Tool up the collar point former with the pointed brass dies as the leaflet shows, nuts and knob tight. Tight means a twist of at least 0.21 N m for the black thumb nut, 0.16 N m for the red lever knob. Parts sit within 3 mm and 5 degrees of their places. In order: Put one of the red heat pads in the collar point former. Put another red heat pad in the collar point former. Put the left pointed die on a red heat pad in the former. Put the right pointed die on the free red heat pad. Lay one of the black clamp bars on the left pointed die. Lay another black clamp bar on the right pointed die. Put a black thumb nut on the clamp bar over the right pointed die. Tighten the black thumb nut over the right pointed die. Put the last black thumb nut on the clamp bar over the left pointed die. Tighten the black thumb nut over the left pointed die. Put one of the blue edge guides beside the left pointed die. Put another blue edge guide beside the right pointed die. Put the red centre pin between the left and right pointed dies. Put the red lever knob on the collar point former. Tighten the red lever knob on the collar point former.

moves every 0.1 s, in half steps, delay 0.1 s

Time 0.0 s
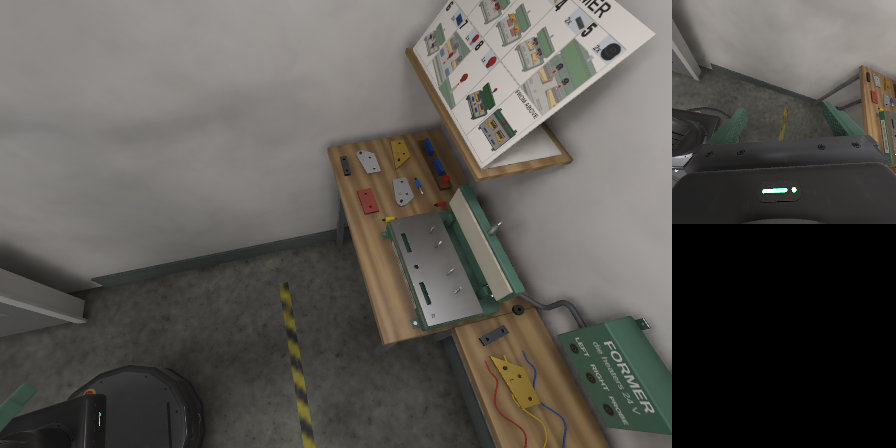C562 R380634245492566575582462543110e292603213

hold
R500496500
R500484500e500484500
R500468500e500466500
R500454500e500456500
R500446500e502456499
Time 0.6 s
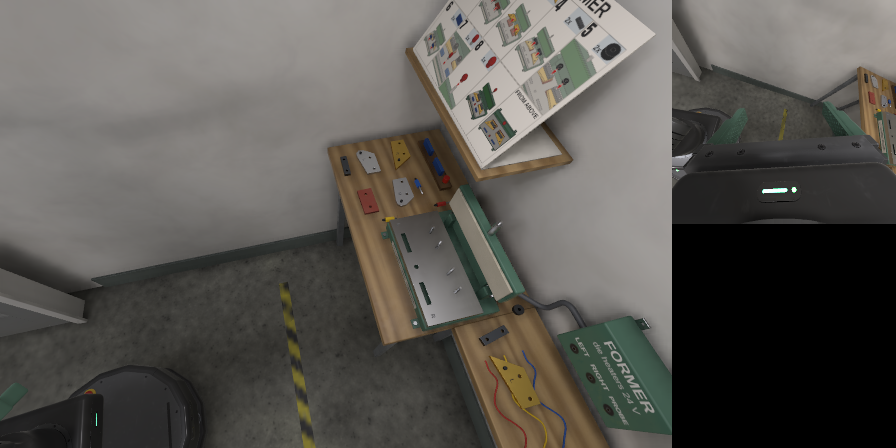C562 R380629245492566575582462542110e292599213

R501448502e502458499
R501458502e500460500
R500462500e500460500
R500462500e500460500
R500460500e500460500
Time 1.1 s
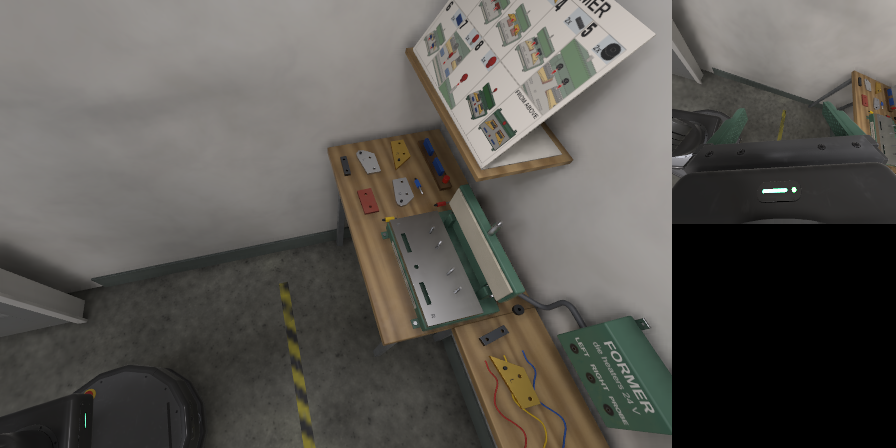C562 R380616245492566575582462542110e292588213

R500462500e500460500
R500470500e500460500
R500484500e498470501
hold
hold
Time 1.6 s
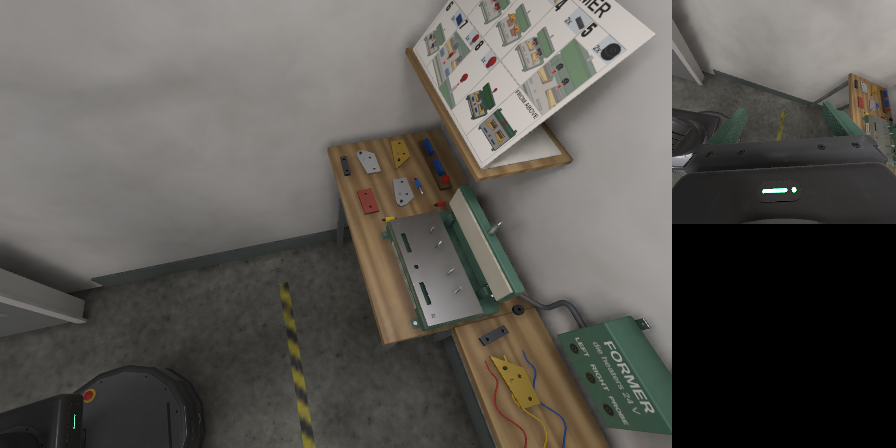C562 R380609245492566575582462543110e292578213

hold
hold
hold
B502500500
B507498500
B513497500
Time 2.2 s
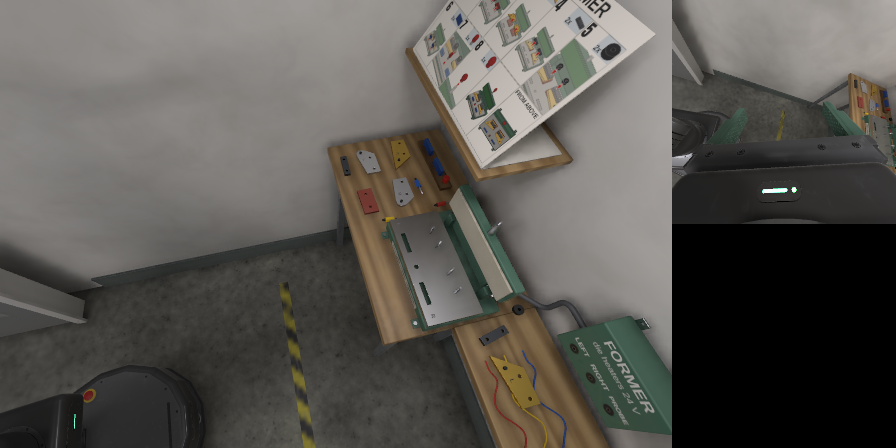C562 R380608245492566575582462542110e292578213

B519495500
B525494500
B531492500
B536491500
B541489500
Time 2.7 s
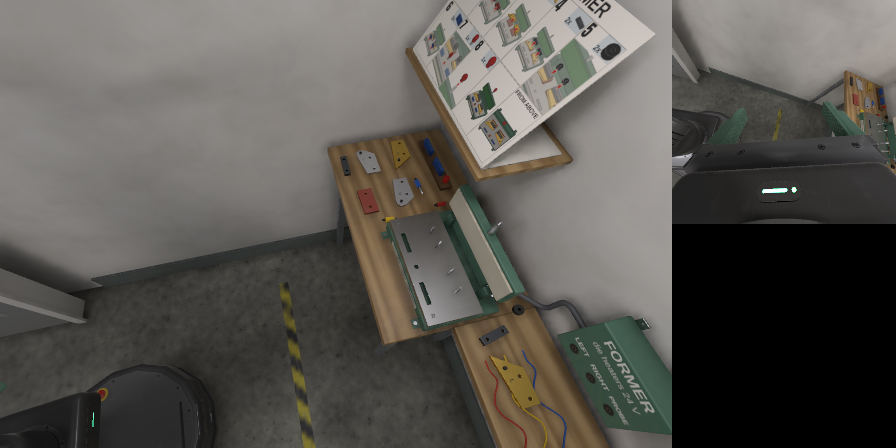C562 R393608246492566575582462542110e303578213

B546488500
B551487500
B555487500
B559486500
B562484500
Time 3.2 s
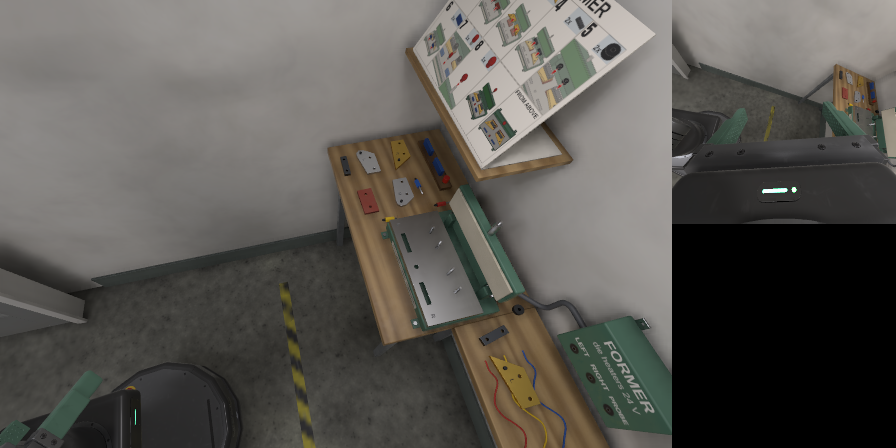C562 R421608248492566575582462542110e330578215

B565483500
B568483500
B570483500
B570483500
B571482500
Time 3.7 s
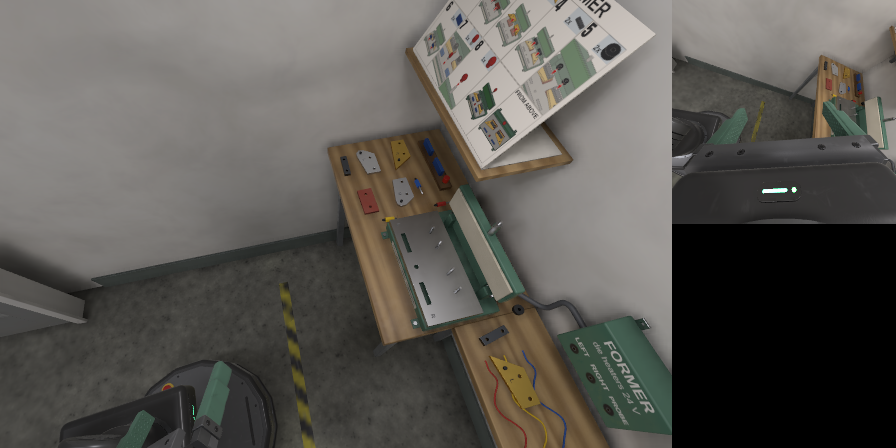C562 R459609250492566575582462542110e367578217

B572482500
B571482500
B570482500
B569483500
B567483500
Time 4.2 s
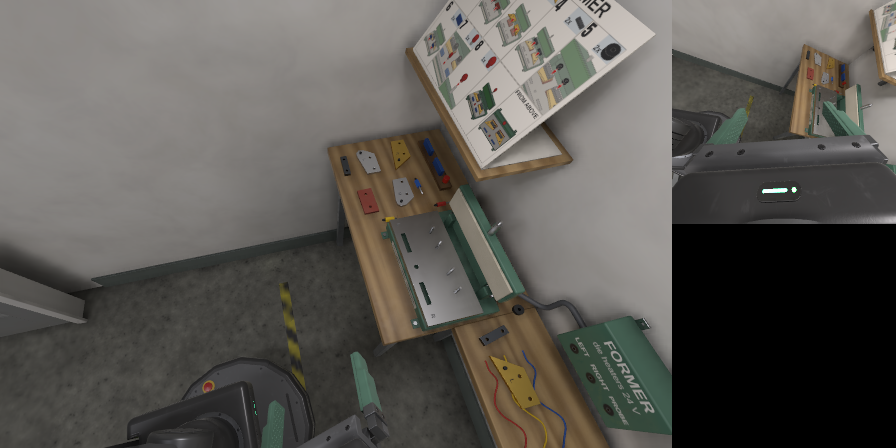C562 R498608253492566575582462542110e406578220

B565484500
B562484500
B559485500
B555486500
B550488500
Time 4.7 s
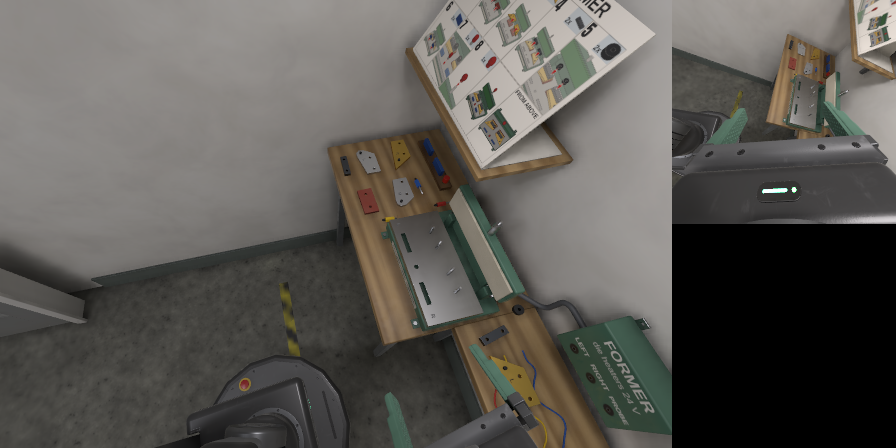C562 R533609255492566575582462542110e442578222

B546489500
B541490500
B536491500
B530492500
B524494500
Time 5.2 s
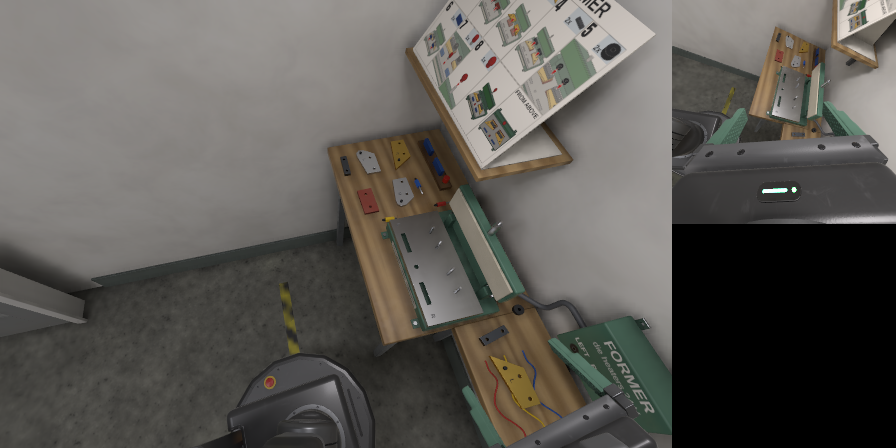C562 R557609256492566575582462542110e467578224

B518496500
B513497500
hold
hold
hold
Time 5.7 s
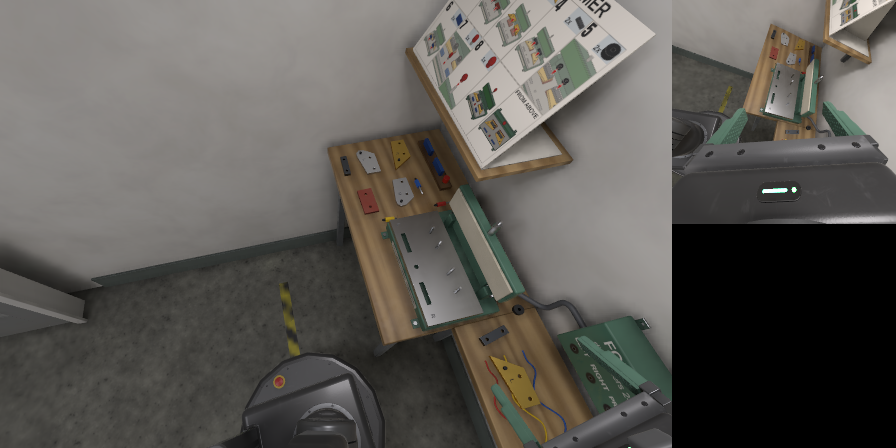C562 R564609257491566575582462542110e476578224

hold
hold
R495512517501494504500
R490526537501490510495
R483542561501486515500
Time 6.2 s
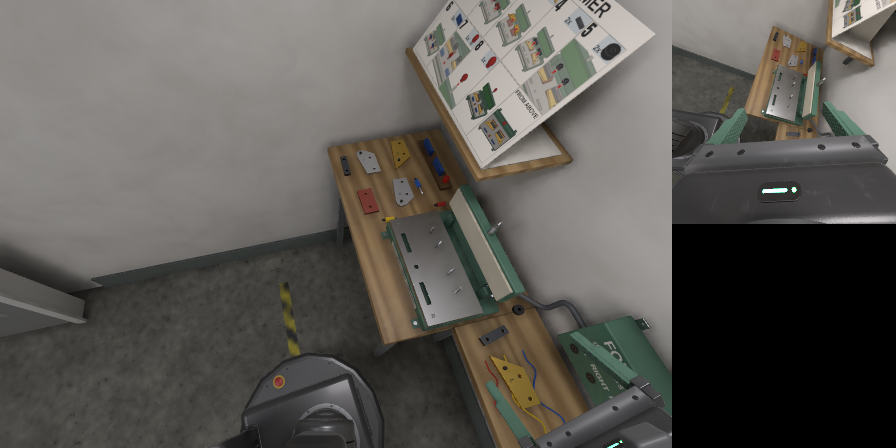C562 R563610259488565575582463545110e476578224

R478552576500486517490
R474560583496486518500
R475562585491488518495
R475564585491490516500
R475564585488494513495
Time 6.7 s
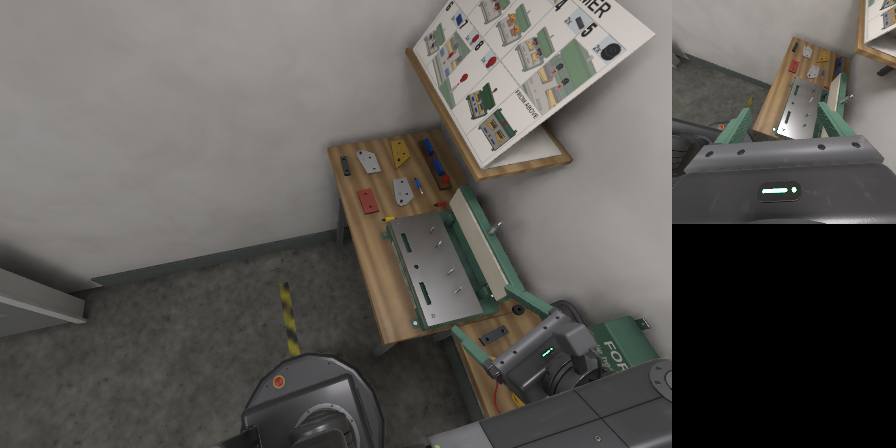C562 R557624278470564571580477555095e483577220

R473564586487496511500
R473564586484496508495
R475564585483498506500
R477564585484498503495
R477564585485500501500
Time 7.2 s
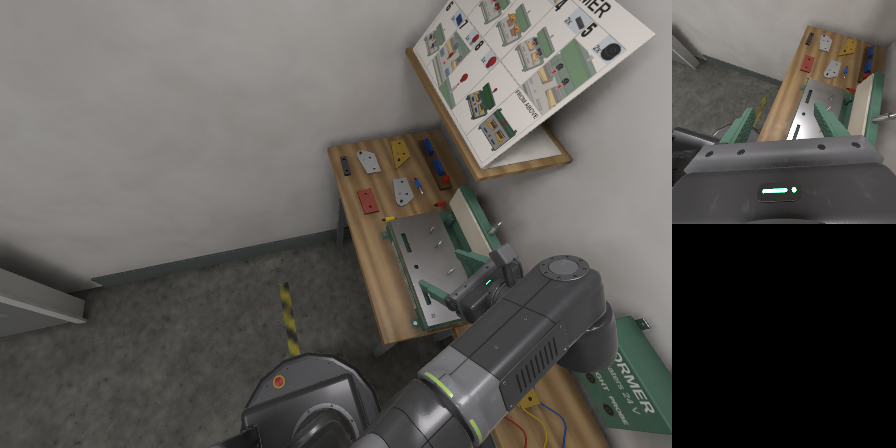C562 R550641302461570560579493561085e494576223

R476564587485502501495
R477564586487506498500
R477564586489506498495
R477564586490508497500
R478564588492510496496
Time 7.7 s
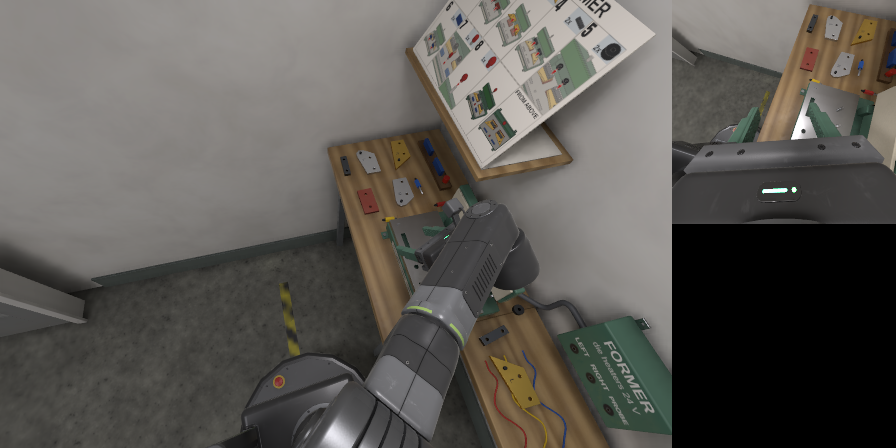C562 R543661327462578550581502559070e505577235

R478562588494512496500
R480562588497512497500
R480562588497514497500
R480562588499516496500
R479560590501518497500
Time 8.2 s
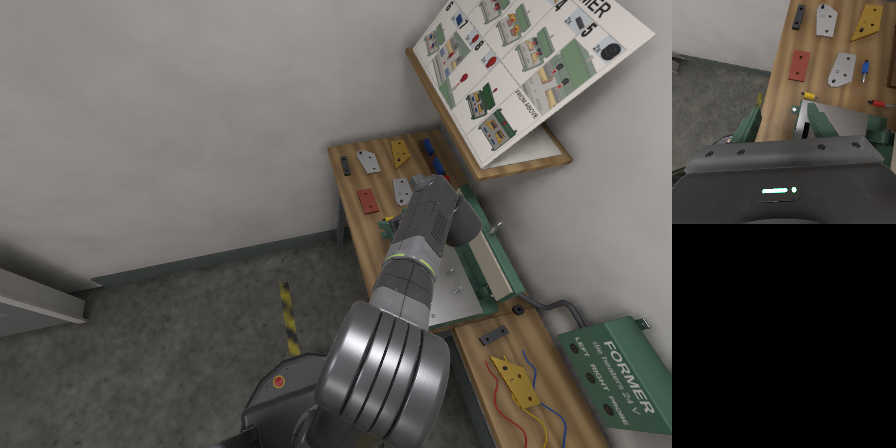C562 R537678352469581549587502550066e510581254

R479560590504518499497
R479560590506518498500
R481558590506520500500
R480556588509522501500
R482552583509522501500
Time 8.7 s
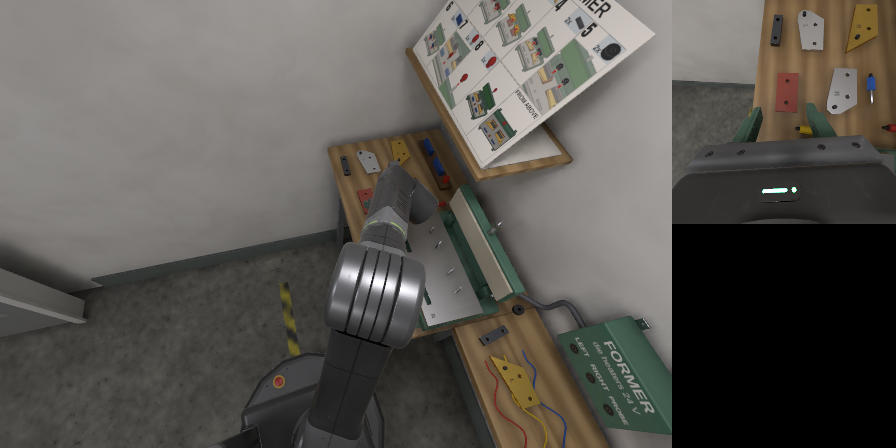C562 R531695376479580556594501535063e511590274

R487540564509518501500
R491528546507512502500
R495512523504506501500
hold
hold
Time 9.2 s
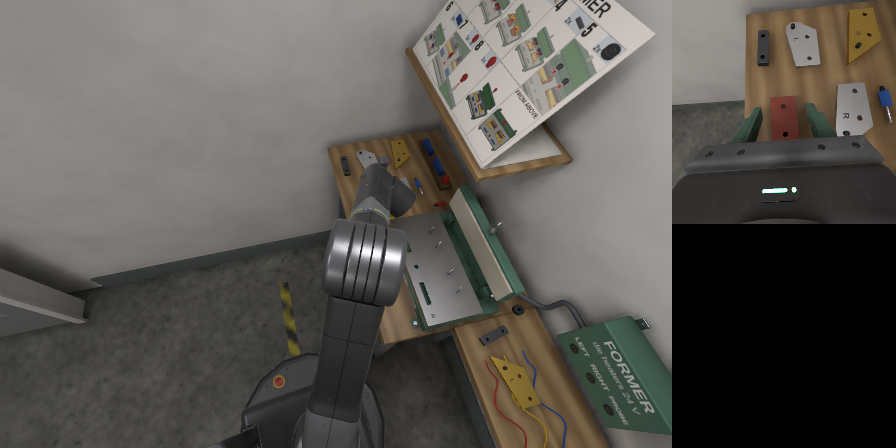C562 R528703389485577562597500524063e509597287

hold
hold
hold
R501498497
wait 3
R499510496
R497522497
R497536499
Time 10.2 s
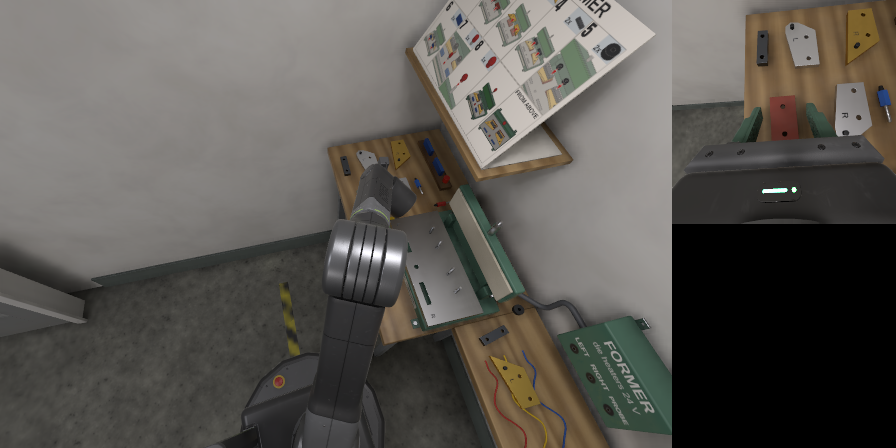C562 R528704389485577562597500524063e510597287

R499540498
R499536496
R499526498
R499514498
hold
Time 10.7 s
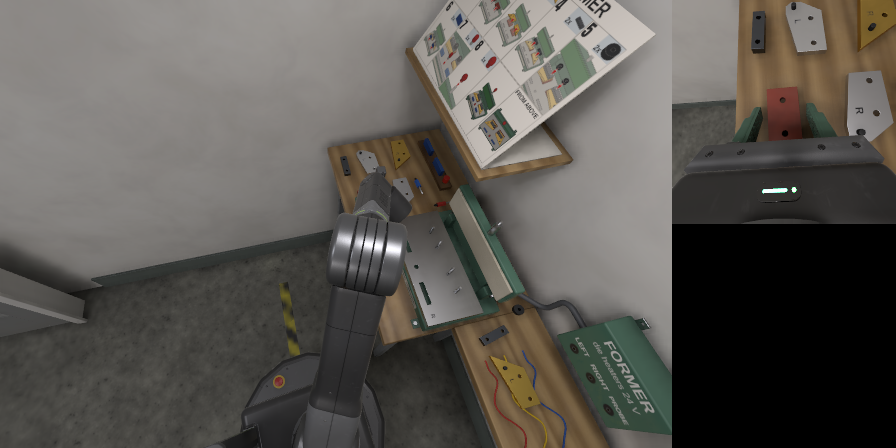C562 R528713389485577562597500524063e511601292

hold
R499498498500500500471
hold
hold
hold
hold
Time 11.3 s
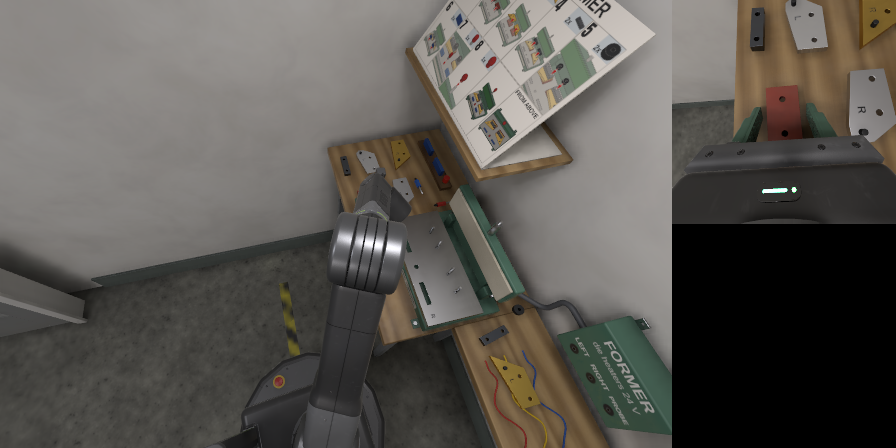C562 R528714389485577562597500524060e511601292

hold
R499496498
R499484498
R499470498
R501462497
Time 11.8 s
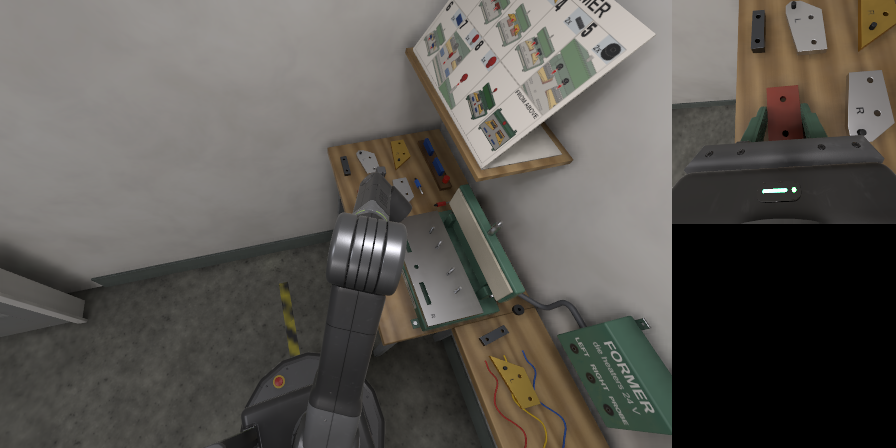C562 R528713389485577562597500524047e511601291

R501466497
R499478498
hold
hold
hold
R509484484504502499500
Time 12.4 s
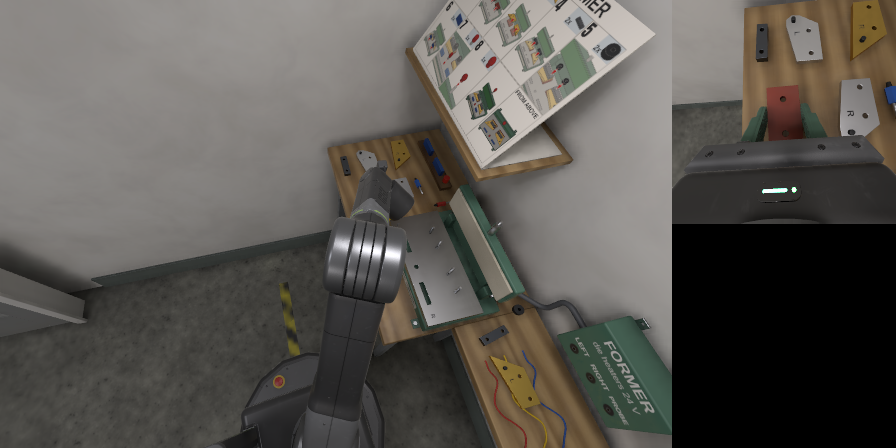C562 R528707389485577562597500524047e510598288

R521470469503504497500
R538456451503504497500
R551452440503504497500
R561450434503504497500
R568452434501504497500
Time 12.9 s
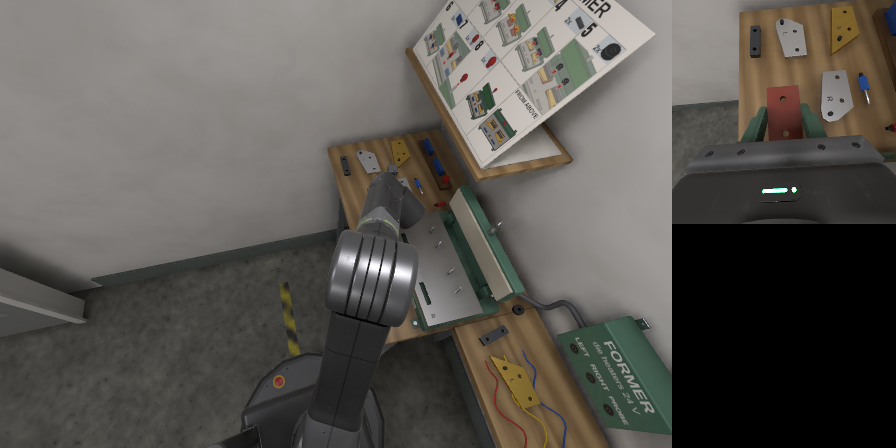C562 R536699380488575565598497521047e511592278

R574456434
R577460435499502503500
R579464436
R581468435499500503500
R577476435497500503500
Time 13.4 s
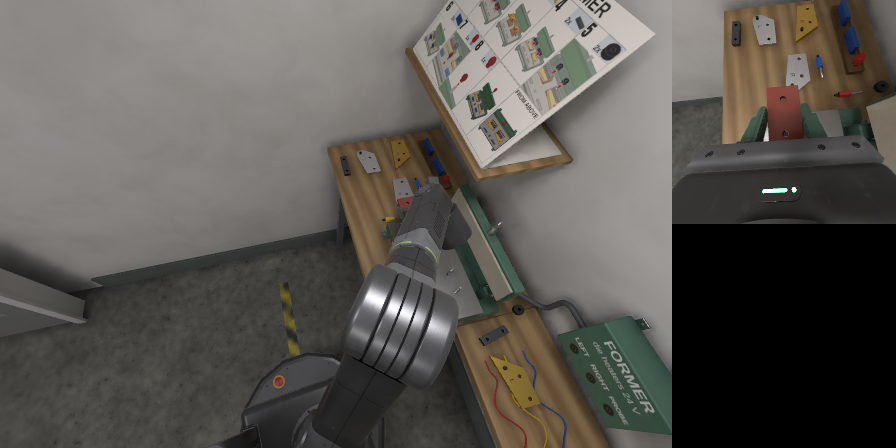C562 R556687362490575565598497519047e517586264

R570486439497498503500
R548500451496494501500
R529512467496494499500
R511510483
R504504492
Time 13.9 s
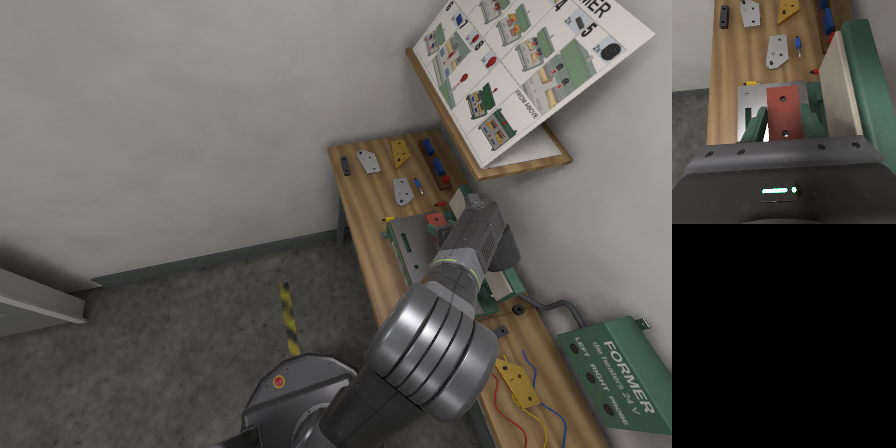C562 R571686348486577562598500522047e523586259

hold
hold
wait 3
R497498497
hold
hold
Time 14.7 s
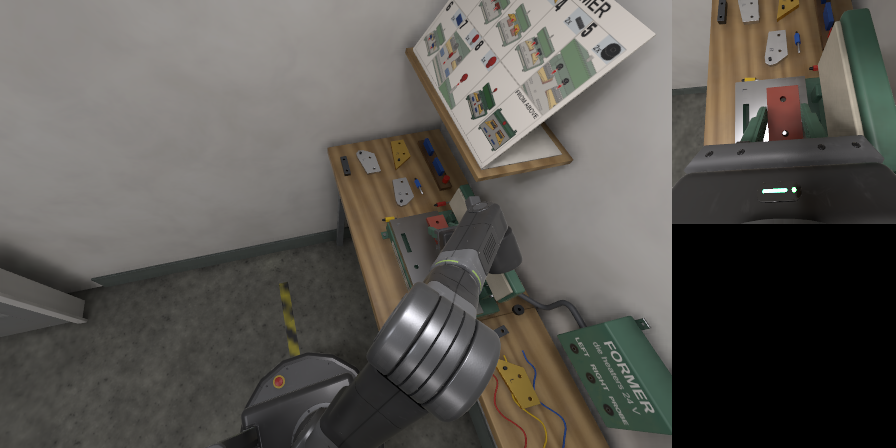C562 R572686348486577562598500522047e524586259

hold
R497506499500498500500
R496516499
R496522499
R497524499
R499532498
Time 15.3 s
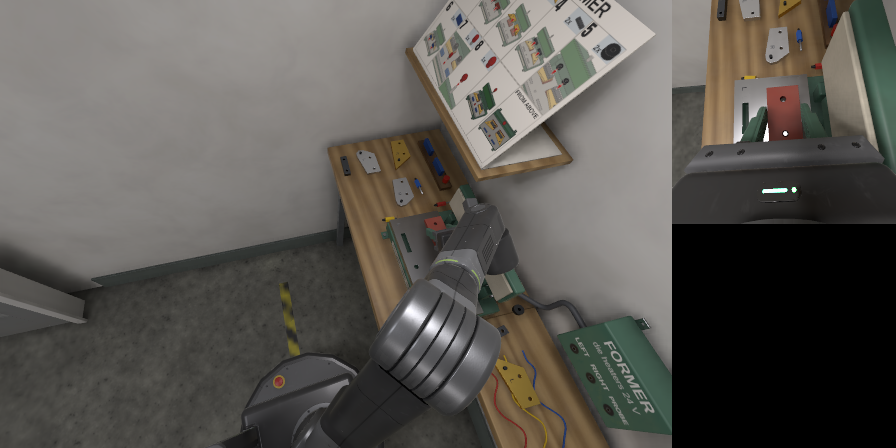C562 R571690348486577562597500523047e525587261

R499540496
R499538498
R499528498
R499516496
hold
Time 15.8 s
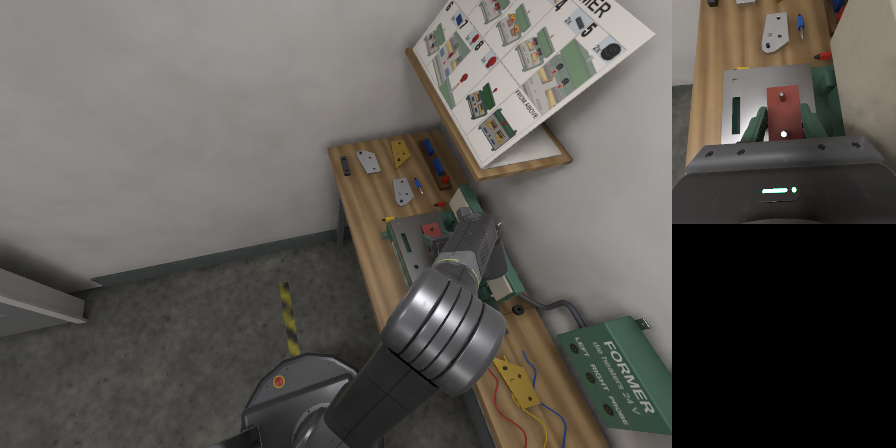C562 R571698348486577562597500523047e528589265

R499498498
hold
R499498498499500498510
hold
hold
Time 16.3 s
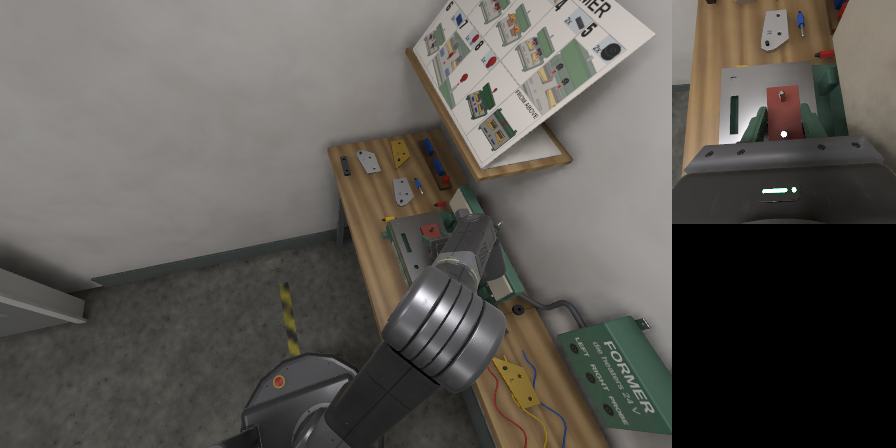C562 R571700348486577562597499523047e529590265

hold
hold
hold
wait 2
R499496498
R499478498
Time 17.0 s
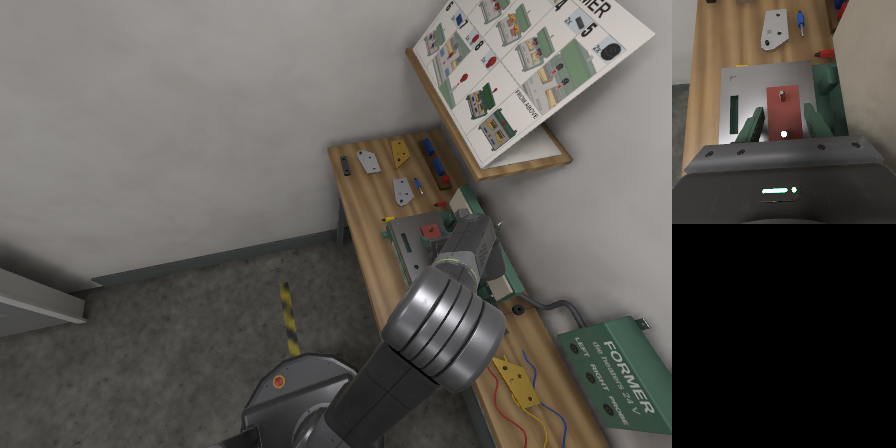C562 R571700348486578562597499523057e528590265

R497454499
R495428498504498499500
R497412497505494496500
R497400497504494494500
R497394499504496494503
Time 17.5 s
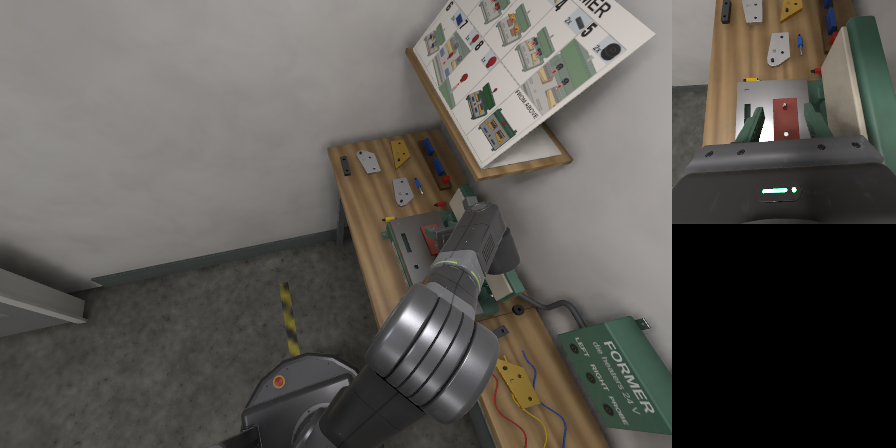C562 R571683348486576563597497525057e523586259

R507390502504496494500
R522392503505498496500
R546404505506502498500
R569418510504504501500
R589442513504506505500
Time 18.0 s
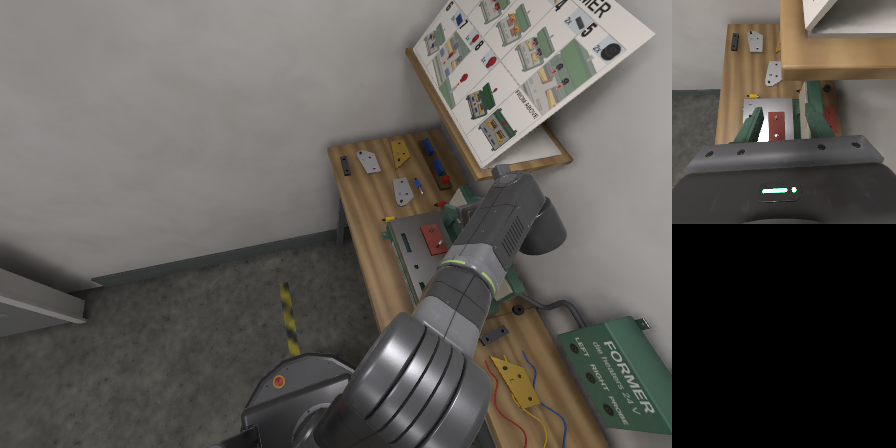C562 R577656349488574566596492526060e518582251

R599466516505508507503
R600502520505506507500
R593534522505504507500
R574564523505502507500
R552584522
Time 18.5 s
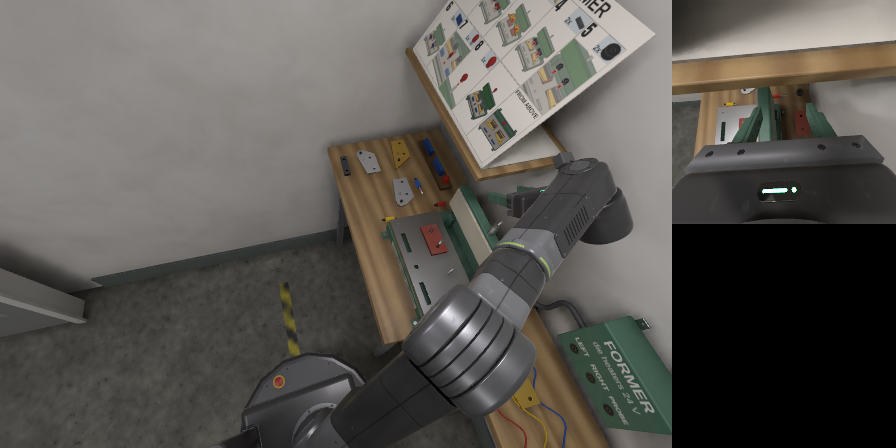C562 R603655354487571569598498521063e534590260

R537594521503500503500
R526598520
R521602516501502502500
R514604516
R510600516502500499500
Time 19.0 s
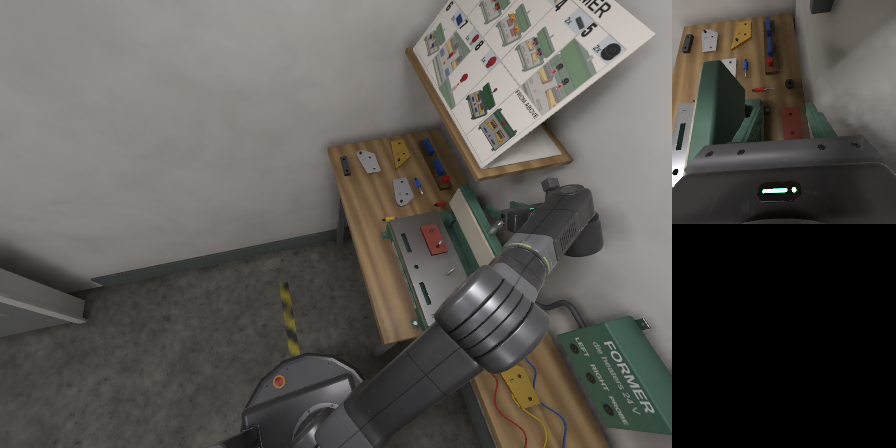C562 R612682360485570570598501521063e548601270

R507592514
R505572509
R502550506
R501524502
R499506498
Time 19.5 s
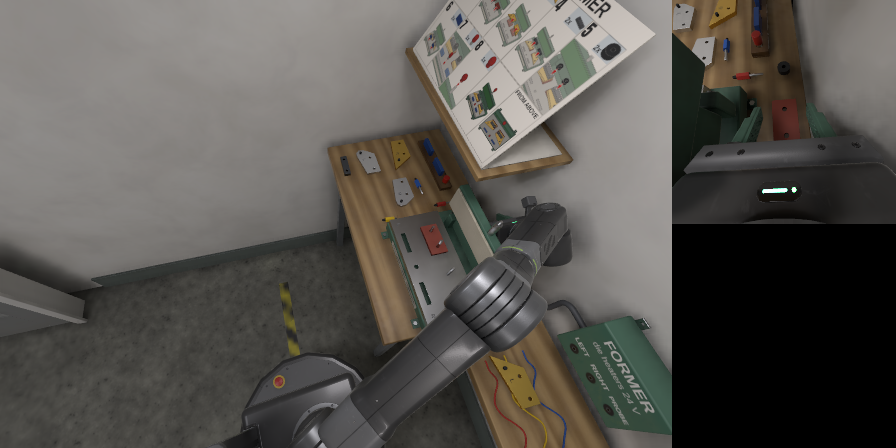C562 R614701364485570570598500521063e556611277

hold
hold
R499510498
R497524499
R497536499500498500500
R497540499
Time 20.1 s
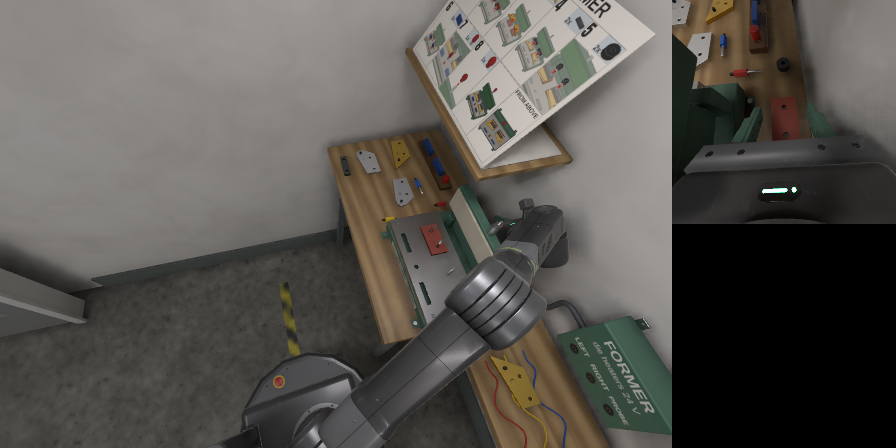C562 R614705364485570570598500521063e557613278

R499536498
R499528498
R499512498
hold
hold
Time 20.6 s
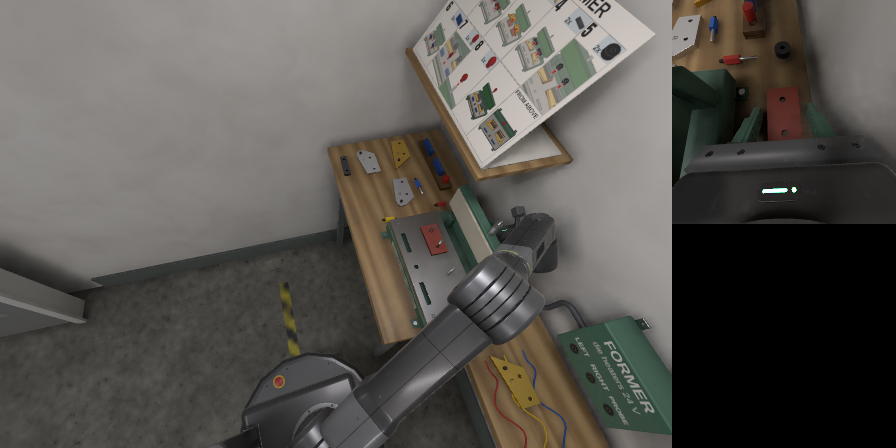C562 R614714364484570570598500522063e559617280

R499498496500500500471
hold
hold
hold
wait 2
R499490498
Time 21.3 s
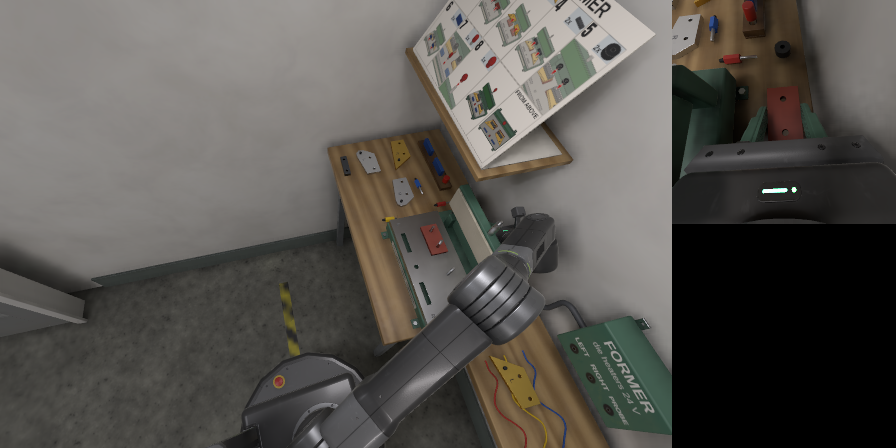C562 R614714364484570570598500522047e559617280

R499476498
R497464499
R497462499
R499470498
R499484498
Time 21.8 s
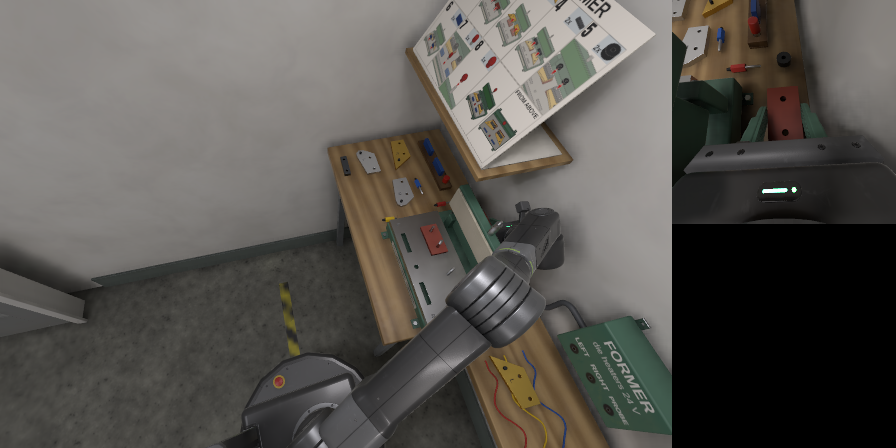C562 R613707364484570570598500522047e557614279

hold
hold
R497476497504500499500
R492452496
R491424493505500496500
R493408486507502495500
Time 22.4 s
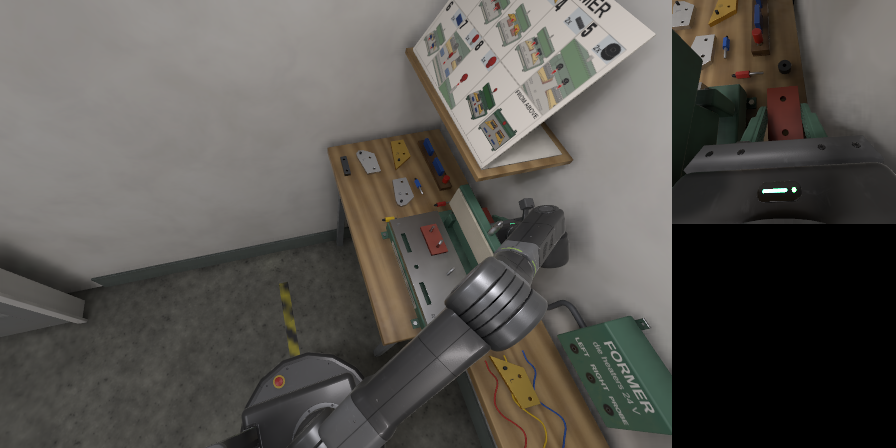C562 R613701364485569571598499522047e555611277

R501400468508504493500
R508404451508506493500
R509412435508508493500
R508418425506508494500
R506422421506508492500
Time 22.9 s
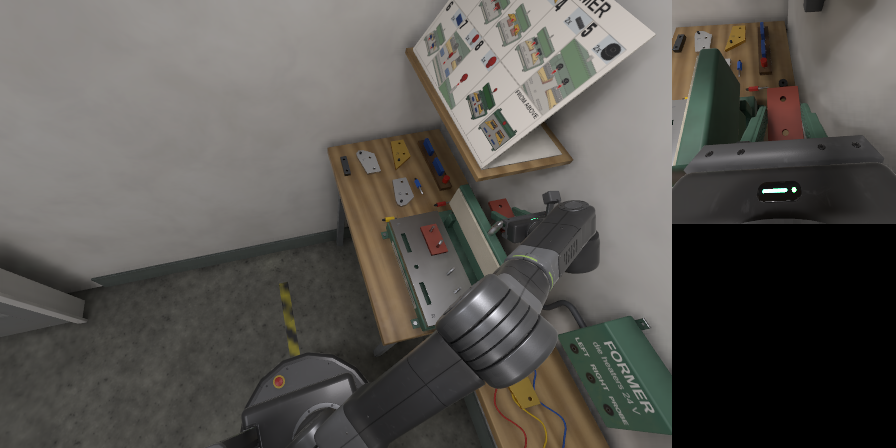C562 R614677354492564576598492517047e546597264

R506426420507508491500
R498432416506508492500
R490440410504508492500
R476454407502508493500
R462468405500508494500
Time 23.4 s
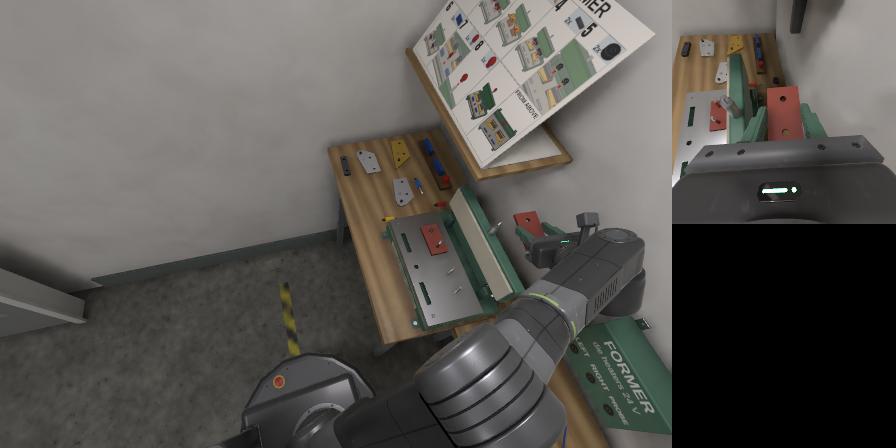C562 R614659332503561580598484508047e534586248

R450486405497508499500
R440504409496508501500
R433520418495506504500
R427530426493504505500
R423546444492500507500
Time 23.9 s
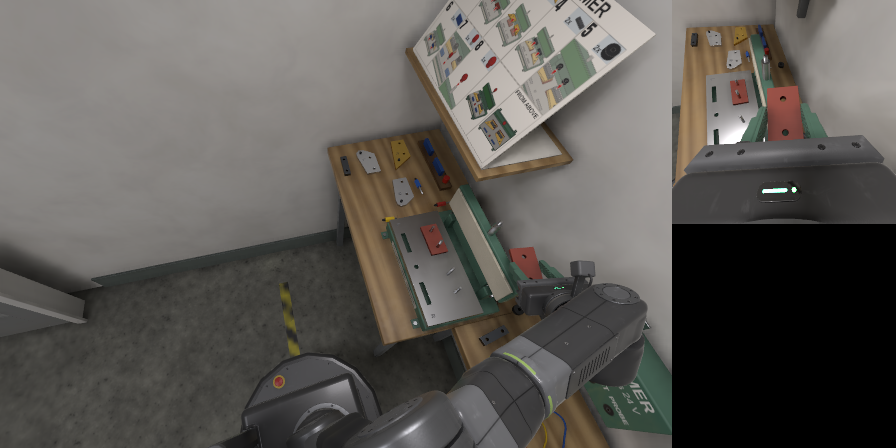C562 R600656307510561578598482501047e515578233

R422562466491494512500
R433576502490488514500
R449582535489482517500
R464580559490478514500
R476568566493480511500
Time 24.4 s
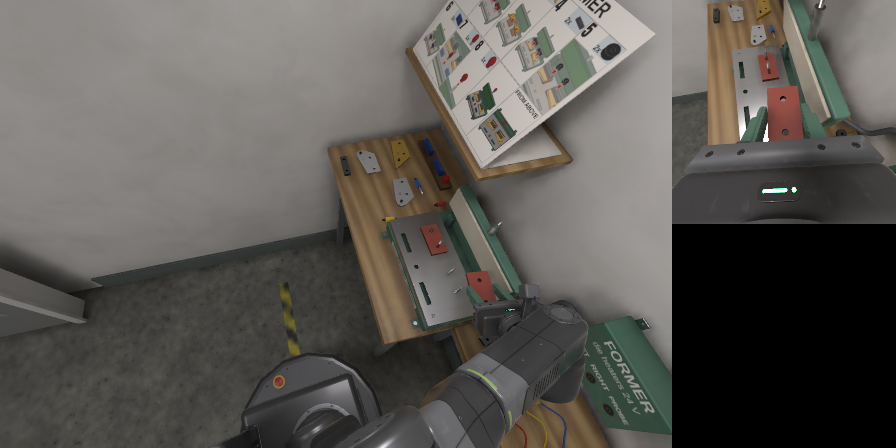C562 R582674303498568573599493509047e512578233

R487548553496484508500
R494530536498490505500
R496514518499494503500
R498504507
hold
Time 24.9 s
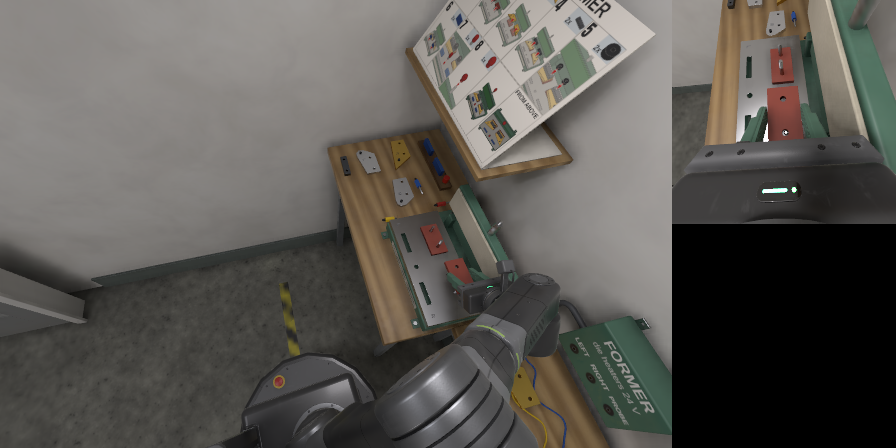C562 R579686315484571569597500522047e525582244

hold
R497498499
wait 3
R499508498502500499500
R497518499
R497524499
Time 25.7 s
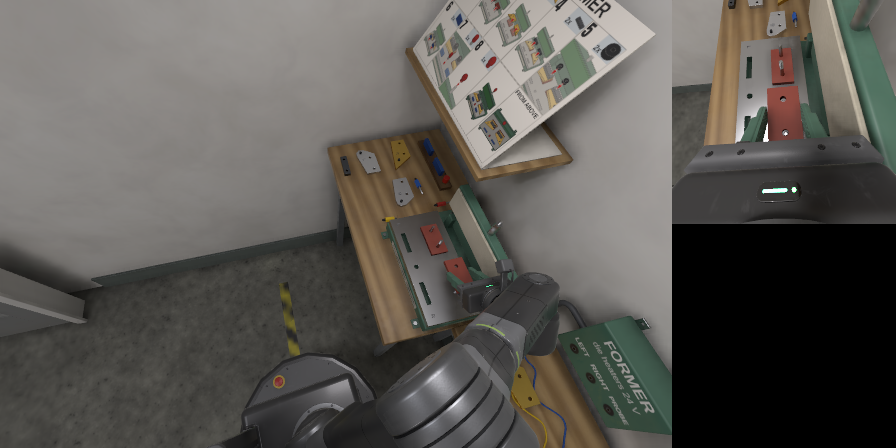C562 R579686316484571569597500523047e525582244

R499524498
R499532498
R499540498
R499540498
R499530498
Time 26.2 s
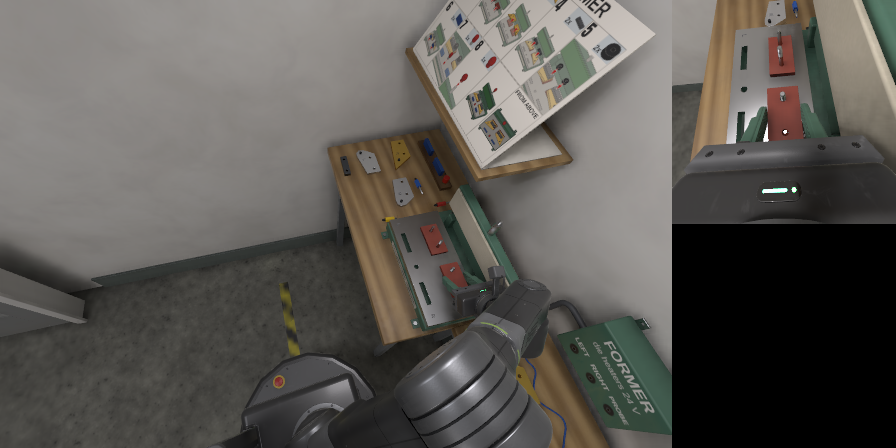C562 R578694316484570569597500523047e531584247

R497516499
hold
hold
hold
R499500498500502500510
hold
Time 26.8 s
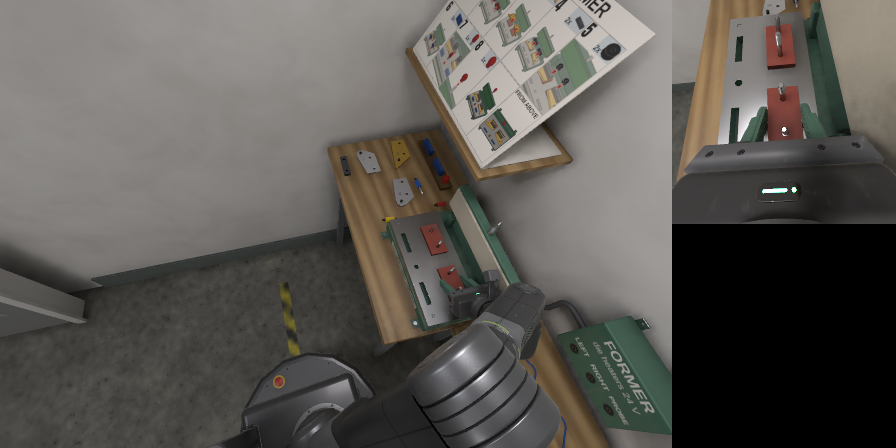C562 R578700316484570569597500522047e533586249

R499498498500500500500
hold
hold
hold
R499492496499500498500
R498478488
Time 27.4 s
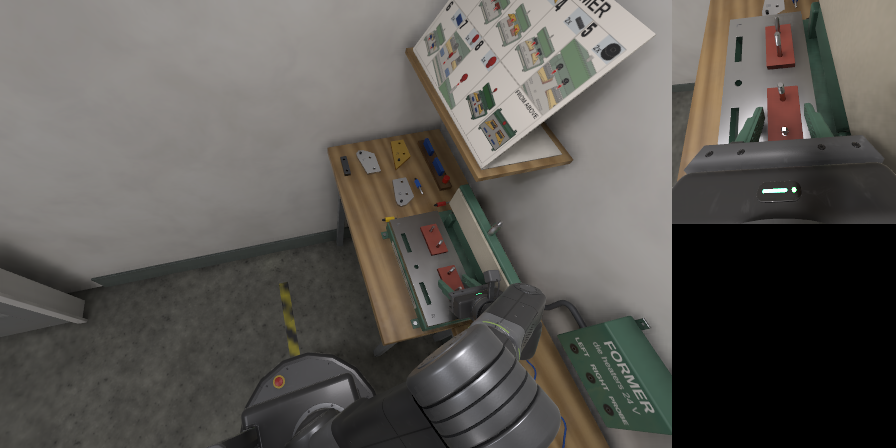C562 R578700316484570570598500522057e533586249

R499470466494500496503
R505474435487498492500
R516484412481500490506
R532496404480502490500
R545506404478502493504
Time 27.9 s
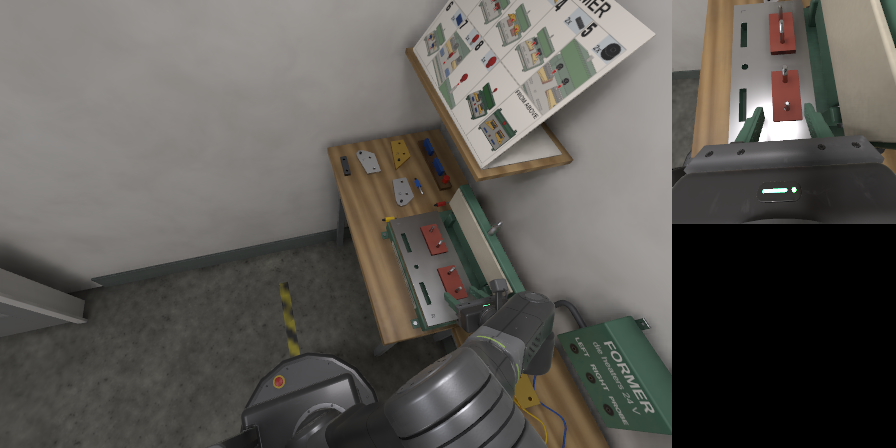C562 R580694303488577563597496522063e526582242

R551510405476502493500
R557512408477502495505
R557514410477504495500
R559516409475504496500
R560518411476502498500
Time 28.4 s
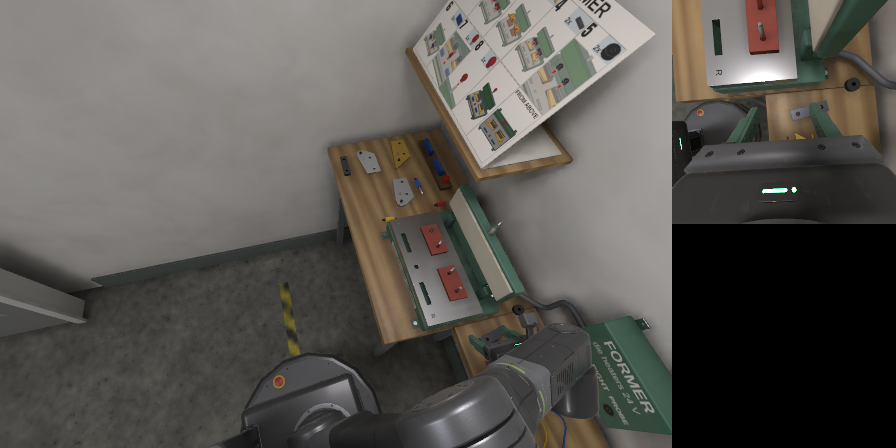C562 R594697278494588547598496521072e529582237

R562520417476502498500
R562522423476500498500
R553520441478498499503
R542518462485498501500
R527514480492498501500
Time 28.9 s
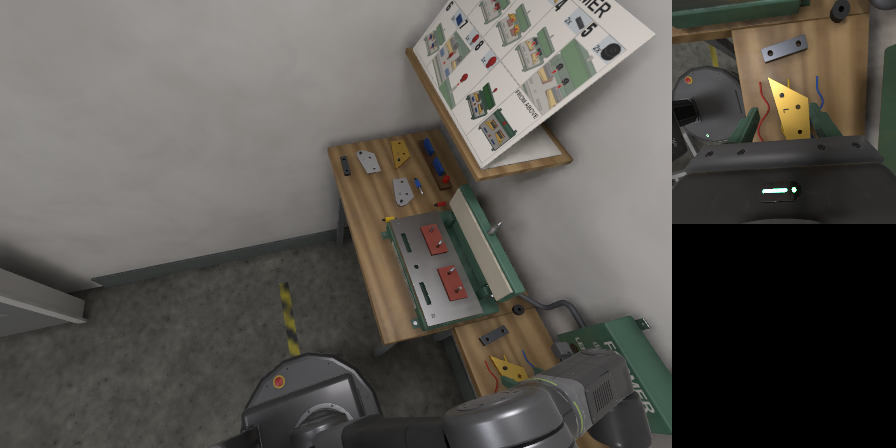C562 R610702257495596528598499521072e540586236

R512506492
R501500497497500499500
hold
hold
hold
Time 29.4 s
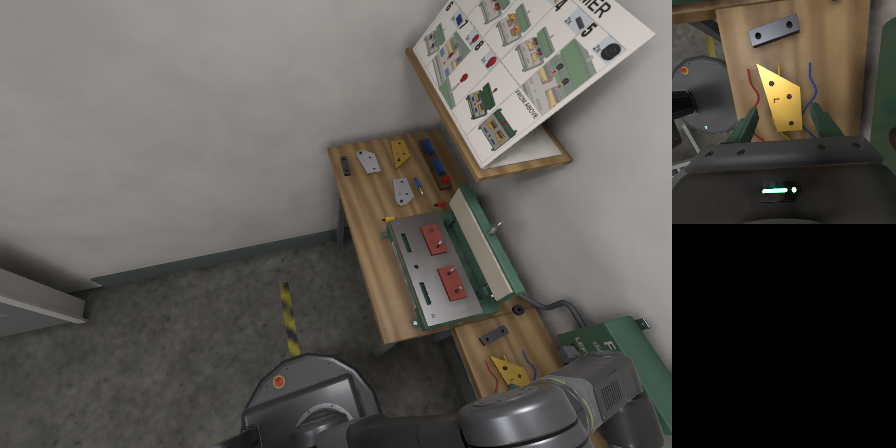C562 R613704254495597524598500522075e544588237

hold
hold
hold
R496498501
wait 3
R498512501
R500526500
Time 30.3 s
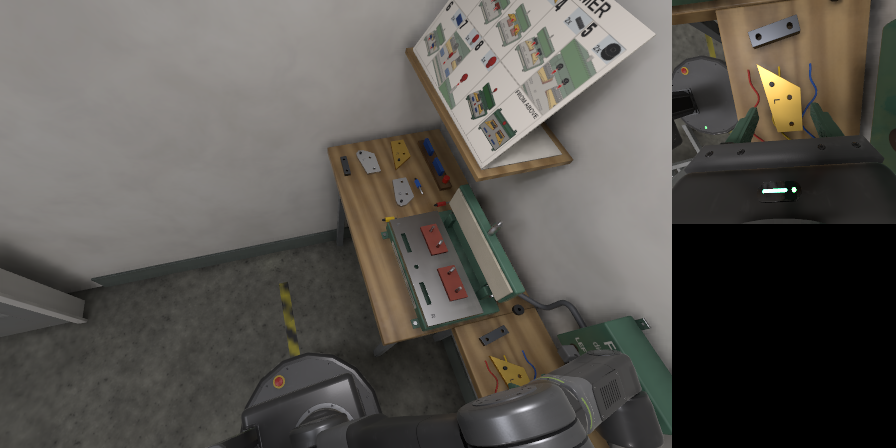C562 R613704255495597524598500522075e544588237

R500538500
R498542501
R498538501
R498528501
R497514499
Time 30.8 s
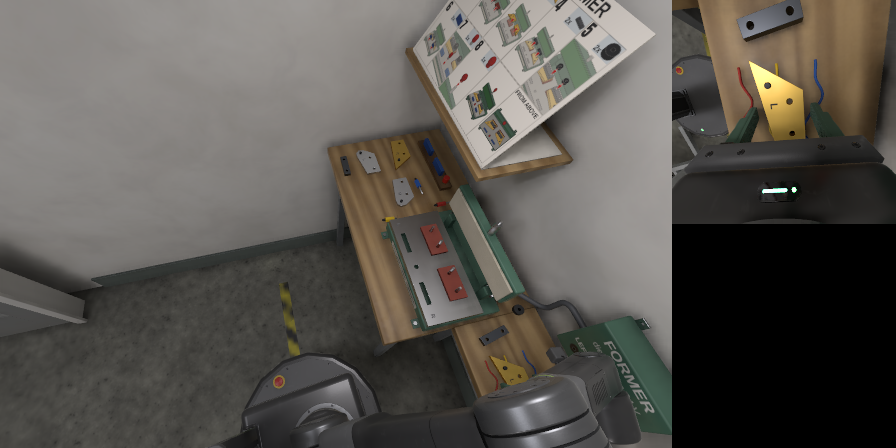C562 R613713255494597524598500522075e550591239

R497502499
hold
R500498500500500500469
hold
hold
hold
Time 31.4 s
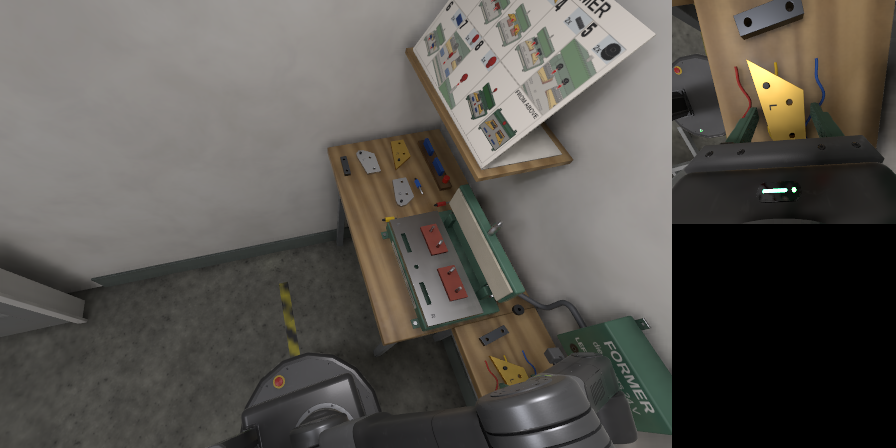C562 R614715255495597524598500522075e551592239

hold
hold
R497496499
R497486499
R498470501
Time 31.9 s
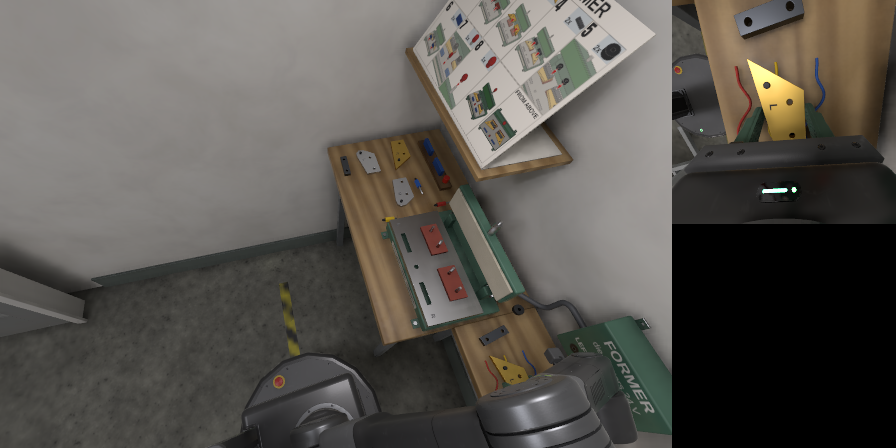C562 R613715255494597524598500522058e551592239

R498460501
R500460500
R499474498
hold
hold
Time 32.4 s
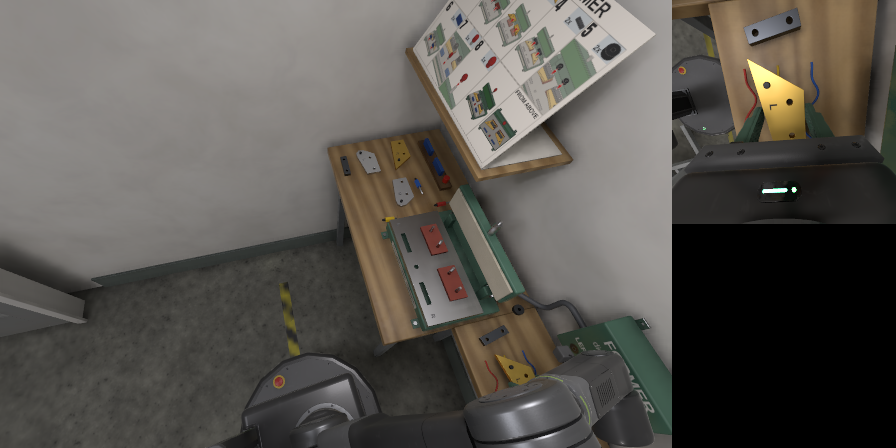C562 R613708255495597524598500522058e546589238

hold
R484484508501498497500
R468470518503494497500
R451458536502494495500
R440454553503494497500
R435452568503492497500
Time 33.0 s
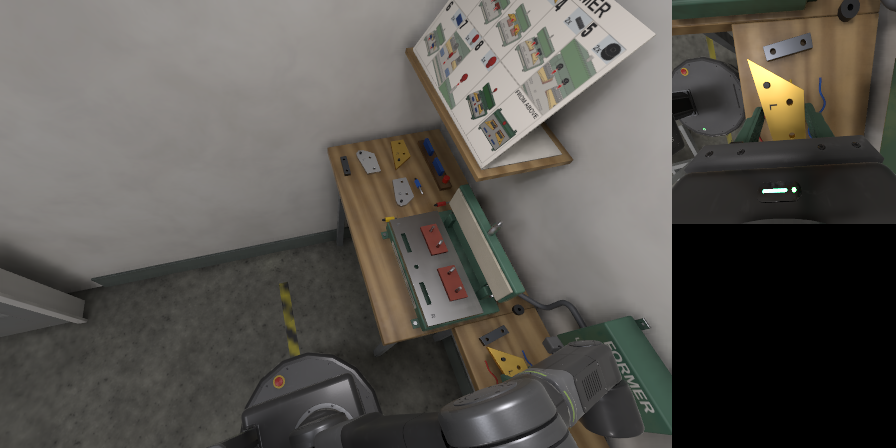C562 R606702261497597525597497525058e539586238

R436456576504492499500
R438460581504492501500
R441464585504494501500
R441466586503494501500
R442466588503494501500
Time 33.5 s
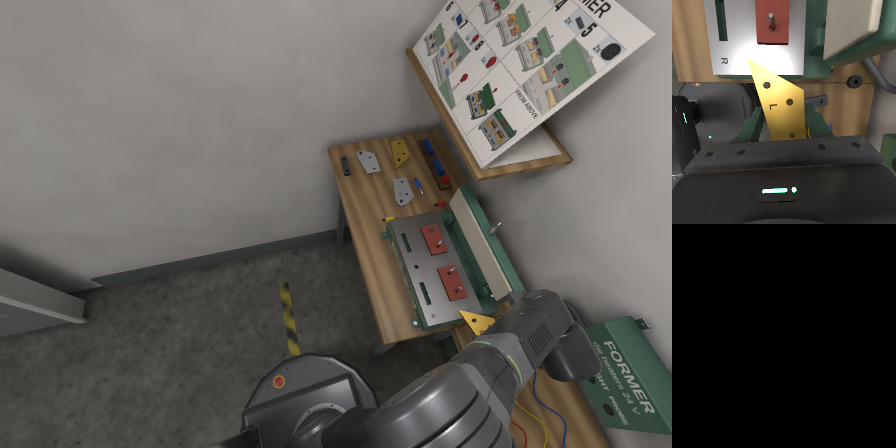C562 R589691282496596527595495531058e522580240

R445468590504494501500
R445470591505496502500
R448472593503498503500
R450476594503498503500
R456480598503500503500
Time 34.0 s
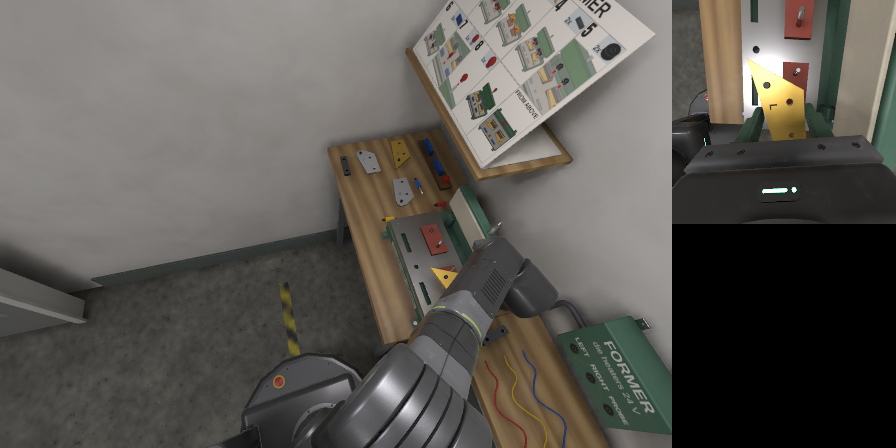C562 R575684307494596529594496535058e514579243

R461484601501502504500
R469490604499504504500
R477500604499508503500
R491510601496512501500
R505518592494514502500
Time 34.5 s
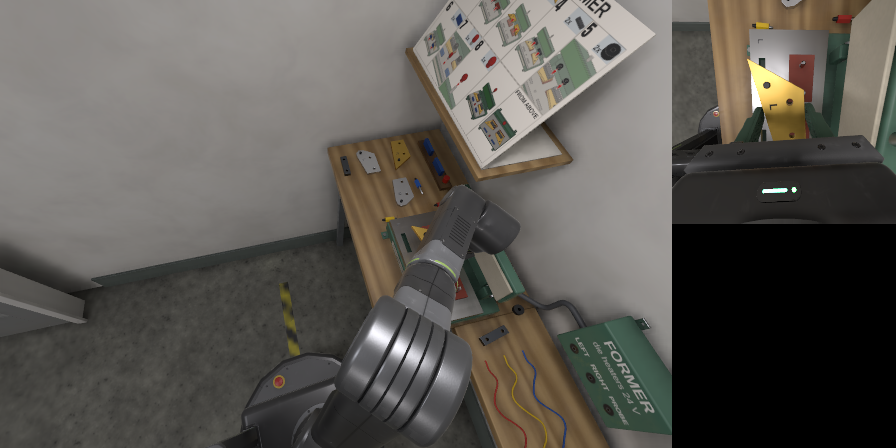C562 R566683335492596528595499531058e515582255

R511520568496512501500
R513516542497510499500
R510506518
R504500505
R500496500
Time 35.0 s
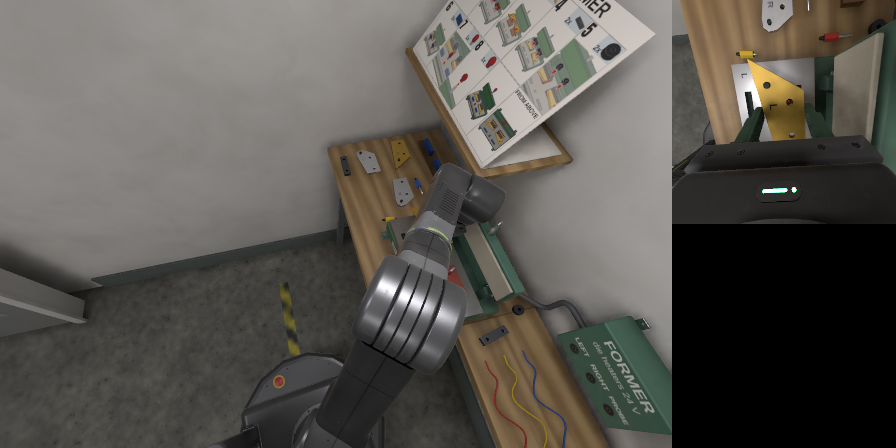C562 R569687348494597525597500523058e520589269

R499496498500502500500
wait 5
R499496496
hold
hold
hold
R499504496
R497512497
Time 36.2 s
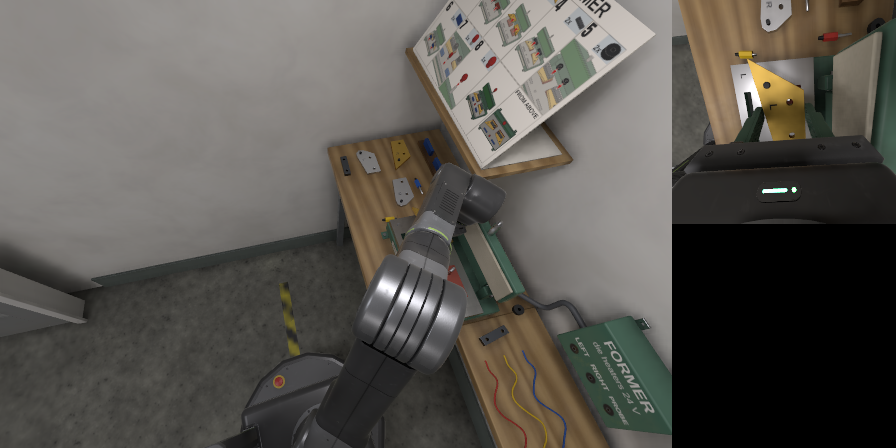C562 R569687348495597524597500522058e520589269

R497516499
R497516499
R499522498
R499528496
R499528496
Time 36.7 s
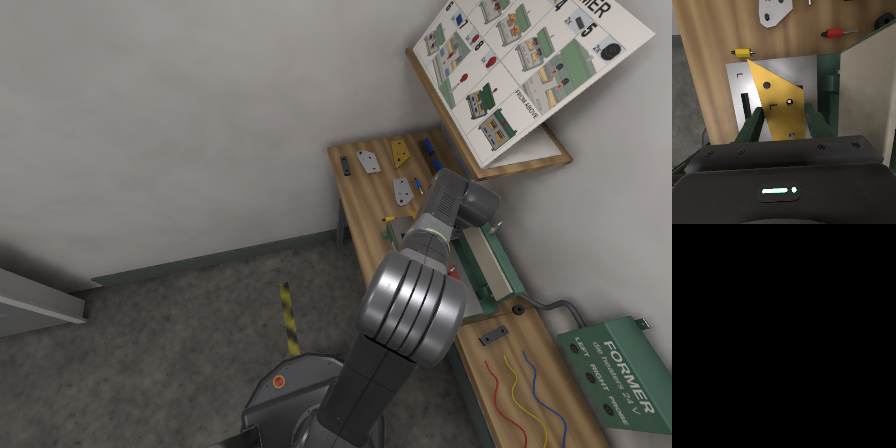C562 R569693348495597525597500522058e521590271

R499522498
R499510498
R499500496
hold
hold
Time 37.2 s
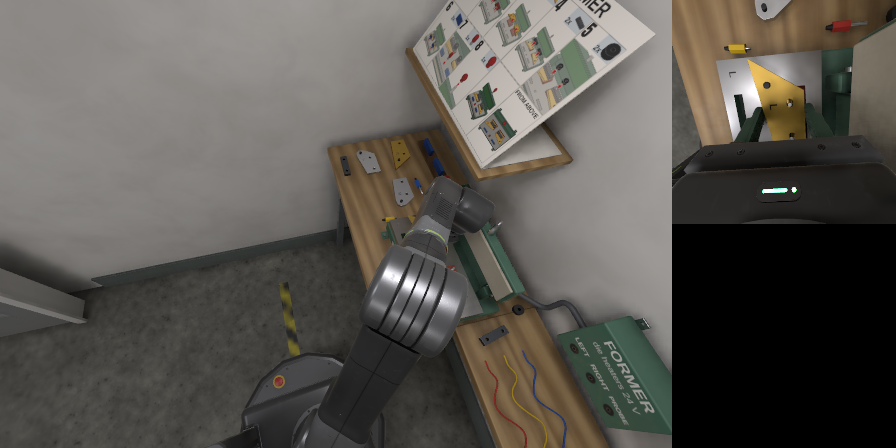C562 R569698348494597524597500522058e522591273

R499498498500500500510
R499498498500500500509
hold
hold
hold
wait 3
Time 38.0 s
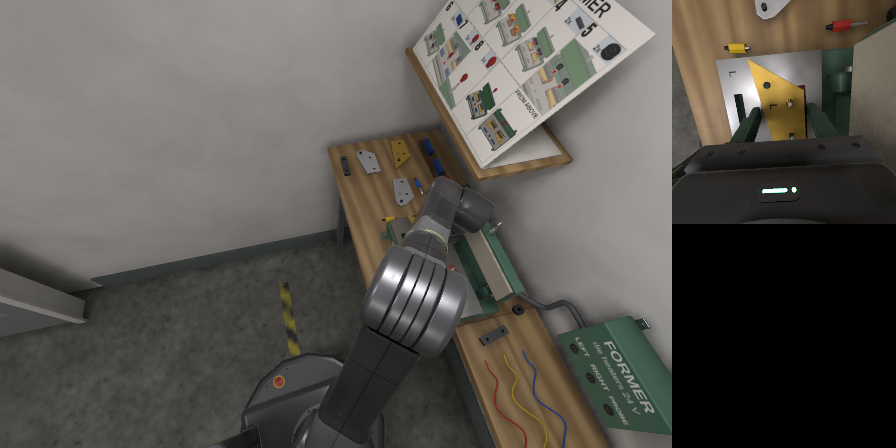C562 R569698348494597524597500522067e522591273

R499496498
R497484497502498499500
R492472496
R478460493504496499500
R463456492505494496507
R449458488507492495500
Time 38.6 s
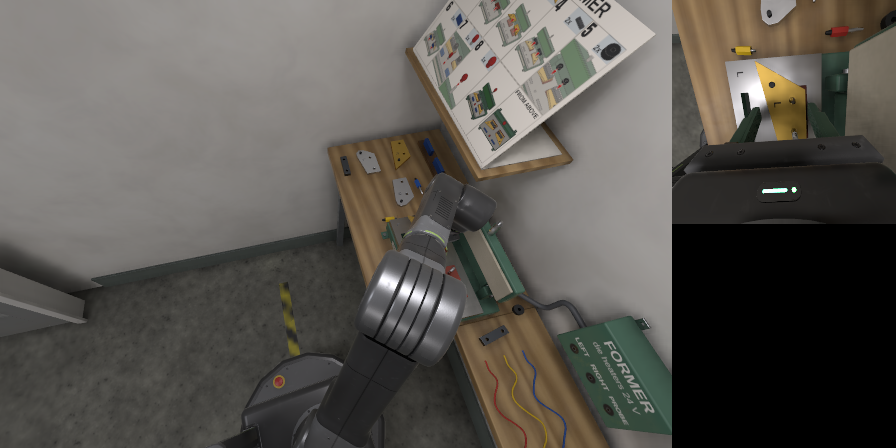C562 R567693348495596526597499524067e520589270

R447466487506492498500
R454478489502492499500
R467488490500494500500
R481494494
hold
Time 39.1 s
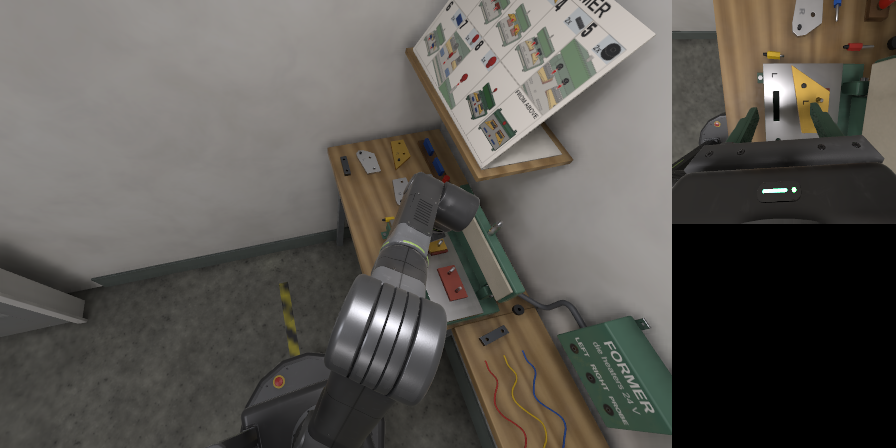C562 R555686345495596529595496531074e512584262

hold
hold
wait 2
B499503500
B498512500
B495524500
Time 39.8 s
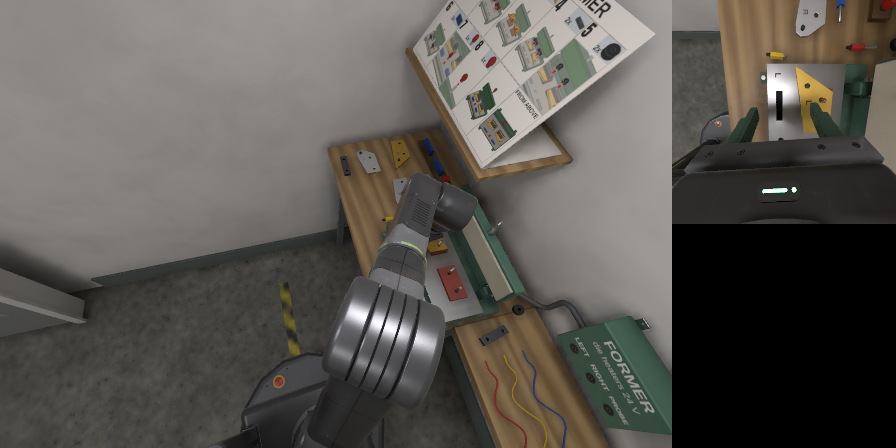C562 R554686345495596529595496531074e511584261

B492537500
B490547500
B489555500
B488560500
B488562500
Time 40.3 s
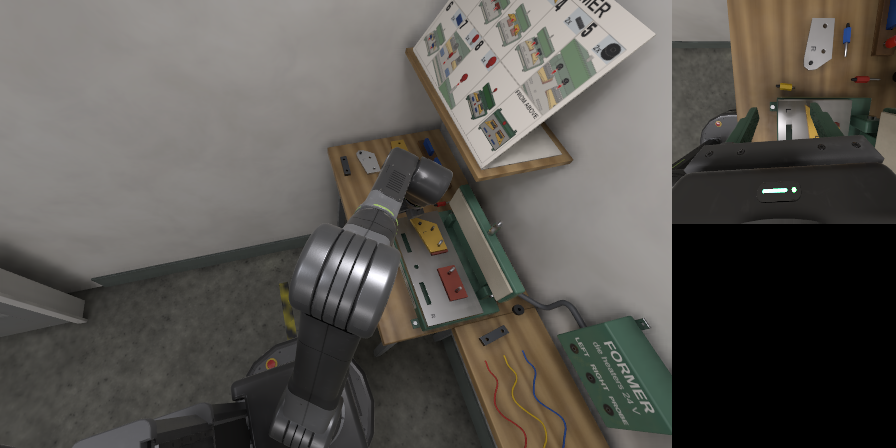C562 R543686364495596529595496531074e501584280

B488561500
B488557500
B489551500
R501498496 B491542500
B494531500
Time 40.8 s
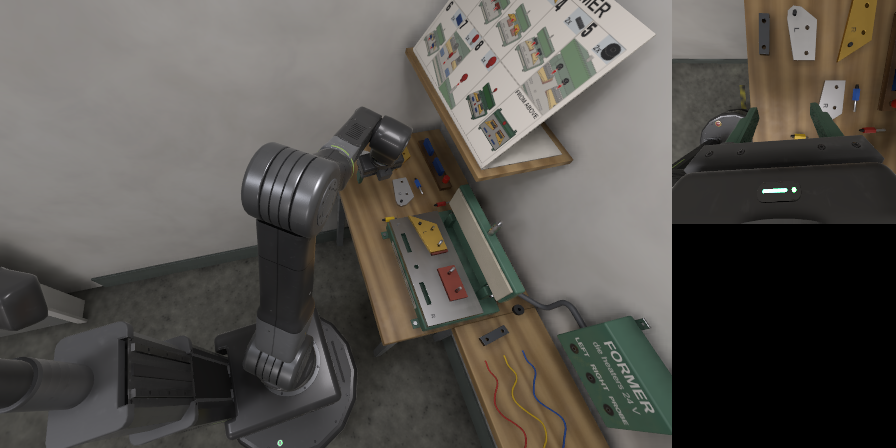C562 R527686392495596529595496531074e485584308

B497519500
hold
hold
hold
hold
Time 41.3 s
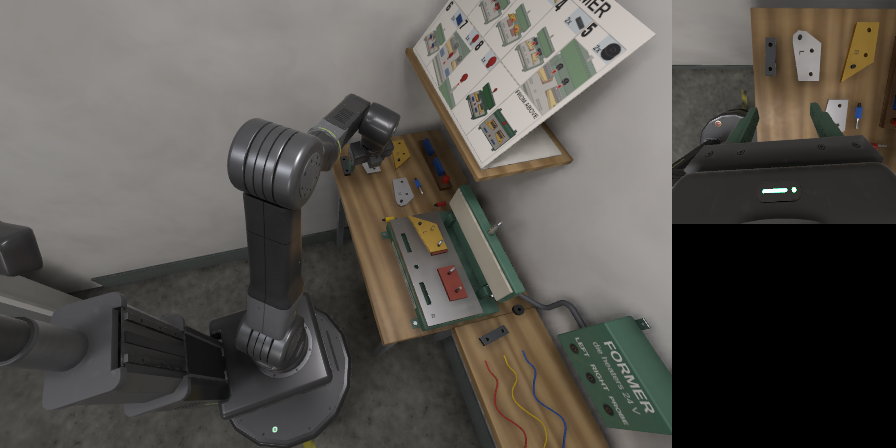C562 R523686400495596529595496531074e481584316

hold
hold
hold
R510508509498502501500
R523518522496504499500
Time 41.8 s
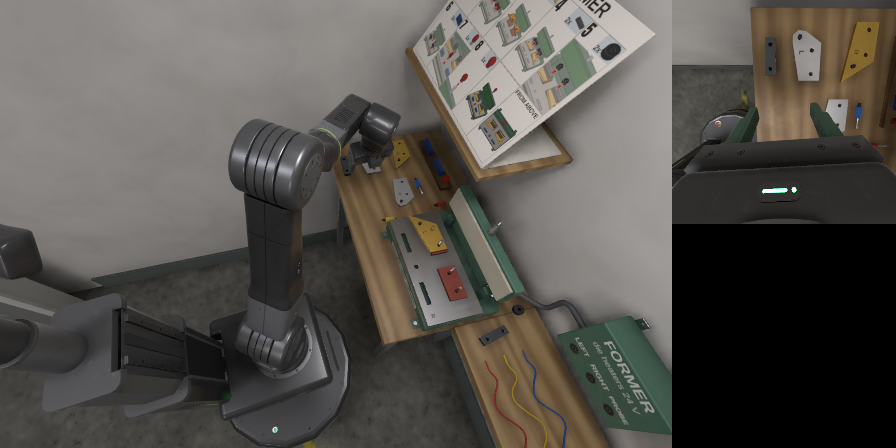C562 R523686400495596529595496531074e481584316

R535532539493506498500
R543542550490508497500
R547552555489506498500
R546556558489504498500
R549552561491504499500
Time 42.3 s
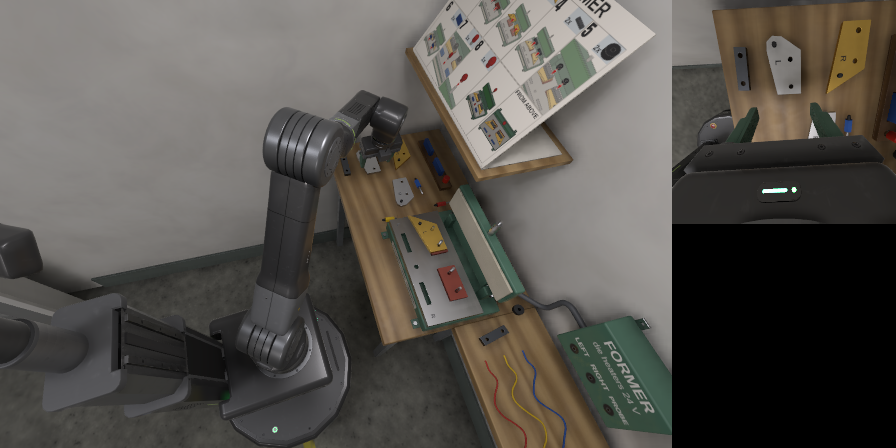C562 R534697413497598520597497526074e488593332

R554544564496504499500
R561532565501504502500
R564522567505504502500
R565514564508502504500
R560508557510502503500
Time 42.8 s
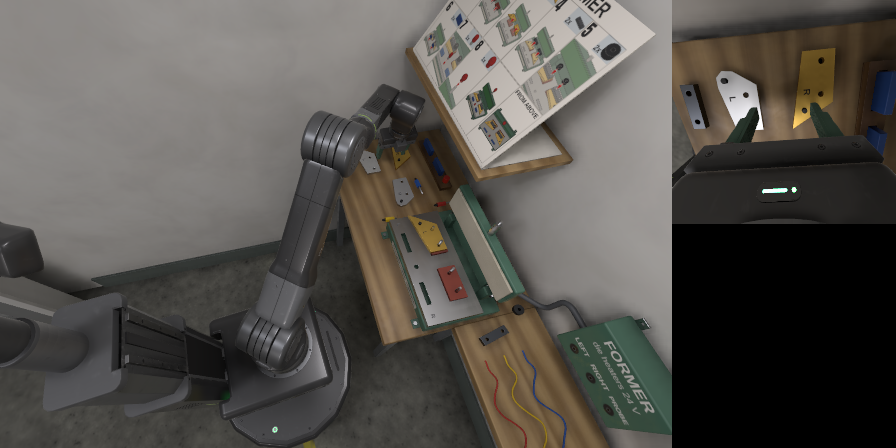C562 R550707431496598518597499522074e500611351

R548502545509500501500
R533498529506500500500
R515496514504500501500
hold
R499498498
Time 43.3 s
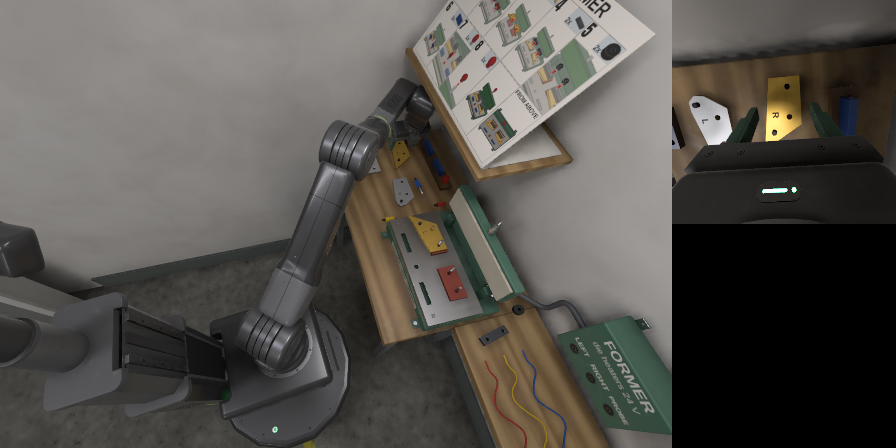C562 R560708440495597523598500522074e507622357

R499498498
R499500498
R497512499
R496526499
R497530499
R499526496
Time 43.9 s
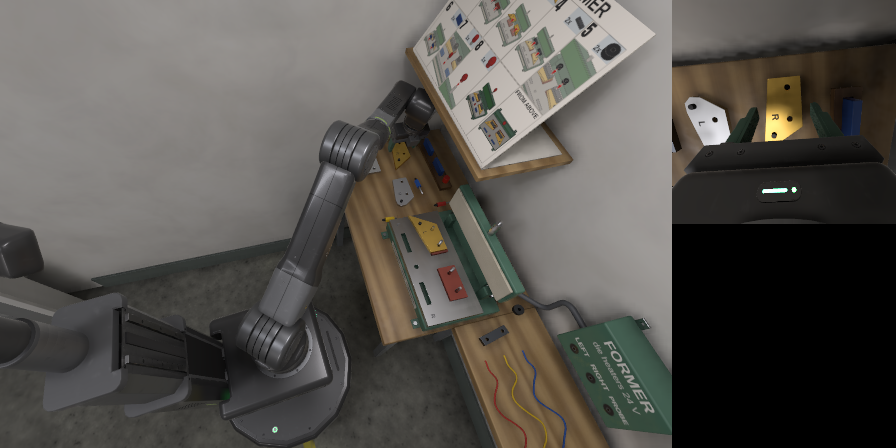C562 R560711440495597524598500522074e508623358

R499516496
hold
hold
R499498498500500500470
hold
hold
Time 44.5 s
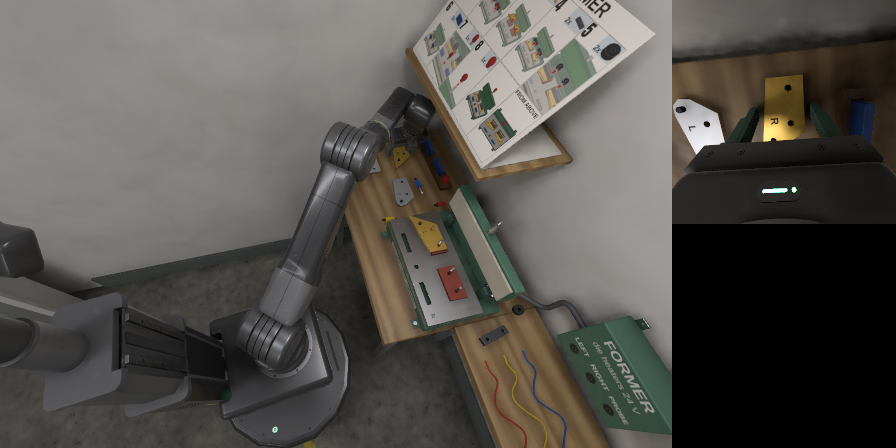C562 R560715440495597523598500522074e508625358

hold
hold
hold
R499494498
R499484498
R499470498
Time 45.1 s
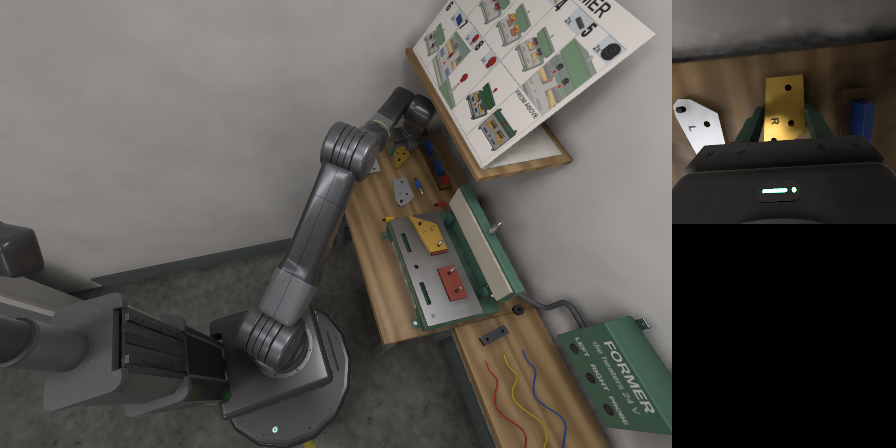C562 R560715440495597523598500522058e508625358

R499460498
R499460498
R499474498
hold
hold
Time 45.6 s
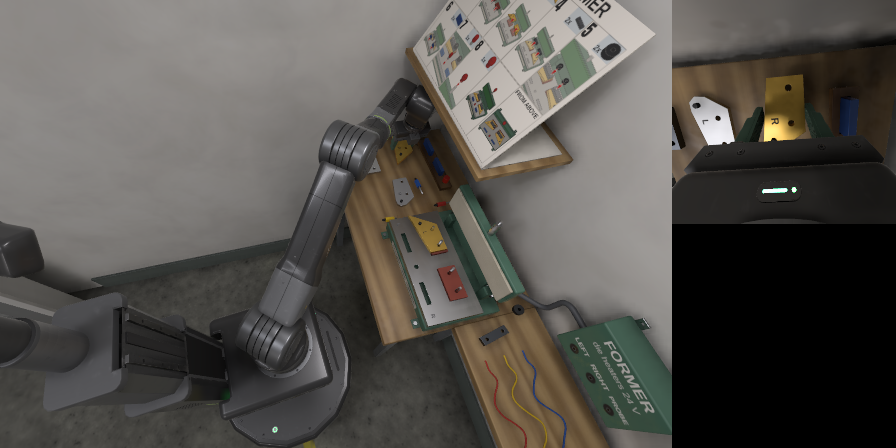C562 R560708440495597523598500522058e507622357

R484492484499498492500
R468486464500494483500
R454474442501490474500
R449472422500486470500
R453470408501484472500
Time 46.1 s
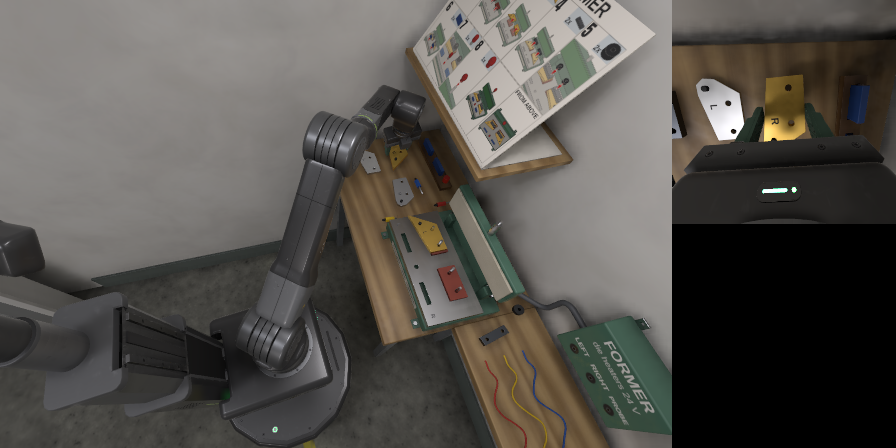C562 R553705432508597524595486527058e500612351

R462468399500482477500
R475468394497484484500
R487470390494486489500
R501472387494490496500
R509470389493494498500
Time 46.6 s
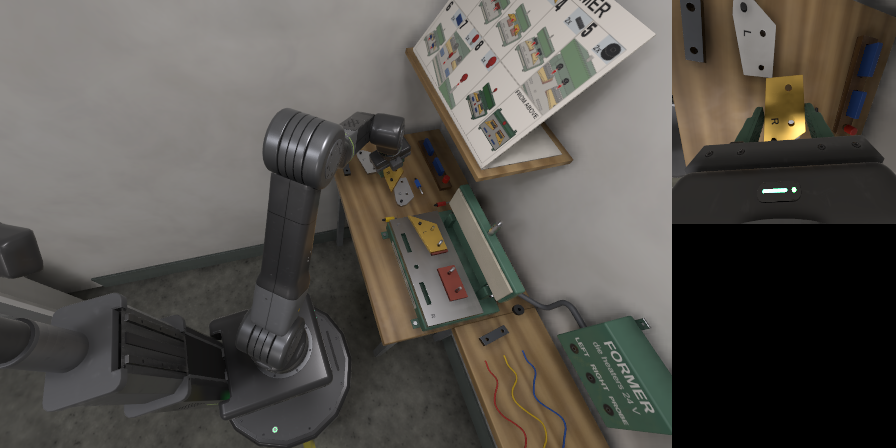C562 R546698404520595524586471541058e488592331

R518472390491498503500
R525474390489500506500
R532474391491504510500
R534472393493506511500
R536474392494508513500
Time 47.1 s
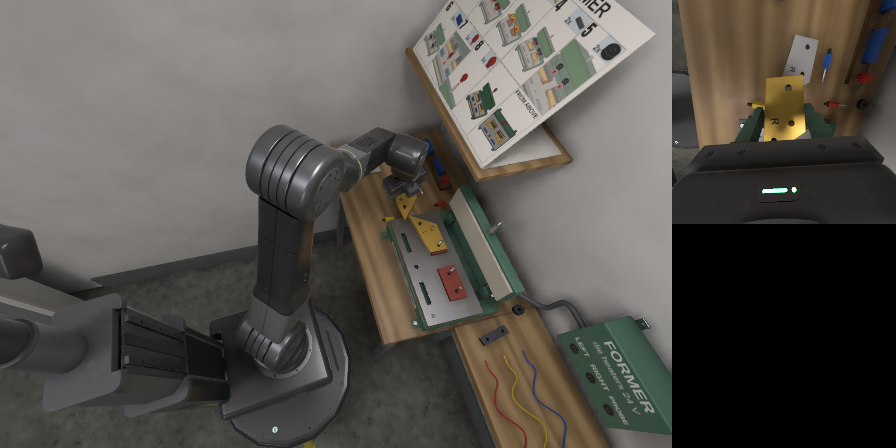C562 R552692375515597518587478543058e487584313

R537476394495510515500
R537476396496510514500
R537476396498510513500
R537478396501510515500
R540480397503510514500
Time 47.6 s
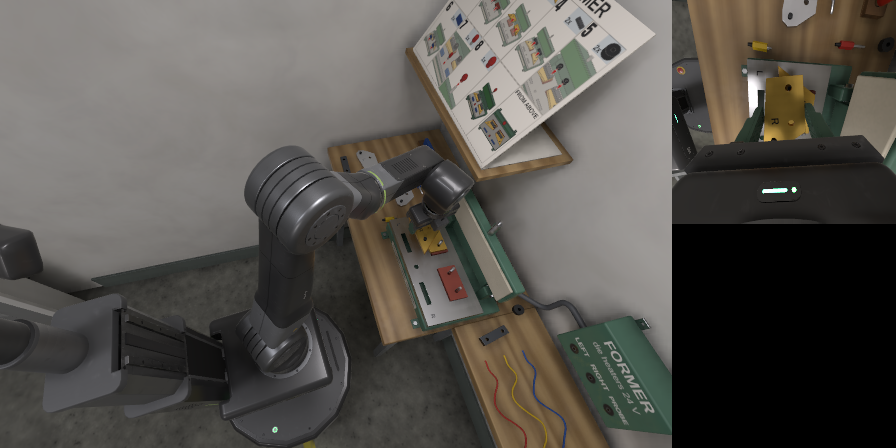C562 R561686346504599514593491536058e489581300

R542484396505512513500
R543490398507512513500
R542498402508512510500
R541504411507512508500
R534508433506510504500
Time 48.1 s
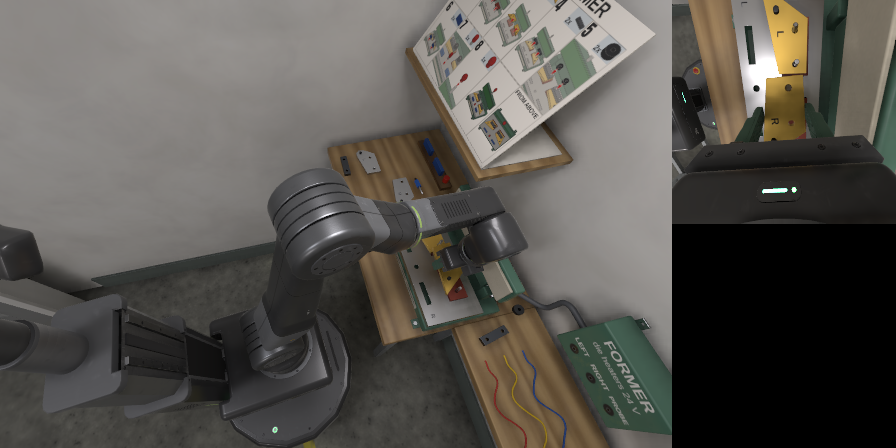C562 R573685320495598521597499526058e495581292

R523512458504506501500
R510508480
R504500492500502500500
R499496498
hold
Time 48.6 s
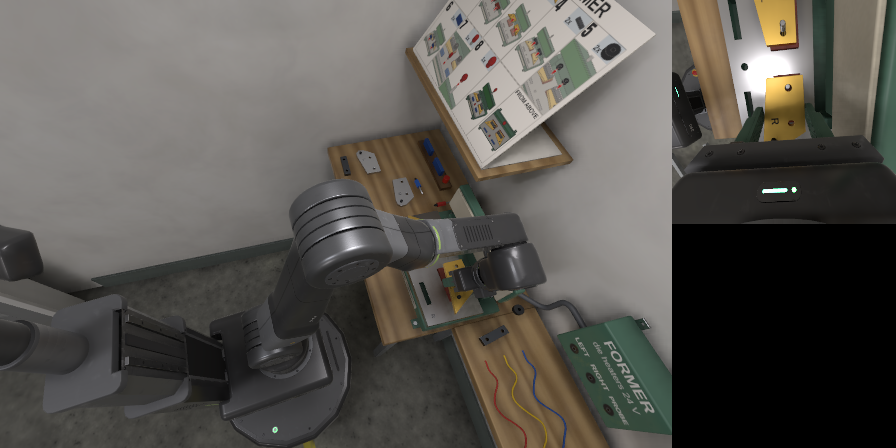C562 R577687311495597524598500522058e501582290

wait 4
R498496501
hold
hold
hold
R496504501
R496512501
R496518499
R497518499
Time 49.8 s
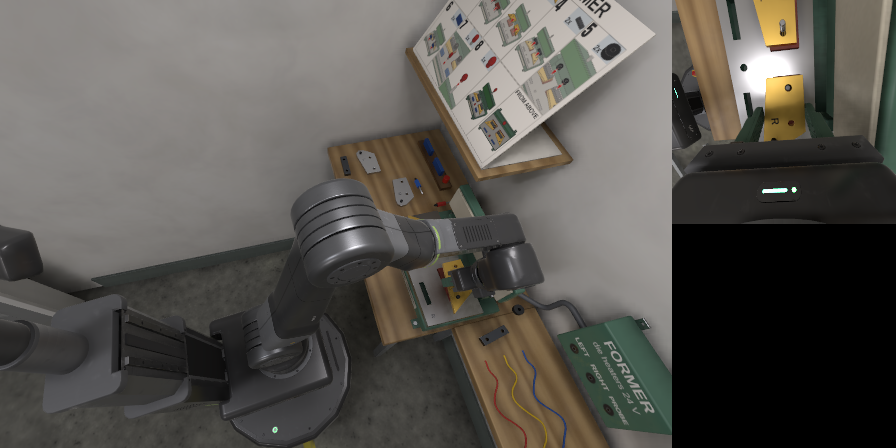C562 R577689312495597524598500522058e501583290

R497524499
R497528499
R498528501
R497522499
R497512499
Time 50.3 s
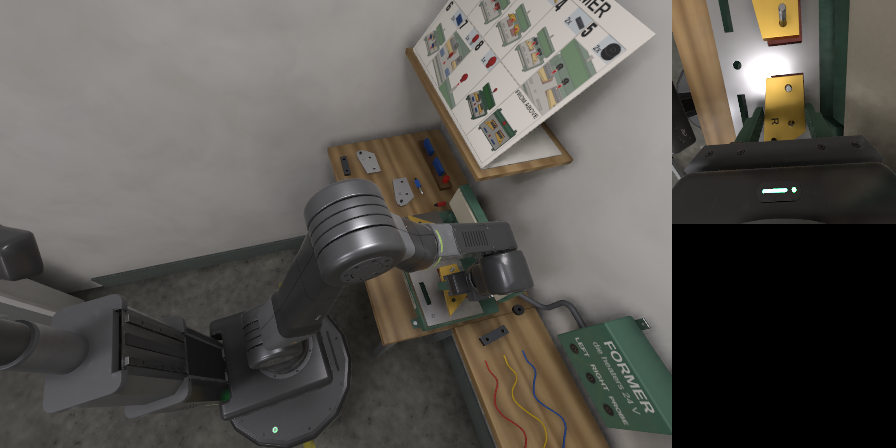C562 R577697312495597524598500522058e505584291

hold
hold
hold
R500498500500500500510
R500498500500500500509
hold
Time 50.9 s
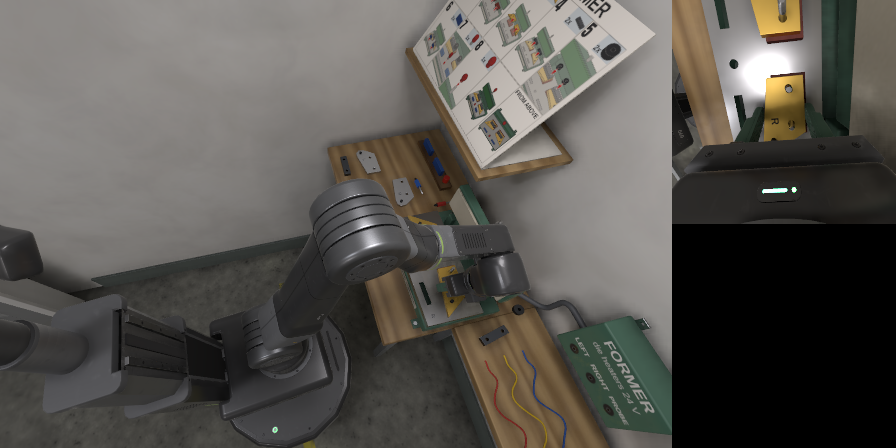C562 R577699312495597523598500522059e506585292

hold
R495492504502500499500
R493476511503500497500
R488462532506498494500
R480454562514498491497
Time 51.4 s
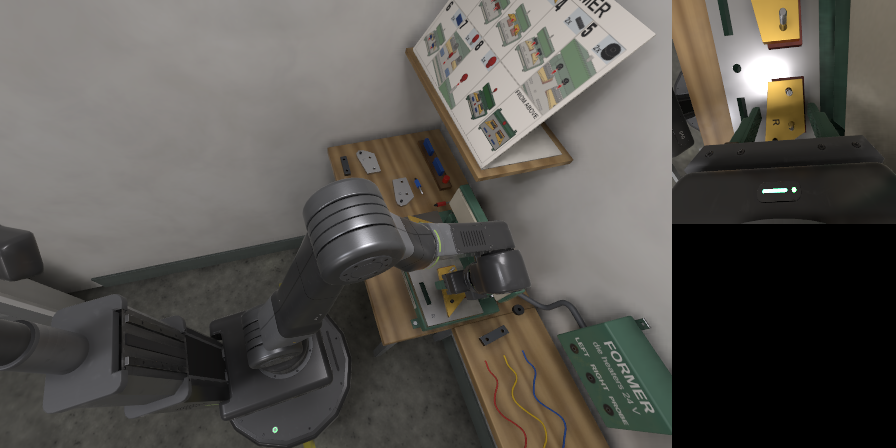C562 R576695314496597525598498522067e504584291

R470456585519496489500
R463460594521496488497
R457472596523496492493
R452486598523496498500
R447498595522498503496
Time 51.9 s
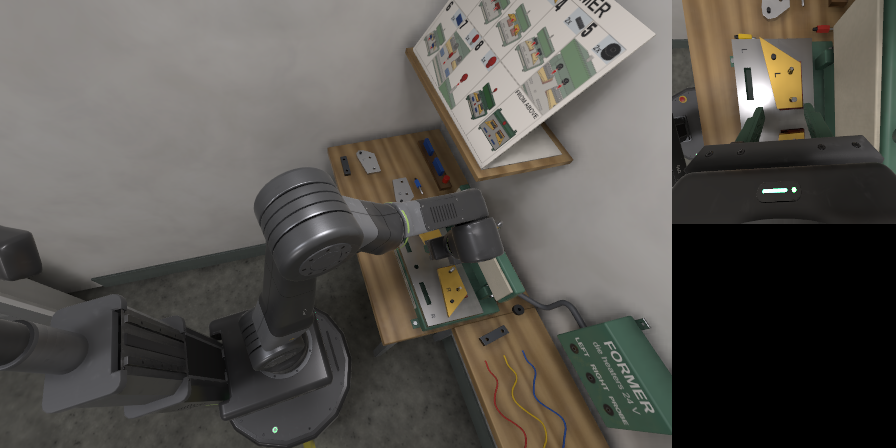C562 R568686337504591542596485524057e492580292

R442506595519498506500
R440510593518498509496
R439514592516500509500
R438518588517500511496
R438522588515500512500
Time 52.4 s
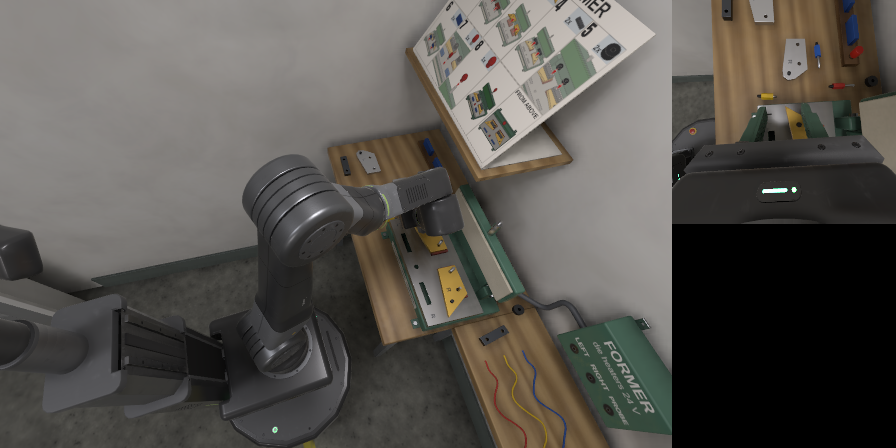C562 R552688363498583555597488522045e489580296

R440524587513500512497
R437524586513500512500
R437524586511500513496
R439522585510502511500
R440522587512502511500
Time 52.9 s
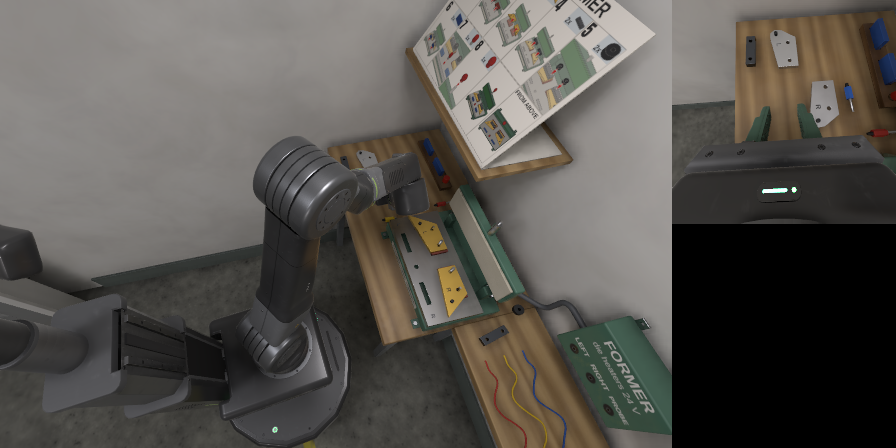C562 R536695387489576564598496521038e491583306

R440520587512502509500
R440518587511502507500
R439518585510502505500
R441516585510502505500
R444514581510502503500
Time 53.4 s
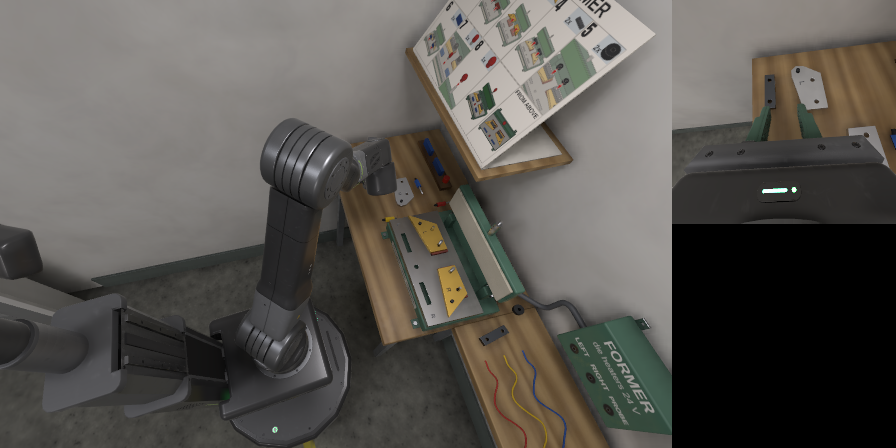C562 R519700411486569571598500519038e490587319

R452512568509502501500
R465508551506500500500
R479504531504500501500
hold
hold
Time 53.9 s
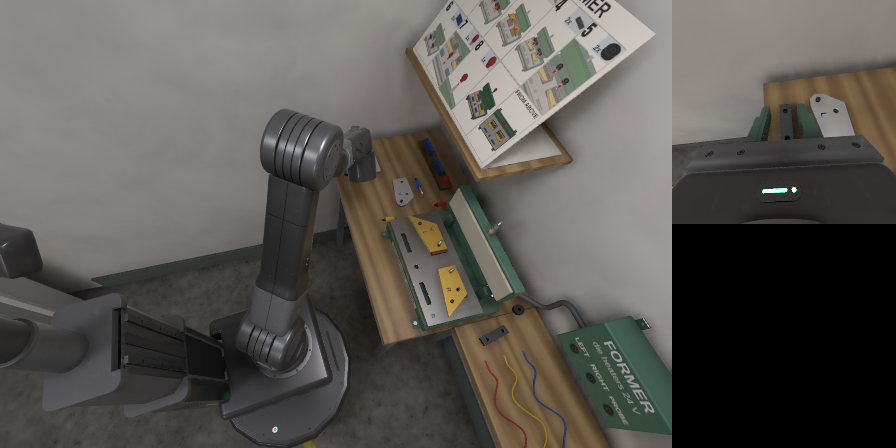C562 R510702425486565575598500518038e488591329

hold
R499498498
hold
R501498497
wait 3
R499510496
R501524496
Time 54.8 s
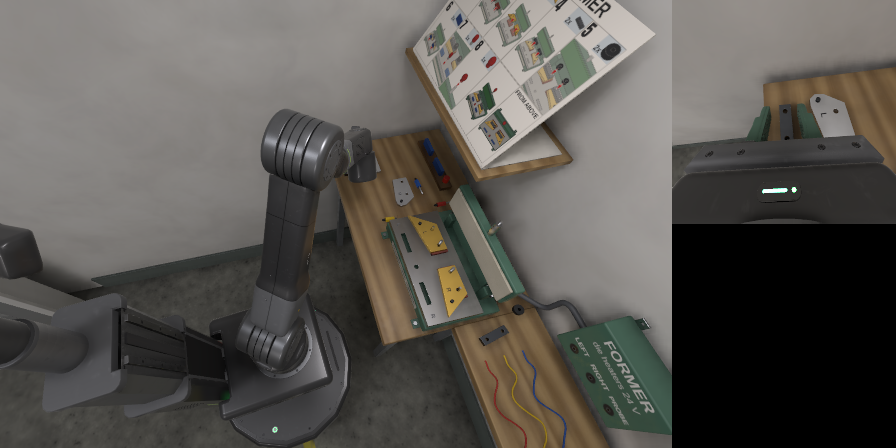C562 R510702425486564575598500518038e488591329

R502538495
R503542497
R501536497
R499526498
R499514496
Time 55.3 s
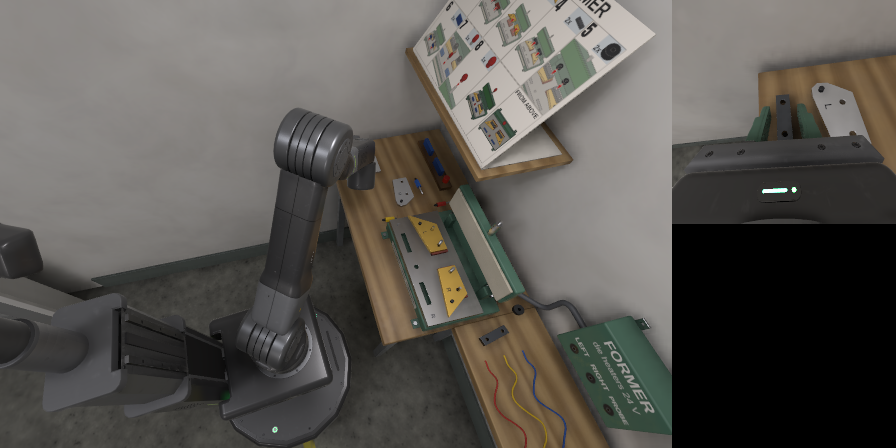C562 R510712425486564575598500518038e492595335

hold
hold
R499498498502500499471
hold
hold
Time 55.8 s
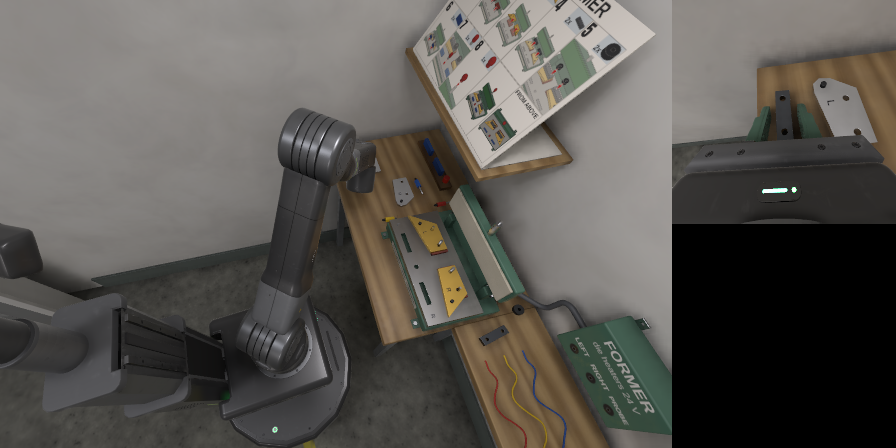C562 R510714425486564575598500518038e493596336

hold
hold
hold
R499496498
R497484499
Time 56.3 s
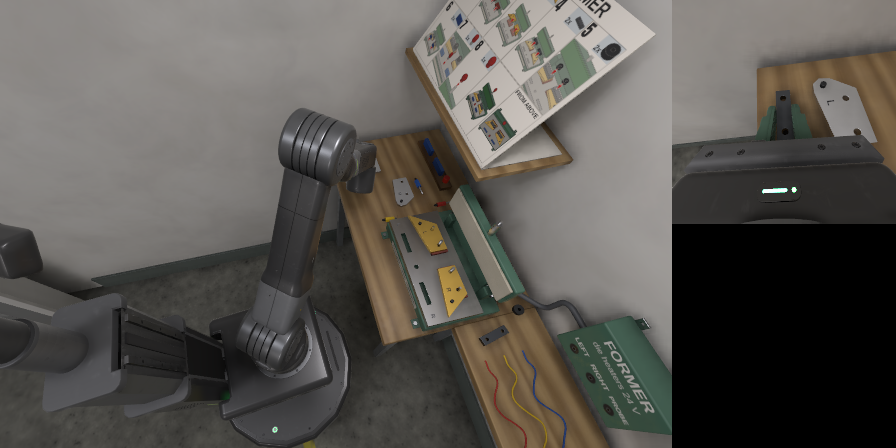C562 R510714425486564576598500518021e493596336

R497470499
R499462498
R499462498
R499476498
hold
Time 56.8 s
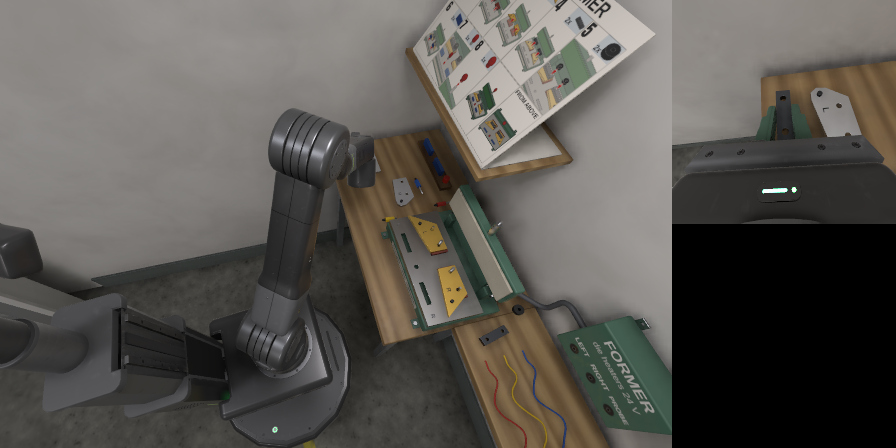C562 R510706425486564576598500518021e490593332

hold
R511494483
R525488464498500501500
R541480443
R554474430498498501500
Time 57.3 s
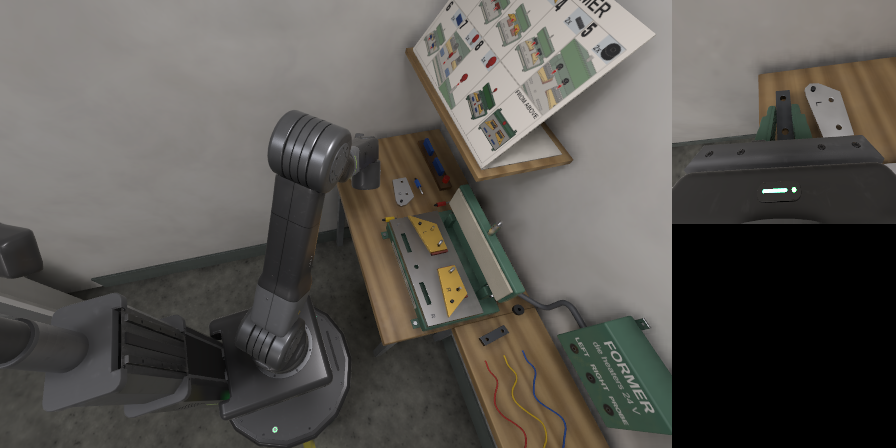C562 R514705420486565575598500519021e491592329

R561472421
R564472418
R564472416
R564472418501500502500
R564472418
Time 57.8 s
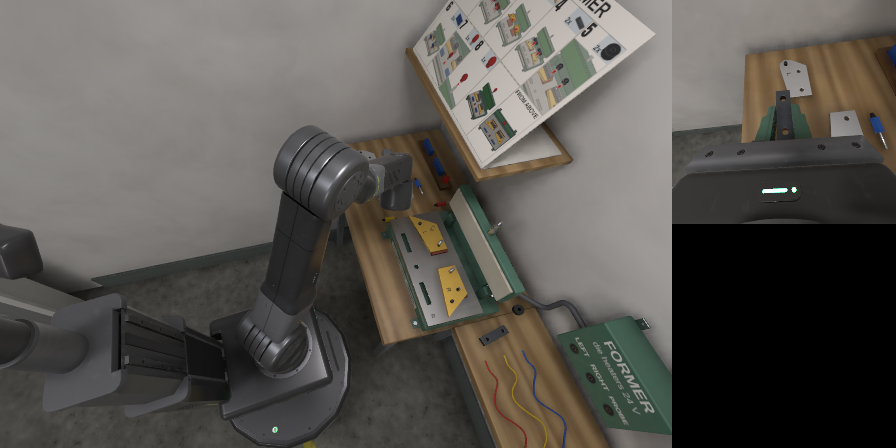C562 R529698401485565575598501519021e495587315

R564472416500500500500
R564472416
R564472418
R566474417499500498500
R566474417
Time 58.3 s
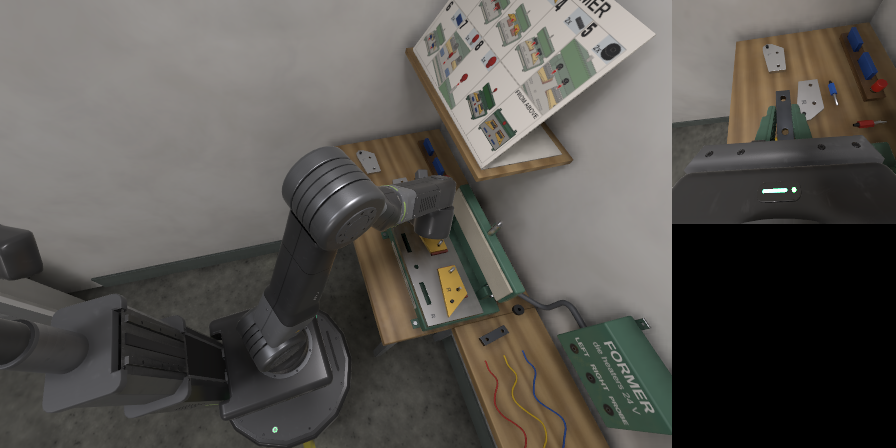C562 R548690376484565575598501519021e499584303

R564476418501500497500
R564478418
R562484419501498497500
R558488424499496498500
R544498444500496500500
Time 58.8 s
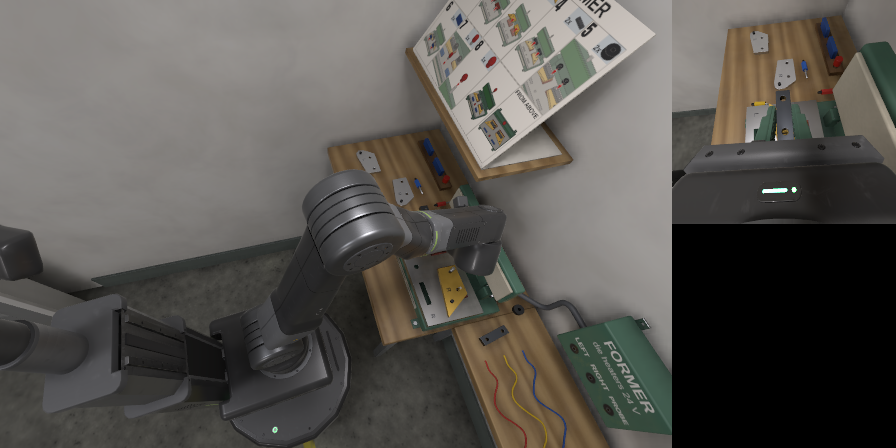C562 R566685354485565575598499520021e505585295

R525504464501496502500
R511504483
R504500494
R499498498
hold
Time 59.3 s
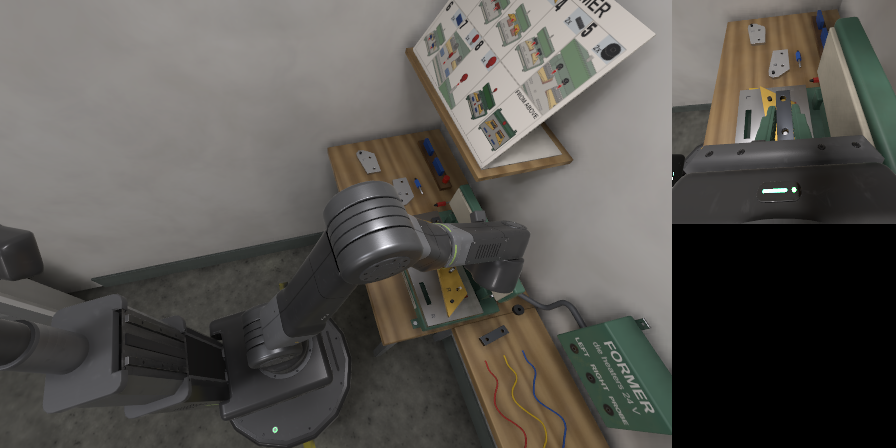C562 R571686347483564575597500522021e510587292

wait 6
R496508499
R496518499501500497500
R497522499
R497524499
R497526499
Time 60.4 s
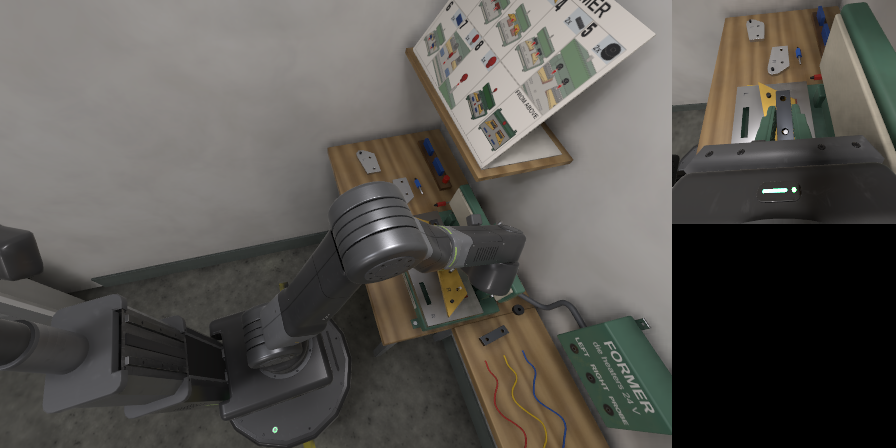C562 R571689347483564575597499522021e512588293

R498526501
R497516499
hold
hold
hold
R497498499500500500510
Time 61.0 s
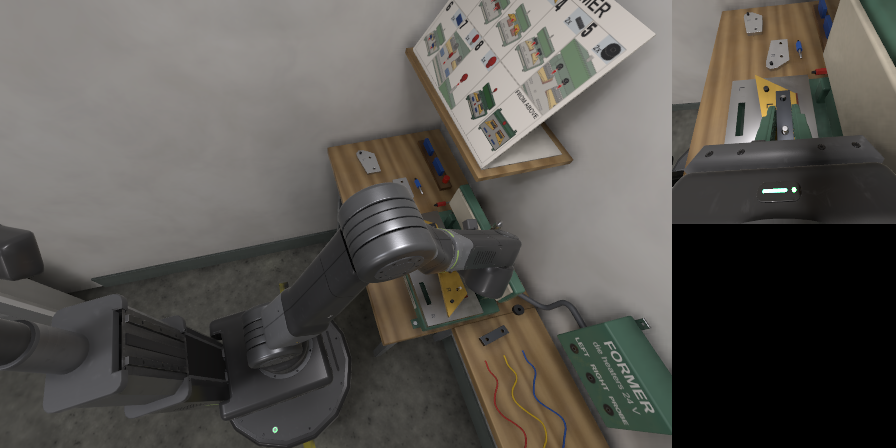C562 R571695347484564575597499522021e515589294

hold
hold
hold
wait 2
R497490499500502500500
R492472496500506500500
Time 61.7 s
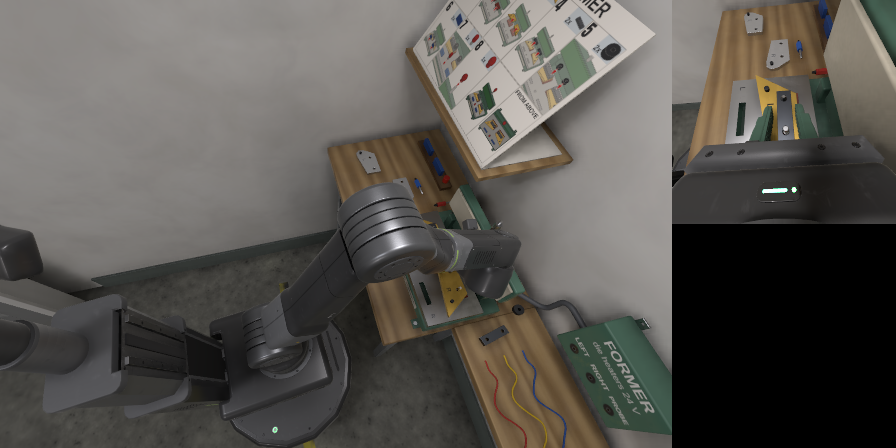C562 R571694347484564575597499522031e515589294

R481452488500514500500
R467440478501526497500
R465440468501534497500
R473450461503538497500
R492468454503538497503
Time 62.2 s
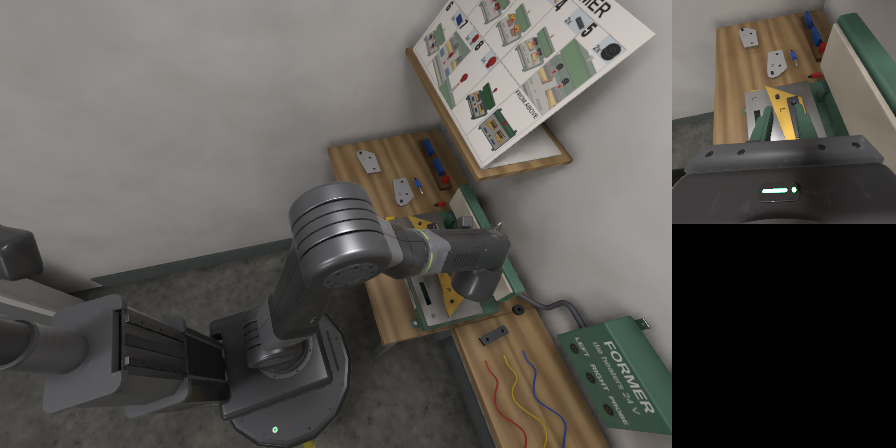C562 R565682343498564577600498504031e498581288

R510486445502538499500
R526498440503536501500
R534506435503536501500
R541512430501538502504
R546518426499538503500
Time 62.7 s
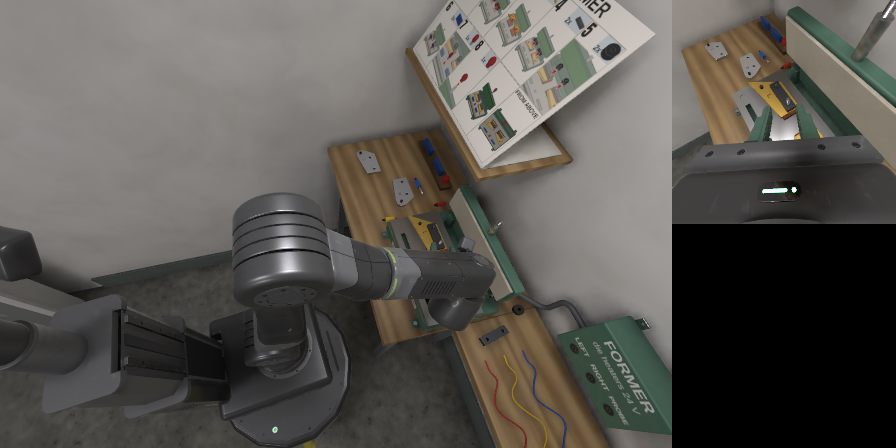C562 R569679328525562574595498470034e485578282

R551522423499538503500
R556526419501538502500
R561530415500538500503
R565532413498538501500
R566534415498538501500
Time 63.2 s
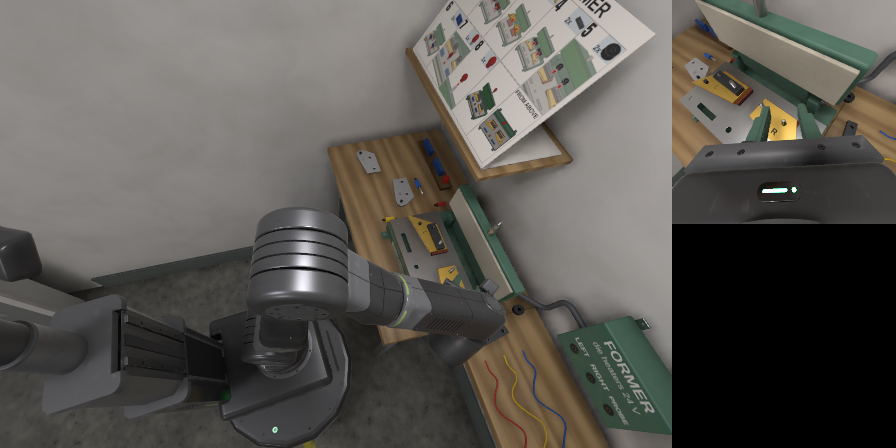C562 R583685306548562562579500438038e492579278

R566538417498538501500
R566542424498538501500
R566546434498538501500
R553546458498534501500
R534538488498526501500
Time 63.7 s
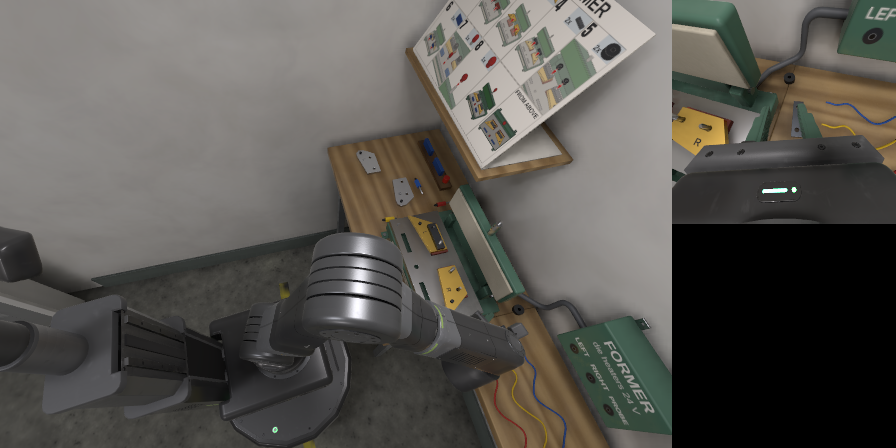C562 R601696285566564541553500415038e506584274

R517526507498516501500
hold
hold
hold
hold
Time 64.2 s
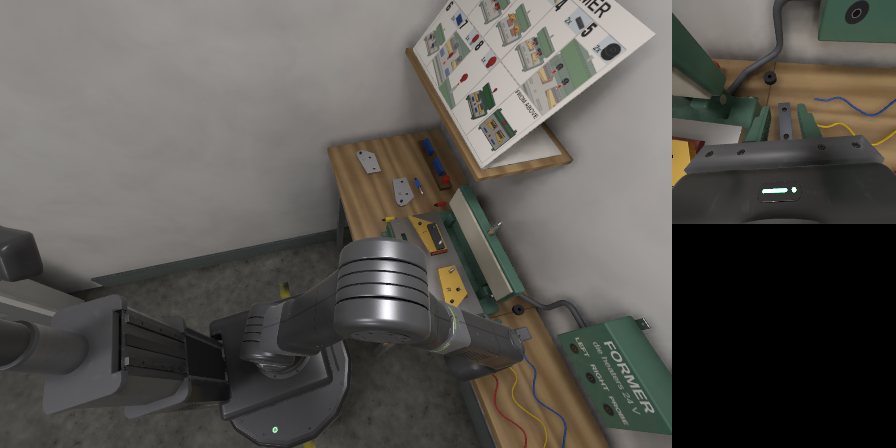C562 R607702283570564531541500409038e512587274

hold
hold
R499498503
hold
R501498502
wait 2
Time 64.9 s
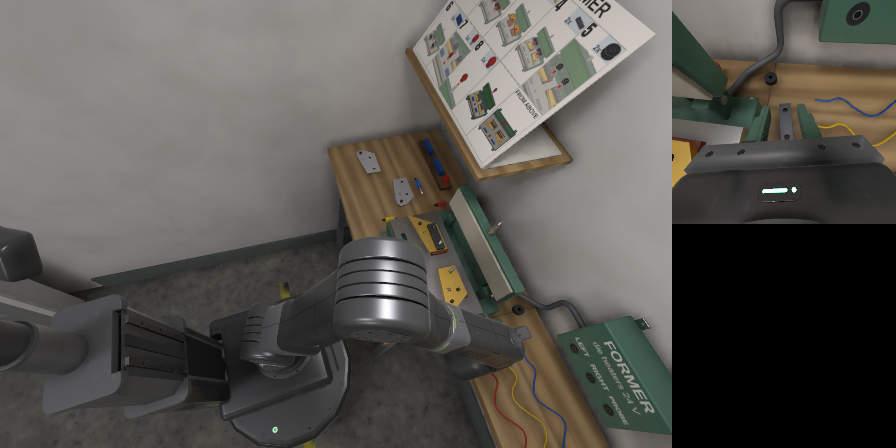C562 R607702284570564531541500409038e512587274

R497512499
R497524499
R498536501
R498542501
R497538499
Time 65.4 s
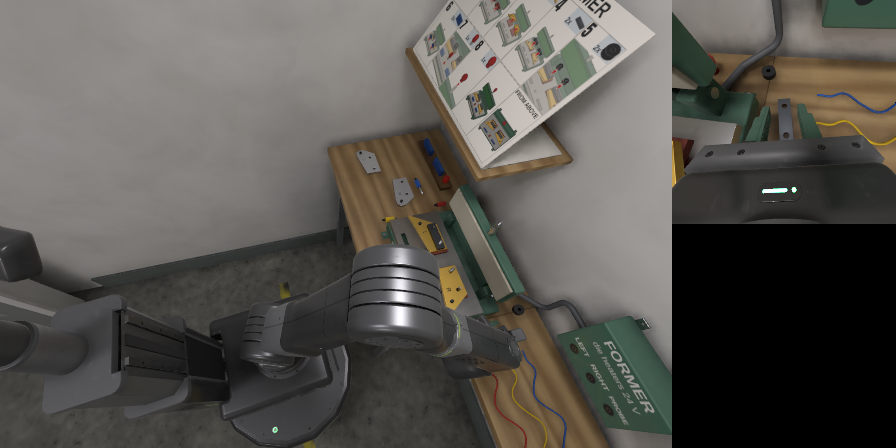C562 R607707284570564531541500409038e516589273

R497528499
R498514501
hold
hold
R498498501500500500471
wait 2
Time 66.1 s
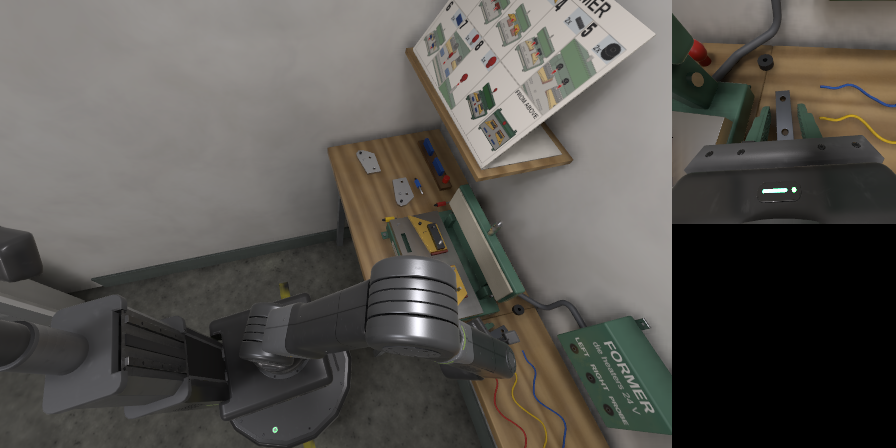C562 R607714283570564531541500409038e522592271

hold
hold
hold
R498496501
R498484501
R498470501
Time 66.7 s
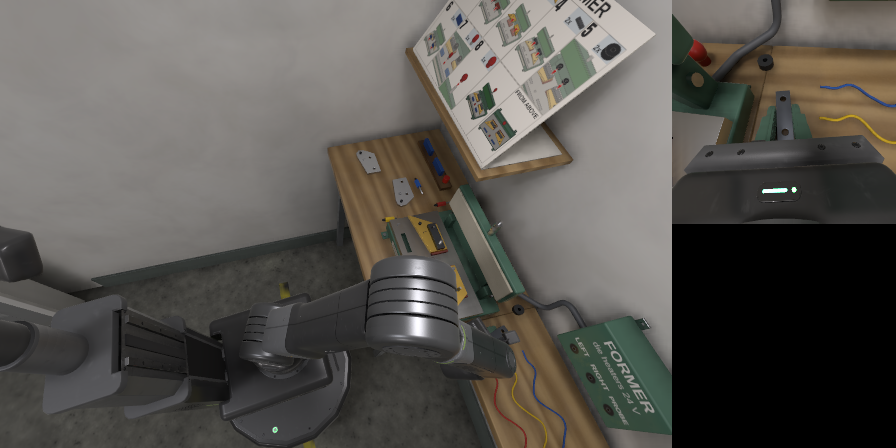C562 R607714283570565531541500409021e522592271

R498462501
R498464501
R498476501
hold
R498498501
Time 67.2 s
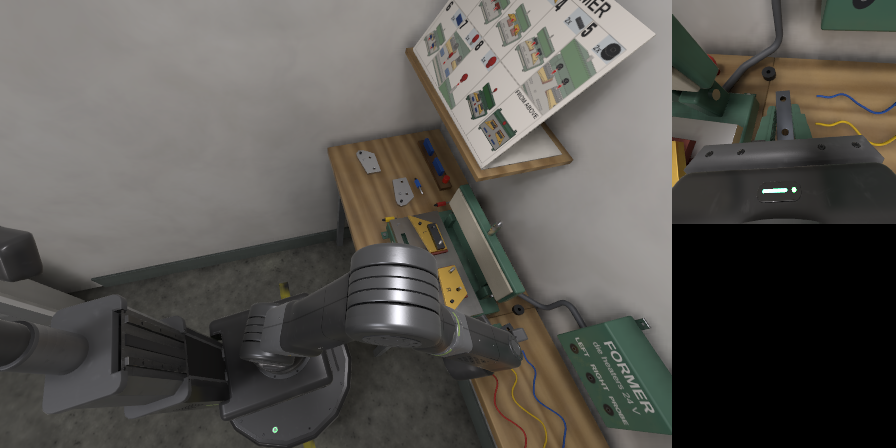C562 R607706283570564531541500409021e516588273

hold
hold
hold
R480486497502488499500
R461474492501476497500
R451466492499468498500
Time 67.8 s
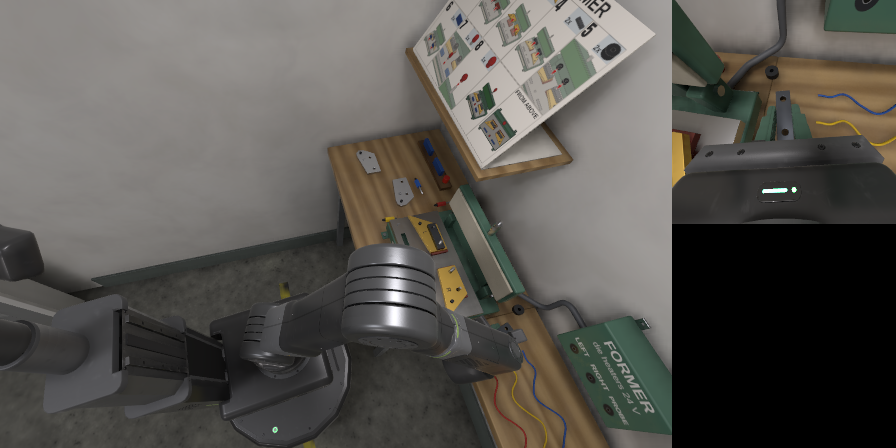C562 R604704283568564536546500411021e514588273

R451464498500464500500
R453462506500462500500
R456464513499460498500
R462466524499460498500
R468468530502460499500
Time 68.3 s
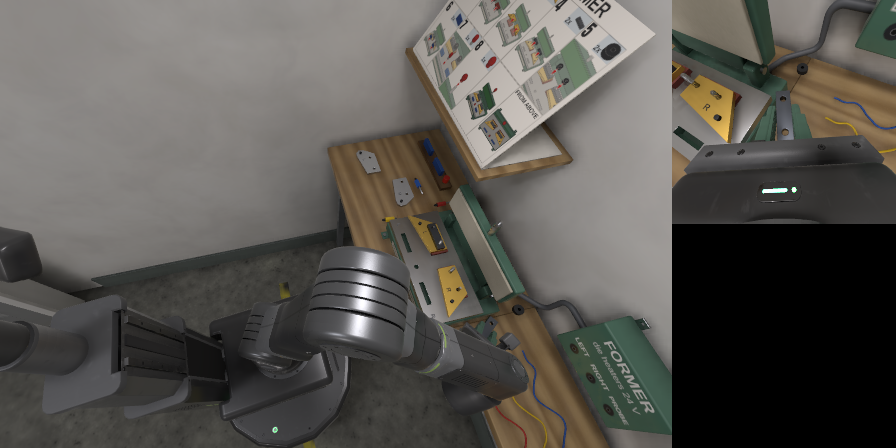C562 R592695284553564556574499432021e506584270

R472470535502460499500
R473472539500460500500
R478472546500462500500
R481472549500462500500
R482476551500460500500
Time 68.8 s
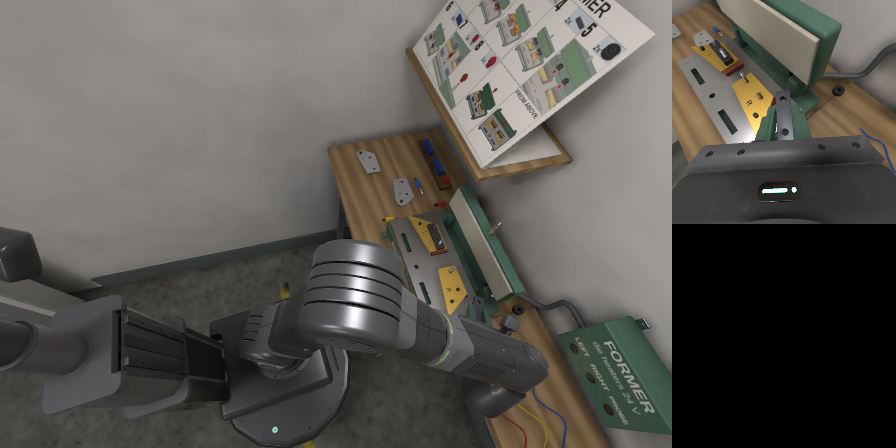C562 R585688295529563572593499463021e504583272

R484480550500460500500
R483484548500462500500
R482486546500462500500
R482492546500462500500
R484500544500462500500
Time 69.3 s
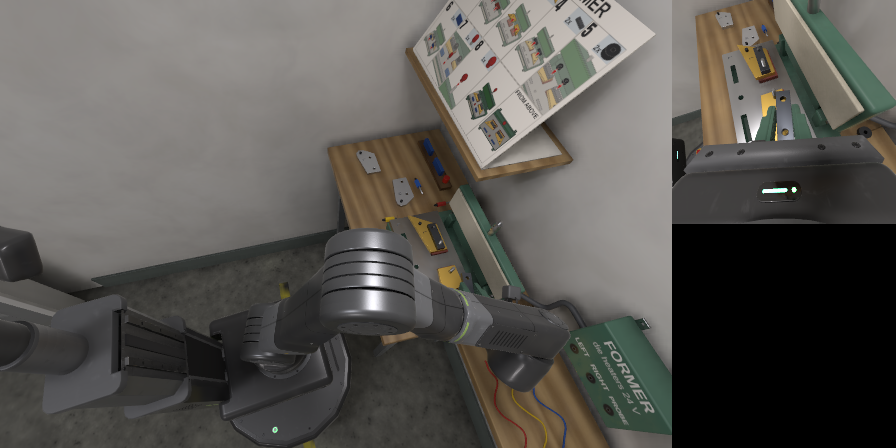C562 R581684307504564577600499495021e508585276

R484508539500466500500
R487512530500474500500
R491508518500486500500
R496502506500494500500
hold
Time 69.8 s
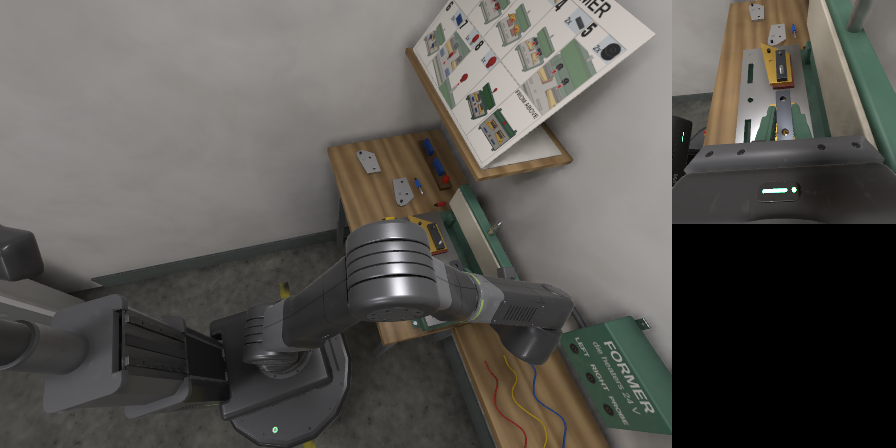C562 R578686316483564575598500522021e515588280

hold
hold
R498508501
R499518498
R499524498
R497524499
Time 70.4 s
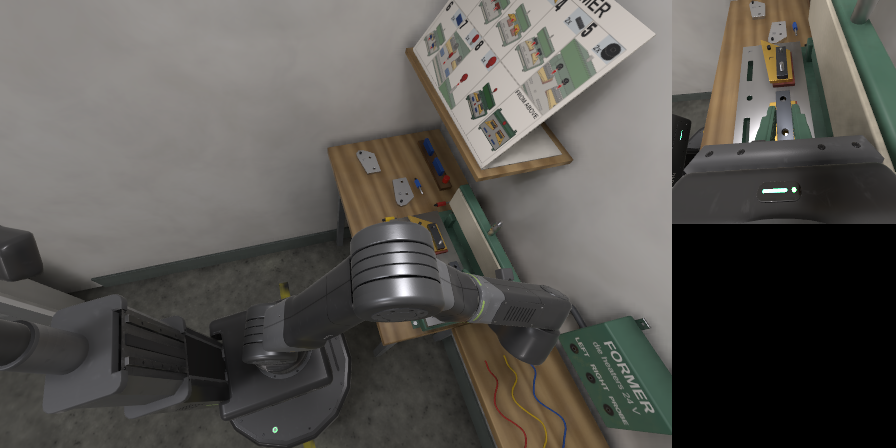C562 R578689316483564575597500522021e517589280

R498526501
R498526501
R498518501
hold
hold
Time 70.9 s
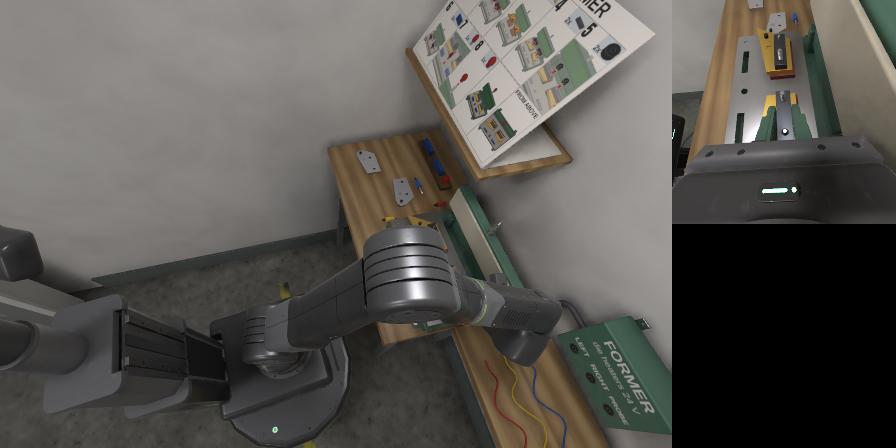C562 R578695316483564575597500522021e521591280

R498500501500500500510
hold
hold
hold
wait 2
R495488498499498498500
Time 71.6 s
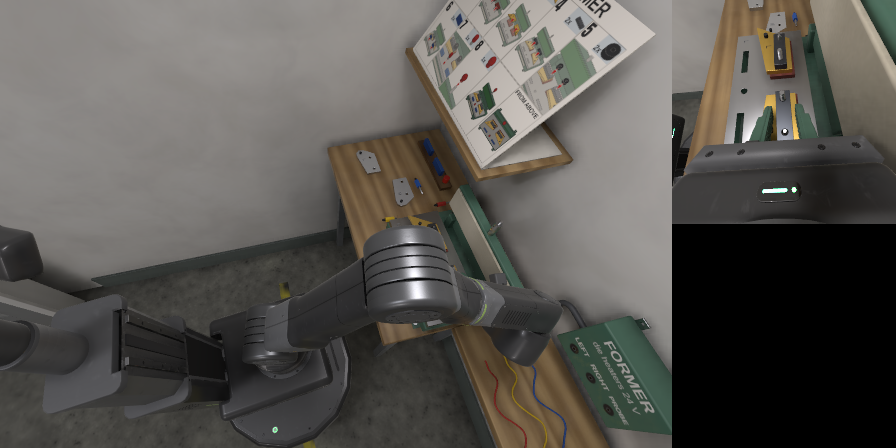C562 R578695316483564575597500522031e521592280

R494470494499496496500
R486450486497490492500
R475438477495480487500
R471434472491472482503
R474436469491470480500
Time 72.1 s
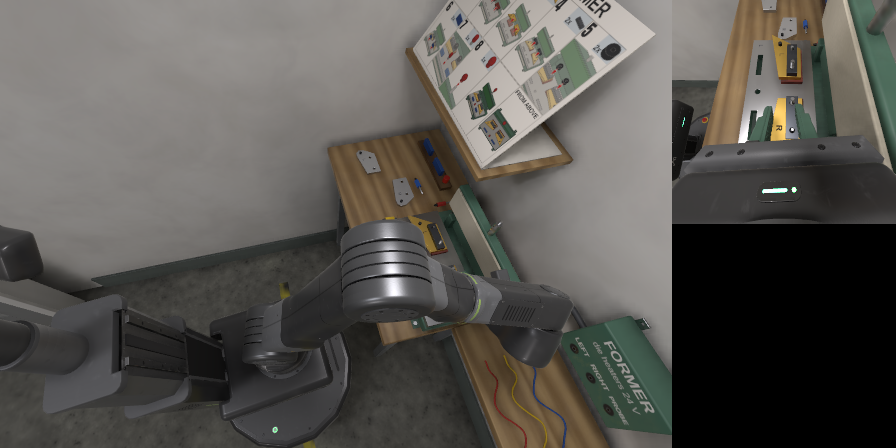C562 R575684312480568571594493533031e514587280

R484444472491470480500
R498454477491470480500
R513462483491470480500
R522470484491470482500
R531474485491470482500
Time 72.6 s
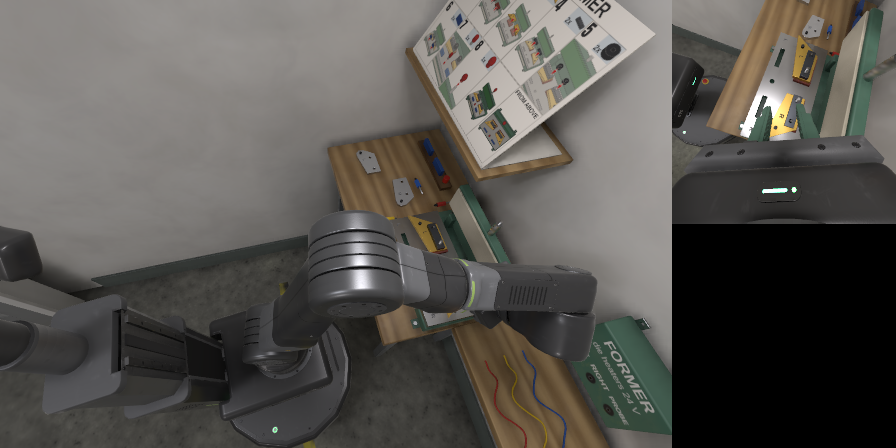C562 R574671305476578558579481559034e505583280

R538476489491470480500
R541478490491470480503
R545482490491470480500
R550484491491470482504
R555484493490470482500
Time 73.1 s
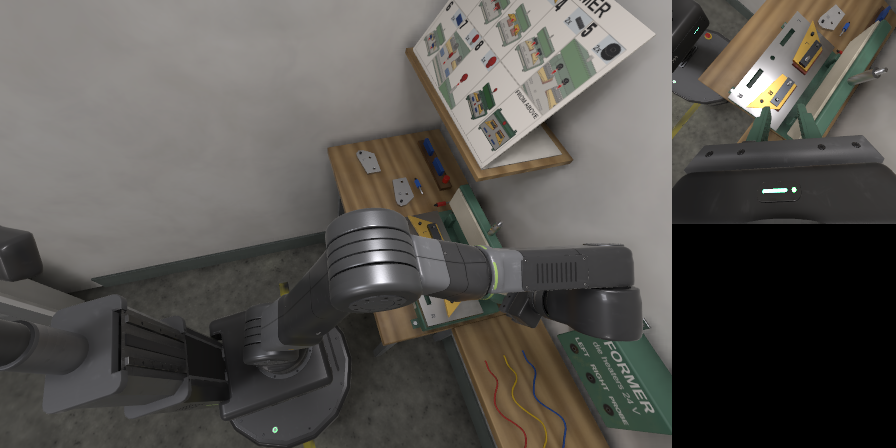C562 R586665302476587544554474580038e510586283

R557486495489472481500
R559488494491472480500
R559490494491470482500
R562498495490470482503
R560506496489470481500
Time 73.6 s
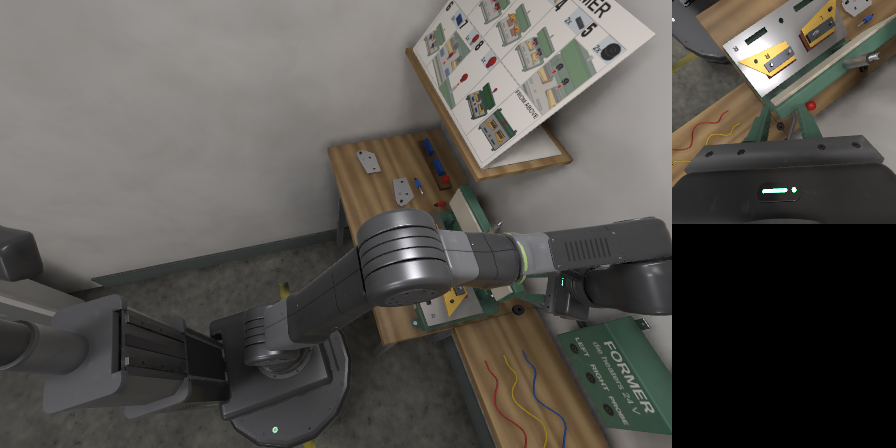C562 R602662300481594529526476594041e520591286

R557514495489470481500
R554524496490470482500
R550536497490470482500
R544548497488470483500
R537560497488468485500
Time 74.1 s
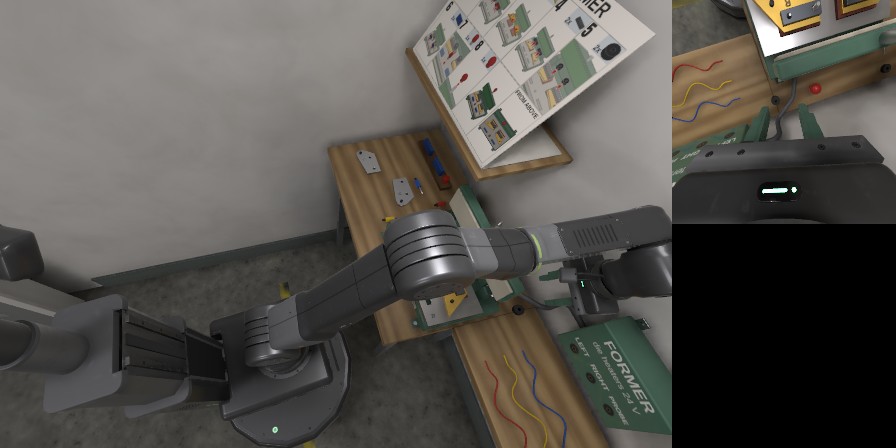C562 R618669299491598515494484599041e530598290

R532574499491468486500
R526586501491468486500
R517590500491468486500
R509594501492470488500
R503582503494476489500
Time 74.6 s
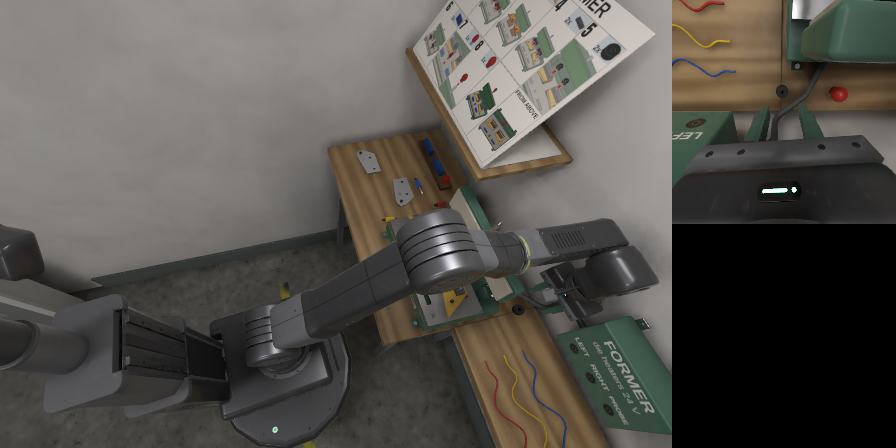C562 R625691299499600505464495593041e537604294

R501562502495484491500
R498534501498490494500
R498514501
hold
hold
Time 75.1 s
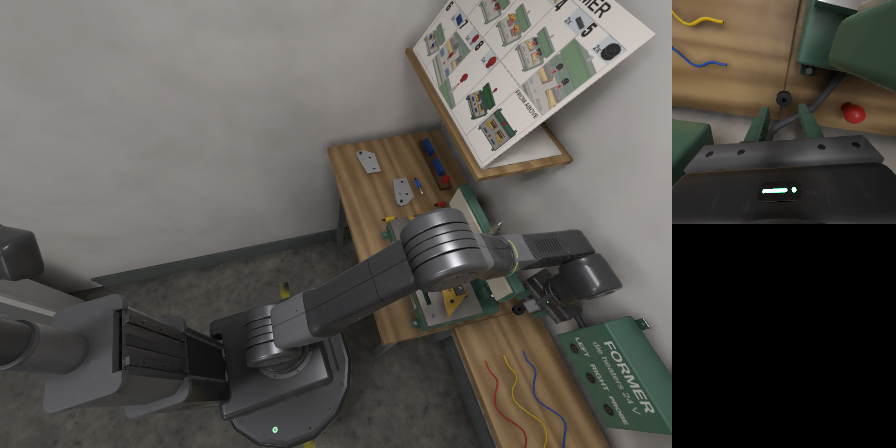C562 R626703299504600502453500588041e539606295

hold
R497510499
R496524499
R496536501
R498540501
R498536501
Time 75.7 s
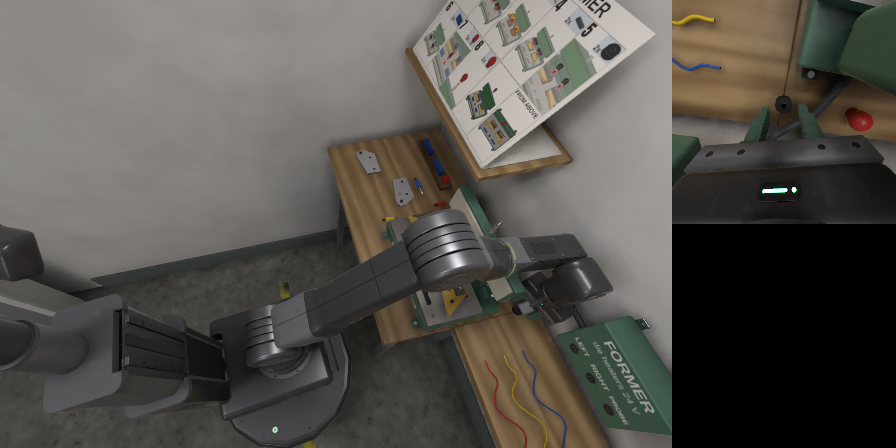C562 R626708299504600502453500588041e540608296

R497526499
R497514499
hold
hold
R498498501500500500472
hold
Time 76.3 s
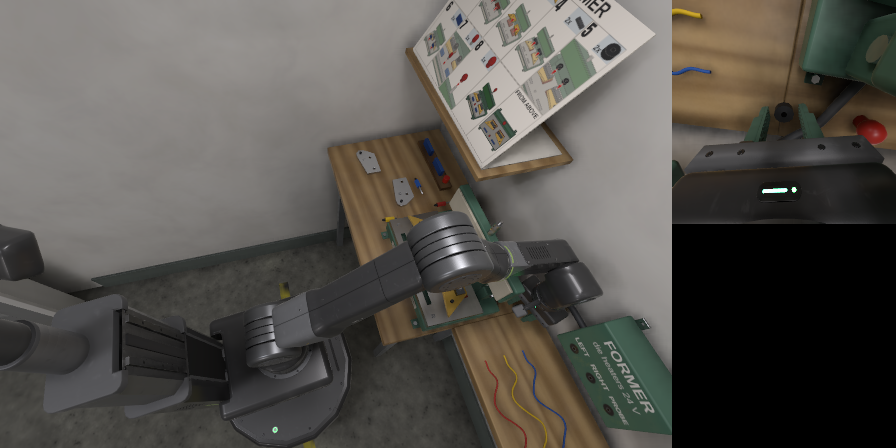C562 R625714299504600502453500588041e542610296

hold
hold
R498496501
R498484501
R498470501
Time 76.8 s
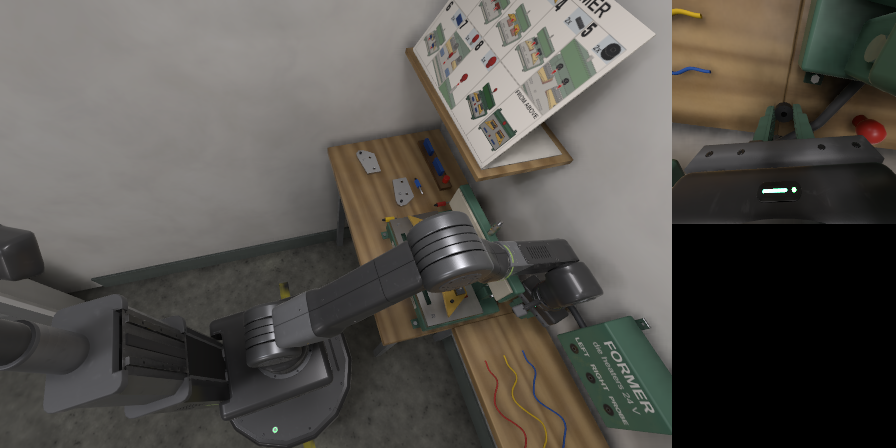C562 R625714299504600502453500588025e542610296

R497464499
R499466498
R499478498
hold
R498498501
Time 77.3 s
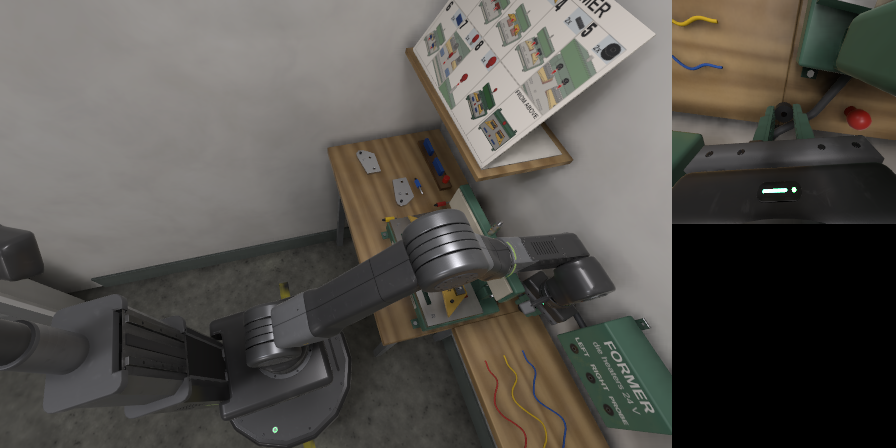C562 R626707299504600502453500588025e540608296

hold
R498494501
R496478499
R493456498
R486428496503498501500
R478408491504496501500
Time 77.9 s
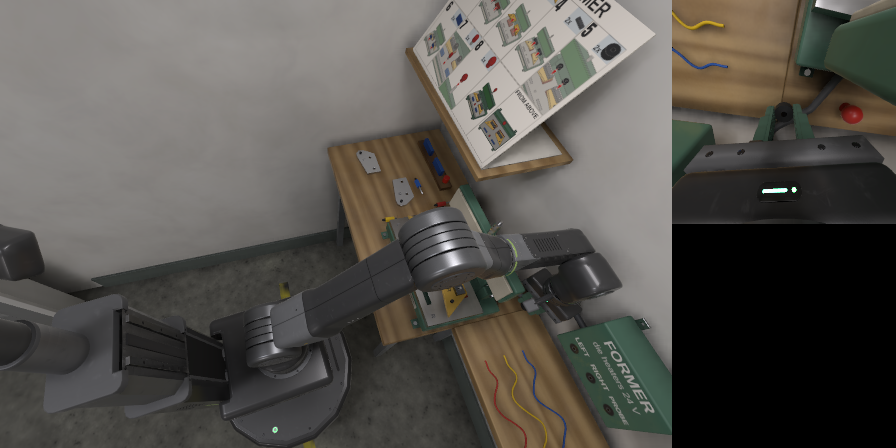C562 R625700299504600503453500588025e538606295

R463404479502494499500
R451412469499492498500
R435432455499490498500
R424456446497490497500
R410482462495488498500
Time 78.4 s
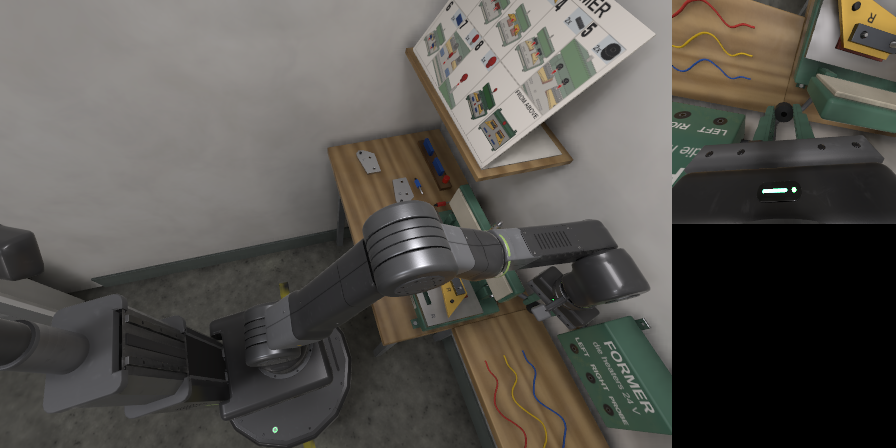C562 R612679291505600504447499585025e523593290

R403500490495486498500
R411512529496486499500
R423518563498488501500
R434522585499490504500
R441522591501492504500
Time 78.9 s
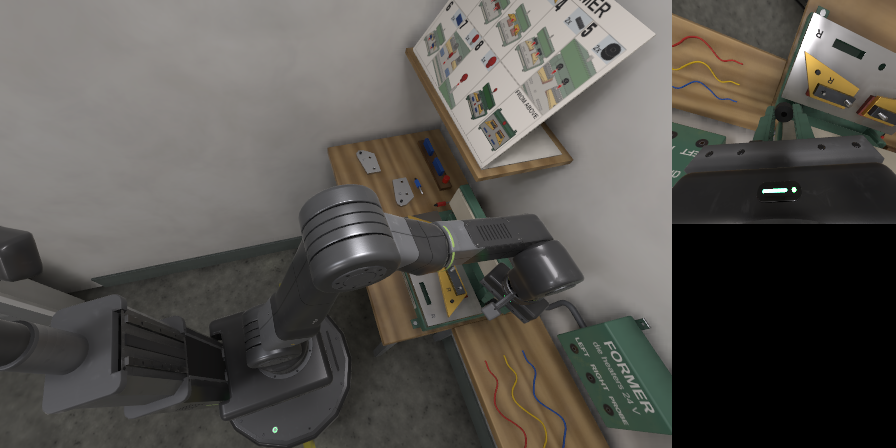C562 R589681296506600501437503578025e503583289

R450522592503492503500
R457520587503492503500
R469516568
R478512546501496502500
R487506524
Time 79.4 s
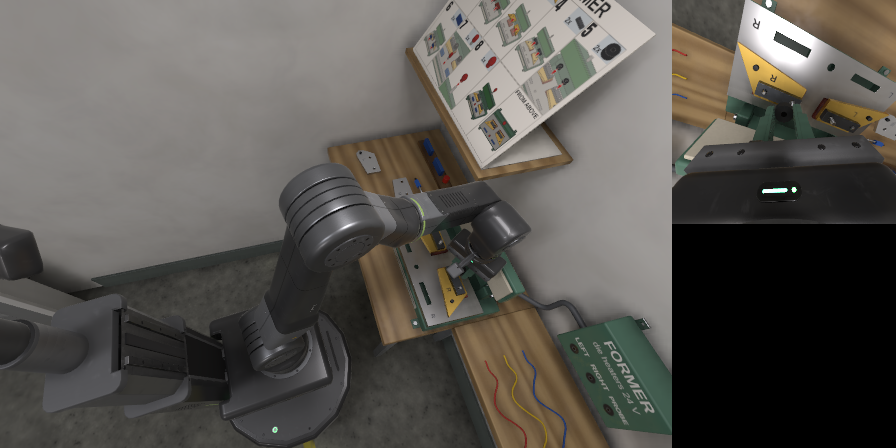C562 R578686318504600502433501574025e498582295

R495500510
R499498503502500499500
hold
hold
hold
hold
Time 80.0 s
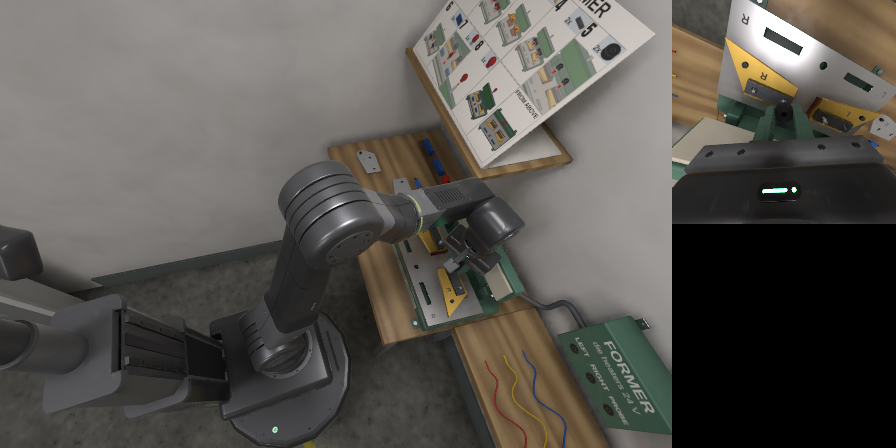C562 R577687321503600503432500573025e498582296

R499498496
hold
hold
R499500498
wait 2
R498500501
R497506499
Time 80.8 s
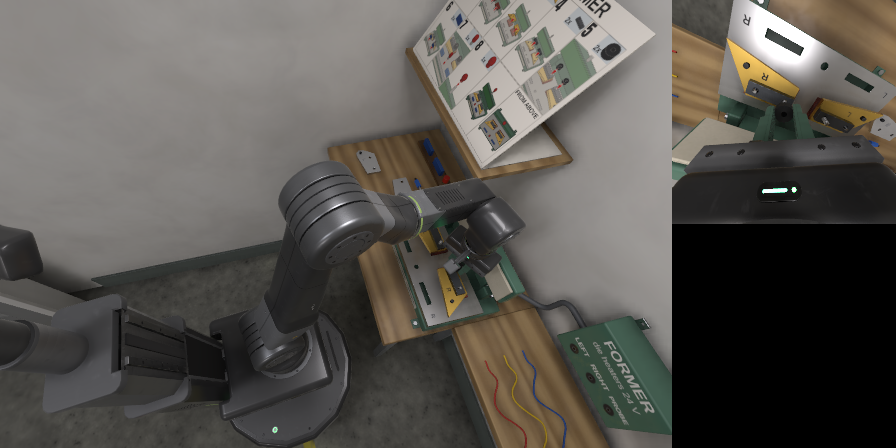C562 R578687320503600503432500573025e498582296

R497510499
R497510499
R497508499
R499508498
R500508500
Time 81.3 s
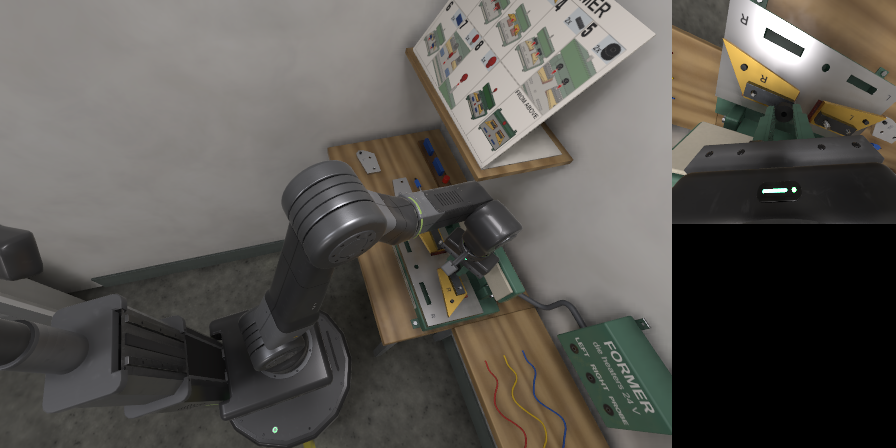C562 R577689320503600503432500573025e499583297

R498508501
R497508499
R497506499
hold
hold
R499498498
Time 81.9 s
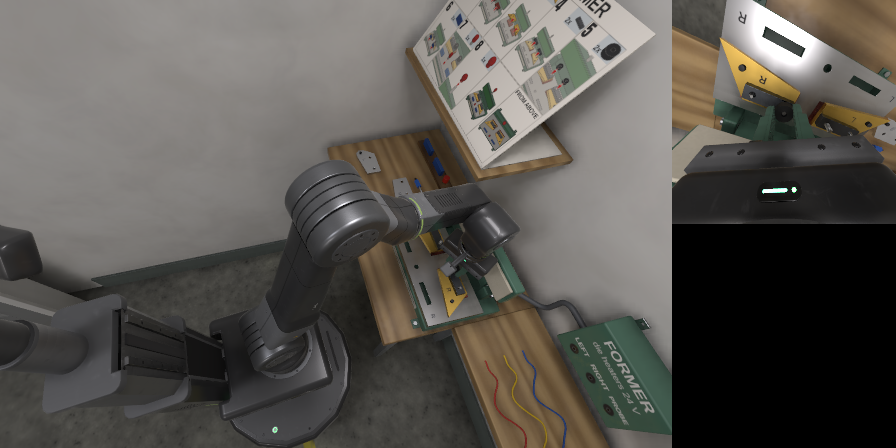C562 R577691320503600503432500573025e500583297

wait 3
R499500498503544501504
R499502498503586503500
R499502498503602503500
R499502498506604504500
R499502498506606504500
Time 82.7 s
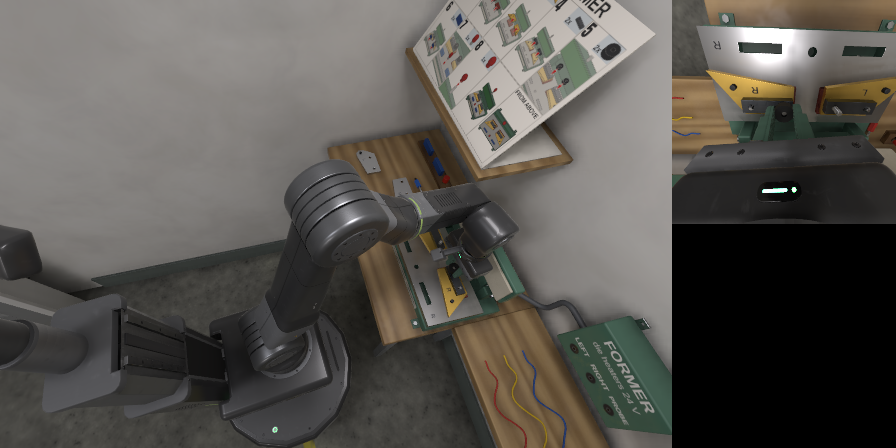C562 R577691320504600503475499597025e500583297

R499502498506606504500
R499502498506606504500
R499502498506606504500
R499502498505606502500
R499502498505604502500
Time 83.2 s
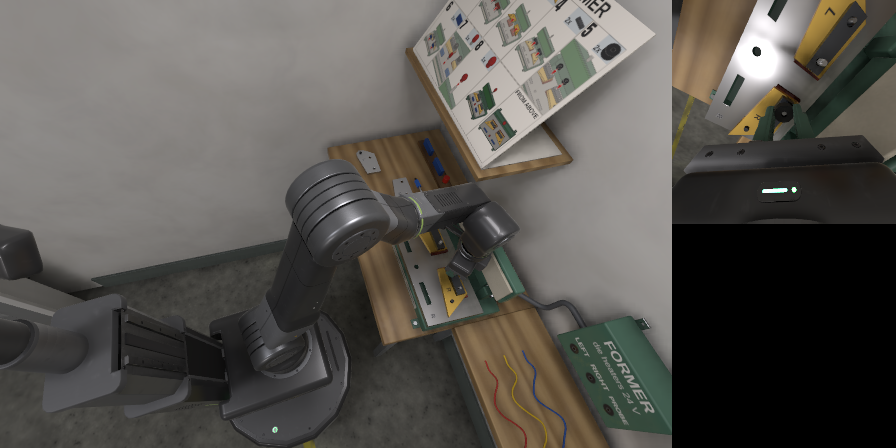C562 R577691320503600503567496574025e500583297

R499502496505604502500
R499502496505606502500
R497502497505606502500
R497502497503598503511
R497502497503564501500
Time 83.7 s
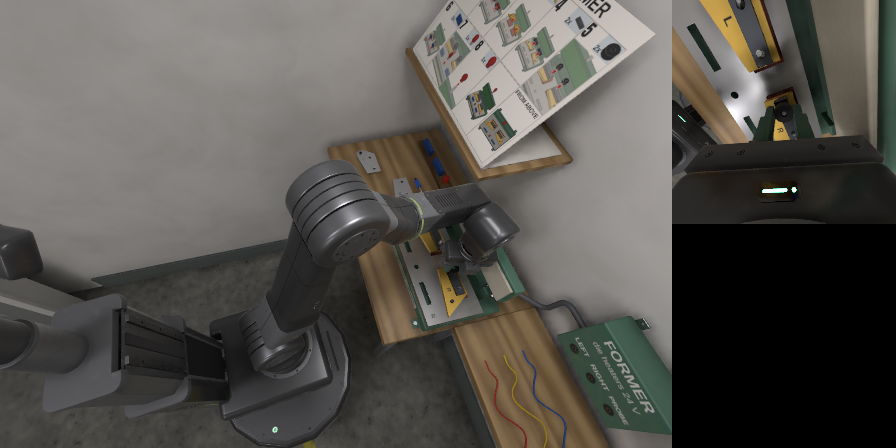C562 R577691320503600503599497486025e500583297

R497502497501526502500
R497502497501508502500
R497502497500502500500
hold
hold
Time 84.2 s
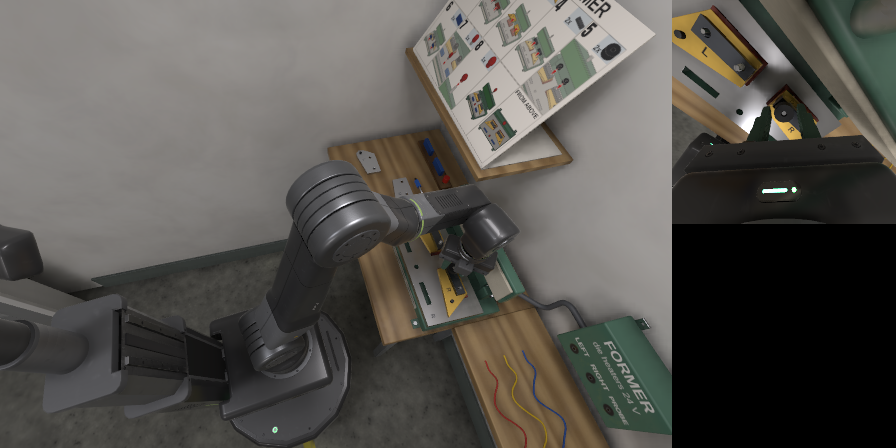C562 R577692320503600503591498458036e500583297

hold
hold
R500500500499454498500
R500500500497408497500
R497498499497392497500
R497498499497390497500
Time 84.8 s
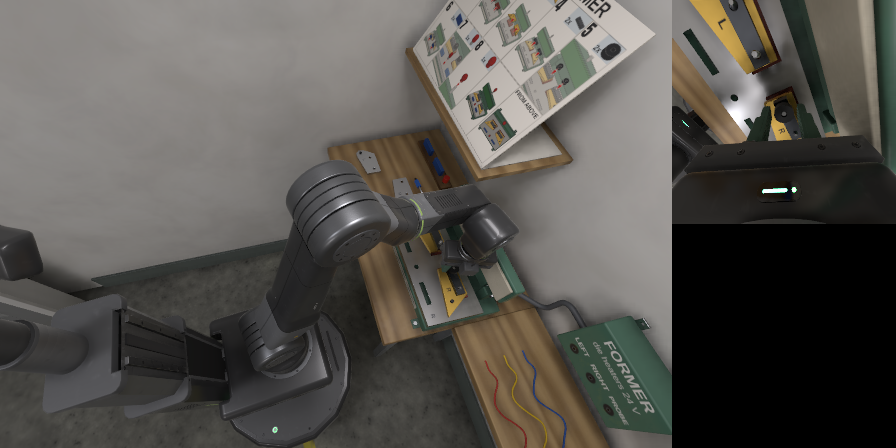C562 R577692320503600503600497501036e500583297

R499498498496388495500
R500500500496390495500
R497498499497390497500
R497498499497390497500
R497498499496390495500
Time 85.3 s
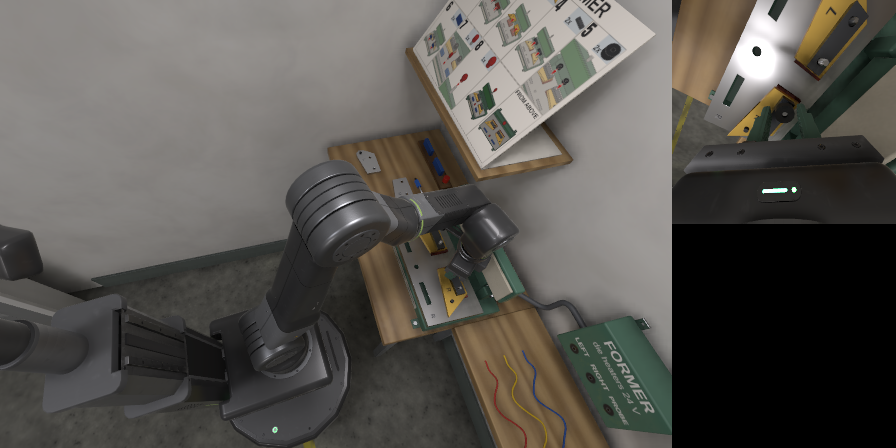C562 R577692320503600503559495581036e500583297

R498500501496388495500
R500500500497388497500
R499500498495390498500
R499498498496390495500
R497498499496390495500
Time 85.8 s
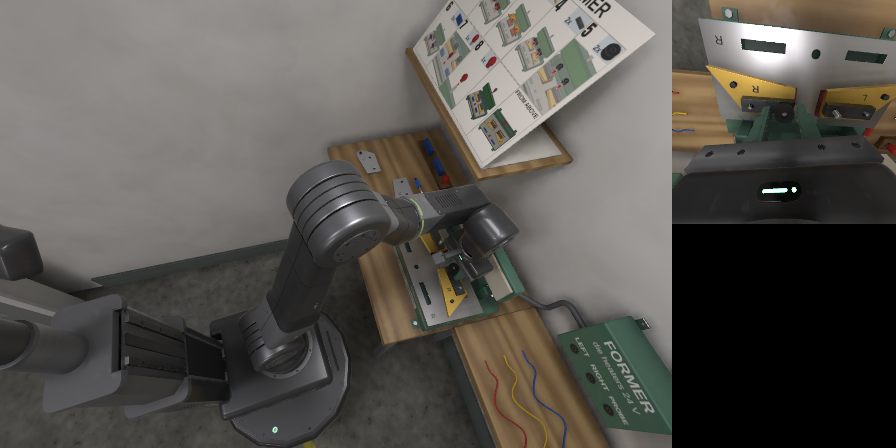C562 R577692320503600503460498592036e500583297

R497498499497390497500
R498500501497390497500
R500500500496390495500
R497498499496390495500
R497498499496388495500
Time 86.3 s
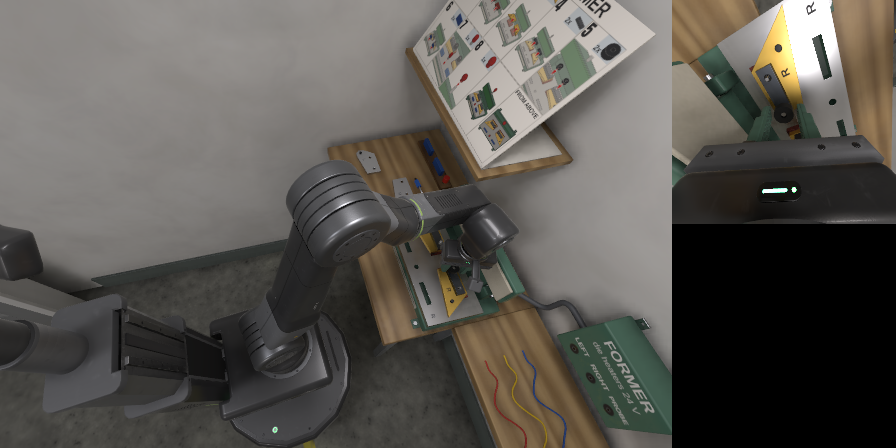C562 R577692320503600504400503503036e500583297

R499498498496388495500
R499498498497390497500
R499498498497390497500
R498500501496390495500
R498500501496390495500
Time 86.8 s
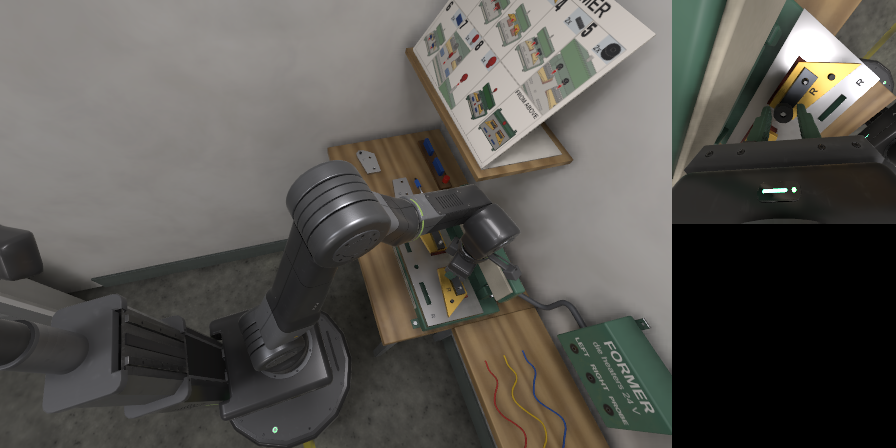C562 R577692320503600504439505421036e500583297

R497498499496390495500
R499498498497396497483
R499498498497434499500
R499500498499482498500
R497500499502540499500
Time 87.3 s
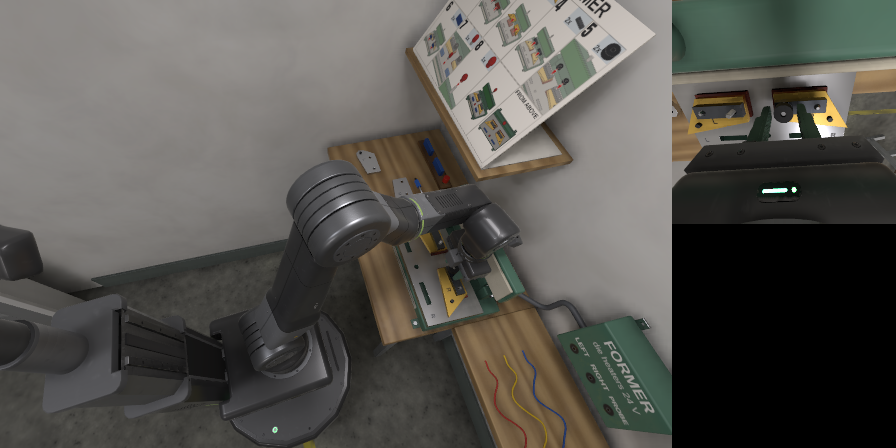C562 R577692320503600503525502403036e500583297

R498498501503586503500
R497498499504608505500
R497498499503612503500
R497498499503610503492
R497498499505610502500
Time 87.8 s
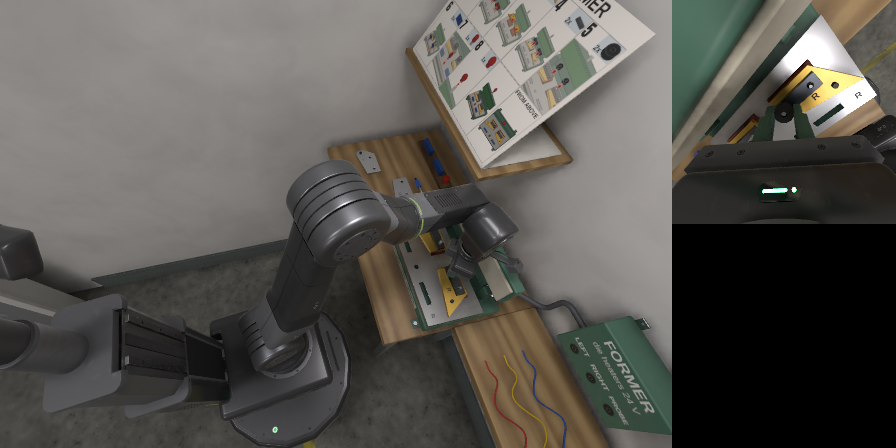C562 R577692320503600503445504417026e500583297

R497498499505610502500
R497498499505610502500
R497498497503612503500
R497498499504612505500
R497498499504610505500
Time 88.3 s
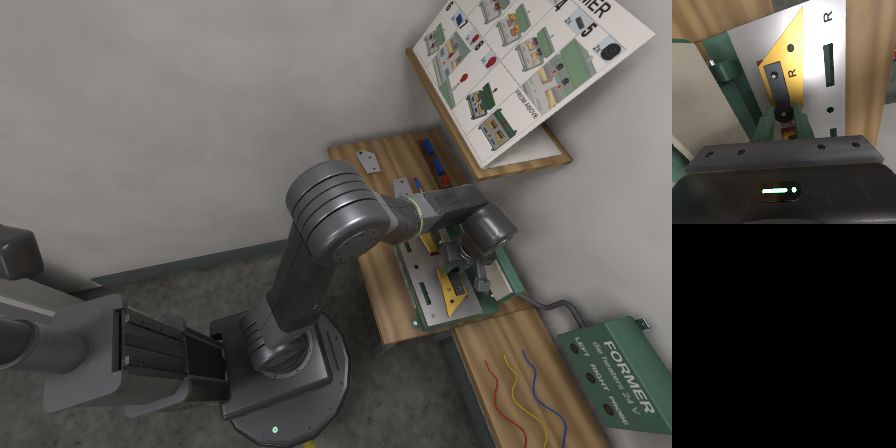C562 R577692320504600503400504505025e500583297

R497498499506610504500
R497498499506610504500
R497500499506610504500
R497500499506610504500
R497500499506612504500
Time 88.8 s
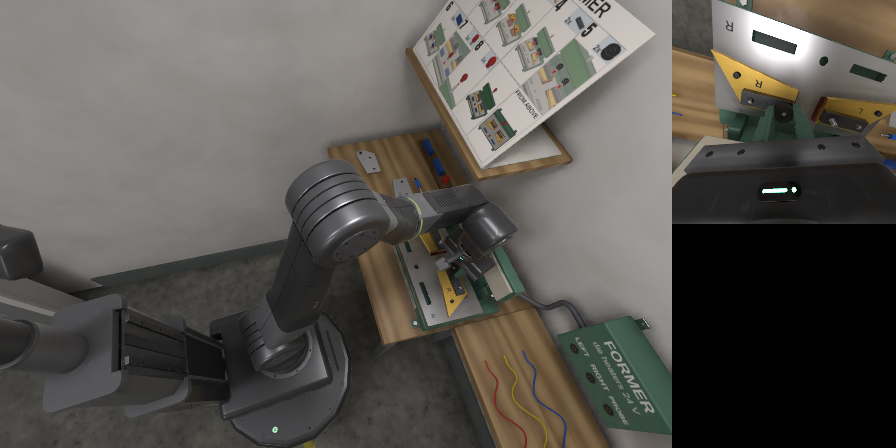C562 R577692320504600503453500588025e500583297

R497500499506612504500
R497498499508610504500
R497498499508610504500
R497498499508612504500
R497498499508612504500
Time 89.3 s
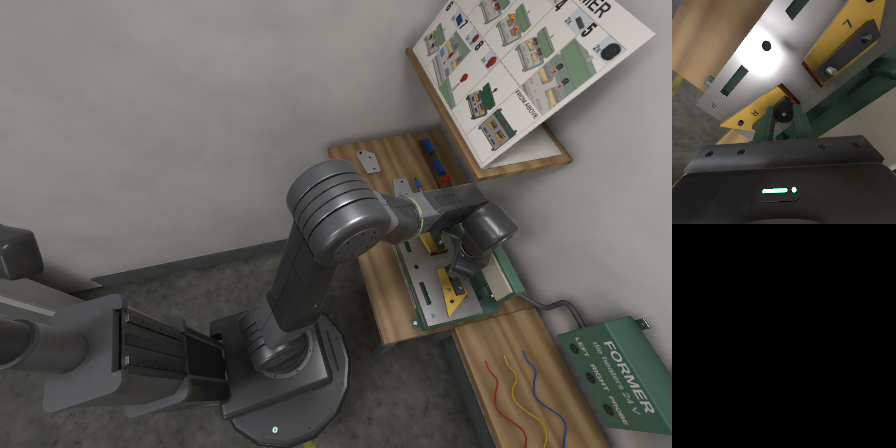C562 R577692320503600502552497585025e500583298

R497498499507610502500
R497498499505610502500
R497500499505610502500
R497500499505612502500
R497500499505604502511
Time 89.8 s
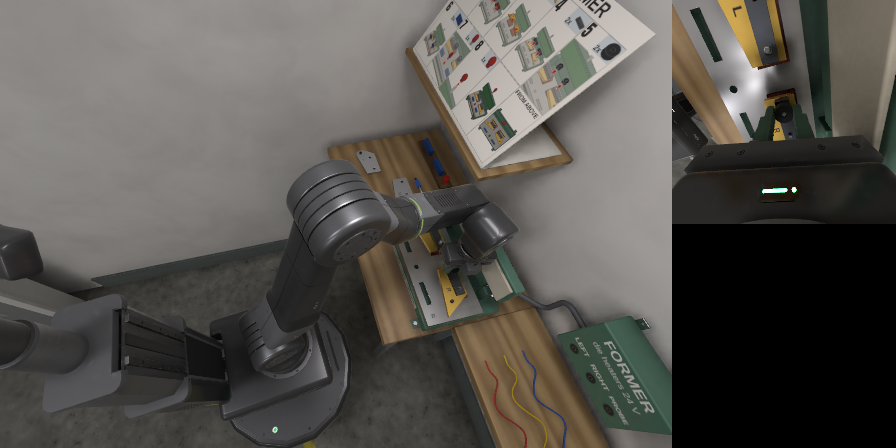C562 R577692320504600503600496498025e500583297

R497498499505566502500
R497498499503526501500
hold
hold
R499500498500500500500
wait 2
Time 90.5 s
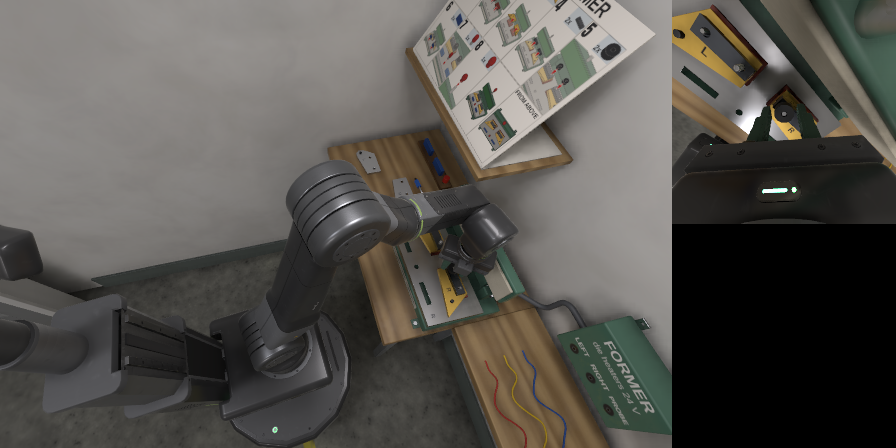C562 R577692320504600503591498458036e500583297

R498498501
hold
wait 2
R499498498499454498500
R499498498497408497500
R497498499497390497500
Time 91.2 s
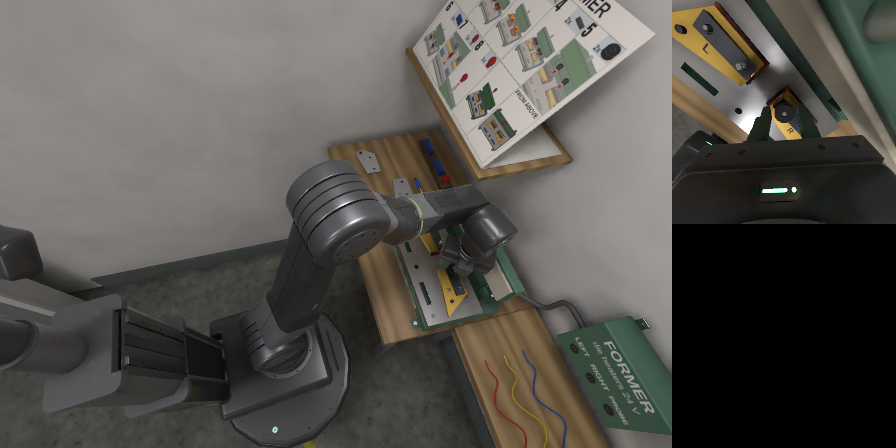C562 R577692320504600503596498471036e500583297

R498500501497390497500
R499500498497390497500
R499500498496390495500
R497498499496390495500
R497498499497390497500
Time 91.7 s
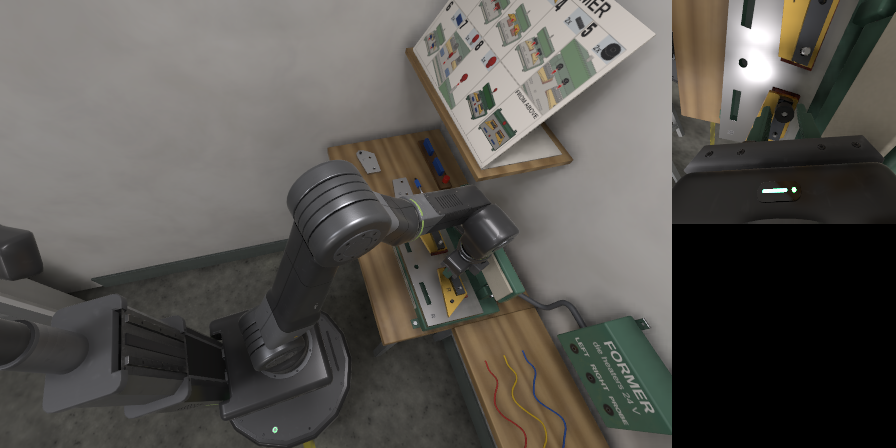C562 R577692320504600503574495567036e500583297

R498498501497390497500
R500500500496388495500
R497498499496388495500
R497498499495390498500
R499498498495390498500
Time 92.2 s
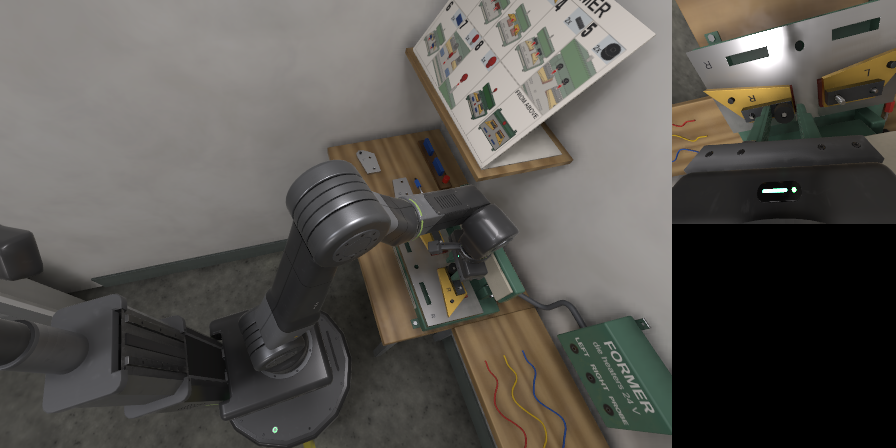C562 R577692320504600504480497598036e500583297

R500500500497390497500
R497500499496390495500
R497498499496390495500
R497498499497390497500
R500498500497390497500
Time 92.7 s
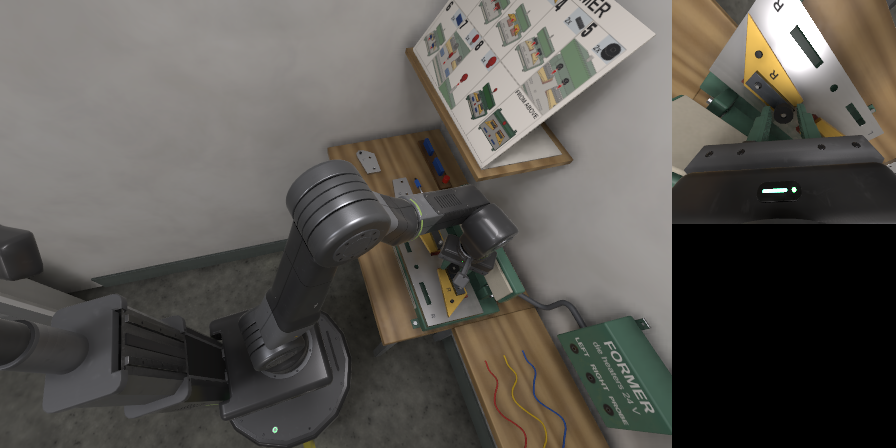C562 R577692320503600503406502533036e500583297

R499500498496388495500
R497500499496388495500
R497498499497390497500
R500498500497390497500
R500498500496390495500
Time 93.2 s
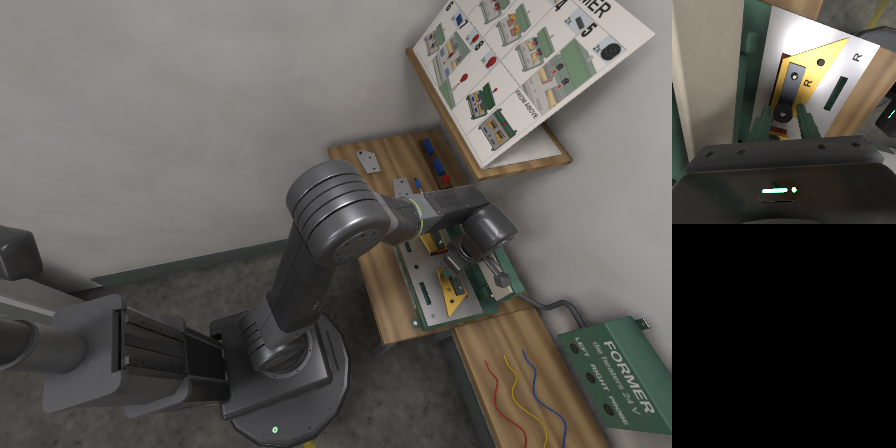C562 R577692320503600503424505435036e500583297

R497498499496390495500
R497498499497390497500
R499500498497396497483
R499500498499432498500
R497498499500480500500
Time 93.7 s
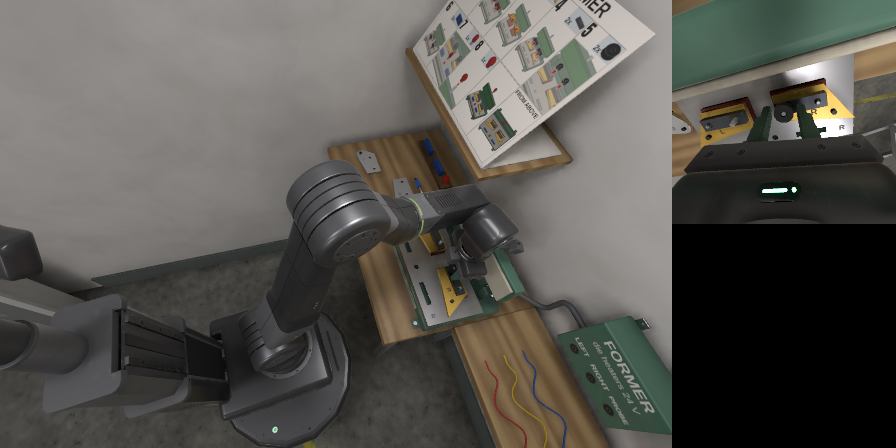C562 R577692320503600503515503401036e500583297

R498498501500540500500
R498500501503588501500
R499500498503608503500
R499500498504610505500
R499500498505610502491
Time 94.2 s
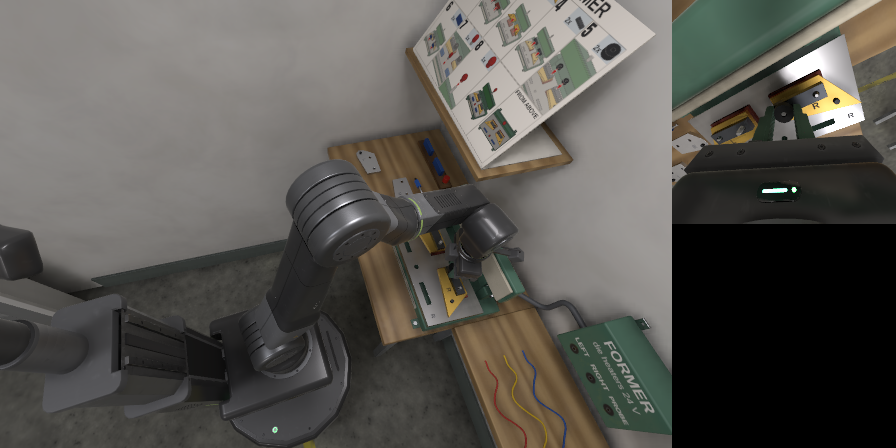C562 R577692320503600503473504404026e500583297

R499500498505612502500
R499500498505612502500
R499500498503610503500
R497500497503610503500
R497500499503610503500
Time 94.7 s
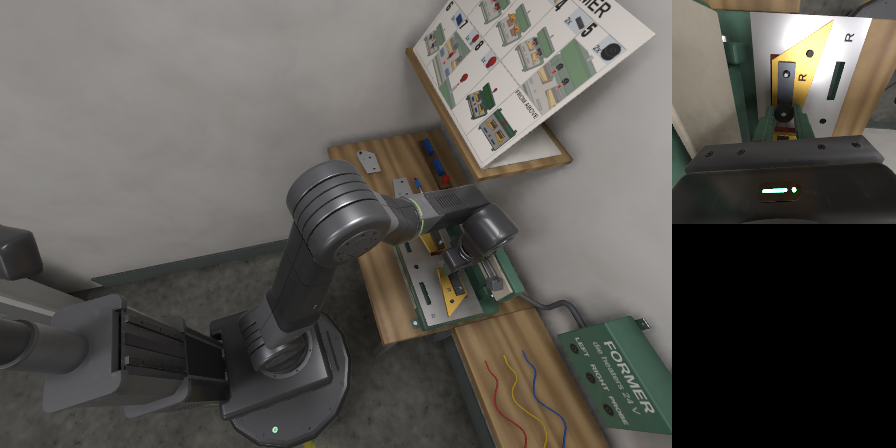C562 R577692320503600503404504474026e500583297

R497500499504610505500
R497500499506612504500
R497500499506612504500
R497500499504610505500
R497500499506610504500
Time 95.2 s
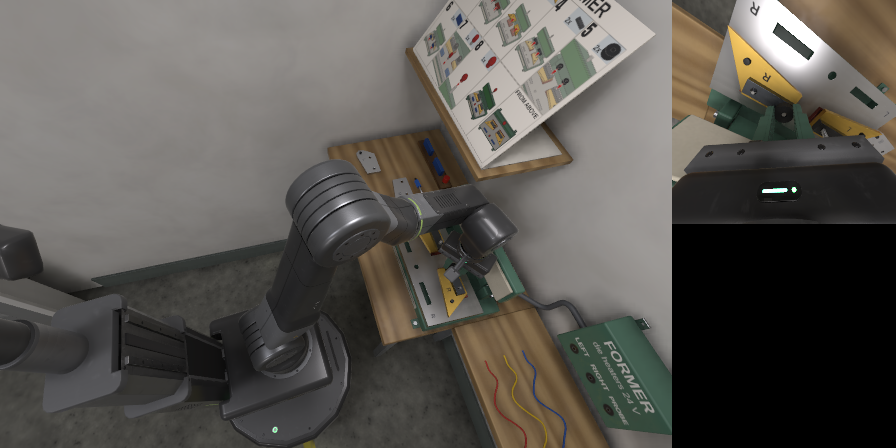C562 R577692320504600503429501570025e500583297

R497500499506610504500
R497500499506610506500
R497500499508612504500
R497500499508612504500
R497500499508610504500
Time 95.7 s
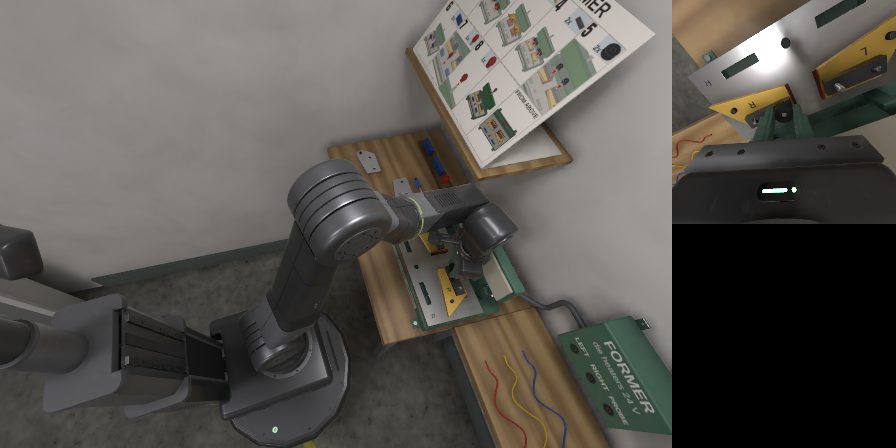C562 R577692320504600502524497597025e500584298

R497500499507610502500
R497500499505612502500
R497500499505612502500
R497500499507610502500
R497500499507610502500
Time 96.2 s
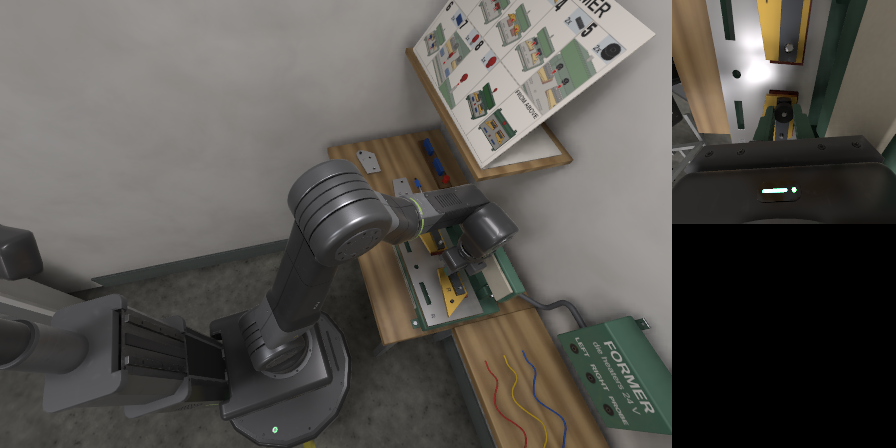C562 R577692320503600502596496528025e501584298

R497500499505604502511
R497500499503566503500
R497500499503526501500
hold
hold
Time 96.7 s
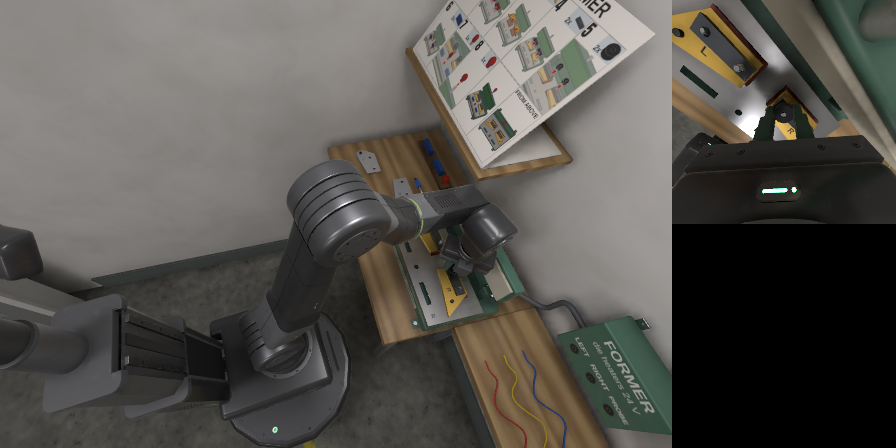C562 R577693320504600503591498459031e500583297

R499498498500500500500
hold
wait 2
R498498501499454498500
R498498501497408497500
R499498498497390497500
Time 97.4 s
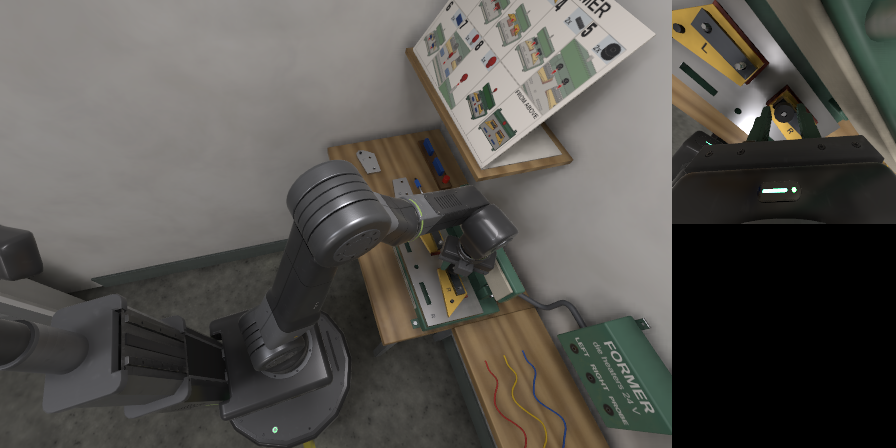C562 R577693320504600503596498471036e500583297

R499498498497390497500
R497500499497390497500
R498500501496390495500
R500498500496390495500
R499498498497390497500
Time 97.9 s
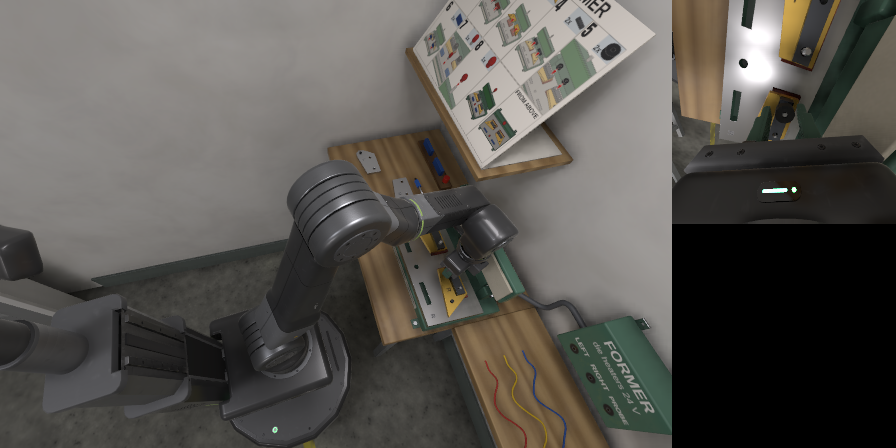C562 R577693320503600504574495567036e500583297

R497498499497388497500
R497500499496388495500
R497498499496390495500
R500498500497390497500
R500498500497390497500
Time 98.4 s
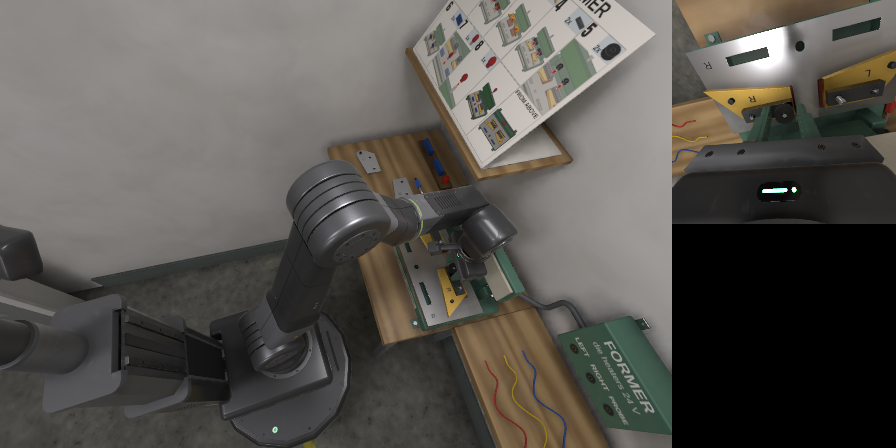C562 R577693320504600504490497599036e500583297

R497500499496390495500
R497500499496390495500
R497498499496390495500
R499498498496390495500
R499498498496388495500
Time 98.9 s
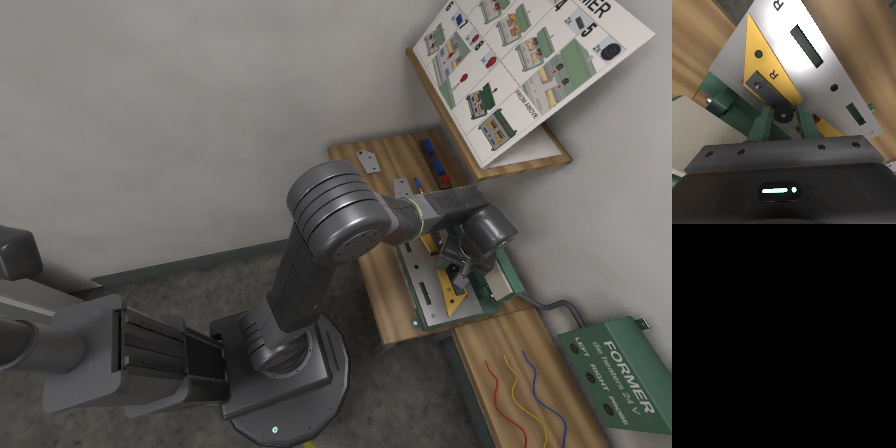C562 R577693320503600504406502533036e500583297

R500500500495388498500
R498500501495390498500
R498498501496390495500
R497498499498390494500
R497498499497390497500
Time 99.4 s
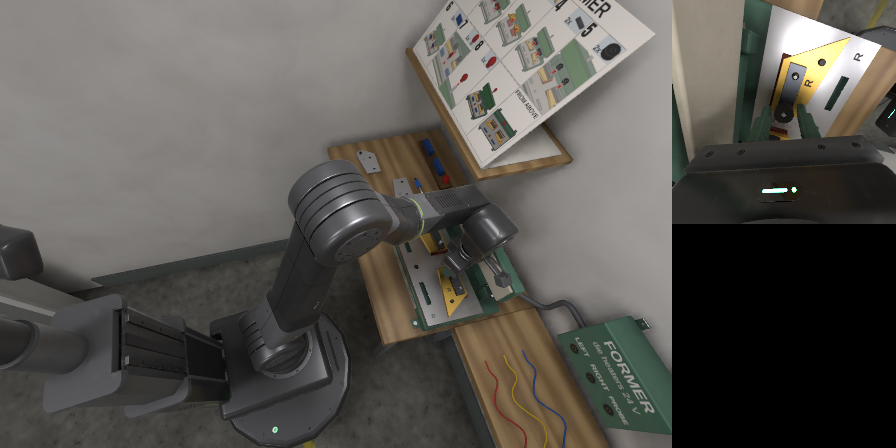C562 R577693320503600503424505435036e501584297

R499500498497390497500
R499500498496390495500
R497498499496396495483
R498498501499432498500
R500498500500480500500
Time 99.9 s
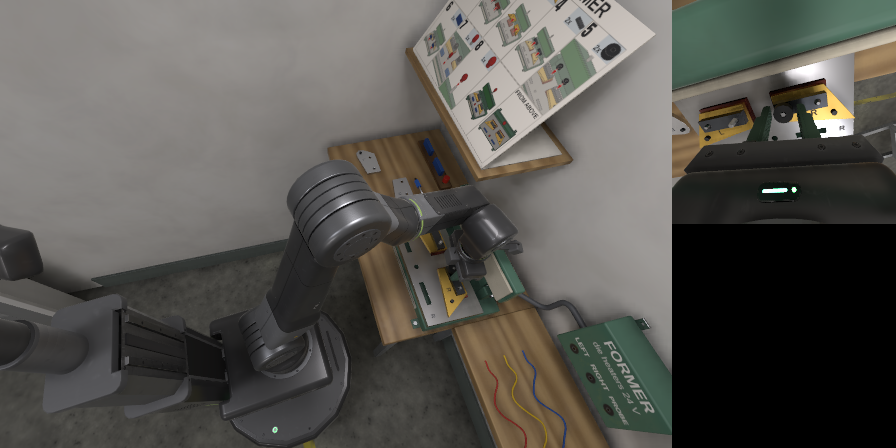C562 R577693320504600503506503400036e500583297

R499500498501540502500
R499498498503588501500
R499498498503608503500
R497498499505610502492
R497498499505610502500
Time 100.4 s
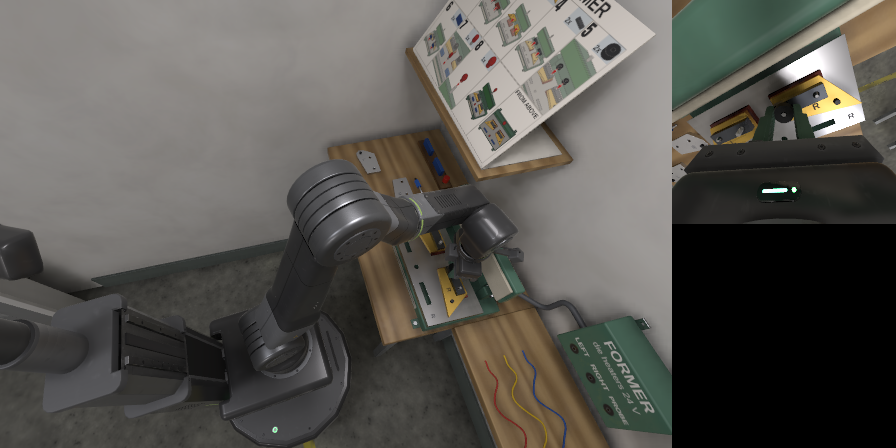C562 R577693320503600503473504404026e501584297

R497498499505612502500
R499498498505612502500
R497498499504610505500
R497498499504610505500
R497498497504610505500
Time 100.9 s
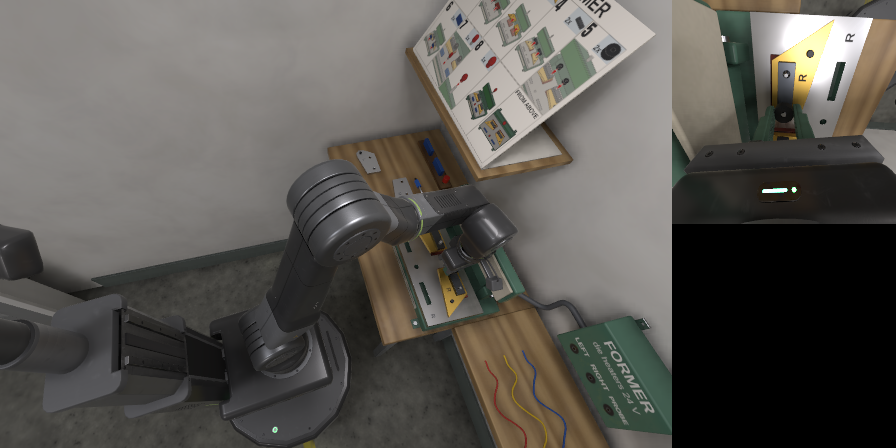C562 R577693320504600503404504474025e500584297

R497498497504610505500
R497500497504612505500
R497500499506612504500
R497500499506610504500
R497500499506610504500
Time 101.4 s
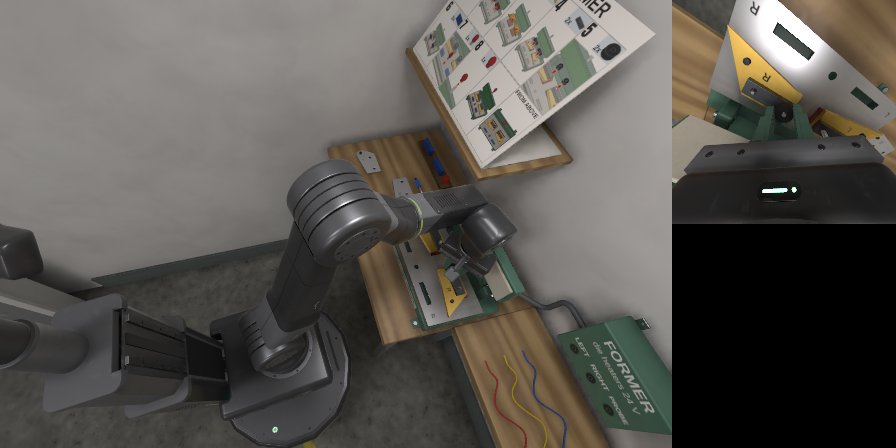C562 R578693320504600503429501570025e500583297

R497500499506610504500
R497500499506612506500
R497498499508612506500
R497498499508610504500
R497498499507610502500
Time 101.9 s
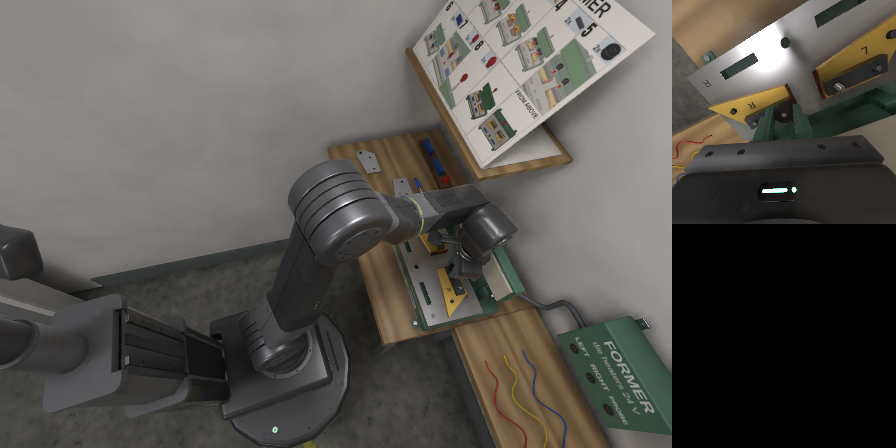C562 R578693320503600502514497599025e501584298

R497498499507610502500
R497498499507612502500
R497498499507612502500
R497498499506610504500
R497498499506610504500
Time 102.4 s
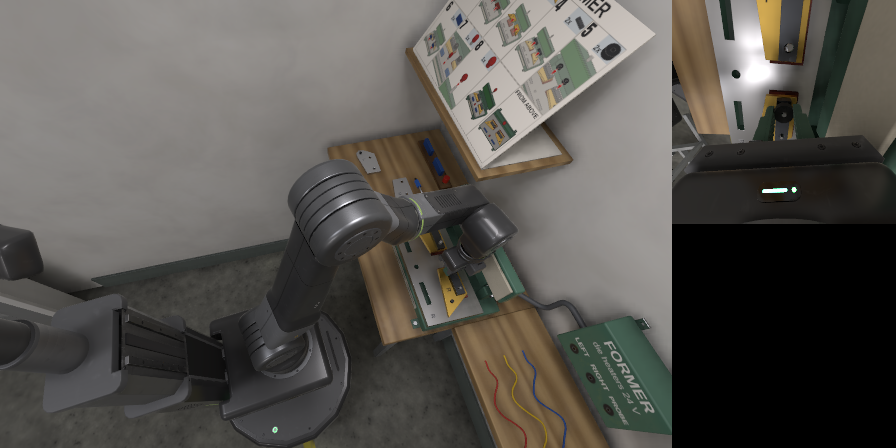C562 R577693320504600502592496538025e501584298

R497498499505604502511
R497498499503566501500
R497498499503526501500
hold
R500500500500502500500
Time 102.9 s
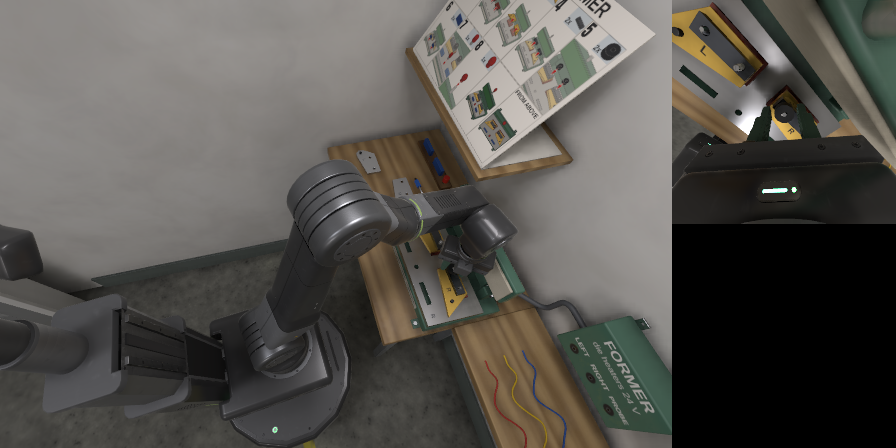C562 R577693320504600503591498459036e500583297

hold
hold
R497498499
hold
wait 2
R499498498499454498500
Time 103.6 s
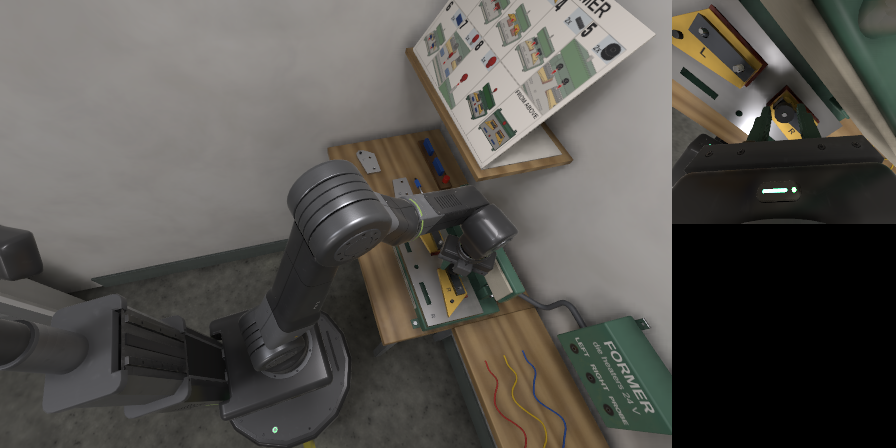C562 R577693320503600503591498458036e501584297

R499498498497408497500
R499498498497390497500
R498500501497388497500
R498500501496390495500
R497498499496390495500
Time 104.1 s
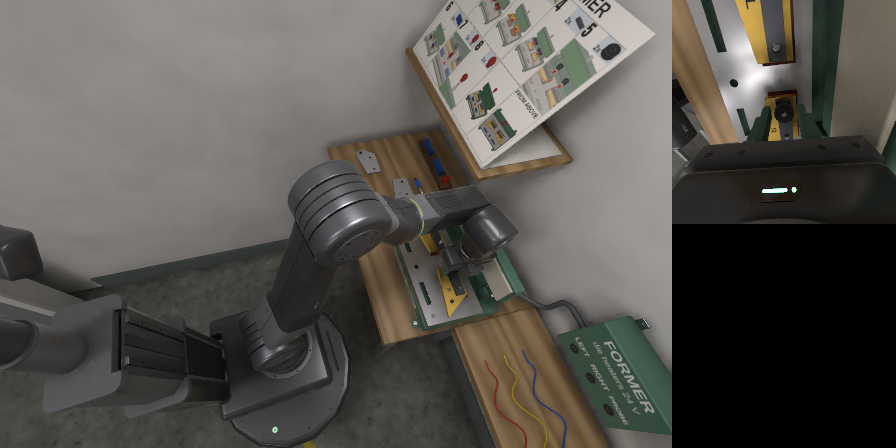C562 R577693320503600504595496531036e501584297

R497498499497390497500
R499498498497390497500
R499500498496390495500
R499498498496388495500
R498498501495388498500
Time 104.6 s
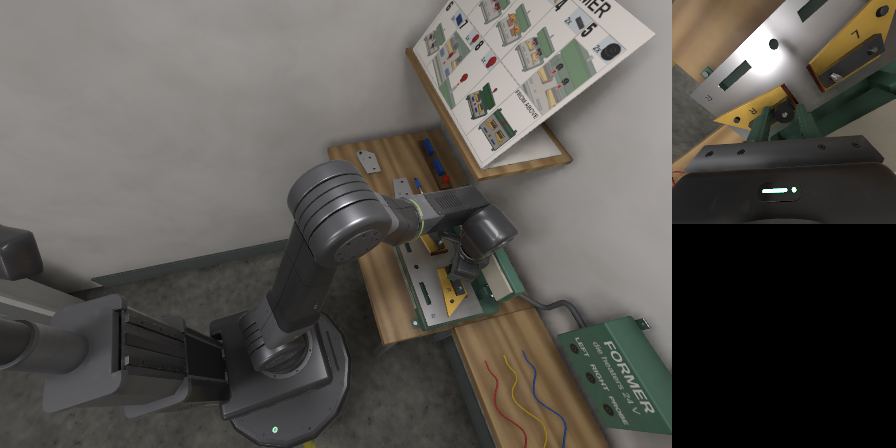C562 R577693320504600504522496598036e500583297

R498498501495390498500
R497500499497390497500
R497500499496390495500
R499498498496390495500
R500498500497390497500
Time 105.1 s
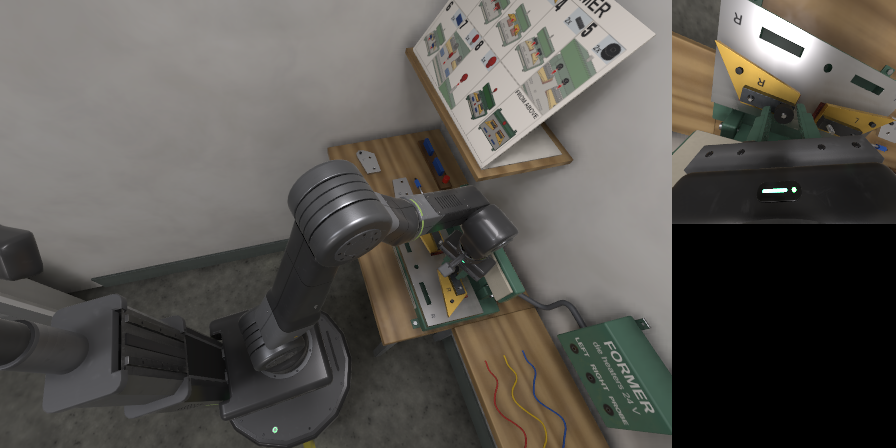C562 R577693320503600503427500568036e501584297

R499498498497390497500
R497500499497388497500
R497498499496388495500
R500498500496390495500
R498498501497390497500
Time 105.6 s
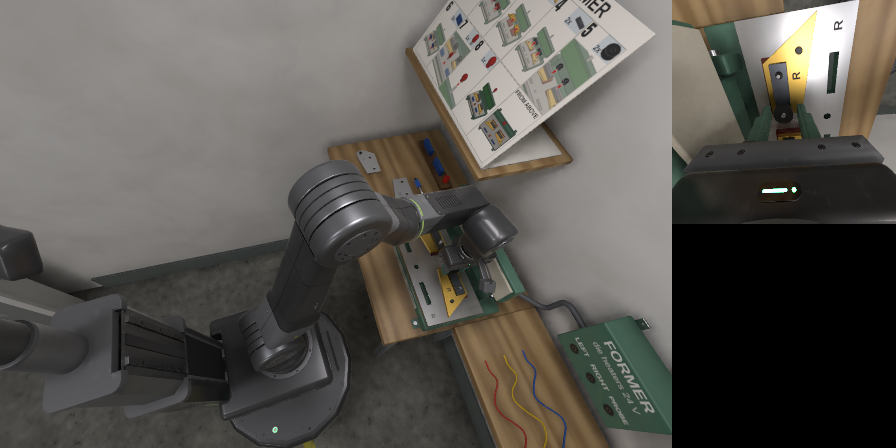C562 R577693320503600503404504471036e501584297

R497500499497390497500
R499500498496390495500
R499498498496390495500
R498498501497390497500
R497498499497396497483
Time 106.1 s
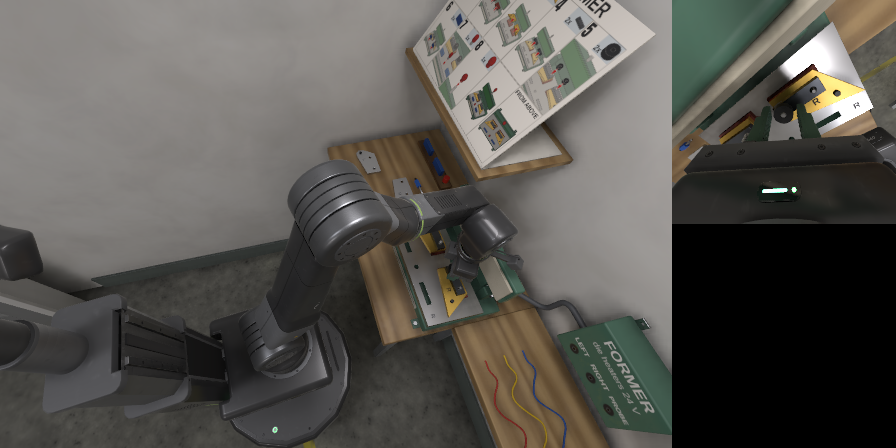C562 R577693320503600503476504403036e501584297

R499500498499432498500
R499498498500480500500
R500498500502538499500
R497498499503582501500
R497498499503602503500
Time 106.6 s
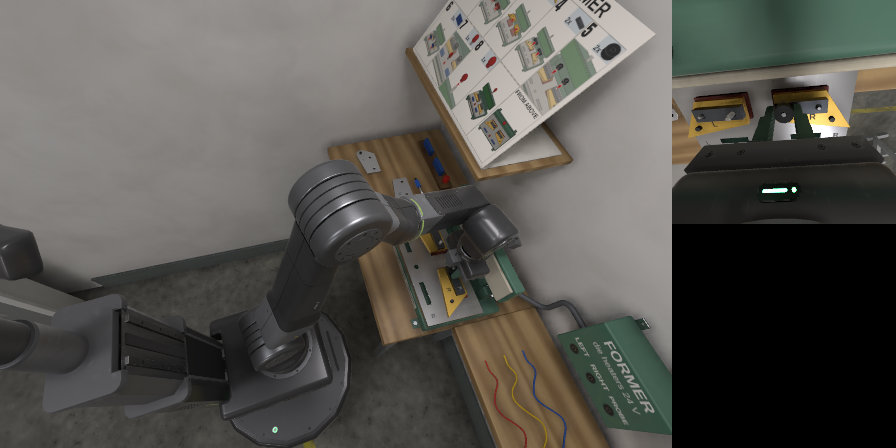C562 R577693320503600503514503401026e501584297

R497498499506604504492
R499498498505604502500
R499498498505604502500
R499498498503604503500
R499498498503604503500
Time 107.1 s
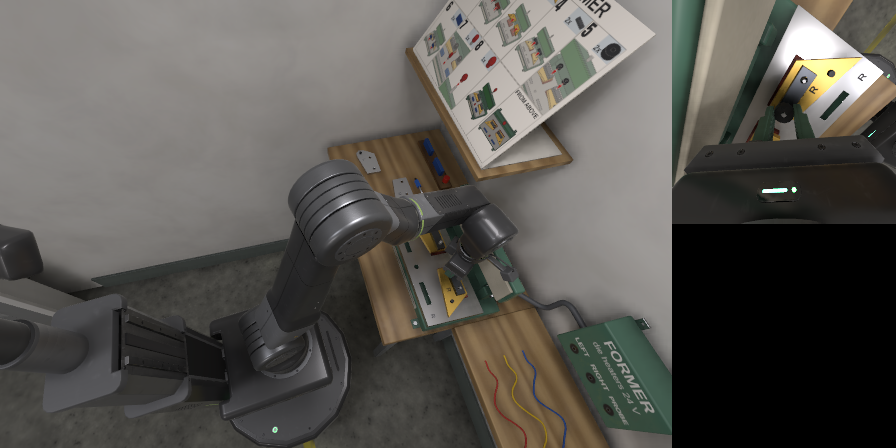C562 R577693320503600503434504425026e501584297

R497500499503604503500
R497500499503604503500
R497500499503604503500
R497500499503604503500
R497500499506604504500
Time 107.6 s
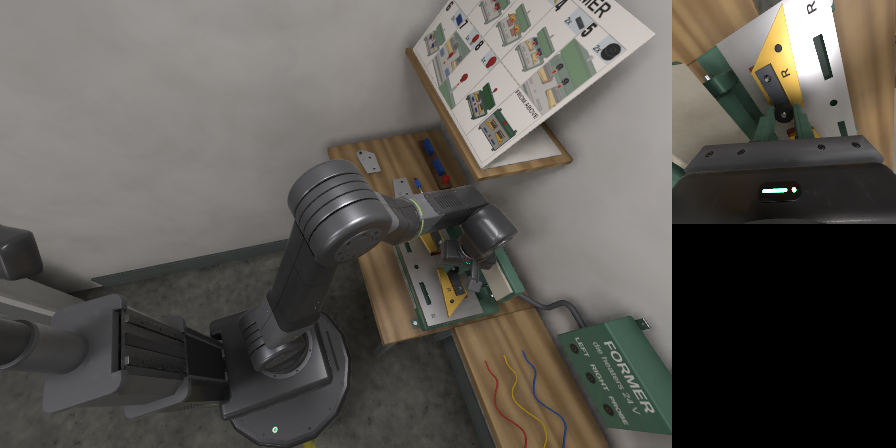C562 R577693320504600503401503513025e501584298

R497500499506604504500
R497500499506604504500
R497500499506604504500
R497500499506604504500
R497498499506602504500
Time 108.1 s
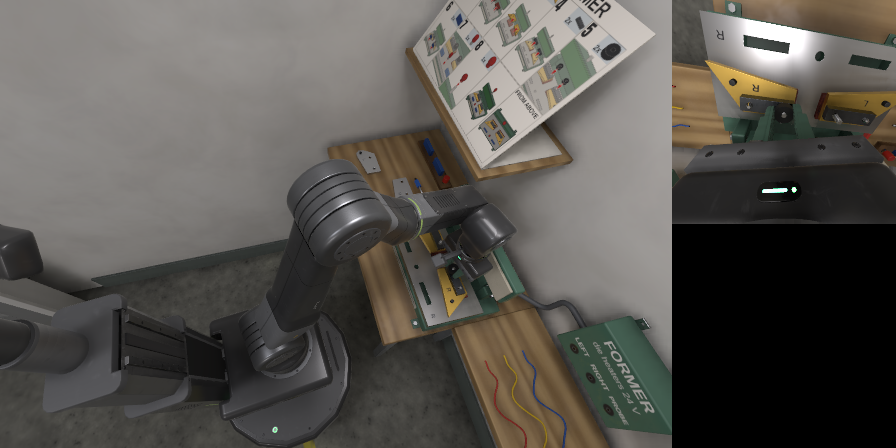C562 R577693320504600502464499593025e500584298

R497498499506604504500
R497498499508604504500
R497498499508604504500
R497498499507604502500
R497498499505604502500
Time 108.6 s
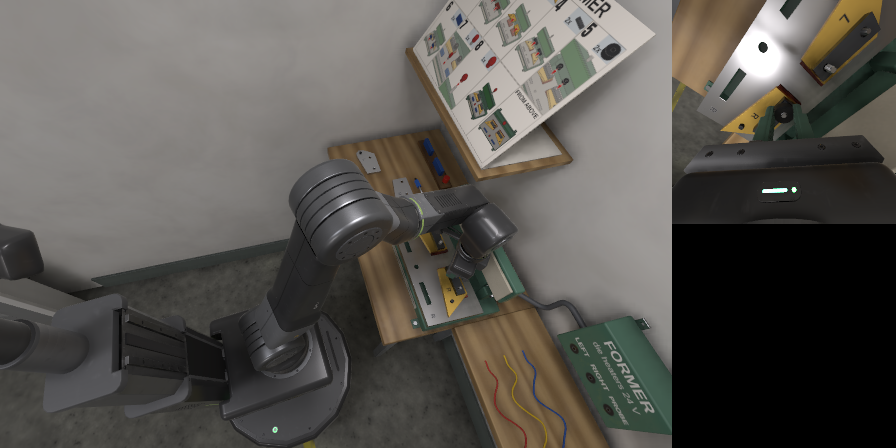C562 R577693320503600502557496582025e501584298

R497498499505604502500
R497498499507604502500
R497498499505598502511
R497498499503562501500
R497498499503524501500
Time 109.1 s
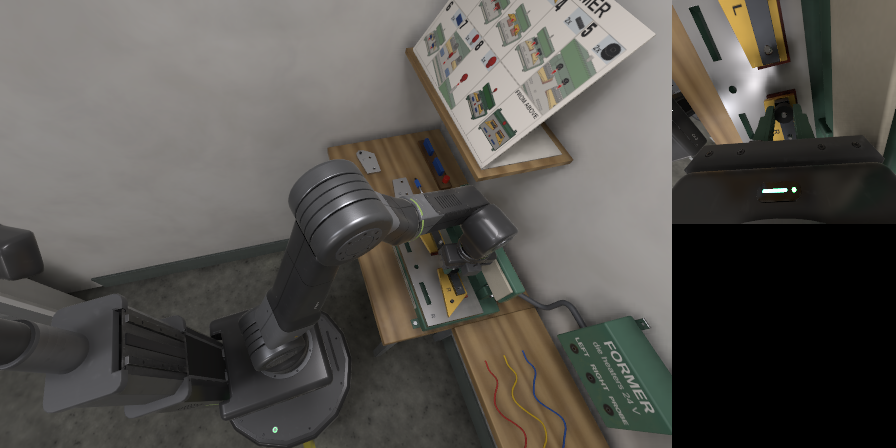C562 R577693320503600503600497501025e501584298

R497498499502506499500
hold
hold
hold
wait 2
R499500498499456498500
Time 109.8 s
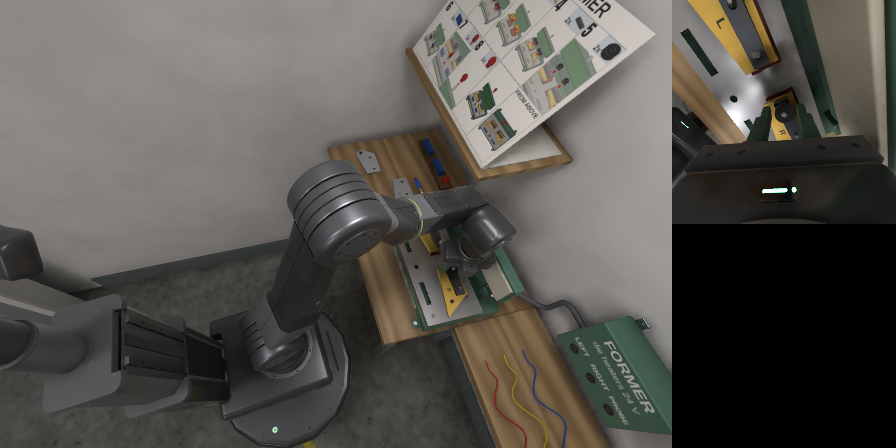C562 R577693320504600503599497490036e501584297

R499500498497414497500
R497498499497398497500
R498498501497396497500
R500498500497396497500
R499500498497396497500
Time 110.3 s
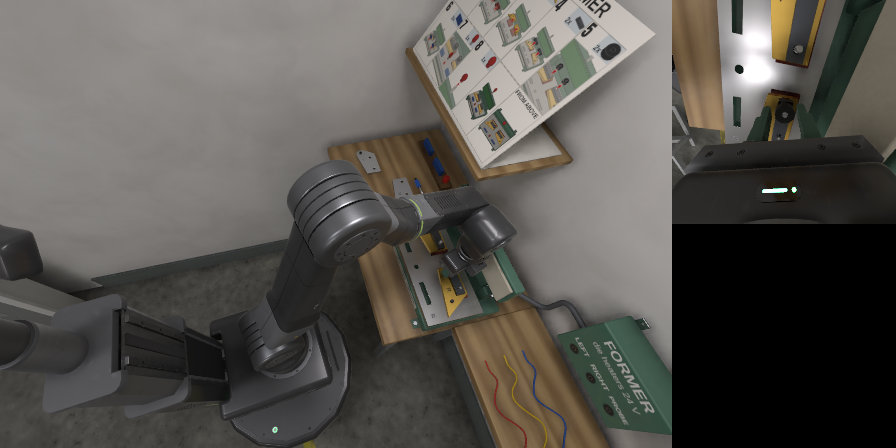C562 R577693320504600504582495557036e501584297

R497500499497396497500
R497498499497396497500
R500498500496396495500
R500498500496398495500
R497498499497398497500
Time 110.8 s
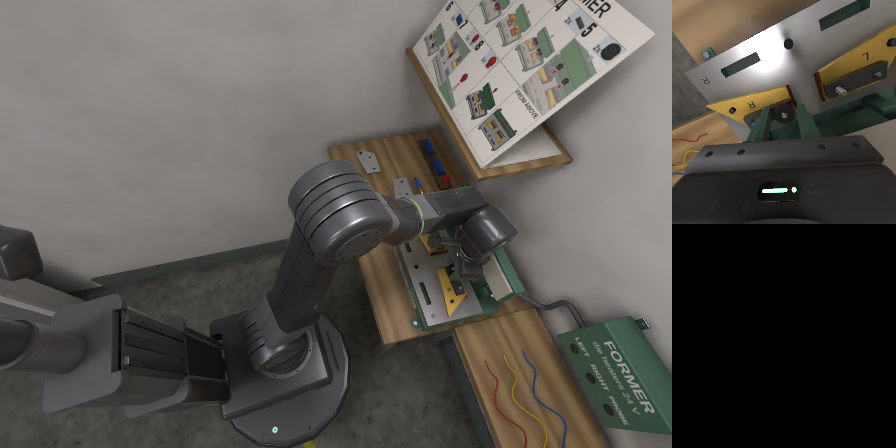C562 R577693320503600504499496600036e501584297

R497498499497402497483
R499500498497436497500
R497500499499482498500
R497500499501532502500
R499498498503562503500
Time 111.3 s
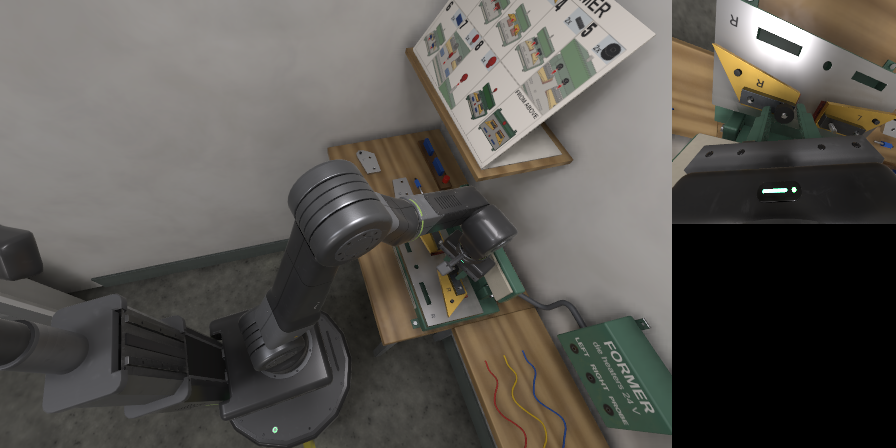C562 R577693320504600503438500579035e501584297

R500498500503548501500
hold
R499498498500504500492
hold
hold
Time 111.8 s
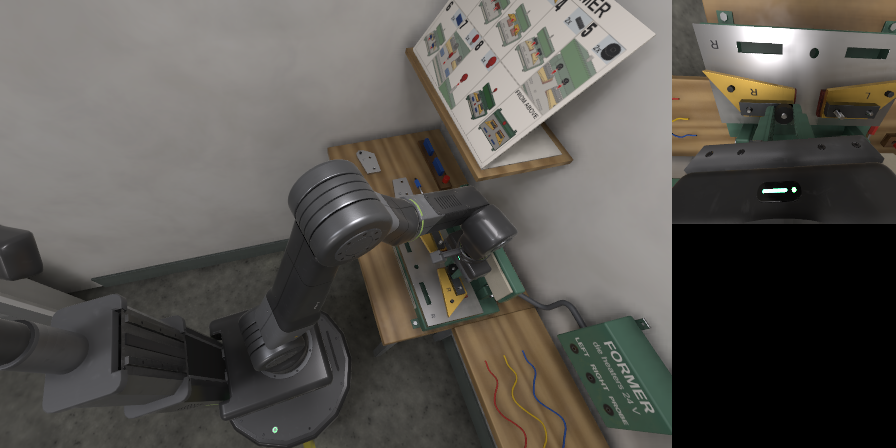C562 R577693320503600503465498594025e501584298

hold
R499498498500520500500
R499498498503542501500
R499498498503550501500
R499498498503552501500
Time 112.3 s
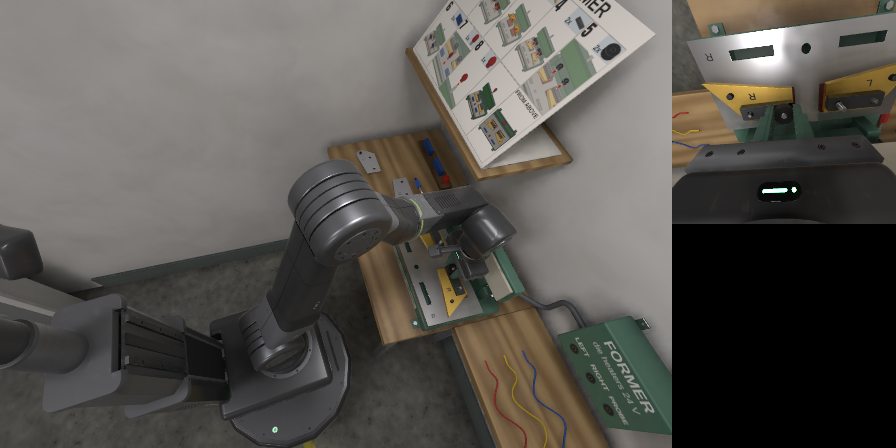C562 R577693320503600503484498599025e501584298

R499498498503552501500
R499498498505552502500
R499498498505552502500
R499498498504550501500
R499498498503538501500
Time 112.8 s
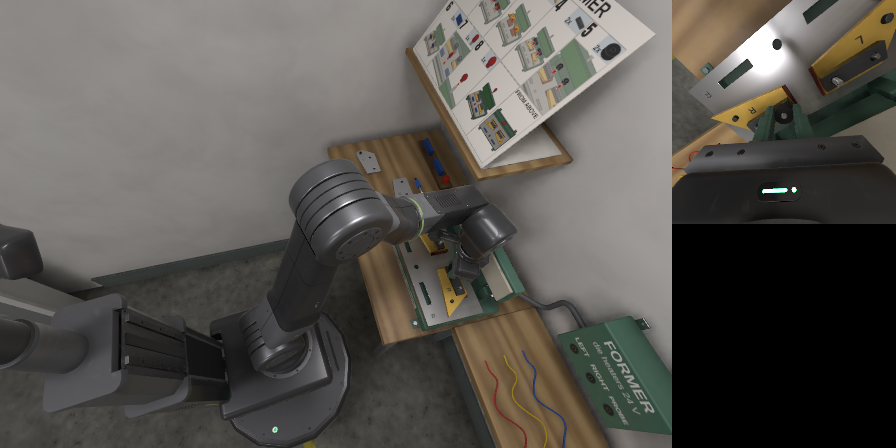C562 R577693320503600503531497595025e501584298

R499498498500494500500
hold
hold
hold
hold
R499498498502512499500
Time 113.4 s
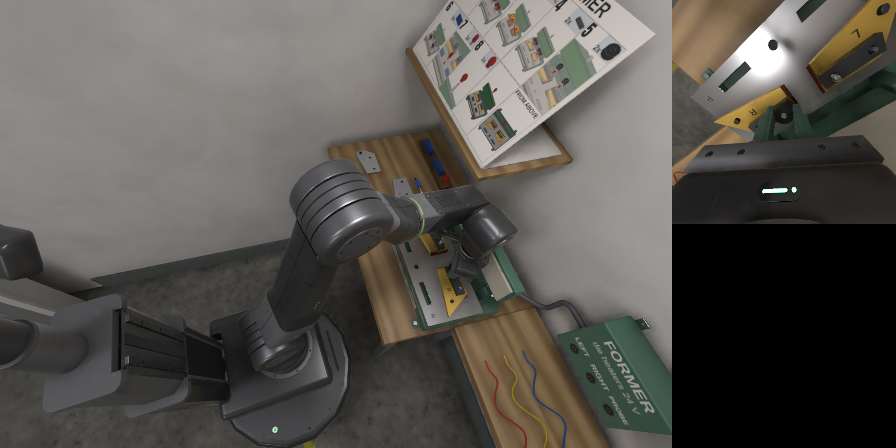C562 R577693320503600502533497594025e501584298

R499498498502524499500
R499498498502520499500
hold
hold
R499498498500500500500
hold
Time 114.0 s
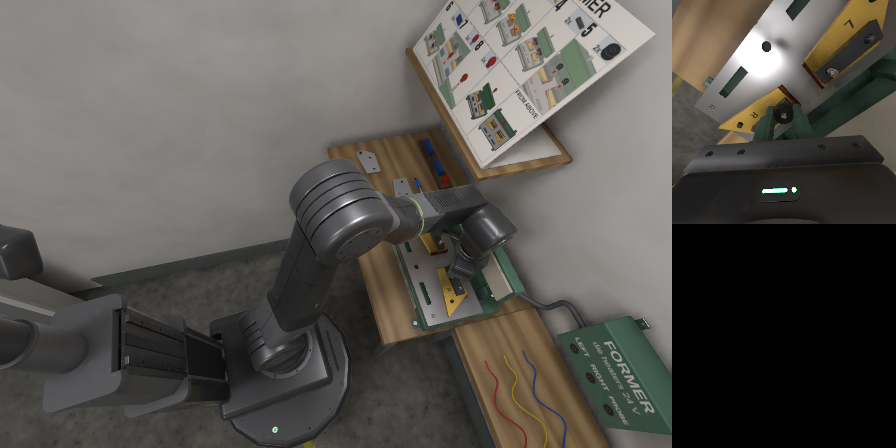C562 R577693320503600502543497590025e501584298

hold
hold
R499498498500500500511
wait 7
R496500501502502499500
hold
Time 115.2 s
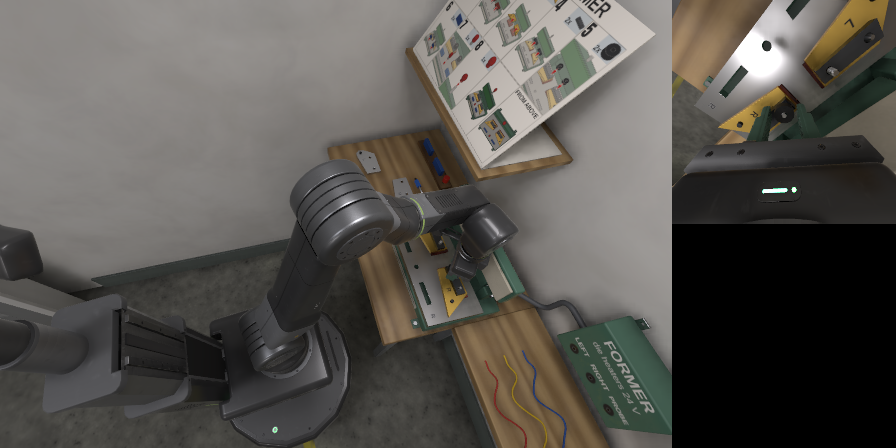C562 R577693320503600502543497590036e501584298

hold
hold
R494482500499500498500
R486466509499498498500
R474464535500492494500
R468472560498484488500
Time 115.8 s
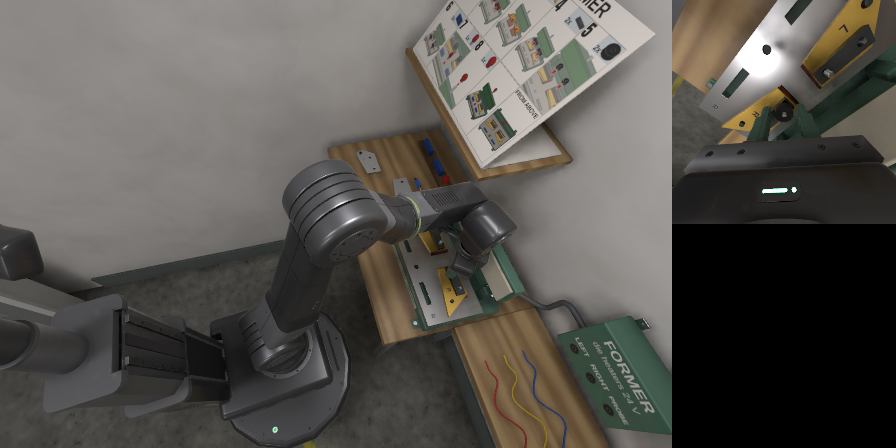C562 R576690321504600502543496590036e498583297

R467482580495480487500
R471494591495478487503
R477504597491476486500
R481510598489474487500
R484516599489474487500
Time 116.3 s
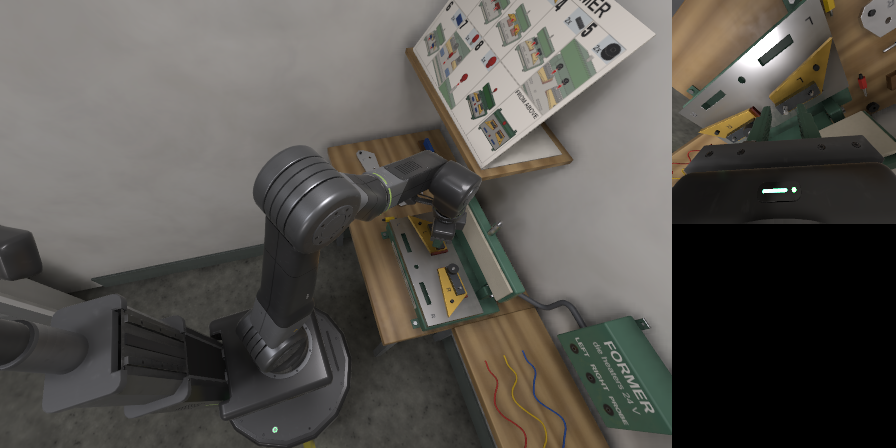C562 R568686343515599499525497597036e491582303

R485520596489476487500
R491524594489480487500
R498532592490482489500
R508546584487488494500
R522556573485494499503
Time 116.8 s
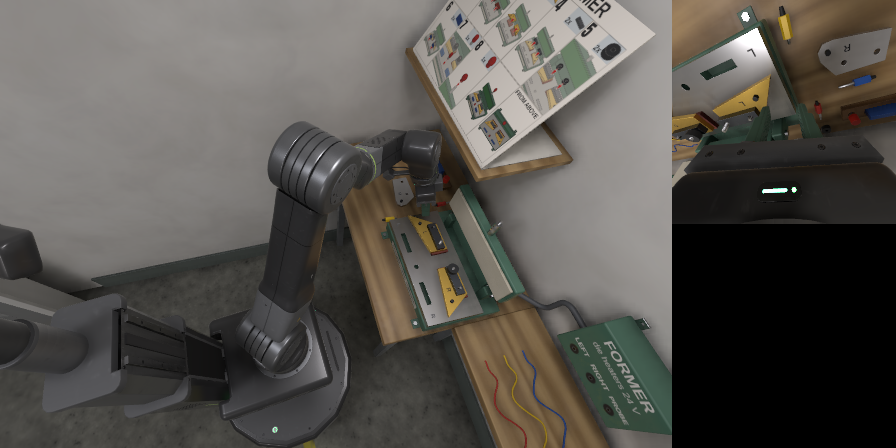C562 R566692367526596493507506600039e494588320

R541556557487504498500
R562544544489512498500
R581524531492516494500
R595508524497516492500
R600504518505518496500
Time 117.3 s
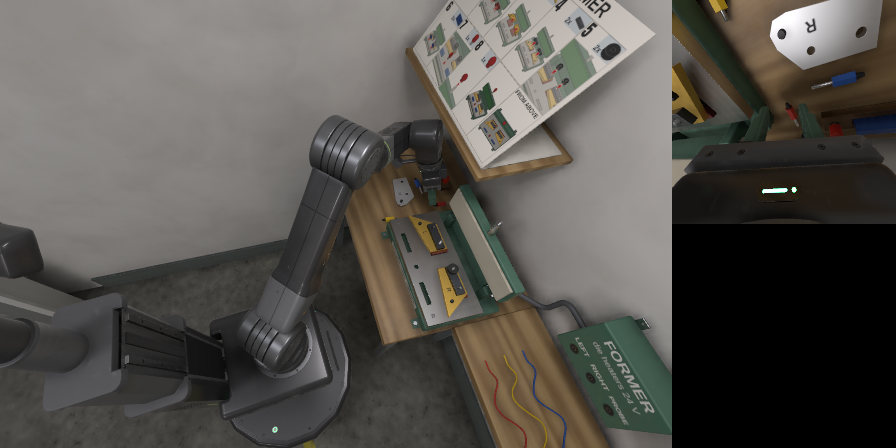C562 R579705385529593479510519598042e506605340

R595508517511520502500
R584512517520518508500
R571514515526516512500
R555512510526512512500
R537512508521508512500
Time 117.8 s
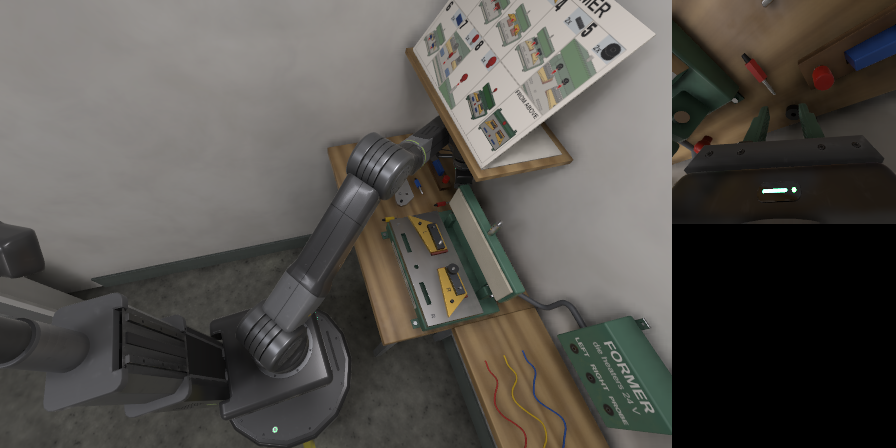C562 R604708390521597486526508596042e523620344

R518504504513502506500
R504500501505500502500
R497496499
hold
hold
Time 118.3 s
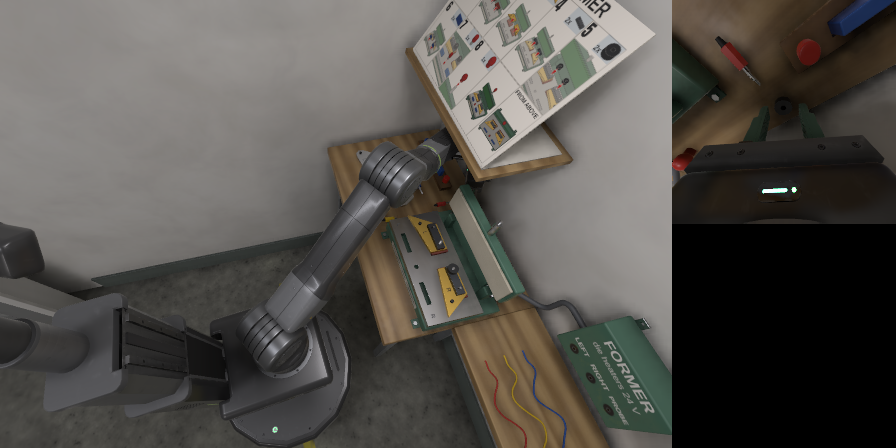C562 R609710391515599495529500596042e528624343

hold
hold
R501498496
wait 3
R499506498
R499514498
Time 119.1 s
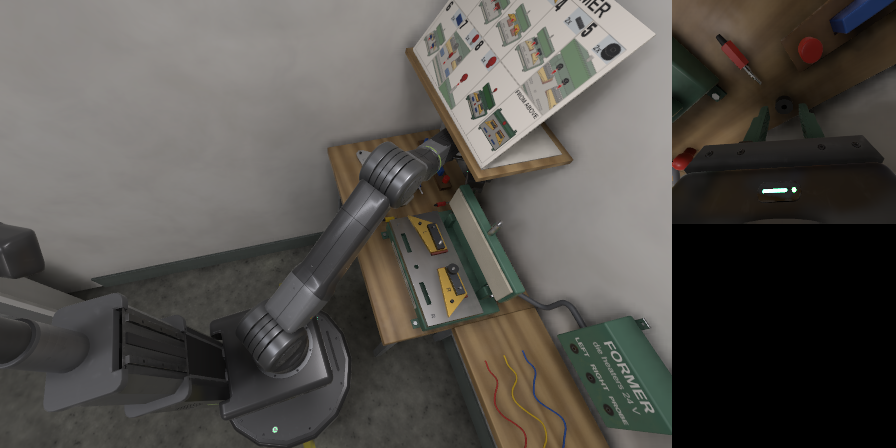C562 R609710391515599495529500596042e528624343

R499518498
R497516497
hold
R499502498
hold
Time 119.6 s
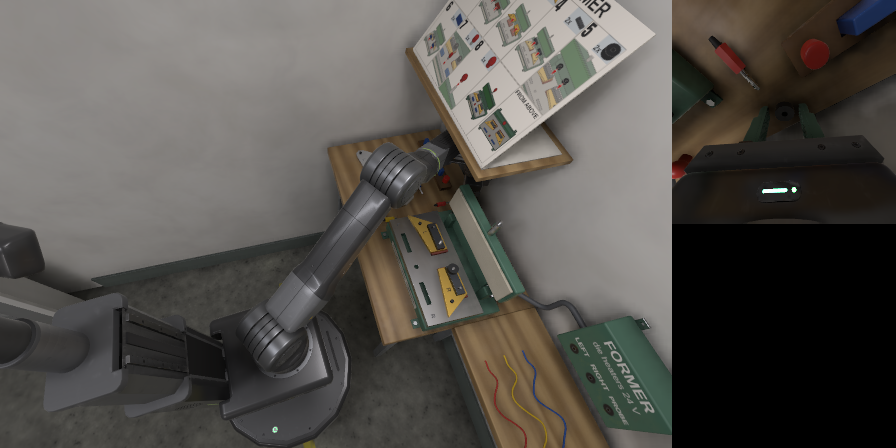C562 R609714391515599495529500596042e529625344

R499498498500500500471
hold
hold
hold
hold
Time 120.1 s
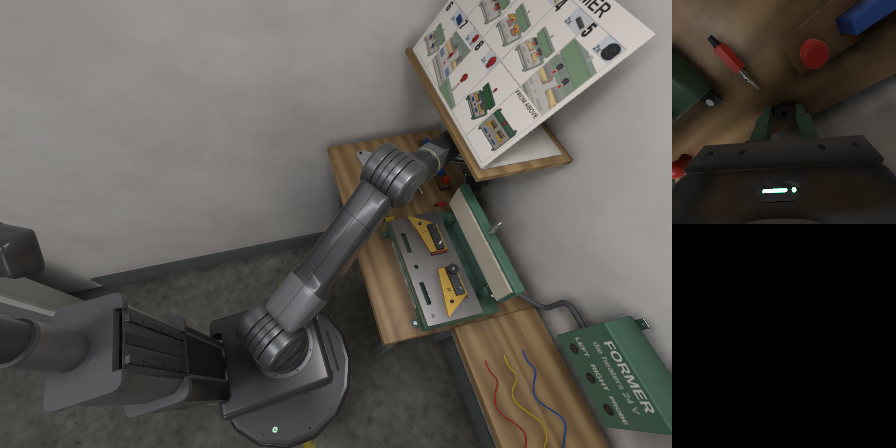C562 R609714391515599495529500596032e529625344

hold
R499494498
R499486498
R499480498
R497478497
R497482497
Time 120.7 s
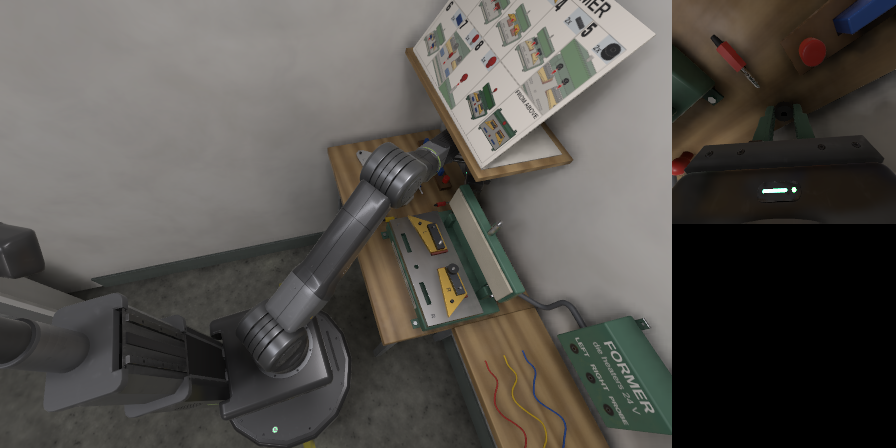C562 R609712391515599495529500596026e528624343

R499488498
hold
hold
hold
R490494497489500500500
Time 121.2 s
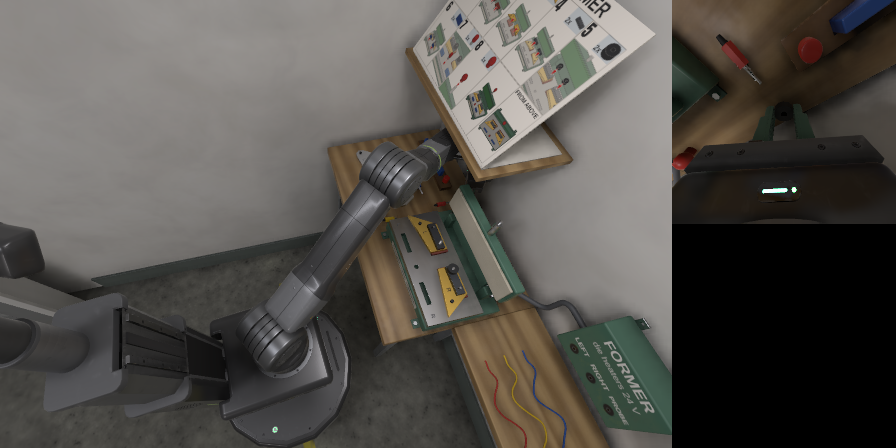C562 R609710391515599495529500596026e528624343

R480490497479498501500
R458488496472492506500
R438486492471488508500
R414486492479480512500
R401488490486474514500
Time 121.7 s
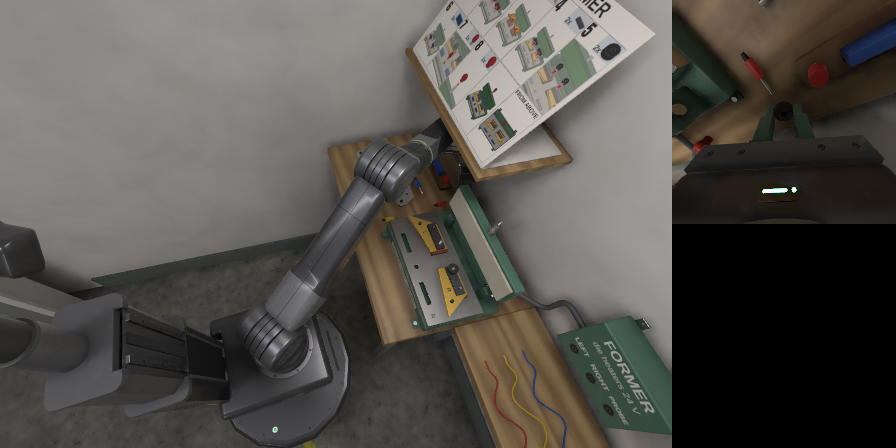C562 R601708390513597478524519595026e524625347

R395490486490470514500
R394494482493470515500
R398496475495470517500
R401498467495470517500
R403492464497470516500
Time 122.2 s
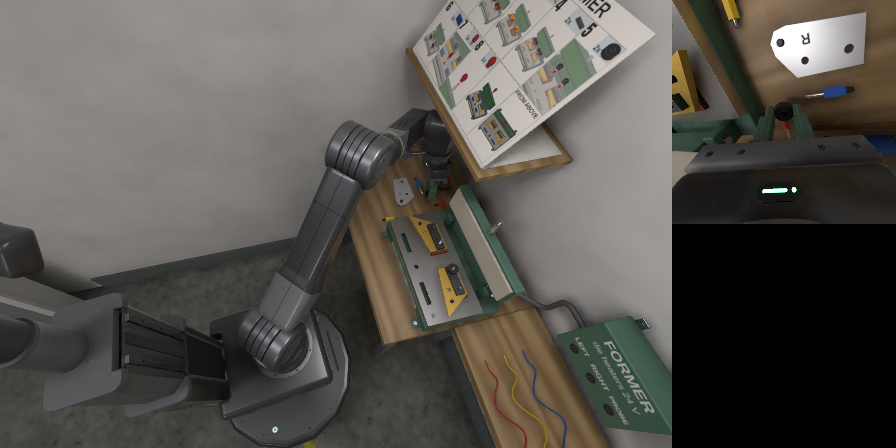C562 R573706387507596472495529596026e510610344

R406482467501470515500
R424458465508472512500
R449440457516474509500
R480436437518474509500
R504446420518474509500
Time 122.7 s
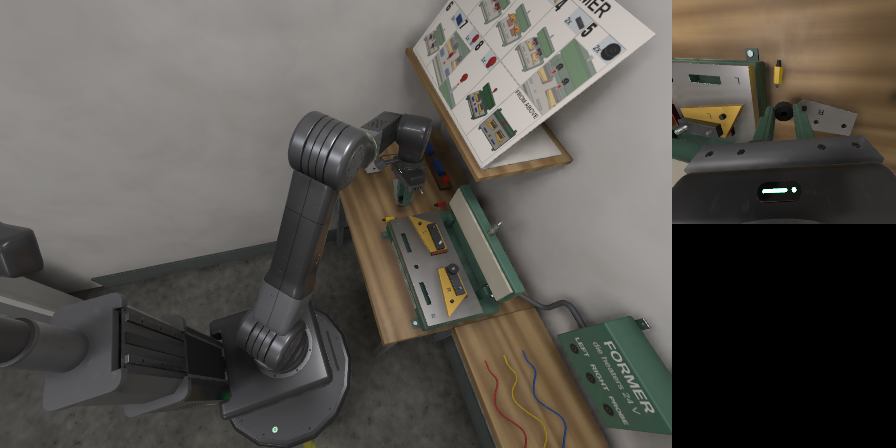C562 R552699377504597478466522591026e496594331

R521454416520476503500
R535456418525480498500
R547462422525480493500
R558472424522480490500
R561488427516480490500
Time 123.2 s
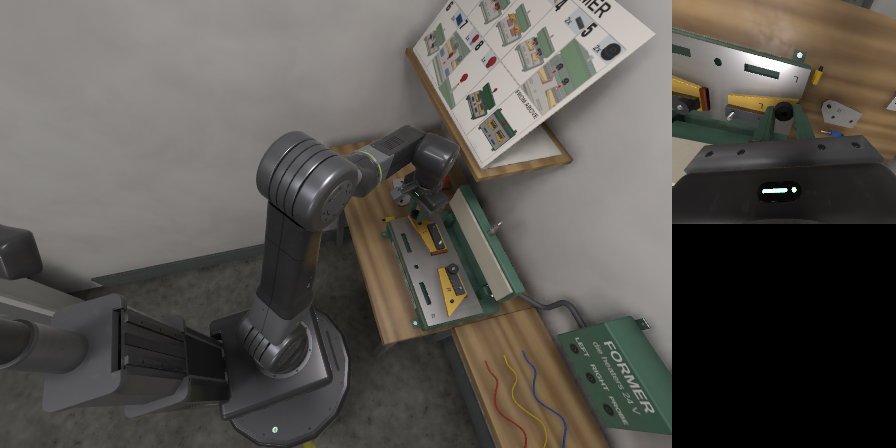C562 R558686356505600500446503584026e491583307

R560500434509480490500
R548506449506484492500
R530508466502488495500
R515504482
R506500494
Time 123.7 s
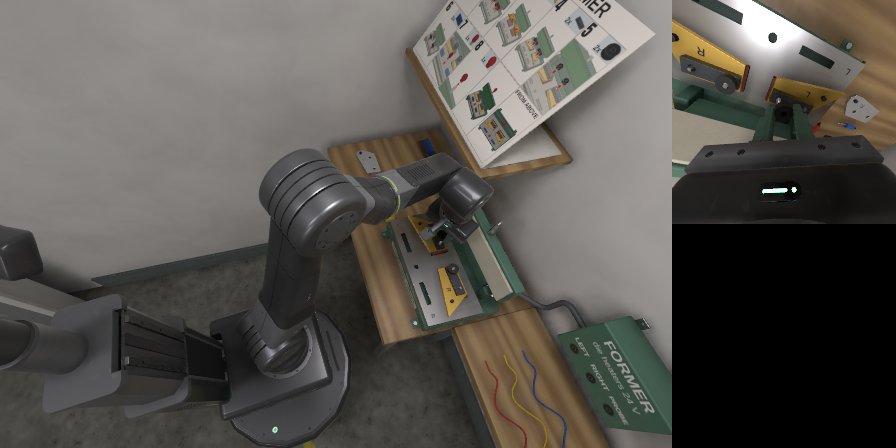C562 R572686341511599511433500574026e493582300

R501498497
hold
R499500498500498500500
hold
hold
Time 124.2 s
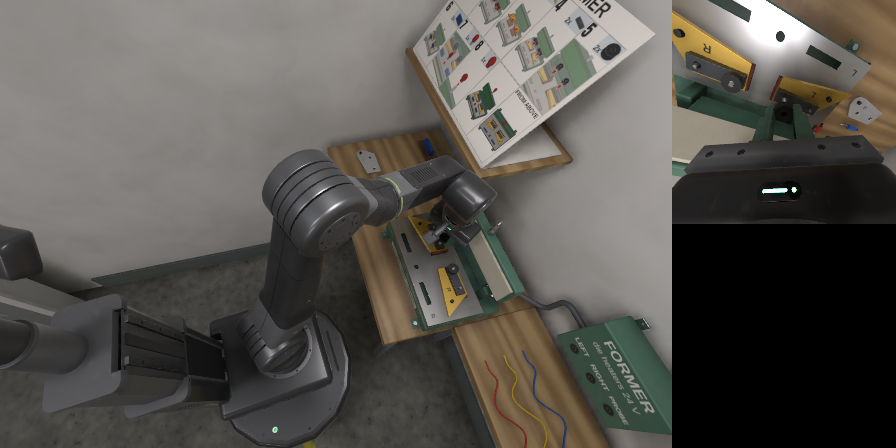C562 R573686340512599510432500573026e494582300

R497498499
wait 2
R497502499
R497506499
R497510499502500499500
R499510498
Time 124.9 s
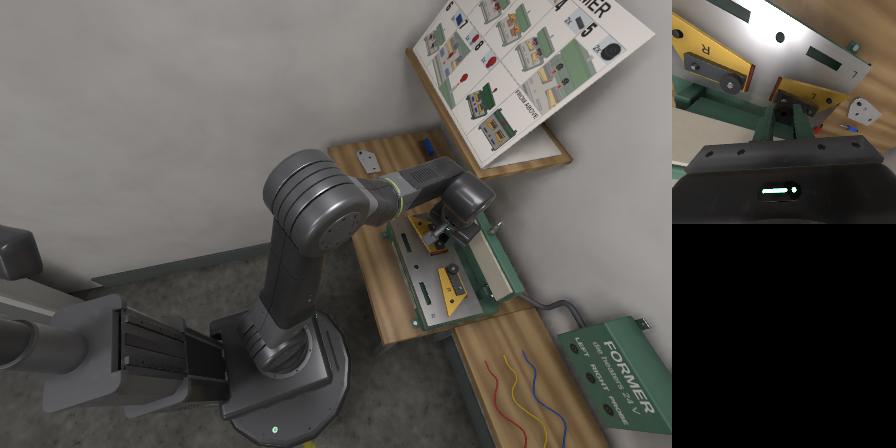C562 R573687340512599510432500573026e494582300

R499508498
R497508499
R497508499
R499510498
R499508498
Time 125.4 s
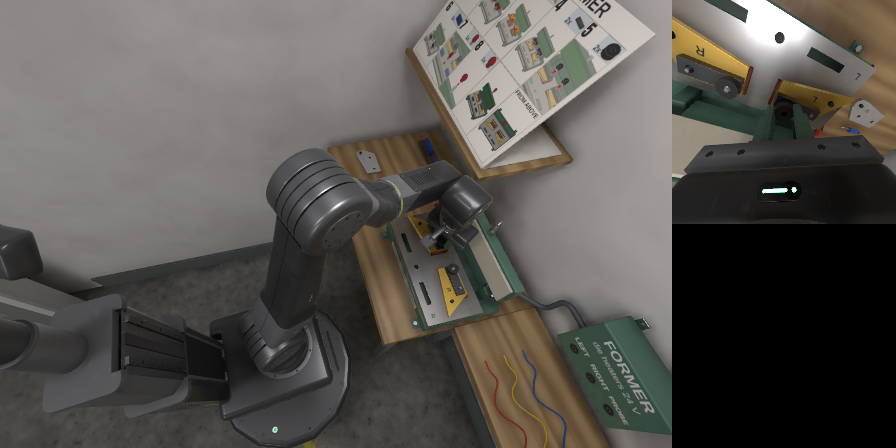C562 R573690340512599511432500573026e495582301

R497504499
R497500499
hold
hold
R499500498506542504504
R499500498510584509500
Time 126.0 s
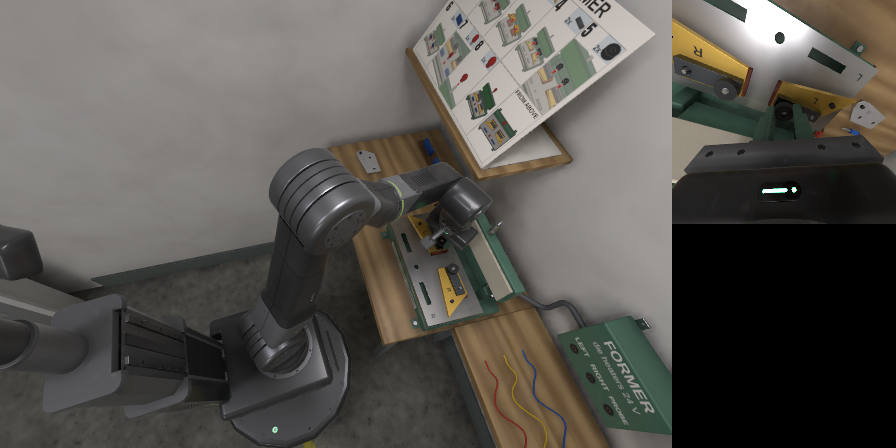C562 R573691340512599511434499576025e495583301

R497500499512600511500
R497500499515600512500
R497500499517600513500
R497500499517600511500
R499498498517600511500
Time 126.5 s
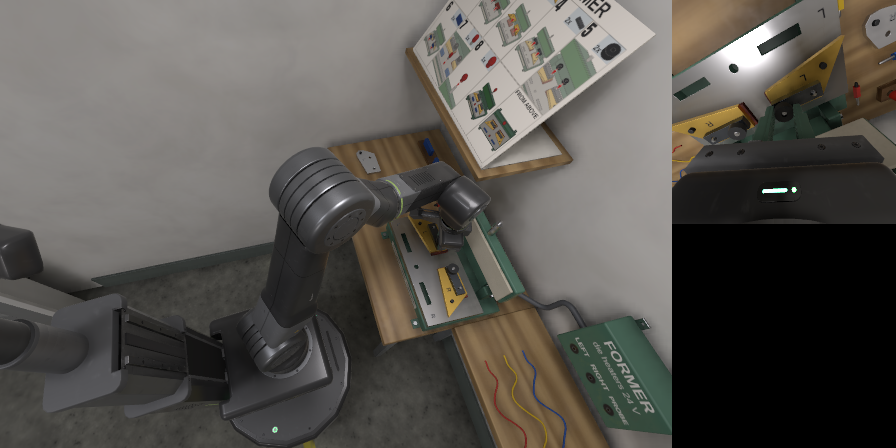C562 R573691340512599510521488597026e495583302

R499498498515600512500
R499498498514600510500
R499498498514600510500
R499498498514600510500
R499498498514600510500
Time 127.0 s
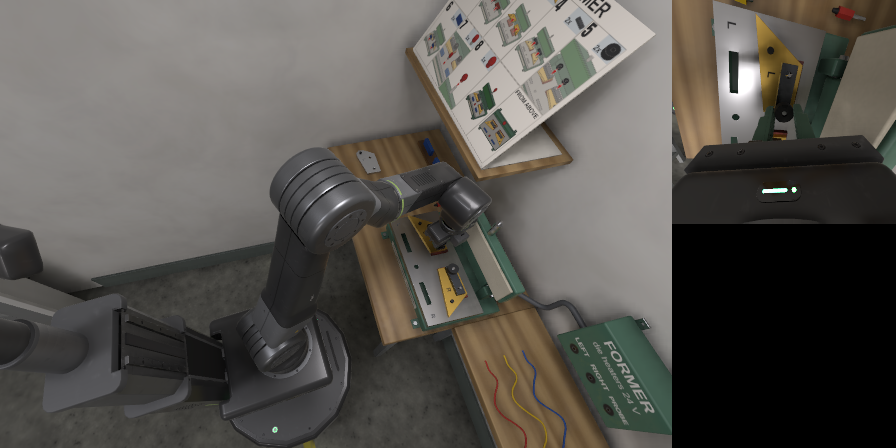C562 R573691340511599511591485538026e496583301

R499500498512600511500
R499500498512600511500
R497498499512602511500
R497498499512594509510
R499498498506560506500
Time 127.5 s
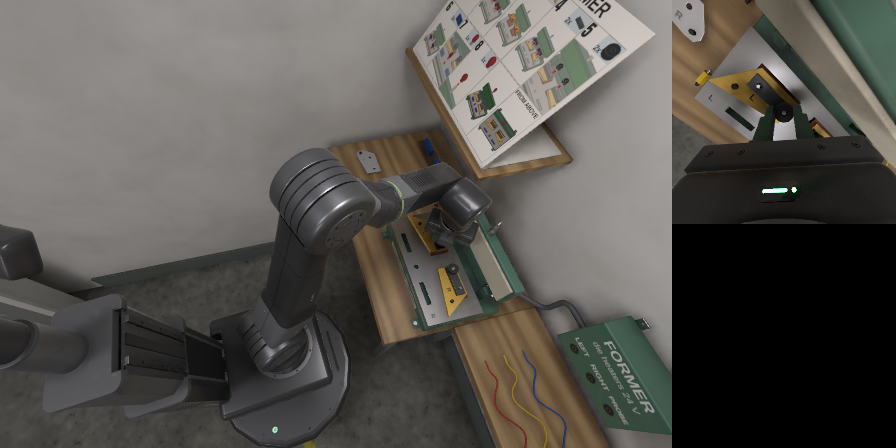C562 R573691340511599511589495455026e496583301

R499500498503524503500
hold
hold
R497498499500500500500
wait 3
R500498500496458495500
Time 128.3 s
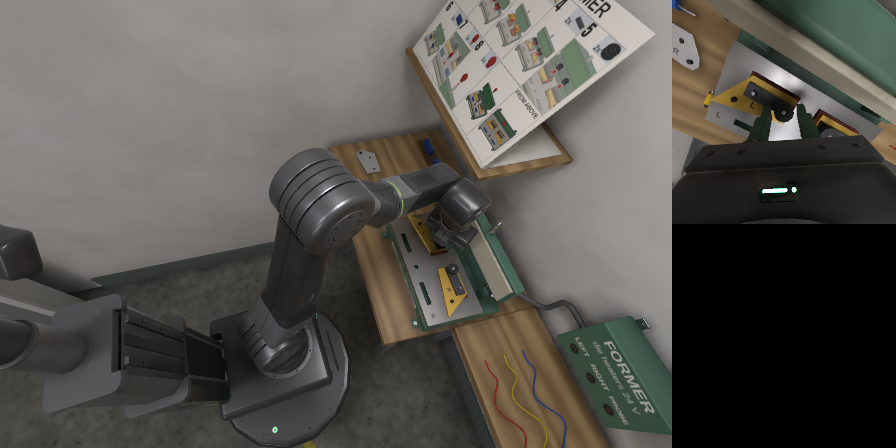C562 R573692340512599511574499433036e495583301

R500498500490414491500
R499498498487398488500
R497500499487398488500
R497500499487396488500
R499498498488396489500
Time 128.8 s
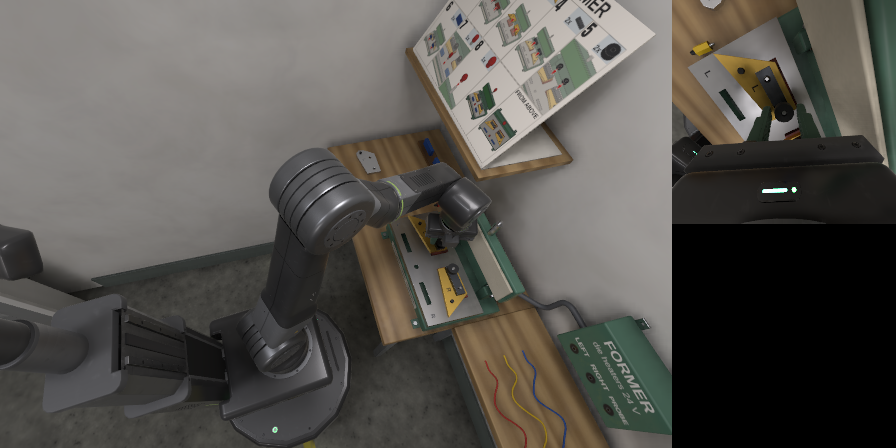C562 R573691340512599511599488496036e495583301

R499498498488398489500
R499498498490398489500
R497500499488396489500
R497498499487396488500
R498498501487398488500
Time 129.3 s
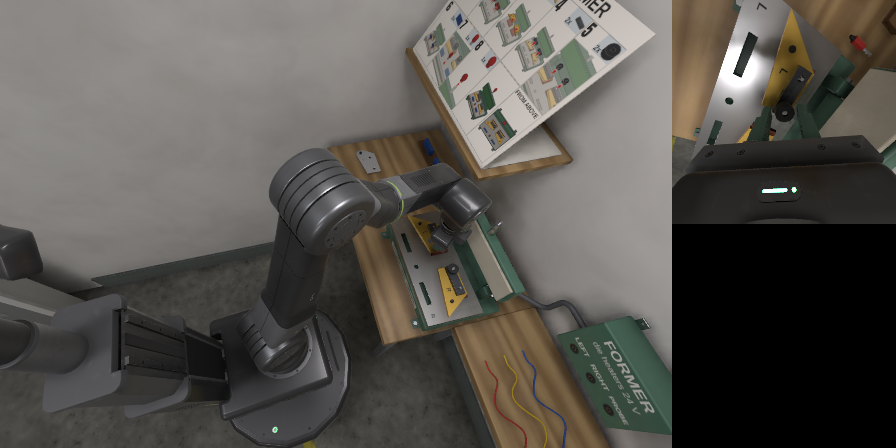C562 R573691340512599511565484574036e496583301

R499498498488398489500
R499500498488396489500
R499500498490396489500
R497498499489398487500
R499498498487398488500
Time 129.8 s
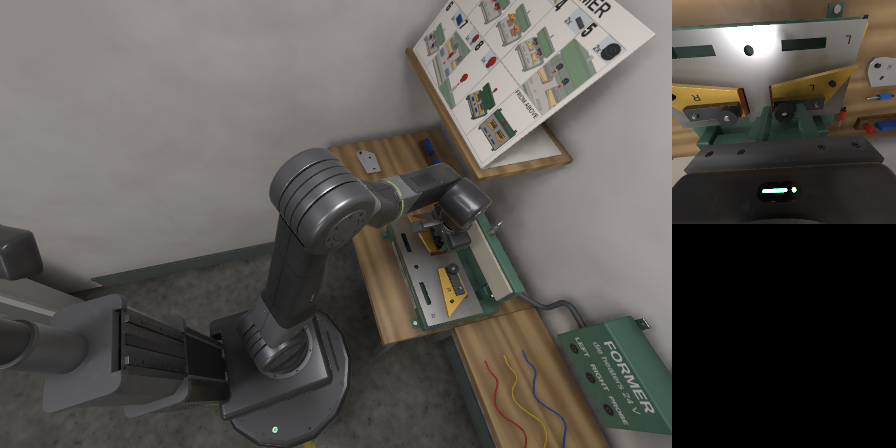C562 R573692340511599511465493593036e496583301

R500498500487398488500
R500500500487398488500
R497498499487396488500
R497498499488396489500
R499498498488398489500
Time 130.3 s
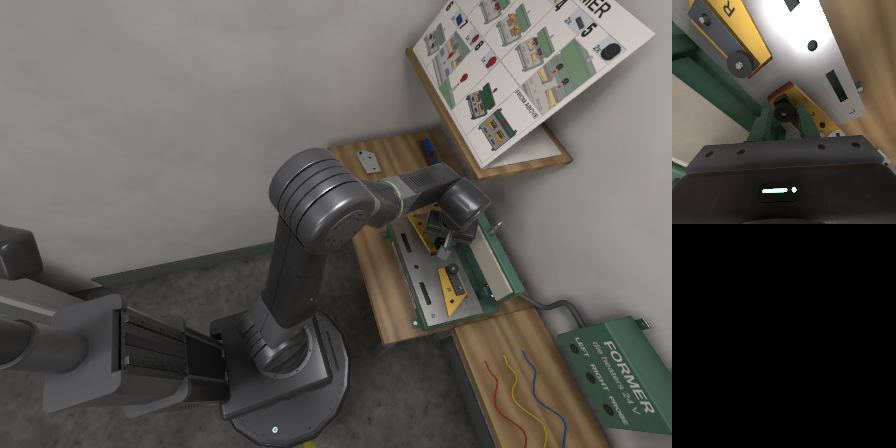C562 R573692340512599511403509524036e495583301

R499500498487398488500
R499500498487396488500
R497498499488396489500
R499498498488398489500
R499498498489398487500
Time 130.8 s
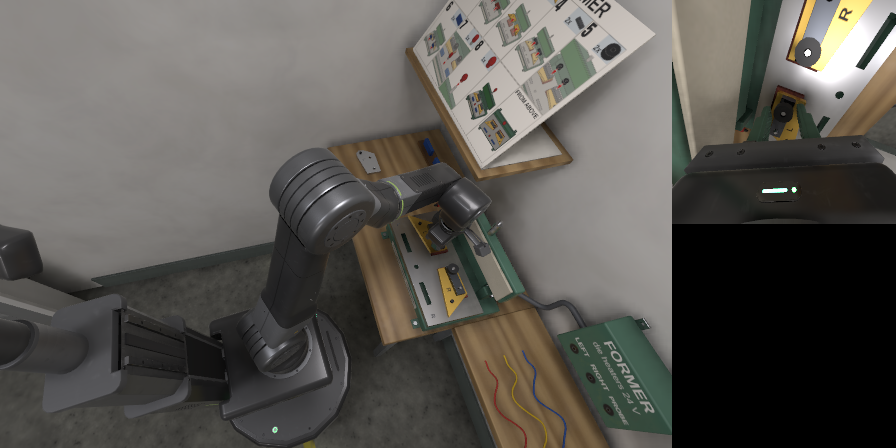C562 R573691340512599511427516433036e496583301

R497500499489398487500
R497498499490404489483
R500498500494438494500
R500498500497482499500
R499500498503536503500
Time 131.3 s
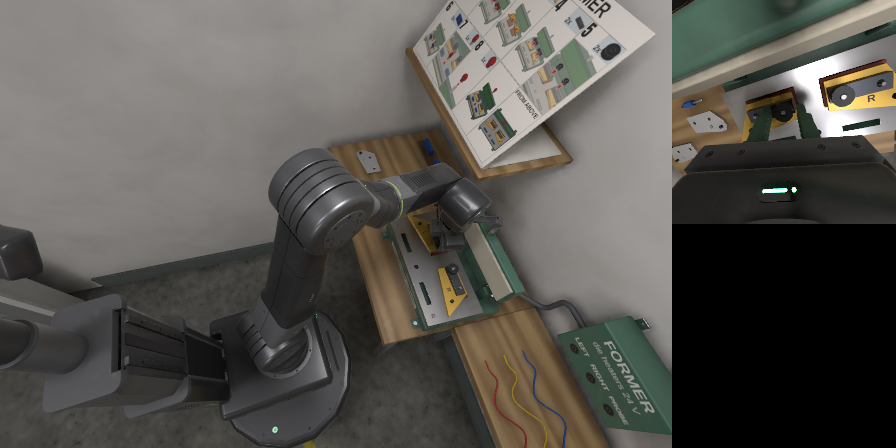C562 R573691340512599511503511401036e495583301

R497500499509580507500
R497498499512600511500
R497498499513604512500
R497498499515604512500
R497498499514604510500
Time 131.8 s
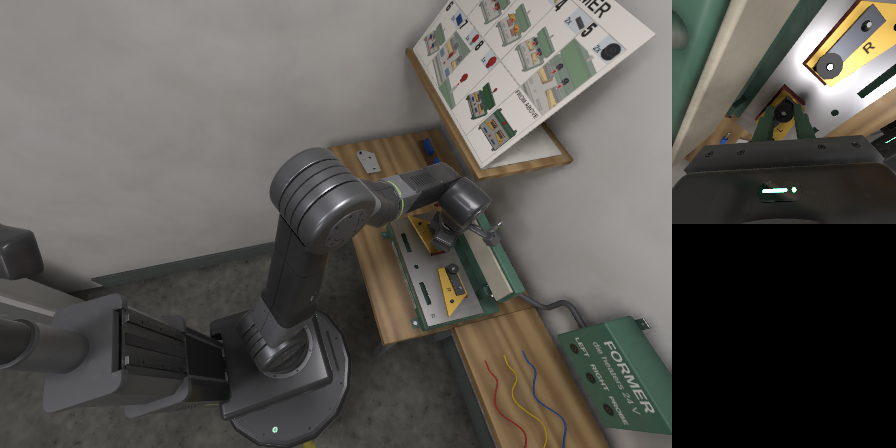C562 R573692340512599510440515422027e496583301

R497498499512602511500
R497498499513602512490
R497500499513604512500
R497500499513604512500
R497500499513602512500
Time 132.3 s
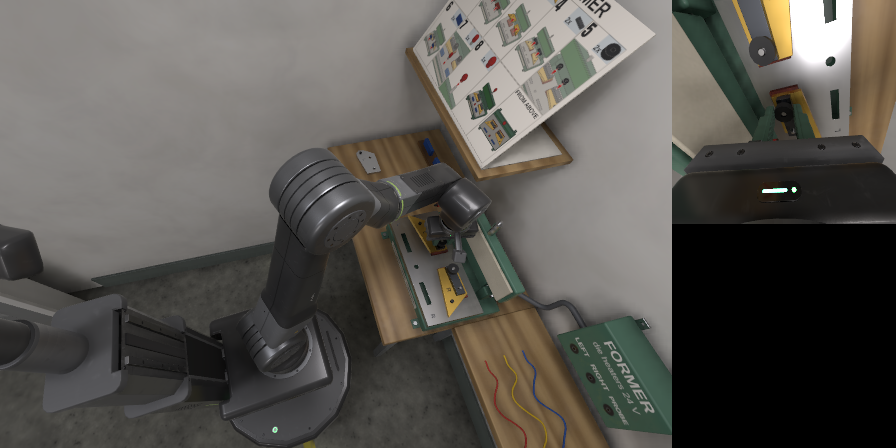C562 R573692340512599511401512498026e495583301

R499500498513602512500
R499500498512604511500
R497500499513604512500
R497498499515602514500
R497498499515602514500
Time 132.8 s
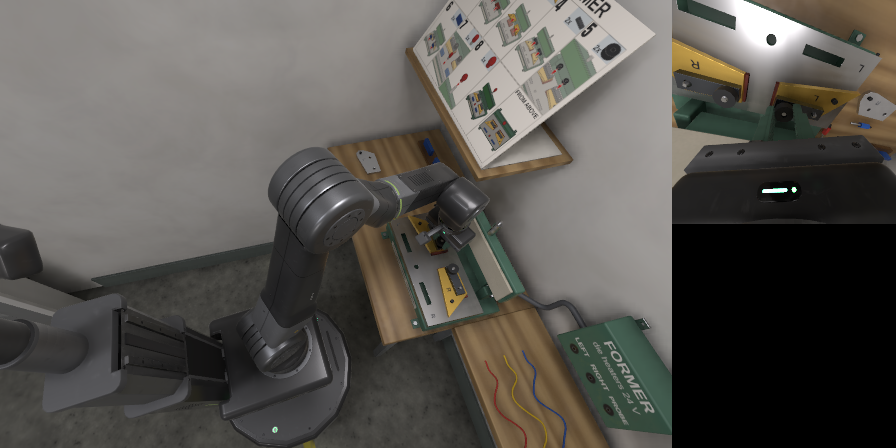C562 R573692340513599510442500581025e495583301

R499498498517604513500
R499498498517604511500
R499498498517604511500
R499498498517604511500
R499498498517604511500
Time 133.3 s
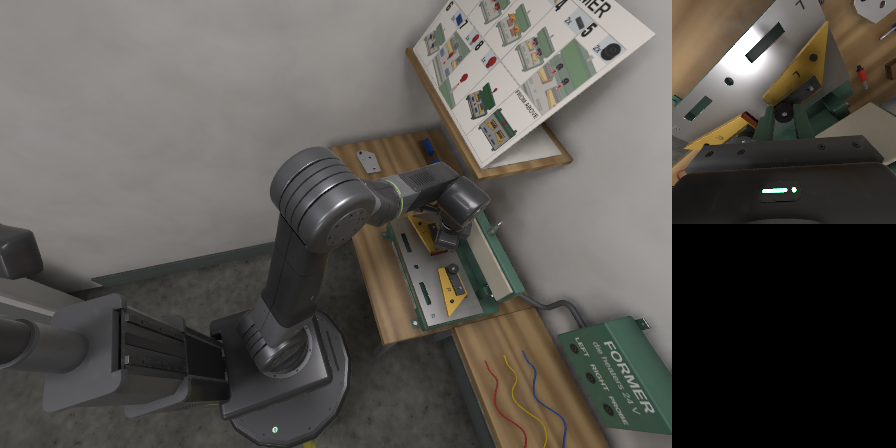C562 R573692340512599509534487593026e496583302

R499498498514604510500
R499498498514602510500
R499498498514602510500
R499498498514604510500
R499498496512604511500
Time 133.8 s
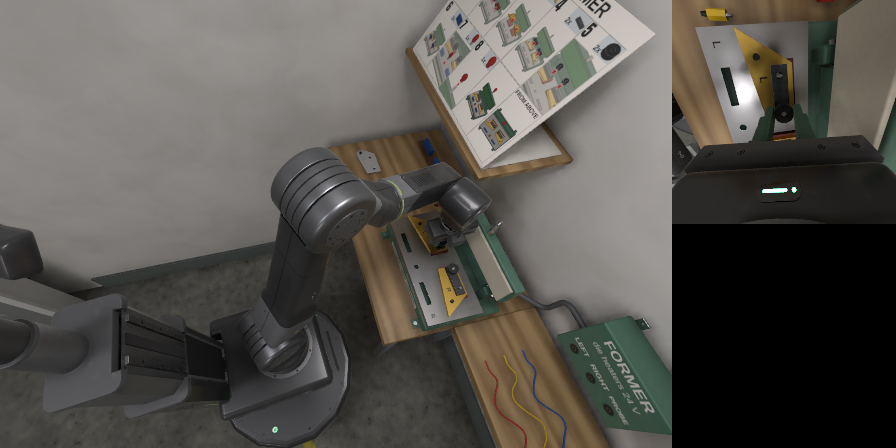C562 R573692340511599511596486523026e496583302

R499498496512604511500
R499498496512596511510
R497498499506562506500
R497498499503526503500
hold
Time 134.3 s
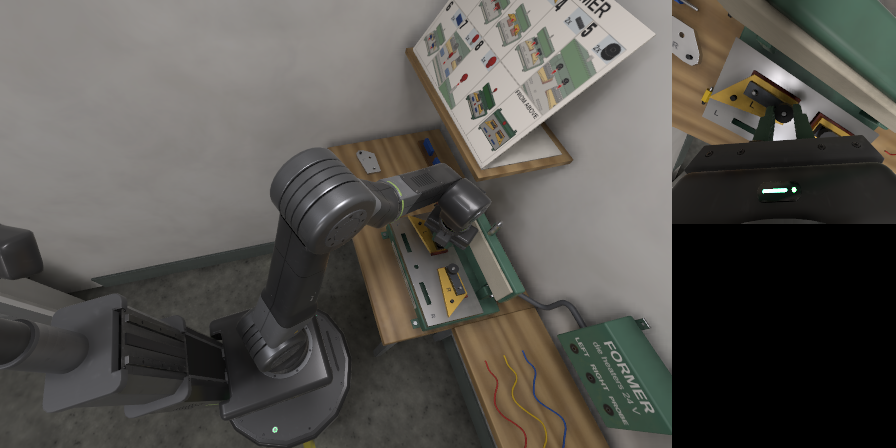C562 R573692340512599511577498437025e496583301

R499498498
hold
hold
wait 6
R498500501494456494500
R498500501490414489500
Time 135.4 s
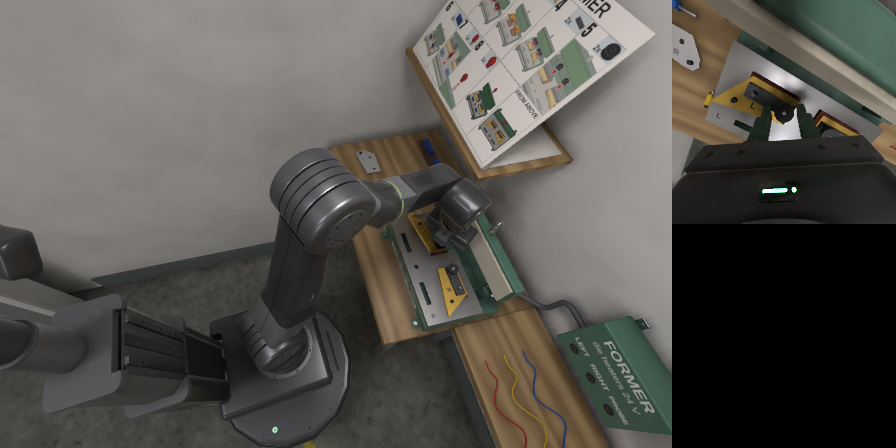C562 R573692340512599511576498435036e496583301

R499500498488398489500
R499498498488398489500
R499498498487398488500
R497498499489396487500
R499498498488396489500
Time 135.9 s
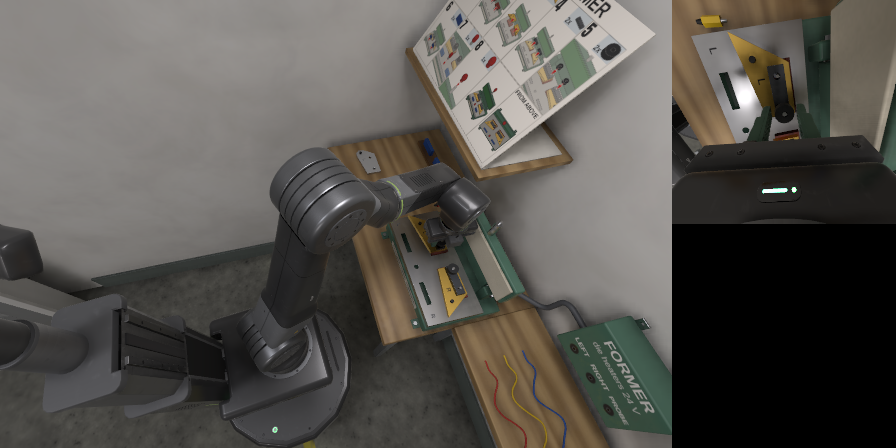C562 R573692340512599511596485525036e496583302

R499498498488398489500
R500500500488398489500
R497500499487398488500
R497498499487396488500
R497498499488396489500
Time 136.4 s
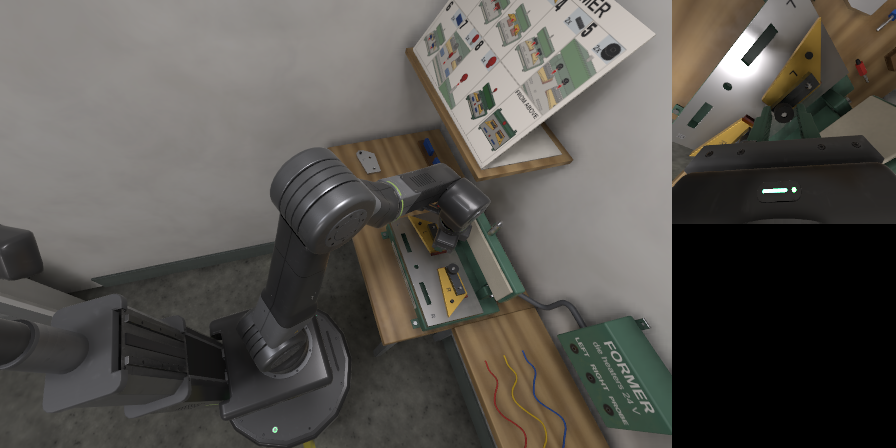C562 R573692340512599511532486594036e496583302

R500498500488398489500
R500500500488398489500
R499498498489396487500
R499498498489396487500
R497498499487398488500
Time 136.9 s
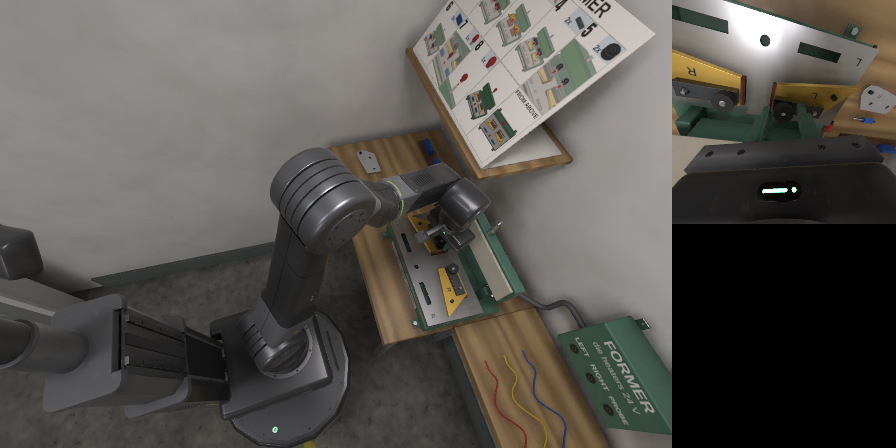C562 R573692340512599511439498579036e496583301

R497500499488398489500
R499500498488398489500
R499498498487398488500
R499498498487396488500
R497498499487396488500
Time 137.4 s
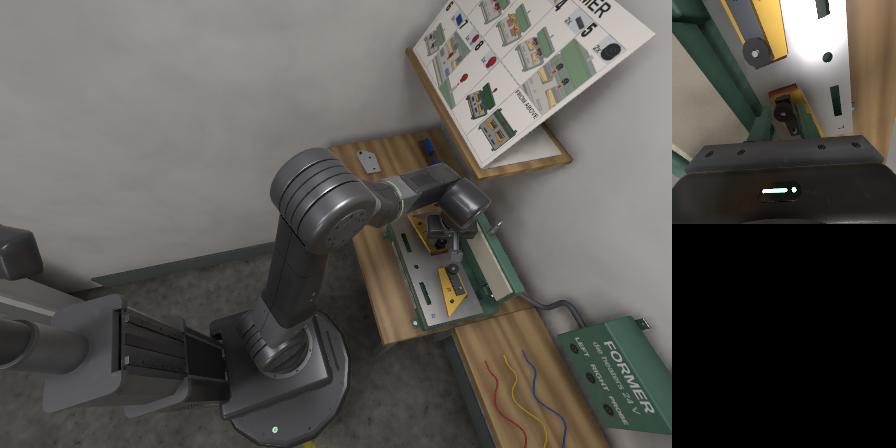C562 R573692340512599511401512495036e496583301

R499500498487398488500
R499498498488398489500
R500498500488396489500
R498498501489396487500
R497500499489398487500
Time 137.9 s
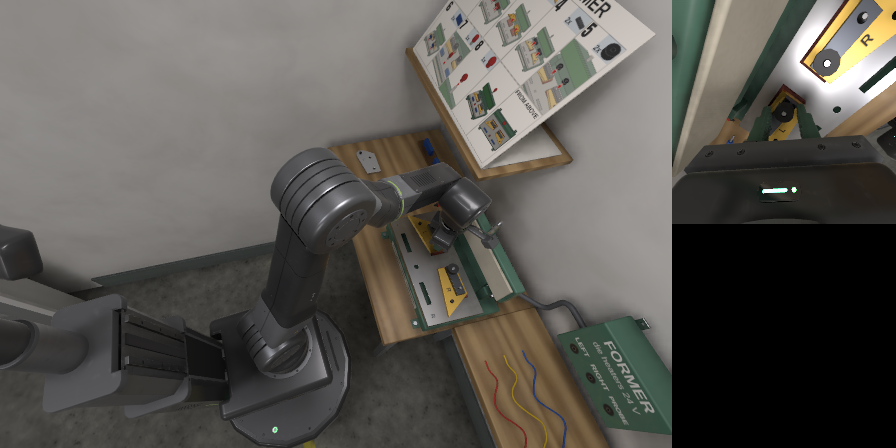C562 R573692340512599511442516420036e496583302

R499498498488404489483
R499498498492438494500
R497500499499482498500
R497500499506538504500
R498500501510580509500
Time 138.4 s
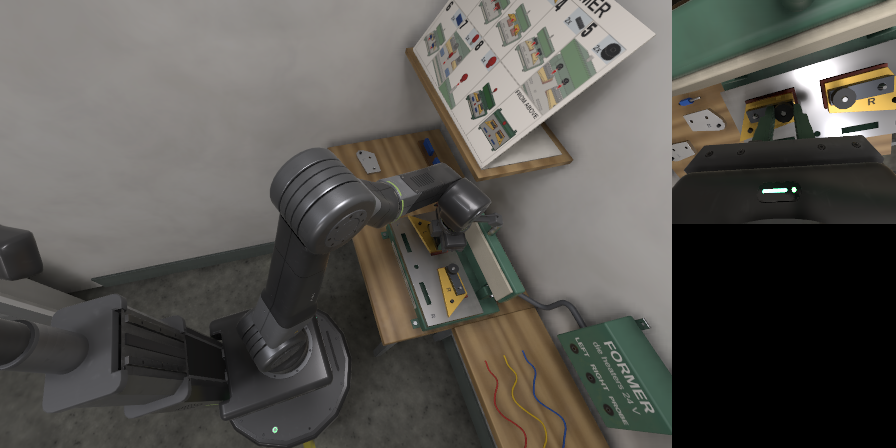C562 R573692340512599511499511401026e496583301

R498500501512600511500
R498500501514604510492
R498500501516604509500
R498500501517604511500
R498500501515604512500
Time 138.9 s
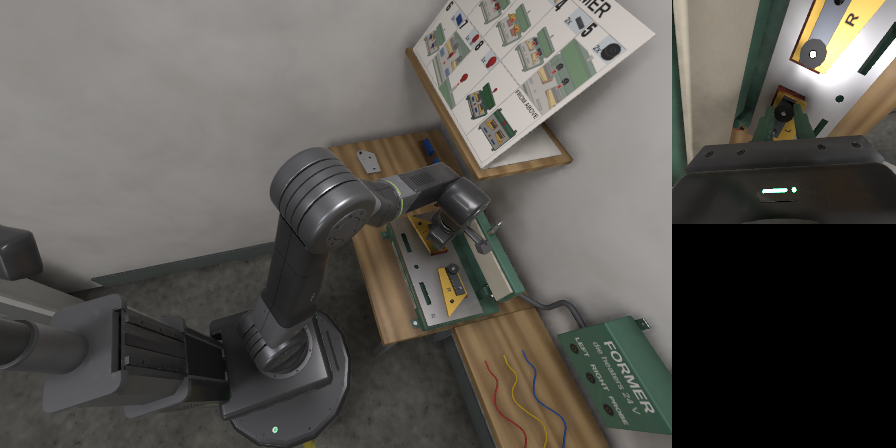C562 R573692340512599510419516443026e496583302

R497500499515602512500
R497500499514602510500
R497500499513604512500
R497500499513604512500
R497500499513602512500
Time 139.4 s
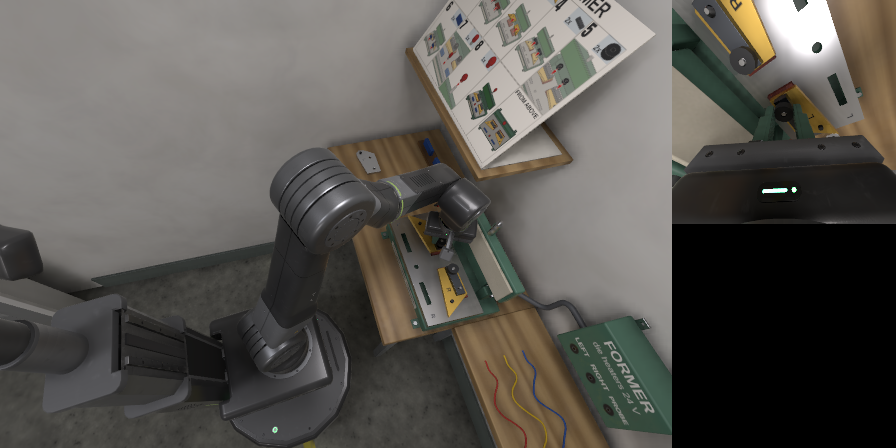C562 R573692340512599511407507536026e496583301

R497500499512602511500
R497500499513602512500
R497500499515604514500
R498500501515604514500
R498498501515604514500
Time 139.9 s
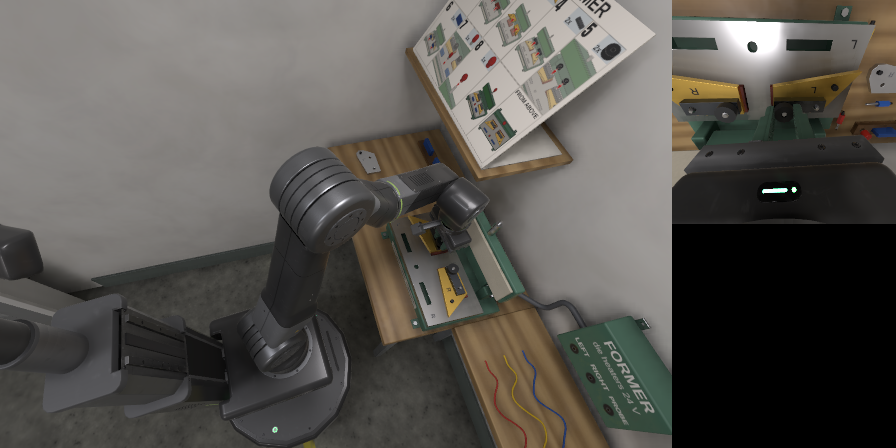C562 R573692340513599510477493597026e496583302

R498498501517602513500
R498498501517602511500
R498498501516604509500
R498498501516604509500
R498498501516602509500
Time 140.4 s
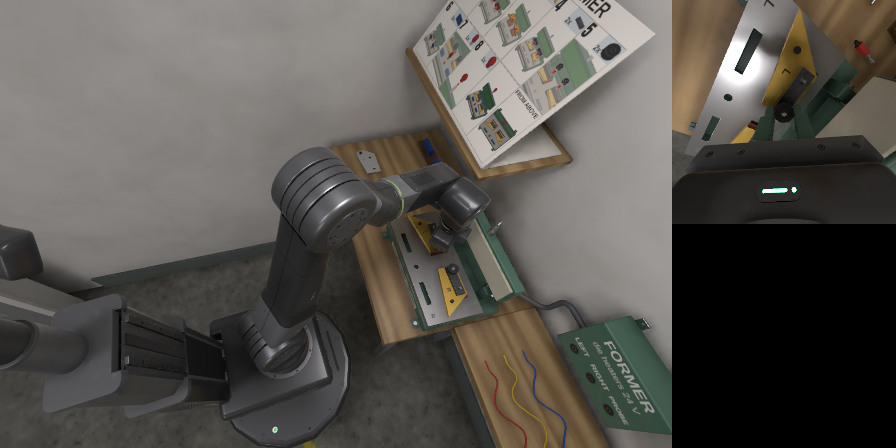C562 R573692340512599510567485573026e496583302

R498498501514602510500
R498498501514604510500
R498498501514604510500
R498498501514602510500
R498498501514602510500
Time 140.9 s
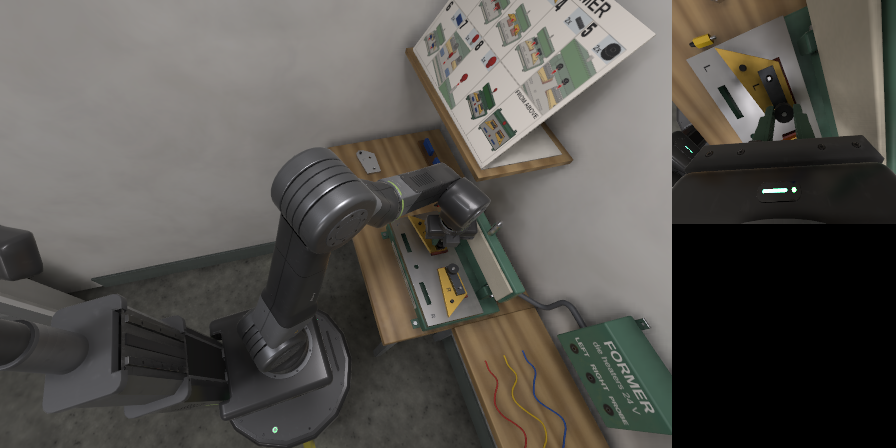C562 R573692340512599510598490484026e496583302

R497500499512596511510
R497500499509562507500
R497500499503526503500
hold
hold
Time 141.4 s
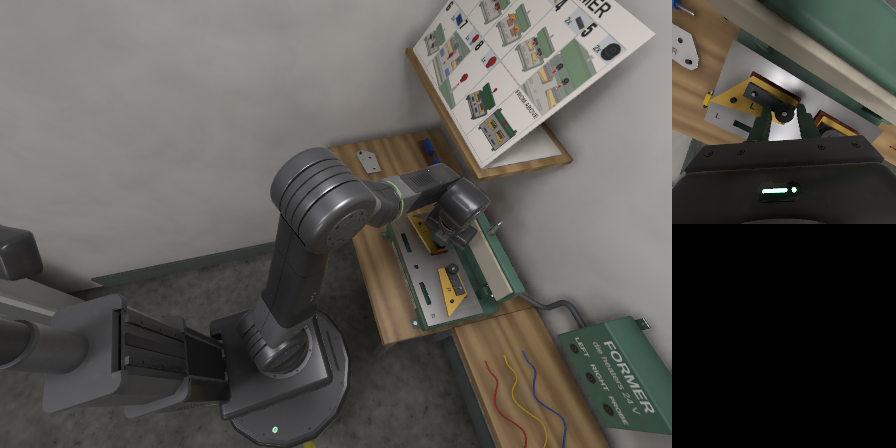C562 R573692340512599511574498433036e496583302

hold
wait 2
R499498498496458495500
R499498498490414491500
R499500498487398488500
R498500501487398488500
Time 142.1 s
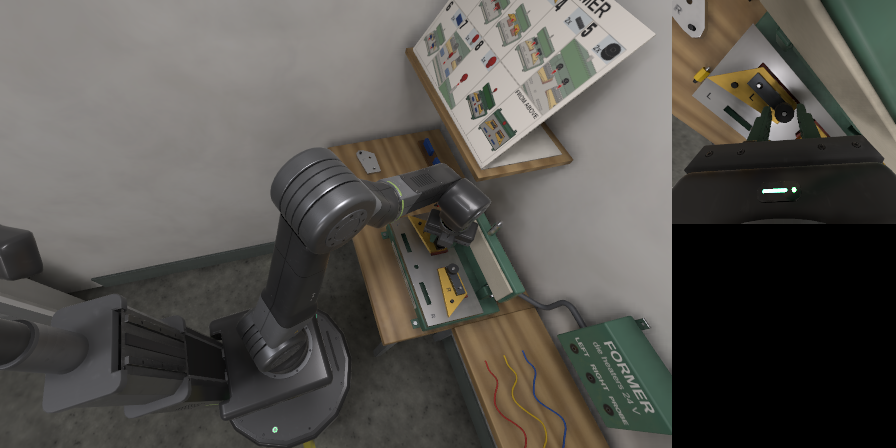C562 R573692340512599511594492468036e496583302

R498498501488396489500
R499498498488396489500
R499500498490398489500
R497498499490398489500
R499498498487396488500
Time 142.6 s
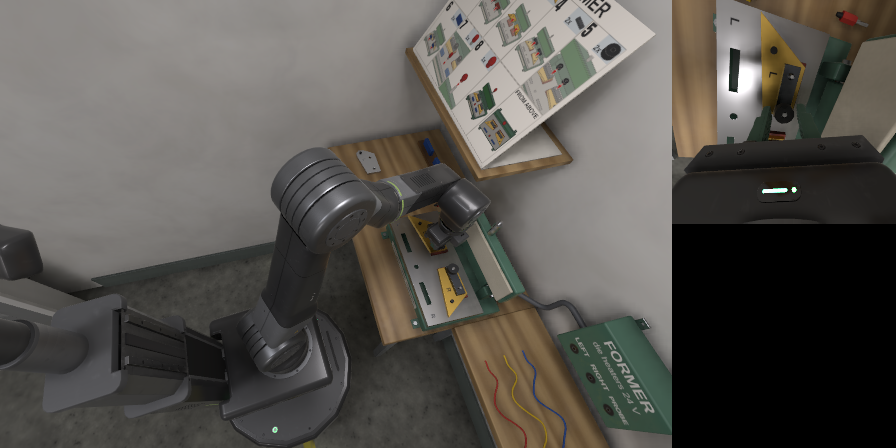C562 R573692340512599511584484552036e496583302

R499498498487396488500
R497500499488398489500
R497498499488398489500
R500498500487398488500
R500498500487396488500
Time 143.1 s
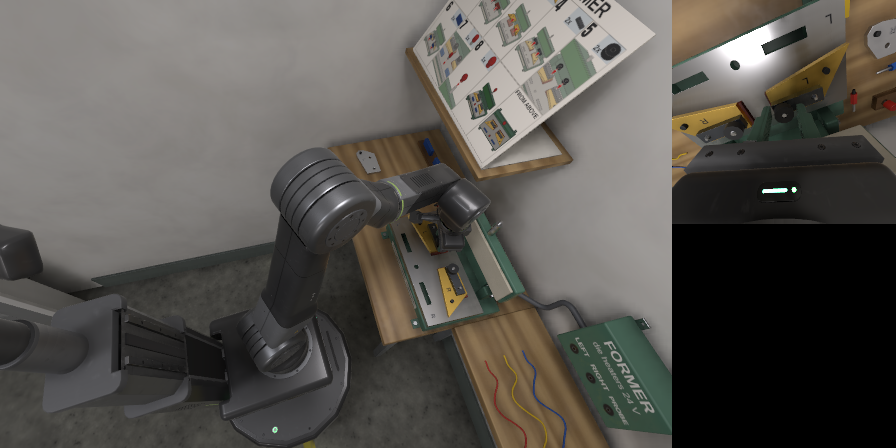C562 R573692340512599511494490599036e496583302

R499500498488396489500
R499500498488398489500
R499498498487398488500
R497498499487396488500
R497498499488396489500
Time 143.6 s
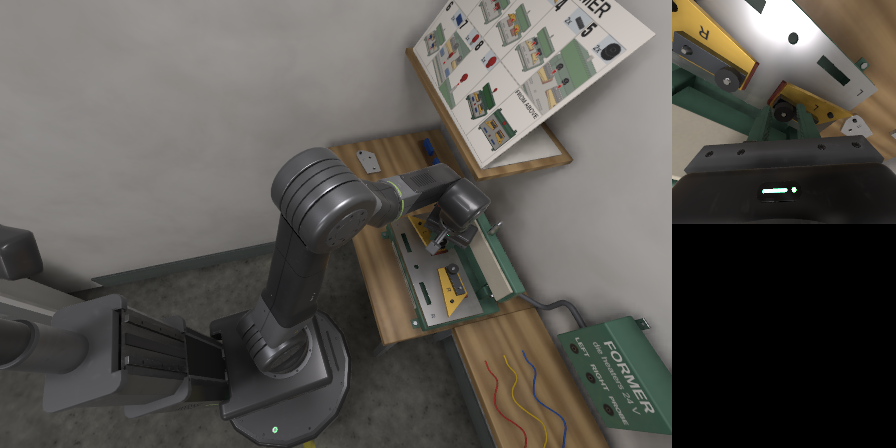C562 R573692340512599511414505551036e496583302

R497500499488398489500
R499500498489398487500
R499498498489398487500
R499498498488398489500
R500498500488396489500
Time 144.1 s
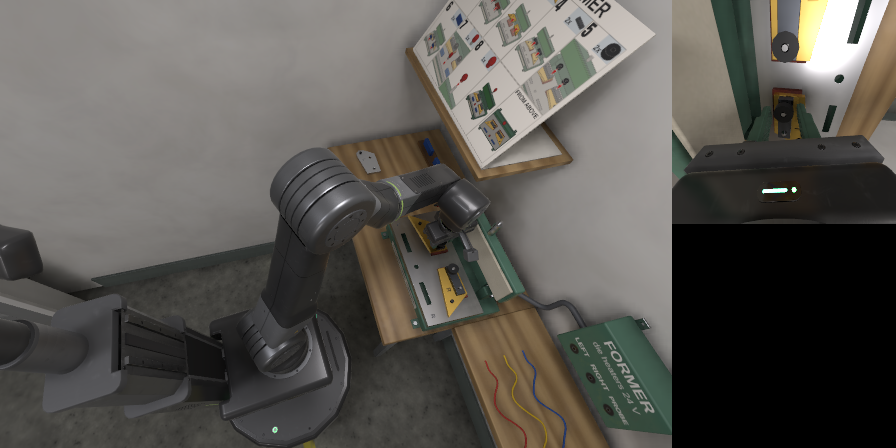C562 R573692340512599511411516458036e496583301

R500500500487396488500
R497498499487398488500
R497498499487398488500
R499498498490404489483
R499500498494438494500
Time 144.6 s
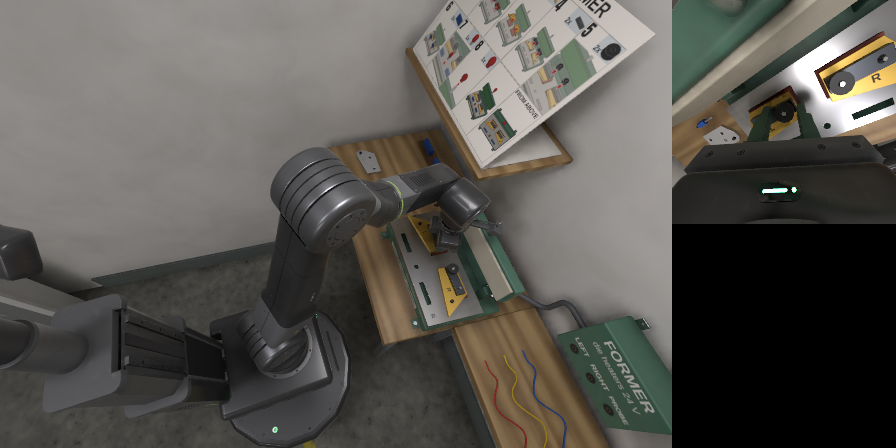C562 R573692340512599511486512402036e496583302

R499498498499482498500
R497498499506536504500
R497498499510580509500
R498500501512600511500
R498500501512604511500
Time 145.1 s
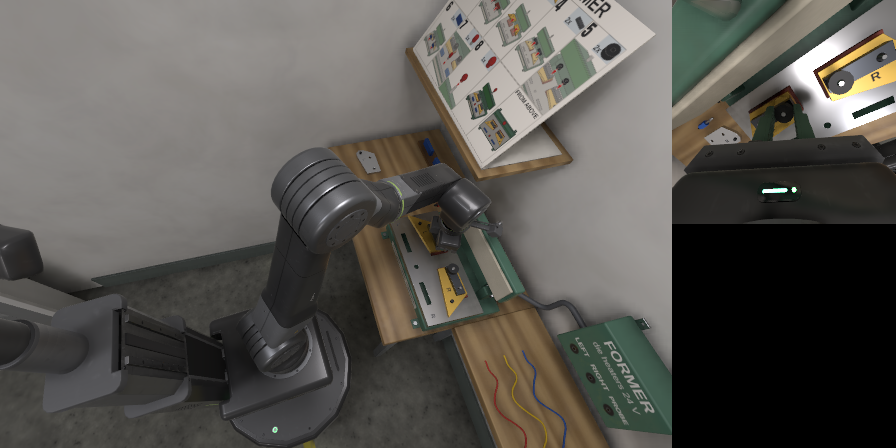C562 R573692340512599511475513404026e496583302

R498500501515604512491
R498500501515604512500
R498500501514602510500
R498500501514602510500
R498500501514604510500
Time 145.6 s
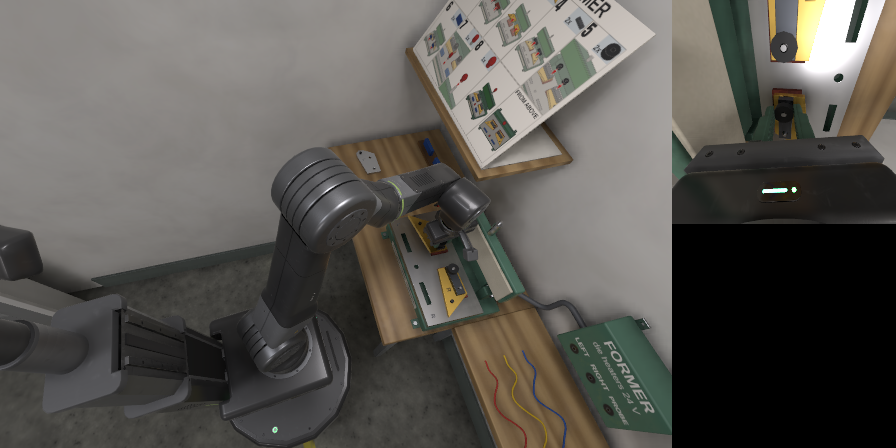C562 R573692340512599510403514478026e496583302

R498500501515604512500
R498500501515602512500
R498500501513602512500
R498500501513604512500
R498500501513604512500
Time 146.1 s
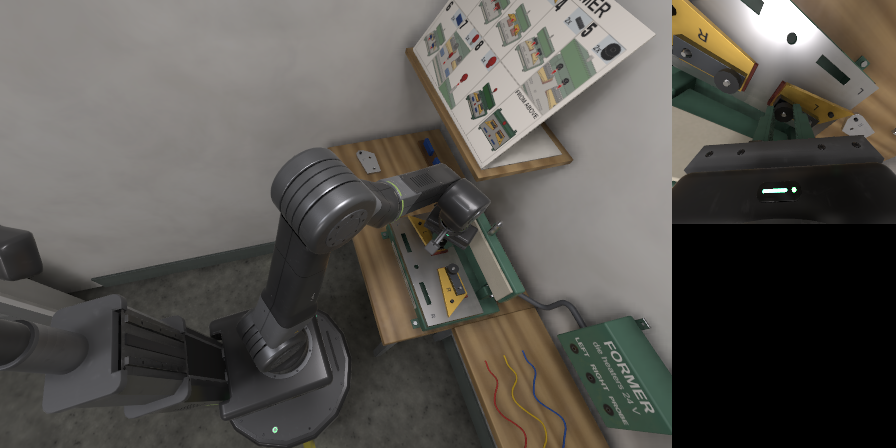C562 R573692340512599510427502568025e496583302

R498500501515602512500
R498500501517602513500
R498500501517604513500
R498498501517604513500
R498498501517604511500
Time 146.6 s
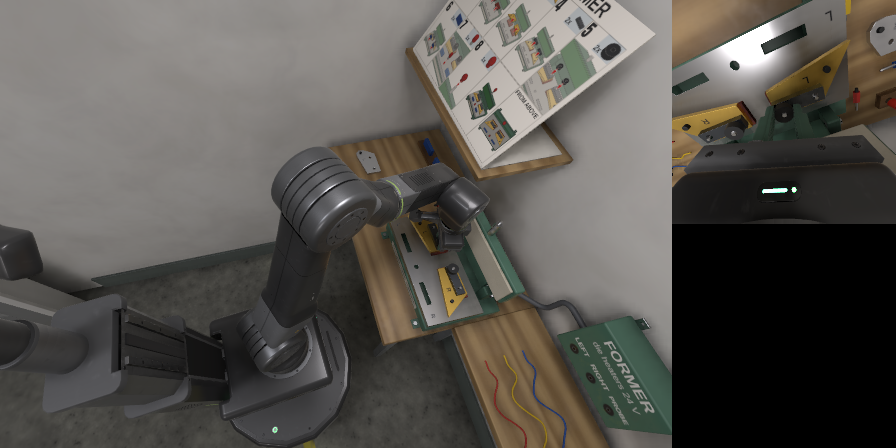C562 R573693340512599509506490599026e496583302

R498498501517604511500
R498498501516602509500
R498498501516602509500
R498498501516602509500
R498498501514604510500
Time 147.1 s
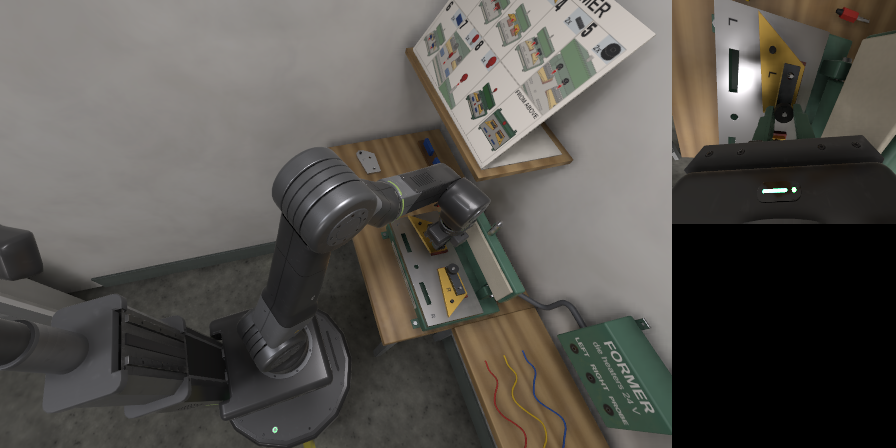C562 R573693340511599510590485541026e496583302

R498498501514604510500
R498498501514602510500
R498500501514602510500
R498500501512596511510
R497500499507562508500
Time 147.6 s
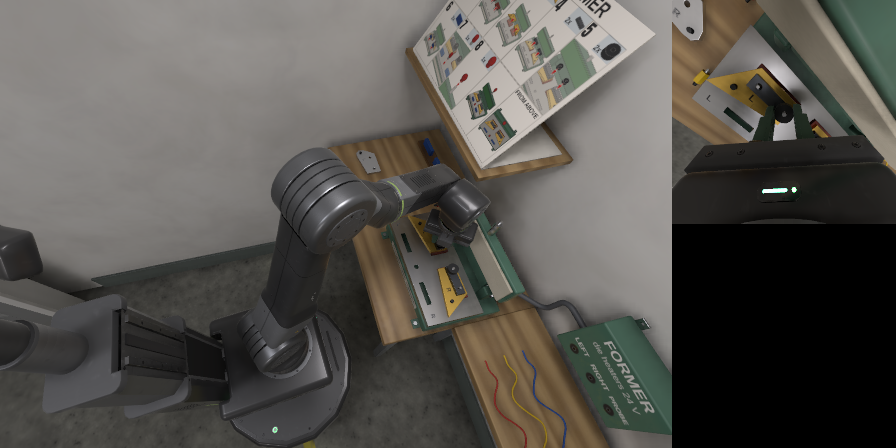C562 R573692340512599511585495448025e496583302

R497500499503526503500
hold
hold
hold
hold
hold
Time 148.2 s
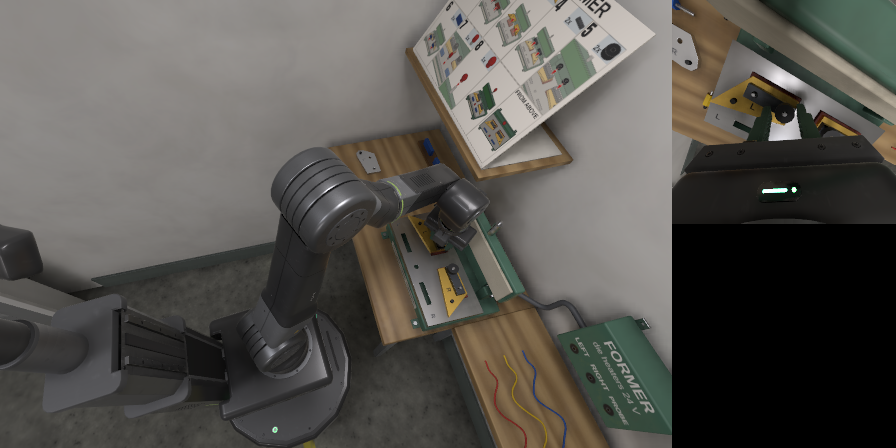C562 R573693340512599511574499432036e496583302

R500498500496458495500
R500498500490414491500
R499498498487398488500
R497500499487398488500
R497500499488396489500
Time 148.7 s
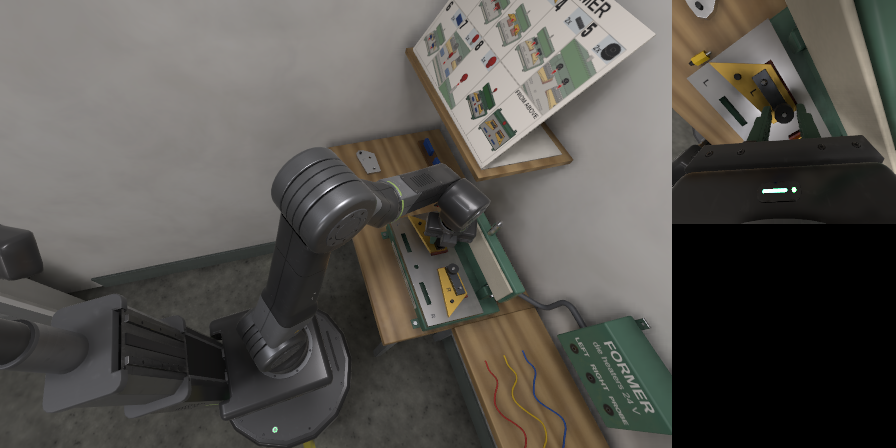C562 R573693340512599511598489486036e496583302

R499498498488396489500
R499498498488398489500
R499498498487398488500
R499500498489396487500
R497500499490396489500
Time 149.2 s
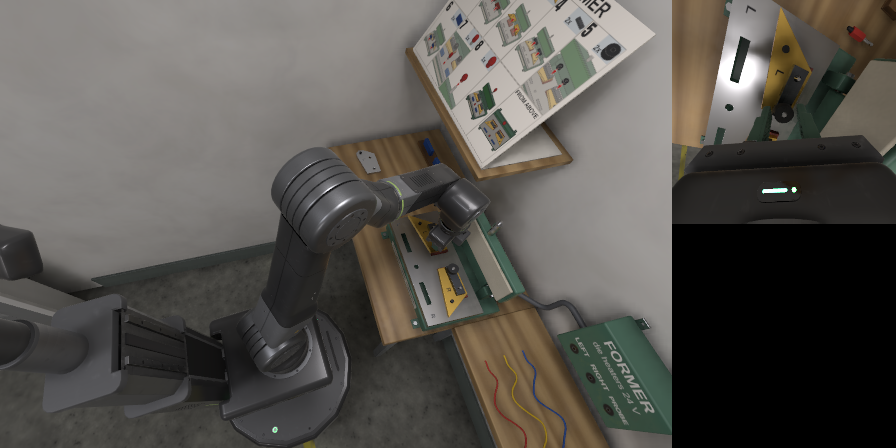C562 R573693340512599511572484567036e496583302

R497498499488398489500
R500498500487398488500
R500498500487396488500
R497498499488396489500
R497498499488398489500
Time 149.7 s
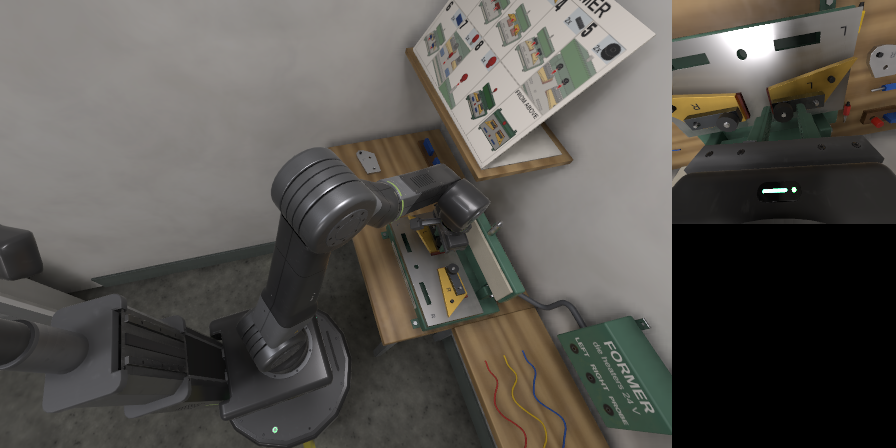C562 R573693340512599511474492596036e496583302

R499500498487398488500
R499500498487398488500
R499498498487396488500
R499498498487396488500
R497498499488398489500
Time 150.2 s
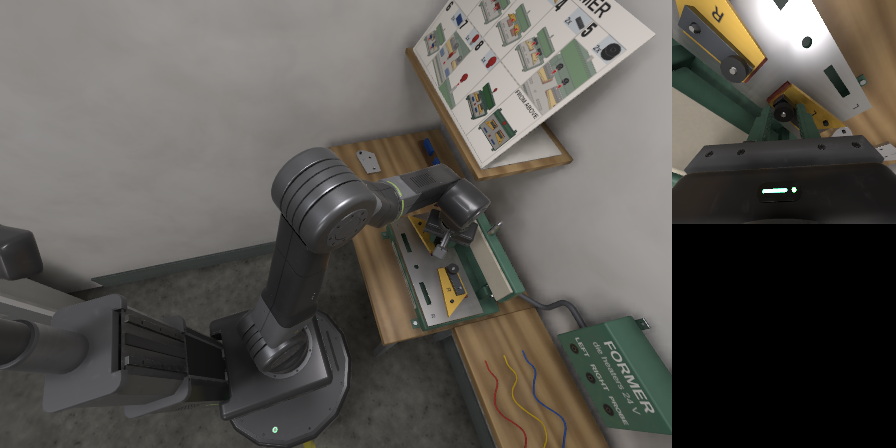C562 R573693340512599511406508533036e496583302

R497500499488398489500
R500500500489398487500
R499498498489396487500
R497498499487396488500
R499498498487398488500
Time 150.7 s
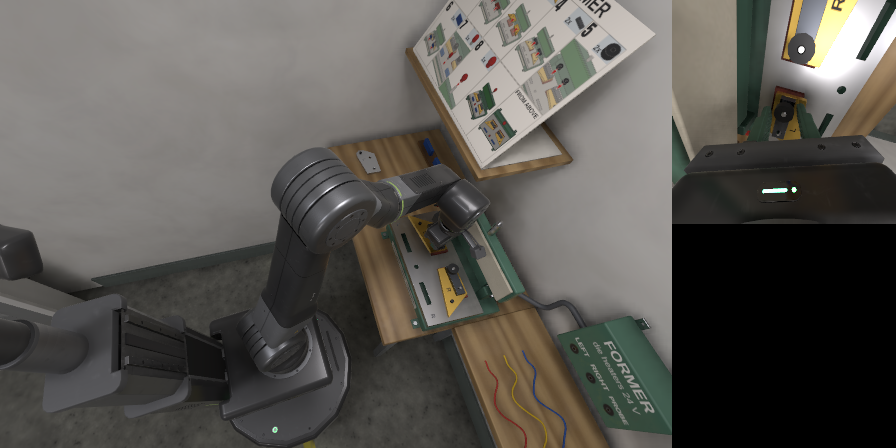C562 R573693340512599511421516441036e496583302

R500500500488398489500
R499498498488398489500
R497498499488404489483
R497498499493438492500
R499500498499482496500
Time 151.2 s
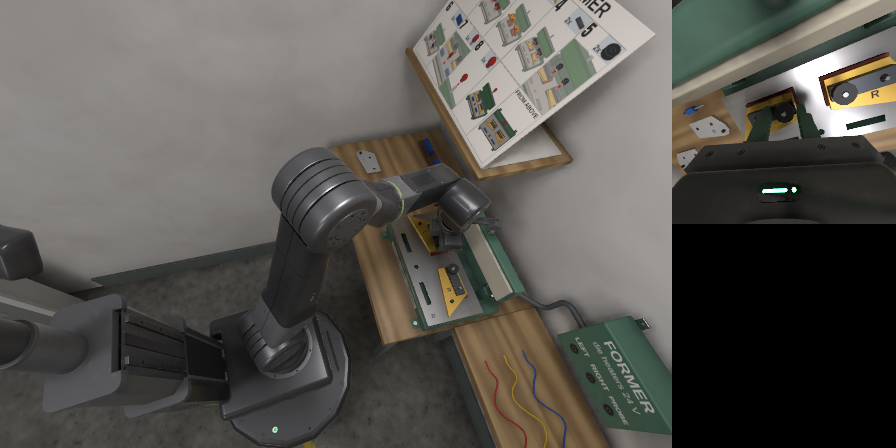C562 R573693340512599511494512401036e496583302

R500500500506536504500
R500500500512580509500
R500500500514602510492
R500500500514606510500
R500500500515604512500
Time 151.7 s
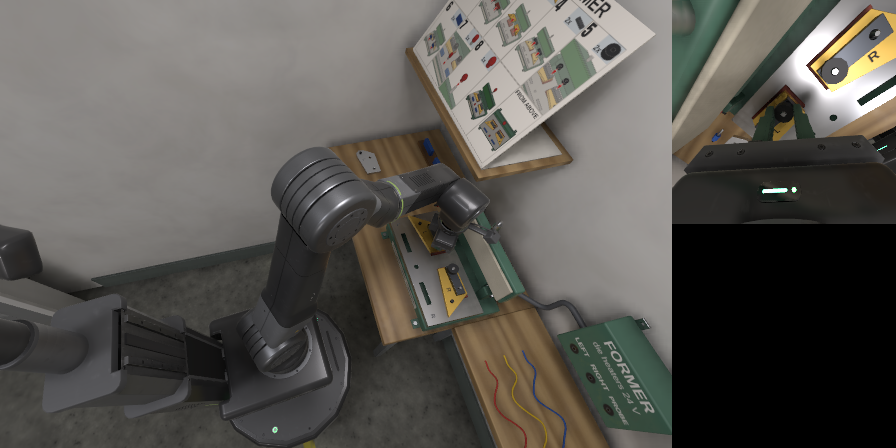C562 R573693340512599510447515416026e496583302

R500500500515602512500
R500500500514604510500
R500500500514604510500
R500500500514604510500
R499500498514604510500
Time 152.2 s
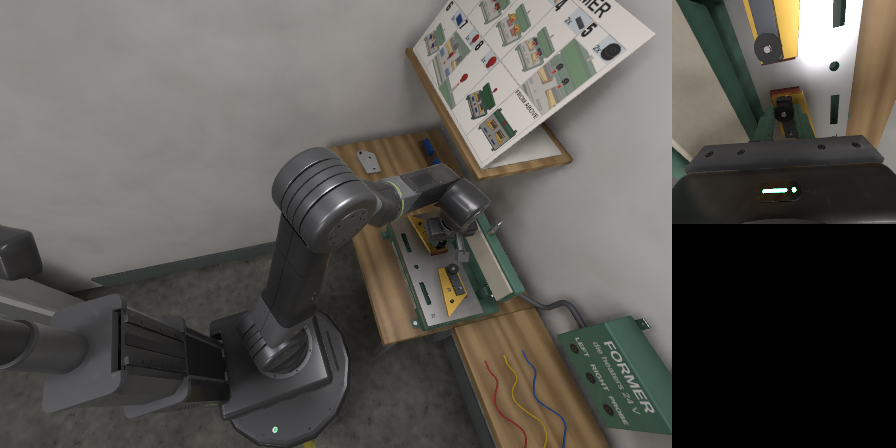C562 R573693340512599511401512499026e496583302

R497500499513604512500
R497498499513604512500
R497498499513604512500
R498500501513602512500
R498500501515602512500
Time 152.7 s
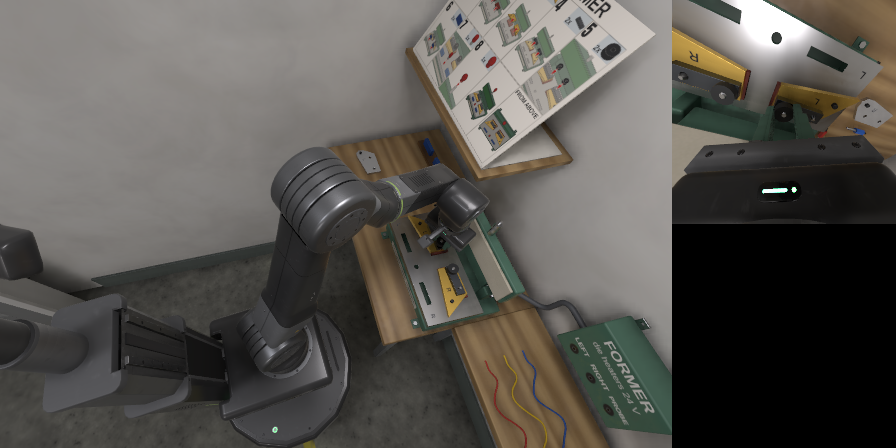C562 R573693340513599510443499582025e496583302

R498500501517604513500
R498500501517604513500
R498498501517604513500
R498498501517604511500
R498498501517604511500
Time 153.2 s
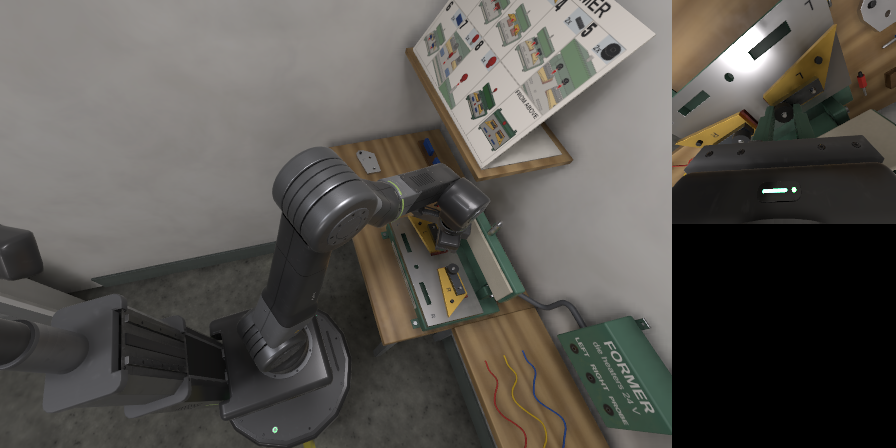C562 R573693340512599510536487592026e496583302

R498498501516604509500
R498498501516604509500
R498498501514604510500
R498498501514596510510
R498498501511562507500
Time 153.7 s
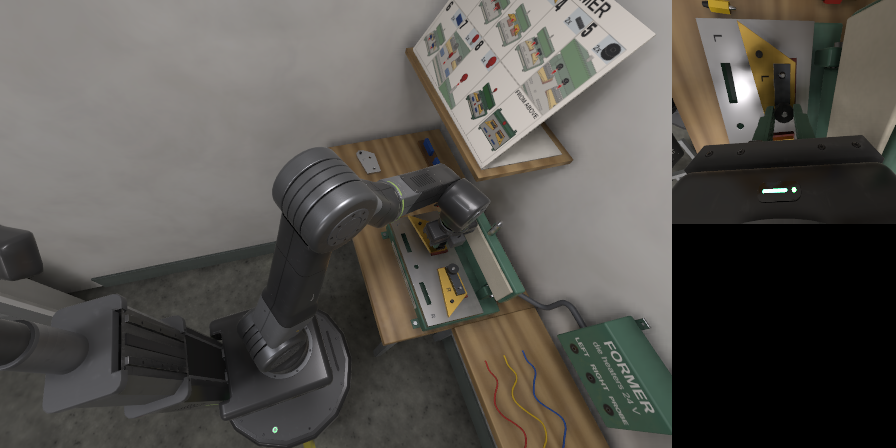C562 R573693340512599510597486521026e496583302

R498498501505526502500
hold
hold
R499500498
hold
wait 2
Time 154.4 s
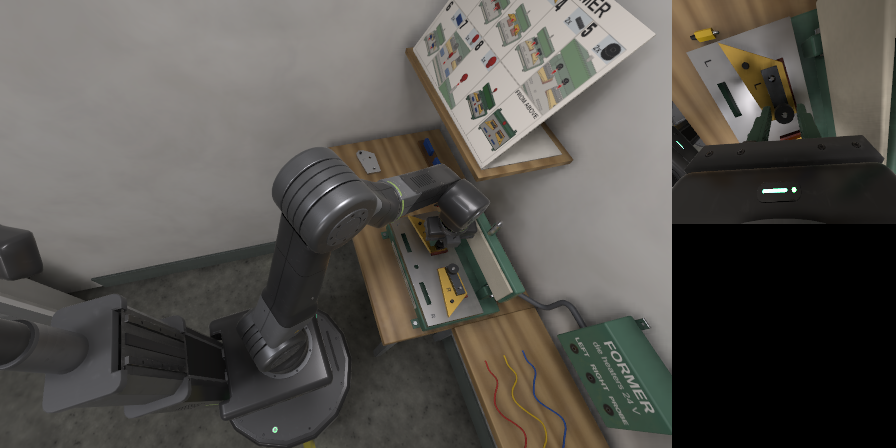C562 R573693340512599511599488501036e496583302

R499498498496458495500
R499498498490414491500
R497498499487398488500
R497500499487398488500
R499498498488398489500
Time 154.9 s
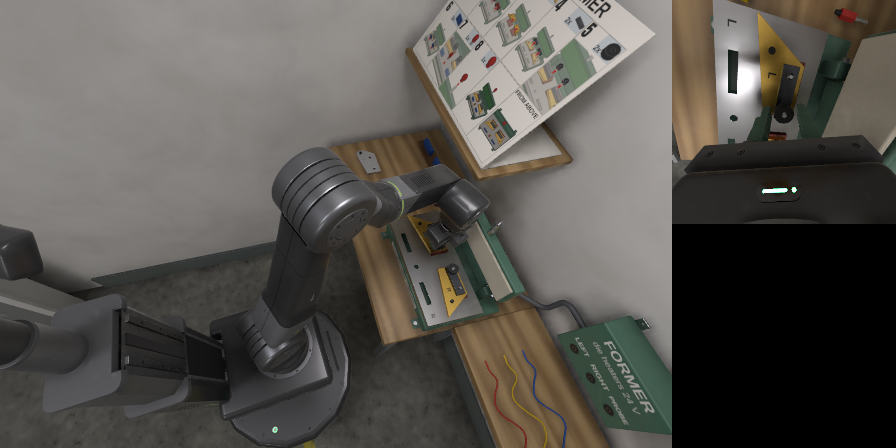C562 R573693340512599511580484557036e496583302

R500498500488398489500
R500498500487398488500
R497500499487396488500
R497500499488396489500
R499498498488398489500
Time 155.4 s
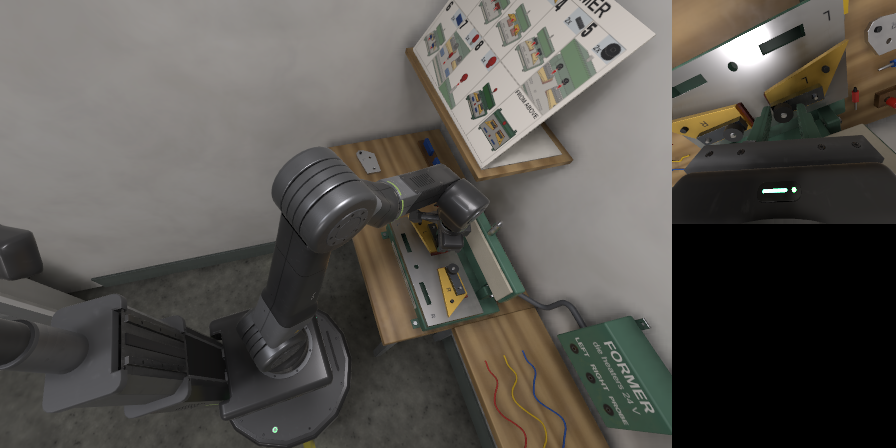C562 R573693340512599511496490599036e496583302

R499498498490398489500
R499498498490404489483
R499498498493438492500
R497500499497482497500
R497500499504538505500
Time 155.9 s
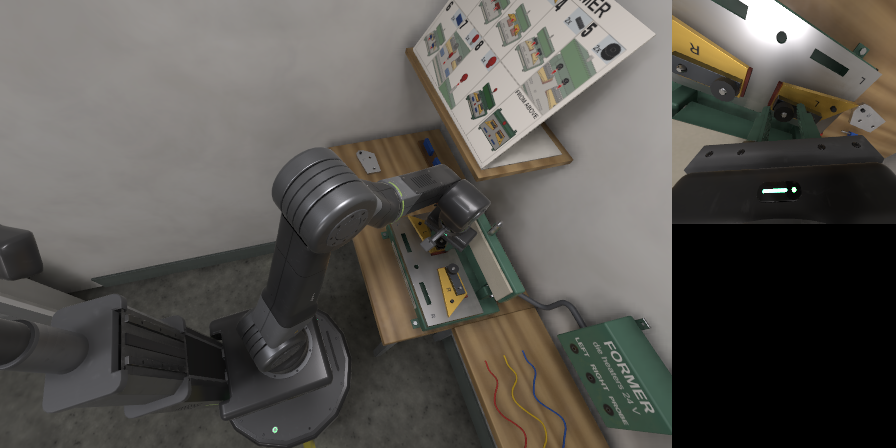C562 R573693340512599511429501571036e496583302

R498498501509574507500
R498498501506556506500
hold
R498498501503504501492
hold
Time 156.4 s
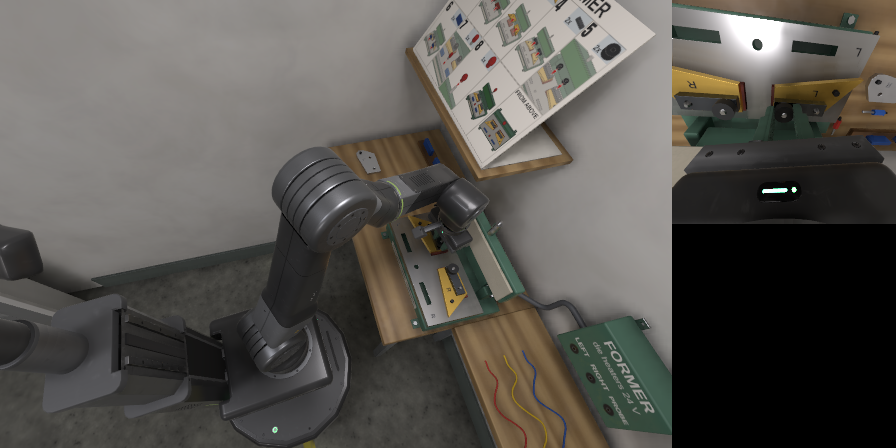C562 R573693340512599510459496591025e496583302

hold
hold
R498498501505520502500
R498498501508542506500
R498498501511550507500
R498498501511550507500
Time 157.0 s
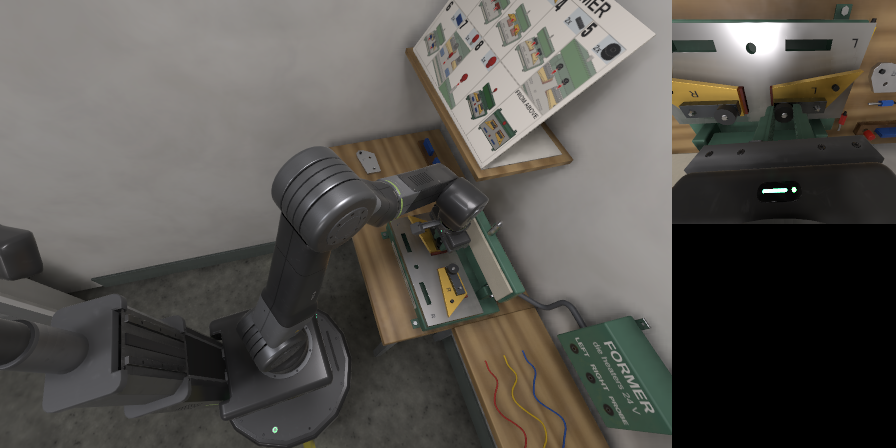C562 R573693340513599509474495596025e496583302

R498498501511550507500
R498498501510550505500
R498500501510552505500
R498500501510550505500
R498500501510536503500
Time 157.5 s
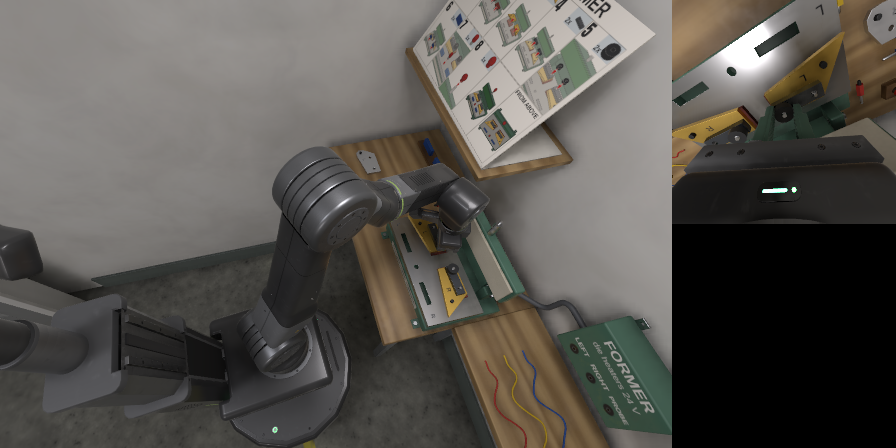C562 R573693340512599509521489597026e496583302

R498498501507524502500
R497498499500500500500
hold
hold
hold
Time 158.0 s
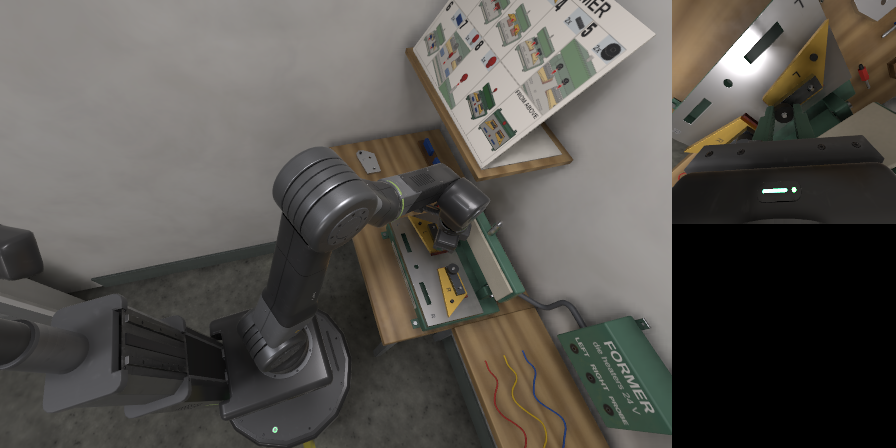C562 R573693340512599509536487593026e496583302

hold
R499498498502500499500
R499498498502512499500
R499498498504524501500
R500498500504520501500
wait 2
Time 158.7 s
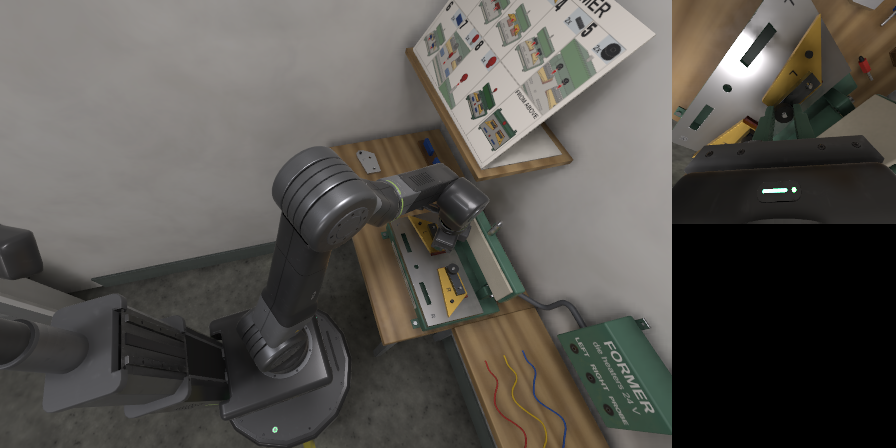C562 R573693340512599509544487589026e496583302

R497498499503502501510
hold
hold
hold
hold
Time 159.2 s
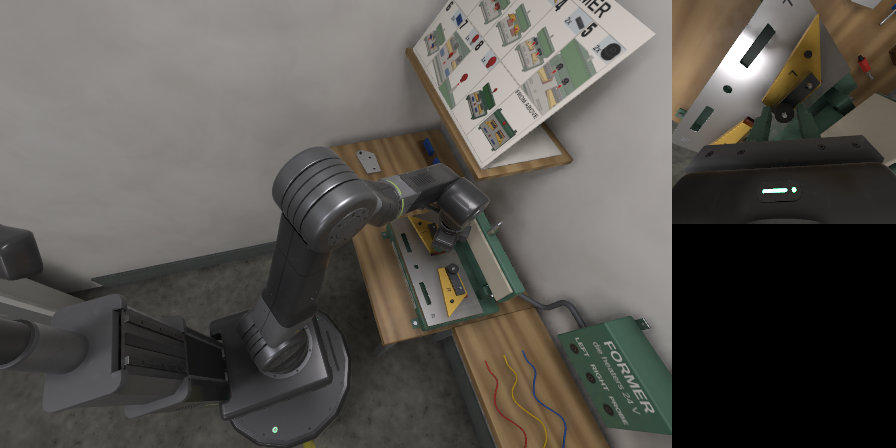C562 R573693340512599509545486588036e496583302

hold
R500500500500498500500
R500500500499496498483
R499498498499496498500
R497498499500496500500
hold
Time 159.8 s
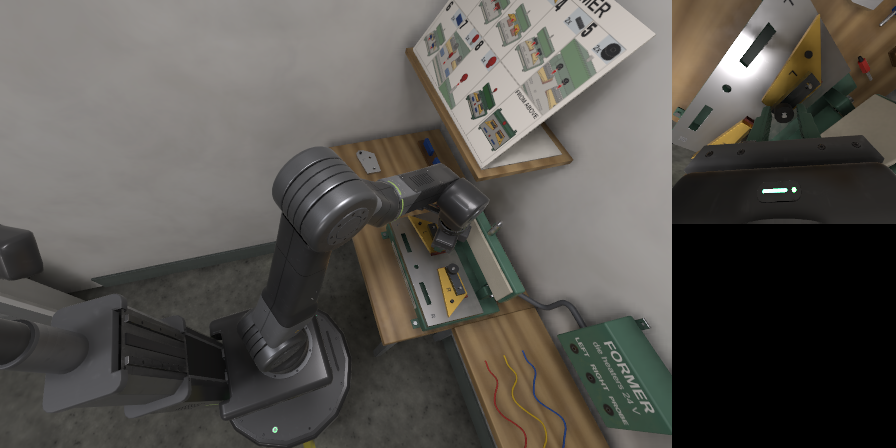C562 R573693340512599510544486589032e496583302

hold
hold
R499498498500498500492
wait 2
R499500498503520501500
R499500498505542502500
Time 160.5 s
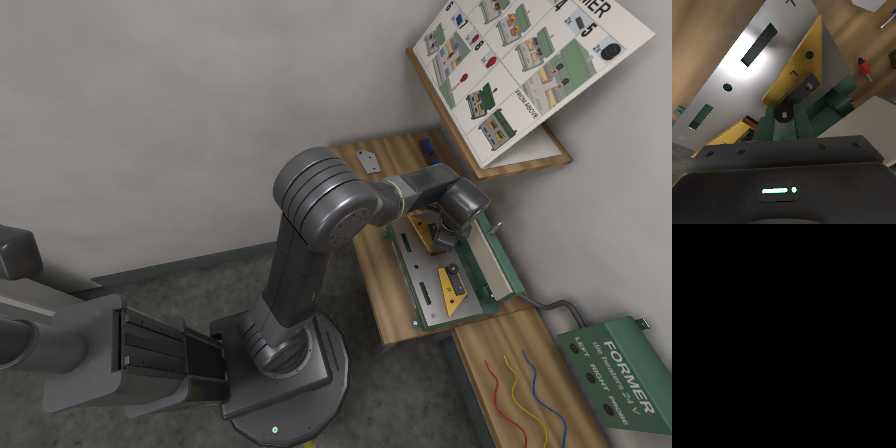C562 R573693340511599510543486589026e496583302

R497500499508552504500
R499498498500494500500
hold
hold
hold
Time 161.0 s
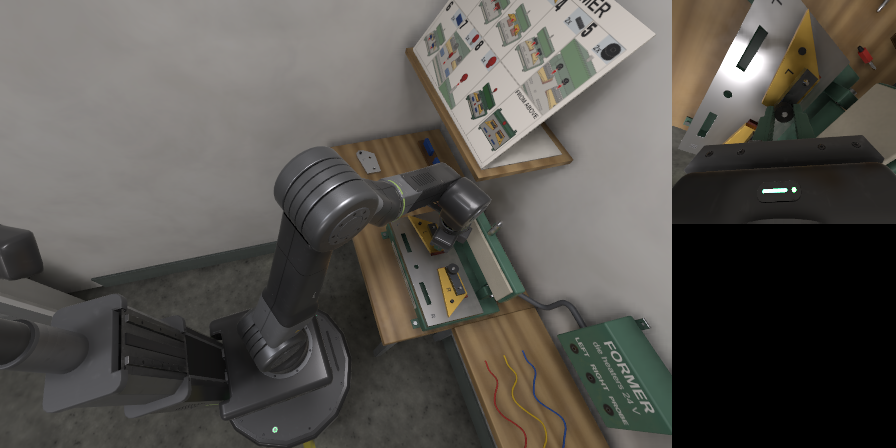C562 R573693340511599509554487583026e497583302

hold
R499498498502510499500
R499498498502522499500
R497498499503520501500
hold
hold
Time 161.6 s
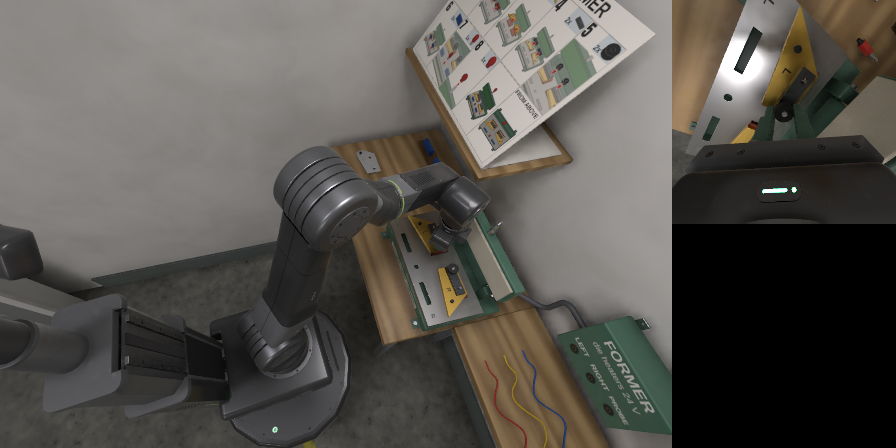C562 R573693340511599508561487578026e497583303

R497500499502504499510
hold
hold
hold
R500498500
R500498500502500499500
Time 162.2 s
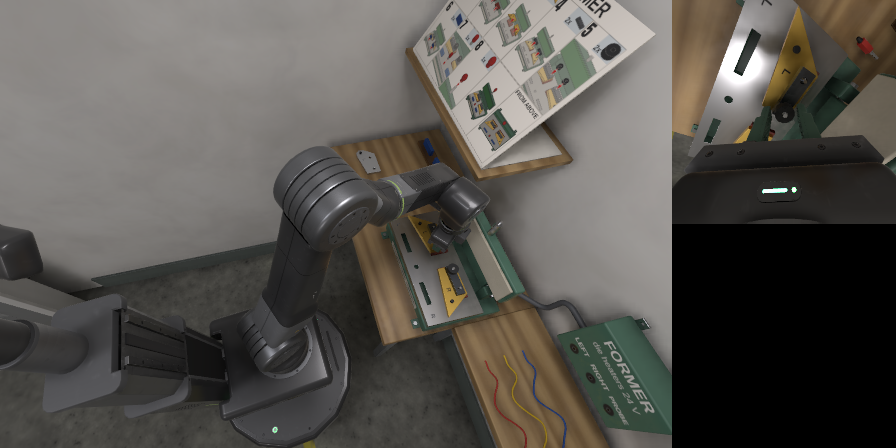C562 R573693340511599508562486577036e497583303

hold
hold
R490484501497494499500
R479472507493488498500
R464474513490478495500
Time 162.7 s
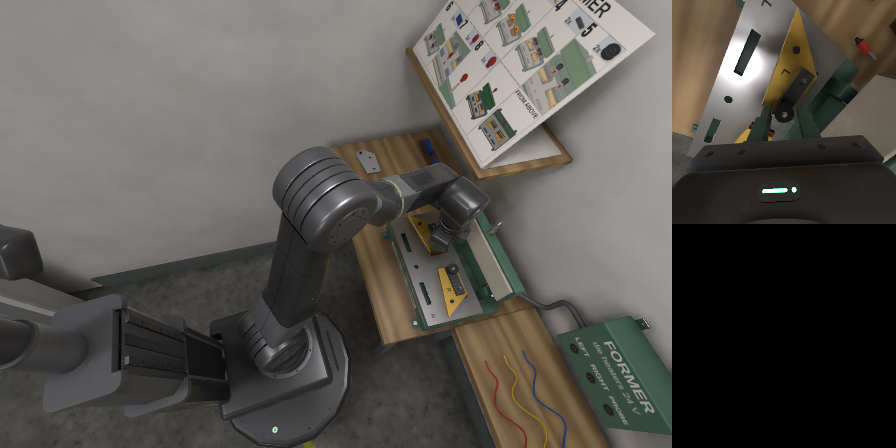C562 R573692340512599508561486578036e496583302

R456484520485470493504
R464492523485468493500
R480498526485466495506
R491500529485464495500
R496500531488464496500
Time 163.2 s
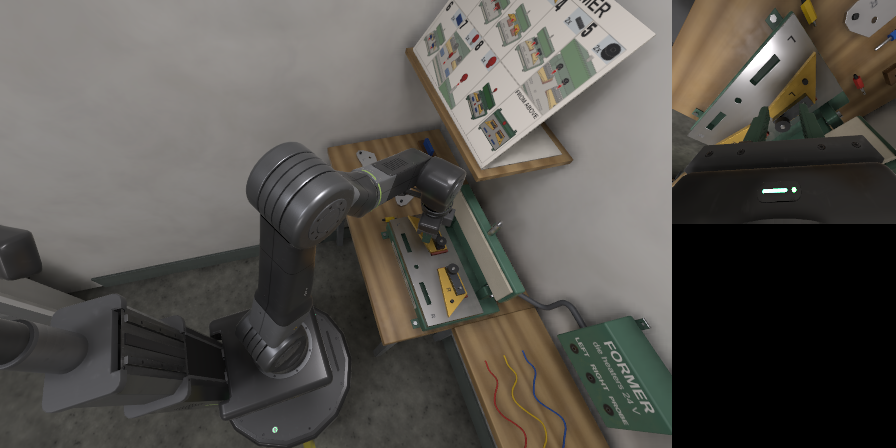C562 R564688346516599499538494592042e489581303

R498500530488466496500
R502502529486466496504
R502502531485464495500
R505500532487466494500
R505502532486466496500
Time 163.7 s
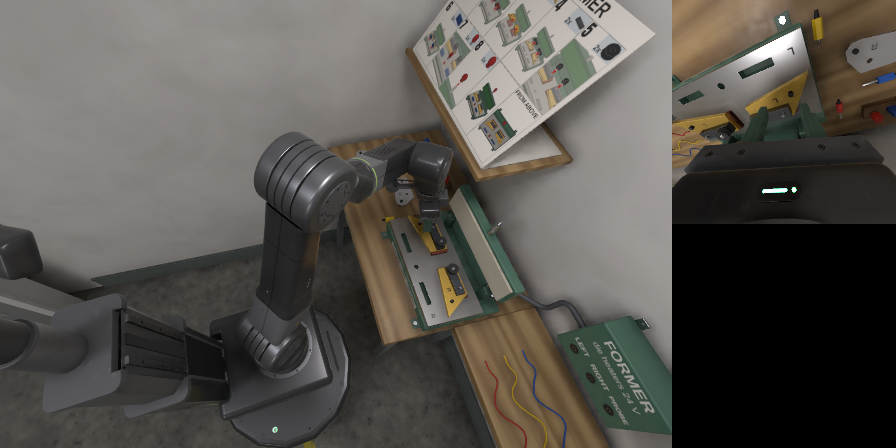C562 R564689354522597493505506600046e490583309

R508502533486466496504
R508502533486466496500
R508502533486466496500
R508500533486464496500
R509502533483466495505
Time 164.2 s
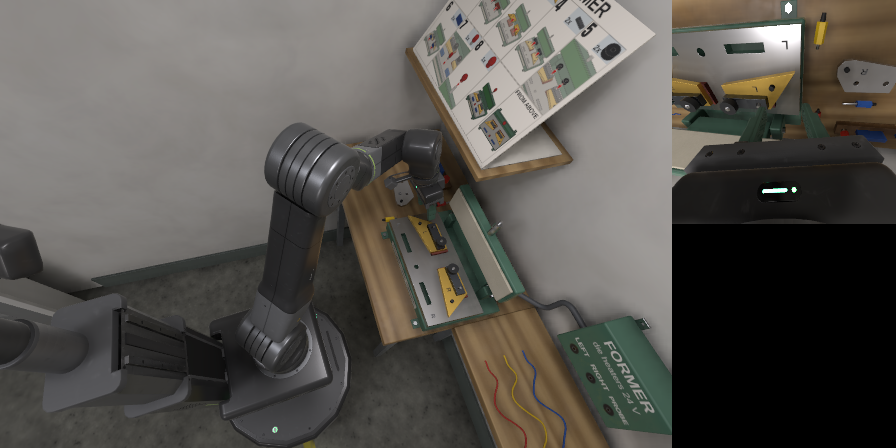C562 R566689364528595487474520594050e492587317

R510502535483466495500
R510502535484466497500
R510500535484466497500
R511502537483466495504
R513502536483468495500
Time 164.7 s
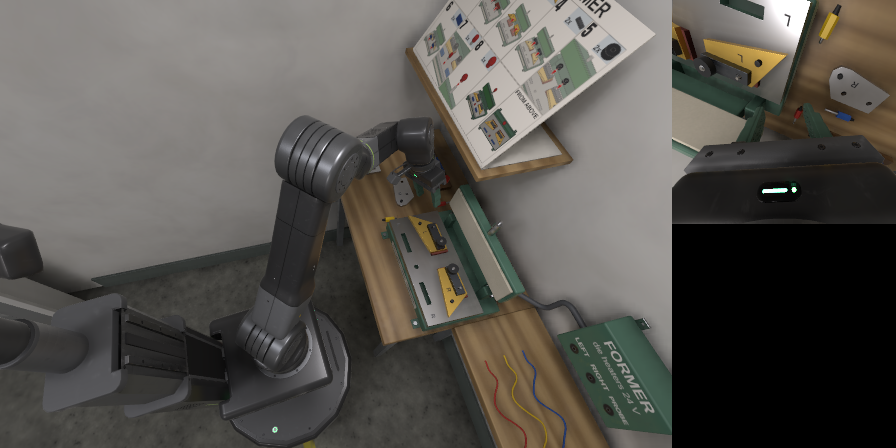C562 R569690374536592483446535577055e494591325

R513502536482468496503
R513502536482466496500
R513500538482466496500
R513500536482468496500
R513502538482468496504
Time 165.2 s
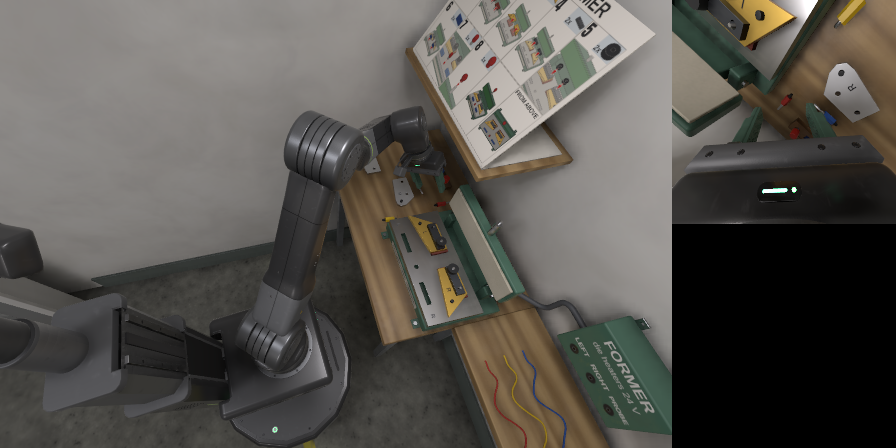C562 R573691384545587480428548549062e496596334

R513502538482468496500
R513502538480470497503
R514500540480470497500
R512502540480468497500
R511500538479468495500
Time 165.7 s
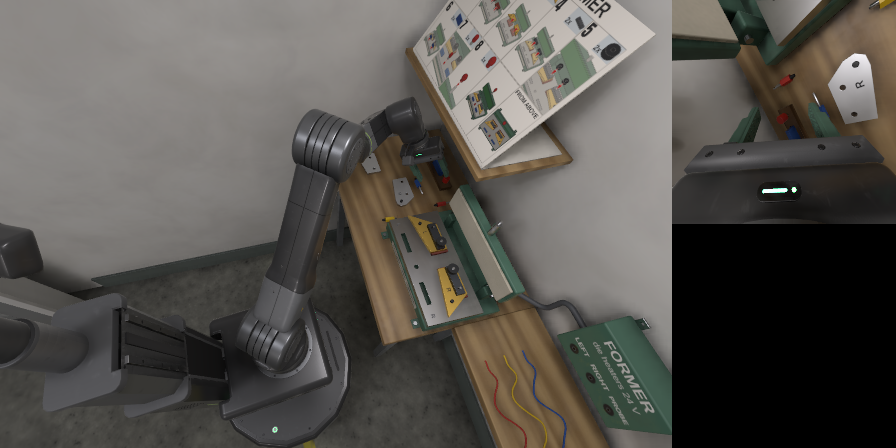C562 R577692396553582478419557517069e498603342

R513500538479470495504
R513502538479470495500
R511502538480468497500
R511500537480468497500
R511500537479470495500
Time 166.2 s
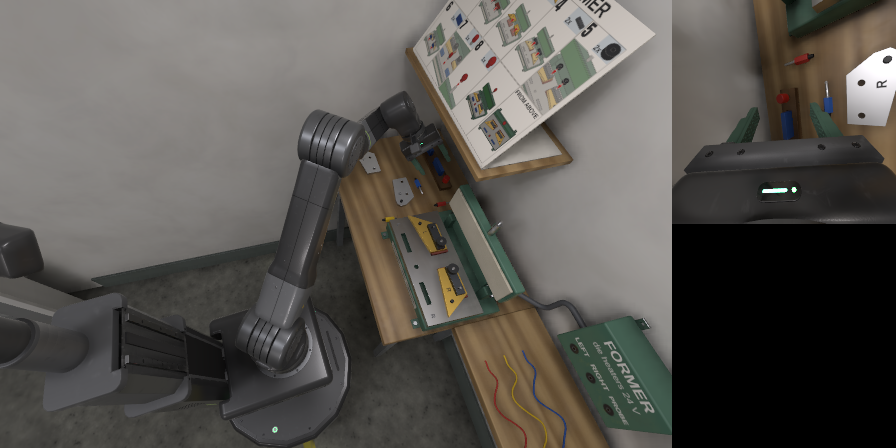C562 R580693407562575479422559481073e499609350

R510502535479470495500
R510500535479470495503
R510500535477470495500
R508500535477468495500
R508502533478468497500
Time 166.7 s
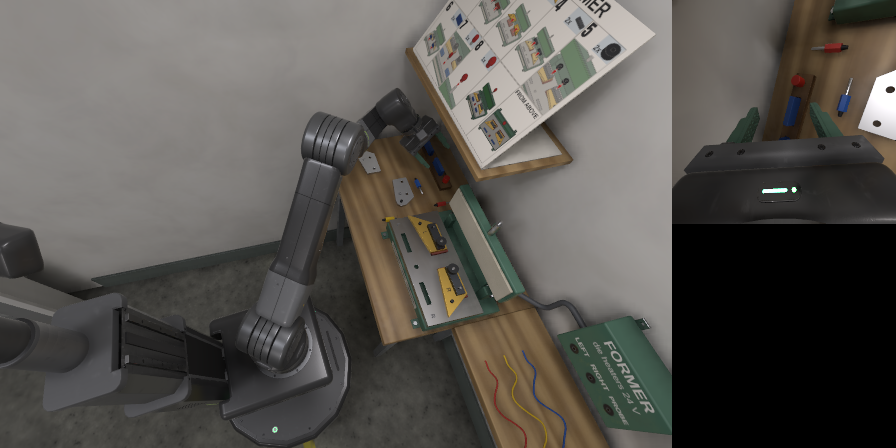C562 R584693417571569483434555448076e499616355

R507500532480470497500
R504500530479470495500
R504500530479470495500
R504500528479470495500
R506500528477470495500
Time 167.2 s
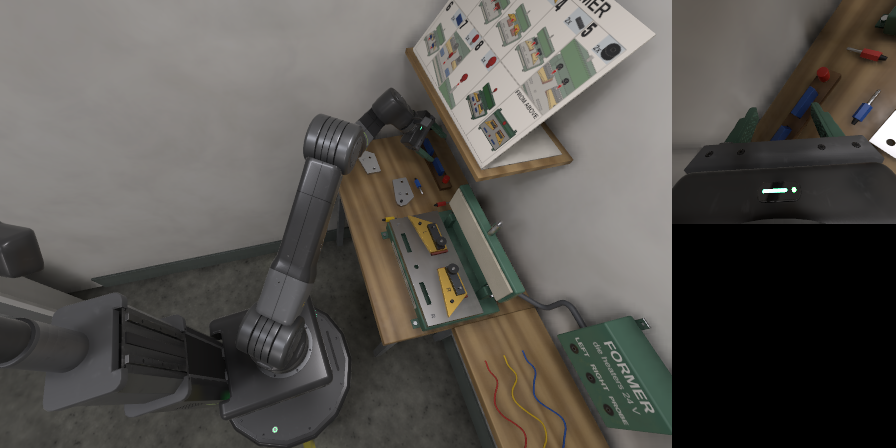C562 R585694425576564490453544423076e500620359

R503500527478468497500
R502500525480468497500
R502500523480470497500
R501500521480470497500
R499500522480468497500
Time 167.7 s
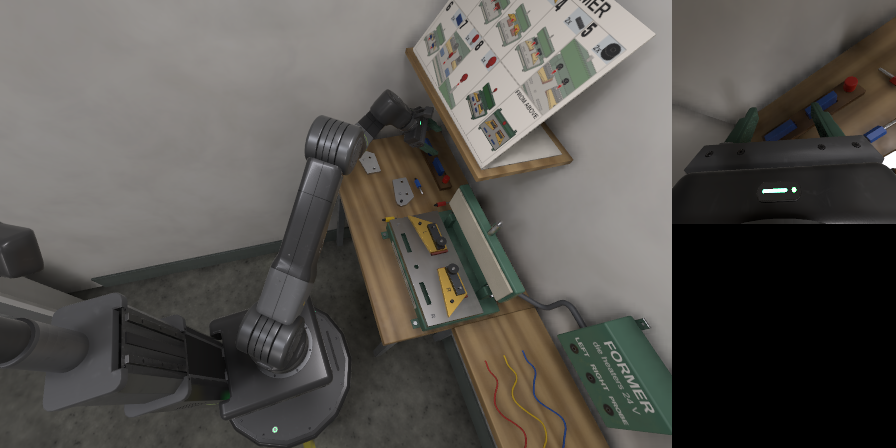C562 R587695434580560501482525405076e500622360

R498500520480468497500
R498502518480468497500
R495500517482468496500
R494498513484472497500
R494498508489476498500
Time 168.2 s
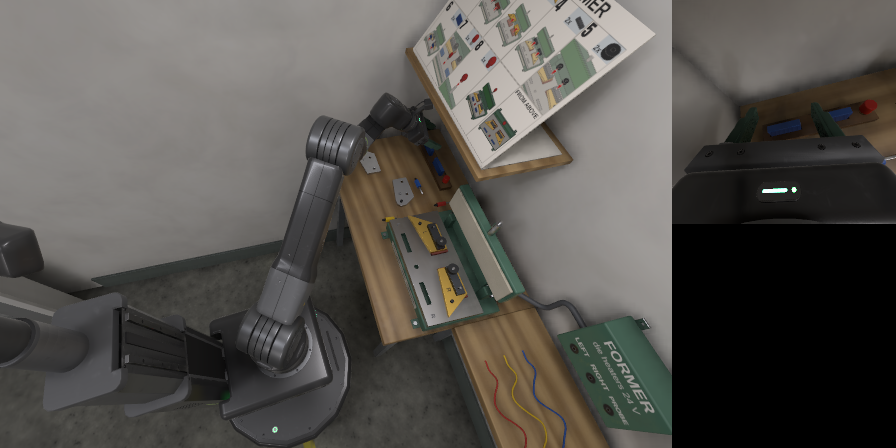C562 R586696440580559513512506401076e501622360

R498498505493486498500
hold
hold
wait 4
R499496496
hold
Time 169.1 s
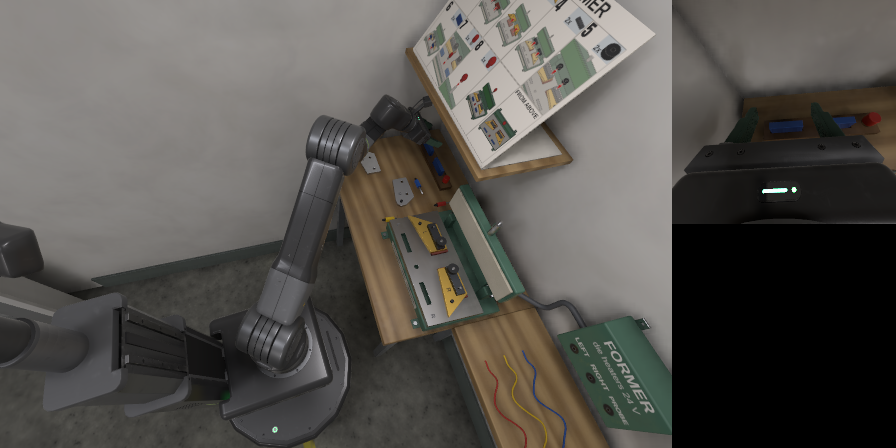C562 R586696441579559518522500403076e501621359

hold
hold
R499510498
R497524497
R497536497
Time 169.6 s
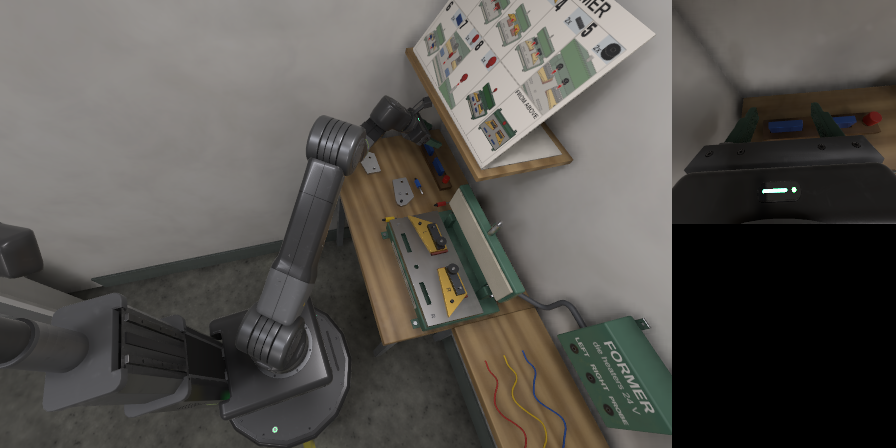C562 R586697441579559518522500403076e501621359

R497540497
R499538498
R499526498
R499512498
hold
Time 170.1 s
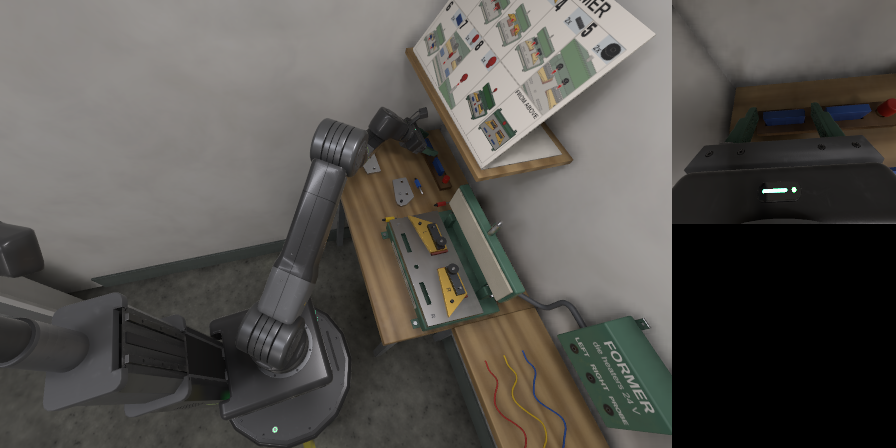C562 R586707441579559518522500403076e502625362

hold
R499498496500500500470
hold
hold
R497496499
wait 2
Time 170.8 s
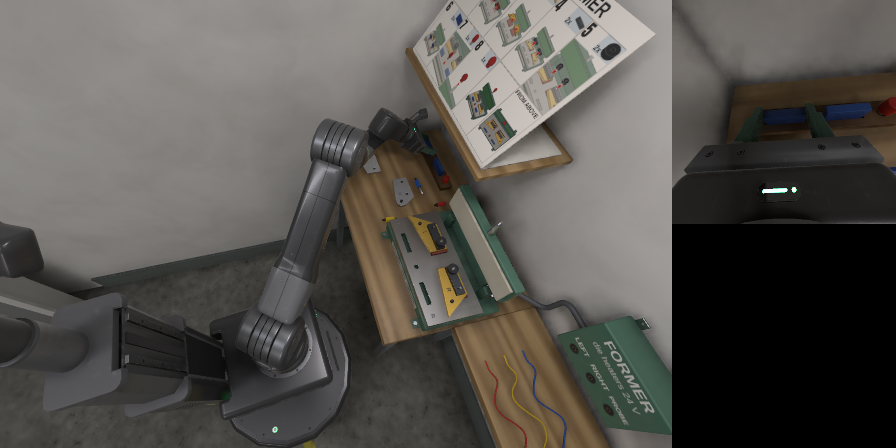C562 R585707441579559518522500403059e503625362

R499496498
R499484498
R499470498
R499462498
R499464498
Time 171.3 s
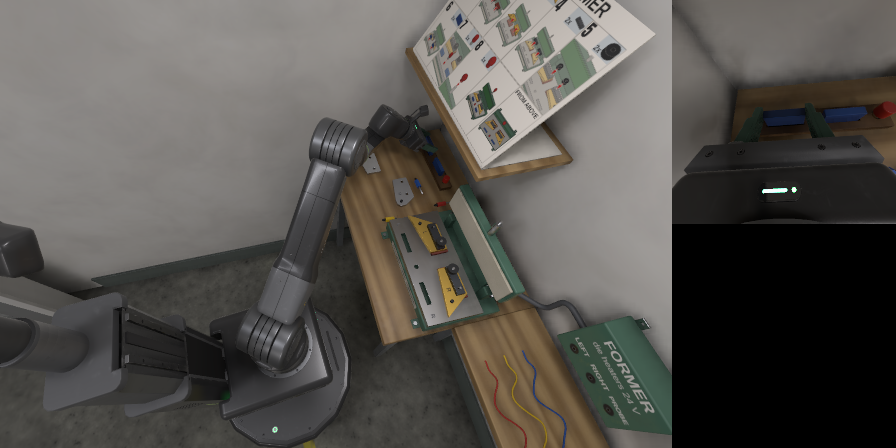C562 R585703441579559518522500403059e502624361

R499476498
hold
hold
hold
R486492484503502503500
R473484465506504504500
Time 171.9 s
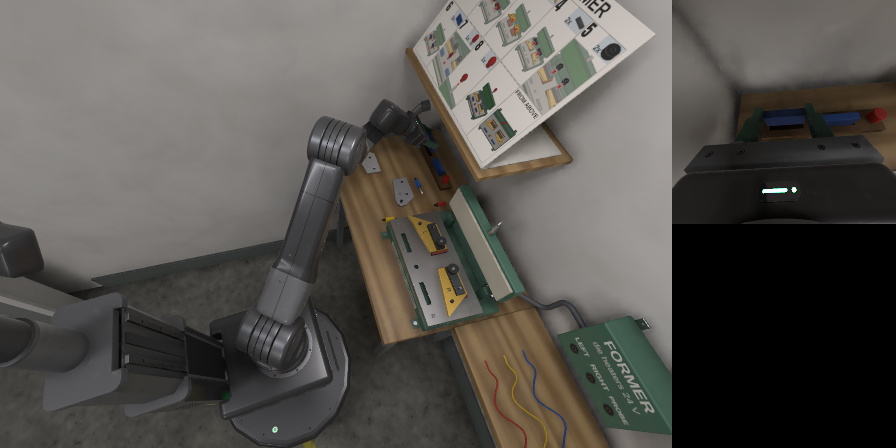C562 R585700441579559518522500402059e501622360

R460476446506506504500
R454476429506508506500
R452472417506506504500
R454472410503504501500
R457474407499502498500
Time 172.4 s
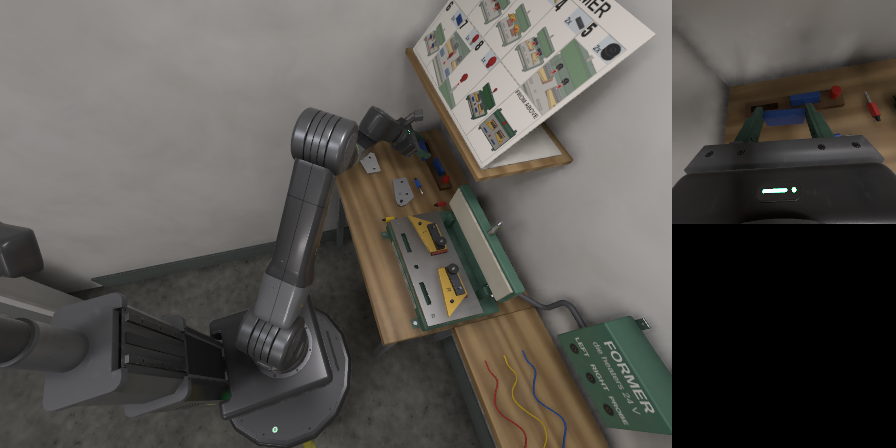C562 R574694424577561518517506402059e496607349

R460476406499500496500
R465478402498498494500
R469480401495496493500
R472480402495494493500
R476482400495494493500
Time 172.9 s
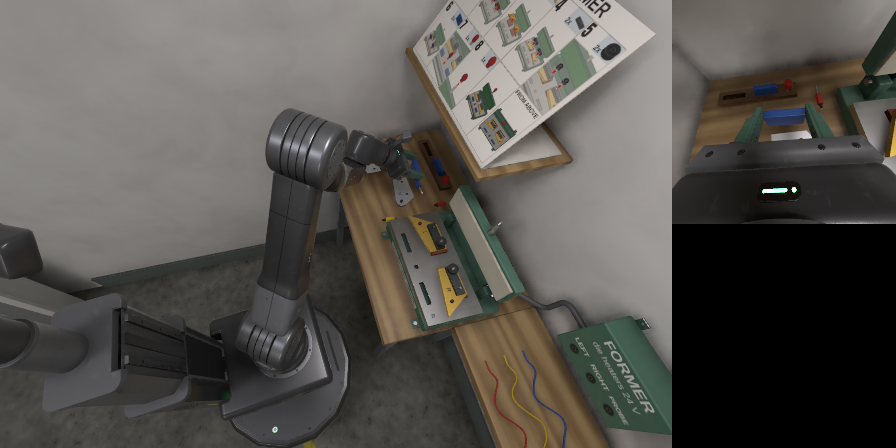C562 R564688398580557518520503402059e489592331

R477484400494492494500
R479486399495492493500
R479488399495494493500
R479492399496496495500
R479500399499498498500
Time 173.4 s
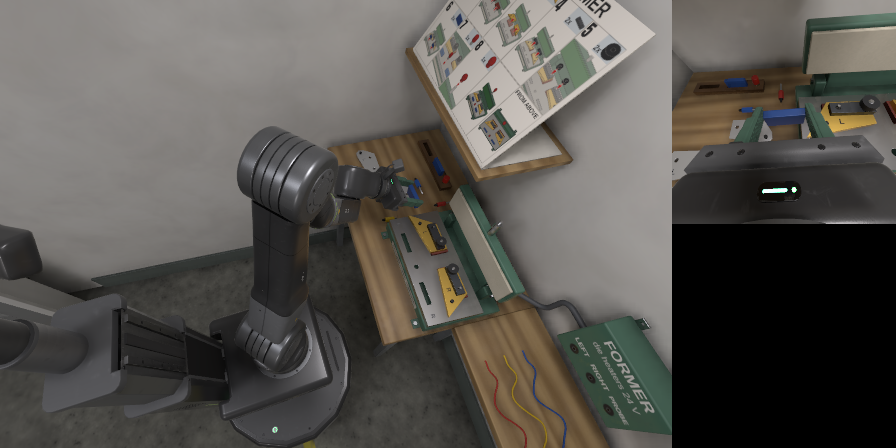C562 R559684374582553521526498403059e485583311

R481508398
R483520404499502504500
R487530415501506508500
R492534441501506510500
R497530467501506510500
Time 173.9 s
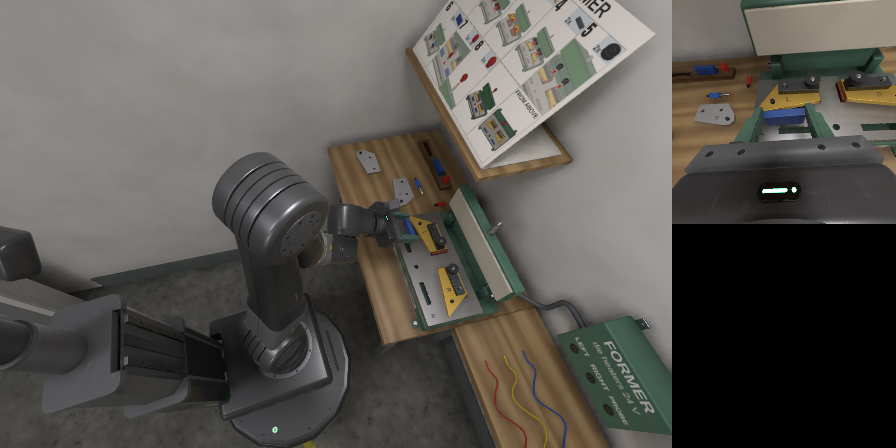C562 R553689347581555520525499403059e482579296

R499520485500504506500
R500508494499502503500
hold
hold
hold
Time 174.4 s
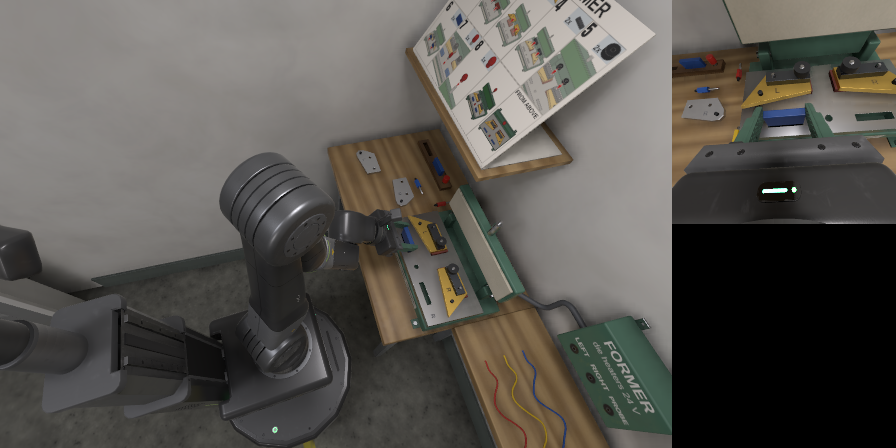C562 R553693344579558518523500403059e483579296

hold
hold
R500500500
hold
R500500500
R500500500
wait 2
R499504498
R499510498
R499512498
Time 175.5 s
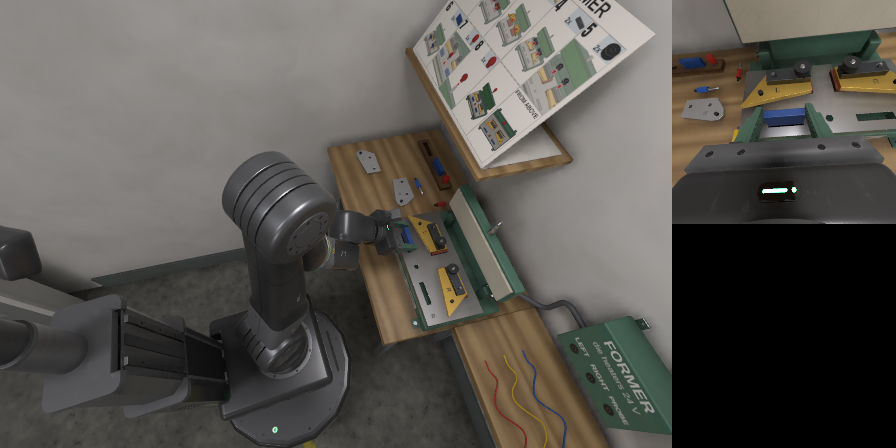C562 R553693344579558518523500403059e484579297

R500510500
R500510500
R500510500
R499512498
R499512498
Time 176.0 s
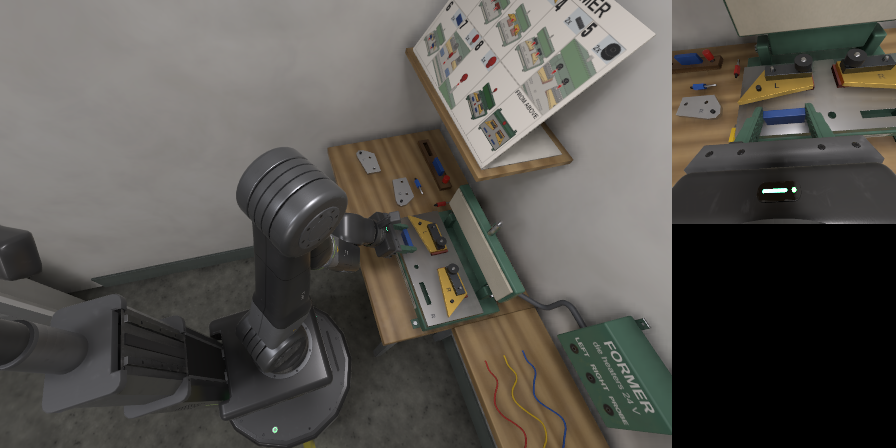C562 R553697344579558518523500403059e487580299

R500510500
R500508500
hold
R499502498
hold
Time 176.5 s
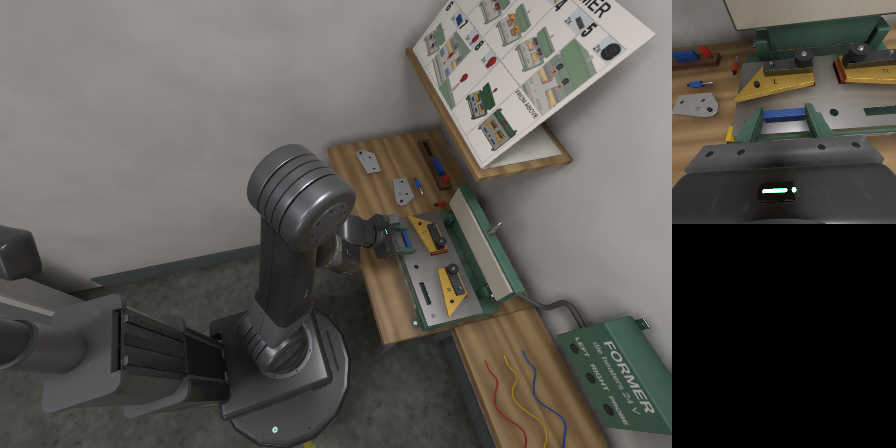C562 R553699344579558518523500403059e490581301

hold
R499502498501500502510
hold
hold
hold
R500500500
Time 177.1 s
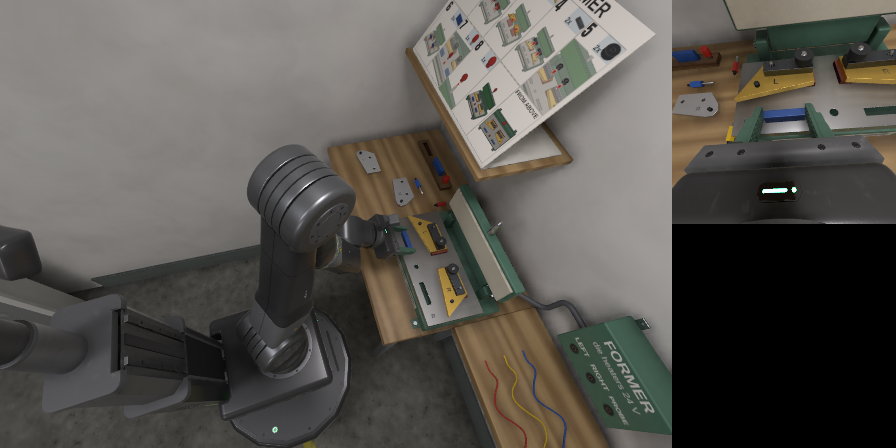C562 R553699344579558519523500403065e490581301

hold
R500494500
R501478504
R505462513501502496500
R515454541505506490500
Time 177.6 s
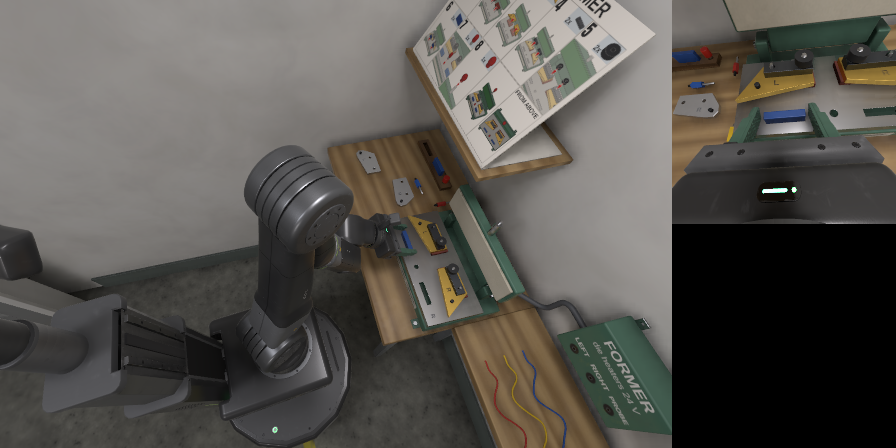C562 R554697345579559519523500403069e488580300

R526456569507508489500
R537472587502508493500
R543488593498504494503
R547500596497502497500
R548504593496500501500
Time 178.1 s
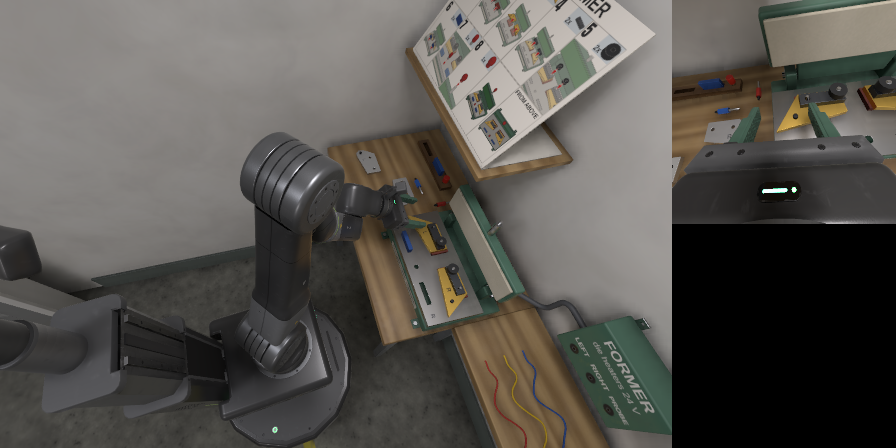C562 R561689363584553515517501402069e488583310

R548508593497500503500
R549510591497498503500
R549512591497498503500
R549512591499498503500
R550512593501496502500
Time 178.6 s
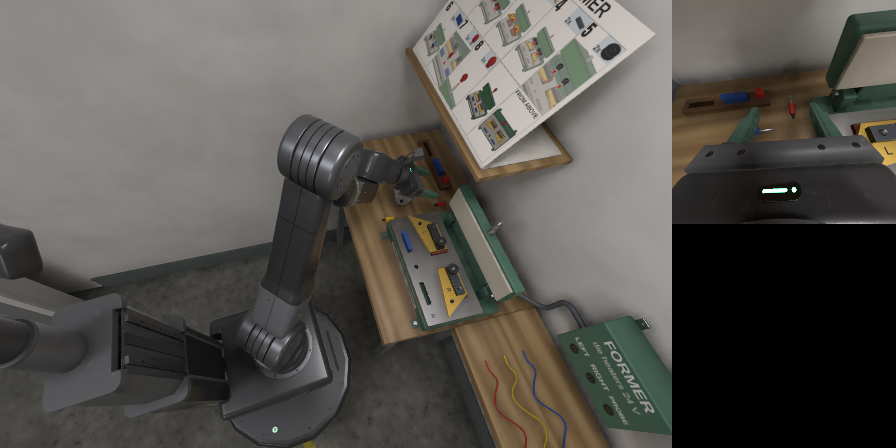C562 R575691389582556513517498402072e495592328

R549512591501494504500
R548512587501494504500
R543510580503494503500
R533508563
R523504541503498501500
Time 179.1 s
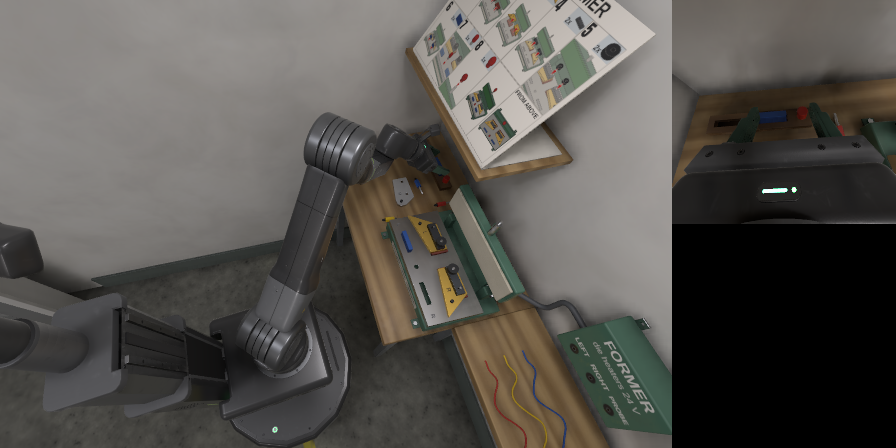C562 R587695411580558516521498402072e503606343

R511500519
hold
hold
hold
hold
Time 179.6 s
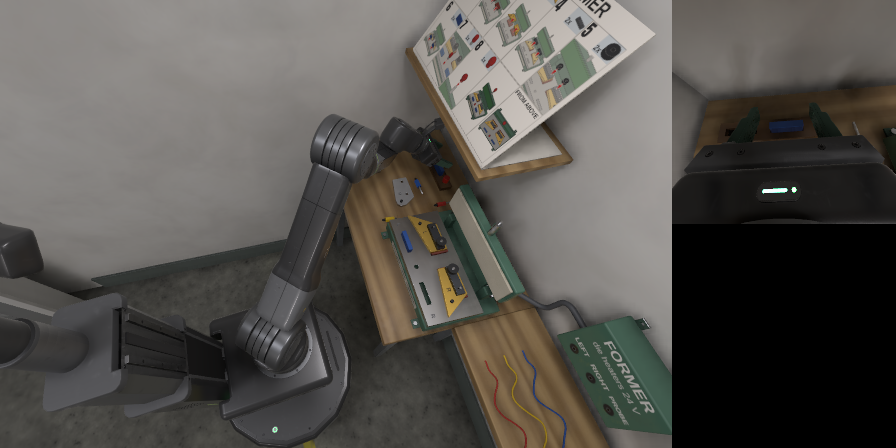C562 R591696419579559518522500403072e504609347

hold
R499496496
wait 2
R499500496
R499510496
R497522497
R497534499
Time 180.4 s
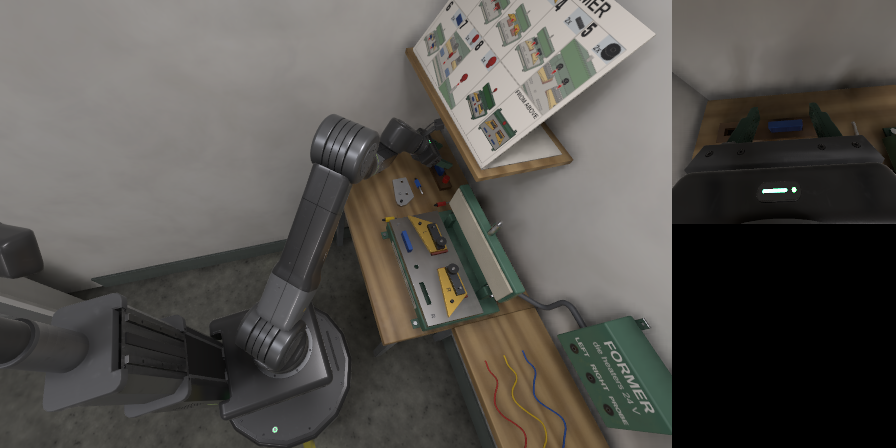C562 R591697419579559518522500403072e505609347

R497540499
R497536499
R497528497
R499514496
hold
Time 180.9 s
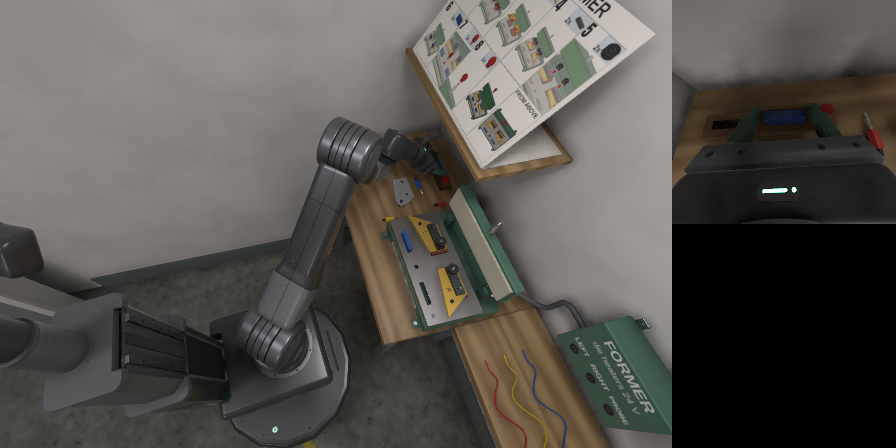C562 R590707419579559518522500403072e507614350

hold
R499496498500500500474
hold
hold
hold
hold
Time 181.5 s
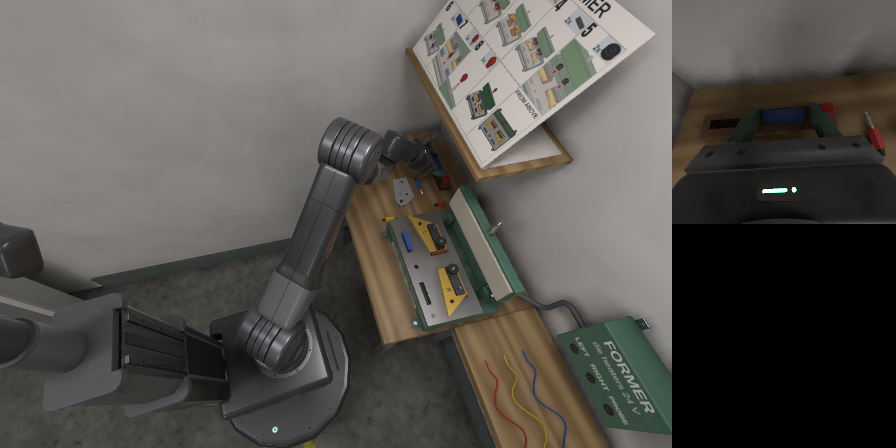C562 R591707419579559518522500403072e508614350

hold
R497496499
R497484499
R499470498
R499462496
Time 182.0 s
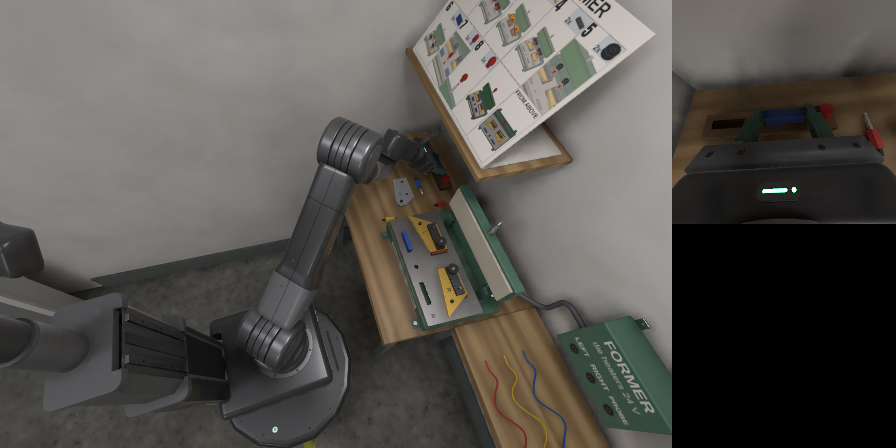C562 R590705419579559518522500403059e507614349

R499464496
R499478498
hold
hold
R499496498502500499500
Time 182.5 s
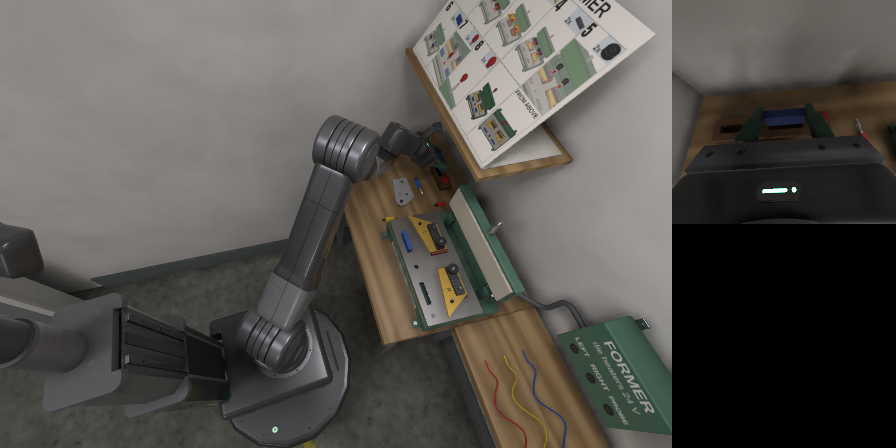C562 R590700419579559518522500403059e505611347

hold
hold
R485496486500502500500
R465490474
R446484460499504503500
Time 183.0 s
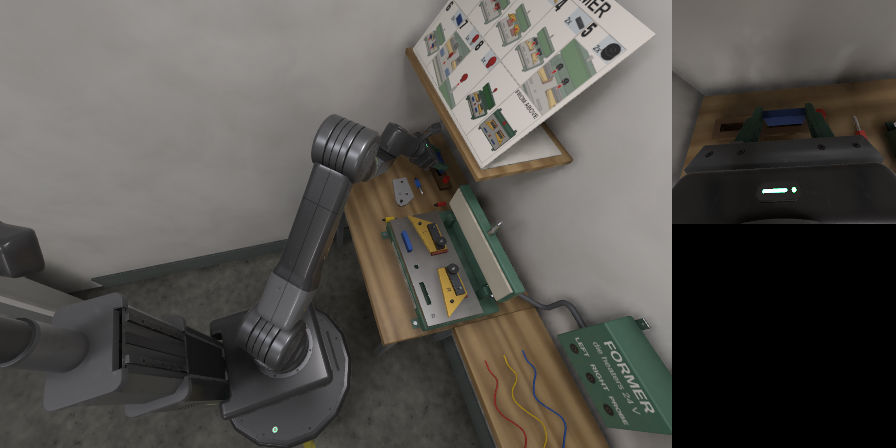C562 R588699417579559518522500402059e505610347

R433482447499506504500
R424480442
R421478439501504502500
R419478439501506502500
R419478438
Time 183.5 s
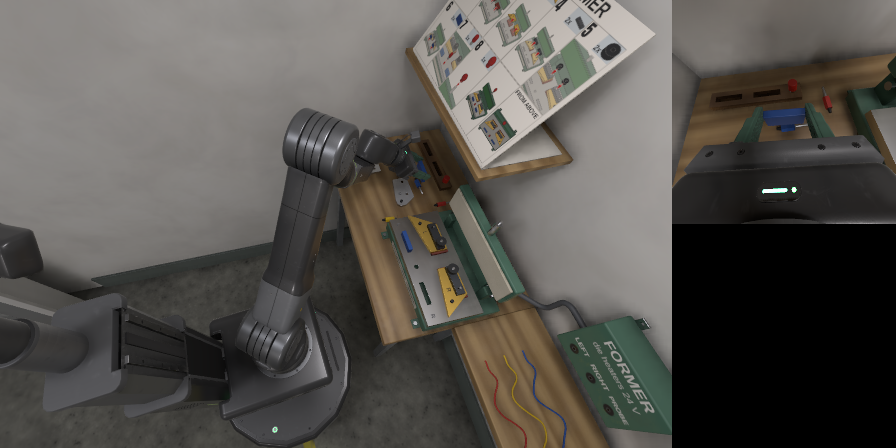C562 R569694403578560515518501402059e494598337

R417478440502502499500
R417478440504502499500
R419478439504502499500
R419478439504500499500
R420478441504498499500
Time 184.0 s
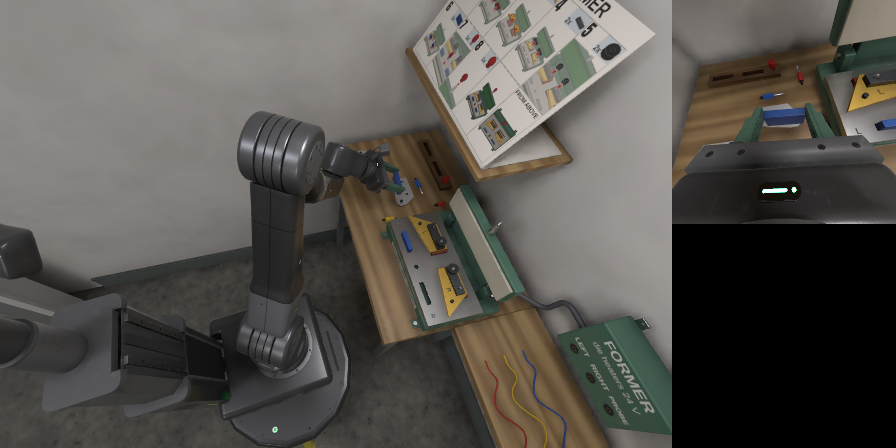C562 R547689388579559515516504401059e481587324

R420478441506496498500
R423478444508496497500
R431480448508494497500
R446486460506494498500
R463490473504496499500
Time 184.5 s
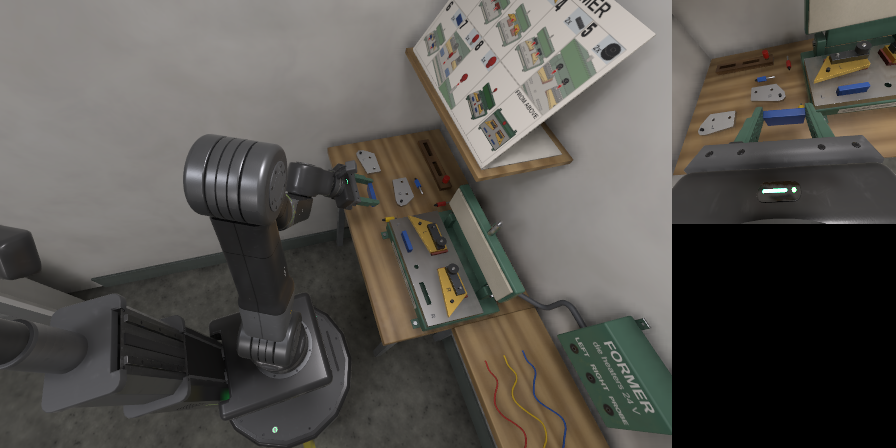C562 R529684374580556522520509402059e471580307

R481494488
R494498496
hold
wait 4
R502500499
hold
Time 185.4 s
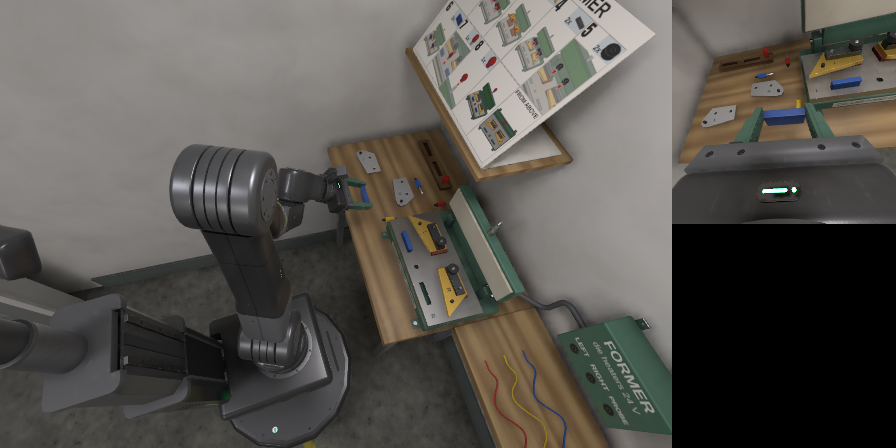C562 R523682371580555524522510403059e468579302

R500500500
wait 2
B501497500
B503489500
B505478500
B508466500
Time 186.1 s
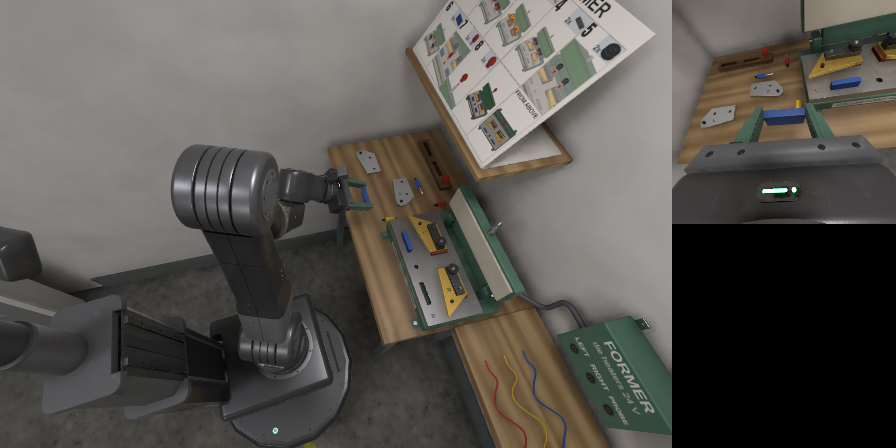C562 R524683370580555524522510403059e470579301

B511456500
B513448500
B514442499
B515439499
B515437499
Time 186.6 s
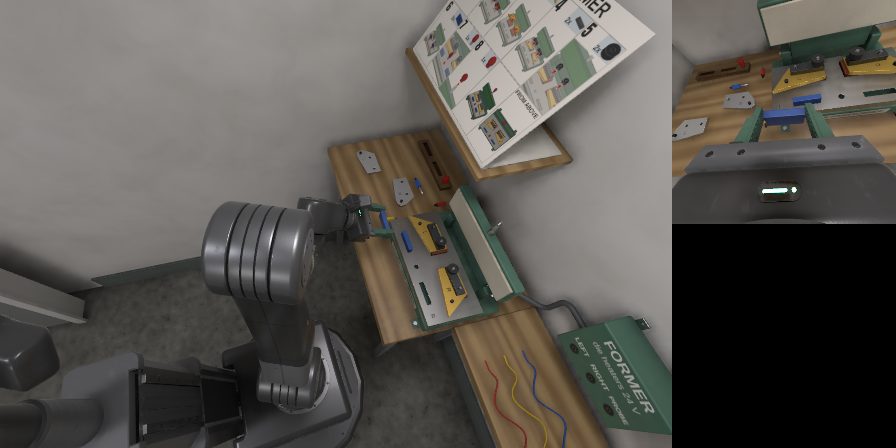C562 R538683348580555524522510403059e483579279

B515437500
B515440500
B514446500
B511453499
B509462499
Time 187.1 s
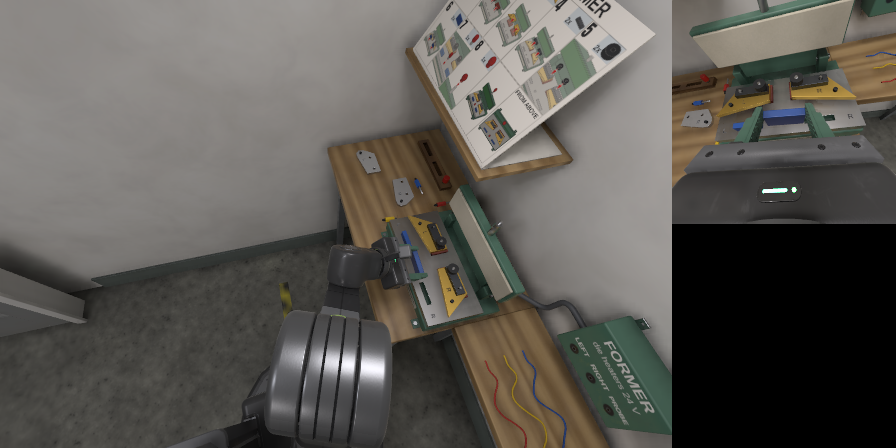C562 R555683319580555524522510403059e500579251

B507473500
B504484500
hold
hold
hold
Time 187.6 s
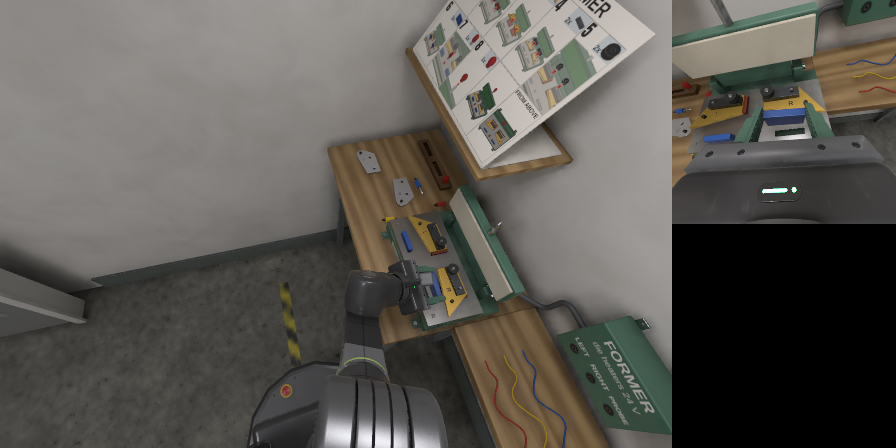C562 R563683307580555524522510403059e507579239

hold
hold
R499520498494500500500
R499540496488500502500
R497546499486498503500
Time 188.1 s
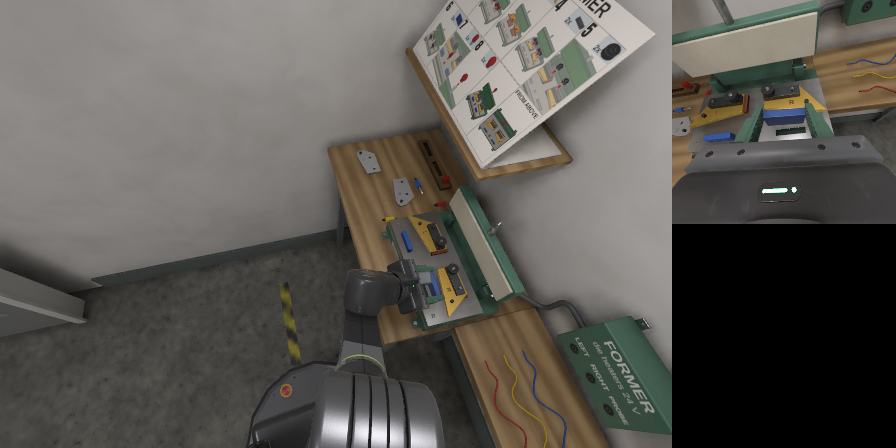C562 R562684308580556523522508403059e507579241

R499540496488498502500
R499524496
R499510498498500501500
hold
hold
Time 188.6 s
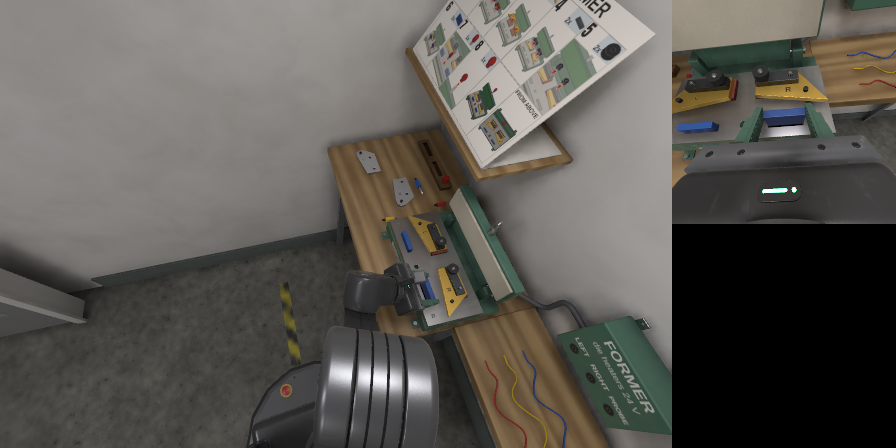C562 R562693308579559518523500403059e508582250

hold
R501502497
R501506497
R499510498
R499510498
R502510499
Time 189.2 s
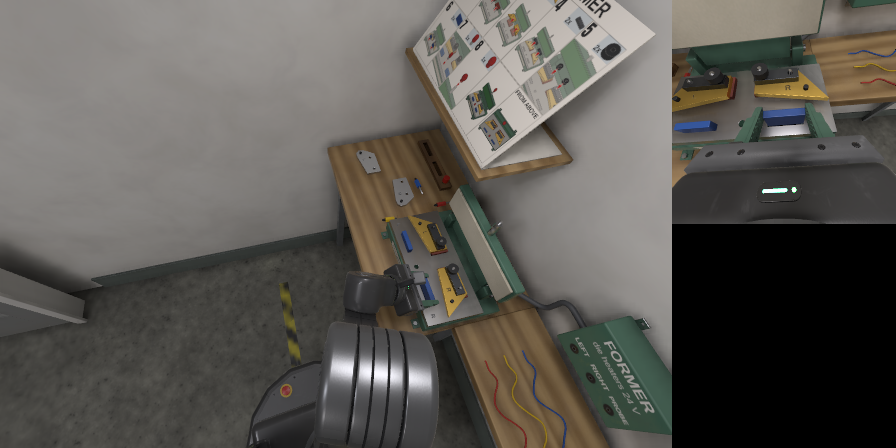C562 R562694308579559518522500403059e509582251

R502512499501500502500
R499512498
R499510498
R501510497
R501510497
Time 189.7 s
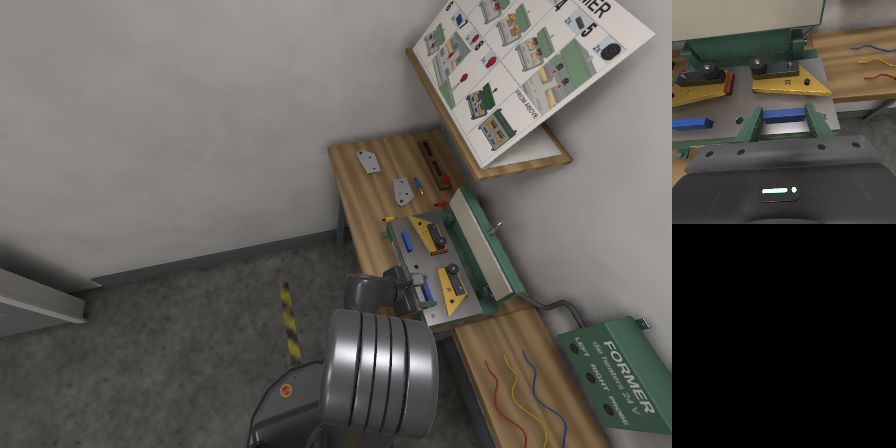C562 R562697308579559519522501403059e509583254

R501506497
hold
hold
R499502498500500500510
hold
hold
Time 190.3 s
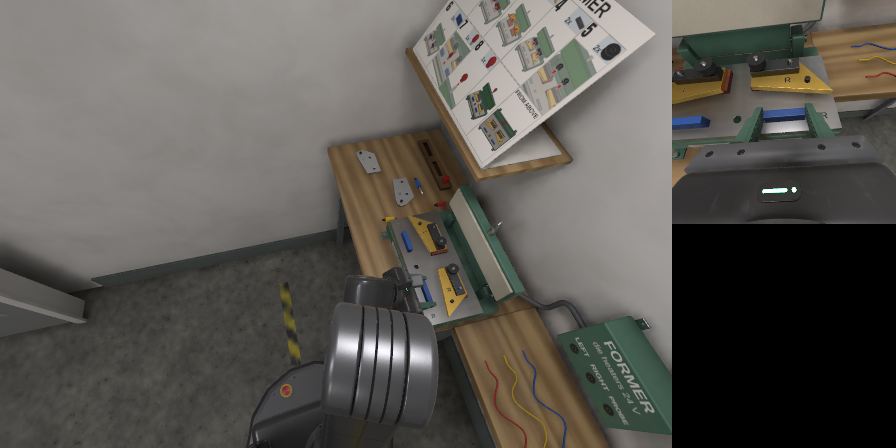C562 R562699308579559518523500403059e510584256

hold
R502500499
hold
R500492500
R499476503
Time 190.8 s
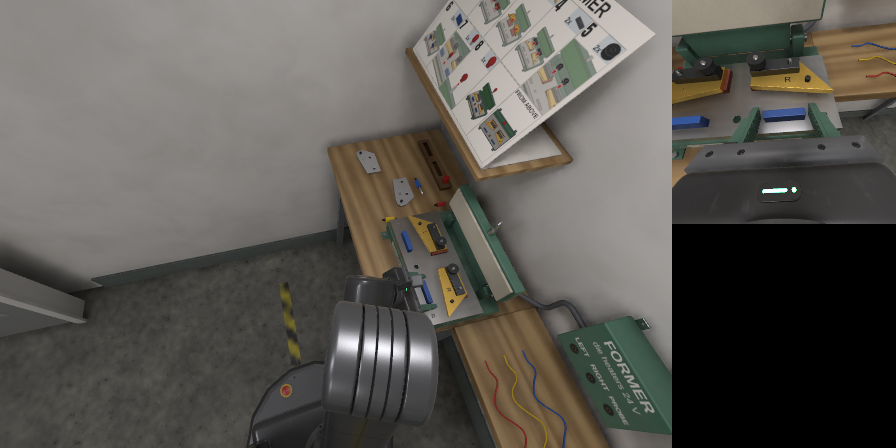C562 R562699308579559518523500403069e510584256

R497464516
R492466549500498500500
R492474579501496502493
R502478597501494502500
R511478602501492502487
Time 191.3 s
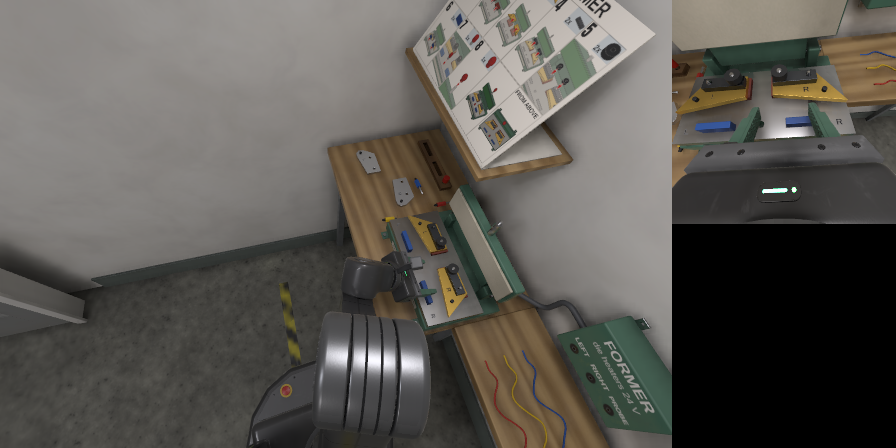C562 R560692318578559520524501403069e507583255

R515480603503492503500
R515480603503492503495
R518480604503492501500
R520480603504490501495
R521482603504490501500
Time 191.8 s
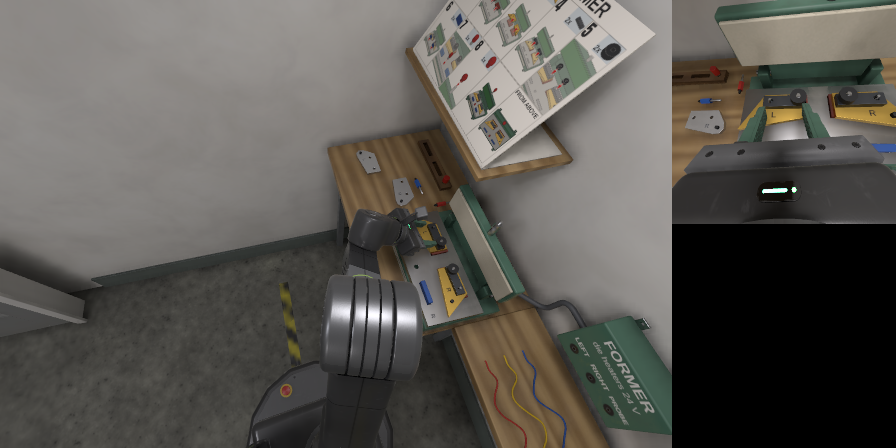C562 R564687346575561525530502405051e509589267

R525486601503490501494
R531494601502490499500
R539500599502490499496
R543506597499490498500
R547512592499492498500
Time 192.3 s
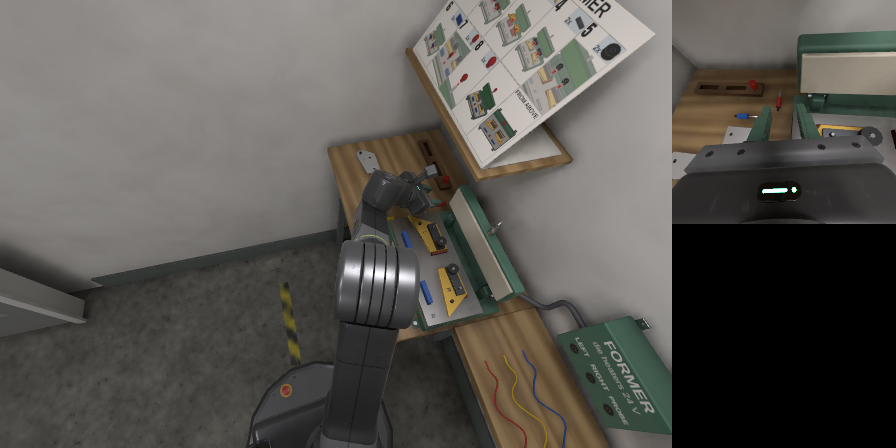C562 R572685374572561533539504408036e513598281

R554522587499492498500
R560528581501492496500
R561532572500494494500
R557532560499494496500
R545528543499496496500
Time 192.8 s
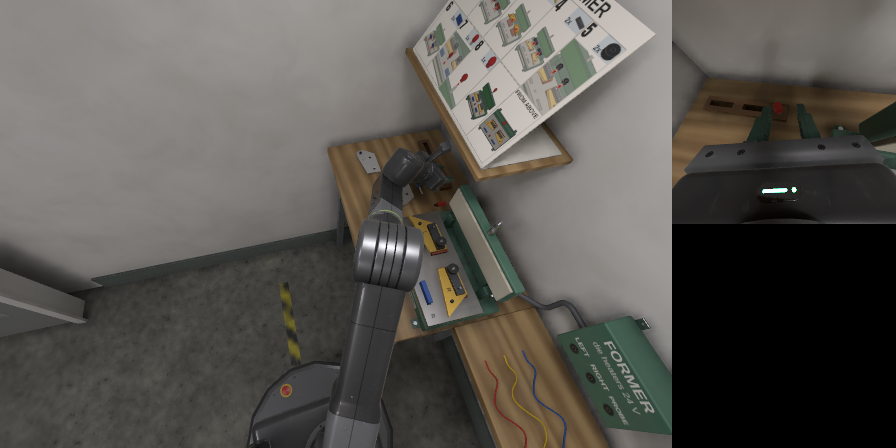C562 R587691398571560537545501411036e521616298

R532518525
R513508508
R502500499
hold
hold
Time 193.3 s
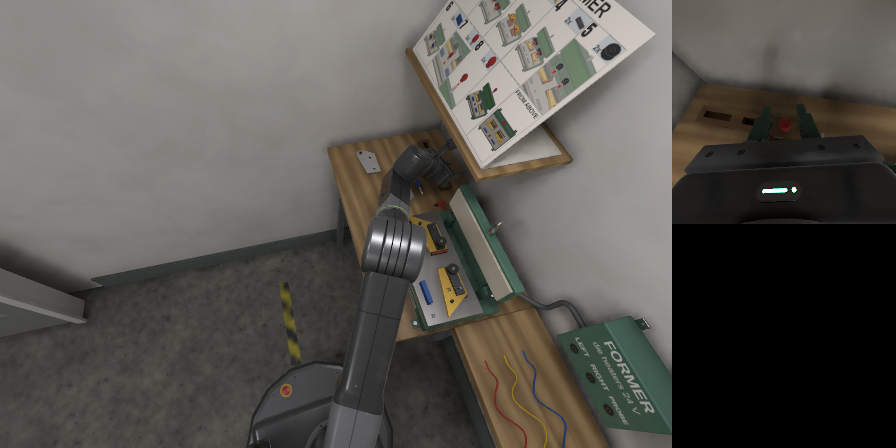C562 R594696404572559537546500411036e525625304

R499498498
hold
hold
R499496496
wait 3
R497510499
R497524499
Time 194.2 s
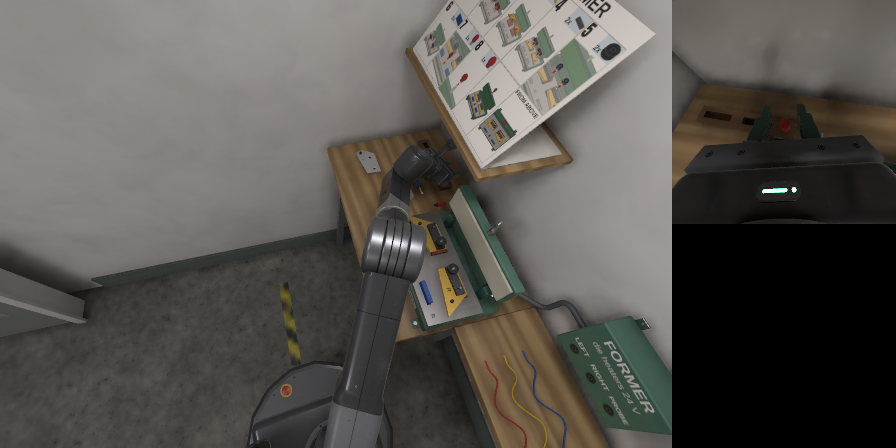C562 R594696404572559537546500411036e525624303

R500536500500498500500
R500540500
R499538498
R499526496
R499514496
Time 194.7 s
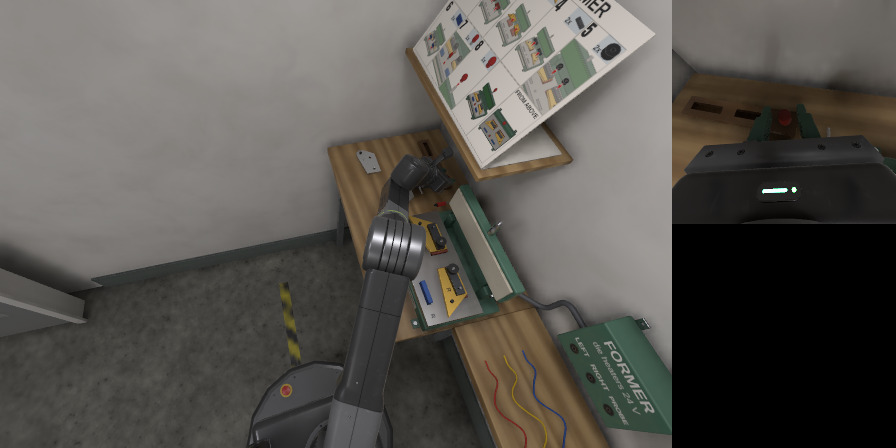C562 R594706405571559538547500412036e526629306

R499502498
hold
R499496498500500500472
hold
hold
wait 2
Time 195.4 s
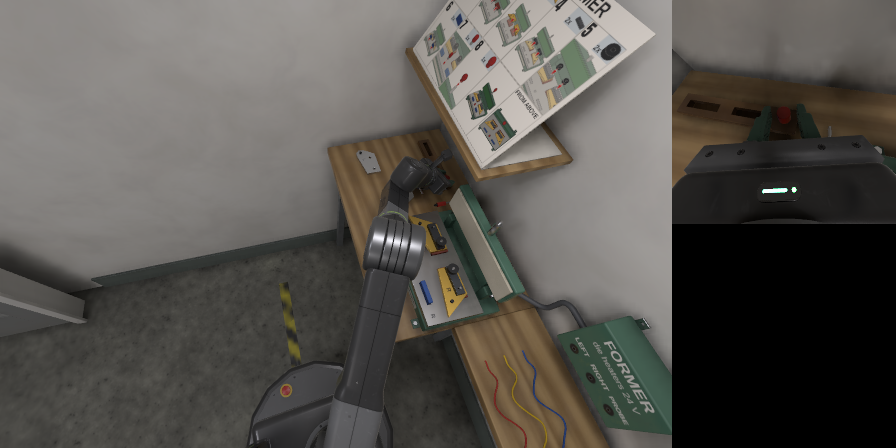C562 R594707405571559538547500412030e526629306

hold
R499494498
R499482498
R499470498
R499464496
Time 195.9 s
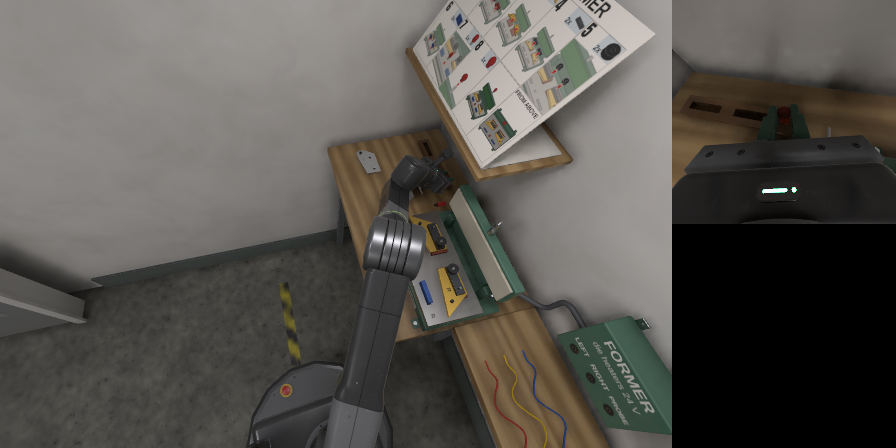C562 R594705405571559538547500412018e526629306

R499466496
R499476498
hold
hold
hold
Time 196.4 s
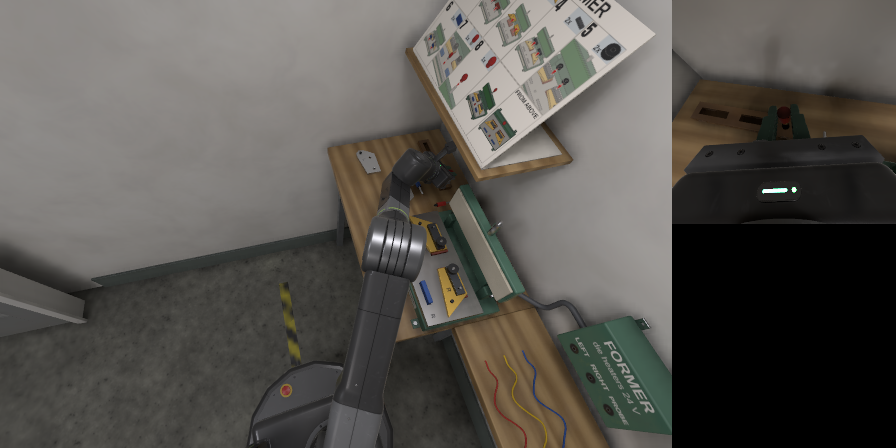C562 R594699405571559538547500412018e526626304

R484488484500502500500
R466476470501504502500
R449462452499506504500
R439456437498510505500
R437456423499514504500
R436460414499516504500
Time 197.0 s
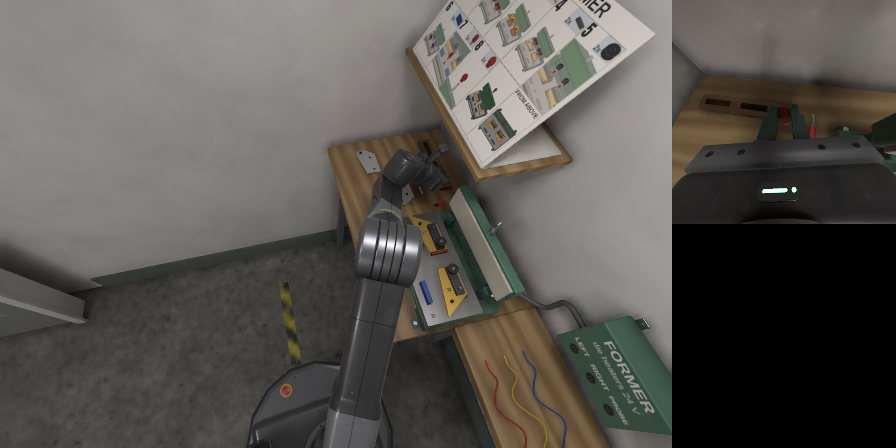C562 R584693396572561534543501410018e520615298

R441466406499520504500
R446472400499524503500
R453478396501526502500
R458482392500528500500
R461488389499530498500
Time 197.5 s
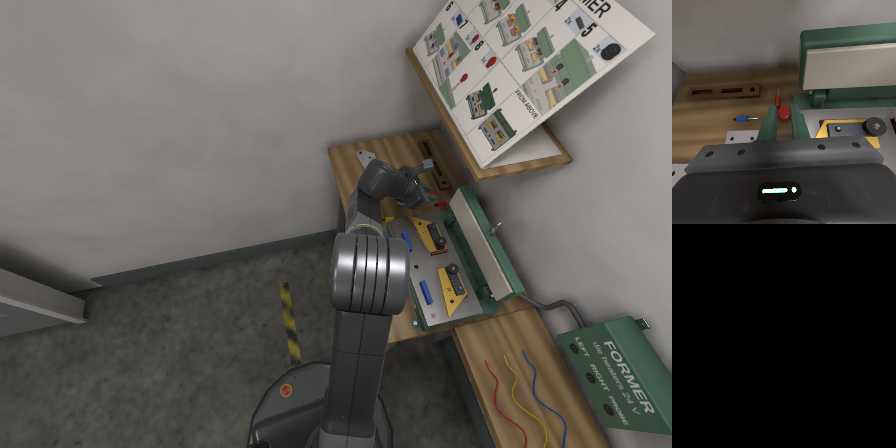C562 R569684371575563521526502403018e510599283

R465494387499530498500
R471502387501528496500
R473508388500524494500
R479522393498518494500
R486534405497514497500
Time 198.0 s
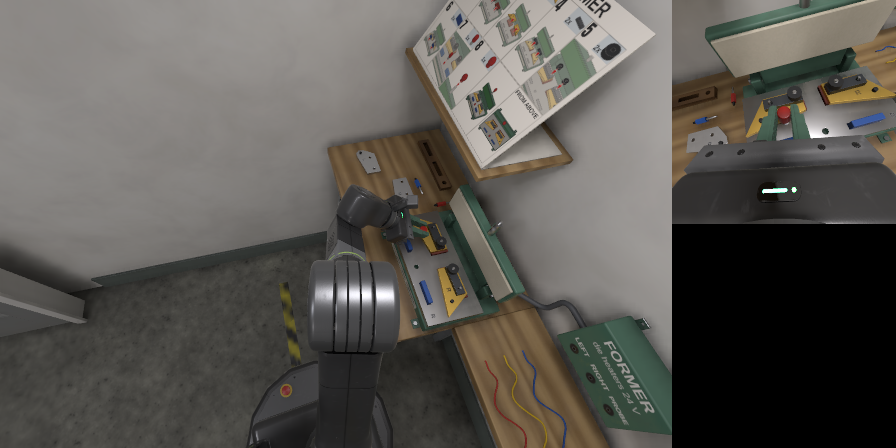C562 R560684341580560503502503400018e504591270

R495538432496508499500
R501532460496502501500
R502520480
R501508491
hold
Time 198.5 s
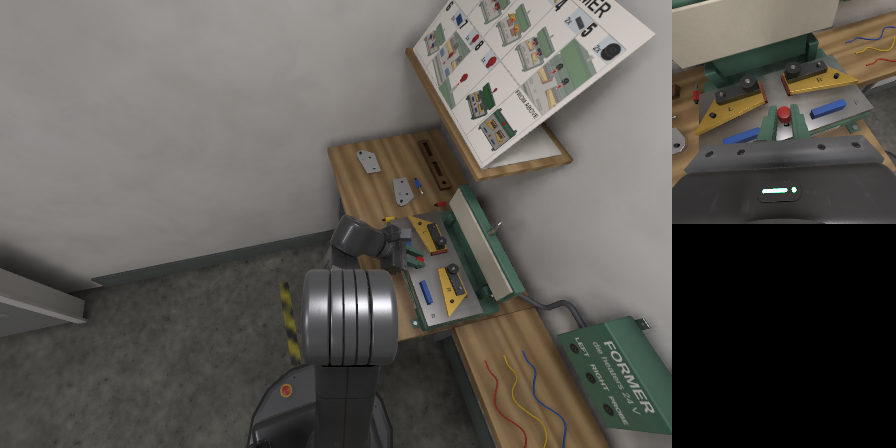C562 R558692326581559497496500400018e503589268

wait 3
R501500497
R501504497
R501508497
R500510500
R500510500
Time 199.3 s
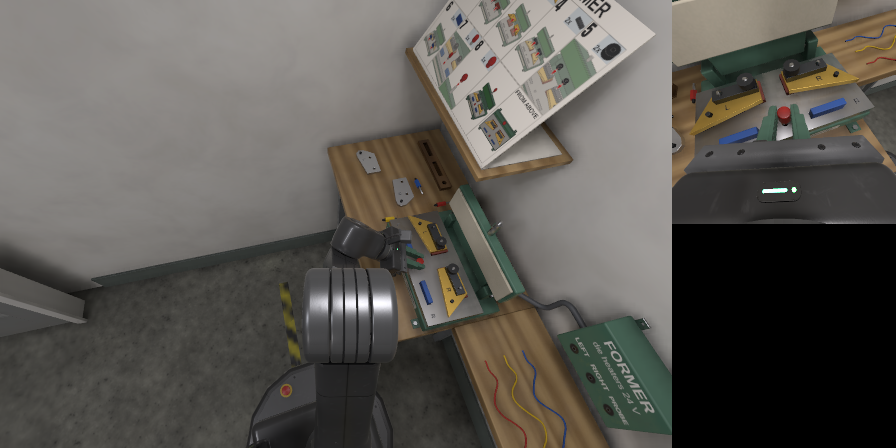C562 R558693325581559497496500400018e504590269

R500510500
R501512497
R501512497
R499510498
R499510498
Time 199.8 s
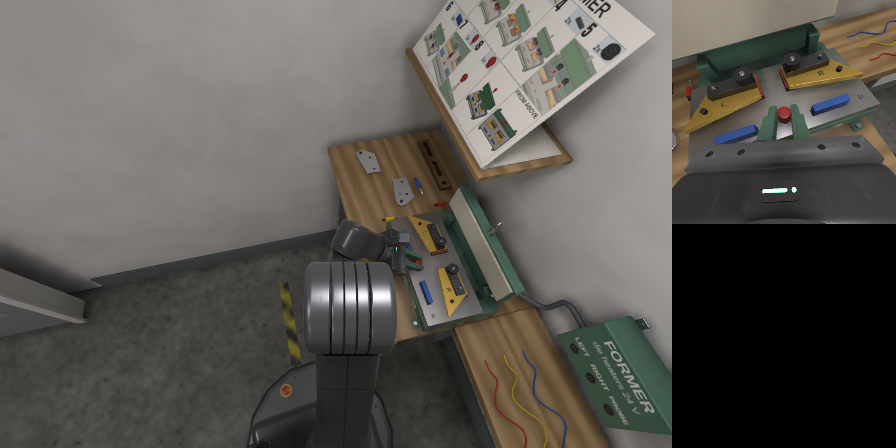C562 R558696326581559497496500400018e504591271

R499508498
R499504498
hold
hold
R501500497501500502511
hold
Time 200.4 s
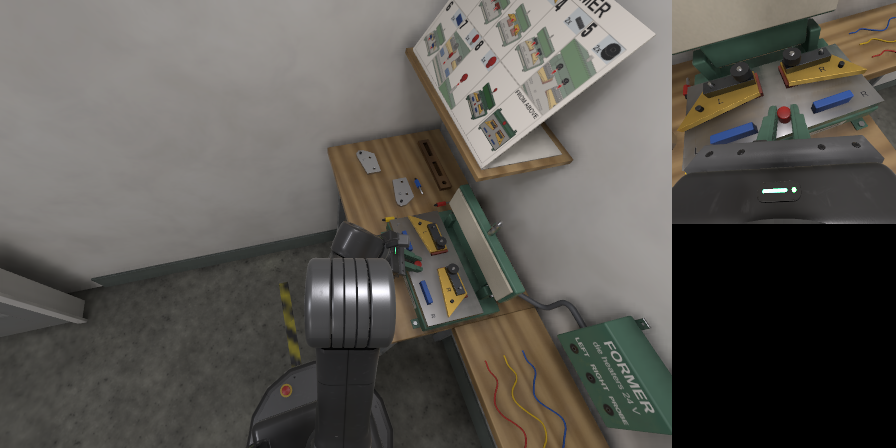C562 R558698326581559497496500400018e504592273

hold
hold
hold
hold
R500492500
R502474499
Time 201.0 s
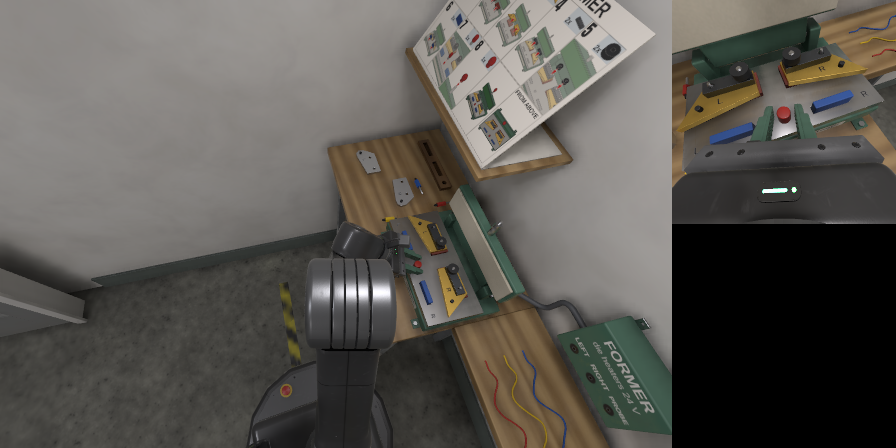C562 R558698326580559497496500400029e504592272

R504450499505504502500
R513426500513514506500
R518412504520520510504
R522406507524522515500
R524408507527524516506
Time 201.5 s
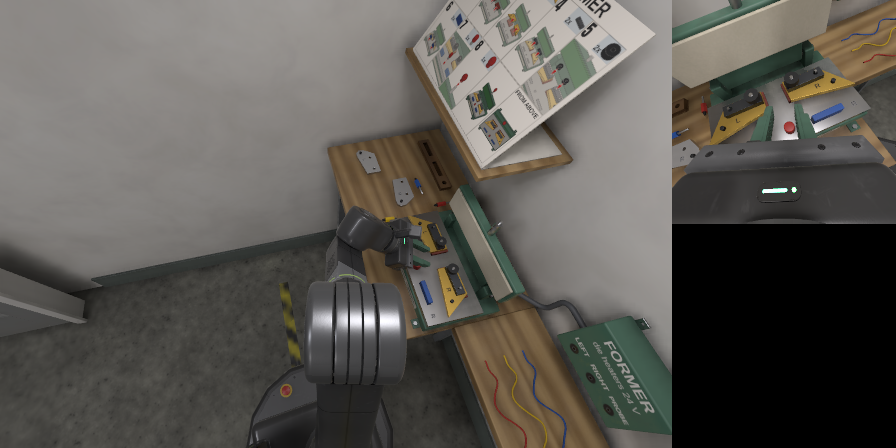C562 R560684326577563496487509401029e505586262

R527412505525524517500
R530418506525522517500
R537428504525522517500
R546440499523524517505
R556452495521524518500
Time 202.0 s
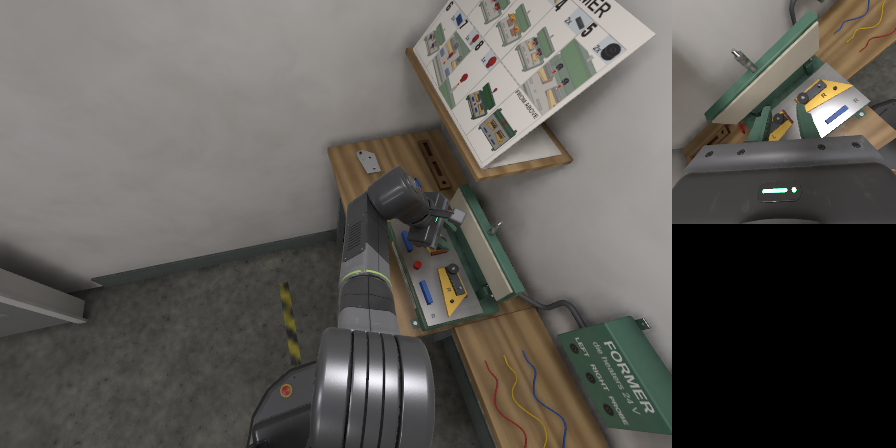C562 R568661328565576497464528411035e508581249

R564462494521526518500
R573472491521528516500
R581482488521528516504
R588490486518528515500
R592500484518528515503
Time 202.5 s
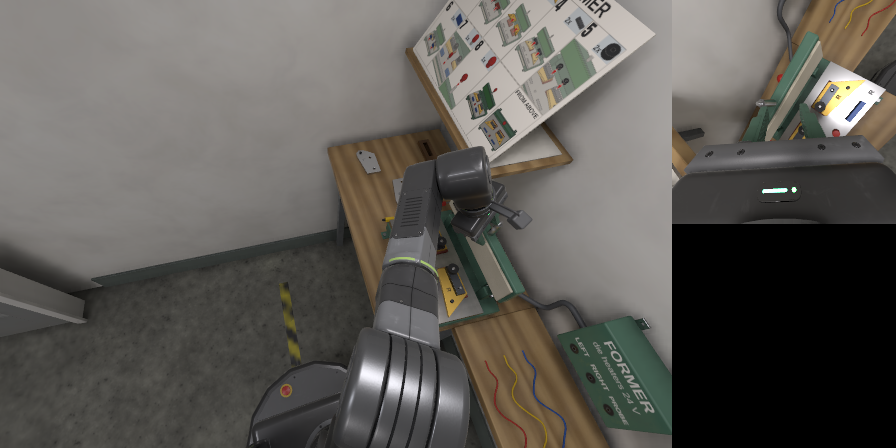C562 R586652327551586499438535430044e515582248

R593514486518528515500
R589526488519528517503
R580546491518526521500
R566564496517524524500
R552580503516520526500
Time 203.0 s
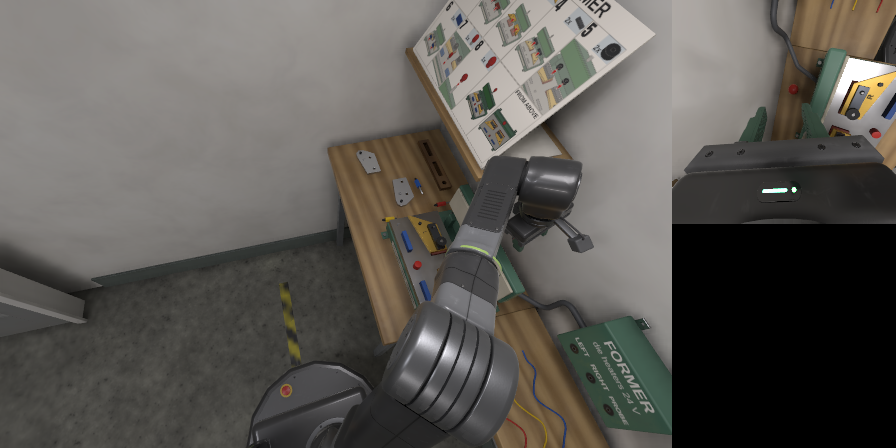C562 R610658324536593502417533454050e529587255

R537592508514518527500
R523602511513516530500
R509604514513512530500
R499602515512510528500
R495590515509510525500
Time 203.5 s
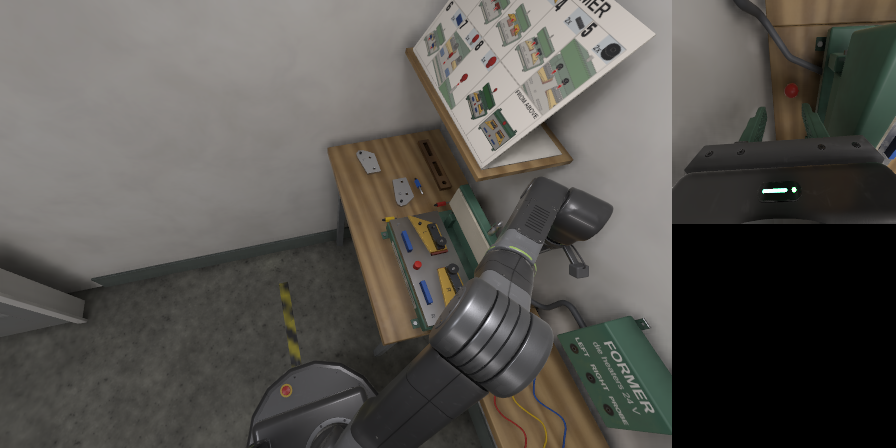C562 R620681326513599509406515471050e545597265

R493570511507506519500
R494546506504504511500
R494520502502502506500
hold
hold
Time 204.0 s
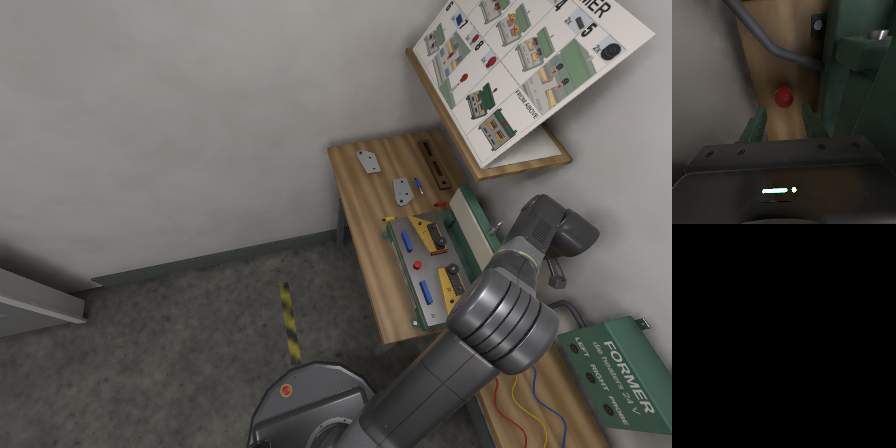C562 R619700330497599515402500478050e553604270

R499510498
R499524498
R499538498
R499542498
R499536496
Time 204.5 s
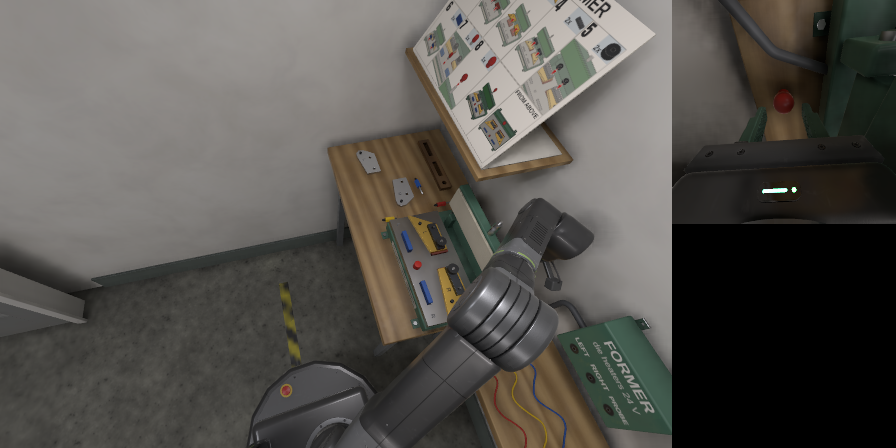C562 R619704330496599515403500478050e554606271

R499526496
hold
R499502498
hold
R499498498500500500470
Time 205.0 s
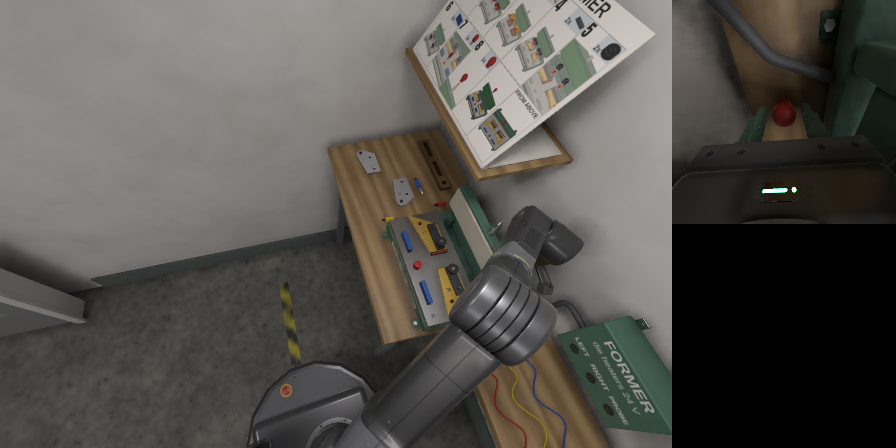C562 R619712330496599515403500478050e555608273

hold
hold
hold
hold
hold
R497490499
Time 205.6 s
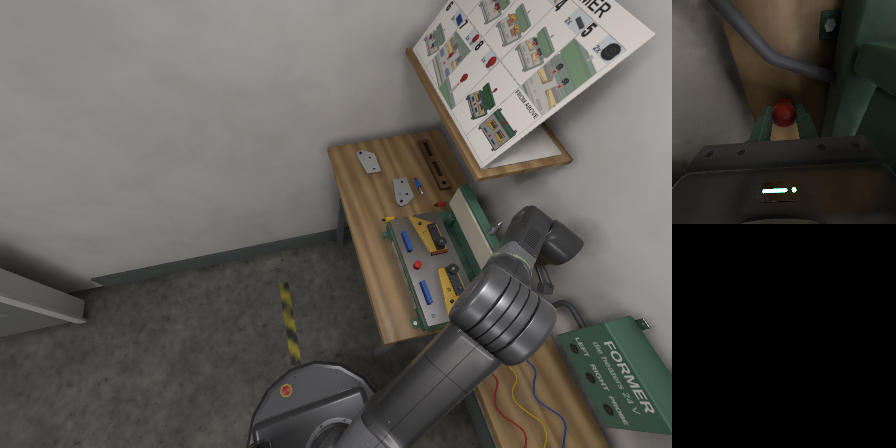C562 R619712330496599515403500478032e556608273

R497476499
R499466498
R499462498
R499470498
R499484498
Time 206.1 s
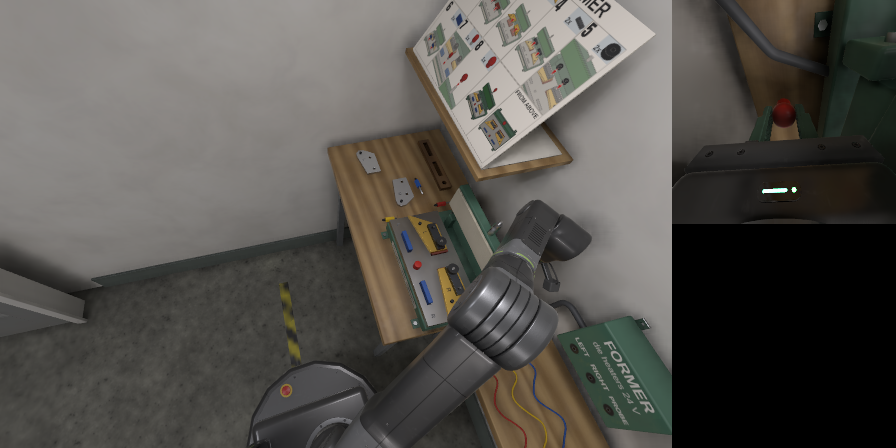C562 R619706330496599515403500478032e554606271

hold
hold
R497480499501498497500
R497456499503498497500
R495430498503496497500
R493414498503494497500
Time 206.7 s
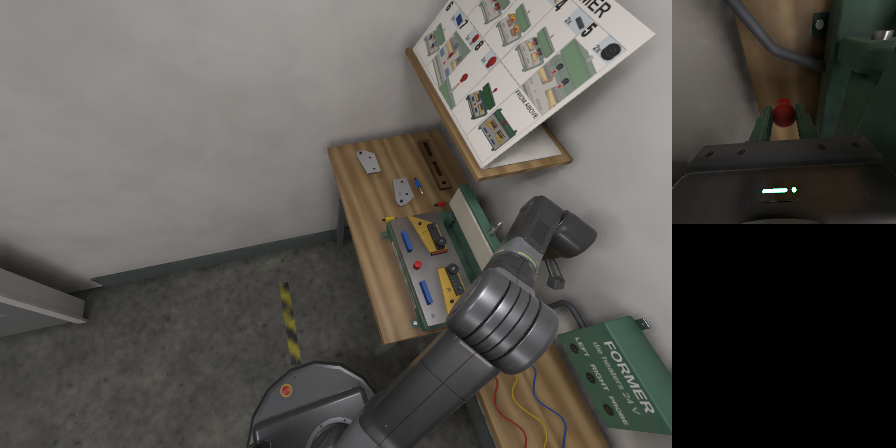C562 R619700330497599516403501477032e552604270

R492402501504494494500
R490398501504492494500
R488398502504492494500
R488398502504492494500
R484398503504492494500
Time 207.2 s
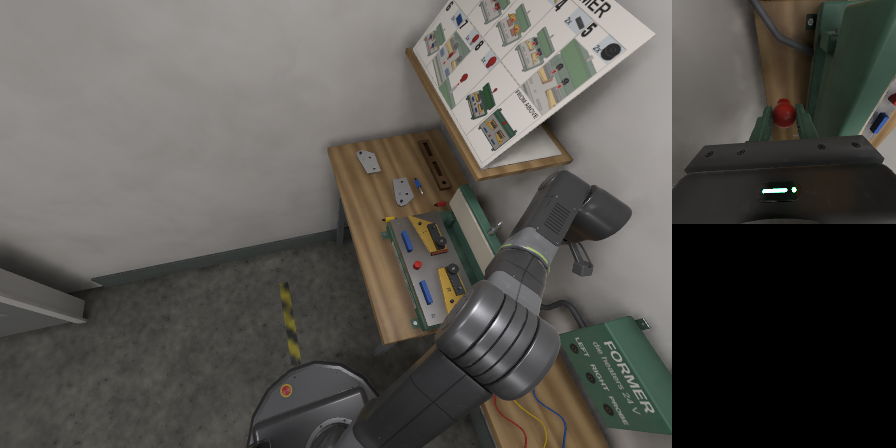C562 R616675331501598519405507471032e545596263

R477400506503492497500
R461410510500490500500
R446422515497488503500
R430446518493486509500
R422472519491484510500
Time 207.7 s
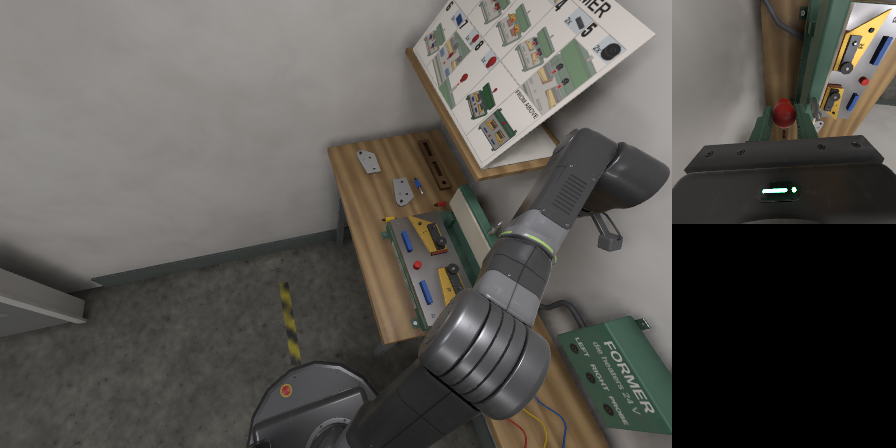C562 R608650333501598520408509463032e538591260

R434492513493488509500
R453500506494492506500
R475502502
R489500500499498503500
hold
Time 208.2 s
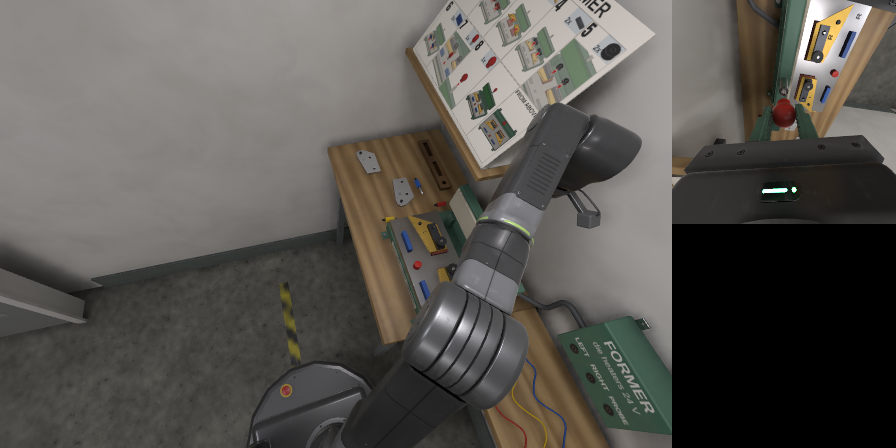C562 R594647337493599514411500454032e534591261

hold
hold
R499500496
R502504493
R503506490
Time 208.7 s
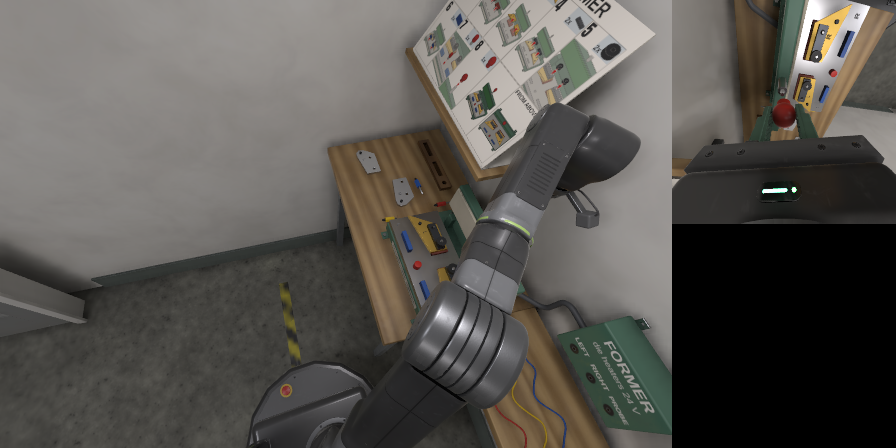C562 R593647337492599513412499453032e534591262

R503506490
R503506490
R503506490
R503506490
R502506493
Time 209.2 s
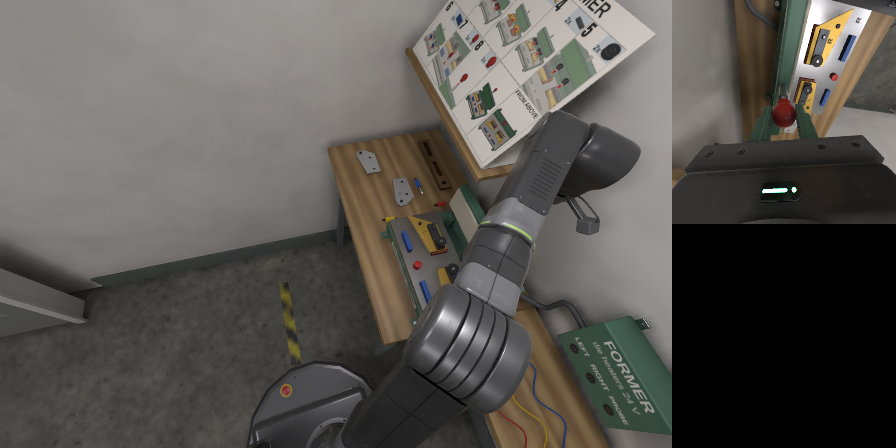C562 R594650335492599514412499453032e534590261

R499508496
R499510498501500497500
R499508498
R499504496
hold
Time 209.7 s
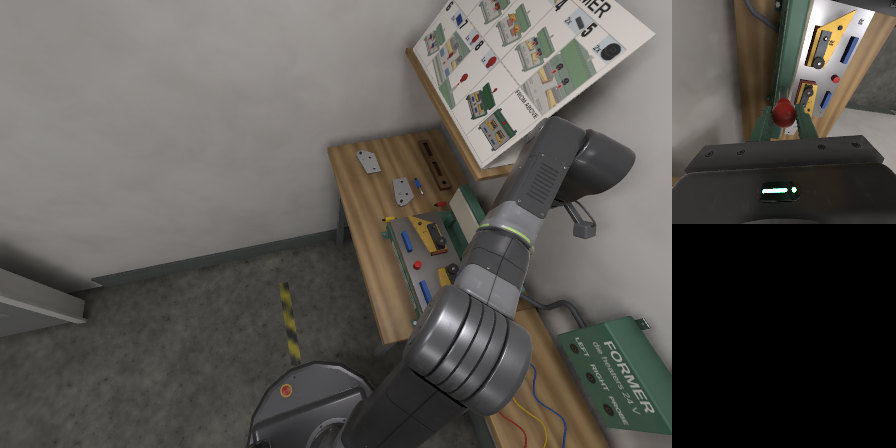C562 R595652335493599514412500453032e534590260

hold
R499498498500500500500
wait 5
R499498498498542505504
R499498498495582510500
R499498498493598515500
R499498498493600517500
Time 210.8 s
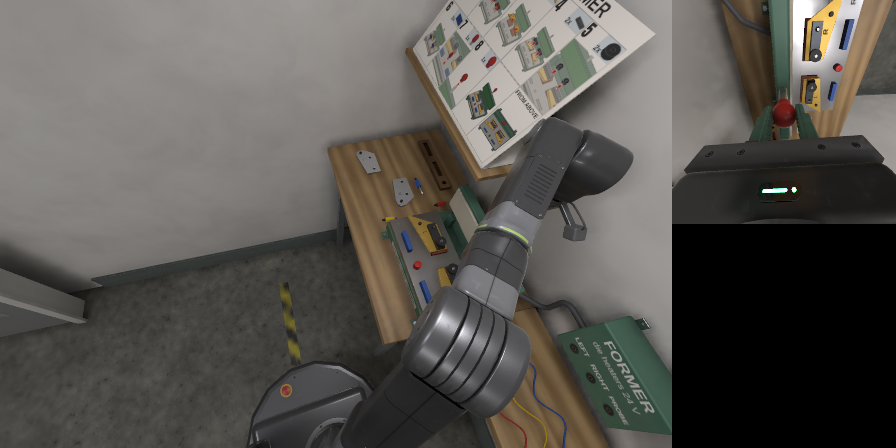C562 R595652335495599514402497481032e533590260

R499498498493600517500
R499496498495600517500
R499496498496600518500
R499496498495600517500
R499496498495600517500
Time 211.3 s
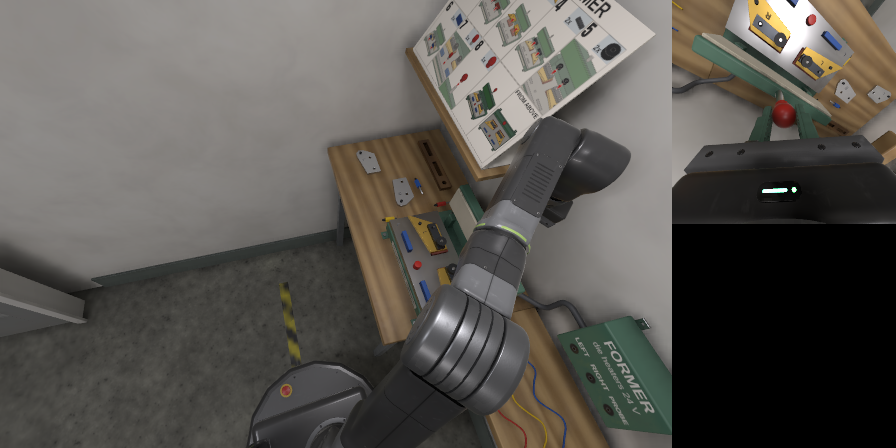C562 R594652335494599513427487567033e534590260

R501498497497600516500
R501498497496600514500
R501498497494600513500
R501498496492600513500
R501498496492598513500
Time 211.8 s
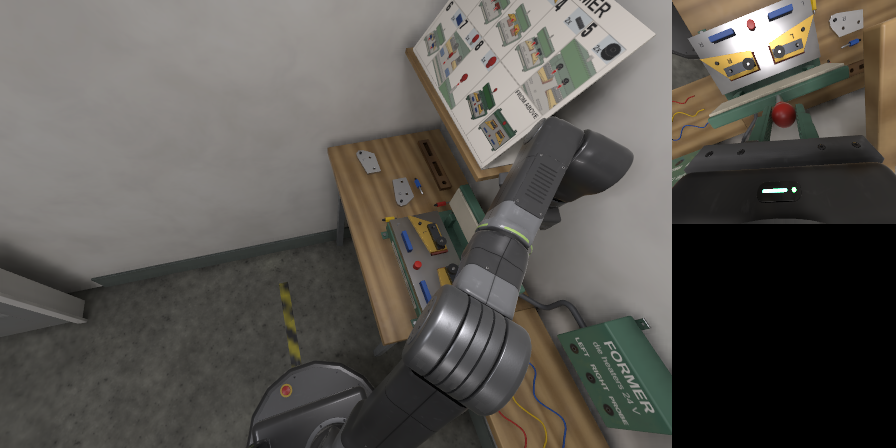C562 R594652335493599514502486599033e534590260

R501498496492598513500
R501498496492592513511
R499498496495560510500
R499498496498526505500
hold
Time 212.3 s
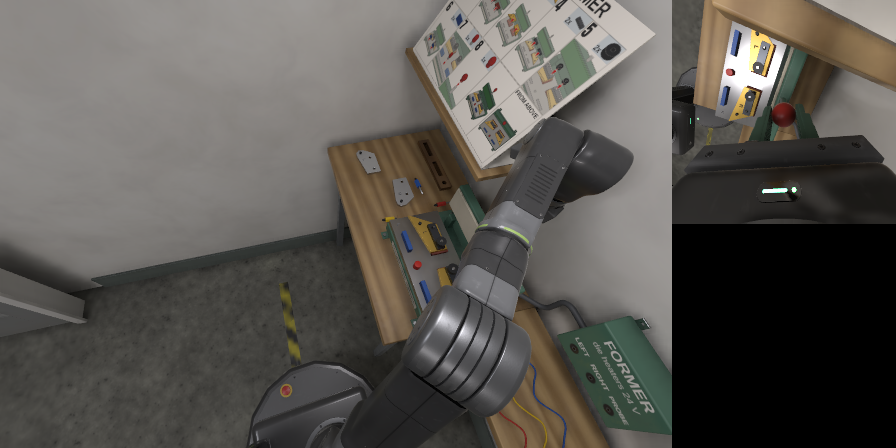C562 R595652335494599515580496560032e534590260

hold
hold
hold
R499498496502456495500
R499498496506412487500
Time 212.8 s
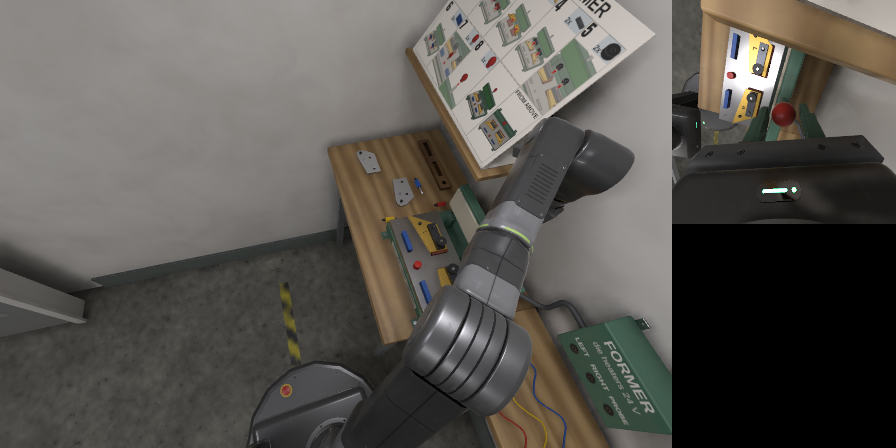C562 R595652335493599514582498558043e534590260

R499498498507394485500
R499498498507394485500
R499498496508394487500
R499498496508392487500
R499498496507392485500
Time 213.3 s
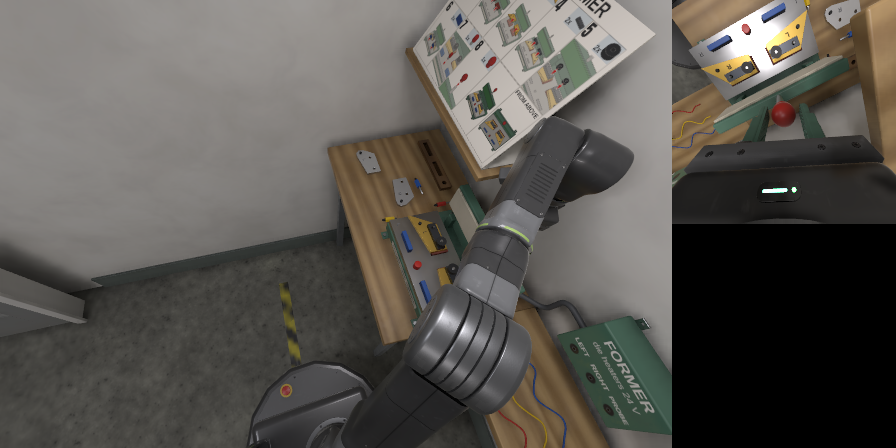C562 R595652335493599514513487598043e534590260

R499498498507394485500
R497498497507394485500
R499498496508394487500
R499498496508394487500
R499498498509394484500
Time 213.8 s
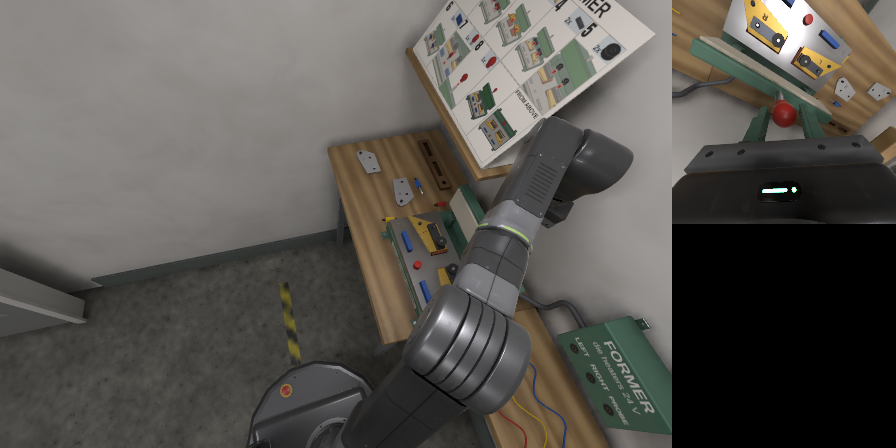C562 R595652335493599513417487554043e534590260

R499498498509394484500
R499496496507394485500
R499498496507394485500
R497498497508392487500
R499498496508392487500
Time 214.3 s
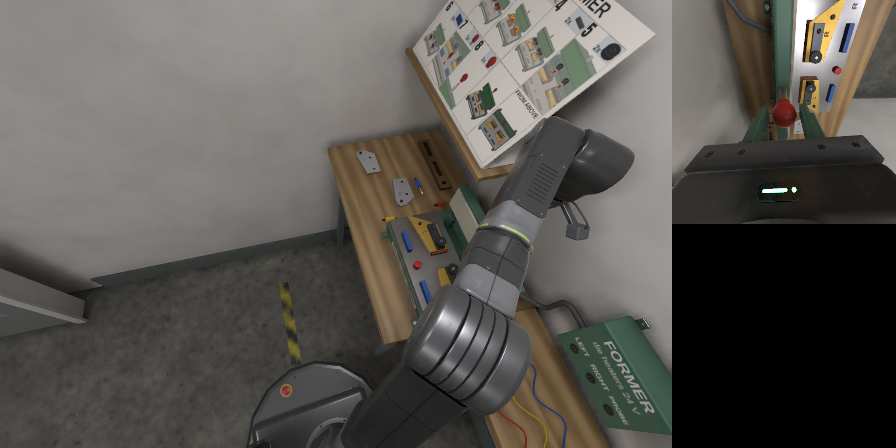C562 R595652335493599514405498468043e534590260

R499498498507394485500
R499498498509394484500
R499498496509394484500
R499498496507394485500
R499498498507394485500
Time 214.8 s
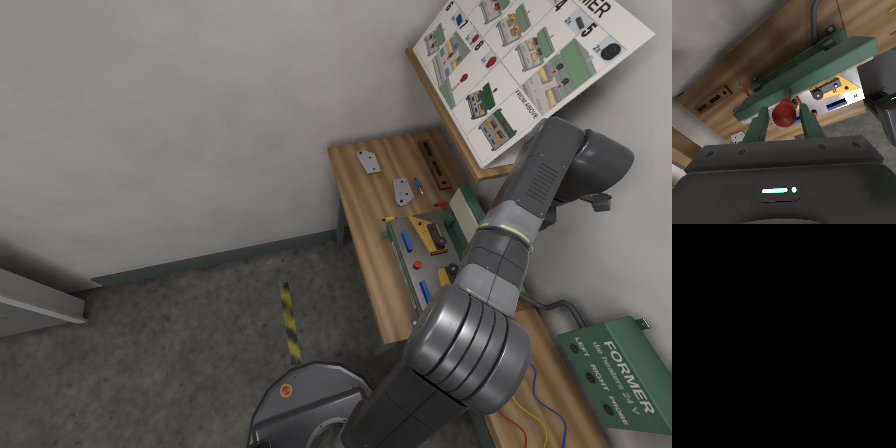C562 R595652335493599514487513402043e534590260

R499498498508394487500
R499498496508400487482
R499498496506436492500
R497498497501482497500
R499498498498538505500
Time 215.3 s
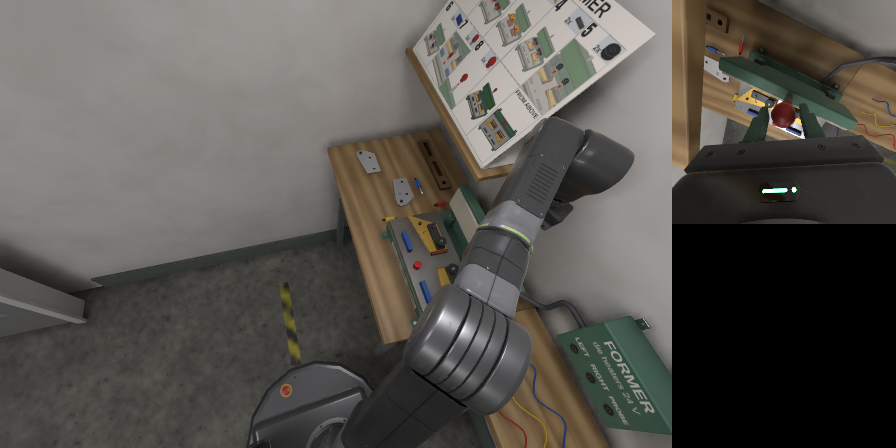C562 R595652335493599514567515428043e534590260

R499498498495584510500
R499498496492604513500
R499498496493606515500
R499498496493606515492
R499498496493606515500
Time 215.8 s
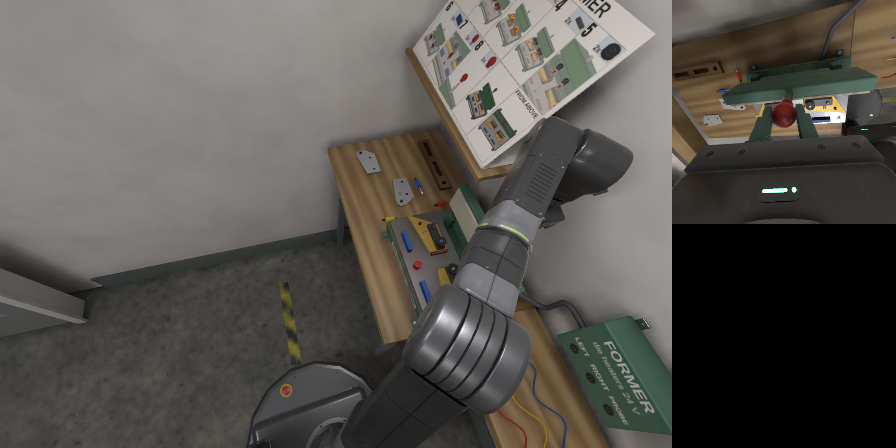C562 R595652335493599514504514401033e534590260

R499498496491606516500
R499498496491608516500
R499498496491608516500
R499498496491606516500
R499498496490606519500
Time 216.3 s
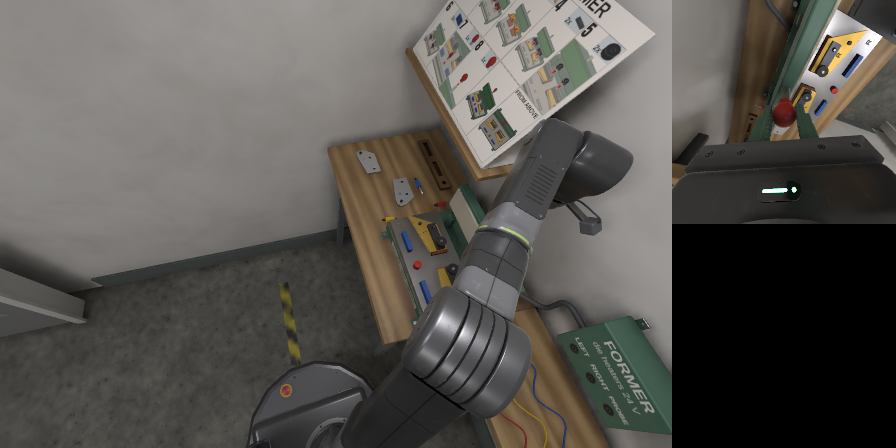C562 R595652335494599515418504444032e533590260

R499498496492606520500
R499496498493606517500
R499496498493608517500
R499496498494608519500
R499496498494606519500
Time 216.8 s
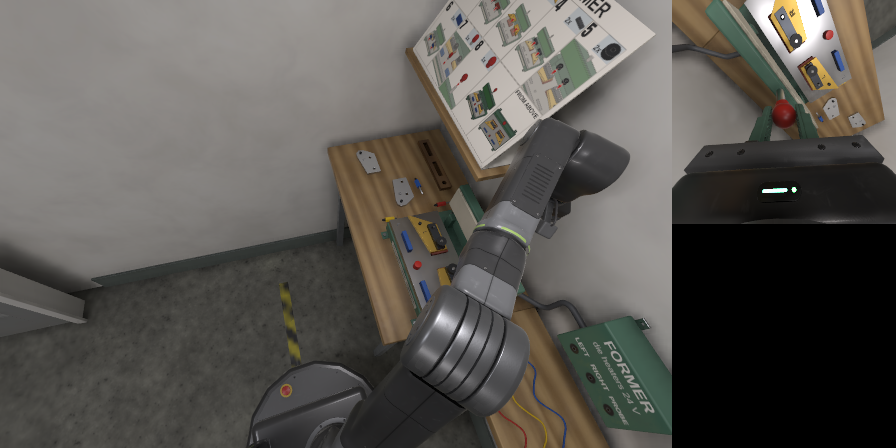C562 R595653335495599513408490539032e533590260

R499496498496606518500
R499496498495608517500
R499496498495608517500
R499496498495606517500
R499496498495606515500
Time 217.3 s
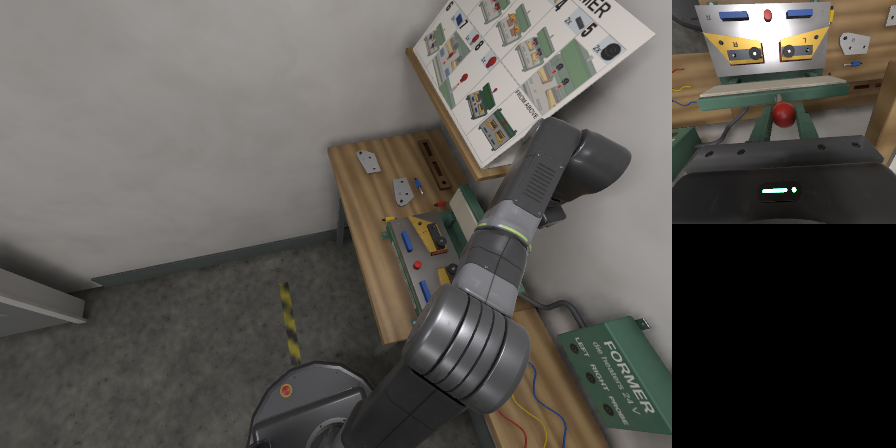C562 R595653335493599513485486598032e534590260

R499496496493608515500
R499496496491608516500
R499498496491600516511
R499498496493564509500
R499498496495526504500
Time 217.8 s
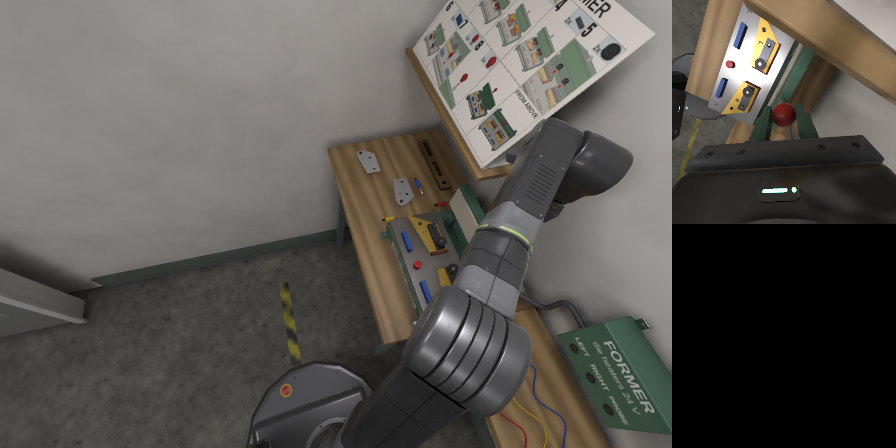C562 R595652335493599515575495566032e534590260

R499498496
R499500498501500502500
hold
R499498496
hold
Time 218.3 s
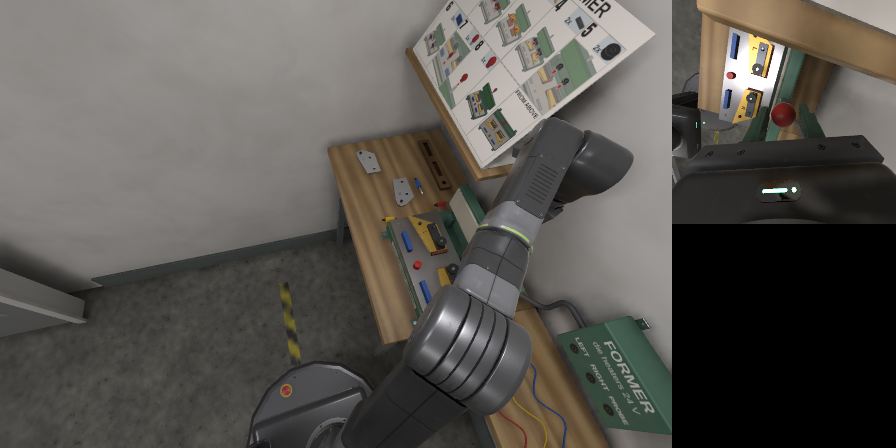C562 R595652335493599514582498558043e534590260

hold
R499498496502456493500
R499498496506410487500
R497498499508394487500
R499498498508394487500
R499498498507394485500
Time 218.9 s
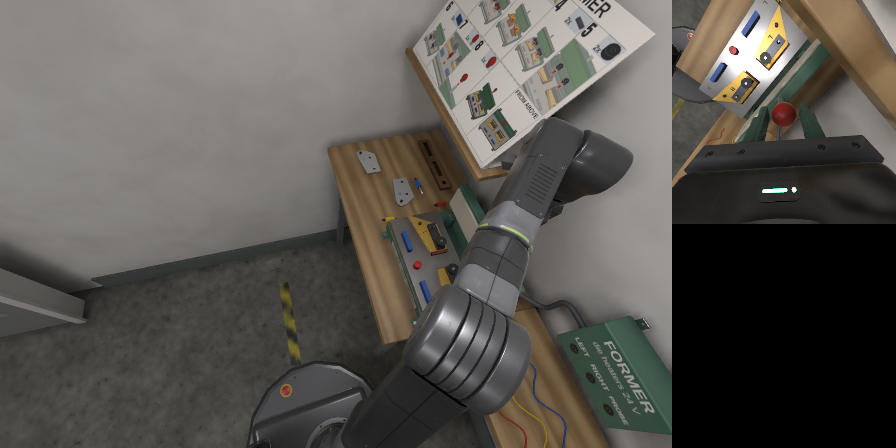C562 R595652335493599514542491590043e534590260

R499498496509394484500
R499496496508394487500
R499496496508394487500
R499498498507394485500
R499498496507392485500
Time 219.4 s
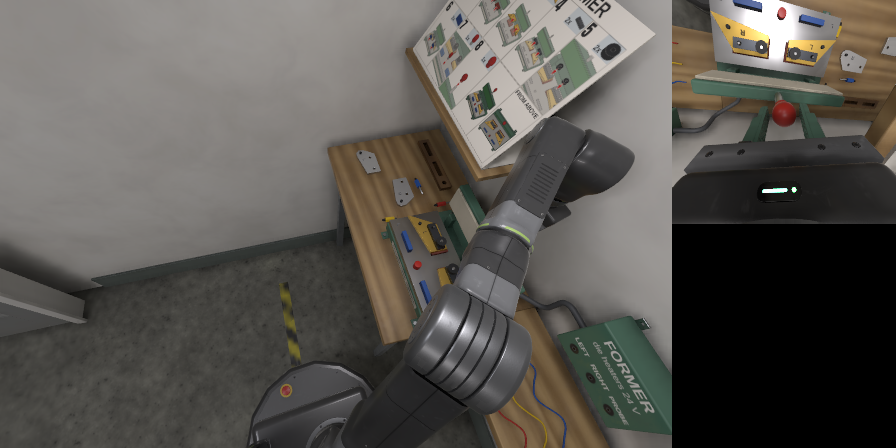C562 R595652335492599514446484583043e534590260

R499498496507392485500
R499498496510394486500
R497498497510394486500
R499498496507394485500
R499498498507394485500
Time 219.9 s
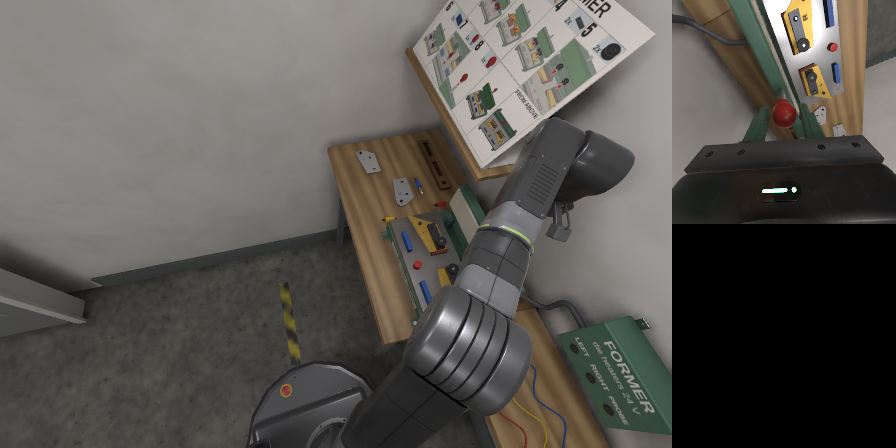C562 R595652335492599514400493497043e534590260

R499498498507394485500
R499498496507394485500
R497498497509394484500
R499498498510394486500
R499498498507394485500
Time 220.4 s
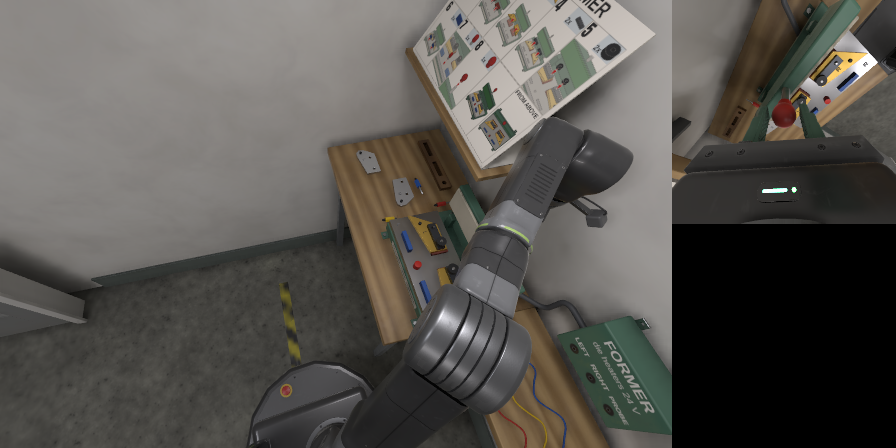C562 R595652335493599514448508415043e534590260

R499498498507394485500
R497498497507392485500
R499498496508392487500
R499498496508400487483
R499498496506436492500
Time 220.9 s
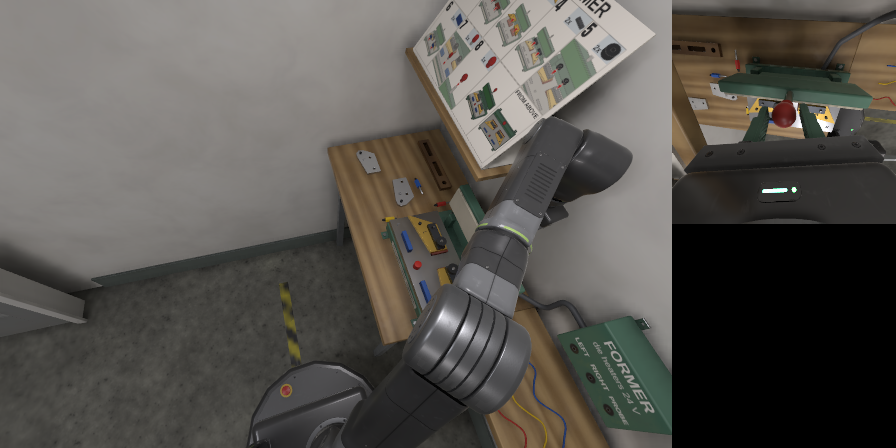C562 R595652335493599513546515412043e534590261

R499496496503482497500
R499498498498540505500
R499498498493584511500
R499498496493602515500
R499498496493606515500
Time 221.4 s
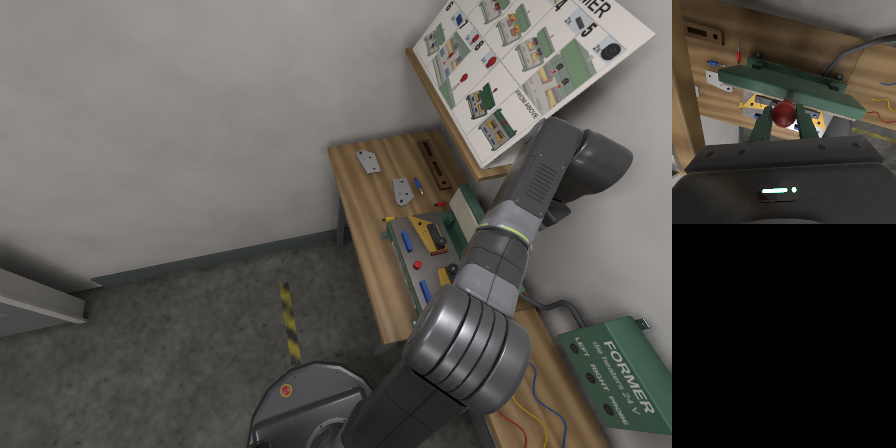C562 R595652335493599513543515411033e534590260

R499498496493608515492
R499498496493608515500
R499500496490606514500
R499500496490606514500
R499500496491606516500
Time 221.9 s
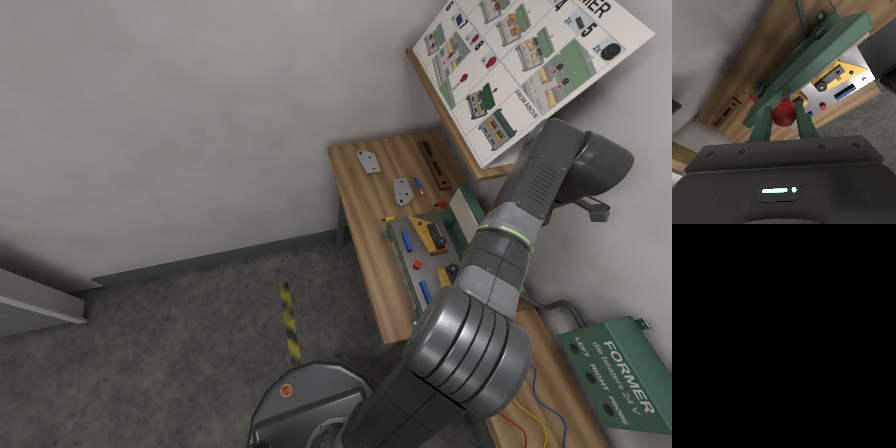C562 R595652335493599515455510411032e534590260

R499500496491606518500
R499498496490606519500
R499498496491608518500
R499496498493608517500
R499496498493606517500
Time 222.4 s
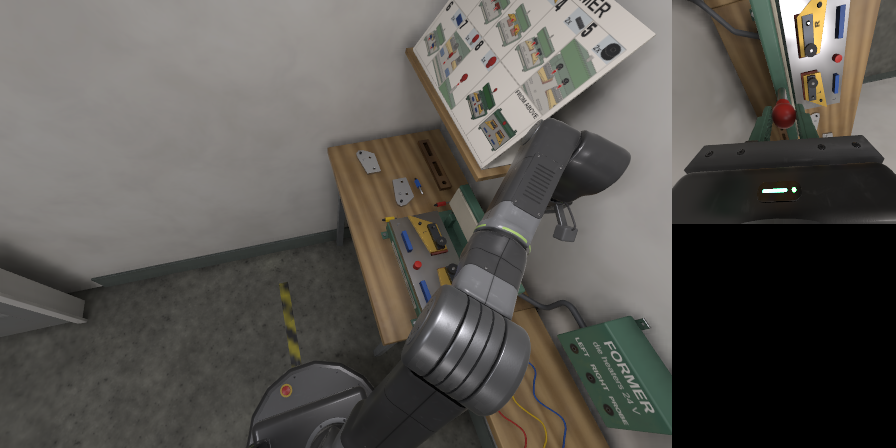C562 R595653335494599514400494500032e533590260

R499496498494606519500
R499496498494608519500
R499496498496608518500
R499496498495606517500
R499496498495606517500
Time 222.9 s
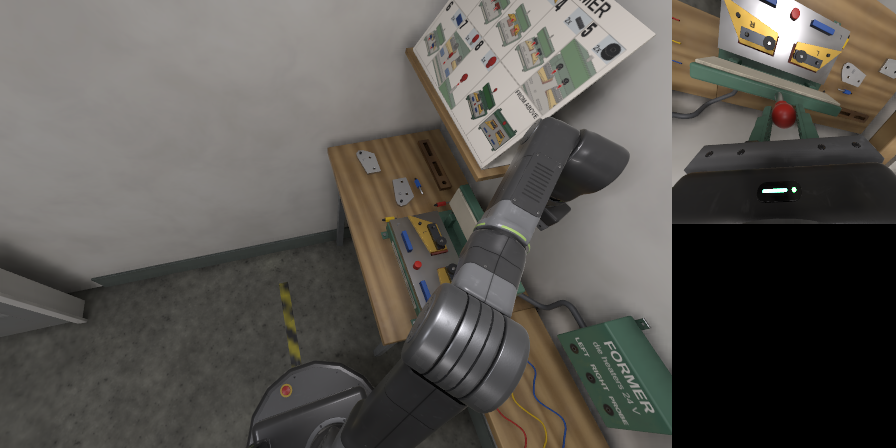C562 R594653335494599512448486584032e534590261

R499496498495606517500
R501496497495608515500
R501496496492608513500
R501496496492606513500
R499498496492600513511
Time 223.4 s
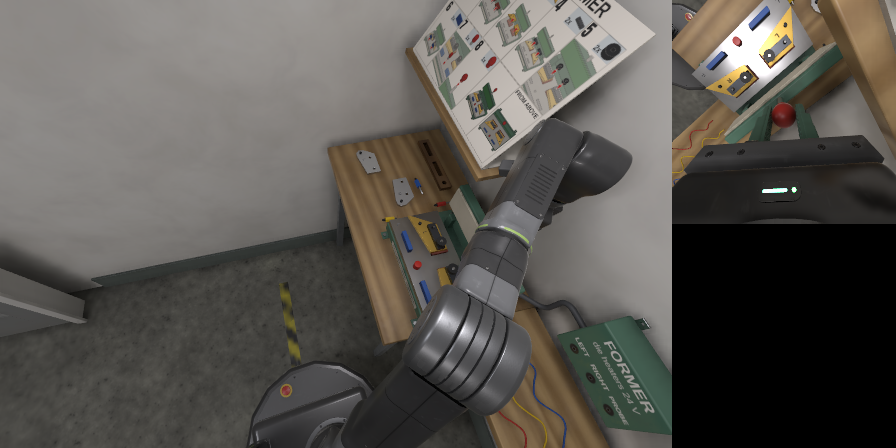C562 R595653335493599514544490589032e534590260

R499498496493564511500
R499498496496526506500
hold
hold
hold
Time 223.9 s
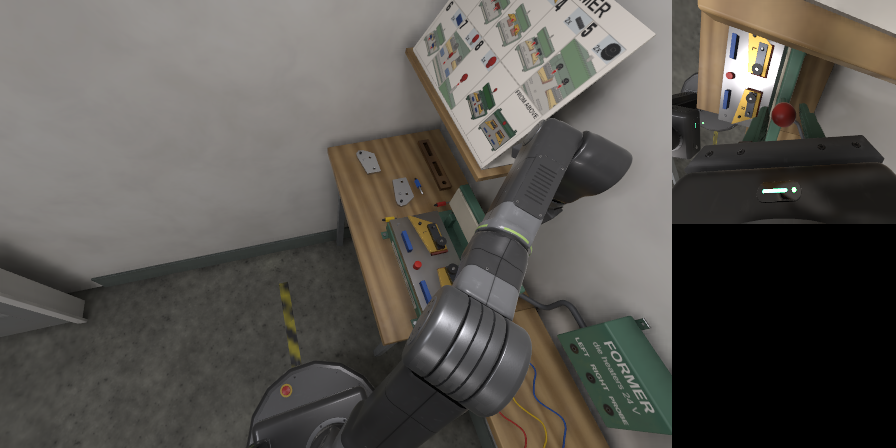C562 R595653335493599514582497557043e534590260

hold
hold
R499498496504456494500
R499498496506412487500
R499498496507394485500
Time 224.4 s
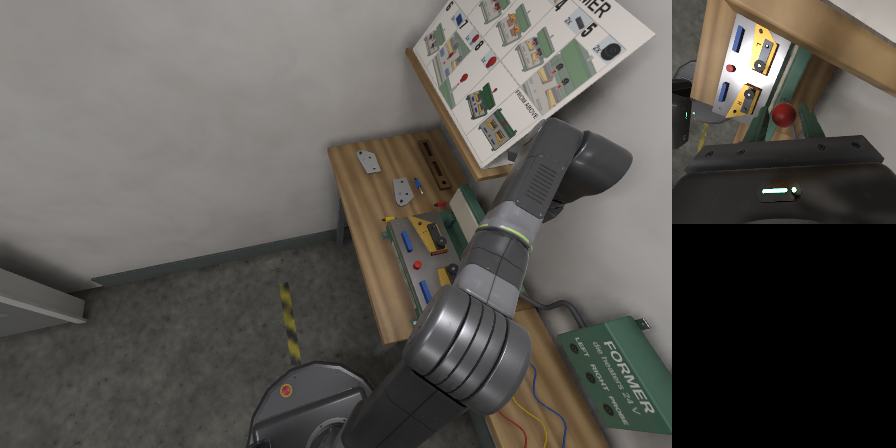C562 R595653335493599514567494574043e534590260

R499498498507394485500
R499498498508394487500
R499498498508392487500
R499498496507392485500
R499498496507394485500
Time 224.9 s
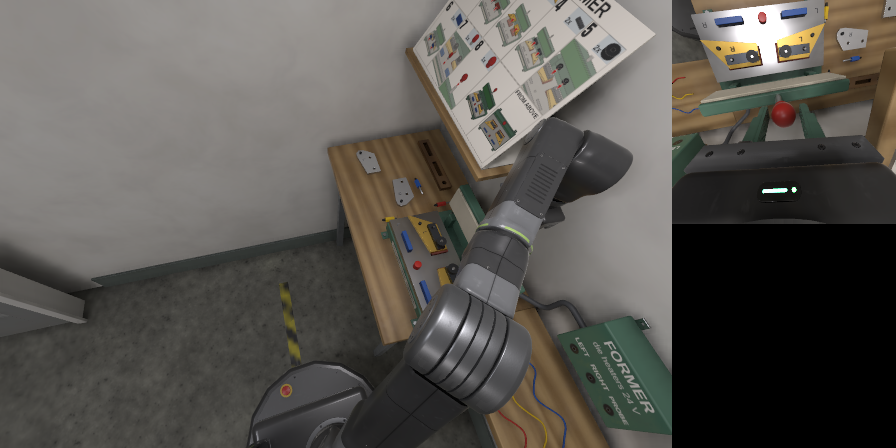C562 R595653335493599514472485595043e534590261

R499496496508394487500
R499498498508394487500
R499498498509394484500
R497498497509394484500
R499496496507394485500
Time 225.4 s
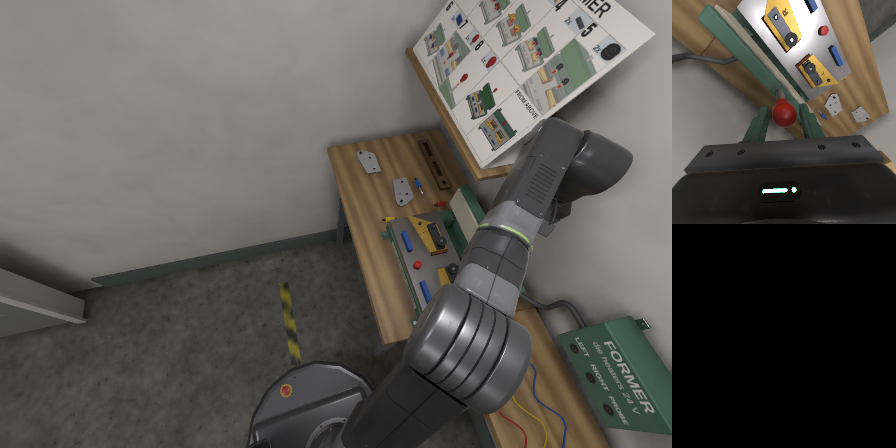C562 R595653335493599514408488536043e534590260

R499498496507394485500
R499498498507394485500
R499498496507394485500
R499498496508392487500
R499498496508392487500
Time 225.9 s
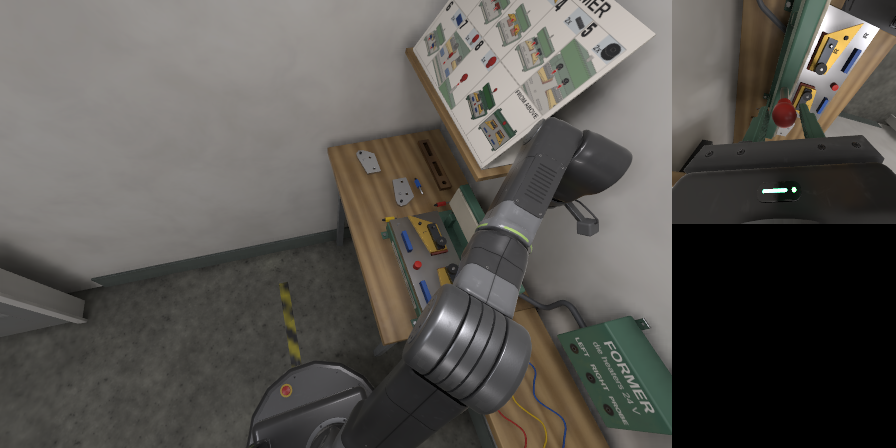C562 R595653335493599513425504434043e534590260

R499498498509394484500
R497498499509394484500
R497498497507394485500
R499498496507394485500
R499498496508394487500
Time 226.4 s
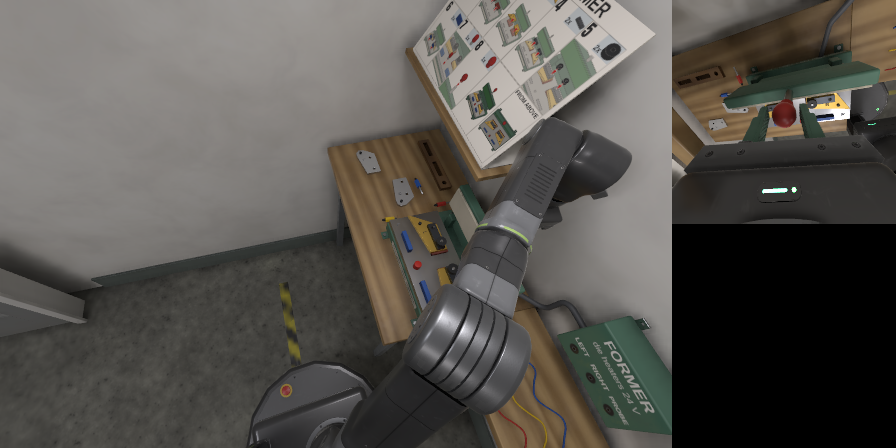C562 R595653335493599513517514402043e534590260

R499498496508400487483
R499498498506436492500
R499496498501482497500
R499498496498538505500
R499498496495584510500
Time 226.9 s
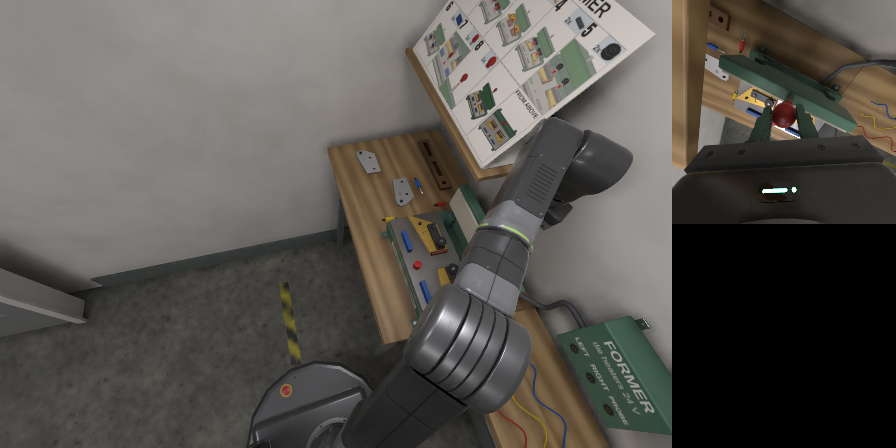C562 R595653335493599513565515425033e534590261

R499498496492604513500
R499498496493606515492
R499498496493606515500
R497498497491608516500
R497498497491608516500
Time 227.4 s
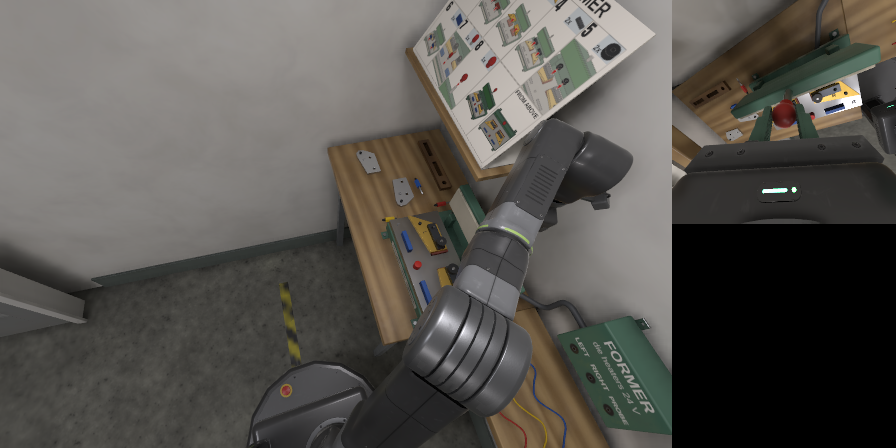C562 R595653335493599515474512404032e534590260

R497498497491606516500
R497498497491606516500
R497500499491606518500
R497500499491606518500
R497498499491606518500
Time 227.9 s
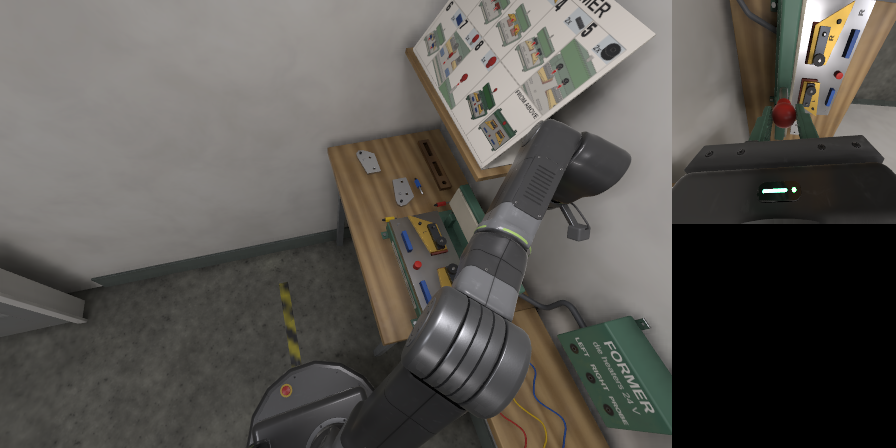C562 R595653335494599514405499470032e533590260

R499498498491606518500
R499498498494608519500
R499498498494608519500
R499498498495606517500
R499498498495606517500
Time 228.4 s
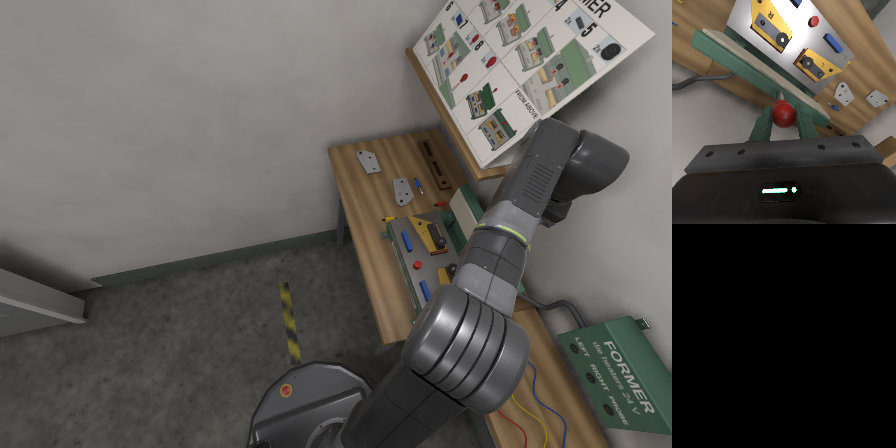C562 R595653335494599513418488556032e534590260

R499498498495608517500
R499498498495608517500
R499498498495606517500
R499498498495606515500
R499498498493606515500
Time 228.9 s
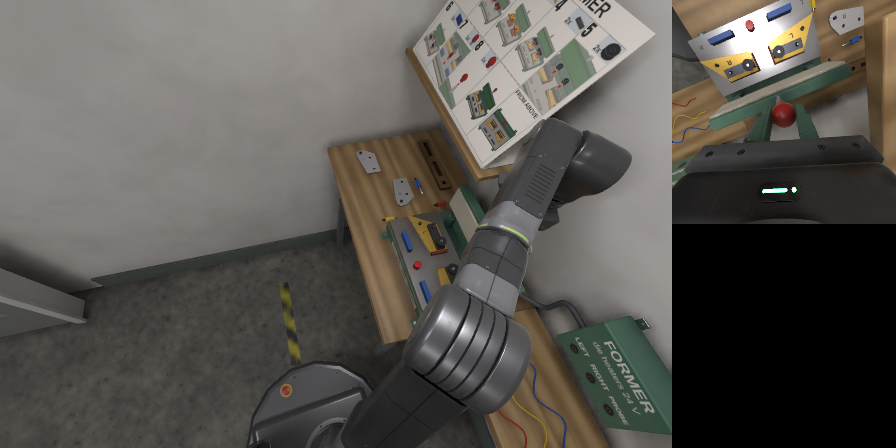C562 R595653335493599514515487598032e534590260

R499498496491608516500
R499498496490600514511
R499498496493564509500
R499498496498526505500
hold
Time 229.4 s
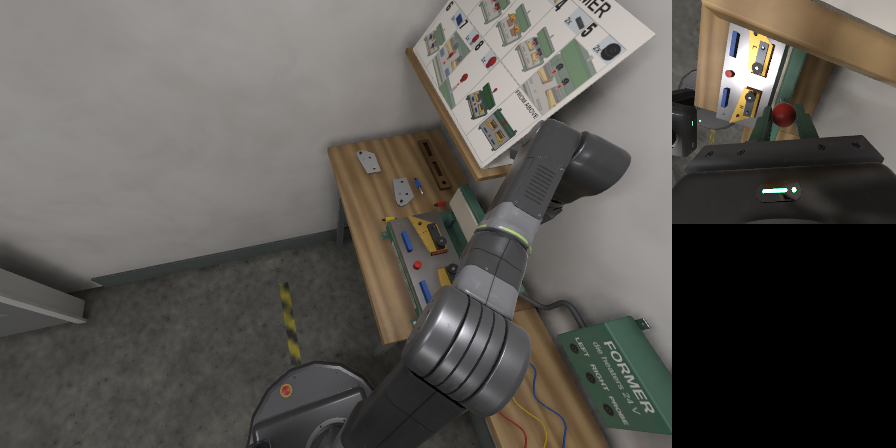C562 R595653335494599514581496559034e534590260

hold
hold
hold
hold
R499498498502456495500
R499498498506412487500
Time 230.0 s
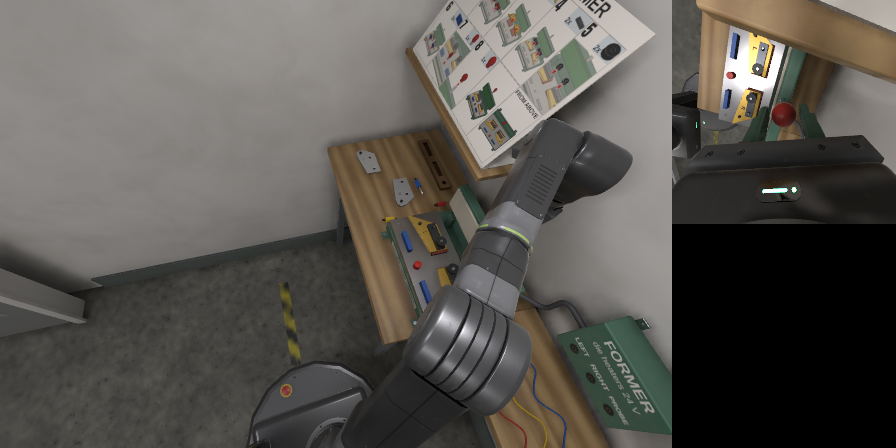C562 R595653335493599514582498558043e534590260

R499500498507394485500
R497498497507394485500
R499498496508394487500
R499498496508394487500
R499498496509394484500
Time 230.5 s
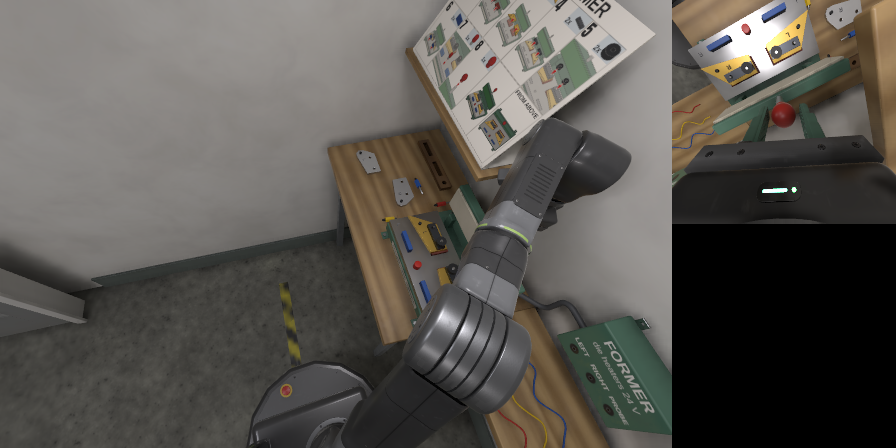C562 R595653335493599513513488598043e534590260

R497498499509392484500
R499496496507392485500
R499498496507394485500
R499498496507394485500
R499498498507394485500
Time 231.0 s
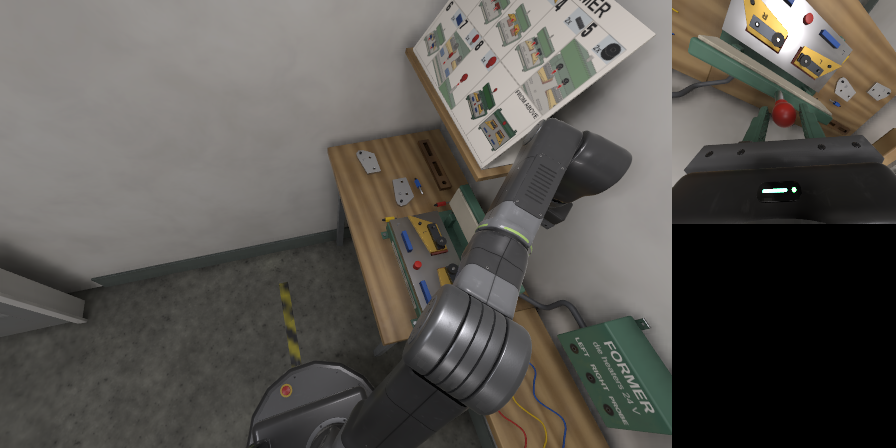C562 R595653335493599514417487554043e534590260

R499498498508394487500
R499498496508394487500
R499498496507394485500
R499498496507394485500
R499498498509394484500
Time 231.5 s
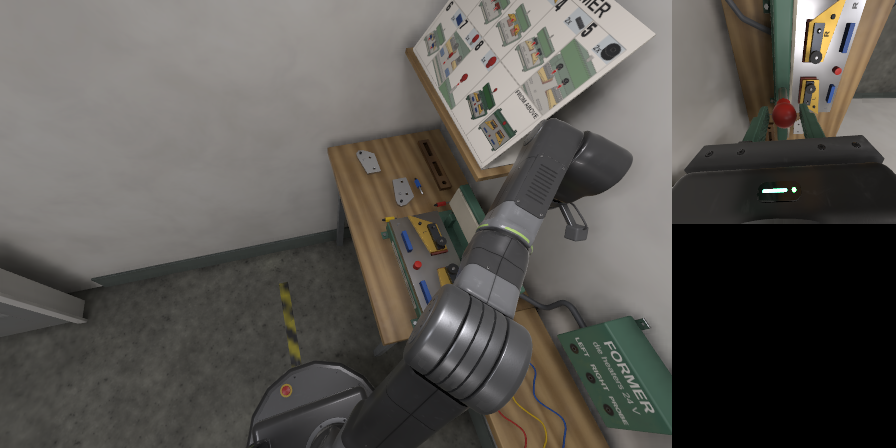C562 R595653335493599513409499459043e534590260

R499498498509394484500
R497498497507394485500
R497498497507394485500
R499498496508392487500
R499496496508392487500
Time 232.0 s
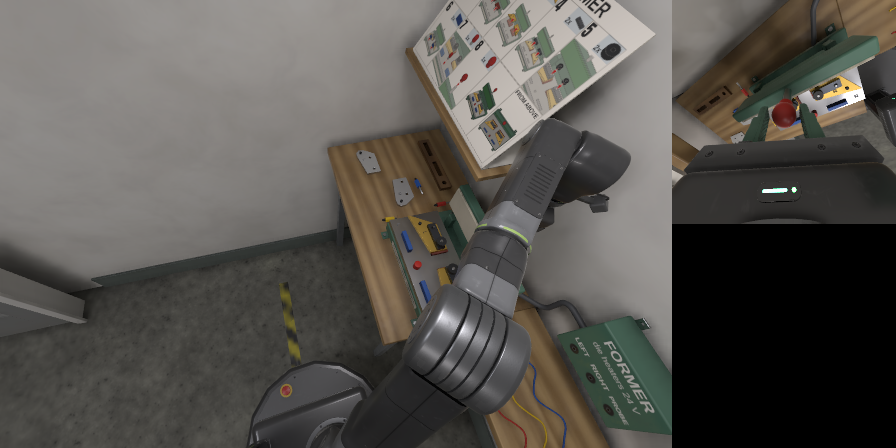C562 R595653335493599514486513402043e534590260

R499498498507394485500
R499498498508402487483
R499498496506436492500
R499498496503482497500
R499498496498538505500
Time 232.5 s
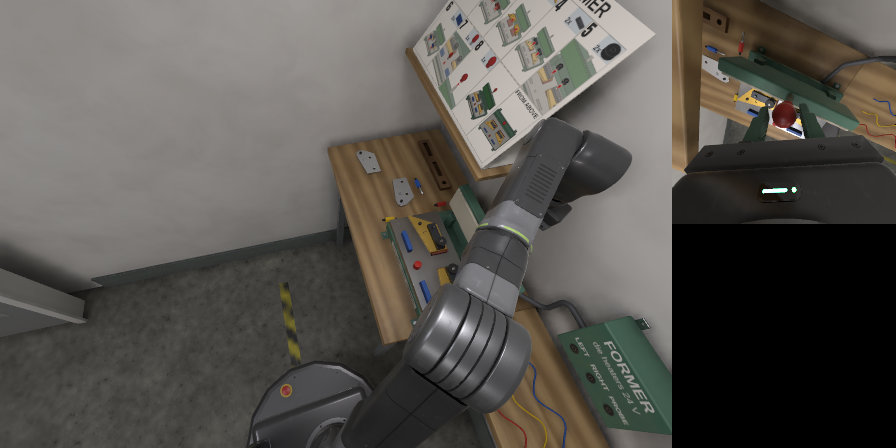C562 R595653335493599513567515428043e534590261

R499498498493582511500
R499498498492604513500
R499498498495608515500
R499498498495606515492
R499498498493606515500
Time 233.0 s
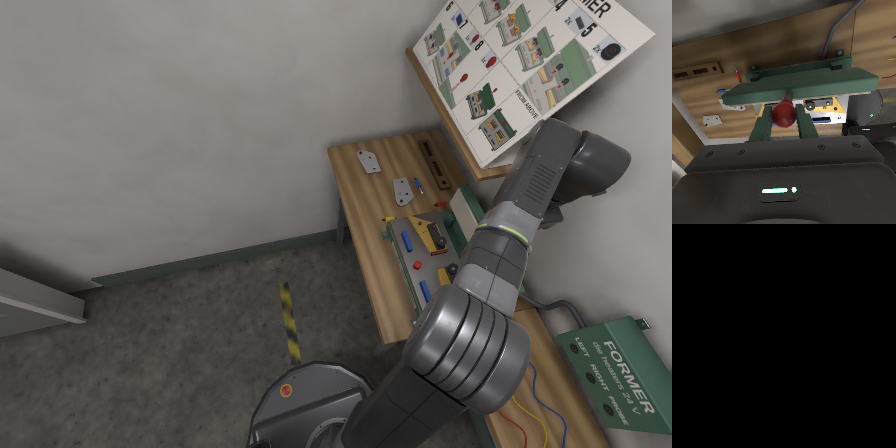C562 R595653335493599513514514402033e534590260

R499498496491606516500
R499498496491606516500
R499500496491608516500
R499500496489608517500
R499498496490606519500
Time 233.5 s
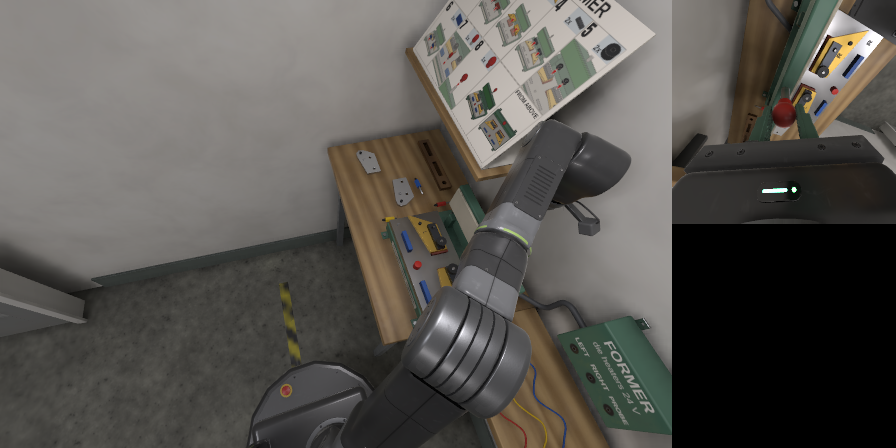C562 R595653335494599515418504443032e533590260

R497498499492606520500
R499498498493606517500
R499496498493606517500
R499496498493608517500
R499496498494608519500
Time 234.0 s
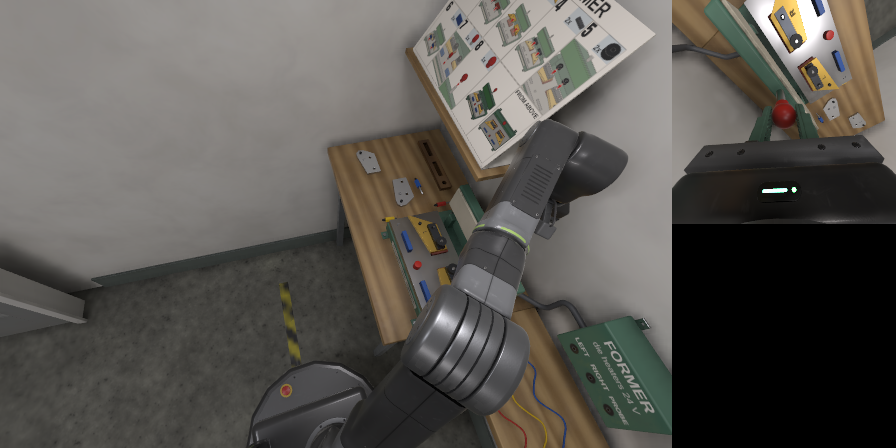C562 R595653335495599513405491529032e533590260

R499496498496606518500
R499496498495606517500
R499496498497608516500
R499496498495608517500
R499496498495606515500
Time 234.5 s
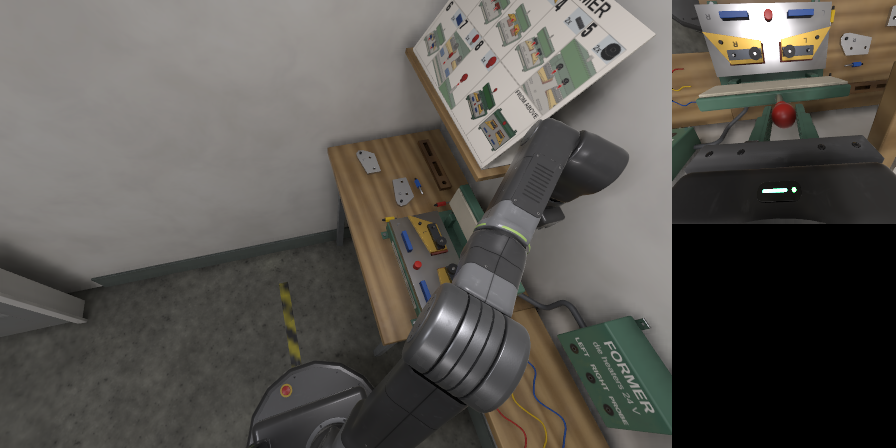C562 R595653335493599513485486598032e534590261

R499496498493606515500
R499496498493608515500
R499496496492600513511
R499498496493564509500
R499498496496526506500
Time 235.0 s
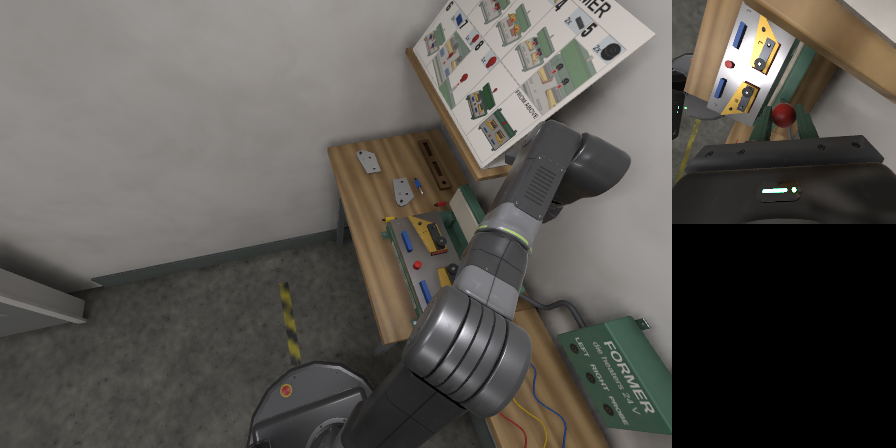C562 R595653335493599515568494573032e534590260

hold
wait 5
R499498496
hold
hold
R499498496504456494500
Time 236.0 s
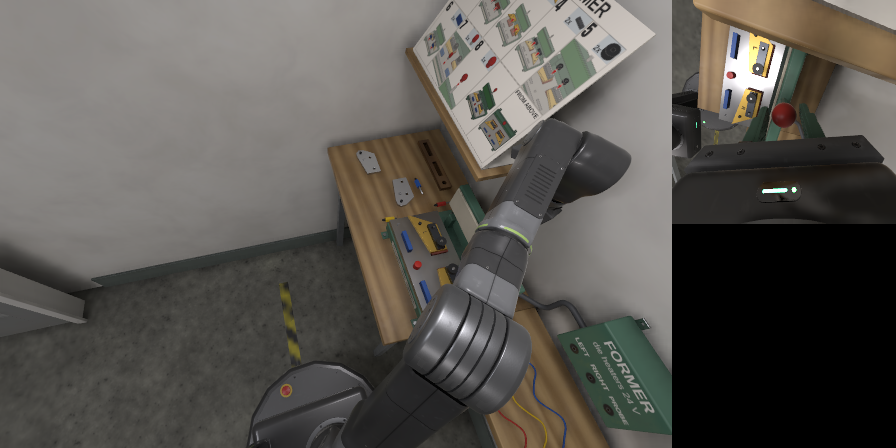C562 R595653335493599513582498558043e534590260

R499498496506412487500
R499498496507396485500
R497498499508394487500
R499498498508394487500
R499498496509394484500
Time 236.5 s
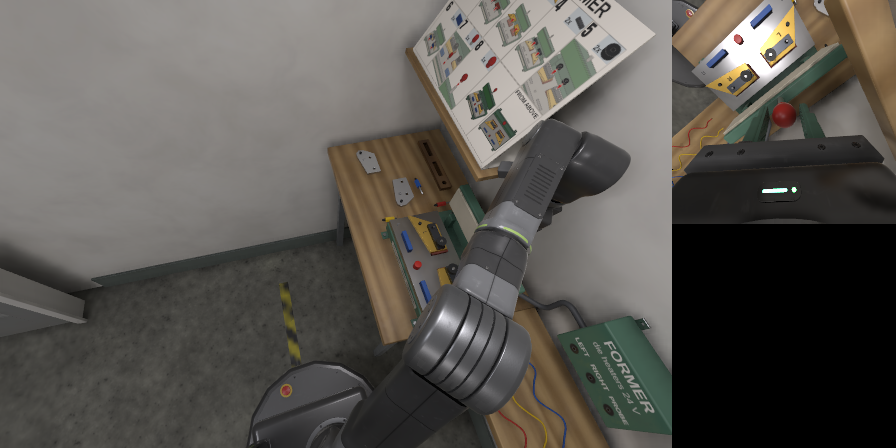C562 R594653335493599513523489597043e534590260

R499498496509394484500
R499496496507394485500
R499498498507396485500
R497498497508396487500
R497498497508394487500
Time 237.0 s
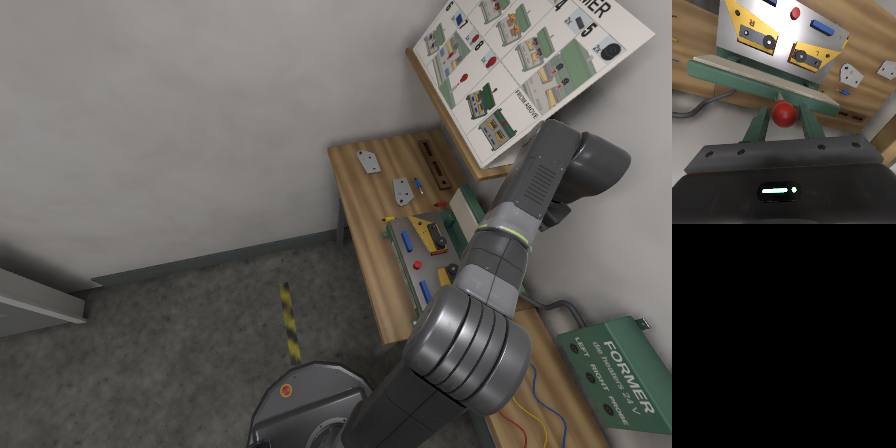C562 R595653335493599514431485571043e534590260

R499498496507394485500
R499498498507394485500
R499496498507394485500
R499498496507394485500
R499498496507394485500
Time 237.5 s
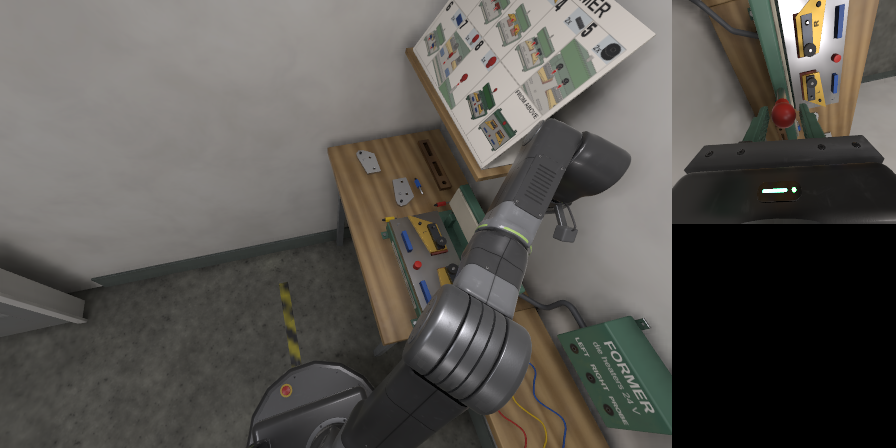C562 R594653335493599514401494489043e534590260

R499498496508394487500
R499498498508396487500
R499498498509396484500
R499498496509394484500
R499498496507394485500
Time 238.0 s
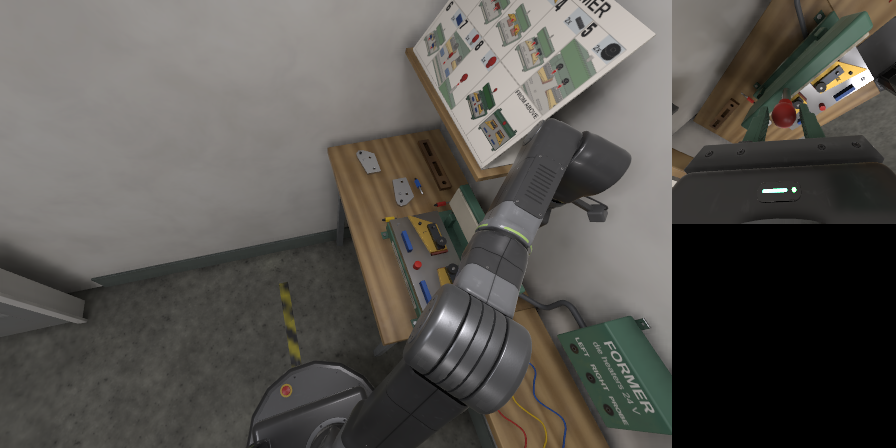C562 R595653335493599514464510407043e534590260

R499498496508394487500
R499498498508394487500
R499498496508402487483
R499498496505436490500
R499498496503480497500
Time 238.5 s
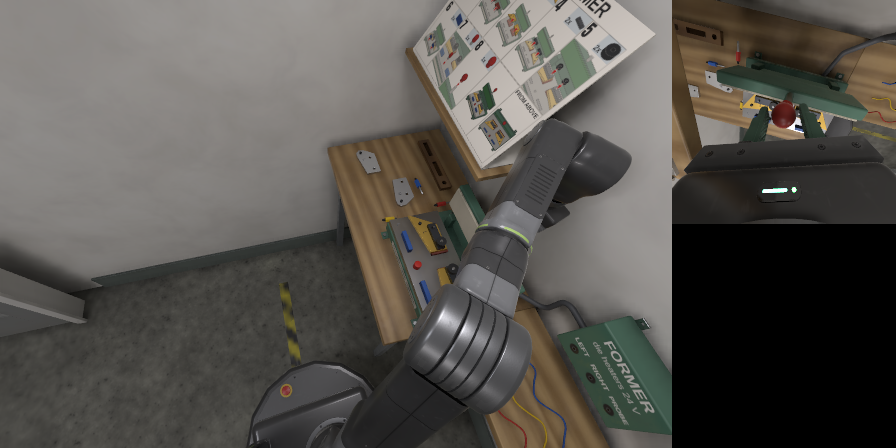C562 R595653335493599513550515415043e534590260

R499498498498534505500
R499498498495576510500
R499498496494594513500
R499498496494598513500
R499498496493598515492
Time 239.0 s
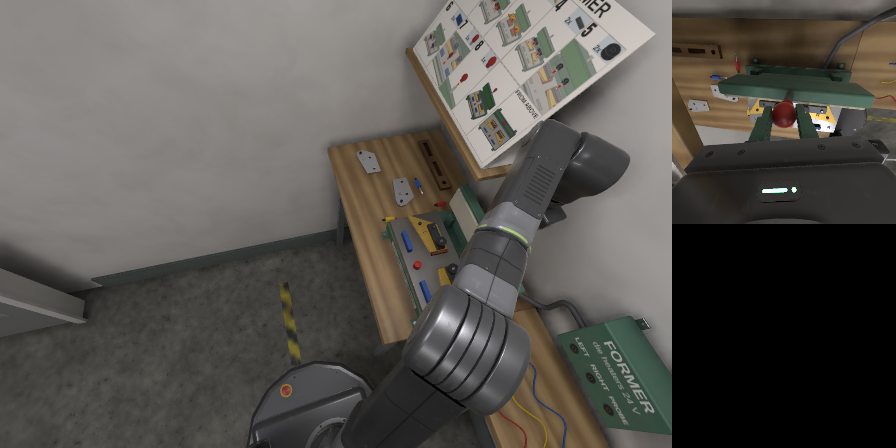C562 R594653335493599514534515407033e534590260

R499498496493596515500
R499498496492596513500
R499498496490596514500
R499498496490596514500
R499498496491596516500
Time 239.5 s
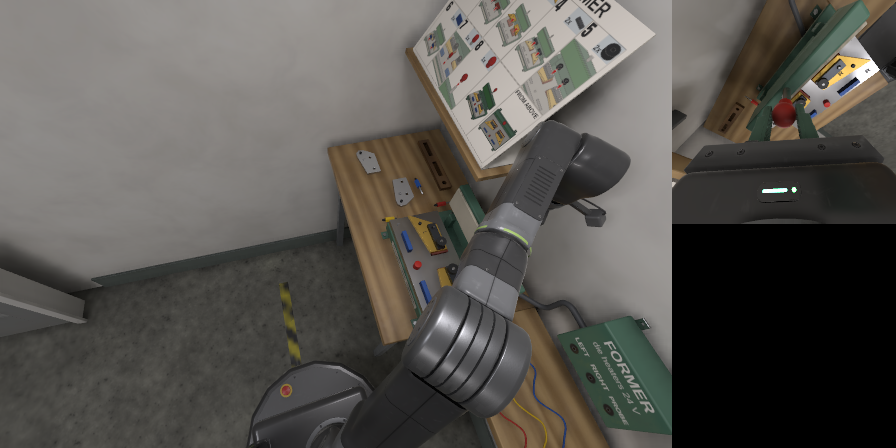C562 R595653335493599515439508421032e534590260

R499498496491596516500
R499500496491598516500
R499498496491598516500
R499498496493590515500
R497498497498556511500
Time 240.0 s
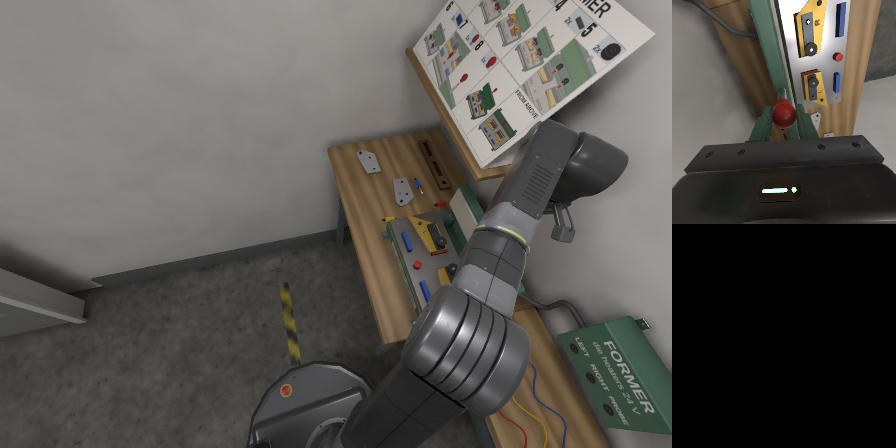C562 R595654335494599513400494500032e534590260

R497496497500520506500
hold
R499496496
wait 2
R499496496500522506500
R499496496499542509500
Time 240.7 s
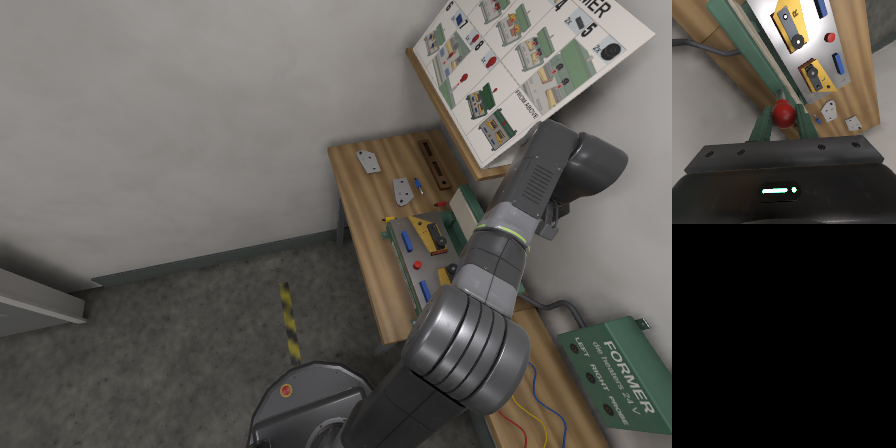C562 R595654335494599513403491524032e534590260

R499496496497550510500
R499496496497552510500
R499496496497552510500
R499496496497550510500
R499498498500500500500
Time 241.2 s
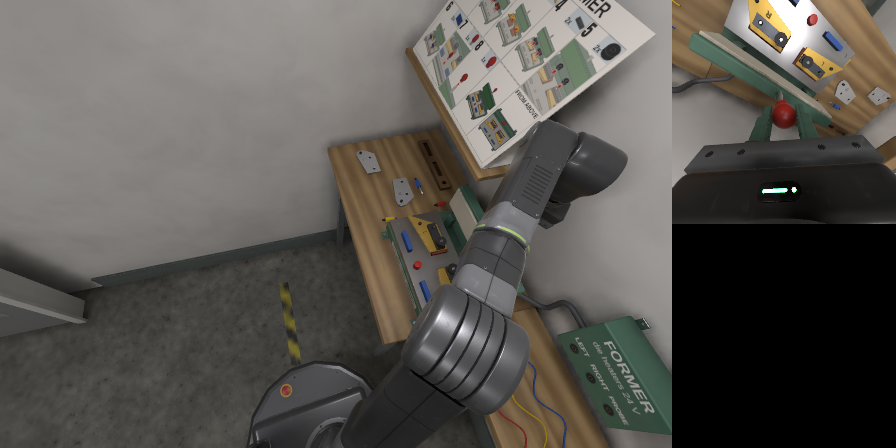C562 R594654335494599513423487562033e534590260

hold
hold
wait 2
R499498498499500498500
R499498498500514500500
R499498498499528503500
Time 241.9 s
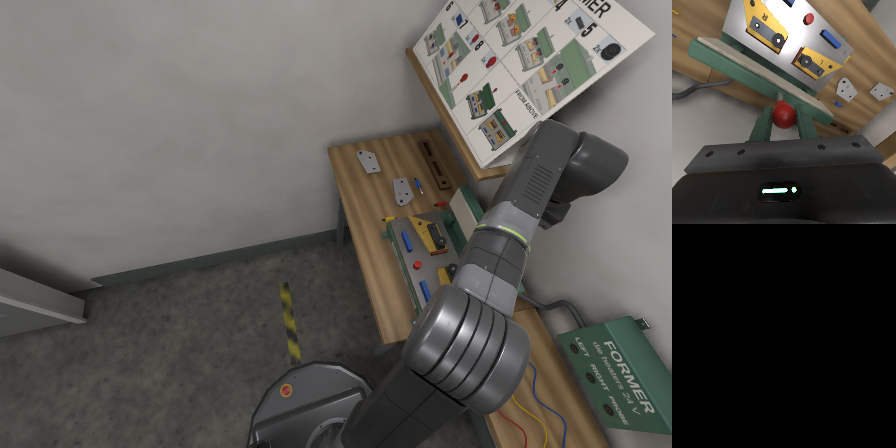C562 R594654335494599513423487563032e534590260

R499498498498536505500
R499498496498538505500
R499498496498540505500
R499498496498540507500
R499498498500540506500
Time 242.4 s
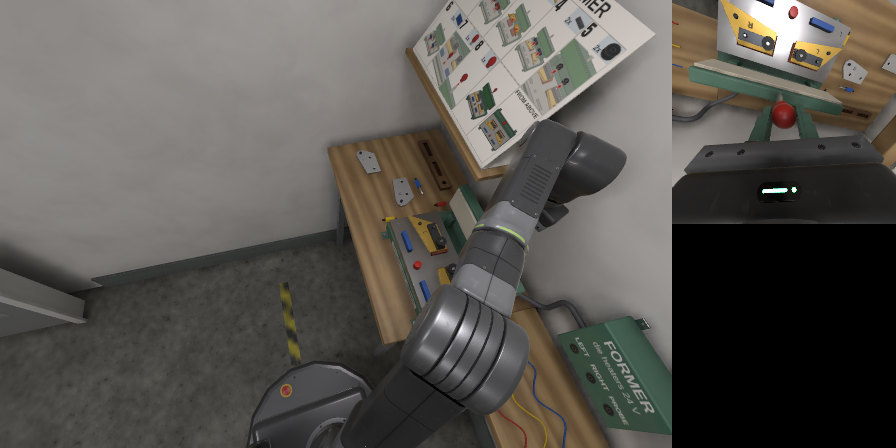C562 R594654335495599513442487580033e533590260

R499498498500538506500
R499498496499526504500
hold
hold
R501498497500502500511
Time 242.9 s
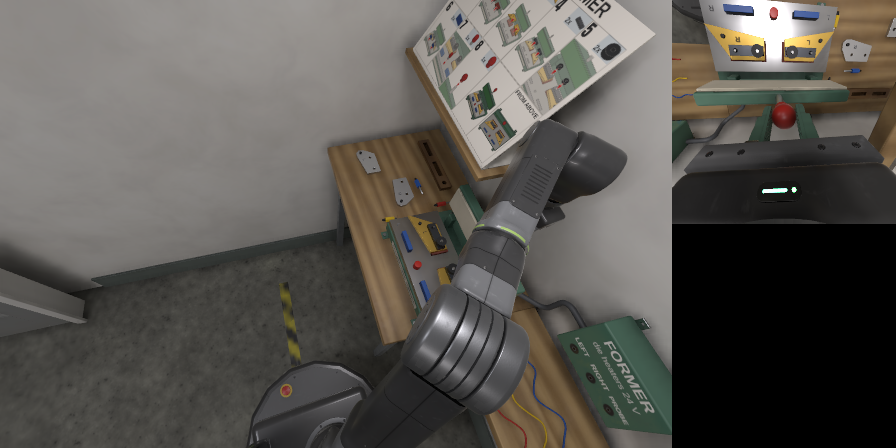C562 R594654335494599513467486593032e533590260

hold
hold
hold
hold
hold
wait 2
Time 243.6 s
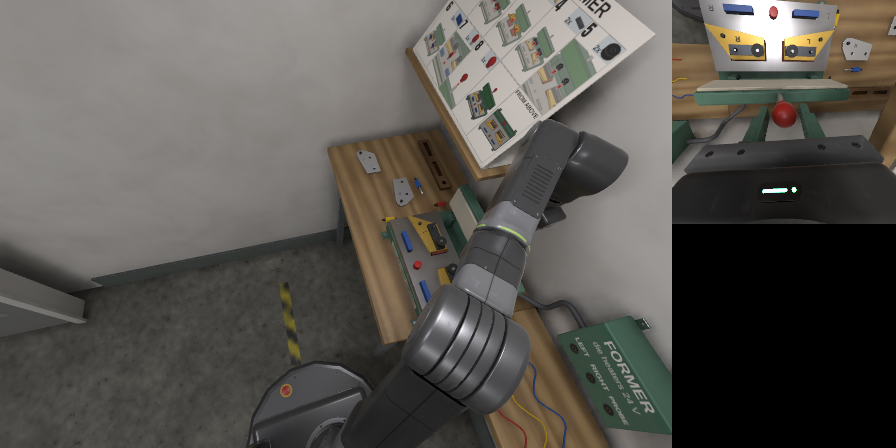C562 R595654335494599513468486594043e534590260

R497480497
R495464493
R485460482501498502500
R473466467501496504508
R463474454501494504500
R452482443501492504520
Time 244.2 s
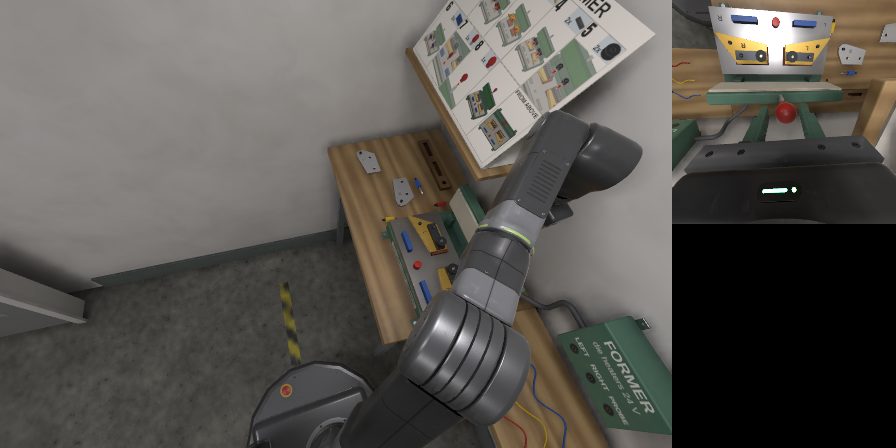C562 R592647332493599513466485593043e531588257

R444484433
R438482426500502500527
R439482428499506498500
R443482433499506496500
R454486448499504496500
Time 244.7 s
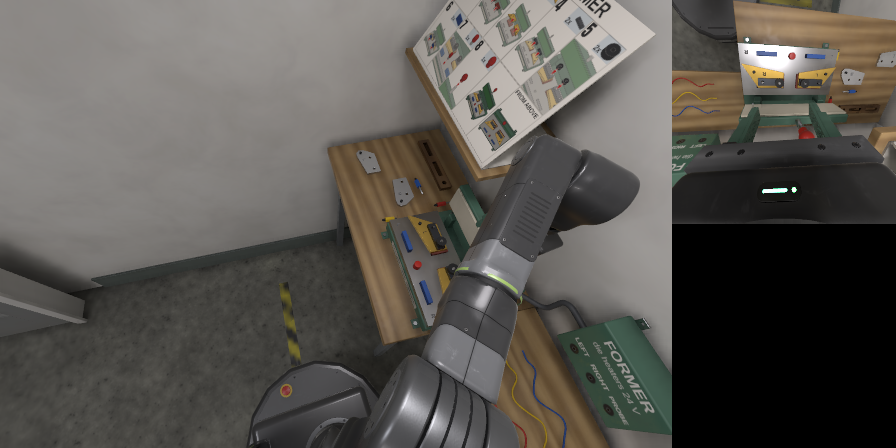C562 R577642314492599514465484593070e518579239

R468490463499504498500
R484494480
hold
hold
hold
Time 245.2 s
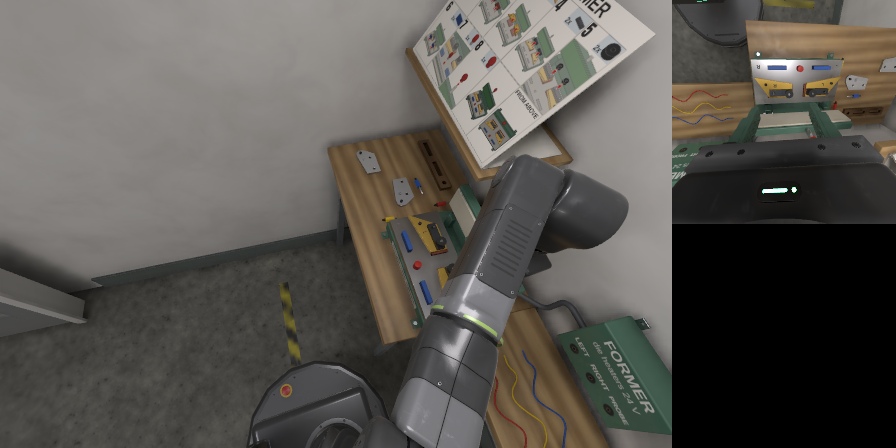C562 R570640306494599514468485594070e512577229

hold
R500500500
hold
hold
hold
hold
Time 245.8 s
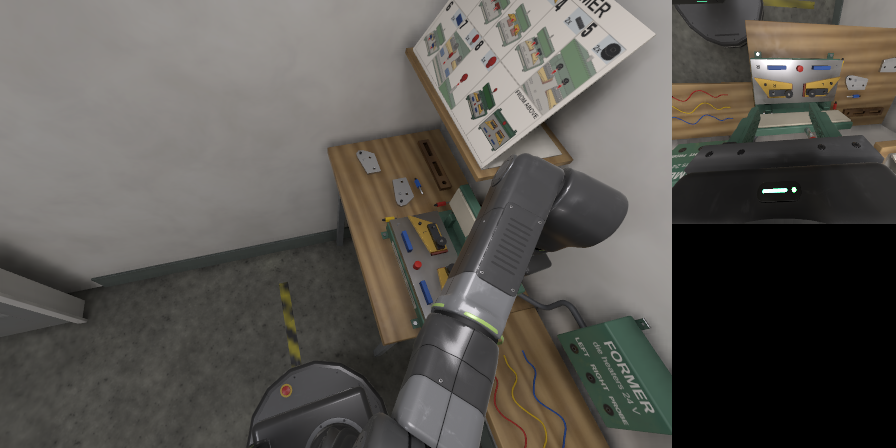C562 R570640307494599513468485594070e512577229

hold
hold
hold
hold
hold
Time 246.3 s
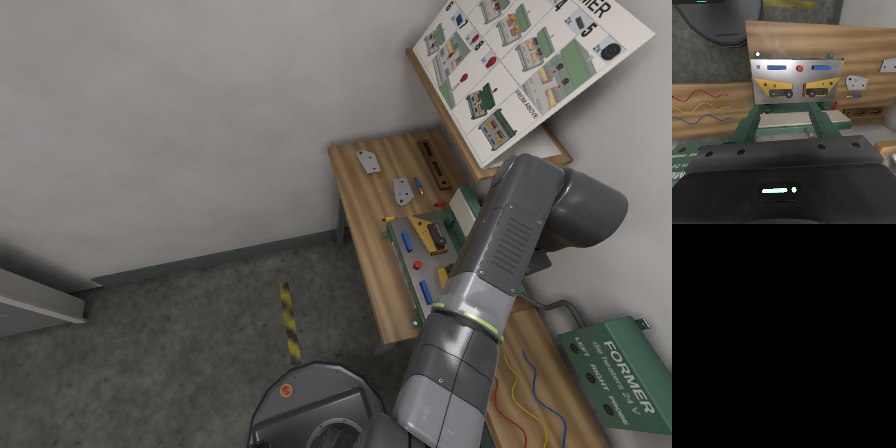C562 R570640307494599513468485594070e512577229

done
